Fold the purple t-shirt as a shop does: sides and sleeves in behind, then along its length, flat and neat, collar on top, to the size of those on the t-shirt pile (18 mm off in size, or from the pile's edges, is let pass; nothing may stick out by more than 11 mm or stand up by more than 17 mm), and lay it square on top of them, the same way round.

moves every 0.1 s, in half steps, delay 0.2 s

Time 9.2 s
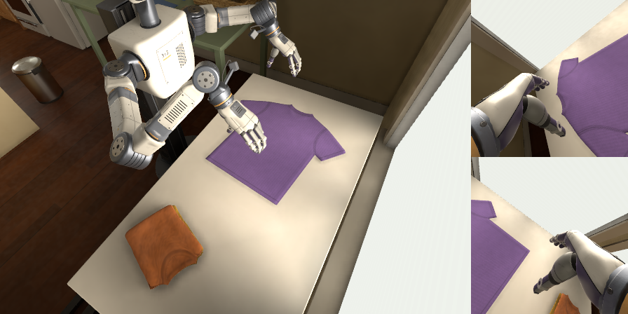C554 R500658380500600500585500447096t515488623i521606624m504606625r487607622l472604602e414656369 L538671481500600500415500553096t515512623i521394624m504394625r487393622l472396602e528656569

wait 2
R500502500e498498499 L500502500e499498502
Re496494500 Le498494503
Re492490498 Le496488507
Re489488498 Le497484510
Re489486498 Le495484509
Re489484498 Le495480509
Re487480499 Le494476510
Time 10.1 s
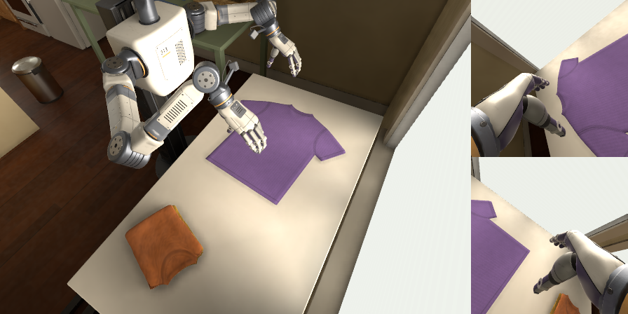C554 R500658380500600500585500447096t515488623i521606624m504606625r487607622l472604602e413653369 L538671481500600500415500553096t515512623i521394624m504394625r487393622l472396602e527653571

Re485480498 Le494474510
Re485476498 Le494474510
Re487478499 Le494476510
Re487480499 Le494476510
Re488480500 Le493476508
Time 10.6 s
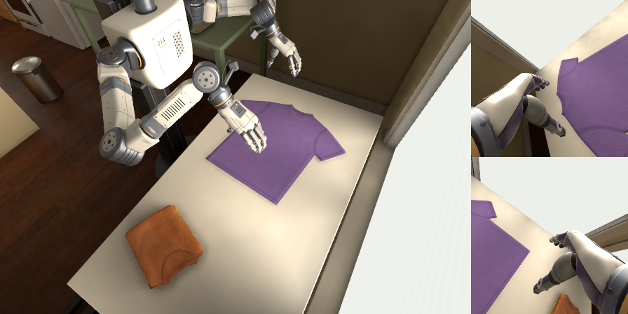C554 R500658380500600500585500447096t515488623i521606624m504606625r487607622l472604602e409648368 L538671481500600500415500553096t515512623i521394624m504394625r487393622l472396602e525647573

Re488478500 Le493476508
Re487476502 Le493474508
R500500500e487476502 Le493474508
Re490480501 Le494478506
L500500500
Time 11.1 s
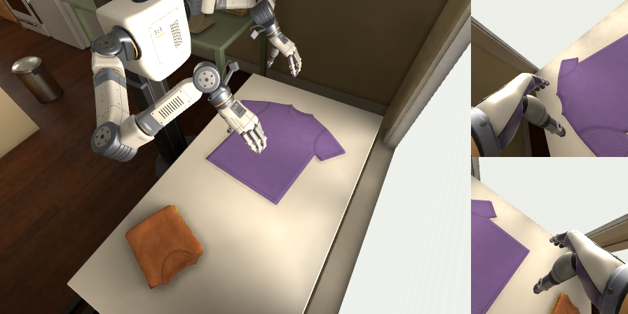C554 R500658380500600500585500447096t515488623i521606624m504606625r487607622l472604602e406642369 L538671481500600500415500553096t515512623i521394624m504394625r487393622l472396602e524641575

R500500500e496492500 L500498500e499490502
hold
hold
hold
hold
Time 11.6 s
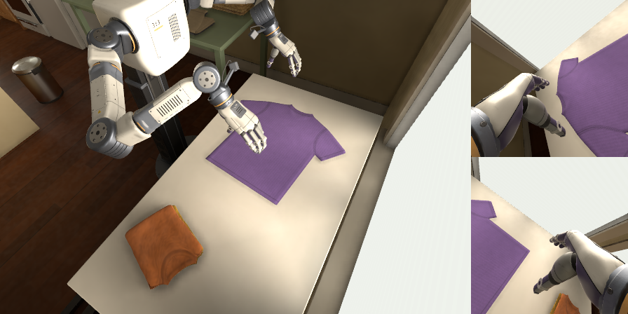C554 R500658380500600500585500447096t515488623i521606624m504606625r487607622l472604602e405640369 L538671480500600500415500553096t515512623i521394624m504394625r487393622l472396602e523639576

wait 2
R500500504503500499500
R503504511508498498500
R504508521514498496500e496498500
R505510528519498495500e489500498
R505510535525498493500e489500498
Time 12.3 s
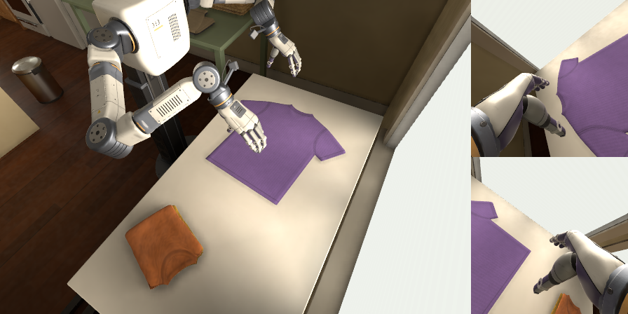C554 R500658382501600503585501448096t515488623i521606624m504606625r487607622l472604602e405641369 L538671481500600500415500553096t515512623i521394624m504394625r487393622l472396602e523638576

R505510544530496492500e489502498
R505510551537498491500e485504498
R505506560544500491500e483502497
R503502566552500490500e480504498
R500494572559502490500e478506499
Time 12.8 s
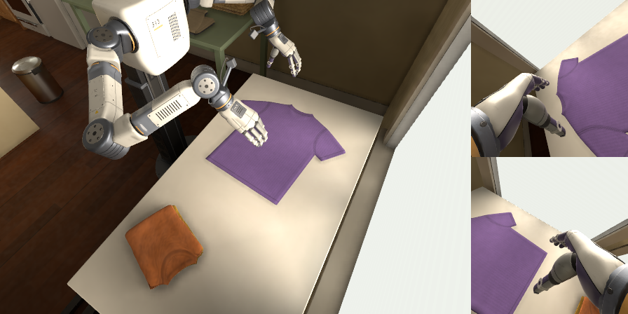C554 R501661393507596528587509451096t515488623i521606624m504606625r487607622l472604602e401641368 L538671481500600500415500553096t515512623i521394624m504394625r487393622l472396602e523638576

R499486573567506492500e478506499
R498474572573510494500e476502498
R500464569578512497500e471506497
R499452562584516498500e469506498
R500442548590520501500e469504498
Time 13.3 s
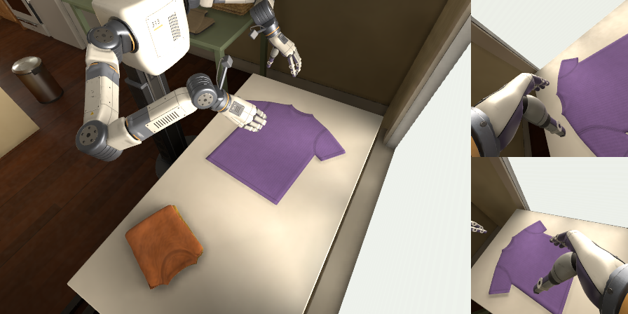C554 R502656413515567573586528457096t515488623i521606624m504606625r487607622l472604602e396642368 L538671481500600500415500553096t515512623i521394624m504394625r487393622l472396602e523638576

R501434531594524506500e464502498
R505428512600528511500e466502499
R508430491603532513500e465502501
R513434466606536517500e465502501
R516444440608540521500e465500501
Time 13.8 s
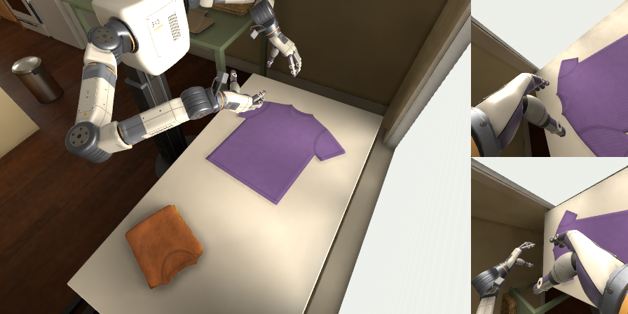C554 R503638423532496595577560476096t515488623i521606624m504606625r487607622l472604602e388643367 L538671481500600500415500553096t515512623i521394624m504394625r487393622l472396602e523638576

R517456418610542526500e465498501
R515470398615546529500e461494500
R508482382618550531500
R496496371623552531500
R484508364628554530500
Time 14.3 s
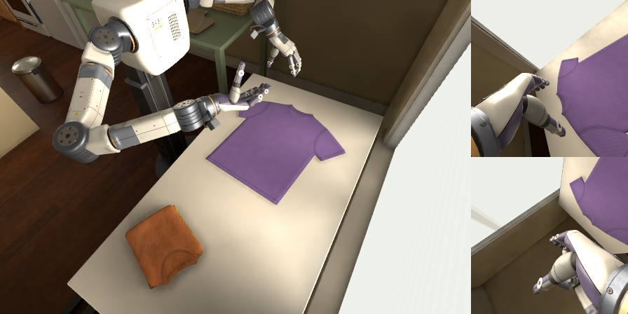C554 R508624402567437539560577520096t515488623i521606624m504606625r487607622l472604602e379641367 L538671481500600500415500553096t515512623i521394624m504394625r487393622l472396602e523638576

R467524365632556527500
R451536377629556524500
R437542392623558518500e457468503
R430540413616556511500e463466504
R426536432605556505500e463466504
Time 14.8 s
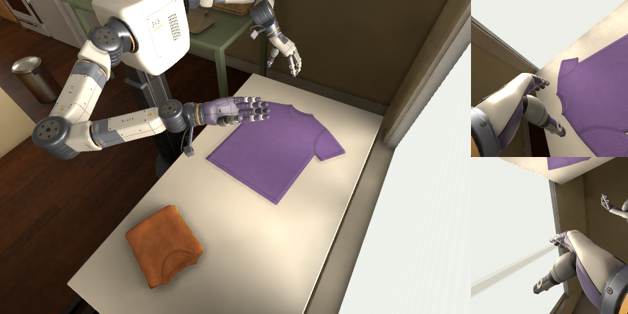C554 R501630366575469442566542562096t515488623i521606624m504606625r487607622l472604602e368634368 L538671481500600500415500553096t515512623i521394624m504394625r487393622l472396602e523638576

R422536448596558502500e465468505
R419536460588558500500e468474507
R419536472582558499500e468478507
R419536481575558497500e473478507
R420536491568558498500
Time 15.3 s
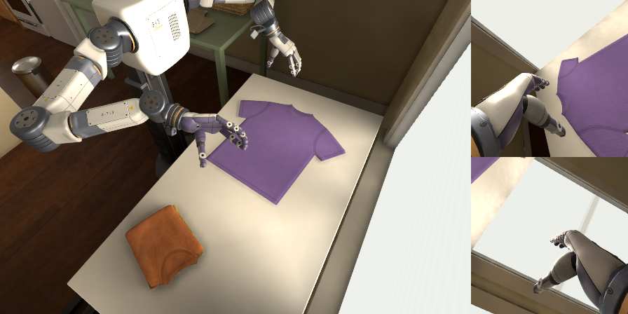C554 R480642350537537415592497539096t515488623i521606624m504606625r487607622l472604602e359627369 L538671481500600500415500553096t515512623i521394624m504394625r487393622l472396602e523638576

R420536498561558498500
R425534503556554500500
R431530508547550502500
R437526510540546502500
R442524513533542503500
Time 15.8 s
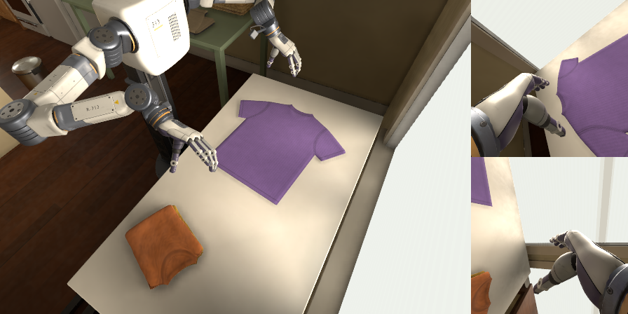C554 R459652349501579438598487486096t515488623i521606624m504606625r487607622l472604602e352623371 L538671481500600500415500553096t515512623i521394624m504394625r487393622l472396602e523638576

R449518512528536504500
R459514511523530504500
R469510510517524503500
R477508508512518503500
R485504505506510501500
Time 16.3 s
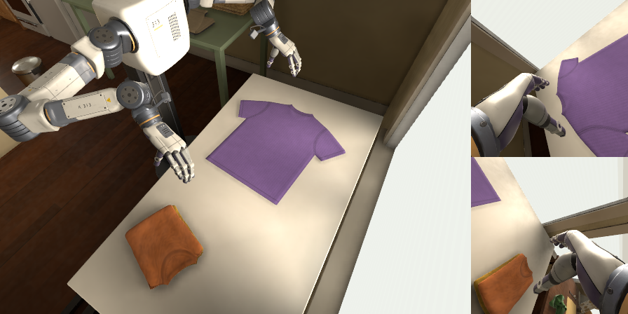C554 R445658353483591463588497453096t515488623i521606624m504606625r487607622l472604602e349621373 L538671481500600500415500553096t515512623i521394624m504394625r487393622l472396602e523638576

hold
hold
R500500500502500501500
hold
hold
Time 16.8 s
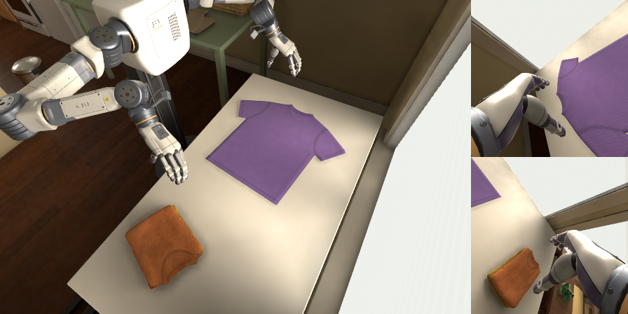C554 R443659355481593468585500447096t515488623i521606624m504606625r487607622l472604602e349621373 L538671481500600500415500553096t515512623i521394624m504394625r487393622l472396602e523638576

R507506516501502498500t500509501i500491501m500490500r500491500l500493504 L491506504t500491501i500509501m500509500r500510500l500507504
R513512533502502497500t500512501i500488501m500488500r500488500l500491505 L480514507500502500500t500489501i500512501m500512500r500512500l500509505
R520518546505502496500t500513501i500486501m500488500r500488500l501491504 L471520511t500487501i500514501m500512500r500512500l500509504
R521520551506502497500t500512500i500489500m500488500r500488500l501490504 L468522512500502500500t500488500i500511500m500512500r500512500l501510504
R524524555506502497500t500513500i500488500m500488500r500488500l500492503 L465524512500502500500t500488500i500511500m500512500r500512500l501508503
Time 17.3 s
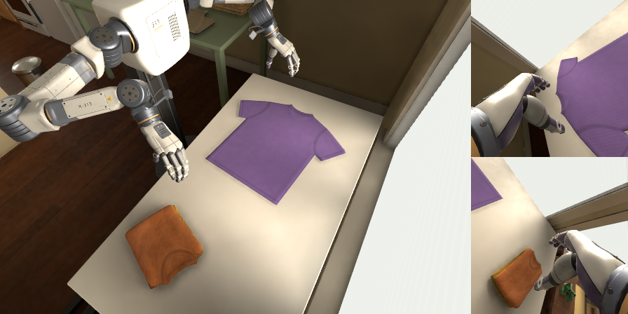C554 R444660359481593470585499447083t515498624i521595625m504596625r488597622l472597606e351622372 L535673481500600500415500553084t515503624i521405625m504403625r488403622l472403606e523639577

R523528557507502495500t500512500i500489500m500488500r500488500l500485502 L463528511t500488500i500511500m500512500r500512500l500517502
R525534561507502495500t500512500i500489500m500488500r500488500l500487500e538518487 L462530513500504500500t500488500i500511500m500512500r500512500l500513501
R524536562507504495500t500511500i500489500m500488500r500488500l500490499 L461532515t500489500i500512500m500512500r500512500l500509499
R525540565508504493500t500509500i500495500m500495500r500495500l500498499 L460536514500504500500t500491500i500505500m500505500r500505500l500501499
R525544565510504494500t500502500i500495500m500495500r500495500l500497500 L458540513t500498500i500505500m500505500r500505500l500503500
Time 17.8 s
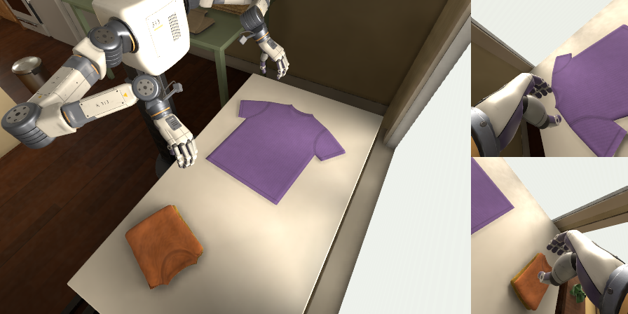C554 R450667373485596476583499445048t515515624i521578626m504578625r488579622l473578609e360627369 L526679485500600500417500555048t515485624i521422626m504421625r488421622l473422610e520642581

R523548564510502494500t500502500l500497500 L458542513500504500500t500498500l500503500
R523552564511502493500t500506499i500494499m500496499 L460544514500504500500t500497499i500504499
R522556561511504493500t500502500i500499500m500499500 L460546514500504500500t501487497i500508498m500504499
R522558559511504493500 L462548513500504500500t500497500i500502500m500501500
R519560555508504493500 L463548511499504502500t500502501i500498501
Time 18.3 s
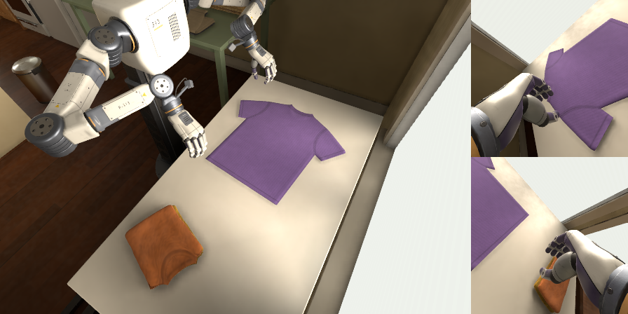C554 R457679389490598484582499442031t515524624i521569625m504571625r488572622l472574609e371637367 L516690488500600500418500558034t515478624i521430625m504428625r488428622l473426609e517647584

R517562554509504492500i500501500 L465550512499504502500i500495501
R515564550511504493500e526540508 L466550511500504500500m500499500
R512562544511504493500 L469550510500504500500
R509562540508504493500 L472550509500504500500e488516505
R509562537508502493500 L474548508500504500500
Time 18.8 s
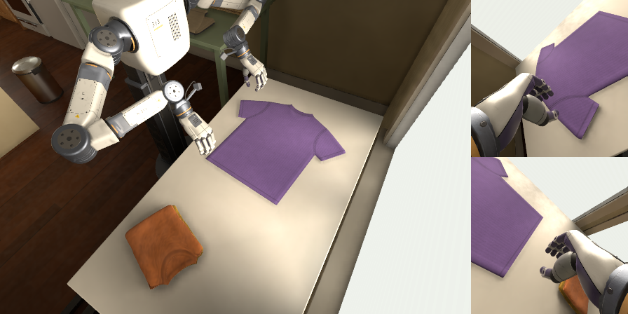C554 R461694403495600493580499439033t515523624i521571626m504571625r488572622l472574609e379648369 L507702491500600500420500560033t515477625i521429625m504429625r488428622l473426609e513653586

R508562535507502495500 L477548508
R505560528506502497500 L480546507
R504558525504502498500 L483544506
R503556523 L485542505
R503554518 L486542504
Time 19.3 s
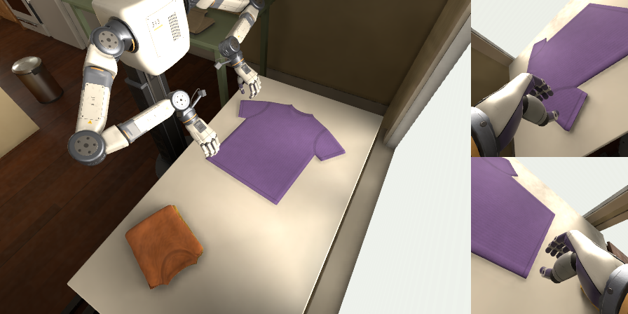C554 R463710412499600500578500437034t515523625i521571626m504571625r488572622l472574609e381658373 L501714493500600500422500562034t515478625i521429625m504429625r488428622l473426609e510657587

R501552514 L489538503
R500548512 L492534502
R498540511e505514507 L492528502
R500524504 L496518502
R501510503
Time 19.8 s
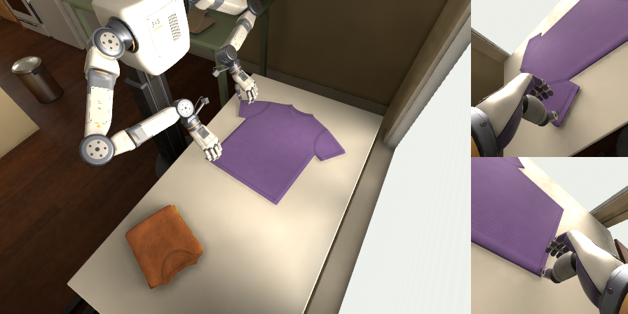C554 R464723416500600500578500437034t515523625i521571626m504571625r488572622l472574609e382664377 L499723494500600500422500562034t515478625i521429625m504429625r488428622l473426609e507661587

hold
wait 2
R500504500 L498504499
R500510500 L498510499
R498516499 L498516499
R498518499 L500518500
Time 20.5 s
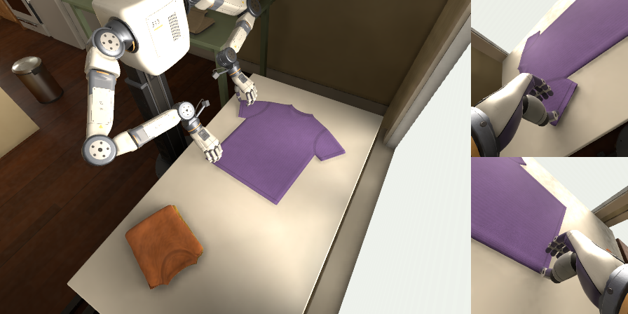C554 R464725416500600500578500437034t515523625i521571626m504571625r488572622l472574609e382665377 L498725494500600500422500562034t515478625i521429625m504429625r488428622l473426609e507662587

R498520499 L499518497e503502495
R500518500 L499518497
R500516500 L501516498
R501514498 L500514500
hold
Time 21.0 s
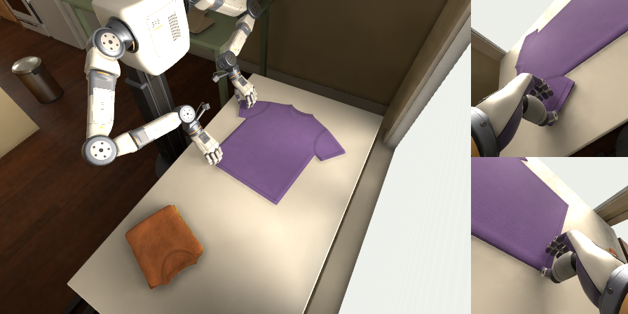C554 R463730416500600500578500437034t515523625i521571626m504571625r488572622l472574609e382666378 L498730493500600500422500562034t515478625i521429625m504429625r488428622l473426609e507663586

hold
Ri500501500 L500508500
hold
hold
R501504498t500505500i500496500m500496500r500495500l500494500 L503506499t500495500i500505500m500505500r500505500l500505500
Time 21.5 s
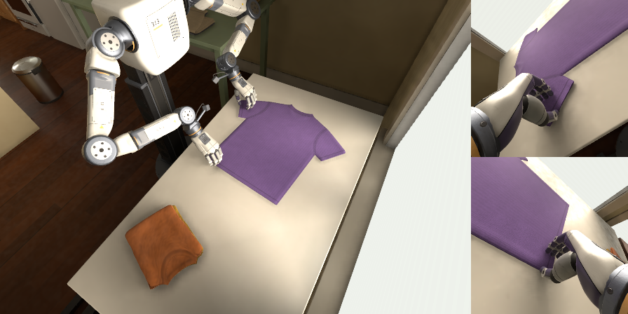C554 R464731416501600499578499437033t515522625i521570625m504571625r488572622l472574609e382666378 L498730493500600500422500562034t515477624i521429625m504429625r488428622l473426609e507664586

R502504497 L504504498
R505504496t500505500m500496500r500495500 L506504497i500505500r500505500l500505500
R505504496t500505500i500496500m500496500r500495500l500495500 L506504497t501495500i500505500m500505500r500505500l500505500
R505504496t500505500i500496501m500496501r500495500l500495500 L505504499t501495500i500505500r500505500l500505500
Rt500505500m500496501r500495500l500495500 L505504499i500505500m500504500r500505500l500505500
R502504497t500505500i500495500m500496500r500495500l500495500 L506504497t500495500i500506500m500505500r500505500l500505500
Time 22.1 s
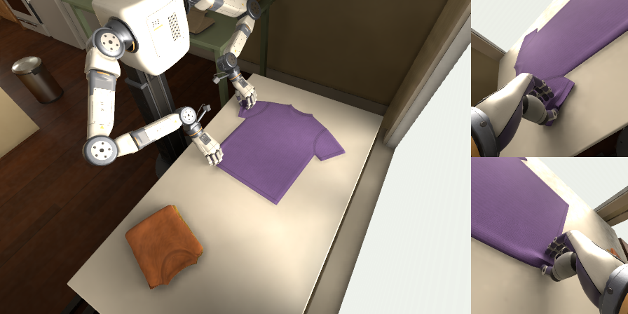C554 R465731416500600499578499437021t515529625i521565625m504565625r488565622l472566609e382666378 L499730493500600500422500562023t515473624i521435625m504435625r488435622l472433609e507664585

R503504495t500505500i500494500m500495500r500495500l500496500 L506504497t500495500i500506500m500505500r500505500l500505500
R505504496t500505500i500494500m500495500r500494500l500495500 L505504496t500495500i500506500m500505500r500505500l500505500
R505504496t500505500i500494500m500495500r500494500l500495500 L504504498t500495500i500506500m500505500r500505500l500505500
R504506498t500505500i500493500m500495500r500494500l500495500 L504504498t500494500i500506500m500505500r500505500l500505500
R502506497t500505500i500493500m500495500r500494500l500495500 L504504498t500494500i500507500m500505500r500506500l500505500
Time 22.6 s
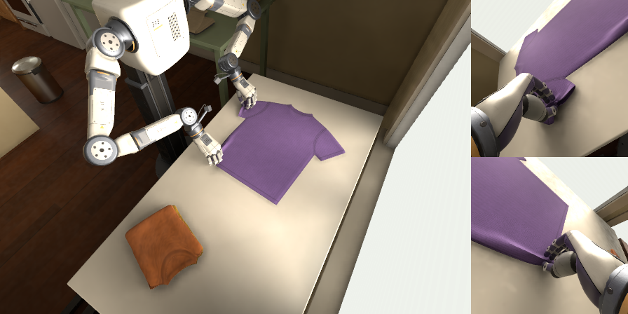C554 R466730415501600499578499437007t515536625i521558626m504558625r488557622l472559609e383666378 L500730492500600500422500562009t515466625i521443626m504442625r488443622l472441609e507664585

R501506498t500506500i500493499m500495500r500494500l500495500 Lt500494500i500507499m500505500r500506500l500506500
Rt500508499i500493498m500495500r500495500l501495500 Lt500493500i500507498m500505500r500506500l500506500
Rt500504499m500494500l501495500 Lt500492499m500505500
Ri500496498m500494499 L502506501t501496499m500506500
Rt501514495i499492497m500497498 Lt502481493i499511496m500505497
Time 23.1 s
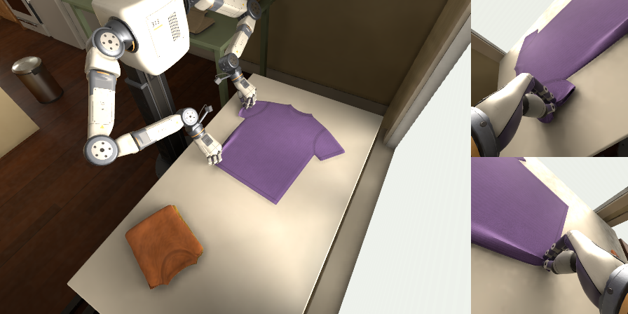C554 R466730414501600500578499437000t515537626i521553626m504553626r487548622l472551609e383666378 L500730491500600499422500562000t514462626i521449626m504448626r487451622l472449610e508664584

Rt503530488i498485494m501495496 Lt504466484i498518492m501508495
Rt505542478i497477489m501491494 Lt506456475i497524488m501510493
Rt506545475i498475488m501489494
Lt507461477
hold
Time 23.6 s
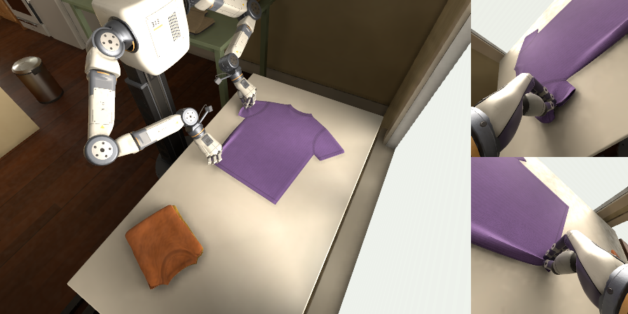C554 R466730414500600500578499437000t515539625i521552626m504551625r488547622l473548609e383666378 L500730491500600499422500562000t513455624i521452625m503449626r488453622l472451609e508664584

Lt508465479
hold
R499500497501500503500 L502494501503500502500
R499494497504500505500 L503478499504500505500
R501488498506500506500 L505464496505500507500
R503486499506500506500 L507458495505500507500
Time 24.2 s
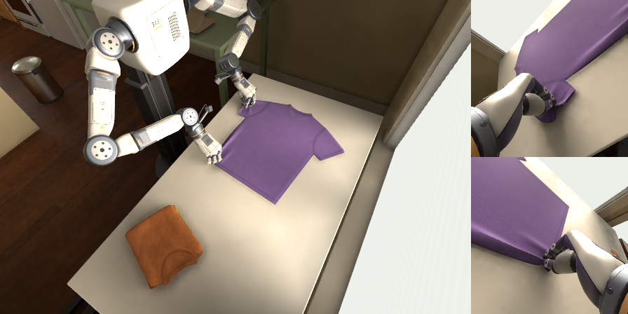C554 R466730414499600501578501437000t515540625i521552626m504551625r488547622l473548609e383665377 L501729491499600501422498562000t512451622i521452625m501449626r488453622l472451609e508663584

R504486498505500507500 L508460493506500506500
R504486498505500507500 L512460491506500506500
R505488496505500507500 L516462488505500507500
R506488494505500507500 L518464485505500507500
R507488492505500507500 L519466483505500507500
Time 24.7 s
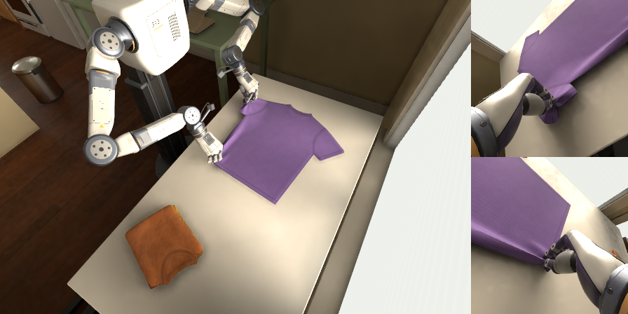C554 R467727414493600505578509438000t515540625i521552626m504551625r488547622l473548609e385663376 L503719489493600505422491562000t512451622i521453625m501449626r488453622l472451609e512659582

R507490495506500506500 L523468481508500507500e524482475
R508492493506500506500 L525470480508500507500
R509492492505500507500 L528472479505500507500
R509490492505500507500 L529474478505500507500
R510490494506500506500 L530476476505500507500
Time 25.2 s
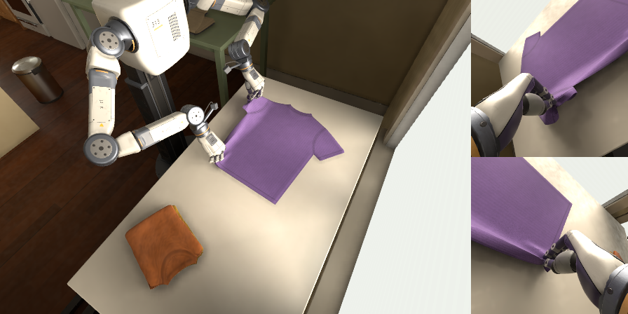C554 R469724412487599510577516438000t515540625i521552626m504551625r488547622l473548609e387662375 L508711485487599510423483561000t512451622i521453625m501449626r488453622l472451609e517655576

R511492493506500506500 L532478472506500506500
R512496491505500507500 L535482472506500506500
R513496489505500507500 L535486472506500506500
R513496489505500507500 L538488471505500507500
R513496489506500506500e515488495 L539490469505500507500
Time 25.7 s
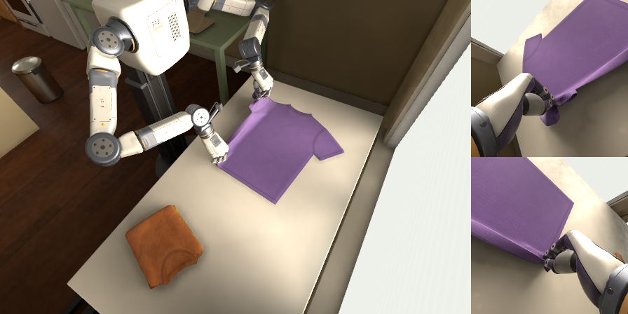C554 R471722410481597515576524439000t515540625i521552626m504551625r488547622l473548609e390660374 L516706479481597515424476560000t512451622i521453625m501449626r488453622l472451609e521653569

R513498489506500506500 L539492469505500507500
R510498490504500505500 L532496477
R505500496502500504500 L517498487
L504500498500500500500
hold
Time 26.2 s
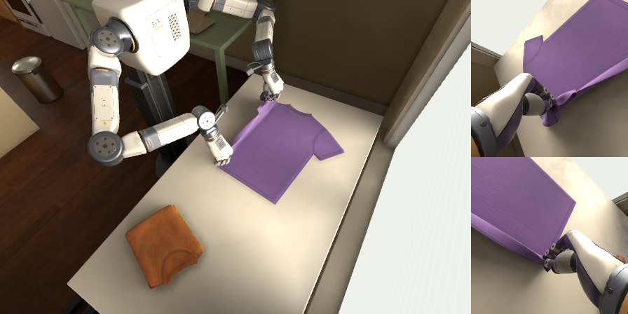C554 R474722408477595519574530440000t515540625i521552626m504551625r488547622l473548609e393659374 L524704472476595519425470559000t512451622i521453625m501449626r488453622l472451609e523652562

hold
L500500500
hold
hold
hold
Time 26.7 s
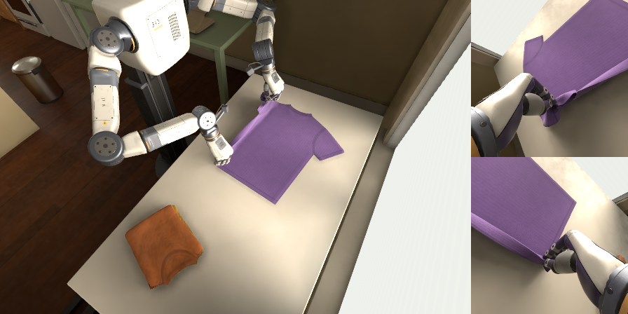C554 R474722408477595519574530440000t515540625i521552626m504551625r488547622l473548609e393659374 L524704473476595518425470559000t512451622i521453625m501449626r488453622l472451609e523652562

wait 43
R505500496502500504500 L516500488502500504500e507492483
R510500490504500505500 L530502476504500505500
R514500487506500506500 L540504467506500506500
R514502487506500506500 L539508469506500506500
R513504489505500507500 L539508469505500507500
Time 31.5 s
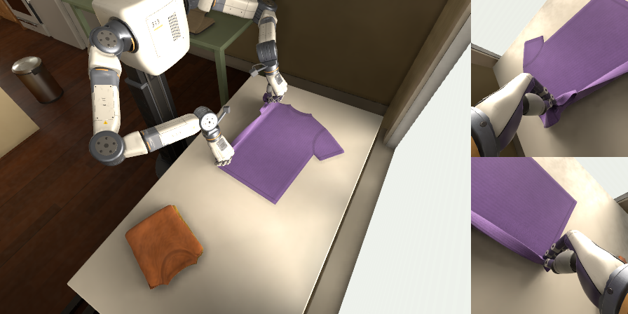C554 R475722407474594521574533441000t515540625i521552626m504551625r488547622l473548609e395659374 L529704469474594521426466559000t512451622i521453625m501449626r488453622l472451609e524652557

R512504491505500507500 L538512471505500507500
R512504491505500507500 L535516472505500507500
R513504489506500506500 L534518473506500506500
R512506491506500506500 L531520474506500506500
R509508492505500507500 L530524476504500505500
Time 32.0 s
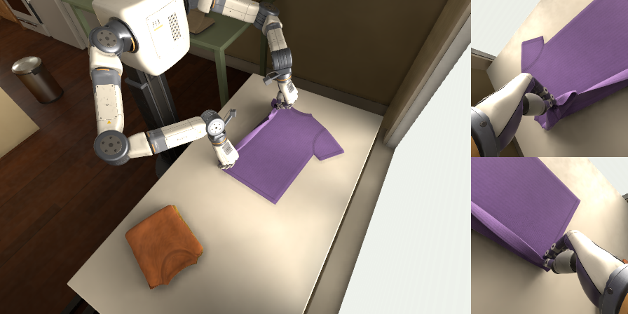C554 R478723405468591525571540443000t514540625i521552626m504551625r488547622l473548609e399659374 L537707462468591526429459557000t512451622i521453625m501449626r488453622l472451609e525652546

R509508492505500507500 L528526479504500505500
R509508492505500507500 L527528481506500506500
R508508493506500506500 L524530482505500507500
R508510493506500506500 L522532482505500507500
R507510495506500506500 L518532485504500505500
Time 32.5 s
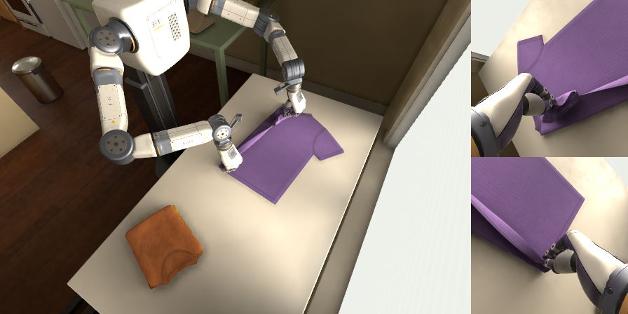C554 R480724403463588530569547445000t514540625i521552626m504551625r488547622l473548609e402659375 L544714457462588530431452555000t512451622i521453625m501449626r488453622l472451609e524653536

R506510494505500507500 L515534486504500505500
R505512496505500507500 L513536489506500506500
R504512498505500507500 L511538493506500506500
R503512499505500507500 L507538495506500506500
R501512498504500505500 L505536496504500505500
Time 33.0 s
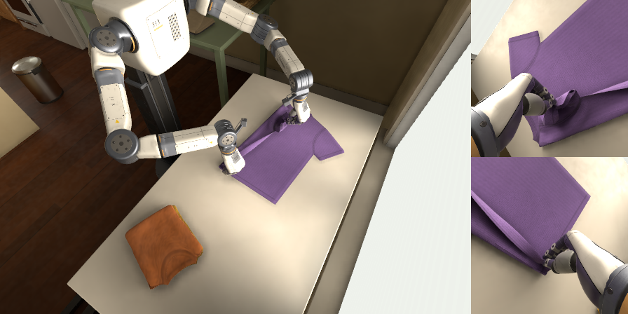C554 R482727402458584534566554447000t514540625i521552626m504551625r488547622l473548609e406660377 L548722454457584534434446552000t512451622i521453625m501449626r488453622l472451609e522655526

R501508498502500504500 L502522497502500504500
hold
L500500500
hold
hold
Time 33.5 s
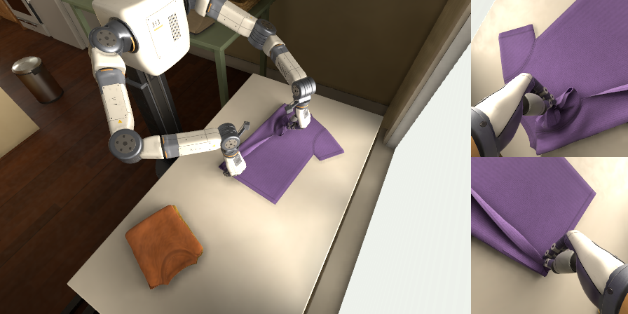C554 R482729402455582536564557448000t514540625i521552626m504551625r488547622l473548609e407661377 L548727453455582536436443551000t512451622i521453625m501449626r488453622l472451609e520657522

hold
R501500498 L499500502
L497500505
R504500498 L496500507
R504500498 L493498508e505494512
R505500496 L494498506
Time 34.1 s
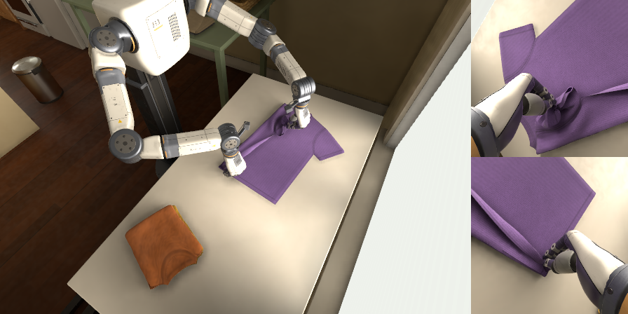C554 R482728401455582536564557448000t514540625i521552626m504551625r488547622l473548609e407661377 L548727454455582536436443551000t512451622i521453625m501449626r488453622l472451609e520657523

R504500498 L496498507
hold
R501500498
hold
hold
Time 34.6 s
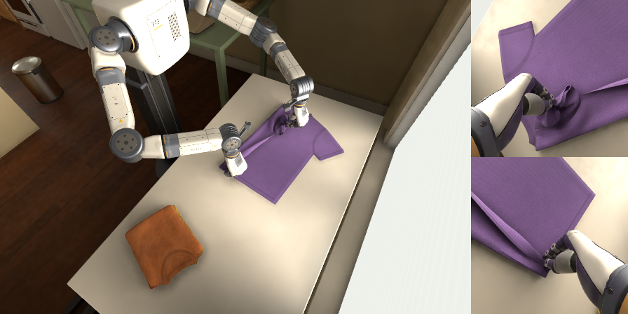C554 R483729401455582536564557448000t514540625i521552626m504551625r488547622l473548609e408661378 L547727455455582536436443551000t512451622i521453625m501449626r488453622l472451609e521656525

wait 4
R500498500498500496500 L501500498498500496500
R501498498495500493500t505533483i498482492m500495496r499504500l498505501 L502498497495500493500t507477486i498513493m503507495r499495500l499496501
R501496498492500491500t502507495i500502499m500509499r499516501l497515502 L504498498492500491500t504502498i500493501m502490501r499484501l498486501
R504496498491500488500t500483500i500518500m500521500r499525500l498524501 L504498498490500490500t503525502i501475502m502482500r499475500l499479501
R504496498489500487500t500476500i499521499m500518500r501519500l501519500 L504498498489500487500t502529503i499473502m501483500r500480500l501479499
R504496498487500486500t500474500i499521498m500516500r501509499 L504496498488500484500t502528503i500483500m501486499r501490499
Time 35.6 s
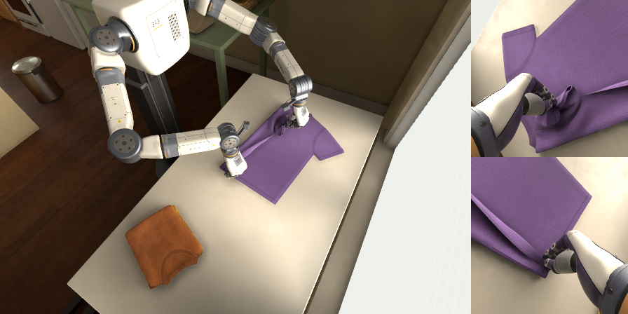C554 R483728400460586532567552446000t515542624i522555627m504556625r486556623l470558611e406660377 L548727454459585532433448553000t513451621i522450625m503444626r487443622l471442610e521657528

R504496498488500484500t500488500i500509499m500507500r501506499l502507499 L504496498488500484500t500513501i499492499m501492500r501494499l502492499
R504494498488500484500t500498500m500503500l501505499 L505496496486500485500t500505500
R504496498488500484500 L505498496486500485500m500498500
R504496498488500484500 L505498496488498484500
R504496498487500486500i500499500 L504498498490500485500
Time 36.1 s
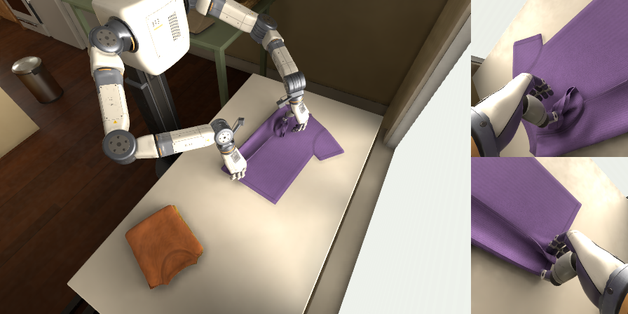C554 R485727399471593523572537442042t515518624i521575625m504575625r488574621l472576610e402660376 L549726453471593523427463558040t515481624i521426626m504426626r487426621l473423609e522658536

R504496498489500487500 L504498498489500487500
R503498499491500488500 L504498498490500490500
R501498498493500492500e491496495 L502498497493500492500
R500498500496500495500 L501498498496500495500
hold
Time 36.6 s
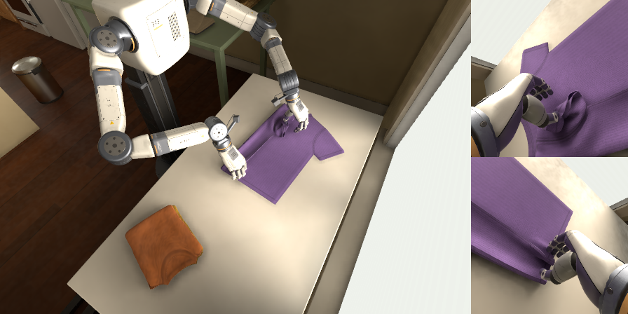C554 R486727398483597514576522439040t515519625i521574625m504575625r488575621l472577609e398661376 L551726452482597514424477561040t515481624i521426626m504426625r487425621l473423609e522659541

hold
hold
R500502500498500496500 L500502500498500496500
R501502498495500493500 L503502499494500494500
R501502498493500492500 L503504499493500492500
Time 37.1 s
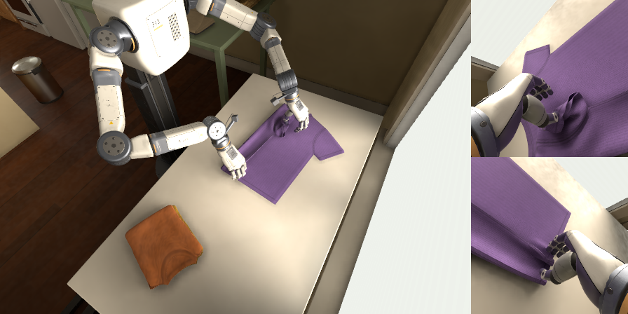C554 R486726398485598512576520439040t515519625i521574625m504575625r488575621l472577609e398661375 L551726452484598512423480561040t515481624i521426626m504426625r487425621l473423609e522660541

R502502497492500491500 L506502497492500491500e500500512
R505502496490500490500 L509504496491500488500
R507504492491500488500 L512502495489500487500
R510504490489500487500 L513504494489500487500
R511504488487500486500 L517504491489500487500
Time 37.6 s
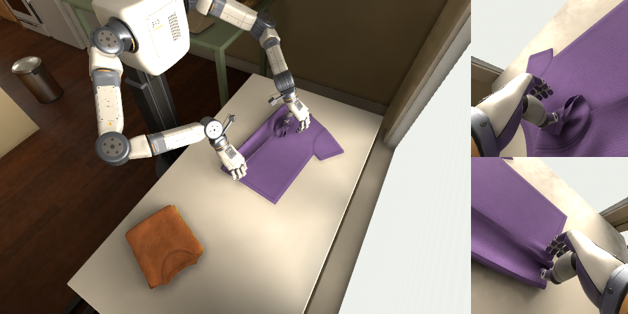C554 R487727397493600505578508438040t515519625i521574625m504575625r488575621l472577609e396662376 L553726451493600505422492562040t515481624i521426626m504426625r487425621l473423609e521661544

R514502487488500484500 L519504488488500484500
R515502486488500484500 L521502487488500484500
R521502480491500488500 L525502484491500488500
R527502474495500493500 L532502481494500494500
R534500469498500496500 L537502475496500495500
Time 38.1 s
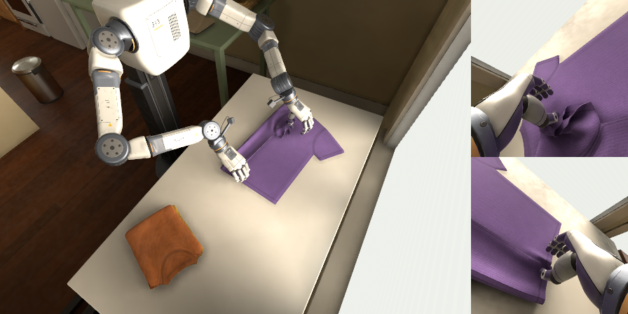C554 R492728393505600495578493438040t515519625i521574625m504575625r488575621l472577609e395664377 L558727448505600496422507562040t515481624i521426626m504426625r487425621l473423609e520663545

R536500470498500496500e523494500 L542500476
R534498473 L536500477
R530494476 L534496481
R525486480501500503500 L527490481
R523480483 L524482482500500500500
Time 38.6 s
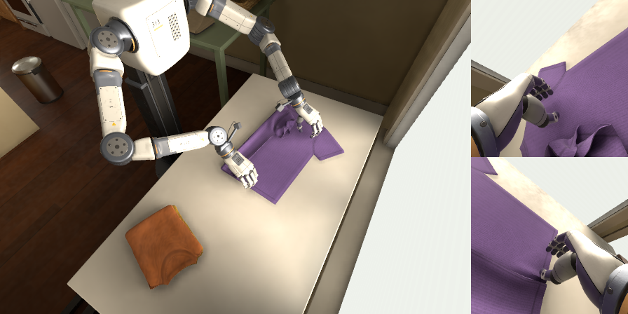C554 R500727386508600494578490438040t515519625i521574625m504575625r488575621l472577609e400663377 L568727442507600494422509562040t515481624i521426626m504426625r487425621l473423609e520662537

R522474485502500501500 L519476483501500503500e509478477
R517474487502500501500 L517472487
R515474490502500501500 L513474489502500501500
R511478493 L510478490502500501500
R507486495 L506486494
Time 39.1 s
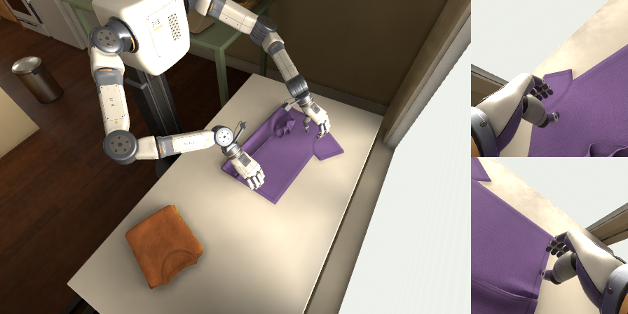C554 R505722382506600495578492438040t515519625i521574625m504575625r488575621l472577609e403660376 L572722438506600495422508562040t515481624i521426626m504426625r487425621l473423609e521658532

hold
hold
hold
L492496507501500503500
L481492512
L474488517501500505500
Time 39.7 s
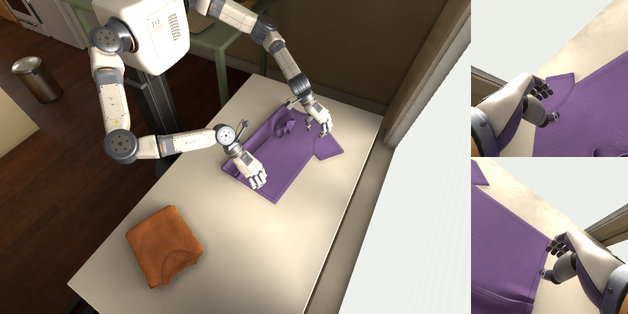C554 R506720382506600495578492438040t515519625i521574625m504575625r488575621l472577609e404660376 L573720437505600496422507562040t515481624i521426626m504426625r487425621l473423609e522657531

L467488520503500506500
L466486522503500506500
L461486524502500508500
L459486527502500508500
L456488528504500509500e505492535
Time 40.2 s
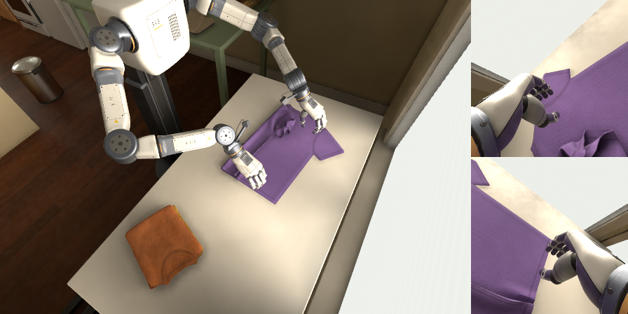C554 R506720382506600495578492438040t515519625i521574625m504575625r488575621l472577609e404660376 L566717442501600497422502562040t515481624i521426626m504426625r487425621l473423609e523657539

L454490529504500509500e505490535
L450492531503500511500
L449496533505500512500
L448500535505500512500
L449500537504500514500
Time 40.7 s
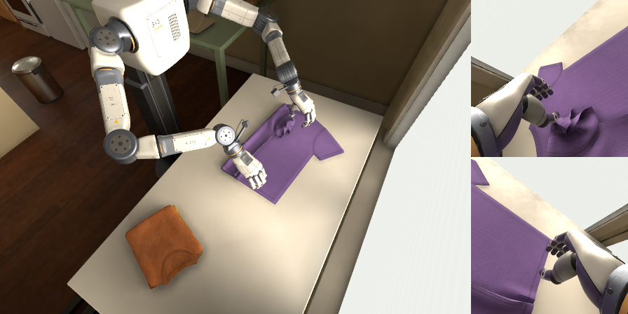C554 R506720382506600495578492438040t515519625i521574625m504575625r488575621l472577609e404660376 L554714450493600499422495562040t515481624i521426626m504426625r487425621l473423609e523656548

L449500537504500514500
L452500539505500515500
L453502538505500515500
L457504535505500512500
L461510531502500508500
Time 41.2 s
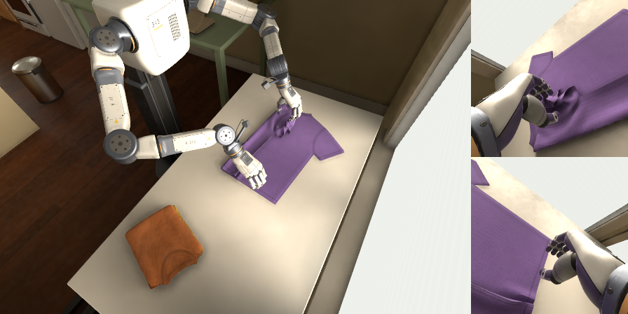C554 R506720382506600495578492438040t515519625i521574625m504575625r488575621l472577609e404660376 L540714459482598503423484561040t515481624i521426626m504426625r487425621l473423609e522656557

L466524527e495502525
L473536523
L482540515
L492538507
L501534498
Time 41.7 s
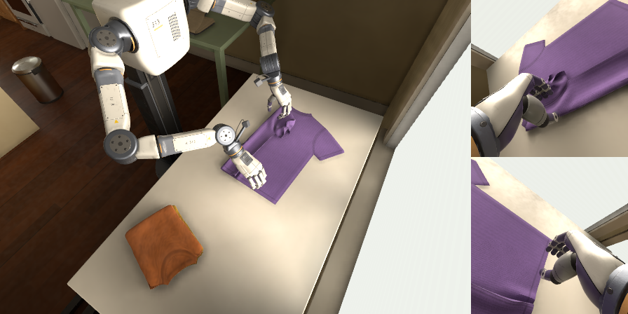C554 R506720382506600495578492438040t515519625i521574625m504575625r488575621l472577609e404660376 L532719466478597504424480561040t515481624i521426626m504426625r487425621l473423609e520658563

L506530494
L511522493
L513510489
L517504487
L518502485
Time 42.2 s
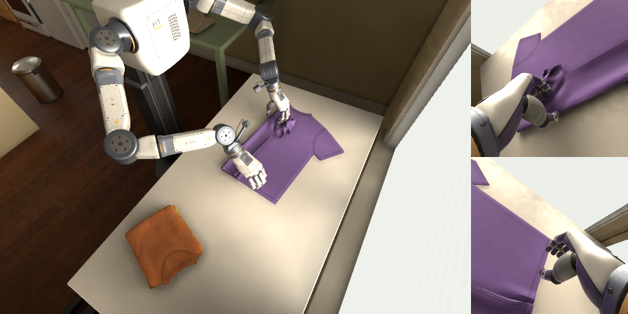C554 R506720382506600495578492438040t515519625i521574625m504575625r488575621l472577609e404660376 L532727466477597505424479561040t515481624i521426626m504426625r487425621l473423609e520661561

L521502484
L522502482
L524500482
L526500483
L528500479
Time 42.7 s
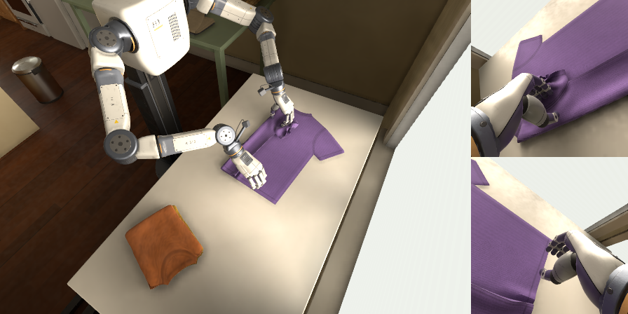C554 R506720382506600495578492438040t515519625i521574625m504575625r488575621l472577609e404660376 L537727462477597505424479561040t515481624i521426626m504426625r487425621l473423609e520661556

L528502479
L531500479
L531500479
L534500478
L535500476
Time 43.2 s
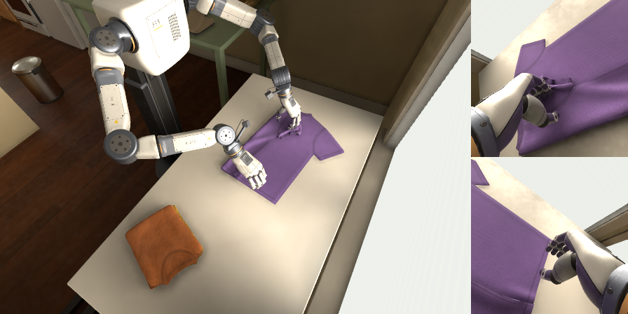C554 R506720382506600495578492438040t515519625i521574625m504575625r488575621l472577609e404660376 L545727457477597505424479561040t515481624i521426626m504426625r487425621l473423609e521661550

L535500476e506490466
L533500475
L535500476
L535502476
L535500476
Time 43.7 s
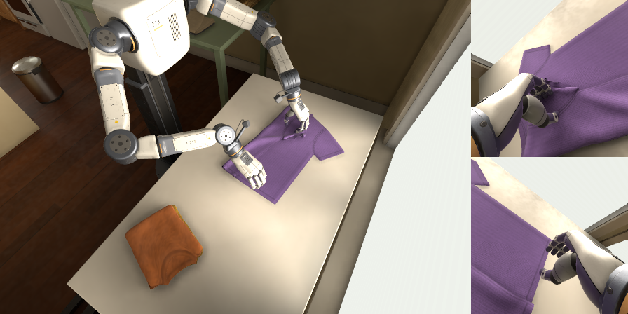C554 R506720382506600495578492438040t515519625i521574625m504575625r488575621l472577609e404660376 L553727451477597505424479561040t515481624i521426625m504426625r487425621l473423609e522659541

L532498477
L530492476
L530488476
L530484476
L527484477499500497500
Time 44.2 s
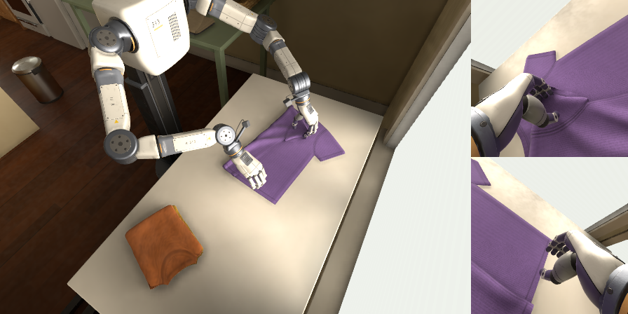C554 R506720382506600495578492438040t515519625i521574625m504575625r488575621l472577609e404660376 L561727445477597505424479561040t515481624i521426625m504426625r487425621l473423609e521658532

L525484480499500490500
L524486482497500485500
L522486482497500485500
L522488482497500485500
L521488484496500486500
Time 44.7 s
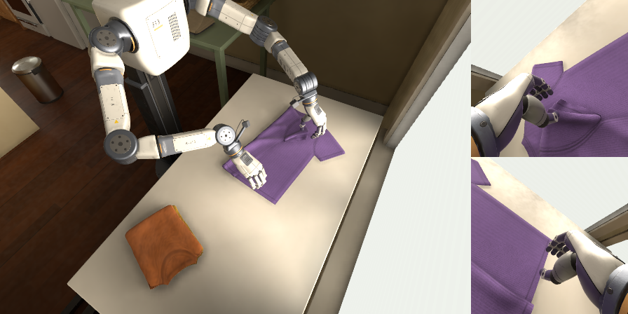C554 R506720382506600495578492438040t515519625i521574625m504575625r488575621l472577609e404660376 L568723439484599503423485561040t515481624i521426625m504426625r487425621l473423609e521656526

L519490488496500486500
L517490487498500487500
L514490487497500489500
L513490489497500489500
L512492491498502492500
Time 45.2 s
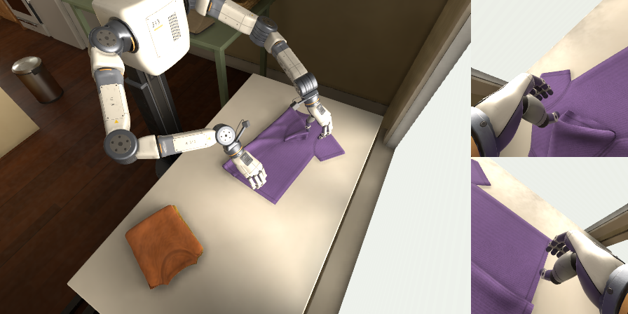C554 R506720382506600495578492438040t515519625i521574625m504575625r488575621l472577609e404660376 L573720436495600501422495562040t515481624i521426625m504426625r487425621l473423609e521655524

L507494495
L504498498499500497500
hold
hold
hold
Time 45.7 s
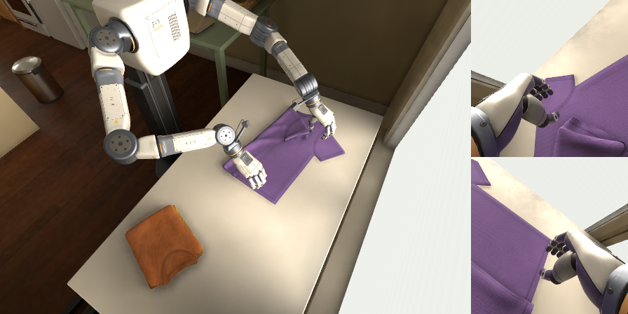C554 R506720382506600495578492438040t515519625i521574625m504575625r488575621l472577609e404660376 L575719434500600500422500562040t515481624i521426625m504426625r487425621l473423609e521655523

R507498525502498504500 L490498517502502504500e509494521
R516494548505496507500 L478496534505504507500e513492542
R524492571508494509500 L472496549506506510500
R525492577510494510500 L468498555506506510500
R527492582512492511500e553502521 L466496559506508513500
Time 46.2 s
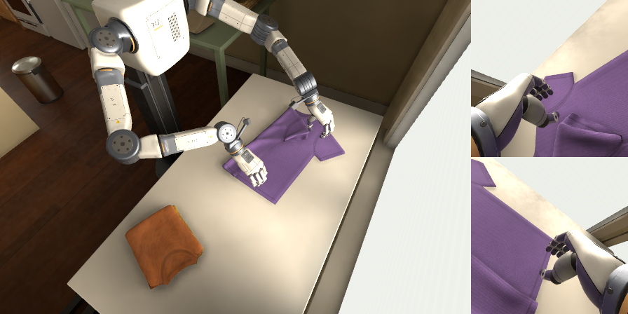C554 R507719388503600498579496439040t515519625i521574625m504575625r488575621l472577609e409660378 L573718438498600502423497564040t515481624i521426625m504426625r487425621l473423609e523654530

R527492585511492513500e558500524 L463496560508508514500
R526494587513492514500e558502527 L462496559510510515500
R526494587514490515500e556504530 L462498559512510516500
R525496581514490515500e554502531 L464498558511510518500
R521496576514490515500 L466498554511510518500
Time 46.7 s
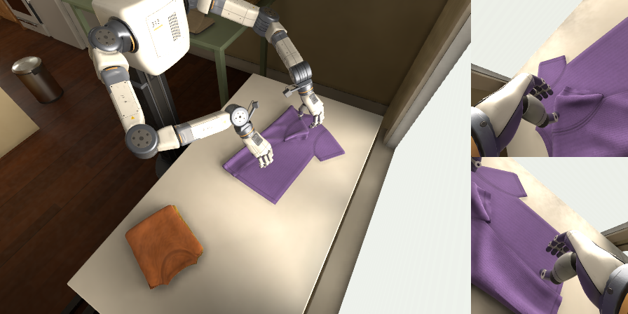C554 R514718409492599508583511445040t515519625i521574625m504575625r488575621l472577609e423661384 L563717453487599509428485568040t515481624i521426625m504426625r487425621l473423609e525653544

R515498566514490515500 L469500547511510518500
R513498558516488516500 L471500539511512518500
R508500546514490515500 L474500533511512518500
R504500537514490515500 L477500528510510515500
R498500527513492514500 L483502522508508514500
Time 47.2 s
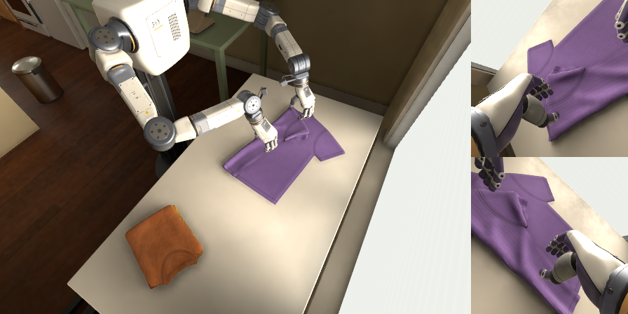C554 R517717427477596519584529455040t515519625i521574625m504575625r488575621l472577609e433662391 L555717465475595519438469572040t515481624i521426625m504426625r487425621l473423609e525651552

R495504520512492511500 L484506516507506511500
R493518512 L487522511
R492534509503498502500 L489536507
R492544507 L492544507
R493546505 L494542506
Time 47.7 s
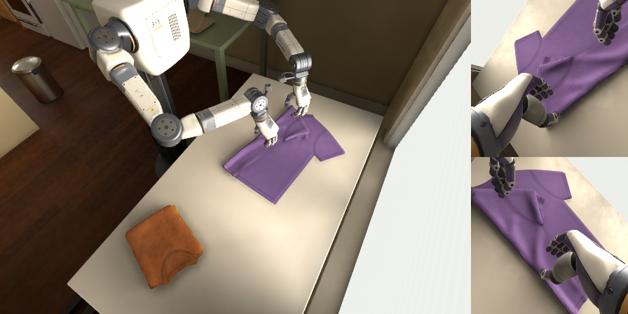C554 R516719433468591525584540463040t515519625i521574625m504575625r488575621l472577609e435663394 L550719470468591526445459573040t515481624i521426625m504426625r487425621l473423609e525653552

R495530504 L494526503e497504501
R495514501 L493510505
R496502502 L492500507
R494500503 L489500507
R493498505 L488500509
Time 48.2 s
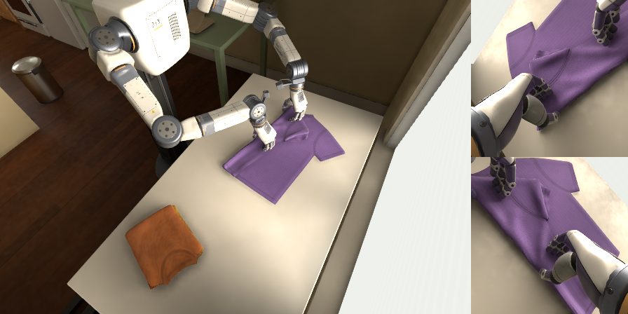C554 R515726434467591526584540463040t515519625i521574625m504575625r488575621l472577609e434666395 L548726472468591526445459573040t515481624i521426625m504426625r487425621l473423609e524654553

R493500505 L488500509
R493500508 L485500510
R492500507 L485500510
R492500507 L487500511
R492500507 L487500511
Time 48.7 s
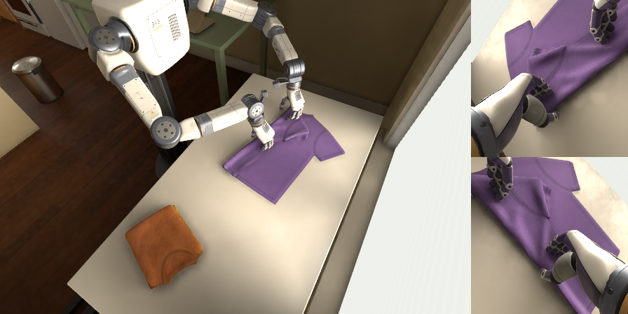C554 R513726435468591526584540463040t515519625i521574625m504575625r488575621l472577609e433667395 L545726474468591526445459573040t515481624i521426625m504426625r487425621l473423609e523654557

R494500506 L486500508
R494500503 L488502509
R494502503 L489502507
R495500504 L492500507
hold
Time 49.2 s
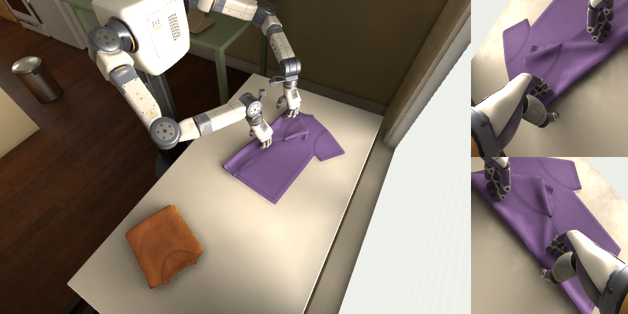C554 R511726437468591526584540463040t515519625i521574625m504575625r488575621l472577609e432667395 L542726476468591526445459573040t515481624i521426625m504426625r487425621l473423609e523654560

hold
R500500500
L500500500
hold
R500494500t500506500i500496500m500495500r500495500l500495500 L501494498t500495500i500505500m500505500r500504500l500504500
R500482500e505486491 L504484498
R501474498i500496500l500495500 L508474493t500495500i500505500m500505500r500504500
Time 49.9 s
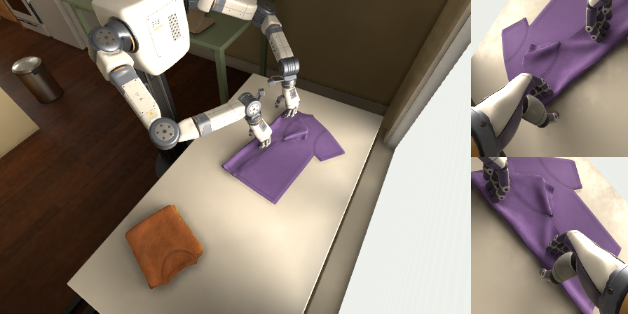C554 R511726437467591526584540463040t515519625i521574625m504575625r488575621l472577609e432667395 L541726477468591526445459573040t515481624i521426625m504426625r487425621l473423609e523654560

R499478497498502499500t500504500i500496500m500495500r500496500l500496500 L511472493t500496500i500504500m500504500r500504500l500504500
R498484496496504495500i500496500 L513478489498500499500m500501500r500507500l500507500
R493490492494504494500t501509498m500498500r500495500l500496500 L513484485496496495500t501485496i499508498m500504499r500507500l500507500
R489494482492504493500t500501500m500499500r500499500l500499500 L516492479493494492500t500495499i500504499m500502500r500503500l500503500
R486496471492506491500 L519494472493494489500t501485496i500509498m500505499r500498500l500498500
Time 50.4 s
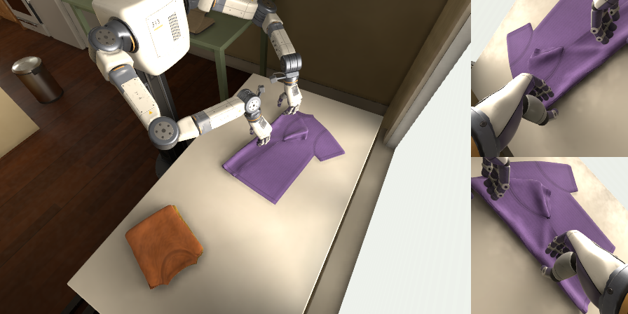C554 R511721436470592524584538461025t515527625i521567625m504567625r488568621l472570609e431665392 L543721475468591525445460573026t515474624i521433625m504432625r487433621l473431610e524653559

R481496461492508491500 L520494465491494488500t499507502i500496501m500499501
R477496452492508491500 L522494457491492488500
R473496443490508490500 L525496452491490488500
R469498438490508490500 L525496448492490486500t500504501e504500465
R467498437490508490500 L525496445490492485500
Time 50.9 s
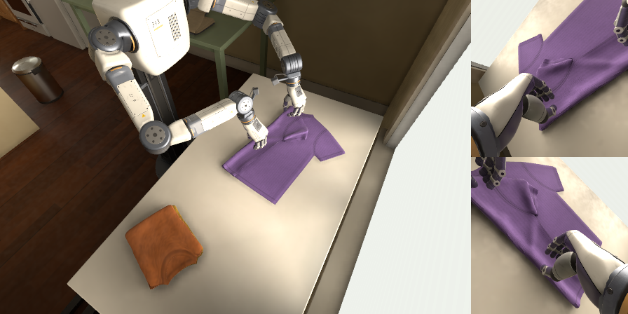C554 R506720427478596519584528454024t515528625i521566625m504566625r488567621l472569609e423664386 L549719466476595517437471572021t515471624i521435625m504434625r487433621l473431610e524654554

R467498437491508488500 L525496445490492485500
R466498439490508490500 L525498445489492487500
R466500443490508490500e448486475 L526498446489490487500
R468502447490508490500 L525502448492490486500
R466506446491508492500 L524506449494492487500
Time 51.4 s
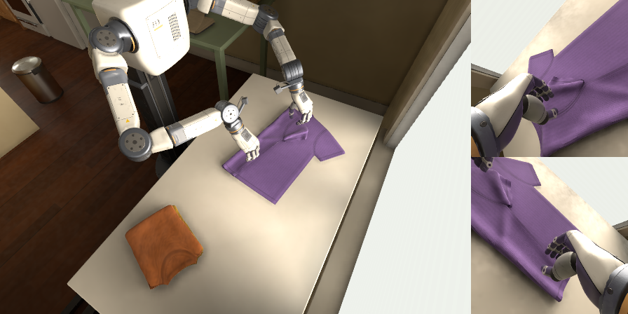C554 R499720411489599511583516446024t515527625i521566625m504566625r488567621l472569609e409662379 L556718452486599508429485569024t515473624i521434625m504433626r487433621l473431610e524655544

R465510448491506492500 L524510449495494488500
R468514452491506492500 L525516452494494490500
R475516460491506492500 L521520459494494490500
R482516471492506493500 L515524470496494491500
R488518484494506494500 L508524482498494492500
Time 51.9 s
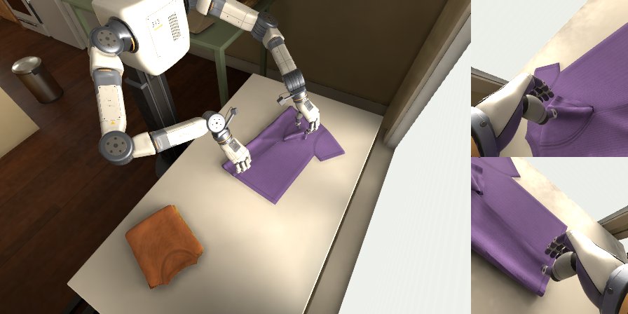C554 R491722398497600504580505440024t515527625i521566625m504566625r488567621l472569609e397661375 L562721440495600502424495565024t515473624i521434625m504433626r487433621l473431610e522658532

R494522494 L504526493499496495500
R498528499498502499500 L501528498
R502530501 L500530500
R500526500 L500524500
L500512500
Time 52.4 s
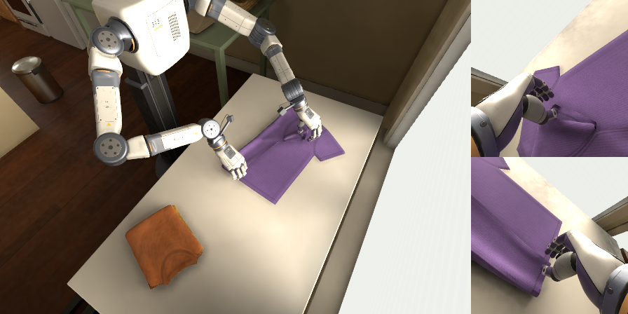C554 R489727395500600500578500438024t515527625i521566625m504566625r488567621l472569609e395664377 L564727436500600500422500562024t515473624i521434625m504433626r487433621l473431610e519661528

hold
hold
hold
R499502502t500505500i500496500m500495500r500496500l500495500 L497502501t500494500i500504500m500506500r500504500l500505500
R495502504e499496497 L495502504
R493502505t500505500i500496500m500495500r500496500l500495500e499496497 L494502506i500505500m500506500r500504500l500505500
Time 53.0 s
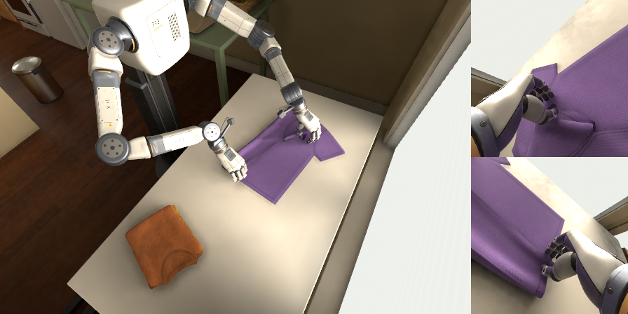C554 R489730395500600500578500437024t515527625i521566625m504566625r488567621l472569609e395664377 L564730436500600500422500562024t515473624i521434625m504433626r487433621l473431610e519661528

R494502503t500505500i500496500m500495500r500495500l500494500 L494502506t500495500i500505500m500506500r500504500l500506500
R495502504t500505500i500496500m500495500l500494500 L495502504t500495500i500505500m500506500r500504500l500506500
R494502506t500505500i500496500m500495500r500495500l500494500 L494502506t500496500i500505500m500506499r500504500l500506500e504496509
R493502505t500505500i500496500m500495500r500495500l501494500 L493502505t500495500i500505500m500506499r500504500l500506500
R494502503t500505500i500496500m500495500r500495500l501494500 L494502506t500496500i500505500m500506500r500504500l500506500
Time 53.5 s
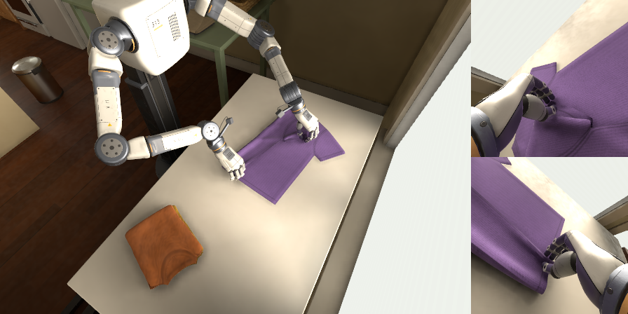C554 R487730396500600500578500437009t515535625i521560625m504558625r488560621l472559609e394664377 L563730437500600500422500562007t515464625i521441625m504443626r487440621l472440610e519662530

R496502502t500505500i500495500m500495500r500495500l500494500 L496502502t500496500i500505500m500505500r500504500l500506500
Rt499505500i500495500m500495500r500495500l500494500 Lt500495500i500506500m500505500r500505500l500506499
Rt499506500i500494500m500494500r500495500 Lt500494500i500507499m500505499r500505500
Rt499506499i500493499m500494499r500495500 Lt500493499i500508498r500505500
Rt500502499i500491498r500495500 Lt501493498i500506498r500506500
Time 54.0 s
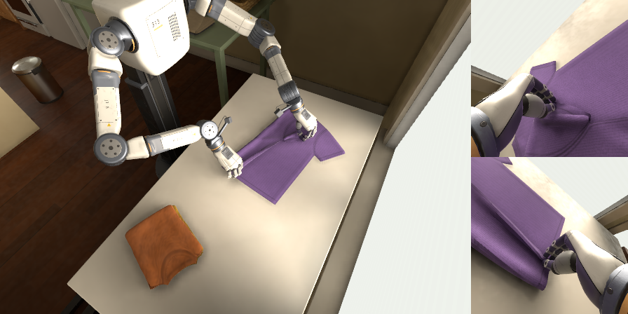C554 R486730397500600500578500437000t515540625i521556626m504552626r488552622l472550610e393664376 L562730438500600500422500562000t515461625i521446627m504449627r487446621l472450609e519661531

Rt500509498i499492498m501495498r500497500 Lt501488496i499508497m501505498
Rt500514496i499491497m501494497 Lt501483494i499510496m501506497
Rt501519494i498490496m501494497 Lm501506497
Rt501519494i498489496
Lm501506497
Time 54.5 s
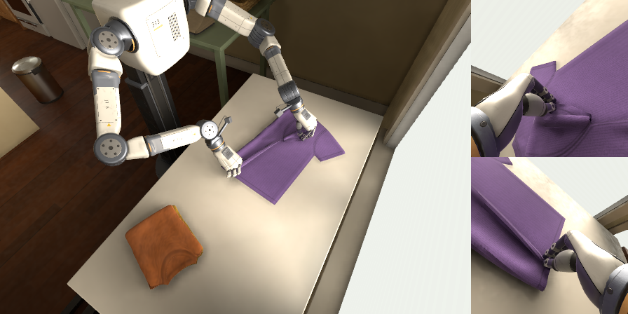C554 R486730397500600500578500437000t515540626i522553627m504550627r487547622l472549610e393664376 L562730438500600500422500562000t515461626i521450625m504451626r487453622l472451609e519661531

hold
R500502500 L500500500
R500498500 L499494502
R500496500 L498488503
R500492500 L498482503
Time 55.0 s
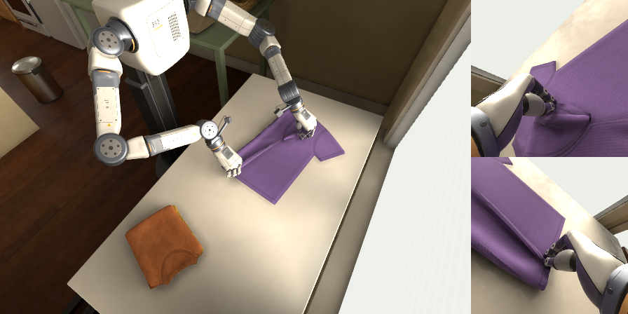C554 R486730397500600500578500437000t515541626i521554627m504551627r487547622l472549610e393664376 L561729439500600500422500562000t514460626i521454624m504450627r487453621l472451609e520661532

R499490502 L498480503
R499488502 L497478505
R499490502 L497480505
R497492501 L496482502
R497494501 L499488502
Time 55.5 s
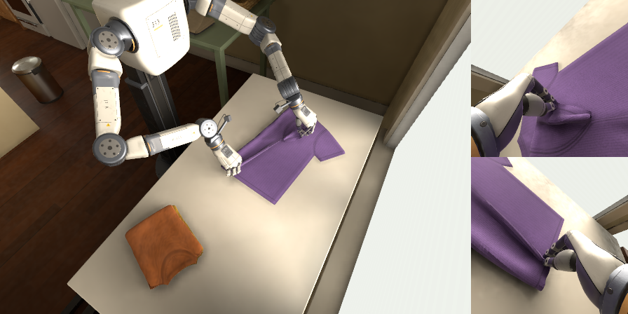C554 R486727398500600500578500437000t515541626i521554627m504551627r487547622l472549610e393663376 L561725440500600500422500562000t514460626i521454624m504450627r487453621l472451609e521660534

hold
hold
hold
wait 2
R500498500 L495474509
R499494502 L492448518
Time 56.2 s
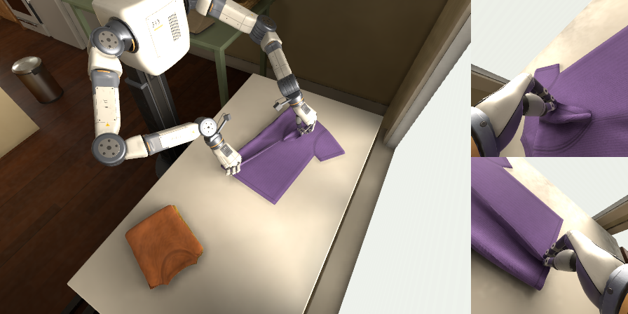C554 R486727398500600500578500437000t515541626i521554627m504551627r487547622l472549610e393663376 L560723440500600500422500562000t514460626i521454624m504450627r487453621l472451609e521659535

R496486502 L488434525e517470538
R493480505 L484438528
R492478507 L479440529
R491480508 L476444530
R491480508 L475448532
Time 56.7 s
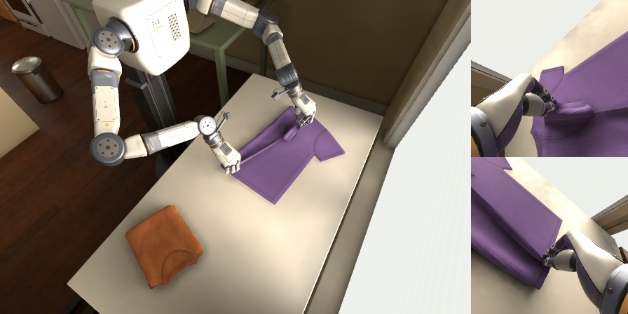C554 R485724398500600500578500437000t515541626i521554627m504551627r487547622l472549610e392661375 L558710445500600500422500562000t514460626i521454624m504450627r487453621l472451609e524654543

R490480510 L473450535
R487480511 L471454539
R484482512 L467458541
R484484512 L464464542
R484486512 L462466543e500480544
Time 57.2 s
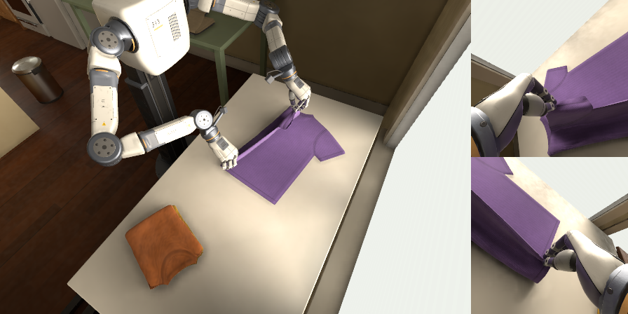C554 R482718401500600500578500437000t515541626i521554627m504551627r487547622l472549610e390660374 L551698454500600500422500562000t514460626i521454624m504450627r487453621l472451609e526650554

R483488513 L462472543
R483488513 L461474544
R482490515 L459480543
R482492515 L457482542
R480494514e495494497 L453488542
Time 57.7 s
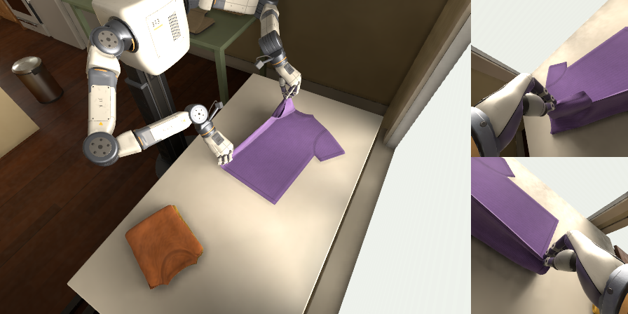C554 R478715404500600500578500437000t515541626i521554627m504551627r487547622l472549610e388659374 L541690465500600500422500562000t514460626i521454624m504450627r487453621l472451609e525646565

R480496514 L451492541
R482496515 L452496539
R481498517 L453500538
R479500516 L452504539e490492533
R479502516 L452508539
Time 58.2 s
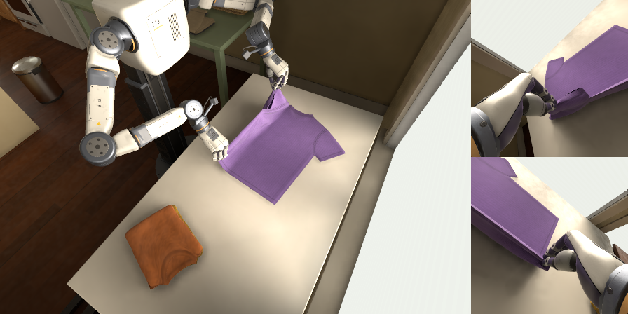C554 R473714408500600500578500437000t515541626i521554627m504551627r487547622l472549610e386659374 L529688475500600500422500562000t514460626i521454624m504450627r487453621l472451609e522645574

R479504516 L455512539
R482506515 L455516539
R482508515 L456520537
R482510515 L456524537
R480512514 L458528533
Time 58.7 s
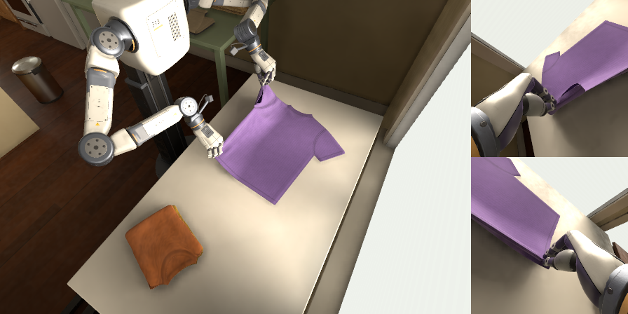C554 R468715412500600500578500437000t515541626i521554627m504551627r487547622l472549610e384660374 L518690484500600500422500562000t514460626i521454624m504450627r487453621l472451609e519645582

R483512513 L461530531
L475520520
hold
R500500500
hold
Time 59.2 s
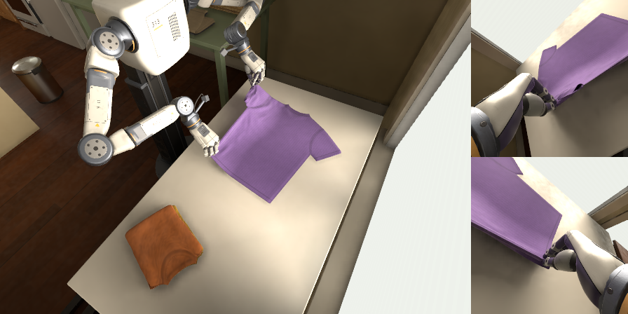C554 R465717415500600500578500437000t515541626i521554627m504551627r487547622l472549610e382661375 L509696491500600500422500562000t514460626i521454624m504450627r487453621l472451609e515647587

hold
L500500500
hold
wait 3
R500512500 L501516498
R501522498 L505530496500502500500
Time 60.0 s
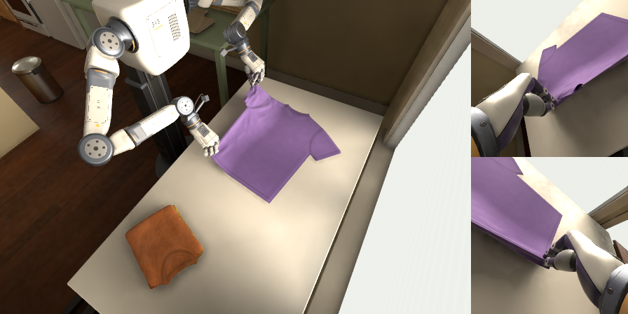C554 R465717415500600500578500437000t515541626i521554627m504551627r487547622l472549610e382661375 L509696491500600500422500562000t514460626i521454624m504450627r487453621l472451609e515647587

R501528498500502500500 L507536492
R504524498 L508530491
R504520498500502500500 L509524492
R504514498500502500500e507502500 L510518490500502500500
R504508498502502501500 L513510489e506498490
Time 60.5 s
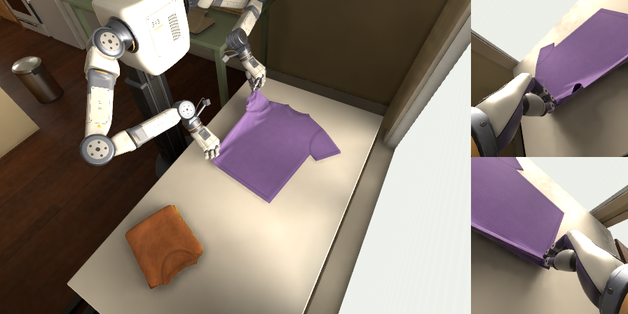C554 R465722414500600500577500437000t515541626i521554627m504551627r487547622l472549610e382663376 L511703490500600500422500563000t514460626i521454624m504450627r487453621l472451609e514650586

R505504496502502504500 L515502486501502503500
R505500496504500505500 L519496483502500504500
R507498495504500505500 L520492481506500506500
R508496493506500506500 L523488481506500506500
R508496493505500507500 L525486477505500507500
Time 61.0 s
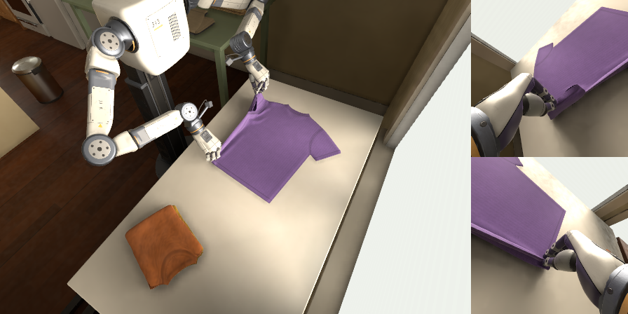C554 R466723413498600502577503436000t515541626i521554627m504551627r487547622l472549610e384663376 L515704486497600502423496564000t514460626i521454624m504450627r487453621l472451609e517650582

R507496492505500507500 L527490477505500507500
R508496493506500506500 L527492477505500507500
R509498492505500507500 L527496477506500506500
R509500492507500508500 L527498477508500507500
R509502492508500509500 L527500477507500508500
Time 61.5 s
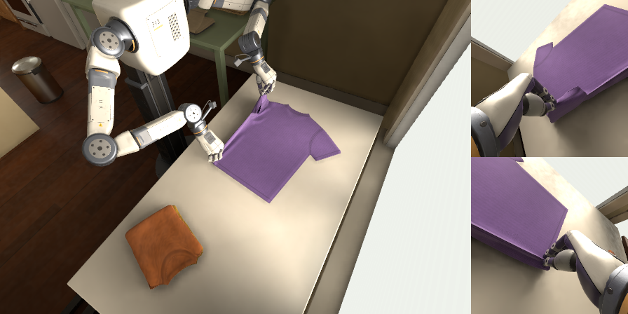C554 R468723412492599507576511436000t515541626i521554627m504551627r487547622l472549610e386661375 L521702481491599507423489563000t514460625i521454624m504450627r487453621l472451609e520649576

R510500490508500509500 L528502475507500508500
R509500492507500508500 L528502475507500508500
R509500492507500508500 L528502475507500508500
R509500492507500508500 L528504475507500508500e514492464
R511500493507500508500 L528508475507500508500
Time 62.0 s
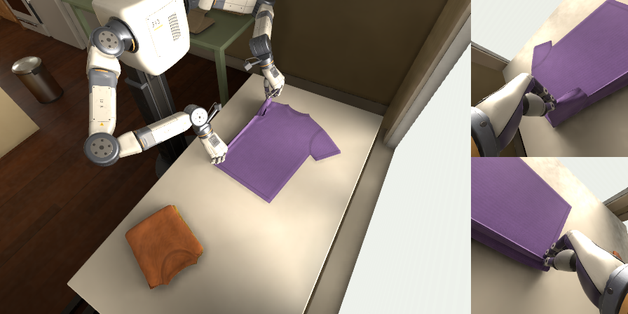C554 R470723410484598513575521437000t515541626i521554627m504551627r487547622l472549610e389660374 L528702475484598513425479562000t514460625i521453624m504450627r487453621l472451609e523649567

R511502493507500508500 L529512473507500508500
R509504492508500509500 L530516476507500508500
R509504492508500509500 L530520476507500508500
R509504492508500507500 L528524475508500507500
R509504492508500507500 L527526477508500507500
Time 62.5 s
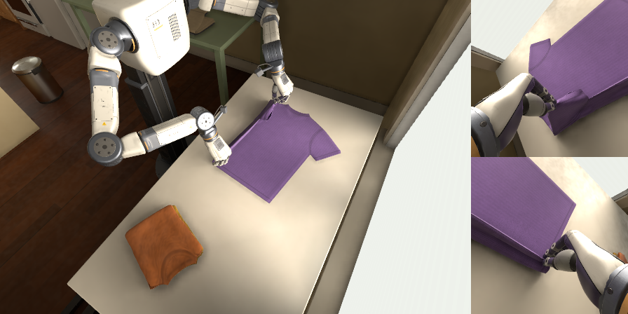C554 R472723408476595520573531439000t515541626i521554627m504551627r487547622l472549610e392660374 L535705469476595519427469561000t514460625i521453624m504450627r487453621l472451609e525649558

R509506492507500508500 L525528477507500508500
R508506493507500508500 L525528477507500508500
R508506493507500508500 L524528479507500508500
R508506493507500508500 L523528481507500508500
R508508493508500509500 L523530481507500508500
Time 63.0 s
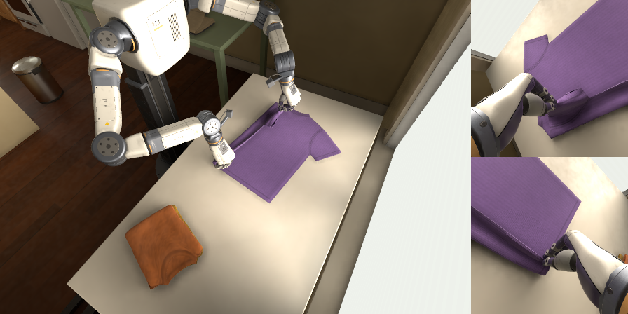C554 R474725407470592525570540441000t515541626i521554627m504551627r487547622l472549610e396660375 L541712463469592526430460559000t514460625i521453624m504450627r487453621l472451609e526651548

R507508495508500509500 L520530481508500507500
R506508494507500508500 L519530483508500507500
R506506494505500507500 L515528486507500508500
R506506494505500507500 L514526487505500507500
R505506496506500506500 L513524489506500506500
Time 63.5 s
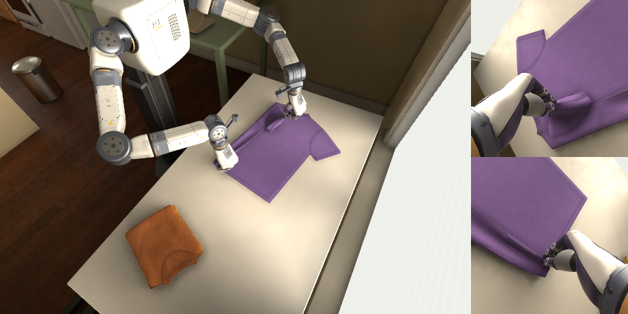C554 R476726405463587531567548444000t515541626i521554627m504551627r487547622l472549610e399661375 L545719459462587531433451556000t514460625i521453624m504450627r487453621l472451609e524653537

R505506496506500506500 L512522491504500505500
R505506496504500505500 L508520491504500505500
R504506498504500505500e513494501 L507518492504500505500
R503506499504500505500 L507518492504500505500
R503504499504500505500 L506516494504500505500
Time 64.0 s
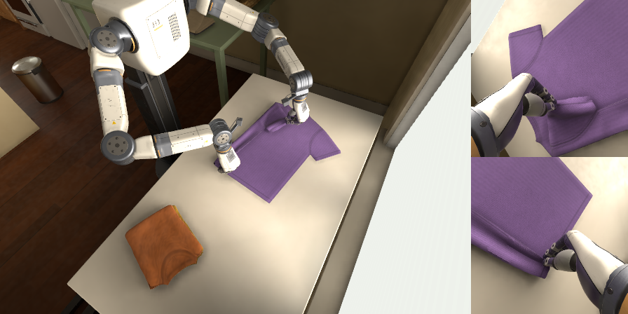C554 R477728404458584535564554446000t515541626i521554627m504551627r487547622l472549610e402661376 L548725457458584535436445554000t514460625i521453624m504450627r487453621l472451609e522655529

R501504498502500504500
L501504498
hold
hold
hold
R502500497 L504500498
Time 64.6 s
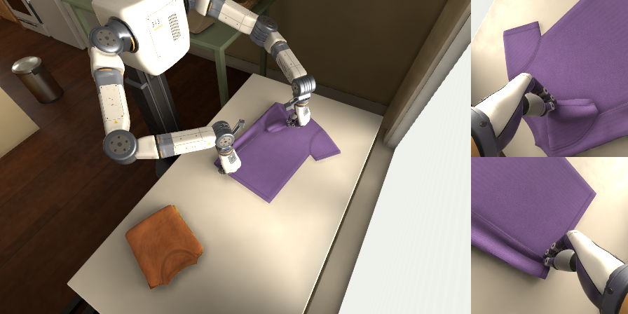C554 R477728404456582536563557447000t515541626i521554627m504551627r487547622l472549610e403660376 L549727456456582536437443553000t514460625i521453624m504450627r487453621l472451609e521655525

R505500496 L506500497
R508498493 L508500493
R509498492 L509500492
R512500491 L510500490
R512500491 L510498490
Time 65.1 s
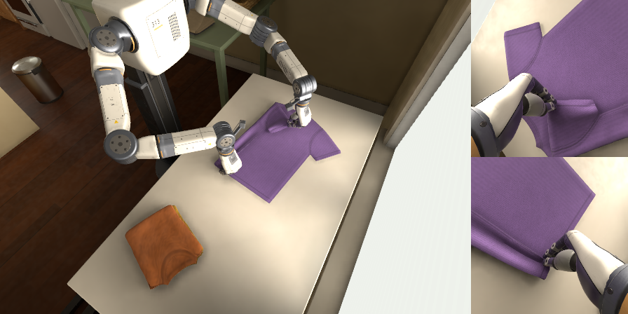C554 R478728403456582536563557447000t515541626i521554627m504551627r487547622l472549610e404660376 L550727455456582536437443553000t514460625i521453624m504450627r487453621l472451609e521655523

R512500491 L510498490
R512498491 L510500490
R510500490 L512500491
R510500490 L512500491
R508500493 L509500492
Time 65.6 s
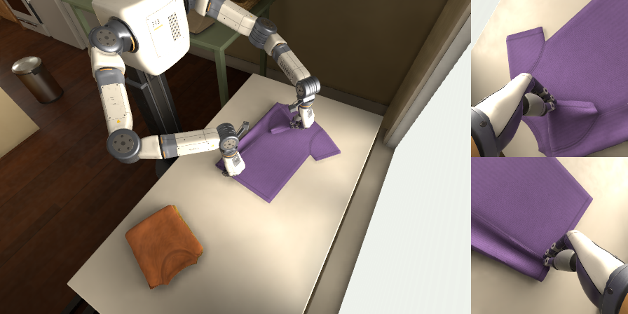C554 R481728401456582536563557447000t515541626i521554627m504551627r487547622l472549610e407660377 L553727453456582536437443553000t514460625i521453624m504450627r487453621l472451609e520654518

R507500495 L506502494
L504500498
hold
hold
hold
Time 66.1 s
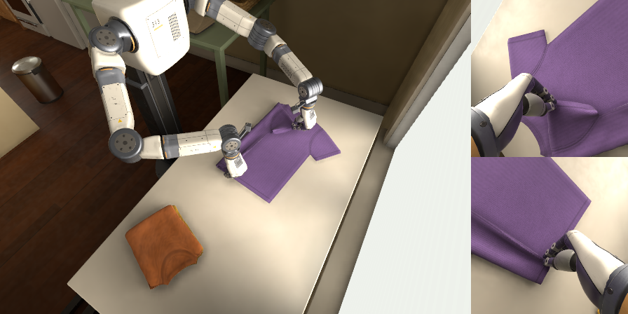C554 R483728400456582536563557447000t515541626i521554627m504551627r487547622l472549610e408660377 L554727451456582536437443553000t514460625i521453624m504450627r487453621l472451609e519653515

hold
R501498498 L500486500
L501472498
R501496498 L501466498
L501470498
R501498498 L501478498
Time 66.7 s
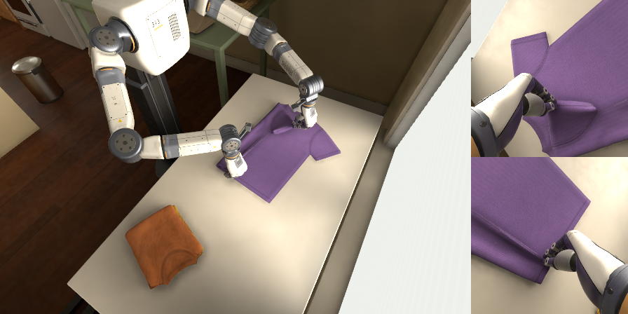C554 R483728399456582536563557447000t515541626i521554627m504551627r487547622l472549610e408660377 L555722451456582536437443553000t514460625i521453624m504450627r487453621l472451609e520652517

R503498499 L503482499
L503488499
R503500499
R501500498 L502500497
R501500498 L502504497
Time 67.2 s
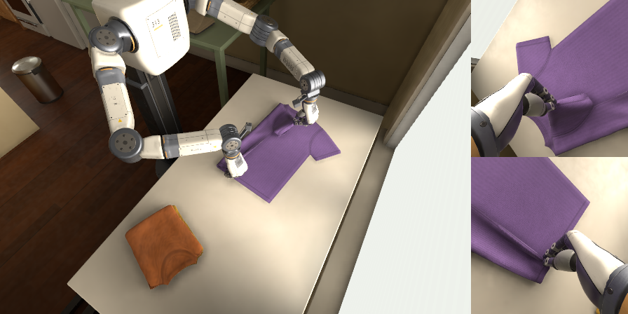C554 R483727399456582536563557447000t515541626i521554627m504551627r487547622l472549610e408660377 L555718451456582536437443553000t514460625i521453624m504450627r487453621l472451609e521650517

L505510496
R501502498 L506516497
L506522494
R501504498 L506526494
R501504498 L506532494
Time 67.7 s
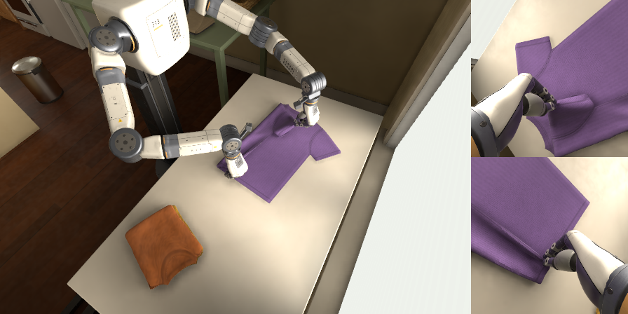C554 R484727399456582536563557447000t515541626i521554627m504551627r487547622l472549610e408660377 L556721450456582536437443553000t514460625i521453624m504450627r487453621l472451609e519651514

R501504498 L506534494
R500504500 L504524498
hold
L500502500
hold
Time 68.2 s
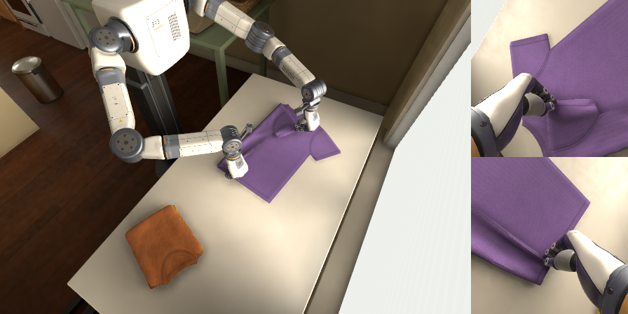C554 R484728399456582536563557447000t515541626i521554627m504551627r487547622l472549610e408660377 L557727449456582536437443553000t514460625i521453625m504450627r487453621l472451609e516652508

hold
R501498498498500499500t501515495i499490497m500495497r500502500l500502500 L501498498499500497500t502486496i499503499m500504498r500498500l500499501
R501496498496500495500t500503498i500499499m500504498r500508500l498509501 L504496498496500495500t501497498i501491502m500496499r500491501l498492501
R504494498495500493500t500490499i500510500m500516501r499520502l498518501 L504496498494500494500t501509499i501485502m500489498r499484501l499483501
R503494499495500493500t500486498i500514500m501514499r500515500l500521500 L503496499494500494500t501515499i501483501m500485499r500481501l500484500
R504494498494500494500t500485498i500516499m501513499r501508499l502512499 L503494499495500493500t500515499i499486500m500486499r500488500e514498524
R504496498494500494500t500491499i500508498m500505498r501505499l502505499 L504494498495500493500t500508500i499492499r501494499l501494499
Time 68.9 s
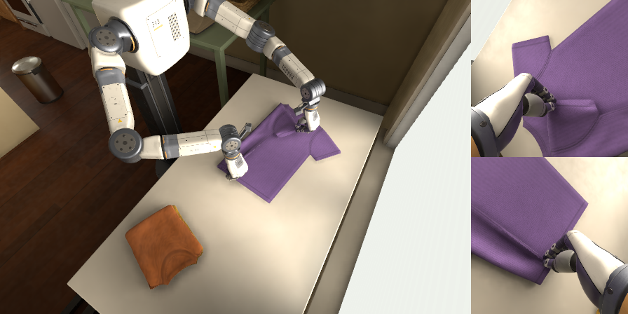C554 R484728398459585534565553446005t515538625i521557627m504560627r487560623l471561611e407660377 L558727448458584534435446554003t515462624i522444627m504444625r487441622l471440610e518653512

R504496498495500493500t500497500i500502499r500504500 L505494496493500492500m500497500l501496499
R504494498493500492500 L504496498492500491500i500499499
R502494497492500491500 L504494498492498491500
R504494498490500490500 L505494496492500491500
R505494496493500489500 L505492496492500491500
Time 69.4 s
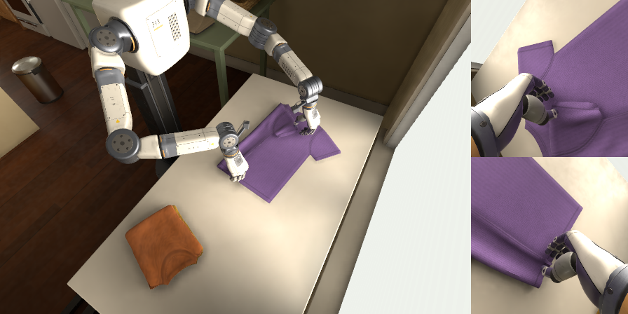C554 R485726397465589529568546443026t515526624i521567625m504567625r488567622l473570610e405660376 L559726448465589530432454557026t515474624i521433625m504433625r488432621l472430609e520653519

R506492494493500489500 L506492494490500490500
R509488492487500486500 L508488493487500486500
R513484489483500481500 L509484492485500482500
R518480485482500478500 L513478489482500478500
R523476481482500478500 L517472487482500478500
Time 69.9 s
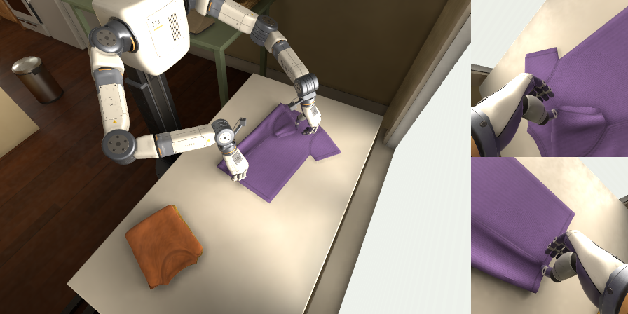C554 R488724395475594521573533440026t515526624i521567625m504567625r488568622l473570610e402659375 L561724446475594521427467560026t515474624i521433625m504433625r488432621l472430609e522653526

R529472478482500478500 L522468482482500478500
R529474473481500480500 L522468482481500480500e509490521
R522482482487500486500 L514478487487500486500
R508492493
hold
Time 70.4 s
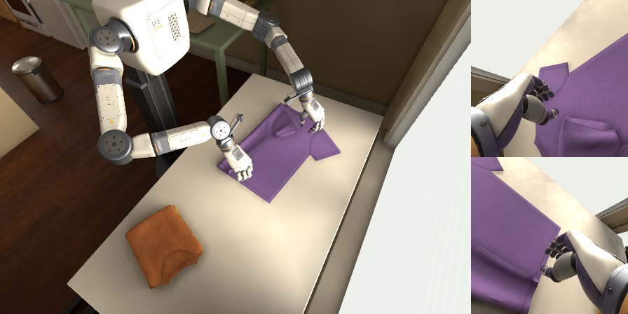C554 R494719390492599506576510436026t515526624i521567625m504568625r487568622l473570610e401658375 L566717441492599507424490564026t515474624i521433625m504433625r488432621l472430609e524652532

hold
hold
R502500501 L502500501
R505500503 L505500507 B500500497
R511500509500498500500 L507500516500498500500 B500500494
R516500512500496500500 L508500523500496500500 B500500491
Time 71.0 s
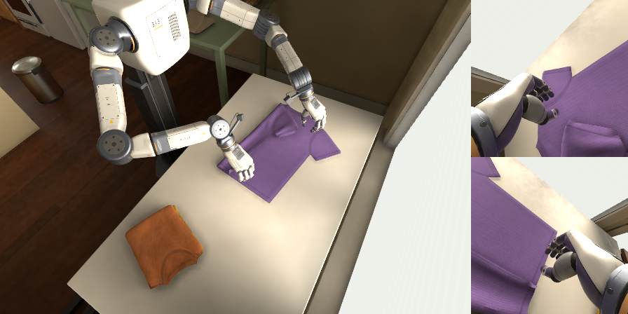C554 R495718389493600505576508436026t515526624i521567625m504568625r487568622l473570610e401659375 L567716441494600506423491564026t515474624i521433625m504433625r488432621l472430609e524652532

R521500516500494500500e521498503 L511500529500494500500 B500500489
R525500521500494500500 L514500536500492500500 B500500486
R529500526500492500500 L517500542500492500500 B500500483
R532500528500492500500 L519500548500492500500 B500500482
R536500530500492500500 L518500552500492500500 B500500480
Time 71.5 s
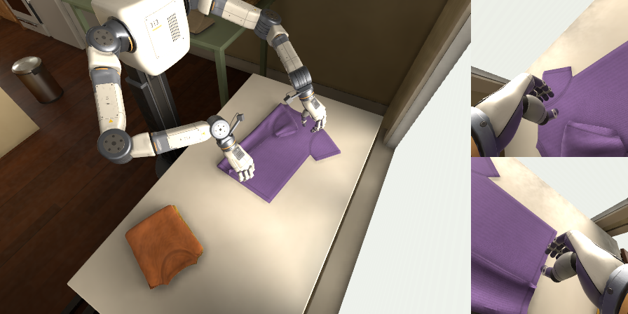C554 R495718389493600505576508436026t515526624i521567625m504568625r487568622l473570610e400659376 L567716441493600505423492563026t515474624i521433625m504433625r488432621l472430609e526652533

R538500531500490500500 L519500555500490500500 B500500479
R541500533500490500500 L520500558500490500500 B500500478
R540500535500490500500 L522500559500490500500 B500500478
R540500535500490500500 L522500559502490501500e505490547 B500500477
R538500534500490500500 L523500557502490501500e506486545 B500500477
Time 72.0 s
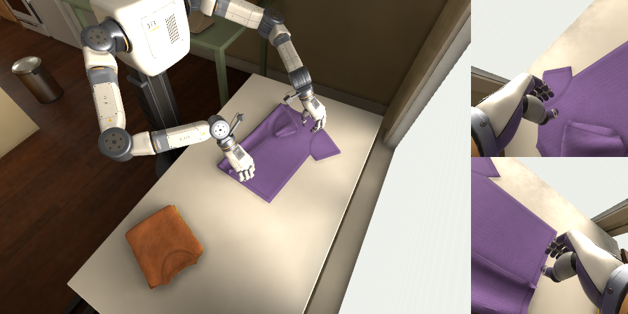C554 R495718389493600505576509436026t515526624i521567625m504568625r487568622l473570610e399661380 L567716442494600505423492563026t515474624i521433625m504433625r488432621l472430609e530652534

R538500531500490500500e538498510 L522500554500490500500 B500500479
R536500530501492498500 L520500553500492500500 B500500480
R536500530501492498500 L518500549500492500500 B500500481
R531500527500492500500 L516500544499492502500 B500500483
R526500522500492500500 L513500538500494500500 B500500486
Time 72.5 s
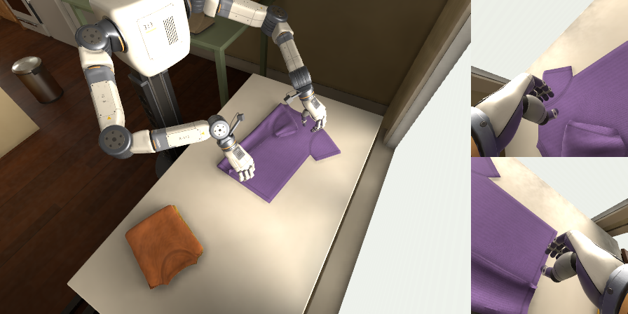C554 R495718390494600506576509436026t515526624i521567625m504568625r487568622l473570610e398662383 L567716442494600506423491563026t515474624i521433625m504433625r488432621l472430609e533650535

R522500517500494500500 L512502532500494500500 B500500488
R518500513 L509500524 B500500490
R513500510500498500500 L506500517 B500500493
R506500506 L506500510500498500500
hold
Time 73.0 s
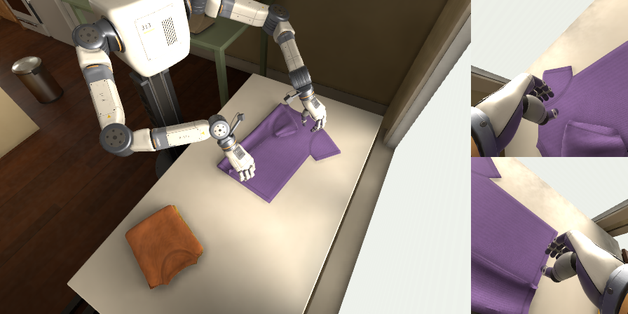C554 R496718390493600506577509436026t515526624i521567625m504568625r487568622l473570610e398662385 L567716442493600505423492564026t515474624i521433625m504433625r488432621l472430609e535649535

hold
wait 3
R500498500 L500498500
Re499506497 Le501506503
Re500512496 Le502512504
Re501518494 Le504516505
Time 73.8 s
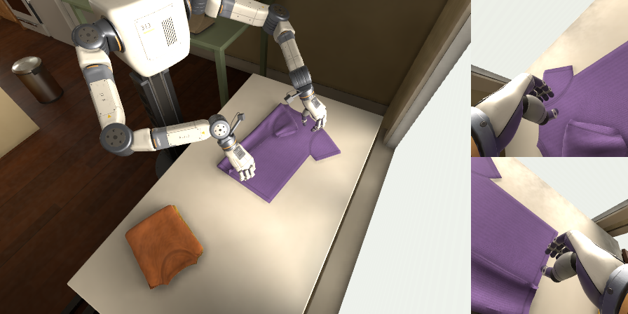C554 R496718390493600506577509436026t515526624i521567625m504568625r487568622l473570610e398662385 L567716442493600505423492563026t515474624i521433625m504433625r488432621l472430609e535649535

Re501518491 Le504518505
Re501522491 Le504524505
Re502524492 Le504526505
Re502524492 Le504524505
Re502524492 Le505524503
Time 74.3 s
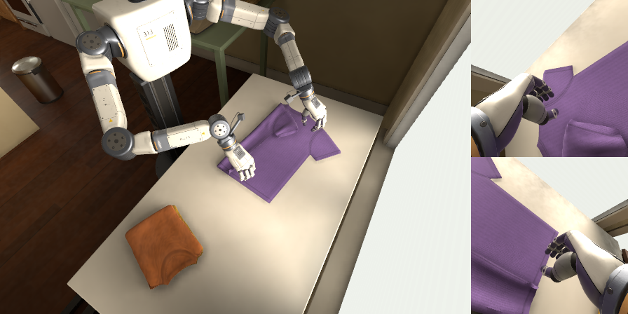C554 R496718390493600506577509436026t515526624i521567625m504568625r487568622l473570610e398668383 L567716442493600505423492563026t515474624i521433625m504433625r488432621l472430609e536655537

Re503524490 Le505526503
R500500500e504524493 Le505526503
Re503520495 L500500500e503522502
Re502514497 Le502516501
R500502500e502510497 Le502510501
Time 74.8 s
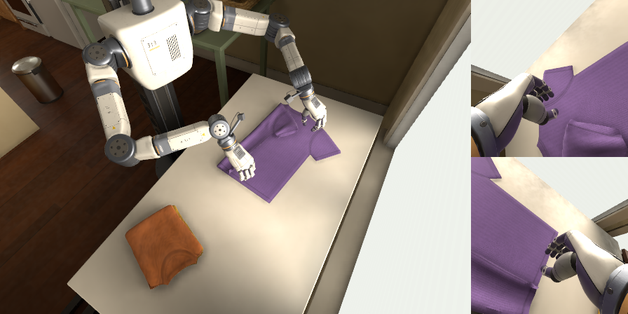C554 R496718390493600506577509436026t515526624i521567625m504568625r487568622l473570610e399673382 L567716442493600505423492563026t515474624i521433625m504433625r488432621l472430609e537661538

hold
L500502500
hold
hold
hold
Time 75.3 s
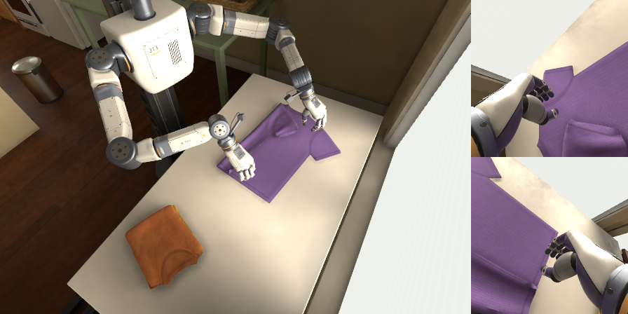C554 R496718390493600506577509436026t515526624i521567625m504568625r487568622l473570610e399675381 L567716442493600505423492563026t515474624i521433625m504433625r488432621l472430609e537662538

R508500493 L507502492
R515500486 L513504482
R524500479498500499500 L520504473
R526504476 L524506470498500499500
R528504472 L528506468
R531504470499500497500 L529508466499500497500
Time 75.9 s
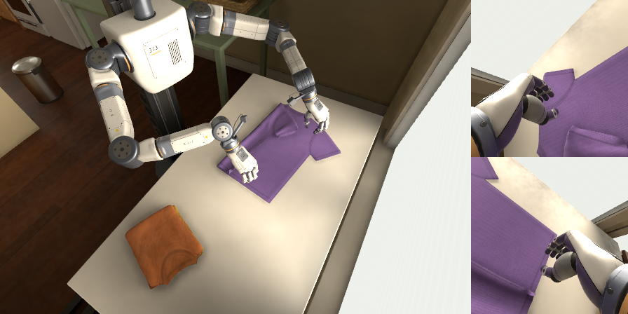C554 R500718386493600505577508436026t515526624i521567625m504568625r487568622l473570610e402674382 L571717438493600505423492563026t515474624i521433625m504433625r488432621l472430609e537663532

R535506467 L533508463
R535508467 L535510463499502497500
R538510466498500499500 L536512461
R538510466497500498500 L537514464
R538510466 L537514464498500499500
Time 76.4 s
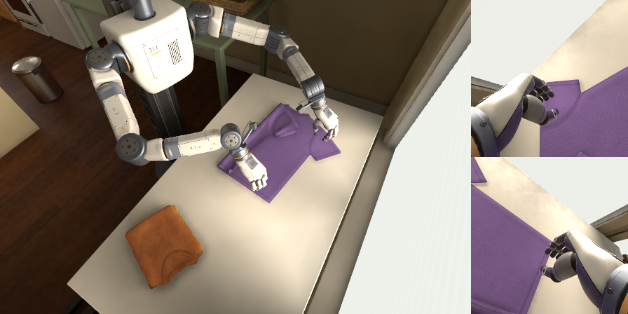C554 R508720378494600505577508436026t515526624i521567625m504568625r487568622l473570610e409673385 L579719429494600505423493564026t515474624i521433625m504433625r488432621l472430609e536664521

R537510468 L536516465498500496500
R536512470499500497500 L536514465
R532512472 L534514469
R528512475 L532514472
R527512477 L528514475
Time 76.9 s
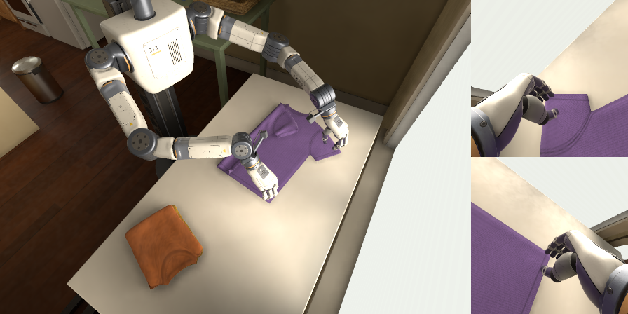C554 R517723370495600504577506436026t515526624i521567625m504567625r487568622l473570610e417672389 L588723420496600504423494564026t515474624i521433625m504433625r488432621l472430609e532665507

R523512481 L526512478
R521510484 L521510484
R512508491 L512508491
hold
hold
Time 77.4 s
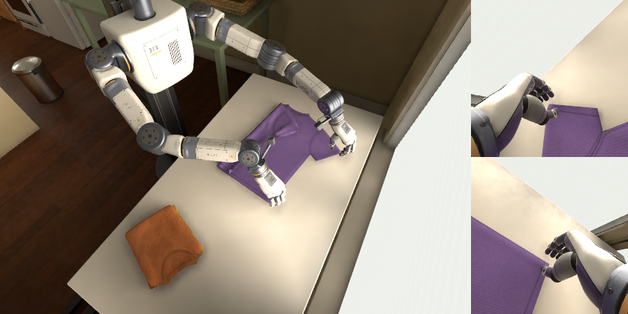C554 R523726366496600504577506436026t515526624i521567625m504568625r487568622l473570610e424671393 L594726415496600504423494564026t515474624i521433625m504433625r488432621l472430609e527664494

hold
R500504500498500499500 L499504502
R499508502 L499508502498500499500
R499512502498500499500 L501514503
R499514502499500497500e495502497 L500516504498500499500
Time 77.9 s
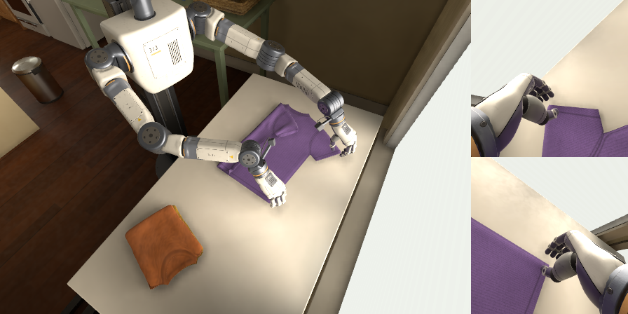C554 R523726366496600503577505436026t515526624i521567625m504567625r487568622l473570610e424671393 L594726415496600503423495564026t515474624i521433625m504433625r488432621l472430609e527664494

R497516501498500496500 L500516504498500496500
R497516501 L501514503
R497514501498500499500 L499514502
R500512500498500499500 L497512501498500499500
hold
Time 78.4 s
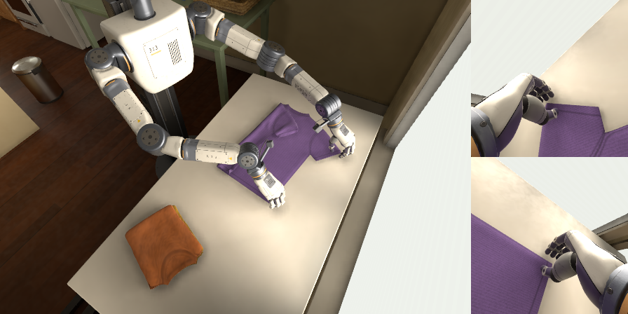C554 R522730366498600501577502436026t515526624i521567625m504567625r487568622l473570610e422673393 L594730416498600502423497564026t515474624i521433625m504433625r488432621l472430609e527667496

R500504500
hold
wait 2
R497504501t500505500i500495500m500496500r500494500l500495500 L498506503t501496500i500505500m500505500r500505500l500505500
R495504504 L497506505t501495500
R494502506i500495500m500496500r500494500l500495500 L494504506i500505500m500505500r500505500l500505500
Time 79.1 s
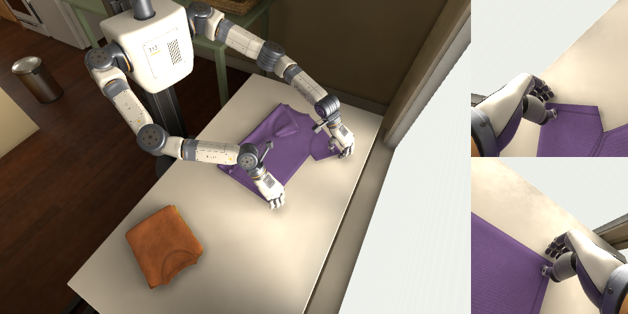C554 R522731366499600501577502436025t515527624i521567625m504567625r487568622l473570610e422673393 L594730416499600501423498564025t514473624i521433625m504433625r488432621l472430609e527667497

R494504506t500504500i500495500m500496500r500494500l500494500 L494506506t500496500i500505500m500505500r500505500l500505500
R493504505t500503500i500495500m500496500r500494500l500494500 L494506506t500497500i500505500m500505500r500505500
R493502505t500503500i500495500m500496500r500494500l500494500 L493506508t500497500i500505500m500505500r500505500l500504500
R493502505t500502501i500495500m500496501r500494500l500494500 L493506508t500497501i500505500m500505500r500505500l500504500e509498517
R495502504t500502501i500495500m500496501r500494500l500494500 L493504505t500498501i500505500m500505500r500505500l500504500
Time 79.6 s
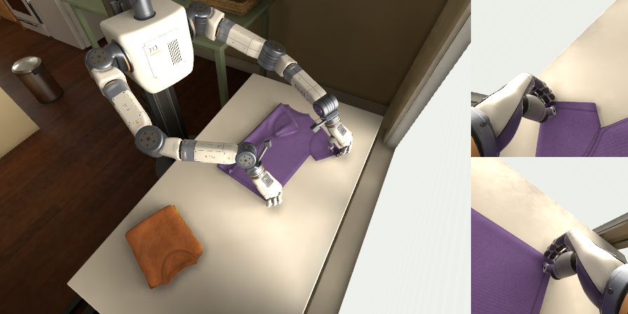C554 R520731368499600501577502436010t515535624i521559625m504561625r487557622l472560610e420674392 L592730418499600501423498564009t515465624i521441625m504441625r488441622l472438609e529668501

R496504502t500503501i500494500m500495500r500494500l500494500 L495504504t500498501i500506500m500505500r500505500l500504500
R499504502t500504500i500494499m500494499r500494499l500494500 Lt500497501i500506500m500506500r500505500l500504500
Rt500504500i500493499m500494499l500495499 Lt500496500i500506499m500506500r500505500l500504500
Rt500506500m500494500 Lt500494500i500506498m500506499r500505500l501505500
Ri500495499m500495500r500499500 Lt500493499r500504500l501505500
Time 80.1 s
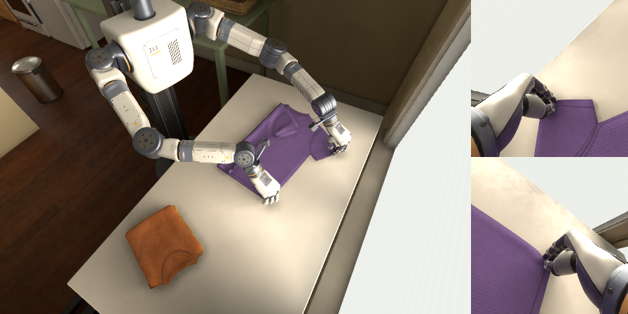C554 R519730369499600501577501436000t515539625i521552626m504554625r487548622l472551610e418675391 L591730419499600501423499564000t515460625i521447626m504448626r488448622l472444609e530668503

Rt500507500m500495500 Lt501494499i499503499m501503499l500505500
Rt500505498m500498499 Lt501493497i499504498m501504498
Rt501510496i499494497m501497498 Lt501489496i499507498m501505498l500502500
Rt501516494i499491496m501495498 Lt502486495i499509497m501506497
Rt501517495i499491497 L502506501
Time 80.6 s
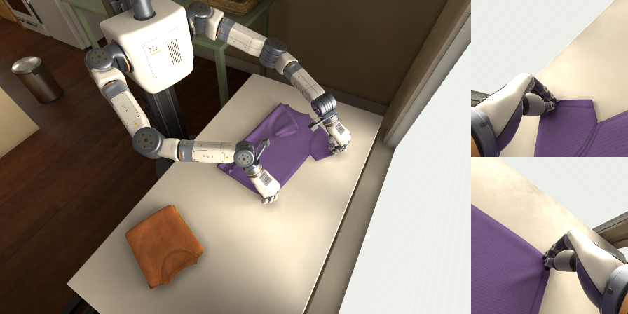C554 R520730369499600501577502436000t515541626i522550626m504548625r487547621l472549609e418675391 L591730419499600501423498564000t514459625i521449626m504450626r488453622l472451609e530668503

Rt502517495
hold
Rt502516495 Lm500504498
hold
hold
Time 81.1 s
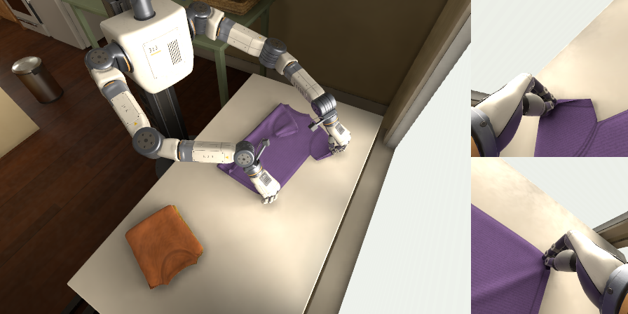C554 R519730369499600501577502436000t515543625i523550626m504547626r487547621l472549609e418675391 L591730419499600501423498564000t514456624i522450625m504453626r488453622l472451609e530668503

R501502498 L502502501
R501500498 L499496502
R500496500 L499488502
R500492500 L499480502
R500488500 L498474503
R499486502 L496474502
R499486502 L496476502
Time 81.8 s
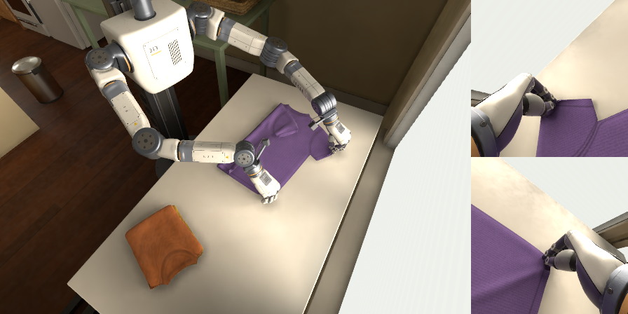C554 R519730369498600501577502436000t515544625i523550626m504547626r487547621l472549609e418674391 L591728419499600501423498564000t514456624i522450625m504453625r488453622l472451609e531666505

R499490502 L497480501
R500494500 L499488502
Rt500502499i498497499m500502500r500502500l500501501
Rt500499499i498500500m500503500r500504500l500504500
L498500499
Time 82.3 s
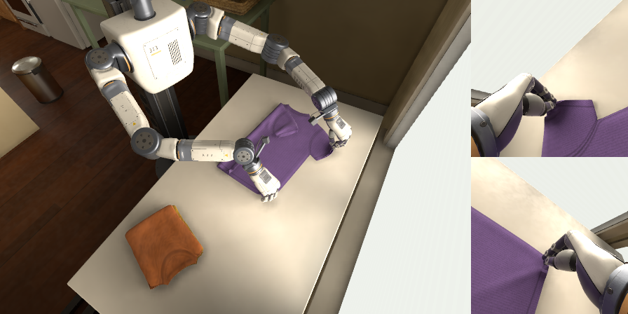C554 R519727369499600501577502436000t515544625i523551626m504547626r487547621l472549609e418674390 L590723420499600501423498564000t514456624i522450625m504453625r488453622l472451609e532665507

hold
Rt500502499i500498499m500501500
Rt501504499
Ri500498499
Rt501505499i500497499
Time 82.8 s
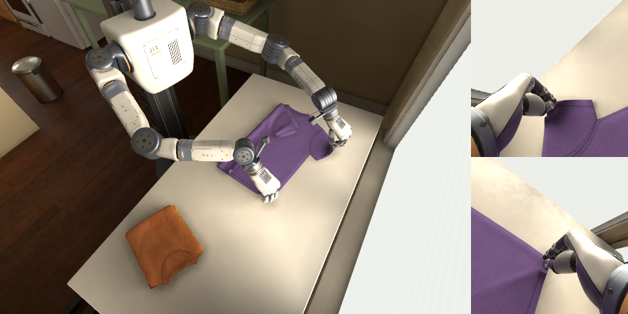C554 R519727369499600501577502436000t514541625i521551626m504550625r487551621l472553609e418674390 L590723420499600501423498564000t514456624i522450625m504453625r488453622l472451609e532665507

hold
hold
Rt501503499i499497499
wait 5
Rt500503499
hold
hold
hold
Ri500498499
hold
hold
Ri500497499m500499499
Rt501504498
hold
hold
hold
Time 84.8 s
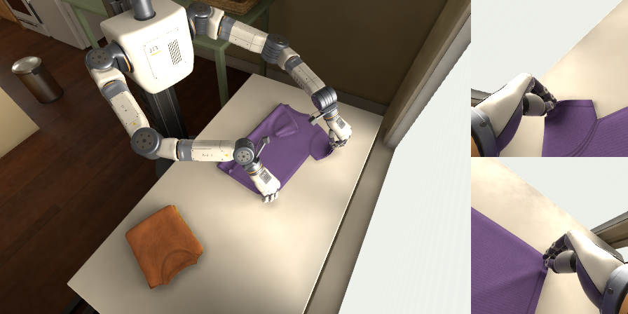C554 R519727369499600501577502436000t515543624i522552626m504550625r487551621l472553609e418674390 L590723420499600501423498564000t514456624i522450625m504453625r488453622l472451609e532665507

R497498501t500502499i500499499m500502500r500502500l500502501
R495498504499500497500t500494501i500506501m500509501r500509501l499508501
R493498505t500485501i500514501m500510500r500510500l500511501
R494500506t500484500i500512500m500515500r500513500l500511500
R494500506498500499500i499511499
R494500506i499505499r500507500l501507499
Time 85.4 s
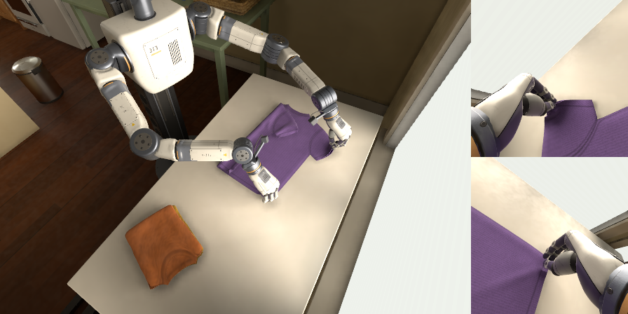C554 R518727370500600501577501436010t515534625i522560626m504558625r487559622l472562610e416674389 L590723420499600501423498564000t514456624i522450625m504453625r488453622l472451609e532665507

R495502504t501499500
R496502502
R497506501l500501500
R497506501
R499510502
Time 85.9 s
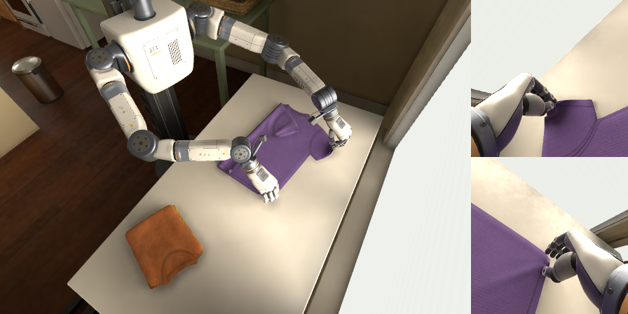C554 R517727371500600500577500436026t515526624i521567625m504567625r487568622l473570609e414675389 L590723420499600501423498564000t514456624i522450625m504453625r488453622l472451609e532665507

R500512500
R500516500
R500516500
R500512500
hold
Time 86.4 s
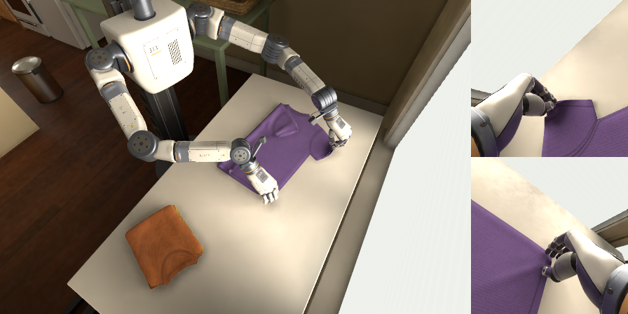C554 R517730371500600500577500436026t515527624i521567625m504567625r487568622l472570609e414676389 L590723420499600501423498564000t514456624i522450625m504453625r488453622l472451609e532665507

hold
Rt500499500
hold
Rt500504500i500495500m500496500r500495500l500495500
R499502502
R495502504i500495500m500496500r500495500l500495500
R495504504t500504500i500495500m500496500r500495500l500495500
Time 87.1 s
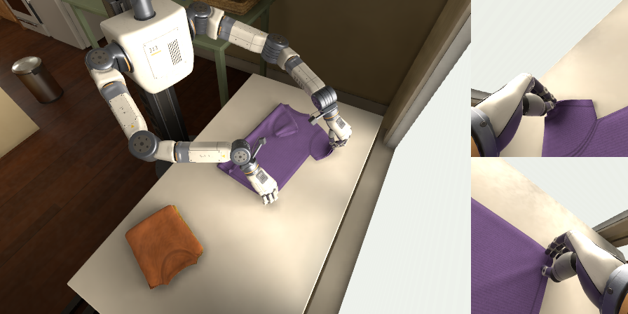C554 R517730371500600500577500436021t515528624i521564625m504564625r487564622l472567609e415677389 L590723420499600501423498564000t514456624i522450625m504453625r488453622l472451609e532665507

R495504504t500504500i500495500m500496500r500495500l500495500
R495504504i500495500m500496500r500495500l500495500
R494504503t500504500i500495500m500496500r500495500l500495500
R494504503t500504500i500495500m500496500r500495500l500495500
R495504504i500494500m500496500r500495500l500495500
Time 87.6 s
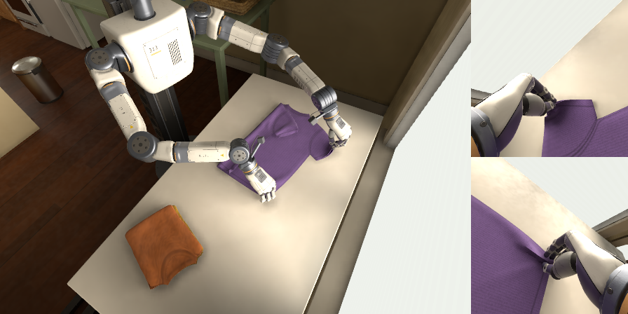C554 R516730372500600500577500436009t515534624i521557626m504559625r487557622l472559609e413677389 L590723420499600501423498564000t514456624i522450625m504453625r488453622l472451609e532665507

R495504504t500504500i500494499m500495500r500494500l500495500
Rt500504500i500493499m500495500r500494500l500495500
R496504502t500504500i500493498m500495500r500495500l500495500
Rt500506500m500494500l501496500
Rt500502499i500497499m500494499
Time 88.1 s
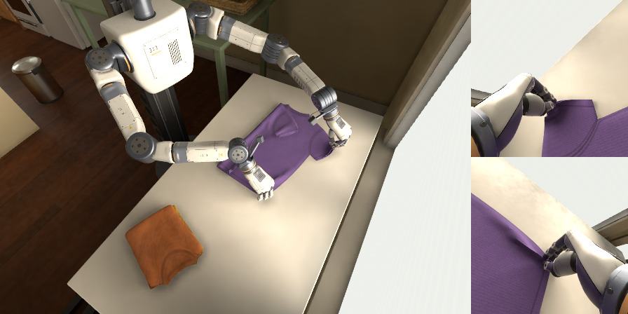C554 R515730373500600500577499436001t515537625i521552626m504553626r487549622l472551609e412677388 L590723420499600501423498564000t514456624i522450625m504453625r488453622l472451609e532665507

Rt501506499i499496499m500498499
Rt501514495i499492497m501496497
Rt502520493i499489496m501495497
Rt503522492i499488495m501493497
hold
Rt502522492
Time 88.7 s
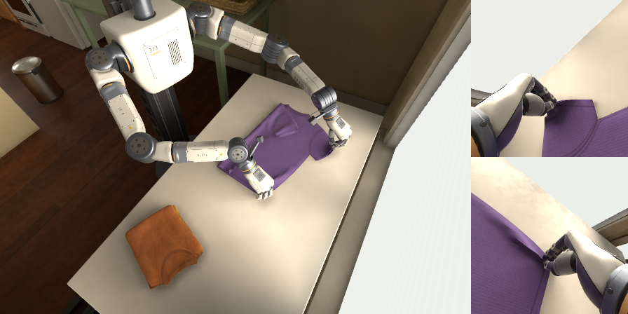C554 R515730373500600500577500436000t515537625i522551626m504552626r487547622l473549609e412677388 L590723420499600501423498564000t514456624i522450625m504453625r488453622l472451609e532665507

hold
R500504500
R500500500e500492496
R500496500
R500490500
R500484500
R500484500
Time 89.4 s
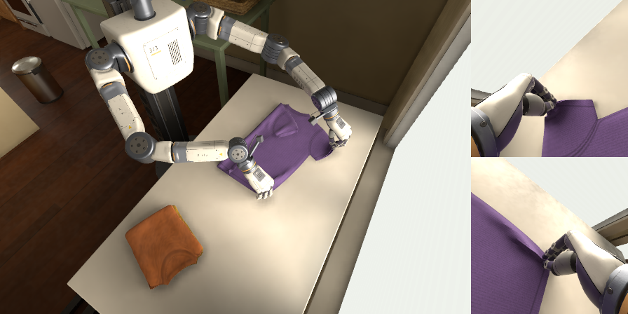C554 R515730373500600500577500436000t515537625i522551626m505552626r487547622l473549609e412676388 L590723420499600501423498564000t514456624i522450625m504453625r488453622l472451609e532665507

R500486500
hold
hold
hold
hold
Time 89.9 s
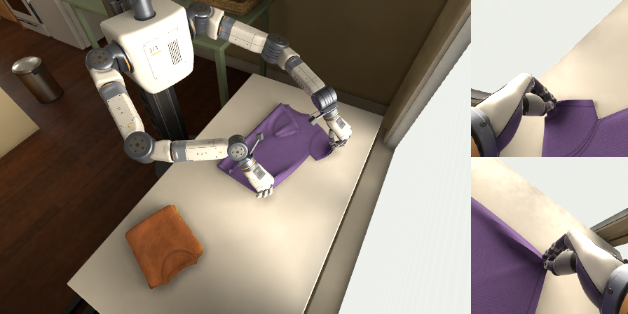C554 R515727373500600500577500436000t515537625i522551626m505552626r487547622l473549609e412675387 L590723420499600501423498564000t514456624i522450625m504453625r488453622l472451609e532665507

R499498502 L495484504498500499500
R496496502499500497500 L491470508498500496500
R496494502498500496500 L489460512496500495500
R495496504496500495500 L486462513496500495500
R495496504 L485462514496500495500
R495496504497500498500 L482464515498500496500
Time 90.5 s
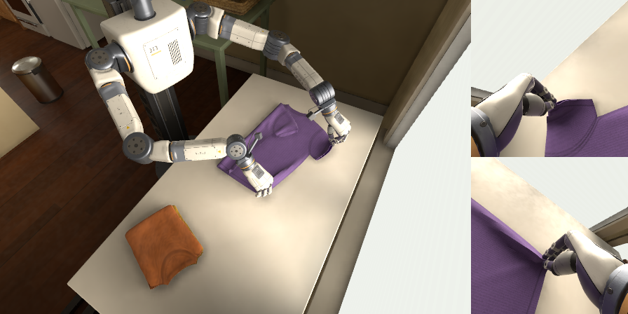C554 R514726373502600498577497436000t515537625i522551626m505552626r487547622l473549609e410676386 L588716422502600499423502564000t514456624i522450625m504453626r488453622l472451609e535663514

R496494502498500496500 L481466517498500496500
R494494506496500495500 L478466518496500495500t501501500i499499500m500497500r500496500l500497500e509484540
R493492505496500495500 L474466522496500495500l500496500
R492492507496500495500 L471464522496500495500
R492494507496500495500 L469466526495500497500t502496499i500501499m500500499
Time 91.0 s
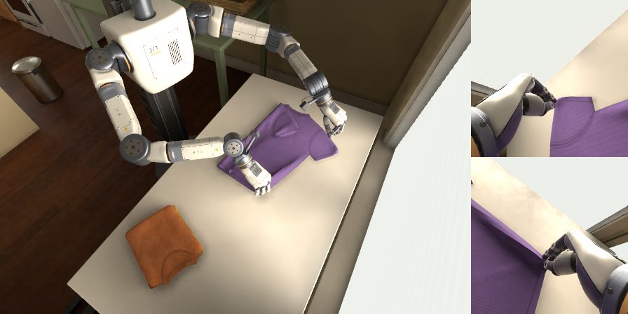C554 R513724374506600495577493436000t515538625i522551626m505552626r487547622l473549609e408676385 L583708426506600496423508564000t514458625i521450626m504451626r488450622l472449609e537660524

R492494507496500495500 L468468528496500495500t502496499
R492494507496500495500 L468472528496500495500
R492496507496500495500 L467476529496500495500t502497499i500499500
R491498508495500493500 L467480529496500495500
R491496508493500492500 L467484529494500494500
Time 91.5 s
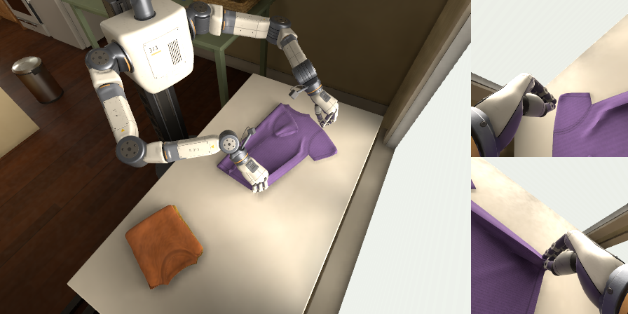C554 R511723376510599492576487437000t515538625i522551626m505552626r487547622l473549609e404678384 L575700432511599491424514563000t513459625i521451625m504450625r488449622l472447609e538659535

R491496508493500492500 L464488530494500494500
R491498508495500493500 L463490532495500493500t501497499i501499500
R489500507495500493500 L463490532495500493500
R489500507493500492500 L463494532493500492500i501498500
R491500508492500493500 L461496531492500493500
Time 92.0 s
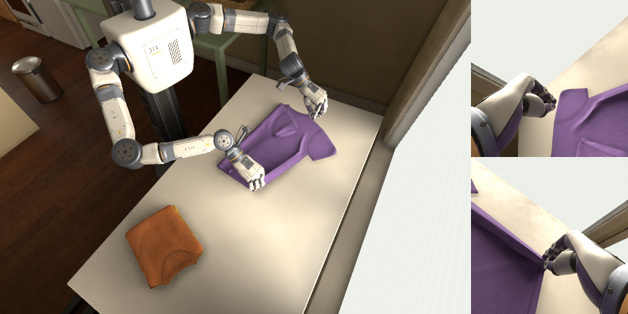C554 R509722378517598487575478438000t515538625i522552626m505552626r487547622l473549609e400680384 L566696440517598487425522562000t513459624i522451625m504450625r488449622l472447609e537659546

R490500510492500493500 L461500531494500494500t501498499e493492540
R491500508495500493500 L463502532494500494500
R491502508495500493500 L463508532495500493500
R491504508493500492500 L463512532495502493500t501496499i500498500
R491504508493500492500 L463514532493502492500
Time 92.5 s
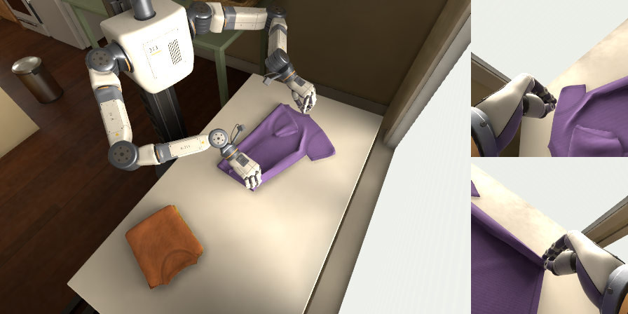C554 R506722380523595481573470439000t515538625i522552626m505552627r487547622l473549609e395683384 L557696448523595481426530560000t513459624i522451625m504450625r488449622l472447609e535658556

R489504507493500492500 L464514530493500492500
R489504507494500494500e487506499 L465516528494500494500t501497499
R491504508494500494500e488504500 L466518527494500494500
R492504507495500493500 L468522528494500494500
R492506507495500493500 L469526526495500493500
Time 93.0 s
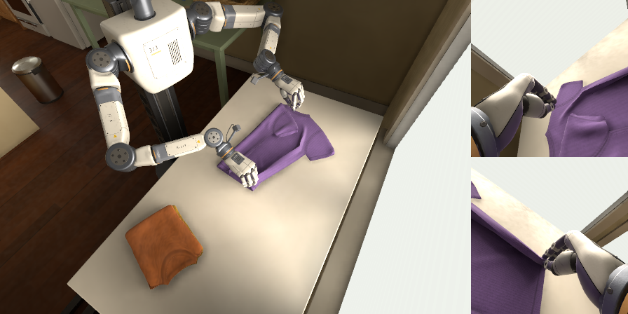C554 R504723381529593476571462441000t515538625i523552626m505552627r487547622l473549609e392685384 L549700455529592476429538559000t513459624i522451625m504450625r488449622l472447609e532659564

R492508507494500494500 L472526525495500493500
R494506506494500494500 L471528522494500494500
R493508505494500494500 L473530523494500494500i501498500
R493506505495500493500 L475532520496500495500
R494506506495500493500 L478530518496500495500
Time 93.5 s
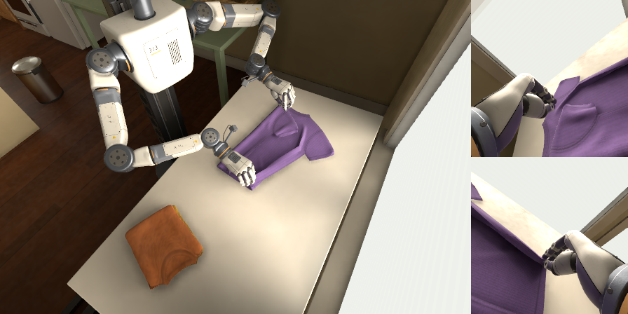C554 R502724383534589471569455443000t515538625i523552626m505552627r487547622l473549609e389688386 L541706461534589471431545557000t513459624i522451625m504450625r488449622l472447609e529660569

R495506504496500495500 L479528516496500495500i500497500
R495508504496500495500 L482528515496500495500
R495506504496500495500 L482528515498500496500
R495506504496500495500 L483528513498500496500
R496506502498500496500 L486528513496500495500
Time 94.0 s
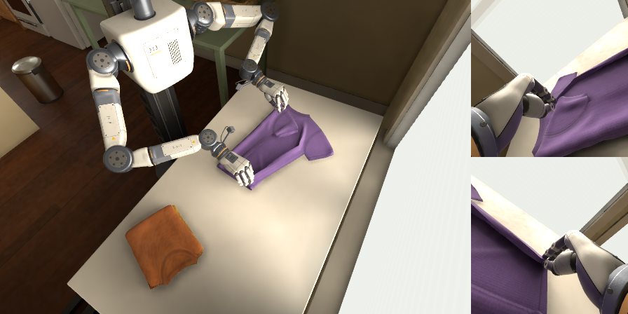C554 R501726384539586468567450445000t515538625i523552626m505552627r487547622l473549609e386691387 L536713465538587468433550555000t513459624i522451625m504450625r488449622l472447609e527663571

R496506502498500496500 L488528509496500495500
L493518505
R499502502
Li501497500
hold
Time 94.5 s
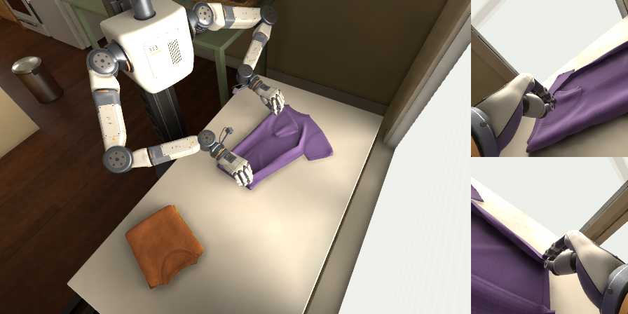C554 R501727384541585466565447446000t515538625i523552626m505552627r487547622l473549609e385692388 L534718467541585466435553554000t513459624i522451625m504450625r488449622l472447609e526666572

hold
Lt500498499
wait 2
Lt501497499
Li501497501
R502498497501500503500 L506496497502500501500t501499499i501495501m500499500r500498500l500498500
R505494496504500505500 L516488488503502502500t500507500i501490501m500492500r500492500l500493501
R507490492506500506500 L523482481506504506500t500514501i501484502m500485502r500490500l500491500
R508488493507500508500 L527480477507506508500t500514501i500485501m500487501r500492499l500492500e512478491
R508490493507500508500 L531480474507506508500i499489499m500492500r500491500l500491500
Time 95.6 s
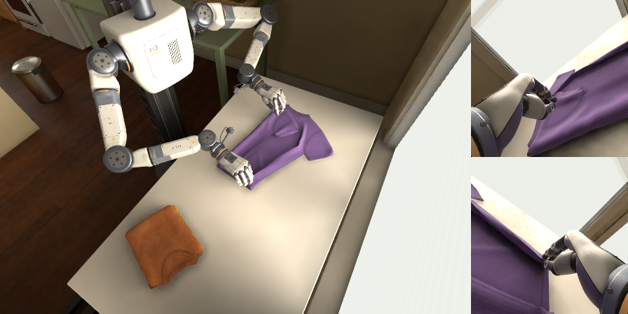C554 R501726384539587468567450445000t515538625i523552626m505552627r487547622l473549609e386691387 L537716465539586467434551556006t513464624i523443627m504443625r488443622l472442610e527665571

R510490494507500508500 L535480472507506508500t501503500i499496499r500494500l500493500
R509492492507500508500 L537480468508506509500i499499499
R509492492507500508500 L538480466508506509500
R509494492507500508500e517480491 L542484464510506510500i499501500
R509496492508500509500 L544486460510508510500
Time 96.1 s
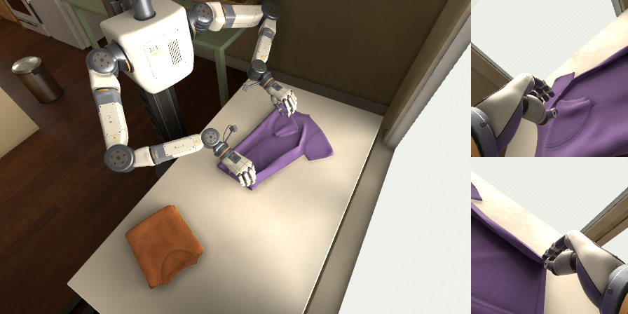C554 R503724382532591473570459442000t515538625i523552626m505552627r487547622l473549609e390687385 L545712458530591472434541563024t514473624i522433626m504435625r488434621l472432609e530661567

R510498490508500509500 L546490457510510510500t501499500i499501499
R512500491508500509500 L547496455511510509500
R513498489508500509500 L549500455511512509500
R513498489508500509500 L550504453513514510500
R514498487508500509500 L551504451513514510500e518488445
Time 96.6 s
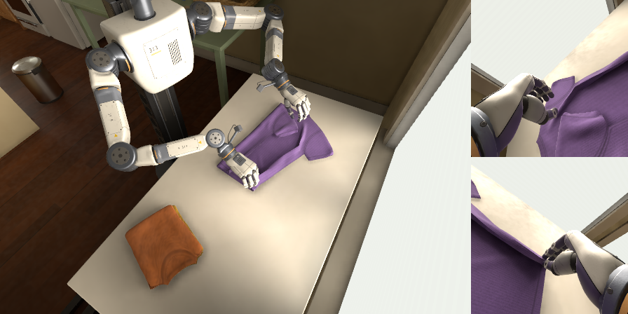C554 R506723380524595480573469439000t515538625i523552626m505552627r487547622l473549609e395683384 L556710447520596479436529572022t515472624i521434625m504435625r488434621l472432609e534660558

R513498489508500509500 L551504451511512509500
R513498489508500509500 L551504451511512509500
R513498489508500509500 L548506454511512509500
R513498489508500509500 L545506454511512509500
R512502491506500510500 L543510458509512508500
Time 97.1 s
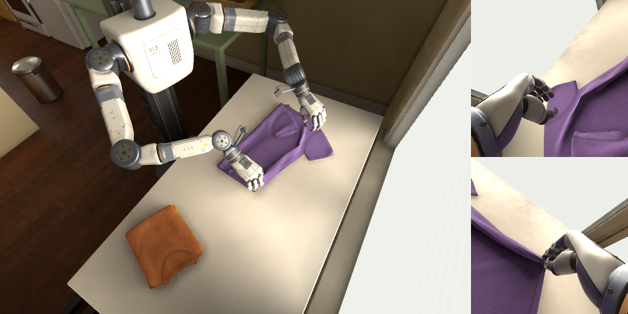C554 R509723377516598487575479437000t515538625i523552626m505552627r487547622l473549609e400680384 L568712435509599488443515581022t515472624i521434625m504435625r488434621l472432609e537658543

R512502491507500508500 L538514462509512505500
R512502491507500508500 L534518464507510504500
R511504493507500508500 L531526467507510504500
R509506492507500508500 L529530470507508504500
R509508492508500507500 L527532474506508501500
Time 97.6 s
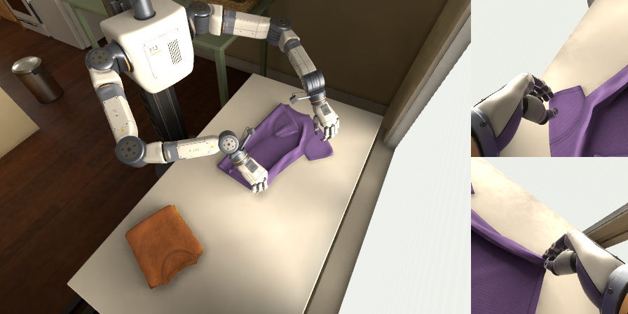C554 R512724375508599493576489437000t515538625i523552626m505552627r487547622l473549609e405677385 L577716426503600495451506587022t515472624i521434625m504435625r488434621l472432609e538659527

R509508492508500507500 L523530476506508501500
R509510492507500508500 L521528480503506502500
R509510492507500508500 L518526480503506502500
R507508495 L512520486
hold
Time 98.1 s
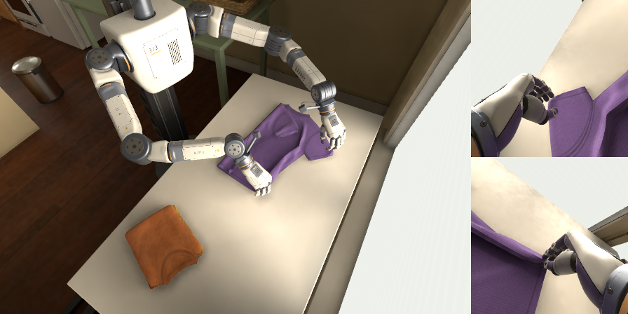C554 R514726374501600499577499436000t515538625i523552626m505552627r487547622l473549609e411676387 L583723420500600499457501590022t515472624i521434625m504435625r488434621l472432609e535662514

hold
R500498500
hold
L500502500
L500506500
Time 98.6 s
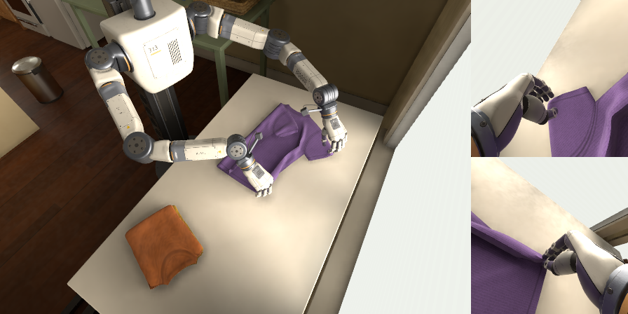C554 R514726373501600500577499436000t515538625i523552626m505552627r487547622l473549609e411675387 L584724420500600500457500590022t515472624i521434625m504435625r488434621l472432609e534663512

L500512500
L500516500
L500520500
L502522501
L500520500
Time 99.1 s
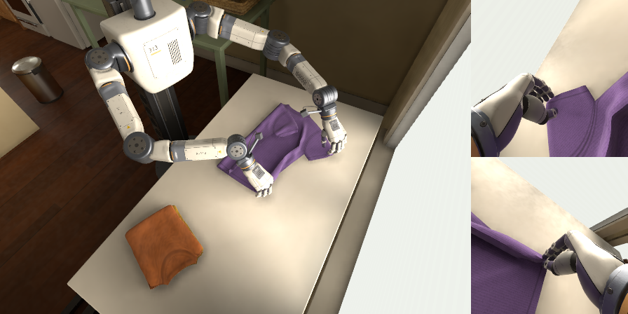C554 R514726373501600500577499436000t515538625i523552626m505552627r487547622l473549609e411675387 L584727420500600500457500590022t515472624i521434625m504435625r488434621l472432609e534664512

L500518500e501502491
L500514500
hold
hold
L502506501502500501500
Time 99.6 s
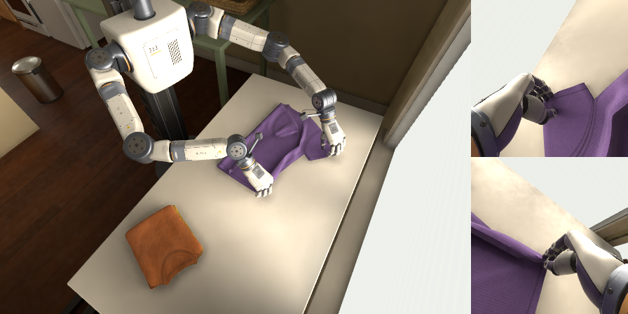C554 R514726373501600500577499436000t515538625i523552626m505552627r487547622l473549609e411676387 L584730419500600499457501590022t515472624i521434625m504435625r488434621l472432609e533665511

Li500500501
L500506500m500499500
Lt500498501i501501501m500501501r500502500l500502500
Lt500495500i500505500m500504500r500505500l500505500
L499508502i500506500
Lt500493500i500507500m500505500r500505500l500505500
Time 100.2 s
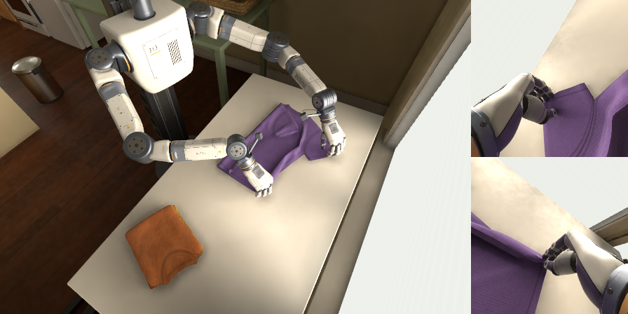C554 R514726373501600500577499436000t515538625i523552626m505552627r487547622l473549609e411676387 L584730419500600500457500590020t515471625i521436626m504436626r488436621l472434609e533665510

Li500506500m500505500r500505500l500505500
Lt500495500i500507500m500505500r500505500l500505500
Lt500493499i500507499m500505500r500505500l500505500
L501508503t500493499i500508499m500505500r500505500l500505500
Li500507499m500505500r500505500l500505500
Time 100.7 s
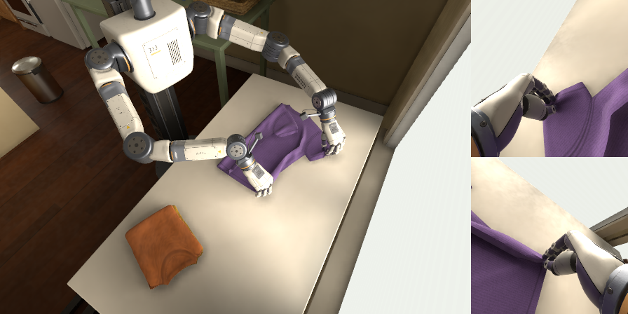C554 R514726373501600500577499436000t515538625i523552626m505552627r487547622l473549609e411676387 L584730419500600500457500590004t515464625i521446626m504444625r488444622l472442609e533665510

Lt500494500i500506499m500505500r500505500l500505500
L499508502t500493500m500506500r500505500l501506500
Lt500498499i499503499m500506499r500505500
Lt501488496i499507497m500503498
Lt503477491i498513495m501505497
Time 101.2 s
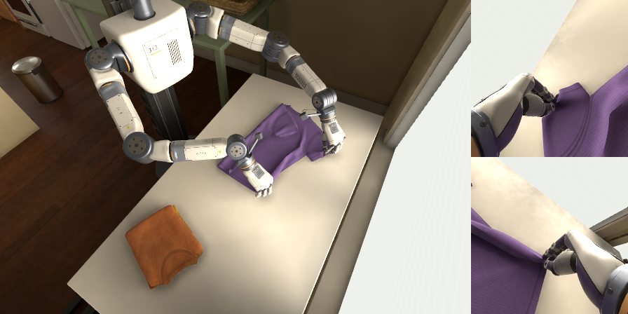C554 R514726373501600500577499436000t515538625i523552626m505552627r487547622l473549609e411676387 L584730419500600500457500590000t514462626i522449626m504450626r488451622l472450609e533665510

Lt504467485i498517492m501507495
Lt505466485i498518492m501508496
L500508504
hold
Lt506474487
L498506503
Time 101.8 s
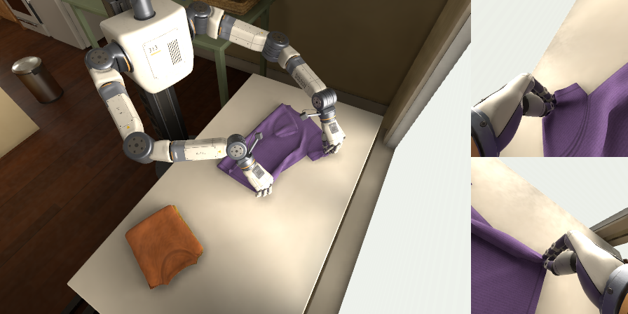C554 R514726373501600500577499436000t515538625i523552626m505552627r487547622l473549609e411676387 L584730420500600500457500590000t512454623i521454624m504451625r488453622l473451609e533665511

L497506505
hold
hold
hold
hold
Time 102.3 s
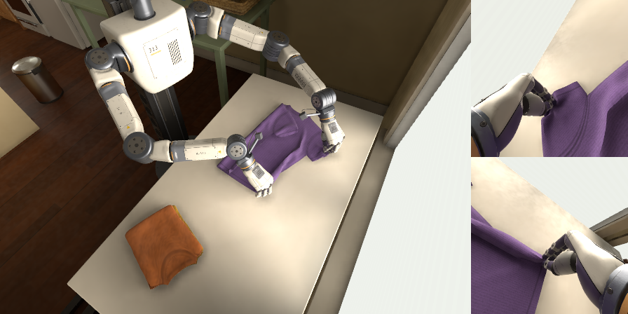C554 R514726373501600500577499436000t515538625i523552626m505552627r487547622l473549609e411676387 L583730420500600500457500590000t512454623i521454624m504449626r488453622l473451609e534665512

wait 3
L505502503
R501502498 L509498505
L513490505
R503502499 L513484505
L513480505
R501500498 L514478508
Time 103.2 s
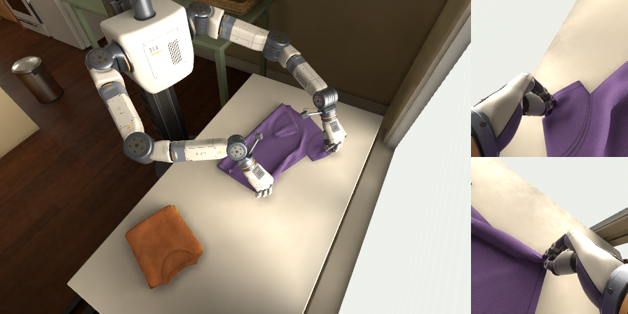C554 R514727373501600500577499436000t515538625i523552626m505552627r487547622l473549609e411676387 L585729421500600500457500590000t512453623i521454624m504449626r488453622l473451609e534664511

R501500498 L514476508500498500500
L514476508500496500500
R503500499 L512478507500494500500
L509480508500494500500
L508482507500496500500t503502501i500497501m500501499r500496500l500496500
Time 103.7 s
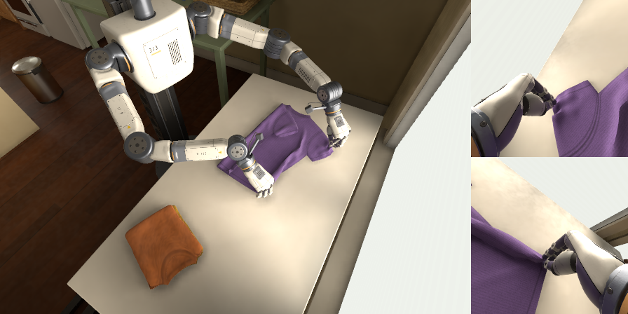C554 R515727373501600500577499436000t515538625i523552626m505552627r487547622l473549609e412676387 L589723423500600500455500589000t512453623i521454624m504449626r488453622l473451609e535662513

L508486507500496500500
L504492505t504498500i500499500m500502499
Lt503495498i500503499
Lt502498499i500501499m500501499
Lt502501500i501500500m500501499
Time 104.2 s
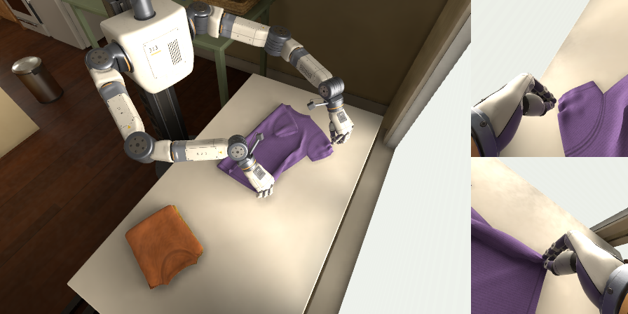C554 R515727373501600500577499436000t515538625i523552626m505552627r487547622l473549609e412675387 L590720424500600500452500588000t513455624i521450626m504448626r488449622l473447609e535660514

Lt502501500
Lt502499499i500501500
Lt501499499
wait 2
L491502495500498500500t501501500i501498500m500499500r500498500l499498500
L482504492t501510501i502490502m499491501r500491500l498491501
R501500498 L478506490500498500500t501520501i501485501m499485501r500483501l499487501
L479508492500496500500t501522501i500485500m500482501r500481500l500486500
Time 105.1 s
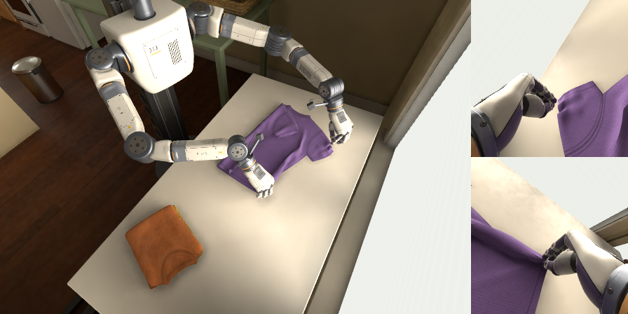C554 R515727373501600500577499436000t515538625i523552626m505552627r487547622l473549609e412675387 L589720424500600500452500588000t513456623i522449626m504448626r488448622l472446609e536660514

L482510492i499485499m501487499r500488500
L483510493500498500500t500507500i499491499r500494499l501492499
L487508495500498500500t500502500l501494499
L487510495i499499500
L489512496t501499500i499500500l500498500
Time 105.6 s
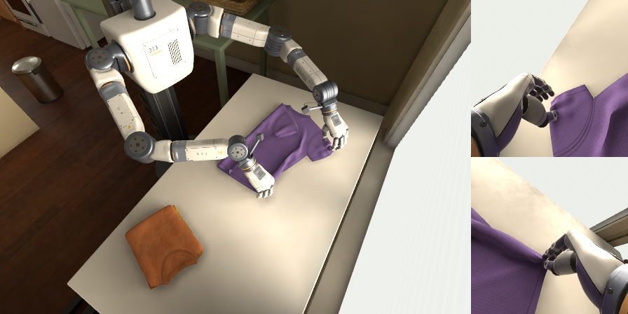C554 R515727372501600500577499436000t515538625i523552626m505552627r487547622l473549609e412675387 L584722422500600500450500587035t514479624i522428626m504428626r488429622l472429609e535661515

L491512495i499501500m500501500
L493512496
L495514497
L496516500e500502496
L500514500e499500497
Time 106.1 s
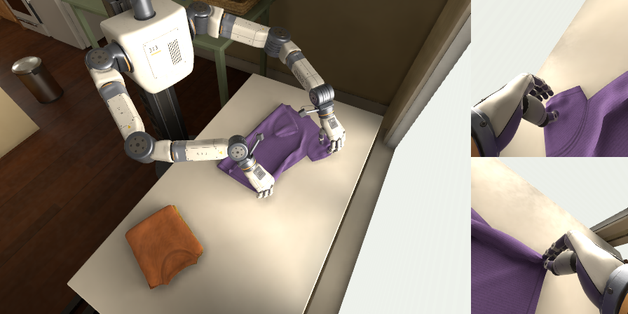C554 R515727372501600500577499436000t515538625i523552626m505552627r487547622l473549609e412675387 L582725421500600500449500586034t515478624i521429626m504429625r487428621l472426609e535663515

L500514500e499502497
L500516500
R500500500 L500518500
L500516500
L500510500
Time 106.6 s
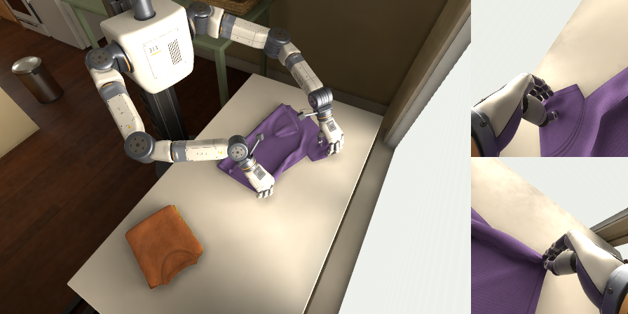C554 R515727372501600500577499436000t515538625i523552626m505552627r487547622l473549609e412676387 L581729421500600500449500586034t515478624i521429626m504429625r487428621l472426609e535664514

hold
Li500499500m500499500
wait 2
Lt500496500i500505500m500504500r500505500l500505500
hold
Li500505500m500505500l500505500
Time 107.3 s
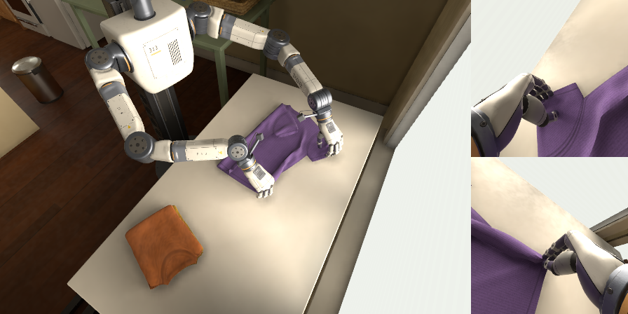C554 R515727372501600500577499436000t515538625i523552626m505552627r487547622l473549609e412676387 L581730420500600500449500586033t515478624i521429625m504429625r487428621l472426609e534664514

Lt500496500i500506500m500505500r500505500l500505500
L501506503i500505500l500505500
Lt500497500i500506500m500504500r500505500l500505500
Lt500496500i500506500m500505500r500505500l500505500
Lt500496500i500506500r500505500l500505500
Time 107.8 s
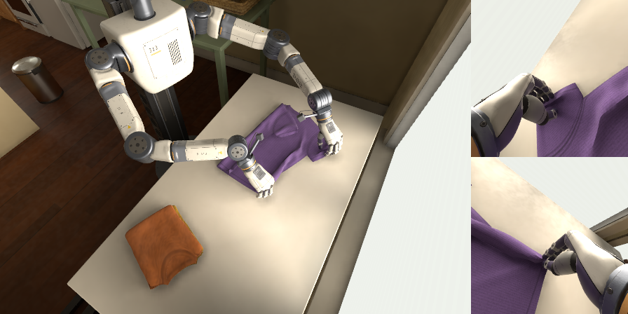C554 R515727372501600500577499436000t515538625i523552626m505552627r487547622l473549609e412676387 L581730420500600499450500586021t515473624i521437626m504436625r488436621l472435609e534664514

Lt500496500i500506499m500505500r500505500l500505500
Lt500496500i500506499m500505500r500505500l500505500
Lt500495500i500506500r500505500l500505500
Lt500495500m500505500r500505500l500506500
Lt500495500i500505500m500504500r500505500l500506500
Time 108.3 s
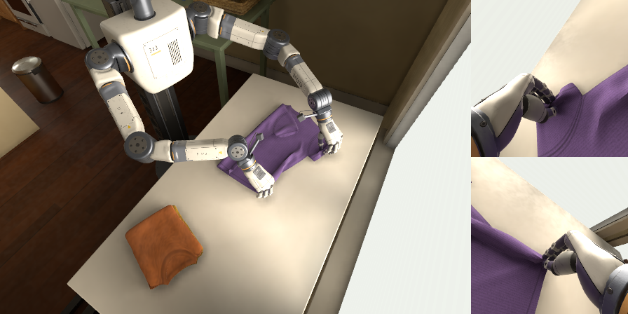C554 R515727372501600500577499436000t515538625i523552626m505552627r487547622l473549609e412676387 L581730420500600500449500586008t515468624i521446625m504444625r487444622l472442609e534664514

Lt500494500i500506499m500505500r500505500l501506500
Lt500493499m500505500r500505500
Lt500494499m500505500r500504500
Lt501492498m500501499
Lt501485495i499507497m501502498l500501500
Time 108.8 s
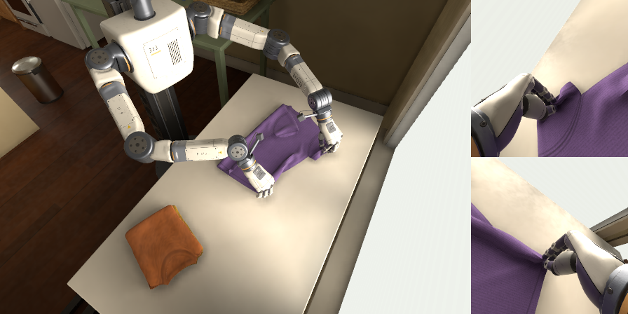C554 R515727372501600500577499436000t515538625i523552626m505552627r487547622l473549609e412676387 L581730420500600500449500586001t515466625i521450625m504449626r487451622l473450609e534664514

Lt502478493i499510496m501504498
Lt502477492i498511495m501505498
hold
L500506504
L499506506
L499506506
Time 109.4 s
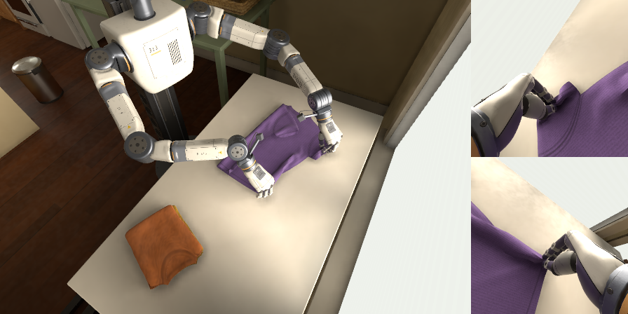C554 R515727372501600500577499436000t515538625i523552626m505552627r487547622l473549609e412676387 L581730420500600500450500586000t514464625i519449626m505450625r487453622l473451609e534664514

L499506506
L498506508
L496506507
L496506507
hold
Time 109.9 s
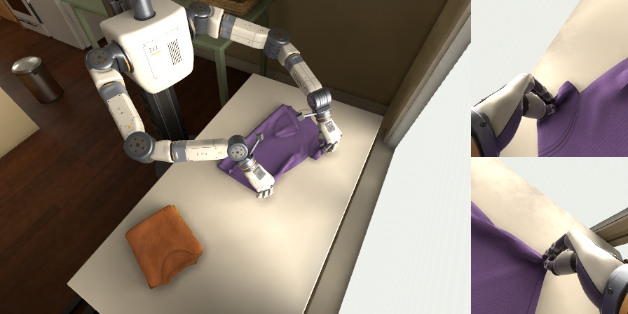C554 R515727372501600500577499436000t515538625i523552626m505552627r487547622l473549609e412676387 L581730422500600500449500586000t514464625i519449626m505450626r487453622l473451609e535664515

L496506507
hold
L498506508
hold
hold
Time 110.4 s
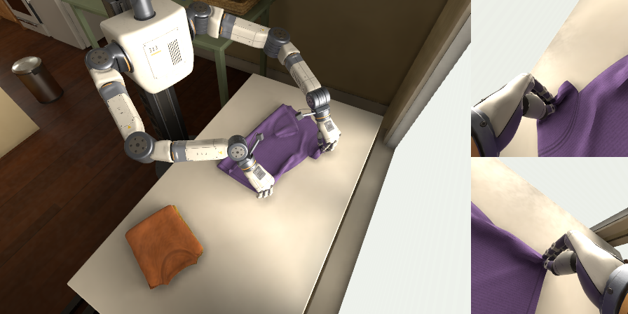C554 R515727372501600500577499436000t515538625i523552626m505552627r487547622l473549609e412676387 L580730422500600500450500586000t514464625i519449626m505450626r487453622l473451609e535664517

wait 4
L500502504
L500494504
L501486505
L502480501
L503478502
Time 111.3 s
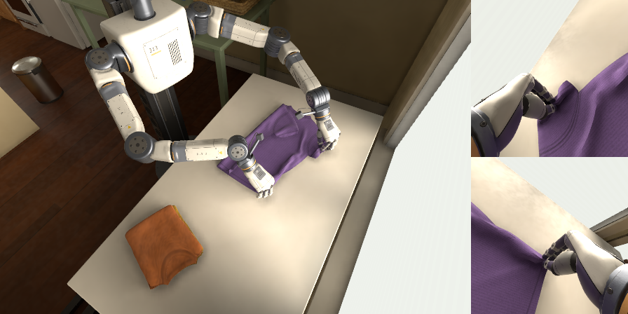C554 R515727372501600500577499436000t515538625i523552626m505552627r487547622l473549609e412676387 L580729423500600500450500586000t514464625i519449626m505450626r487453622l473451609e536663518

L502478501
L502480504
L501482503
hold
hold
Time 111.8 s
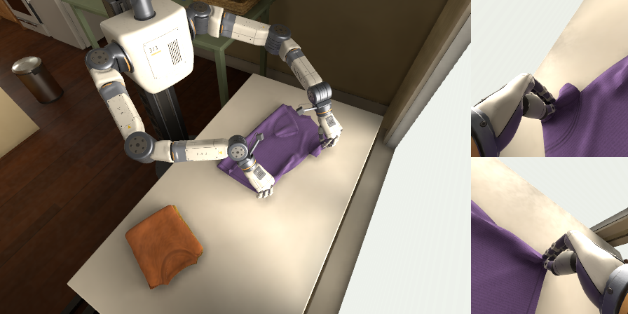C554 R515727372501600500577499436000t515538625i523552626m505552627r487547622l473549609e412676387 L581724424500600500449500586000t514464625i519449626m505450626r487453622l473451609e536661519

hold
hold
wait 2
R499498502 L499490502498498499500
R496494502498500499500 L498480503497496498500
R495492504497500498500e491494492 L497472505497496498500
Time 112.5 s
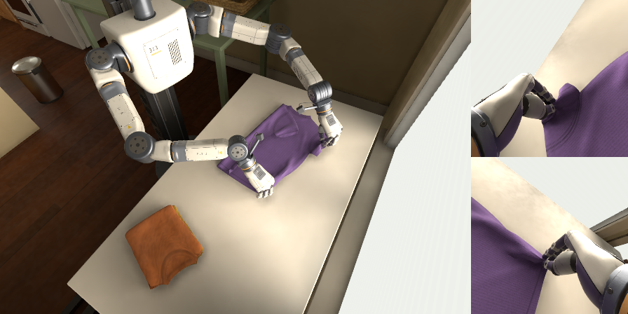C554 R515727373501600500577499436000t515538625i523552626m505552627r487547622l473549609e412676387 L580723424500600500449500586000t514464625i519449626m505450626r487453622l473451609e536661520

R494492506498500496500 L495472509497496498500
R494494506498500496500 L493474508497496498500
R493496505498500496500 L492476509495496497500
R493494505496500495500 L491476511495494497500e505484528
R494492506496500495500 L488474514495494497500
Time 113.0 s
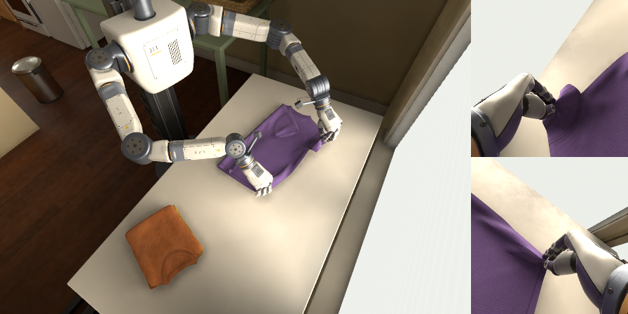C554 R514725374503600497577496436000t515538625i523552626m505552627r487547622l473549609e409675386 L579717426502600496446504584000t514464625i519449626m505449626r487453622l473451609e538659525

R493494508496500495500 L483474518495494497500
R492494507496500495500 L479476520495492497500
R492494507496500495500 L478476522496492495500
R492494507496500495500 L475478523496492495500
R491496508494500494500 L474482524493492496500
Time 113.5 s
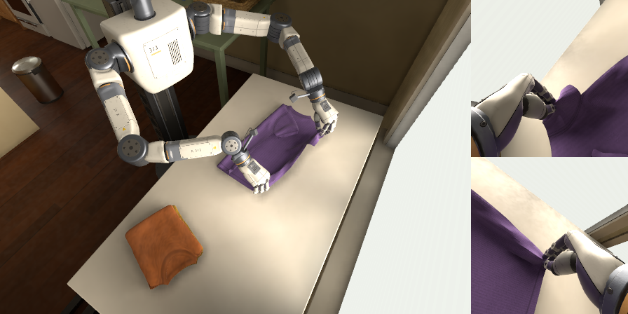C554 R512723375508599493576490436000t515538625i523552626m505552627r487547622l473549609e406676385 L575710430506600492441510580000t513464625i519449626m505449626r487453622l473451609e538656534

R491496508495500493500 L474486524493492496500
R489498507495500493500 L473488526494492494500
R491496508495500493500 L472490525492492493500
R491498508493500492500 L472490525492492493500
R489498507493500492500 L472492525492492493500
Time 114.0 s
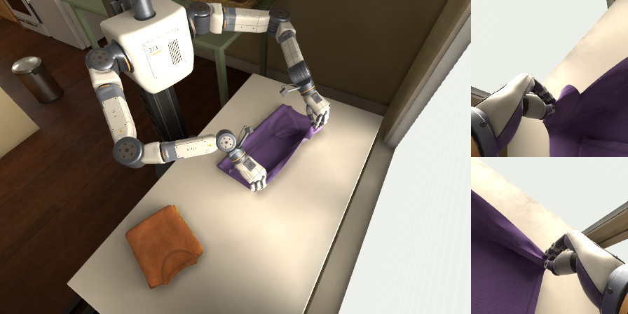C554 R510722377514598489576482437000t515538625i523552626m505552627r487547622l473549609e402678384 L569706436512598487436518575000t513464625i519449626m505449626r487453622l473451609e538656543

R488500509493500492500 L472496525492492493500
R490498510493500492500 L470498524492492493500
R490502510492500493500 L472500525492490493500
R489502507492500493500 L472502525492490493500e494500527
R491502508493500492500 L470506524492490493500
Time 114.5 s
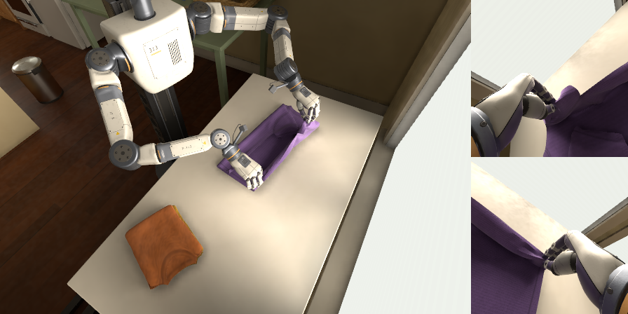C554 R507722379521596483574473438000t515538625i523552626m505552627r487547622l473549609e397681384 L562705442519596481432527568000t513463625i519449626m505449626r487453622l473451609e536657552

R491504508493500492500 L470508524494492494500
R490506510493500492500 L470510524495492493500
R489504507493500492500 L473512523493492492500
R489504507495500493500 L474512522493492492500
R491506508495500493500e487506499 L476514521494492494500
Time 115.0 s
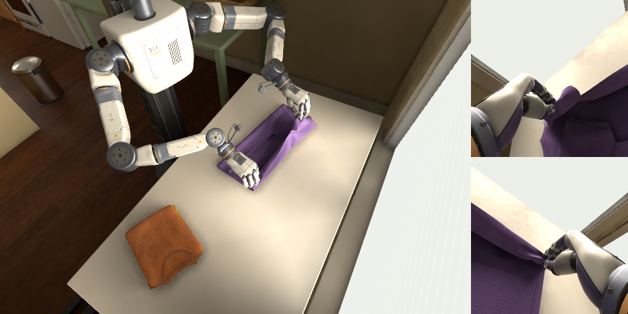C554 R505722381528593477572464440000t515538625i523552626m505552627r487547622l473549609e393684384 L555707448527594477429535561000t513463625i519449626m505449626r487453622l473451609e534659557

R492506509494500494500 L477516519494492494500
R492506507494500494500 L477520519495492493500
R492506507494500494500 L477520517495492493500
R493508505493500492500 L479522516495492493500
R493508505493500492500 L480522514495492493500
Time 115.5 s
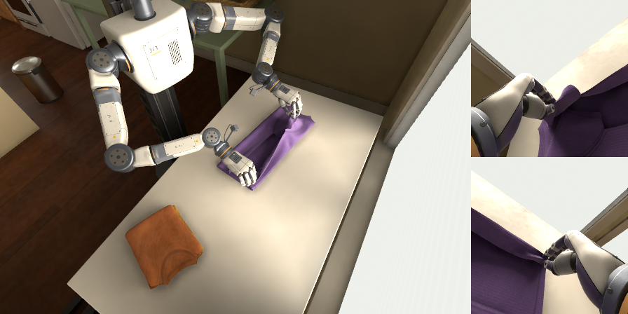C554 R503724383533591473570457442000t515538625i523552626m505552627r487547622l473549609e390687385 L549711453534590474428543554000t513463625i519448626m505449626r487453622l473451609e533662559

R493506505495500493500 L483522513497494494500
R494506506496500495500 L485522510497494494500
R495506504496500495500 L487520511496496495500
R495508504496500495500 L488520509496496495500
R495508504496500495500 L490520510497496494500e497510494
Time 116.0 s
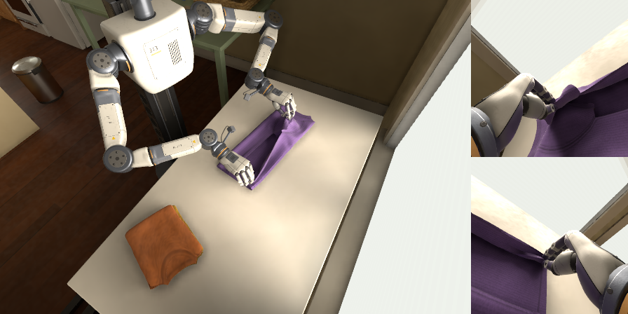C554 R502725384538587469567451444000t515538625i523552626m505552627r487547622l473549609e387690386 L545716456540587473427549548000t513463625i519448626m505449626r487453622l473451609e531667559

R495506504496500495500 L489520507499494495500
R496506502 L492518507498496496500
R497506501499500497500 L494512503
L499506502498498499500
R500500500
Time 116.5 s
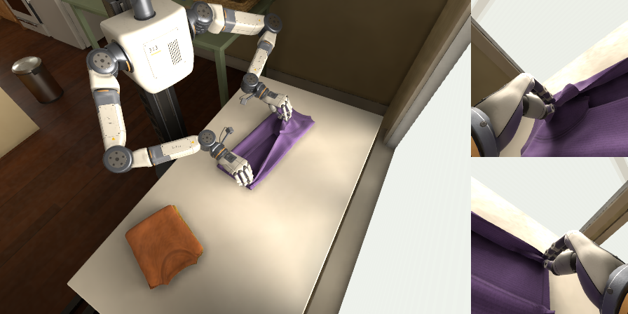C554 R501727384541585466565447446000t515538625i523552626m505552627r487547622l473549609e386691387 L543720458545585472428552545000t513463625i519448626m505449626r487453622l473451609e530670559

hold
hold
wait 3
R500500500498500499500 L499502502499500497500
R497502501495500497500m500493496 L499506502499500495500
R496504502494500494500 L496510502497500494500
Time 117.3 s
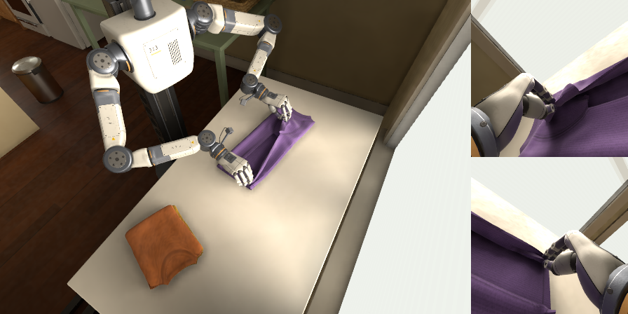C554 R501727384541585466565447446000t515538625i523552626m505552627r487547622l473549609e385692387 L543720458545585472428553544000t513463625i519448626m505449626r487453622l473451609e530670558

R496506502495500493500 L496512502495500493500
R496506502495500493500 L496514502495500493500
R496506502494500494500 L496514502495500493500
R496504502492500493500 L497512501495500493500
R498504503493500492500 L496512502495500493500
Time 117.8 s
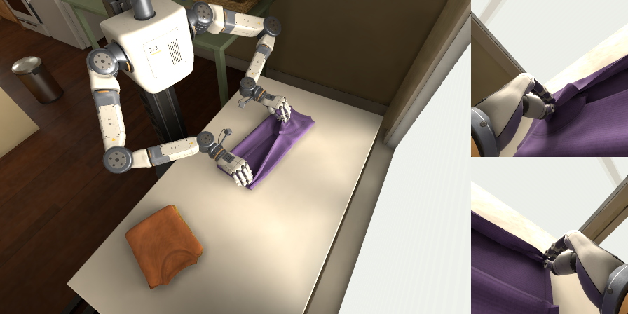C554 R500728385546581462562441449000t515538625i523552626m504552626r487547622l473549609e384694389 L543723458551581469431559542000t513463625i519448626m505449626r487453622l473451609e529673558

R499504502495500493500 L496510502495500493500
R499504502496500495500 L499508502497500494500
L500506500
hold
hold
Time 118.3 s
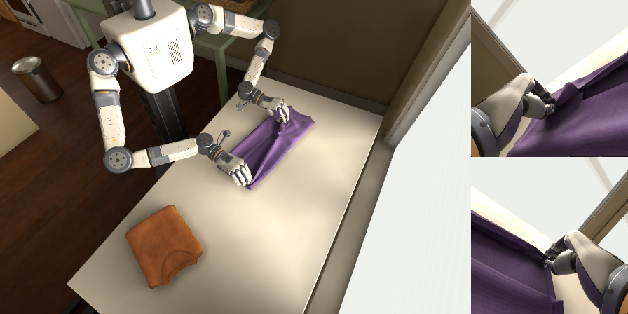C554 R500728385549577459559436451000t515538625i523552626m504552626r487547622l473549609e383696390 L542725459555577467435564540000t513463625i519448626m505449626r487453622l473451609e528675558

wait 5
R498498499504500505500t502517493i498490496m500496497r500502500l499502500 L499498502502500504500t504483494i501511496m500503498r500498500l499498500
R497496501508500507500t501504498i498502500m500505499r499511501l497509501 L498496503506500510500t503496497i502499499m499493499r499489501l498490501
R497494501508500509500t500488500i499515501m500515500r499523502l498519501 L498494503506500513500t502511499i502485500m499483499r499479501l498479501
R496496502509500512500t500483500i499519500m500519500r499522500l500521500 L498494503507500511500t501516500i500481500m500485500r499475501l500480500
R496494502509500512500t500481500i499519499m500515500r501515499e508482486 L498496503507500511500t501518501i500481499m500485500r501484499l502485499
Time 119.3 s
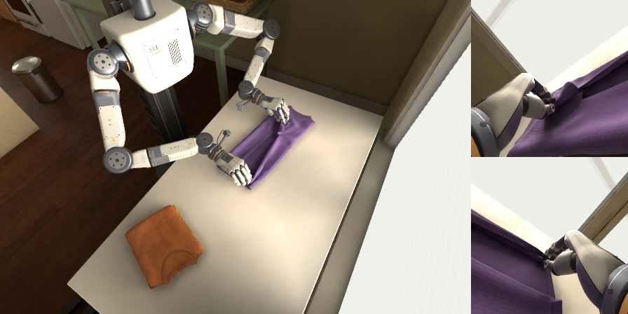C554 R499728385547579461561439449000t515539624i522554626m504555626r487553622l471554610e383695390 L542725459551580469432560542001t514462624i521447626m504446625r487447622l471446610e529674558

R496496502510500510500t500490499i500510498l501508499 L496496502508500514500t500510500i500490499l501493499
R495496504511500513500t500495500i500503499l501504500 L496496502508500514500t500503500m500495500l501495499
R495496504513500514500t500497500l501503500 L495494504510502515500
R497496505512500516500 L495494504511502518500i500501500
R497496505513500517500t500499500 L497494505512502519500
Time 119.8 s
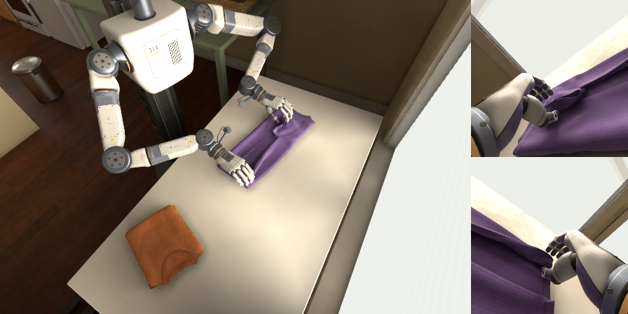C554 R498727386538587468567451444036t515521624i521573625m504572626r487573622l472574609e384691387 L541724460542587474426550545036t515479624i521427625m504428625r488427622l472426609e530671559

R495496504515500518500t500501500 L495496504512504519500
R495494504515500518500 L495494504512504519500e508474502
R493496505515500518500 L494496506512504519500
R494496506513500517500 L495496504512502519500
R495498504509500512500 L496498502
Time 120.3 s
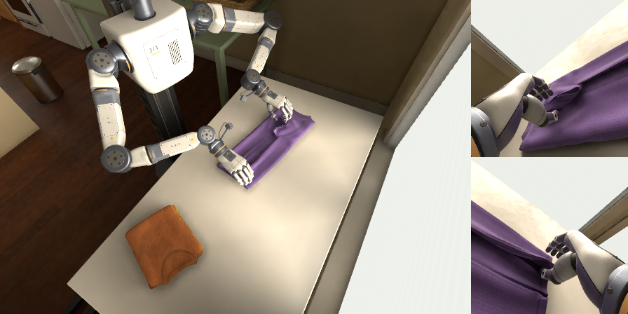C554 R496727388525595479573468440036t515521624i521572625m504573626r487573622l473575609e387687384 L539723461527595482421532552036t515479624i521428625m504428625r488427621l473425609e531665560

L499498502503500506500
hold
hold
hold
R500490496503500502500e502486492 L502496492502500504500
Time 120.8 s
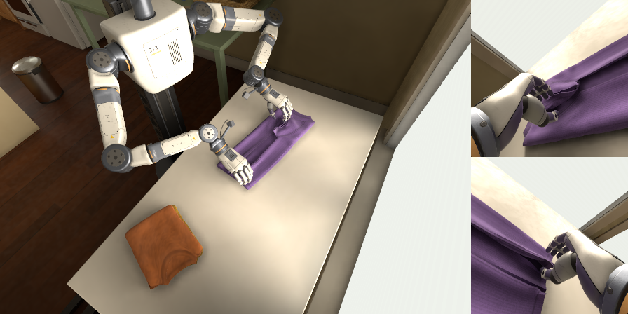C554 R495726389518597485575476438036t515522624i521572625m504573626r487573622l473575609e389686384 L538723462520597487419524554036t515479624i521428625m504428625r488427621l473425609e532664561

R499478495506500506500 L502492485504500509500
R498468492508500509500 L503488479506498513500
R495468493507498511500 L501488478505498515500
R493472489507494511500 L504488477506498517500
R491478488507488508500 L504488477509498521500
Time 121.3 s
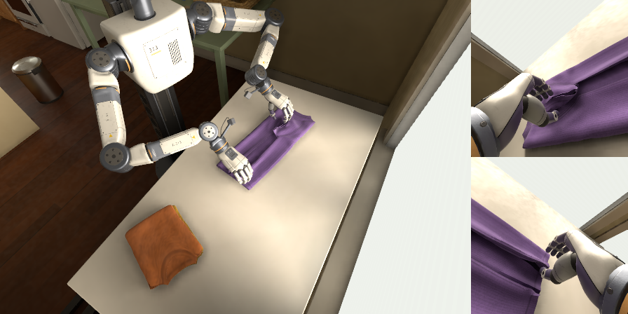C554 R495721388513599489576483437036t515521624i521572625m504573626r487573622l473575609e390681382 L538721459512599490417515554036t515479624i521428625m504428625r488427621l473425609e533663557

R486480488505484507500 L503490474510498522500
R485480487505480507500 L503494474510498522500
R481482485505480507500 L505498475508498523500
R478484485503480506500 L506500478508498523500
R474488485503480506500 L505504480508498523500
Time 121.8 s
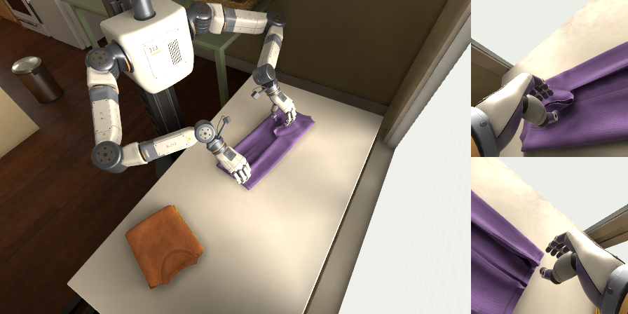C554 R491716385507600495585492448036t515521624i521572625m504573626r487573622l473575609e386675378 L538719453494600498415496553036t515479624i521428625m504428625r488427621l473425609e535663550

R474490485503480506500 L504506481506500522500
R474492485503482506500 L505510487505500519500
R474494485504484505500 L505512491504500516500
R476498489504488505500 L499518497503500511500
R481498489502490504500 L492520502
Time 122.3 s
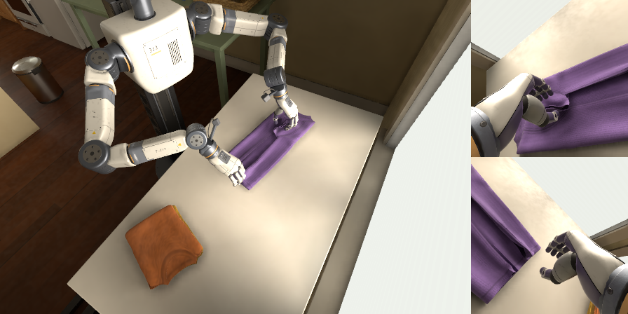C554 R484714381502600499592498462036t515521624i521572625m504573626r487573622l473575609e379671375 L539721449476597503417478551036t515479624i521428625m504428625r488427621l473425609e536663544

R490498494 L489516507
L491508508
L491502508e501492505
Re499492497 L488500509
L485498510
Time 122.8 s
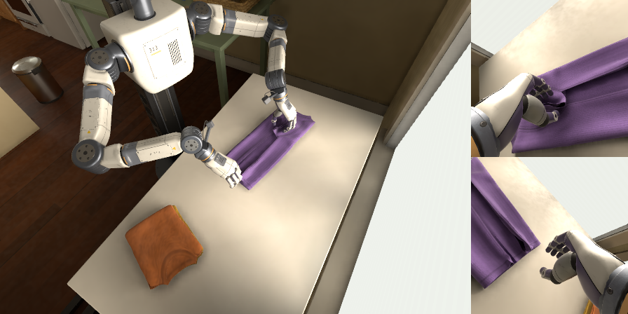C554 R482713380500600500594499466036t515521624i521572625m504573626r487573622l473575609e376670375 L537724451474596504418476551036t515479624i521428625m504428625r488427621l473425609e536664545

L483500513
L483502513
L482500515
L483500513
L483498513
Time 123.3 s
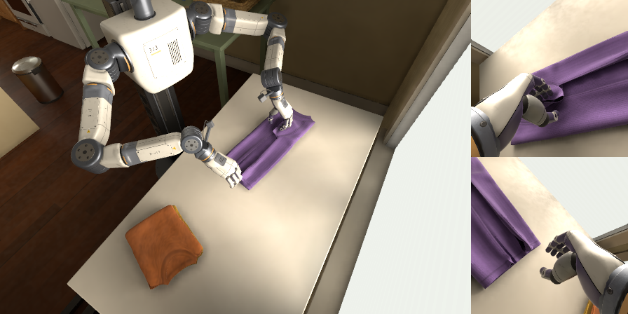C554 R482713380500600500594500466036t515521624i521572625m504573626r487573622l473575609e377668374 L533724454474596504418476551036t515479624i521428625m504428625r488427621l473425609e535663548

L483498513
L485498514
L486498513
L487496511
L488496509
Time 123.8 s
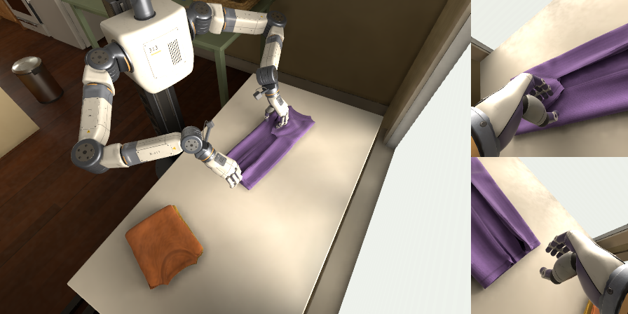C554 R482713380500600500594500466036t515521624i521572625m504573626r487573622l473575609e377668374 L529724457474597504418476551036t515479624i521428625m504428625r488427621l473425609e535663550

L489498507
L494500506
hold
L500500500
hold
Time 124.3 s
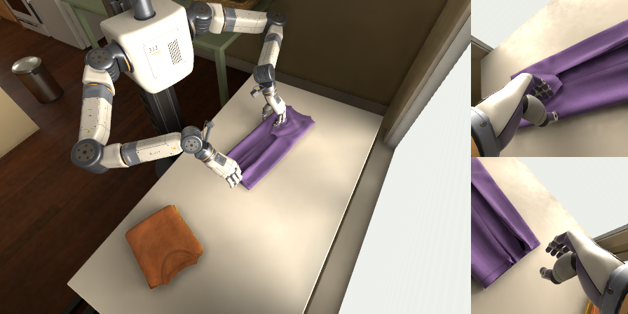C554 R482713380500600500594500466036t515521624i521572625m504573626r487573622l473575609e377668374 L527723459474596504418476551036t515479624i521428625m504428625r488427621l473425609e535662552

hold
R497500501500496500500t500502500i500499500m500499500r500498500l500498500 L498486499t500497500r500502500l500502500
R496500502500494500500t501507499i500496499m500497499 L497470498t501492499i500503500m500502500
R494500503500492500500t500502500i500499500m500498500 L496460495t500497500i500500501m500501500
R493498505500492500500t500508498i500496499m500497499 L495460493t500492499i500504500m500503500
R493498505500492500500t500501500i500500501m500499500 L493466492t499503500i500500501m500501500
R495498504500492500500t500497501m500501500 L494474490500502500500i500501500
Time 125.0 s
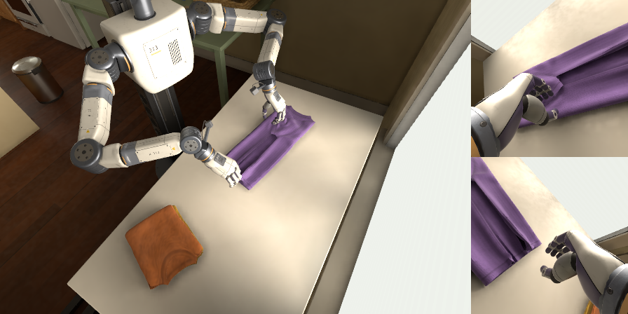C554 R481713380500600500595500470030t515526624i521570625m504570625r487571622l472573609e375668374 L526717458474597504418476551030t515474624i521429625m504429625r488429621l473427609e535661551

R494500506500492500500m500501501 L494484487501510498500t500505501i500499500
R494500506500492500500m500501500 L493490484499516497500
R493500508502490501500 L492494482499522495500
R493498508500490500500 L494494478499522495500
R493498508500490500500 L496496475499524495500
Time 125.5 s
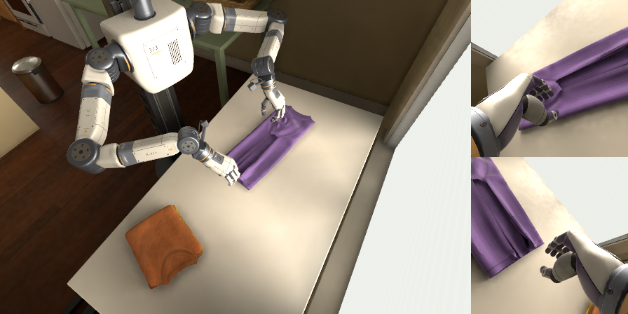C554 R479713382500600500597500477032t515523624i521570626m504570625r487571622l472573609e373668374 L524712455476597505421477557031t515477625i521430625m504430625r488429621l473427609e536660548

R492498507500488500500 L496496470498526496500
R492498507500488500500 L497494466496526495500
R493498508500488500500 L496494463497526494500e505496475
R495498509500488500500 L495496460497526494500
R493500508500488500500 L496498459497528494500
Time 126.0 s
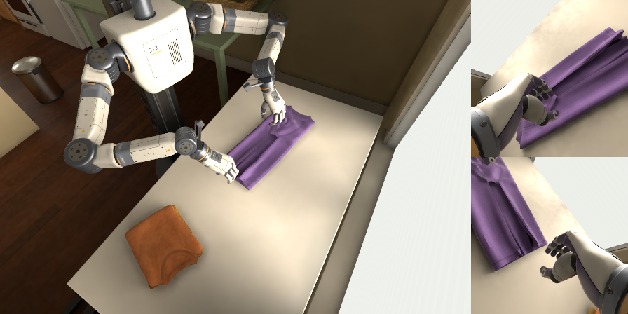C554 R477713384500600500599500487032t515523625i521570626m504571625r487571622l472573609e371667374 L523711448482598508435482573031t515477625i521430625m504430625r488429621l473427609e537660543

R492500509500488500500 L495496456497530494500
R492500509500486500500 L495496456497530494500
R492500509500486500500 L494498455497530494500
R492500509500486500500 L492498454497530494500
R493500512502486501500 L489498455497530494500
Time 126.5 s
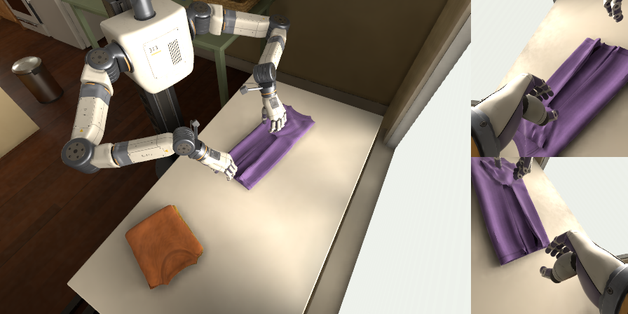C554 R476713386500600499600500498032t515523625i521570626m504571625r487571622l472573609e370666374 L523710437489599509454487588031t515477625i521430625m504430625r488429621l473427609e537661534

R493500512502486501500 L487498455497530494500
R494498510500486500500 L485500459497532494500
R494498510500486500500 L481500461496532495500
R496500511500484500500 L478500462497532498500
R496500511500484500500 L477502464496532500500
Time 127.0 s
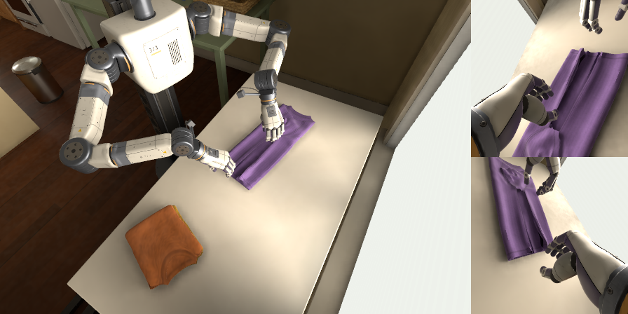C554 R474712389500600500600500510032t515523625i521570626m504571625r487571622l472573609e369666373 L520710426497600509479491597031t515477625i521430625m504430625r488429621l473427609e537661525

R496500511500486500500 L477502464497532501500e496500467
R494500510500486500500 L475504463497532501500e496498467
R494500510500484500500 L475504463497532501500
R496500511500484500500 L473506463495530501500
R497500512500484500500 L473506463495530501500
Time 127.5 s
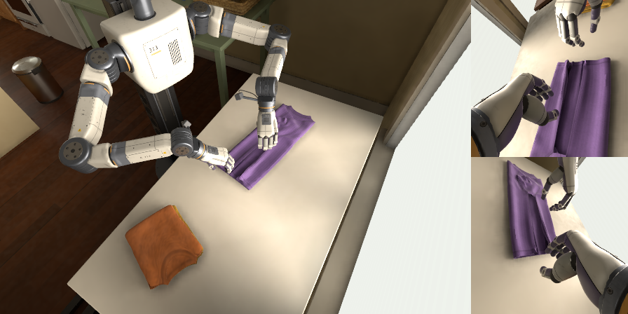C554 R473712392500600499597500523032t515523625i521570626m504571625r487571622l472573609e369666373 L514711417500600507507493600031t515477625i521430625m504430625r488429621l473427609e536662517

R496502514500484500500 L474508464497530501500
R496502514500484500500 L477508464497530501500
R497504517502484501500 L476510465497530501500
R499504518502486501500 L477510468497528501500
R499504518500486500500 L477512468497526501500
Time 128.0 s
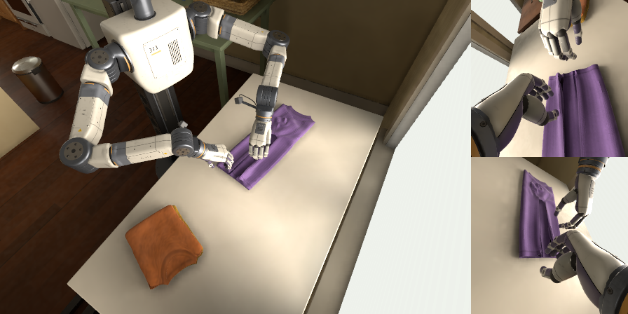C554 R472713395500600499593500536032t515523625i521570626m504571625r487571622l472573609e370666374 L508712408500600504533496594031t515477625i521430625m504430625r488429621l473427609e533664507

R499506518500486500500 L479512469496526502500
R499506518500484500500 L479512472497526501500
R501508519500486500500 L481512473497524501500
R501506519500486500500 L481514473497524501500
R502508517500486500500 L482516476497520501500
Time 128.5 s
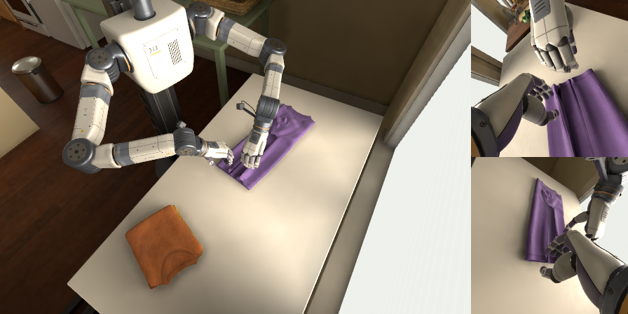C554 R472714399500600500588500548032t515523625i521570626m504571625r487571622l472573609e371668374 L502715400500600502554498584031t515477625i521430625m504430625r488429621l473427609e528667498

R501508514500486500500e510498499 L483518477497514501500
R500508516500486500500 L485526478
R501508514500486500500 L488534481500502500500e484508479
R501510514501486498500 L493538489
R501510514500488500500 L496536495
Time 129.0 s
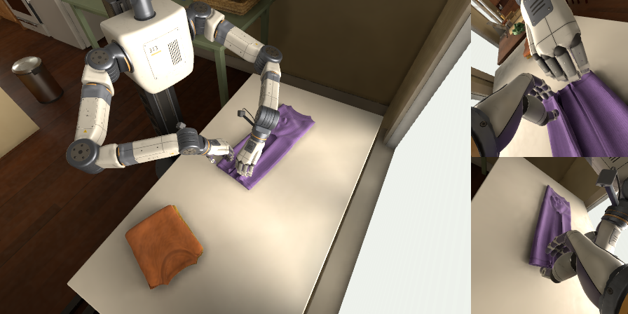C554 R472716404500600499581500558032t515523625i521570626m504571625r487571622l472573609e374668374 L498720394500600500564500577031t515477625i521430625m504430625r488429621l473427609e523670491

R502510513500488500500 L500536500
R502508513500488500500 L500528500
R501510510500488500500 L500512500
R500510507500488500500 L500492500
R500510507500490500500 L500480500
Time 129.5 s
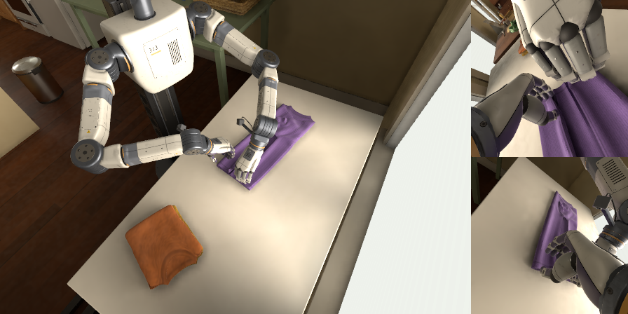C554 R472718407500600500574500567032t515523625i521570626m504571625r487571622l472573609e376669375 L497729393500600500564500577031t515477625i521430625m504430625r488429621l473427609e521673490

R500510507500490500500 L501478498
R500510504500490500500 L500484496
R501510503500490500500 L502490492
R500510500500492500500 L505496487
R499510502500492500500 L508500482
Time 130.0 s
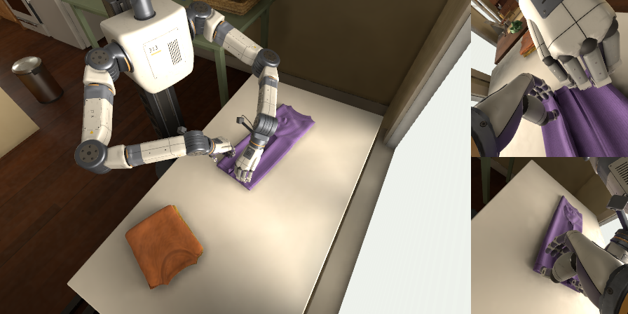C554 R472721408500600500568500574032t515523625i521570626m504571625r487571622l472573609e378671375 L497725392500600500564500577031t515477625i521430625m504430625r488429621l473427609e522671489

R500510500500494500500 L510502478
R503510499 L511502476
R505512496 L510502475
R505514496 L509502480
L504502489
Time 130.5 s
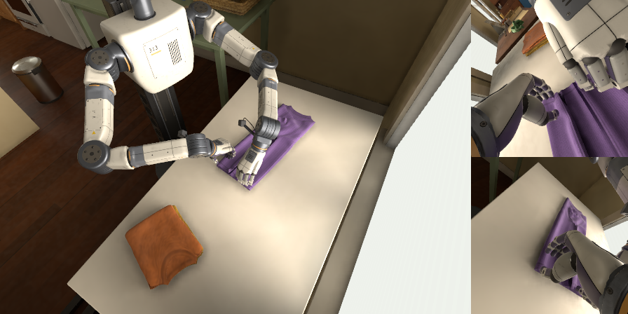C554 R473723408500600500564500577032t515523625i521570626m504571625r487571622l472573609e379672376 L499725387500600500564500577031t515477625i521430625m504430625r488429621l473427609e518671484

hold
hold
L500500500
R500500500
R500502500 L501502498
R502506501 L502506501
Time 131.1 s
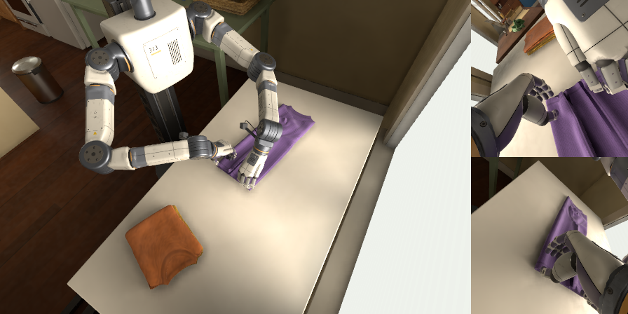C554 R473725408500600500564500577032t515523625i521570626m504571625r487571622l472573609e380673376 L500725385500600500564500577031t515477625i521430625m504430625r488429621l473427609e517671483

R503512502 L503510502
R502514504 L503514502
R502516504 L503516502
R502516504 L503516502
R502516504 L503514502
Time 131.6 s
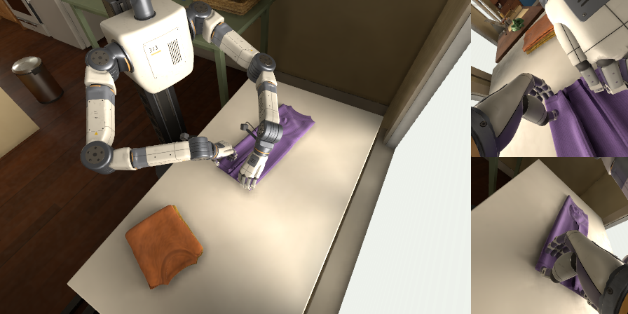C554 R474727408500600500564500577032t515523625i521570626m504571625r487571622l472573609e380674377 L501728386500600500564500577031t515477625i521430625m504430625r488429621l473427609e517672483

R502512504 L503512502
R502508501 L502510501
hold
Ri500501500 L502506501
hold
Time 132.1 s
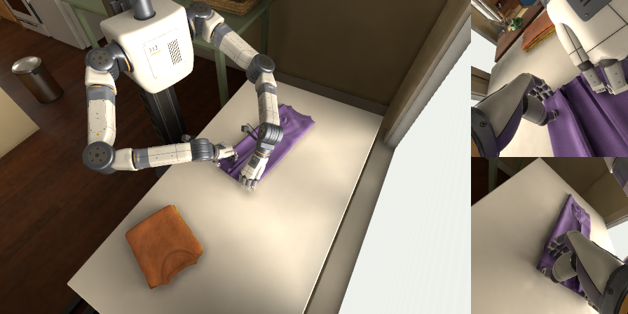C554 R474730409500600500564500577032t515523624i521570626m504570625r487571622l472573609e381675377 L501730386500600500564500577031t515476625i521430625m504430625r488429621l473427609e516673483

hold
Rt500505500i500494500m500496501r500494500l500496500 Lt500494500i500505500m500504500r500505500l500505500
Rm500496500
Rt500505500i500494500m500495500r500494500l500495500 Lt500494500i500505500m500504500r500505500l500505500
Rt500505500i500494500m500495500r500494500l500495500 Lt500494500i500505500m500504501r500505500l500505500
Rt500505500i500494500m500495500r500494500l500495500 Lt500494500i500505500m500504501r500505500l500505500
Ri500493500m500495500r500494500l500494500 Lt500494499i500506500m500505500r500505500l500505500
Rt500505500i500493499m500495500r500494500l500494500 Lt500493499i500506499m500506499r500505500l500505500
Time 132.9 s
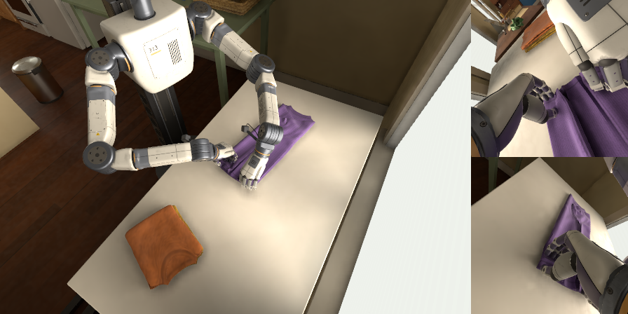C554 R474730409500600500564500577019t515529625i521563626m504564625r487563622l472567610e381675377 L502730386500600500564500577020t515471625i521436626m504435625r488436622l472434609e516673483

Rt500505500i500492499m500495500r500494500l500494500 Lt500493499i500507499m500506499r500505500l500504500
Rt500505500i500493499m500495500r500494499l500494500 Li500506500m500505500r500505500l500505500
Rt500506500i500494500m500495500r500494499l500494500 Lt500495500i500505500m500504501r500505500l500505500
Rt500506500i500494500m500494500r500494500l500494500 Lt500495500i500506500m500504501r500505500l500505500
Rt500507500i500493499m500494500r500495500l500494500 Lt500494500i500507499m500505500r500505500l500505500
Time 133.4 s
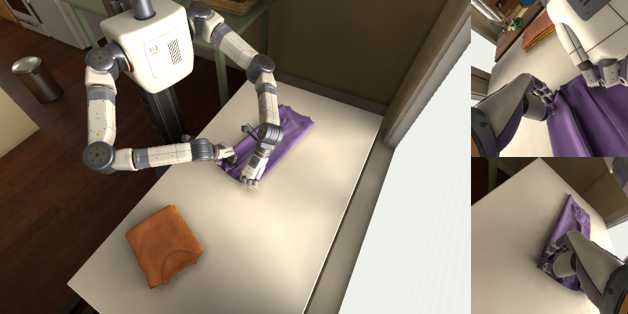C554 R474730409500600500564500577006t515535625i521554626m504557626r487553622l472558610e381675377 L502730386500600500564500577007t515465625i521443626m504443625r488444622l472441609e516673483

R500504500t500509499m500494499l501494500 Lt500492499i500508499m500506499r500505500l500505500
Rt500506498m500493499 Lt500496499i500508498m500506499r500505500l500505500
Rt500509497m500497498 Li499503499m500507499r500504500l500505500
R501504498t501516495i498491497m501496498r500499500 Lt501491498i499505499m500502499
Rt502523492i498488496m501495497 Lt501484495i499508497m500503497
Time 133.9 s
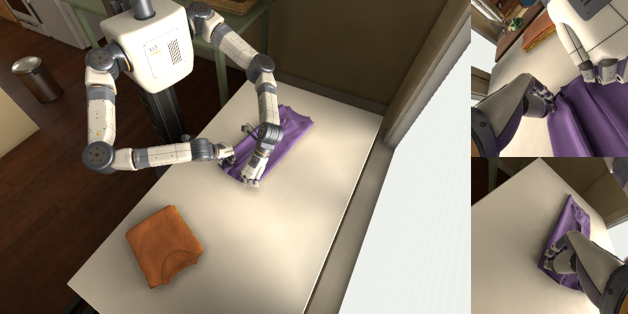C554 R474730409500600500564500577000t515536626i522551626m503552627r487548622l473549610e381675377 L501730386500600500564500577001t515464626i522448626m504448626r487451622l472449609e516673483

Rt502524491i498488495m501494497 Lt502477493i499512496m501504497
Lt502476491i498512495m501506497
R503504502 L503506502
Ri499489496 L504506505
R505504503 L504508505
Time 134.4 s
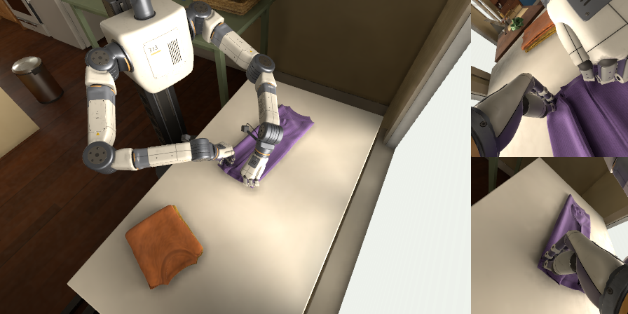C554 R474730409500600500564500577000t515537626i521550625m504552626r487547622l473549610e381675377 L502730386500600500564500577000t514462626i521448626m504448626r487453622l472451609e516673483

R505504503 L506508506i500513495
R506504506 L506506506
R504504505 L506506506
R504504505 L506508506
R504504505 L506508506
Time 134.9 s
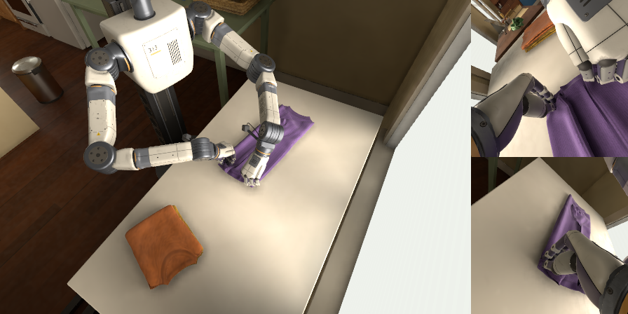C554 R475730410500600499564500577000t515537626i522550625m504552626r487547622l473549610e382675377 L502729387500600500564500577000t514461625i521447626m504448626r487453622l472451609e517673484

R506504506 L506506506
R506504506 L508508507
R506504506 L508508507
hold
L504506505
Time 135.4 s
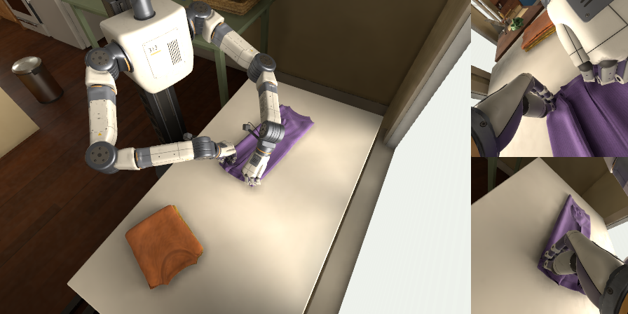C554 R476730411500600499564500577000t515537626i522550625m504552626r487547622l473549610e383676378 L503730388500600500564500577000t514461625i521447626m504448626r487453622l472451609e518673485

hold
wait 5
R502502501
R502498501 L503502502
R502492504 L505496503e508490502
R502484504 L505488503
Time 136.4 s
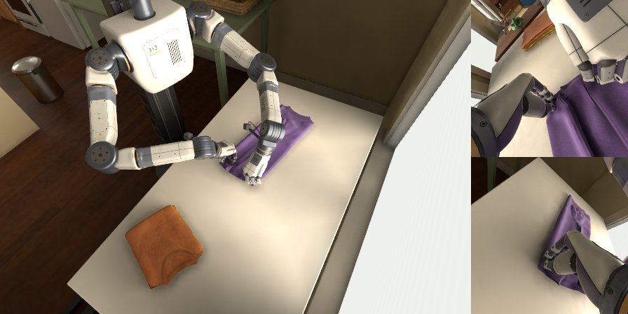C554 R476730411500600499564500577000t515537626i522550625m504552626r487547622l473549610e383676378 L503729388500600500564500577000t514461625i521447626m504448626r487453622l472451609e518673485

R502480504 L503480502
R502476504 L503476502
R500476504e503484495 L503474502
R500476504 L503476502
R501478503 L503478502
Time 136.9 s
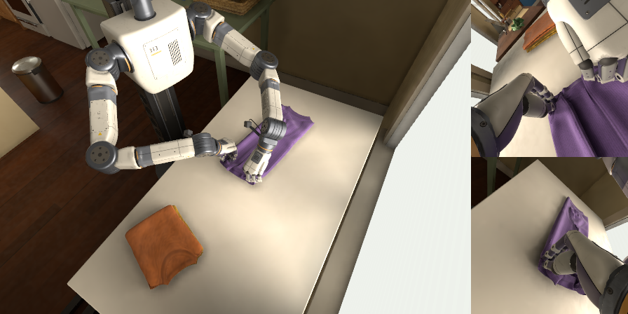C554 R477725412500600500564500577000t515537626i522550626m504552626r487547622l473549610e384674377 L504726389500600500564500577000t515460625i521447626m504448626r487453622l472451609e520670486

R502480504 L503482502
R502484501 L502484501
R502490501 L500490500
L500496500
hold
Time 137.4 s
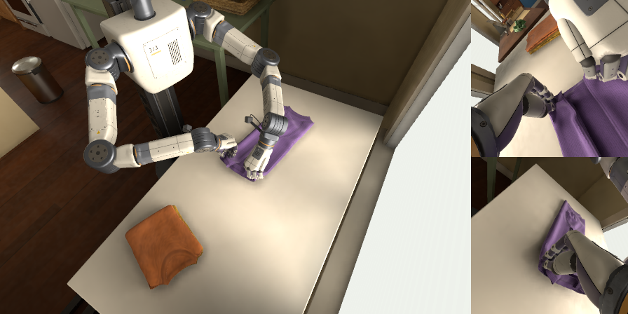C554 R477720413500600500564500577000t515537626i522550626m504552626r487547622l473549610e384672376 L505721389500600500564500577000t515460625i521447626m504448626r487453622l472451609e521668487

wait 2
R503484506499498502500 L506484506497500501500
R508468514498498503500 L512466511
R514456520496500502500 L517456514496500502500
R516458521496500502500 L518458517
R515458518496500502500 L518460517498500503500
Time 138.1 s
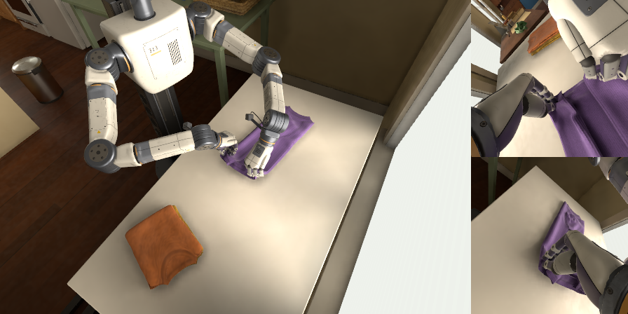C554 R478716415499600499564501577000t515537626i522550626m504552626r487547622l473549610e387669376 L507716390499600499564501577000t515460625i521447626m504448626r487453622l472451609e524667489

R516462521498500503500 L520460518495500504500
R516462521496500502500 L520462518495500504500
R517464523495500504500 L520464521496500502500
R519464523 L522466522498500503500
R521466524497500505500e537472503 L522466522497500505500
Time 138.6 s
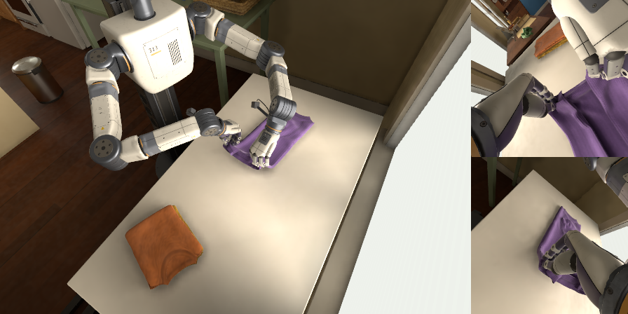C554 R482706420497600496564505577000t515537626i522550626m504552626r487547622l473549610e394664376 L511706395497600495564506577000t515460625i521447626m504448626r487453622l472451609e528664495

R523466525495500504500 L524468523495500504500e516488528
R523466527495500504500 L524466526495500504500e517484531
R525468528496500502500 L527466529496500502500
R525470528496500502500 L526468531496500502500
R527472529495500504500 L527472529495500504500
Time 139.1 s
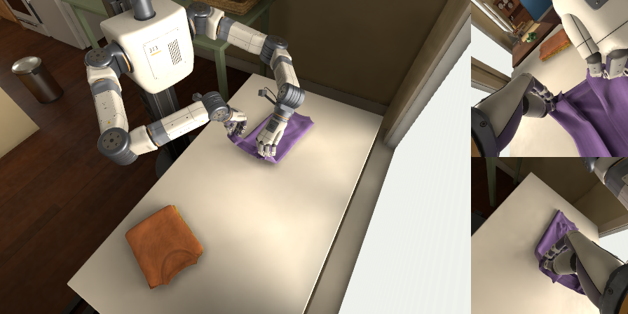C554 R487698426493599492563510577000t515537626i522550626m504552626r487547622l473549610e404658377 L517698401493599492563510577000t515460625i521447626m504448626r487453622l472451609e532661502

R529474530495500504500 L527476529495500504500
R529478530495500504500 L527480529495500504500
R526482531495500504500 L526482531495500504500
R526484531496500502500 L529484530
R529486530496500502500 L529486530498500503500
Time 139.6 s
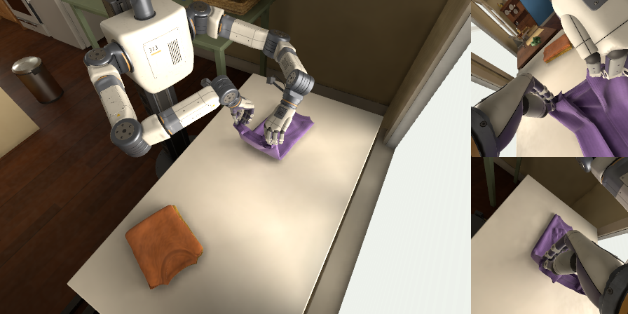C554 R494691433490599488563516576000t515537626i522550626m504552626r487547622l473549610e415653382 L523691408490599488563515576000t515460625i521447626m504448626r487453622l472451609e534661510

R529488530495500504500 L529488530495500504500
R530488531495500504500 L529490530495500504500
R529490533495500501500 L529492530495500504500
R529492533495500501500 L529490530495500504500
R529494533495500504500 L529494530495500504500e506496529
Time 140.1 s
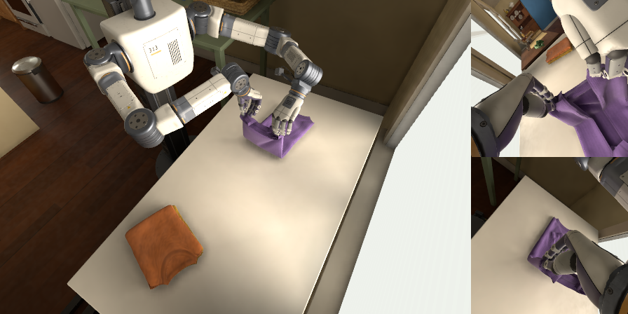C554 R501688440487598485562520575000t515537626i522550626m504552626r487547622l473549610e426649389 L530688415487598484562520576000t515460625i521447626m504448626r487453622l472451609e536661517

R529496530495500504500 L527496529
R519498520 L519498520499500502500
R507500508
L500500500
R498500499
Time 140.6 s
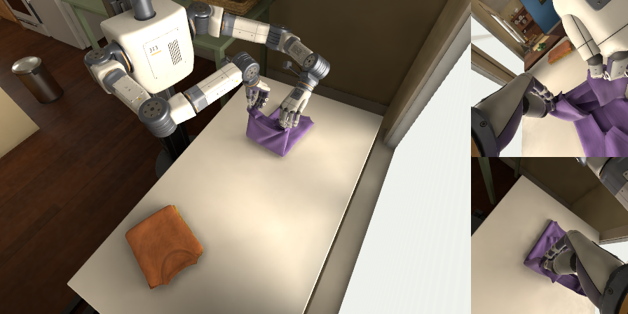C554 R507687447484597481562525575000t515537626i522550626m504552626r487547622l473549610e433647395 L536687422485597482562524575000t515460625i521447626m504448626r487453622l472452609e537661522

hold
hold
hold
hold
hold
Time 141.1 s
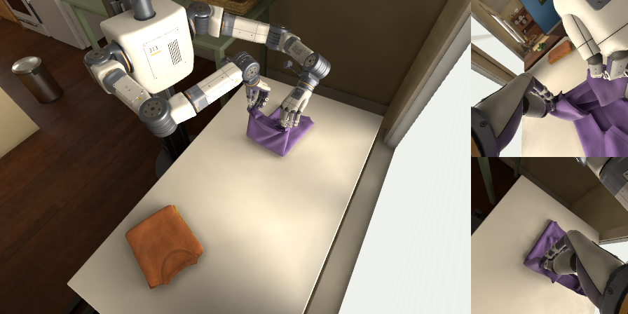C554 R507687447485597481562524575000t515537626i522550626m504552626r487547622l473549610e433647395 L536687422485597482562524575000t515460625i521447626m504448626r487453622l472451609e537661522

hold
hold
R498500499 L499500497
R498500496 L498500496 B500502500
R495500493 L495500493 B499504500
R496500491 L496500491 B498505500
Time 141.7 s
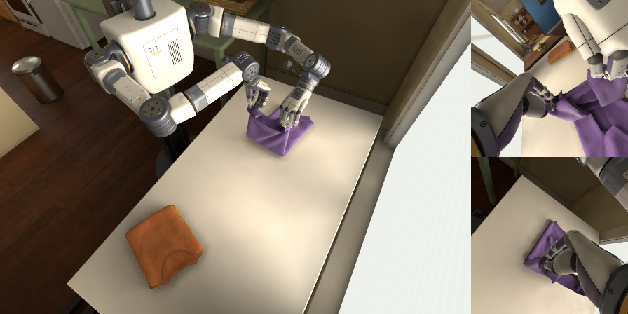C554 R507687447485597481562524575000t515537626i522550626m504552626r487547622l473549610e433647394 L536687421485597482562524575000t515460625i521447626m504448626r487453622l472452609e537661522

R493500489 L493500489 B498507500
R490500485e488496489 L490500485 B498508500
R489500480e486496488 L489500480 B498510500
R487500479e485498487 L487500479 B497511500
R486500476e482500483 L485500478 B496512500
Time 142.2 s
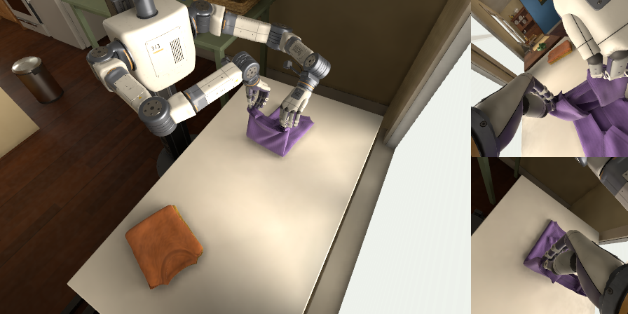C554 R507687447485597481562524575000t515537626i522550626m504552626r487547622l473549610e432647395 L536687422485597482562524575000t515460625i521447626m504448626r487453622l472452609e539660523

R483500477 L483500477 B497513500
R484498472 L484498472 B497514500
R485498470 L485500470e494492478 B496514500
R482502471 L482502471 B496515500
R479500472 L479498472 B496515500
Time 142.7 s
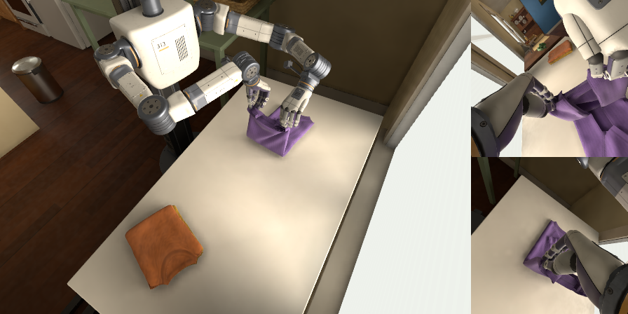C554 R507687447485597481562524575000t515537626i522550626m504552626r487547622l473549610e431647397 L536687421484597482562524575000t515460625i521447626m504448626r487453622l472451609e542661523

R481502468 L480500470 B495516500
R481500468 L481500468 B496516500
R483500469 L481500468 B496516500
R483500469 L483500469 B496515500
R479500472 L482500471 B496515500
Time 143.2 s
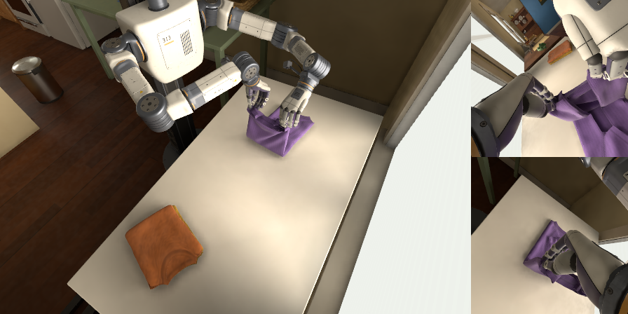C554 R507687447485597481562524575000t515537626i522550626m504552626r487547622l473549610e429648401 L536687422485597482562524575000t515460625i521447626m504448626r487453622l472451609e544661524

R481500473 L484500472 B496514500
R484500475 L483500474 B496513500
R486500476 L486500476 B497512500
R485500478 L485500478 B498511500
R488500477 L489500480 B497510500
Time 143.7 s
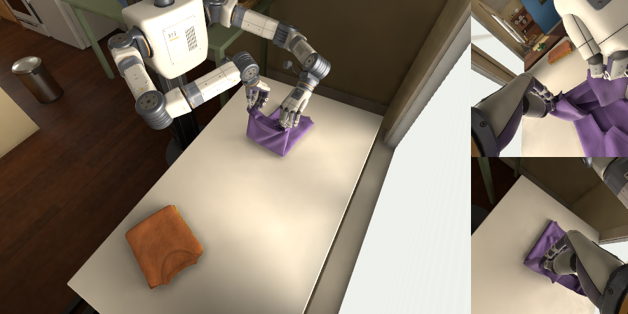C554 R506687447485597481562524575000t515537626i522550626m504552626r487547622l473549610e428649404 L536687421485597482562524575000t515460625i521447626m504448626r487453622l472452609e546660524

R490500481 L489500482 B497509500
R491498488 L489498487 B498508500
R494500490 L493500489 B499506500
R496500491 L496502491 B499504500
R497502494 L497500494
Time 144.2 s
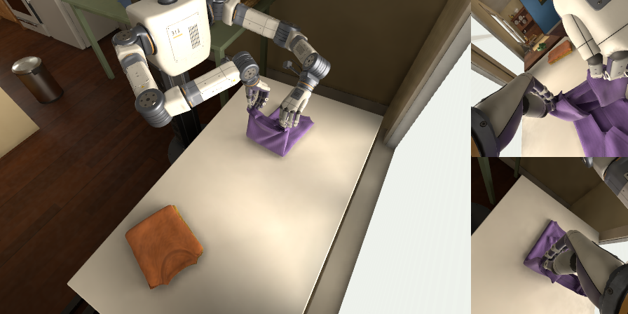C554 R507687447485597481562524575000t515537626i522550626m504552626r487547622l473549610e427649407 L536687422485597482562524575000t515460625i521447626m504448626r487453622l472452609e547660525

hold
R496500500500502500500 L495498497500502500500 B500500503
R492500493500504500500 L490500490500504500500e495494488 B500501508
R486500485500506500500 L481500480500506500500e490492478 B500501513
R481500480500506500500 L474500473498506499500e486494471 B500500516
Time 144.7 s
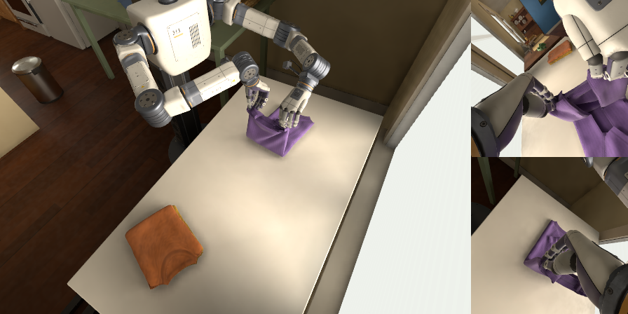C554 R507687447485597481562524575000t515537626i522550626m504552626r487547622l473549610e427649407 L536687422485597482562524575000t515460625i521447626m504448626r487453622l472452609e547660525

R476500477500508500500 L467500469500508500500e482494467 B500500518
R473500475500508500500 L468500468500508500500 B500500519
R476500477500508500500 L471500470500508500500 B500500518
R481500480500506500500 L477500475500506500500 B500500515
R486500488500504500500 L480500482500504500500 B500500511
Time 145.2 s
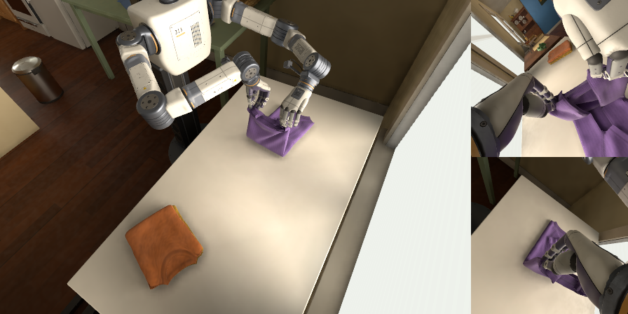C554 R507687447485597481562524575000t515537626i522550626m504552626r487547622l473549610e429649404 L536687422485597482562524575000t515460625i521447626m504448626r487453622l472451609e543658525

R491500492 L490500490 B500500506
hold
hold
L500500500
hold
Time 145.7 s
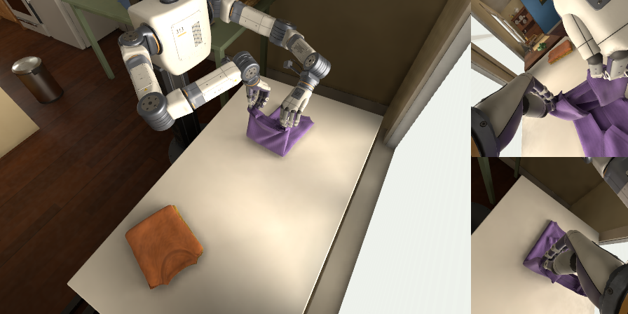C554 R507687447485597481562524575000t515537626i522550626m504552626r487547622l473549610e429650403 L536687422485597482561524575000t515460625i521447626m504448626r487453622l472452609e542658525

hold
R512502511499500502500 L512502511499500502500
R523502525496500502500 L523502525496500502500
R529504533495500504500 L530504531495500504500
R531506534495500504500 L529506533495500504500
R529510530495500504500 L527510529495502504500
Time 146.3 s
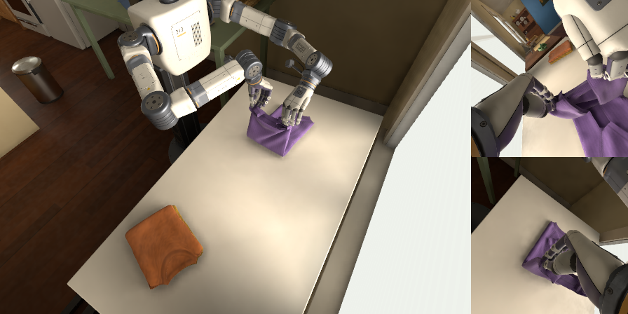C554 R510687451483596479561526574000t515537626i522550626m504552626r487547622l473549610e434649405 L540687426483597480561526575000t515460625i521447626m504448626r487453622l472451609e544659528

R528510528495500504500 L525512528495502504500
R527512529495500504500 L525512528495500504500
R527512529496500502500 L527512529495500504500
R527514529496500502500 L527514529495500504500
R525516528496500502500 L526516527496500502500
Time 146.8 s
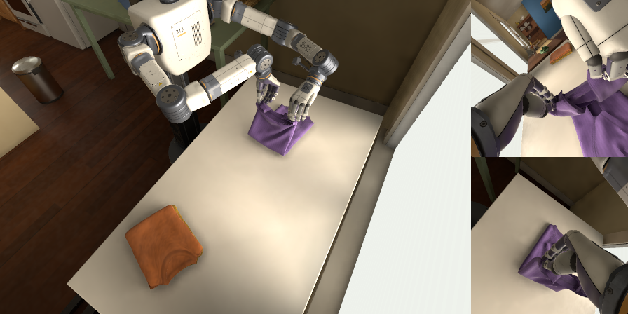C554 R517690458480595476560532573000t515537626i522550626m504552626r487547622l473549610e444649412 L546690433480595476561532573000t515460625i521447626m504448626r487453622l472451609e546663535

R525520528495500504500 L526520527496500502500
R525522528495500504500 L524522526495500504500e505510524
R525526528494500503500 L525526528495500504500
R525528528495500501500 L523528527495500504500
R523530527496500502500 L524530526495500504500
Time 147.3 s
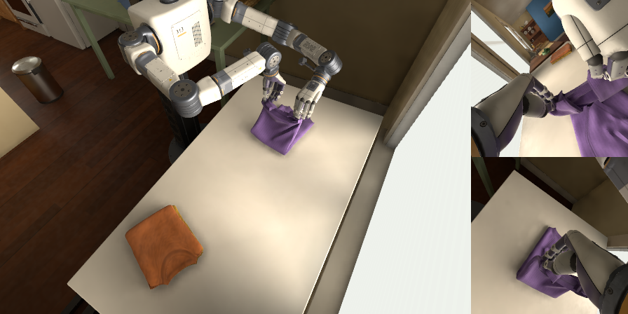C554 R524695465477593472559537572000t515537626i522550626m504552626r487547622l473549610e453650419 L552695439477593472559536572000t515460625i521447626m504448626r487453622l472452609e547667541

R523532525496500502500e530506531 L523532525495500504500
R523532525495500504500e527500529 L522532522496500502500
R523532525495500504500e528504532 L521534524496500502500
R521532524495500504500 L521534524495500504500
R519532523495500504500 L519532523495500504500
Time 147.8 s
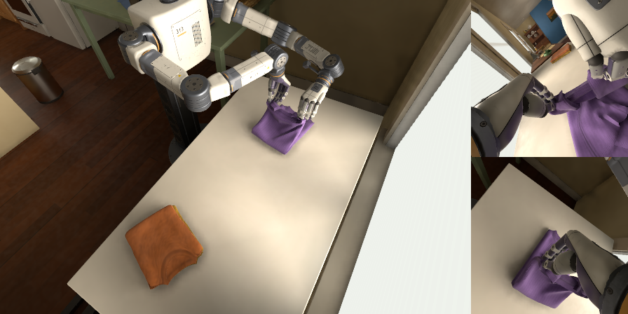C554 R529703471474591468558541570000t515537626i522550626m504552626r487547622l473549610e460651426 L558703445474591468558541570000t515460625i521447626m504448626r487453622l472452609e546671545

R519536523494500503500 L519536520495500504500
R520536521495500501500 L519534520495500504500
R519536520494500503500 L517538519495500504500
R517538519495500504500 L517538519495500504500
R516540521495500504500 L515540518495500504500
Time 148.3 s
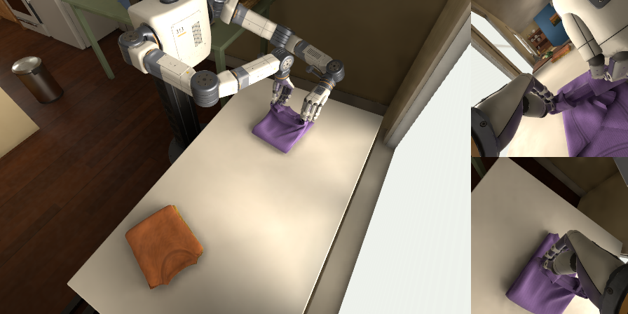C554 R534711476471589464556546568000t515537626i522550626m504552626r487547622l473549610e466654435 L563711451471589464557546568000t515460625i521447626m504448626r487453622l472452609e545676546

R515538518495500504500 L516536516495500504500
R510524510 L508524509496500502500
L502510504
R500500500 L500502500
hold
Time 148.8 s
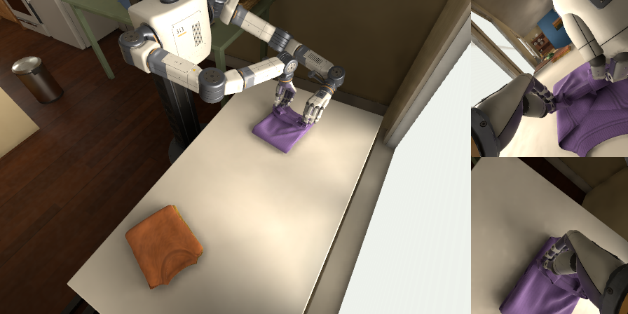C554 R537718480468586461555550567000t515537626i522550626m504552626r487547622l473549610e470657442 L565718454468586461555550567000t515460625i521447626m504448626r487453622l472452609e543678545

hold
hold
R502502501 L502502501499500502500
R502506504497500501500 L502506504
R504510505496500502500 L501508505496500502500
R505510507495500504500 L503512506496500502500
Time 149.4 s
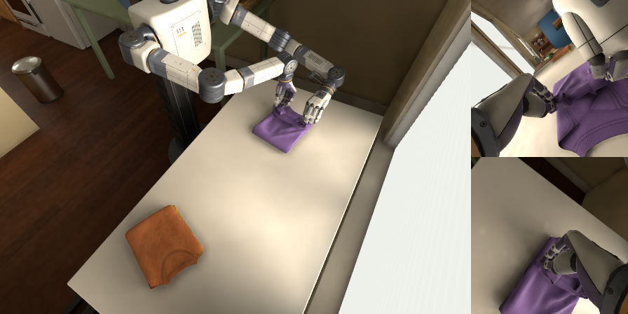C554 R537718480468587461555550567000t515537626i522550626m504552626r487547622l473549610e470658443 L565718454468586461555551566000t515460625i521447626m504448626r487453622l472451609e543678544

R505512507495500504500 L505514507495500504500
R505514507495500504500 L503512506495500504500
R504514505495500504500 L503512506495500504500
R505512507495500504500 L503512506495500504500
R505512507496500502500 L503514506495500504500
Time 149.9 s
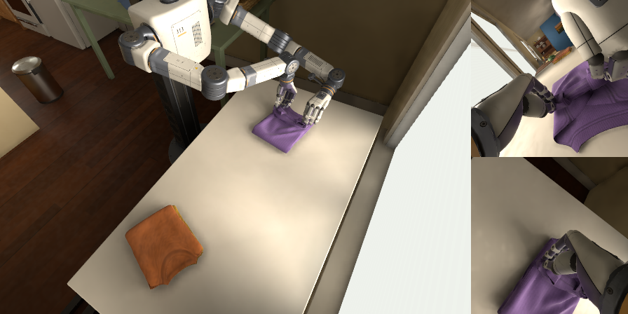C554 R538721481465584458553555565000t515537626i522550626m504552626r487547622l473549610e473658448 L566721455465584458554554565000t515460625i521447626m504448626r487453622l472451609e542680543

R505512507496500502500 L503512506496500502500
R503512506496500502500 L503510506496500502500
R504508505496500502500 L501508505
R502504504
hold
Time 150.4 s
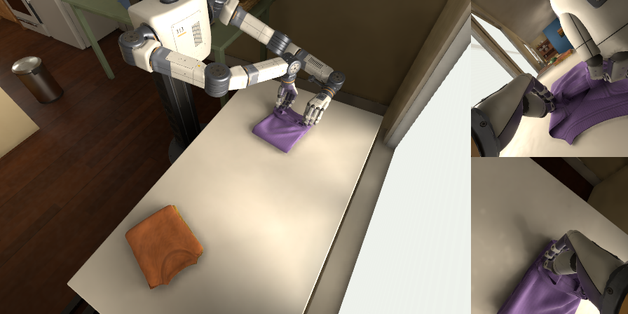C554 R539724483463581455552558563000t515537626i522550626m504552626r487547622l473549610e474659453 L567724457463581455552558563000t515460625i521447626m504448626r487453622l472451609e541680542

hold
hold
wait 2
R500498500504500498500t502520493i499492497m500496498r500502500l499502500 L502498501504500498500t502483494i499511496m500504497r500498500l500498501
R502496501508500493500t501507497i499503500m500506499r499511501l499507500 L502496501508500493500t501497498i500499499m500495499r499489501l498492501
R502496501512500491500t500491499i499516501m500512500r499521501l498520501 L502494501510500490500t500513500i500487500m500488500r499480501l499481501
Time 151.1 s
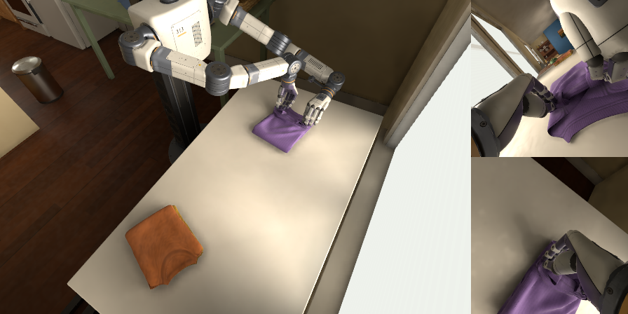C554 R539724483463581455552559562000t515537626i522550626m504552626r487547622l473549610e474659453 L567724457463581455552558563000t515460625i521447626m504448626r487453622l472451609e541680542

R502494501512500491500t500485499i500522501m500517500r499522500l500519500 L501494503510500490500t500519500i499483499m500484500r499476501l500480500
R502494501510500490500t501482499i500520498m500515500r501514499e489496471 L501494503509500492500t500520500i499483499m500485500r501485499
R502492501510500490500t500490500i500510499m500509500r501507499l501507499 L503494502511500493500t500510500i499491499m500491499l501493499e509486512
R502494501512500491500t500497500m500503500l501505499 L503492502512500491500i500497500m500497500l501495499
R501494503513500489500 L502492501513500489500
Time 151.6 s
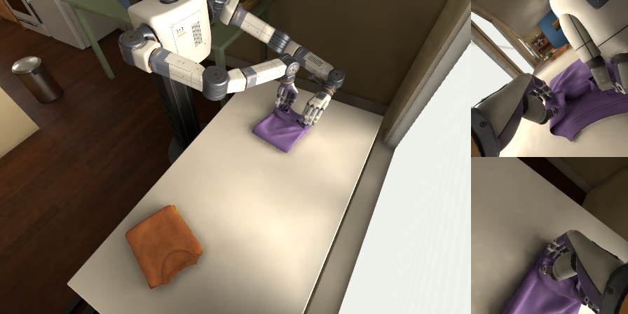C554 R540723484470587462556548567032t515523624i521571626m504570625r487570622l472569610e472659446 L567723458469587462556549567032t515477624i521430625m504430626r487429622l471430610e543679546

R500494500513500489500i500499500 L499494502514500487500
R500492500516500488500l500501500 L501492503514500487500
R500492500516500488500 L502490501514500487500
R502492501517500487500 L502492501516500488500
R502494501517500487500 L500492500516500488500
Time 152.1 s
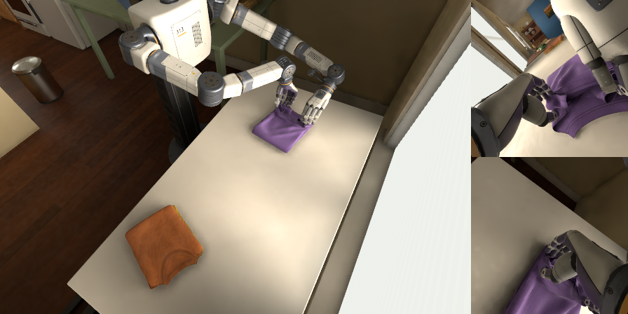C554 R541722485478594473560535572034t515522625i521571626m504571626r487572621l473574609e467662439 L568722459478594473560535572034t515478624i521429626m504429626r488428622l472426609e546675548

R500494500514500487500 L502494501514500487500
R500496500508500493500 L502494501509500492500
L500498500
R500500500
hold
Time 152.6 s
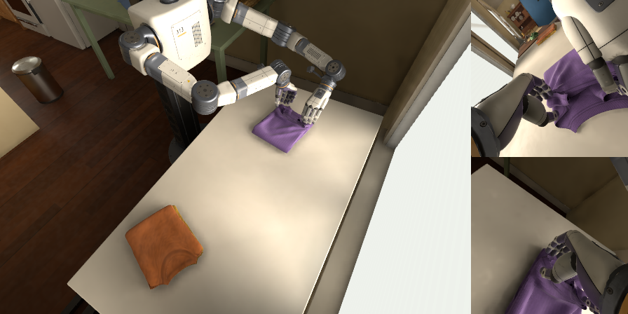C554 R541720485487598484562521576034t515522625i521571626m504571626r487572621l473574609e463665434 L569720459487598484563521575034t515478624i521429626m504429626r488428622l472426609e547672548

hold
L500500500
R499498497501500498500 L498498499501500498500
R497498494505500496500 L494496499505500496500
R495498488506500494500 L490492497510500494500
R494496487508500493500 L487490495513500494500
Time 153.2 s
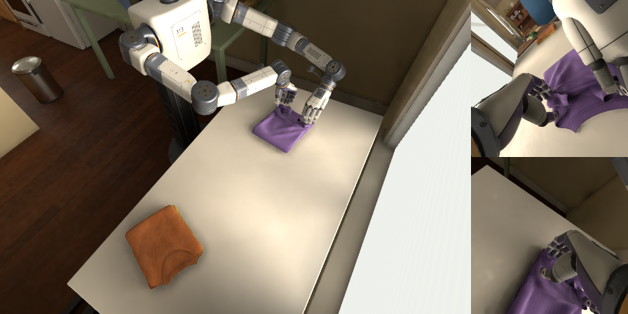C554 R541720485487598484562520576034t515522625i521571626m504571626r487572621l473574609e462665433 L568720459487598485563520575034t515478624i521429626m504429626r488428622l472426609e547672549

R496496484508502493500 L486490492513500494500
R493498484509500492500 L484492491514500492500
R494498483512500491500 L484492491517500491500
R494498483512500491500 L480494491518500492500
R497498482512500491500 L478496490519500490500e503476479
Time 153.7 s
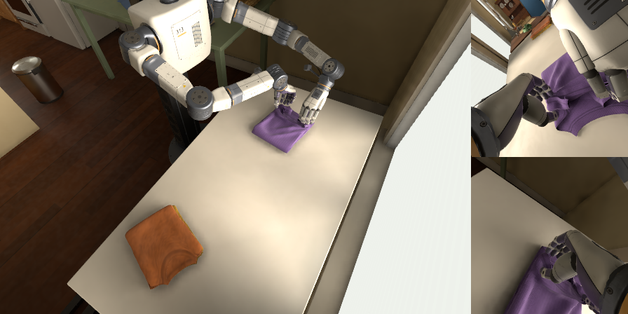C554 R540720482494599491563511577034t515522625i521571626m504571625r487572621l473574609e457668428 L566718458493600496563508577034t515478624i521429626m504429626r488428622l472426609e548669546

R496502484512500491500 L477500487519500490500
R497504485513500489500 L476502486519500490500
R497504485513500489500 L475504483519500490500
R499504486512500491500 L477506484518500492500
R501506487510500490500 L478508485518500492500
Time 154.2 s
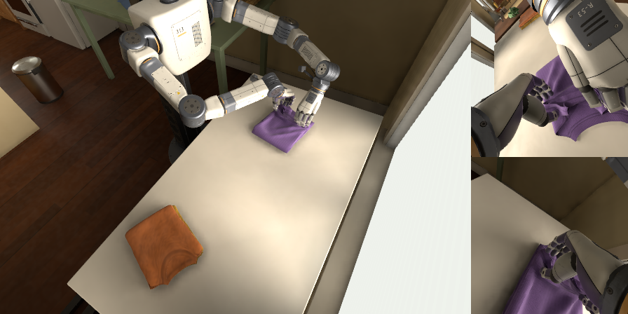C554 R539720478502600503564497577034t515522625i521571626m504571626r487572621l473574609e450673423 L560718456501599512563490577034t515478624i521429626m504429626r488428622l472426609e547664540

R502508489509500492500 L486512492516500493500
R503512495507500495500 L493514496510500494500
R504514500 L498520499
R505518503 L502524501
R504516505 L504522505
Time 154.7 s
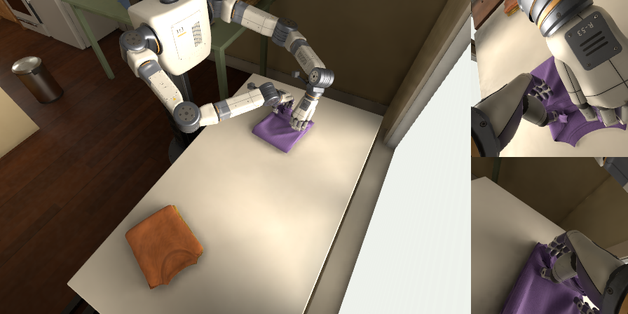C554 R540722476509599511563486576034t515522625i521571626m504571625r487572621l473574609e446678423 L557720454507597525562476575034t515478624i521429626m504429626r488428622l472426609e545663534

R506510506 L506512506
R506502506 L507504508
R507498508 L508500509
R508498509 L509500512
R510500510 L511500513
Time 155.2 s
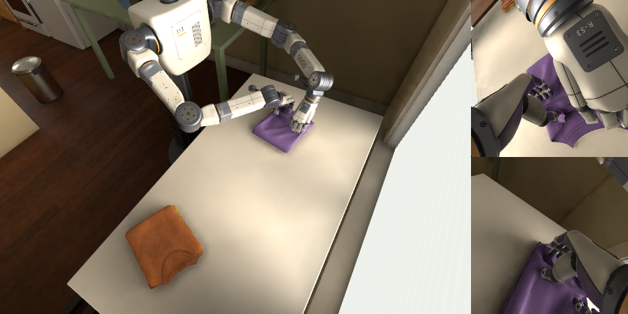C554 R541724477508599511563486576034t515522625i521571626m504571626r487572621l473574609e447679424 L558724455507597525562476575034t515478624i521429626m504429626r488428622l472426609e545665535

R510500510 L513500514
R509500512 L513500514
R511500513 L512500516
R511500513e512492507 L512498516
R513500514 L513498517
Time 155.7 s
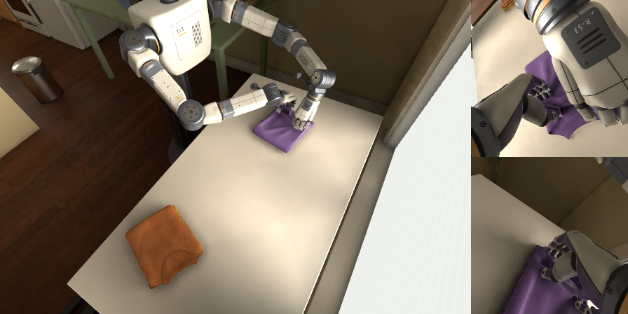C554 R543724480508599511563486576034t515522625i521571626m504571626r487572621l473574609e450678427 L561724458507597525562476575034t515478624i521428626m504429626r488428622l472426609e546665538

R513500514 L514496515
R512500516 L515496518
R510500515 L515496518
R511500513 L513496517
R511500513 L513498514
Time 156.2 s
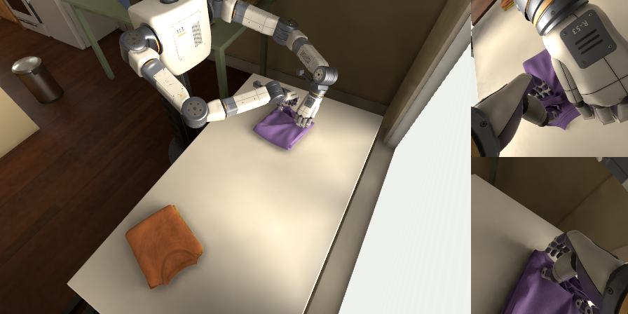C554 R546724483508599511563486576034t515522625i521571626m504571626r487572621l473574609e453677430 L564723462507597525562476575034t515478624i521428626m504429626r488428622l472426609e548664541

R511500513 L513500514
R509502512 L513500514e506492510
R510502510 L511500513
R508500509 L509500512
R508500509 L507502511
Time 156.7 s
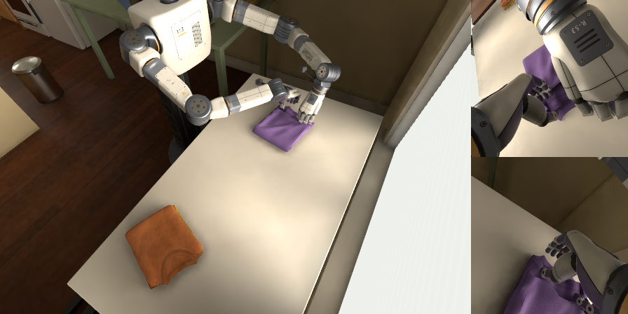C554 R549724487508599511563487576034t515522625i521571626m504571626r487572621l473574609e456677432 L567723466507597525562476575034t515478624i521428626m504429626r488428622l472426609e549663544

R508502507 L508502509
R504502505 L506500506
R501500503 L502500504
hold
hold
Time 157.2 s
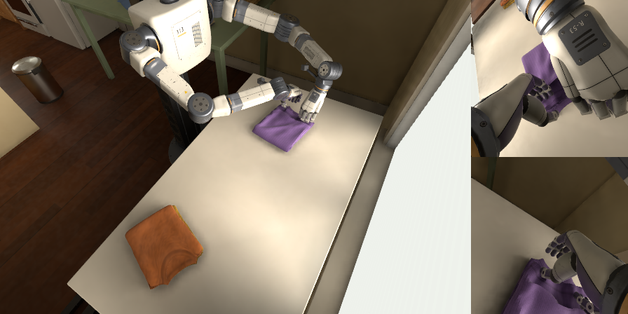C554 R551725488508599511563486576034t515522625i521571626m504571626r487572621l473574609e457677434 L569723468507597525562476575034t515478624i521428626m504429626r488428622l472426609e549663545

hold
R502502501 L502504501
R502504501 L502506501
R502506501 L502508501
R500508500 L502508501
R502508501 L502508501
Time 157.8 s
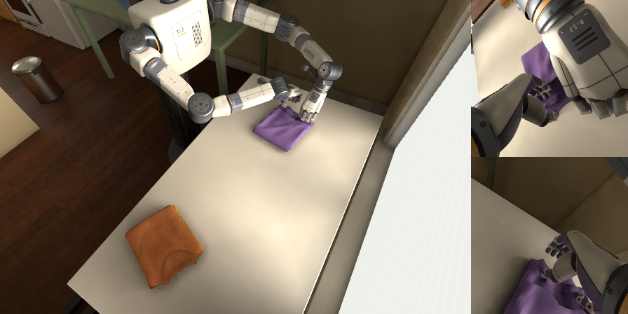C554 R551725489508599511563486576034t515522625i521571626m504571626r487572621l473574609e457678435 L569724469507597525562476575034t515478624i521428626m504429626r488428622l472426609e549664545

R502508501 L501508503
R501508503 L501508503
R499504502
R498486499 L500496500
R498468496 L500488500
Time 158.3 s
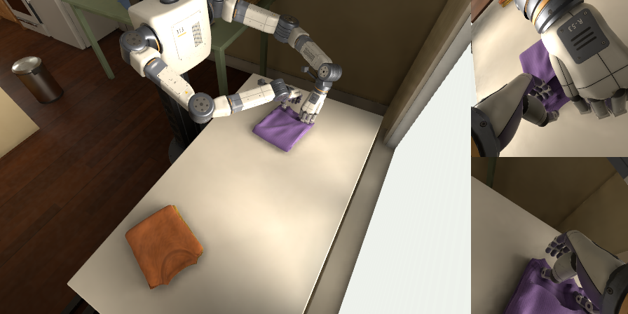C554 R551727489508599511563486576034t515522625i521571626m504571626r487572621l473574609e457678435 L570726469507597525562476575034t515478624i521428626m504429626r488428622l472426609e549665545

R497456494 L500482500
R494454494500502500500 L500480500
R492460493500506500500 L498478499
R492468491499514502500e492476474 L499476497
R485476489498520503500 L499476497
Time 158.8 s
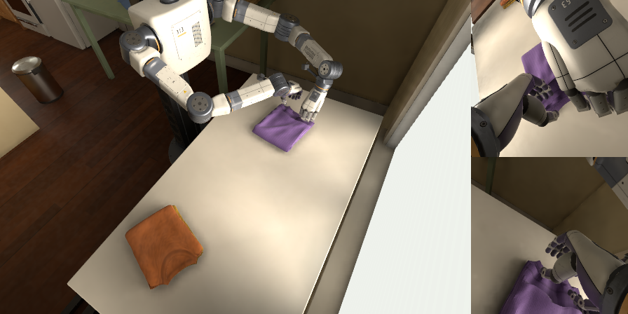C554 R550718488509599510564486575034t515522625i521571626m504571626r487572621l473574609e457675432 L570722469507597525562476575034t515478624i521428626m504429626r488428622l472426609e549663546

R479478488498526503500 L499476497
R473478487499530506500 L498478499
R467480486499532506500 L497478498
R463482484497532505500 L498480496497500501500
R457482482496534507500 L499482495495500501500
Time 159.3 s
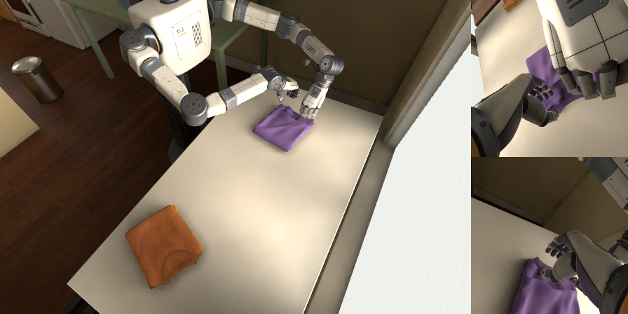C554 R544712484507600507580490559034t515522625i521571626m504571626r487572621l473574609e452670424 L569716469507597525562476575034t515478624i521428626m504429626r488428622l472426609e550661546

R452484479496536507500 L497482494494500503500
R450486478498536508500 L496482491494500503500
R448488475498536508500 L495480488492500502500
R450488471497538505500 L494482483492500502500
R451490469497538505500e474490478 L493484480492500502500
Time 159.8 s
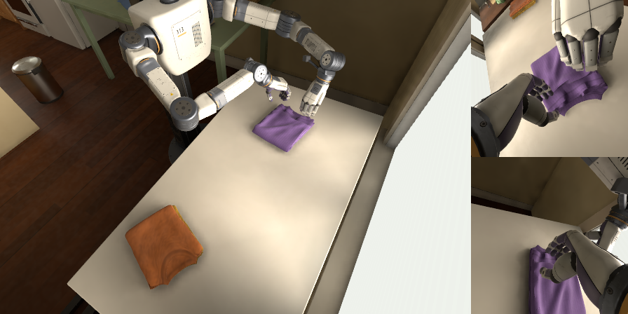C554 R532708479503600503595496532034t515522625i521571626m504571626r487572621l473574609e445668416 L568711466505598519563482576034t515478624i521428626m504429626r488428622l472426609e550660547

R453492469496538507500 L491484479492500502500
R454492467497536505500 L492484477492500502500
R457492466501536503500 L492486474492500502500
R459494463501536503500 L491488472492502502500e497492485
R458496460499536502500 L489488471
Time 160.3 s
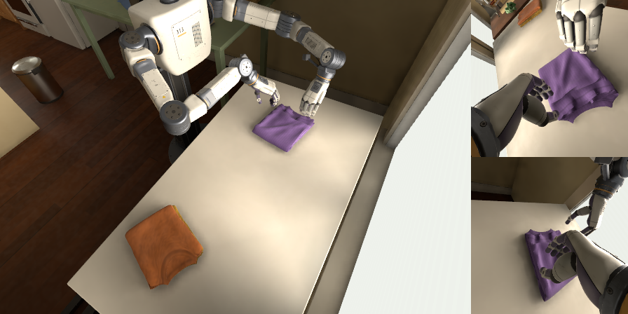C554 R520705471501600500600499500034t515522625i521571626m504571626r487572621l473574609e437667411 L566707461504599512563488577034t515478624i521428626m504429626r488428622l472426609e550660545

R460496461499534502500 L489488471495500501500
R460496461500532500500 L489492471494500503500
R461496459500532500500 L489494471492500502500
R463496460499530502500 L489494471493500500500
R465496461499528502500 L489494471495500501500
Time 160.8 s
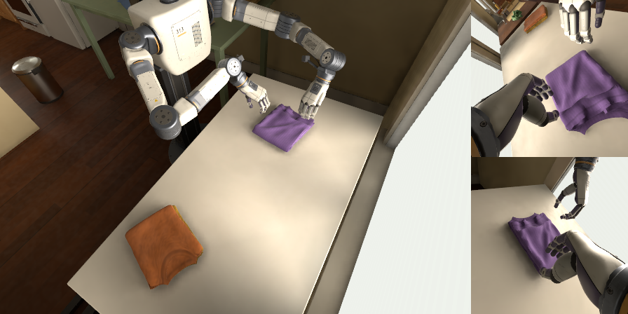C554 R510704461501600500596499471034t515522625i521571626m504571626r487572621l473574609e429668407 L564705453502600507564494577034t515478624i521428626m504429626r488428622l472426609e549659540

R468498463499526502500e475496488 L491496472495500501500
R471500467500524500500e475494488 L493498473495500501500
R473500466500522500500 L492498474495500501500
R476498470500520500500 L492498477
R478500474499516502500 L491500479497500501500
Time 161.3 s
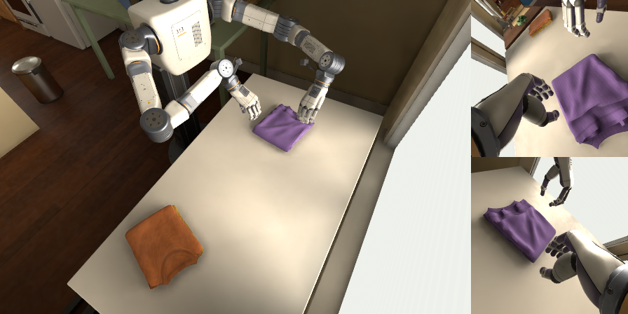C554 R502704452501600500587500450034t515522625i521571626m504571626r487572621l473574609e422667404 L561704446501600502564498577034t515478624i521428626m504429626r488428622l472426609e547659535

R486500485499510502500 L495500488497500501500
hold
L500500500
R502500501
hold
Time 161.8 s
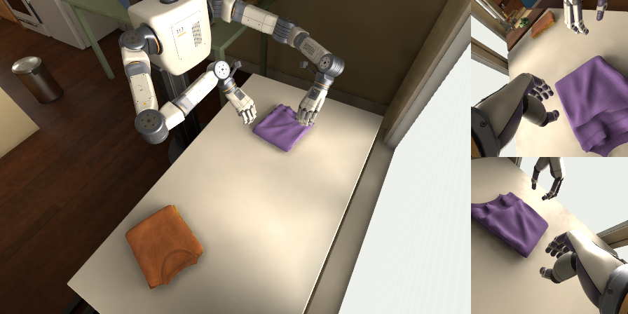C554 R499704448500600500582500443034t515522625i521571626m504571626r487572621l473574609e420667404 L560704443500600500564500577034t515478624i521428626m504429626r488428622l472426609e546659533

B500500495
B500500481
B500500464
B500500454
B500500458
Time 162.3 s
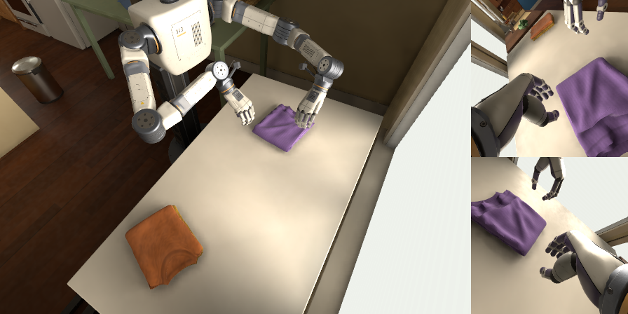C554 R495704444500600499579500439034t515522625i521571626m504571626r487572621l473574609e413667404 L555704436500600500568500573034t515478624i521428626m504429626r488428622l472426609e546659526

B500500473
hold
R504500505500500500500
hold
hold
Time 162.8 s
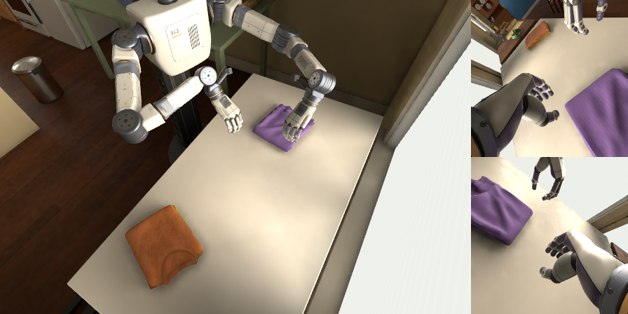C554 R486704438500600500574500432034t515522625i521571626m504571626r487572621l473574609e401667405 L546704424500600500574500567034t515478624i521428626m504429626r488428622l472426609e544659515

hold
hold
hold
R504500505501506498500 L498502499
R508502509503512499500 L496504500503498499500
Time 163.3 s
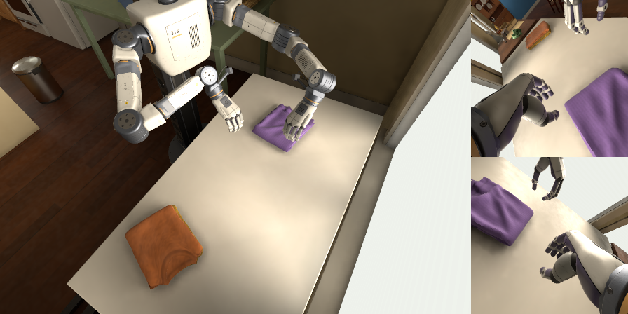C554 R486704438500600500574500432034t515522625i521571626m504571626r487572621l473574609e402668405 L546704424500600500574500567034t515478624i521428626m504429626r488428622l472426609e544659516

R511502513503516499500 L494508499
R513502514504518498500 L494508499504498500500
R514504512504520498500 L493508500504498500500
R515506513504522498500 L491508499504496500500
R515506513504524498500 L491510499504496500500
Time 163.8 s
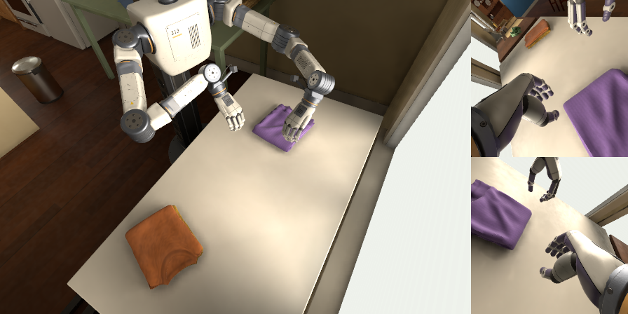C554 R489704441502600503564501423034t515522625i521571626m504571626r487572621l473574609e408670407 L544705424500600503573498569034t515478624i521428626m504429626r488428622l472426609e544660515

R516506516504524498500 L494512499504496500500
R519506515506526497500e537510516 L494512499505498499500
R519506515506528497500e539500513 L492512498505496499500
R517508514505528496500e540488511 L491512499507496500500
R519510515505530496500e541484510 L491512499507496500500
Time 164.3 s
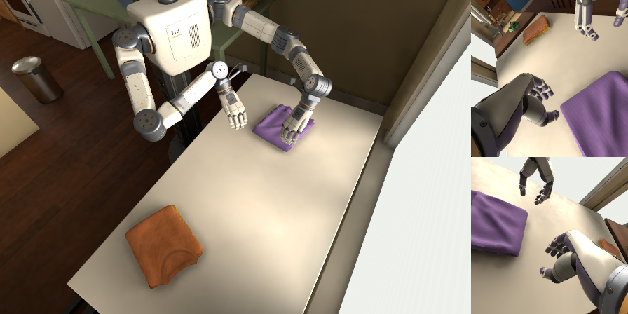C554 R493706445506600506545503411034t515522625i521571626m504571626r487572621l473574609e417673411 L542708424500600507571495571034t515478624i521428626m504429626r488428622l472426609e543660514

R520510514506530497500e540482511 L492514498507496500500
R521510512506532497500e540482511 L492514498504496500500
R519512511506532497500e537482512 L494516499504496500500
R518512508506532497500e534484513 L496516500507496500500
R518512508506532497500e532482512 L496516500507496500500
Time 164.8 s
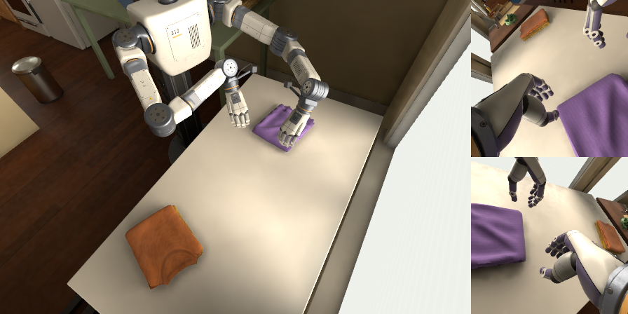C554 R498708448511599509520506402034t515522625i521571626m504571626r487572621l473574609e427669414 L540711424500599513568491573034t515478624i521428626m504429626r488428622l472426609e542661512

R518512506506532497500e531480511 L494516499507496500500
R519512504505532496500e530482513 L494516499507496500500
R519512504503532495500e530486515 L497514498507496500500
R518512501500532496500e530484515 L500516500505496499500
R521512500500532496500e530482515 L500516500504496500500
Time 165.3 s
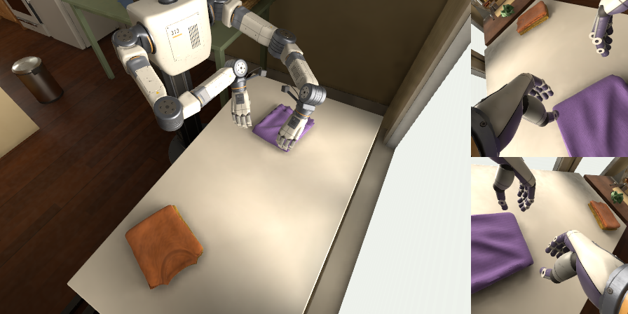C554 R503711449517598509493511401034t515522625i521571626m504571626r487572621l473574609e434665417 L539715424500598519565486574034t515478624i521428626m504429626r488428622l472426609e539662509

R522512499500530496500e529480514 L500514500503498499500
R522512499500528496500e525492517 L498514499
R518514497500526496500e520506518 L498514499
R515516497500526496500e515514518 L500514500
R513518498500526496500 L500514500
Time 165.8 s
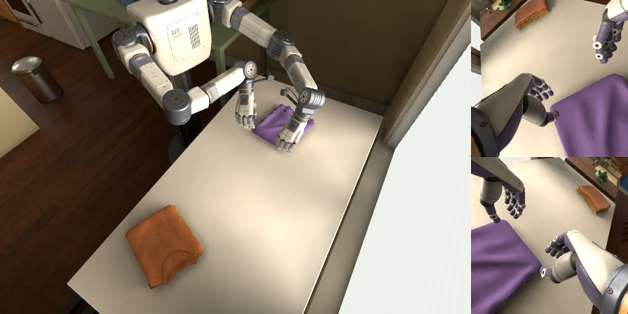C554 R509715449523597504468512406034t515522625i521571626m504571626r487572621l473574609e441662421 L539719424500598521564484575034t515478624i521428626m504429626r488428622l472426609e538663508

R510518499500524496500 L500514500
R507518500500520496500 L500512500
R503520499500518496500 L501510498
R500524500 L501508498
R500528500 L500506500
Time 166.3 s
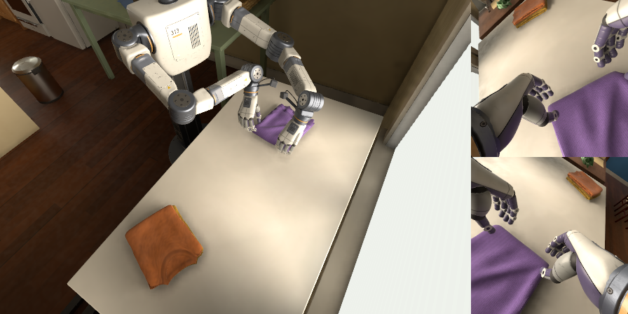C554 R511719448527596500451513414034t515522625i521571626m504571626r487572621l473574609e443667425 L539722424500598521564484575034t515478624i521428626m504429626r488428622l472426609e537664508

R500520500 L500504500
hold
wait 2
R500504500 L500504500
R500508500 L500508500
R500512500 L500512500
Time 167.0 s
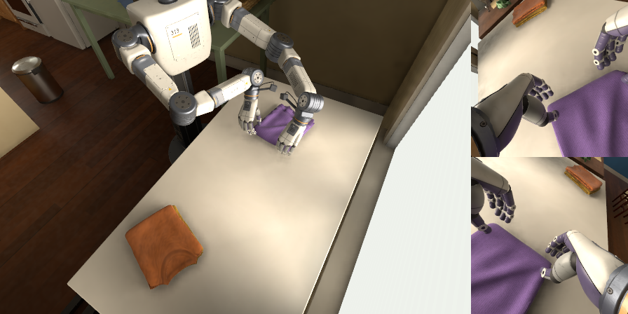C554 R511723448527596499450514415034t515522625i521571626m504571626r487572621l473574609e443669426 L539723424500598521564484575034t515478624i521428626m504429626r488428622l472426609e537665508

R500514500 L498514499
R500516500 L498516499
R500516500 L498516499
R500516500 L500516500
R500514500 L500514500
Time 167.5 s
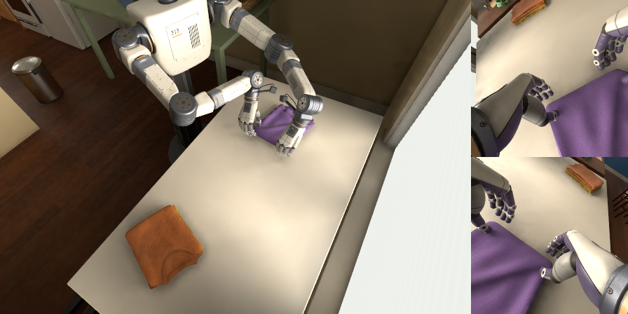C554 R511726448527596499450514415034t515522625i521571626m504571626r487572621l473574609e443671426 L539726424500598521564484575034t515478624i521428626m504429626r488428622l472426609e536666507

R498512499 L500512500
R498510499 L501510498
hold
R500504500 L498504499t500499500
Lm500499500
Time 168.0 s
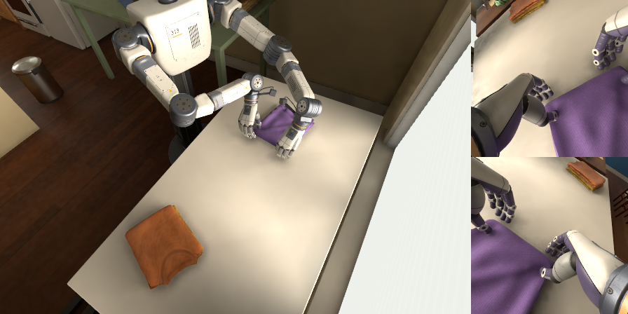C554 R511729448527596499450514415034t515522625i521571626m504571625r487572621l473574609e442672427 L539729424500598521564484575034t515478624i521428626m504429625r488428622l472426609e535667506

L500502500
hold
R501502503t500506500i500494500m500495500r500490500l500495500 L502502501t500494500i500506500m500505500r500510500l500505500
R502502504503500499500 L502502504503500499500
R503502506t500506500i500494500m500495500r500495500l500495500 L504500505504500498500t500494500i500506500r500505500l500505500
R504502505504502498500t500506500i500494500m500495500r500497500l500495500e503496499 L504500505504500498500t500494500i500506500m500505500r500503500l500505500
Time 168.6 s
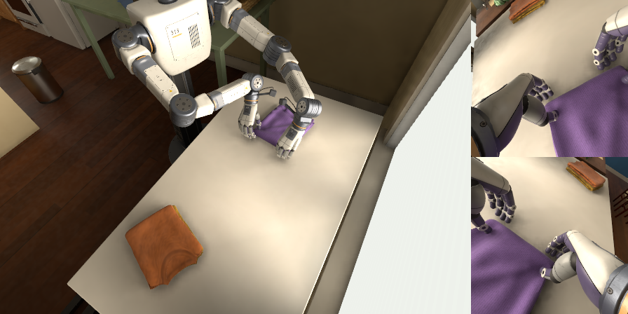C554 R511729448527596499450514415029t515524625i521568626m504569625r487567621l473571609e443672427 L539729424500598521564484575030t515476625i521431626m504432625r488433622l472428609e535667506

R504502505t500506500m500495500l500495500 L504500505504500498500t500495500m500504500l500505500
R504500505504500498500t500506499i500496499m500498500r500495500l500492500 L504502505505500496500t500496499i500503499m500501500r500505500l500507500
R504500505504500498500t500514496i500491498m500496499r500494500l500492500 L505502503505500496500t501486496i500508498m500503499r500506500l500507500
R502502504504500498500t501518494i499489497m500495498r500494500l500493500 L503502502505500496500t502480493i499511496m500506498l500506500
Rt500513496i499492498 Lt502480493i499511497
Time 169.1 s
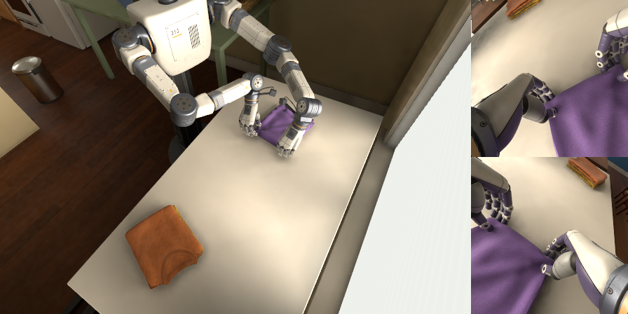C554 R512729450529596502450517415016t516531625i521562626m504563625r487560621l472562609e443672427 L540729425503597525564479574018t515470625i521438625m504436625r488440622l472437609e535666506

Rt500506498i500496498m500498499
Rt499502500i500497499m500499500 Lt501490497i500507498r500501500
Rt499500500r500499500 Lt500494498i500506498l501501500
Rt499499501i500498500m500500501 Lt500497500i500504499m500501500r500501500
Rl500499500 Lt499499500i500503499r500502500l500502500
Rt499499500r500499500 Lt499501501i500502500m500500501
Rt499500500m500499500r500498500l500498500 Lt499501501
Lt499501500
Rt499500500 Lt499500500r500501500l500501500
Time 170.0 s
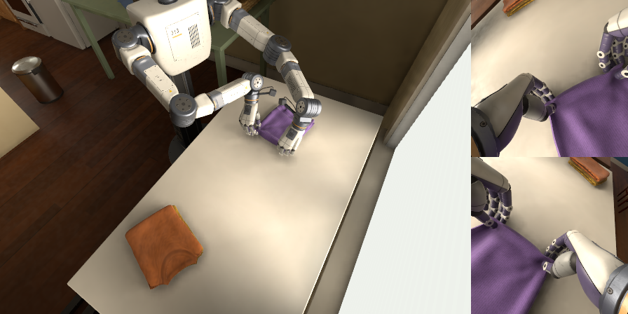C554 R512729450530595503450518416009t516535624i521558625m504560625r487554622l472556609e442672427 L540729425504596526563477574008t516464624i521442625m504440625r488445622l472444609e535666505

Lt499500500
Lr500501500
Rt499503499i500497499 L502502501t500497499i500503499m500502499
R502502501t500511497i500493498m500497499 L503502502t501488497i500507498m500504499
R502502504t501520493i499488496m501494498 L502502504t502480493i500511496m500506498
Rt501523491i499487495m501493497 Lt502477490i499513495m500506497
Rt501522491i499486495 Lt501478491i499513495m500506498r500502500l500501500
R501502498m500494498r500499500l500499500
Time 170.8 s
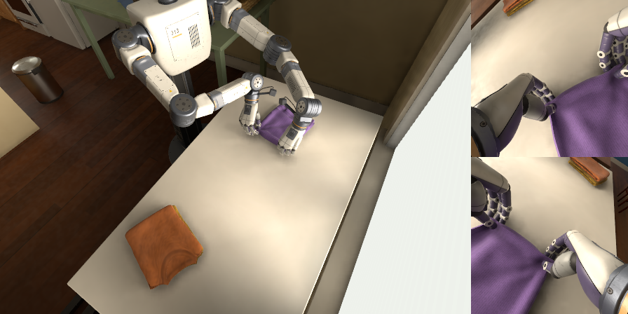C554 R512729451530595503450518416004t517538623i521557625m504557625r487553622l472555609e443672427 L541729426504596526563477574003t517461623i521443625m504443625r488446622l472444609e535666506

Rt501522491
Ri499485494r500498500 Lt501479491i499515495m501506498l501502500
Rt501523490i499484494m500494497l500499500 Lr500501500
Rm500493497r501498500l500498500 Lm501507497
Ri498484494 Lt501478490i499516494r500502499l500501500
hold
R501498498 L503500499
R502494501r500499500 L503494499
R502486501 L502486501
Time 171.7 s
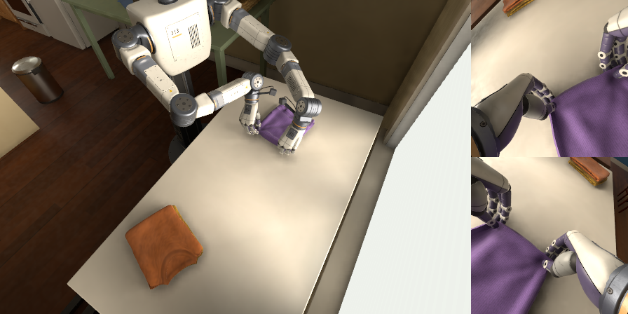C554 R512729451530595503450518416003t517539624i521557626m504556625r488551622l472552609e443672427 L541729426504596526563477574001t517460623i520443626m505444625r487449621l473447609e535666506

R502482501i499483494 L502480501
R502476501 L502476504
R503474502 L502474504
R503474502m501493497r500499499 L502474504
R502474504t501524489 L502474501
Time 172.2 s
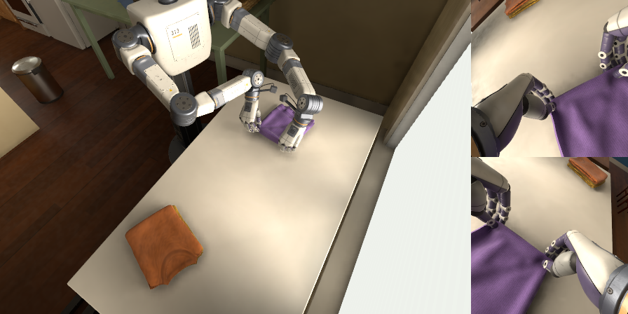C554 R513724451530595503450518416003t517539624i522557626m504556625r488551622l472552609e444670427 L541724427504596526563477574001t517459623i520443626m505444625r487450621l473448609e537664508

R501476503l500499500 L502474501
R501476503r500499500 L502476501e508482502
R502480501 L502480501
R502484501 L502484501
R502490501 L501490503
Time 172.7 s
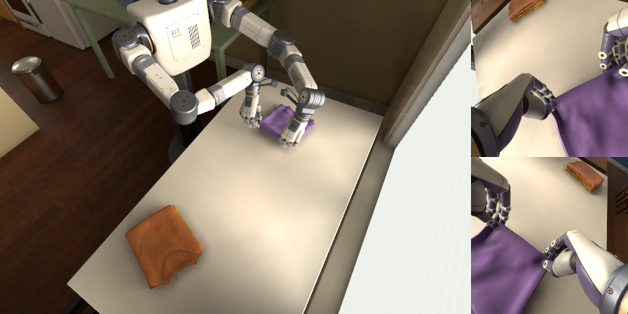C554 R513718452530595503450518416002t517538624i522557626m504556625r488550622l472551609e444668426 L542718427504596526563477574001t517459623i520443626m505444625r487450621l473448609e539661508

Ll500501500
L500500500
hold
hold
hold
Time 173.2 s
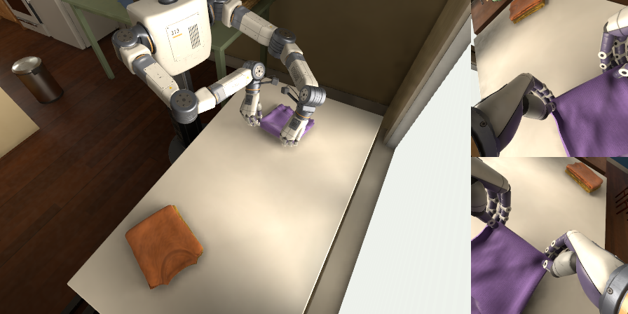C554 R513717452530595503450518416002t517538624i522557626m504555625r488550622l472551609e445667426 L542717427504596526563477574001t517459623i520443626m505444625r487450621l473448609e539661509

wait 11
R500498500 L500498500
R502488501500498500500 L502488504499498502500
R502476504498496503500e509480501 L508476507496496502500
R504468505495496504500e516460500 L510468510495496504500
R506468506495496504500e517448498 L510468510495496504500
R506468506495494504500e516452500 L508468509495496504500
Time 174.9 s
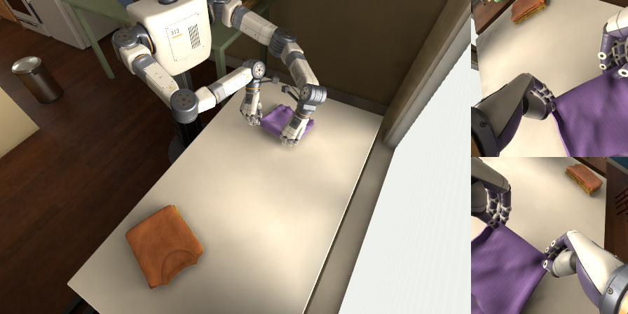C554 R514714452529596503451517415002t517538624i522557626m504555625r488550622l472551609e446663426 L543714428503597525562479575001t517459623i520443626m505444625r487450621l473448609e542660511

R504468505495494504500e512456500 L508468507495494504500
R502470504495494504500e511462502 L508468507495494504500
R502470504495496504500e511464504 L509468508496494502500
R502470504495496504500e506470501 L507470508496496502500
R502468501496494502500 L507470508495496504500
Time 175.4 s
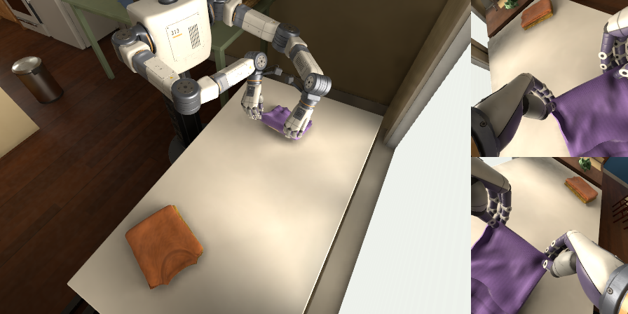C554 R515706453526597500454512412002t518539624i522557626m504555625r488550622l472551609e450653427 L545706430498598521560484579001t517459623i520443626m505444625r487450621l473448609e545657516

R502470501496494502500 L505470507495494504500
R501470498496494502500t500524490 L505470507495494504500
R500470500495494504500e505474503 L505470507496494502500
R500470500495494504500e505468503 L505470507496494502500
R500470500495494504500e505464503 L506470506496494502500
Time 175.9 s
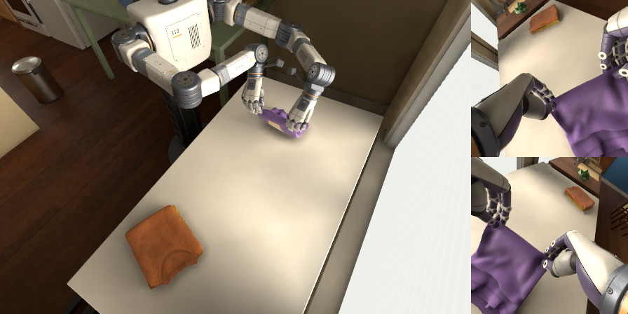C554 R515699453523597497458507409002t518539624i522557626m504555625r488550622l472551609e451647427 L546699432495598517556489582001t517459623i520443626m505444625r487450621l473448609e548656521

R498472499496494502500t500525489i497483493m500493497r500499500e503468499 L505472507495492504500
R498470499496492502500e500468500 L503470506495492504500
R499470497496492502500e498468499 L505468507496492502500
R498472499496492502500i500482493e501468503 L503470506496494502500
R498470499496492502500 L505472507496492502500
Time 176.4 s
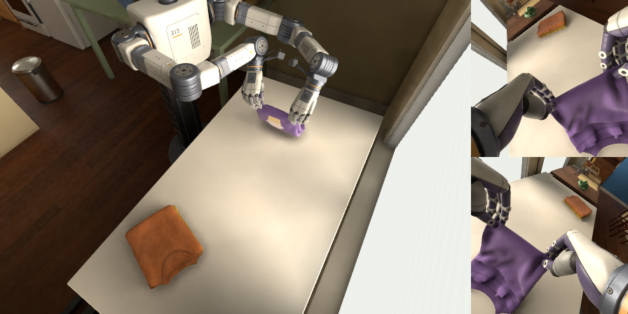C554 R515691453521598495463503407002t517539624i519557626m504555625r487549622l472551609e451639427 L547691433491599513552493585001t517459623i520443626m505444625r487450621l473448609e550654525

R499470497495492501500 L505472507496492502500
R499470497496492502500m501493497 L503470506496492502500
R498470496496492502500e497470501 L503470506496492502500
R498474496496492502500 L503474506496492502500
R499482497 L502484504
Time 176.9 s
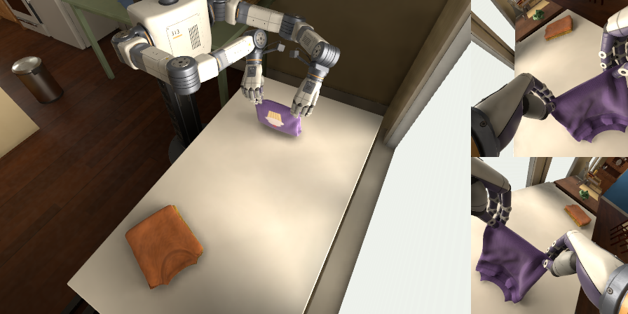C554 R514684452519598493470499405002t517540624i520558627m504555625r487549622l472551609e451632427 L548684435489599509546497589001t517459623i520443626m505444625r487450621l473448609e552652529

L502494501497498501500
L501498498
hold
hold
hold
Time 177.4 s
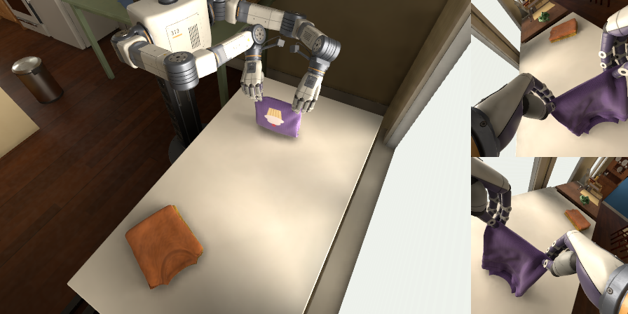C554 R514681452518598492473497404002t517540624i520558627m504555625r487549622l472551609e450630427 L548681435488599507543499590001t516459623i520443626m505444625r487450621l473448609e553652530

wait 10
R498490499500498500500 L500490500500498500500
R498480499497498501500 L501480503
R498474496497496501500e496478500 L501472503497496501500
R497474498e492474498 L499474502497496501500
R496476495499494502500e489470496 L499476502499494502500
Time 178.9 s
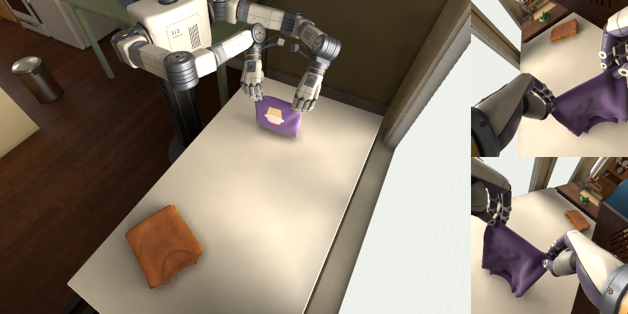C554 R514679452518598491474496404002t517540624i520558627m504555625r487549622l472551609e450628427 L548679435487599506542499591001t516459623i520443626m505444625r487450621l473448609e553651531

R496476495499494502500e489466498 L497476501500494500500
R495476493497494501500e486466496 L499476502498494499500
R493476492498494499500e487464499 L499476502497492501500
R493478492500492500500e483464497 L499478502499492502500
R493478492499492502500e481466496 L497478501499492502500m500507497
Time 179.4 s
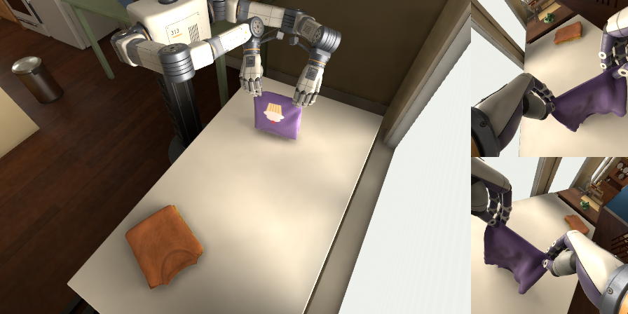C554 R513673450518598491478495402002t517540624i520558627m504555625r487549622l472551609e447620427 L548673436487599504538501593001t516459623i520443626m505444625r487450621l473448609e554648532

R493478492499490502500e481468496 L496480502500492500500
R493478489499490502500e480470495 L498480503500490500500
R493480489500490500500e478470494 L496480502500490500500
R493480489498490499500e478470494 L497480501498490499500
R493482489500490500500e476472493 L496482502498490499500
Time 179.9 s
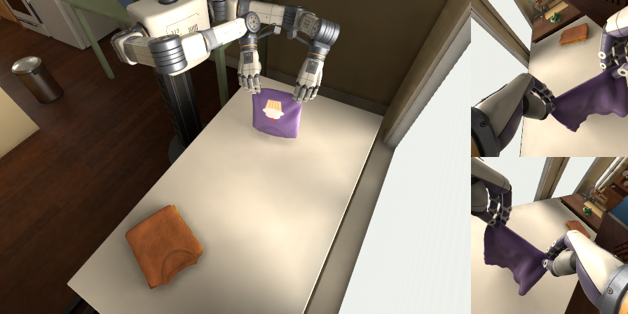C554 R511667448518598491486494401002t518540624i520558627m504555625r488549622l472551609e442612426 L547667436486599502530502595001t516459623i520443626m504444625r487450621l473448609e555646534

R493484489500490500500e476474493 L496484502500488500500
R491484488500488500500e474478492 L496484502500488500500
R490482485500488500500 L495482501500488500500
R488482484500486500500 L493484500499486502500
R488484481500484500500 L493484500500486500500
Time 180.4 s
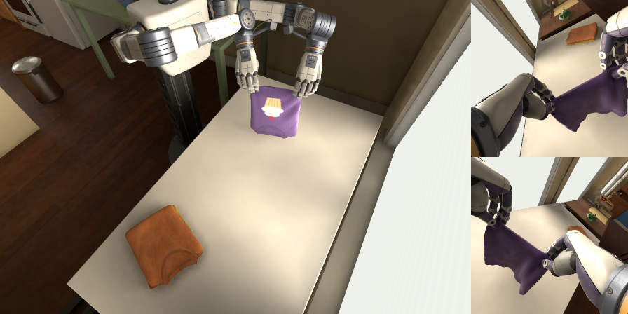C554 R509663445519598493496493400001t518540624i520558627m504555625r488549622l472551609e436606424 L546663437486599500521503598000t516459623i520443626m504444625r487450621l473448609e555644536

R487486479500482500500 L492484502500484500500e505482512
R488484477500482500500 L490484501500482500500
R486484476500482500500 L489484503500480500500
R486484476500482500500 L487486502500480500500
R487486474500480500500 L487486502500480500500
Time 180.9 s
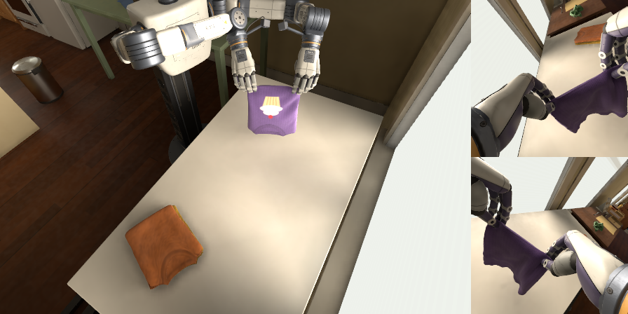C554 R507659440520598495510493401001t518540624i520558627m504555625r488549622l472551609e427605418 L544659437486599498507503600000t516459623i520443626m504444625r487450621l473448609e556640538

R488486472501478498500 L487486502500480500500
R488488472501478498500 L487488502500478500500
R487488474500480500500 L486490504500478500500
R489490475500480500500l500499500 L486490504500478500500
R492490477500478500500e462520478 L486490504500480500500
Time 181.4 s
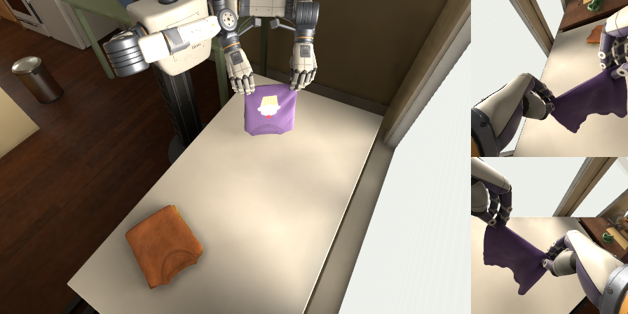C554 R503656433521598499527494404001t519540624i520558627m504555625r488549622l472551609e416606412 L541656437486599496489503599000t516459623i520443626m504444625r487450621l473448609e556638540

R493492475500478500500 L488490505500480500500
R494494478500480500500 L488492505500480500500
R496494479498482499500 L490494506500480500500
R497494482499482497500 L490494506500482500500
R498494483501482498500 L490494506500482500500
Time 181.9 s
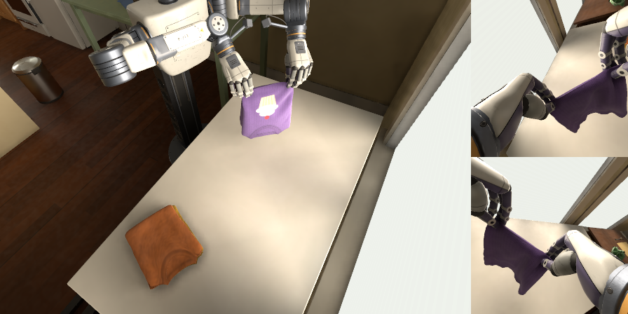C554 R502654428520598503544494410001t519540624i520558627m504555625r488549622l472550609e407610408 L538654438487599493472503596000t515458623i520443626m504444625r487450621l473448609e556636541

R498496480500480500500 L490496506500480500500
R499496481500480500500 L487496506502480501500
R499494481500482500500 L487496506502482501500
R500494484500482500500 L487496506500482500500
R500496484500482500500 L490496506501482498500
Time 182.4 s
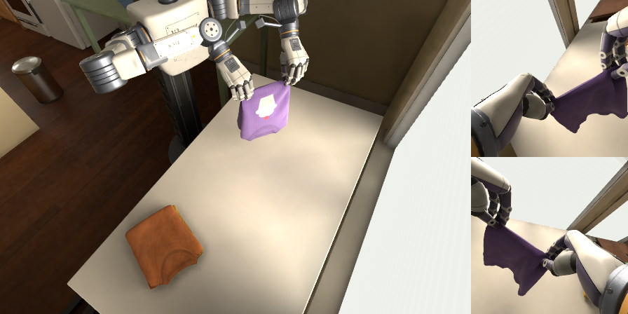C554 R501652423520598506558493419001t520540624i519558627m504554625r488549622l472550609e401613405 L535653440488599491456502590000t515458623i520443626m504444625r487450621l473448609e556634540

R502498485500482500500 L490496506501482498500
R502496485501482498500 L490496506500482500500e498486496
R502496485501480498500 L487498506500480500500e498484496
R502496485500480500500 L487496506500480500500
R504498486500482500500 L487498506500482500500
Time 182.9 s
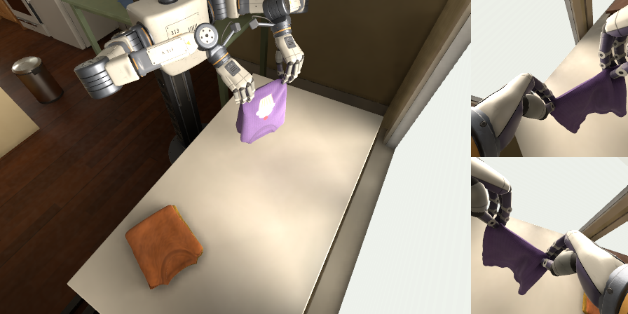C554 R501652420519598509570493429001t520540624i519558627m504554625r488549622l472550609e396617404 L533652441490599490443503582000t515458623i520443626m504444625r487450621l473448609e555631539

R505498487500482500500 L489498507500482500500
R507498488500482500500 L492498507500482500500
R507498488500482500500e494504499 L490498506500482500500
R504500493500488500500
L496500502
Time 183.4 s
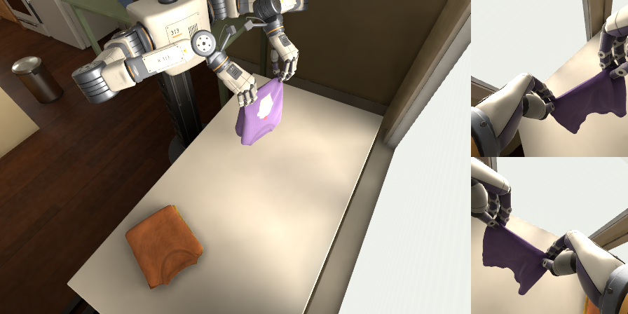C554 R503651416517598512581493441000t520540624i519558627m504554625r488549622l472550609e395619403 L530651443492599488430503571000t515458623i520443626m504444625r487450621l473448609e555628537

hold
hold
L500500500500498500500
hold
hold
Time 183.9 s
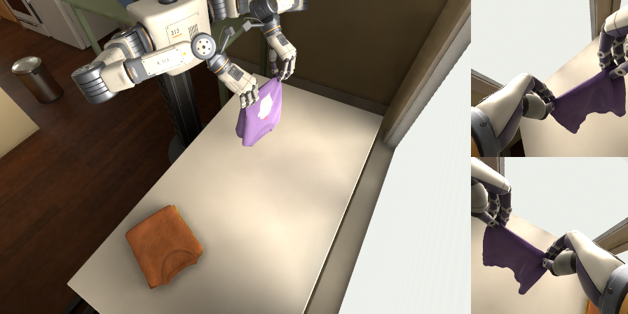C554 R503651416516598513583493444000t520541624i519558627m504554625r488549622l472550609e394619403 L529651443492599488428503569000t515458623i520443626m504444625r487450621l473448609e554628536

hold
hold
hold
hold
hold
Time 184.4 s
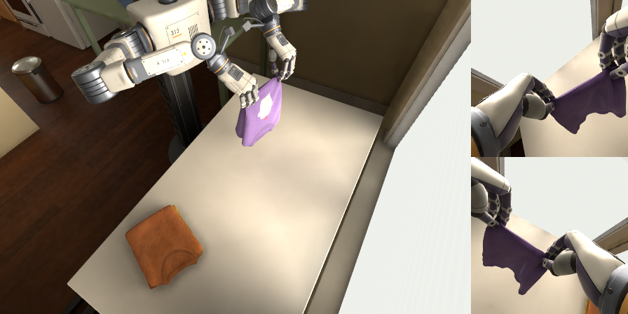C554 R503651416516598513583493444000t520541624i519558627m504554625r488549622l472550609e394619403 L529651443492599488427503569000t515458623i520443626m504444625r487450621l473448609e554628536

hold
R500498500 L500498500
R500490500e498490499 L500490500e499488502
R500474500e498474499 L500474500e499472502
R500458500e500460500 L500458500e500458500
R500446500e500452500 L499446502e500450500
R500440500e500448500 L499440502e498446499
R500444500e499448502 L500446500e500448500
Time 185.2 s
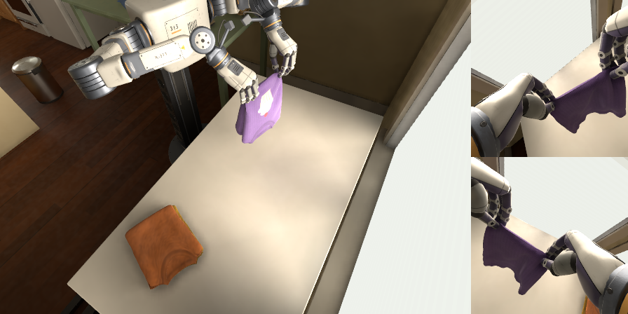C554 R503643416516598513583493444000t520541624i519558627m504554625r488549622l472550609e395612403 L529644443492599488427503569000t515458623i520443626m504444625r487450621l473448609e554621536

R500452500e497454501 L500452500e500454500
R500460500e498460499 L500460500e500460500
R500458500e498458499 L500458500e500458500
R500460500e498458499 L500460500e500458500
R498468499e497460498 L502468501e501462503
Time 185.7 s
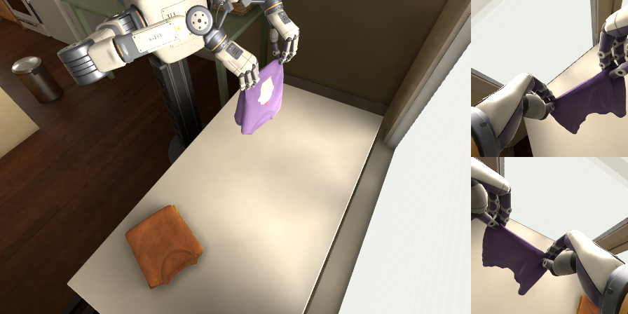C554 R503631416516598513583493444000t520541624i519558627m504554625r488549622l472550609e395600403 L529632443492599488427503569000t515458623i520443626m504444625r487450621l473448609e554609536

Le502480504
L500496500
hold
hold
hold
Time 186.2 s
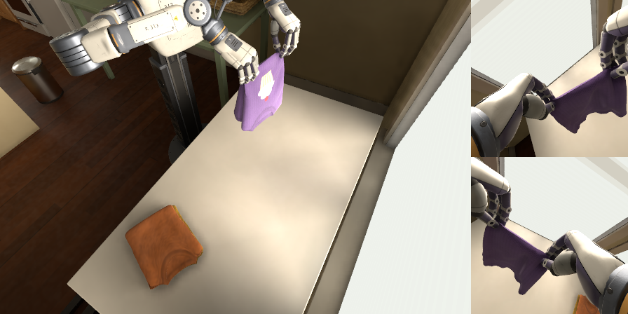C554 R503628416516598513583493444000t520541624i519558627m504554625r488549622l472550609e394595403 L529628443492599488427503569000t515458623i520443626m504444625r487450621l473448609e554604536

hold
hold
hold
B501498500
B503491500
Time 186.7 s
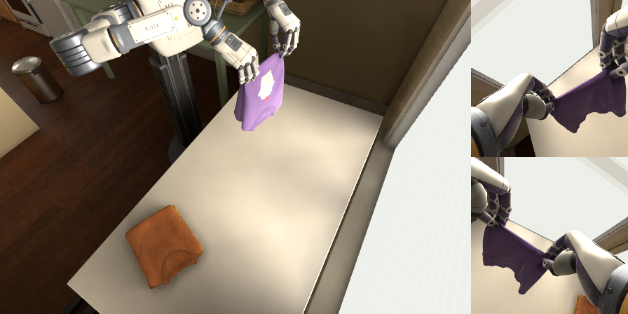C554 R503627416516598513583493444000t520541624i519558627m504554625r488549622l472550609e394595403 L529627443492599488427503569000t515458623i520443626m504444625r487450621l473448609e554604536

R500500500 B505481500
B509471500
B512462500
B514454500
B516448501
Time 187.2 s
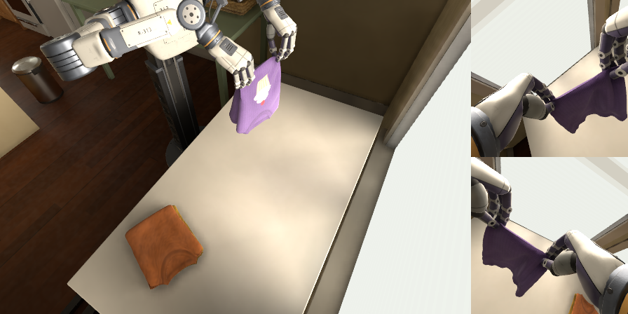C554 R497627406516598512583493444000t520541624i519558627m504554625r488549622l472550609e388595393 L523627433492599487427503569000t515458623i520443626m504444625r487450621l473448609e548604526

B518443501
B519439500
B519436500
B520435500
B520436500
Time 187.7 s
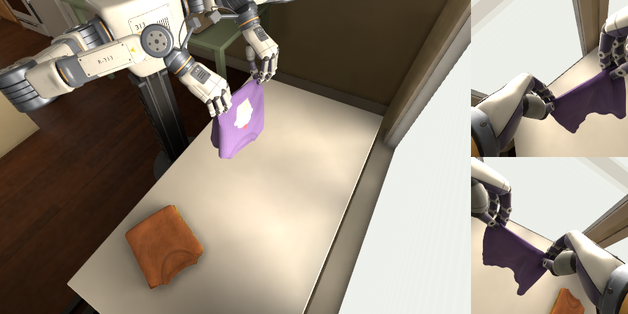C554 R479627377516598512583493445000t520541624i519558627m504554625r488549622l472550609e371595364 L505627405492599487427503568000t515458623i520443626m504444625r487450621l473448609e530604498

B519438500
L502500501 B518443501
B516448501
B514453500
B512462500
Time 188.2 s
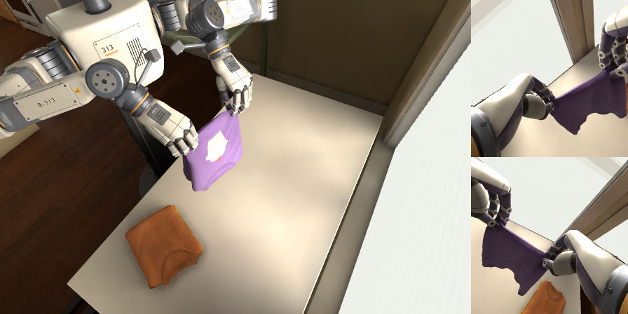C554 R461627348516598513583493445000t520541624i519558627m504554625r488549622l472550609e353595335 L487628375493599488427503568000t515458623i520443626m504444625r487450621l473448609e512604469

B510470500
B507479500
B503489500
B500497495
B500500480
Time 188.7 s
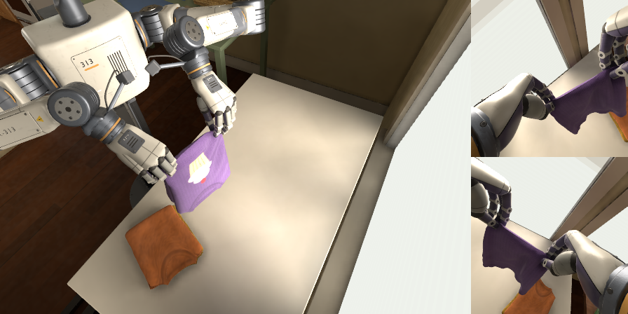C554 R453628334516598513583494445000t520541624i519558627m504554625r488549622l472550609e345595322 L479628361493599488427503568000t515458623i520443626m504444625r487450621l473448609e504604456

B500500463
B500500453
B501500454
B500499466
B500499484
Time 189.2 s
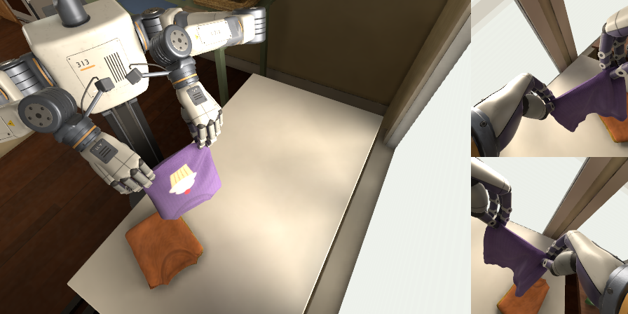C554 R437627325518598510575493434000t520540624i519558627m504554625r488549622l472550609e328595326 L467627349491599489437503577000t515458623i520443626m504444625r487450621l473448609e504604438

hold
hold
hold
hold
hold
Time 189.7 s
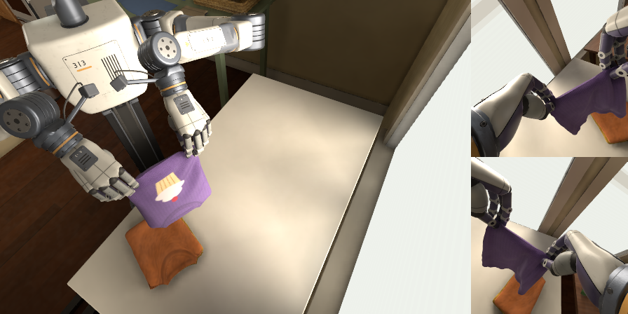C554 R434627324518598510573493432000t520540624i519558627m504554625r488549622l472550609e325595327 L464627346490599489439503579000t515458623i520443626m504444625r487450621l473448609e503604434

hold
hold
hold
hold
hold
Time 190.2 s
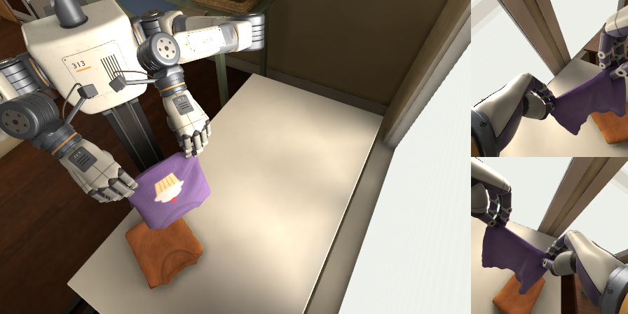C554 R434627323518598510573493432000t520540624i519558627m504554625r488549622l472550609e325595327 L464627346491599489439503579000t515458623i520443626m504444625r487450621l473448609e503604434

hold
hold
hold
hold
hold
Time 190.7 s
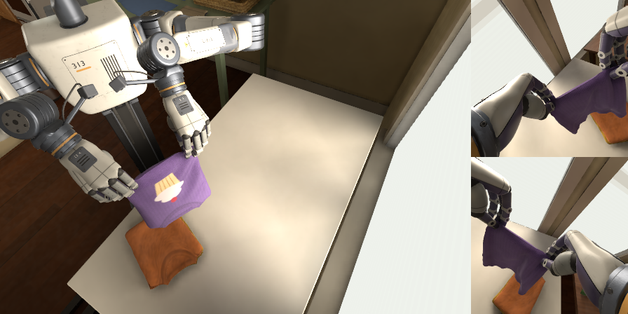C554 R434627323518598510573493432000t520540624i519558627m504554625r488549622l472550609e325595327 L464627346491599489439503579000t515458623i520443626m504444625r487450621l473448609e503604434

hold
hold
hold
hold
hold
hold
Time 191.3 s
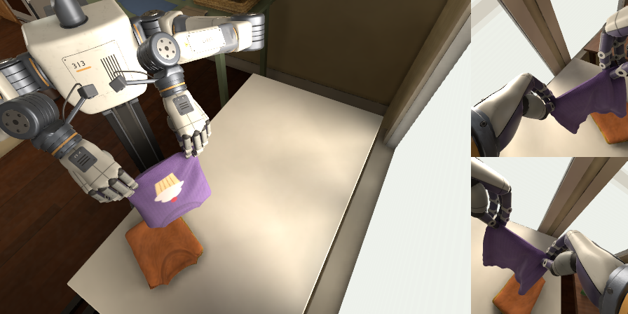C554 R434627323518598510573493432000t520540624i519558627m504554625r488549622l472550609e325595327 L464627346491599489439503579000t515458623i520443626m504444625r487450621l473448609e503604434

R500506477 L500506477
R499514453 L501514454
R500520440 L500520440
R501522438 L500520440
R501520443499498497500 L501520443
R502520448 L502520448498500499500
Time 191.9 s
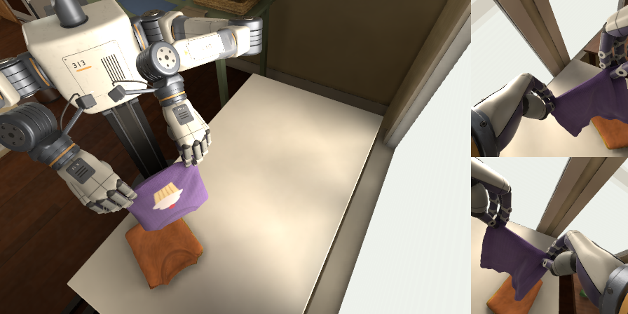C554 R434630315518598510573494432000t520540624i519558627m504554625r488549622l472550609e325598327 L464630337491599489439503579000t515458623i520443626m504444625r487450621l473448609e500606427

R502518448498500499500 L503520451
R505520447e508508498 L503520451
R505522447498500499500 L504520449498500499500
R506524450 L506522450
R505524452 L505524452
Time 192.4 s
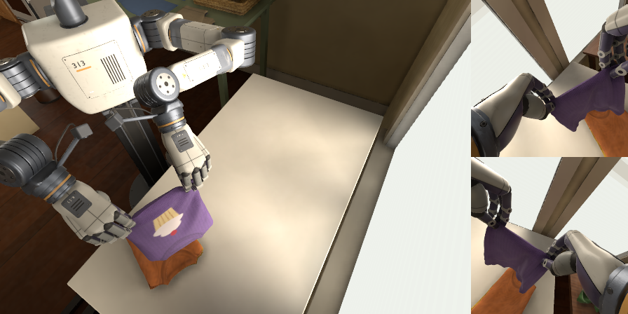C554 R435635301518598510574493433000t520540624i519558627m504554625r488549622l472550609e326602326 L465635324491599489439503579000t515458623i520443626m504444625r487450621l473448609e495608419

R506520453498500499500 L506524453e478502474
R506522453 L508522454498500499500e478506474
R508524454 L508522454e477508473
R508526454498502499500 L508526454498500499500
R508528454 L508528454
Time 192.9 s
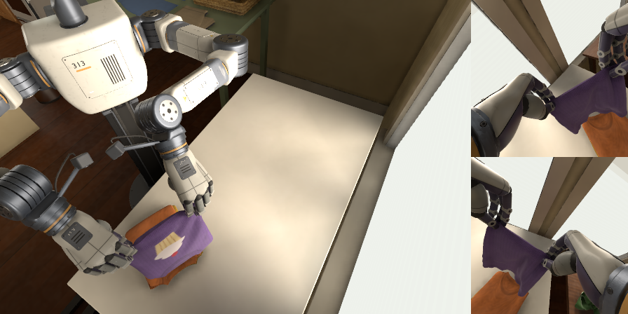C554 R436641289519598509574492433000t520540624i519558627m504554625r488549622l472550609e330606325 L466641312491599489439504579000t515458623i520443626m504444625r487450621l473448609e489610412

R508526454498500499500 L510528455498498499500
R510528455 L509528457
R511528460498500499500 L510526459497500498500
R510528462 L510528462
R509526468 L511528469
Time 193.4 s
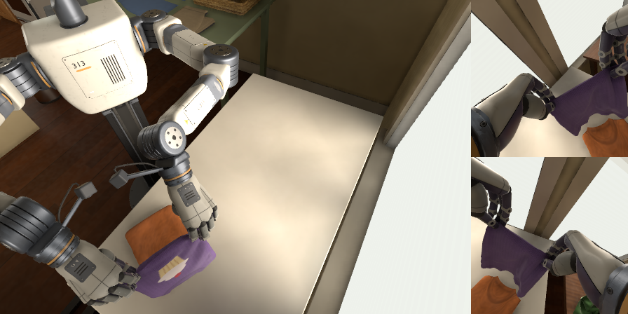C554 R438648278519598509574491433000t520540624i519558627m504554625r488549622l472550609e337611325 L468648301492599488439505579000t515458623i520443626m504444625r487450621l473448609e482614405

R509528473498500499500 L509526473
R510528478 L510526478
R509526480 L509526480498500499500
R510526483498500499500 L510526483
R509526484e516510500 L509526484498500499500
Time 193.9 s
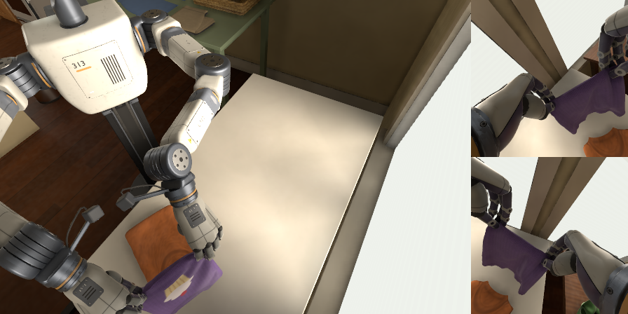C554 R441655270520598508574490433000t520540624i519558627m504554625r488549622l472550609e343616325 L471655293492599487439506579000t515458623i520443626m504444625r487450621l473448609e477618401

R508528486498502499500e515508502 L510528487
R507526488498502499500 L509528489498500499500
R507526492 L505526491
R503524495498500499500 L503522495497498498500
R500524500 L500522500
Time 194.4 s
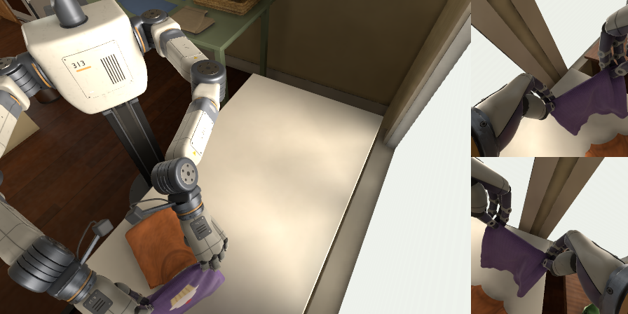C554 R443662267521598507573489433000t520540624i519558627m504554625r488549622l472550609e347619326 L473662290493599486439507579000t515458623i520443626m504444625r487450621l473448609e474621399

R495522504498500499500 L497524505
R493522508 L492524509
R490522513 L490524513e513506510
R488522514498500499500 L487522515498500499500
R486520517 L487520518
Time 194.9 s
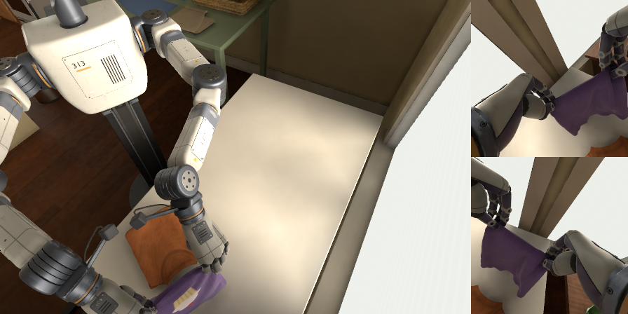C554 R442668267521598506573488433000t520540624i519558627m504554625r488549622l472550609e344622325 L472668290494599485439508578000t515458623i520443626m504444625r487450621l473448609e476624400

R485518519 L486516520
R486514520 L486512520
R485510519499500497500 L486510520
R485506519e471496497 L485506519499502497500
R482504520e471490497 L484504521
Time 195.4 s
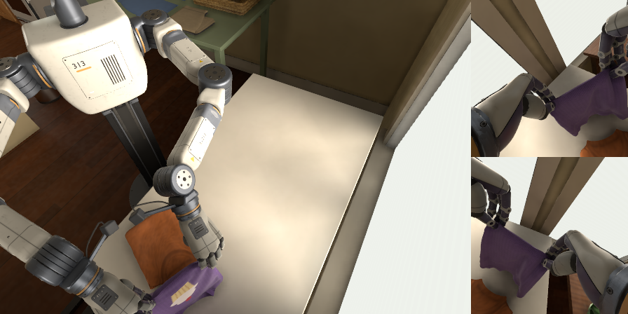C554 R439672272522597505573487433000t520541624i519558627m504554625r488549622l472550609e337623324 L469672295494599484439509578000t515458623i520443626m504444625r487450621l473448609e480626403

R483502525 L483504522498500499500
R481504526498500499500 L482504524
R482502527 L481502526
R481502526 L481502526498500499500
R479502525498498499500 L481502526
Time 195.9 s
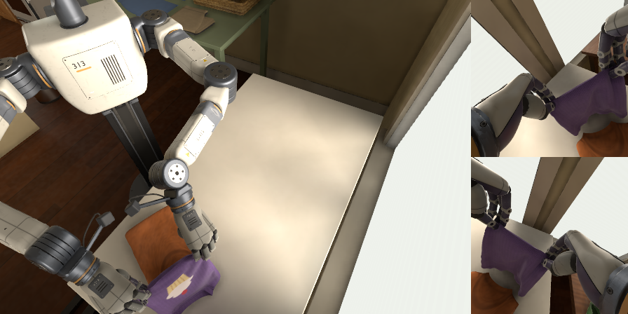C554 R435673277523597503573485433000t520541624i519558627m504554625r488549622l472550609e329622324 L465673300495598483439511578000t515458623i520443626m504444625r487450621l473448609e483627407

R481502526 L481504526499500497500e512496511
R481504526498500499500 L481504526
R481504526 L481502526498500499500
R481502526498500499500 L483502525498500499500
R482502524499500497500 L482502524497500498500
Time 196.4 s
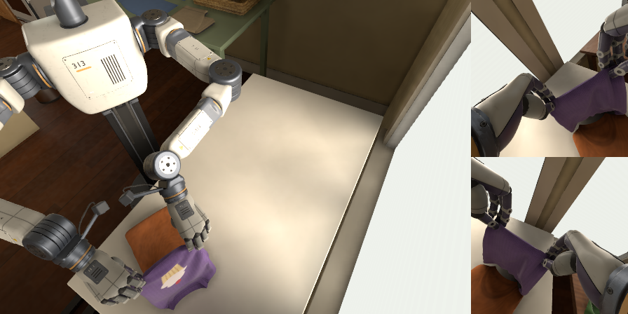C554 R430674284524597502573483434000t520541624i519558627m504554625r488549622l472550609e321622325 L460674307497598481439513578000t515458623i520443626m504444625r487450621l473448609e486627410

R482502524498500496500 L482502524
R480502523 L482502524497500498500
R482502524497498498500 L482502524
R482502524497500498500 L481502526498500496500
R482502527497500498500e474498506 L482502524498500496500e504500505
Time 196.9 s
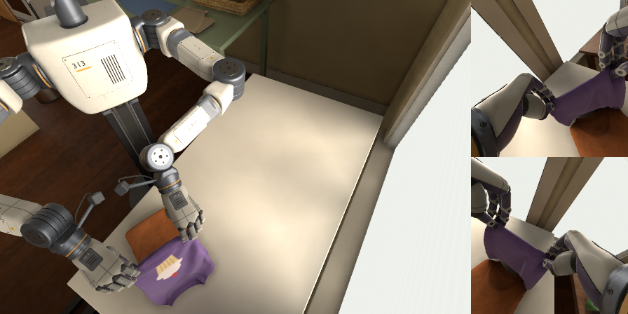C554 R425674289526597500573480434000t520541624i519558627m504554625r488549622l472550609e314623326 L455674313499598478439516578000t515458623i520443626m504444625r487450621l473448609e489628412

R481502526497500498500 L482502524497500498500e506496506
R483502522497500498500 L483500522497500498500
R488500514 L489500515
R496500507r500499500
hold
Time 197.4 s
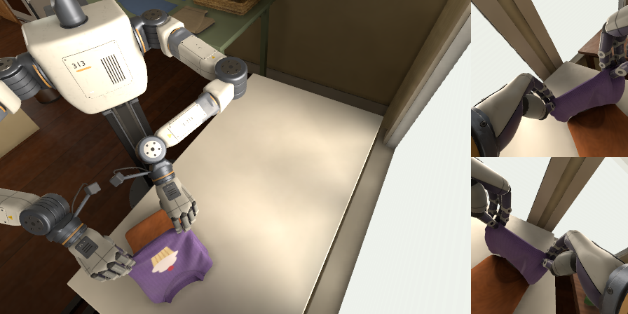C554 R421675295528596497572477435000t520541624i519558627m504554625r488549622l472550609e308623328 L451675318501597476440520577000t515458623i520443626m504444625r487450621l473448609e490628413

L500500500
hold
hold
hold
hold
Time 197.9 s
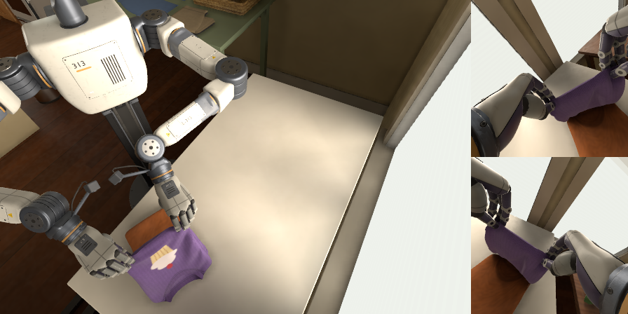C554 R421675296528596497572477435000t520541624i519558627m504554625r488548622l472550609e308623328 L451675319501597476440520577000t515458623i520443626m504444625r487450621l473448609e490628413

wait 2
R499500502498500499500 L499500502498500499500
R491502511497500498500 L490504513497500498500
R481506521496500495500 L482508524496500495500
R476508530496500495500 L476508530496500495500
R475510532494500494500 L476510530494500494500
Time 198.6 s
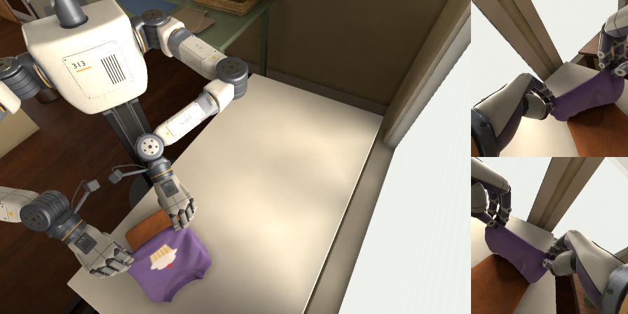C554 R419675298529595495572475435000t520541624i519558627m504554625r488548622l472550609e306624328 L449676321502597474440522577000t515458623i520443626m504444625r487450621l473448609e490629414

R476510530493498496500 L476512530493500496500
R476512530493498496500 L476514530493500496500
R479514529494500494500 L477512528496500495500e498506499
R479516529494500494500 L479514529496500495500e497506498
R477516528494500494500 L477516528494500494500e499512502
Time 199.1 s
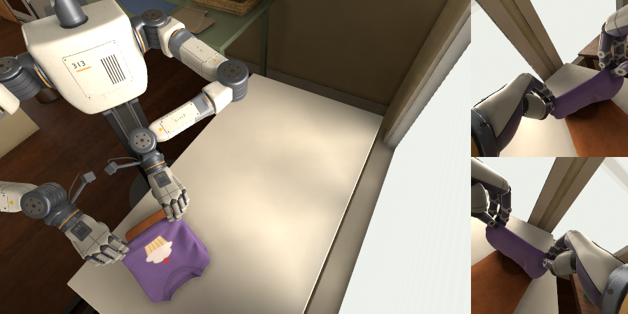C554 R414678305533594490571468437000t520541624i519558627m504554625r488548622l472550609e298629332 L443678328506595469441528576000t515458623i520443626m504444625r487450621l473448609e490633415

R477516528493500496500 L477518528493500496500e496516500
R477518528493500496500 L477520528493500496500
R479520529494500494500 L479520529494500494500
R479522529494500494500 L478522531494500494500
R478524531494500494500 L476524530492500493500
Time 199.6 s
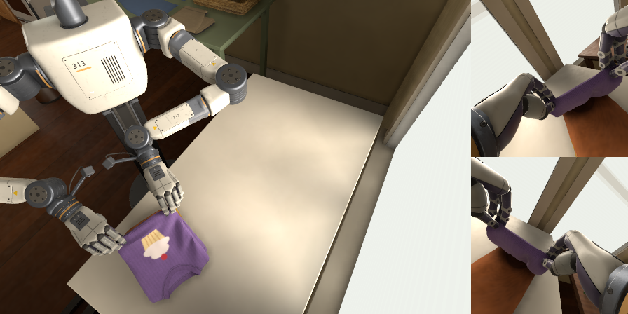C554 R408682312537591485569461439000t520541624i519558627m504554625r488548622l472550609e291633336 L438683335510593464443535574000t515458623i520443626m504444625r487450621l473448609e489636415

R479524529494500494500 L479524529492500493500
R478528526491500495500e478514518 L480526527494500494500e489520496
R481528526491500495500 L481526526493500496500e489518496
R482528524494500494500 L482528524493500496500e487518495
R482528524496500495500 L483528522494500494500e486524496
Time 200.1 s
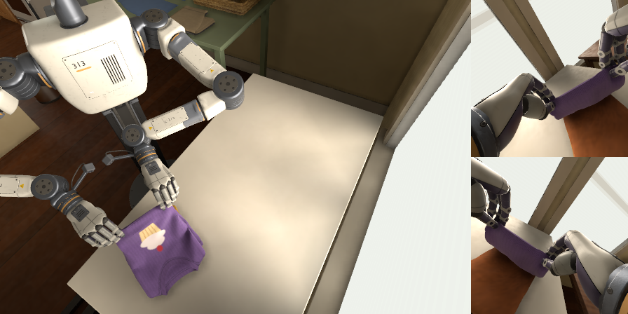C554 R403688318542588479567454442000t520541624i519558627m504554625r488548622l472550609e285637341 L433688342514590458445542572000t515458623i520443626m504444625r487450621l473448609e487642414

R483528522494500494500 L484528521494500494500e486524496
R484528521493500496500m500493497 L484528521494500494500
R485528519493500496500 L484528521493500496500
R485528519495500497500 L485530519495500497500
R485530519496500495500 L487530518495498497500
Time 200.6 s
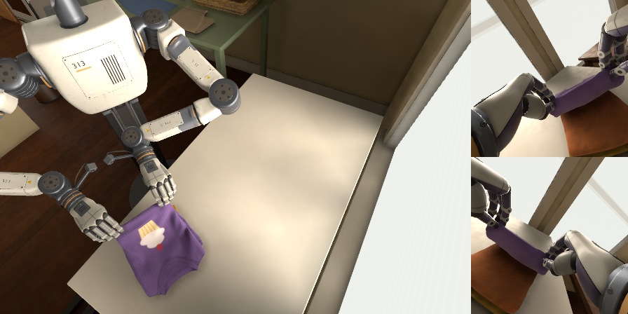C554 R399695324545585474565449444000t520541623i519558627m504554625r488548622l472550609e282642345 L429695347518586453447549569000t515458623i520443626m504444625r487450621l473448609e483648413

R486530517496500495500 L487530518496498495500
R487532515494500494500t498523490 L486530517494500494500e484520495
R489530515493500496500 L487530515
R490530513495500497500i500480493 L490528513495500497500e486530508
R491528511495500497500i500480492 L491528511495500497500e488538516
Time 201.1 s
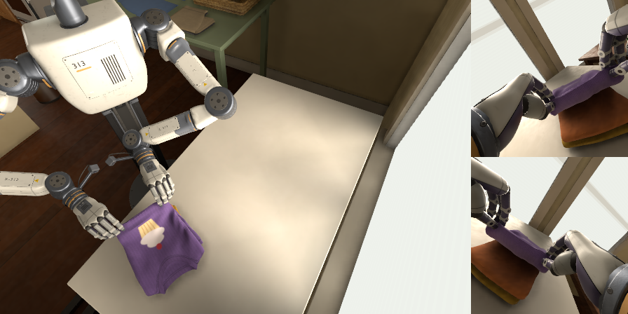C554 R396703328549582470563443447000t520542624i519558627m503554625r488548622l472550609e279647348 L425703351521584449448554567000t515458622i520443626m504444625r487450621l473448609e479654413

R491528511 L492528514495500497500e487538518
R491528511498500496500 L491526511495500497500e488534516
R491528511496500495500 L491526511495500497500e488534516
R492526509 L492528509496500495500e488532516
R493526508497500498500 L494528510e490530517
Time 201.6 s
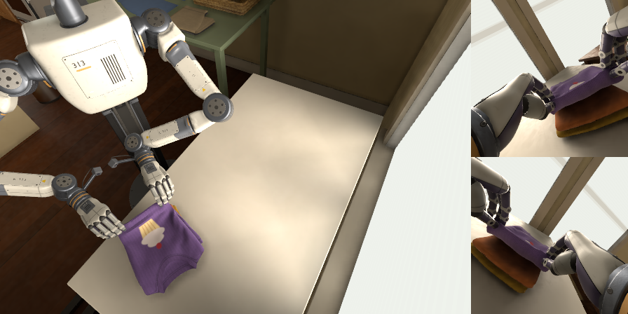C554 R393710331551580468561440449000t520542624i518558627m503554625r488548622l472550609e279651351 L423709354524581446450558564000t515458622i520443626m504444625r487450621l473448609e476663417

R494526506497500498500 L495526509497500498500e490528517
R496526507497500498500 L496524507497500498500e492528518
R497516505 L498516503
hold
hold
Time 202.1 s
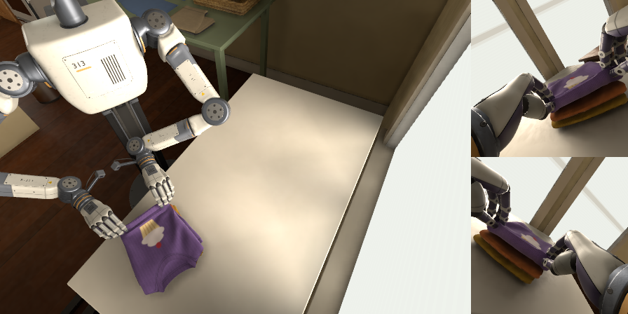C554 R392715332553578466560437451000t520542624i518558627m503555625r488548622l472550609e280654353 L422715356526579444451561563000t515458622i520443626m504444625r487450621l473448609e474669421

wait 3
R500500500498500499500 L500500500498500499500
R498502503497500498500 L498504503497500498500
R495506504496500495500 L494506506495500497500e493516512
R494508506496500495500 L494508506495500497500e492522518
R494508506495500497500 L496508507496500495500e493524519
R496508507495500497500 L497508505e493520517
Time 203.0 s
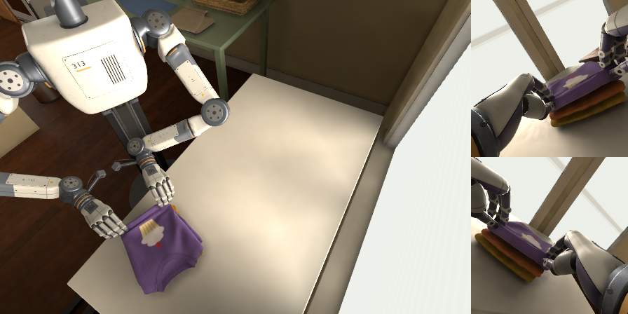C554 R392716333554576464559435452000t520542624i518558627m503555625r488548622l472550609e279655353 L422716356527577442452563561000t515458622i520443626m504444625r487450621l473448609e473672423

R497508505 L497508505497500498500e493520517
R498510503498500496500 L498508503497500498500e493518517
R498510503497500498500 L497510505495500497500e493518517
R496508502497500498500 L498508503e493512512
R497508501497500498500 L498510503497500498500
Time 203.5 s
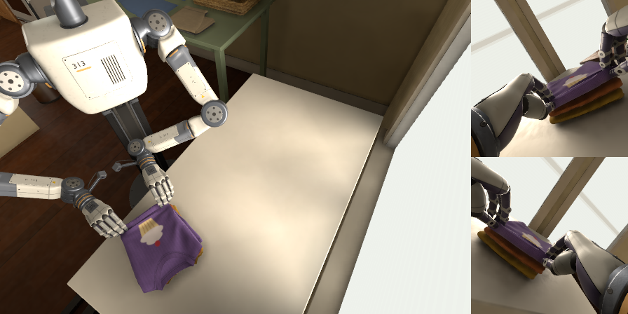C554 R391718334556573461557432455000t520542624i518558627m503555625r488548622l472550609e280657354 L421718357529574440454566559000t515458622i520443626m504444625r487450621l473448609e471676427

hold
R500504500
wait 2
Rt498519491i501482493m501495497r500502500l500501501 L500502500502500501500t502483493i500514494m500505497r500499501l499498500
Rt497504497i502494497m501503499r499508500l498509501 Lt501497498i500503497m500497499r499491501l499491501
R500498500502500501500t495487501i503510500m500513500r500518501l499519501 Lt500514501i500491499m500489500r500486501l499482501
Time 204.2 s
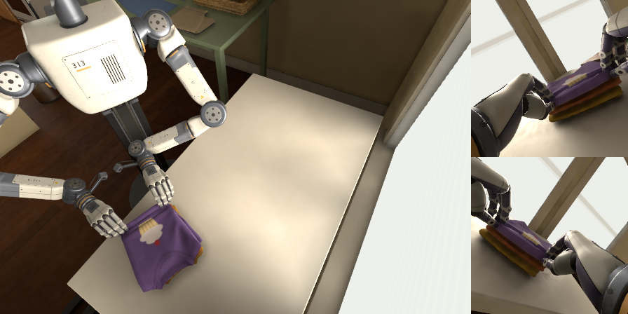C554 R391719334557572460557431456000t520542624i518559627m504555625r488548622l472550609e280658355 L421719357530573438455568558000t516458622i521443626m504443625r487449622l472448609e470677428

Rt495481501i502515500m500513500r500523501l500521500 L500500500502500501500t499520502i500487499m500487500r501484500l501481500
R500498500502500501500t496480501i501514499m500514500r501515500l502514499 L500498500503500502500t499522502i500486500m500487500r501489499l501487499
R500498500503500502500t499488500i500506498m500507500r500508499l501507499 L500496500t499512501i500492500m500494500r500491499l501493499
R500496500t500496500i500500499r500502499l501503499 L500496500503500502500t500504500i500498500
R500496500503500502500t500501500 L500496500t500499500m500501500l500499500
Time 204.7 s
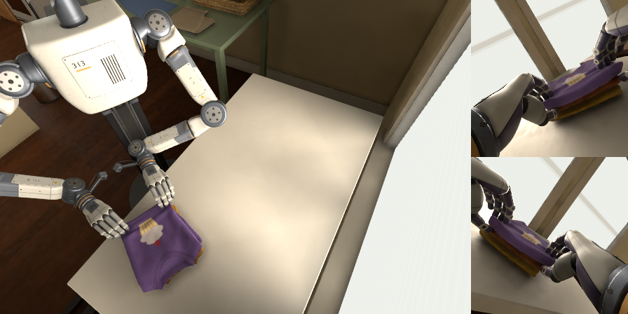C554 R391719335556573461558432455035t515522624i521572625m504571625r488571622l472572609e280657355 L421719358529574440454566559036t515479624i521428625m504428625r488431621l472427609e471677428

R500496500503500502500 L500494500502500504500
R500494500504500505500t500501500 L500494500504500505500
R500492500506500506500 L500494500506500506500
R500492500508500507500 L500492500509500505500
R500490500509500508500 L500490500509500508500
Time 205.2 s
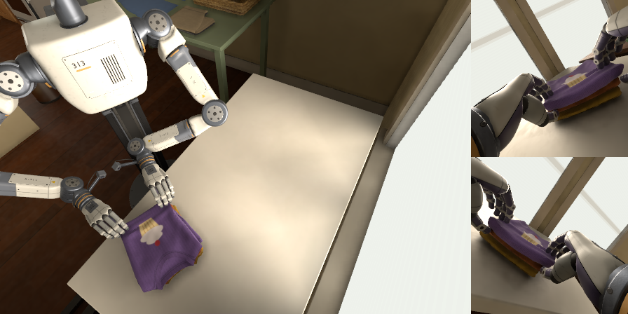C554 R390718335554576464560435452034t515522624i521571625m504572625r487572622l472574609e279655354 L420718358527577442452563561034t515478624i521429625m504429625r487428621l472426609e472677428

R500488500509500508500 L498488499509500508500
R500486500511500509500 L500488500511500509500
R500484500511500509500 L501484498511500509500
R501482498513500510500 L503482499513500510500e513486494
R501478498513500510500 L501478498513500510500
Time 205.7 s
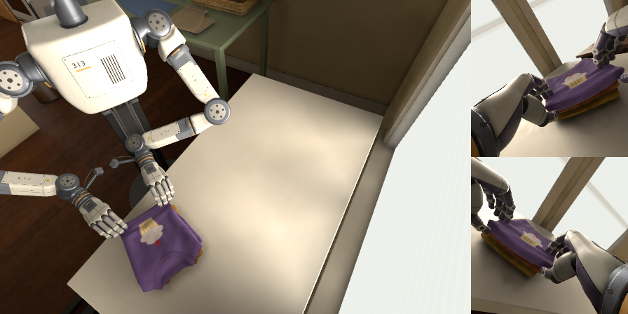C554 R390715335548583471564444447034t515522624i521571625m504572625r487572622l472574609e278651352 L420715358521584449448554567034t515478624i521429625m504429625r487428621l472426609e474675428

R504476498515500511500 L502476497515500511500
R501474498515500511500 L502474497515500511500
R501474498515500511500 L501474498516500512500
R501472498515500511500 L501472498516500512500
R503474495514500512500 L505472496515500511500
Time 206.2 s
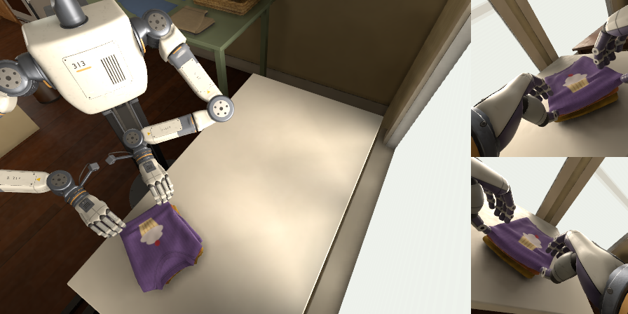C554 R390709335541589481568457441034t515522624i521571625m504572625r487572622l472574609e278645349 L420710358513591460444540572034t515478624i521429625m504429625r487428621l472426609e477672427

R506474494515500511500 L506474494515500511500
R508474491515500511500 L508476491515500511500e511480493
R510472487515500511500 L509474489515500511500e512478491
R513472485516500512500 L512472484515500511500
R515474481516500512500 L514472480514500512500
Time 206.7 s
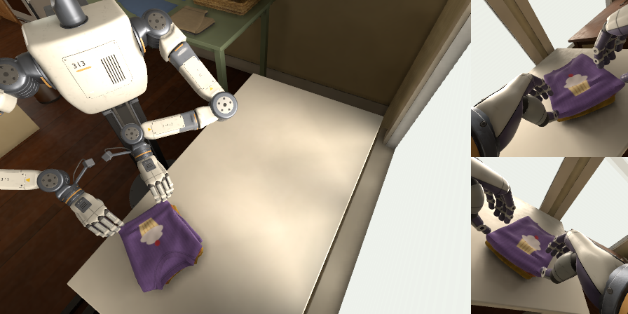C554 R391703333532595493571471436034t515522624i521571625m504572625r487572622l472574609e279639346 L421703357504596472440525576034t515478624i521429625m504429625r487428621l472426609e480668426

R517472478514500512500 L517472478514500512500
R519472474514500512500 L519472474515500511500
R522472474515500511500 L522472474515500511500
R523472472515500511500 L523472472515500511500
R522472469515500511500e534474473 L524470470515500511500
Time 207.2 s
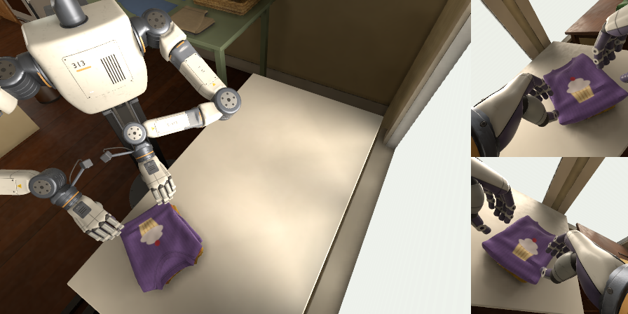C554 R395696328522597505574487433034t515522624i521571625m504572625r487572622l472574609e285634340 L425696351494599485439509579034t515478624i521429625m504429625r487428621l472426609e482663424

R523472472515500511500 L522472469513500510500e509472484
R515480481509500508500 L515482478508500507500
L507492492
hold
L499498502500500500500
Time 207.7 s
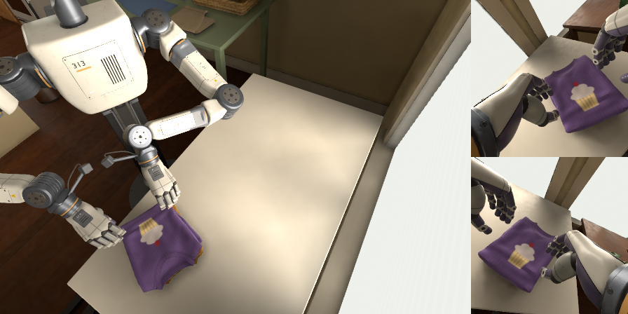C554 R399691323515598514574499433034t515522624i521571625m504572625r487572622l472574609e292630335 L430691346488599493439498579034t515478624i521429625m504429625r487428621l472426609e484659421

hold
hold
R493500492502498501500 L507502504502506501500
R487500483502494504500 L514500508502510501500
R479502476502490504500 L523502513503514502500
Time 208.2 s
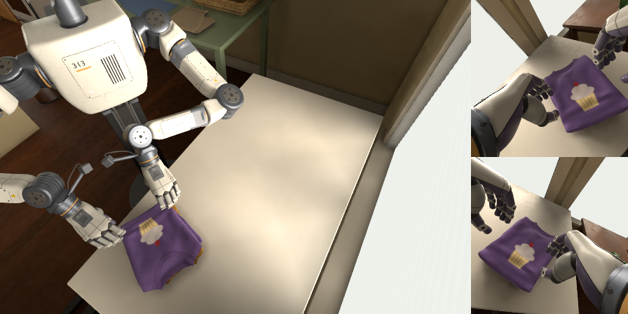C554 R399691323515598515574499433034t515522624i521571625m504572625r487572622l472574609e291629335 L430691346487599494440497580034t515478624i521429625m504429625r487428621l472426609e484658422

R477502475501488505500 L526502515502516504500
R475504472501486505500 L529504517504518505500
R474506469503484506500 L531504518504520505500
R472510468503482506500 L536506518504520505500
R472510468503482506500 L537510519504522505500
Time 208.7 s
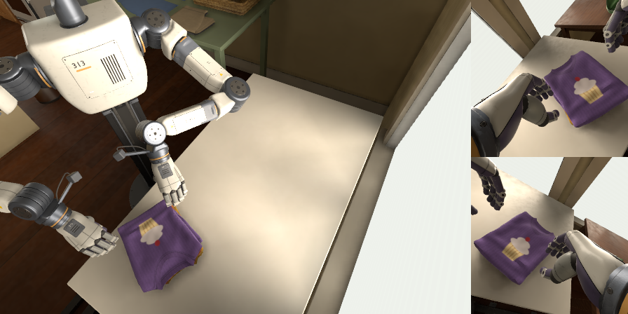C554 R393692316508598518581504442034t515522624i521571625m504572625r487572622l472574609e289627336 L436692350484599499452493587034t515478624i521429625m504429625r487428621l472426609e491657430

R472512468503484506500 L536512521505522503500
R472516468503486506500 L536512521505524503500
R471520470503486506500 L536518518504524505500
R473524471503486506500 L536524518504522505500
R477528473503486506500 L533530519504520505500e519488539
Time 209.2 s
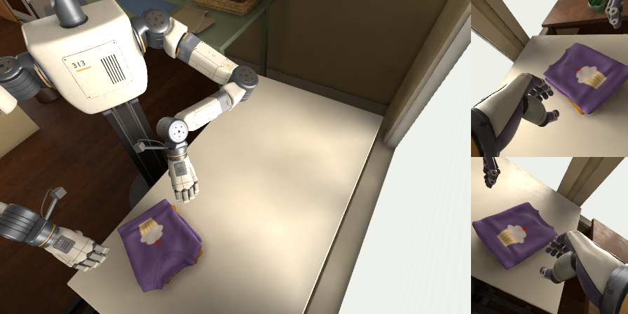C554 R386696309500598521588510454034t515522624i521571625m504572625r487572622l472574609e289627336 L445695356481598506470488595034t515478624i521429625m504429625r487428621l472426609e498654441

R479530476503486506500 L533532519504520505500
R482530478501488505500 L529532517505518503500
R483528481501490505500 L526532515503516502500
R486526485501492505500 L521528512503514502500
R488524489501492503500 L517524510501512503500
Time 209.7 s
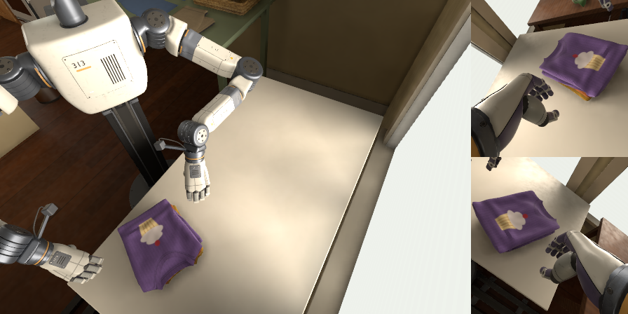C554 R380702303493597523592516464034t515522624i521571625m504572625r487572622l472574609e291629335 L452702360480597513487484598034t515478624i521429625m504429625r487428621l472426609e502652450

R493514492 L510514506
L505506503500502500500
hold
hold
R505500515498504496500t500495500i500505500m500505500r500505500l500505500 L485498498498496499500t500505500i500495500m500495500r500495500l500495500
R508498530494506494500 L470498496495492497500
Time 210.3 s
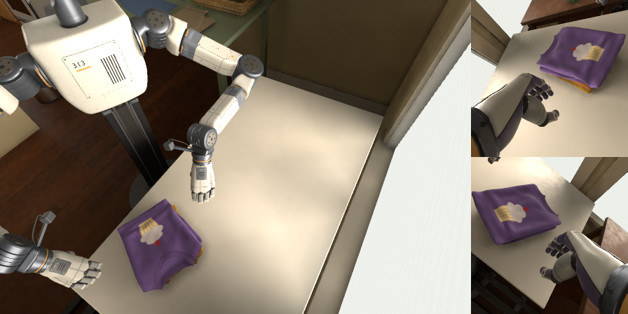C554 R378706301491597523593517467034t515522624i521571625m504572625r487572622l472574609e292631335 L455706362480597515492483598034t515478624i521429625m504429625r487428621l472426609e502652452

R511498541493508492500 L458500497490488494500
R512498546493508489500e477492512 L454498499488486493500
R513500549491510488500e477488512 L451498497488486493500
R516498553490510485500e475496516 L447498495487484495500
R517498554490512485500 L445500496485482494500
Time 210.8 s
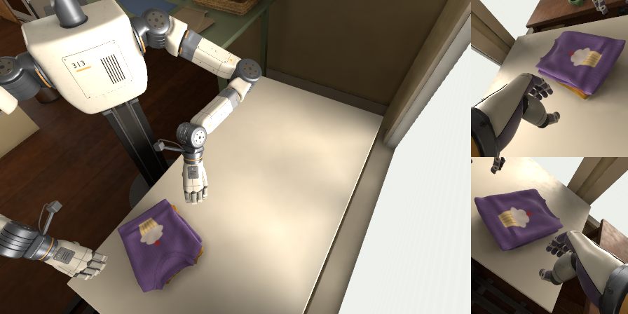C554 R381705309498598519592509461044t515518624i521576625m504577625r487577622l472579609e287629338 L447705361483598507483490598044t515483624i521424625m504424625r487423621l472421609e499657449

R515498555490512485500 L444500498484480491500
R515498557488514484500 L444500498483480490500
R515500555488514481500 L444500498483480490500
R514500552488514481500 L448500498482478492500e455540470
R511500548488514481500 L450500499482478492500e453538469
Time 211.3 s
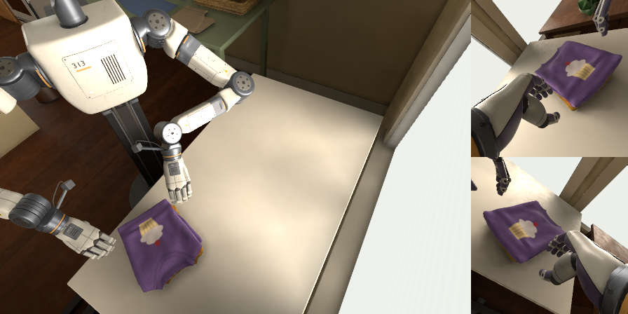C554 R386705323512599508587493451044t515517624i521576625m504577625r487577622l472579609e281632342 L433705359489599491467505594044t515483624i521424625m504424625r487423621l472421609e490668443

R508500542486516480500 L456500500480478491500e450538474
R506500538486516480500 L460500502481478489500e448538475
R503502532486514480500 L466500503481476489500e448534477
R502502524486514480500 L470502504483476490500
R499504518484512479500 L476502505483480490500
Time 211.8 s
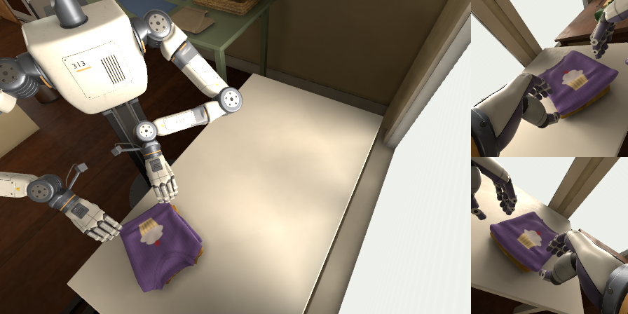C554 R389705333529596495578473443044t515517624i521576625m504577625r487577622l472579609e276639348 L422705359501597474451523584044t515483624i521424625m504424625r487423621l472421609e478677437

R496506511483508481500 L483504506481484489500
R493514508482504483500 L489512507480490486500
R494522506481502485500 L491520508478496485500
R496530507482500487500 L492528507479500484500
R497532505482500487500 L493532505481500485500e490510506
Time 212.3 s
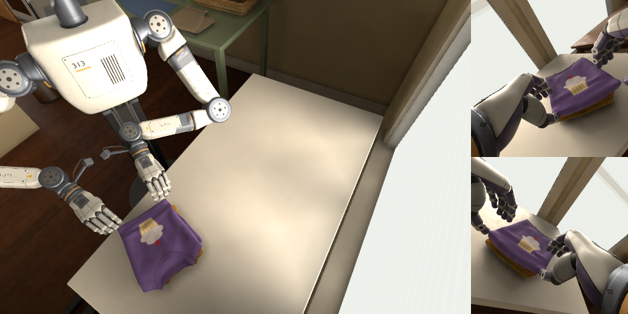C554 R388706336543588479567454443044t515517624i521576625m504577625r487577622l472579609e274646354 L418706360514590459443541571044t515483624i521424625m504424625r487423621l472421609e470682436

R497532505484500488500 L494534506484500488500e491508504
R495532504485500489500 L497534505485500489500
R496528502487500490500 L499532506485500489500
R496524502489500491500e506518506 L500528504487500490500
R500520500491500492500 L502524501491500492500
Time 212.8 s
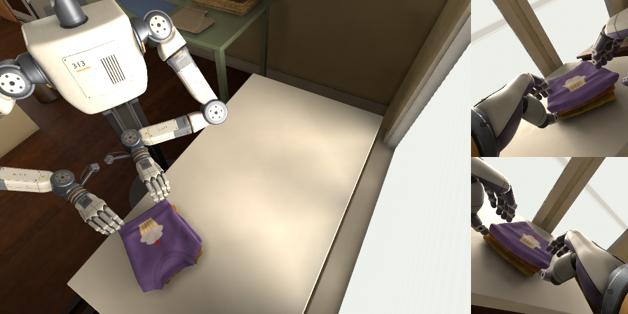C554 R388714337552579468562439450044t515517624i521576625m504577625r487577622l472579609e274654358 L417714360524581446449558564044t515483624i521424625m504424625r487423621l472421609e468685438

R504518498494500494500 L504520498494500494500
R506518494494500494500 L506516494494500494500
R507516492491500495500 L505514491492500493500
R509510489493500496500 L509510489
R512504484 L511504485497500498500
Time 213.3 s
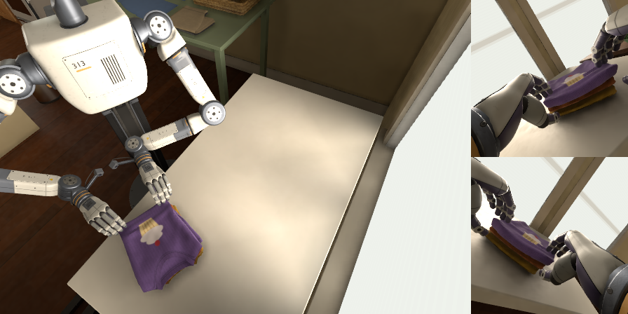C554 R388718336556573462558432455044t515517624i521576625m504577625r487577622l472579609e276658359 L418719360529575440453566559044t515483624i521424625m504424625r487423621l472421609e466686438

R513500482 L514500483
R512500484 L513500485
L508500491e507492492
hold
hold
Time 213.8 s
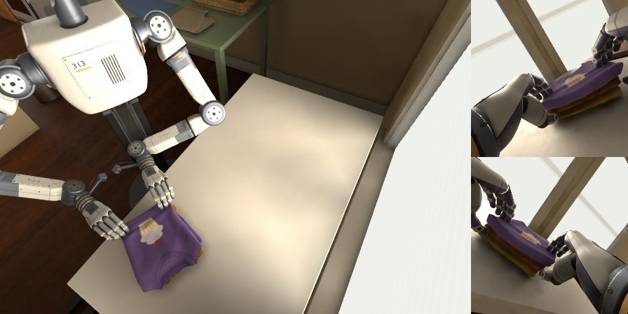C554 R391719333557572461557431456044t515517624i521576625m504577625r487577622l472579609e278660358 L421719356531573439454568557044t515483624i521424625m504424625r487423621l472421609e467685437

L500500500
hold
Rt500506500i500495500m500495500r500495500l500494500 Lt500494500i500504500m500505500r500505500l500505500
hold
Rt500506500i500495500m500495500r500495500l500494500 Li500504500r500505500
Rt500504500i500495500m500495500r500495500l500495500 Lt500496500i500504500m500505500r500505500l500505500
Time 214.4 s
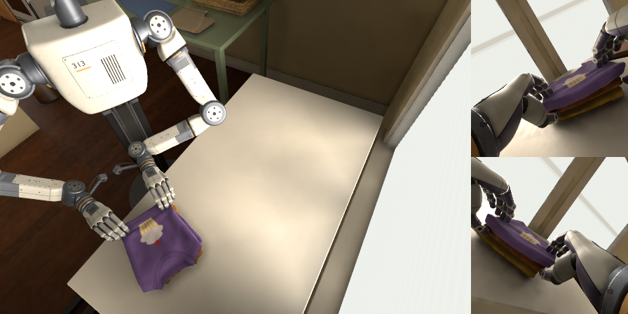C554 R391719333557572461557431456036t515521624i521573625m504573625r487573622l472575609e278660358 L421719356531573439454568557037t515479624i521427625m504427625r487426621l472425609e468685437

Rt500504500i500495500m500495500r500495500l500495500 Lt500496500i500504500r500505500l500505500
Rt500504500i500495500m500495500r500495500l500495500 Li500504500m500505500r500505500l500505500
Rt500504500i500494500m500495500r500495500l500495500 Lt500496500i500504500m500505500r500505500l500505500
Rt500504500i500495500m500495500r500495500l500495500 Lt500496500i500504500m500505500r500505500l500505500
Rt500499500i500494500m500495500r500495500l500495500 Lt500496500i500504500m500505500r500505500l500505500
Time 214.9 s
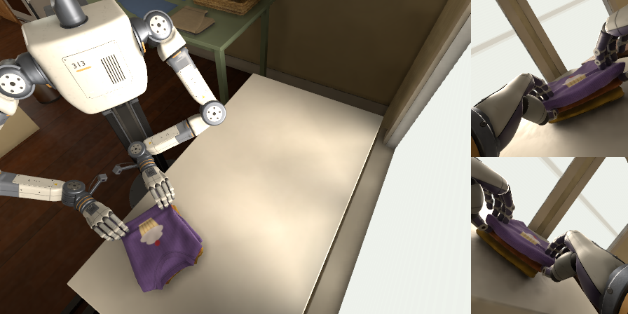C554 R391719333557572461557431456024t515527625i521565626m504566625r487566622l472567609e278660358 L421719356531573439454568557025t515474624i521432625m504434625r487434621l472432609e468685437

Rt500499500i500494500m500495500r500495500l500495500 Lt500496500i500504500m500505500r500505500l500506500
Ri500494500m500495500r500495500l500495500 Lt500496500i500504500m500505500r500505500l500506500
Ri500494500m500495500r500495500l500495500 Lt499496500i500504500m500505500r500505500l500506500
Ri500494500m500495500r500495500l501495500 Lt499495500i500504500m500505500r500505500l500506500
Ri500493500m500495500r500495500l501495500 Lt500495500i500504500m500506500r500505500l501506500
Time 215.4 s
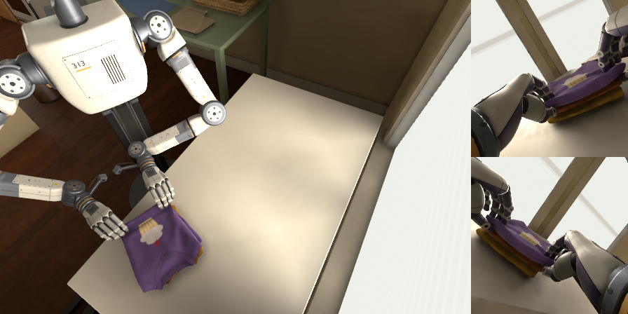C554 R391719333557572461557431456016t515526625i521557626m504558625r487558622l472559609e278660358 L421719356531573439454568557013t515468624i521438625m504441626r487441622l472441609e468685437

Ri500493499m500495500r500495500l500495500 Lt500495500i500504500m500506499r500505500l501506500
Ri500493498m500494500r500495500l500495500 Lt500494500i500505500m500507499r500505500l500506500
Rm500494500r500495500l500495500 Lt500493500i500505500m500508499r500505500l500505500
R500500500m500494500r500495500l500496500 Lt500492499i500506500r500505500
Rt501510498i500496498m500498498 Lt500496498i500507499m501503498r500505500
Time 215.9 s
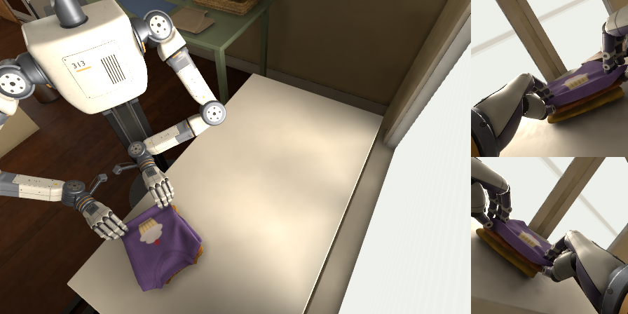C554 R391719333557572461557431456010t515525625i521550625m504551626r487551622l472552609e278660358 L421719356531573439454568557006t515465626i521443626m503445627r487449622l472450610e468685437

Rt502521495i499491497m501496497 Lt500496498i500508498
Rt503529490i498486494m501494495 Li499509498
Rt503528490i498484493 Lt500489497i499505498m500505498
Rm500492496 Lt501479493i498509496m500508497
Rt502527490i496483492m501491496 Lt503470489i498514494m500510496
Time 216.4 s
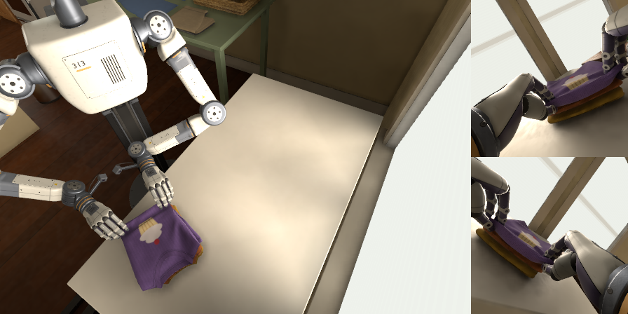C554 R391719333557572460557430456004t516531624i523550626m504551625r487547622l472549609e278660358 L421719356531573439454568557006t515467626i521447626m504445627r487453622l472451610e468685437

Rm501491496 Lt503467487i499514493m501510495
Li499514494m501510495
R501498498502500501500 L500498500503500502500t504467487
R501492498504500505500t502528489m501490495 L501492498506500506500i499515493
R502482497508500507500 L504484498508500507500
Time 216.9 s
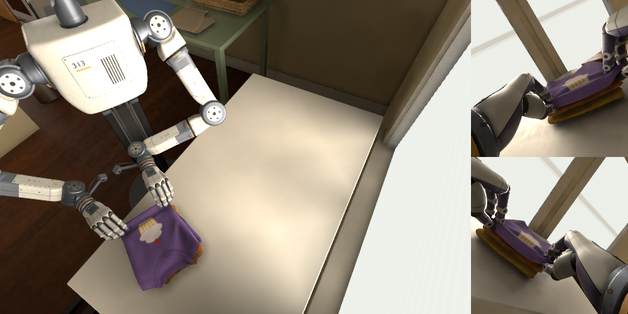C554 R391719332557572461557431456004t516531624i523550626m504551626r487547622l472549609e278660358 L421719356530573439454568557002t514464625i518446626m504446627r487453622l472451610e468685437

R505476496509500508500 L505476496508500507500m501511495
R507470492509500508500t502528490 L507470492509500508500
R509464489508498507500 L507464488509500508500
R511456485508498507500 L511456485508500507500m500512494
R514452483509500505500m499489495 L512452484509500505500e517480482
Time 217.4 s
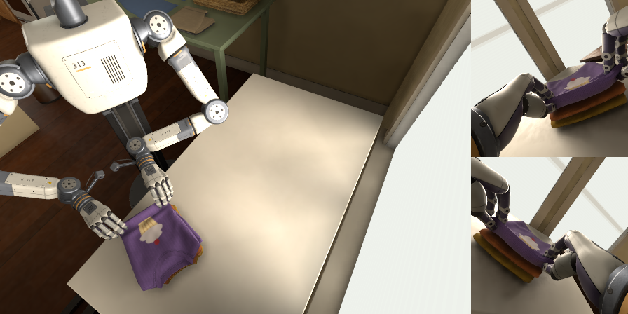C554 R392713331553578466561438451004t516532624i523550626m506551626r487547622l472549609e277655356 L422713355526579444450560562002t516462625i523446626m505445627r487453622l472451610e470683436

R515450481509500505500 L515450481509500505500e518476480
R516450479509500508500 L516452479509500508500e517476482
R518450476509500508500t502529489 L520450477509500508500e516476484
R521450475511500509500m500489494 L522450474511500509500e515476481
R516460479509500508500 L518460476508500507500e512480484
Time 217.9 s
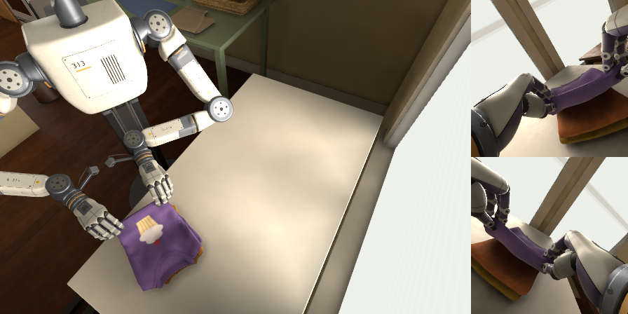C554 R396701326548583472565445447004t516531625i523550625m505551627r487547622l472549609e278648350 L426701350521584451447552567002t516463625i523446626m503446627r487453622l472451610e475677432

R509478489 L510478487504500505500
R502494497
hold
hold
hold
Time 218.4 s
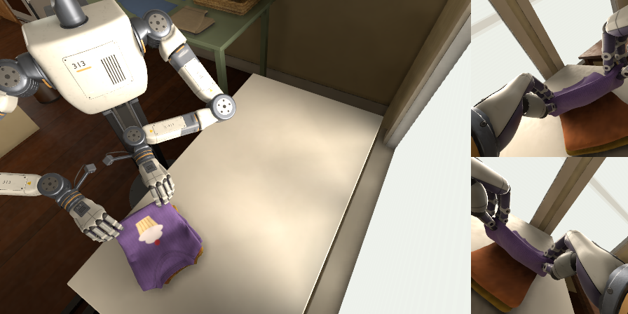C554 R398696324545586476566450445004t515531625i523550625m504551627r487547622l472549609e280645347 L428696347518587454445548569002t516463625i523446626m503446627r487453622l472451610e476675430

hold
R511484488503500502500 L510484487503500502500
R521466475506500506500 L520466477507500504500
R527456469509500508500 L527456469509500508500
R524456470509500508500 L526456471509500508500
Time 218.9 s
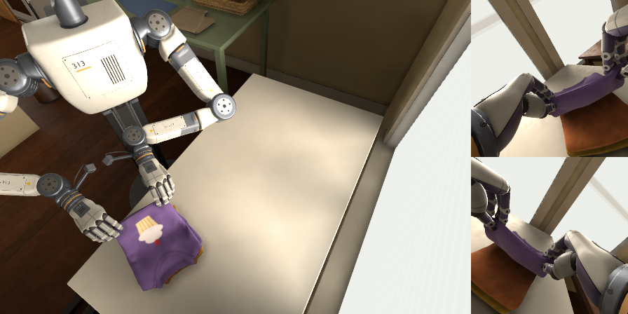C554 R400693322544587478567452444004t515531625i523550625m504551627r487547622l472549609e282643345 L430693345517588456444546569002t516463625i523446626m503446627r487453622l472451610e477673429

R519456474508500507500 L519456474508500507500e510472478
R515454478508500507500 L513454477508500507500e509470477
R508454482507500504500 L509454480506500506500
R505454484507500504500 L505454484507500504500
R499454486506500506500 L498454487507500504500
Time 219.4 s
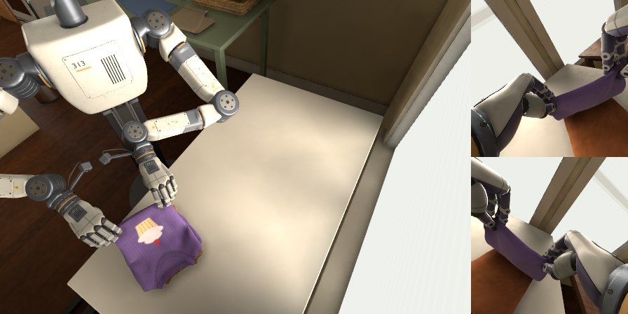C554 R404682316539591484570460440004t515531625i523549625m504550627r487547622l472549609e286636340 L434682339512592462442537572002t516463625i523446626m503446627r487453622l472451610e479666424

R495452488504498505500 L494452490504500505500
R493452489504496505500i496484493 L492452491504498505500
R493450489505496503500 L491452492505496503500
R493450489505496503500 L488450493505494503500e485474461
R491452488505496503500e494468499 L487452495505494503500e486472464
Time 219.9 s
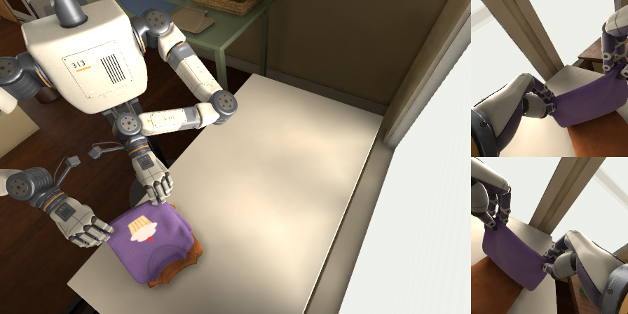C554 R403670313535593489572465440004t515531625i521550625m504550626r487547622l472549609e286629339 L433670337509594467440531573002t516463625i523446626m503446627r487453622l472451610e477662417

R491454488502494504500 L487452495503494502500
R490454490501494503500 L486454496502496501500
R486456496500494500500 L481456501500494500500
R479458500500496500500 L475458504500494500500
R472462505500496500500 L465462508e485460466
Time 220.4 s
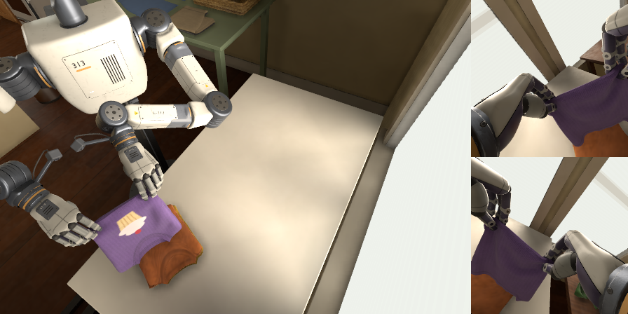C554 R401659311534594493575468443004t515531625i521549625m504550626r487547622l472549609e283623339 L429659336509595470436529571002t516463626i523446626m503446627r487453622l472451610e473656409

R468468507500496500500 L461466512500496500500e513404461
R463468511500494500500 L458468517500496500500e526356459
R454466515500494500500 L452466523500494500500e510334459
R444462521500494500500 L440464528502494501500
R436464528502492501500e470488529 L430462534502492501500e460348465
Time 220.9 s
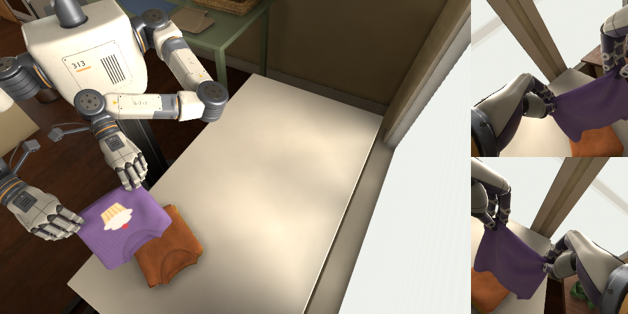C554 R392650313534594494578468446004t515531625i521549625m504550626r487547622l472549609e275619345 L419650339510595469433529568002t516463625i523446626m503446627r487453622l472451610e473631400

R442470524e454492547 L436468530502494501500e454370476
R466482515501496498500 L464480518e468420488
hold
hold
L506500497502500501500
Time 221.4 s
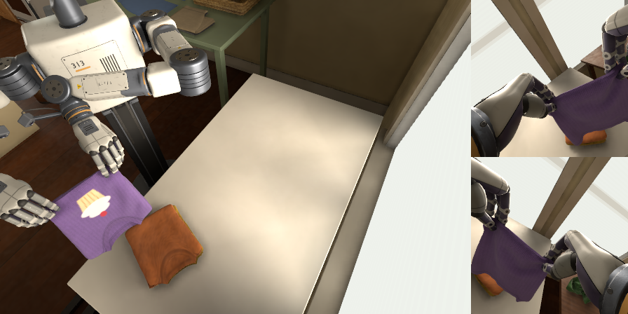C554 R381644317535594496579468449004t515531625i521549625m504550626r487547622l472549609e267617354 L407644345511595470430529565002t515463625i523446626m503446627r487453622l472451610e466607394

L501500498
hold
R496498500
R497498501 L497500501
R498500499
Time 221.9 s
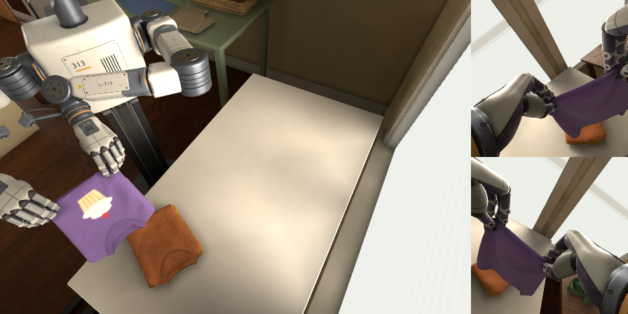C554 R382644317535594496580468449004t515531625i521549625m504550626r487547622l472549609e267617354 L408644345511595471430528566002t515463625i523446626m503446627r487453622l472451610e466608394

hold
hold
hold
hold
hold
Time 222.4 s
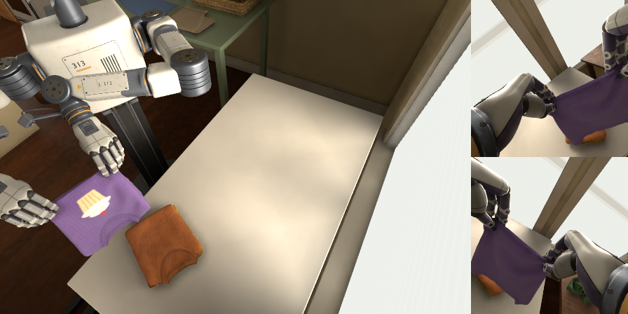C554 R381644317535594496580468449004t515531625i521549625m504550626r487547622l472549609e266617354 L408644345511595471430528566002t515463626i523446626m503446627r487453622l472451610e465608394

hold
hold
hold
hold
hold
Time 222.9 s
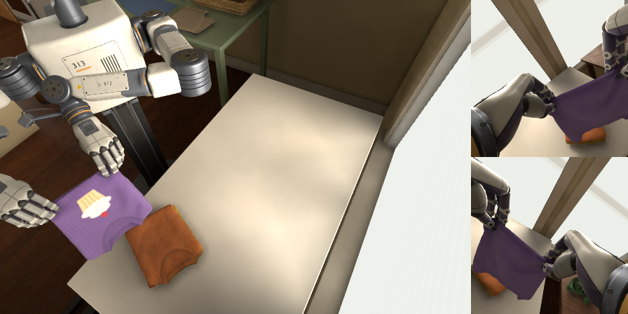C554 R382644317535594496580468449004t515531625i521549625m504550626r487547622l472549609e266617354 L408645345511595471430528566002t515463626i523446626m503446627r487453622l472451610e465608394

hold
B498503500
B493514500
L501498503 B487528500
B481539500
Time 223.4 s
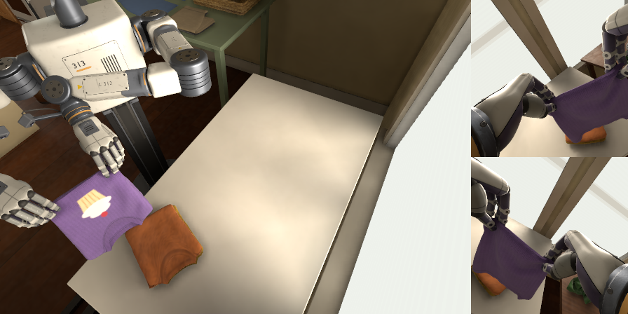C554 R382645318535594496580468448004t515531625i521549625m504550626r487547622l472549609e268617356 L408645346511595471430528566002t515463626i523446626m503446627r487453622l472451610e467608396

B478543500
B481539500
B487528500
R494504490500500500500 B494512500
R494506487 B499501504
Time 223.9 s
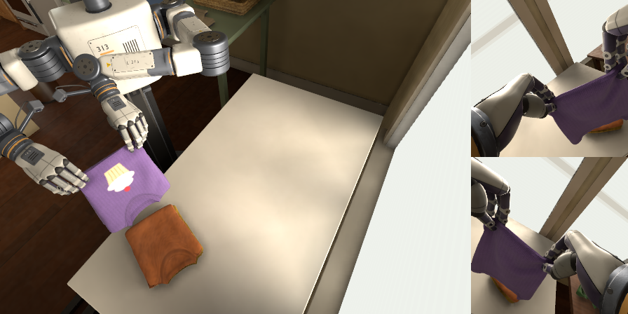C554 R396643340534594495580468449004t515531625i521549625m504550626r487547622l472549609e280617375 L422644367510595470430528566002t515463626i523446626m503446627r487453622l472451610e479608415

B501498512
B501499522
B500500532
B499500541
B499500548
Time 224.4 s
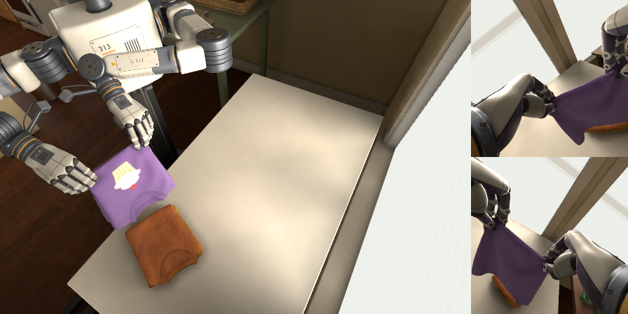C554 R403644339535594498583468454004t515531625i521549625m504550626r487547622l472549609e286617369 L427644368513595472426528561002t515463626i523446626m503446627r487453622l472451610e482608421

B500501556
B501501563
B500500568
B499500573
B500500576
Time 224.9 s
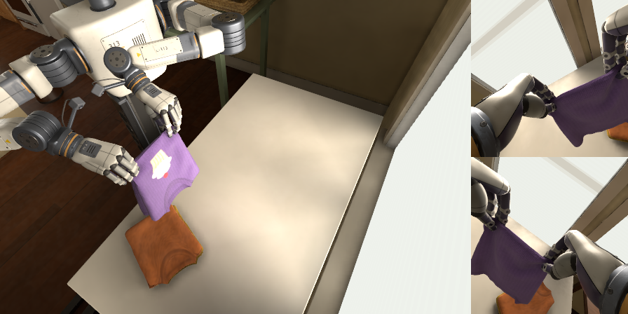C554 R433644347534594505591468473003t516531625i521549625m504549626r487547622l472549609e312617351 L450645381518595475415528544001t515463625i523446626m503446627r487453622l472451610e491608445

B500500580
B500500580
B500500581
B500500580
B500500576
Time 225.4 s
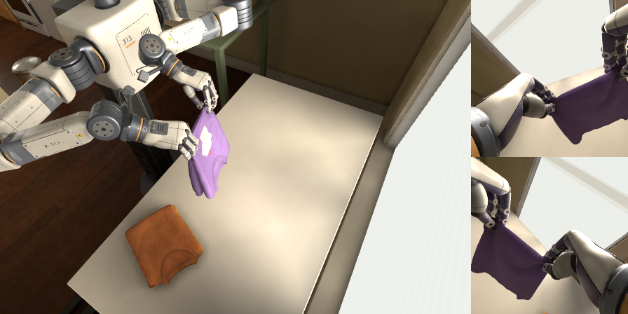C554 R468644368531594515595468501003t516531625i521549625m504549626r487547622l472549609e352617335 L475645405525595481405528516001t514463625i523447626m503446627r487453622l472451610e496608478

B500500574
B500500569
B500500564
B500500558
B500500549
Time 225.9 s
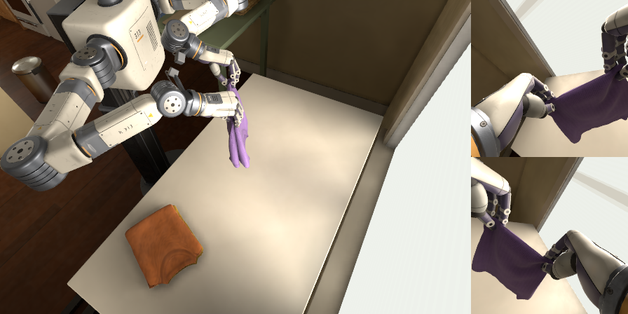C554 R494644395526594523591468527003t517531625i521550625m504548626r487547622l472549609e391617332 L491644433529595489405528490001t514463625i523447626m503446627r487453622l472451610e491608509

B500500541
B500500534
B500500525
Lt505470487 B500500515
hold
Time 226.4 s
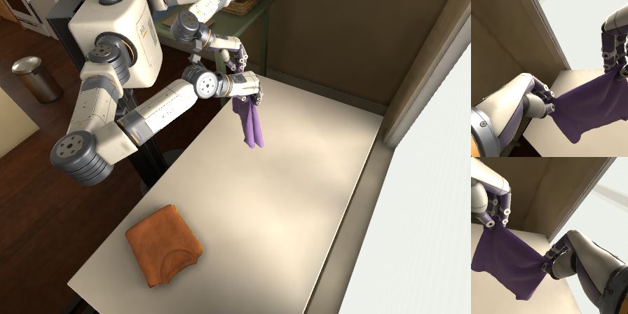C554 R505644412522594527586468540003t517531625i521550625m504548625r487547622l472549609e412617335 L496644449531595493407528476001t513463625i523447626m503446627r487453622l472451610e485608524

hold
B500500500
hold
hold
R502504501 L500504500
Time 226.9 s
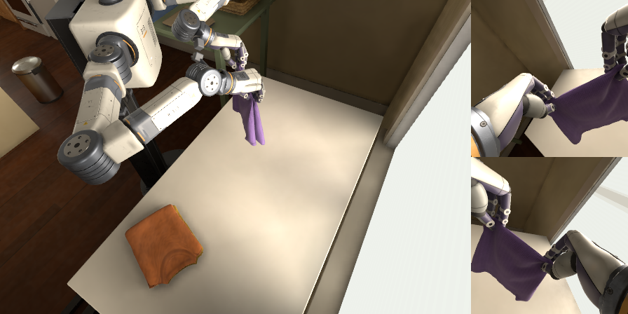C554 R506644414522594527586468541003t518531625i521550625m504548625r487547622l472549609e413617335 L496644450531595494407528475001t513463625i523447626m503446627r487453622l472451610e484608525

R500516500e500516500 L500516500e500516500
R498532499e500534500 L500532500e500534500
R498548499e500546500 L500548500e500548500
R500558500e500548500 L500558500e500552500
R502556501e500548500 L500556500e500552500
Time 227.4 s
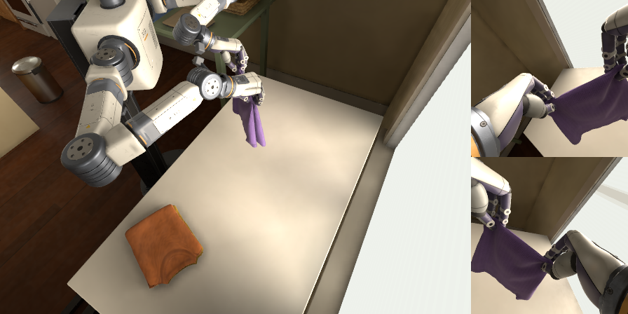C554 R505650414522594527586468541003t518531625i521550625m504548625r487547622l472549609e413623335 L496650450531595494407528475001t513463625i523447626m503446627r487453622l472451610e484613525

R500550500e500548500 L500550500e500550500
R500546500e500548500 L500546500e500548500
R500546500e500548500 L500546500e500548500
R500540500e502548501 L500540500e500544500
R500526500e502540501 L500528500e499532502
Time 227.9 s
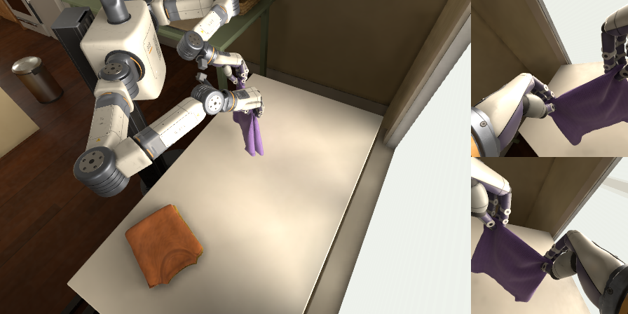C554 R506663414522594527586468541003t518531625i521550625m504548625r487547622l472549609e413635335 L496664450531595494407528475001t513463625i523447626m503446627r487453622l472451610e484626525

hold
R500502500
hold
hold
hold
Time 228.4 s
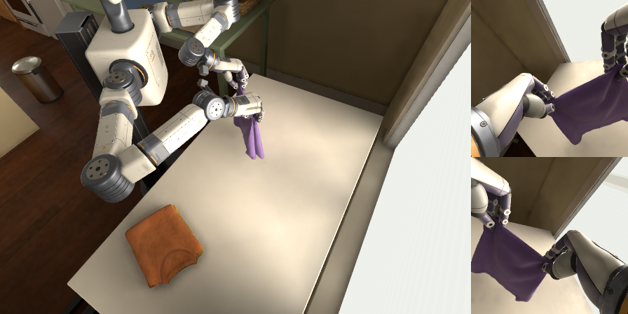C554 R506667414522594527586468541003t518531625i521550625m504548625r487547622l472549609e414640335 L496667450531595494407528475001t513463625i523447626m503446627r487453622l472451610e484630525

L500500500
hold
hold
hold
hold
hold
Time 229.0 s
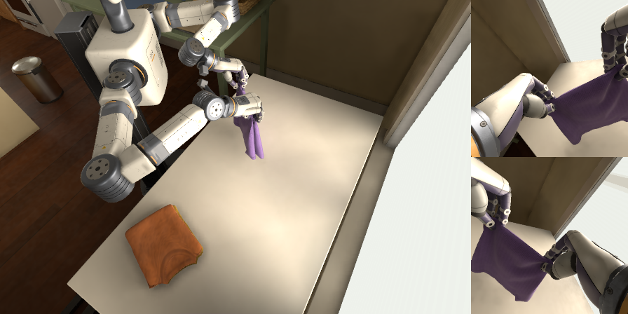C554 R506667414522594527586468541003t518531625i521550625m504548625r487547622l472549609e414640335 L496667450531595494407528475001t513463625i523447626m503446627r487453622l472451610e484630525

R471500483 L471500483e494474474
R444500465500498500500 L441500466498498499500e485446445
R430500457 L425498457e476436429
R434500458500498500500 L431500460500496500500e474448432
R448500466 L446500466e477462443
R460500473499498502500 L459502472e477472448
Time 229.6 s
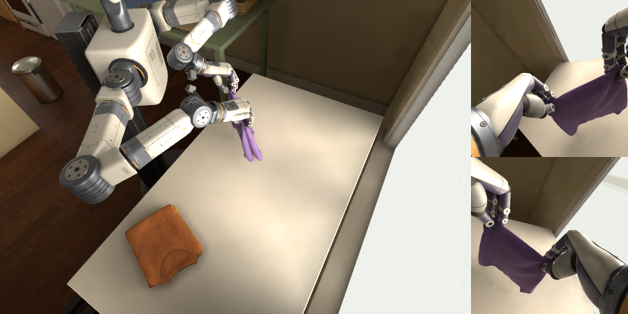C554 R494667406522594527585468541003t518531625i521550625m504548625r487547622l472549609e397639334 L483667443532595493408529474001t513463625i523447626m503446627r487453622l472451610e480619514

R468502479 L466502478e482480460
R473502482500498500500 L472502481e484486468
R483502486 L480502486e487484479
R492504491 L491504492e487482486
R504514498500498504500 L504514498501500503500e491482495
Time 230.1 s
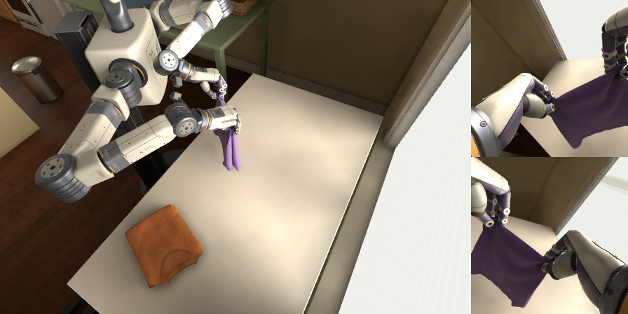C554 R486667401522594527585468543003t518531625i521550625m504548625r487547622l472549609e385639336 L475667437531595494408528473001t513463625i523447626m503446627r487453622l472451610e476614504

R512524500499498506500 L513524501499500506500e500494507
R521536500498500508500 L521534500498500508500
R525542501497500510500 L525540501497500510500
R529542503497500510500 L529542503497500510500e518540517
R528540504497500510500 L529540505497500510500e519540523
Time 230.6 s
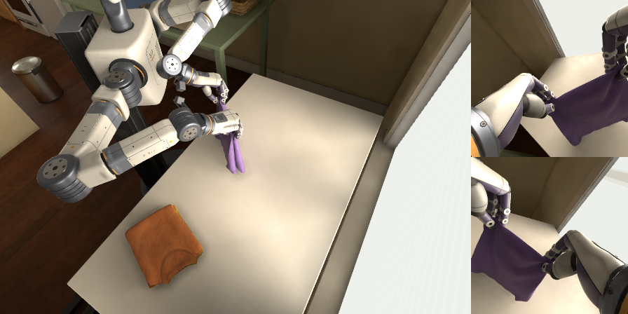C554 R489674401517595526586473544003t518531625i521550625m504548625r487547622l472549609e390639335 L478674437527596493407524473001t513463625i523447626m503446627r487453622l472451610e477614505

R531538506497502510500 L531538506497500510500e517536523
R532536509497500510500 L532536509497500510500e518542529
R535538511497500510500 L535536511497500510500e518542533
R537538512497500510500 L537538512497500510500e518552536
R539538513496500511500 L539538513496500511500e516554537
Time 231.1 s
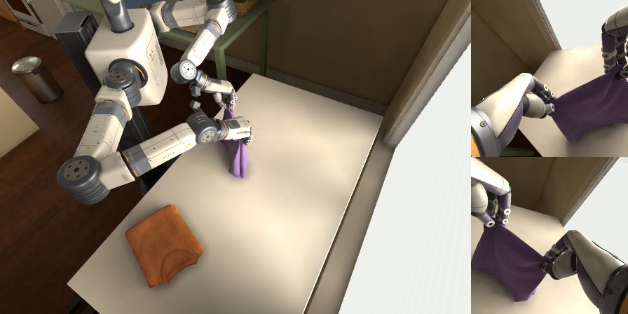C554 R496683402508597524588481544003t518531625i521549625m504548625r487547622l472549609e402640334 L486683439518598491405515472001t513463625i523447626m503446627r487453622l472451610e481624512

R537538512496500511500 L537540512496500511500e512550535
R538540510496500511500 L538540510496500511500e510550536
R538542510497500512500 L540542511497500512500e509560533
R540542511496500514500 L540542511496500514500e506554534
R541544512495500513500 L541544512495500513500e503550534
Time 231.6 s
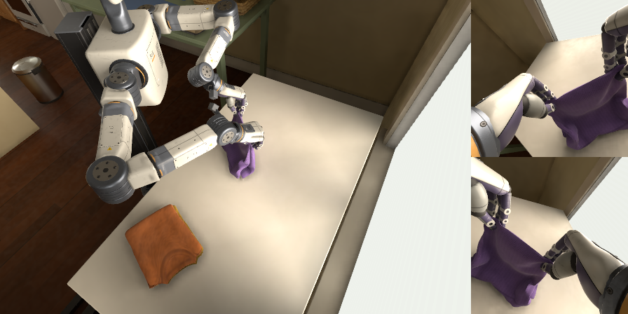C554 R505694405498598521589492545003t517530625i521549625m504548625r487547622l472549609e418643336 L495694441508599488404505472001t513463625i523447626m503446627r487453622l472451610e484638521

R540546514494500515500 L540546514495500513500e501548531
R540544511495502513500 L540544511494500515500
R538544510496502514500 L538544510495500516500e498542524
R538544510496500514500 L538544510496500514500
R538544510495500516500 L537544512496500514500
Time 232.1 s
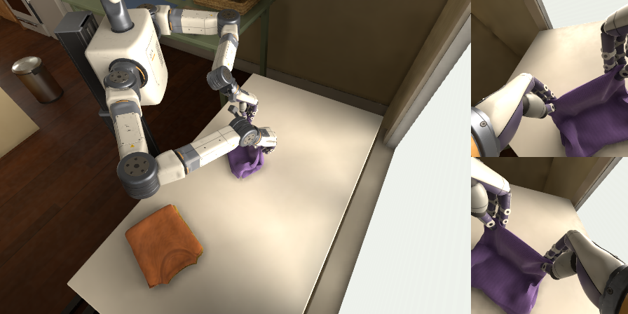C554 R515705408486597518590505544003t517530625i521549625m504547625r487547622l472549609e433646341 L504705444495599484404491472001t513463625i523447626m503446627r487453622l472451610e484649528

R538546510494500515500 L537546512494500515500
R533546510495500513500 L535546511494500515500
R532544509495500513500 L532544509495500513500
R527540509495500513500 L527540506497500512500
R524540507496500511500 L522538506496500511500
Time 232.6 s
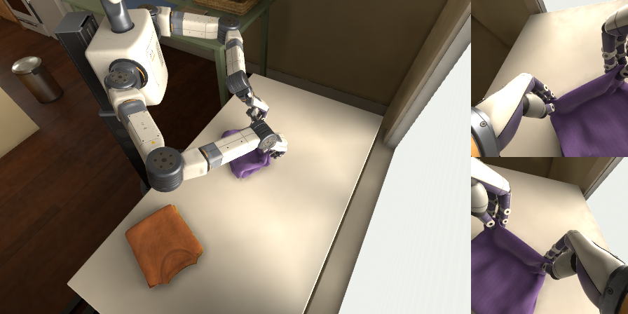C554 R523716410474595514588518544003t517530625i521549625m504547625r487547622l472549609e447650349 L513716447483597480406478473001t513463625i523447626m503446627r487453622l472451610e483657531

R519538507497500510500 L519538507497500510500
R516536505497500510500 L519536507497500510500
R514534504498500508500 L516534505498500508500
R511532502498500508500 L511532502498498508500
R508520502 L506520501
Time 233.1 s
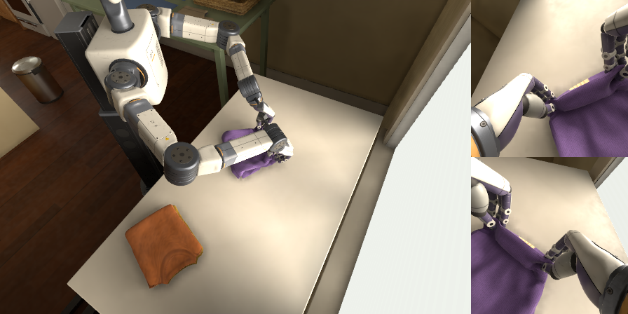C554 R528725412465593511586527543003t517530625i521549625m504547625r487547622l472549609e455654355 L517725448474594478409469474001t513463625i523447626m503446627r487453622l472451610e482662531

L502508501499500502500
hold
hold
hold
R508494507 L505494507500498500500e503488506
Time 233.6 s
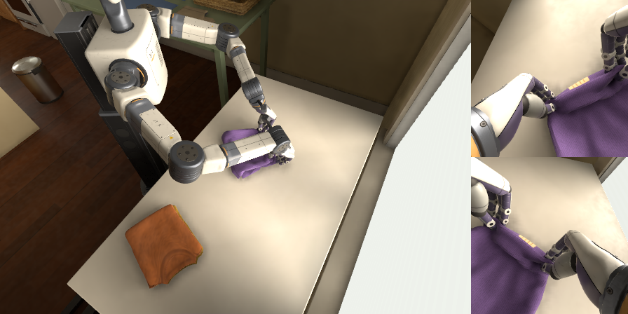C554 R528727412463592511585529543003t517530625i521549625m504547625r487547622l472549609e457656357 L518727448472593477409467474001t513463625i523447626m503446627r487453622l472451610e482664531

R513486517500498500500 L512486516
R519482523500496500500 L515482522500496500500
R520484525 L515486522
R518490524500496500500 L515490522500496500500
R517494523 L513494521
R518498522500496500500 L513498521500496500500
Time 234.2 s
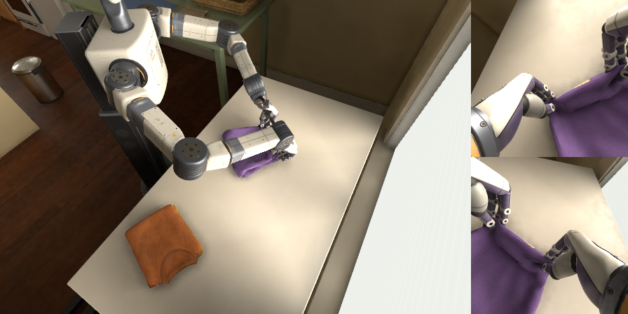C554 R532724416463592510585529545003t517530625i521549625m504547625r487547622l472549609e461655361 L521725452473593476410467472001t513463625i523447626m503446627r487453622l472451610e482661535

R519502523 L513502521
R518508524500496500500 L515508522500496500500
R518514524 L515514522
R519518523500496500500 L515518522500496500500
R518520522 L514520520
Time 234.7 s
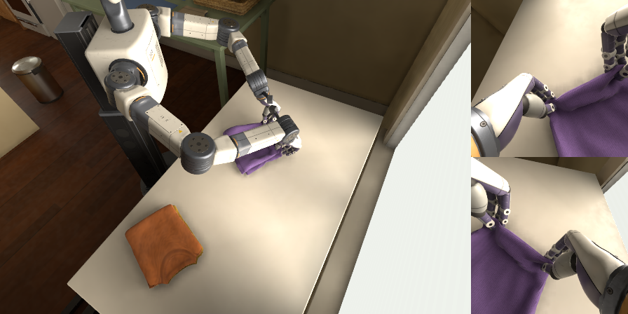C554 R536725422462592509583529548003t517530625i521549625m504547625r487547622l472549609e466657367 L524725458474593476411467469001t513463625i523447626m503446627r487453622l472451610e482662539

R510514515 L509514512
L503506506
hold
hold
hold
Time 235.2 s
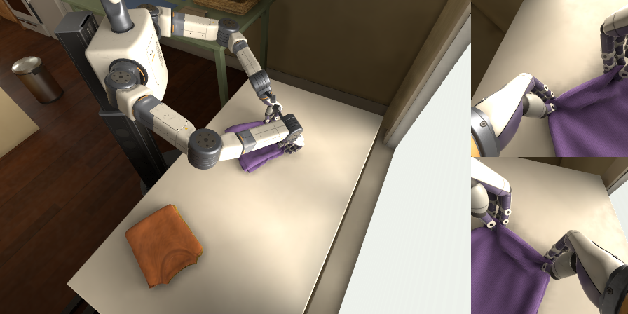C554 R539728426462592508582529549003t517530625i521549625m504547625r487547622l472549609e468658370 L527728461474593475411467468001t513463625i523447626m503446627r487453622l472451610e481663540

hold
hold
R503500502 L501502503
R503502502 L502502504
Re503492502
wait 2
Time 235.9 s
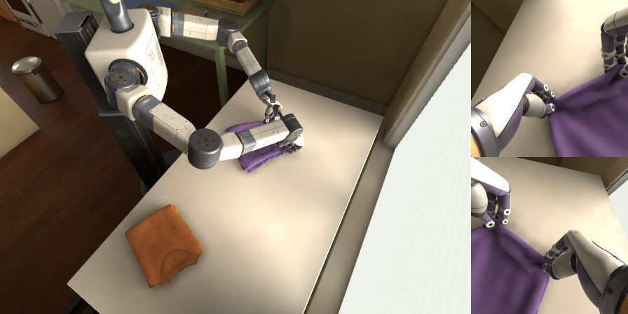C554 R540728426462592508582529549003t517530625i521549625m504547625r487547622l472549609e468658371 L527728461474593475411467468001t513463625i523447626m503446627r487453622l472451610e481663540

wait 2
Rt501528489i499486494m500494497r500501500l500501500 Lt505472488i497514494m501509495r500498500l500499500
Rt499515495i500502500m499506500r499509501l498510502 Lt503488495i498501498m501499498r499489501l497491501
R502500501t498496499i501520502m500521501r499521502l498522501 Lt502509499i499485500m501488499r499480501l498480501
Rt498486500i502527501m501524501r500529501l500524500 Lt502521499i499480500m501479499r500471501l500474500
Rt498481500i501522499m501519499r500521500 Lt502524500i499480499m500480499r500480500
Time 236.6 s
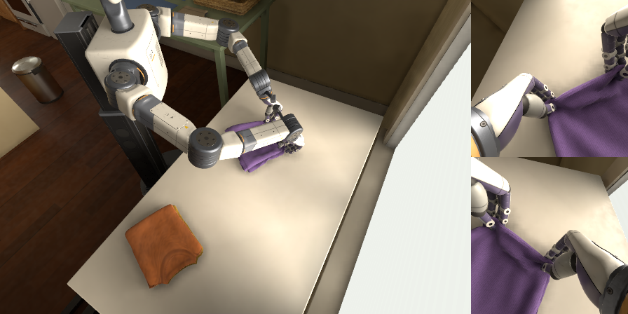C554 R540728426462592508582529549004t517532624i520553626m503551625r487552622l471555610e469657371 L527728461474593475411467468003t513462625i522445626m504443626r487447622l471446610e481663540

R500498500t499487500i500513498m500513499r501510498l501509499 Lt500516500i499487499m500487499r501489498
Rt500496500i500504499r501506498l501506499 Lt500505500m500496500r501496498l501495499
Rr501505499 L501500498i500499500
Ri500499500r500502500
Ri500499500 Ll500499500
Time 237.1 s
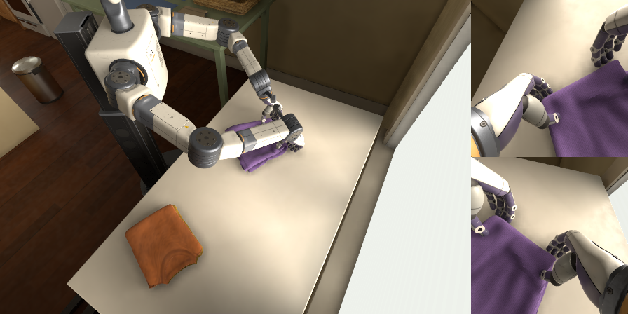C554 R540728426462592508582529549046t515516624i521578625m504577625r488577621l472578609e469657371 L527728461474593475411467468046t515484624i521423625m504423625r487423621l472422609e481663540

Rr500499500 L500500500
Rr500499500 L500498500
R500498500
R500496500 L502496501
R502492501 L502494501
R502490501501500498500 L502488501501498498500
R500486500501500494500 L500484500503500495500
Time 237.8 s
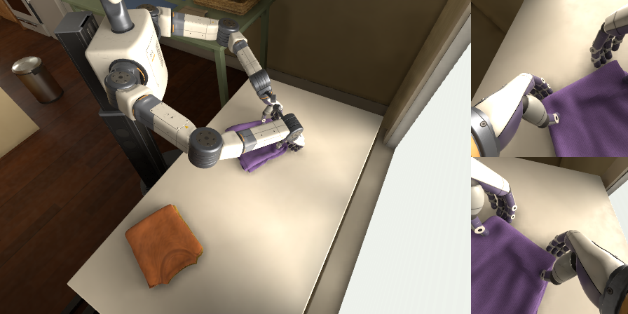C554 R540727426462592508582529549045t515517625i521577625m504577625r488577621l472579609e469657371 L527728461474593475411467468045t515484624i521423625m504423625r488423621l472421609e482663540

R499480497502500492500 L500480500502500492500
R498472499503498490500 L498474499503500490500e505476503
R496464500504500489500 L497466498503500490500e505474503
R492458498504500489500 L490460497504500489500
R488454493504500489500 L486454496504500489500
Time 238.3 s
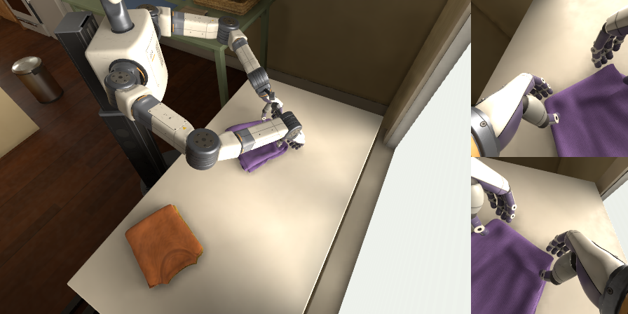C554 R540722426468594510584524549045t515517625i521577625m504577625r488577621l472579609e466655367 L527723461479595477410472467045t515484624i521423625m504423625r488423621l472421609e482659541

R483450490505500487500 L480450495505500487500
R477450487506500485500 L477448496506500485500
R472452484506500485500 L470452492506500485500
R463452481506500485500 L460452489506500485500
R455452479506500485500 L449454484506500485500e505470487
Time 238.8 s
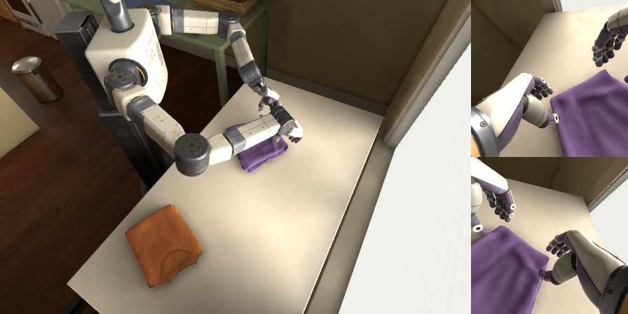C554 R536711424479597514586511550045t515517625i521577625m504577625r488577621l472579609e458651357 L523711461491598481407485466045t515484624i521423625m504423625r488423621l472421609e483653542

R445454475507500483500 L441454482507500483500e506468482
R440460472507500483500 L438460480507500483500e505474475
R435468472506500485500 L436468479507500483500e504482465
R437478473506498485500 L436478479506500485500e503488467
R441488475505498487500 L439488481505500487500e501492462
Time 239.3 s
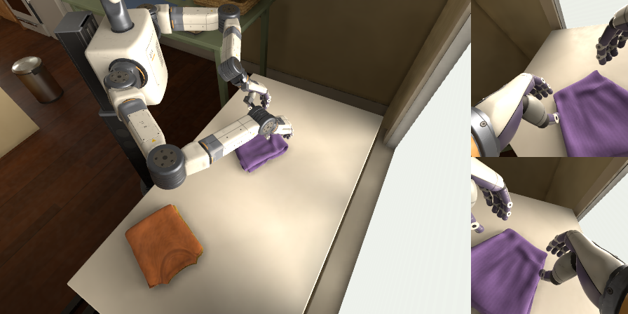C554 R524700418493598519587496550045t515517625i521577625m504577625r488577621l472579609e440647344 L510700457505599487406500465045t515484624i521423625m504423625r488423621l472421609e485646537

R445496475505500487500 L441496482505500487500e501492459
R447500476504500489500 L443502483505500487500e500490456
R448502475506500490500 L444500481504500489500e497492452
R448502475504500489500 L444502481504500489500e496506454
R447502476504500489500 L443502483505500491500e495518453
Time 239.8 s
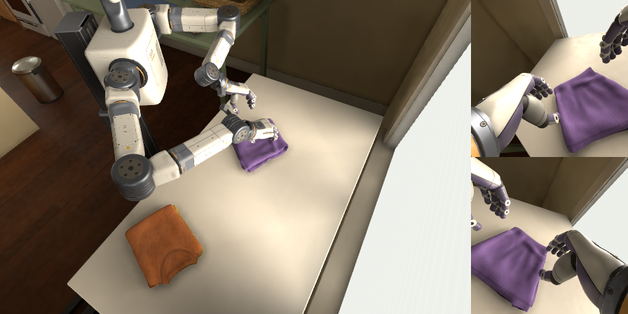C554 R510697412505597523585484550045t515517625i521577625m504577625r488577621l472579609e422644337 L496698452517598491407513465045t515484624i521423625m504423625r488423621l472421609e485644526

R447502476503500490500 L444502484505500491500e495510453
R455500479504500493500 L453500485504500493500e492484449
R473500487 L473500491e496476470
R490500497 L490500497501500498500e498490487
hold
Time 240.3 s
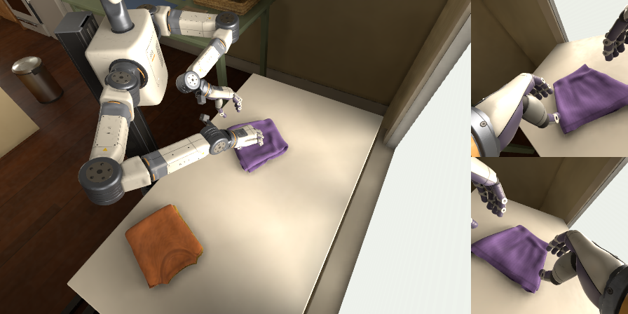C554 R498697406513596526583475549045t515517625i521577625m504577625r488577621l472579609e406641335 L483698448525597494408522466045t515484624i521423625m504423625r488423621l472421609e483644515

hold
hold
hold
hold
R500500500 L500500500
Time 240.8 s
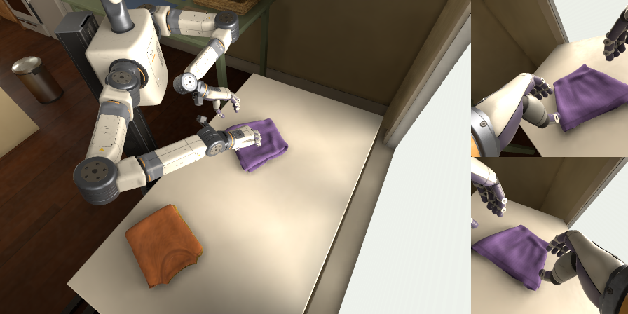C554 R498697406513595527583475549045t515517625i521577625m504577625r488577621l472579609e406641335 L483698448525597494409522466045t515484624i521423625m504423625r488423621l472421609e483644515

hold
R498500499
L498500499
hold
hold
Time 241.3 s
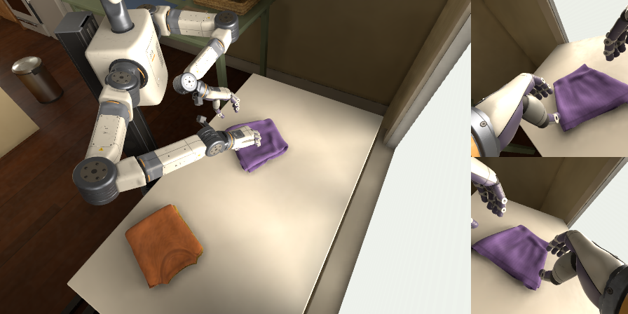C554 R498697406513596527583475549045t515517625i521577625m504577625r488577621l472579609e406641335 L483697448525597494408522466045t515484624i521423625m504423625r488423621l472421609e483644515

R500508500 L500508500
R500522500e502518501 L500522500e500518500
R500540500e502536501 L500540500e500536500
R501554498e503548499 L500552500e500550500
R503554499e503548499 L501552498e500550500
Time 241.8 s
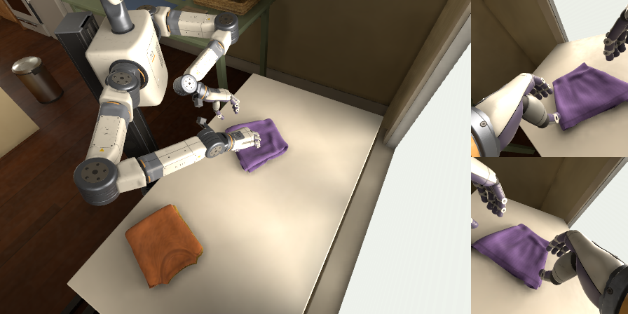C554 R498702406513596527583475549045t515517625i521577625m504577625r488577621l472579609e406645335 L482702448525597494408522466045t515484624i521423625m504423625r488423621l472421609e483647515

R500548500e502546501 L500548500e500546500
R499544502e500546500 L500544500e500544500
R500538500e498544499 L500538500e501540503
R500524500e497536501 L500524500e501530503
hold
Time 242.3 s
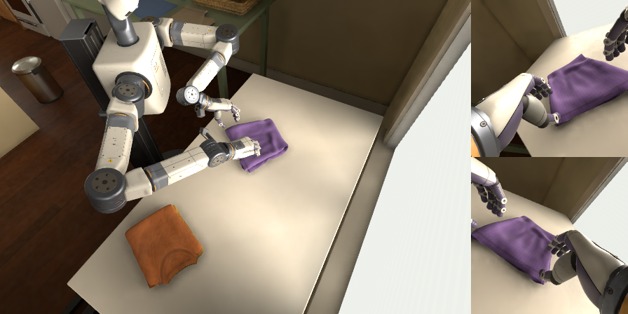C554 R498714406513596527583475549045t515517625i521577625m504577625r488577621l472579609e406656335 L482714448525597494408522466045t515484624i521423625m504423625r488423621l472421609e483659515

hold
hold
R500502500
hold
L500504500
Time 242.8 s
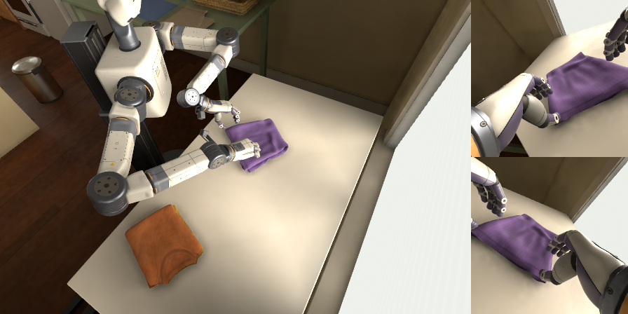C554 R498715406513596527583475549045t515517625i521577625m504577625r488577621l472579609e406658335 L482715448525597494409522466045t515484624i521423625m504423625r488423621l472421609e483661515

R498508496498504499500 L498508499501500498500
R495516493499508497500 L494516499502500497500e499500490
R493524492500512496500 L492524498503500495500e495502481
R493528492499514495500 L490530497504500493500e493504475
R495532493499514495500 L492534498506500494500e493504475
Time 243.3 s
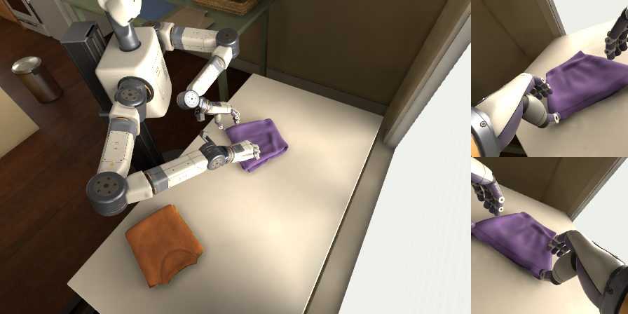C554 R497718405516595526585474545045t515517625i521577625m504577625r488577621l472579609e405659335 L482718448527596495409524466045t515484624i521423625m504423625r488423621l472421609e483661513

R496536495499514495500 L494536499506498494500e492510474
R497536498498512496500 L498532499e495518485
R497534501 L498532499501500498500e494524490
R500530500 L500530500e497526498
R500524500 L500524500e497524501
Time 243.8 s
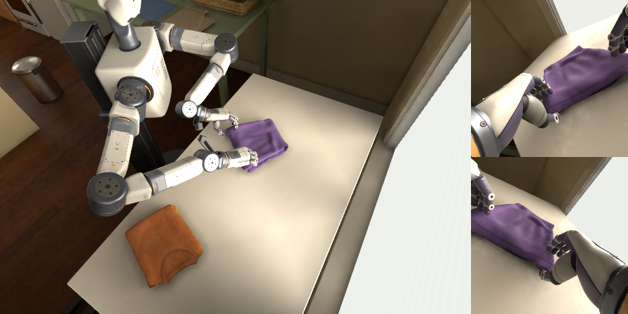C554 R496726404522595522588471537045t515517625i521577625m504577625r488577621l472579609e405659335 L480726448531595499410529467045t515484624i521423625m504423625r488423621l472421609e481665508

R500514500
R500506500
L502506501
hold
hold
Rt500498500
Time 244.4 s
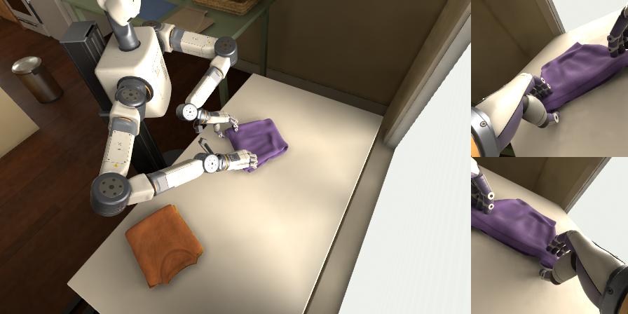C554 R496729404522595522589471537044t515518624i521577625m504577625r488577621l472579609e406660335 L480729448531595498410529467044t515482624i521423625m504423625r488423621l472421609e481667509

R503504499501500498500t500504500i500495500m500496500r500495500l500494500 L503506502501500498500t500496500i500505500m500505500r500504501l500505500
R504504500503500495500 L504506500503500495500e497496489
R504504500504500493500i500495500m500496500r500495500l500494500 L506506501504500493500m500505500r500505500e498488487
R505502499t500504500i500495500m500496500r500495500l500494500 L508504502t499497500i500504500m500505500r500505500l500505500
R507502500t500503500i500495500m500496500r500495500l500494500 L507502504t499497500i500504500m500505500r500506500l500505500
R506500501t500504500i500494500m500496500r500495500l501495500 Li500504500m500506499r500505500l500505500
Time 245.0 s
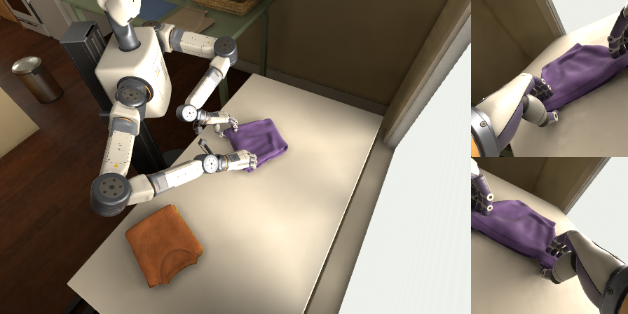C554 R497729404525594523587468536035t515522624i521571626m504573625r488571621l472572609e406660335 L481729448534594499411532467034t516478624i521429625m504428626r488428622l472426609e481666507

R506498501t500504500i500494500m500496500r500495500l501495500 L506500501t500497500i500504500m500506499r500505500l500505500
R506496501499500502500t500504500i500494500m500496500r500495500l500495500 L506498501500500500500t500497500i500504500m500505500r500505500l500505500e502504508
Rt500504500i500494500m500496500r500495500l500495500 L506496501499500502500t500497500i500504500m500504500r500505500l500506500e501510510
R505498503499500502500t500504500i500494499m500496500r500495500l500495500 L503498502t500497500i500504500m500505500r500505500l501506500e504508514
R505498503t500504500i500493499m500496500r500495500l500495500 L503498502499500502500t500496500i500505500m500505500r500505500l501506500e503504511
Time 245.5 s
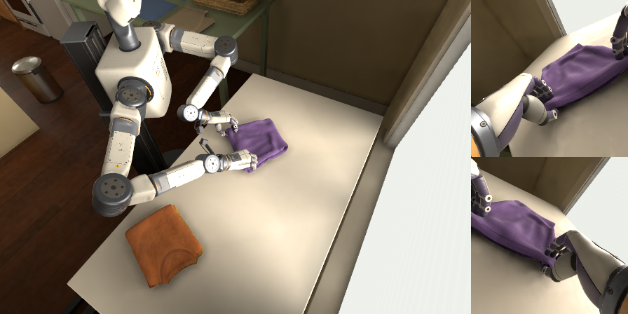C554 R498729404524594523588469536022t515527624i521563626m504566625r488563621l472563609e407660335 L482728448533594500411531467023t515474624i521435625m504436625r488436622l472435609e481666509

R504496500t500504500i500494500m500496500r500495500l500495500 L504498500i500505500m500505500r500505500l500506500e502504508
R504498500t500505500m500496500r500495500l500495500 L504498500t500496500i500505500m500505500r500506500l500505500
R504498500t500505500i500495500m500496500r500495500l500495500 L503498502501500498500t500496500i500505500m500506500r500506500l500505500
R503498502501500498500t500505500i500493499m500496500r500495500l500495500 L503498502t500496500i500505500m500506500r500506500l500506500
Rt500506500i500493499m500496500r500495500l500495500 Lt500495500i500506500m500506499r500506500l500506500
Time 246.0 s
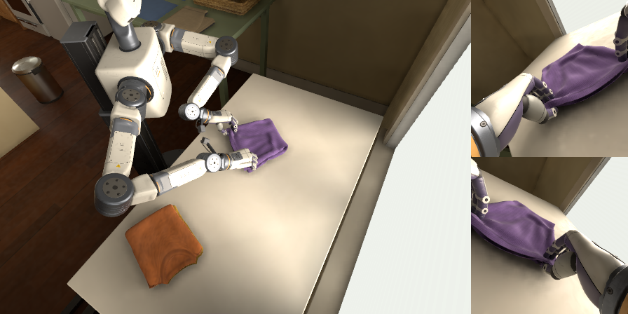C554 R499728405524594523588469536010t515533625i521556626m504560625r488556622l472556609e408661335 L483728449533594499411531467012t515469624i521442626m504442626r488444622l472443609e482667510

Rt500506500i500493499m500496501r500495500l500495500 Lt500495500i500506500m500507499r500506500l500506500
Rt500507499i500494498m500495500r500495500 Lt500495500i500506499m500507499r500505499
R503492499498500503500t500509499m500495500r500495500 L502490501498500503500t500494500i500507499
R508474502495500509500t500505499i499497499m500494500 L508474502495500509500t500493499i500507498m500505499e505500524
R515460506495500513500m500494499 L513460505495500513500t500492498i499505499m500503499r500501500e507504536
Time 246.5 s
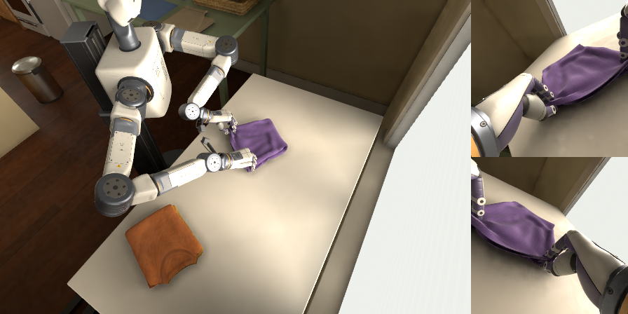C554 R500727405524594523588469536003t515534626i522550626m504555626r487549622l472549609e408661335 L483727449533595499411531467003t515466625i522447626m504449626r487452621l472451610e482667511

R518454508494500515500m500493499 L517456507495500516500t501482494i498510496m500506497e508504542
R518456508496500511500t501513496i500494498m500498498 L521456508496500511500t502474490i498514494m501509495e507498536
R518456508t502522493i499490496m501496497 L521458508t503472489i498515494
R521458508499500502500t503531489i498485494m501494496 L521458508
R521460508t503531488 L523460509t503471489
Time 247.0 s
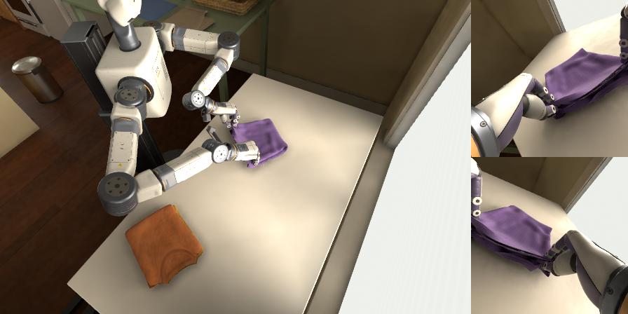C554 R503717406515597519590479537001t515535626i522551626m504552626r488547622l472549609e412660335 L487717450523597496408521466001t515466625i520450625m504450626r487453621l472451610e484666520

R519468507 L519470507
Ri496484493 L511484504
hold
hold
hold
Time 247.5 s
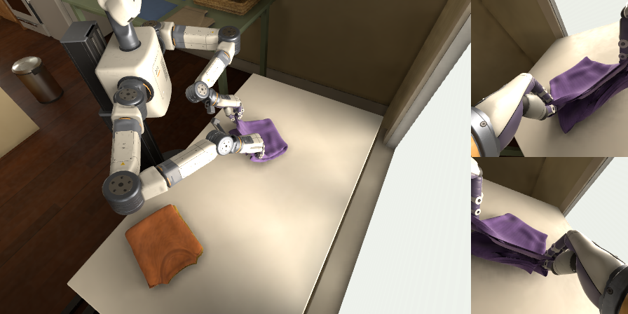C554 R507711408514597519591479537000t514538625i519552626m504551626r488547622l472549609e416660336 L491711452524597496408521466001t513466625i517450625m505450626r487453621l472451610e484663522

R500500500
hold
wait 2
R500500500501500498500
R498500499504500493500
R497502498506500485500
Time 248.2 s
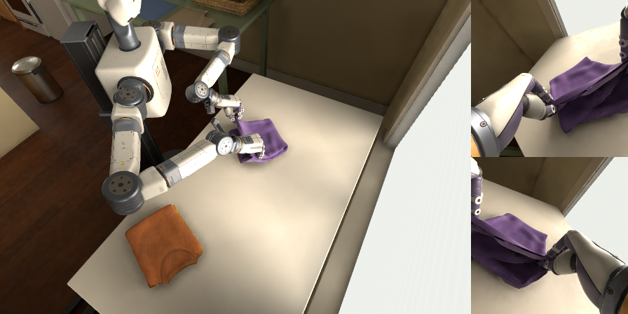C554 R507711408515597519590479537000t513538625i518552626m504551626r488547622l472549609e415660336 L491711452524597496408521466001t514466625i517450625m505450626r487453621l472451610e484663522

R495504497510500475500
R495504497512500472500
R495504497512500472500
R497502498509500477500
R496502500509500480500
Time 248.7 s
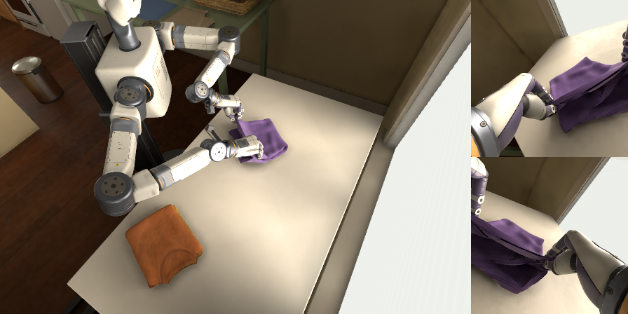C554 R507711407533591526585459534000t513538625i518553626m504551626r488546622l472549609e408659335 L491711451524597496408521466001t514466625i517450625m505450626r487453621l472451610e484663522

R496504500508500482500
R494504499507500483500
R496504500506500485500
R497504498506500485500i501482492
R498504499506500485500
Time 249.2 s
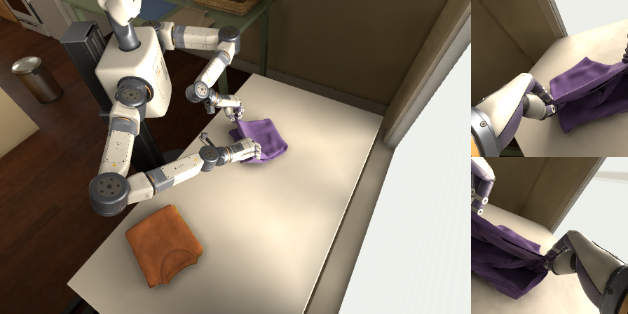C554 R506712407546583532577445531000t513538625i518553626m504551626r488546622l472549609e405659335 L491711452524597496408521466001t514466625i517450625m505450626r487453621l472451610e484663522

R498502499508500482500
R497502501508500482500i495483493
hold
hold
hold
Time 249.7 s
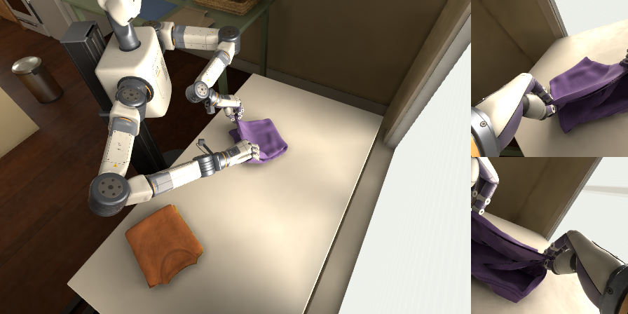C554 R506712407557574536569433528000t515539625i526551626m504551626r488546622l472549609e405659335 L491711452524597496408521466001t514466625i517450625m505450626r487453621l472451610e484663522

hold
hold
hold
R502498501
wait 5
Rt503525490i494486494m501494497r500501500l500501500
Rt502513494i495495497m500500498r500507500l499506501
Rt501499498i497505499m500508499r500510500l499512501
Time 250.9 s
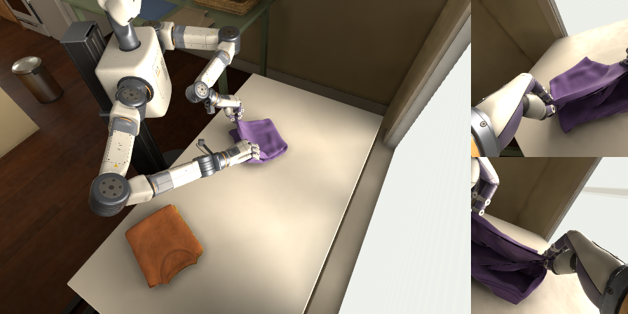C554 R506712407557574536569433528000t514539625i525551626m504551626r488547622l472549609e405659335 L491711452524597496408521466001t514466625i517450625m505450626r487453621l472451610e484663522

Rt502492499i499512500m500510499r500513501l500511500
Rt502491500i499513500m501510500r500508499l501508499
Rt501492500i499509499r500507500l501506499
Rt500497500i499502499m500502500
Ri500498499m500499500
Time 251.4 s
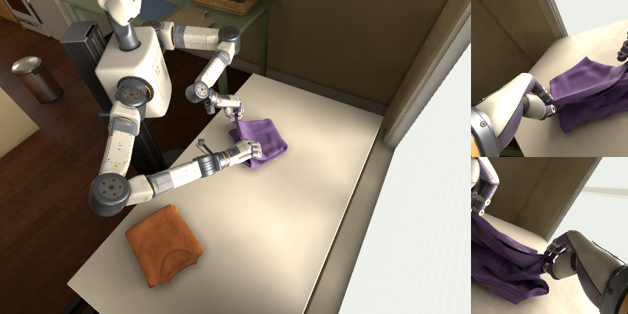C554 R506712407557574536569433528017t515531624i521564626m504563625r488560621l472563609e405659335 L491711452524597496408521466001t514466625i517450625m505450626r487453621l472451610e484663522

Rt500501500i500498500r500501500
Ri500499501
hold
hold
hold
hold
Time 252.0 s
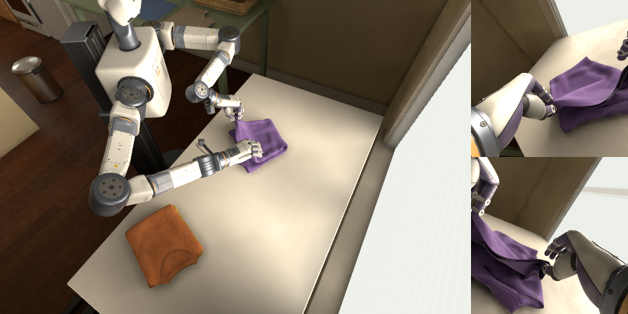C554 R506712407557574536569433528016t515531624i521563626m504562625r487563622l472565609e405659335 L491711452524597496408521466001t514466625i517450625m505450626r487453621l472451610e484663522

R503504502t500503501i500494500m500496501r500495500l500495500
R507506504
R509508505t500504500i500493499m500495500r500495500l500495500
R509508505t500506500i500493500m500494500r500495500l500495500
R509508505t500506500i500494500m500494500r500495500l500495500
R507508504i500494500m500494500r500494500l500495500
Rt500506499i500493498m500494499r500494500l501495500
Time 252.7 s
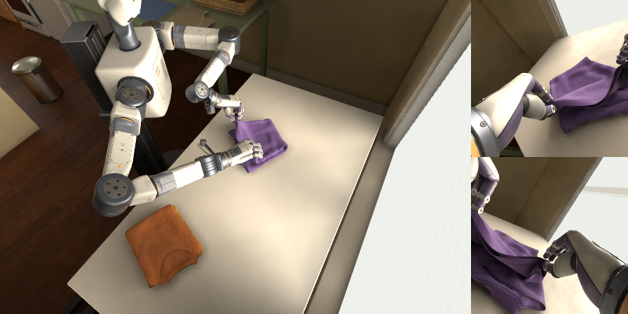C554 R508714409557574536569433528002t515537625i521553626m504555626r487555622l472557609e408661335 L491711452524597496408521466001t514466625i517450625m505450626r487453621l472451610e484663522

Rt500507499m500494499r500494500l501495500
Rt500507499i500497499m500496499r500495500l500494500
Rt501512496i499495498m500497498l500496500 L500498500
R503492499498500503500t502521492i499490496m500494497 L503490502
R505482499496500507500t503527488i498487494m500492496 L510482503
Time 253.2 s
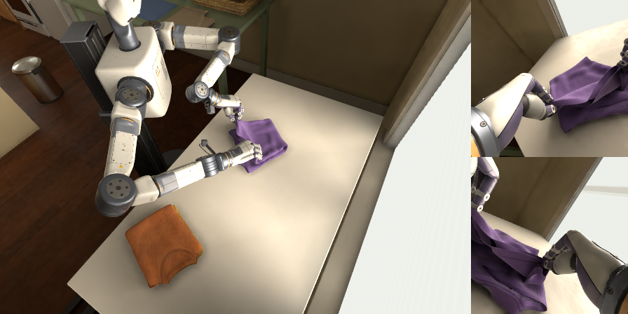C554 R508714409557574536569433528000t515539626i521548625m504550626r487547622l472549609e409661335 L491711452524597496408521466001t514466625i517450625m505450626r487453621l472451610e484663522

R508474498494500510500t503526489 L513476505501500498500
R509472501496500511500 L515476506
R509470501496500511500 L515478506
R509472501496500511500t504517492 L516480505501500498500
R511474502497500510500e502498501 L513480505e500476504
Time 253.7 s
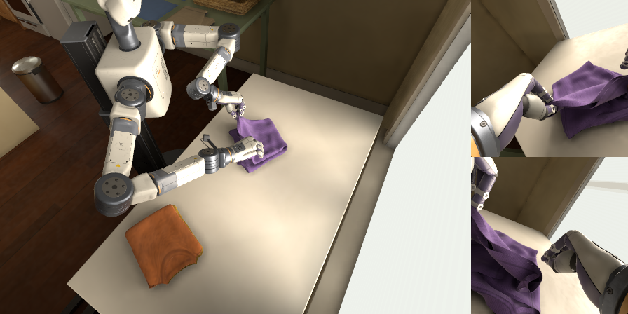C554 R510709408550580533574440530000t514549622i524546624m503548625r487547622l472549609e408660335 L494706453524597496408522467001t514466625i517450625m505450626r487453621l472451610e485660524

R512474503496500511500e509498501 L513480505502500497500e500466504
R516472505495500513500t501494502i497504501m501502500r500504500l500504500e516498500 L513480505e497460505
R519470507494500515500e526492503 L516480505500500496500e494456506
R525464510494498515500m501502500 L519478507e496448507
R525464510494498515500t503508497i498494497m501497498 L518478508e494450506
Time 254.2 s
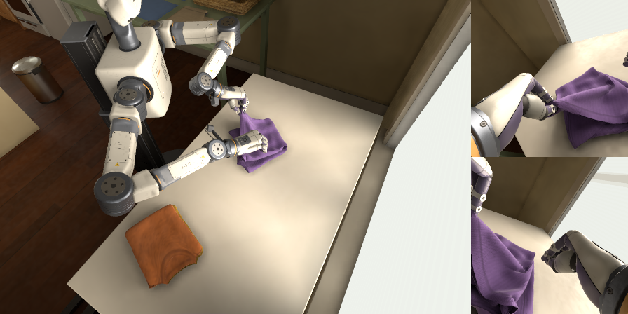C554 R513702409542586530580450532000t513547623i522550625m503550625r487549622l472551609e411659335 L497701454527596497409524467001t514466625i517449625m505450626r487453621l472451610e485652526

R514478508t502503499i499496499m500499499 L510484506501498498500
Rt502498500i500498500 L503494502
Rt501497500i500499500m499500500
Rt501497500
Ri501500500
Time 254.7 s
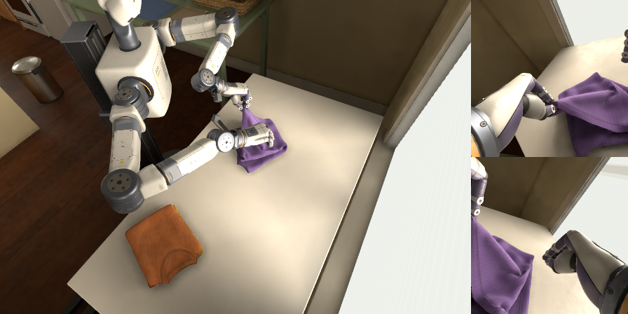C554 R516698410536589528583456534000t513547622i522550626m503551625r487551622l472553609e416658336 L500698455528596498409526466001t514466625i517449625m505450626r487453621l472451610e484645527

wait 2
L502500501
hold
Rt500498500
Ri500501501
Rm500501501
Rt500498500i501502501
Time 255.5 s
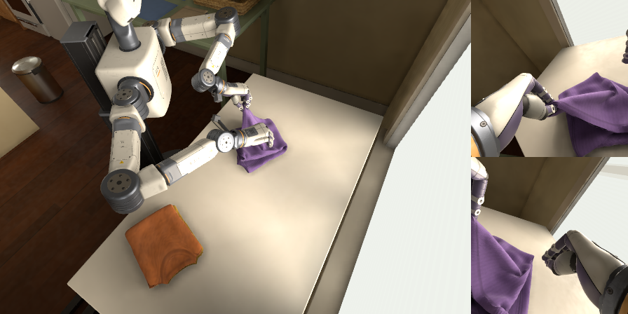C554 R516698410536589528583456534000t513546622i523549625m503550625r487551622l472553609e416658336 L500698455528596498409526466001t514466625i517449625m505450626r487453621l472451610e484645527

R490502501498500503500t500492501i502506502m499506501r500505500l499505501
R480506502497500505500t500479502i501518503m498518502r499518501l498516502
R469510501498500508500t500470502i501529502m500524501r500526500l500525500
R465512501497500510500t501474501i499524499m500519499r501520500
R462516501495500513500t501485500i499517498m502514498
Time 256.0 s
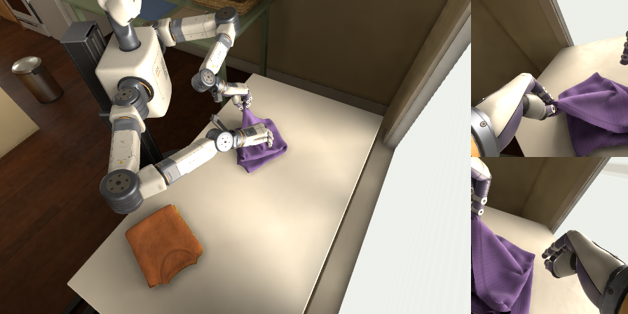C554 R514698411534590527584458535013t513533623i524560628m501562627r487561623l471563611e414658335 L500698455528596498409526466001t514466625i517449625m505450626r487453621l472451610e484645527

R461518500495500513500i498509498r500506499l501507499
R461522500494500515500t501499500i498502498
R461526500494500515500m501501500
R464530502493500517500t501501501
R468532503493500517500
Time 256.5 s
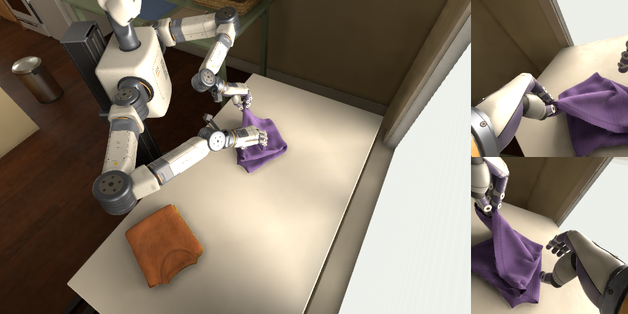C554 R504703411524594523588469536053t514513623i522581627m503580626r487579621l472582609e410658335 L500698455528596498409526466001t514466625i517449625m505450626r487453621l472451610e484645527

R476534502493500517500t501501501m500499500
R483534502493500517500i499499499
R490534501494500515500
R496536500496500511500
R498536499
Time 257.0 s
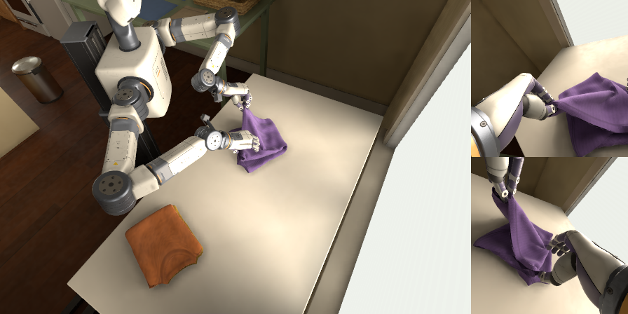C554 R497711411510598517591484537050t515514625i521579625m504579626r487580621l473582609e412658335 L500698455528596498409526466001t514466625i517449625m505450626r487453621l472451610e484645527

R499536502
R500536500499500502500
R500536500
R500532500500500500500
R500528500
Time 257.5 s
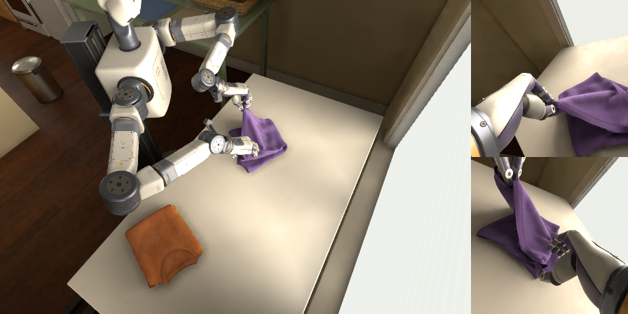C554 R496720411506599515592489538050t515514625i521579625m504579626r487580621l473582609e414659336 L500698455528596498409526466001t514466625i517449625m505450626r487453621l472451610e484645527

R500516500
hold
hold
R502500501501500498500t500504500i500497501m500496500r500497500l500496500
Rt500505500i500495501m500494500r500495500l500495500
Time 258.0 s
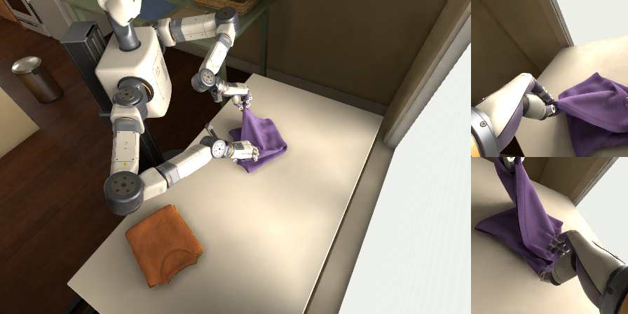C554 R496725411506599516592488538050t515514625i521579625m504579626r487580621l473582609e415660336 L500698455528596498409526466001t514466625i517449625m505450626r487453621l472451610e484645527

R503500502502500497500i500495500l500495500
R503500502t500505500i500494500m500494500r500495500l500495500
R503500502t500504500i500493500m500494500r500495500l500495500
R504500500499500497500t500504500m500494500r500495500l500495500
R504500500t500505500i500494500m500494500r500495500l500495500
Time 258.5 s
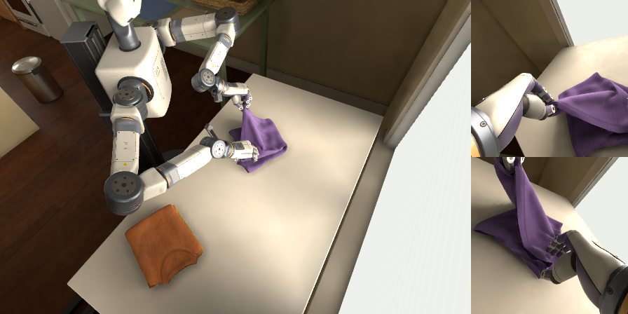C554 R497725411508598517592486537035t515521625i521571626m504571626r487573621l472574609e415660336 L500698455528596498409526466001t514466625i517449625m505450626r487453621l472451610e484645527

R503498502501500498500t500505500i500493500m500494500r500495500l500495500
R503498502501500498500t500505500i500493500m500494500r500495500l500495500
R503498502502500497500t500505500i500493500m500494500r500495500l500495500
R502498501503500495500t500506500i500493500m500494500r500495500l500495500
R502496501504500493500t500506499i500493499m500494499r500495500l500495500
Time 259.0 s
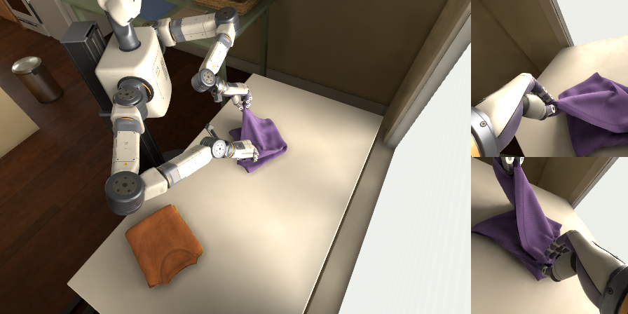C554 R498725412510598517591484537019t515527625i521561626m504562626r487565621l472567609e416660336 L500698455528596498409526466001t514466625i517449625m505450626r487453621l472451610e484645527

R502496501503500490500t500506499i500493499m500494499r500495500l500495500
R502498501505500487500t500505500i500493500m500494500r500495500l500495500
R502500501505500487500m500495500r500495500l500495500
R500500500505500487500t500505500i500493499m500495500r500495500l500495500
R500498500503500490500t500507499i500493498m500494499r500495500l500495500
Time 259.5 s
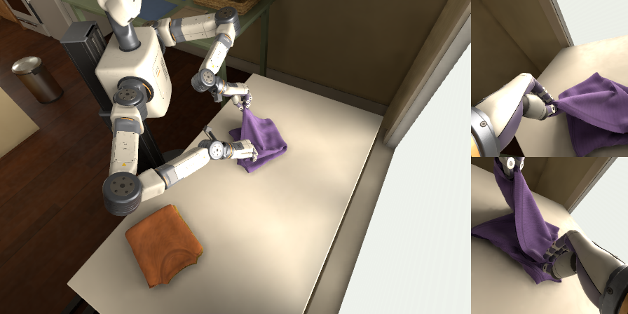C554 R499724412519596521590475537005t515533625i521553626m504553626r487557622l472559609e413661335 L500698455528596498409526466001t514466625i517449625m505450626r487453621l472451610e484645527

R500500500t500507500m500495500r500495500l500495500
Rt500507500r500495500l501495500
R503498499t501507498i500496499r500494500l501495500
R505490499t502517494i499491497m501495498
R508480498t503525489i498486494m501493496
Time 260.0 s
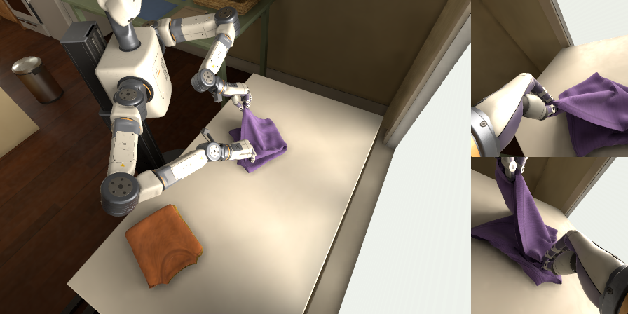C554 R499724412523595522588470536000t515536626i521550625m504548626r487550622l472551609e412661335 L500698455528596498409526466001t514466625i517449625m505450626r487453621l472451610e484645527

R512470500t503527489i498485493m501493496
R516466500t503523490
R518464501
R521462500
R525458501499500502500
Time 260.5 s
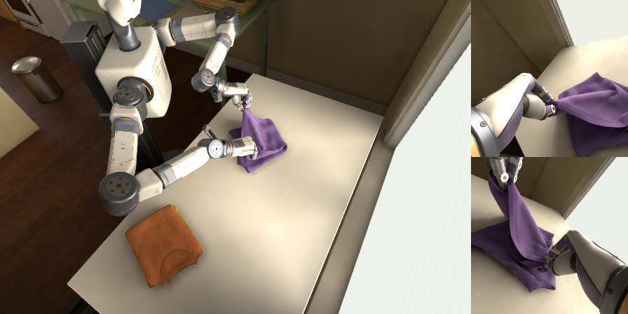C554 R502717412523595522588470536000t512541624i520546624m504548626r487547622l473549609e413660335 L500698455528596498409526466001t514466625i517449625m505450626r487453621l472451610e484645527

R528456500
R534450501
R538448501499500502500e531486506 Le500502500
R544442504e537484508
R544442504e536484509
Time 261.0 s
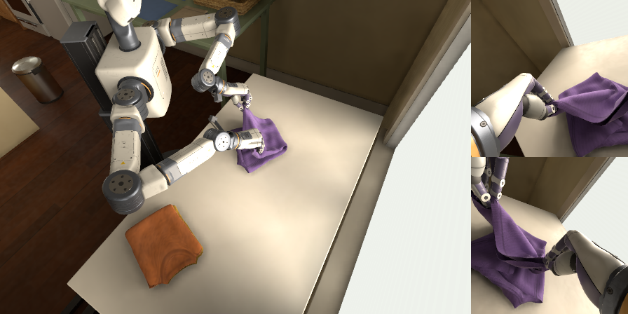C554 R510705412522595521589472536000t512541624i519545623m504548626r487547622l473549609e418658336 L500698455528596498409526466001t514466625i517449625m505450626r487453621l472451610e484645527

R529462503e524490507
hold
Rt507522491
R500500500502500501500
hold
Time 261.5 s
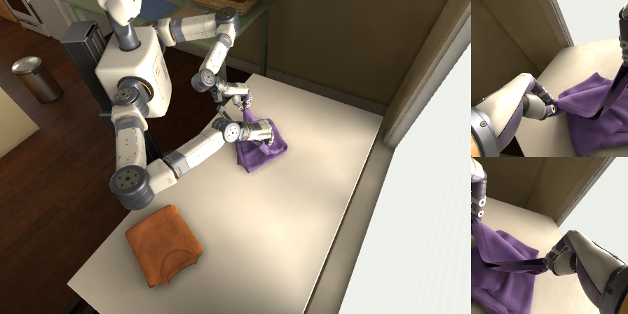C554 R516697412521595521589472537000t510541624i519543623m504549627r487547622l473549609e423656337 L500698455528596498409526466001t514466625i517449625m505450626r487453621l472451610e484645527

hold
hold
hold
hold
hold
hold
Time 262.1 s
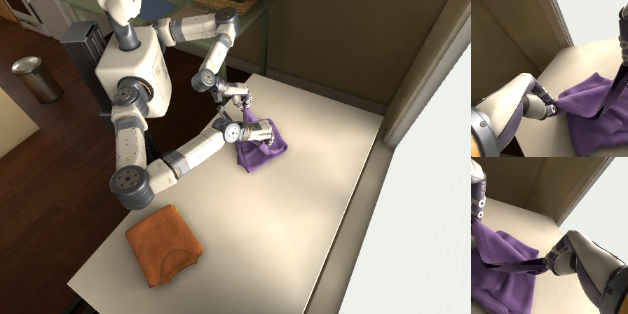C554 R516697412521595522589472536000t510541624i519543623m504549627r487547622l473549609e423656337 L500698455528596498409526466001t514466625i517449625m505450626r487453621l472451610e484645527

R521484503497502501500 L519484507499500502500e495464513
R543466506 L540468514e491446527
R557458510497502501500 L554462522498500503500e492458537
R558464512497502501500 L553468521e496482535
R558468512497504501500 L554472519498500503500e497490533
R558474512497504501500 L554476519e496490530
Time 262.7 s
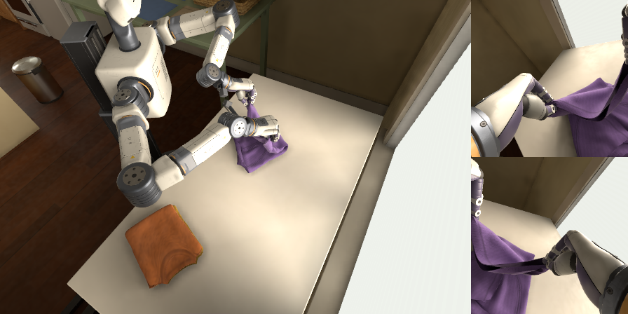C554 R524692414520596520590474536000t510541624i519543623m504549627r487547622l473549609e432653340 L508692458526596497409524466001t514466625i517449625m505450626r487453621l472451610e483638533

R557480514497502501500 L555480520499500502500e497494529
R557484514497502501500 L555486520499500502500e498498527
R558490515497504501500 L557494521498500503500e499502522
R558496515497504501500 L557498521498500503500e500510523
R559504518497504498500 L559504522498500503500e503524523
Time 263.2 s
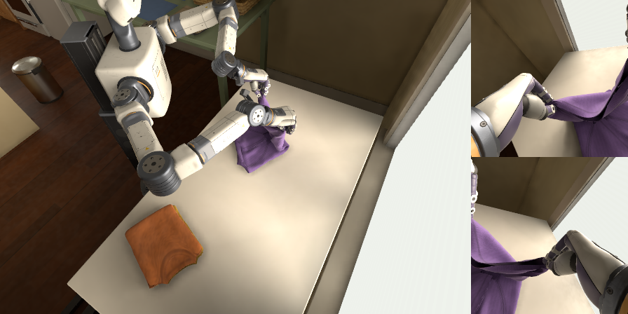C554 R538686417519597517591475534000t510541624i519543623m504549627r487547622l473549609e445650347 L521687463524597496408521466001t514466625i517449625m505450626r487453621l472451610e482637539

R559510518497504498500 L559510522498500503500
R560518521498504499500 L559518522498500503500
R561520519498504499500 L560520523498500503500
R560524521498504499500 L560524523498500503500
R560526521497504498500e546500545 L559526522498500503500
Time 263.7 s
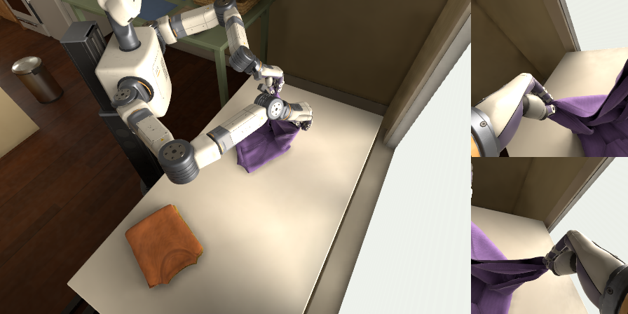C554 R553688421520597515592476532000t510541624i519543623m504549627r487547622l473549609e457650356 L536690468520598495408517466001t514466625i517450625m505450626r487453621l472451610e483642544

R557528521497504498500 L557528521498500503500e503514499
R556528519497504498500 L555530520498500503500
R554532519498504499500 L554530519498500503500
R552536518498504499500 L550536517498500503500
R554540519498504499500 L550538517498500503500
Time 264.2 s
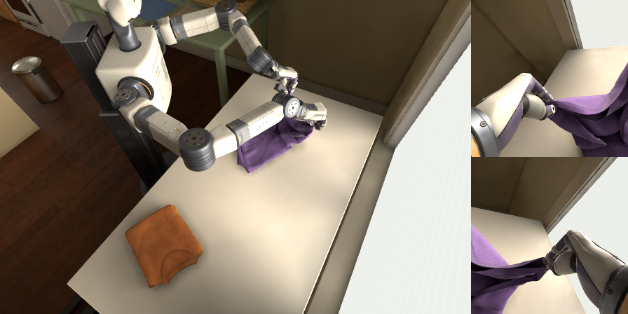C554 R568695426521597512593476530000t510541624i519543623m504549627r487547622l473549609e468651367 L550696474517598493407513465001t514466625i517450625m505450626r487453621l472451610e484647544

R552544518497504498500 L549542519498500503500
R549548519498504496500 L546544520498500503500
R546548517498504496500 L543546518498500503500
R542548515498504499500 L539546513498500503500
R539546513498504499500 L535544511498500503500
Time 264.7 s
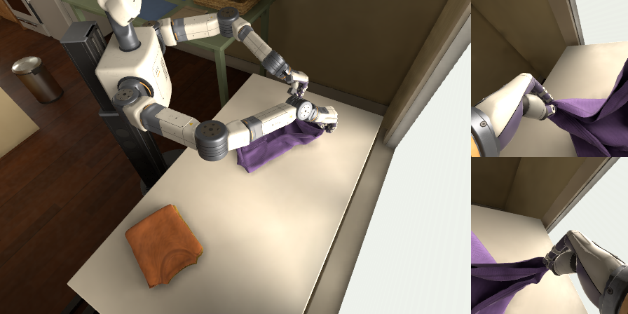C554 R580706431522597510593476527000t510542623i519543623m504549627r487547622l473549609e476658380 L562707478513599492407509465001t514466625i517450625m505450626r487453621l472451610e484655541

R534544513 L531542511498500503500
R528544512498502499500 L528542512498500503500e501520482
R525542510498502499500 L525540510498500503500
R523542509498502499500 L523540509500500504500
R521540508498502499500 L519538507500500504500
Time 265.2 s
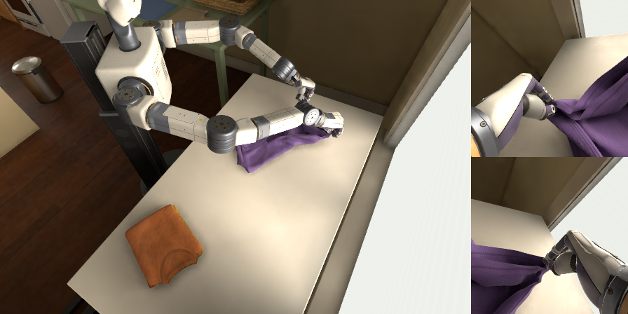C554 R589717434523597508594476525000t510542623i519543623m504549627r487547622l473549609e481665392 L570718481509599490406505466001t514466625i517450625m505450626r487453621l472451610e485661537

R521538508498502499500 L518538506498500503500
R518540506498502499500 L515538506497500505500
R513536505498502499500 L511534504
R508524502 L507522504m500509496
L502510501
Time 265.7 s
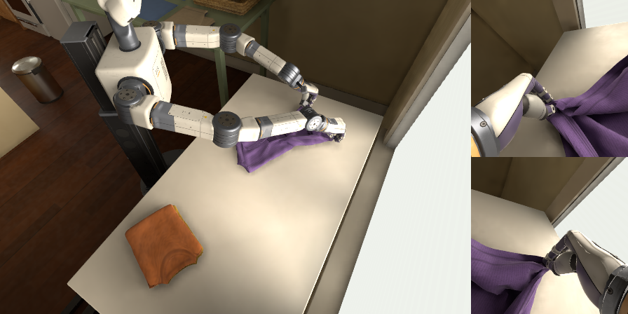C554 R594727436523597506594476524000t510542623i519543623m504549627r487547622l473549609e483672403 L575727483504599489406500466001t514466625i517450625m505450626r487453621l472451610e484667531

R500502500
hold
hold
hold
hold
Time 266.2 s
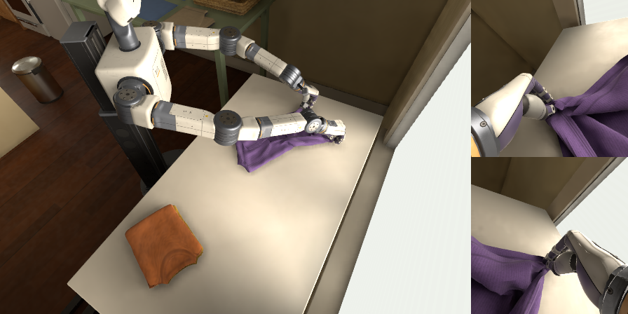C554 R594729436523597506594476524000t510542623i519543623m504549627r487547622l473549609e483673404 L575729483504599489406500466001t514466625i517450625m504451626r487453621l472451610e484668531

R501500498 L499504497
R499500497 L498504496 B501501500
R497500494 L497504494 B502503500
R496502491 L496504491 B503504500
R493500489 L493504489 B503505500
R493502484 L490504485 B504507500
R489500482e495488472 L487502483 B505508500
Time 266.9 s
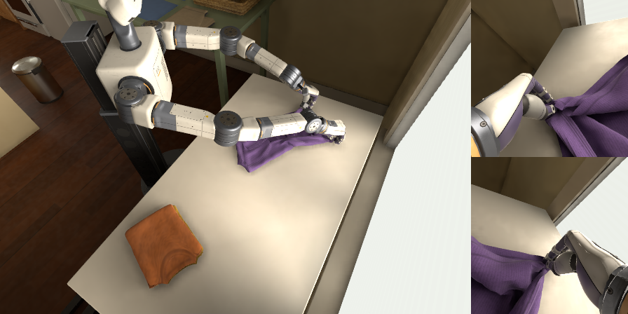C554 R594729436523597506594476524000t510542623i519543623m504549627r487547622l473549609e484672402 L576729483505599489406500466001t514466625i517450625m504451626r487453621l472451610e485668532

R490500481 L489504480 B505509500
R489500480 L489504480 B506509500
R485500478 L485504478 B507510500
R484502475 L484504475 B507511500
R484502475 L483504474e499494490 B507512500
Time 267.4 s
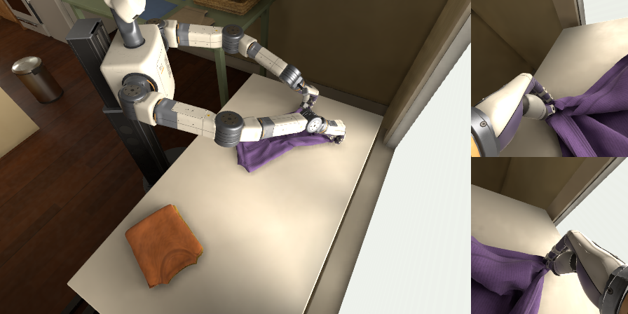C554 R594729436524597506594476524000t510542623i519543623m504549627r487547622l473549609e485670400 L575729483505599489406500466001t514466625i517450625m504451626r487453621l472451610e488668535

R484500472 L482504471e502492485 B508513500
R482502471 L481502468 B509513500
R483502469 L481504468 B509514500
R483500469 L481504468 B508514500
R481498468 L481502468 B508514500
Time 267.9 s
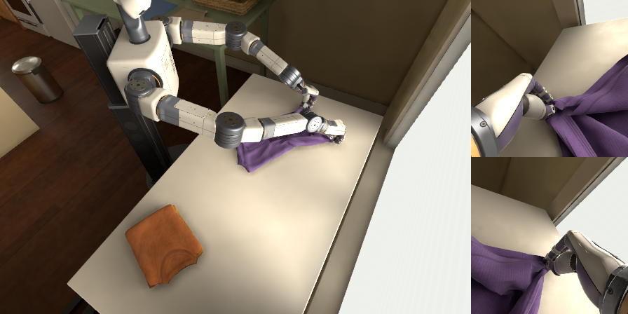C554 R594729436523597506594476524000t510542623i519543623m504549627r487547622l473549609e486669398 L575729483505599489406501466001t514466625i517450625m504451626r487453621l472451610e493667540

R481500468 L480502467 B509514500
R483502469 L481504468 B509514500
R483504469 L483504469 B509514500
R482500471 L480502470 B509513500
R482500471 L481504468 B508513500
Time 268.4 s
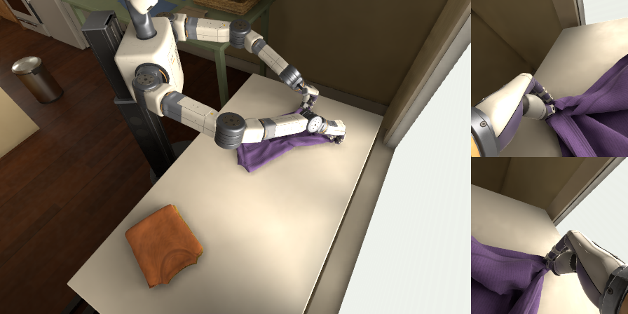C554 R594729436523597506594476524000t510542623i519543623m504549627r487547622l473549609e486669397 L575729483505599489406500466001t514466625i517450625m504451626r487453621l472451610e497667544

R484502472 L483504469 B507513500
R484500472 L484502472 B507512500
R486500476e484492479 L484504475 B507511500
R486502476e486490480 L486504476 B507510500
R489500480 L485502478 B506509500
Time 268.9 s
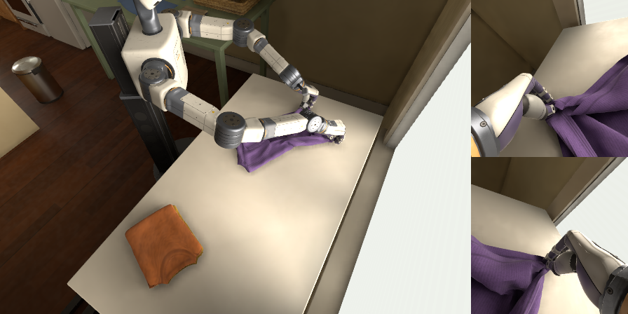C554 R594729436523597506594476524000t510542623i519543623m504549627r487547622l473549609e486668397 L575729483505599489406500466001t514466625i517450625m504451626r487453621l472451610e501667546

R489502480 L487504479 B505509500
R490500485 L489502482 B505508500
R492502486 L492504486 B504506500
R495502488 L494504487 B503505500
R494500490 L494502490 B502504500
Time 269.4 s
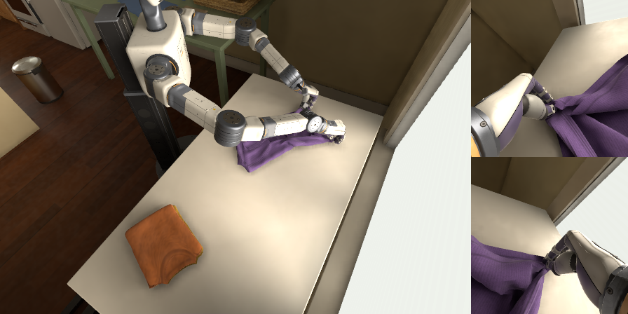C554 R594729436523597506594476524000t510542623i519543623m504549627r487547622l473549609e486667398 L575729483505599489406500466001t514466625i517450625m504451626r487453621l472451610e503667548

R497500494 L495502493 B502502500
hold
hold
hold
hold
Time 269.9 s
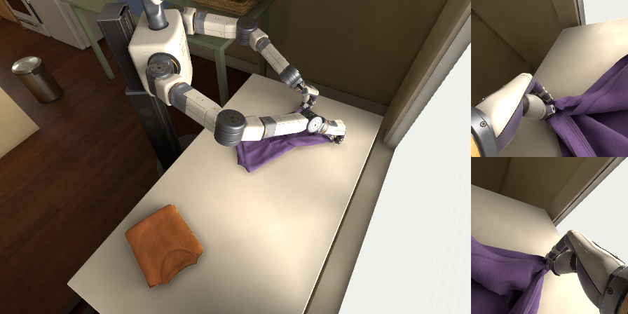C554 R594729436523597506594476524000t510542623i519543623m504549627r487547622l473549609e486667398 L575729483504599489406500465001t514466625i517450625m504451626r487453621l472451610e503667548

hold
hold
hold
R501496498 L500496500
R505478499500500504500 L501478503499500502500e502496508
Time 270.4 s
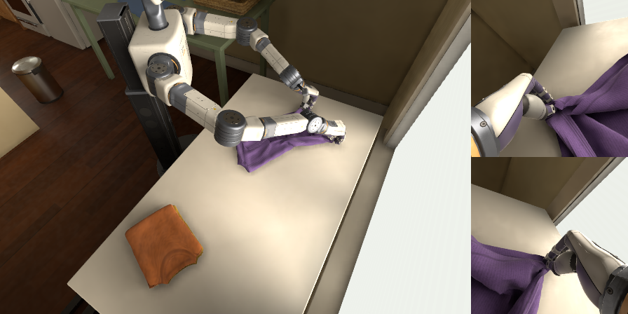C554 R594729436523597506594476524000t510542623i519543623m504549627r487547622l473549609e486667398 L575729483504599489406500466001t514466625i517450625m504451626r487453621l472451610e503667548

R509456496497500510500 L503458506498500503500e504494514
R513448498497500512500 L503450511497500505500
R512454495496500514500 L505454512498500508500
R512468495496500514500 L506466510498500508500
R515478495497500512500 L507480508498500508500
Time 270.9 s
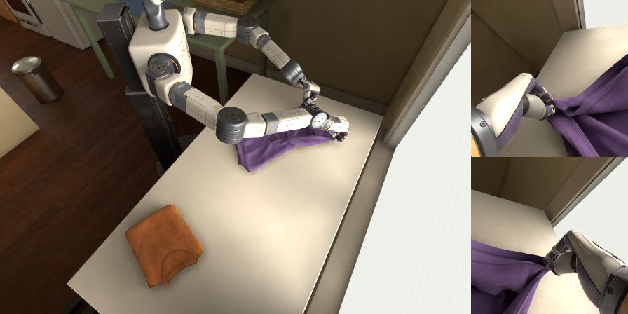C554 R596721435517598504595482524000t510542623i519543623m504549627r487547622l473549609e489663401 L575721484502599488406497466001t514466625i517450625m504451626r487453621l472451610e504665551

R517492498497500510500 L510492510497500505500
R519502499498500508500 L515500511497500505500
R521510503498500508500 L517508510497500505500
R523514504499500506500 L518514508498500508500
R522516506497500505500 L519516507499500506500
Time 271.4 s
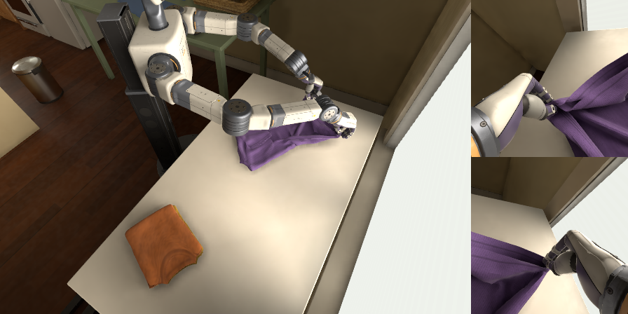C554 R599718434508600502597492525000t510542623i519543623m504549627r487547622l473549609e494662409 L578718486496599485406491466001t514466625i517450625m504451626r487453621l472451610e504664550

R520516505497502505500 L519518507499500506500
R519516507497502505500 L515518506497500505500
R516520505 L515518506
R513524505499500502500 L515520506499500502500
R514526504499500502500 L514522504499500502500
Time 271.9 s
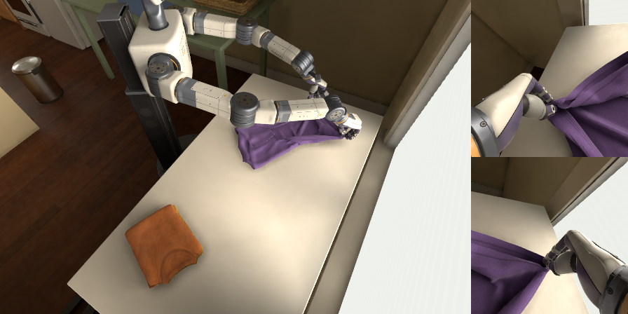C554 R604722435502600501597497524000t510542623i519543623m504549627r487547622l473549609e500665420 L582722488490598483407485466001t514466625i517450625m504451626r487453621l472451610e503666546

R514526504500500504500 L512524503499500502500
R509528505 L510524503499500502500
R504518505 L505516503499500502500
hold
R501500498
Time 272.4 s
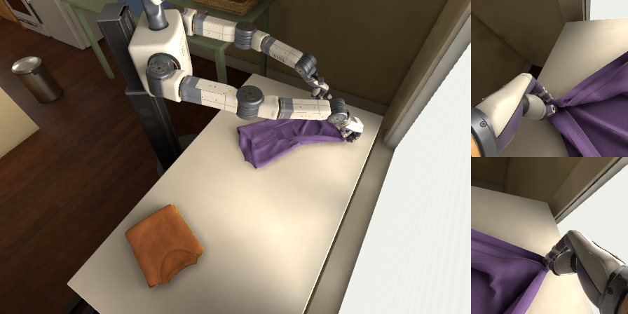C554 R607728437500600501597500524000t510542623i519543623m504549627r487547622l473549609e503669432 L585728489489598483407483467001t514466625i517450625m504451626r487453621l472451610e501669540

L500500500
hold
hold
hold
hold
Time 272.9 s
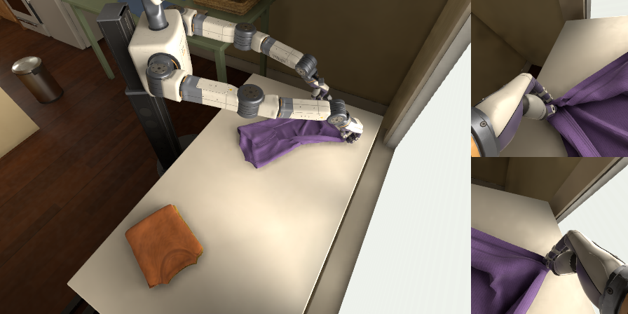C554 R607729436500600500597500524000t510542623i519543623m504549627r487547622l473549609e503669433 L585728489488598483407483467001t514466625i517450625m504451626r487453621l472451610e501669540

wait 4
Rt507517493i500496498m501495496r500503501l499503501 Lt503476491i503511496m500504497r500497501l499497500
R500500500501500498500t505500499i501513504m500509501r500511501l497511501 L500500500501500498500t502492496i503498499m500491499r499488501l498488501
Rt505482501i501523503m500519499r500520501l498523501 L502500501t501509499i503483502m500480500r499478502l499477501
R500498500499500497500t504476502i501525502m500526501r500520500l500521500 L503500499502500497500t500516499i501479500m501479499r500478500l501476500
R502498501500500496500t503477501i501520500m501519498r501514499 L504498500t500519500i501480499m501483499r501486499l502484499
R504498500t501489500i501512499m500509499r500509499l502507499 L504498500502500497500t500510500m500491499r501491499
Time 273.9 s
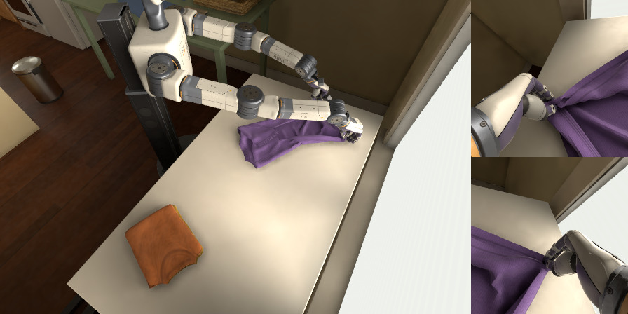C554 R607729436501600501597499524010t514535624i520558626m504562626r487561623l470565611e503669430 L585728489489598483407484466013t515468624i520441626m504438626r486438623l470435611e501669541

R504498500502500492500t500497500m500501499r500506499l501504499 L505498503502500492500i500495499m500496500l501497499
R505498503503500490500m500499500l501503499 L507498504504500489500t500499500i500499500r500497500
R508498502504500486500 L510498506505500487500
R512496507504500486500 L514498504505500484500
R512496507505500484500 L519498507505500484500
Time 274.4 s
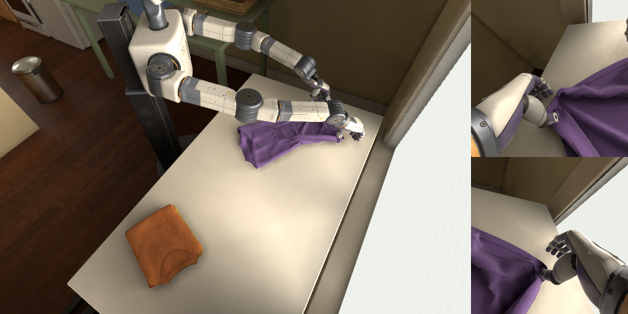C554 R609728437507600502597493524040t515519625i521574625m504575626r487574621l472576609e501670425 L587727490496599486406491466041t515481624i521425625m504425625r488425622l473423609e502669542

R513494510505500484500 L521496508505500484500
R512492507505500484500 L521494508507500483500
R512488507505500484500 L519490507508500482500
R510482506505500484500e497494482 L518482506507500481500
R508476507505500484500 L518474506507500481500
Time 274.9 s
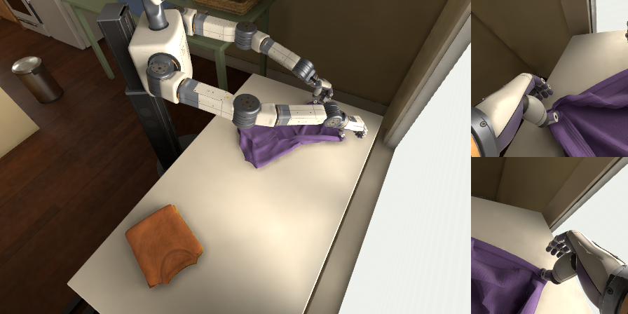C554 R612726439521598505595479524040t515519625i521574625m504574626r487575621l473577609e499672421 L592726492509599491406506466040t515481624i521426625m504425625r487425622l473423609e502669543

R504468505503500488500 L511468504506498482500
R499464502 L503464502505500487500
R489458496501502498500 L494458499
R479454492501502503500 L487452495
R468448488500504504500 L481448493
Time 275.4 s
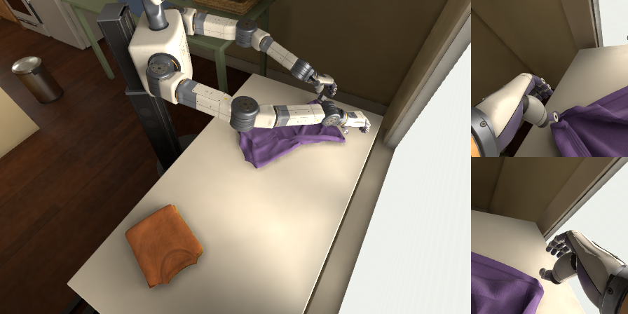C554 R614719440530595507592469523040t515519625i521574625m504574626r487575621l473577609e497667415 L595719493523597496408521467040t515481624i521426625m504425625r487425622l473423609e503666547

R461446487499502506500 L475448490
R458446485499502506500 L471448490
R457448482499502506500 L471450490
R455454481499504506500e467456458 L469456494
R452458479498506508500e467460460 L465462493499500502500
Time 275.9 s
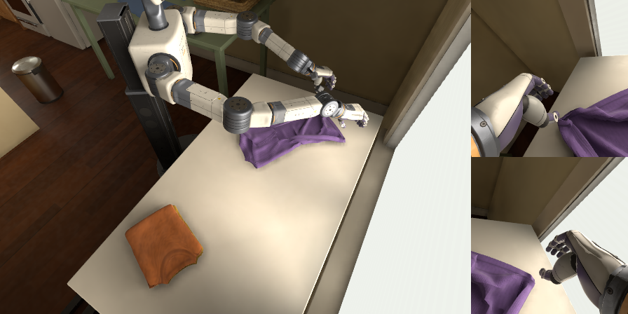C554 R605706437527596506594473521040t515519625i521575625m504574626r487575621l473577609e491658403 L590706491524597496408521467040t515481624i521426625m504425625r487425622l473423609e505659552

R449458476499508509500 L460464498498500503500
R445460471500508507500 L453466498
R441460466499508506500 L446468501
R436462463499506506500 L442470501501500503500
R431464463499506506500 L438472504500500504500
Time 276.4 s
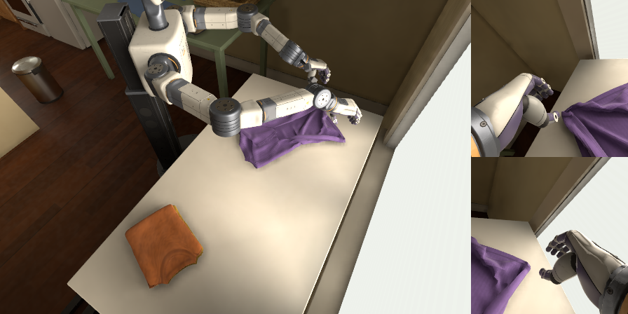C554 R592696431522598504596478515040t515519625i521575625m504574626r487575621l473577609e481650392 L580697490523597495408520467040t515481624i521426625m504425625r487425622l473423609e505655558

R433470464500506507500 L440476505
R457480475 L461486503
R483492490500502504500 L484494500
R500500500
Re502490504 L502502501499500502500
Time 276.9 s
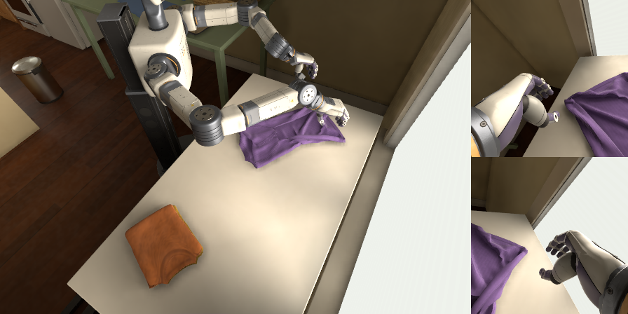C554 R578688422518598502598482511040t515519625i521575625m504574626r487575621l473577609e471648384 L567691490521598495408518467040t515481624i521426625m504425625r487425622l473423609e506652564

Le500492500
L500500500
hold
hold
hold
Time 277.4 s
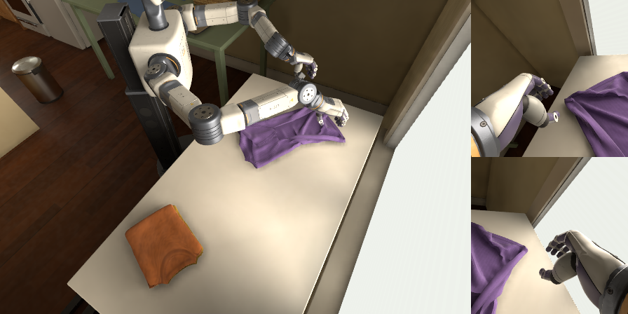C554 R578688423517599502598483510040t515519625i521575625m504574626r487575621l473577609e471647385 L567691490521598494407518466040t515481624i521426625m504425625r487425622l473423609e506651564

hold
L499500502
L500500504500498500500 B500500498
L502500508 B500500496
L503500511500498500500 B500500495
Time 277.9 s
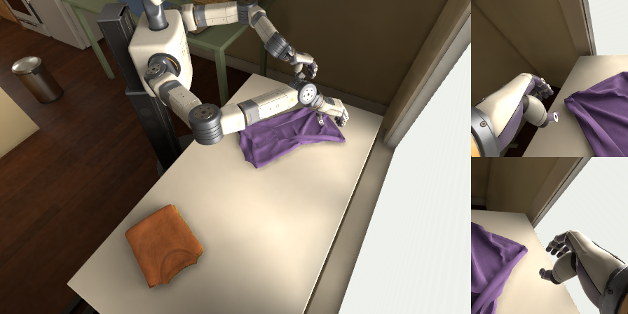C554 R578689422517599502598483510040t515519625i521575625m504574626r487575621l473577609e471647384 L567691490521598494407517466040t515481624i521426625m504425625r487425622l473423609e506651564

L503500515500498500500 B500500495
L501500519500496500500 B500500493
L501500522500496500500 B500500491
L502500524500496500500 B500500490
L503500527500496500500 B500500490
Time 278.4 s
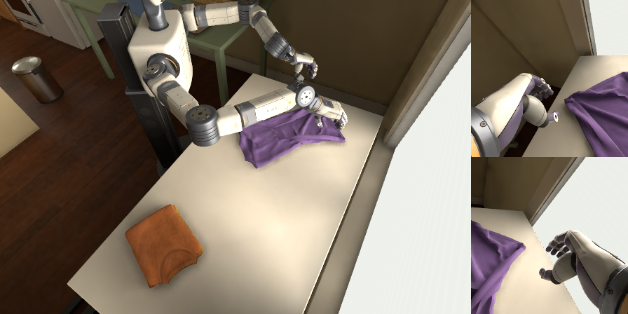C554 R576689418517599502598483508040t515519625i521575625m504574626r487575621l473577609e467647383 L567691490521598494408517466040t515481624i521426625m504425625r487425622l473423609e507652564

L504500530500494500500 B500500488
L503500534500494500500 B500500487
L504500537500494500500 B500500486
L505500540500492500500 B500500485
L504500541500492500500 B500500484
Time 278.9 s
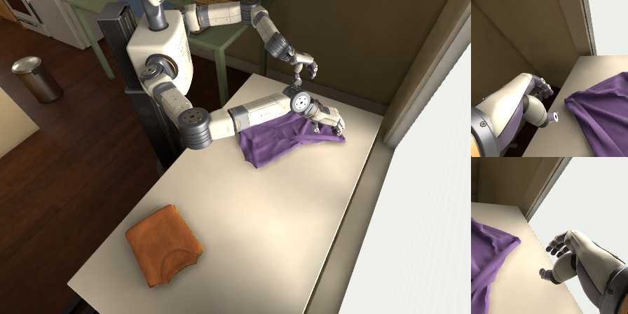C554 R571689410517599501599483503040t515519625i521575625m504574626r487575621l473577609e462647380 L567691491521598494408518466040t515481624i521426625m504425625r487425622l473423609e510652565

L505500544502492501500e498492531 B500500483
L504500546502492501500 B500500481
L504500549500492500500 B500500480
L505500551500490500500 B500500480
L506500554500490500500 B500500480
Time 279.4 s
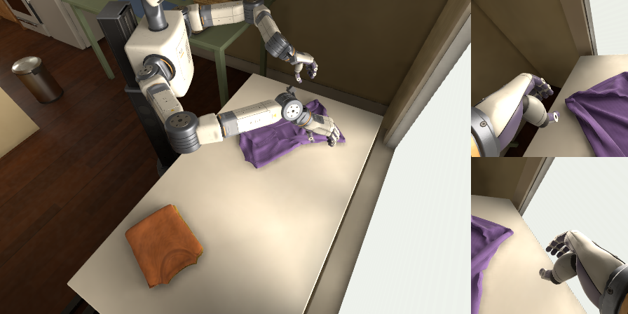C554 R564689399517599500598483497040t515519625i521575625m504574626r487575621l473577609e453646376 L567691491521598495408518466040t515481624i521426625m504425625r487425622l473423609e513652566

L506500554500490500500 B500500479
L505500556500490500500 B500500478
L504500558500490500500e496496544 B500500477
L506500559500490500500e495492545 B500500477
L506500561500490500500 B500500476
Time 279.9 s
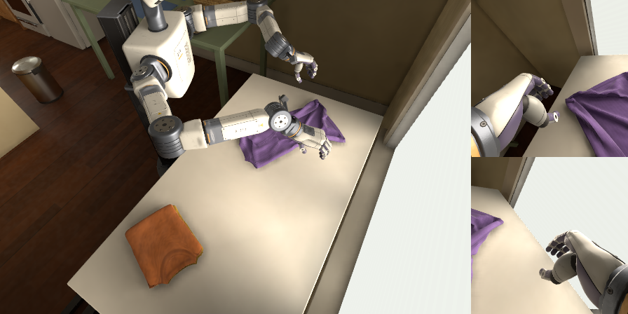C554 R555689386517599498598483489040t515519625i521575625m504574626r487575621l473577609e442646373 L567691491521598494408518466040t515481624i521426625m504425625r487425622l473423609e517652567

L506500561502490501500 B500500476
L505500563502488501500 B500500476
L504500562500488500500 B500500476
L505500563500488500500 B500500475
L505500563500488500500 B500500475
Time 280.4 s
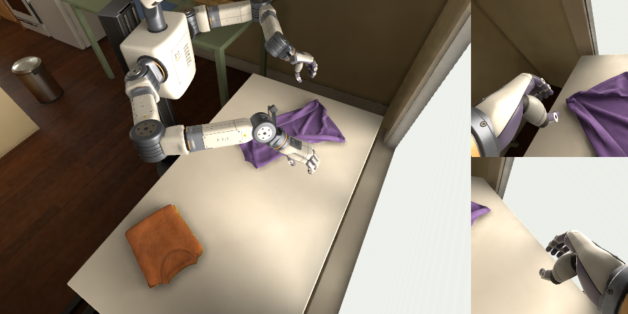C554 R543689373517599497596483480040t515519625i521575625m504574626r487575621l473577609e429646370 L567691492521598495408518465040t515481624i521426625m504425625r487425622l473423609e522652568

L505500563500490500500e492498546 B499500475
L507500564500490500500e491494548 B500500475
L504500565500488500500 B501500475
L506502561500488500500 B500500476
L505502563500488500500 B499500476
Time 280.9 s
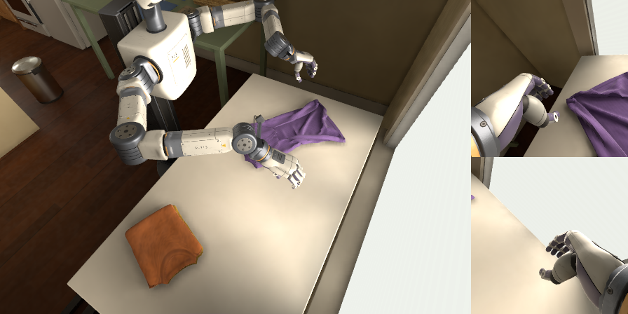C554 R529688360516599495594483471040t515519625i521575625m504574626r487575621l473577609e416646368 L567691492521598495408518465040t515481624i521426625m504425625r487425622l473423609e525652569

L504498562500490500500 B500500476
L504498562502490501500 B500500476
L507502557502490501500 B500500477
L506502559500490500500e488498544 B500500478
L505500556500490500500e488496544 B500500478
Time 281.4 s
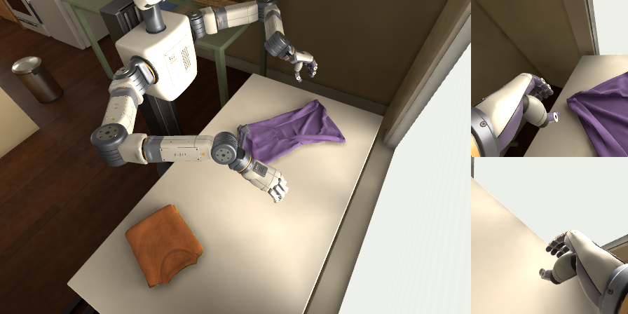C554 R515689350516599494591483462040t515519625i521575625m504574626r487575621l473577609e403646368 L567691493521598495408518465040t515481624i521426625m504425625r487425622l473423609e529653569

L503498555500490500500e489496540 B500500479
L504500553500490500500 B500500479
L505500551500490500500 B500500480
L504500549500492500500 B500500481
L503500548500492500500 B500500482
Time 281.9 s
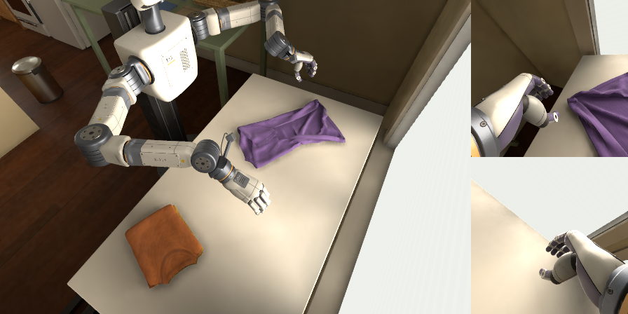C554 R502689341515599493588483455040t515519625i521575625m504574626r487575621l473577609e391646368 L567691493521598495408518464040t515481624i521426625m504425625r487425622l473423609e531653570

L503500543500492500500 B500500483
L504500541502492501500 B500500484
L504500537502494501500 B500500485
L502500536500494500500 B500500486
L503500534500494500500 B500500487
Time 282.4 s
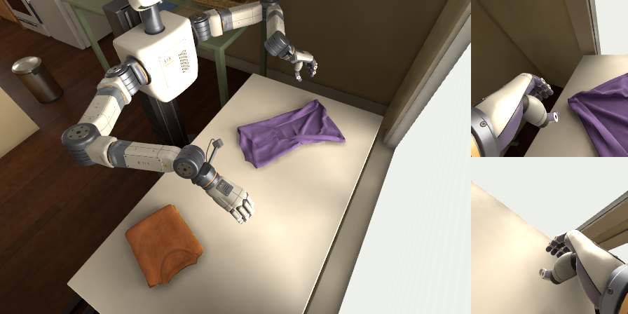C554 R491689335515599492585483449040t515519625i521575625m504574626r487575621l473577609e382646369 L567691494521598495408518465040t515481624i521426625m504425625r487425622l473423609e532654570

L503500532500494500500 B500500488
L503500527 B500500489
L502502524500496500500 B500500491
L502500520500496500500 B500500492
L502500517500496500500 B500500493
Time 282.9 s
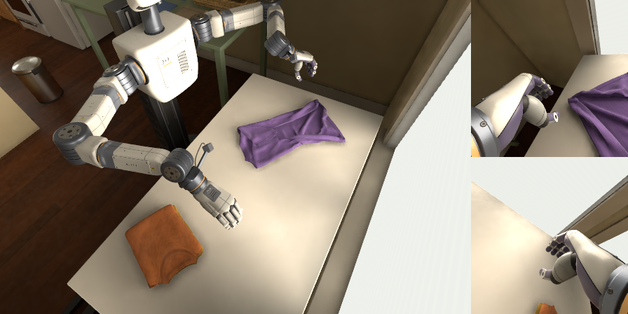C554 R483689332514599491582483446040t515519625i521575625m504574626r487575621l473577609e376646370 L567691494521598495408518465040t515481624i521426625m504425625r487425622l473423609e533655571

L501500514 B500500494
L500500512500498500500 B500500496
L500500507 B500500497
hold
hold
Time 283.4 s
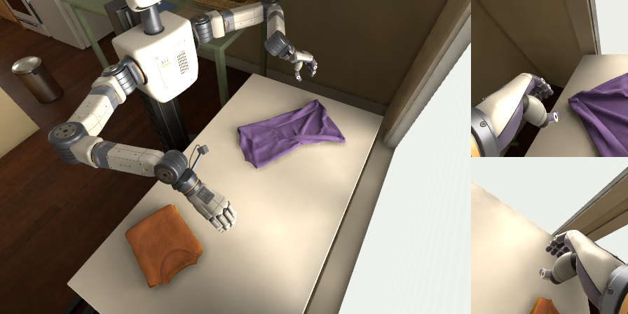C554 R480689330514599491581483444040t515519625i521575625m504574626r487575621l473577609e373646371 L567691494521598495408518464040t515481624i521426625m504425625r487425622l473423609e533655571

hold
R501502514500496500500 L507500492502506501500t500505500i500495500m500495500r500495500l500495500
R502502529499490497500 L512500484503512499500
R501504538499488497500 L516500477503514499500
R501504542499486497500 L518502473504516500500
R502506545499484497500 L520502473503518502500
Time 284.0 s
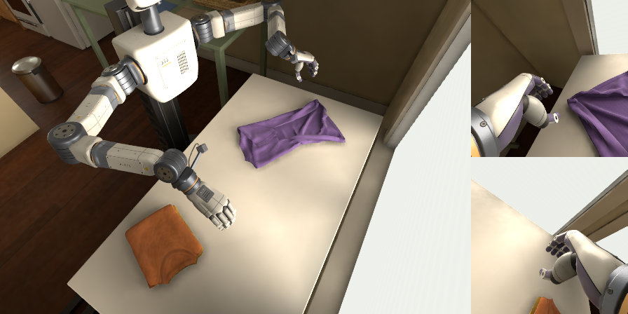C554 R480689334515598491583482448040t515519625i521575625m504574626r487575621l473577609e372647371 L569691492521598495407518469048t515484624i521421625m504421625r487421622l473418609e533655570

R503508550499484497500 L521504471503520502500
R504510553499482497500 L522504469504522500500
R505510556499482497500 L523504467504522500500
R507512560499480497500 L523506465504524500500
R509512561499478497500 L524506463504524500500
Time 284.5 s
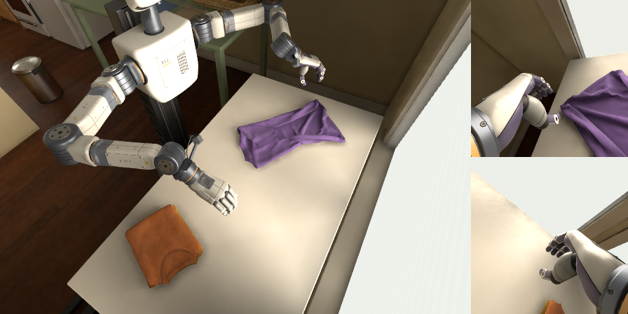C554 R481691346519598492589480460040t515519625i521575625m504574626r487575621l473577609e368649371 L574692485519598496403518486050t515485624i521421625m504420625r487420622l473418609e535655566

R511514564499478497500e497498501 L526508462504526500500
R511516564499478497500 L527510460504528500500e504494486
R513518565499476497500 L526512459506528501500e505496484
R516520565500474496500 L526510459507530500500
R520520565500474496500 L524512458506530501500
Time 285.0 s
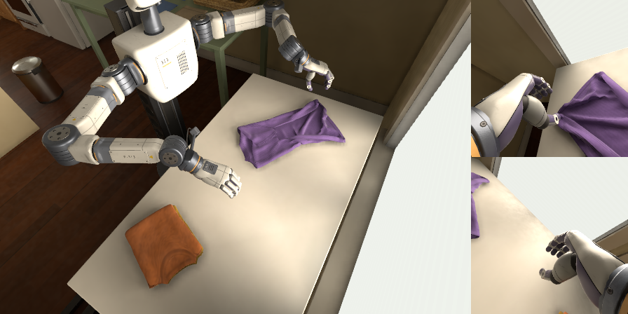C554 R484694361522597495595477477040t515519625i521575625m504574626r487575621l473577609e367649371 L580694475517599496402517509050t515485624i521421625m504420625r487420622l473418609e536655562

R523520564500476496500 L524514458504530500500
R527520566498476496500 L524514458504530500500
R531522566499478495500 L525514457507532500500
R534524570499480495500 L522514457507532500500
R535524571499482495500 L520516456507532500500
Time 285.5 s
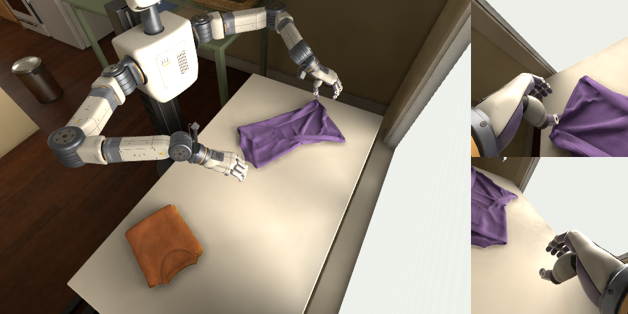C554 R489699378526596499596474498040t515519625i521575625m504574626r487575621l473577609e373652370 L586697465515599498407515535050t515485624i521421625m504420625r487420622l473418609e537656556

R537526572500482496500e549504498 L520518454507532500500
R537528572500482496500e551506499 L518520453509532501500
R535530567498482496500 L516522452509530501500
R533532563498482496500 L516524449508530498500e504502454
R531530555499482495500 L513526450508530498500e501504450
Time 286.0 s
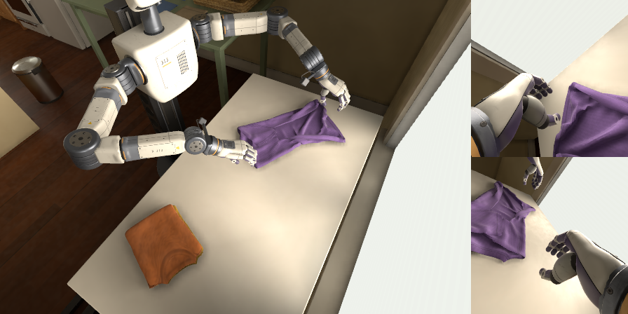C554 R499705396530595502594470514040t515519625i521575625m504574626r487575621l473577609e384654370 L591702454514599501421511560050t515485624i521421625m504420625r487420622l473418609e538657546

R526532547499484495500 L514526452508532498500e500504452
R520532537499484495500 L512528456507530500500e497512452
R516534528500486496500 L512528459507528500500
R511534518500490496500 L510530462507528500500
R506536513500492496500 L510534467508528498500
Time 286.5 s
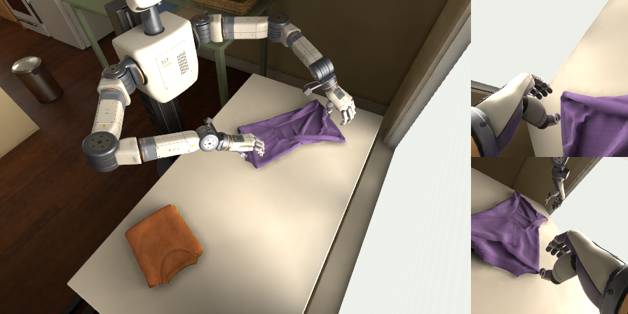C554 R505713408533594505590467528040t515519625i521575625m504574626r487575621l473577609e393658371 L595708442516599505439506579050t515485624i521421625m504420625r487420622l473418609e538659533

R506538506 L512532472508526498500
R505540503502498497500 L511532476507526500500
R504542500502500497500 L511532481507524500500
R504538500500500496500 L511532485505522499500
R510524503 L509534489505516499500
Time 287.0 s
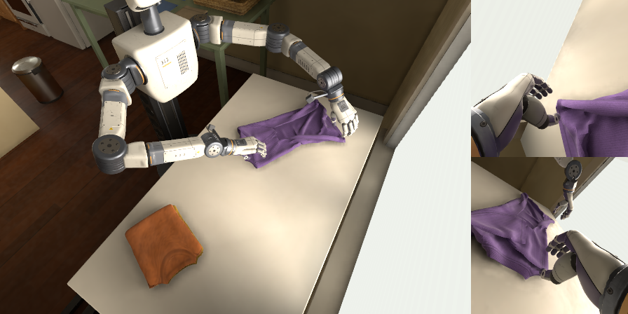C554 R507723411536593508588464532040t515519625i521575625m504574626r487575621l473577609e395665371 L597716435518598508459500591050t515485624i521421625m504420625r487420622l473418609e536665521

R518508508 L509534492503510499500
R527500509 L507536495
R531500511 L508538498
R530502513 L506538497
R525502510 L505534496
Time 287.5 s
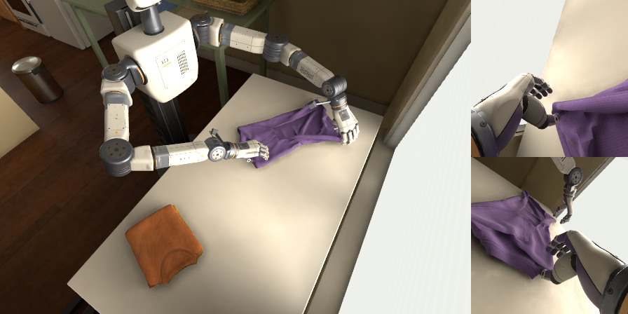C554 R511727412537593508587463532040t515519625i521575625m504574626r487575621l473577609e400668373 L600725432519598509469498595050t515485624i521421625m504420625r487420622l473418609e533669514

R515500506 L502520497
hold
hold
hold
hold
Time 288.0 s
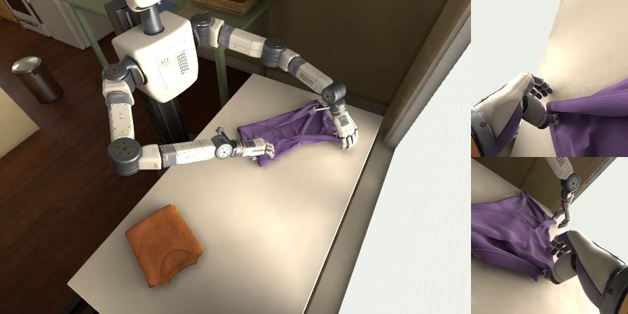C554 R516727414537593508587463532040t515519625i521575625m504574626r487575621l473577609e403669374 L600730432519598508469498595049t515485624i521421625m504420625r487420622l473418609e532672511

hold
R501502498
hold
Li500499501
R500502500
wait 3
R500502500497500512500t500506500i500495500m500495500r500495500l500495500 L501504503t500495500i500506500m500505500r500505500l500505500
R500504500493500524500 L500502504502500501500
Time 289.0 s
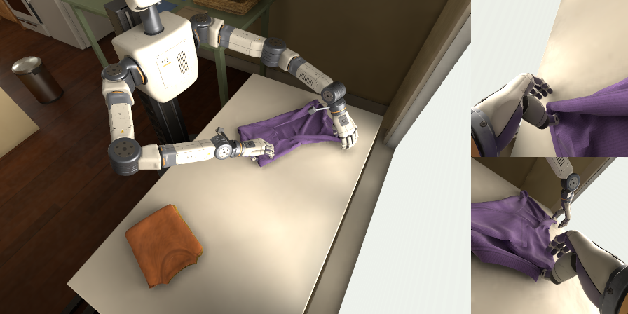C554 R515727413537593508587462532040t515519625i521575625m504574626r487575621l473577609e403669374 L600730432519598508469498595050t515486624i521421626m504420625r487420622l473418609e532672511

R503502499489500526500t500506500m500495500l500495500 Lt500495500m500505500r500505500l500505500
R500502500491500523500t500505500i500495500m500495500r500496500l500495500e528464507 L500502507503500502500t500496500i500507499m500505500r500506500l500505500
R497500498494500515500t500505500m500495500r500496500l500495500 L499502506t500496500i500507499m500505500r500506500l500505500
R492500498497500510500t500505500i500495500m500494500r500496500l500495500 L499502506i500507499m500505500r500506500l500505500
R491500495498500503500t500505500i500495500m500494500r500496500l500495500 L500502504503500499500t500497500i500505500m500505500r500506500l500505500
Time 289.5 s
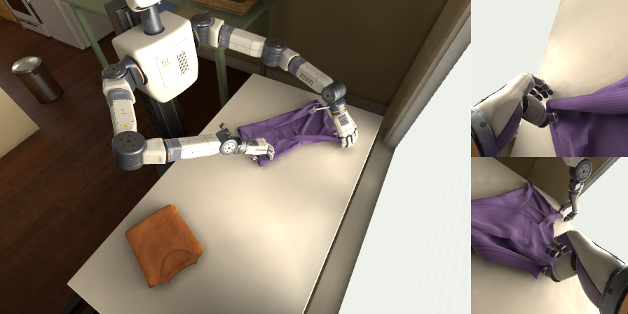C554 R515728413521598502592480534026t515526625i521568625m504568626r487568621l472570609e410661375 L600730433518598509469497595037t515480624i521428626m504427625r487428622l473425609e532671512

R492500498500500500500t500505500i500495500m500494500r500496500l500495500 L500502504504500500500t500496500i500504500m500505500r500506500l500505500
R492500498502500497500t500505500i500495500m500494500r500496500l500495500 L498502503i500504500m500505500r500506500l500505500
R492500498502500497500t500505500i500495500m500494500r500496500l500495500 L498502503503500502500t500496500i500505500m500505500r500506500l500505500
R491498495501500494500t500505500i500495500m500494500r500496500l500495500 L500502504503500502500t500496500m500505500r500506500l500505500
R490500497502500492500t500505500i500495500m500494500r500496500l500495500 L500502504503500502500t500496500i500504500m500505500r500506500l500505500
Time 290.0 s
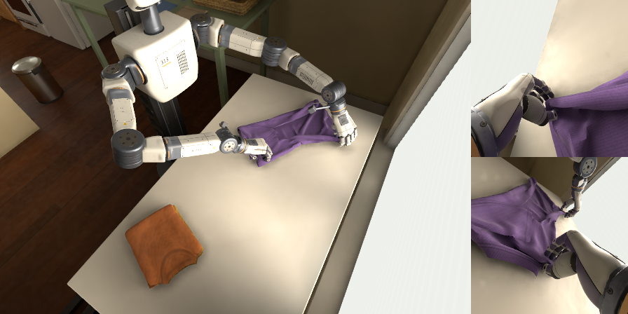C554 R512728412520598502592481534011t515534625i521561625m504559626r487562621l472562609e408661374 L600730433518598511469495595025t515475624i521435625m504435625r488437622l473433609e532671512

R490500497504500489500t500506500i500495500m500494499r500496500l500495500 L500502504504500500500t500496500i500505500m500505500r500506500l500505500
R490500497505500487500t500506500i500494500m500493499r500496500l500495500 L498502503504500500500t500495500i500505500m500505500r500506500l500505500
R495500497503500490500t500508499i500493499m500493499r500495500l500495500 L498502503504500500500t500495500i500505500m500505500r500506499l500505500
Ri499492499r500495500l500495500 L499502502503500502500t500495500i500505500m500505500r500506499l500505500
R501500498501500498500t500506498i499494498m500496498r500493500l500496500 L501502503t500495500i500505500m500505500r500506500l500505500
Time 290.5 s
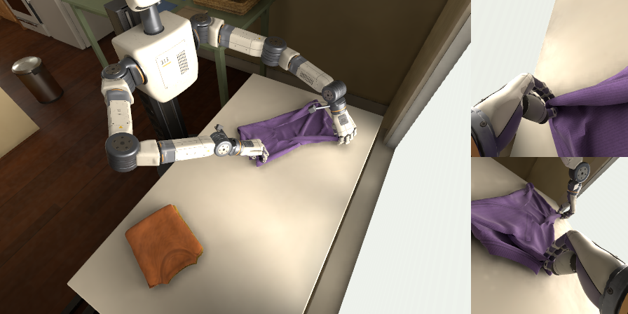C554 R510728412528596504590472533001t515538626i522555627m504553627r487556621l472554609e402664373 L600730434517597514469492595012t515469624i521441625m504443625r487446622l472441609e532670511

R501500498t501515495i499492497m500494496r500493500 L501502503502500501500t500495500i500506500m500505500l500505500
Rt502524491i499487495m501492495 Lt500495500i500506500m500505500l500505500
Rt503529488i498484494m501490495 Lt500494500i500507499m500506500l500505500
Lt500493499
R500500500 L500498500t500494499m500502499
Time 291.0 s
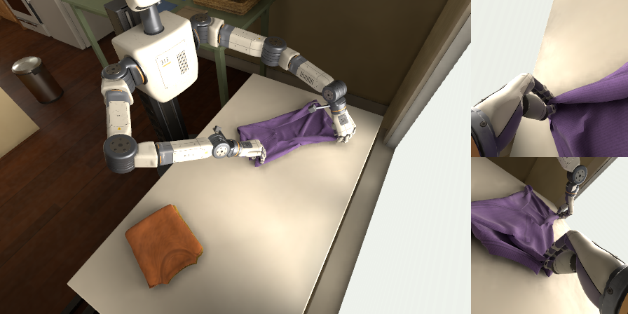C554 R510728412529596505590471533000t515539626i522554626m504552627r487547622l472549609e402664373 L599730435517597516469490595001t515465625i521447626m504449626r487453622l472448609e532670511

R499496502 L500490504t501485495i500509497m500505497
R498490503 L501478510t502476492i499514495m500507496
R499486506 L500470512t502478492
R498486508 L499468513t501484495i498510496m501505497
R498488508 L498470511m501506497
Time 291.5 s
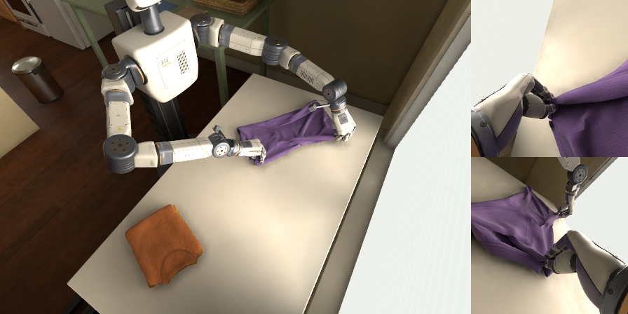C554 R510726412529596505590471533000t514539625i518553626m503552627r487547621l472549609e402664373 L600727436517597516469490594000t516464626i522449626m503450627r487453622l472451609e533669514

R497488505 L498474511e509480521
Re498490499 L499482506
Lt501484495
hold
hold
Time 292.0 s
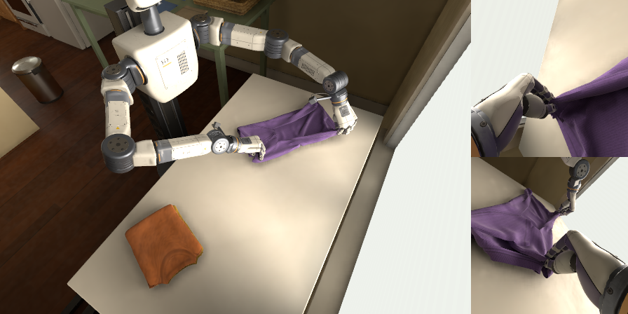C554 R510724413529596505590471533000t514539625i518553626m503551627r487547621l472549609e401662372 L599721439517597516469490595000t515464626i521448626m503450626r487453622l472451609e535665518

R500500500
hold
hold
R499498502
hold
hold
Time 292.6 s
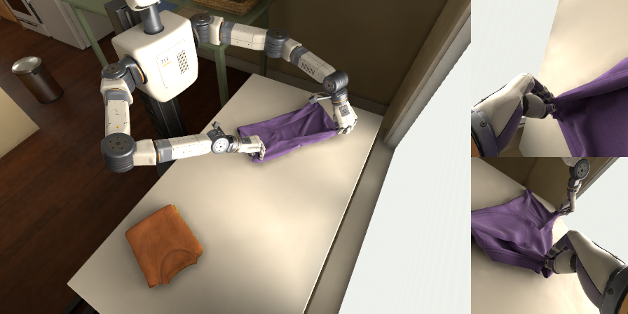C554 R510724413529596505590471533000t514539625i518553626m503551627r487547621l472549609e401662372 L599721439517597516469490595000t515464626i521448626m503450626r487453622l472451609e535665518

hold
L499490509490500501500
R500502500 L499480518480498502500
R500502500 L502478529476498502500t501482494i499511496
R500502500 L499482530476498502500t501484495
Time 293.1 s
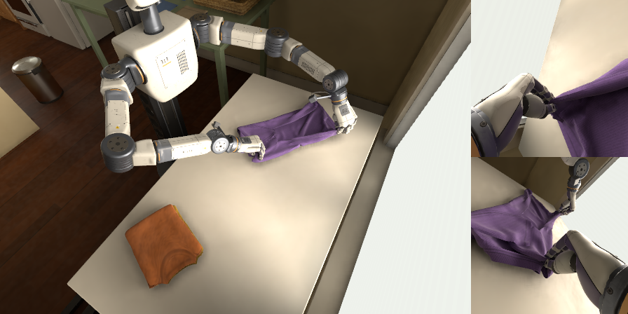C554 R510724413529596505590471533000t514539625i518553626m503551627r487547621l472549609e401662372 L599720440516598510469495595000t515464626i521448626m503450626r487453622l472451609e536665523

L497488529476498502500t501483494
R499504497 L497492526473498503500t501483495i498510496
L497500529475500504500
R498502499 L498504531477502503500t501482494i498510496
R500502500 L497508533477502503500t501483495
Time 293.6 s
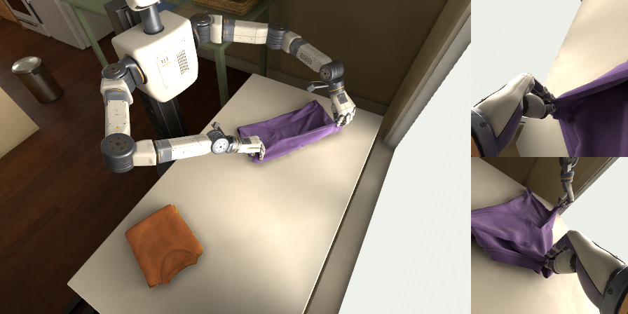C554 R510724413529596505590471533000t514539625i518553626m503551627r487547621l472549609e401662372 L598717446514598489467515593000t515465626i521450625m503450626r487453622l472451609e538669541

L497512533477500503500
R501502498 L496514530477500503500t501482494
R499502497 L496516528478502501500t501483495
L498518524479502500500
R498502499 L499520522482502499500
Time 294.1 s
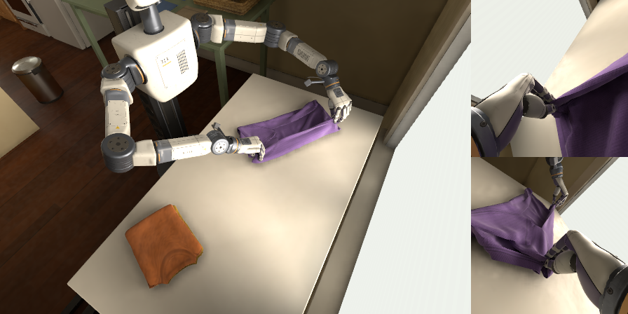C554 R510725413529596505590471533000t514539625i518553626m503552627r487547621l472549609e401662372 L597719453512595470468532589000t515465626i521450625m503451626r487453622l472451609e535675553

R500504500 L498524520483502497500
L499528518483500497500
R501502498 L498532515483500497500
L499532513485502498500
R498502499 L500522507489502498500
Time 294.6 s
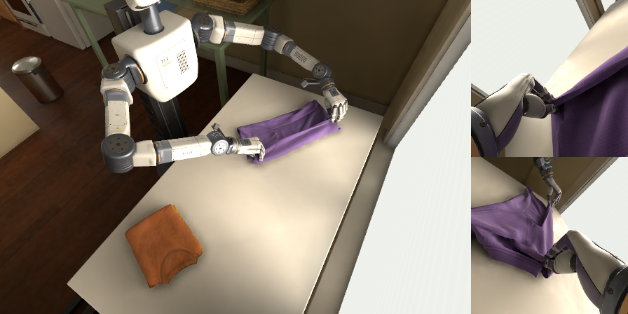C554 R509725413529596505590471533000t514539625i518553626m503552627r487547621l472549609e401663372 L597725457514589456469546583000t515465626i521450625m503451626r487453622l472451609e532684560

hold
hold
hold
hold
hold
hold
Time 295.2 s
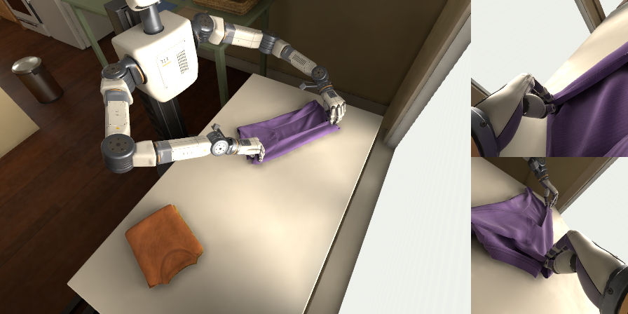C554 R509726413529596505590471533000t514539625i518554626m503552627r487547621l472549609e401663372 L597728458514587452470550581000t515465626i521450625m503451626r487453622l472451609e530688560

R501500498 L500502500
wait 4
R497504498502500497500t504524491i502487495m502493496r500503501l500502500
R493506496502500492500t502507496i502500499m501504498r499512501l498509501
R491508495503500490500t501489499i502514499m501516499r500521501l499520501
R491508495504500489500t500481499i500517500m500519499r499524501l501521500
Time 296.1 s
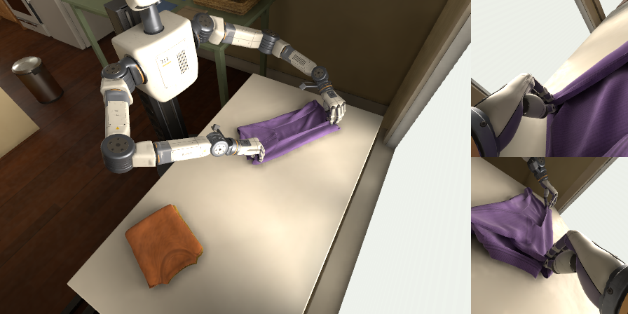C554 R509726412531595506589468533000t515540625i521555627m504553627r487550622l472552609e399664372 L597728458514587452470550581000t515465626i521450625m503451626r487453622l472451609e530688560

R493508496504500489500t500478500i500519499m500517499r501515499l501514499
R495506497504500489500t500488500i500509499m500508499r501507499l501508499
R497504498m500502500l501504499
R497504498t500501500i500499500
R498502499499500502500
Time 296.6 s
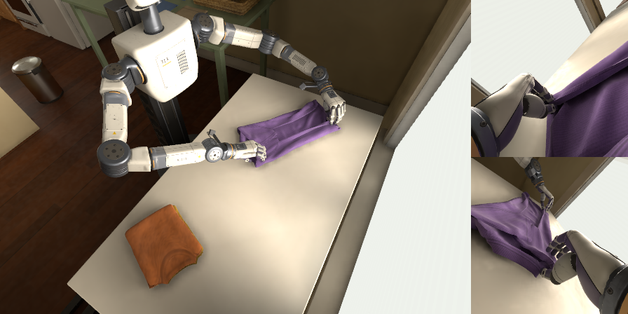C554 R508728411539591509586460532038t515520624i521573625m504573625r488573622l472574609e394669372 L597728458514587452470550581000t515465626i521450625m503451626r487453622l472451609e530688560

R497502498
R496500500500500504500
R496500500499500506500
hold
hold
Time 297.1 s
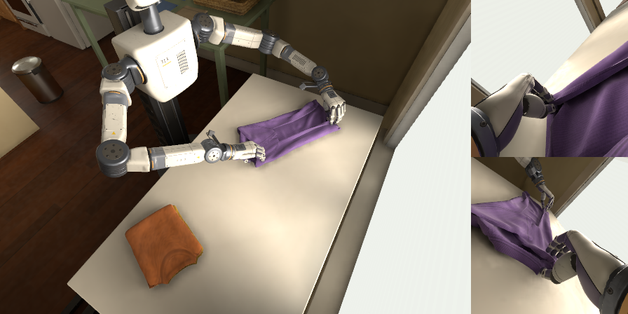C554 R507728411537592508587462532036t515521624i521573625m504572626r488573622l473575609e395668372 L597728458514587452470550581000t515465626i521450625m503451626r487453622l472451609e530688560

hold
hold
R506496501495500513500t500505500i500495500m500494500r500495500l500494500
R510492503490500525500
R511490504488500528500i500495500m500494500r500495500e553442508
R508498502490500525500t500504500i500495500m500494500r500494500l500495500
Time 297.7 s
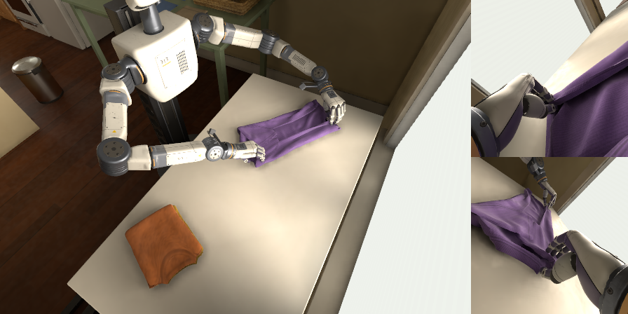C554 R507727411529596505590471533029t515525624i521569625m504568626r488569622l473571609e399663372 L597728458514587452470550581000t515465626i521450625m503451626r487453622l472451609e530688560

R506500501494500518500t500504500i500495500m500494500r500495500l500495500
R506502501498500508500i500495500m500494500r500494500
R506502501t500504500i500494500m500494500r500494500l500496500 L500500500
R505502503501500498500t500504500i500494500m500494500r500494500l500496500
R503500502502500492500t500504500i500494500m500494500r500494500l500496500
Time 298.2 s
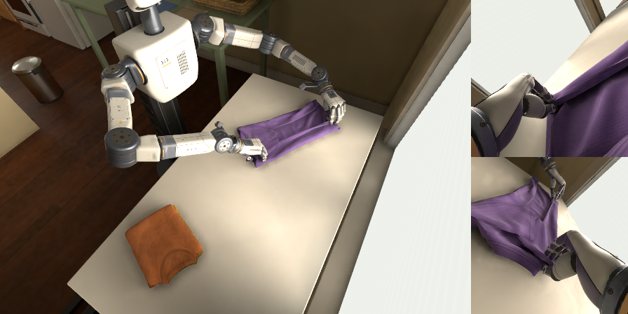C554 R508727412517599501593484534016t515530624i521562626m504560626r488561622l473564609e406657374 L597728458514587452470550581000t515465626i521450625m503451626r487453622l472451609e530689560

R502500501504500489500t500504500i500494500m500494499r500494500l500496500
R502500501507500481500t500504500i500494500m500494499r500494500l500496500
R503502499509500477500t500504500i500494499m500494499r500494500l500496500
R501502498507500483500t500505500i500493499m500495500r500494500l500496500
Rt500505500i500494499m500496500r500495499l500496500
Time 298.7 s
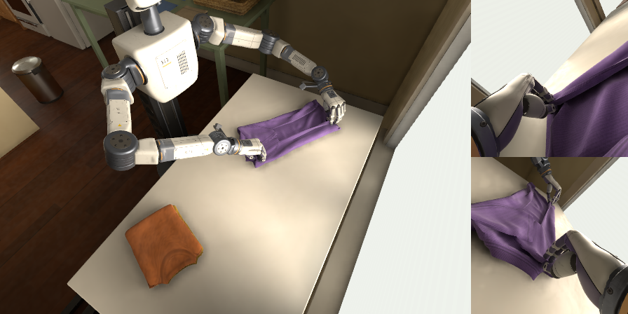C554 R510727412529596505590471533001t515536624i521553626m504551625r488552622l472558609e402662373 L597728458514587452470550581000t515465626i521450625m503451626r487453622l472451609e530689560

Rt500506500l500496500
Rt500505499i500497499m500498499l500495500
Rt501513496i499493498m501495498l500495500
R499500502t502521492i499488495m501492496
R499498506t502527488i498484493m501490495
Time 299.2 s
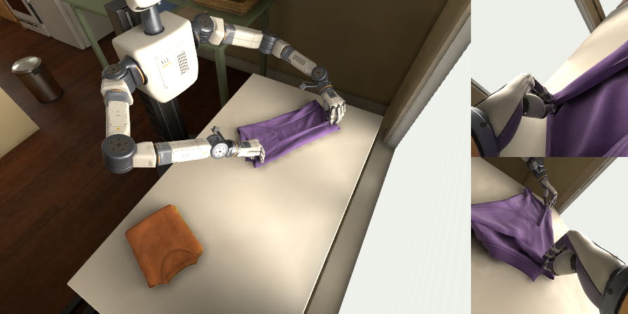C554 R510727412532595506589468533000t515536625i521551626m503550626r488547621l472551609e401664372 L597728458514587452470550581000t515465626i521450625m503451626r487453622l472451609e530689560

R497494510
R496492511t502528489
R496492511i495489495m502493496
R496492511
R496492511
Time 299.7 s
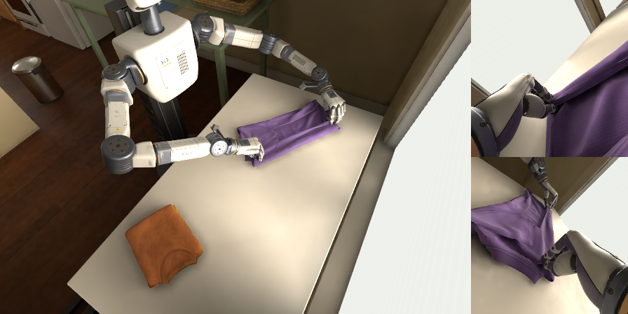C554 R509726414532595506589468533000t513538625i524546624m502548626r488547621l472549609e400664372 L597728458514587452470550581000t515465626i521450625m503451626r487453622l472451609e530689560

hold
R499498502
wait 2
R497498505
R494498510
R492498514
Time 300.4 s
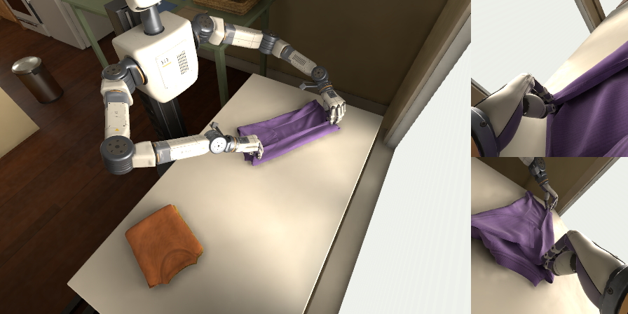C554 R508725416531595506589468533000t513539625i524547624m503548626r488547621l472549609e399665372 L597728458514587452470550581000t515465626i521450625m503451626r487453622l472451609e530689560

R493498512
R495498513
R495500513
R496502511
R495506509
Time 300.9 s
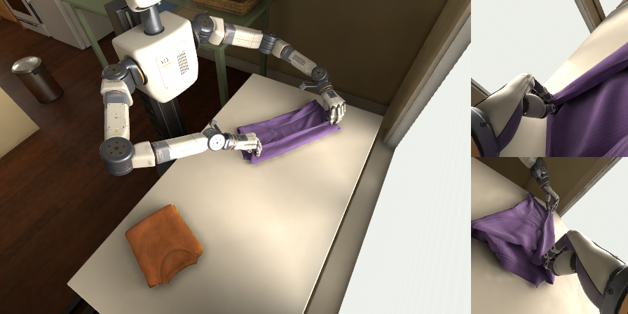C554 R507724419532595506589468533000t513539625i524547624m503548626r488547621l472549609e398667372 L597728458514587452470550581000t515465626i521450625m503451626r487453622l472451609e530689560

R495508509
R495512509
R498514508
R498516508
hold
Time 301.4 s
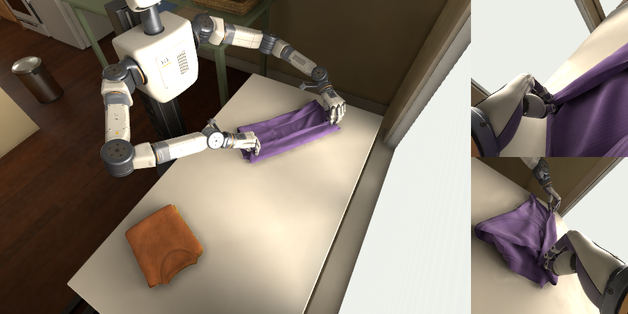C554 R506726421532595506589468533000t513539625i524547624m503548626r488547621l472549609e398670373 L597728458514587452470550581000t515465626i521450625m503451626r487453622l472451609e530689560

hold
hold
hold
R501502494498500503500t504525490 L500500500503500502500i499508497
R503502488496500507500t503516494i497495498m501499498r499506501l499505501 L499500502510500503500t501490496i500502499m501499499r499494500l499495501
R501500487495500513500t502499498i498509501m501511500r500511501l499510501 L498500503515500506500t500502498i500489502m501488500r500487500l498488501
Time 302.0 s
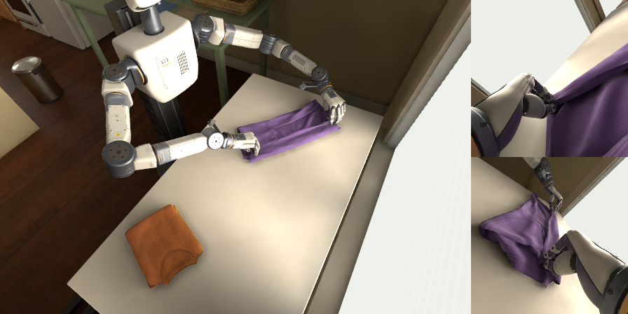C554 R505728422531595506589469533000t513539625i524547624m503548626r488547621l472549609e398671373 L597728458513587453470549582000t515465626i521450625m503451626r487453622l472451609e530688560

R499498490494500518500t502487500i498520502m501518500r499521501l499518501 L498500503518500506500t500510498i500482500m501482499r500479500l500481500e513466494
R497500494492500521500t502484500i498521500m501515500r500517500l501518500 L500500504519500507500t500511499i500480501m500484500
R497500498492500521500i498518499m501513499l501512499 L500498504519500507500t500510500i500485499m500489500r500489500l501492499
R496500502492500518500t500494500i499507499m501506499r501505499l501506499e525470505 L498500503515500506500t500504500i500494499l501494499
R494500503494500515500t500499500i500501500m500503500 L498500503513500505500m500498500
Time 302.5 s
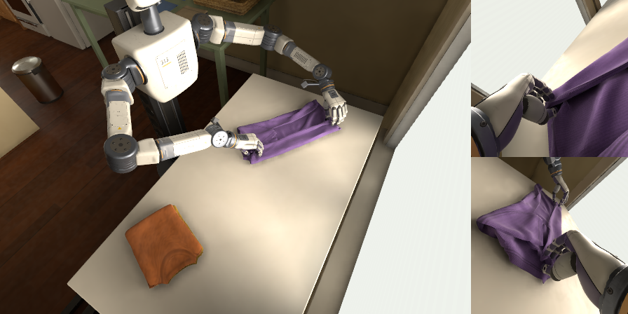C554 R504728419517599501593484534027t515525624i521568625m504567625r487568622l472570610e404662373 L597728460509594466468535588027t515474624i521432626m504432626r487432622l472432609e533681558

R489498498495500513500 L497500505513500505500
R482500494496500511500 L499498506516500505500l500499500
R475498490495500513500 L497498510518500506500
R472498488495500516500 L497496512519500507500
R471494490494500518500 L494496515523500509500
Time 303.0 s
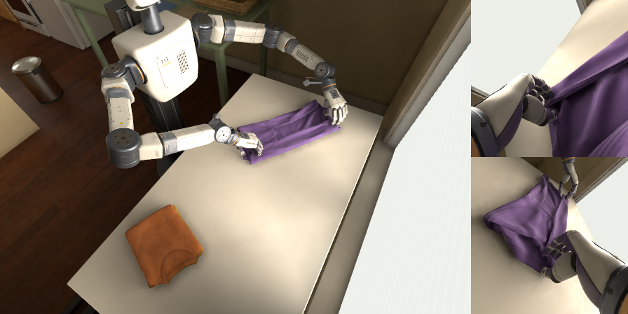C554 R501728418505600496594496534031t515524624i521570625m504570626r488570621l472572609e406658374 L596728461504597478467522592030t515476624i521431626m504430626r487430622l472428609e535677556

R473492491494500518500 L493496517525500510500
R476486493495502513500e494472499 L491496520526500511500
R481480493497504505500 L491496523529500510500e508472482
R482470494499506502500 L489492526531500511500
R486464496500506500500 L489488526527500509500
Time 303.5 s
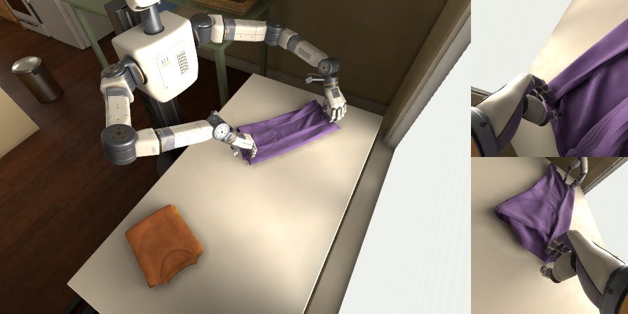C554 R494725416494599492594508533030t515524624i521569625m504570626r488570621l472572609e405652373 L594728467496600499466500594030t515476624i521431626m504430626r487430622l472428609e536671552

R489462498500506500500 L484484528513500505500
R495466501500504500500 L482478527497500498500
R503472506501508498500 L481468528485500494500
R510476510502514497500 L481460526481500493500
R514478512502520497500 L484456521482500494500
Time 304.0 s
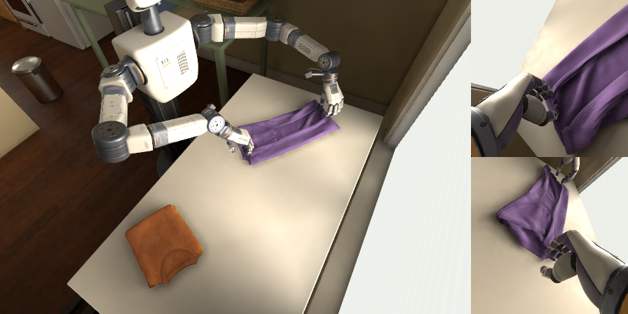C554 R492717416494600493596508528030t515524624i521569625m504570626r488570621l472572609e401648373 L590723474495600506466492594030t515476624i521431626m504430626r487430622l472428609e536667559

R515478513501522494500 L486462517484500495500
R518476517501524494500 L489474512490500497500
R520474518501526494500e521486508 L490486510
R521472519502530492500e525484510 L491488508498500499500
R521474519502532492500e526486511 L490488510497500498500
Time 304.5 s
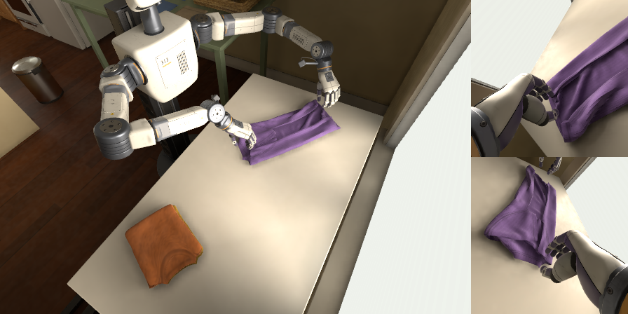C554 R496711420498600495600503509030t515524624i521569625m504570626r488570621l472572609e405646374 L586715478499600495465504594030t515476624i521431626m504430626r487430622l472428609e533666569

R520476521502534492500e531490514 L487486511
R522478522502534492500 L486484513499500497500
R523480520502536489500 L486482513499500497500
R523486520502536489500 L485484514498500496500
R520492521502538492500 L486486513
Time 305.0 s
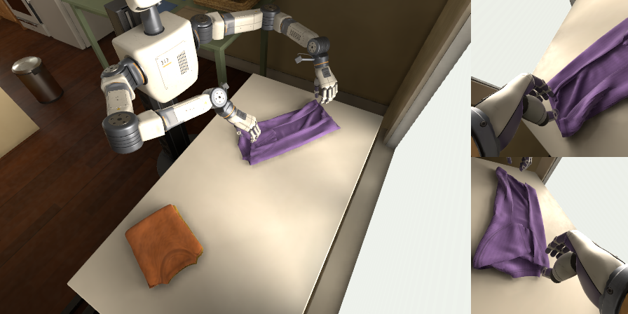C554 R502705425504600497598495479030t515524624i521569625m504570626r488570621l472572609e413643377 L583711480501600494465506594030t515476624i521431626m504430626r487430622l472428609e531665575

R520496521501540494500 L487488511498500499500
R523500520501540498500 L490488510498500499500
R524502518500540500500e561494538 L492490509
R522502517500540500500e561492542
R520502518498540499500
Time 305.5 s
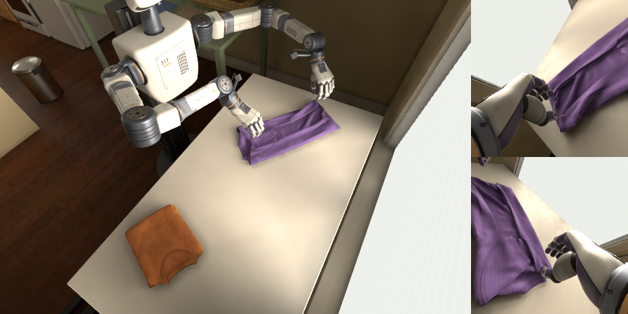C554 R507704430507600496585492448030t515524624i521569625m504570626r488570621l472572609e426644384 L580708483503600492465508593030t515476624i521431626m504430626r487430622l472428609e529663579

R518506517500538500500 L498500499
R517506514500536500500
R517506514500534500500
R515506513499534502500
R514510512499532502500
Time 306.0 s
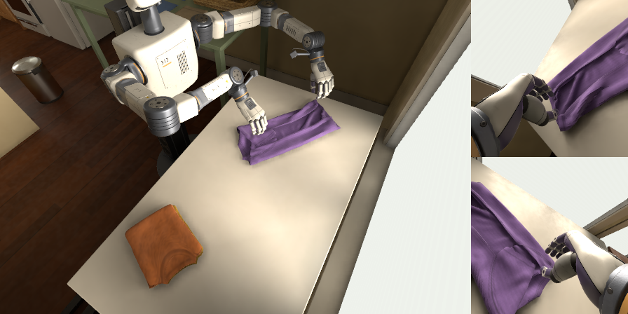C554 R512705434506600494564491423030t515524624i521569625m504570626r488570621l472572609e439644394 L580707483502600492465508593030t515476624i521431626m504430626r487430622l472428609e529663580

R513512510500530500500
R511512509500526500500e527506529
R511510509500524500500
R509510508500522500500
R508510507500520500500
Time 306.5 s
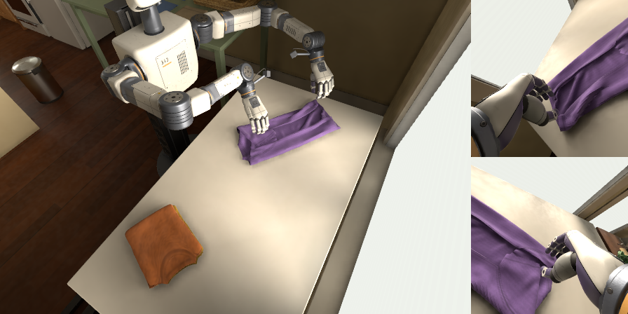C554 R515707436504600492543491410030t515524624i521569625m504570626r488570621l472572609e447647402 L580707483502600492465508593030t515476624i521431626m504430626r487430622l472428609e529663579

hold
hold
hold
R503504502499496502500t500494500i500506500m500505500r500505500l500506500 L502506501502500497500t500506501i500494500m500494500r500494500l500494500
R510510503500494504500t500490500i500510500m500510500r500510500l500510500 L503514502505498496500
R513514505500490504500m500509500l501508500 L502522504506496497500t500505500
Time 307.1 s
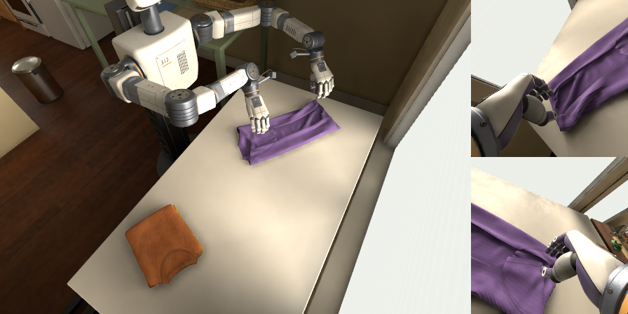C554 R516709437503600492535491407030t515524624i521569625m504570626r488570621l472572609e449648405 L580707483503600492465508593030t515476624i521431626m504430626r487430622l472428609e529663580

R513516505500488504500l501505500e503520502 L502524504506496497500
R512518507500486507500e503524502 L502526504507496495500
R512522507499484509500l500501500e503530502 L503528502510496494500
R514526508500484507500e503538502 L503532502510496494500
R512530507500484507500 L502534501510496494500
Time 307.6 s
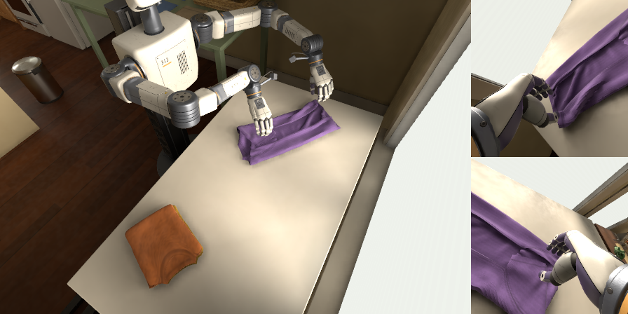C554 R519712438498600492544494410050t515514624i521579625m504580626r488580621l473582609e451653407 L581713484507600498463504593042t515481624i521425626m504424626r487424622l472422609e529664579

R510532506500482507500e500548500 L502534501511494493500e501504494
R508532502499482509500e500552500 L500532500510494494500e504500489
R504534500500488507500e498544499 L498532499506498497500e503502490
R502534501500492504500e496538500 L500532500e503504495
R500532500e494538499 L502528501
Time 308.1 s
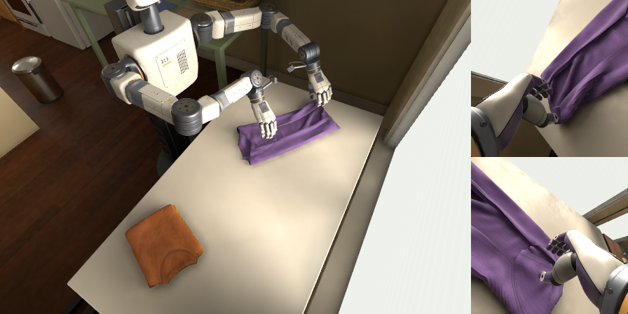C554 R521720440492599491557497418050t515514624i521579625m504580626r488580621l473582609e451664407 L581721485511599507459498591042t515481624i521425626m504424626r487424622l472422609e530665576

R500532500500498500500e496538502 L499526502
R500528500e496522500 L498522499
R500524500e499514502 L500518500
R500514500
L500504500
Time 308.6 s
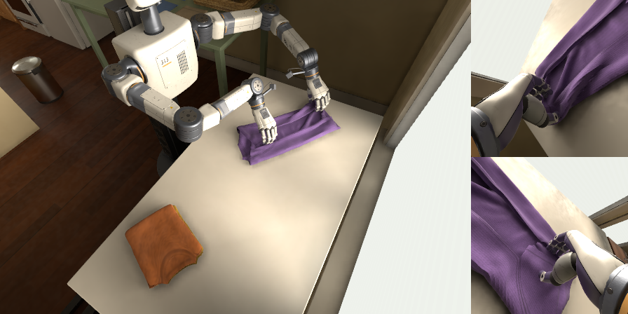C554 R521728440491599491559498419050t515514624i521579625m504580626r488580621l473582609e450671407 L581728485511599508460498591042t515481624i521425626m504424626r487424622l472422609e530666576

hold
hold
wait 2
Rt500505500i500495500m500495500r500495500l500495500 Lt500495500i500506500m500506500r500506500l500506500
L499500502
R499500502t500505500i500495500m500494500 Lt500495500i500506500m500506500r500506500l500506500
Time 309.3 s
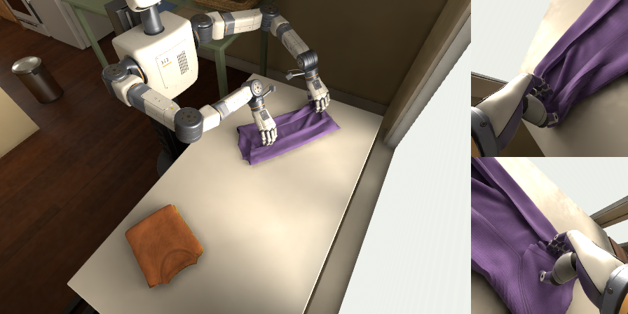C554 R521729440491599491559498419049t515515624i521579625m504579626r488579621l473581609e450671407 L581729485511599508459498591040t515481624i521426626m504425626r487425622l472423609e530666576

Rt500504500i500495500m500494500r500495500l500495500 L500502504t500496500i500506500m500506500r500506500l500505500
Rt500504500i500495500m500494500 Lt500496500i500506500m500506500r500506500l500505500
Rt500504500i500495500m500494500r500496500l500495500 Lt500496500i500506500m500506500r500506500l500505500
Rt500504500i500494500m500494500r500496500l500495500 L499500502t500496500i500506500m500506500r500506500l500505500
R499500502t500504500i500494500m500494500r500496500l500495500 L498500503t500496500i500506500m500506500r500506500l500505500
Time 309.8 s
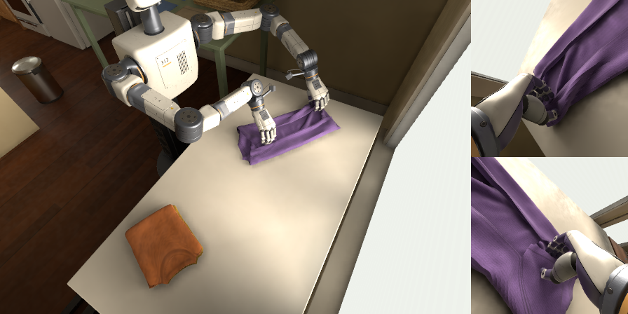C554 R521729440491599491559498419033t515522624i521570626m504569626r488572621l473573609e450671407 L581729485511599508459498591023t515474624i521436626m504436626r487435622l472433609e530666576

Rt500505500i500494500m500494500r500496500l500495500 Lt500495500i500506500m500506500r500506500l500505500
Rt500505500i500494500m500494500r500496500l500495500 Lt500495500i500507499m500506499r500506500l500505500
Rt500505500i500494500m500494500r500496500l500495500 L499500502t500495500i500507499m500506499r500506499l500505500
Rt500505500i500494500m500494500r500496500l500495500 L498500503t500495500i500506500m500506500r500506499l500505500
R499502502t500505500i500494500m500494500r500496500l500495500 Lt500495500i500505500m500505500r500506500l501505500
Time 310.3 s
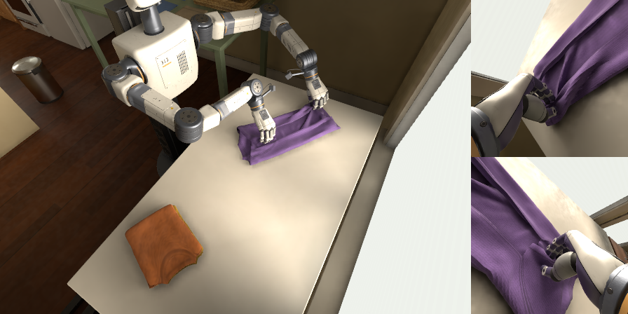C554 R521729440491599491559498419017t515528625i521561626m504560626r488565621l472565609e450671407 L581729486512599508459498591007t515467625i521445625m504445625r487445622l472440609e530666577

Rt500505500i500494500m500494500r500496500l500495500 L501500503t500495500i500506499m500505500r501505500l501505500
Rt500505500i500493500m500494500r500496500l500495500 Lt500494500i500506499m500506500r501505500l500505500
R498500499t500506499i500493499m500494499r500496500l500495500 Lt500494500l500505500
Rt500506499i500492498m500494499r500496500l500495500 L500502500t500492499r500502500l500505500
Rt500506499r500496500l500494500 Lt500491498i499504499m501503498
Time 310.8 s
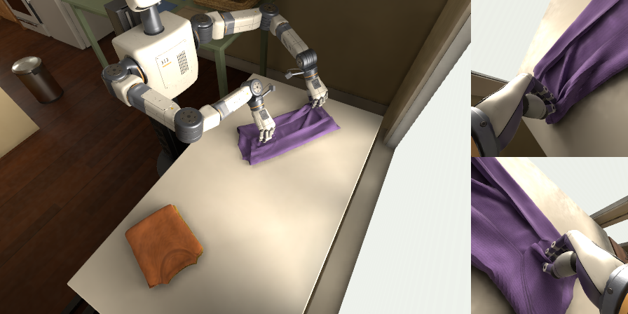C554 R521729441491599491559498419003t515534625i521553626m504551626r488559621l472557609e450672407 L581729486511599508459498591000t515464626i522450626m504451627r488452622l472448609e530666577

R500500500t500504500r500496500l500494500 Lt501483494i498509497m501505497
Rt501510497i499494498m501497498r500490500l500495500 Lt502475490i498513495m501507496
Rt502520493i498489496m501494497 Lt503472488i498516493m501508495
Rt502526489i498485494m501492496 L500500500
R503494499 L501494498
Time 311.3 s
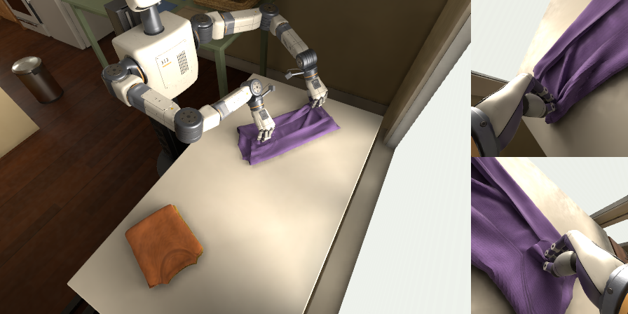C554 R520729441491599491559498419000t515535625i522550626m504548625r488549622l472550609e450672407 L581729487511599508459498591000t515461625i522450626m504452626r488453622l472451609e530666577

R505486496t502526490 L502490497
R506482494i493490495 L505488496
R506482494 L505488496
R507482495i494488494 L505488496
R507482495i498485493 L504488498
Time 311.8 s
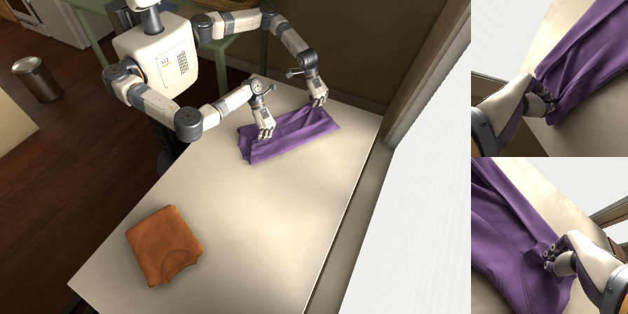C554 R521726440491599491559498419000t514538624i521550626m504548626r488547621l472549609e450670407 L582727486511599508459498591000t515461625i522450626m506451626r488453622l472451609e530666577

R506482494 L504486498
R506484494 L505486496
R503490495i494487494
hold
Lm499508496
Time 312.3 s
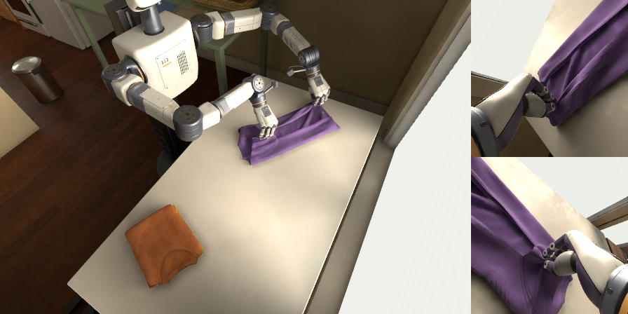C554 R523722438491599491559498419000t515539624i525549625m504548626r488547621l472549609e450668407 L583724485512599508459498591000t515461625i522450626m506452626r488453622l472451609e531665576

Ri499484494 Li498513494
Lt503479491
Lt504479491
Lt501503501i499498500m500496500r500496500l500496500
hold
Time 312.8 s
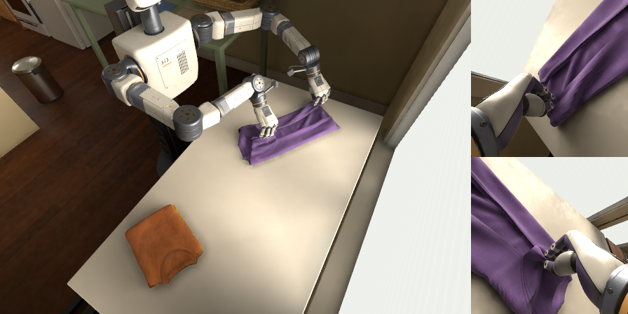C554 R523722438491599491559498419000t516538624i523550626m504548626r488547621l472549609e450668407 L583724485512599508459498591000t514455623i523451625m504453625r488453622l472451609e531665576

Lt501498499i498502499m501498499
Lt503485494i498509496m501503498
Lt502490497i499507498m500503499
Lt501498500i499504499m500501500
R504498498502500501500 L501500498502498501500t501499500i500503499
R507496492507498504500 L506500494506498501500t501501500i500502499m500500499
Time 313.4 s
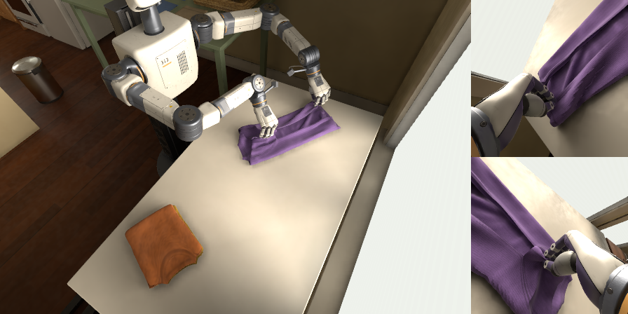C554 R523722438491599491559498419000t516538624i523550626m504548626r488547621l472549609e450668407 L583724485511599508459498591000t514455624i521448626m504450625r488449622l472448609e531665576

R510494487508496507500 L509500489508500502500t501500499m500500499
R512496484509496508500 L510500487507502504500t501499499
R512498486509496508500 L509500489507500504500t501498499i500503499m500501500
R512498486510498506500 L508500491506500501500
R510500487509498505500 L508500491508500502500
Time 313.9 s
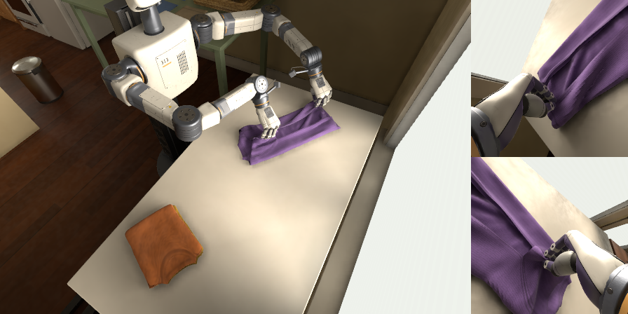C554 R525721436487599497561506421000t516538624i523550626m504548626r488547621l472549609e450668406 L584724483509599512459492591000t514457624i522448626m504450625r488449622l472448609e533665571

R511502485509496505500 L510502490508500502500
R511504485508496507500 L511504488509500505500i499502499
R511506485508496507500 L509508489509500505500
R510510487508496507500 L509510489510500503500
R510512487508498507500 L509512489510500503500
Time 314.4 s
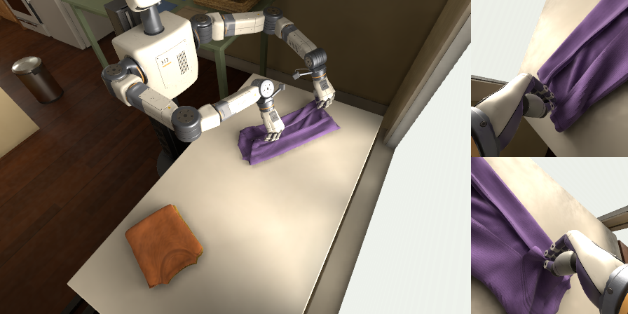C554 R527722433481598504562515423000t516538624i523550626m504548626r488547621l472549609e450668406 L586725481506598519460485590000t514457624i522449626m504450625r488449622l472448609e535666564

R509510489505498503500 L507508492
L504504498503500502500
hold
hold
hold
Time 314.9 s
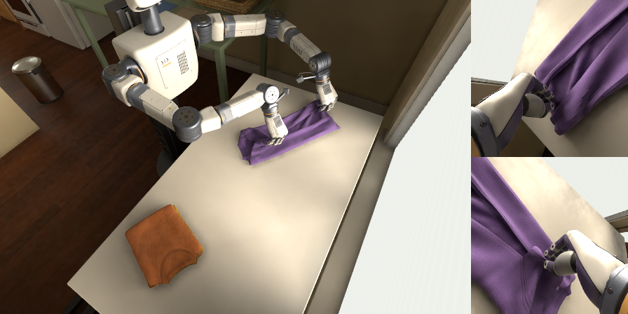C554 R529724431478597508563521425000t516538624i523550626m504548626r488547621l472549609e450669406 L588727479504597525460479589000t514457624i522448626m504450625r488449622l472448609e536666560

R498502499502496501500 L499494502497500501500t500499499i500501500r500499500l500499500
R498504499503492502500 L497490505494498499500t500507500i501494501m500493501r499492501l499492501
R497504498503492502500 L497488510493498500500t500520501i501483502m499483501r499482501l499482501
R497504498504492500500e494494490 L496490511493498500500t500527501i500476501m500479501r500479500l499479501
R498506499504490500500 L496492511492498502500i499481500m500479500r501486499l501482499
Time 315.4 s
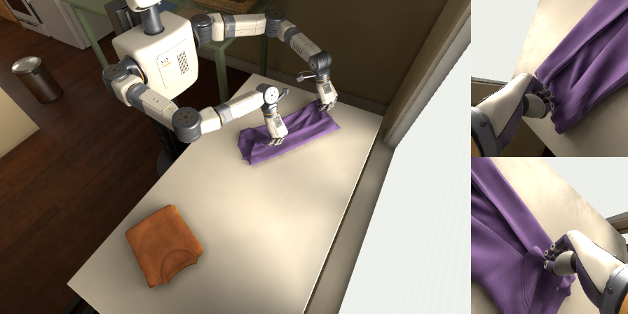C554 R529724431477597508565522428000t516538624i523550626m504548626r488547621l472549609e449670405 L587725480504597522459481590000t514460623i522446626m504447625r487445622l472443610e535666562

R498506499504490500500 L495494509492498502500i499488498r501490499l501489499
R498504499504490500500 L495496509493498500500r500493500l501494499
R497504498504490500500 L495498509493498500500
R497504498504490500500 L497500510493498500500t501500500
R497506498503492502500 L497500510491498499500t501499500i499501500
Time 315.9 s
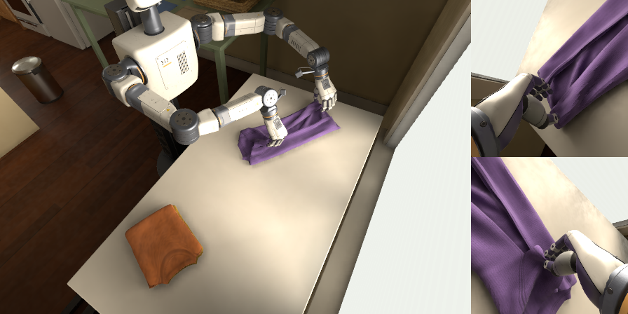C554 R528725430476596510571525434000t516538624i523550626m504548626r488547621l472549609e447670403 L586724482503599516458487590047t514485624i522422626m504423626r488423622l472421609e534666567

R497506498503492502500 L497502510491498499500
R497506498504492500500 L496504511490498501500
R498502499503494499500 L495506509492498502500
L496506507493498500500
R500500500 L497506505491500499500
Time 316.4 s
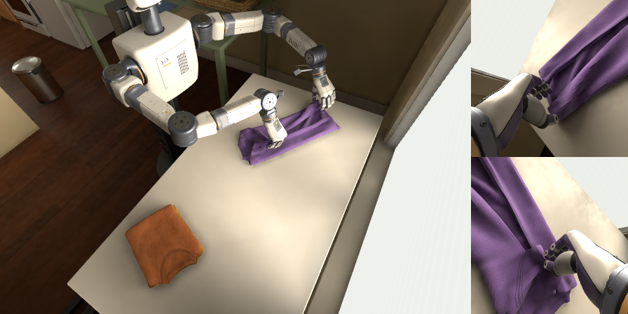C554 R527727430474596512575527440000t516538624i523550626m504548626r488547621l472549609e446671401 L585724484502600508457494590046t515484624i521423625m504423626r487422622l472420609e532667572

L500508504491500499500
L500510504
L500510500
L500512500
L500516500
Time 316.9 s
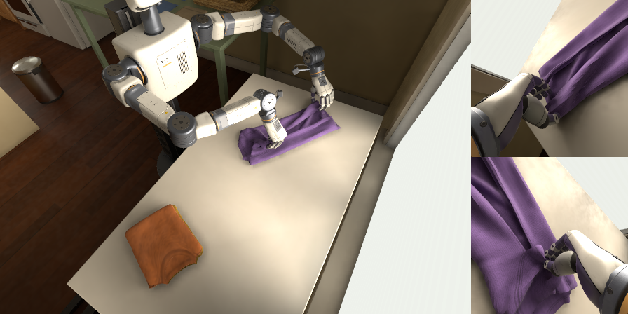C554 R527727430474596511576527441000t516538624i523550626m504548626r488547621l472549609e446671401 L585726485503600503456499590046t515484624i521423625m504423626r487422622l472420609e531667575

L500518500
L500516500
L500510500
hold
hold
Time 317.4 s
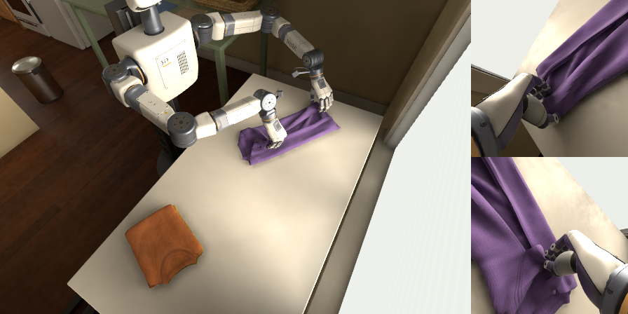C554 R527727430474596511576527441000t516538624i523550626m504548626r488547621l472549609e446671401 L585730485502600503456499590046t515484624i521423625m504423626r487422622l472420609e531669575

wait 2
L500500500503500502500t500495500i500505500m500506500r500505500l500505500
L500498500509500505500
L501498498509500505500i500505500m500506500r500506500l500505500
L503498499507500504500t500496500i500505500m500506500r500506500l500505500e504492489
L502500501i500505500m500506500r500506500l500505500e504490493
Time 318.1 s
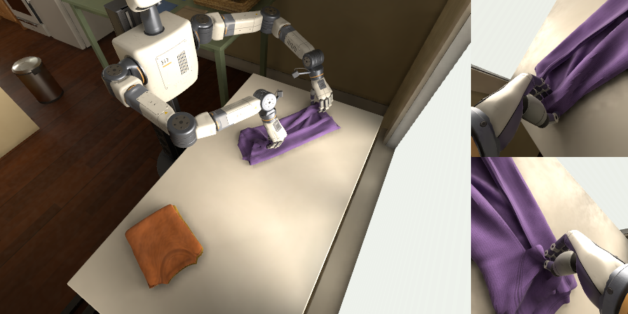C554 R527727430474596511576527441000t516538624i523550626m504548626r488547621l472549609e446671401 L585730485501600506456495590037t515480624i521427625m504428626r487426622l472425609e532668573

L501500503504500500500t500497500i500505500m500506500r500506500l500505500e503494495
Lt500496500i500506500m500506500r500506500l500505500
Lt500496500i500506500m500506500r500506500l500505500
L499502502t500496500i500506500m500506500r500506500l500505500
Lt500496500i500506500m500506500r500506500l500505500
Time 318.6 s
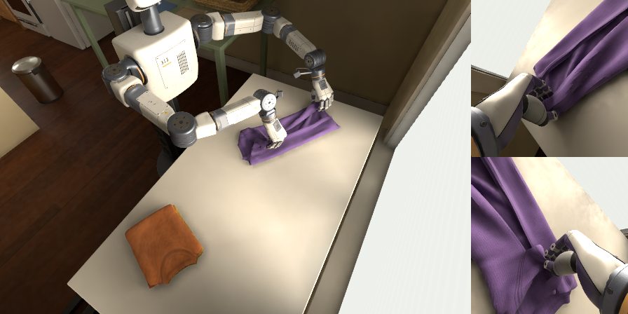C554 R527727430474596511576527441000t516538624i523550626m504548626r488547621l472549609e446671401 L585729486499600510456491589025t515476624i521434626m504436626r487435622l472432609e532667571

L501502503t500496500i500506499m500506499r500506500l500505500
Lt500495500i500506499m500506499r500506500l500505500
L502502501502500501500t500495500i500506500m500506500r500506500l500505500
Lt500495500m500505500r500506499l500506500
Lt500494500i500505500m501505500r500506499l500506500
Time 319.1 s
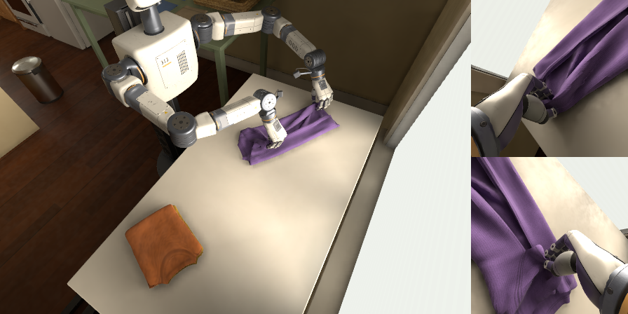C554 R527727430474596511576527441000t516539624i523550626m504548626r488547621l472549609e446671401 L585730486499600510456491589011t515470624i521442625m504445625r487445622l472440609e532667572

Lt499494499i500507499m501506499r500506500l501506500
Lt499493500i500507499l501506500
Lt499496499i500507498m500504499l501505500
Lt500490497i500505498
L502500501t501480493i499510496m500506497
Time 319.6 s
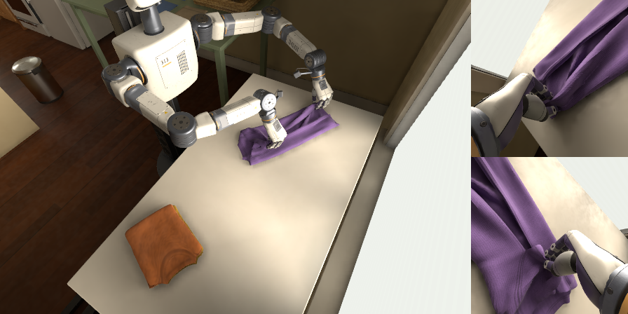C554 R527727430474596511576527441000t516539624i523550626m504548626r488547621l472549609e446671401 L585730486499599510456490589004t515468626i521448626m504450626r487453622l472449610e532667571

L503496499t502471490i498513495m501508496
L506490494t502471489i498514494m501509495
L505486491
L506484490
L505484491
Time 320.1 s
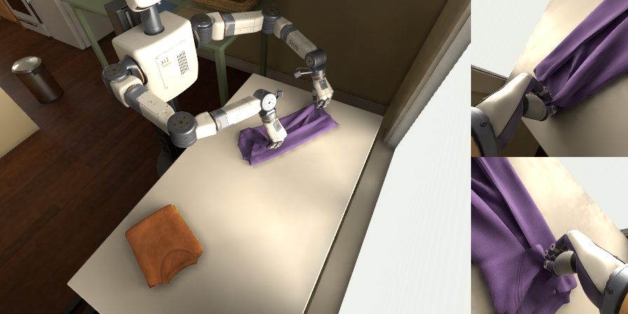C554 R527727430474596511576527441000t516539624i523550626m504548626r488547621l472549609e446671401 L586729486499599510456490589002t515467625i518449626m504451626r487453622l473451609e533667570

L505484491i502515494
hold
L502496497
Li496513494
Lt502471489
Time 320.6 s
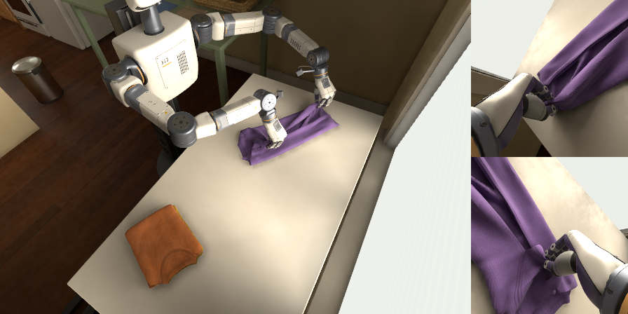C554 R527727430474596511576527441000t516539624i523550626m504548626r488547621l472549609e446671401 L587725484499599510456490589001t516467625i525450625m504450626r487453622l473451609e533667569

Li494512495
hold
hold
Li497515494
hold
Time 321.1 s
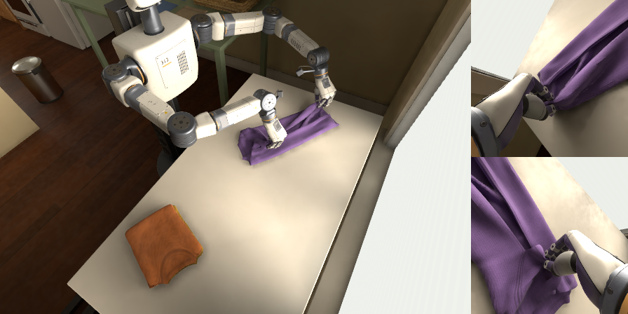C554 R527727430474596511576527441000t516539624i523550626m504548626r488547621l472549609e446671401 L587725484499599510456490589001t515466625i521449626m504450626r487453622l473451609e533667569

R502498497t502520492i497488495m501495497r499503501l500502500 L501500503
R502496492499500497500t500503498i499503500m500509500r499509501l498510501 L500502504
R505494487499500495500t499485500i499522502m500520501r499528502l498522501 L500502507
R505496484496500491500t499478500i498523500m500524500r499530501l500524500 L499502506
R505496484495500488500t499476500i499522498m500517499r501521499 L499502506
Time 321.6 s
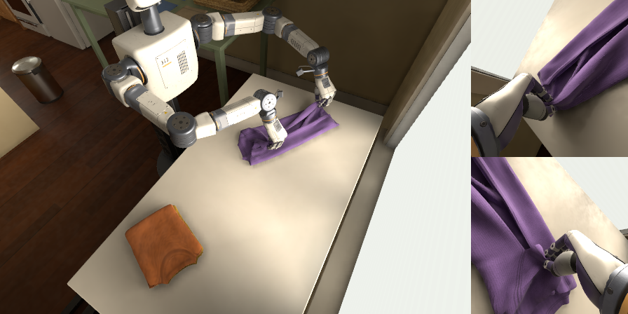C554 R528726429476596511576526440003t516537624i523556626m504556626r487557623l470559610e445670401 L587726484499599510456490589001t513467625i517450625m504450626r487453622l473451609e533667569

R504496486492500486500t500487500i498511498m500512499l501509499 L499502506
R501494487493500484500t500496500l501506499 L499502509
R499490490495496485500 L499502506
R494484490495494485500 L499504506
R492476491494492487500 L499502506
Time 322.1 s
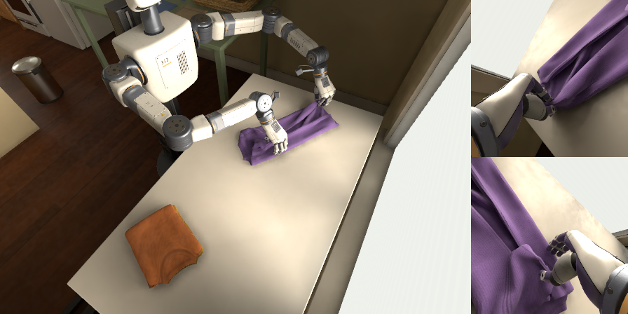C554 R529724425487599506579513440046t515516624i521577625m504577625r488578622l472579609e441670397 L587726486499599510456490589001t513467625i517450625m504450626r487453622l473451609e532667571

R493470492495492488500 L500502507
R494464494497492489500 L500502507
R494464494496492491500 L499504506
R496468495496494491500
R490474497497492494500
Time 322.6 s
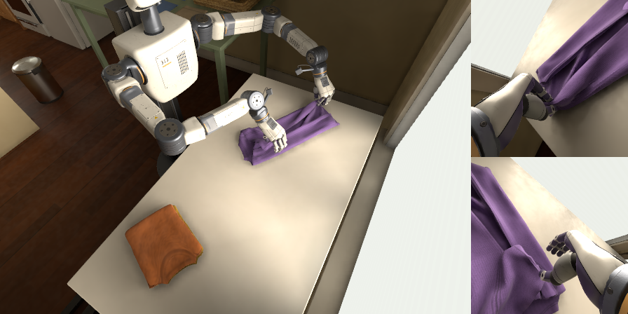C554 R527717423497600501584503445046t515516624i521577625m504577625r488578622l472580609e436668391 L586727488499599510456490589001t513467625i517450625m504450626r487453622l473451609e532667572

R482480503500488496500
R472484509499484497500e474490478
R466486515499480497500e470488476
R461486516498478496500
R460484518499474495500
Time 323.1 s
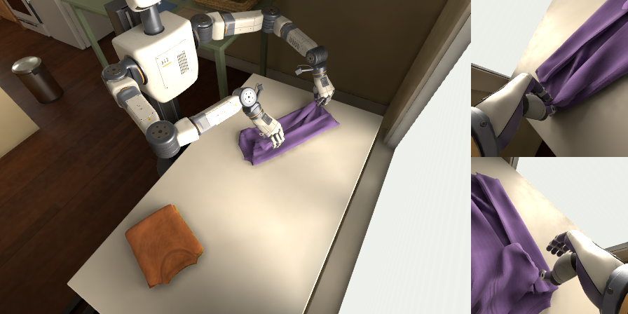C554 R522712424502600499589498455046t515516624i521577625m504577625r488578622l472580609e431666387 L586727488499599510456490589001t513467625i517450625m504450626r487453622l473451609e532667572

R456484521499472495500
R452486523499470495500
R451488525499470495500
R452490528500468493500
R452494528500468493500e456500480
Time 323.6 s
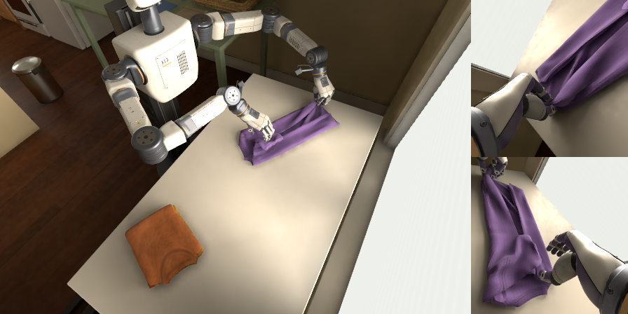C554 R511708429507600498597492478046t515516624i521577625m504577625r488578622l472580609e421665380 L586727488499599510456490589001t513467625i517450625m504450626r487453622l473451609e532667572

R452498528500466493500e457498482
R454502529500466493500
R457504531501468494500
R460506533501470494500
R466506531501472494500
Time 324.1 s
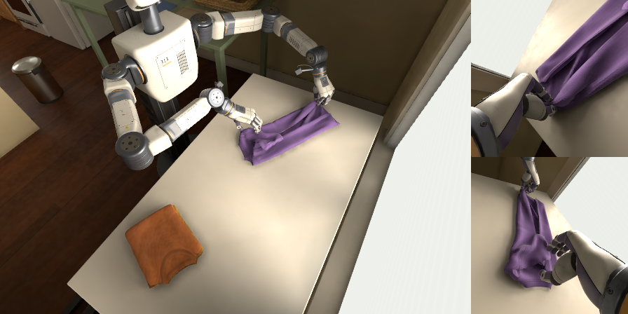C554 R500708437514599501599486507046t515516624i521577625m504577625r488578622l472580609e410666375 L586727488499599510456490589001t513467625i517450625m504450626r487453622l473451609e532666572

R469506530501474494500
R472506528503476495500
R476508525503478495500
R481510521503480495500
R485506514502486497500
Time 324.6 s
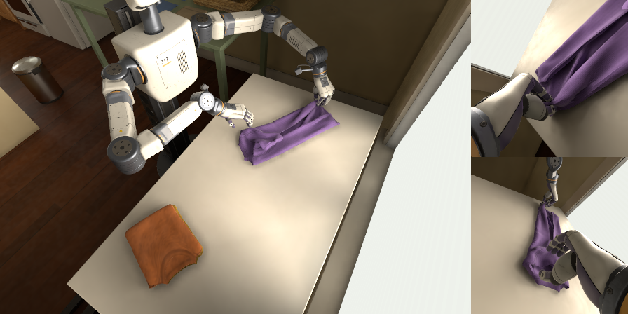C554 R493709444519598506594481528046t515516624i521577625m504577625r488578622l472580609e404668374 L586727488499599510456490589001t513467625i517450625m504450626r487453622l473451609e532666572

R493504508
hold
R500500500
hold
R500500500
R506508501
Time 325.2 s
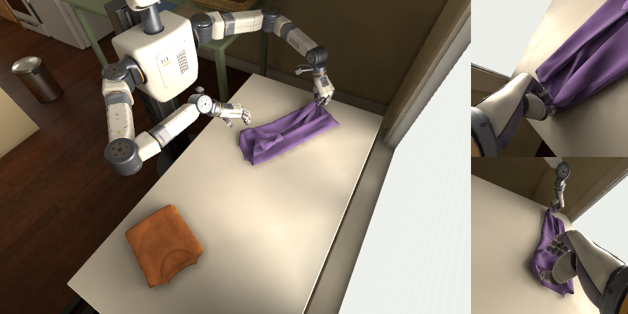C554 R491710446520598508592479533046t515516624i521577625m504577625r488578622l472580609e402669373 L586727488499599510456490589001t513467625i517450625m504450626r487453622l473451609e532666572

R514516504499498502500
R519522504498496503500 L502500501
R520526505498496503500e522502506
R519530504499496502500
R516532505499496502500
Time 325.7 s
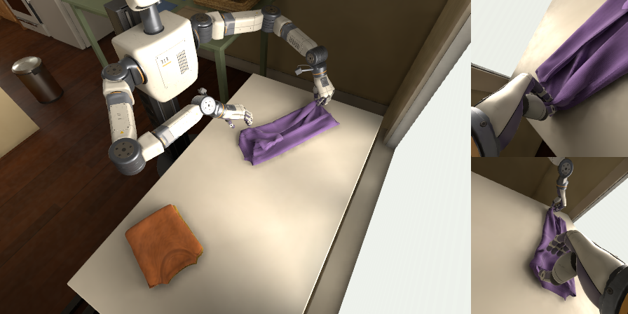C554 R494714447518598507592481535046t515516624i521577625m504577625r488578622l472580609e406670375 L586727488499599510456490589001t513467625i517450625m504450626r487453622l473451609e532666572

R511536502498496503500
R506536501499496502500
R503534502
R502532501
R500528500
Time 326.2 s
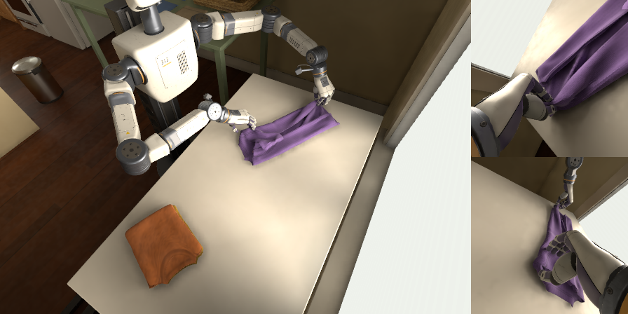C554 R496723448516598507591483538046t515516624i521577625m504577625r488578622l472580609e408674376 L586727488499599510456490589001t513467625i517450625m504450626r487453622l473451609e532667572

R500524500
R500514500
hold
hold
hold
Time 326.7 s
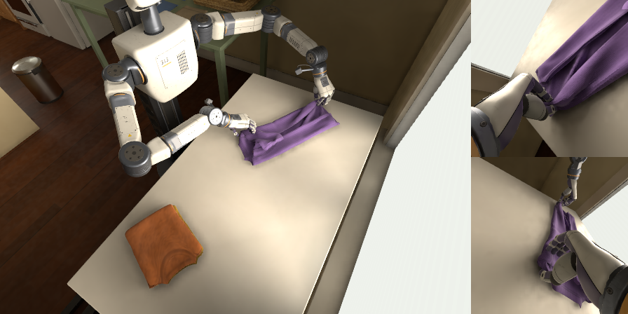C554 R496727448516598507591483538046t515516624i521577625m504577625r488578622l472580609e408677377 L586727488499599510456490589001t513467625i517450625m504450626r487453622l473451609e532667572

hold
Rt500506500i500495500m500495500r500495500l500494500
hold
R502500501501500498500t500506500m500495500r500495500l500494500
Rt500504500i500496500m500495500r500495500l501494500
R502502501501500498500t500504500i500496500m500495500r500495500l501494500
R502502501502500497500t500504500i500496500m500495500r500495500l500495500
Rt500504500i500496500m500495500r500494500l500495500
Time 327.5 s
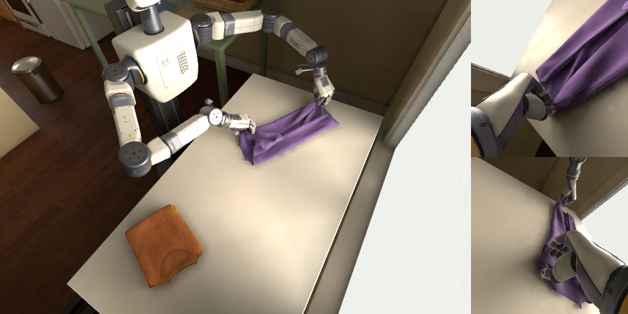C554 R497727448517598507590482538031t515524624i521570625m504569625r488570622l473570609e408678377 L586727488499599510456490589001t513467625i517450625m504450626r487453622l473451609e532667572

R502500501500500496500t500504500i500496500m500495500r500494500l500495500
R502500501500500496500t500504500i500496500m500495500r500494500l500495500
R502500501503500495500t500505500i500496500m500495500r500494500l500495500
R502500501504500493500t500505500i500496500m500495500r500494500l500495500
R500500500505500491500t500505500i500496500m500495500r500494500l500495500
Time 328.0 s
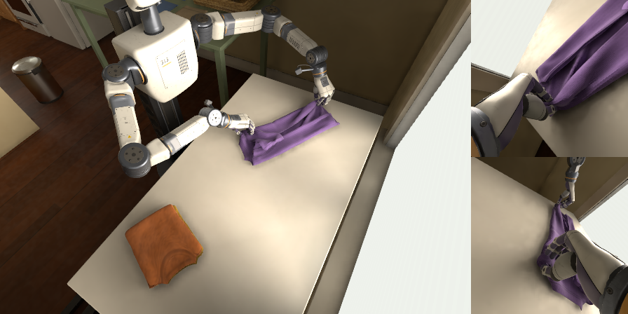C554 R497728448521597509590478538019t515529624i521564625m504562625r488562622l472563609e406679377 L586727488499599510456490589001t513467625i517450625m504450626r487453622l473451609e532667572

R499502502505500487500t500505500i500495500m500494500r500494500l500495500
R500502500506500485500t500505500i500495500m500494500r500494500l500495500
Rt500505500i500495500m500494500r500494500l500495500
Rt500505500i500495500m500494500r500494500l500495500
Rt500505500i500495500m500494500r500494499l500495500
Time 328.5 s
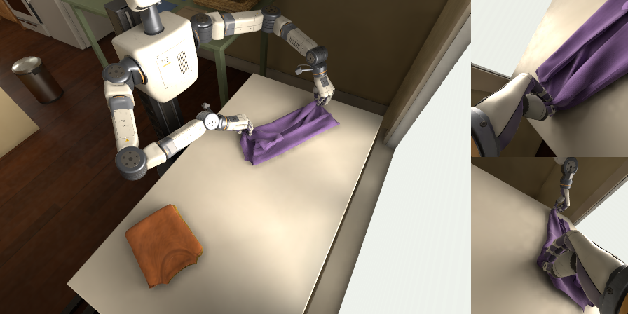C554 R498728448529595513587468537004t515537625i521557625m504553626r488552622l472555609e401684377 L586727488499599510456490589001t513467625i517450625m504450626r487453622l473451609e532667572

Rt499506500i500495500m500494499l500496500 L500500500
Rt499507500i500494500
R500498500t500508499i500493499
R497490501t500508497i500495498
R495482501t501519493i499489496m501493496
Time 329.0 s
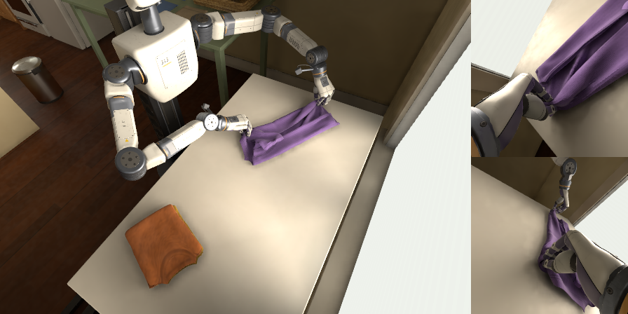C554 R498728448530595513587468537000t515539626i521553626m503550627r488547621l472549609e401684377 L586727488499599510456490589001t513467625i517450625m504450626r487453622l473451609e532667572

R493480500t502528489i499485494m501491495
R492480502t503531489i498484494m501490495e499484495
R493484500e497486494
R493486500t503528489e496490495
R491490499e493494496
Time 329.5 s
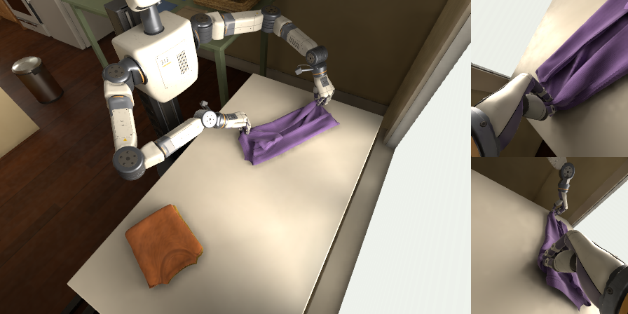C554 R496723449530595513587468537000t513542626i518552626m502550627r488547621l472549609e401681376 L586727488499599510456490589001t513467625i517450625m504450626r487453622l473451609e532667572

R491490499e493494496
R491494499e493494496
R491494499
R489496498
R490498497
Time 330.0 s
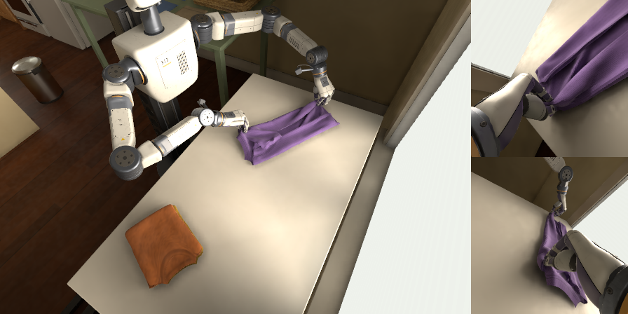C554 R494721448530595513587468537000t513542626i517552626m501550627r488547621l472549609e399680375 L586727488499599510456490589001t513467625i517450625m504450626r487453622l473451609e532667572

R492498498
hold
hold
hold
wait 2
R497504498500498500500
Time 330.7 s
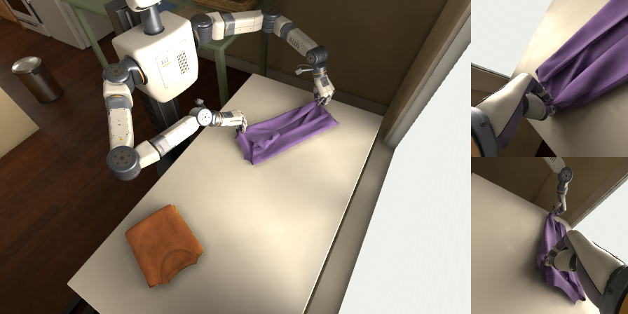C554 R492721448530595513587468537000t513542626i517552626m501550627r488547621l472549609e398680375 L586727488499599510456490589001t513467625i517450625m504450626r487453622l473451609e532667572

R493506496 L500502500
R493508496499496502500
R494510499 L500502500
R497512498499496502500 L500504500
R498512499
R498512499501498498500 L502504501497500498500
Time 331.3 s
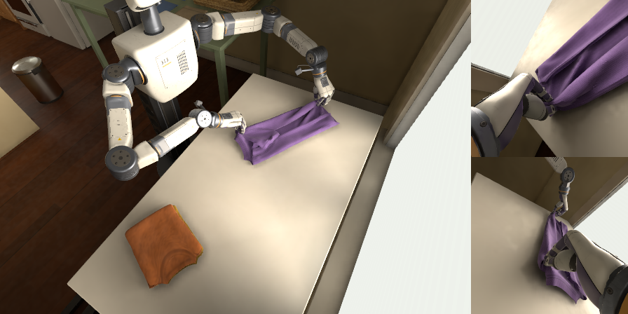C554 R491722448529595513586469539000t513542626i517552626m501550627r488547621l472549609e397679374 L586727488499599510456490589001t513467625i517450625m504450626r487453622l473451609e532667572

R499514502504498493500 L502504504495500497500
R502516501503498490500 L503504506492500498500
R505516503503498490500 L504502505490500497500
R508518502505498491500 L506504506491500495500
R510518503505498491500 L508506507491498495500
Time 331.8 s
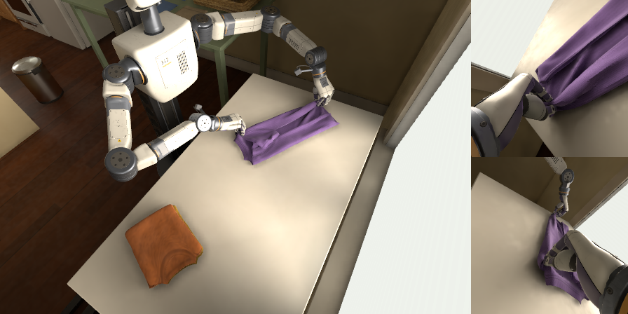C554 R491726448532593515584464540000t513542626i517552626m501550627r488547621l472549609e394683375 L587728488501600506456495590001t513467625i517450625m504450626r487453622l473451609e531667574

R505512503
L502502501498500499500
hold
R500502500
hold
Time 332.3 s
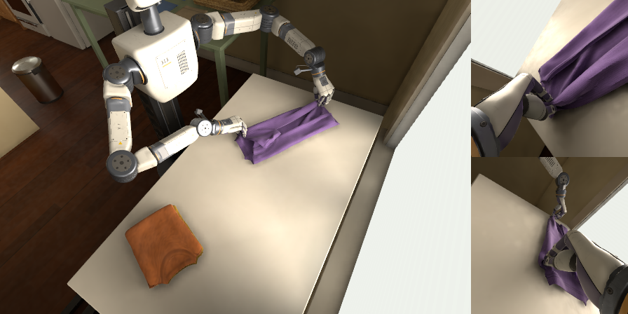C554 R493729448536591518582460540000t513542626i517552626m501550627r488547621l472549609e393686376 L588729489503600502456500590001t513467625i517450625m504450626r487453622l473451609e530668576

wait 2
R498500499498500503500m503491495r500501500 L498502503497500498500t504472489l499500500
R497500498496500507500t503516494i503491497m502497497r499507501l499506501 L496502507493500496500t503481493i503506498m500502498r499493501l498494501
R497498498495500509500t502495499i503506500m502511499r499514501l498515501 L494502510490500497500t502498498i503492500m500488500r499484501l498483501
R495500497496500511500t502484499i502519499m500518498r499523501l500522501 L495502509490500497500t502511499i503484500m500480499r499478500l500476500
R495500497496500511500t501478499i502520499m501521499r500517500l501516500 L493500508490500497500t501514499i502480500r501485499
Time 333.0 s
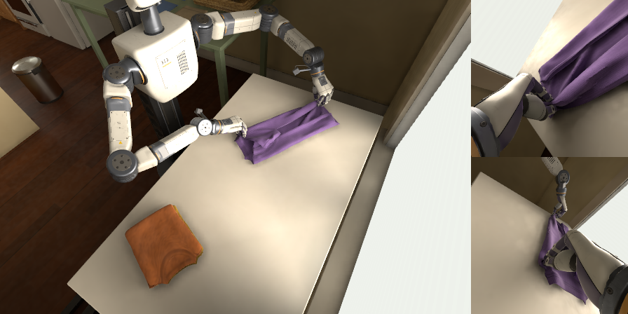C554 R492729448533593516584463541000t514542625i520554626m502552626r487553622l471555610e395684375 L587729490505600498456504590003t514466625i519448626m504447626r487447623l471445610e529668579

R493500496494500510500t500481499m501514500r501509499 L493500508491500495500t501514500i501481499m501486499r502492499l501491499
R492498498494500510500t499491499i501506500r501506499l501506499 L493500508493500496500t500506500i501491500m500494500r501494499l501496499
R492498498493500512500t500495500 L495500509495500497500t500501500
R495498497493500517500t500499500i500499500r500503500 L496500511495500497500i500501500
R495498497492500518500e529464498 L494500510
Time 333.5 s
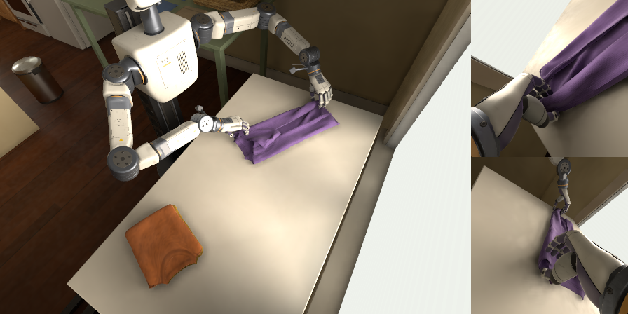C554 R490729447524596511587474542037t515521624i521573625m504573625r487572621l472574610e398679374 L586729492508599491456511589038t515480624i521426625m504427625r488429621l472426609e526668583

R493496496492500518500t500501500 L497500510497500498500
R489496496493500517500 L498498508
R485498494491500516500 L498494503
R482498494491500516500 L498488499502498501500
R479496492493500517500 L500480496502496501500
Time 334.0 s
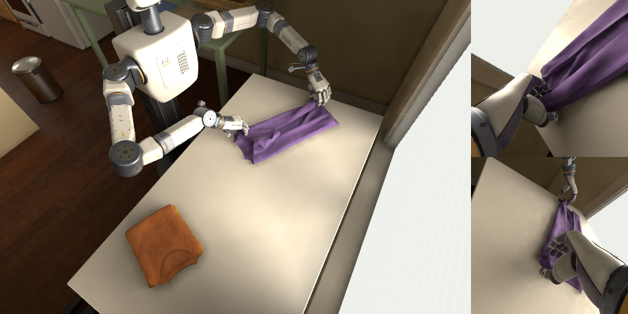C554 R487728446509599505589490544036t515521624i521572625m504573625r487573621l472575610e403672374 L585729494510599489456514589037t515479624i521427625m504427625r488427621l473425609e525667586

R478496490494500515500 L500474496503494502500
R481494489493500512500 L499472497502488504500
R484492491495500509500 L498470499502482504500
R489482491 L500468500501474503500
R489472491e484474491 L499466502501468503500
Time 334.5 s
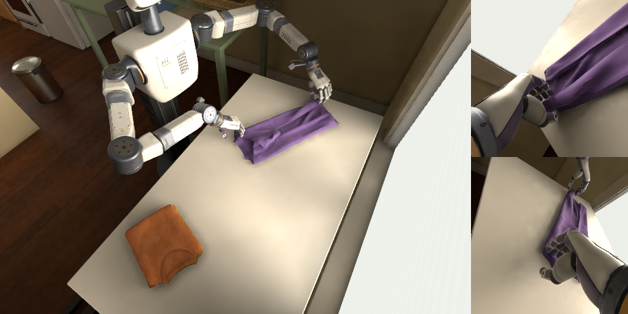C554 R482727443498600499590502544036t515521624i521572625m504573625r487573621l472575610e404667374 L585723493508599492449511585037t515479624i521427625m504427625r488427621l473425609e525665586

R489462491501500498500 L499464502501464503500e501484503
R492458493 L498464503501464503500e500488500
R497458489502502497500 L499462502499464502500e502490497
R500462488503502495500 L496468502500464504500e504496493
R506464485504504493500 L497472501498464503500e507492492
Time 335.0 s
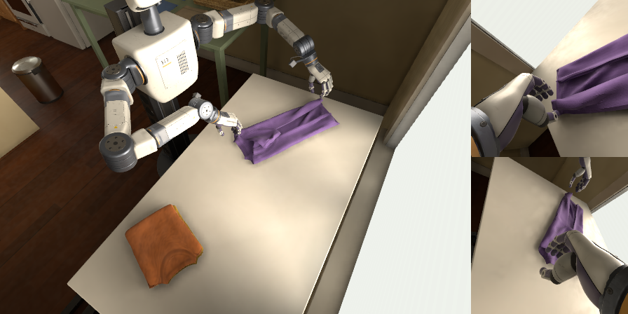C554 R480718441499600499590501543036t515521624i521572625m504573625r487573621l472575609e400660372 L585714494508599494426510567037t515479624i521427625m504427625r487427621l473425609e525663587

R515464481504504493500 L497474501497462501500e506498490
R526464476503506495500 L495478501498462499500e506502490
R533462471501506494500 L491482499498464499500e508502486
R541464466502506492500 L492484498497466498500e509500484
R547464462502504492500 L490484494497466498500e511500481
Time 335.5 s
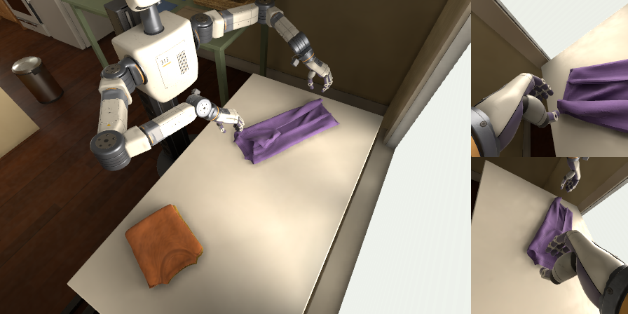C554 R484709436505600502592495540036t515521624i521572625m504573625r487573621l472575609e397657371 L583708494509599495409510539037t515479624i521427625m504427625r487427621l473425609e526662584

R553462459504506493500 L487486495497464498500e511500481
R559460458504506493500 L487488495497464498500e512502479
R564460454504506493500 L487490495497464498500e514504471
R564464454502504492500 L488492493497466498500e514504471
R543476469 L490496494498478499500e510502478
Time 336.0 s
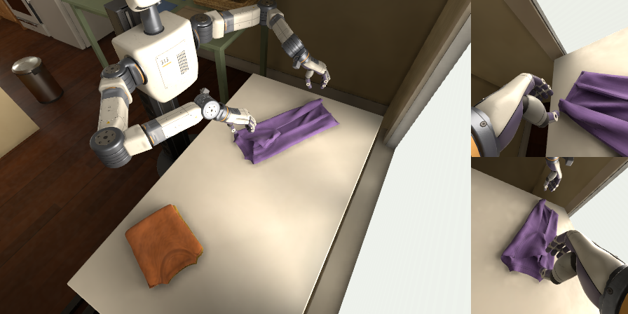C554 R498699426511599504593488535036t515521624i521572625m504573625r487573621l472575609e400654372 L581704493513599495401513509037t515479624i521427625m504427625r487427621l473425609e529663579

R518492489 Le504498493
R503498499
hold
hold
R507508508502500501500t500496500i500505500m500504500r500505500l500504500 L496504507499494502500t500504500i500496500m500496500r500495500l500495500
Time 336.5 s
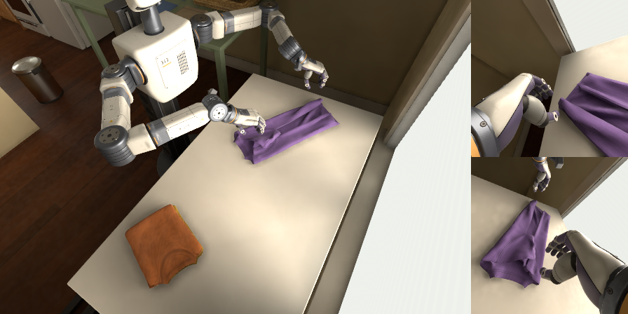C554 R504696422513599505593486534036t515521624i521572625m504573625r487573621l472575609e402654373 L579703492514599495401514500037t515479624i521427625m504427625r487427621l473425609e530663577

R512514519502498504500 L491506516496488502500
R518522529501496505500 L485510522495482504500
R521526531501496505500 L485514522494478506500l500499500
R521530531503496506500 L486520520496476507500
R523534527503494506500 L487526518496474507500
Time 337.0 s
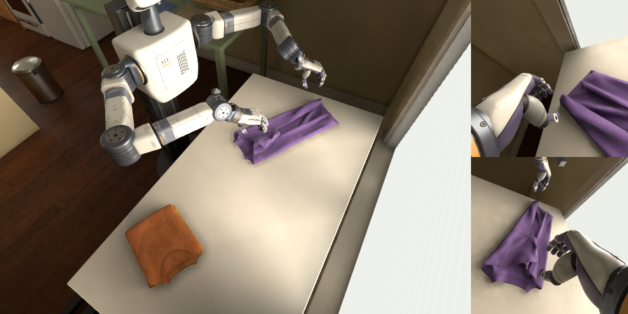C554 R507700427510599506593488536044t515517624i521577625m504576625r487578621l472579610e408655374 L577705496512599493401511488044t515483624i521424625m504423625r487423621l472420609e530663578

R523538527503494506500 L490532513494472506500
R523540525503494506500 L492536509493472508500
R520542521505494507500 L496540507493472508500
R519542515505494507500 L498540503496474507500
R516544509505494507500 L501540498499480502500
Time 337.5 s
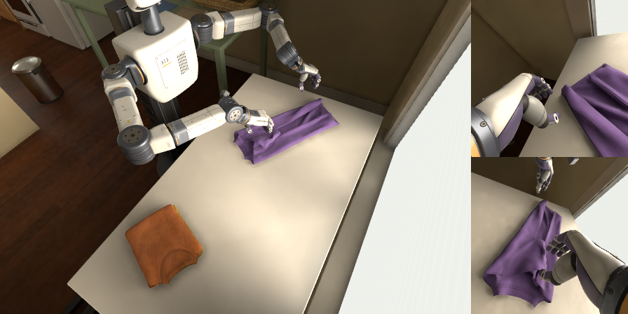C554 R512709433503599510591493540045t515517624i521577625m504577625r487578621l472579610e417660378 L574713499508599491406504465044t515483624i521423625m504423625r487423621l472420609e530666577

R512544503503494506500e521520512 L502540492500488496500
R510544499 L504540489502496492500
R509542496501498503500 L504536486504500493500
R507542492498500503500 L505524484503500495500
R506538490498500503500 L506510485
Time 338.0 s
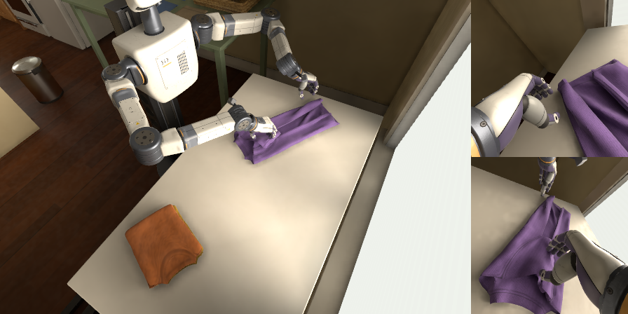C554 R515720434498599512590496544045t515517624i521577625m504577625r487578621l472579610e422666381 L575723497511599492410506456044t515483624i521423625m504423625r487423621l472420609e532670572

R503532490498500503500 L509502484
R502526492 L510500483
R501516494 L510502478e508496479
R502504497 L512504475
R505484503 L512506475
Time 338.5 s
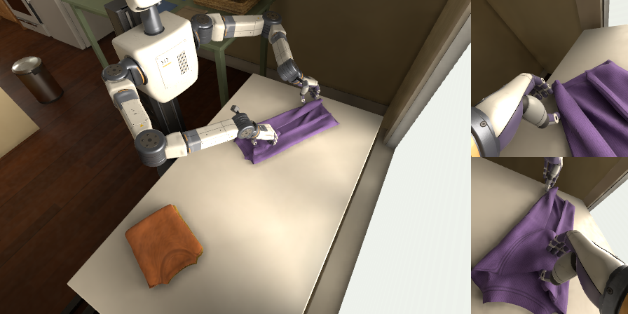C554 R516728432495599511590499544045t515517624i521577625m504577625r487578621l472579610e423670382 L577725493512599492411508456044t515483624i521423625m504423625r487423621l472420609e533671567

R511470509 L512508475
R514468512 L512508475499500502500
R515478513 L513508473497500505500
R520490518 L513510477497500505500
R522500522 L511512481497500505500
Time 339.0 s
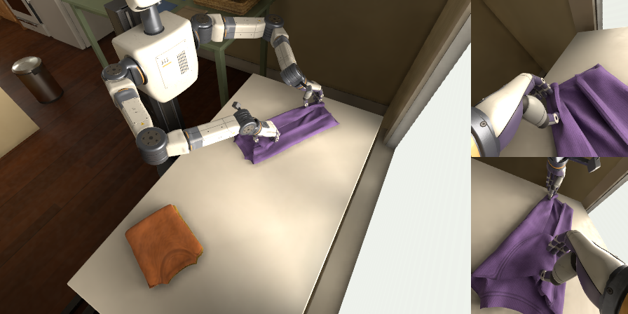C554 R519722434496599511590499544045t515517624i521577625m504577625r487578621l472579610e425668383 L580726486511599492410506456044t515483624i521423625m504423625r487423621l472420609e535672560

R521508519e523500516 L508514491497500505500
R519512515e522500515 L502512497497500505500
R514514508 L500508500498500503500
R507518504
R504522498
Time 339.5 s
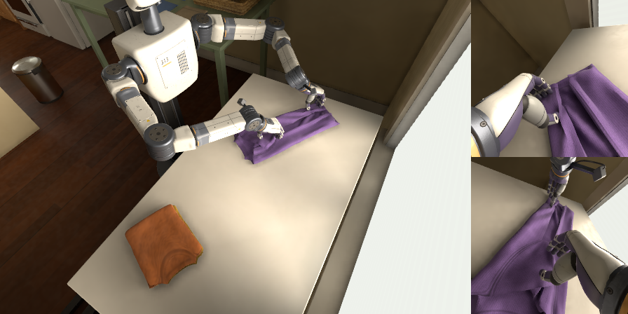C554 R523724438495599511590499544045t515517624i521577625m504577625r487578621l472579610e431668387 L582729484507599489410501456044t515483624i521424625m504423625r487423621l472420609e535673558

R503524499 L500500500t500501501
R503516499 L500490500
R502504501 L502480501501500498500
R501490498 L501472503502500497500
R503478499501500498500 L500470504502500497500
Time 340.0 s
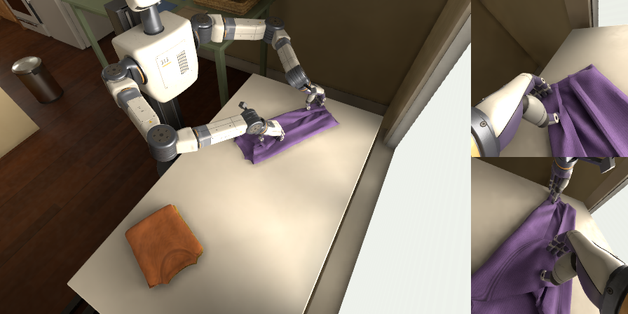C554 R524728438496599511590499544045t515517624i521577625m504576625r487578621l472579610e431670387 L582727484507599490410501456045t515484625i521424625m504423625r487423621l472420609e535673558

R505468499502500497500 L501468505502500497500
R507460500502500497500 L503468506
R511456497502500497500 L502466508501500498500
R517452494 L503466511
R531446486e517472510 L504464514
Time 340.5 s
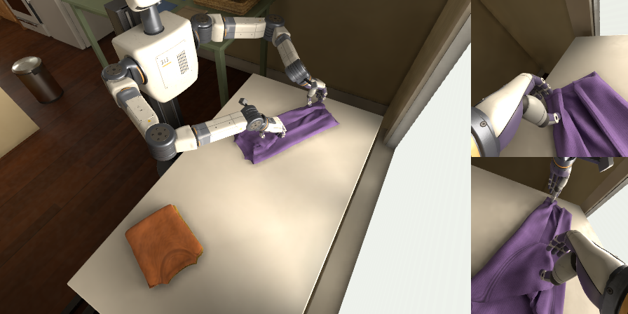C554 R526720438498599513590496544045t515517624i521577625m504576625r487578621l472579610e431667387 L582719485509599491410504456045t515484625i521424625m504423625r487423621l472420609e535670560

R547440479 L504462516
R563432471 L505462519e498476520
R567434467 L507464520e498480515
R547456479 L504476514e498486511
Le499496506
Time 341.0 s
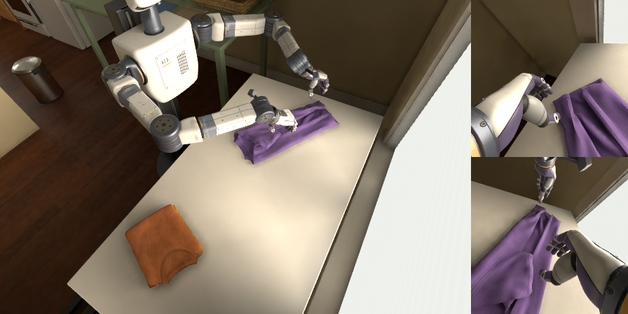C554 R538705432498599513590496544045t515517624i521577625m504576625r487578621l472579610e439661393 L583710490509599491410504456045t515484625i521424625m504423625r487423621l472420609e535666564

hold
R499500497
hold
L501500498
R499500497 L500500496 B500500501
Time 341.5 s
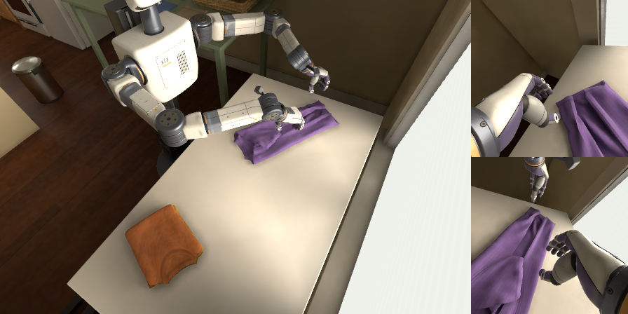C554 R540703431498599513590496544045t515517624i521577625m504576625r487578621l472579610e441660395 L583709490509599491410504456045t515484625i521424625m504423625r487423621l472420609e535665564

R497500494 L500500493500502500500 B500500502
R495500493500502500500 L499500490 B500500504
R493500492 L499500486500502500500 B500500505
R493500489500504500500 L500500484500502500500 B500500506
R491500483 L498500480500504500500 B500500507
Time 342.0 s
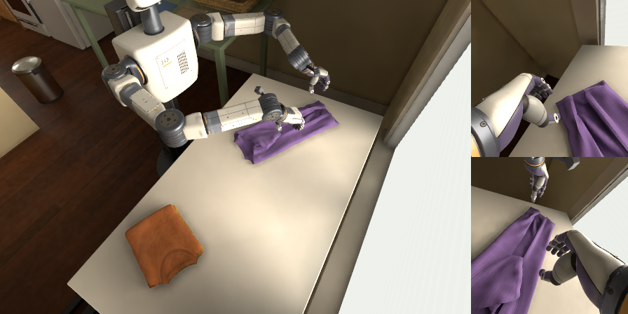C554 R540703431498599513590496544045t515517624i521577625m504576625r487578621l472579610e441660394 L583709490509599491410504456045t515484625i521424625m504423625r487423621l472420609e535666564

R490500481500504500500 L497500477 B500500509
R489500480500504500500 L497500473500504500500 B500500510
R487500479500504500500 L498500471500504500500 B500500511
R484502475500506500500 L497500466500506500500 B500500512
R483500474500506500500 L495500465500506500500 B500500513
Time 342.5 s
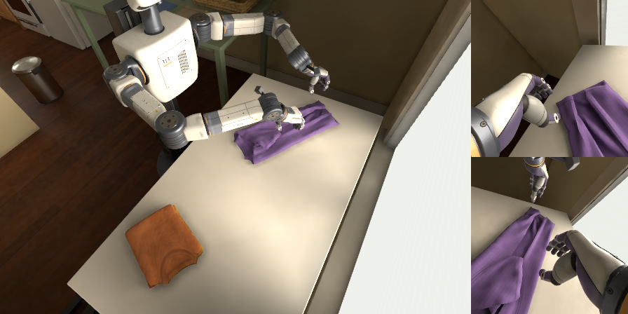C554 R540703431498599513590496544045t515517624i521577625m504576625r487578621l472579610e441660392 L584709490509599491410504456045t515484625i521424625m504423625r487423621l472420609e534666564

R483500469500506500500 L495500460500506500500 B500500514
R483500469500506500500 L495500460500506500500 B500500515
R481500466500508500500e475490476 L495500456500508500500 B500500516
R479500465500508500500e472492477 L495500453500508500500e506498469 B500500517
R478498462500508500500e468494475 L494500450500508500500 B500500518
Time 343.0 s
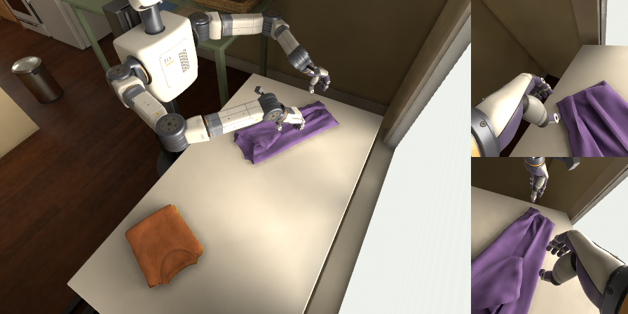C554 R540703431498599513590496544045t515517624i521577625m504576625r487578621l472579610e442660389 L584709490509599491410504456045t515484625i521424625m504423625r487423621l472420609e533667563

R477500464500508500500 L493498448498508499500 B500500519
R475502460500508500500 L491502447500508500500 B500500519
R476502458500508500500 L494500446500508500500 B500500520
R475500456500508500500 L493500443500510500500 B500500521
R472500456500510500500 L493500440500510500500 B500500522
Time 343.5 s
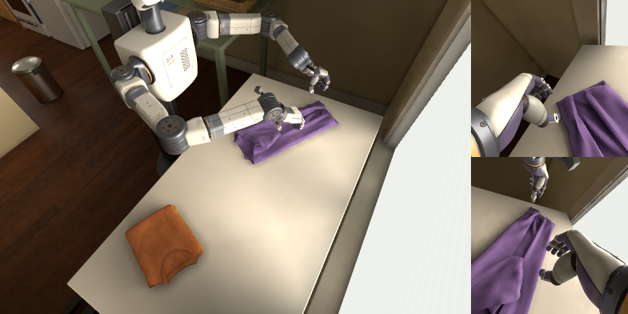C554 R540703431499599513590495544045t515517624i521577625m504576625r487578621l472579610e443659385 L584709490509599491410504456045t515484625i521424625m504423625r487423621l472420609e531667563

R472500456500510500500 L491500439500510500500 B500500522
R471500454500510500500 L492498438498510499500 B500500523
R471500451500510500500 L493500436498510499500e504496456 B500500524
R471500451500510500500 L493500436500510500500e505494452 B500500524
R471500451500510500500 L491500435500510500500e505496447 B500500524
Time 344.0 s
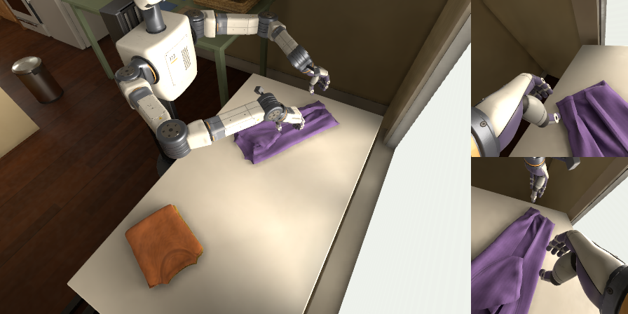C554 R540703431499599513590495544045t515517624i521577625m504576625r487578621l472579610e444659381 L584709491509599491410504456045t515484625i521424625m504423625r487423621l472420609e527668562

R471500451500510500500 L491500432500510500500e503496451 B500500524
R469500450500510500500 L492500433500510500500e503498446 B500500524
R470500448499510502500 L492500433500512500500 B500500525
R470500448499512502500e458490473 L491500432500512500500 B500500525
R471500451500512500500 L491500432500512500500 B500500525
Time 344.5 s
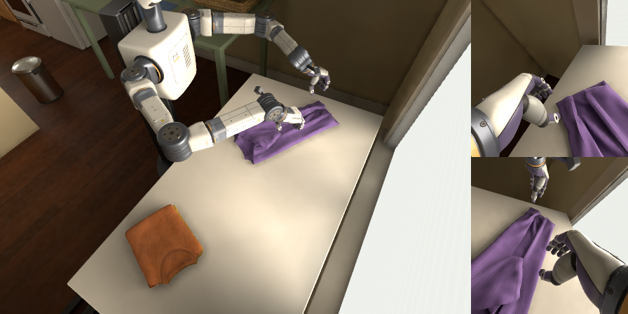C554 R540703431499599513589495544045t515517624i521577625m504576625r487578621l472579610e446659378 L584709491509599491410504456045t515484625i521424625m504423625r487423621l472420609e524667561

R469500450500512500500 L491500432500510500500 B500500525
R467500449500510500500 L491500432501510498500 B500500525
R468500447500510500500 L491500432500510500500e498492451 B500500525
R472500449500510500500 L491500435500510500500 B500500524
R471500451500510500500 L493500436498510499500 B500500524
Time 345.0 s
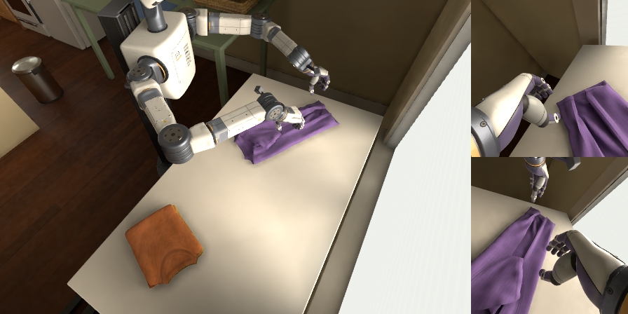C554 R540703431499599513590495544045t515517624i521577625m504576625r487578621l472579610e447658376 L583709491509599491411504456045t515484625i521424625m504423625r487423621l472420609e519667559

R470500453500510500500 L491500435500512500500 B500500523
R471500454502510501500 L493500436500512500500 B500500523
R472500452502510501500 L493500436500510500500 B500500523
R472500452500510500500 L492500438500508500500 B500500523
R473500455499510502500 L493500440500508500500 B500500522
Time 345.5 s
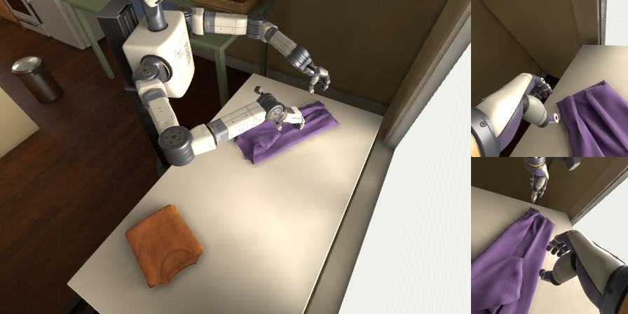C554 R540703431499599513590495544045t515517624i521577625m504576625r487578621l472579610e448658374 L584709491509599491410504456045t515484625i521424625m504423625r487423621l472420609e514666556

R474500457499510502500e460492482 L492500442500510500500 B500500521
R476500458500508500500 L492500445500510500500 B500500520
R475500460500508500500 L494500446498510499500 B500500520
R476500461500508500500 L495500449499508497500e496494459 B500500519
R478500462500508500500 L494500450501508498500e495490460 B500500518
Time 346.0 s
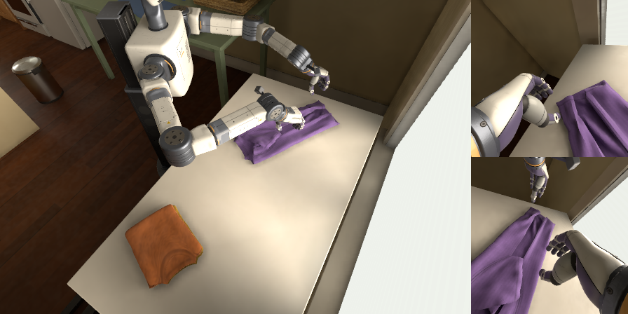C554 R540703431499599513590496544045t515517624i521577625m504576625r487578621l472579610e448658373 L584709491509599491410504456045t515484625i521424625m504423625r487423621l472420609e510666553

R479500465500508500500 L493500452500508500500 B500500517
R481500466500508500500 L494500455500506500500 B500500517
R481500468500506500500 L496500459500506500500 B500500516
R482500471500506500500 L497500461500506500500 B500500514
R484500472500506500500 L495498465500506500500 B500500513
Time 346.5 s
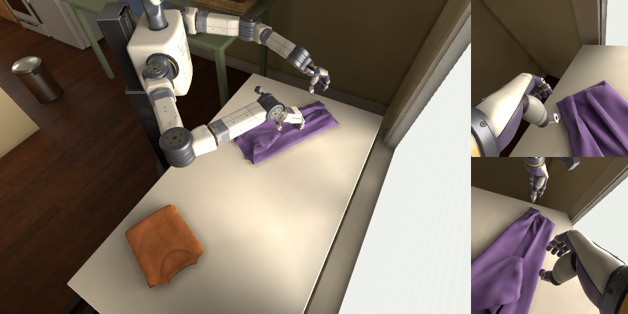C554 R540703431499599513590495544045t515517624i521577625m504576625r487578621l472579610e449658373 L584709491509599491411504455045t515484625i521424625m504423625r487423621l472420609e506665550

R487500474500506500500 L496498467500506500500 B500500512
R488500477500504500500 L496500470 B500500511
R488500481500504500500 L497500473500504500500 B500500510
R488500481 L496500475500504500500 B500500509
R491500483500504500500 L499500478 B500500507
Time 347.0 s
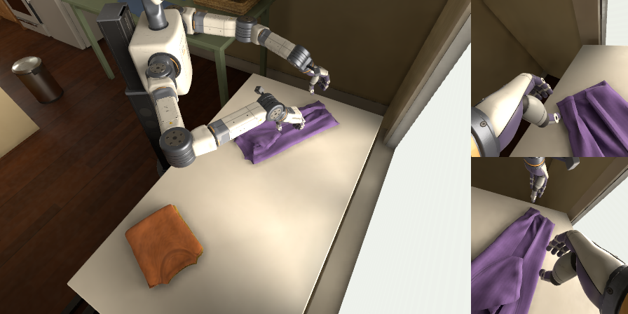C554 R540703431499599513590495544045t515517624i521577625m504576625r487578621l472579610e449658372 L584709491509599491411504456045t515484625i521424625m504423625r487423621l472420609e502665548

R492500486 L498500483500502500500 B500500506
R494500490 L499500486500502500500 B500500505
R495500493500502500500 L499500490 B500500504
R498500496 L500500493500502500500 B500500503
R498500496 L500500496
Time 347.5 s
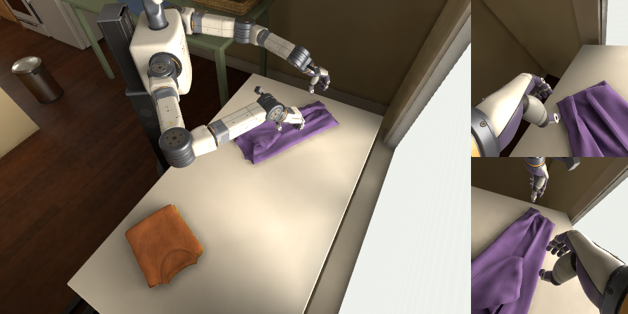C554 R540703431499599513590495544045t515517624i521577625m504576625r487578621l472579610e448658372 L584709491509599491411504455045t515484625i521424625m504423625r487423621l472420609e501664546

L499500497
hold
hold
hold
R513500505 L500504500
R528500512499498502500 L503506499500502500500
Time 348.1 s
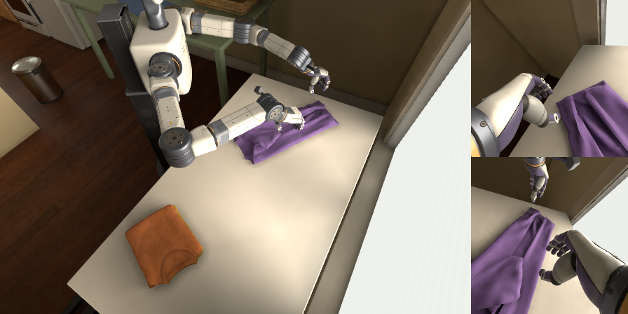C554 R540703431499599513590495544045t515517624i521577625m504576625r487578621l472579610e448658372 L584709490509599491410504456045t515484625i521424625m504423625r487423621l472420609e501664546

R540502518501496503500 L503508499499502502500e499496502
R545504521 L503510502497502501500e503492506
R547506522501498503500 L503510502497502501500
R551506524501496503500 L503512502
R557508526501496503500 L504514500499502502500
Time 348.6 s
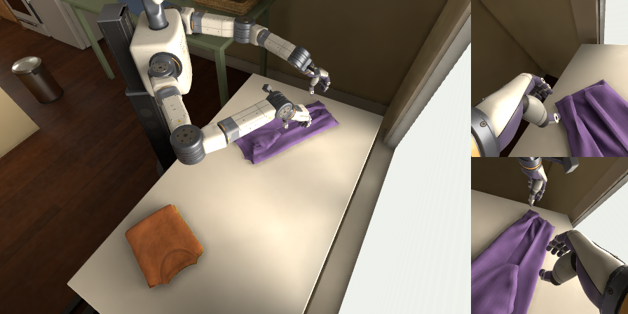C554 R549703435497599513589497546045t515517624i521577625m504576625r487578621l472579610e459658376 L584711490508599490410503457045t515484625i521424625m504423625r487423621l472420609e501664547

R560510528501496503500 L504514500497504501500
R564514530501496503500 L504514500
R564516530499496502500 L505514503497502501500
R564518532498496503500e563502548 L503516502497504501500
R565520531500496504500 L504516500497504501500
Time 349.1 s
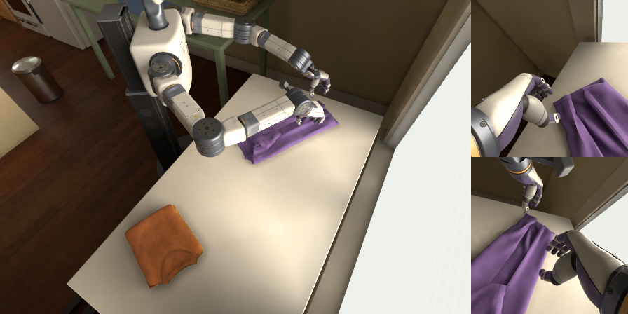C554 R564706442493599514587499549045t515517624i521577625m504576625r487578621l472579610e474660385 L585714491507599488409502459045t515484625i521424625m504423625r487423621l472420609e501666547

R565520531501496503500 L505516503497504501500
R563522531501496503500 L504516500
R561520530499496502500 L504516500499502502500
R561522530499496502500 L504516500497504501500
R557526528 L504514500497504501500
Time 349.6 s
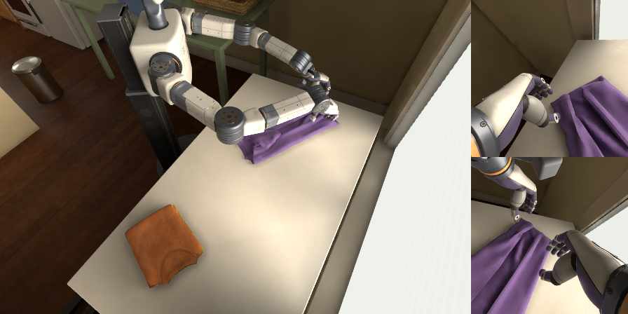C554 R580711450489598513585502553045t515517624i521577625m504576625r487578621l472579610e490663400 L586718491506599486408500462045t515484625i521424625m504423625r487423621l472420609e500668547

R553528528 L505514503497502501500
R550528526 L503514499497502501500
R546530524 L502512501
R541530521 L503512502499502502500
R536528521 L503510502499502502500
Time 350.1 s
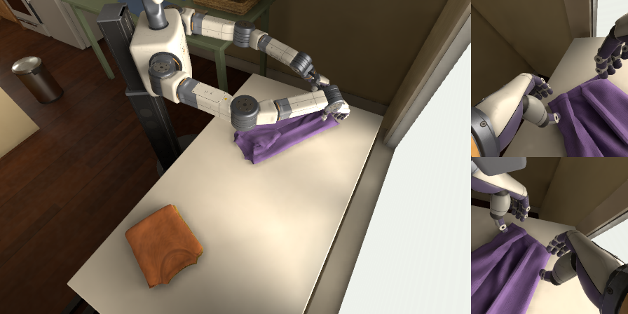C554 R593718457488598513584503554045t515517624i521577625m504576625r487578621l472579610e500667418 L587722491505599484407499464045t515484625i521424625m504423625r487423621l472420609e500670547

R532524516 L503508499
R528520516 L502506501498502499500
R516514509 L502504501
hold
hold
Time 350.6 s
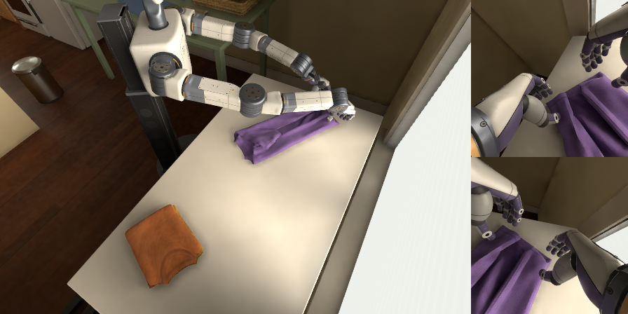C554 R600724461488598513584503554045t515517624i521577625m504576625r487578621l472579610e506669435 L588724491504598483406498465045t515484625i521424625m504423625r487423621l472420609e500671547

hold
hold
R502504501 L500506500
R500510500 L500510500
R499516502 L500516500
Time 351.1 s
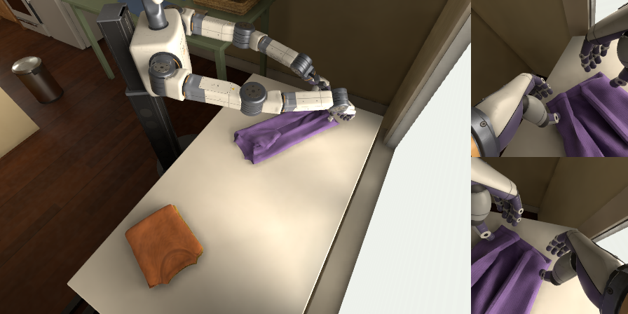C554 R601724461489599513584503553045t515517624i521577625m504576625r487578621l472579610e506669435 L588724491504598483406498465045t515484625i521424625m504423625r487423621l472420609e500671547

R498518499 L503518499
R499518502501500498500 L501520498
R500518500 L501518498
R500516500 L500516500
R499514502 L500512500
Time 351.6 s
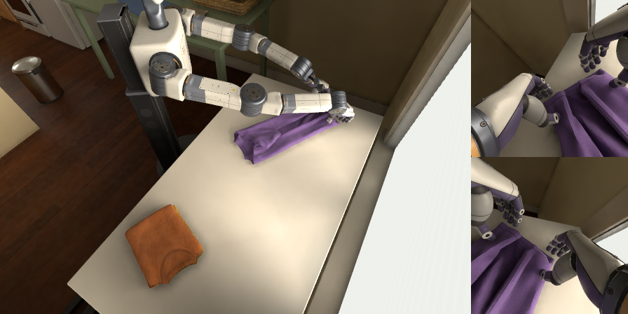C554 R600728461489599513584502554045t515517624i521577625m504576625r487578621l472579610e506671435 L588728491504598483406498465045t515484625i521424625m504423625r487423621l472420609e499673545

L502508501
Lt500499499
hold
hold
hold
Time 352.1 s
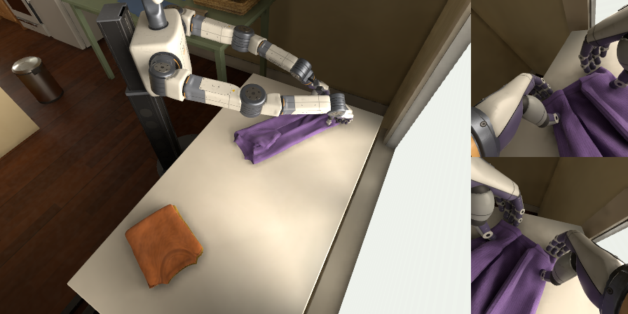C554 R600730461489599513584502554045t515517624i521577625m504576625r487578621l472579610e506672436 L588730491504598483406498465045t515483624i521424625m504423625r487423621l472420609e499674544

R498502499t500506500i500495500m500495500r500495500l500496500 L498502499t500495500i500505500m500505500r500505500l500505500
R495502497 L495502497
R494502494i500495500m500495500r500495500 L493502496i500505500m500505500l500505500
R494500494t500504500i500495500m500495500r500495500l500496500 L494502499t500496500i500505500m500505500r500504500l500505500
R495500497t500503500i500495500m500495500l500496500 L494502499t500497500i500505500m500505500r500504500l500505500
R495502497499500502500t500503500i500495500m500495500r500496500l500496500 L494502499t500497500i500505500m500505500r500504500l500505500
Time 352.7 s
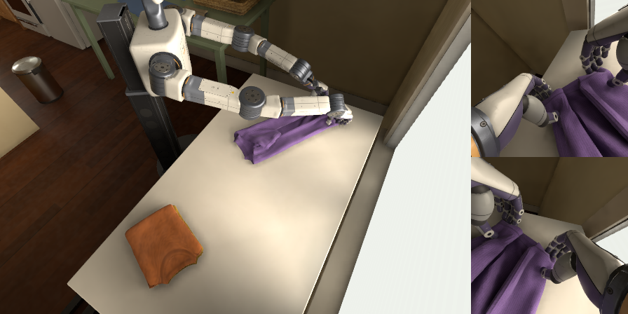C554 R599730460489599513584502554033t515523624i521571625m504571625r487572621l472575610e505672432 L587730490504598483406498466034t515478624i521429625m504429625r487428621l472426609e499674546

R495502497t500503500i500495500m500494500r500496500l501495500 L493502496t500497500i500505500m500505500r500504500l500505500
R496500495t500503500i500495500m500494500r500496500l501495500 L493502496t500497500i500505500m500505500r500504500l500505500
R494500494t500503500i500495500m500494500r500496500l500495500e493494480 L492502498t500497500i500505500m500505500r500504500l500505500
R493500496503502499500t500504500i500495500m500494500r500496500l500495500 L492500498t499497500i500505500m500505500r500504500l500505500
R493500496505500496500i500494500m500494500r500496500l500494500 L493500496502500497500t499497500i500505500m500505500r500504500l500505500
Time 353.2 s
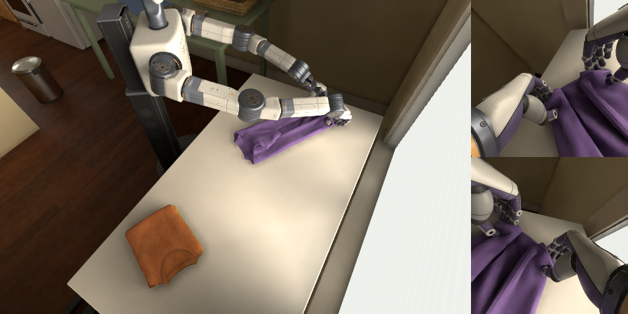C554 R598730459489599513584503554020t516528624i521563626m504562626r487565621l473567610e504672429 L585730490504598483406498465021t516473624i521437625m504437625r488434621l472434609e499675547

R493500496504500493500t499504501i500494500m500494500r500496500l500494500 L493500496503500495500t499497501i500505500m500505500r500504500l500505500
R493500496504500493500t499504500i500494499m500494499r500496500l500494500 L492500498502500492500t500497501i500506500m500505500r500504500l500505500e505496515
R493498496503500495500t499504500i500494499m500494499r500496500l500494500 L494500499502500492500t500496501i500506500m500505500r500504500l500505500
R495500497504500498500t500506500i500494500m500494500r500495500l500494500 Lt500495500i500506500m500506500r500504500l500505500
Rm500495500r500495500l500494500 Lt500494499i500507499m500506499r500504500l500505500
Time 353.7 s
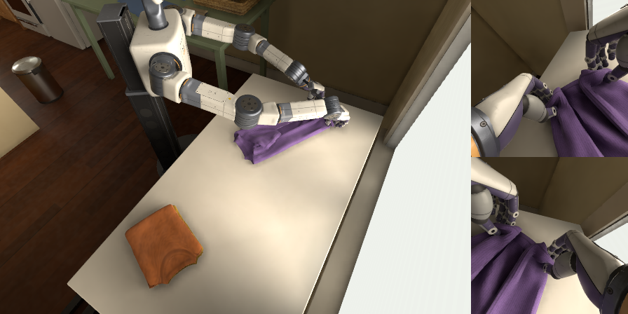C554 R596730459493598516585497553006t515533624i521555625m504553625r487559621l472558610e501673421 L584730489509598484406503465009t515468625i521444626m504444626r488440621l472442609e500674550

R501502498t500506500i500495500m500494500r500495500l500494500 Lt500493499i500508498m500506499r500504500l501505500
Rt500508499i500494498r500495500l500494499 Lt500492499m500506499r500504500l501505500
Rt500509499r500495500 Lt500493498i499505498m500501499r500509500l500504500
Rt500513496i499493497m501495497r500494500 Lt501483495i498510497m501504498l500503500
Rt501522492i498489496m501492496 Lt502475490i498515494m501506496
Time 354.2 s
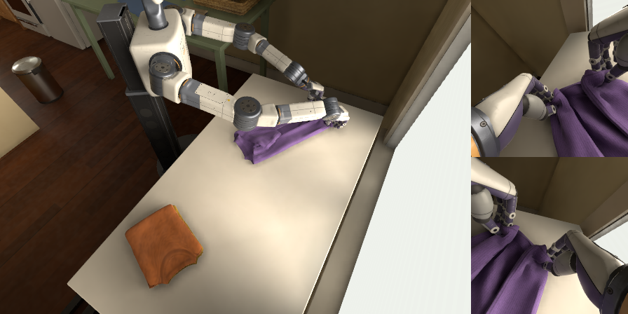C554 R596729459493598517585496553000t515535626i522551626m503550627r487552622l472549609e501673420 L583729489509598485406504465002t515466626i522448626m503450626r487447622l472450609e500674551

Rt502529488i497485494m501491495 Lt502473489i498517493m501508496
hold
Ri499484493 Lm501507497
Lt503475490i496515494
hold
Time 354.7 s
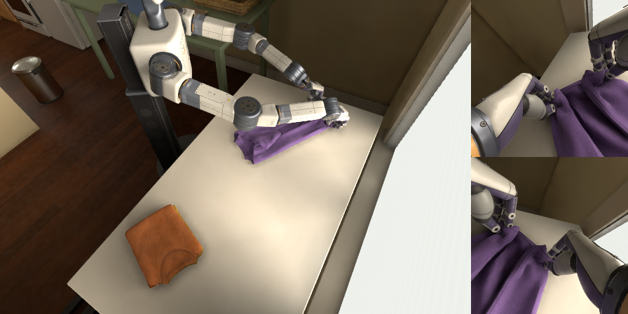C554 R596729459493598517585496553000t514537625i517551626m502549627r487547622l472549609e501673420 L583730489509598485406504465000t515463624i524449626m504450625r487453621l472451609e500674550

hold
R503504499
hold
hold
hold
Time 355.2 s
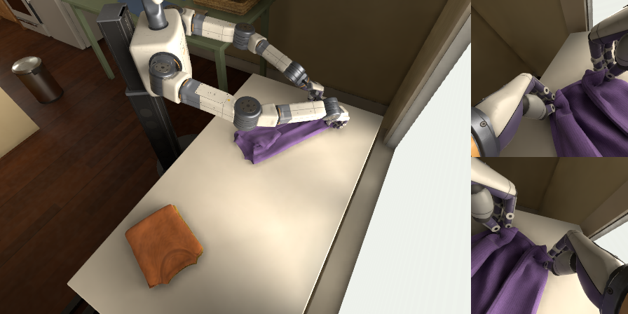C554 R596730458493598517585496553000t514537625i517551626m502549627r487547622l472549609e501673421 L583730489509598485406504465000t514463624i527451625m504450626r487453621l472451609e500674550

R500496500 L498496499
R498488499497500501500 L497486498
R498478496 L497478498499500502500m500508496
R495470497499500502500 L497472498500500504500i493512495
R495468497499500502500 L496468500
R495468497498500503500 L495468497499500502500t504476490
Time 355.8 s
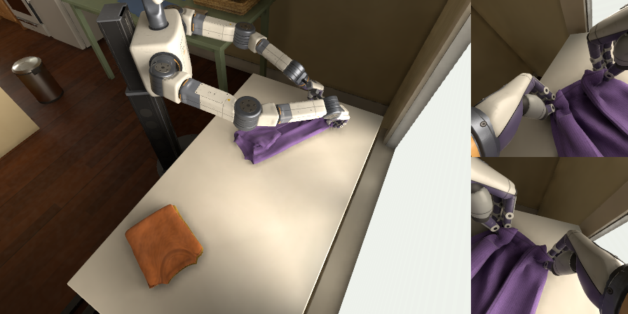C554 R596727458493599516585498553000t514537625i517551626m502549627r487547622l472549609e500671419 L583727489509598484406503465000t514462624i526452625m504450625r487453621l472451609e501673551

R498474496 L496474500498500503500i496514494
R497478498 L497478501
R498488499
hold
hold
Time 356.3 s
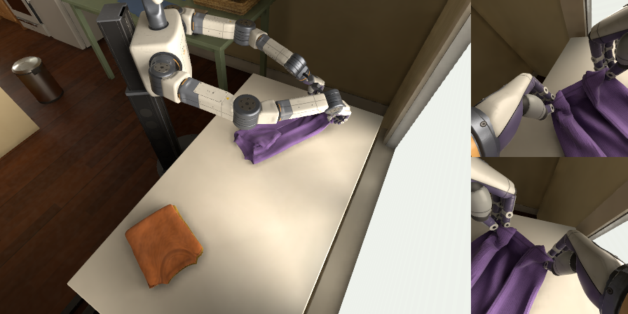C554 R594720457491599515585499553000t514537625i517551626m502549627r487547621l472549609e500668417 L582720489506598484406500465000t512462624i523451625m503450625r487453621l472451609e501670552

hold
hold
hold
R497498501
hold
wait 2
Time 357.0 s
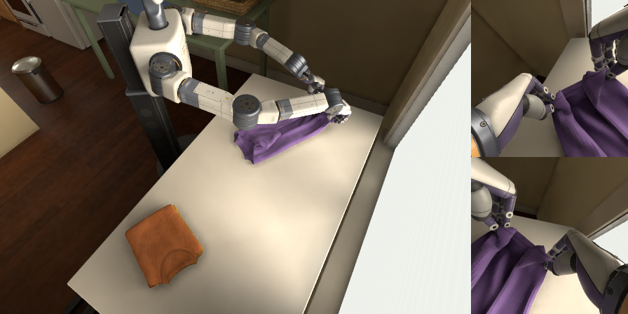C554 R594720457491599515585499553000t514537625i517551626m502549627r487547621l472549609e500668417 L582720489506598484406500465000t512462624i523451625m503450625r487453621l472451609e501670552

R491484495501500498500 L486484492502500497500
R480468491502500497500 L473466487501500494500
R471456486506500494500 L466456483502500492500
R470458485506500494500e468482447 L465458485503500495500
R470460485504500493500e467482449 L465462485503500495500
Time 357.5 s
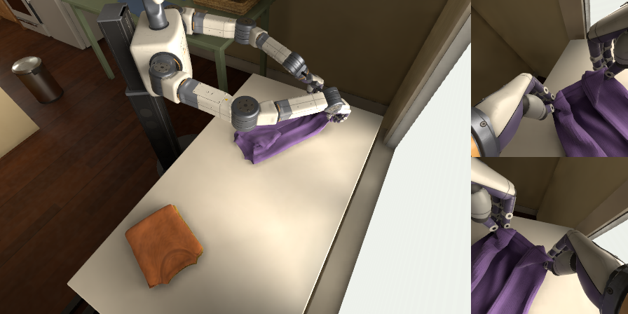C554 R592716456493599516585498553000t514537625i517551626m502549627r487547621l472549609e497666411 L578716487509598484406503465000t512462624i523451625m503450625r487453621l472451609e502668555

R470464485503500495500e467486453 L466464483504500493500
R470466485505500496500e468490459 L464468482502500492500
R468468484506500494500e467490458 L464468482501500494500
R466468483504500493500 L463466484501500494500
R464470482504498493500 L463468484503500495500
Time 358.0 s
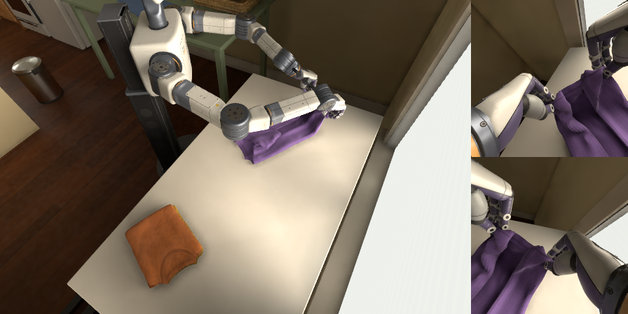C554 R585706453498598519585491553000t514537625i517551626m502549627r487547622l472549609e489663399 L570707483515598487407510466000t512462624i523451625m503450625r487453621l472451609e502664556

R466468483505498496500 L464470482504500493500e500478496
R464470482505500496500 L463472481504500493500
R463472481503500495500 L463472481504500493500
R461474480504500493500 L463474481503500495500
R460478482506500494500 L463478481503500495500
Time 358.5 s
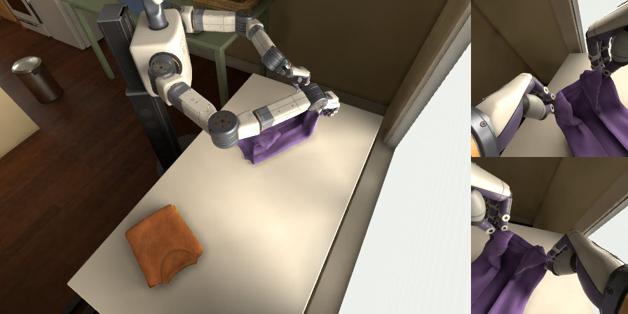C554 R576699448504597523584484552000t514537625i517551626m502549627r487547621l472549609e479661389 L561699479521597489407516466000t512462624i523451625m503450625r487453621l472451609e503660555

R460480482506500494500 L462482483501500494500
R463484481503500495500e455494470 L462482483502500492500
R461486480503500495500e457488471 L461484480502500492500
R461486480504500493500 L459486479504500493500e497490482
R459488479506500494500e453500473 L458490481503500495500e498488483
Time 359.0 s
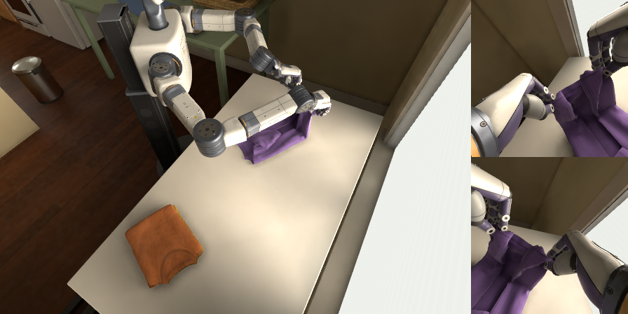C554 R566694444509596526583478552000t514537625i517551626m502549627r487547622l472549609e468660381 L552694474527596491409522466000t512462624i523451625m503450625r487453621l472451609e502658552

R461488480506500494500 L460488482504500493500
R461494480503500495500 L459492479504500493500
R461492480504500493500 L461494480503500495500
R461496480503498495500 L463496481501500494500
R473498487 L475498488
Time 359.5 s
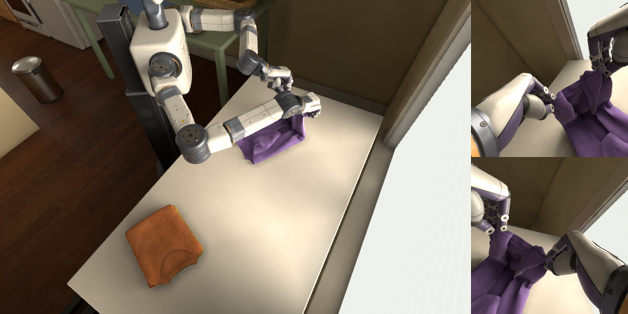C554 R557691439515594529581472551000t514537625i517551626m502549627r487547621l472549609e456660375 L542691469532594494410529467000t512462624i523451625m503450625r487453621l472451609e501656547

R490498497501500498500 L489498496501500498500
hold
R502500501
hold
hold
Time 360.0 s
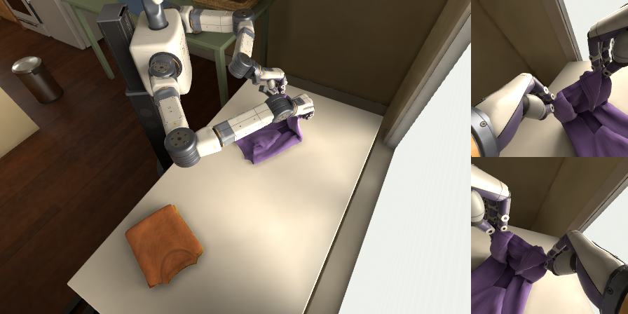C554 R552690437517594531580469550000t514537625i517551626m502549627r487547621l472549609e452660374 L538690467535594494411531467000t512462624i523451625m503450625r487453621l472451609e501656545

hold
R501500498
hold
hold
hold
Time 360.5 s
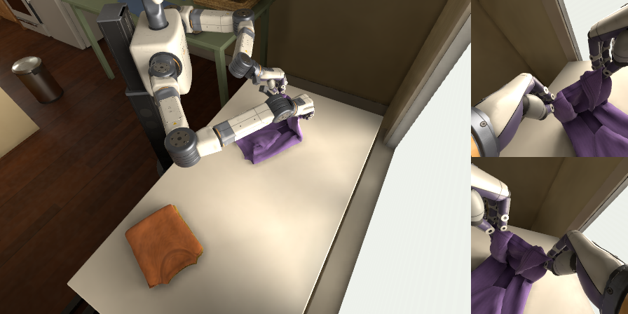C554 R552690437517594531580469551000t514537625i517551626m502549627r487547621l472549609e452660374 L537690467534594494411531467000t512462624i523451625m503450625r487453621l472451609e501656545

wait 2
R501500503 L502500501 B499499500
R502500504 L502500504 B498498500
R503500506 L504500505 B498497500
R503500506 L503500506 B498497500
R505500507 L505500507 B498497500
R506500510 L506500510 B498496500
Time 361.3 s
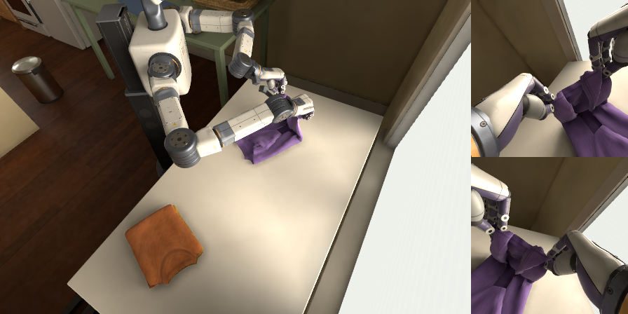C554 R552690437517594531581469550000t514537625i517551626m502549627r487547621l472549609e452660373 L537690467534594494411531467000t512462624i523451625m503450625r487453621l472451609e500656545

R507500511 L507500511 B497495500
R507500511 L507500511 B496495500
R507498511 L507500511 B496494500
R508498514 L508498514 B496493500
R510502515 L510500515 B495493500
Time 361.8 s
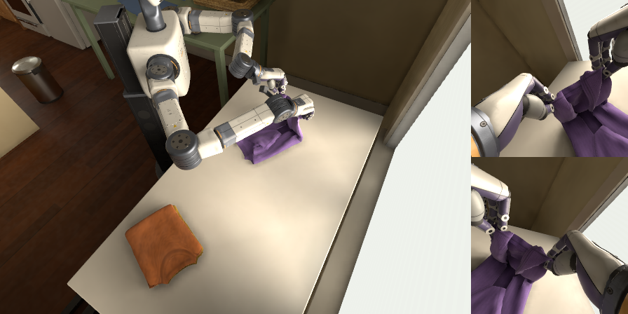C554 R552690437517594531580469551000t514537625i517551626m502549627r487547621l472549609e453660371 L537690467535594494411531467000t512462624i523451625m503450625r487453621l472451609e499656545

R511502518 L511500518 B494493500
R511498518 L510500519e503496518 B494492500
R511498518 L511500520e503492523 B495491500
R512500519 L512500519 B494491500
R514502520 L514502520 B493491500
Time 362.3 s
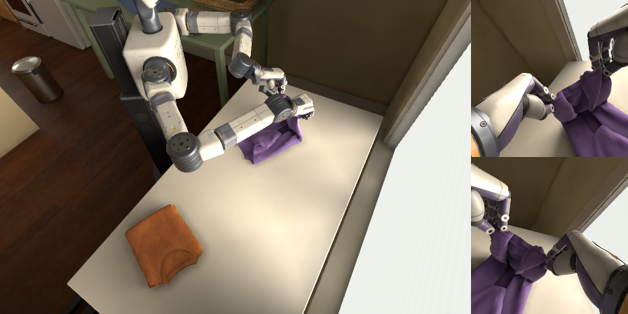C554 R552690436517594531580469551000t514537625i517551626m502549627r487547621l472549609e454660368 L537690467535594494411531467000t512462624i523451625m503450625r487453621l472451609e497655545

R512498523 L512498523 B493490500
R512500523e522492510 L514498524 B493490500
R516500525 L515500522 B493490500
R517500523 L517500523 B493489500
R516500525 L516500525 B492488500
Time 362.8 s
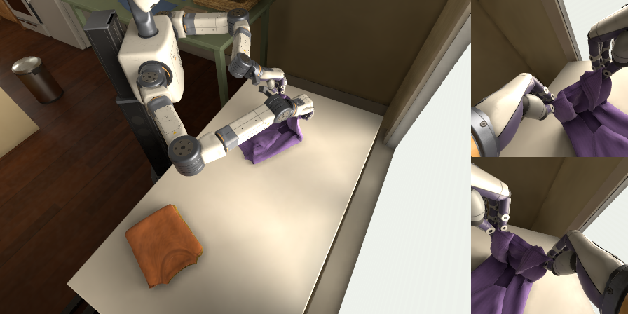C554 R552690436517594531581469550000t514537625i517551626m502549627r487547621l472549609e456660365 L537690467535594494411531467000t512462624i523451625m503450625r487453621l472451609e494655545

R516500525 L516500528 B491488500
R515498527 L515500527 B492488500
R516500528 L516500528 B492488500
R520502530 L519502527 B491488500
R518500529 L518500529 B491487500
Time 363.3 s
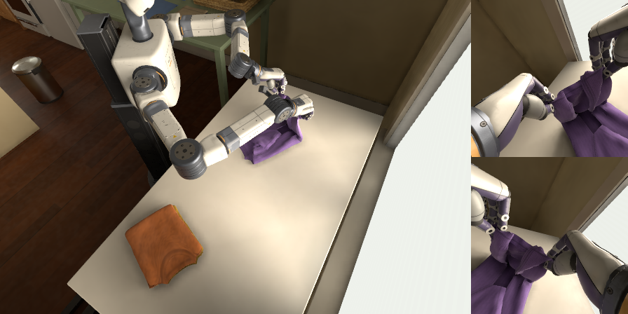C554 R552690436517594531580469551000t514537625i517551626m502549627r487547621l472549609e458660362 L537690467534594494411531467000t512462624i523451625m503450625r487453621l472451609e491656544

R518498529 L517498531e499494530 B491486500
R518500529 L519500532 B491486500
R520500530 L520500530 B491487501
R519500532 L519500532 B490487501
R518500533 L518498533 B490486500
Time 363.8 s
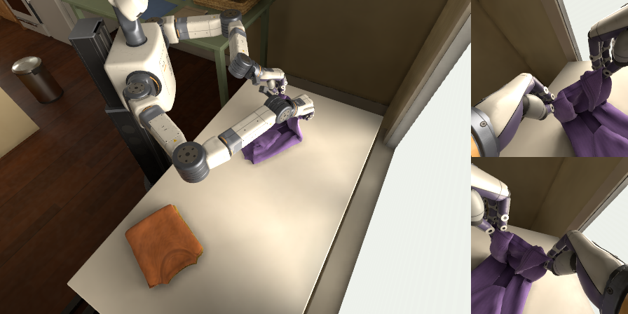C554 R552690436517594531580469551000t514537625i517551626m502549627r487547621l472549609e460660359 L537690467534594494411531467000t512462624i523451625m503450625r487453621l472451609e486655544

R519500532 L519498532 B490485500
R520500530 L521500528 B490485500
R520500530 L520502533 B490486500
R519500534 L519500534 B490486500
R518500536 L519500534e495492529 B491486500
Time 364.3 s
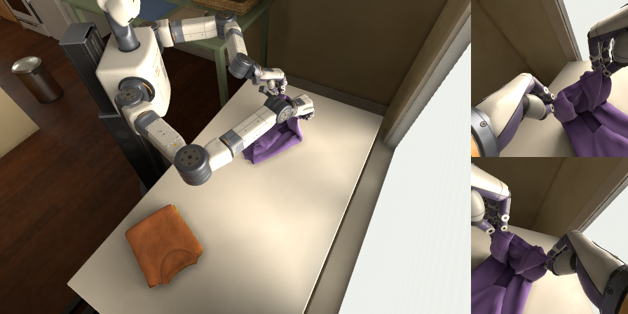C554 R552690436517594531580469551000t514537625i517551626m502549627r487547621l472549609e461660357 L537690466534594494411531467000t512462624i523451625m503450625r487453621l472451609e480656543

R520500533 L520500533e495492525 B490485500
R520500530e521492524 L520500530 B490486500
R519500532 L519500532 B490485500
R519496532 L518498533 B490486500
R520502533 L519502534 B490486500
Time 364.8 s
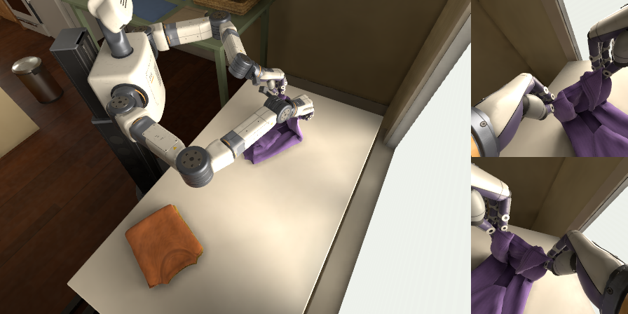C554 R552690436517594531580469551000t514537625i517551626m502549627r487547621l472549609e462659355 L537690466535594494411531467000t512462624i523451625m503450625r487453621l472451609e474654541

R519500532 L519498532 B491486500
R521500531 L520500530 B490486500
R520500530 L520500530 B490486500
R517498531 L517498531 B491486500
R518500529 L519500532 B491487500
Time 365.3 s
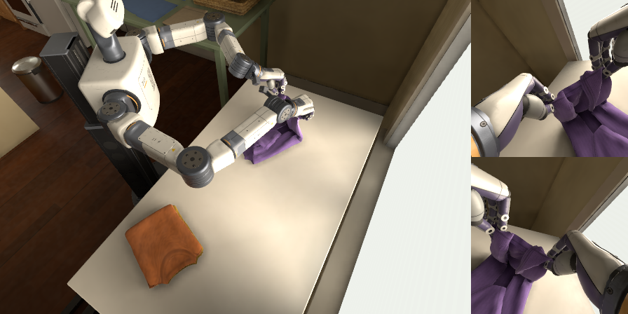C554 R552690436517594531580469551000t514537625i517551626m502549627r487547621l472549609e463659355 L537690466534594494411531467000t512462624i523451625m503450625r487453621l472451609e467655539

R518502529 L520502530 B491487500
R517500531 L517500531 B491487500
R516498528 L516498528 B491488500
R516498528 L515500527 B492488500
R516500528 L518502529 B492488500
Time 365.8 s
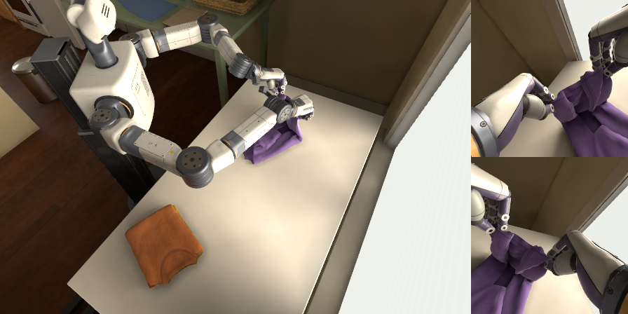C554 R552690436517594531580469551000t514537625i517551626m502549627r487547621l472549609e463659355 L537690466534594494411531467000t512462624i523451625m503450625r487453621l472451609e461656537

R518502524 L517502526 B492488500
R516500525 L516500525 B492488500
R514500524 L514500524 B492489500
R514500524 L514500524 B493490500
R514500524e505500519 L514500524e495494513 B493490500
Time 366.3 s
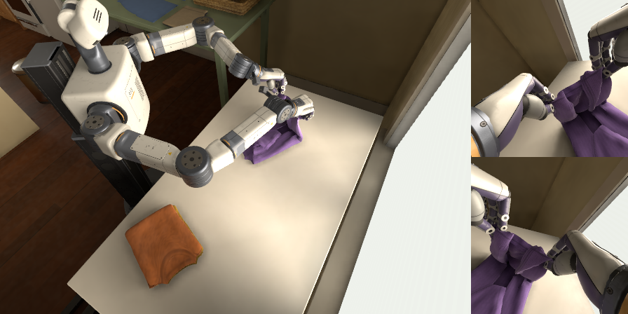C554 R552690436517594531580469551000t514537625i517551626m502549627r487547621l472549609e462659355 L537690466534594494411531467000t512462624i523451625m503450625r487453621l472451609e456657533

R515500522e510496527 L513500521 B493491500
R511500520e508494523 L511498520 B494491500
R511498520 L511496518 B495491500
R511502518 L512502519 B494492501
R513500517 L513500517 B494492501
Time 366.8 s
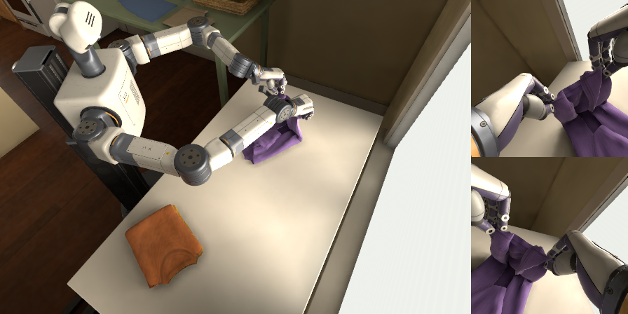C554 R552690436517594531580469551000t514537625i517551626m502549627r487547621l472549609e461659357 L537690466534594494411531467000t512462624i523451625m503450625r487453621l472451609e451655531

R509498517 L509498517 B495493500
R510500515 L508500514 B496494500
R508500514 L508500514 B496494500
R509500512 L508502514 B496494500
R506500510 L505500512 B497495500
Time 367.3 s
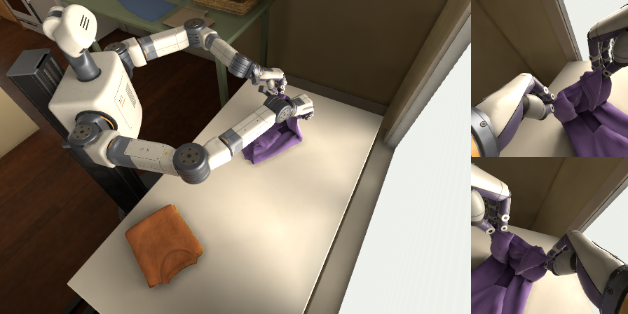C554 R552690437517594531580469551000t514537625i517551626m502549627r487547621l472549609e460659358 L537690467534594494411531467000t512462624i523451625m503450625r487453621l472451609e448656529

R505500507 L505498507 B497496500
R506500510 L507500508 B497496500
R505500507 L507500508 B498497500
R504500505 L503500506 B498498500
L502500504 B499498500
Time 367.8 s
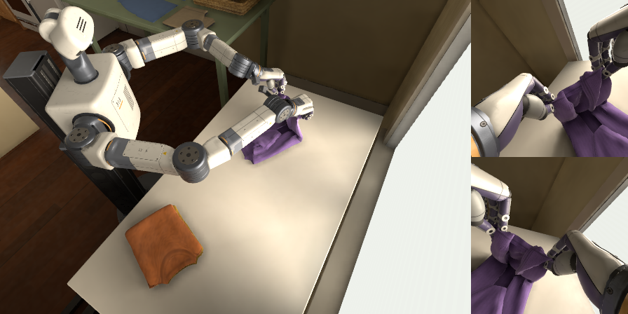C554 R552690436517594531580469551000t514537625i517551626m502549627r487547621l472549609e460659359 L537690467534594494411531467000t512462624i523451625m503450625r487453621l472451609e446656527

R501500505 B499498500
L502502501
hold
hold
hold
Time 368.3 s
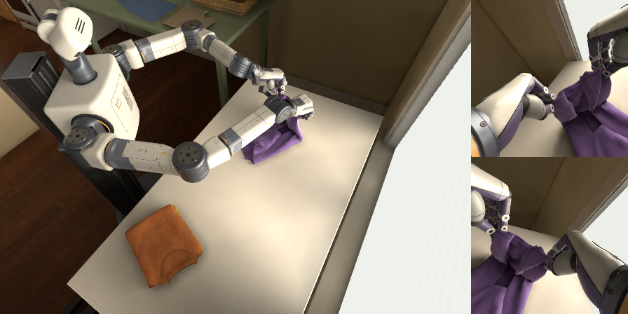C554 R552690437517594531580469551000t514537625i517551626m502549627r487547621l472549609e459659359 L537690467535594494411531467000t512462624i523451625m503450625r487453621l472451609e446656527

hold
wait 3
R500502500e500498500 L500502500e500498500
Re502494501 Le502496501
Re500490500 Le501492503
Re500488500 Le500488500
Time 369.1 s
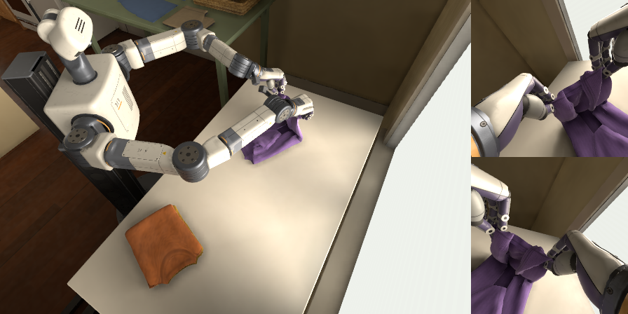C554 R552690437517594531580469551000t514537625i517551626m502549627r487547621l472549609e459659359 L537691467534594494411531467000t512462624i523451625m503450625r487453621l472451609e446656527

Re500486500 Le500482500
Re500484500 Le500482500
Re499486502 Le500484500
Re499480502 Le500480500
Re498478503 Le499478497
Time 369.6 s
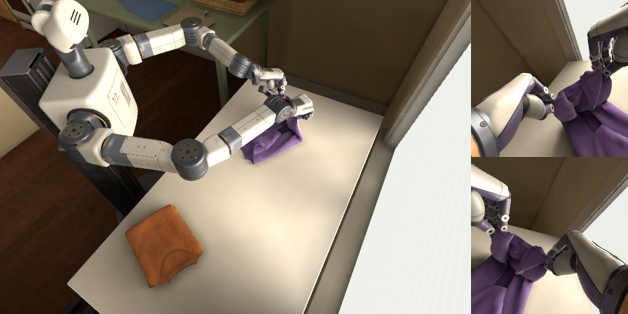C554 R552691437517594531580469551000t514537625i517551626m502549627r487547621l472549609e459655359 L537691467535594494411531467000t512462624i523451625m503450625r487453621l472451609e445652527

Re498478503 Le499478497
Re498478503 Le499476497
Re497478505 Le499478497
Re497478505 Le499478497
Re498478508 Le500476496
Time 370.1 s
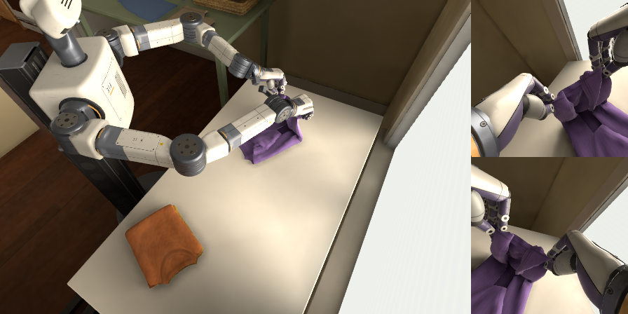C554 R552691437517594531580469551000t514537625i517551626m502549627r487547621l472549609e459650360 L537691467534594494411531467000t512462624i523451625m503450625r487453621l472451609e445646526

Re498478508 Le499476495
Re497478510 Le499476495
Re497480510 L500500500e499478495
Re498484508 Le500482496
R500500500e499486506 Le499486497
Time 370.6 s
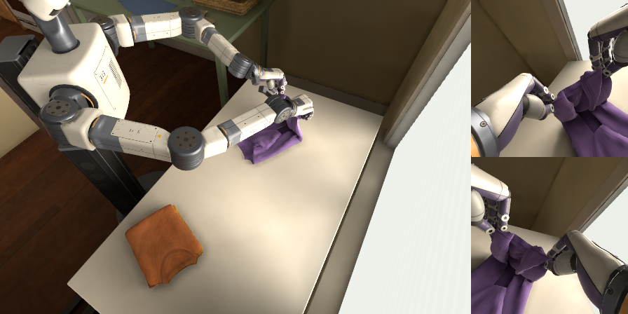C554 R552690437517594531580469551000t514537625i517551626m502549627r487547621l472549609e458644362 L537691467534594494411531467000t512462624i523451625m503450625r487453621l472451609e445640525

Re499488506 Le499488497
Re499490506 Le499488497
L500498500
R500498500
hold
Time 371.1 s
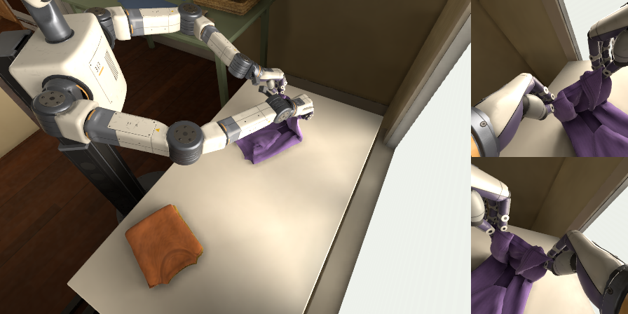C554 R552691437517594531580469551000t514537625i517551626m502549627r487547621l472549609e458642364 L537691467535594494411531467000t512462624i523451625m503450625r487453621l472451609e445637524

L500498500
hold
hold
R488500493502500497500 L487500495501500498500
R476502486503500495500 L475500488501500494500
R467504481503500495500i503484494 L468502484502500492500
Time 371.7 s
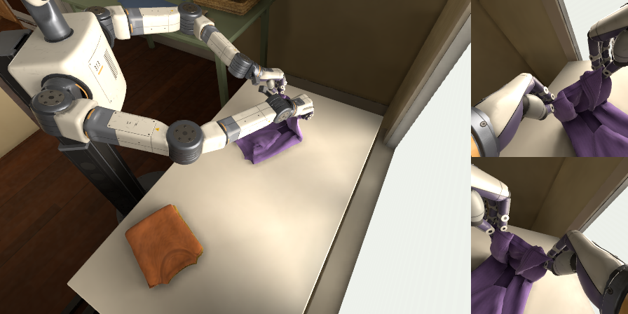C554 R551690436518593531580468551000t514537625i517551626m502549627r487547621l472549609e457642362 L536690467535594495411531467000t512462624i523451625m503450625r487453621l472451609e445638525

R467502481506500494500 L468504484502500492500
R468504484506500494500 L468506484504500493500
R468508484506500494500 L470506485504500493500e497504501
R468510484505500496500 L470508485503500495500e497504501
R468508484503500495500 L470508485501500494500e497506501
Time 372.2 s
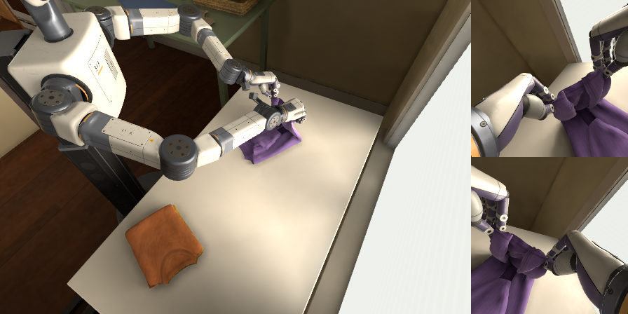C554 R544691432523591534578462549000t514537625i517551625m502549627r487547621l472549609e454642349 L529691463541591497413538468000t512462624i523451625m503450625r487453621l472451609e444640526

R470508485504500493500 L468510484502500492500
R470510485504500493500 L470508485502500492500
R471514483506500494500 L471512486504500493500
R470516485506500494500 L471516486504500493500
R471520486504500493500 L471522486502500492500
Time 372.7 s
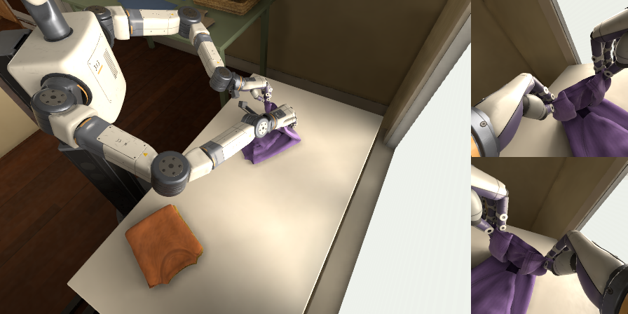C554 R536694428528588538576456547000t514537625i517551625m502549627r487547621l472549609e448649340 L521694459546589499416544469000t512462624i523451625m503450625r487453621l472451609e443643526

R471522486504500493500 L470522485502500492500
R471526486505498491500 L470526485502500492500
R471528486505500491500 L471528486503500490500e499516490
R471530486504500493500 L471530486502500492500e498520487
R471532486506500494500 L471530486504500493500e496524486
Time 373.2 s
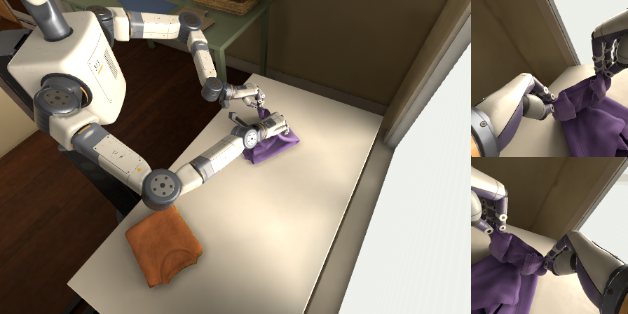C554 R529699425533585541573449546000t514537625i517551625m502549627r487547621l472549609e439659335 L514699456553585501419550470000t512462624i523450625m503450625r487453621l472451609e442648524

R472532484507500492500 L471532486505500491500e495528485
R469534486505500491500 L471534486503500490500e496528484
R469538486506500490500 L471538486504500489500e494530483
R471540486506500490500 L471540486504500489500e493532480
R473542487508500491500 L471542486504500489500e491532479
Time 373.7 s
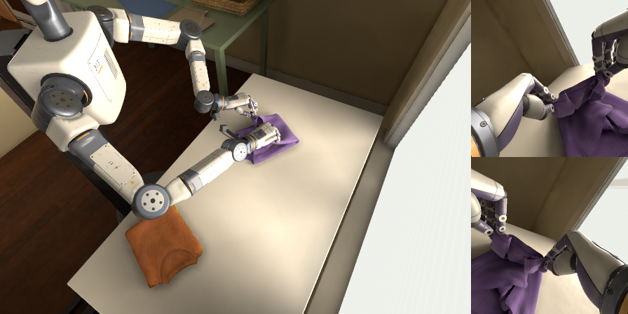C554 R522708421539580545569442543000t514537625i517551625m502549627r487547621l472549609e429671332 L507707452559581503423558472000t512462624i523450625m503450626r487453621l472451609e441655520

R473542487505500491500 L473540487503500490500
R475542488505500491500 L474540489503500490500
R476540489505500491500 L475540488503500490500
R479538488507500492500 L478540490503500490500
R481536489505500491500 L481536489502500492500
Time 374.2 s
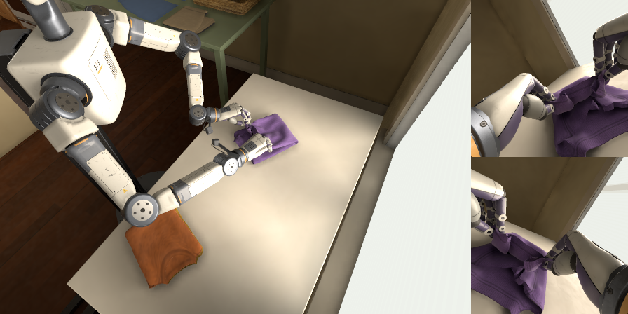C554 R516718418545575549564435540000t514537625i517551625m502549627r487547621l472549609e418680333 L501717449566575506429565474000t512462624i523450625m503450626r487453621l472451609e438663514

R488524493 L488524493
L494510499501500498500e502502492
hold
hold
hold
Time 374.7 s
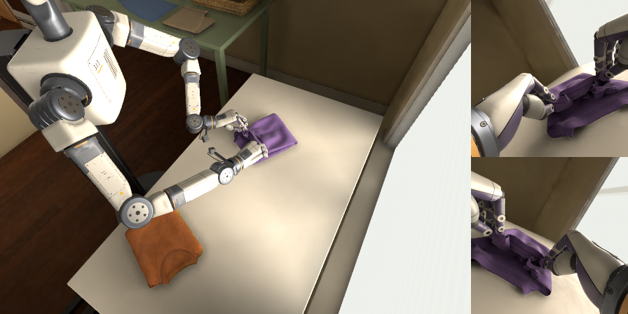C554 R513723417548572551562432539000t514537625i517551625m502549627r487547621l472549609e414684334 L498722448569572507431568475000t512462624i523450625m503450626r487453621l472451609e437667511

R500500500
hold
R501500503
hold
hold
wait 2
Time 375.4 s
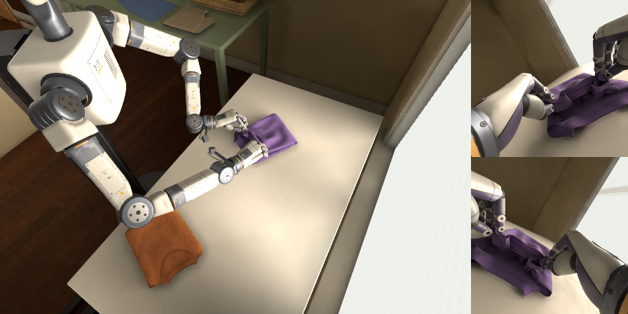C554 R513722417548572550562432539000t514537625i517551625m502549627r487547621l472549609e414684334 L498722448569572507431568475000t512462624i523450625m503450626r487453621l472451609e437667511

R498504499 L498502499
R498506499 L498506499
R497508498 L497508498
R497510498 L497510498
R495510497 L495510497
R497508498 L497508498
hold
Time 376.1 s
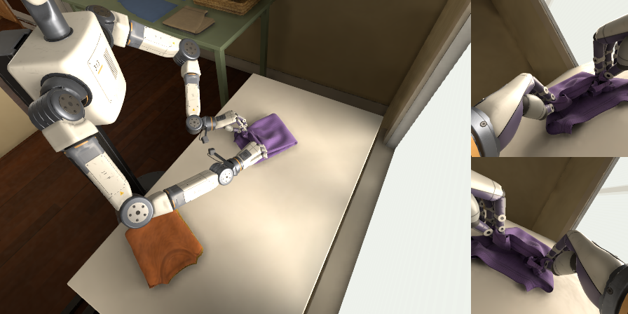C554 R512725417548572550562432539000t514537625i517551625m502549627r487547621l472549609e413685334 L497724447569572507431568475000t512462624i523450625m503450626r487453621l472451609e437668510

L500502500
hold
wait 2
R500498500496500507500t504524490i503487495m502494496r500502501l500503501 L498498499498500508500t505480492i497511495m501505497r500497501l499497500
R498496499493500512500t502507496i504500499m501508499r500509501l498513502 L498496499495500513500t504496498i499496500m501492500r500491501l498490501
R498494499491500516500t501488499i502521502m500521500r498527502l499524501 L498494499493500517500t503514500i499480501m500483500r499475501l498478501
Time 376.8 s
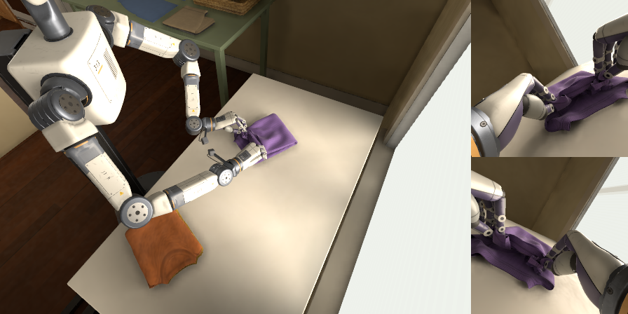C554 R512725417547572550562432539000t514537625i517551625m502549627r487547622l472549609e413684334 L497725447569572507431568475000t512462624i523450625m503450626r487453621l472451609e437668510

R497496501490500517500t500481499i500521500m500523500r499529501l501525500 L498496499493500519500t503521501i499476500m501479500r499474500l500477500
R500494500485500522500t500479500i500525498m501516499r501520499 L500496500493500524500t502524501i498476499r500481500
R500494500483500525500t500488500i501513498m501511499l501509499 L502496501490500529500t500513500i499488499m501488500r501491499l501491499e507478520
R502496501481500528500t500496500m501506500l501504499 L502494501487500530500t500504500l501494499
R501496503483500529500i500501500 L502494501486500531500
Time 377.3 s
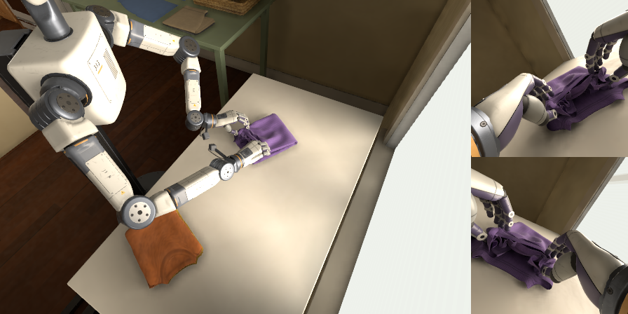C554 R511724416536583543571446545039t515518624i521573625m504571625r487577623l472576610e421676330 L496724447555583502421553471040t515482625i521425626m504428625r487425622l471426610e437665515

R502496501483500529500 L502496501488500532500t500499500i500501500m500499500
R503496499481500528500t500501500 L504494500489500531500
R503496499483498525500e553438508 L502496501490500529500e506478513
R502496501486498524500 L502496501490500525500
R502496501487500523500 L502496501491500523500
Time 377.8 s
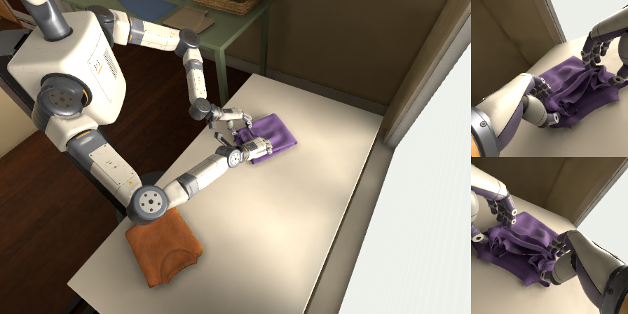C554 R511724416514595529582472551044t515517624i521576625m504576625r488577622l473579609e434661329 L496724447531595493410527466044t515483624i521424625m504423626r488423622l472421609e438660519

R501496503486500520500 L502498501491500523500
R502498501487500518500 L502498501492500521500
R502498501487500518500 L502498501493500519500
R502500501490500517500 L502500501494500518500
R502500501492500514500 L502500501493500517500
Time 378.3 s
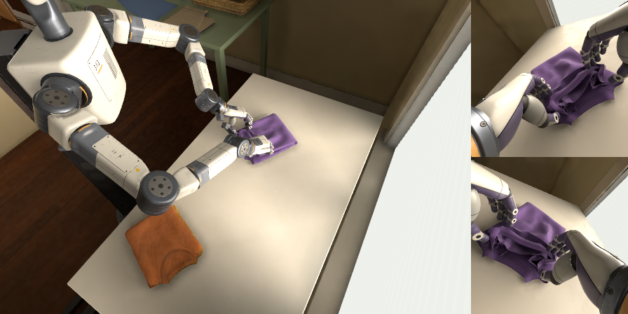C554 R511723416497598518585493553044t515517624i521576625m504576625r488577622l473579609e442653333 L495723446512598486406506465044t515483624i521424625m504423626r488423622l472421609e439657521

R503500499492500514500 L502500501494500515500
R503500499493500512500 L502500501495500513500e505488503
R501500503495498509500 L500500500497502510500
hold
R500500500 L500500500
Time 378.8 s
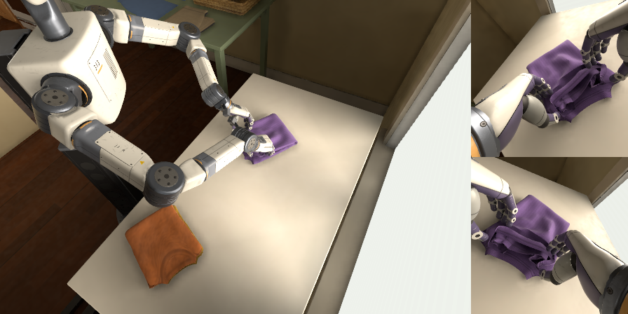C554 R511723415485598511585507553044t515517624i521576625m504576625r488577622l473579609e445651338 L495723446499598481407492465044t515483624i521424625m504423626r488423622l472421609e440655522

hold
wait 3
L501500503
hold
hold
hold
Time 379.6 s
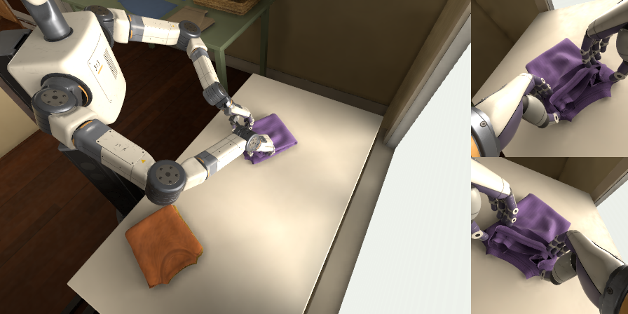C554 R511723415484598511584508553044t515517624i521576625m504576625r488577622l473579609e446651338 L495723447498598481406491466044t515483624i521424625m504423626r488423622l472421609e440655522

R501502503497498501500 L504502498499502502500
R503502506495494504500 L506502497499506506500
R502502508496492507500 L506502497498508508500
R501502505496492507500 L505502499498508508500
R496502502497492505500 L499502497497508505500
R494500503498492503500 L498500496498506503500
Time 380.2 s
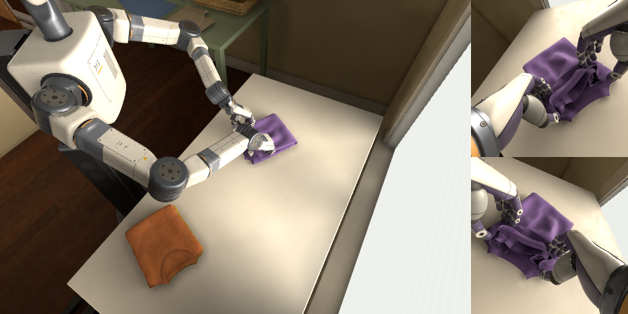C554 R511724416480598507581513557044t515517624i521576625m504576625r488577622l473579609e447651341 L496724446493598480405487470044t515483624i521424625m504423626r488423622l472421609e440654522

R491500499498494503500 L493502492498506503500
R489500498497494501500 L493502492501506503500
R489502496 L491502492
R487502495500498500500 L489500491500502500500
R483500493e496492486 L484500491
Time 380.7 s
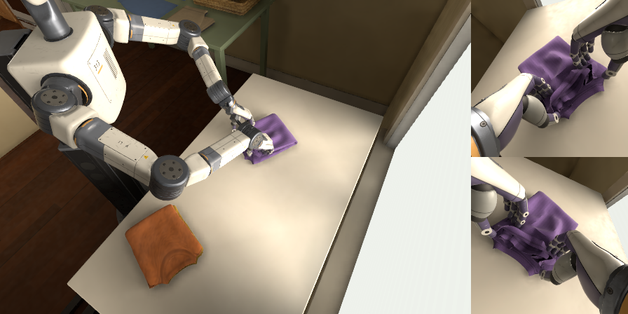C554 R509724416478597504578515561044t515517624i521576625m504576625r488577622l473579609e447651341 L495724445489597480404484475044t515483624i521424625m504423626r488423622l472421609e440654522

R483500493 L482500492
R484500491 L482500492
R484502491 L483502493
R482502492 L483502493
R483502493 L483502493501500498500
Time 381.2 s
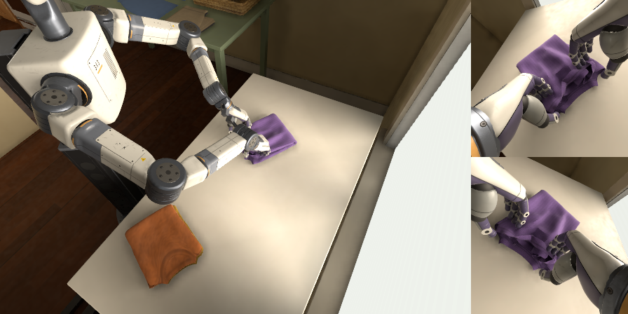C554 R505724414477597504578515561044t515517624i521577625m504576625r488577622l473579609e446649337 L490724443489597479404484476044t515483624i521424625m504423626r488423622l472421609e440655522

R483502493501500498500 L483500493
R484500491 L484500491
R484500491 L484502491
R488502493 L488502493
R490504497 L491502495
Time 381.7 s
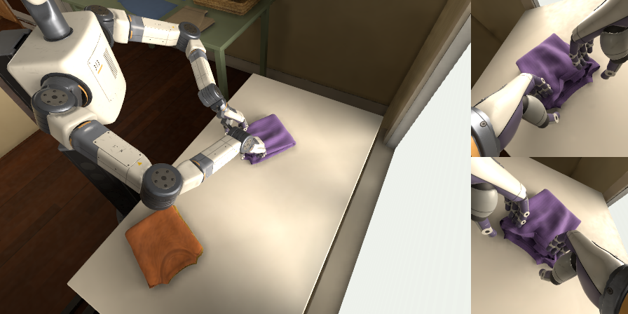C554 R501724412478597505578514561044t515517624i521577625m504577625r488577622l473579609e443649333 L487724441490597480404485476044t515483624i521424625m504423626r488423622l472421609e439656521

R495504497 L495504497
R497506498 L497506498
R497508498 L497506498
R497510498 L498508499e503498499
R498508499 L498510499
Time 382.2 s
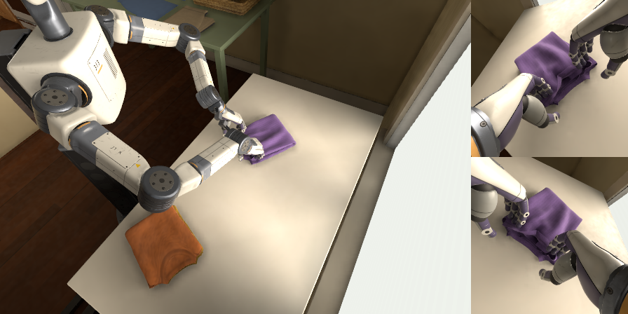C554 R499726412478597505578514561044t515517624i521577625m504577625r488577622l473579609e443650332 L485725440490597480404485476044t515483624i521424625m504423626r488423622l472421609e439657521

R500506500
L500502500501500498500
R500496500502500497500 L499494502500500496500
R500490500506502494500 L500488500501498494500
R498486499506502494500i501500501 L500486500502498492500
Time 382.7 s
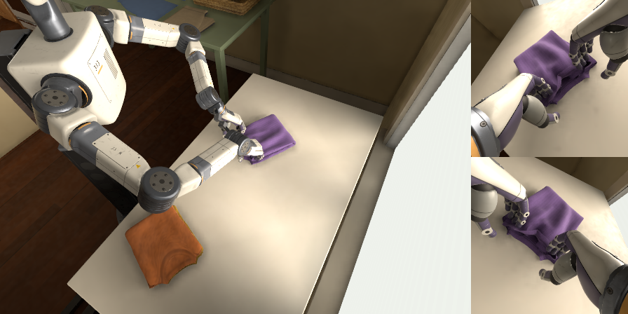C554 R499726412479598505578514561044t515517624i521576625m504576625r488577622l473579609e442651332 L485726440491598480404486476044t515483624i521424625m504424625r488423622l472421609e439657521

R500484500506502494500 L501484498503498490500
R503484499506504490500 L502486501504496489500
R503484499509506489500 L501484503503494488500
R504484500510506487500i499500500 L501486505504492486500
R510484499511508485500i499500499 L504486509506492482500
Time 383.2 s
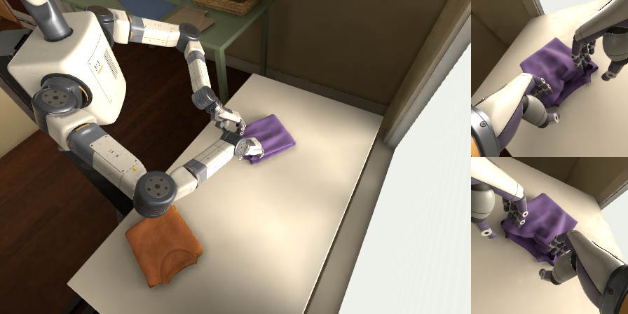C554 R499723412486598511580504559044t515517624i522576626m504576625r488577622l473579609e439650328 L485722440500598482404495472044t515483624i521424625m504424625r488423622l472421609e439657521

R514486499512510484500 L509486512507490481500
R517486498511510485500 L510486515506490482500
R512492500508506491500 L506490510504494489500
hold
R502500501 L502500501
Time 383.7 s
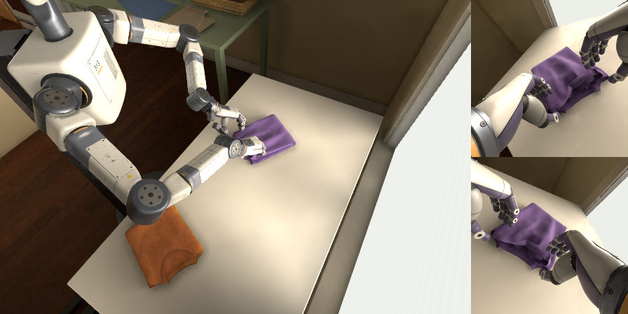C554 R503719412499598520584490553044t515517624i521576625m504576625r488577622l473579609e436653325 L487719443515598487407510466044t515483624i521424625m504424625r488423622l472421609e439658521

hold
hold
R506502510493496505500
R511502520488490509500e537476533
R512500528486486513500e545472542
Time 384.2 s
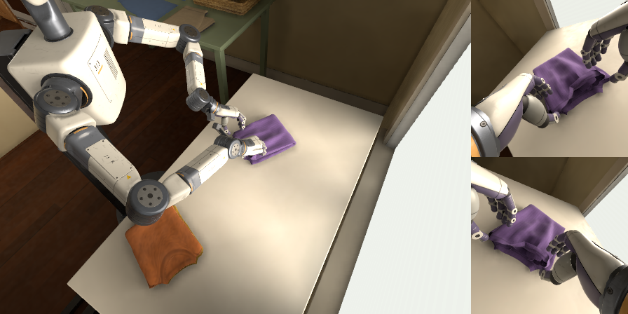C554 R503719412498598519584491554044t515517624i521576625m504576625r488577622l473579609e436653325 L488719443516598487407511466044t515483624i521424625m504424625r488423622l472421609e439658521

R511502525485486514500
R506506522486486513500
R503506518488488509500
R499508513490490506500
R497506512493490505500
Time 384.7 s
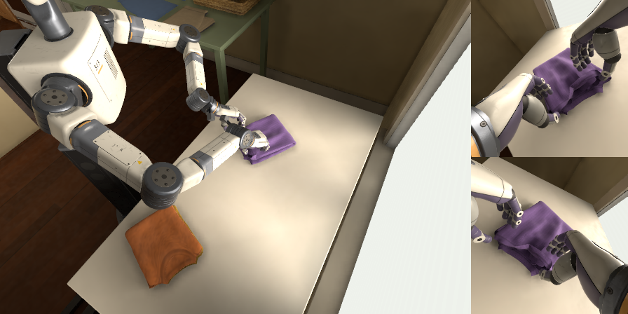C554 R505720418486599507577506563044t515517624i521576625m504576625r488577622l473579609e445648335 L488719443516598487407510466044t515483624i521424625m504424625r488423622l472421609e439658521

R493506508495494504500
R492502502496496502500
R486500496
R483498493
R481500489
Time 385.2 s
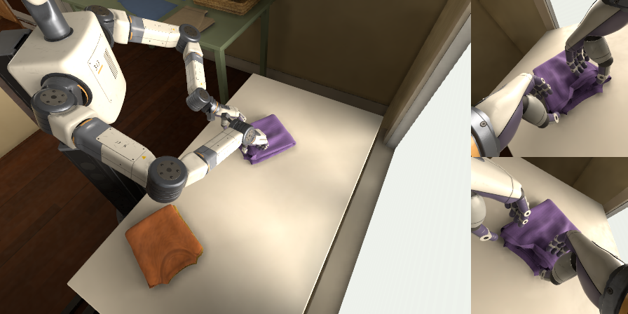C554 R503721419483599501573511567044t515517624i521576625m504576625r488577622l473579609e447648338 L488719443516598487407510466044t515483624i521424625m504424625r488423622l472421609e439658521

R479500488
R481502489
R483502490
R484502491499500502500
R483502493
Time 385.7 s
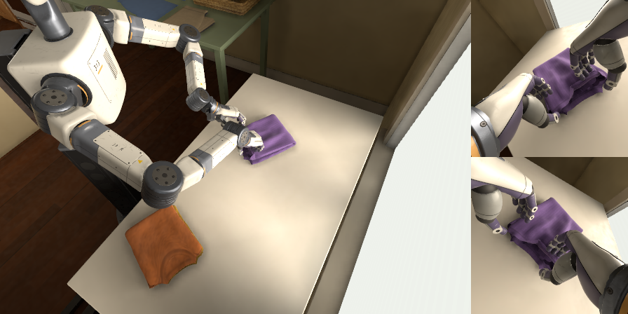C554 R499721416483599501574511567044t515517624i521576625m504576625r488577622l473579609e445648333 L488719443516598487407510466044t515483624i521424625m504424625r488423622l472421609e439658521

R485504494
R485506494
R488508493
R488508493
R490508494
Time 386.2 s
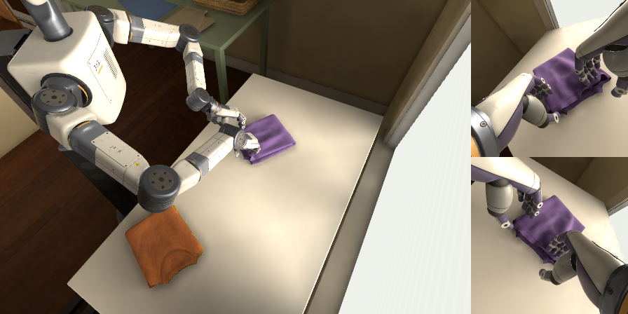C554 R495723414483599501573512567044t515517624i521576625m504576625r488577622l473579609e443648331 L488719443516598487407510466044t515483624i521424625m504424625r488423622l472421609e439658521

R492508498
R497510498
R498510499
R500510500
R500510500
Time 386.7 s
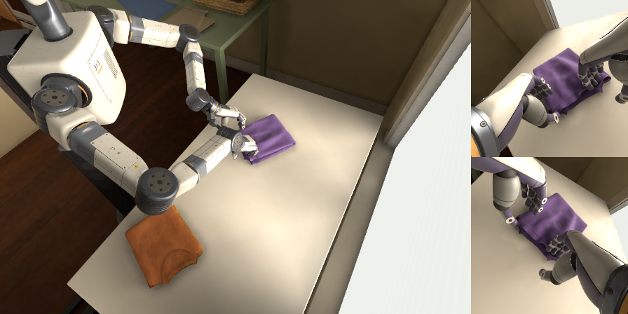C554 R493725414483598501573512567044t515517624i521576625m504576625r488577622l473579609e442649330 L488719443516598487407510466044t515483624i521424625m504424625r488423622l472421609e439658521

R502512501
R502512501
hold
R500502500
R500492500501500498500
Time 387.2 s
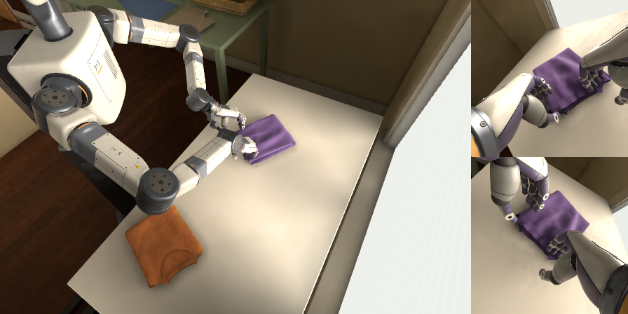C554 R493727414483598501573512567044t515517624i521576625m504576625r488577622l473579609e442650331 L488719443516598487407510466044t515483624i521424625m504424625r488423622l472421609e439658521

R498484499503500495500
R498478499506500494500
R499478497506502494500e495488485
R504476493509506492500
R509472492516512488500
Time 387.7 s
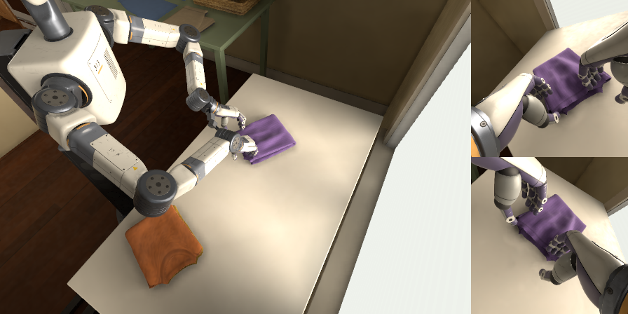C554 R493724414486599504574508567044t515517624i521576625m504576625r488577622l473579609e441649328 L488719443516598487407510466044t515483624i521424625m504424625r488423622l472421609e439658521

R515476486520514486500
R520482486517514487500
R525490489512512491500
R526496494507512495500
R531500499505510499500
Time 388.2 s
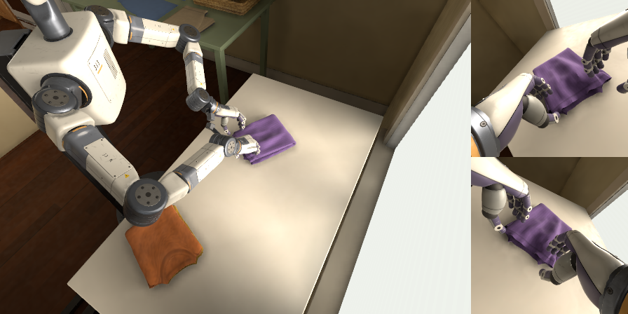C554 R498718411498598518581492559044t515517624i521576625m504576625r488577622l473579609e435650323 L488719443516598487407510466044t515483624i521424625m504424625r488423622l472421609e439658521

R529502503503510499500
R520500502
hold
R502500501
hold
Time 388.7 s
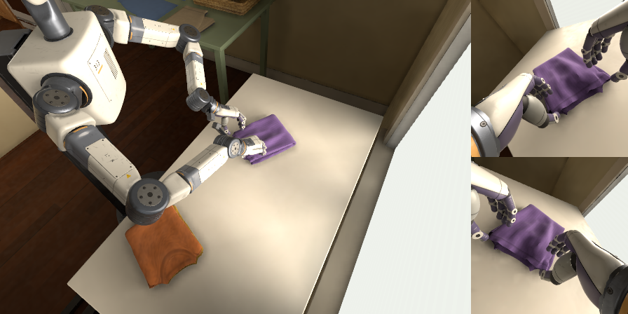C554 R503718411500598520584489553044t515517624i521576625m504576625r488577622l473579609e436651324 L488719443516598487407510466044t515483624i521424625m504424625r488423622l472421609e439658521

hold
R500506500501500498500 L500506500501500498500
R501510503502500497500 L500510500502500497500e504500493
R501516503501500494500 L501516498505500496500
R501518503502500492500 L501516498506500494500
R502522501502502492500 L499520497506498494500
R502522501502502492500 L498522499506498494500
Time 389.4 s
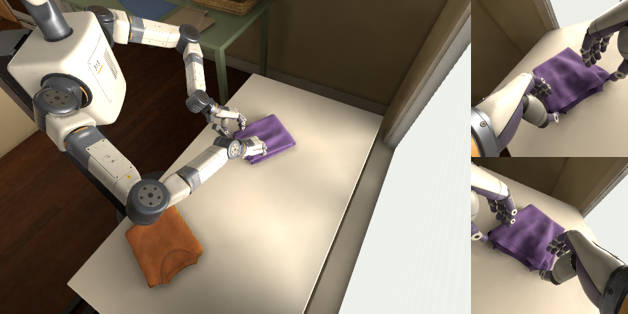C554 R504721412503598521584487553044t515517624i521576625m504576625r488577622l473579609e435654325 L488721443518598489407513466044t515483624i521424625m504424625r488423622l472421609e439658519

R499524502501500494500 L498522499506500494500
R499524502501500494500 L500522500
R500522500 L500522500
R500520500 L500520500
R501518498 L500516500
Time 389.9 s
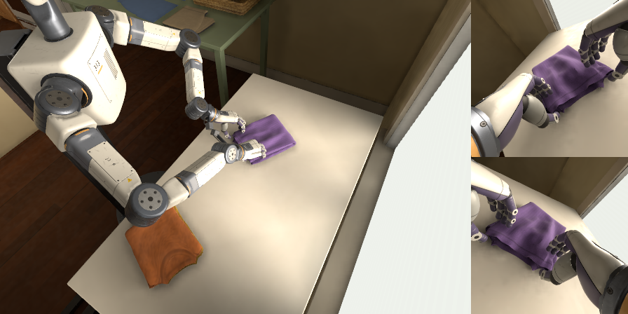C554 R504726412508597522583481552044t515517624i521576625m504576625r488577622l473579609e433659326 L488726443522597493408519466044t515483624i521424625m504424625r488423622l472421609e439662516

R500514500 L500512500
R500510500 L500508500
hold
hold
Ri500500501
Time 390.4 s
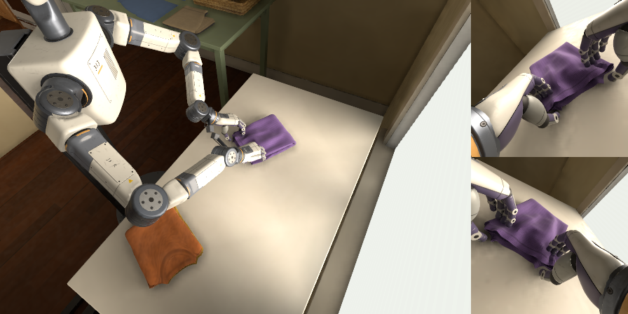C554 R504729412509597522583481552044t515518624i521576625m504576625r488577622l473579609e432661327 L488729443522597493408519466044t515482624i521424625m504423625r488423622l472421609e438663516

R502504501501500498500t500511500i500489501m500488500r500488500l500488500 L502504501502500497500t500489500i500511500m500512500r500511500l500511500
R502504501503500495500 L503504502503500490500t500494500i500503500m500502500r500506500l500506500
R504504500504500493500t500508499i500496499m500498499r500494500l500494500 L503506502504500489500t501483497i500508499m500505499r500506500l500506500e502500492
R507502500504500493500t501518495i500490497m500495498r500494499l500495500 L505504503504500489500t502474492i499513496m500507497r500505500l501505500
R507504500504500493500t502526491i500485495m500492497r500495500l500495500 L507502504504500489500t502474491i499515496m500509497
R506502501505500491500t503525491i500485496 L506500506503500490500t501485495i500510497m500507498r500505500
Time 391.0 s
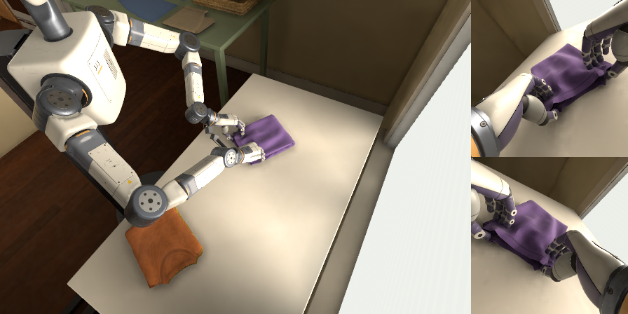C554 R505730413512596524582477552026t515528624i521568626m504568625r488567622l473569609e431663326 L488730443527596495409524467025t516471623i521431625m504429625r488430622l472429609e438663515

R505500503505500491500t502515494 L504500505503500490500t500502502i500502501m500502501r500504500l500504500
R503502502504500493500t501506499i499494499m500497500r500497500l500497500 L504502505503498490500t499506503i500500501
R506500501503500495500t500500501i499496500m500499501 L503502502502500492500i500501500m500501501r500504500l500504500
Rt500497502i500498500r500497500l500497500 L503502502502500497500t499504502i500501500r500504500l500504500
R502502501t499496502m500499501r500497500l500497500 L502500501t500504502i500499501
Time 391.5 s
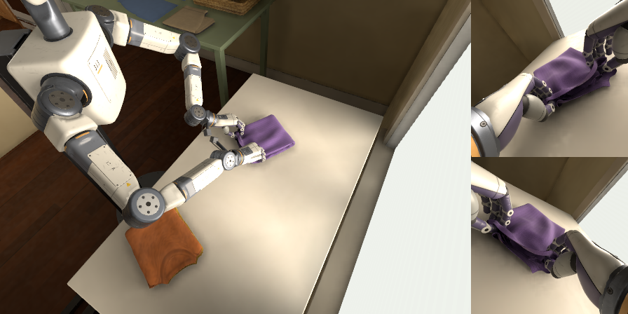C554 R506730413518594528581470551000t516546619i521560624m504561624r488561622l473563609e428666327 L490730444536593498412533467005t516459621i521440624m504437624r488437622l473436609e438664514

Rt499495502i500499500r500497500l500497500 Lt500505502i500498501m500499501
R500502500t499494502i500501500 Li500499501m500500501r500501500l500501500
Rt499494502i500501501 Lr500502500l500501500
Rt500496502l500499500
Rt500497501i500501501 Ll500501500
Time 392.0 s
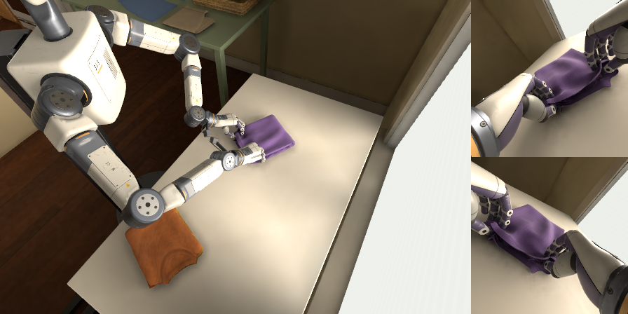C554 R506730413519594528580469551005t516539622i521559624m504560625r488557622l472559609e428666327 L490730445537593499412534468011t516465623i521439625m504438625r488441622l473439609e438664514

Rr500499500
Rl500499500 Lt500501501
Lt500502501
Rt500498501
R501500503498500503500t499496501i500503501m500502501r499502500l500503500 Lt500496499i500502500m500501500r500501500l500501500
R499498502495500509500t499489501i500510501m500510501r499510500l499511501e522476501 L502500501t500491498i500504499m500503500
R498496503492500514500t499482501i500517501m500515501r500521500l499519501 Lt501489496i500506498m500503499
R498498503491500516500t500482500i500516500m500515500r501517500l500519500 L503498502t501491497m500503499r500502499l500501500
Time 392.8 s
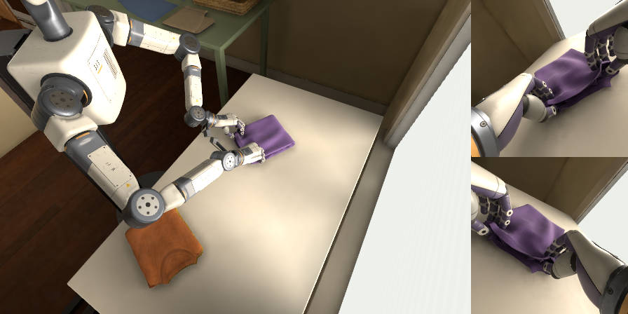C554 R506729413518595527581470551011t515534624i521561625m504561625r487557622l472559609e430664327 L490729444537593499412534468011t516465624i521440625m504439625r488442622l473441609e438664514

R496498502492500514500t500484500i500513499m500511500r501511500l501514499 Li500504499m500503499
R496498500494500510500t500488499i500508498r500507500 Ll500501500
R496498500495500509500t500491499i500503499 Lr500501500
R496500500496500507500t500499500i500499500 Lt500494498l500501500
R497500498494500506500t500503501
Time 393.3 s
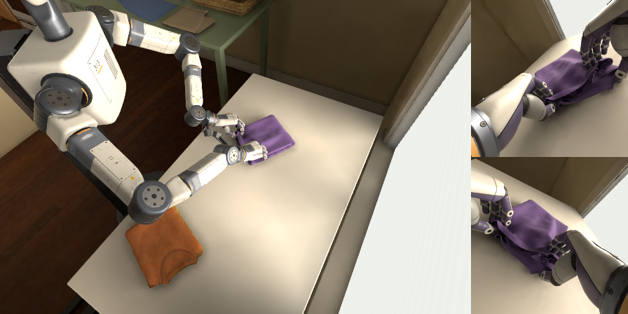C554 R505729413507597521583483552053t515512624i521581625m504578626r488578622l472581609e435658328 L491729445536593499412534468003t516460622i521443624m504441624r488444621l472442609e438664514

R492500498 Lr500501500
R492498498498500503500t500503500 Li500504499
R492500498498500503500
R495500497 L501496498
Ri500499501 L501488498499500502500
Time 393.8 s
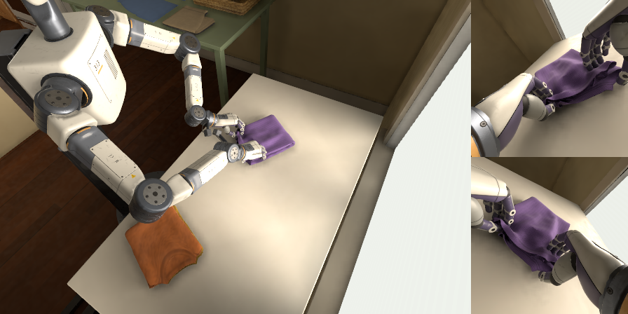C554 R503729413503598518584488553050t515514624i521580625m504579626r488580622l472581609e436657328 L491729445536593499412534468002t516460622i521443624m504441624r487445622l472443609e438664514

L501482498
L501480498499500502500
Ri501499500 L502480497498500503500m500502500
L502480497
L504480498501500503500l500501500
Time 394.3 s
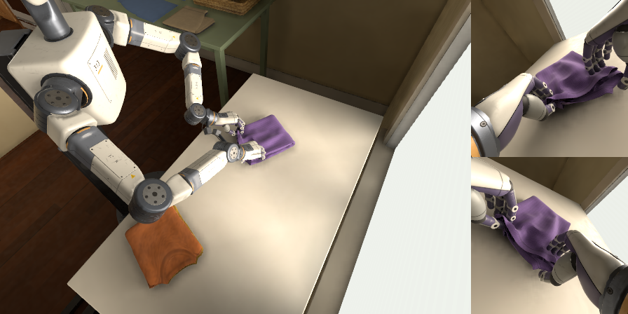C554 R503729413502598518584488553050t515514624i521579626m504579626r488580622l472581609e436657327 L491726444535594498411533467002t516459622i521443625m504442624r488445622l472443609e438663515

L504480498501500503500t501493498m500502499r500501500e509484501
Ri500500499 L502478497i500505499
L503478495
L505478496
L506476497t500493498m500502499r500501500l500501500
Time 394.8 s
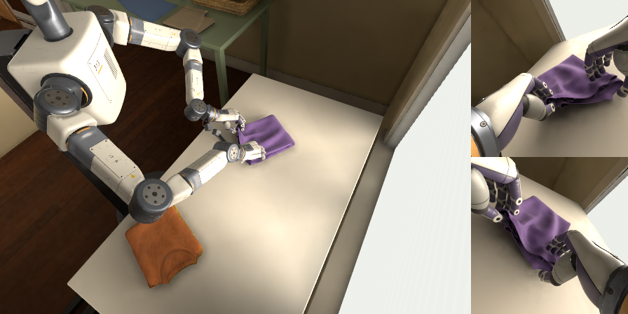C554 R503729412502598518584488553050t515514624i522579625m504579626r488580622l472581609e436657327 L491720443533594498411531467001t516459622i521443625m504443624r488446622l472444609e440660515

Ri499499500 L507476495
L507476495i499506498
L505482496t500492498m500503500
hold
Lt501492497r500501500l500501500
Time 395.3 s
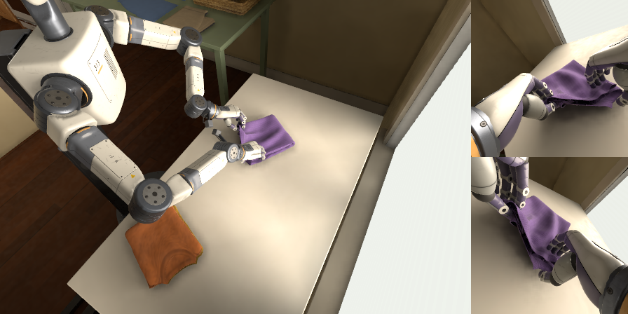C554 R503729413502598518584488553050t515514624i521579625m504579626r488580622l472581609e436657327 L493715442533594498411531467001t516459623i521443625m504443624r488447622l472445609e441657515

L500500500t501491497i500507498m500503499r500502500l500502500
Ri500500501 Li500508498
hold
Lm501504499
Ri501500500
R500500500501500498500t500495500i501505500m500505500r500505500l501504500 Lt500490496i499508497r500501500l500501500
R497498498507500492500i501506500
R493494496511500485500i500506499l500504500
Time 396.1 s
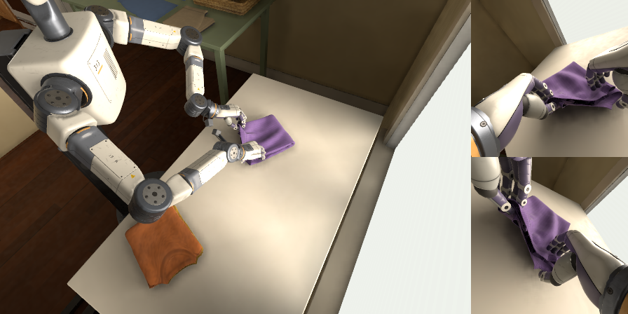C554 R503729413503598518584488553051t515514624i521580626m504580626r488581622l472582609e436657327 L493714442533594498411531467001t516459623i521443626m504445626r488449622l472447609e441657515

R490492494511500481500 L500498500
R490492494511500481500i499500500
R490494494513500482500i500499500l500501500 L502498501
R489494496514500483500
R487492495514500483500 L502498501
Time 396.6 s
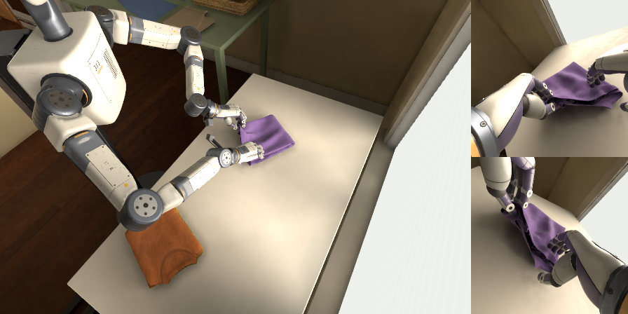C554 R501727412517595527581471551060t515509624i521585625m504584626r488585622l472587609e427663323 L493714442533594498411531467000t516460623i521444626m504445626r488450622l472448609e441657515

R485492494513500482500
R484494495513500482500 L500496500
R483494497515500481500
R484494500514502483500 L502498501
R485496503514502483500 L502498501
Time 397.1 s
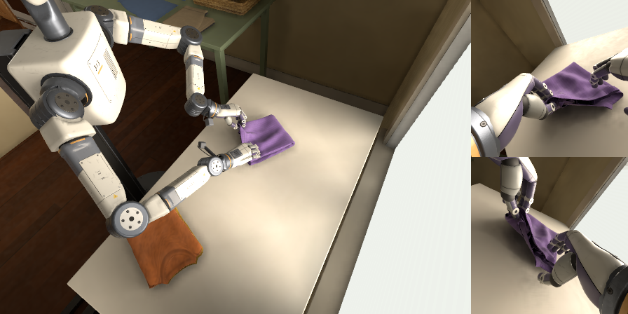C554 R498725411531587538575453547060t515509624i521584625m504584626r488585622l473587609e414673321 L493713442533594498411531467000t516460623i521444626m504445626r488450622l472448609e441657516

R486496508512502484500
R485496510512502484500 L500496500499500502500
R483494513511502485500 L501496498
R480496514511502485500 L503496499498500503500e504490500
R482498515511502485500
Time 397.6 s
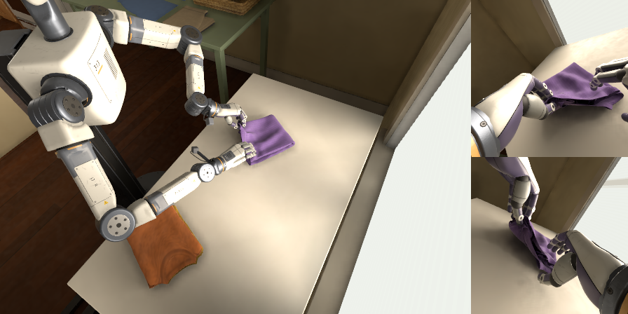C554 R495723413543578546568439540060t515509624i521584625m504584626r488585622l473587609e400685326 L494713442533594497410530467000t516460623i521444626m504445626r488450622l472448609e441657516

R484500516511504485500 L502496501
R486500517509504489500 L500496500499500502500
R487500518505504491500 L500494500
R491500520503504495500 L501496498498500503500
R493500524503504495500 L503496499
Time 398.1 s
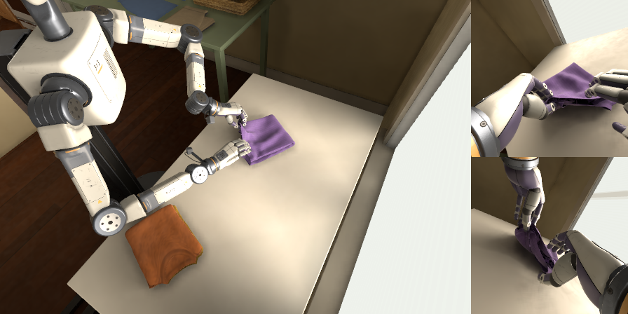C554 R491722417552569551562429533060t515509624i521584625m504584626r488585622l473587609e388694335 L494712442531595496410528467000t516460623i521444626m504445626r488450622l472448609e442655516

R494500527502504497500 L503496499501500503500
R495500525502504497500 L502496501501500503500m500503498
R498500515
L500498500
hold
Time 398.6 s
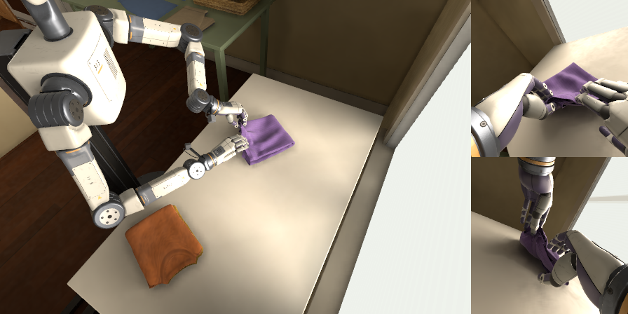C554 R490722423555567550561427530060t515509624i521584625m504584626r488585622l473587609e384698343 L494711442529596496409526467000t516460623i521444626m504445625r488450622l472448609e442655516

hold
R500500496502498501500 L500498500
R500500488 L501496498
R500500484503496502500 L503492499
R500500484503496502500 L503490499499500502500
R502502485503496502500 L503490499
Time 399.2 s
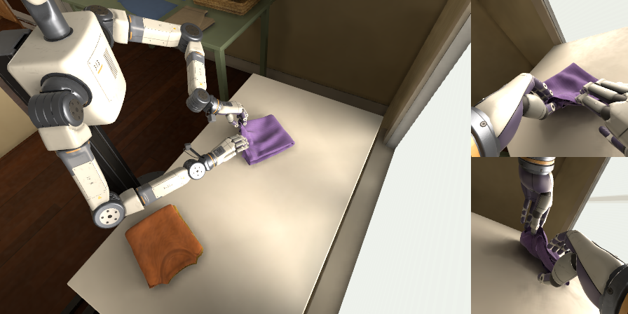C554 R490722422554566551561427530060t515509624i521584625m504584626r488585622l473587609e384697340 L494710442529596496409526467000t516460623i521444626m504445625r488450622l472448609e442654516

R504502486503496502500 L503490499
R505502484502496501500 L503488499499500502500
R506500485502496501500 L503488499
R506500485503496502500 L503488499
R506500485503496502500 L504488498
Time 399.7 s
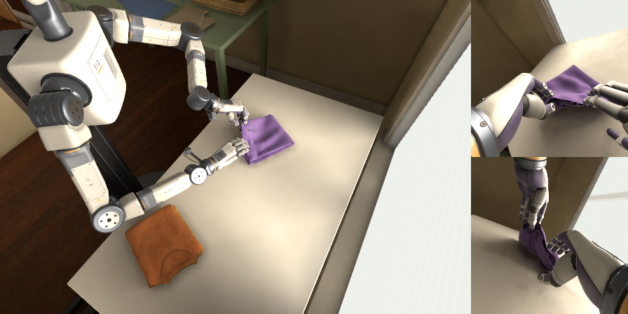C554 R490723418552566555561427530060t515509624i521584625m504584626r488585622l473587609e387694336 L495708442527596495409524466000t516460623i521444626m504445625r488450622l472448609e443653517

R506502485503496502500 L504488498499500502500
R510502483502496504500 L503488499
R510500483 L503490499
R509500484501498503500 L503492499
R511500485503496502500 L503492499499500502500
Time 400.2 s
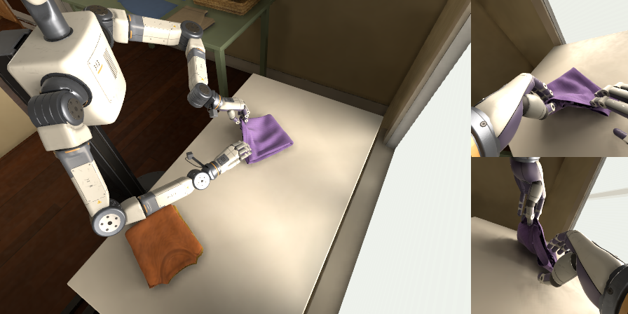C554 R492723414548565558562427530060t515509624i521584625m504584626r488585622l473587609e391691331 L496705442526596495409523466000t516460623i521444626m504445625r488450622l472448609e443652517

R513500485503496502500 L500492500
R509502489
L500498500
hold
hold
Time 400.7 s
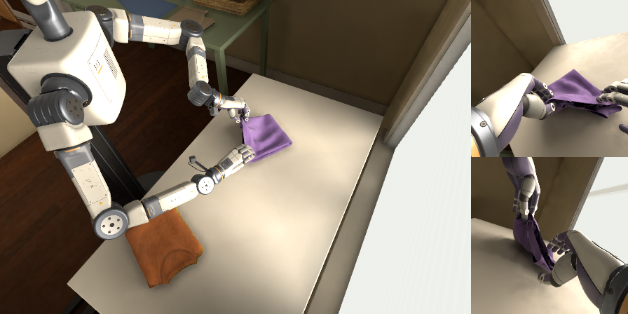C554 R495723411546565561562428530060t515509624i521584625m504584626r488585622l473587609e394689329 L496704441526596494409522466000t516460623i521444626m504445625r488450622l472448609e444651517

L502498501
R500500500498502499500 L504494500
L506490501e505488499
R498500499498502496500 L506488501
R498500499498504496500 L506488501
R498500499498504496500 L506488501
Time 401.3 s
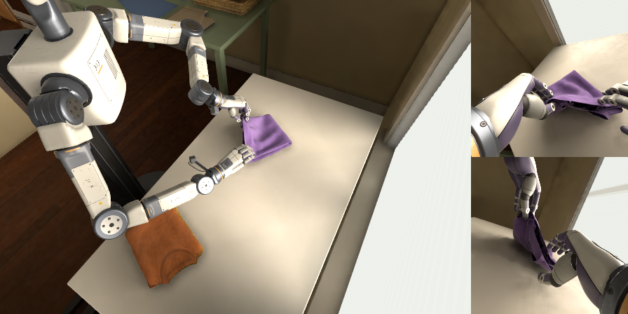C554 R495723411547565560562428530060t515509624i521584625m504584626r488585622l473587609e393690330 L497702442526596494409522466000t516460623i521444626m504445625r488450622l472448609e444650517

R501500498498504496500 L506488501
R501502498499504497500 L506488501
R500500500499504497500 L504490500
R498500499499502497500 L504492500
hold
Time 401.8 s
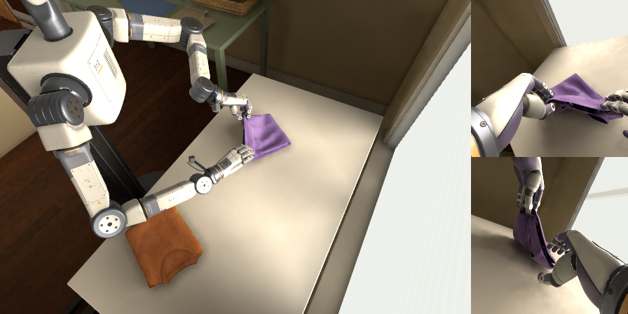C554 R495723410551565557561426529060t515509624i521584625m504584626r488585622l473587609e390692332 L499699442526596494409522466000t516460623i521444626m504445625r488450622l472448609e445648517

hold
hold
hold
R507498504t500498500i500502500m500502499r500502500l500501500
R513498505l500502500
R517498507m500502500
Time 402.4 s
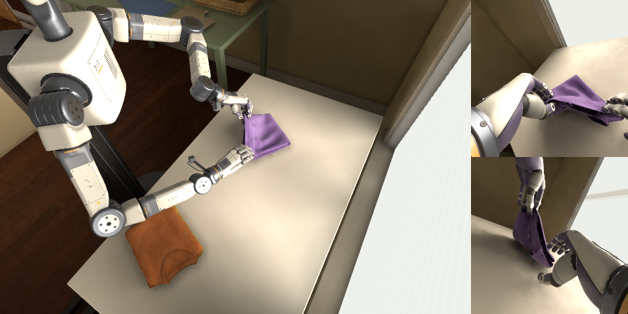C554 R495723411552564556560426529060t515509624i521585625m504584625r488585622l472588609e390692332 L499699442526596494409522466000t516460623i521444626m504445625r488450622l472448609e445648517

R516500505
R516498505
R515498506
R517498507
R517500507
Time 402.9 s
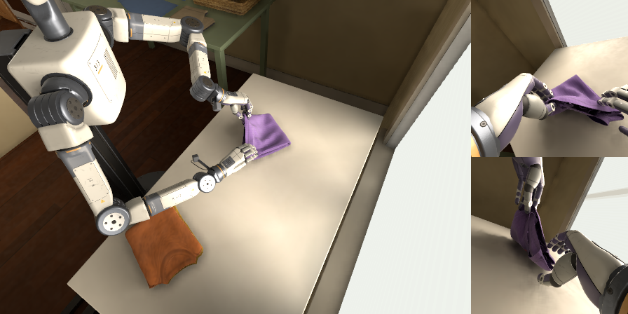C554 R499723412552564557560426529063t515508624i521586625m504586625r487586622l472589609e394692334 L499699442526596494409522466000t516460623i521444626m504445625r488450622l472448609e445648517

R517500507
R517500507
R515500506
R517500507
R517500507
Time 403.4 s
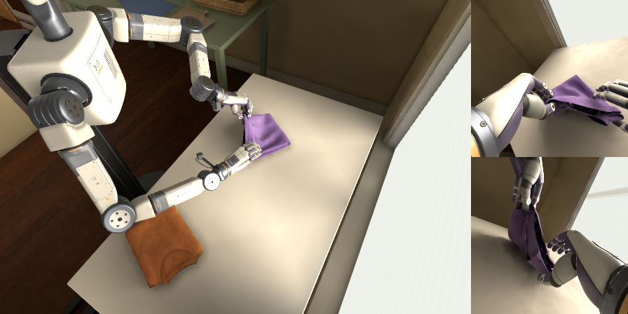C554 R503723414552564556560426529063t515508624i521586625m504586625r487586622l472589609e398692336 L499699442526596494409522466000t516460623i521444626m504445625r488450622l472448609e445648517

R517500507
hold
hold
hold
L500498500
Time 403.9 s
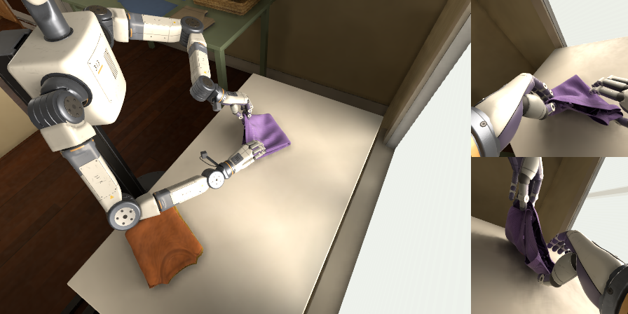C554 R506723415552564556560426529063t515508624i521586625m504586625r487586622l472589609e401692337 L499699442526596494409522466000t516460623i521444626m504445625r488450622l472448609e445648517

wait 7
R501502503498502499500t500506500i500494500m500495500r500496500l500497500
R502502504
R502502504498502499500t500506500i500494500m500495500r500495500l500497500
R503502502t500505500i500495500m500495500r500495500l500496500
Rt500504500i500495500m500495500r500495500l500496500
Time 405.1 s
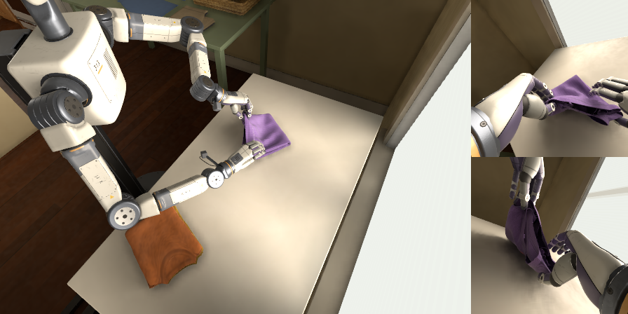C554 R506723415553565555560426529054t515512624i521581625m504582625r488583622l473586609e400692338 L499698442526596494409522466000t516460623i521444626m504445625r488450622l472448609e445648517

Rt500504500i500495500m500495500r500495500l500496500
R500500500499500502500t500503500i500495500m500495500r500494500l500496500
Rt500504500i500495500m500495500r500494500l500496500
R498502499i500496500m500495500r500494499l500496500
R497502498t500504500i500496500m500495500r500494499l500496500
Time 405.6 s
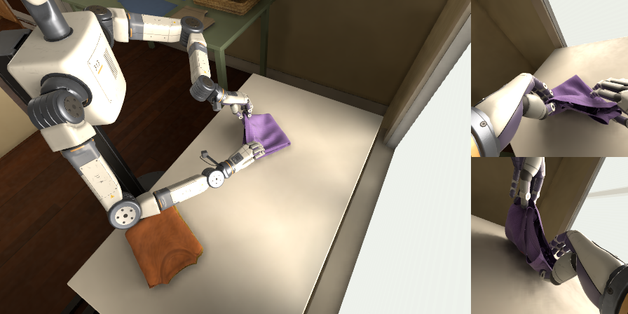C554 R506723416553565555561426530041t515518624i521574625m504575625r488575622l473580609e401692338 L499698442526596494409522466000t516460623i521444626m504445625r488450622l472448609e445648517

R497502498499500502500t500504500i500496500m500495500r500494500l500496500
Rt500504500i500496500m500495500l500496500
R498500499t500504500i500496500m500495500r500495500l500496500
R497502498t500504500i500496500m500495500r500495500l500496500
R497502498t500504500i500496500m500495500r500495500l500496500
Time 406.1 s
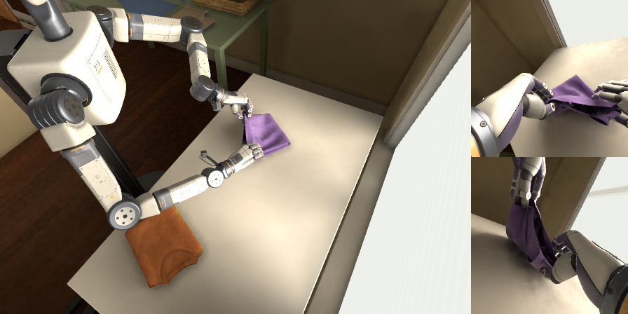C554 R506724415552566554561427530029t515523624i521567625m504567626r488567622l472574609e400692338 L499698442526596494409522466000t516460623i521444626m504445625r488450622l472448609e445648517

R497502498499500502500t500504500i500496500m500494500r500495500l500495500
Rt500505500i500495500m500494500r500495500l500495500
R498500499t500505500i500495500m500494500r500495500l500494500
R498500499t500505500i500495500m500494500r500495500l500494500
Rt500505500i500495500m500494500r500495500l500494500
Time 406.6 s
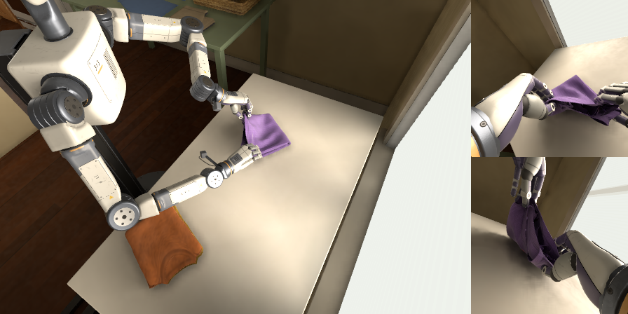C554 R505724415551567554562428530016t515529624i521561625m504558626r488559622l472567610e400692337 L499698442526596494409522466000t516460623i521444626m504445625r488450622l472448609e445648517

R498500499t500505500i500495500m500494500r500494500l500494500
Rt500506500i500494500m500494500r500494500l500494500
R500500500499500502500t500507499i500493499m500494499r500494500l500494500
R500500500t500508499i500492499l500494500
Rt500504499i499492498l500494500
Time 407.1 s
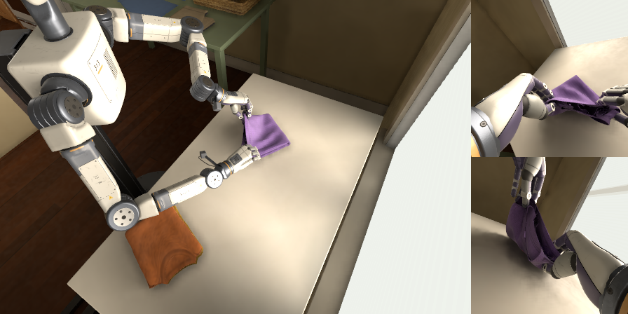C554 R505724415551567554562428530006t515532625i522556626m504551627r487550622l472557610e400692337 L499698442526596494409522466000t516460623i521444626m504445625r488450622l472448609e445648517

Rt500506499i499493498m500497498l501494500
Rt501517495i499491497m500493497
Rt503528490i498487494m501491495
Rt504535485i498482492m501489494
hold
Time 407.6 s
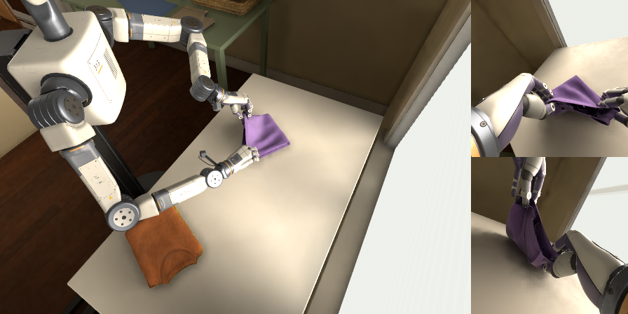C554 R505724415551567554562428531004t515532626i522553626m503550627r487547622l473549610e400692336 L499698442526596494409522466000t516460623i521444626m504445625r488450622l472448609e445648517

hold
hold
hold
R504486500498500503500 L500498504
R512470500495498509500 L499496509
R514460499491498511500 L500494512
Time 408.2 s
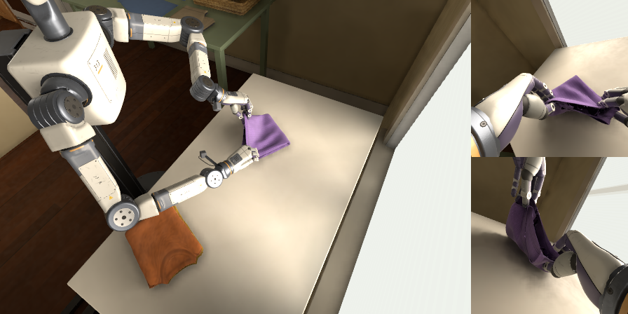C554 R505724415551567554563428531003t513534625i519553626m501550627r487547622l473548610e401691336 L499698442526596494409522466000t516460623i521444626m504445625r488450622l472448609e445648517

R514460499490498513500t505534486 L502492513
R512460500490498513500 L502492513
R512460500491498511500 L500490512
R512462500491498511500 L499488509
R513462501493498512500e558430471 L499486509
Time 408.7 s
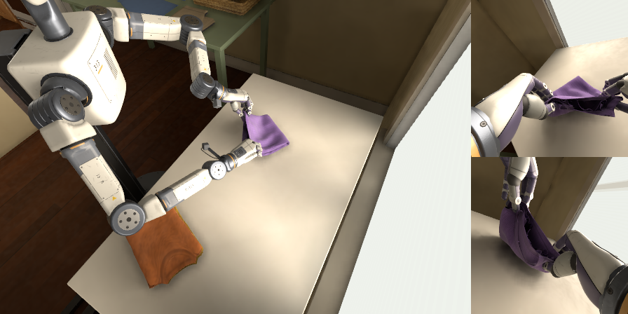C554 R508715414543576549569437536003t513534625i519553626m501550627r487547622l473548610e413678326 L499697445526596494409522466000t516460623i521444626m504445625r488450622l472448609e444647520

R512462503492498514500i500481492e558424476 L499488509
R511462502490498513500e553426480 L501488510
R510462503491498511500e547430486 L499486509
R510462503491498511500t504534485e547428490 L500484507
R510462503490498513500e545426494 L500482507
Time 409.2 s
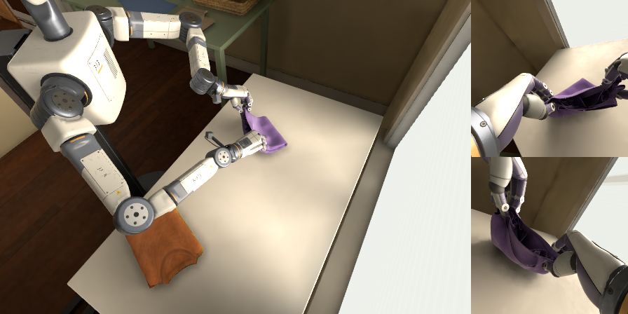C554 R510706415534583544574447541002t515534626i524552626m501550627r487547622l473548610e426662320 L499694447526596494409522466000t516460623i521444626m504445625r488450622l472448609e443645523

R509462505489498515500 L500482507501500503500
R510462506489498515500 L500480507
R512462507489498515500 L501478505498502503500e501480510
R511464509489498515500 L500476504
R510462510488500516500 L500472504499502502500
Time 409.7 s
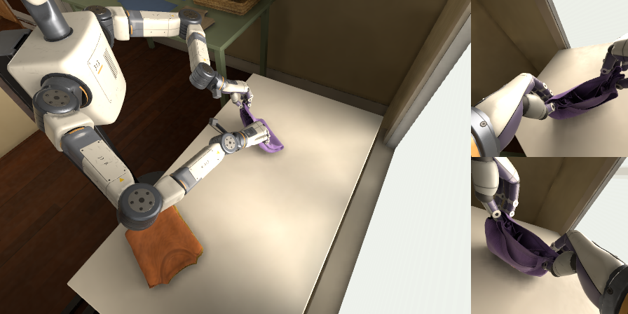C554 R513697415524589538579459546001t515535625i524552626m501550626r487547622l473548610e436644320 L499689449524597494408521466000t516460623i521444626m504445625r488450622l472448609e444642524

R508462509487500515500 L500472504501500503500
R508462507487500515500 L501470505500500504500
R506466506489498515500 L500470504
R506466506489498515500 L500472504498502503500
R504468505490500513500 L498472503497502505500
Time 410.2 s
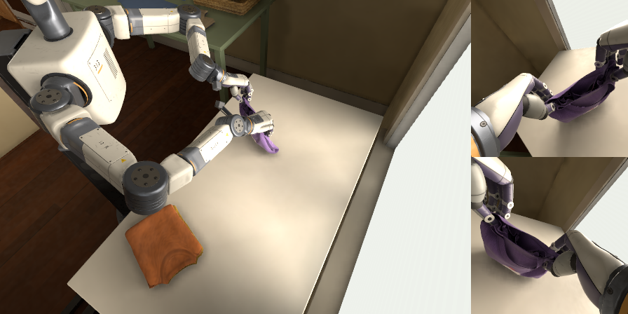C554 R515688417512595528583475549001t515535625i525552626m501550626r487547622l473548610e444628325 L499682450522597493407518467000t516460623i521444626m504445625r488450622l472448609e444638526

R502468504491502511500 L498472503498502508500
R499472502494502510500 L498472503498502508500
R498472503494502510500 L498474503497502510500
R497474505494502510500 L497474505497504510500e499478509
R495472504494502510500e507472511 L497472505497504510500e499482509
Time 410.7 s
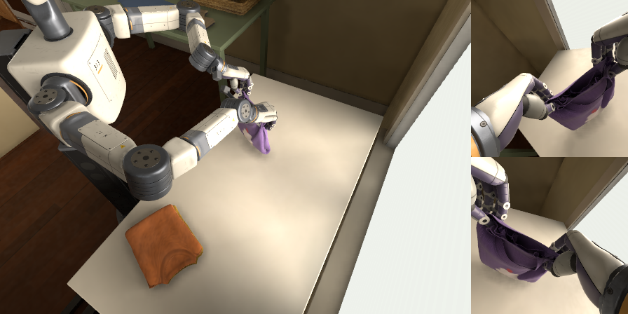C554 R515681418502598522585487550001t515535625i525552626m502550626r487547622l473548610e446621328 L499675451517598491406513468000t516460623i521444625m504445625r488450622l472448609e444635528

R494474506495502509500 L497472505497502510500e499478509
R494476506495502509500 L496474502497502510500e500484504
R495486504 L499482502498502508500
L499494502
hold
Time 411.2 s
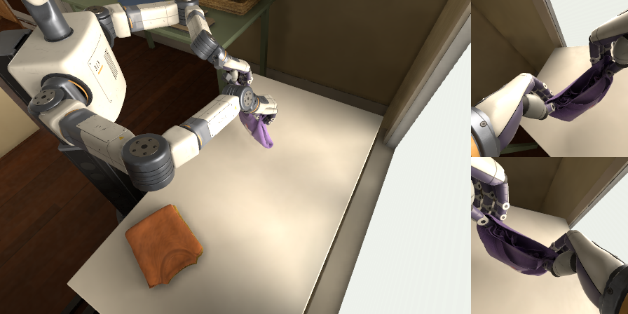C554 R513674419495598518587496549000t515535625i524552626m502550626r487547622l473548610e448615331 L498669452508599488405504470000t516460623i521444625m504445625r488450622l472448609e443631529

hold
hold
hold
hold
hold
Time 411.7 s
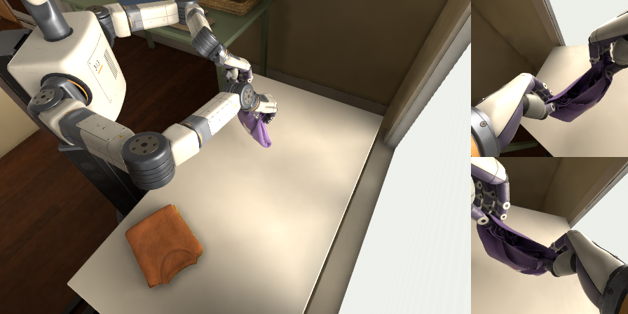C554 R513674419495598517587496549000t515535625i524552626m502550626r487547622l473548610e448615331 L498669452507599487405503470000t516460623i521444625m504445625r488450622l472448609e443631529

hold
hold
hold
hold
hold
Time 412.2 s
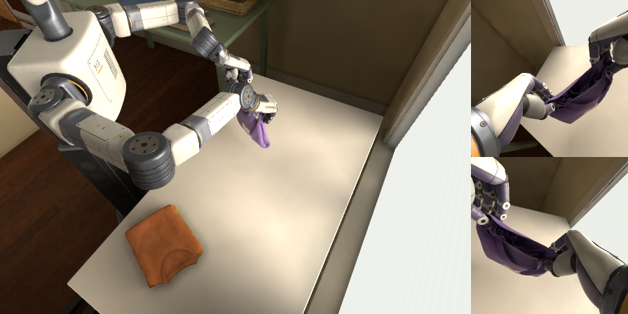C554 R513674419495598517587496549000t515535625i524552626m502550626r487547622l473548610e448615331 L498669452507599487405503470000t516460623i521444625m504445625r488450622l472448609e443631529

hold
hold
hold
hold
hold
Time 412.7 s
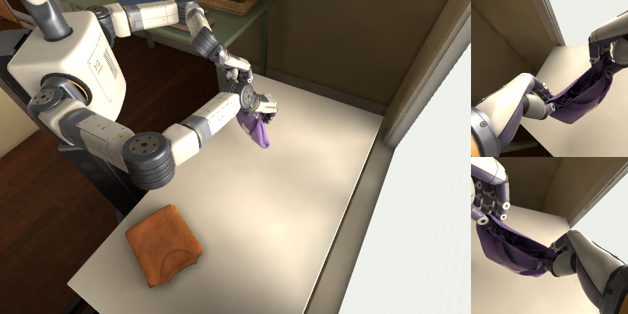C554 R513674419495598517587496549000t515535625i524552626m502550626r487547622l473548610e448615331 L498669452507599487405503470000t516460623i521444625m504445625r488450622l472448609e443631529

hold
hold
hold
hold
hold
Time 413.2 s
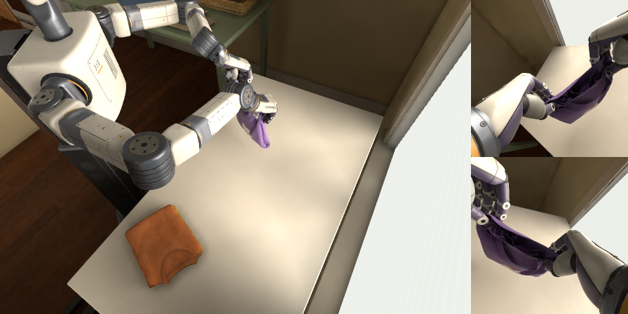C554 R513674419495598517587496549000t515535625i524552626m502550626r487547622l473548610e448615331 L498669452507599487405503470000t516460623i521444625m504445625r488450622l472448609e443631529

hold
hold
R488490500498502503500 L490490501499502502500
R476480502496506507500 L480482502499504506500
R467474502496506507500 L475478507498506508500
R467478502496506507500 L475478507498506508500
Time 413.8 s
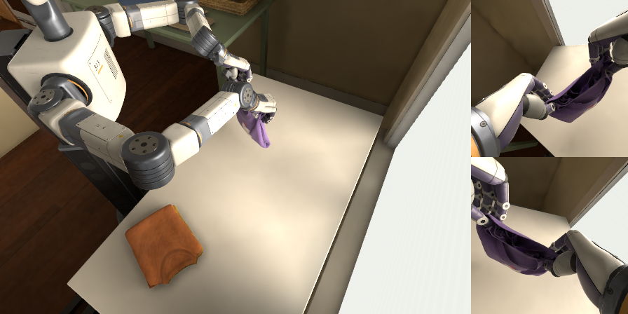C554 R511672419493598517588498547000t515535625i524552626m502550626r487547622l473548610e448614330 L496667452505599487404501472000t516460623i521444625m504445625r488450622l472448609e443630530

R468478503495506509500 L476478505498506508500
R468480503495506509500 L477480503499506509500
R468482503495504509500 L476482505499506509500
R468482503496504507500 L474484506498506508500
R468484503497506510500 L475484504498506508500
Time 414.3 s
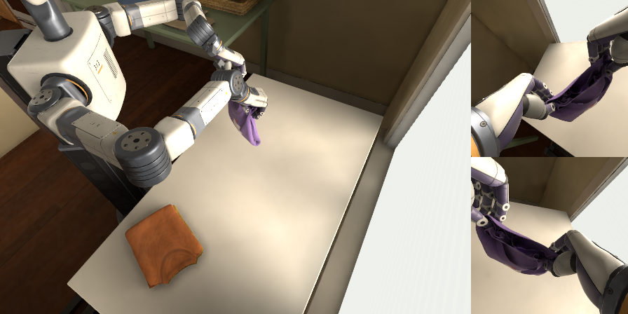C554 R503667419488598514590505543000t514535625i524552626m502550626r487547622l473548610e447610329 L490662453497599485403494477000t516460623i521444625m504445625r488450622l472448609e442628533

R468484503497506510500 L475486504498506508500
R469486501495506509500 L477488503499506509500
R469488501496504507500 L477488503499506509500
R469488501498506508500e495482497 L477488503498506508500
R467488502498506508500 L476490505498506508500
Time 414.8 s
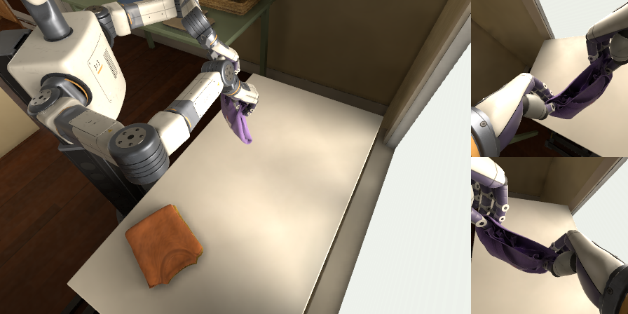C554 R495664420482598511592513538000t514535625i524552626m502550626r487547622l473548610e446607329 L483659454490598484403487482000t516460623i521444625m504445625r488450622l472448609e440627536

R467490502496506507500 L476492505499506509500
R469492501498504508500 L477492503499506509500
R469492501498506508500 L477490503499506509500
R469492501498506508500 L476492502498506508500
R469492501498506508500 L476492502499506506500e494492510
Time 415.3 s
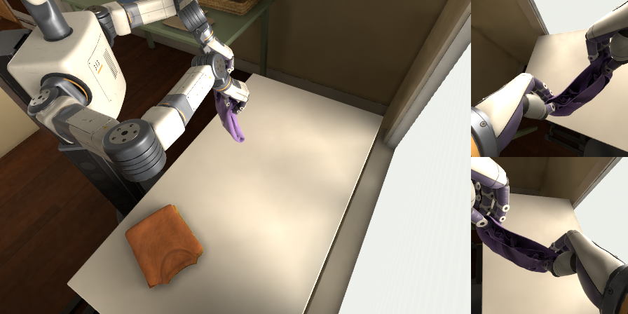C554 R487661420476597511593519533000t514536625i524552626m502550626r487547622l473548610e445604329 L477656455482597484403480487000t516460623i521444625m504445625r488450622l472448609e439626538

R469492501498506508500 L476494502500506507500e496488507
R468494500498506508500 L478494501500506507500
R469494501498506508500 L478494501499506509500
R469498501498506508500 L477498503499506509500
R471496502496504507500 L478496501498506508500
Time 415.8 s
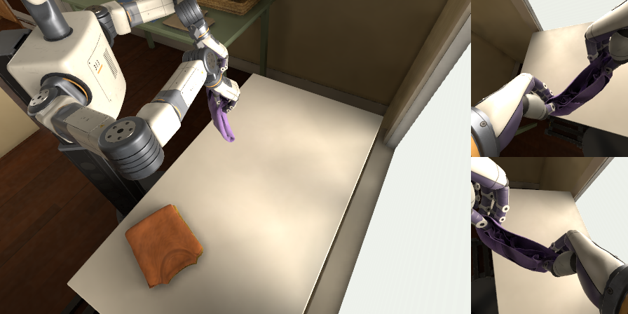C554 R479659420471595510593525527000t514536625i524552626m502550626r487547622l473548610e444601328 L471655455475596484404474492000t516460623i521444625m504445625r488450622l472448609e438624539

R481498501497502505500 L486498501
hold
R498500499
hold
hold
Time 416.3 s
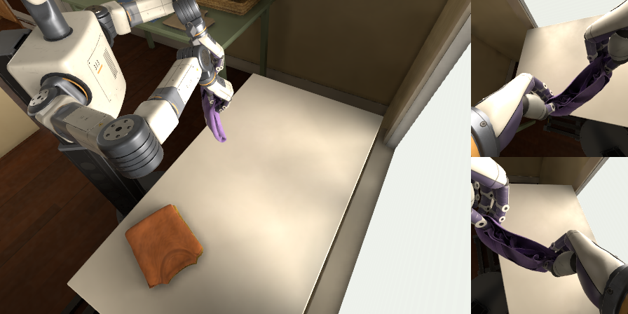C554 R475659420468594510593529525000t514536625i524552626m502550626r487547622l473548610e444601329 L468654456472595484405471495000t516460623i521444625m504445625r488450622l472448609e437624540

hold
hold
hold
hold
hold
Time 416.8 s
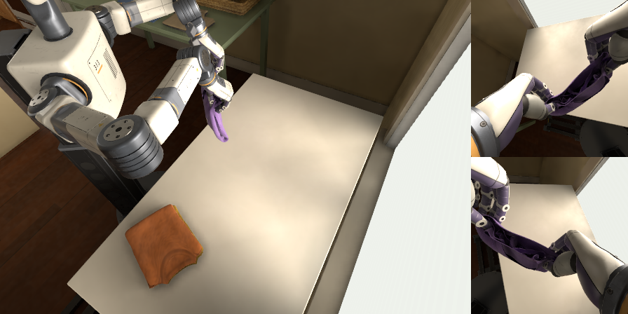C554 R474659420468594510592529525000t514536625i524552626m502550626r487547622l473548610e444601329 L468654456472595484405471495000t516460623i521444625m504445625r488450622l472448609e437624540

hold
B500500496
B500500488
B500500478
B500500469
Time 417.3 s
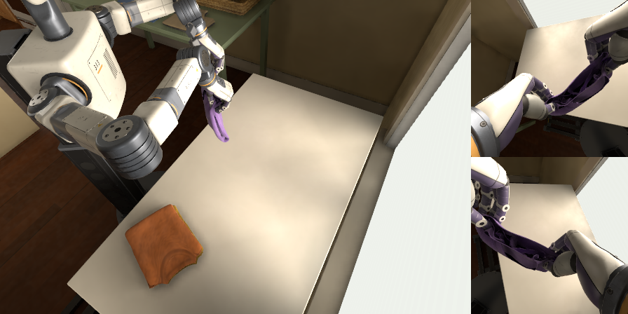C554 R474659418468594510593529523000t514536625i524552626m502550626r487547622l473548610e443601327 L468654454471595484404471496000t516460623i521444625m504445625r488450622l472448609e439624539

B500500461
L498500499 B500500452
B500500445
B500500439
B500500433
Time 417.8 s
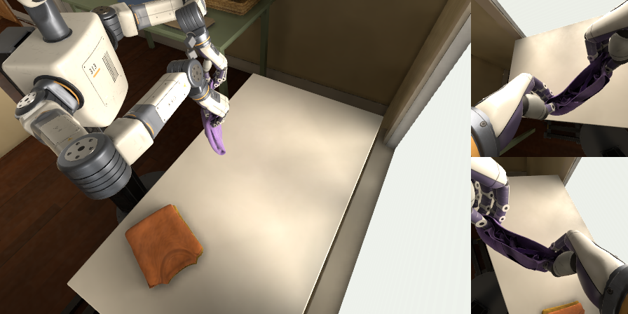C554 R471659400470594515595529508000t513536625i524551626m501550626r487547622l473548610e425601315 L470654436469595489405470512000t516460623i521444625m504445625r488450622l472448609e455624524

B500500428
B500500424
B500500421
B500500420
B500500419
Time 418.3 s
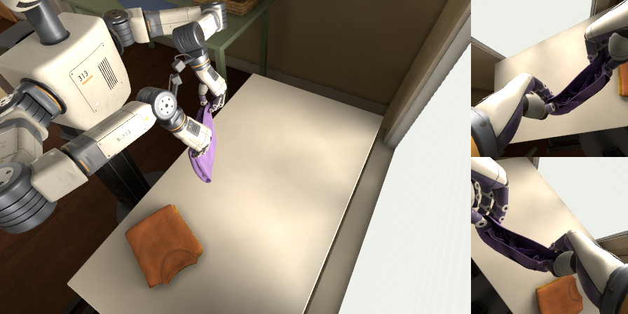C554 R458659369475594523594529482000t513536625i524551626m501550626r487547622l473548610e390601300 L467654404467595498412470537000t516460623i521444625m504445625r488450622l472448609e477624493

B500500418
B500500421
B500500424
B500500428
B500500432
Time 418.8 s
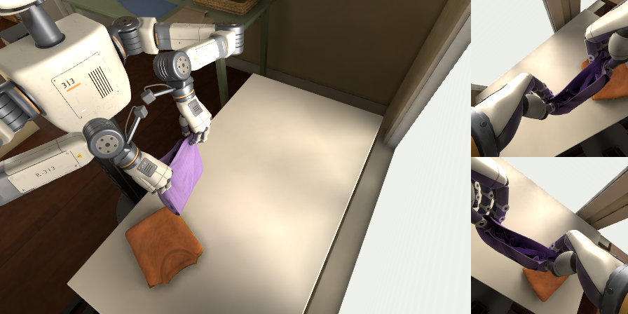C554 R435659341483594529584529455000t512536625i524551626m501550626r487547622l473548610e350601296 L454654372468595508427470562000t516460623i521444625m504445625r488450622l472448609e490624454

Ri495484493 B500500439
B500500445
B500500453
L502500501 B500500460
Ri496483492 B500500469
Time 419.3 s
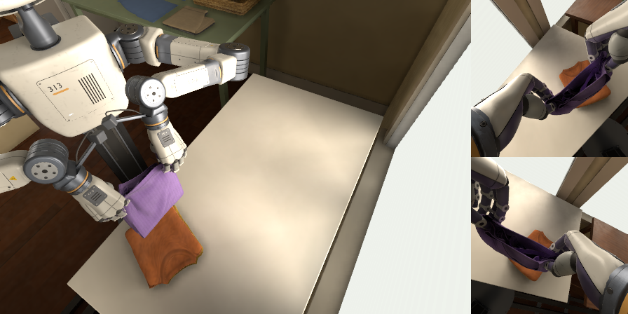C554 R412659326490594532572529437000t512537625i524551626m501550626r487547622l473548610e320601300 L438654351471595515443470576000t516460623i521444625m504445625r488450622l472448609e491624424

B500500478
Rt507532486 B500500488
Ri500482492
hold
hold
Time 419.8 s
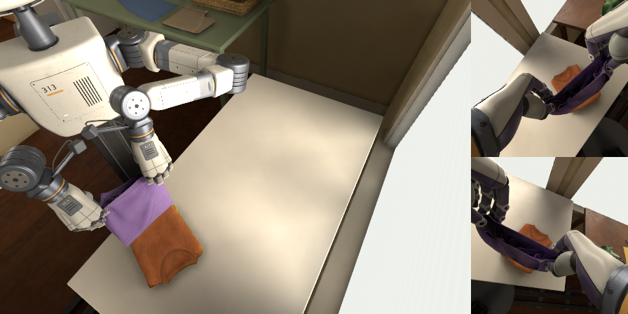C554 R405659322492594533567529432000t511537625i519552626m501551626r487547622l473548610e310601303 L432654346472595517448471580000t516460623i521444625m504445625r488450622l472448609e491624414

hold
hold
hold
hold
hold
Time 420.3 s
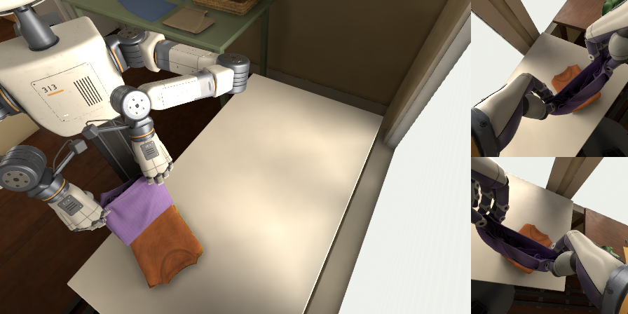C554 R405659322492594533567529432000t511537625i520552626m501550627r487547622l473548610e311601303 L433654346472595517448471580000t516460623i521444625m504445625r488450622l472448609e491624414

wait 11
R488506509500504500500 L492504507500504500500
R477512519500508500500 L483510513501508498500
R471514522500510500500 L477514517501510498500
R471512522500508500500 L478514515500510500500
R475514520502506501500 L480514514500508500500
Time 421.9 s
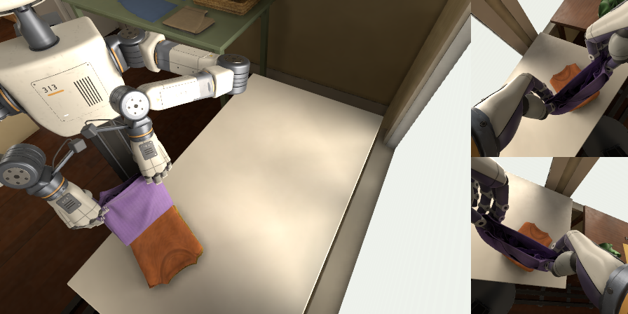C554 R402661325494594533564529429000t511537625i520552626m501551627r487547622l473548610e308601303 L430656348474595518451471582000t516460623i521444625m504445625r488450622l472448609e490625414

R477516519502506501500 L483516513500506500500
R480516519500506500500 L484516512500506500500
R480516519500506500500 L484516512
R482516515 L485514510500504500500
R483516513 L488514509500504500500
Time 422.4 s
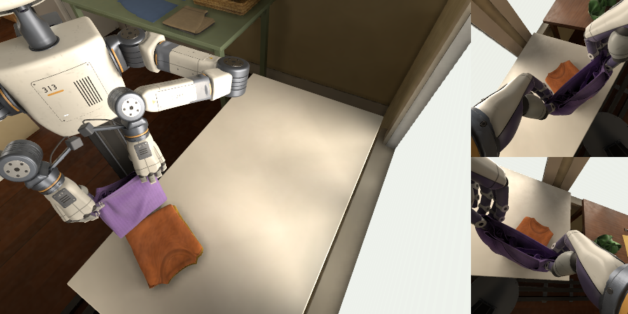C554 R396664330496594533561529426000t511537625i520552626m501551627r487547622l473548610e305603303 L426660351475595520456471585000t516460623i521444625m504445625r488450622l472448609e490628414

R487516511500502500500 L488516509
R488516509 L491518508500502500500
R490518510500502500500 L491518508
R490518510498502499500e497502501 L491518508498502499500
R491518508 L491518508
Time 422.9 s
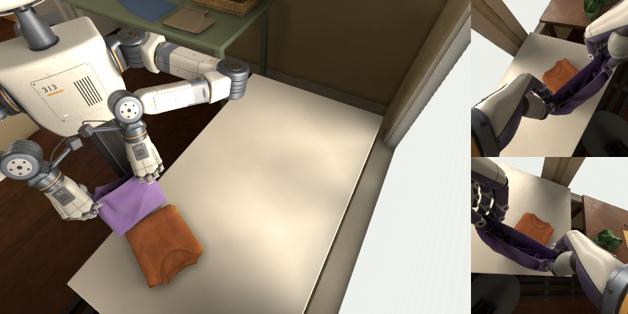C554 R393669333496594533559529425000t511537625i520552626m501551627r487547622l473548610e303605303 L423664353475595520458471586000t516460623i521444625m504445625r488450622l472448609e490630414

R492518507 L493518505
R493518505 L495518504
R495518504500502500500 L496518502498502499500
R497518501 L499518502
R500518500 L500518500
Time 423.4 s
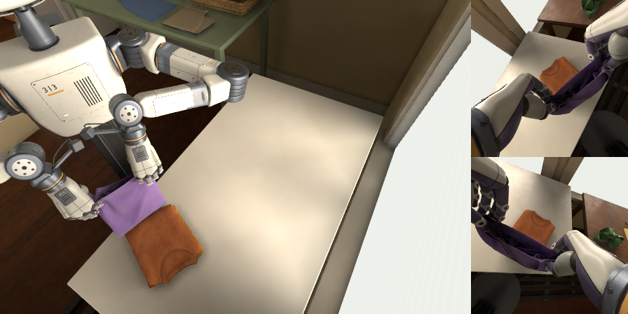C554 R391673334497594533559528424000t511537625i520552626m501551627r487547622l473548610e302607303 L421669355476595519459472587000t516460623i521444625m504445625r488450622l472448609e490633414

R501516498 L501516498
R501514498 L501516498
R502512497 L502512497
R504508498 L505508496
R506504494 L507504492
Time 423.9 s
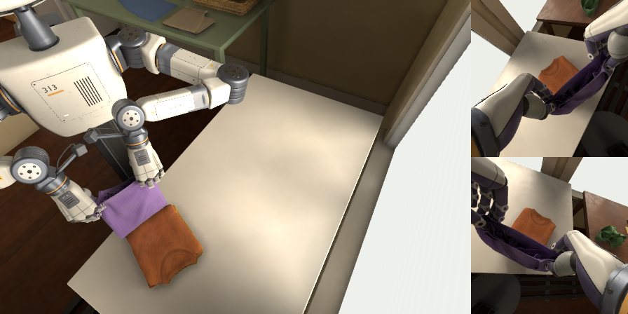C554 R391677334497595533558528424000t511537625i520552626m501551627r487547622l473548610e303609303 L421673354476595519459472587000t516460623i521444625m504445625r488450622l472448609e490635415

R509502489500498500500 L509502489500498500500
R512502484 L512502484
R515502481 L515502481
R517502478500498500500 L517502478500498500500
R519500479e510494499 L519500479
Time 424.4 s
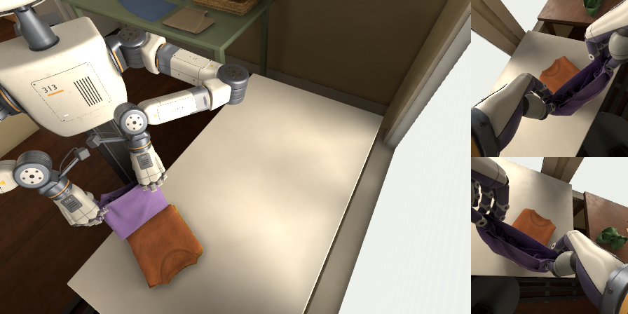C554 R393678331497595533559528424000t511537625i520552626m501551627r487547622l473548610e304609302 L424673351476595519458472587000t516460623i521444625m504445625r488450622l472448609e490635415

R518500476 L517500478500498500500
R518500476498498499500 L518502476e503494502
R517502478 L517504478499498502500
R516504479500498500500 L517504478
R516506479 L516504479500498500500
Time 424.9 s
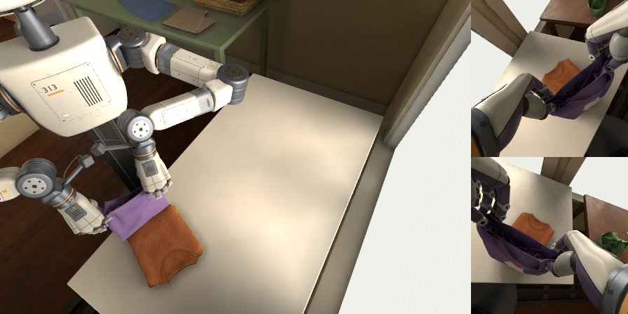C554 R398678325497595532560527425000t511537625i520552626m501551627r487547622l473548610e306609302 L428674345475595518457472586000t516460623i521444625m504445625r488450622l472448609e490634415

R516506479502498501500 L516506479500498500500
R516506479 L516508479500496500500
R516508479502498501500 L516510479
R516510479502498501500 L516512479502498501500
R517512478502498501500 L516512479503498502500
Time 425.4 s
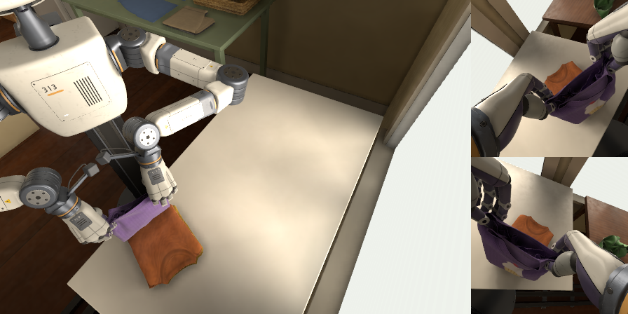C554 R402680320495594533561529426000t511537625i520552626m501551627r487547622l473548610e309610302 L432676340474595518455472585000t516460623i521444625m504445625r488450622l472448609e489635414

R517512478502498501500 L517514478
R516510479502498501500 L516514479502498501500
R510506487 L510510487
hold
R500500500
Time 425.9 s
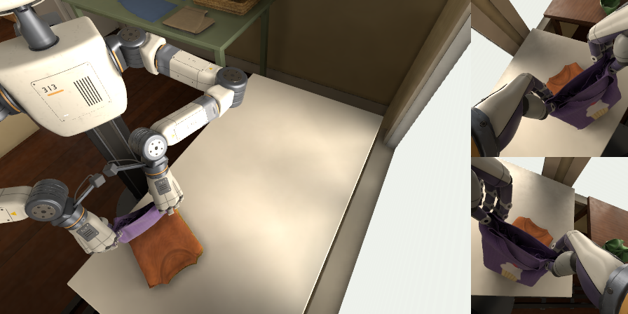C554 R406683315494594535562531428000t511537625i520552626m501551627r487547622l473548610e313612301 L436679335473594520454469583000t516460623i521444625m504445625r488450622l472448609e488637413

R500500500
hold
hold
hold
hold
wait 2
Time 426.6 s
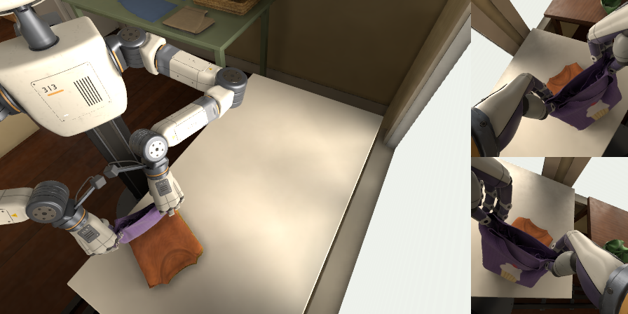C554 R406683315494594534562531428000t511537625i520552626m501551627r487547622l473548610e313612301 L436679335473594520454470584000t516460623i521444625m504445625r488450622l472448609e488637413

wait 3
R506504494501498503500 L506504494502500501500
R511510488 L511510488503498502500
R516514484503498502500 L516516484
R514516483e516500500 L516518484502498501500
R513516485503500502500e519504499 L514518483502500501500
R513516485502500504500e519504499 L513518485503500502500
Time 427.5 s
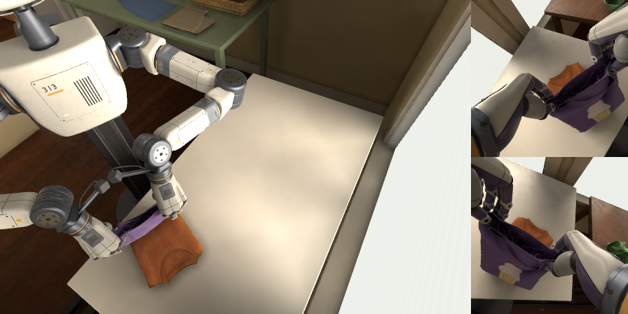C554 R408685313492593536563533429000t511537625i520552626m501550627r487547622l473548610e316613301 L439681333472594521454468582000t516460623i521444625m504445625r488450622l472448609e488638412

R513518485e519510499 L513518485503498502500
R513520485502498504500 L513522485503498502500
R513520485503498502500 L514522483503498502500
R514522483505498503500 L514524483505498503500
R514522483504498505500 L514526483505498503500
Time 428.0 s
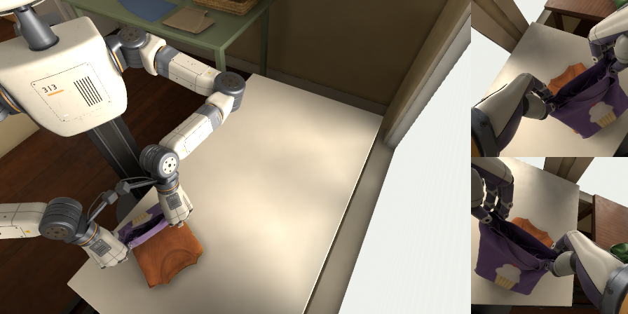C554 R412690309489592538562536431000t511537625i520552626m501550627r487547622l473548610e320615301 L442686329470592524453464581000t516460623i521444625m504445625r488450622l472448609e486640410

R516524484504500505500 L514528483505500503500
R514526483504500505500 L514530483507500504500
R514528483506498506500 L514530483507498504500
R513530485506498506500 L514532483507498504500e490504485
R513528485506500506500 L513530485505498503500
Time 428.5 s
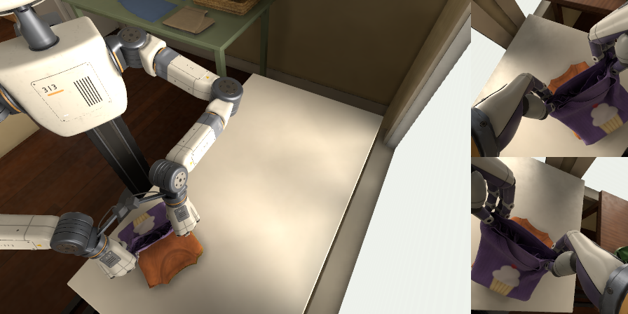C554 R415696305485589542562542433000t511536625i520552626m501550626r487547622l473548610e326620301 L446693325467590529454458578000t516460623i521444625m504445625r488450622l472448609e484642407

R509518489 L509518492503500502500
R505508496502500501500 L502508497
hold
hold
hold
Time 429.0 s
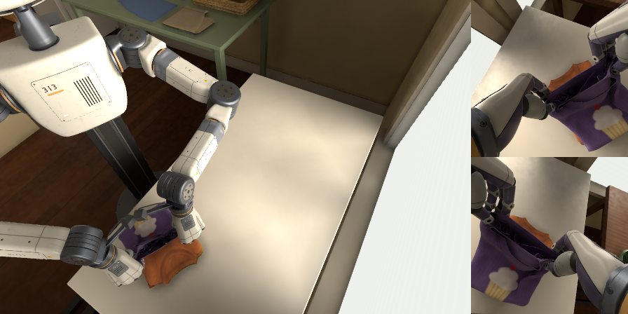C554 R417700303482588545561546435000t511536625i520552626m501550626r487547622l473548610e330623302 L447697323465588531455455577000t516460623i521444625m504445625r488450622l472448609e483643405

hold
R504506498502500501500 L507506495502498501500
R507512495 L512510491503498502500
R510516494502498504500 L514512487505500503500
R512516495502498504500 L514514487503500502500
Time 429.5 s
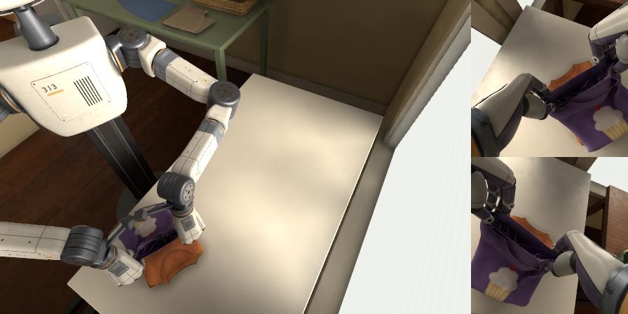C554 R417701302482587545560546435000t511536625i520552626m501550626r487547622l473548610e331624302 L448698322464588532454454576000t516460623i521444625m504445625r488450622l472448609e482643404

R510516494502498504500 L514516487503500502500
R508516493503500502500 L513516489503498502500
R508516493503500502500 L513516489
R507518495503500502500 L510518490503500502500
R507518495502500504500 L510520490
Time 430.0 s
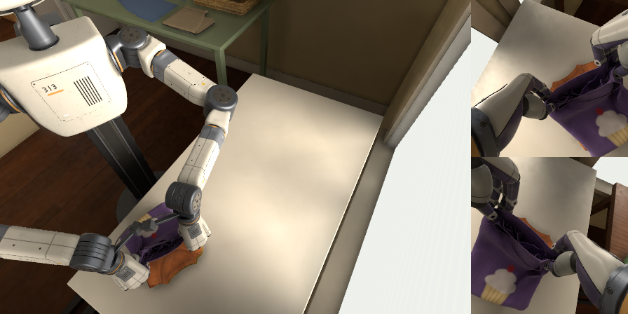C554 R420705301479586548560549437000t511536625i520552626m501550626r487547622l473548610e336627303 L452702319462586534455450574000t516460623i521444625m504445625r488450622l472448609e480644402

R507518495502500504500 L509520492503500502500
R507520495502500504500 L509522492503500502500
R507520495503500502500 L508522491503500502500
R507520495503500502500 L508524491503500502500
R505520496502500504500 L507522492504500500500
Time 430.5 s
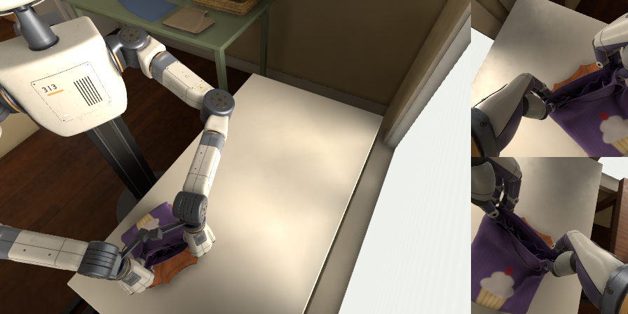C554 R422709300477584550559553438000t511536625i520552626m501550626r487547622l473548610e340631304 L454707317461584537456447573000t516460623i521444625m504445625r488450622l472448609e477646399

R501514498 L505514496
L501506498500500500500
hold
R500500500
hold
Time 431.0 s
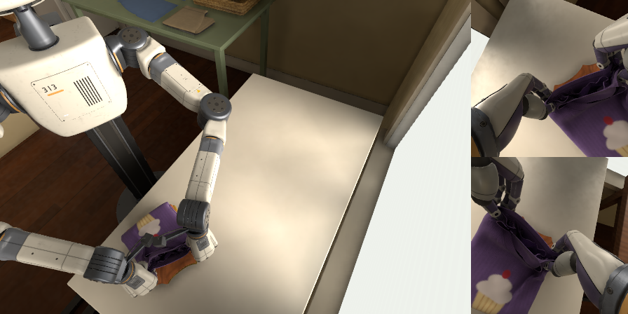C554 R422712299476583551558554439000t511536625i520552626m501550626r487547622l473548610e342632305 L455710316460583539456446572000t516460623i521444625m504445625r488450622l472448609e475648397

hold
R502506497503502502500 L502506497503498502500
R501512494507504504500 L503512495507496504500
R501516491508504507500 L502518492509496505500
R501516491508504507500e523508509 L502518492509496505500
R501514494508504507500 L502516492509494505500
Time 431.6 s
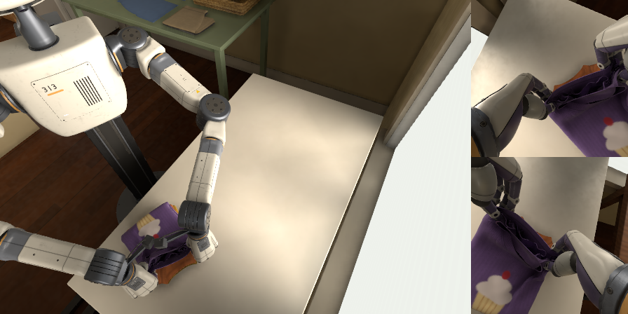C554 R422714298475581553556557439000t511536625i520552626m501550626r487547622l473548610e344634306 L455712315458581540456443569000t515460623i521444625m504445625r488450622l472448609e473648395

R501512494508506507500 L501514494509494505500
R499512495508506507500 L499514495508494507500
R498514492508506507500 L499514495508496507500
R500514493508504507500 L500514496509496505500
R499512495508504507500 L499514495509496505500
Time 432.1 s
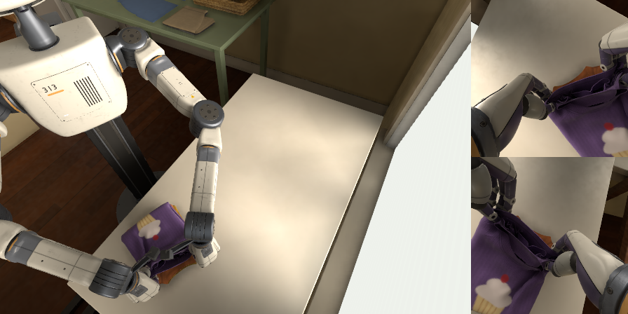C554 R422717297473576560549564441000t511536625i520552626m501550626r487547622l473548610e349637309 L455715314452576544456436563000t515460623i521444625m504445625r488450622l472448609e468649390

R499510495508504507500 L499514497509494505500
R499510495506504506500 L499512497507494504500
R498508496504504505500 L499506497505496503500
hold
hold
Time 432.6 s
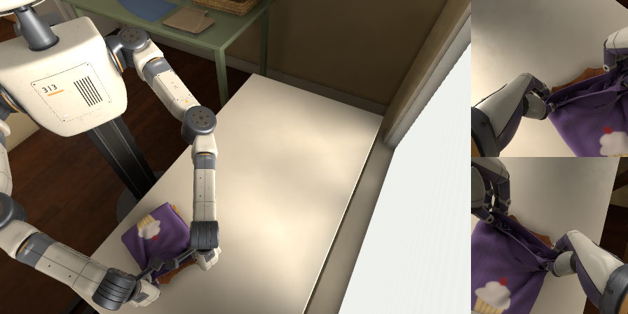C554 R422719296472570565544570444000t511536625i520551626m501550626r487547622l473548610e354640312 L455719313447571547457430556000t515460623i521444625m504445625r488450622l472448609e462650385

hold
hold
L500502500
R498502499497500498500t507531487i499483493l499501500 L500502500497500498500t501490497i500507498r500499500l500499500
R495498497487500490500t506518493i500494497m503498497r500505500l499505500 L502500497489500491500t500499499i500499499m500495500r499492501l499492501
R493494496479500484500t504496499i500513501m502518502r499521501l497518502 L505498496479500484500t500514501i500487500m500485501r500483501l499481502
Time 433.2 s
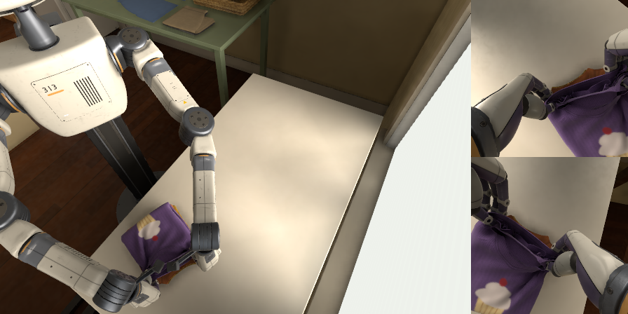C554 R422719296472570566543570443000t511536625i521551626m501550626r487547622l473549610e354640312 L454719313447571547456430556000t515460623i521444625m504445625r488450622l472448609e463650385

R495492497473500480500t503481499i498524500m501523499r499526500l498528500 L502496497473500480500t500523501i500482500m500479501r500479501l500478501e551498548
R498492499473500480500t503478500i499524499m501525499r500520500l500522500 L501494498471500479500t500523501i500481500m500482500r501480499
R501496498473500480500t501481500i500519498m501521499r501509499 L501496498473500480500t500514500i500487500m500488500l502492499
R504500498475500479500t500493500i500510499m502516499r501507499l502506499e462476485 L501500498474500481500i500491500m500496500l501494499
R504502498477500480500t500499500i500506499m501512499 L502500497476500482500i500498500r500498500
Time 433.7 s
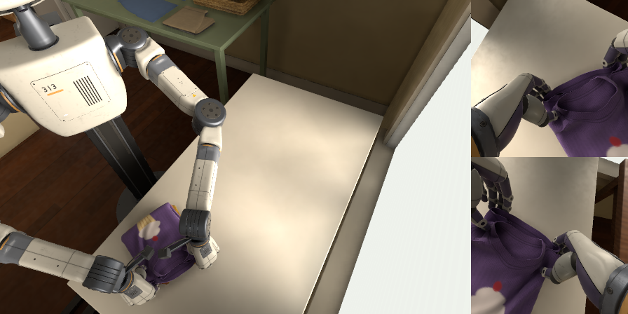C554 R421718294484586548553549430042t515517624i521575625m504573625r487573622l471576610e340634305 L456718311460587530447451569044t515482624i521424625m504423625r488424622l472424610e473650396

R501502498478500483500r500504500l501503499 L502500497477500484500i500501500
R501500498479500484500t500501500i500502500m499500501 L501500498480500486500
R503500499483500486500t500508499i500497500m499499501r500499500l500499500 L501500498482500487500
R504500498485500487500t501518497i500491500m499495501 L502500497484500488500
R505502496485500489500t502527494i500486499m500494500 L505504496485500489500
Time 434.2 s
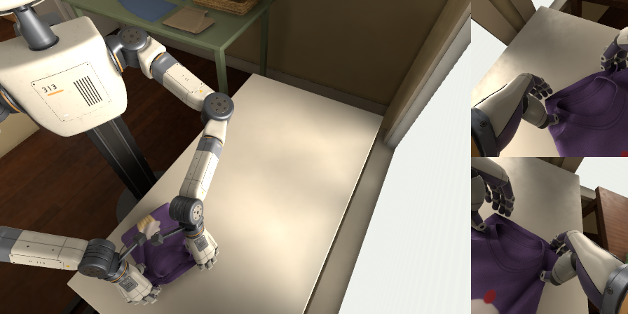C554 R422719293498595532558527423049t515517624i521580625m504583625r488578622l472579609e334631303 L456718310473595513441473576047t515484624i521423625m504422625r488422622l473420610e478651402

R503502495487500490500t502524494i500487498m500493499r500498500l500499500 L505502496487500490500
R502502497487500490500t500510498i500493499m500494500r500496500l500496500 L502502497487500490500
R502502497489500491500t499499502i500498500m500496500r500493500l500494500 L502502497489500491500
R504502498491500492500t499493503i500501501r500494500l500494500 L502502497491500492500
Rt499493503m500498500r500495500l500495500
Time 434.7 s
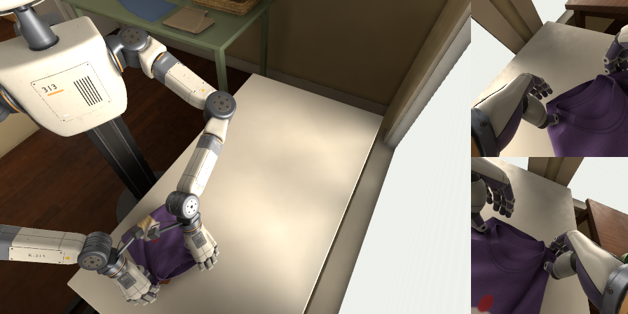C554 R423719292506598520560513421014t517541620i521566624m504575625r488573621l472575609e331632302 L457719309481598502440487579047t515484624i521423625m504422625r488422622l473420610e479652405

R501500498t499494502i500501501r500497500
Rt499494502i500501501r500498500l500498500
Rr500498500l500498500
Rm500500501
hold
Rt500497501r500499500
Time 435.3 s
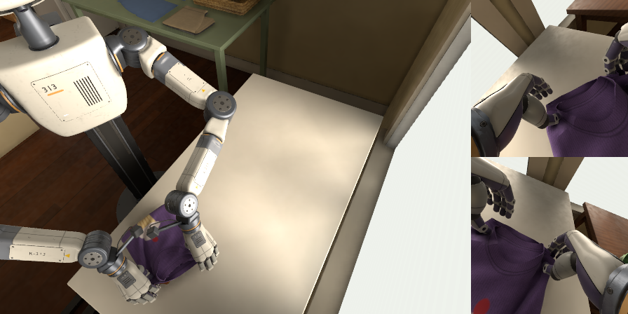C554 R424719291508598518560510421023t515532623i521568625m504573625r488567621l472569609e330632302 L458719308483599499439490579047t515484624i521423625m504422625r488422622l473420610e479653406

Rt500498501l501499500 Lt500499500m500501500r500501500
R501500498503500502500t500497501i500501500r500501500l501500500e507488500 L500498500t500496500i500501500r500505500l500505500
R502498497511500509500t500493501i500504500m500502500r500505500l500505500 L498494499503500502500t500490499i500504500m500502500
R503496495515500513500t500488500i500508500m500503500r500509500l500509500 L498492499505500503500t500496500i500502500m500501500r500504500l500505500
R503494495517500514500t500488500r500509500l500510500 L500490500504500505500t500502500i500500501r500497500l500497500
R504492493516500512500i500505500 L500490500504500505500i500498500e503486495
R504492493515500511500t500496500 L500488500505500503500i500499500
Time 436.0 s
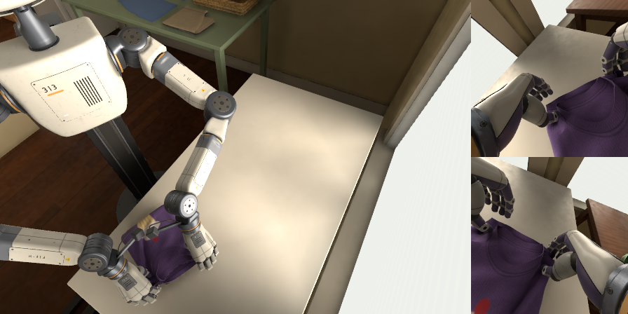C554 R424719291502597526560519422036t515523624i521573625m504575625r488572621l472575610e334630303 L457718308482598502440488579038t515478624i521425625m504424625r488427622l473425610e479652405

R504492493509500508500 L500488500505500503500
R504492493507500504500 L502488501505500503500
R505490491503500502500 L503486502
R504490489503500502500 L505484503503500502500
R501488491501500503500 L506484506503500502500
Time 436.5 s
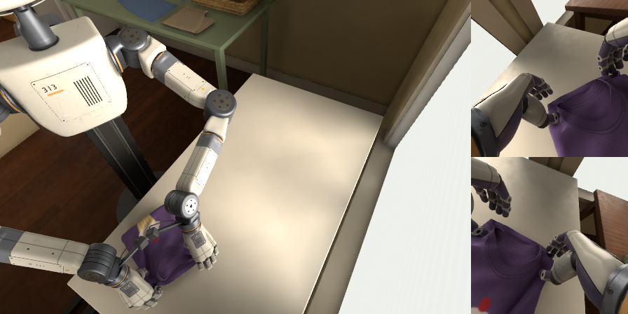C554 R425716289496594535558531424043t515518624i521576625m504576625r488576621l473579610e337630303 L458715308479598505440483578043t515482624i521424625m504424625r488423622l473421610e479649404

R495484493 L505480507503500502500
R492478493496498502500 L505478512504502500500
R486472492496498502500 L507476516506502501500
R482470494496498502500 L509476521506502501500
R481470496496498502500 L509476524506500501500
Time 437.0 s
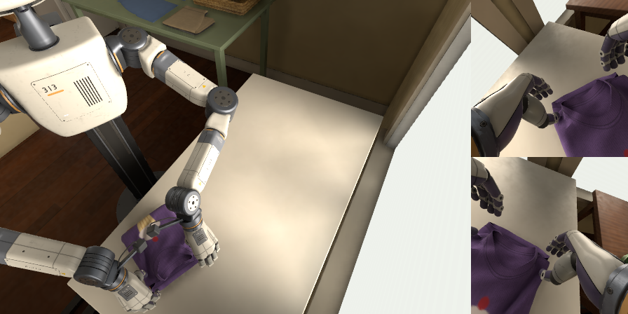C554 R424712287493594534558532425043t515518624i521576625m504576625r488576621l473579610e336627303 L459710311478597508441480578043t515482624i521424625m504424625r488423622l473421610e481647405

R480476495496498502500e487474495 L510478527504500500500
R478480494496496502500e484476495 L509482528504502500500
R474484497498494503500 L510486531505506499500
R469484498498494503500 L509488533505506499500
R463486500498494503500 L508488539504506500500
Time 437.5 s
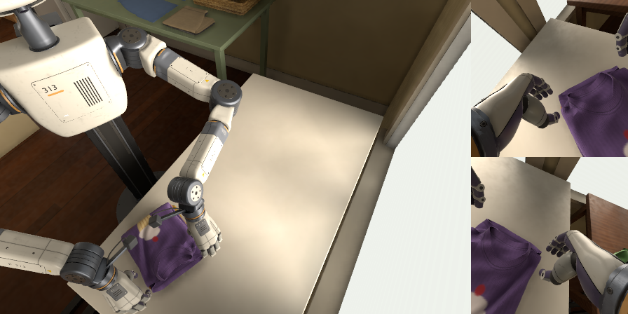C554 R419706286491595531559530425043t515518624i521576625m504576625r488576621l473579610e331622302 L461705317477597513442476578043t515482624i521424625m504424625r488423622l473421610e485644410

R460484502496492502500 L507488543503508499500
R457484503496492502500 L507488548503508499500
R451486504496492502500 L507490552505506499500
R445490508498494503500 L505490556505506499500e518486540
R440490507499494502500 L504490558504508500500e520482546
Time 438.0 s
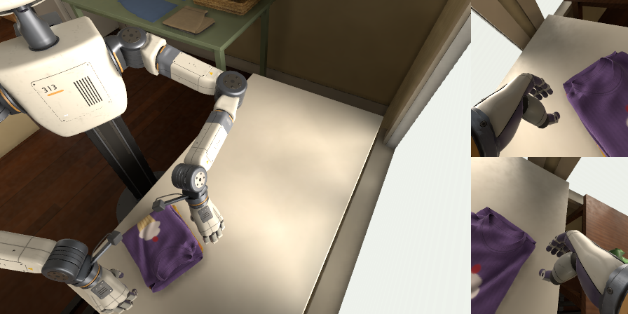C554 R409702286487595528563530428043t515518624i521576625m504576625r488576621l473579610e321618301 L463702328479596517446474580043t515482624i521424625m504424625r488423622l473421610e489642419

R438492508499492502500 L504492562503508499500
R436492511496492502500 L506494566503506499500
R433494512496492502500e440486507 L504496569505506499500
R429496512498494503500 L505496572505508499500
R444498509499494502500 L502498557
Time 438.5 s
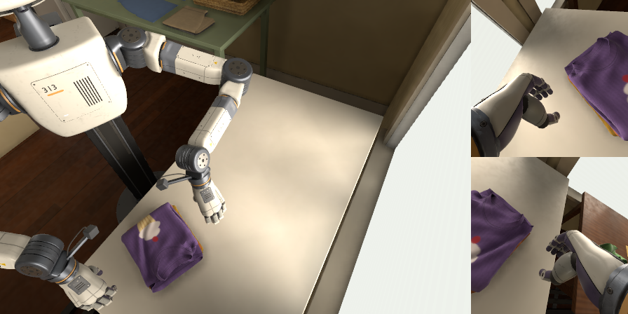C554 R393700288484596524567529431043t515518624i521576625m504576625r488576621l473579610e306615301 L465700344482596521450472582043t515482624i521424625m504424625r488423622l473421610e494639432

R469498505 L502500529
hold
hold
hold
hold
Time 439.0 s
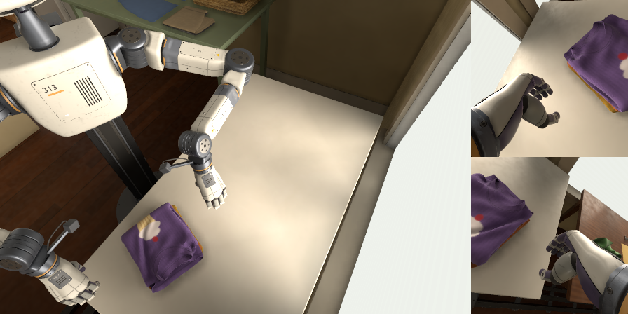C554 R384699290482596523569529433044t515518624i521576625m504576625r488576621l473579610e299615303 L465699353483596523453471583043t515482624i521424625m504424625r488423622l473421610e495638438

L499498502
L499498502
hold
hold
R498500515494502494500 L484500507493498496500
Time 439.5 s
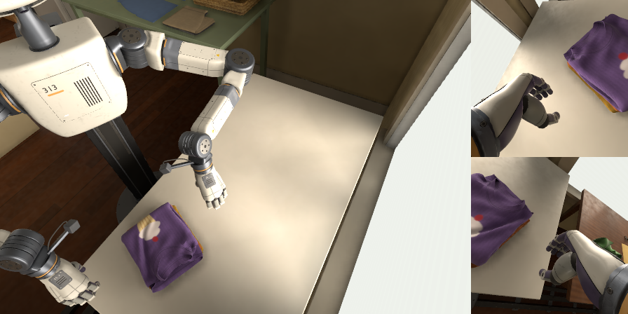C554 R384699290482596523569529433044t515518624i521576625m504576625r488576621l473579610e299614303 L465699353483596524453471583043t515482624i521424625m504424625r488423622l473421610e495638438

R493500533489504487500 L470500515483496493500
R491500543485504482500 L461500519478496490500
R491500543485504482500 L460500518478496490500
R494502543485502482500 L460500514480496491500
R496504539488502481500 L461504512479496492500
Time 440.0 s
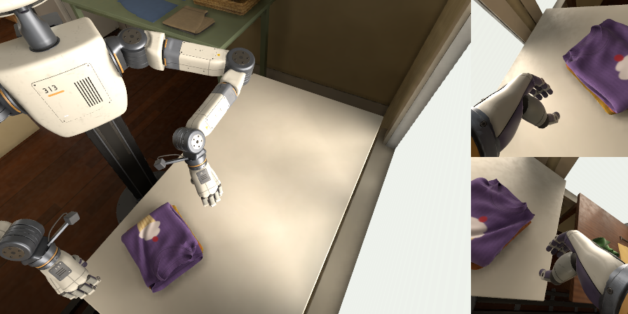C554 R384700296491598516569518430044t515518624i521576625m504576625r488577621l473579610e293617304 L460699355488598513450483585043t515482624i521424625m504424625r488423622l473421610e495640443

R498504540488502481500 L461504512479496492500e496512507
R497504542485504482500 L460504514478494490500e495518501
R498502543485504482500 L461502512478494490500
R499504541485504482500 L459504511480496491500
R501504538486502480500 L462506510480496491500
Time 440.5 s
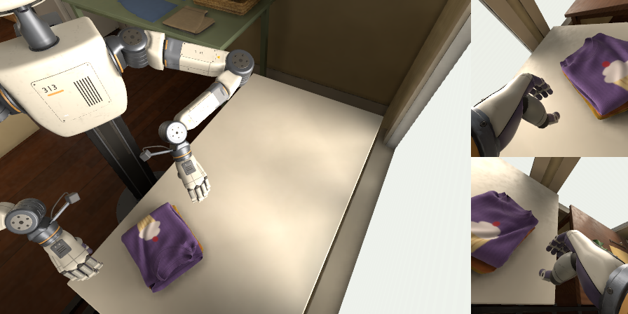C554 R383700305507600503568498427044t515518624i521576625m504576625r488577621l473579610e286623307 L450700358496600494445503584043t515482624i521424625m504424625r488423622l473421610e494644444

R501506538488502481500 L460506509480496491500
R503506539488500481500e497530505 L459506511480498491500
R505508540488498481500 L457508510480500491500
R506512542486496480500 L456512509478502490500
R507516543487494479500 L452514507478502490500
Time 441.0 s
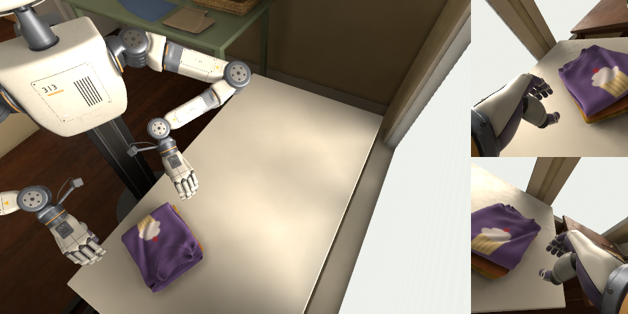C554 R384701315523597491565478428044t515517624i521576625m504576625r488577621l473579610e284632308 L440701360504597476444522580043t515482624i521424625m504424625r488423622l473421610e490654442

R508518546489494480500 L449518508478502490500
R509518544489494480500 L449520508480502491500e470550480
R510520543489494480500 L449522508480504491500e470546480
R509524540487494479500 L453522505480504491500
R509524537487494479500 L457524503479504488500
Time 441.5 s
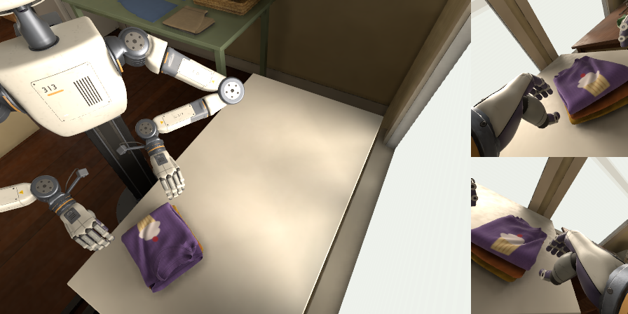C554 R387705325540590483563459434044t515517624i521576625m504576625r488577621l473579610e285644311 L428705361511590459448541575043t515482624i521424625m504424625r488423622l473421610e483666438

R508524535489492480500e512540511 L462524501479504488500
R506522526489492480500 L469524498480504491500
R506524522489494480500 L478522494480502491500
R506522513488496484500 L484522491482502492500
R507520508489498487500 L489520491486502492500
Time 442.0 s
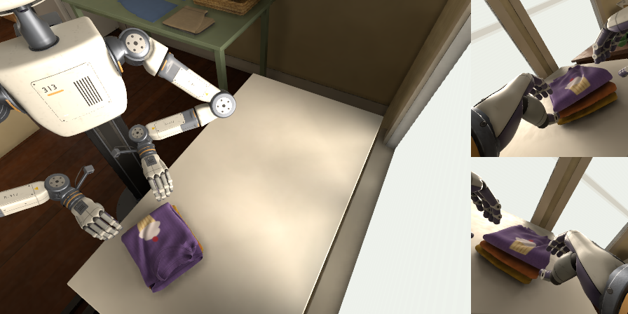C554 R389710333556579477558442443044t515517624i521576625m504576625r488577621l473579610e287654314 L419710360518580443455558568043t515482624i521424625m504424625r488423622l473421610e476676436

R509520505490500490500 L494520490488500493500
R512520503492500491500 L496520491491500492500
R514520499492500491500 L497520489491500492500e488510489
R514518496491500492500 L500518488490500494500e489508487
R508512498 L501512491493500496500
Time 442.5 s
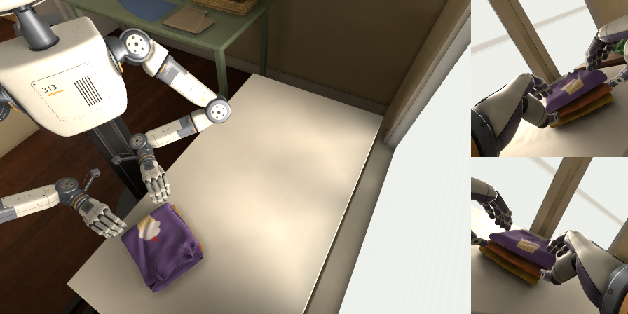C554 R392715335565571471552431449044t515517624i521576625m504576625r488577621l473579610e290661316 L417715358523572434460568561043t515482624i521424625m504424625r488423622l473421610e472679434

L501506498497500498500
R500500500
hold
hold
R502502497496500495500 L502500497497500498500
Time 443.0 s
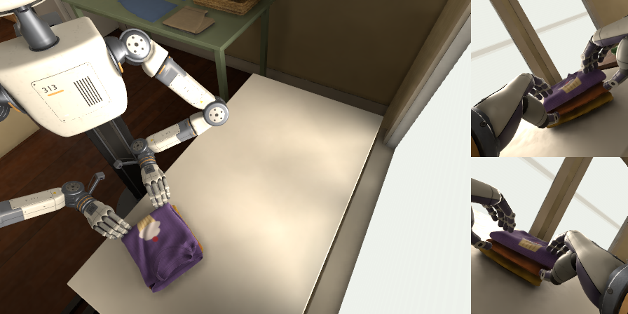C554 R394717335566568468550428451044t515517624i521576625m504576625r488577621l473579610e292663317 L417717357525568431462572558043t515482624i521424625m504424625r488423622l473421610e471680433

R505502496492500491500 L503500495491500495500
R505502496490500490500 L503502495489500491500
R506502494490500490500 L503502495489500491500
R506502494492500491500e515508502 L506502494488500493500
R507502492490500490500 L507502492488500493500
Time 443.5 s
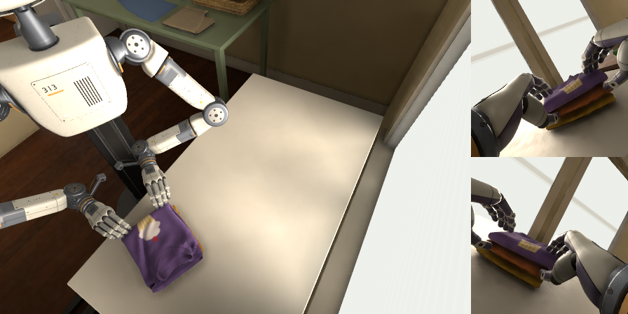C554 R394717334570562465546423455044t515517624i521576625m504576625r488577621l473579610e293665318 L418717356527563428465577554043t515482624i521424625m504424625r488423622l473421610e470681433

R508502491490500490500 L507502492488500493500
R508504491490500490500 L508502491489500491500
R509504489490500490500t500498500 L508502491489500491500
R508504491492500491500t499497500 L508502491488500493500
L506502494
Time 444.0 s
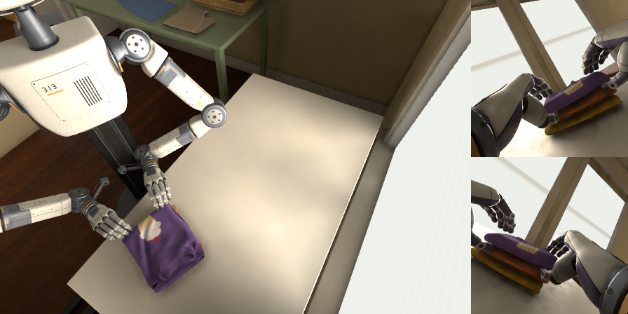C554 R396716332575552460539416462042t515519624i521576625m504576625r488577621l473579610e296667318 L420716353531553421470584545043t515482624i521424625m504424625r488423622l473421610e469682432

R502502497t499496501
R501502498498500499500t499495501
hold
hold
Rt499495500 Lt500501501
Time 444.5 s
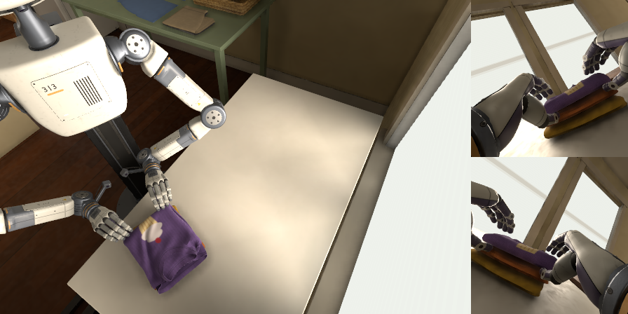C554 R397716331577548459536413465042t515519624i521576625m504576625r488577621l473579610e297668319 L421717353532549419472587542043t515482624i521424625m504424625r488423622l473421610e468682432

Rt499494500
hold
L502502497
Rt499494500
hold
Rt499494501
Rt499494501 Lt499501499
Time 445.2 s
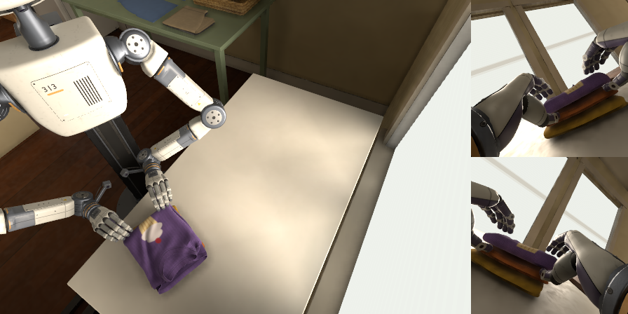C554 R397716331577548459535413465043t515518624i521576625m504576625r488577621l473579610e297668319 L421717352532549419472586542043t515483625i521424625m504424625r488423622l473421610e468682432

hold
Rt500503500i500495500m500495500r500495500l500496500 L500502500t500494500i500505500m500505500r500505500l500503500
R498506499t500504500 L500504500t500495500
R498508499t500505500i500495500m500495500 L499504502i500505500m500505500r500505500l500503500
R500506500t500504500i500495500m500495500r500495500l500496500 L499504502t500495500i500505500m500505500r500505500l500504500
R500506500t500504500i500495500m500495500l500496500 L499504502i500505500m500505500r500505500
Rt500504500i500495500m500495500r500495500l500496500 L499504502t500496500i500505500m500505500r500505500l500504500
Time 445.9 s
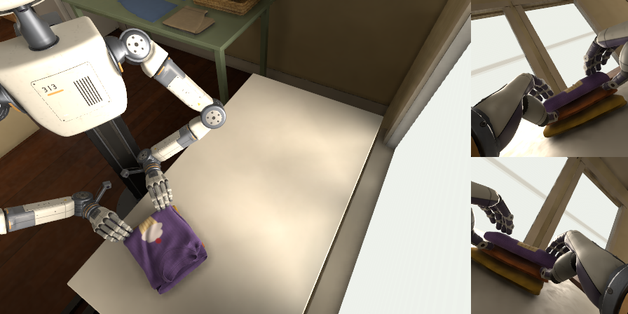C554 R397717331577548459536413465033t515523624i521571625m504571625r488572621l473575610e297668319 L421717352532549419472586542034t515478624i521429625m504429625r488428622l473424610e468682432

R499504502t500504500i500495500m500494500r500495500l500496500 L499504502t500496500i500505500m500505500r500505500l500504500
R499504502t499504500i500495500m500495500l500495500 L500504500t500495500i500505500m500505500r500505500l500504500
R499504502t499504500i500495500m500494500r500495500l500495500 L500504500i500505500m500505500r500505500l500505500
R498504499t500504500i500495500m500494500r500495500l500494500 L500504500t500495500i500505500m500505500r500505500l500505500e500500493
R498504499t500504500i500495500m500494500r500495500l500494500 L499504502t500495500i500505500m500505500r500505500l500506500
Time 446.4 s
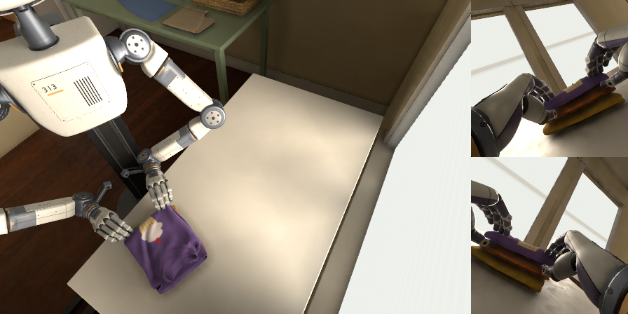C554 R397718331577548459536413465019t515529624i521563625m504563626r488564621l472568610e297669319 L420718353532549419472586542020t515472625i521437625m504437625r488436622l472431610e468683432

R497504501t500504500i500495500m500494500r500495500l500494500 L499504502t500495500i500506500m500505500r500505500l500506500
R499504502t500504500i500495500m500494500r500495500l500494500 L499504502t500495500i500506500m500506500r500505500l500506500
R499504502t500504500i500495500m500494499r500495500l500494500 L499504502t500495500i500506500m500506500r500505500l500506500
R499504502t500505500i500494500m500493499r500495500l500494500 L500504500t500494500i500507500m500506500r500505500l500506500
Rt500505500i500494500m500493499r500495500l500494500 Lt500494500i500507499m500506500r500505500l500506500
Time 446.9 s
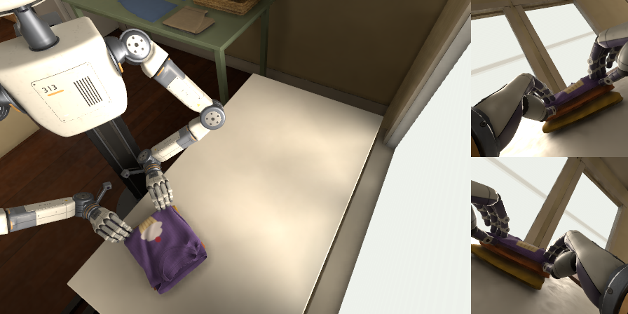C554 R396719331577548459536413465005t515535624i521556626m504554626r488557622l472559610e297669320 L420719353532549419472586542006t515465625i521444626m504444626r488444622l472440610e468683431

Rt500505500i500494499r500495500l500494500 L500502500t500493499i500507498m500507499r500506500l500506500
Rt500506499i500495498r500495500l501494499 Lt500495499i500504499m500503498r500506500l500507499
Rt500507500i500496499r500495500 Lt500489497i499507498m500505497
Rt500507499 Lt501483494i499509496m500506496
Rt500507499 Lt501481493i498511496m500507497r500502499
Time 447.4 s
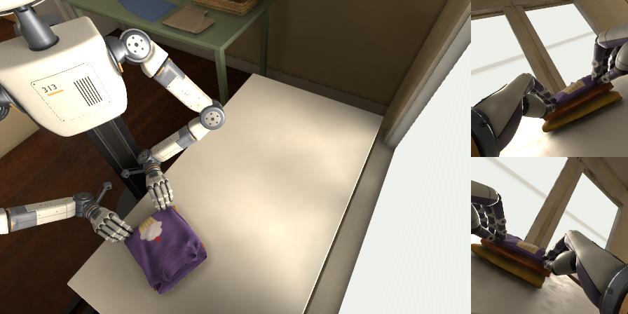C554 R396719332577548459536413465000t515539625i521549625m504549626r487551622l472550609e297670320 L420719353532549419472587542000t515463626i522448626m504447627r487451623l472449609e467683431

Rt500507497i499497499m500497498
Rt501512496i499494498m501495498 Lm501507497
Rt502517493i499491496m501494497
Li500511496
Rt502516494
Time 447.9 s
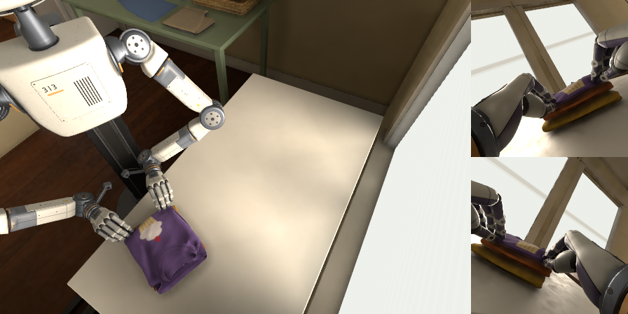C554 R396720332577548459536413465000t515541625i521550626m504549626r487548622l473549609e297670320 L420719353532549419472587542000t514462625i520449626m503448627r487452622l472451609e467683431

Rm500496498
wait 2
R499500502t501507497i498495498m500502499r500504500l498505501 L499500502t501488496i499505498m500502498r500496500l499496501
R497498505t500491500i500508501m499514501r499517502l497515502 L497500505t500503499i500489502m500489500r500489500l498487502
R494498506t500479501i500521501m499524501r499526501l499522501 L496498507t500516499i499480500m500482500r499479501l500476501
R497496505t500477500i500519500m499526502r500518499l501521500 L497496505t500519499i499477500m501479499r500477500
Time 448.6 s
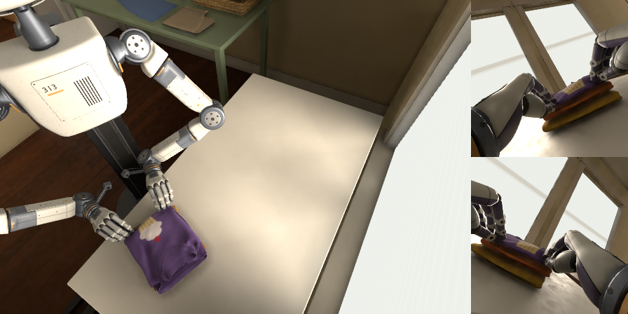C554 R396719332577548459536413465000t515544624i522552626m504548625r487550622l472551609e297670320 L420719354532549419472587542000t515462625i522449626m503448626r487450622l471449609e467683432

R498494503t500482500i499516499m501516499r501508498 L496494502i499482499r501485499l501488499
R498494503t500488500r501505498l501508499 L496494502t500508500i500491499r501492498l501493499e498504511
R498496503t500490500m501501499l501504499 L496494502t500502500m500498500e497506517
R498496503t500492500 L498494503r500499500e496506519
R498494503t500498500r500501500 L498494503e497504512
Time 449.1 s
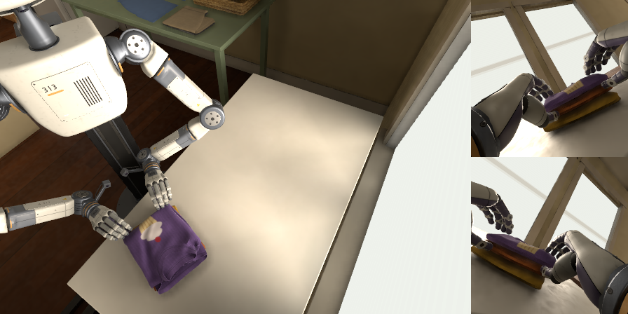C554 R395718333577548459536413465037t515522624i521574626m504574625r487573622l472576610e296669320 L419718355532549419472586542040t515481624i521425626m504425625r487426621l472425610e467684434

R498494503500502500500t500501500 L498494503
R498494503t500503501 L496496502
R498494503 L496494502
Rt500501500 L496494502
R499496502 L498494503
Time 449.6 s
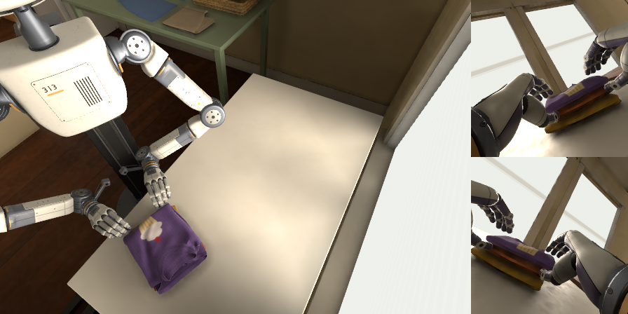C554 R394717334577548458535413465041t515518624i521574626m504574625r487575621l473577609e295669320 L418717355532549419472586542040t515481624i521425626m504425625r487425622l472423609e467684435

R499496502
hold
hold
hold
R500494500507502511500t500498500i500502500m500502500r500502500l500502500e499486490 L500494500510502506500t500502500i500499500m500498500r500498500l500498500
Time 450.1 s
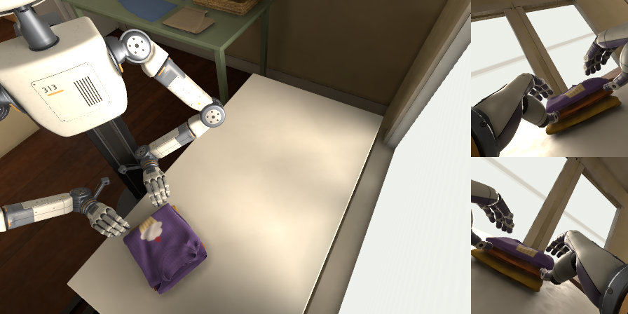C554 R394716334577548458535413465040t515519624i521574626m504574625r487575621l473577609e295669320 L418716356532549419472586542040t515481624i521425626m504425625r487425622l472423609e467684436

R500488500516504521500 L502488501523504513500
R500486500520504525500 L502486501528506516500
R500486500521504528500 L503486499529508517500
R502486501521504528500 L503488499529508517500
R503488499522504526500 L504488498528506519500e528468500
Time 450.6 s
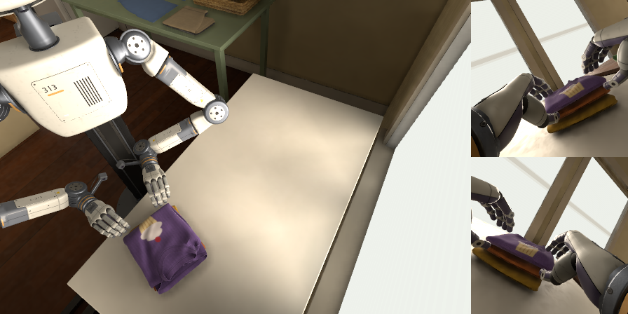C554 R394714334567565463547425454044t515517624i521576626m504576625r487577621l473579609e292664317 L418714356524565428466575557044t515483624i521424626m504423625r487423622l472422609e472680438

R504490498521502524500 L502488497527504518500e523472492
R503488495521502524500 L503488495528502516500
R504488493523500525500e508464479 L506490494528500516500
R507490492523500525500e511462476 L507490492528500516500
R508492491524500523500e513462477 L508490491528500516500
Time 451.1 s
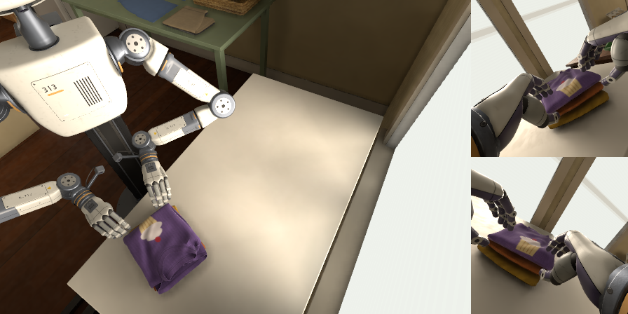C554 R394712334549583476560447440044t515517624i521576626m504576625r487577621l473579609e292657313 L418712356511583446458553574044t515483624i521424626m504423625r487423622l472422609e477674437

R507492492522500522500 L508490491529500514500
R507492492522500522500 L505494491529500514500
R506494494522500522500 L504496493528500516500
R505500496519500520500 L503500495524500514500
R504506498515500518500 L504504498519500511500
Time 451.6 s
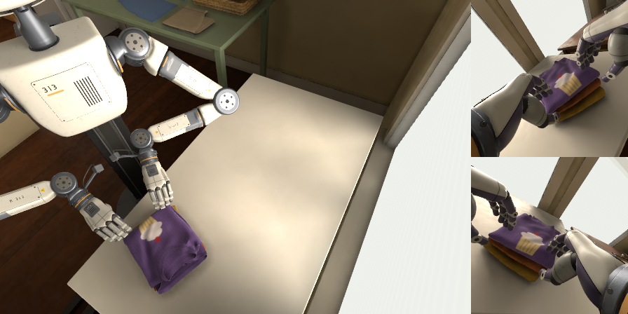C554 R395711333532594493568472432044t515517624i521576626m504576625r487577621l473579609e296648308 L419711355499595468453528584044t515483624i521424626m504423625r487423622l472422609e481668433

R501510498514500515500 L502510497516500509500e507486488
R501512498514500512500 L502514497516500509500
R501516498514500512500 L501516498517500510500
R504516498512500511500e519484490 L501516498516500509500
R501514498508500509500e516486493 L501514498512500507500
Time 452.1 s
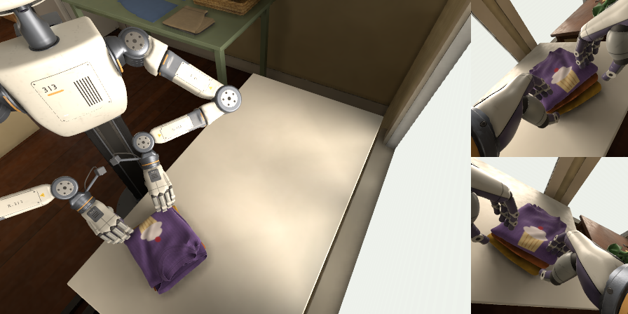C554 R395714333520598505571490430044t515517624i521576626m504576625r487577621l473579609e299644306 L420714355490598483451510587044t515483624i521424626m504423625r487423622l472422609e482665431

R501512498505500507500e509494496 L501512498507500504500
R500512500504500505500e505500499 L500510500505500503500
R500512500504500505500 L500512500503500502500
R501512498 L501512498503500502500
R501512498502500504500 L501512498503500502500
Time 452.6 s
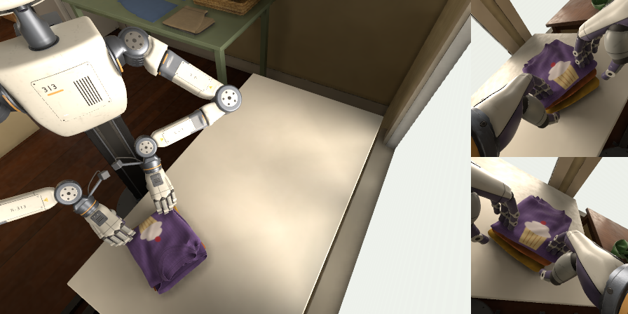C554 R395717333514598511571498430044t515517624i521576626m504576625r487577621l473579609e302643305 L420717355486598489451502587044t515483624i521424626m504423625r487423622l472422609e482665430

L500508500503500502500
hold
R499502502502500501500 Li500499499
hold
Lm500501500
R500504500m501500500r500500501
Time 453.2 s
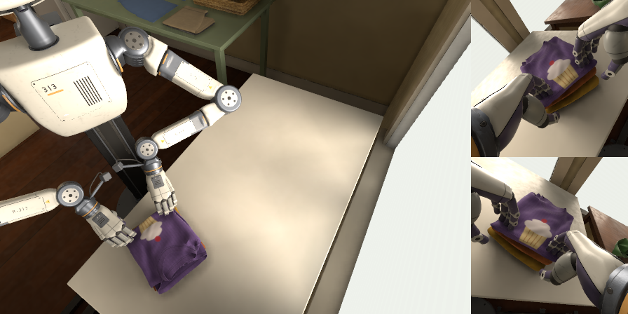C554 R395718332512599512571500430044t515517624i521576626m504576625r487577621l473579609e303643305 L420718354485598491451500587044t515483624i521424625m504423625r487423622l472422609e482665430

R499504502 Lr500499500
R498502503 L498502503
R496502507 L499504506
R494502506i499500500 L498504508
R493502508m499500501 L496504507
R495502509 L496504507m499501500
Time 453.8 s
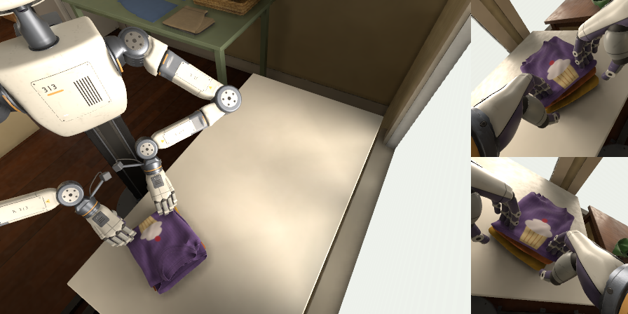C554 R395718333512599512571500430044t515517624i521576626m505577625r488577622l473579609e303643305 L419718355485598491451501587044t515483624i521423625m504423625r487423622l472422609e482665430

R496502507r500500499 L496502507
R496502507m500499500 L498502508r500501500
R496502507i501500500 L498504508m500502500
R496502507 L496504507
R497500505m500499500 L496504507
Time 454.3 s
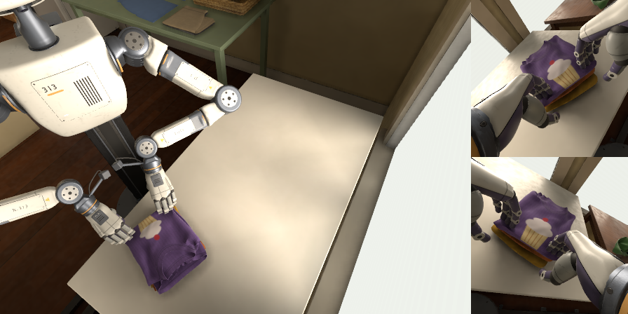C554 R393718335512599512571500430044t515517624i520576626m504577626r487577621l473579609e302644306 L419718356485598491451500587045t515483624i521423625m504423625r487422622l472422609e482665431

Lm500503500
Rm500499499 Lm500503501r500501500
hold
Lr500502500
R500498500t500494500i500506500m500506500r500506500l500506500 L499500502t500506500i500494501m500496500r500495500l500494500
R500488500499500497500m500508500 L499490502500500500500m500494500r500494500l501494500
R498476499498500496500 L499478502498500499500m500494499r501493500
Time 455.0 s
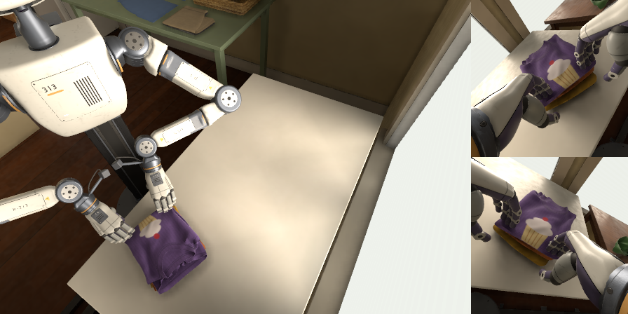C554 R393718336512599512571500430044t515517624i521577626m504576625r487577621l473579609e302644306 L418718357485598491451501587044t515483624i521423625m504424626r487423622l472421609e482666431

R498474499498500496500m500502500 L500476500497500498500m500495500r500497500l500498500
R498478496497500498500 L500480500495500497500m500498499
R501488494495500497500 L502490497495500497500
R506496490496500495500 L503496495497500498500m500501500r500501500
R510502487498500496500e504496498 L507500492497500498500e504494498
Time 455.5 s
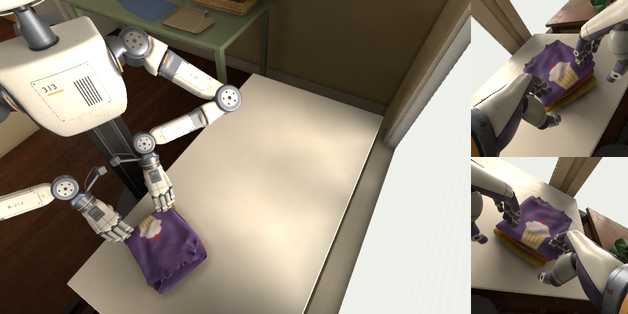C554 R393713335514598510571497430056t515511624i521582626m504582625r487583621l473585609e300643306 L418713357487598488451504587056t515489624i521418626m504417625r488416622l472415609e482665431

R511502485498500496500 L507500492495500497500
R508504491496500495500 L506504494495500497500
R505508496496500495500 L504508498495500497500
R501514498496500495500 L501514498495500497500
R501520498496500495500 L500520500495500497500
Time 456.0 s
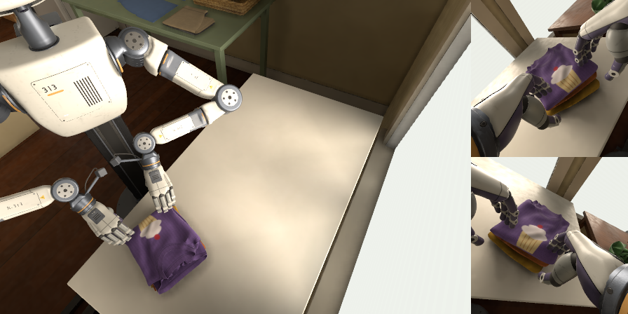C554 R395714332518598507571492430056t515511624i521582626m504582625r487583621l473585609e300643306 L420714355489598485451508587056t515489624i521418626m504418625r488417622l472415609e483665431

R500526500496500495500 L501526498495500497500
R500528500496500495500 L501528498495500497500
R500518500 L500520500
R500508500498500499500 L500508500498500499500
hold
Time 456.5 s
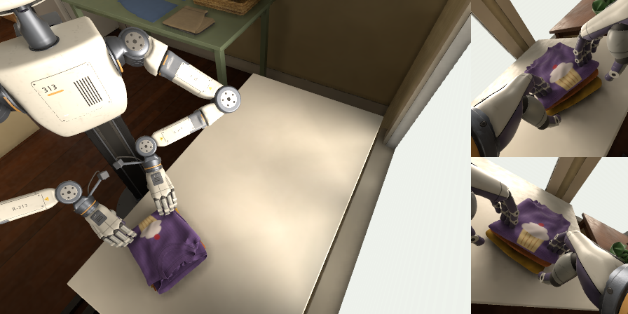C554 R395719332522598504571487431056t515511624i521582626m504582625r487583621l473585609e299648307 L420719355491598480452513586056t515489624i521418626m504418625r488417622l472415609e481668433

Rm500500501
Lr500499500
R501504498500500500500t500506500i500495500m500495500r500495500l500495500 L500502500498500499500t500495500i500504500m500505500r500505500l500504500
R502504497497500498500m500495500 L501504498497500498500
R502504497496500495500i500495500m500495500r500495500l500495500 L502504497495500497500t500495500i500504500m500505500r500505500l500504500
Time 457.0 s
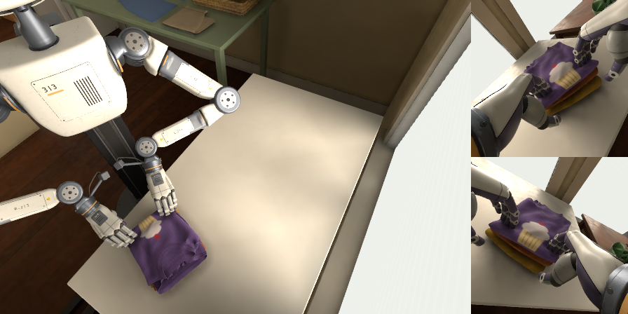C554 R395719332522597503571486431054t515512624i521582626m504581625r488582621l473584609e299648308 L420719355492597479452515586055t515488624i521418626m504418625r488418622l472416610e481668433

R502504497496500495500t500504500i500495500m500495500r500495500l500495500 L503504495495500497500t500496500i500506500m500505500r500505500l500503500
R503504495498500496500t500504500i500495500m500495500r500495500l500495500 L502504497497500498500t500496500i500506500m500505500r500505500l500504500
R505504496498500496500i500494500m500495500r500495500l500495500 L503504495497500498500t500496500i500506499m500505500r500505500
R505502496498500496500t500503500i500494500m500495500r500495500l500495500 L503502495497500498500t500496500i500507499m500505500r500505500l500504500
R502502497t500503500i500494500m500496500r500495500l500495500 L503502495t500496500i500506500m500505500r500505500l500504500
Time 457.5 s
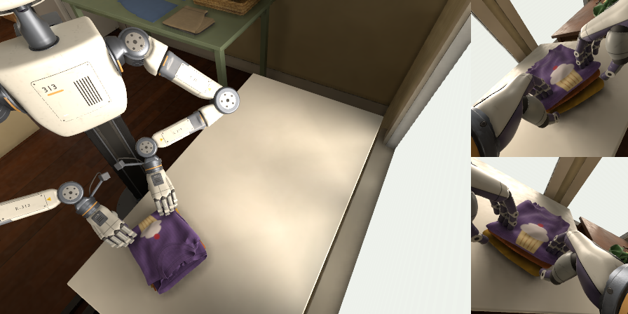C554 R396720331526597499570480432039t515520624i521573626m504574625r488575621l473575609e299650308 L421719353495597475452520585040t515481624i521426626m504425625r488426622l472422610e481669434

R503502495498502499500t500504500i500494499m500496500r500495500l500495500 L502502497498500499500t500496500m500505500r500505500l500504500
R503502495498502499500i500494499m500496500r500495500l500495500 L502502497498500499500t500496500i500504500m500505500r500505500l500504500e502496497
R505502496498500496500t500504500i500495500m499496500r500495500l500495500 L502504497497500498500t500496500i500506500m500505500r500505500l500505500
R505502496498500496500t500504500m499496500r500495500l500495500 L503502495497500498500t500496500i500506500m500505500r500505500l500505500
R502502497496500495500t500504500i500496500m500496500r500495500l500495500e500502500 L502502497495500497500t500496500i500505500m500505500r500505500l500505500
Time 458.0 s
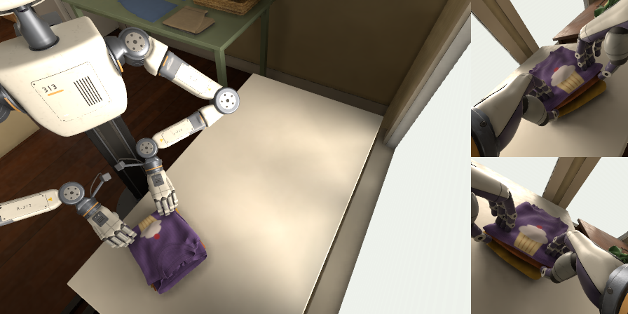C554 R398719330528596497569477432027t515524624i521565625m504569625r488568621l472567609e299651309 L422719352496596472453523585027t515475624i521434625m504432625r488433622l472429610e481668433

R502502497494500494500t500504500i500495500m500496501r500495500l500495500e504502500 L502502497494500499500t500496500i500506500m500505500r500505500l500506500
R503502495492500493500t500504500i500495500m500496501r500495500l500495500e498508503 L502502497490500497500t500495500i500506500m500505500r500505500l500506500
R503502495492500491500t499504500i500495500m500496500r500495500l500495500 L502502497490500494500t500495500i500506500m500505500r500506500l501506500
R502502497490500490500t499504500i500495500m500495500r500495500l500495500 L502502497486500492500t499495500i500507499m500505500r500506500l501506500
R502502497487500486500t500504500i500495500m500496500r500495500l500495500 L501504498484500491500t499495500i500508499m500505500r500506500l500506500
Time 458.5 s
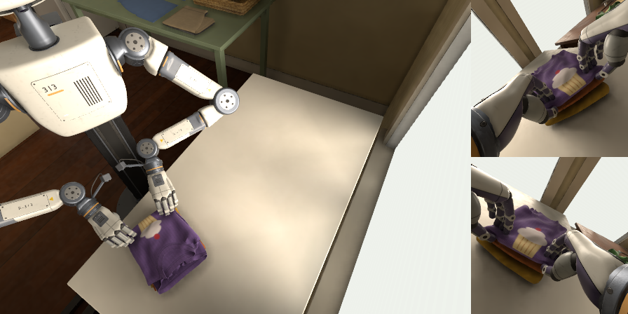C554 R399719329534594491568469433015t515530624i521558625m504562625r487562622l472560609e298652309 L422719351500594465453531583014t516470625i521442626m504438625r488440622l472437610e480670434

R501502498488500489500t500505500i500495500m500496500r500494500l500495500 L501504498486500492500t499494500i500507499m500505500r500506499l500506500
R501502498t500505500i500494500m500495500r500494500l500495500 Lt499494500i500506500m500505500r500506499l500506500
Rt500506500i500494499r500494499l500495500 Lt499493499i500506498m500506499r500506499l500506500
Rt500506500i500493498m500495500r500493499l501495500 Lt499491499i500506498m500506499r500505500l500506499
Rm500494499r500493499 Lt499496499i500504499m500506499r500505500
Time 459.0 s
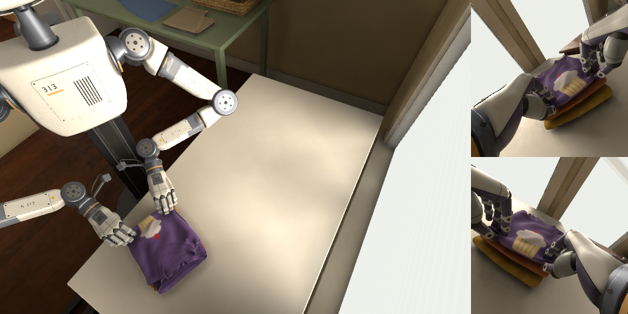C554 R399719328540590485566460436006t515534625i522552626m504557626r487554622l472552609e297655311 L423719350504590457455540580005t516466626i521448626m504444626r487448622l472447610e479672436

Rt500503499 Lm500506500
Rm500493499r501496500 Lm500507499
Rt500510498i499498500m500498499 Lt499489497i499504498m500502498
Rt501516496i499496498m500497498 Lt500484495i499507497m501503497
R500500500502502501500t501521494i498493497m500496497 L501502503503500502500t501478493i499509496m501504496
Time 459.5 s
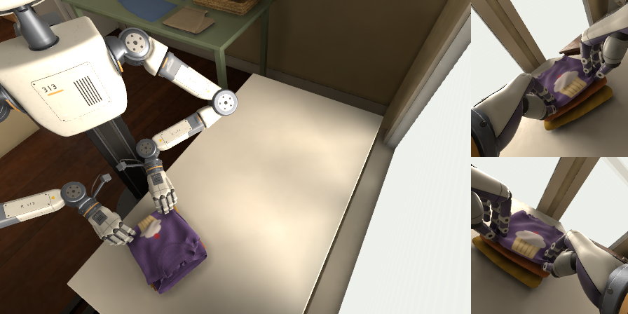C554 R399719328540590485566460436004t515533626i522550625m504554627r487549622l473549609e297655311 L423719350504590457455541580003t516467626i521451625m503448627r487451622l472451609e479672435

R499496502505502503500t502522493i499491497m500494497 L499498502505500503500t501478493i499509496m501505497
R498494503506500506500i499492497 L499494502507498504500
R496494502506500506500t502521493 L497494501507498504500
R495496504504500505500r500499499 L496496502505500503500
R497498505504500505500 L495498504505500503500
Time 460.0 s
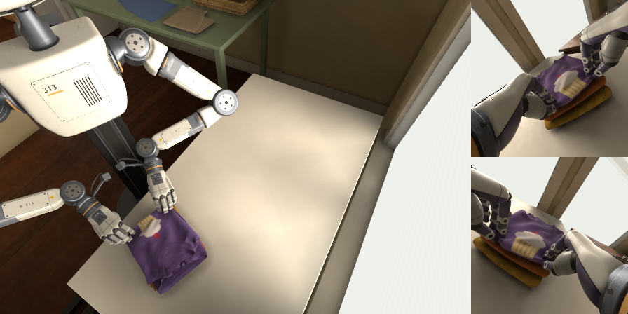C554 R399718329538592487566464435001t515536626i522551626m503555626r488548622l473548609e297654311 L422718350503592460454536581001t516466626i521452625m504448625r487451622l472451609e479671435

R497500505504500505500e506490494 L495500504507500504500
R497500505506500506500 L495500504507500504500
R496500507506500506500 L497500505507500504500
R496500507506500506500 L496500507507500504500e506492494
R494500506504500505500 L496500507505500503500
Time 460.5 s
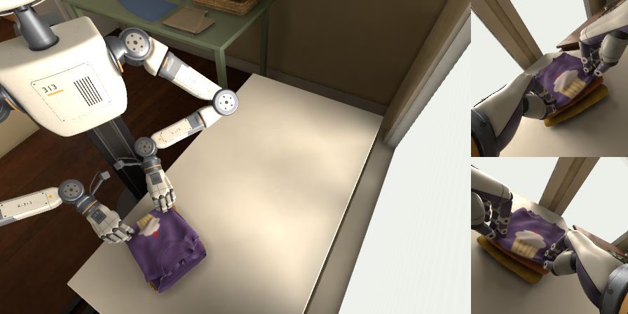C554 R398718330534594491568469433001t515536626i521551626m503555626r488547622l473548609e298652309 L421718351500594465453531583001t516466626i521452625m504448625r487452622l472451609e479671434

R494500506504500505500 L495500509505500503500
R493502508506500506500 L495500509507500504500
R496500507 L497500510507500504500
R497500505503500502500 L499500506
hold
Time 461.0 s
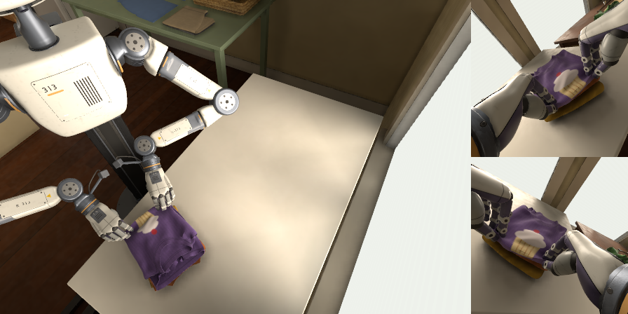C554 R396718332530595495569475432001t515536626i521551626m503554626r488547622l473548609e298651309 L420718354497595470452525584001t516466626i521452625m504448625r487452622l472451609e480669434

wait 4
R498502503 L499502502
R495502504 L498502503
R493502508 L495502504
R493502508 L494502506
R493504508 L494502506
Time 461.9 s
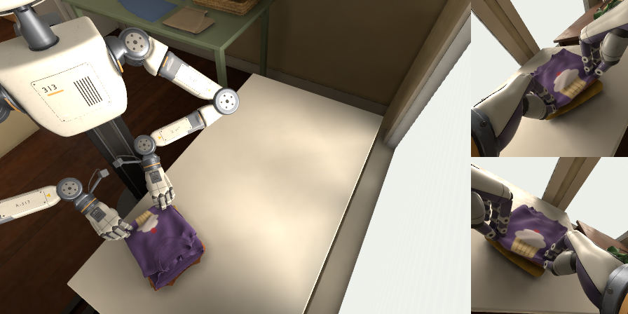C554 R395718333530595496569475432001t515536626i521551626m503554626r488547622l473548609e297651309 L420718354497595470452525584001t516466626i521452625m504448625r487452622l472451609e480670434

R494504506 L497504505
R494502506 L497504505
R494502506 L497502505
hold
hold
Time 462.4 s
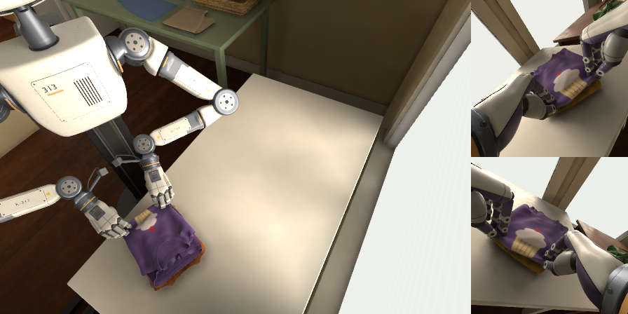C554 R394718335530595495569475432001t515536626i521551626m503554626r488547622l473548609e296652310 L419718355497595470452524584001t516466626i521452625m504449625r487452622l472451609e479671435

L500502500
hold
hold
hold
hold
L499500502
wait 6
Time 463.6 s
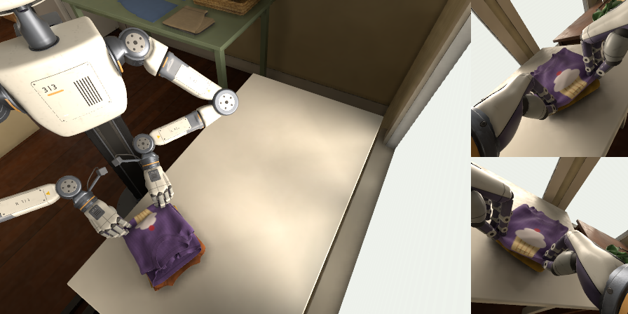C554 R394719335530595496569475432001t515536626i521551626m503554626r488547622l473548609e296652310 L418718356497595470452524584001t516466626i521452625m504449625r487452622l472451609e479671435

hold
R500500500502500501500t501514495i499496498m501498499r499504501l498505501 L500500500502500501500t500484495i499503499m500499500r500497500l499496501
Rt500498498i500511501m501511500r499518502l497517502 Lt499501498i500487502m499486501r499482502l497485503
R501498498501500503500t500482499i500525500m501522500r499528501l498525501 L500498500502500501500t499516499i500474502m500478501r499474501l499472501
R501498498501500503500t500477499i500523500m500519499r500527499l501525500 L500498500502500501500t499522499i500471500m500475500r500472500
R501496498t500479500i500518499m500515499r501516498 L501496498502500501500r502481497
R501494498504500505500t500490500i500509499m500507500r501508499l502509498 L501496498505500503500t500509500r502491498l502492498
R501492498508500507500t500497500l501505499e509480489 L502492497509500505500r501498499
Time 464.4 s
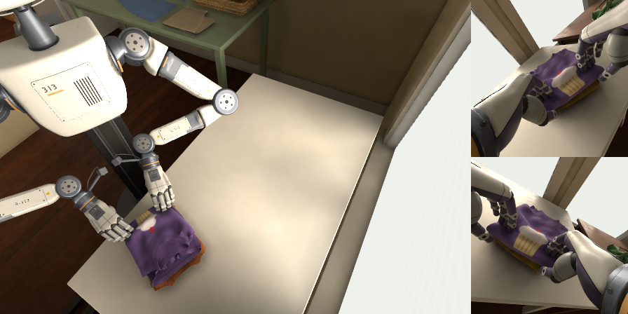C554 R394718335528596497569477432043t515517624i521575626m504575625r487577622l471577611e297652310 L418718356496596472452523585045t515483624i521424626m504423625r487422623l471423610e480670434

R504488498509500508500 L502488497510500506500
R503486499508500509500 L502484497510500506500
R502480497508500509500 L504480498512500507500
R500474496508500509500 L503476499512500507500
R500468493510500510500 L505470499512500507500e513474485
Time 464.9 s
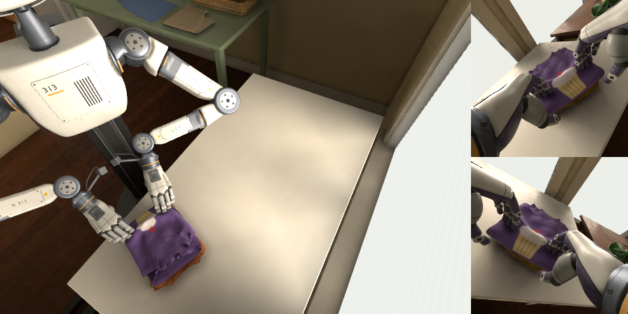C554 R394715335521598503571487430050t515514624i521580625m504579626r487580622l472582610e299647307 L418715356491598480451513586050t515486625i521421626m504420625r488420621l472419609e481668432

R500466493510500510500 L507466500512500507500e515470486
R499466490510500510500 L513464498510500506500
R499468486508500509500 L513466498511500504500
R500468479508500509500 L517470494513500505500
R503470471510500510500 L524472486515498506500
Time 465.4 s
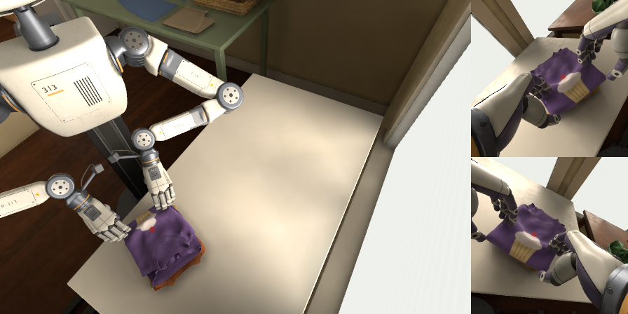C554 R393707333513599511571499430050t515514624i521580625m504579626r487580622l472582610e299638305 L420707356486598490451502587050t515486625i521421626m504420625r488420621l472419609e484661430

R506472462511502513500e505454491 L535472479515498506500
R509472452511502513500e511452493 L544472475515498506500
R513474445509502512500 L552474470515498506500
R516476440509502512500 L556476467515498506500
R517478438509502512500 L557478466515498506500
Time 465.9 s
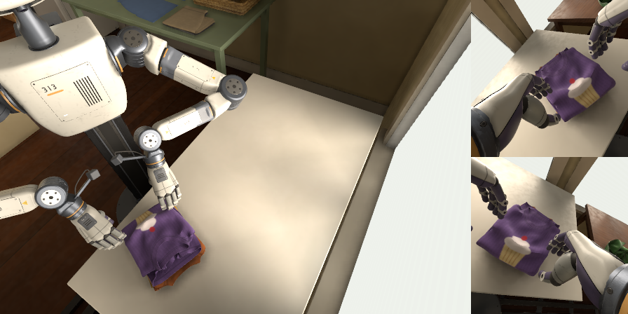C554 R394700323503598520570512429050t515514624i521580625m504579626r487580622l472582610e300627303 L429700351480598502450488586051t515486625i521421626m504420625r488420621l472419609e488653428

R519484439509502512500 L554484466513498505500
R519492444509502512500 L551490467513498505500e508474491
R521496447509502512500 L547496470513498505500
R521500452509502512500 L545500470514498508500
R521500455510502510500e535490495 L541500468514498508500
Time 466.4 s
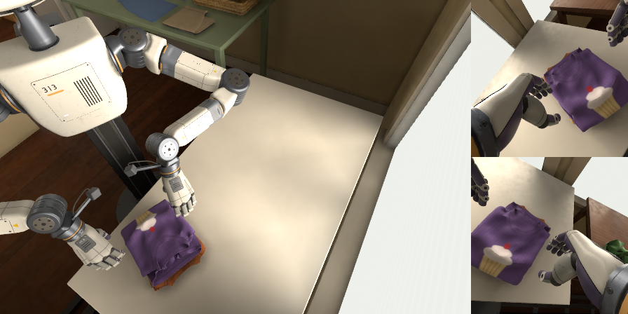C554 R399697309493596528566526430050t515514624i521580625m504579626r487580622l472582610e305622302 L442696344475596514449475582051t515486625i521421626m504420625r488420621l472419609e490647426

R521500455510504510500 L540500467514496508500
R522500453510504510500 L538500466512496507500
R524502454510502510500 L536502465512496507500
R525504457510502510500 L534504464515498506500
R527504458509504512500 L533502463515498506500
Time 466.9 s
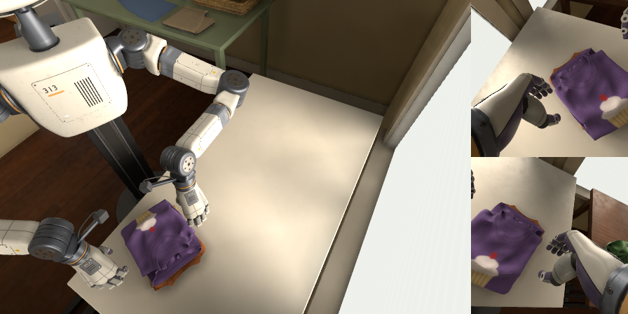C554 R404697298485592537562538431050t515514624i521580625m504579626r487580622l472582610e315622301 L452697336468592524449462577051t515486625i521421626m504420625r488420621l472419609e489646420

R527504460509504512500 L532502465512498507500e487488462
R519502474 L522502478507498504500
R508500491503500502500
hold
hold
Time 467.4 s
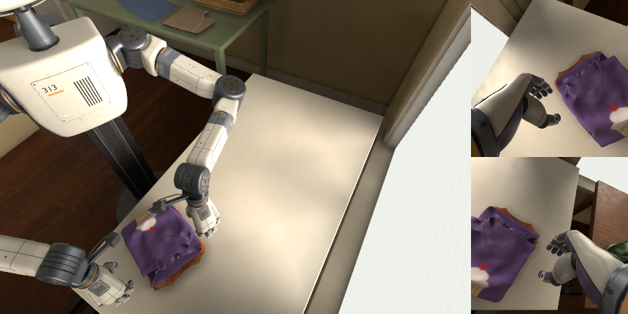C554 R409697290479587544557547433050t515514624i521580625m504579626r487580622l472582610e325623301 L458697329463587532451453573051t515486625i521421626m504420625r488420621l472419609e486644413

hold
R509502505491502492500t500503500i500499500m500499500r500496500l500496500 L493504496493498496500t500496500i500502500r500504500l500504500
R516506512483502486500t500508500i499496500m500498500 L488508493486498492500t501491499i500504500m500502500
R521506516480502482500t500503500i500499500m500499500 L481510493483498490500t500496500i500501500m500501500
R520508518480504482500t500507499i500496499m500497499 L482510494483496490500t500493499i500504500m500503500
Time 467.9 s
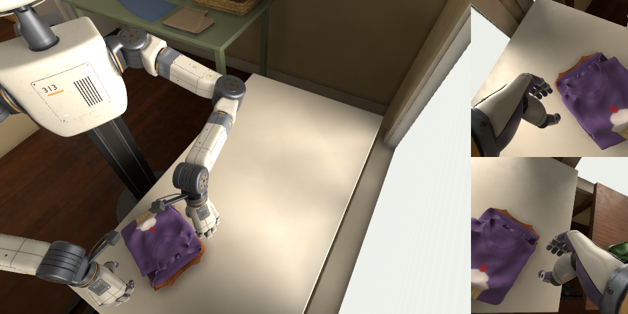C554 R410698291483591539559541430046t515517624i521579625m504578626r487577622l472579610e323623301 L457698329466590528449458575046t515483625i521422626m504421625r488423622l472422609e487645414

R521512516481504480500t500501500i500499500m500499500e491502499 L482514494482496492500t500499500i500502500m500501500
R517514514481504480500t500507499i500496499m500497499e491500499 L485514494482496492500t500502500m500503500
R515514513481502480500t500497500i500499500m500499500e488510500 L487516495481498489500
R514514512480502482500e493516500 L487516495481498489500
R514516512480502482500t500495501i500501501 L487518495483496490500
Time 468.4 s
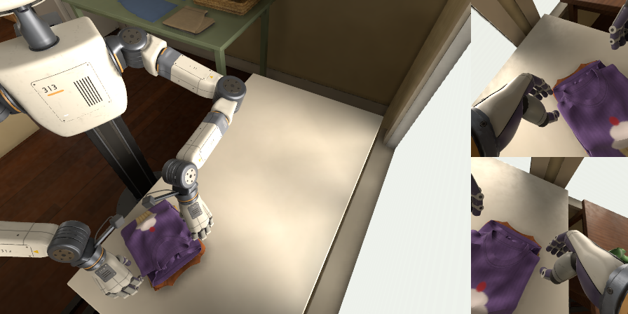C554 R416701295500597523562519424036t515523624i521574625m504575625r487576622l472578610e321624301 L453701327473596512444474578041t515481624i521425626m504424625r488424622l472422609e487648417

R512518511480504482500 L489520496483496490500
R508520509481504480500 L490520497483496490500
R507520508481502480500 L492520498483498490500
R505520507484502484500 L494522499484498491500
R505520507488502489500 L497524498488498493500
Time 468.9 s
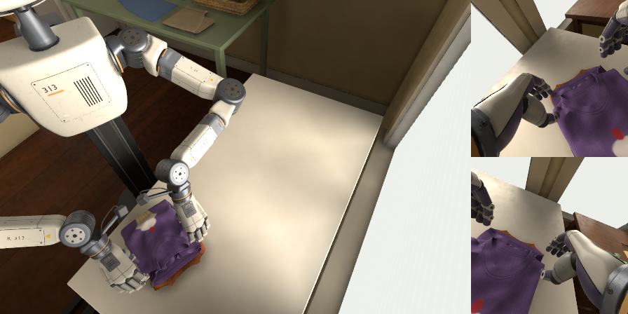C554 R419705296516598507561496421042t515518625i521575626m504575625r487576622l472578610e318631301 L451706325482598497440491579041t515482624i521425626m504425625r488424622l472422609e486652419

R505524503491500492500 L495526497491500495500
R505526503492500493500 L496526495491500495500
R503528502491500495500 L497530498492500493500
R501530503492500493500e503526506 L497530498492500493500
R501532503492500493500 L496532500494500494500
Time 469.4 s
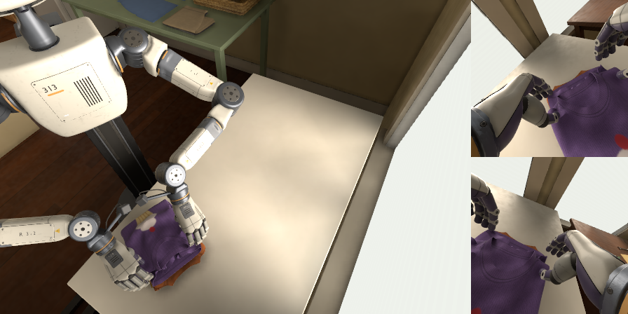C554 R420711297523597498560484422042t515518625i521575626m504575625r487576622l472578610e317639303 L450712324487598488439502579041t515482624i521425626m504425625r488424622l472422609e484657421

R501530503494500494500 L498530499493500496500
R501522503 L498522499495500497500e496508502
R500508500498500499500
hold
hold
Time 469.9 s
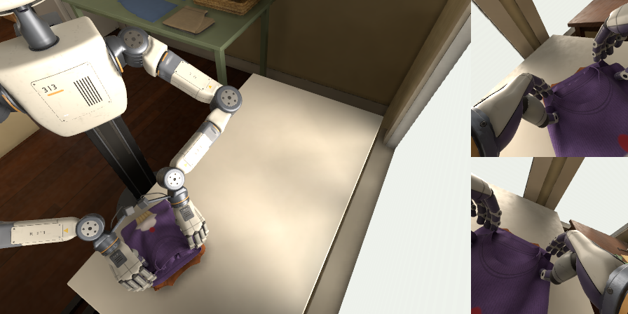C554 R421716298527596494560479423042t515518625i521575626m504575625r487576622l472578610e317644304 L449718324491598484439507579042t515482624i521425626m504425625r488424622l472422609e483660422

R497502501502504501500t500506500i500495500m500496500r500495500l500497500 L499502502t500495500i500506500m500505500r500505500l500506500
R496502502503508502500 L498502503
R496504502506510506500i500494500m500496500r500495500l500497500 L497502505i500506500m500505500r500505500l500506500
R496504502508510507500t500505500i500494500m500496500r500495500l500496500 L497502505t500496500i500506500m500505500r500505500l500505500
R498504503508508507500t500504500i500494500m500496500r500495500l500496500 L497502505t500496500i500506500m500505500r500505500l500505500
R498504503509506505500t500504500i500494500m500496500r500494500l500496500 L497502505t500496500i500507500m500505500r500505500l500505500
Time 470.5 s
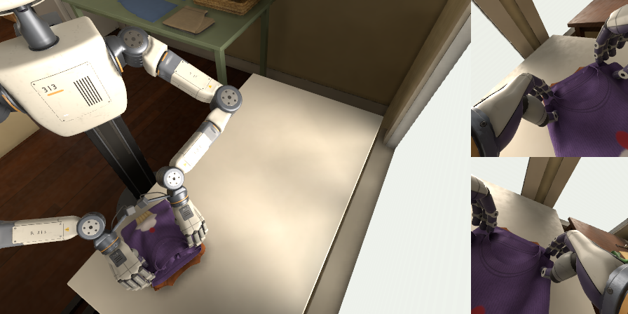C554 R420717298524597495556482419031t515524625i521570626m504571625r487571622l472575610e319644304 L449718324491598484439507579032t515478624i521431626m504430625r488429622l472429609e483660422

R498502503t500505500i500494500m500496500r500494500l500496500 L495502504t500496500i500507500m500505500r500505500l500505500
R496502502503502502500t500505500i500494500m500496500r500494500l500495500 L495502504t500495500i500507500m500505500r500505500l500505500
R495502504t500505500i500494500m500496500r500494500l500494500 L495502504t500495500i500507499m500505500r500505500l500505500
R497502505503500502500t500505500i500494500m500496501r500494500l500494500 L497502505t500495500i500507499m500505500r500505500l500504500
R497500505t500505500i500494500m500496501r500494500l500494500 L497502505t500495500i500507500m500505500r500505500l500505500
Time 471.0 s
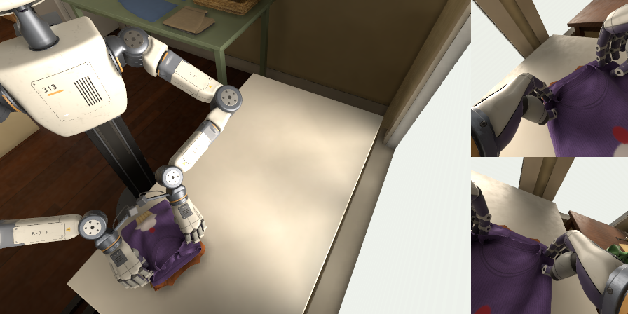C554 R419718299521598500553488416017t515531625i521560626m504565625r487562622l472568610e319643304 L448718326491598484439507579017t515472624i521441626m504438625r488437622l472437609e483661423

R497500505t500505500i500493500m500495500r500494500l500494500 L497500505t500495500m500505500r500505500l501504500
R497500505502500501500t500505499i500493499m500494499r500494500l501494500 L495500504t500495500i500506499m500505500r500505500l501504500
R498502503503500502500t500505499i500492498m500494499r500494500l501494500 L495500504498500499500t500495500i500506498m500505500r500505500l500504500
R499500502t500505500m500495500r500494500l500494500 L498502503t500494500m500505500r500505500l500504500
Rm500495500r500495499l500494499 L499502502498500499500t500494499m500506499r500505500l500504500
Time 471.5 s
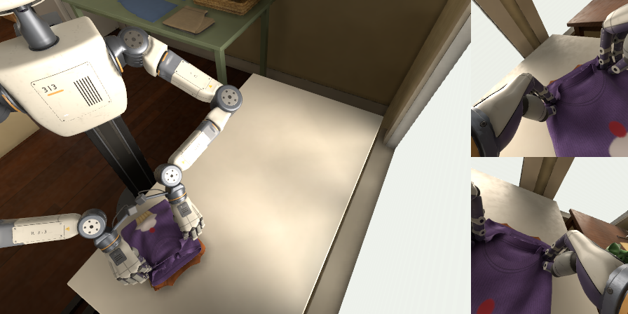C554 R418718301520598501553490416001t515538624i521551626m504557625r487553622l472559610e319643304 L447718327491598484439508579003t515465625i521450626m504445626r488445622l473443609e483661424

Rt500504500m500495500l500494499 Lt500493500m500506500r500505500l500505500
Rt500507500m500495500l500495500 Lt500493499m500506499r500505500
Rm500495500 Lt500492499l500503500
Rt500507499i499498500m500497500 Lt500491498i499499500m500503498
Rt501510497i499493498m500496499 Lt501491497i499502499m500504497
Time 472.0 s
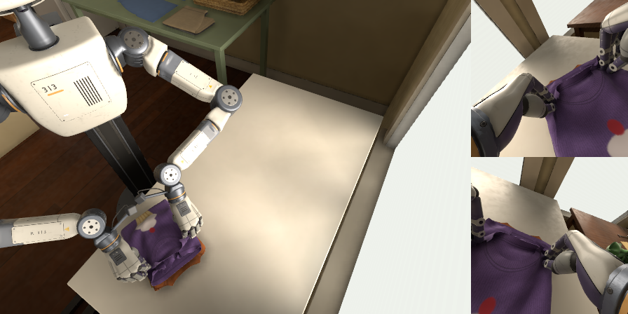C554 R418718301520598502553491416000t515540626i522550626m504551626r487547621l472550609e319643304 L447718327491598483439509579000t515462626i522452625m504450627r488452622l472450609e483661424

Rt501515495i498490496m500495498 Lt501486495i499505498m500506497
Rt502519493i498488495m500494497 Lt502482493i499508497m501508496
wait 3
R500502500502500501500 L500502500502500501500
R500502500511500509500t502512496i500491497m501499499r500503501l499503500e512480495 L500502500511500509500t501488495i499504498m500504497r499497500l499497501
R503500499522500515500t502496499i501507501m500511501r500509501l498511501 L498500499520500514500t500503499i500489502m500492499r499489501l498490502
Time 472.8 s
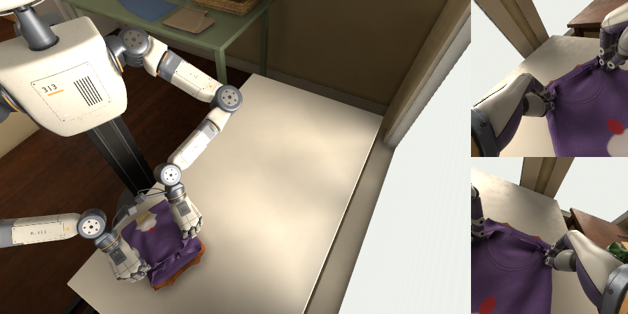C554 R418718301520598502553491416000t514544625i520551626m503548626r487547621l472549610e319643304 L447718327491598483439509579000t515459625i521451625m504449627r488453622l472451609e483661424

R505498496523498516500t502483500i501518500m500524502r498527502l499524501 L500500496522500517500t500518500i501479501m500483500r499480501l499479501
R506498494522498515500t502478500i501521500m500520500r499522501l500522500 L504500493521500516500t500523500i501477500m500478500r500479500l501477500
R507498492518496513500t500479500i500520498m501513498r501514499l502516499 L508498491517500514500t500523500i500481498m500481499r501486499l502484499
R508496491519496511500t499487499m501508498r501507498l502507499 L508496491518500513500t500517499i499486498m500491499r501491499l501491499
R505498491519496511500i499504499r501504499 L508496491518500513500t500511499i499491498r500494499l501496499
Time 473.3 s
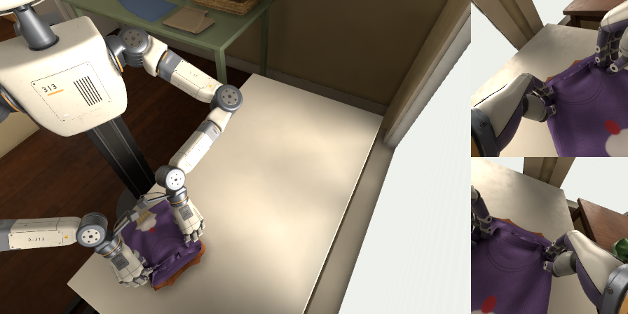C554 R418718301508598518554511417025t516529625i522568626m503568626r486570623l471572610e324637303 L446718327480598498440489579028t515474624i522431626m504430626r487432623l471429610e483658420

R507496492516496512500t500497500 L508496491518500513500t500503500i500497500m500501500
R507496492516496512500i500499500 L508496491516500512500t500495501i500499501m501500500r500501500l500502500
R508496491518496513500 L508496491516500512500t500487500i500503501m500501500l500503500
R508496491518498513500 L508498491515500513500t500483498i500506500m500502499e496486475
R508496491516496512500 L508496491517500514500t501484497i500507499m500503499
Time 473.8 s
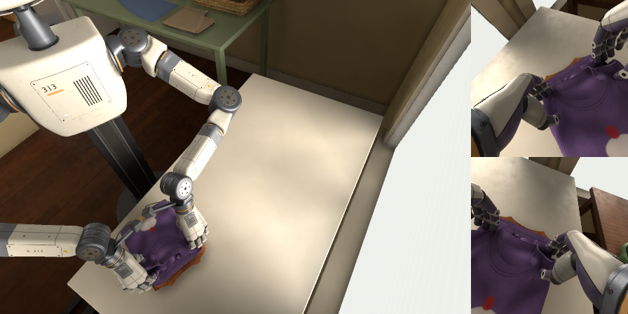C554 R419717299498594533555529422041t515519624i521575625m504575625r487575622l472576610e329635303 L448717325469594512442471576045t515483624i521421625m504425625r487426622l472424609e482656414

R506498490516496512500 L508496491518500513500t500505501i500502501m500500501r500498500l500497500
R506496490516496512500e536498505 L506496490516500512500m500499501l500497500
R508496491517496514500 L509496489516500512500
R507496492515496513500 L508496491516500512500r500499500
R505498496509498508500 L506496494511500509500
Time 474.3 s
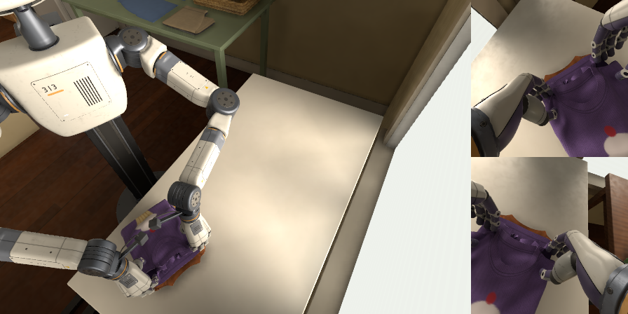C554 R421716298487587547553546429041t515519625i521575625m504575625r488575622l472576610e337635304 L449716323459587526446454571037t515478624i521426626m504426626r487426622l472423609e480653408

L502498497
hold
R500498500500500500500
hold
hold
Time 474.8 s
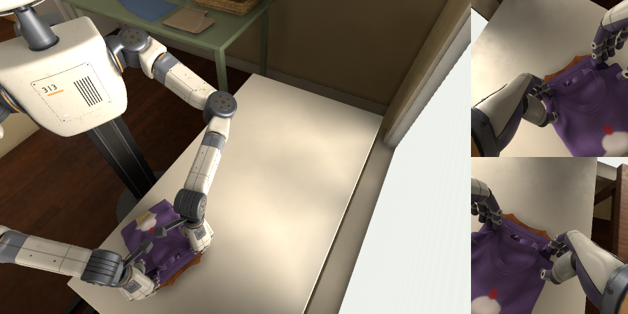C554 R421715297482584552552553433041t515519625i521575625m504575625r488575622l472576610e339635305 L450715323454583531449447567039t515480625i521426626m504426625r487425622l472423609e479653405

hold
R499504502503500502500 L500502500503500502500
R499506502506500506500 L500504500507500504500
R501506503507498508500 L500506500509502505500
R501504503507498508500 L502506501510502503500
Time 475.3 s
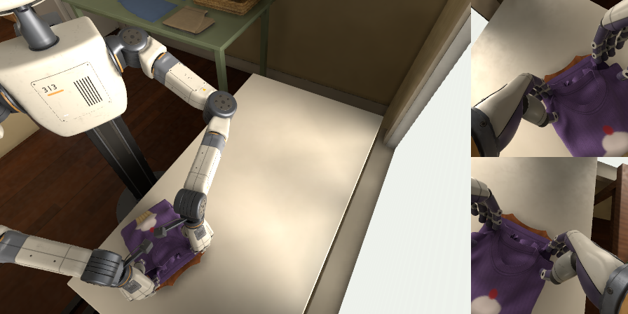C554 R421715297481583553551554433041t515519625i521575625m504575625r488575622l472576610e341636305 L450715323454583532449446567039t515480625i521426626m504426625r487425622l472423609e478653405

R499504506506498506500 L499502502507502504500
R493502508504500505500 L497502505507500504500
R491500511504500505500 L493502512507500504500m500499500
R490498513507500504500 L489502515507500504500i500500499
R490500513507500504500 L488502516505500503500
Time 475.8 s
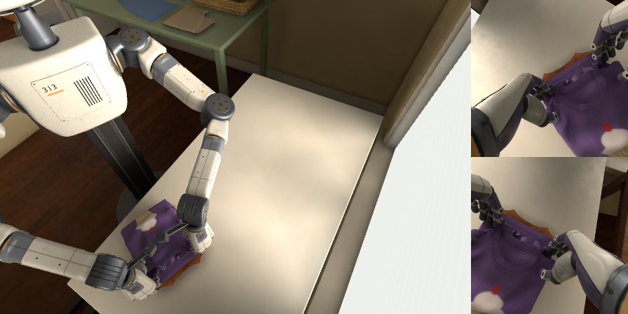C554 R420716299476579557549560437041t515519625i521575625m504575625r488575622l472576610e343637306 L450716323451579538452440563039t515480625i521426626m504426625r487425622l472423609e477653402

R488500514504500505500 L489500515504500505500
R488500514504500505500 L489500515504500505500
R488498514 L489502515505500503500
R489498515503500502500 L488502514
R489500515 L488500514503500502500
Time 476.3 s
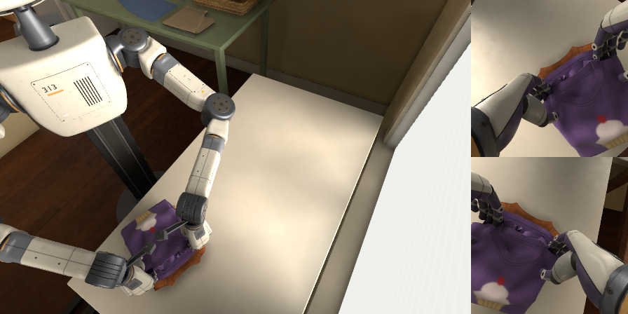C554 R417716302473575560546565440041t515519625i521575625m504575625r488575622l472576610e341637306 L447715327449576541454436561040t515480625i521426625m504426625r487425622l472423609e477653404

R489500515503500502500 L487500515502500504500i500500501
R489500512 L489500515504500505500
R493498508 L492502509m499500500
L497502505502500501500
R499500502 L499502502
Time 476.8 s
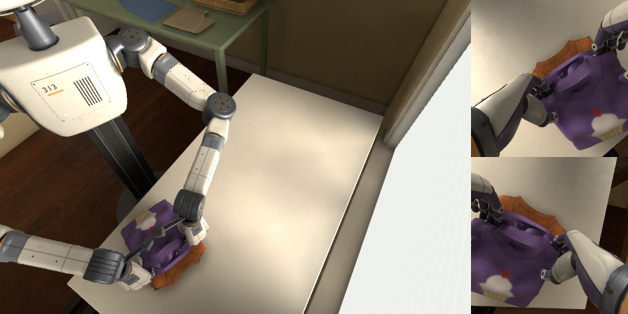C554 R415715306473574562546567441041t515519625i521575625m504575625r488575622l472576610e339637305 L444715330448574543455433559040t515480625i521425626m504426625r487425622l472423609e478654405

hold
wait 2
Li500501499m500499500
R504500498 L501502498
R507502492 L506502494
R510502487 L509502489
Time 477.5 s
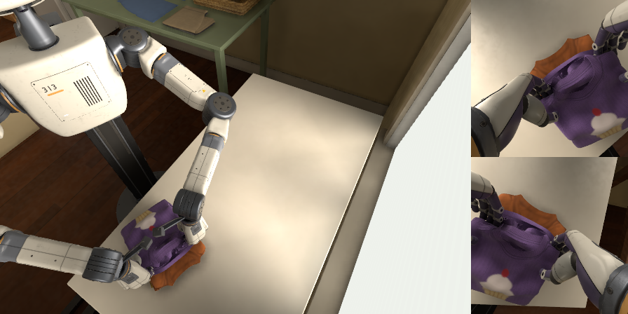C554 R415715306473574562546567441041t515519625i521575625m504575625r488575622l472576610e339637305 L444715330448574543455433559039t515480625i521426625m504426625r487425622l472423609e478654405

R512502484 L511502485i500499501m500498501
R513502485 L512502484m500497501
R512502486 L511502485
R511500485 L512502486m501496501
R511500485 L511502485m501495501
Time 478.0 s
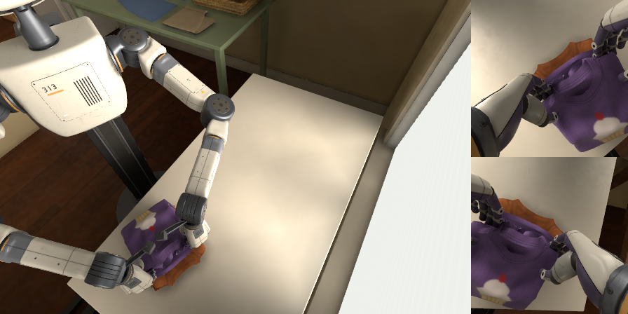C554 R417716302472574562546567441041t515519625i521575625m504575625r488575622l472576610e342638306 L446716328448573543455433559038t515480625i521426626m504428625r487425622l472423609e477654403

R512500486 L511502485
R512502486 L511502485m500495501
R511502485 L512502486i500499499m499494501
R511502485 L512502486
R510498487 L509500489m499494501
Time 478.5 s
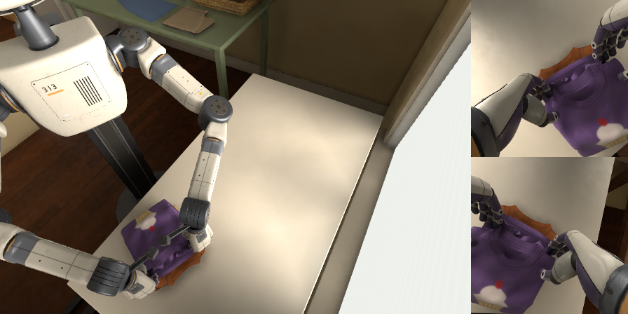C554 R420715299473574562545567441041t515519625i521575625m504575625r488575622l472576610e346639308 L449716324447573543455433559038t515480625i521426625m505427625r487425622l472423609e475653400

R507496492 L507496492i500499500
R504492498e505488499 L504494498m500494501
R500492500 L503492502i500500501
R500492500 L502492504
Lm500499500
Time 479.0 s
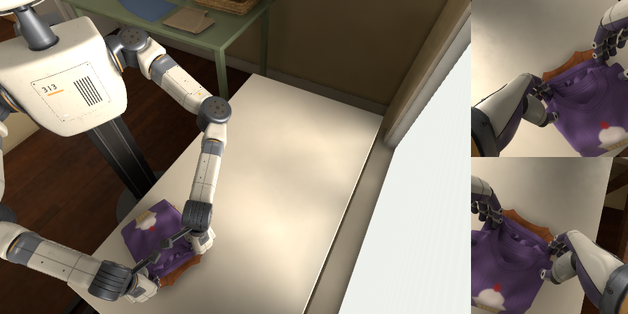C554 R421714297472574562546567441041t515519625i521575625m504575625r488575622l472576610e348637308 L451715323448573543455433559041t515480625i521425625m504422626r487425622l472423609e475652399

L500498500m500503499
Lm500504499
hold
Lm500502500
R500498500 L502500501500498500500
R499488502496498500500 L504498505499492502500
R498476503491496499500 L508498507498486503500
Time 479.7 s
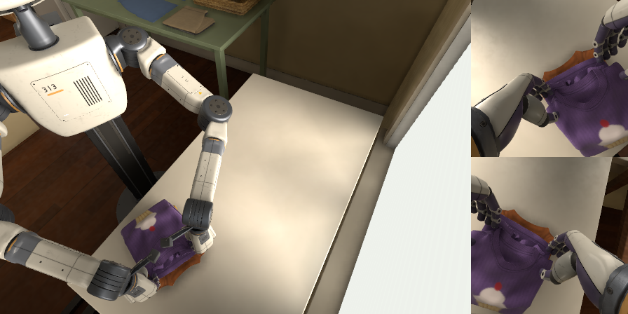C554 R421714297473574562545567441041t515519625i521575625m504575625r488575622l472576610e348637308 L451714323447573543455433559040t515480625i521426626m504425625r487425622l472423609e475652400

R499472506489496498500 L508498509495480504500e520500525
R498480508489496498500 L507498511495480504500
R496490511489496498500 L506500513496480502500
R494496515487494499500 L506502513498482503500
R493500517487496499500 L505504512498482503500
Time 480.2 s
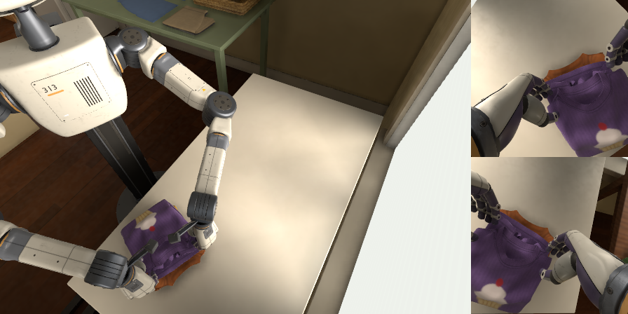C554 R421709299471579554548561437041t515519625i521575625m504575625r488575622l472576610e344633306 L452713325440573532448433554040t515480625i521426626m504425625r487425622l473423609e479653406

R493500517488496497500 L504502509498482503500
R493506512490496497500 L502504508499486502500
R497512505 L499504506
R499518502496498500500 L498506503500496500500
R499526502496500500500 L498506503500496500500
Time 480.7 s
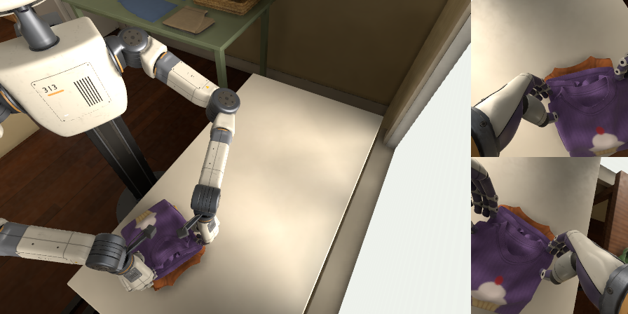C554 R419710302471584545552554433041t515519625i521575625m504575625r488575622l472576610e341631305 L453714327435572523443433548040t515480625i521426626m504425625r487425622l472423609e481654411

R501526503496498500500 L498504503500496500500
R499526502496498500500e508504502 L498504503
R499520502496498500500 L499504502500496500500
R500514500 L499502502500496500500
R504508498
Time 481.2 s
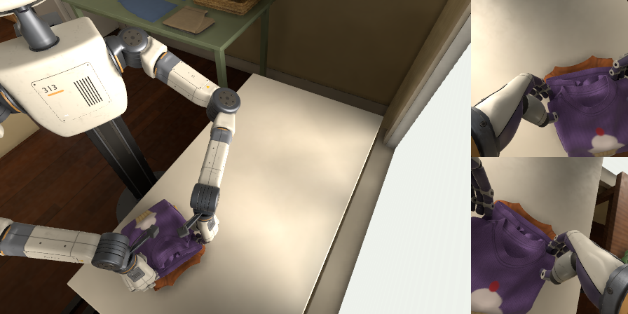C554 R419716302471586542553551432041t515519625i521575625m504575625r488575622l472576610e342632305 L452715328434572521442433546040t515480625i521426626m504425625r487425622l472423609e481655412

R506504494
R509502489502500501500
R511500485
R510500487502500504500m500500501
R509500489502500504500
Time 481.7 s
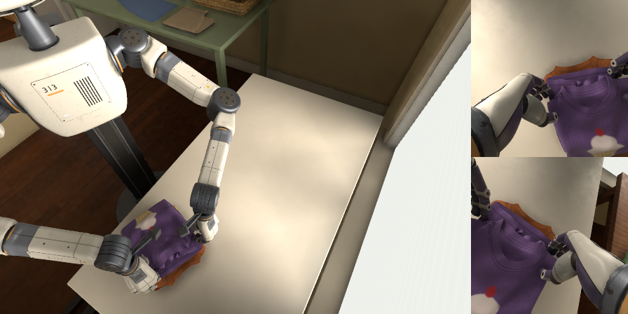C554 R421717300470586542552551432040t515519625i521573625m504574625r488575622l472576610e344634306 L452715328434572521441433545040t515480625i521426626m504425625r487425622l472423609e482655412

R503498490508502502500
R501494491513504501500i500502501m500501500
R498488492517506503500
R500484493517506503500i500501500
R500488496i500499500
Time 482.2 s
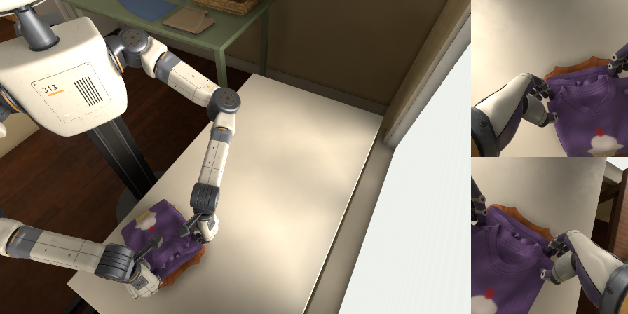C554 R421716298470581550550558435041t515519625i521575626m504574625r488575622l472576610e347635307 L452715328434572521441433545040t515480625i521426626m504425625r487425622l472423609e482655412

hold
Ri500499500
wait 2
R495502501503502499500 L496502502
R489504503505504499500 L493502505
R485504505508506498500 L492502507
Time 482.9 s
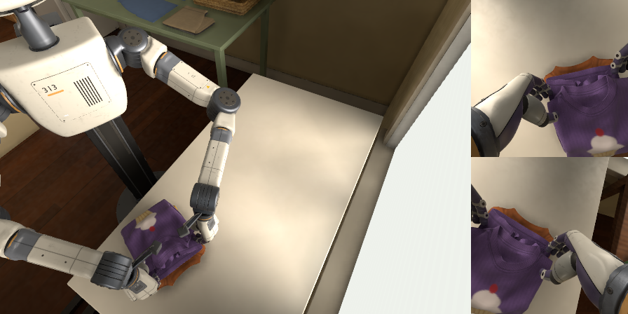C554 R421714298470579554548561437040t515519625i521574626m504575625r488575622l472576610e347636307 L452715328434572521441433545040t515480625i521426626m504425625r487425622l473423609e482655412

R487504506508506498500 L492500507
R487504506507504500500 L492500507
R489502507504502500500 L492500507
R491500508504502500500 L492500507501500503500
R492500509503500502500 L492500507
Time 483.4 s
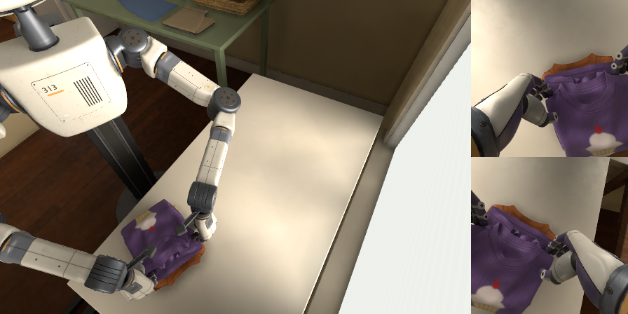C554 R418715299473576560546564439040t515519625i521574626m504575625r488575622l472576610e343637306 L450716330434572521441433545040t515480625i521426626m504425625r487425622l472423609e482656413

R491500511503500502500 L491500508
R493498512503500502500 L491500508502500501500
R490498513 L488498509
R491496516 L488496509503500502500
R491494516 L488496509
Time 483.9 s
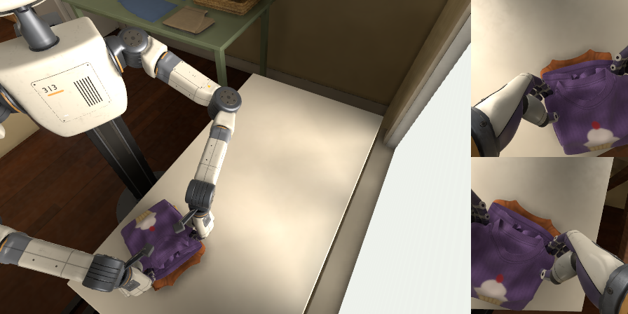C554 R416715302472573562545567441040t515519625i521574626m504575625r488575622l472576610e341637306 L448715331433571521442432545040t515480625i521426626m504425625r487425622l472423609e482656414

R492494514 L488494509501500503500
R495496509e495490497 L492496507
hold
hold
hold
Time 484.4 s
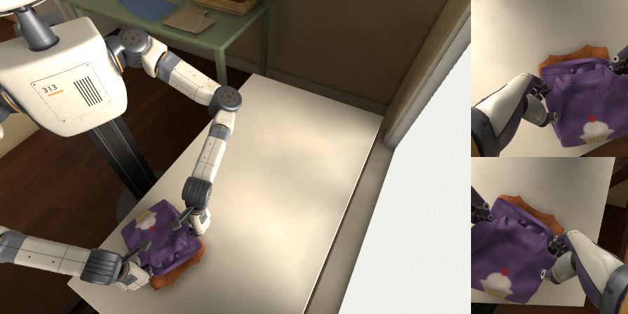C554 R414714305472574562545567441040t515519625i521574626m504575625r488575622l472576610e339635305 L445714333432570522443431544040t515480625i521426626m504425625r487425622l472423609e483656416

hold
R497502501492500493500t500506500i500494500m500495500r500495500l500497499 L499500502495500493500t500495500i500506500m500505500r500505500l500504500
R497504501484500488500 L499502502488500484500
R497504501480500486500i500494500m500495500r500495500l500496500 L499504502487500483500t500495500i500506500m500505500r500505500l500504500
R498502499481500485500t500505500i500493500m500495500r500495500l500495500 L497504501487500483500t500495500i500506500m500505500r500505500l500505500
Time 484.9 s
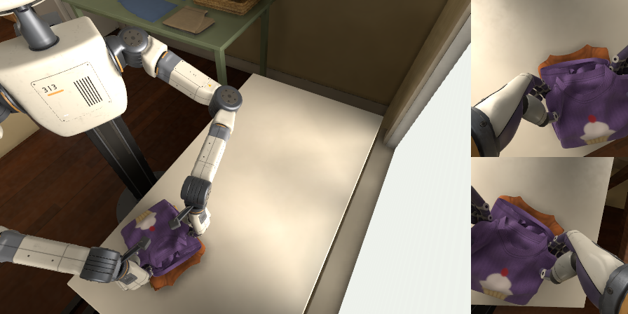C554 R414714305475577558548562438033t515523625i521570626m504571625r488571622l473574609e336635304 L445715333435574519440435546033t515477625i521430626m504429625r487429622l472426609e483656417

R498502499481500485500t500504500i500494500m500495500r500495500l500495500 L500502500488500484500t500495500i500506500m500505500r500505500l500505500
R500502500485500487500t500505500i500493500m500495500r500495500l500495500 L501502498491500488500i500507500m500505500r500505500l500505500
R503502499489500491500t500505500i500493500m500495500r500495500l500495500 L504502498495500493500t500495500i500507500m500505500r500505500l500505500
R504502498493500496500t500505500i500493500m500495500r500495500l500495500 L504502498t500495500i500507500m500505500r500505500l500505500
R503500495t500505500i500493500m500495500r500495500l500495500 L505502496t500495500i500507500m500506500r500505500l500506500
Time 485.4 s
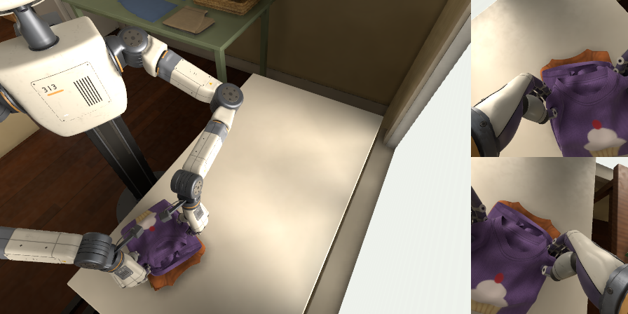C554 R415715304484587546554547430018t515529625i521561626m504564625r488564622l472567609e330633303 L445716333445582513433447552019t515471625i521439626m504436626r487436622l472433609e484656419

R503500495t500505500i500492499m500495500r500495500l500495500 L505502496t500495500i500507500m500506500r500506500l500506500
R503500495t500506500i500492499m500494500r500495500l500495500 L505502496t499494499i500508499m500506499r500506500l500506500
R505502496t500506500i500492499m500494500r500495500l500495500 L505502496t499494499i500508498m500506499r500506500l500506500
Rt500507499i500493498m500494499r500495500l500495500 Lt500494500i500507498m500506500r500506500l500506500
Rt500509499m500494499r500494500l500495500 Lt500494500m500505500r500506500l500506500
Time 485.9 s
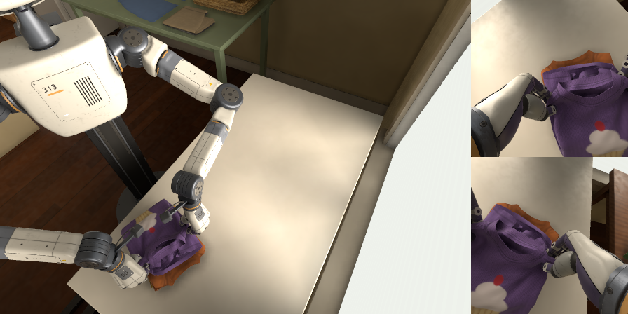C554 R415715303485588545554546429005t515534625i522553626m504556626r488556622l472559609e331634303 L447716332445582513433447552004t515466625i521448626m504444625r487445622l472442609e484656418

Rt500505498i499497499m500494499r500494500l500495500 Lt500498500m500506500r500506500l500506500
Rm500494500r500494500l500495500 Lm500506499l501505500
Rt501508498i499497499m500496499l501495500 Lt500491498i499504499m500502499
Rt502515497i500494498m500499499 Lt501484496i499506498m500502498
Rt502520495i499491497m500498498 Lt502479494i499509497m500502498
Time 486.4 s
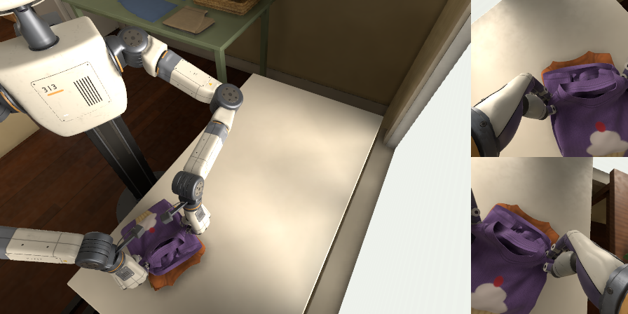C554 R416715303485588545554546429003t514532626i521550625m504550626r487548622l472551609e331634303 L447716332445582512433447552002t515467626i521450626m504450626r487452622l473450610e484656418

Rt503523493i499489496m500496497l500499500 Lt502478492i499510496m501504497
Lt502479493m501505498r500501500
Rm501495497
hold
Rt502522493
R500506500498498503500
R502512501496496507500 L501500498500502500500
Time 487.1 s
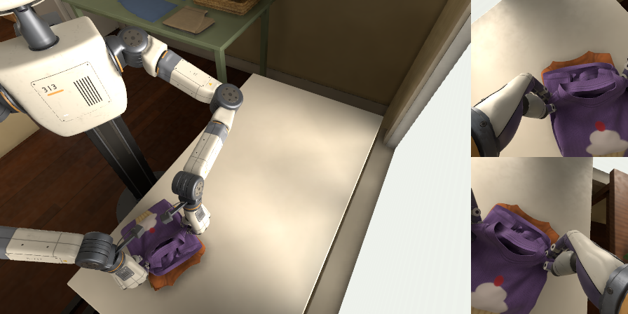C554 R416715303485588545554546429002t514535626i523550626m504553626r487547622l472549609e331634303 L447716332445582513433447552001t515464626i521448626m504448626r487453622l473451610e484656418

R503514502495494509500 L502500497501504498500
R504514500496494511500 L502500497501504498500
R507514500497494510500m500494497 L503500495503504499500
R508512498497496510500 L507500492502506501500
R509508496499498506500e525496505 L508500491
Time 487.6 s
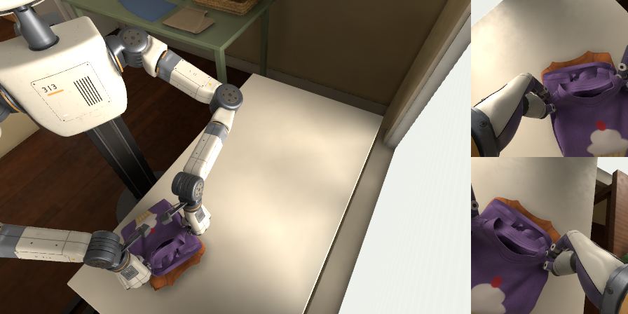C554 R416718303476588541554547430002t514535626i523550626m504553626r487547622l472549609e336634304 L447716331446583515434447553001t515464626i521448626m504448626r487453622l473451610e483656417

R509504492 L508502491500504500500e501492491
R509502492502498501500 L508502491
R509502489502500501500 L508500491501504498500
R509502489502500501500 L508500491502504501500
R509502489502500501500 L509500489502504501500
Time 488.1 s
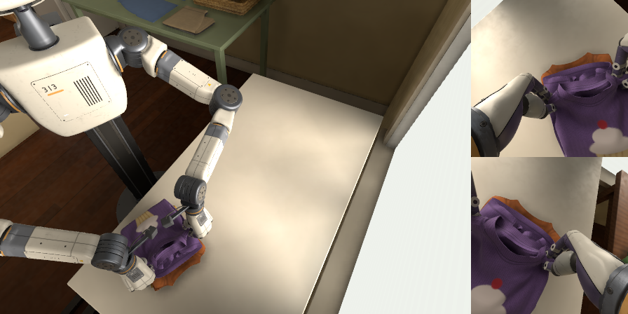C554 R418719301473587541553549431002t514534626i523550626m504553626r487547622l472549609e341634305 L449716329446583517436447555001t515464626i521448626m504448626r487453622l473451610e483654415

R509502489 L509500489
R507502488502500501500 L508500491501504498500
R506500490 L507500492
R505500491502500501500 L507502492502504501500
R504498493 L506502494
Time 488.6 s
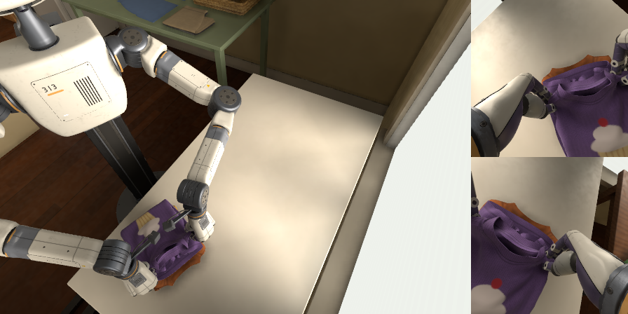C554 R420719299472586543552551432002t514534626i523550626m504553626r487547622l472549609e343635306 L451716327447582520437446556001t515464626i521448626m504448626r487453622l473451610e482654412

R503494495503502499500 L506500494
R501488494504504498500
R501484494505504499500 L502500497
R499488497
L501500498
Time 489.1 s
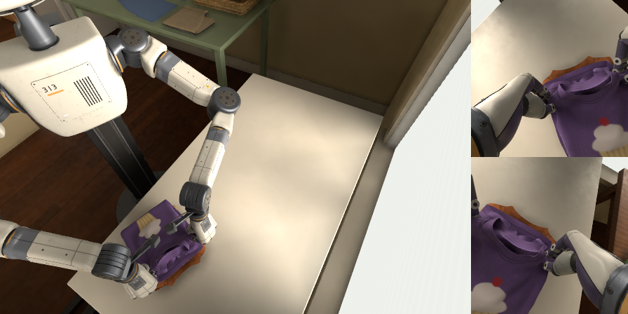C554 R420717297473585546552553432002t514535626i523550626m504553626r487547622l472549609e343635306 L452716326447582521439445557001t515464626i521448626m504449626r487453622l473451610e482654411

R500500500
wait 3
R501496498501500498500 L502496497
R505490496 L506492494500502500500
R506488494502502497500 L507490492500504500500
R506492494 L507494492500504500500
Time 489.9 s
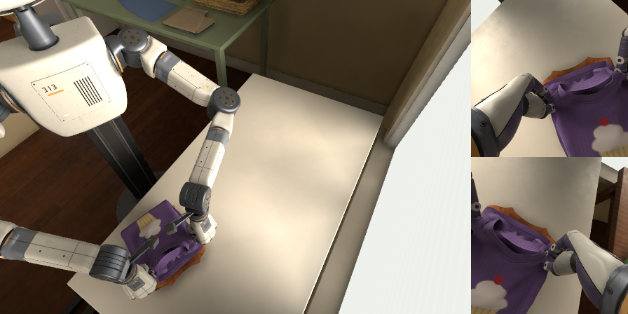C554 R421716297474584547552553433002t514535626i523550626m504553626r487547622l472549609e343635306 L452716326447582521439445557001t515464626i521448626m504449626r487453622l473451610e482654411

R504496493502502497500 L507498492501504498500
R506498494 L505500491501504498500
R506500494501502498500 L505502491499504497500
R506504494501502498500 L507504492
R507506492 L507506492499504497500
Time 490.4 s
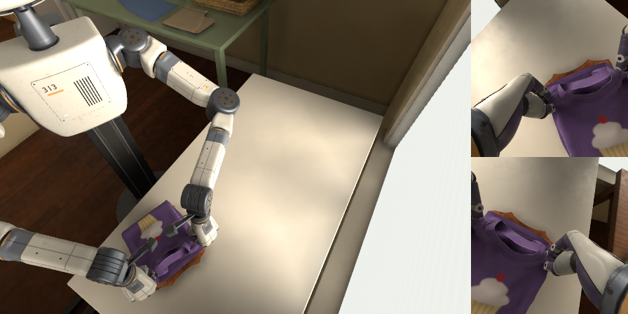C554 R422715296476584548552553433002t514535626i523550626m504553626r487547622l472549609e343635306 L454715324448582523440446559000t515464626i521448626m504449626r487453622l473451610e481653409

R507508492 L505508491
R505506496501500498500
R501502498
hold
L502500501
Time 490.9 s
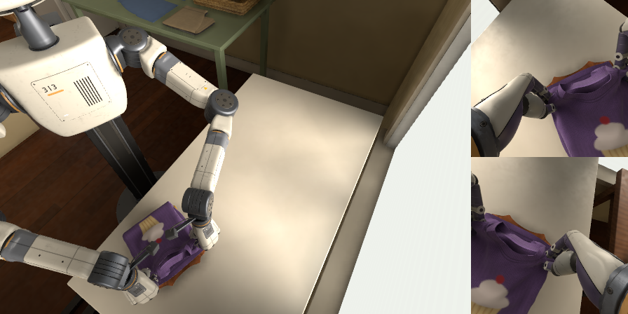C554 R423716294478584549552553433002t514535626i523550626m504553626r487547622l472549609e344636307 L455716322450583524441447560001t515464626i521448626m504449626r487453622l473451610e480653407

hold
hold
R498500499491502492500 L500500500490500490500m500504497r500499500
R495498501480502482500t502513496i498498499m500501499r499507501l498507501 L497498501481500480500t501489496i500503499m500498499r499492501l498494501
R494496503475502476500t501496498i499514501m500513499r499517501l498517502e448480482 L496498502476500474500t500506499i500487501m500484500r499481501l497482501
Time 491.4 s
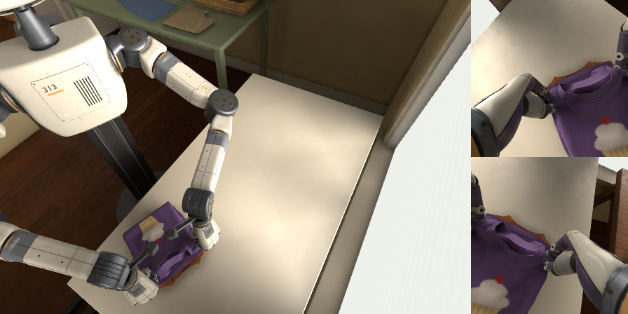C554 R423716294478585549552552433002t514535626i523550626m504553626r487547622l472549609e343636306 L455716322450583523440447561001t515464626i521448626m504448626r487453622l473451610e480653408

R496498502474500478500t501484499i500522501m501517500r499526500l499524501 L497498501475500476500t500518499i500479500m500481500r500473500l499474500
R500498500474500481500t501481499i499524499m501521500r500519499l502522499 L501500498476500477500t500521499i499478499m500484499r500479500l501481499
R503502499474500481500t500484499i499518498r501509499 L502502497478500478500i500485498m500487499r501490499l501490499
R501502498476500482500t500494500i499508499m500507500r501507499l501507498 L501502498478500478500t500506500m500493500r501495499l501494499
R501502498476500482500i500502500r501505500 L498500499477500480500
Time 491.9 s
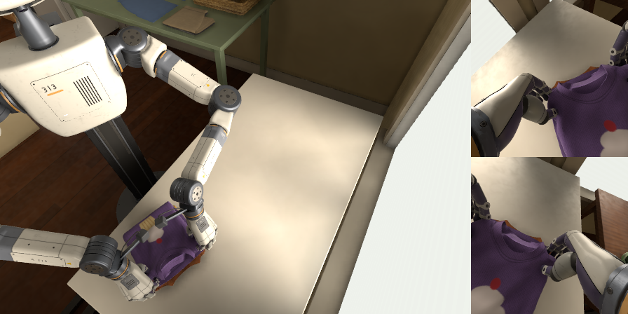C554 R423716294495596529559526423037t515520625i522572626m504573626r486572622l472574610e333633303 L456716321469595505432474569036t515480624i521427626m504429625r487426623l472426610e483654415

R501500498478500483500i500499500 L500500500479500481500e503506515
R502502501481500485500l500501500 L501502498482500483500
R501502498483500486500 L502502497484500484500
R502502497485500487500 L501504498486500485500
R502502497485500489500e490514501 L504502498486500488500
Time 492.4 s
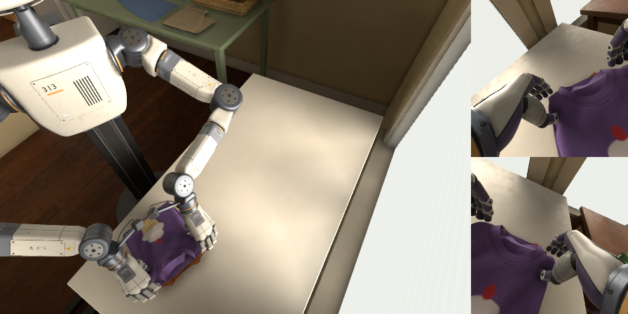C554 R424716293509599510561502421044t515517625i521576625m504577626r488577622l472579609e327636303 L457716320485598488430498571044t515483625i521423625m504424625r488423622l472422609e483656418

R502500497487500490500 L504500498488500489500
R502500497489500491500 L504500498492500491500
R502500497492500493500 L504500498492500493500t500499500
R503500499496500495500
hold
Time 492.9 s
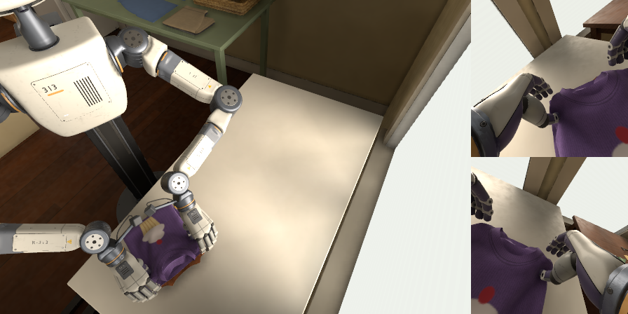C554 R425716291518598499561488421044t515517625i521576625m504577626r488577622l472579609e325639303 L458717319495597478431512571045t515483625i521423625m504424625r488423622l472422609e483659420

hold
hold
Lt500498499
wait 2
R501494498504500505500 L501492498505500503500
R501484498511500509500 L501484498512500507500t499500500
R502478497515500511500 L501476498515500511500
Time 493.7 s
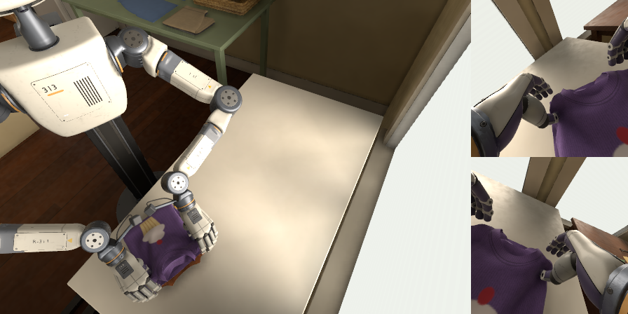C554 R425716291519598498560487421044t515517625i521576625m504577626r488577622l472579609e325639303 L458717319495597477431513571043t515482624i521423625m504424625r488423622l472422609e483659420

R499476497515500511500 L500476500515500511500t500501501
R498474496514500512500e515460495 L502472501515504511500e510468487
R492472493515500513500 L505472503517506510500
R484470488515500513500 L510470506519508511500
R475470483515500513500 L512470511519510511500
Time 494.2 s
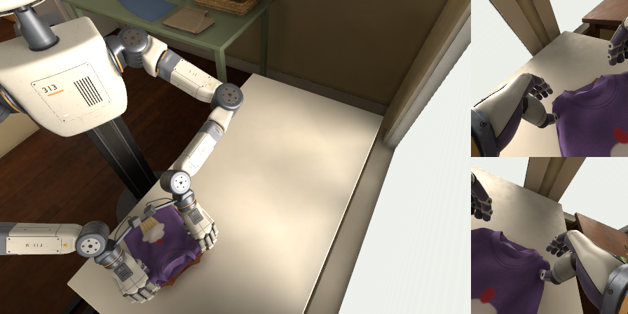C554 R425711291510599510561502421044t515517625i521576625m504577626r488577622l472579609e328630302 L458711319487599489431499573044t515483625i521423625m504424625r488423622l472422609e485652417

R469468482515500513500 L513468514519512511500
R467470486515500513500 L514468515519512511500
R471472495515498513500 L513472514517510510500
R476476502514498515500 L508476514516508509500
R480478507514496512500 L504478516516506509500
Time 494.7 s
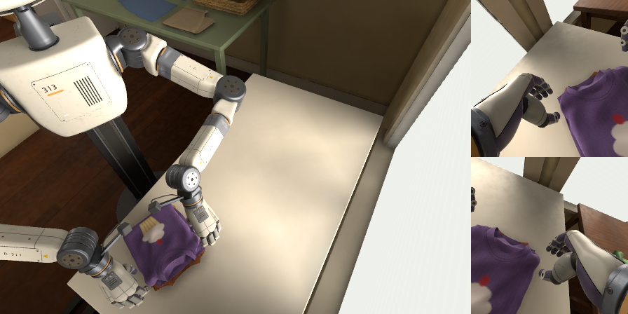C554 R418703288499597523560519422044t515517625i521576625m504577626r488577622l472579609e324624301 L461703323478597507439480577044t515483625i521423625m504424625r488423622l472422609e487645417

R480480511512496511500 L501480519514506508500
R480480511510494510500 L494482522514506508500
R479482516510494510500e497484498 L489484524512506507500
R480486519510494510500e497484498 L483486525512506507500
R480488519510496510500 L483488525512504507500
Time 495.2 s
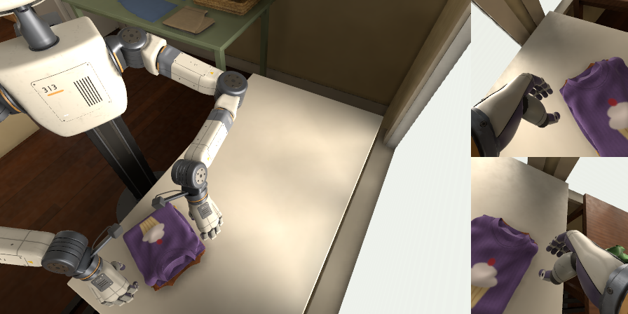C554 R412698291488594533560533427044t515517625i521576625m504577626r488577622l472579609e323620301 L460698328471594520445467577044t515483625i521423625m504424625r488423622l472422609e489642417

R487492511 L487492518509502505500
hold
hold
hold
R509502496503500502500t500489499i500512500m500511499r500511500l500510500 L502500489503500502500t500512500i500489501m500488500r500488500l500489500
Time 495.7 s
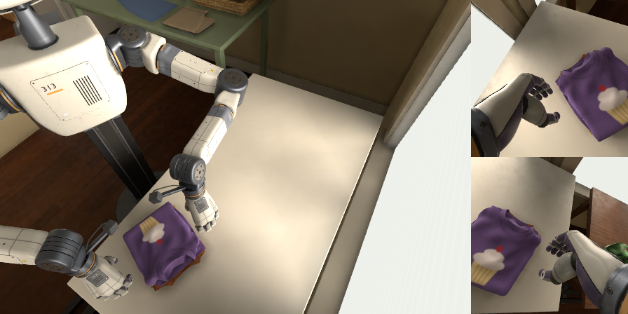C554 R408696294482591537559540430044t515517625i521576625m504577626r488577622l472579609e322619301 L458696333468591527448459575044t515483625i521423625m504424625r488423622l472422609e489641417

R520502493507502504500t500480499i500521500m500520499r500518500l501516498 L505502480504498505500t500521500i500481501m500479500r500482500l501483498
R527506490507504504500m500518500r500518500 L506504473506496506500i500482500r500482500
R526508487506504506500t500489500 L508506474506496506500l500492497
R524508491506504506500m500503500l500504498 L507508476506496506500
R524508491507504504500 L506508478505496503500
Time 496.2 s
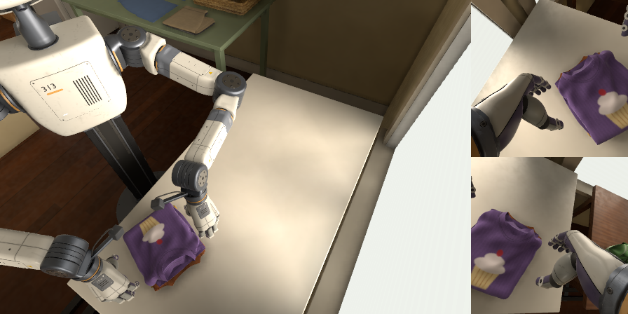C554 R413696292480589542557545431083t515498624i521596625m504596626r488596622l473595607e328620301 L458696329465589530448455573084t515503625i521404626m504403625r488404622l473406607e487641412

R524510491507504504500 L504510477505498503500r500499500
R524512491507502504500 L505510475506498506500
R524512491507502504500 L507512476506496506500
R522512490505504503500l499503499 L507514476506496506500
R524514491505504503500 L505514475506498506500
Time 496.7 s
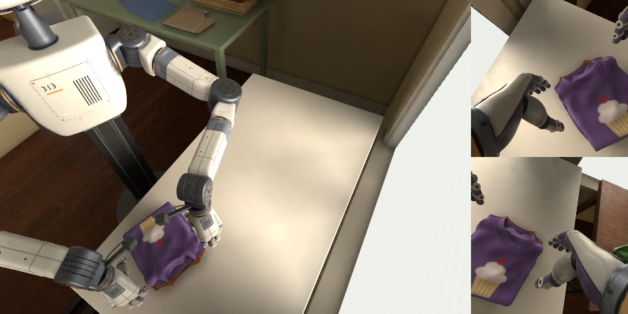C554 R418699290478585548553552433085t515497624i521597625m504597625r488597622l473595607e338624303 L460699323460585534448449569085t515504625i521403625m504403625r488403622l472403606e483642406

R524516491507502504500 L503516474506498506500
R525520489509500505500 L503520474506498506500
R524524486507500504500 L506524473506498506500
R522528490507500504500 L505526475506500506500
R518526492507502504500 L503526479504500505500
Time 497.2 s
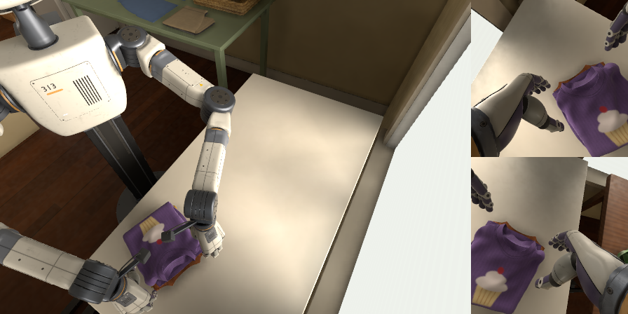C554 R424703287476581554550558435085t515497624i521597625m504597625r488597622l472598606e349629307 L461703317455581538450442565085t515504625i521403625m504403625r488403622l472403606e477644398

R513526498505502503500 L501528487504500505500
R507526500502500504500 L500528493
R503528502 L498528496502500501500
R502528504502500501500 L497526498
R501530503 L498528499502498501500
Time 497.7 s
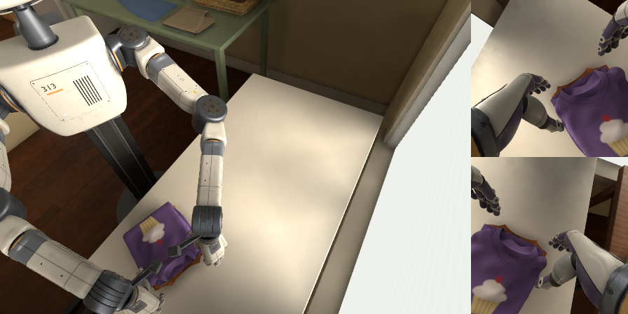C554 R427710287474578557548562438085t515497624i521597625m504597625r488597622l472598606e357635312 L461710313452578540453438563085t515504625i521403625m504403625r488403622l472403606e472646392

R501530505 L496530500
R501530505500500500500 L493532500502500501500
R500528504502500501500 L494530503
R499520502 L496518502
hold
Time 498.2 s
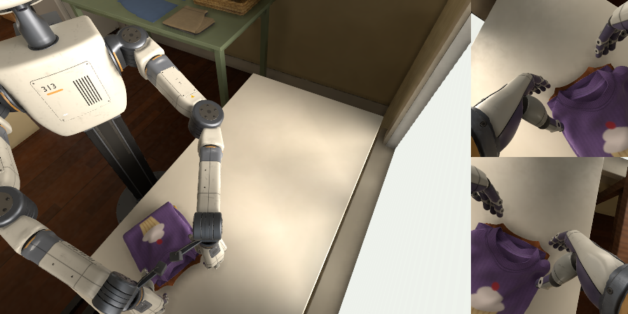C554 R427717288474577558548563438085t515497624i521597625m504597625r488597622l472598606e360640315 L460717314451577541453437562085t515504625i521403625m504403625r488403622l472403606e469650391

L500500500
hold
R500500500
R499500502 L499500502
R497500505 L498500503e509496505
R493500508e485490487 L496500507
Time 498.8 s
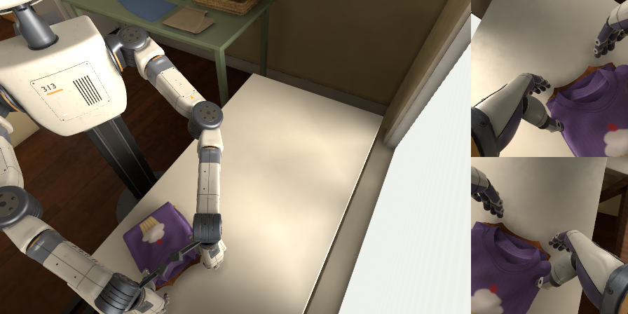C554 R427718288473577558548563439085t515497624i521597625m504597625r488597622l472598606e360641315 L459718314451577541453437562085t515504625i521403625m504403625r488403622l472403606e469650391

R492500509 L494498506
R493498508 L494498506
R493500508 L494502506
R493500508 L496502507
R493500508 L495502509
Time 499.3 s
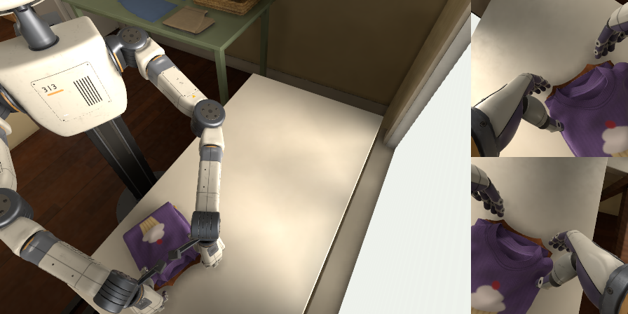C554 R426718290473577558548563439085t515497624i521597625m504597625r488597622l472598606e357639312 L458718315451577541452437562086t515504625i521403625m504403625r488403622l472403606e471650393

R494500510 L493500508
R495500509 L493500508
R494500506 Li499501501
Li499502501
Ri500499500
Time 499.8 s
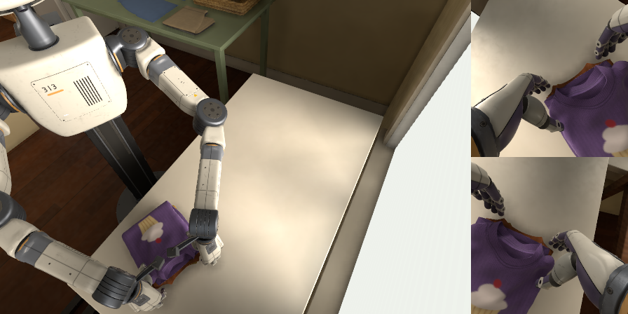C554 R424718292473577558548563438085t515497624i521597625m504597625r488597622l472598606e353638311 L457718317451577541452437562086t515504625i521402625m504403625r488403622l472403606e472650394

Li500502500
L499500502
hold
hold
Li501501500
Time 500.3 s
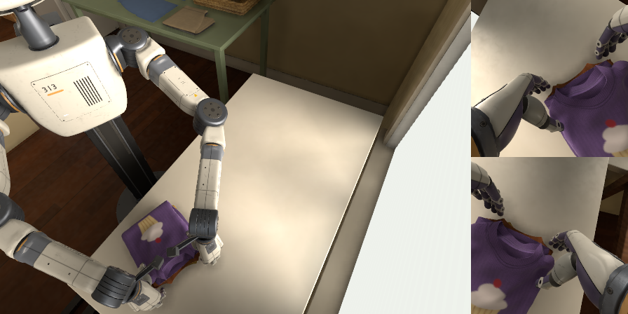C554 R424718292473577558548563439085t515497624i521597625m504597625r488597622l472598606e353638311 L457718317451577541453437562085t515504625i521404625m504403625r488403622l472403606e472650395

hold
R506498494 L508500502499500502500
R511498488 L517500507499498502500
R510498487 L520500514497498501500i500499500
R506498490 L518500522497498501500i500499500
R501494494 L515502527496498502500
R499490495 L514502531495496501500
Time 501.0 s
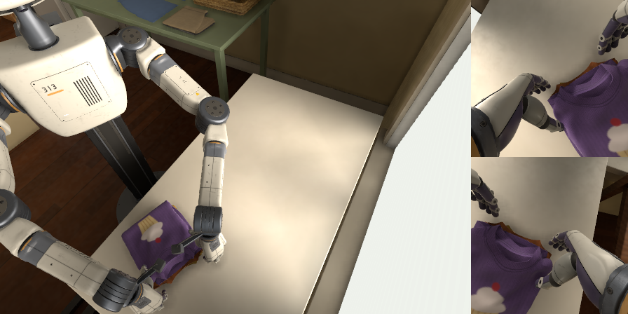C554 R426717290473577558548563439085t515497624i521597625m504597625r488597622l472598606e357639312 L460718319450577540452438562085t515504625i521403625m504403625r488403622l472403606e475651398

R497486494 L512502532
R499486495 L509500533496498500500
R498484496497500501500 L499502534496498500500
R494484499 L493502533494498499500
R491484499497498501500 L486502529494498499500
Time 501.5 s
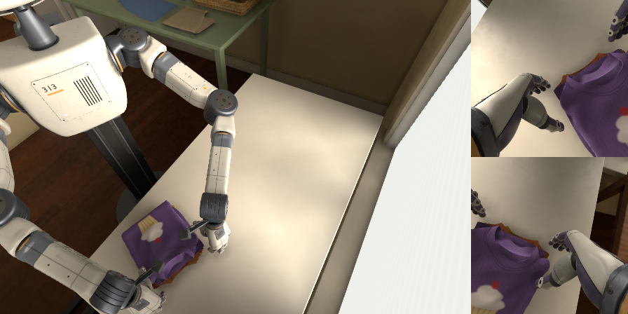C554 R425715289473577558547563438085t515497624i521597625m504597625r488597622l472598606e356637312 L462718327449579535451440563085t515504625i521403625m504403625r488403622l472403606e481652408

R490488501497498501500 L483500525
R491492499 L486500517497500501500e511496518
R495494501 L490500510
R496496502 L491500504500500500500
R496498502 L492500502
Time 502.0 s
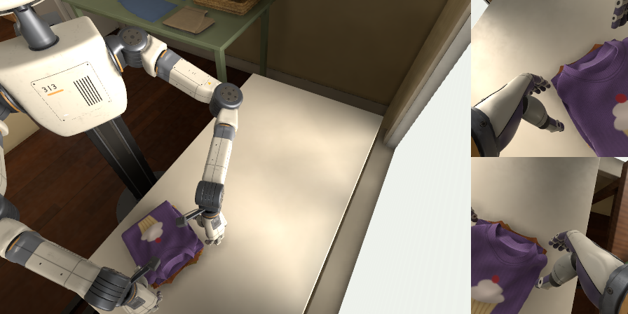C554 R423712289472578556548562437085t515497624i521597625m504597625r488597622l472598606e352635309 L459719332450580532450443565085t515504625i521403625m504403625r488403622l472403606e484652415

R496498502 L490500501
R496498502 L491500499
R497498501 L489500496
R497498501 L489500491
R497500501 L486500488
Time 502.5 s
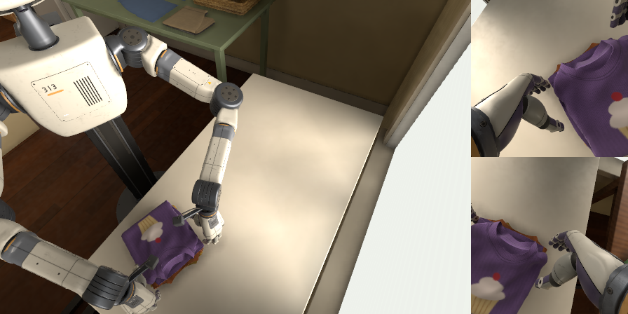C554 R423711289472578556548562437085t515497624i521597625m504597625r488597622l472598606e351634309 L457719333449580532450443565086t515504625i521403625m504403625r488403622l472403606e484652415

R497500501 L487500486
L491500488
hold
hold
hold
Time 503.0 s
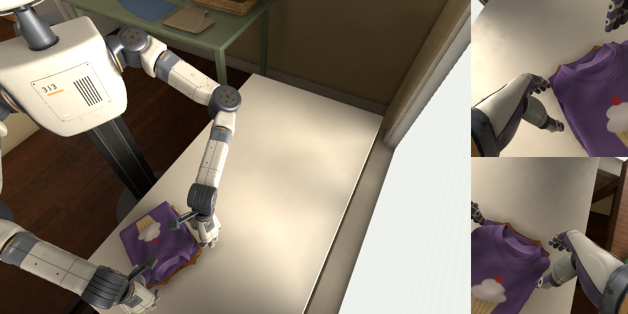C554 R422711289472578556548562437085t515497624i521597625m504597625r488597622l472598606e350634308 L454719330450580532450443565085t515504625i521403625m504403625r488403622l472403606e482653412

hold
R496490500497500498500t500491499i500507500m500510500r500510500l500507496 L509492508498500499500t500509498i500490498m500491500r500492500l500493496
R493478500494500494500 L516486516498500496500i500489498
R490472501491500492500 L521480519498502496500i500492499r500492500
R489474503491500492500i500503499e466472483 L514478515498502496500i500499500
R487478502492498493500e471472486 L508478509496502495500
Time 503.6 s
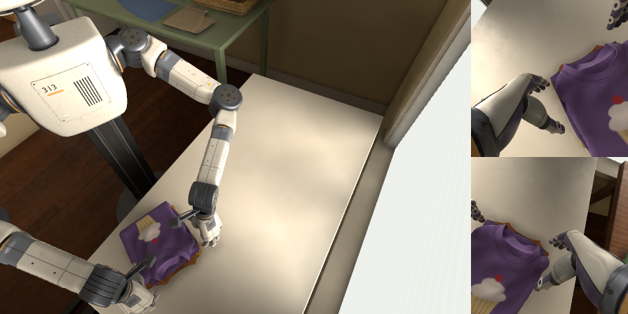C554 R421709289474580554549559436096t515489623i521604625m504605625r488606622l473602604e345631306 L457717332451581531449444566096t515511623i521393624m504395626r488395622l472399604e484652415

R486480504492496493500l499502499e466476487 L502478504495504493500
R485482505491494492500 L498478499493508492500
R482484508491492492500 L494478499492510491500
R479484509490492494500 L491476499492508491500
R478486510490494494500 L488478500492508491500
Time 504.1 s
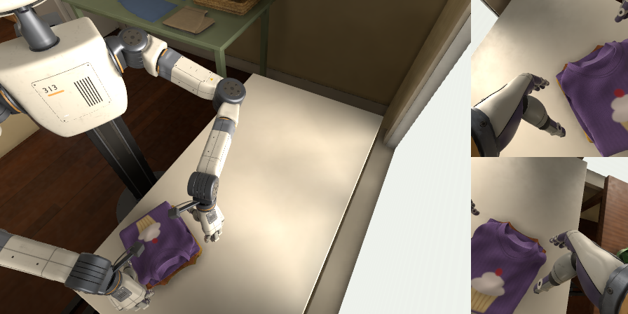C554 R418703290478586546555550433096t515488623i521605624m504606625r488607622l472604603e337625303 L458712333457585529449450570096t515513623i521394624m504394625r488393622l473399604e487649418

R477488512489494491500 L488478500492508491500
R476490514489492491500 L488478500492510491500
R476488514489490491500 L488478500490510490500e506484506
R478490515489490491500 L486478504488510489500
R478492515488492489500 L485480505486510488500
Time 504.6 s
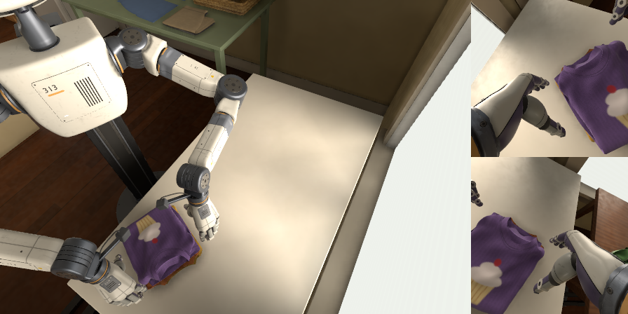C554 R413700293481591536562539432096t515488623i521605624m504606625r488607622l472604602e326621301 L456706333466591526451460577096t515513623i521394624m504394625r488393622l472398604e488647419

R477492517486490488500 L484482507485510487500
R478490518485490487500 L483482506485512487500
R477492519485490487500 L481482510484512488500
R477494519485490487500 L480482511484512488500
R477496519485488487500 L479484513485510487500
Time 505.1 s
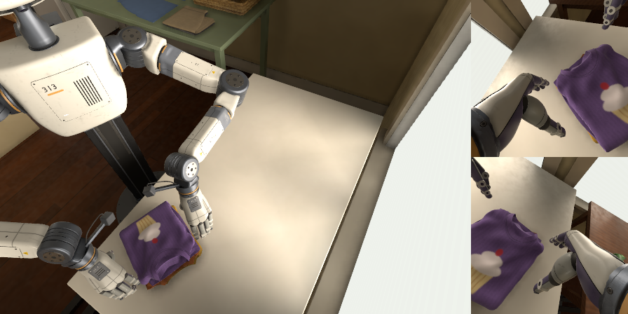C554 R407698296488597523571524434096t515488623i521605624m504606625r488607622l472604602e315619301 L452701334479596516455476586096t515513623i521394624m504394625r488393622l472398604e490645423

R476496521485488487500 L477484512485510487500
R477498519486490488500 L477486512485510489500
R486498513492494491500e473500503 L484492507491508492500
L494496503
R502500501 L500500500
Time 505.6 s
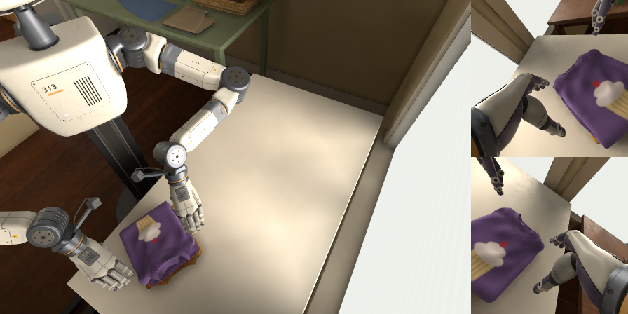C554 R402697300498599510579508439096t515488623i521605624m504606625r488607622l472604602e305620302 L447697337490599504462492592096t515513623i521394624m504394625r488393622l472398603e491645426

hold
hold
hold
hold
Lt509496502i500496498m500498500
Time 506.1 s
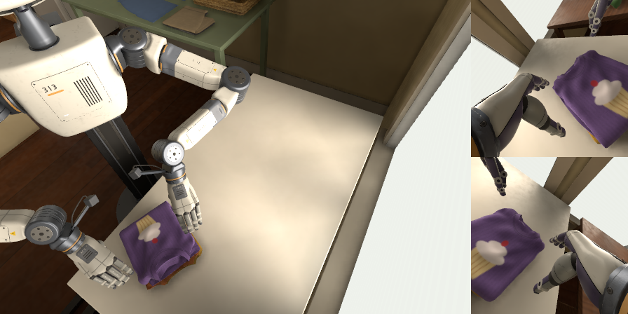C554 R402697301499600510579506439096t515488623i521605624m504606625r488607622l472604602e305620302 L447697337491600504462493592096t515513623i521394624m504394625r488393622l472397603e491645426

R500500500 Lt538471501i501489495m500488498r500496498l499497498
Lt558441487i504473484m500474493r498488495l497494496
Lt549416466i505464474m500464484r496473486l493488491
Lt509411453i504473479m500469483r496470481l489482485
Lt483436462i502487488m500480485r497480485l490483484
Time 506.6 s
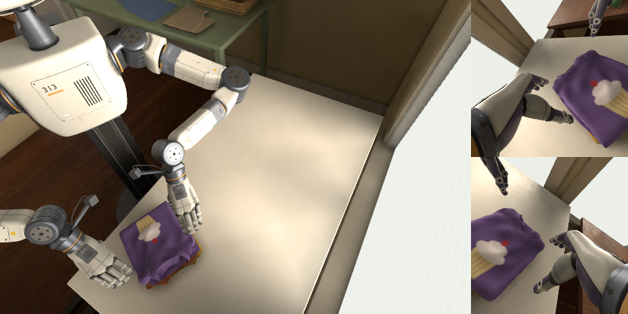C554 R402697301499600510579507439096t515488623i521605624m504606625r488607622l472604602e305620302 L447697337491600504462493592083t564475619i523379617m504375622r487385619l471396602e491645426

Li501496496m500490490r498490491l494490489
Lt488491496i501500499r499494494
Lt494497499l499497497
Rt509505502i501505498m500501500 Li500498497
Rt540529500i502512495m500511498r499505498l500501499 Li500497496r500499499
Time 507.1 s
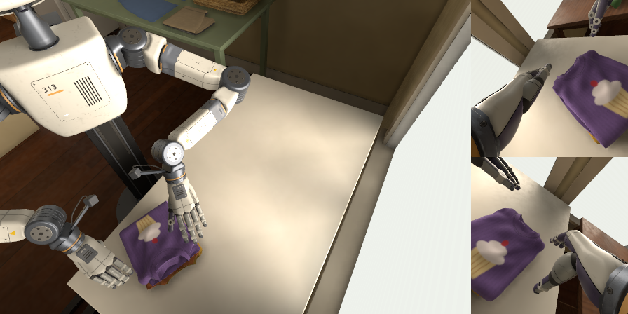C554 R402697301499600510579507439096t515488623i521605624m504606625r488607622l472604602e305620302 L447697337491600504462493592029t558397575i526360601m504347602r482357599l461380589e491645426

Rt559560485i504527484m500524495r498515494l497504497 Li500497497l500499498
Rt549584465i505534475m500537483r497524488l493512491 Ll500500499
Rt507588452i504525480m500534480r496526484l489518485
Rt483561464i502512488m500517488r497518487l491516485
Rt478531481i501504495m500508492r498510492
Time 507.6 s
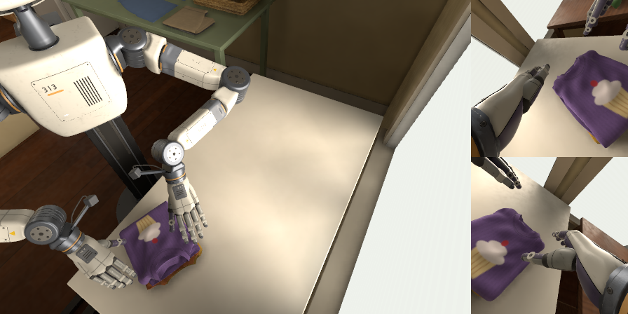C554 R402697301499600510579507439064t580557602i525634607m504637615r485626614l468610599e305620302 L447697337491600504462493592029t555396575i527356597m504347602r482355597l460377585e491645426

Rt489510493i500500499m500504495r499509492
Rt494504498i500505494l499502497 Ll500500501
R503512506497500498500l499502497 L495512497495500497500
R508528514491498492500 L488528493490500494500
R511540520486498488500 L482540492484502491500
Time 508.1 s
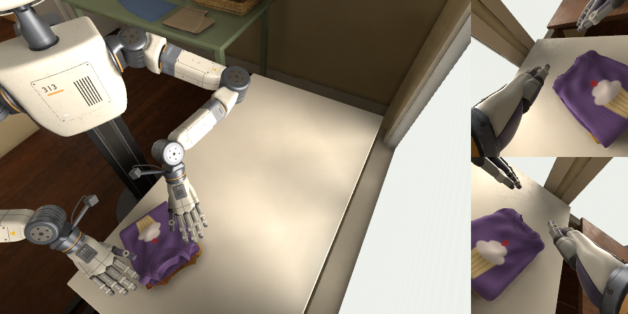C554 R402697301499600509579506439028t557603574i526639602m504653602r482645598l461621588e305620302 L447697337491600504462493592029t555396575i527356597m504347602r482355597l460377585e490646426

R512542519486498485500i500499500 L482542492483502490500e490528501
R512540519487498486500 L483540493483502490500l500500499
R513538517487498486500 L484538491483502490500
R512538516485498487500i501505494 L486538492483502490500
R511538513485498487500 L489538491483502490500
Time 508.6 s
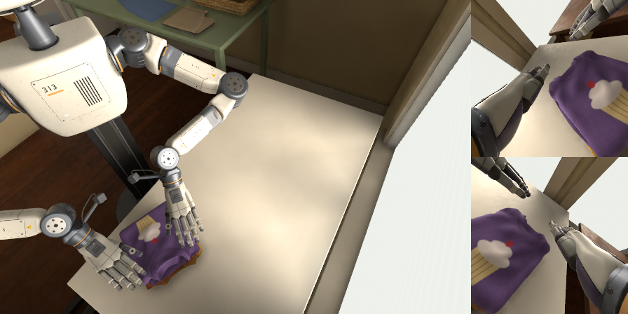C554 R405707305509600499580492441027t556604574i526638604m504653602r482645598l461620588e305632302 L443707334499600491463508593029t555396575i527356597m504347602r482355598l460377585e488653426

R510536510487498486500e501546510 L489538491483502490500
R510536510487498486500e500546512 L489538491483502490500l500500501
R509536508486498485500e499548513 L491536492483502490500
R509536505485498487500 L491534492483502490500
R508536502488498489500 L492534493486502492500
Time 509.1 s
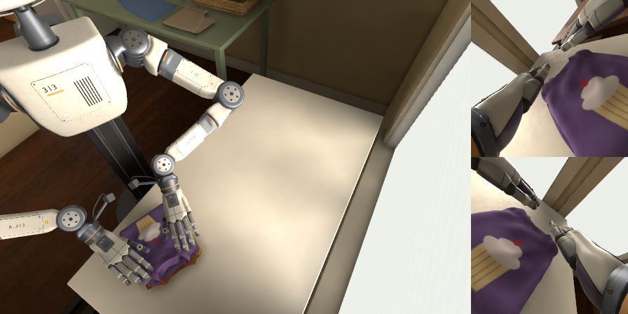C554 R409716307521597487579475444028t556604574i526641601m504653602r482645598l461620588e305644305 L441716331507597476467525591029t555396575i527356597m504347602r482355598l460377585e483662428

R509534501492500491500 L496534491489502496500l500500499
R508534498493500492500 L497534489490500497500
R510532499494500490500 L500534488490500497500l500500499e485520498
R511530497494500490500 L502530489489500496500e487516499
R508528498495500493500 L502526492490500497500
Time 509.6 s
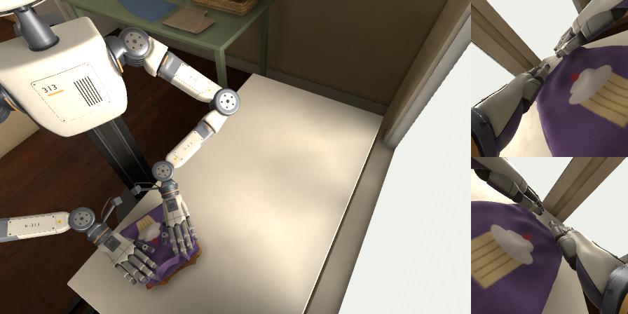C554 R411724307530593479577463448028t556604574i526641601m504653602r482645598l461620588e305654309 L440724329512593465469537588029t555396575i527356597m504347602r482355598l460377585e479669428

R506524497496500495500 L501524494492500498500
R504520498 L503520495
R505518496 L502518497
R504518498 L502516497
R504516498 L504516498
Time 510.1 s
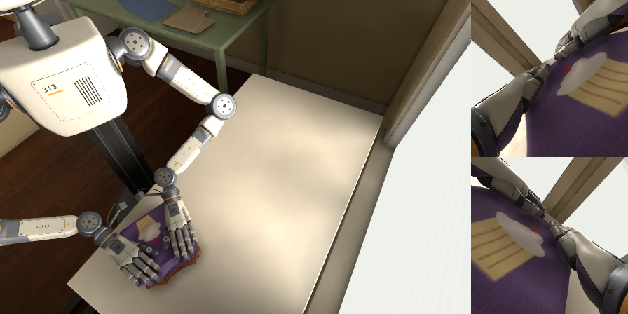C554 R413730307535591476575458449028t556604574i526641601m504653602r482645598l461620588e306660311 L440730326514590460470543585029t555396575i527356597m504347602r482355598l460377585e477672429

R503514499 L504516498
R502514497 L502514497
R502512497i500503496e507502500 L502512497
R500510496i500500499e505500499 L502508497t501500500
R499508497i500501498e504502500 L503506499
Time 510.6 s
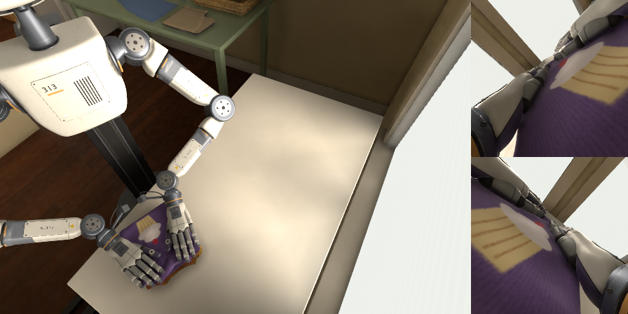C554 R414734306535591476575458449028t556604574i526641600m504653602r482645598l461620588e307662312 L441734326514590460470543585029t555396575i527356597m504347602r482355598l460377585e476674428

R499506497i500501497e502502501 L503506499
Ri501505492
Ri501505491 Lt501500500
Ri500502494 L500502500
Ri500502494 Lt502501500
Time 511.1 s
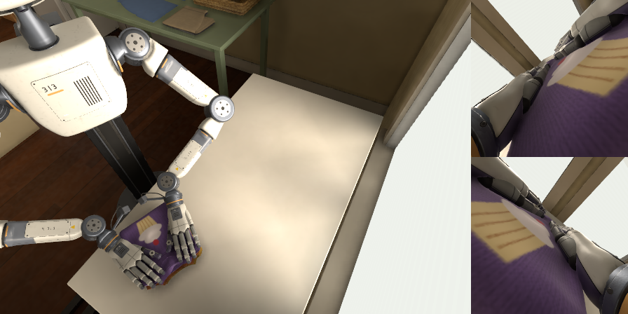C554 R414735306535591476575458449029t556604574i527642599m504653602r482645598l461620588e308662312 L441735326514590460470543585029t556396574i527356597m504347602r482355598l460377585e475674428

Ri500500501 Lt498499500
Ri500502500r500500499
Rr500500499 Lt500501500
Ri500498503 Lt501501501i500501500
Rr500502497 Lt500501501
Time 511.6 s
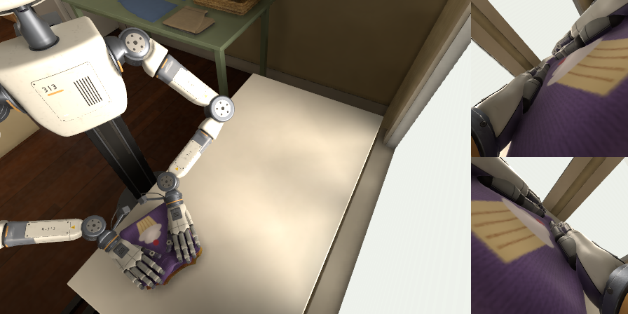C554 R414735306535591476575458449030t556604574i527646594m504653602r482644599l461620588e308662312 L441735326514590460470543585029t556396574i527356597m504347602r482355598l460377585e475674428

Rr500500499
Rr500500498
Rr500500497
Rr500505491
Rr500504493
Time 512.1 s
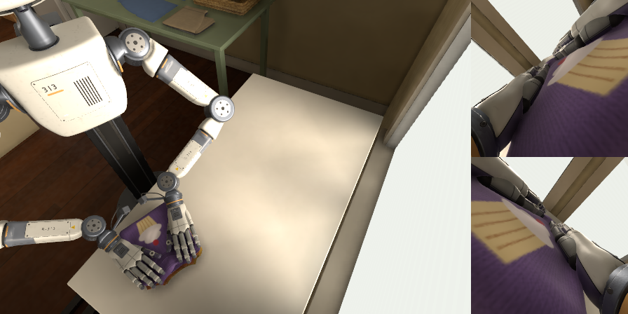C554 R414735306535591476575458449029t556604574i527644596m504653602r483641602l461621588e308662312 L441735326514590460470543585029t555396574i527357597m504347602r482355598l460377585e475674428

Rr500502498
Rr500501501 Lt501500501
R500502500r500499503
hold
R500504500r500499501 L500504500503500499500t501500500
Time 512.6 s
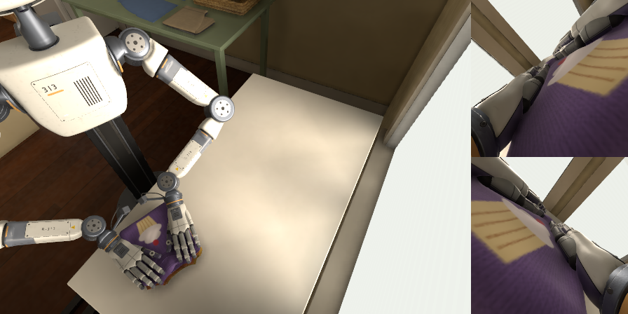C554 R414735306535591476575458449029t556604574i527644596m504653602r483646596l461621588e308662312 L441735326514590460470543585029t556396575i527357597m504347602r482355598l460377585e475674428

Lt500500501
R500506500502500501500 L501506498502500501500
Rt499500500 Li500500501
hold
Li500500501
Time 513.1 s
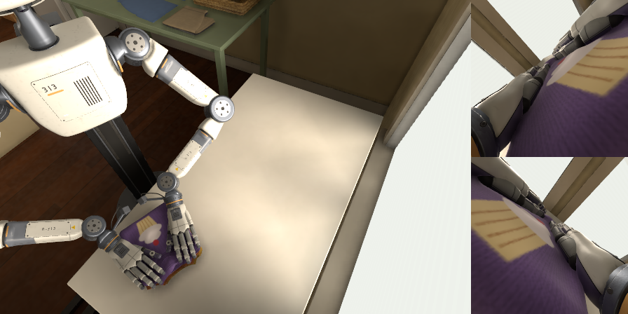C554 R414735306535591477575458449029t556604574i527644596m504653602r483645597l461621588e308662312 L441735326514591461470542586029t556396575i527357596m504347602r482355598l460377585e475674428

hold
hold
hold
R501494498t499500501 L500494500
R500484500t498500501i500499501 L500484500503500499500t501500500
R500476500t497501501 L500476500
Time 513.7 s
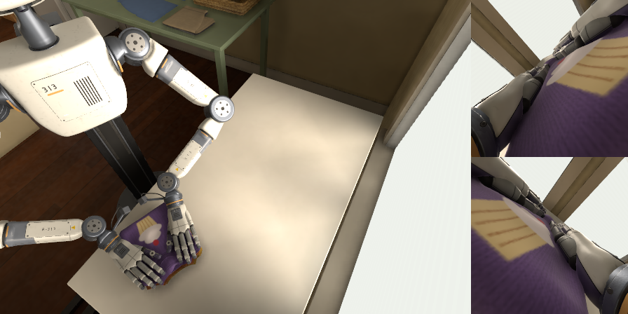C554 R414735306534591477575458449029t555604574i527644596m504653602r483645597l461621588e308662312 L441735326513591461470542586029t555396575i527356597m504347602r482355598l460377585e475674428

R500472500t497501500 L500474500
R501470498t501500500 L500472500e511484497
R498470499501500503500t503499500i500501500 L500470500502500501500e512482495
R500470500505500507500 L500468500505500503500e514478492
R498468499508500509500 L499468502510500506500
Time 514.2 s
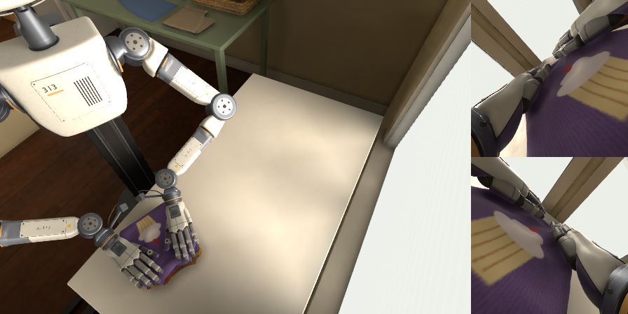C554 R414728306534591477575459448029t554604575i527643597m504653602r483645597l461621588e306658310 L441729326514591462470541586029t556396575i527357597m504347602r482355598l460377585e478670428

R496466500511500513500i500500499 L501466505515500506500
R492466502513500514500i500501498e506448478 L501466510517500507500
R486466504512500516500i500500499 L499464513518500508500
R484464504512500516500 L500464516518500508500
R480462507513498514500i500499501 L500462521518502508500
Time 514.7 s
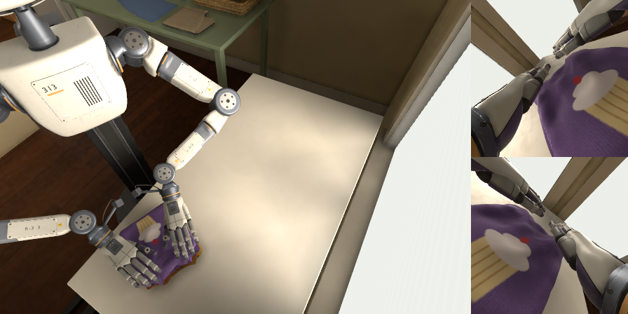C554 R412720306524596485579472445030t555604575i527644596m504653602r483645597l461621587e308647306 L441720328508596473468528590029t556396575i527357597m504347602r482355598l460377585e482664426

R477460508513498514500 L499462522517502507500
R474460508513498514500 L498460527517500507500
R473460507512500516500 L499460530518500508500e519462499
R472458509512500516500e491442492 L498458531518500508500e519460499
R471460511511500513500e490446494 L497460529517500507500e517464503
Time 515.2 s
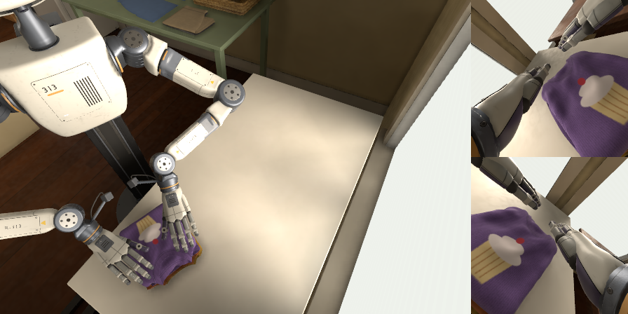C554 R405711308512599496582488444029t555604575i527643597m504653602r483645597l461621587e305635303 L440711335502599488467512594029t556396575i527357597m504347602r482355598l460377585e487656426

R480472507508500509500 L498474520511500504500
hold
hold
hold
L500500500
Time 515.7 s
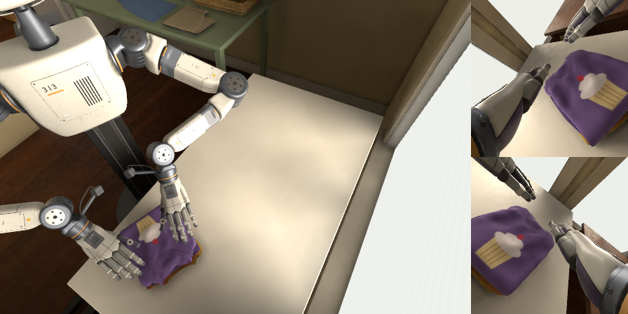C554 R401705310505600501582497443029t555604575i527643597m504653602r483645597l461621587e304627302 L440705339498600496467504594029t556396575i527357597m504347602r482355598l460377585e489651426

hold
R502502501498500499500 L498502499
R508516498494500494500 L499516490494500499500
R516532496491500488500 L496532479487500495500
R522540494490500485500 L493540475483500493500
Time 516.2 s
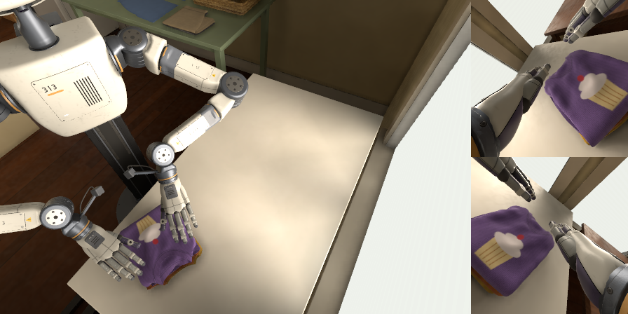C554 R402706310506600499582495443029t555604575i527643597m504653602r483645597l461621587e304628302 L440706338499600494467505594029t556396575i527357597m504347602r482355598l460377585e488652426

R522540494490500485500 L492540474482500492500
R517538494487500486500 L494538478482500492500
R516536496487500486500 L495538481483500493500
R514536496487498486500 L494536483483500493500
R514534496488498484500 L496534484482500492500e482528499
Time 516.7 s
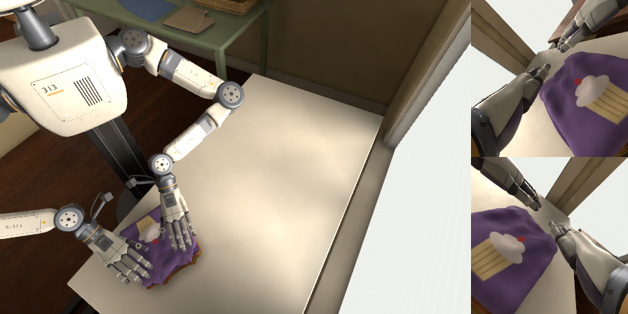C554 R407716308518598490581480445029t555604575i527643597m504653602r483645597l461621587e305641304 L438716332505598480468520592029t556396575i527357597m504347602r482355598l460377585e484660426

R511534497488500484500 L496532486482500492500
R511532497487500486500e498544515 L498530487483498493500
R508530498487500486500e498540515 L499530490483498493500
R506528497489500487500 L500528493483500493500
R504528498493500489500 L502528497490500494500
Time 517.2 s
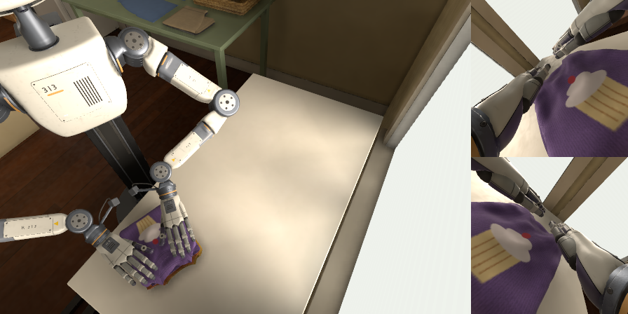C554 R410724307530593480578464448029t555604575i527643597m504653602r483645597l461621587e304652308 L438724328512593466469536588029t556396575i527357597m504347602r482355598l460377585e480668426

R503528499 L501528498495500497500
R501528498 L501528498
R501526498 L501528498
R502524497 L502524497498500499500
R501522498498500499500 L502520497
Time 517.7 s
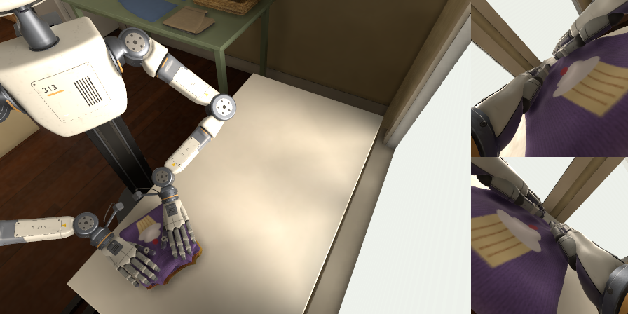C554 R411730306535591477576459450029t555604575i527643597m504653602r483645597l461621587e304658311 L438731327514591461470541586029t556396575i527357597m504347602r482355598l460377585e477672428

R501516498 L501516498497500501500
R501510498 L503512499
R503506499 L504506500
R504504500500498500500 L505500499500498500500
R506502501 L507500500500496500500
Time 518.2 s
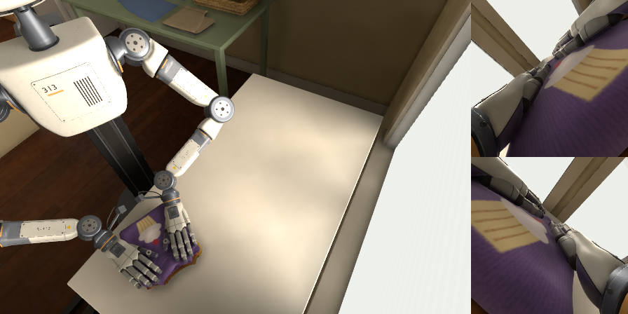C554 R412734306535591477576458450029t555604575i527643597m504653602r483645597l461621587e305661312 L439734327514591460470542585029t557396574i527357597m504347602r482355598l460377585e475674428

R508500502500498500500 L508500502e502494497
R510500503500498500500t500500499 L510502503500498500500
R509500505500498500500 L510500503500498500500t499500500
R505500503500498500500t501500499 L505502503
R503498502500498500500t501500500 L503500502500498500500t498500500
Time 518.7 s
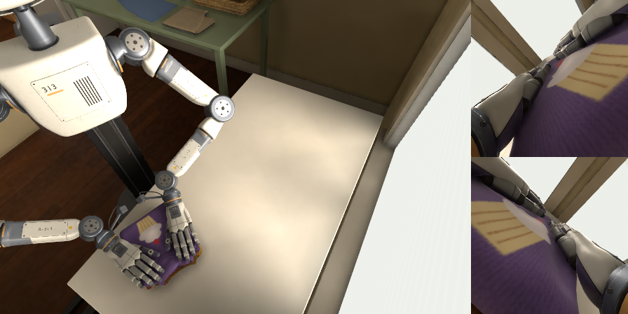C554 R414734306536591477577458452029t555604574i527643597m504653602r483645597l461621587e306661312 L441734327515591460468542585029t556396574i527357597m504347602r482355598l460377585e476673428

R502496501500498500500e504490493 L502496501
R500492500 L502490501503498499500
R500484500502500501500 L500482500
R500474500 L499476502502500501500
R500470500501500503500 L499470502
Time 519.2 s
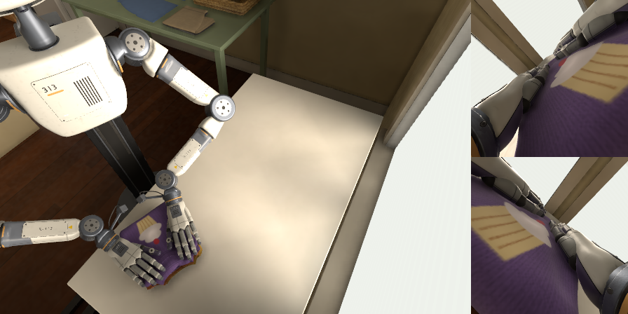C554 R414732307536591478577458452029t556604574i527643597m504653602r483645597l461622587e307659311 L441732327516591461467542585029t554396574i527357597m504347602r482355598l460377585e476673428

R500468500 L500468500502500501500
R500480500 L500478500
Rl500501499
hold
hold
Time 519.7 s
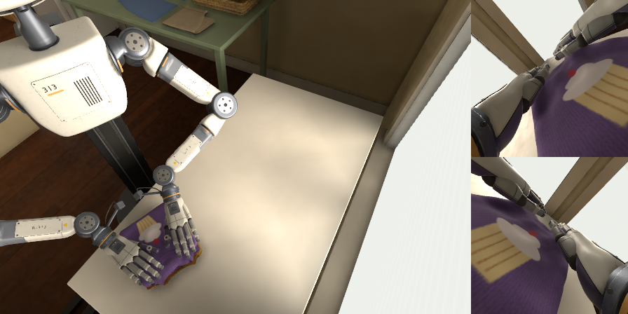C554 R414727307535591478578459452029t556604574i527643597m504653602r483645597l461622587e306656310 L441727328515591462467541585029t554396574i527357597m504347602r482355598l460377585e478670429

R493480500506502506500l500501499 L501482505505498503500
R487462502510506510500 L500464512512498507500e519472495
R484452500513508514500l500501499 L501452514516498509500e525462493
R483456502513508514500 L503454515517496510500
R485456498513508514500e504446481 L505456515517496510500
R485458498513506514500 L505458512517498510500
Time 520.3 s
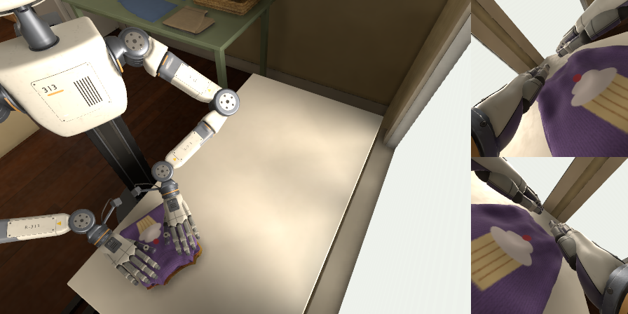C554 R411720307528595483578468447029t556604574i527643597m504653602r483645597l460623585e305648306 L441720330511595470464532587029t554396574i527357597m504347602r482355598l460377585e482665428

R488460497513506514500 L505462512517498507500
R489464496513508514500 L507464511517496507500
R490466494512508516500 L506466510516496509500
R492470491513508514500 L508470509517496510500
R494472490514506515500 L509472508517496510500
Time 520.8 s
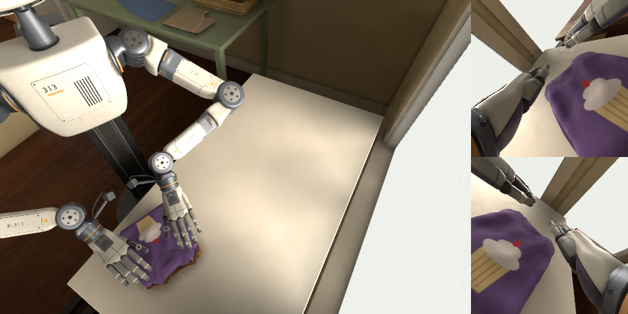C554 R407710307515599492577483439029t556604574i527643597m504653602r483645597l460623585e306636303 L442710334505599484459517590029t554396574i527357597m504347602r482355598l460377585e486658427

R495476488515506513500 L509474508517496510500
R496476486515506513500 L510476506516494512500e509472492
R495478485514508512500 L511478504516494512500
R494478483514508512500 L514480504516494512500
R494480483515508513500e509464496 L517480503516492512500
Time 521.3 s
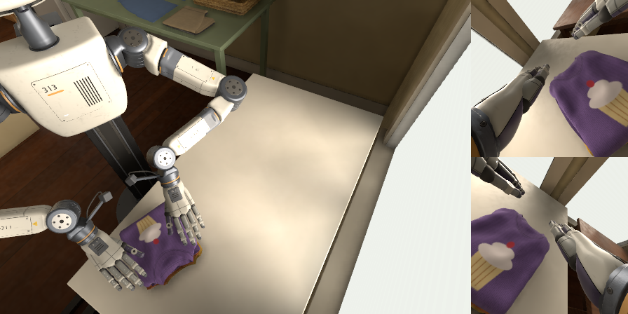C554 R405704304503600504574500433029t556604574i527643597m504653602r483645597l460623585e308627301 L444704336496600498455500589029t554396574i527357597m504347602r482355598l460377585e488651425

R495480481515508513500 L519480499516492512500
R495482481515506513500 L520482498516492512500
R496484479516506512500 L520484498516494512500
R496486479516506512500 L521486496516494512500
R497488477516508512500 L523488497516494512500
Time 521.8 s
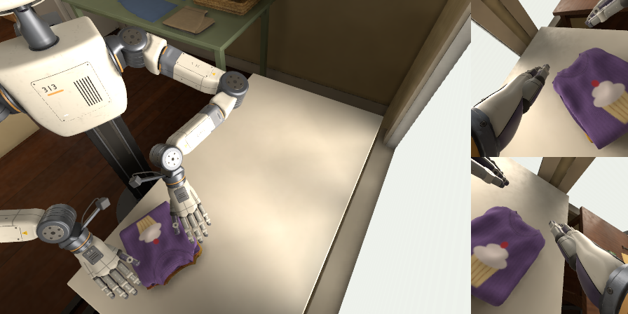C554 R403699301493598517569517430029t556604574i527643597m504653602r483645597l460623585e311621301 L448699337485598511450483585029t554396574i527357597m504347602r482355598l460377585e489647423

R497488477515508513500 L524488495516492512500
R498490476515508513500 L525492493515492511500
R500494477515506511500 L523494492515494511500
R498498483 L516496496509496508500
R500500493503500502500
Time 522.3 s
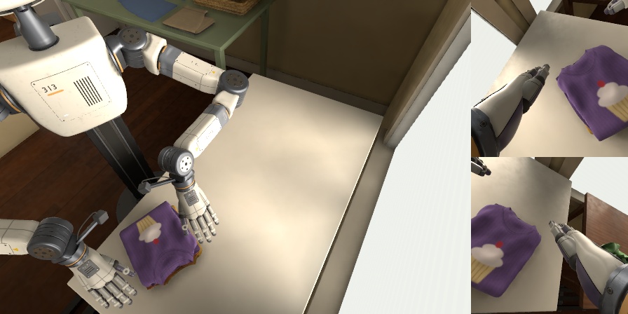C554 R402696295484594531562534429029t556604574i527643597m504653602r483645597l460623585e314619301 L453696337474594523448466578029t554396574i527357597m504347602r482355598l460377585e489645420

hold
hold
hold
R494506515495498497500 L488506509494504494500
R486512529489494491500 L474512517489506491500
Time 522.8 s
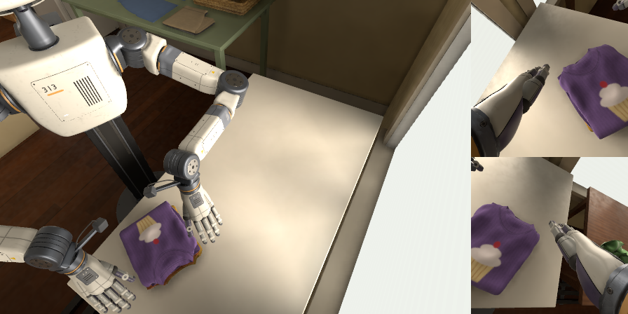C554 R402696294483592534561537430029t556604574i527643597m504653602r483645597l460623585e315619301 L455696336472592526448463577029t554396574i527357597m504347602r482355598l460377585e489645420

R481514537485492489500 L464516526485508489500
R481514537485492489500e469502501 L465514524484510491500
R484516537486492488500e471502502 L468514523484510491500
R487516534486490488500 L471518522487508490500e503506518
R487518534486490488500 L469518521485508489500
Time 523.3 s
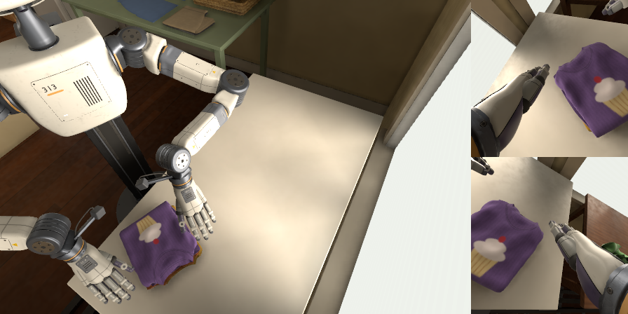C554 R399699301488596524567526430029t556604574i527643597m504653602r483645597l460623585e308620301 L449699340480596517450475583029t554396574i527357597m504347602r482355598l460377585e490648425

R486518536487492490500 L470516520485508489500
R485518535487492490500 L470518520485510489500
R487518534486492488500 L470520520487510490500
R488520532486492488500 L473520519485508489500
R488520532488492489500 L473520519485508489500
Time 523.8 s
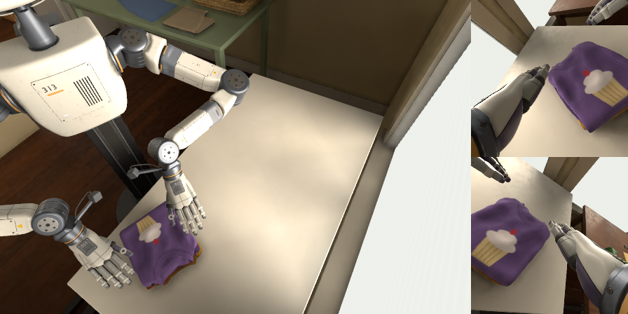C554 R396703309497599511574510433029t556604574i527643597m504653602r483645597l460623585e302625302 L442703345490599506455490589029t554396574i527357597m504347602r482355598l460377585e489651429

R489520531487490490500 L473520519485510489500
R490520529485490489500 L473520519486510492500
R492522530488492489500 L473522519486508492500
R492522530491492488500 L472522516487508495500
R494524531491492488500 L473524515487508495500
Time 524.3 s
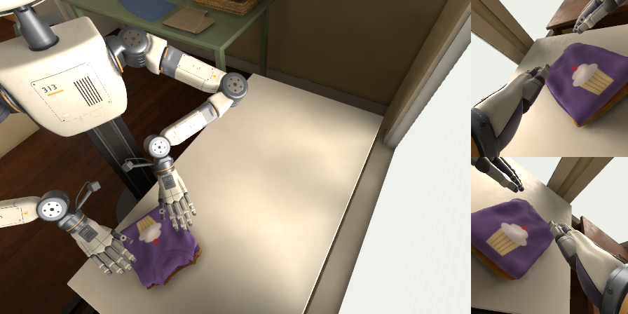C554 R393708316506600500579495439029t556604574i527643597m504653602r483645597l460623585e297633304 L435708349499600494462505592029t554396574i527357597m504347602r482355598l460377585e488657433

R494524531491492488500 L471524514487508495500
R493524533493492489500e490530510 L471526514487508495500
R494526531493492489500 L471526514487508495500
R494528531493492489500 L471526514487508495500e488522509
R494528531491492488500 L470528513487508495500e488522509
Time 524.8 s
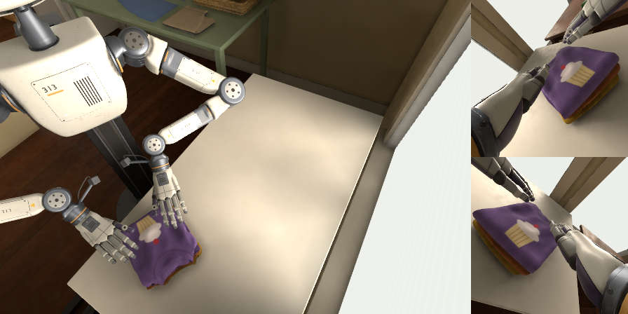C554 R392714324516598493582482446029t556604574i527643597m504653602r483645597l460623585e294641307 L428714353503598483469517593029t554396574i527357597m504347602r482355598l460377585e485663436

R496526528491492488500 L473526510487508495500
R495526525493492489500 L476528509487508495500
R497528521493492489500 L480526507487508495500
R496526519491492488500 L483526506487508495500
R498526515491492488500 L486524504487508495500
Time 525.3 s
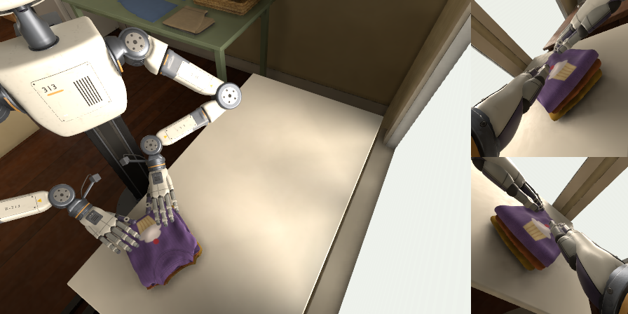C554 R391720331527595488583470453029t556604574i527643597m504653602r483645597l460623585e291649311 L422721355506596471477530593029t554396574i527357597m504347602r482355598l460377585e481669439

R498524511492492491500 L489524503487508495500
R500522507495494493500 L492522502490506497500
R501520505498498496500 L495522501
R501520503499500497500e508512502 L497520501497500501500
R501520503 L497520501
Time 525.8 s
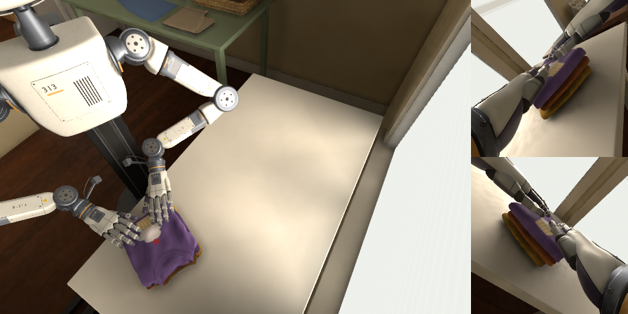C554 R391726334536592483583461461029t556604574i527643597m504653602r483645597l460623585e289655314 L419726355507592461484539590029t554396574i527357597m504347602r482355598l460377585e479672442

R501518503499500497500 L496520500497500501500e495506497
R502520504 L497518498
R501518503499500497500 L497518498498500499500
R501518503 L497518501498500499500
R499516502498500499500 L499518502
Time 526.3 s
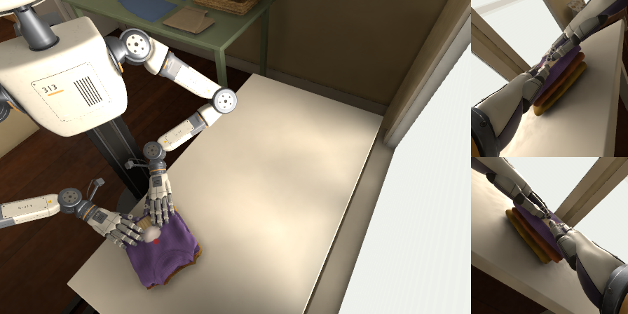C554 R392731335537591483582459461029t556604574i527643597m504653602r483645597l460623585e291658315 L418731355507591460484541590029t554396574i527357597m504347602r482355598l460377585e477674442

R501518503498500499500 L499516502498500499500
R500518500 L500516500498500499500
R500516500499500497500 L500516500l500500501
R500510500m501500501 L500512500m501500501
L500508500500500500500i500501500r500501501
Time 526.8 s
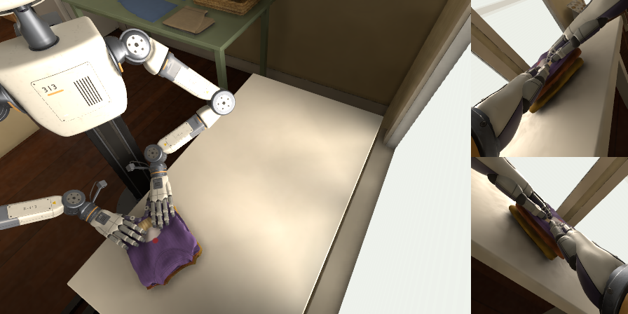C554 R392735335539590482582457461030t556604574i527644596m504654601r482645597l460623585e291661316 L418735355508590458484543589030t554396574i527356597m504346601r482354597l460377584e476676442

R500504500i500499502r500499501 Lt501499500i500501500m501501502
Rm500498503 Ll500501501
Rr500499502 Lt501500500r500502502
Rt500500501m501497503 Li500501501m500502502
Ri500498502
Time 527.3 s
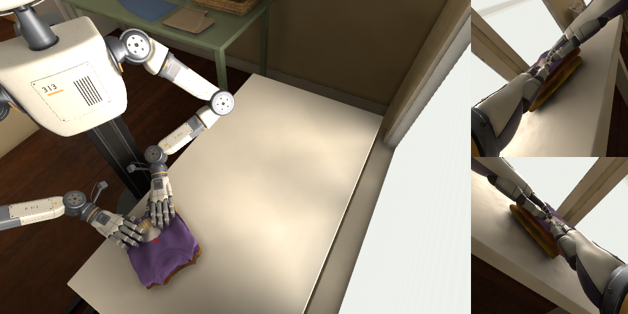C554 R392736335540590481581456461030t556604574i527644596m504655601r482646596l460624585e291662317 L418736355509590457484544588030t555396574i527356596m504346601r482354596l460377585e475677442

Rr500498502 Li500501502
Rt501499500 Ll500501501
Rt500499500r500499501 Lr500502502
Rt500500501i500498502r500499501 Lm501502502
R500498500 L499498502t501501501
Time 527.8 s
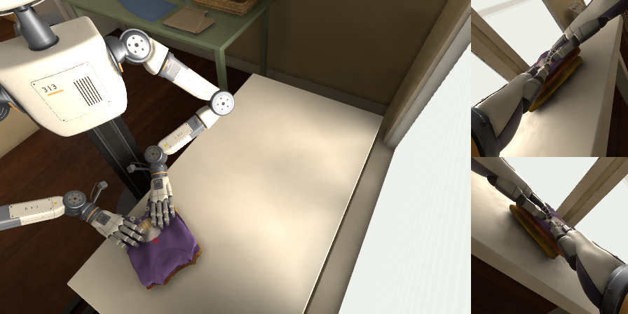C554 R392736335540590481581456461030t556604574i527644596m504654601r482645597l460624585e291662317 L418736355509590457484544588029t555396574i527356596m504346602r482355597l460377585e475677442

R500488500 L499488502
R500480500 L500480500503500502500
R500474500501500503500t500500499m500498502e500480488 L500474500t500499500l499500500
R500470500501500503500i500501500m500500501r500500499 L500470500m499500500l500500499
R498468499502502504500i500501499m500501499 L500468500502498501500i500499499m499499499r500499499e511486493
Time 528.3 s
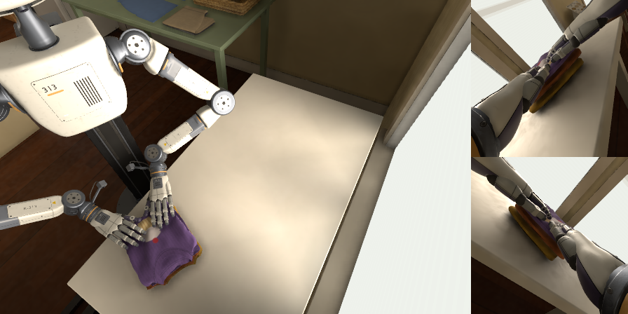C554 R392733335539590481581456461029t555604575i527642598m505652603r482644598l460623585e290660316 L417733355508590458484543589029t556397575i527357597m505348603r483356598l460378586e476676443

R497466498503504506500i500501499r500501499 L502466501506496501500
R496462495504504509500i500502498m500502497 L503462502511496502500m500499499l500499500
R494460494504506509500i500502497m500503496 L507460504511494502500l500500501
R492458493504506509500m500503496 L509458508511494502500l500500501
R491470495503504506500 L508470507508494502500
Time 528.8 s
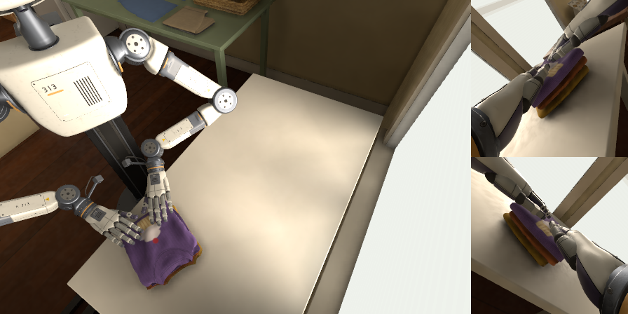C554 R391725334534592483582462458028t556603574i527642599m505651605r482645597l460623585e289654313 L418725356508592463481538590029t556396574i527356596m504347602r483356598l460377585e479672441

R495484497502502504500 L505484503
Ll500499499
Ll500499498
hold
R503498499502502501500 L501498498502500501500
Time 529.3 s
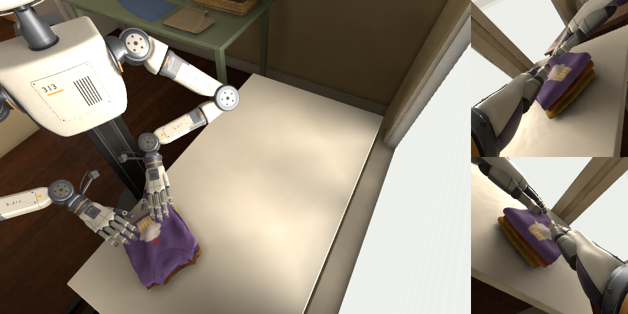C554 R390720334530594484583466455027t556603574i526641600m505651606r482645597l460623585e288651312 L419720357508594467478534591029t556396574i527356596m504347602r483356598l460377585e480671441

R506486494504504505500 L504486498505496503500l500499499
R510472487508506509500e520474481 L507472495511494504500e509486480
R511466485509508512500e522466478 L511466493513492505500e512480475
R509468484509508512500 L512466491515492506500l499499498
R509470484509508512500 L513468489515492506500
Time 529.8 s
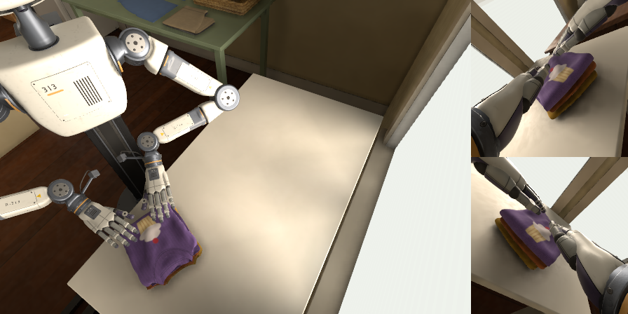C554 R391716332526596487582471451027t556603574i526641600m505651606r482645597l460623585e291647309 L420716357507596472475529592029t556396574i527356596m504347602r483356598l460377585e482668438

R508470482509508512500 L516470488515492506500
R508472482511508513500 L519472488515492506500l500499499
R509474480511508513500 L520474486515492506500
R509476477509508512500 L520476486512492507500l500498498
R509478477509508512500 L521478484512492507500l500498498
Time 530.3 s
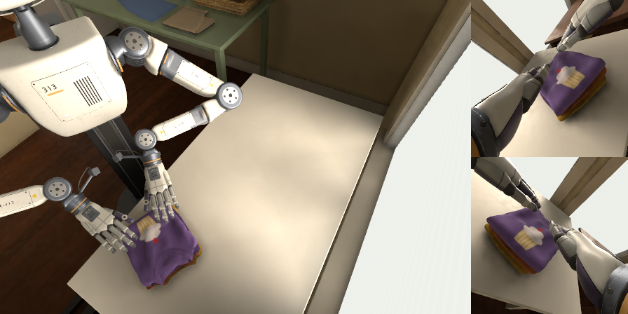C554 R392709328515599494581484443027t556603574i526641600m505651606r482645597l460623585e296640306 L424709354503599485467515593029t556396574i527356596m504347602r483356598l460378586e484664433

R506480478510508510500 L523480483515492506500
R506482478510508510500e519466490 L524482482517492507500
R507484476512508511500e517468491 L527484481516490509500
R508484474513510510500e511472493 L530486480515490511500l500501500
R506486473513510510500 L531486479514490512500
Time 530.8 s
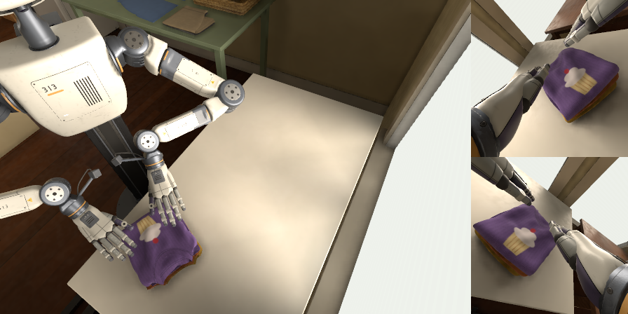C554 R394704323505600501578497437027t556603574i526641600m505651606r482645597l460623585e300632303 L429704351497600497460502592029t556396574i527356596m504347602r483356598l460376584e485659428

R504486472511510509500 L532488477516490512500l500501501
R504486470512510507500 L537486473516490512500
R505488468514510508500 L539488472515490511500e507476483
R503488467514510508500 L541488468514488512500
R503488467513510510500 L542490467515490513500
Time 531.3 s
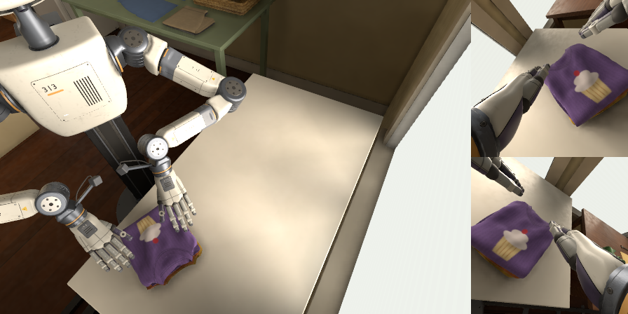C554 R395700316498599513572511431027t556603574i526641600m505651606r482645597l460623585e301627303 L437701345486599510453485587029t556396574i527356596m504347602r483356598l460377585e487654425

R501490466513510510500 L543490465515490513500
R500492463513510510500 L546492464515490511500
R500494463511510509500 L549494463515490511500
R500496463511510509500 L551494463515490511500
R500496463512510507500e508488498 L551496460514490512500
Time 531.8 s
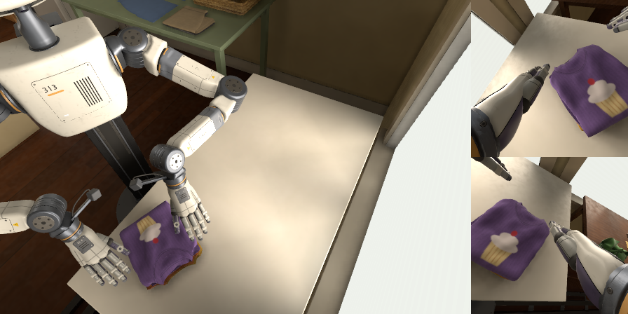C554 R395698308491596525564525427027t556603574i526641600m505651606r482645597l460623585e303624302 L448698338475594521448468579029t556396574i527356596m504347602r483356598l460377585e487651420

R499498465512510507500 L546498464513490510500
R500498477 L526498478508494507500
L510500494
hold
hold
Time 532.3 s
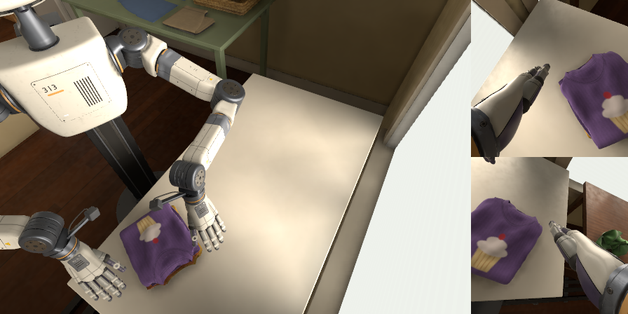C554 R395697301488593534557534425027t556603574i526641600m505651606r482645597l460623585e305623302 L457697330465589528446456571029t556396574i527356596m504347602r483356598l460377585e485649414

hold
Lt506504502i499503504m500501501
Lt521524515i498512513m500509508r500503503l500501501
Lt519554534i496526522m500524518r502512511l502504505
Lt493580545i495533522m500530518r503521517l506510511
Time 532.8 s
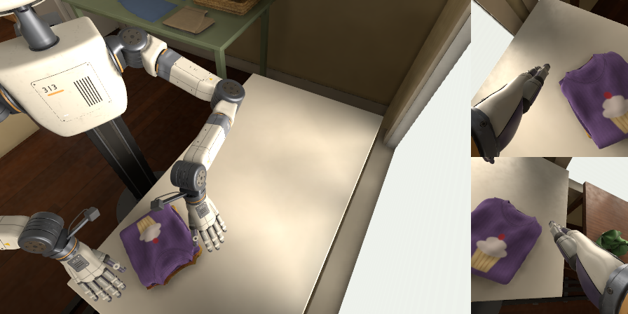C554 R395697301488594533557534425027t556603574i526641600m505651606r482645597l460623585e305623302 L457697330465589528445456572030t559398575i526357598m504347603r483356598l460377585e485649414

Lt447592537m500530514r504525517l509512512
Lt443566518i498514507m500525507r503523513l509513512
Lt462536502r502517507l506509507
Lt488516497r501510504
Lt493507498l501502502
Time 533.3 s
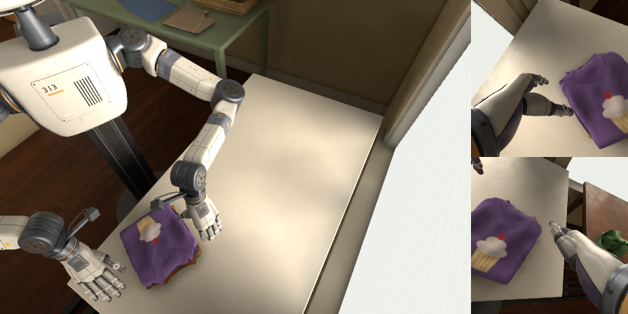C554 R395697301488594533557534425027t556603574i526641600m505651606r482645597l460623585e305623302 L457697330465589528446456572096t526503626i521392623m504389625r487386619l470392599e485649414

hold
Lr500501500
Rt509494504i500499502m500502497
Rt522471519i498488512m499495505r501495505l500499501
Rt516441537i496479517m499475516r502487512l503495506
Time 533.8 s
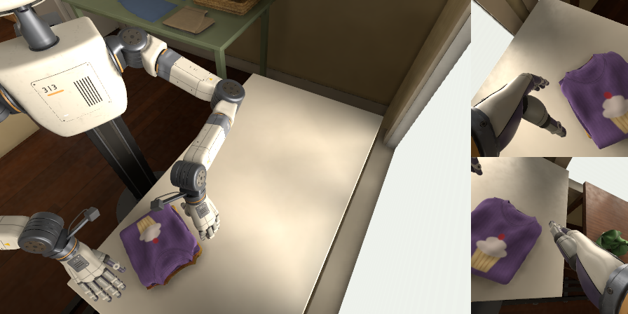C554 R395697301488594533557534425027t556603574i526641600m505651606r482645597l460623585e305623302 L457697330465589528445456572096t516513623i521394624m504393625r487393622l472395602e485649414

Rt484416545i495471520m499466517r504471520l506492509
Rt446412533i497479512m500467512l509487513
Rt445439515i499486507l508486512
Rt466467501m500490501r502487505
Rt489486497i500497501m500495500l503494504
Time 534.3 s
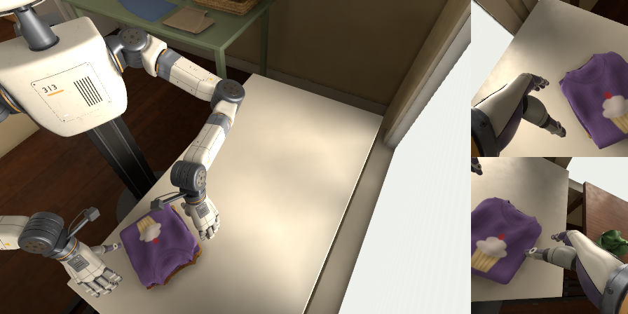C554 R395697301488594533557534425088t542509626i521610622m504613625r486617617l468612596e305623302 L457697330465589528445456572096t515513623i521394624m504393625r487393622l472395602e485649414

Rt493495498r501493503
Rl501502499
R500502500t496507501i500494501m500495500r500494500l500496502 L501500498t500495501i500507501m500505500r500505500l501503502
R496510502t499515502i500483502m500488500r500488500l500490505 L505506491502496501500t500488502i500516502m500512500r500512500l501509505
R493520505503500499500t500515501m500488500r500488500l500492504 L511510485503492502500t500487501i500515501m500512500r500512500
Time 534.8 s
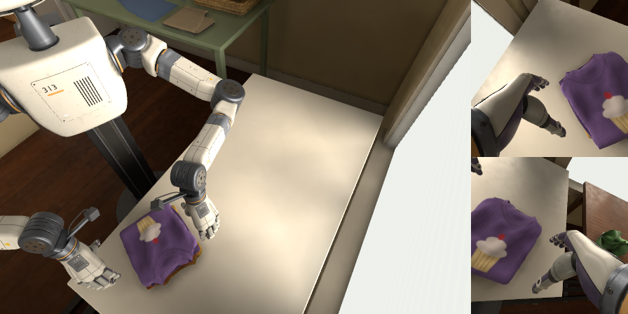C554 R395697301488594533557534425096t516488623i521606624m504607625r488607622l472603603e305623302 L457697330465589528445456572096t515513623i521394624m504393625r487393622l472395602e485649414

R490526506504502498500i500489500m500488500r500488500l500493503 L513514482503490502500t499487500i500511500m500512500r500512500l500508504
R491526504502502497500t500504500i500497500m500495500r500495500 L514514480503490502500t499495500i500503500m500505500r500505500l500508503
R493526505502502497500i500498500m500495500r500495500l500496501 L511516481503492502500t500495500i500502500m500505500r500505500l500503501
R493528505t499501498m500496500r500497500 L512516484503492502500t500496500m499500500r500503500l500504501
R494528503502502497500t500497500i500497500 L510516487504490500500t500492500i500504500m500501500
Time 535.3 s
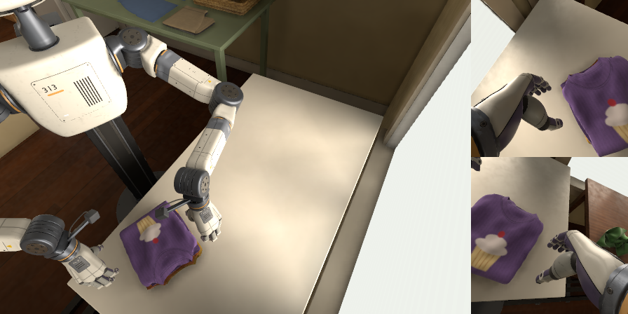C554 R393702302490593535557534425070t516505626i521588626m504591625r488591622l472592608e303626302 L460700326462588528442453567071t515497624i521411626m504409625r488409622l472408608e483650410

R493528505502502497500t500502500i499500500 L507516488504490500500t500499500i500501500m500501500
R493528505502502497500t500504500i500499500 L503516490502490501500t500494500i500503500m500504500
R495526504502500497500t500511500i500497500m500498500 L502516492502490501500t500503500i500499500m500503500
R497530505502500497500t500501500i500501500m500499500 L501518494503490502500
R499530506m500501500l501499501 L499518495503490502500
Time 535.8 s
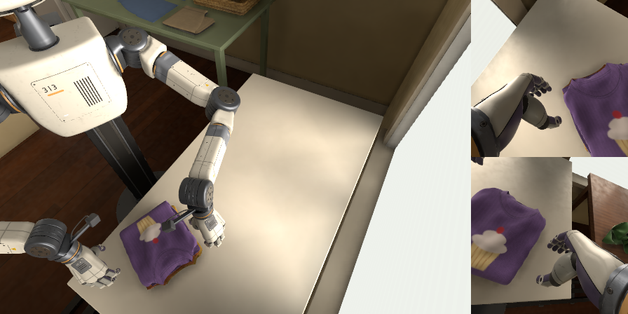C554 R391709304493593537557534425065t515507625i521586626m504587625r488588622l472590609e301630303 L461704323458587527437451560062t515490625i521414626m504412625r488412622l472411609e481651407

R498534508501502498500m500501500e506514501 L499520495503490502500
R499534509l500500501e509512501 L499522495503492502500
R499534509503502499500 L498522496503492502500
R501532510504500498500 L499522497503490502500
R502524508 L499518497502490501500
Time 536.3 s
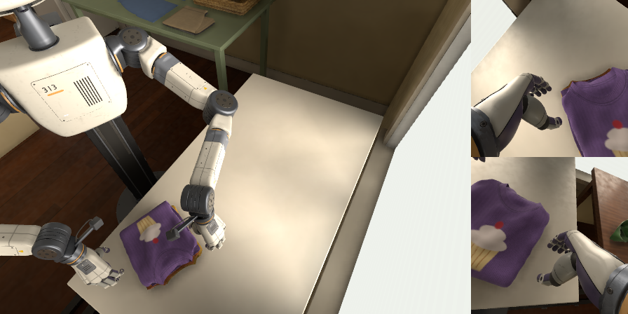C554 R391717305495592538557534425065t515507625i521587626m504587625r488588622l473589609e302634303 L461709322455585527434448553066t515494624i521413626m504413625r488412622l472411609e479653405

R504516509 L499516497502490501500
R504508509 L498512499501494503500
R505504507 L498510499501496503500
R505500507501502498500 L499508497
R506500506 L499506497
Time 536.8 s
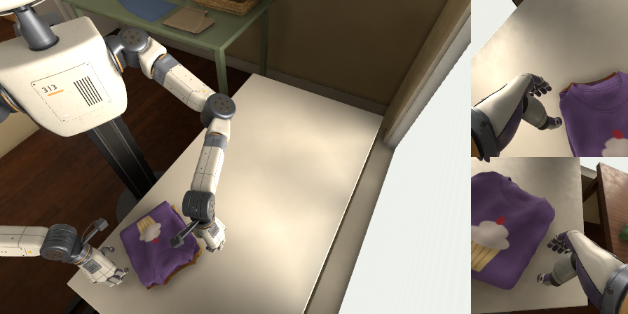C554 R392722308495592539557534426065t515507625i521587626m504587625r488588622l473588610e303636303 L461713321451584525431445548066t515494624i521413626m504413625r488412622l472411609e477655404

R506500506500500500500 L498506499502498501500
R506500506
R508500507 L500504500
R509500505 L500504500500498500500
R509500505
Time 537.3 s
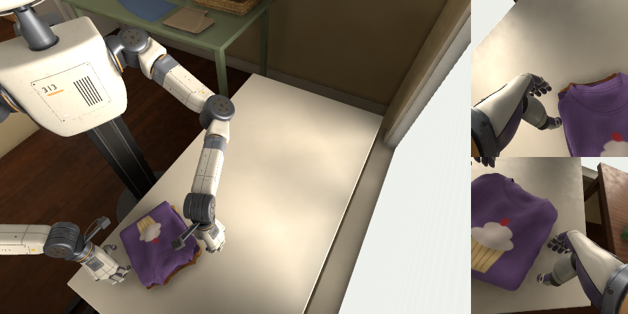C554 R393722309496592539557534426066t515507625i521587626m504587625r488588622l473588610e304637303 L460714321450583525431444546066t515494624i521413626m504413625r488412622l472411609e476655404

R510500503 L500502500500498500500
L500502500500498500500
hold
hold
hold
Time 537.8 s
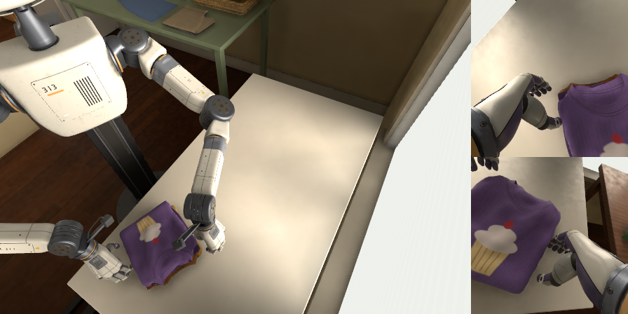C554 R395722310496592539557534426066t515507625i521587626m504587625r488588622l473588610e306637303 L460715321450583524430445545066t515494624i521413626m504413625r488412622l472411609e476656404

R501500503
R503500506
R504500509
R502500508
R502500508
R502500508
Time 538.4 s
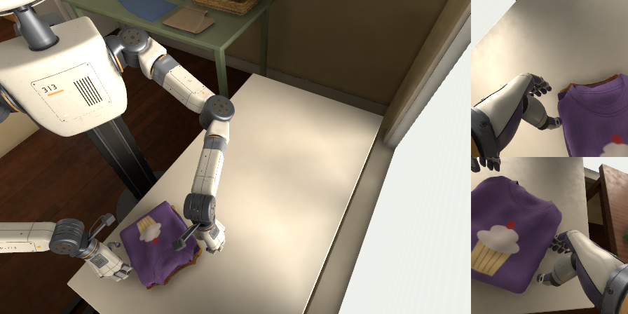C554 R396722311496592539557534425066t515507625i521588626m504587625r488588622l473588610e306637303 L460715321450583524430444545066t515494624i521413626m504413625r488412622l472411609e476656404

hold
hold
Ri501499499
hold
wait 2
R503500490
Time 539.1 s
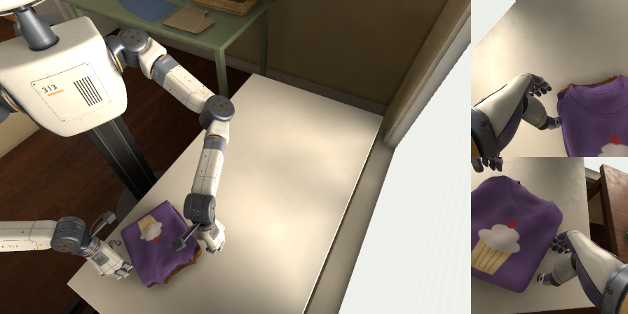C554 R396722312496592539557534426065t515507625i521587625m504587625r488588622l473588610e307638303 L460715321450583524430444545066t515494624i521413626m504413625r488412622l472411609e476656404

R505500480
R511498474
R514500471i500500501e514492496
R519500472 Le503494499
R521500475
R517500482
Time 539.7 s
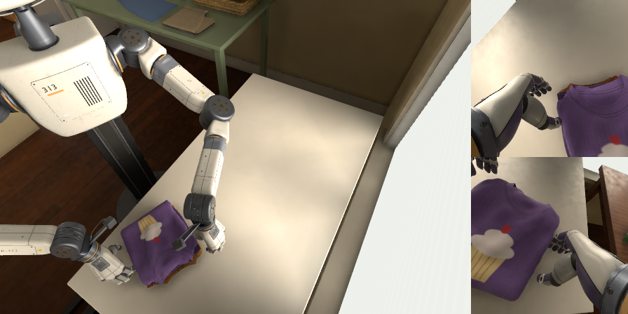C554 R398722307496592539557535426065t515507625i522587625m504587625r488588622l473588610e309637303 L460715321450583524430444545066t515494624i521413626m504413625r488412622l472411609e476656404

R510500490
R505500499
R505500503
R506500506
R507500508i500501500
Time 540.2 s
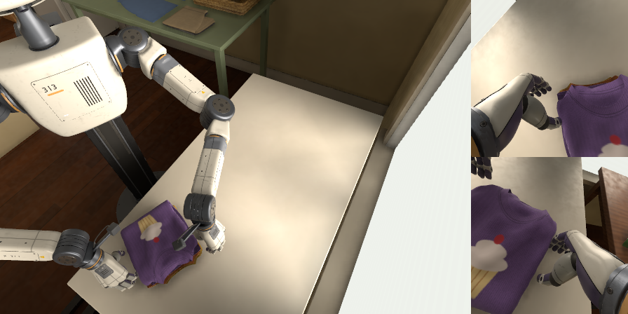C554 R401722304496592539557535426065t515507625i521587626m504587625r488588622l473588610e312637302 L460715321450583524430444545066t515494624i521413626m504413625r488412622l472411609e477655404

R505500507 L500500500
hold
hold
hold
R491496492498500499500 L497500501
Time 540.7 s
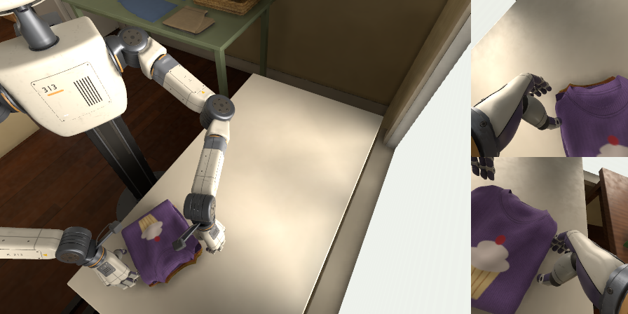C554 R402722305496592539557534425066t515507625i521588626m504587625r488588622l473588610e313637302 L460715321450583524430445545066t515494624i521413626m504413625r488412622l472411609e477655404

R480492486497500498500i500499499 L495502501
R478486485496500495500 L494502503
R484484488496500495500 L494500503
R492476493493502496500i500500501 L495500501
R501468498491506499500 L493502500
R507460504489508498500 L492502502
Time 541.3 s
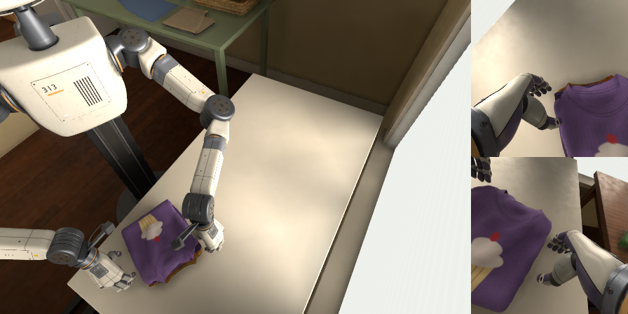C554 R399719303499593536558531424065t515507625i521587625m504587625r488588622l473588610e307635303 L459715321450583524430445545066t515494624i521413626m504413625r488412622l472411609e477655404

R510458506489508498500 L492500502
R510464506489506498500e506484497 L492500502
R515472506489506498500e514486496 L490500501
R524484511488510500500 L492500502
R533494514486514501500 L492500502
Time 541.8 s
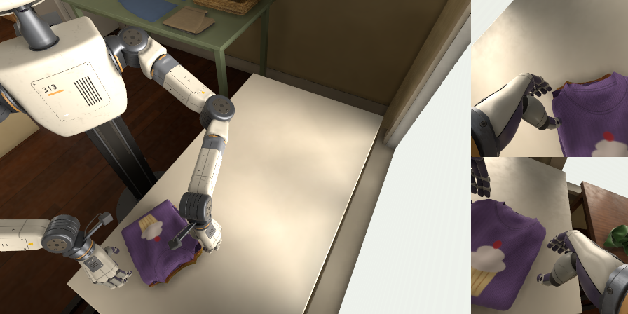C554 R401710303502596528554522419065t515507625i521587626m504587625r488588622l473588610e308632302 L457715322450583524430445545066t515494624i521413626m504413625r488412622l472411609e476656404

R544502523486514501500 L494500503
R554504526486514501500 L495500501
R557506528483516502500 L493500500
R556506527483516502500e583516508 L493500500
R544506523484516500500e573508510 L492500502
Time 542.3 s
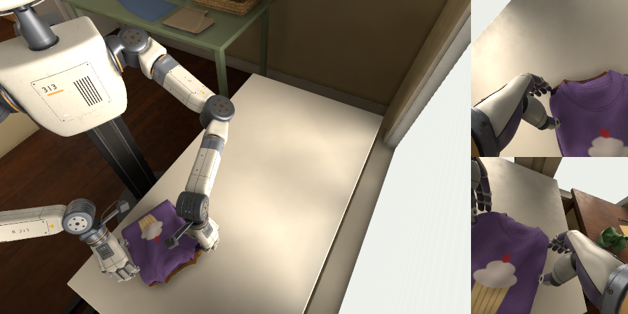C554 R411709307504599516544512411065t515507625i521587626m504587625r488588622l473588610e322635302 L455715322450583524430445545066t515494624i521413626m504413625r488412622l472411609e476656404

R529506517486514501500e559508511 L494500503
R515508511490510501500 L493500500
R505512503 L493500500
R500514500 L493500500
R498518499 L492502502
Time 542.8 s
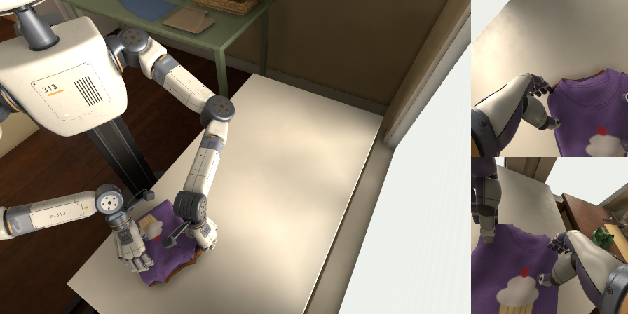C554 R419711311504600503533502406065t515507625i521587626m504587625r488588622l473588610e335638304 L454715323450583524430445545066t515494624i521412626m504413625r488412622l472411609e476656404

R500520500
R500522500 L494502503
R500524500 L493502500i501502500
R500524500t500503500m500499500r500495500l500497500 L493502500
R500518500t500508500i500497500m500497500l500497500
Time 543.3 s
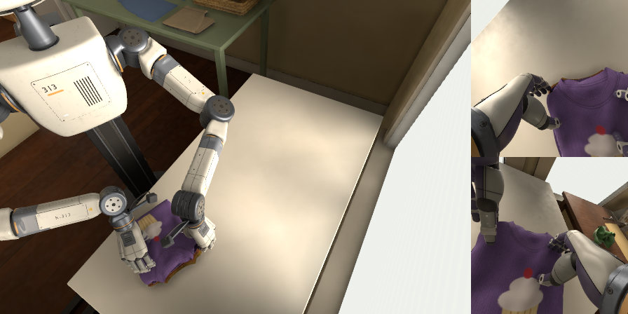C554 R419716311504600503533502406065t515507625i521587626m504587625r488588622l473588610e335641305 L452715323450583524430445545066t515494624i521412625m504413625r488412622l472411609e476657405

Rt501514499i500494499m500496499l500498499
Rt501512499m500495499r500497500l499500498
Rt500507499i500494500m500495500r500495500l499499498
Ri500495500m500494500r500493500l499495498
Rt499500500r500493500l500495499
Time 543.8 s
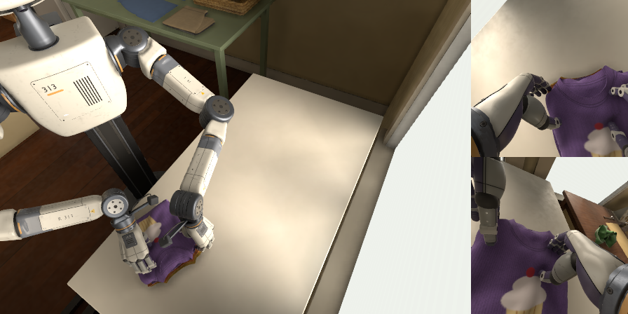C554 R419718311505600503533501406050t516518624i521583625m504583624r488582622l473582611e335642305 L451715323450583524430445545065t515494624i521414625m504413625r488412622l472411609e476657404

Rt500499500m500496500 Li500499500
Rr500497500l500498500 L500500500
Rt500499500l500498500
Rr500498500
Rt500499500 Li499499500
R499500502 L506500497
R499494502 L512500495
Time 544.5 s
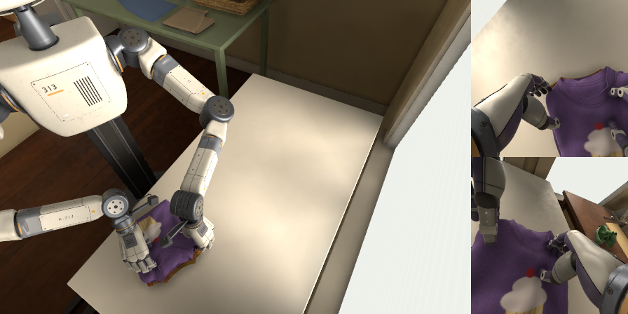C554 R419718311505600503533501406047t515517624i521581625m504578625r488573622l473575609e335642305 L451715323450583524430445545065t515494624i521413625m504413625r488412622l472411609e476657405

R499488502 L514498496i500498500
R499484502 L514498499i500499500
R499482502m500499500 L514496499
R498480499502498501500l500499500 L514494499i500501500
R498476496504494500500e492478493 L514490499498504499500
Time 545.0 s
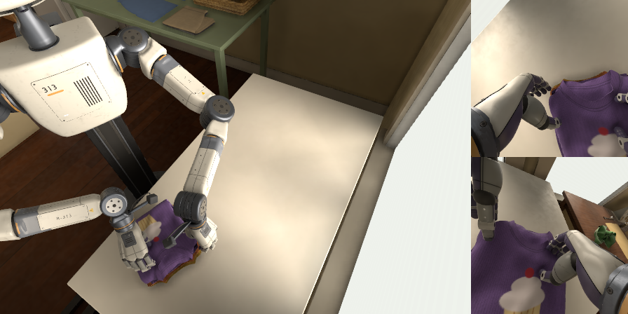C554 R419715311504600503533502406046t515517624i521579625m504578625r488573622l473575609e334641305 L455715322450583524430444545066t515494624i521412625m504413625r488412622l472411609e476656404

R495474493508492502500t500493500i500505500m500507500r500510500l500512500 L515484502499508497500
R490470490508490502500t500490500i500509500m500510500r500515500l500515500 L513476501498510496500
R486468488511488502500i500508500 L512470503498510496500
R483468486511488502500 L511468504496510495500
R483472486511488502500l500501500 L509470508496510495500
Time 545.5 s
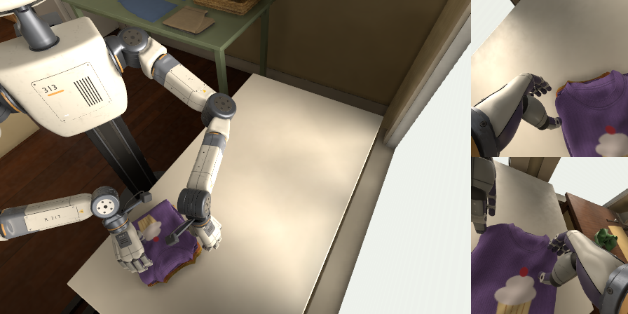C554 R417708310502600510540508409062t515508624i521586625m504586625r488586622l472589609e330635303 L458710323453584526432447550066t515494624i521413625m504413625r488412622l472411609e478654405

R486476485510488503500 L508474509496512495500
R486480485509490505500 L505478512496512495500
R486482485507490504500 L502480513496512495500e516484516
R484482484507490504500 L501480514493512496500
R484482484509490505500 L498478515493512496500
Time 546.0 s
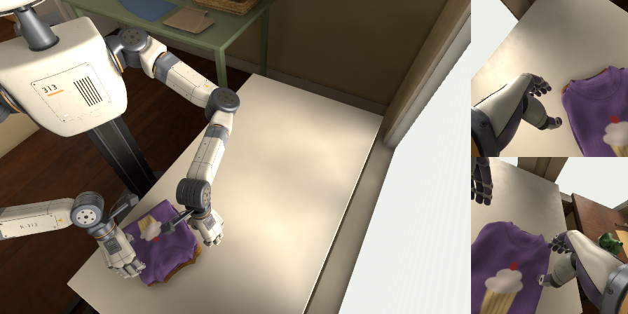C554 R413702306498598518548516414065t515506624i521587625m504587625r488588622l472590609e323630301 L460704325459587526435452558066t515494624i521413625m504413625r488412622l472411609e482651409

R483482481509490505500e483476497 L497480517494512494500
R483482481509490505500e485480498 L494482518496512495500
R483484481507490504500e482486499 L492484521496512495500
R481486480507490504500e484492500 L491484523493512496500
R481488480509490505500e479490500 L490484525493512496500
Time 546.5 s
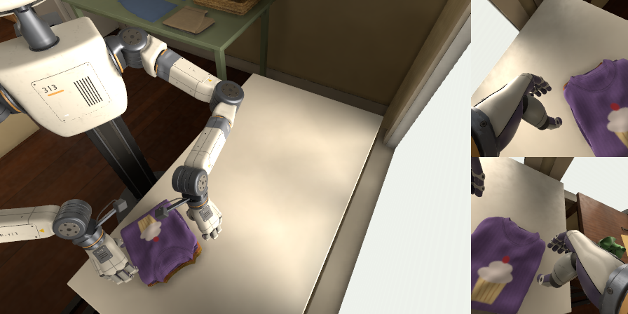C554 R409698302492597524554524420065t515506624i521587625m504587625r488588622l472590609e318626301 L459699329466590526439458567066t515494624i521413625m504413625r488412622l472411609e485649414

R480488479509492505500e484492500 L488484525493512496500
R480490479509492505500e484492500 L485486526496512495500
R480492479507490504500e484494500 L481488528496512495500
R481494480507490504500e488496500 L482490527495510497500
R487498486e493500500 L489494519497506498500
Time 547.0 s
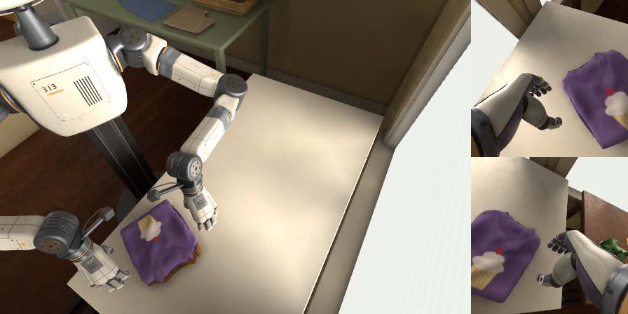C554 R404695298487594530559532426065t515506624i521587625m504587625r488588622l472590609e314624301 L456695336472593524445464575066t515494624i521413625m504413625r488412622l472411609e488647420

Re500498500 L496498507
hold
hold
R499498502 L500498500t500502500i500498500m500498500r500499500l500499500
R491488504498498499500t500488500i500512500m500512500r500512500l500509496 L499488509498502499500t500513500i500486500m500487500r500487500l500491497
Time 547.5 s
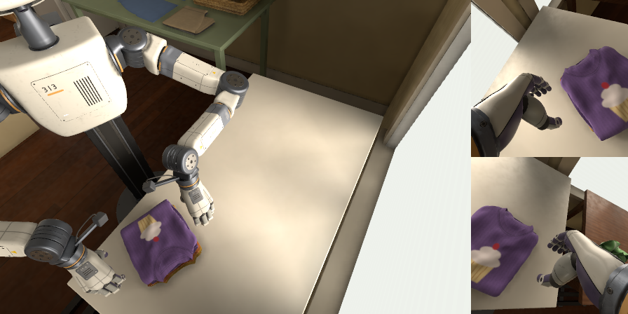C554 R402695296485594531561534428065t515506624i521587625m504587625r488588622l472590609e313624301 L455695338474594523447466577066t515494624i521413625m504413625r488412622l472411609e489647422

R484476504497496498500t500482499i500516500m500519500r500519500l500511495 L500476516497504498500t500518499i500484500m500481500r500482500l500487495
R480470507495494497500t500483499 L499470522496506495500l500488494
R479472509495494497500t500491499i500507499m500509500l500507497 L498470524496506495500i500494498r500492500l500493496
R477474508497494498500i500503499l499507497 L496474523496506495500r500498500
R477474508497494498500l499506497 L498476524498506496500
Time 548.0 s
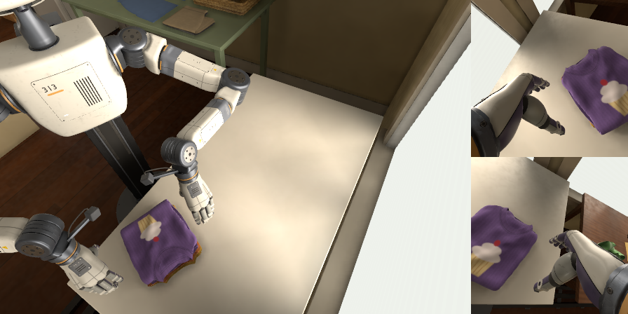C554 R398690297485595528564531429096t515488623i521604625m504605625r488606622l473599605e307622301 L455690342477595522449469580096t515511623i521398625m504394625r487394622l473399604e491645426

R476476509495494497500 L497476526498506496500
R472478512495494497500 L496476528497506498500
R472480512496494495500 L495478529495506497500
R472480512496492495500 L496480530493506496500
R470480513496492495500 L495480532493508496500
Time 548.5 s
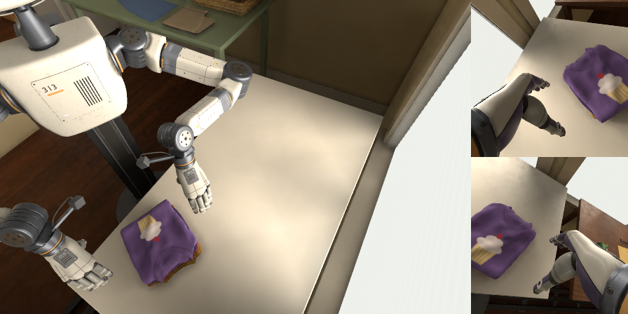C554 R392684299487596523568526432096t515488623i521605624m504606625r488606622l472604602e299619303 L454684348481596519452474584096t515512623i521398625m504394625r487394622l473398604e493643432

R470480513493494496500 L494482534495508497500
R469482514493494496500 L493482535496508495500
R468482516494494494500 L492482534494506494500
R465484517496492495500 L493484535493506496500
R463484516496492495500 L492486537495506497500
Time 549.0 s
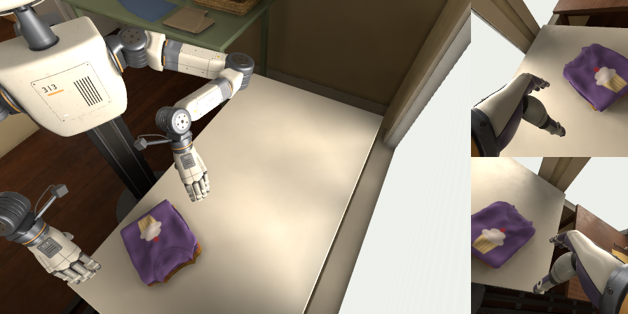C554 R385679302490598517573519435096t515488623i521605624m504606625r488606622l472604602e289618306 L453679356486598515456480588096t515512623i521398625m504394625r487394622l473398604e494640440

R463486516496494495500 L490486541495508497500
R465488517496494495500e458492522 L491488539495508497500
R477494512497496498500 L494492527497504498500
hold
hold
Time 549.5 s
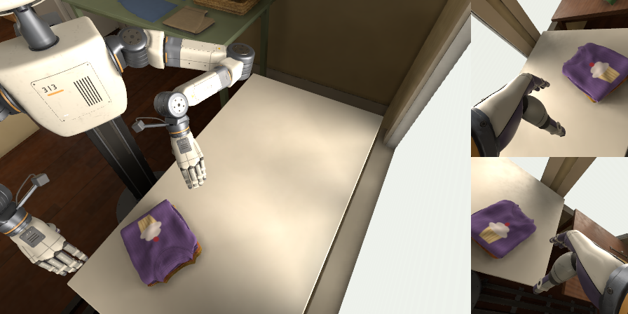C554 R377676306493599513577514438096t515488623i521605624m504606625r488606622l472604602e278617310 L451676365490599510461486591096t515512623i521398625m504394625r487394622l473398604e495638449

hold
hold
hold
hold
hold
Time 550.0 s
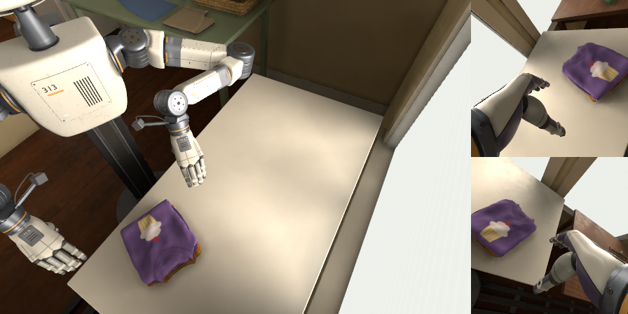C554 R376676306492599513577514438096t515488623i521605624m504606625r488606622l472604602e278617310 L451676365489599511461486591096t515512623i521398625m504394625r487394622l473398604e495638449

hold
hold
hold
hold
hold
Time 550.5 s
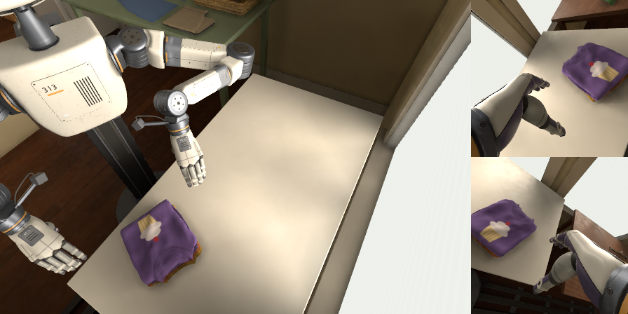C554 R377676306492599513577514438096t515488623i521605624m504606625r488606622l472604602e278617310 L451676365489599511460486591096t515512623i521398625m504394625r487394622l473398604e495638449

hold
hold
hold
hold
hold
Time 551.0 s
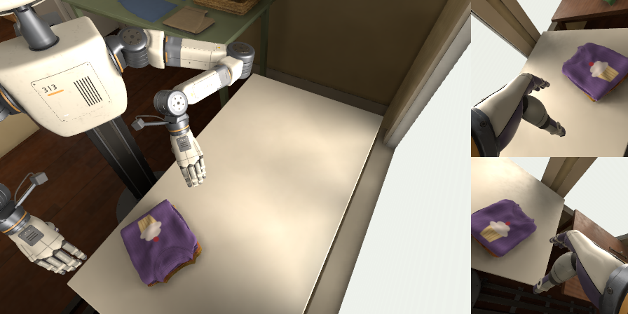C554 R377676306492599513577514438096t515488623i521605624m504606625r488606622l472604602e278617310 L451676365489599511461486591096t515512623i521398625m504394625r487394622l473398604e495638449

hold
hold
hold
hold
hold
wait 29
done
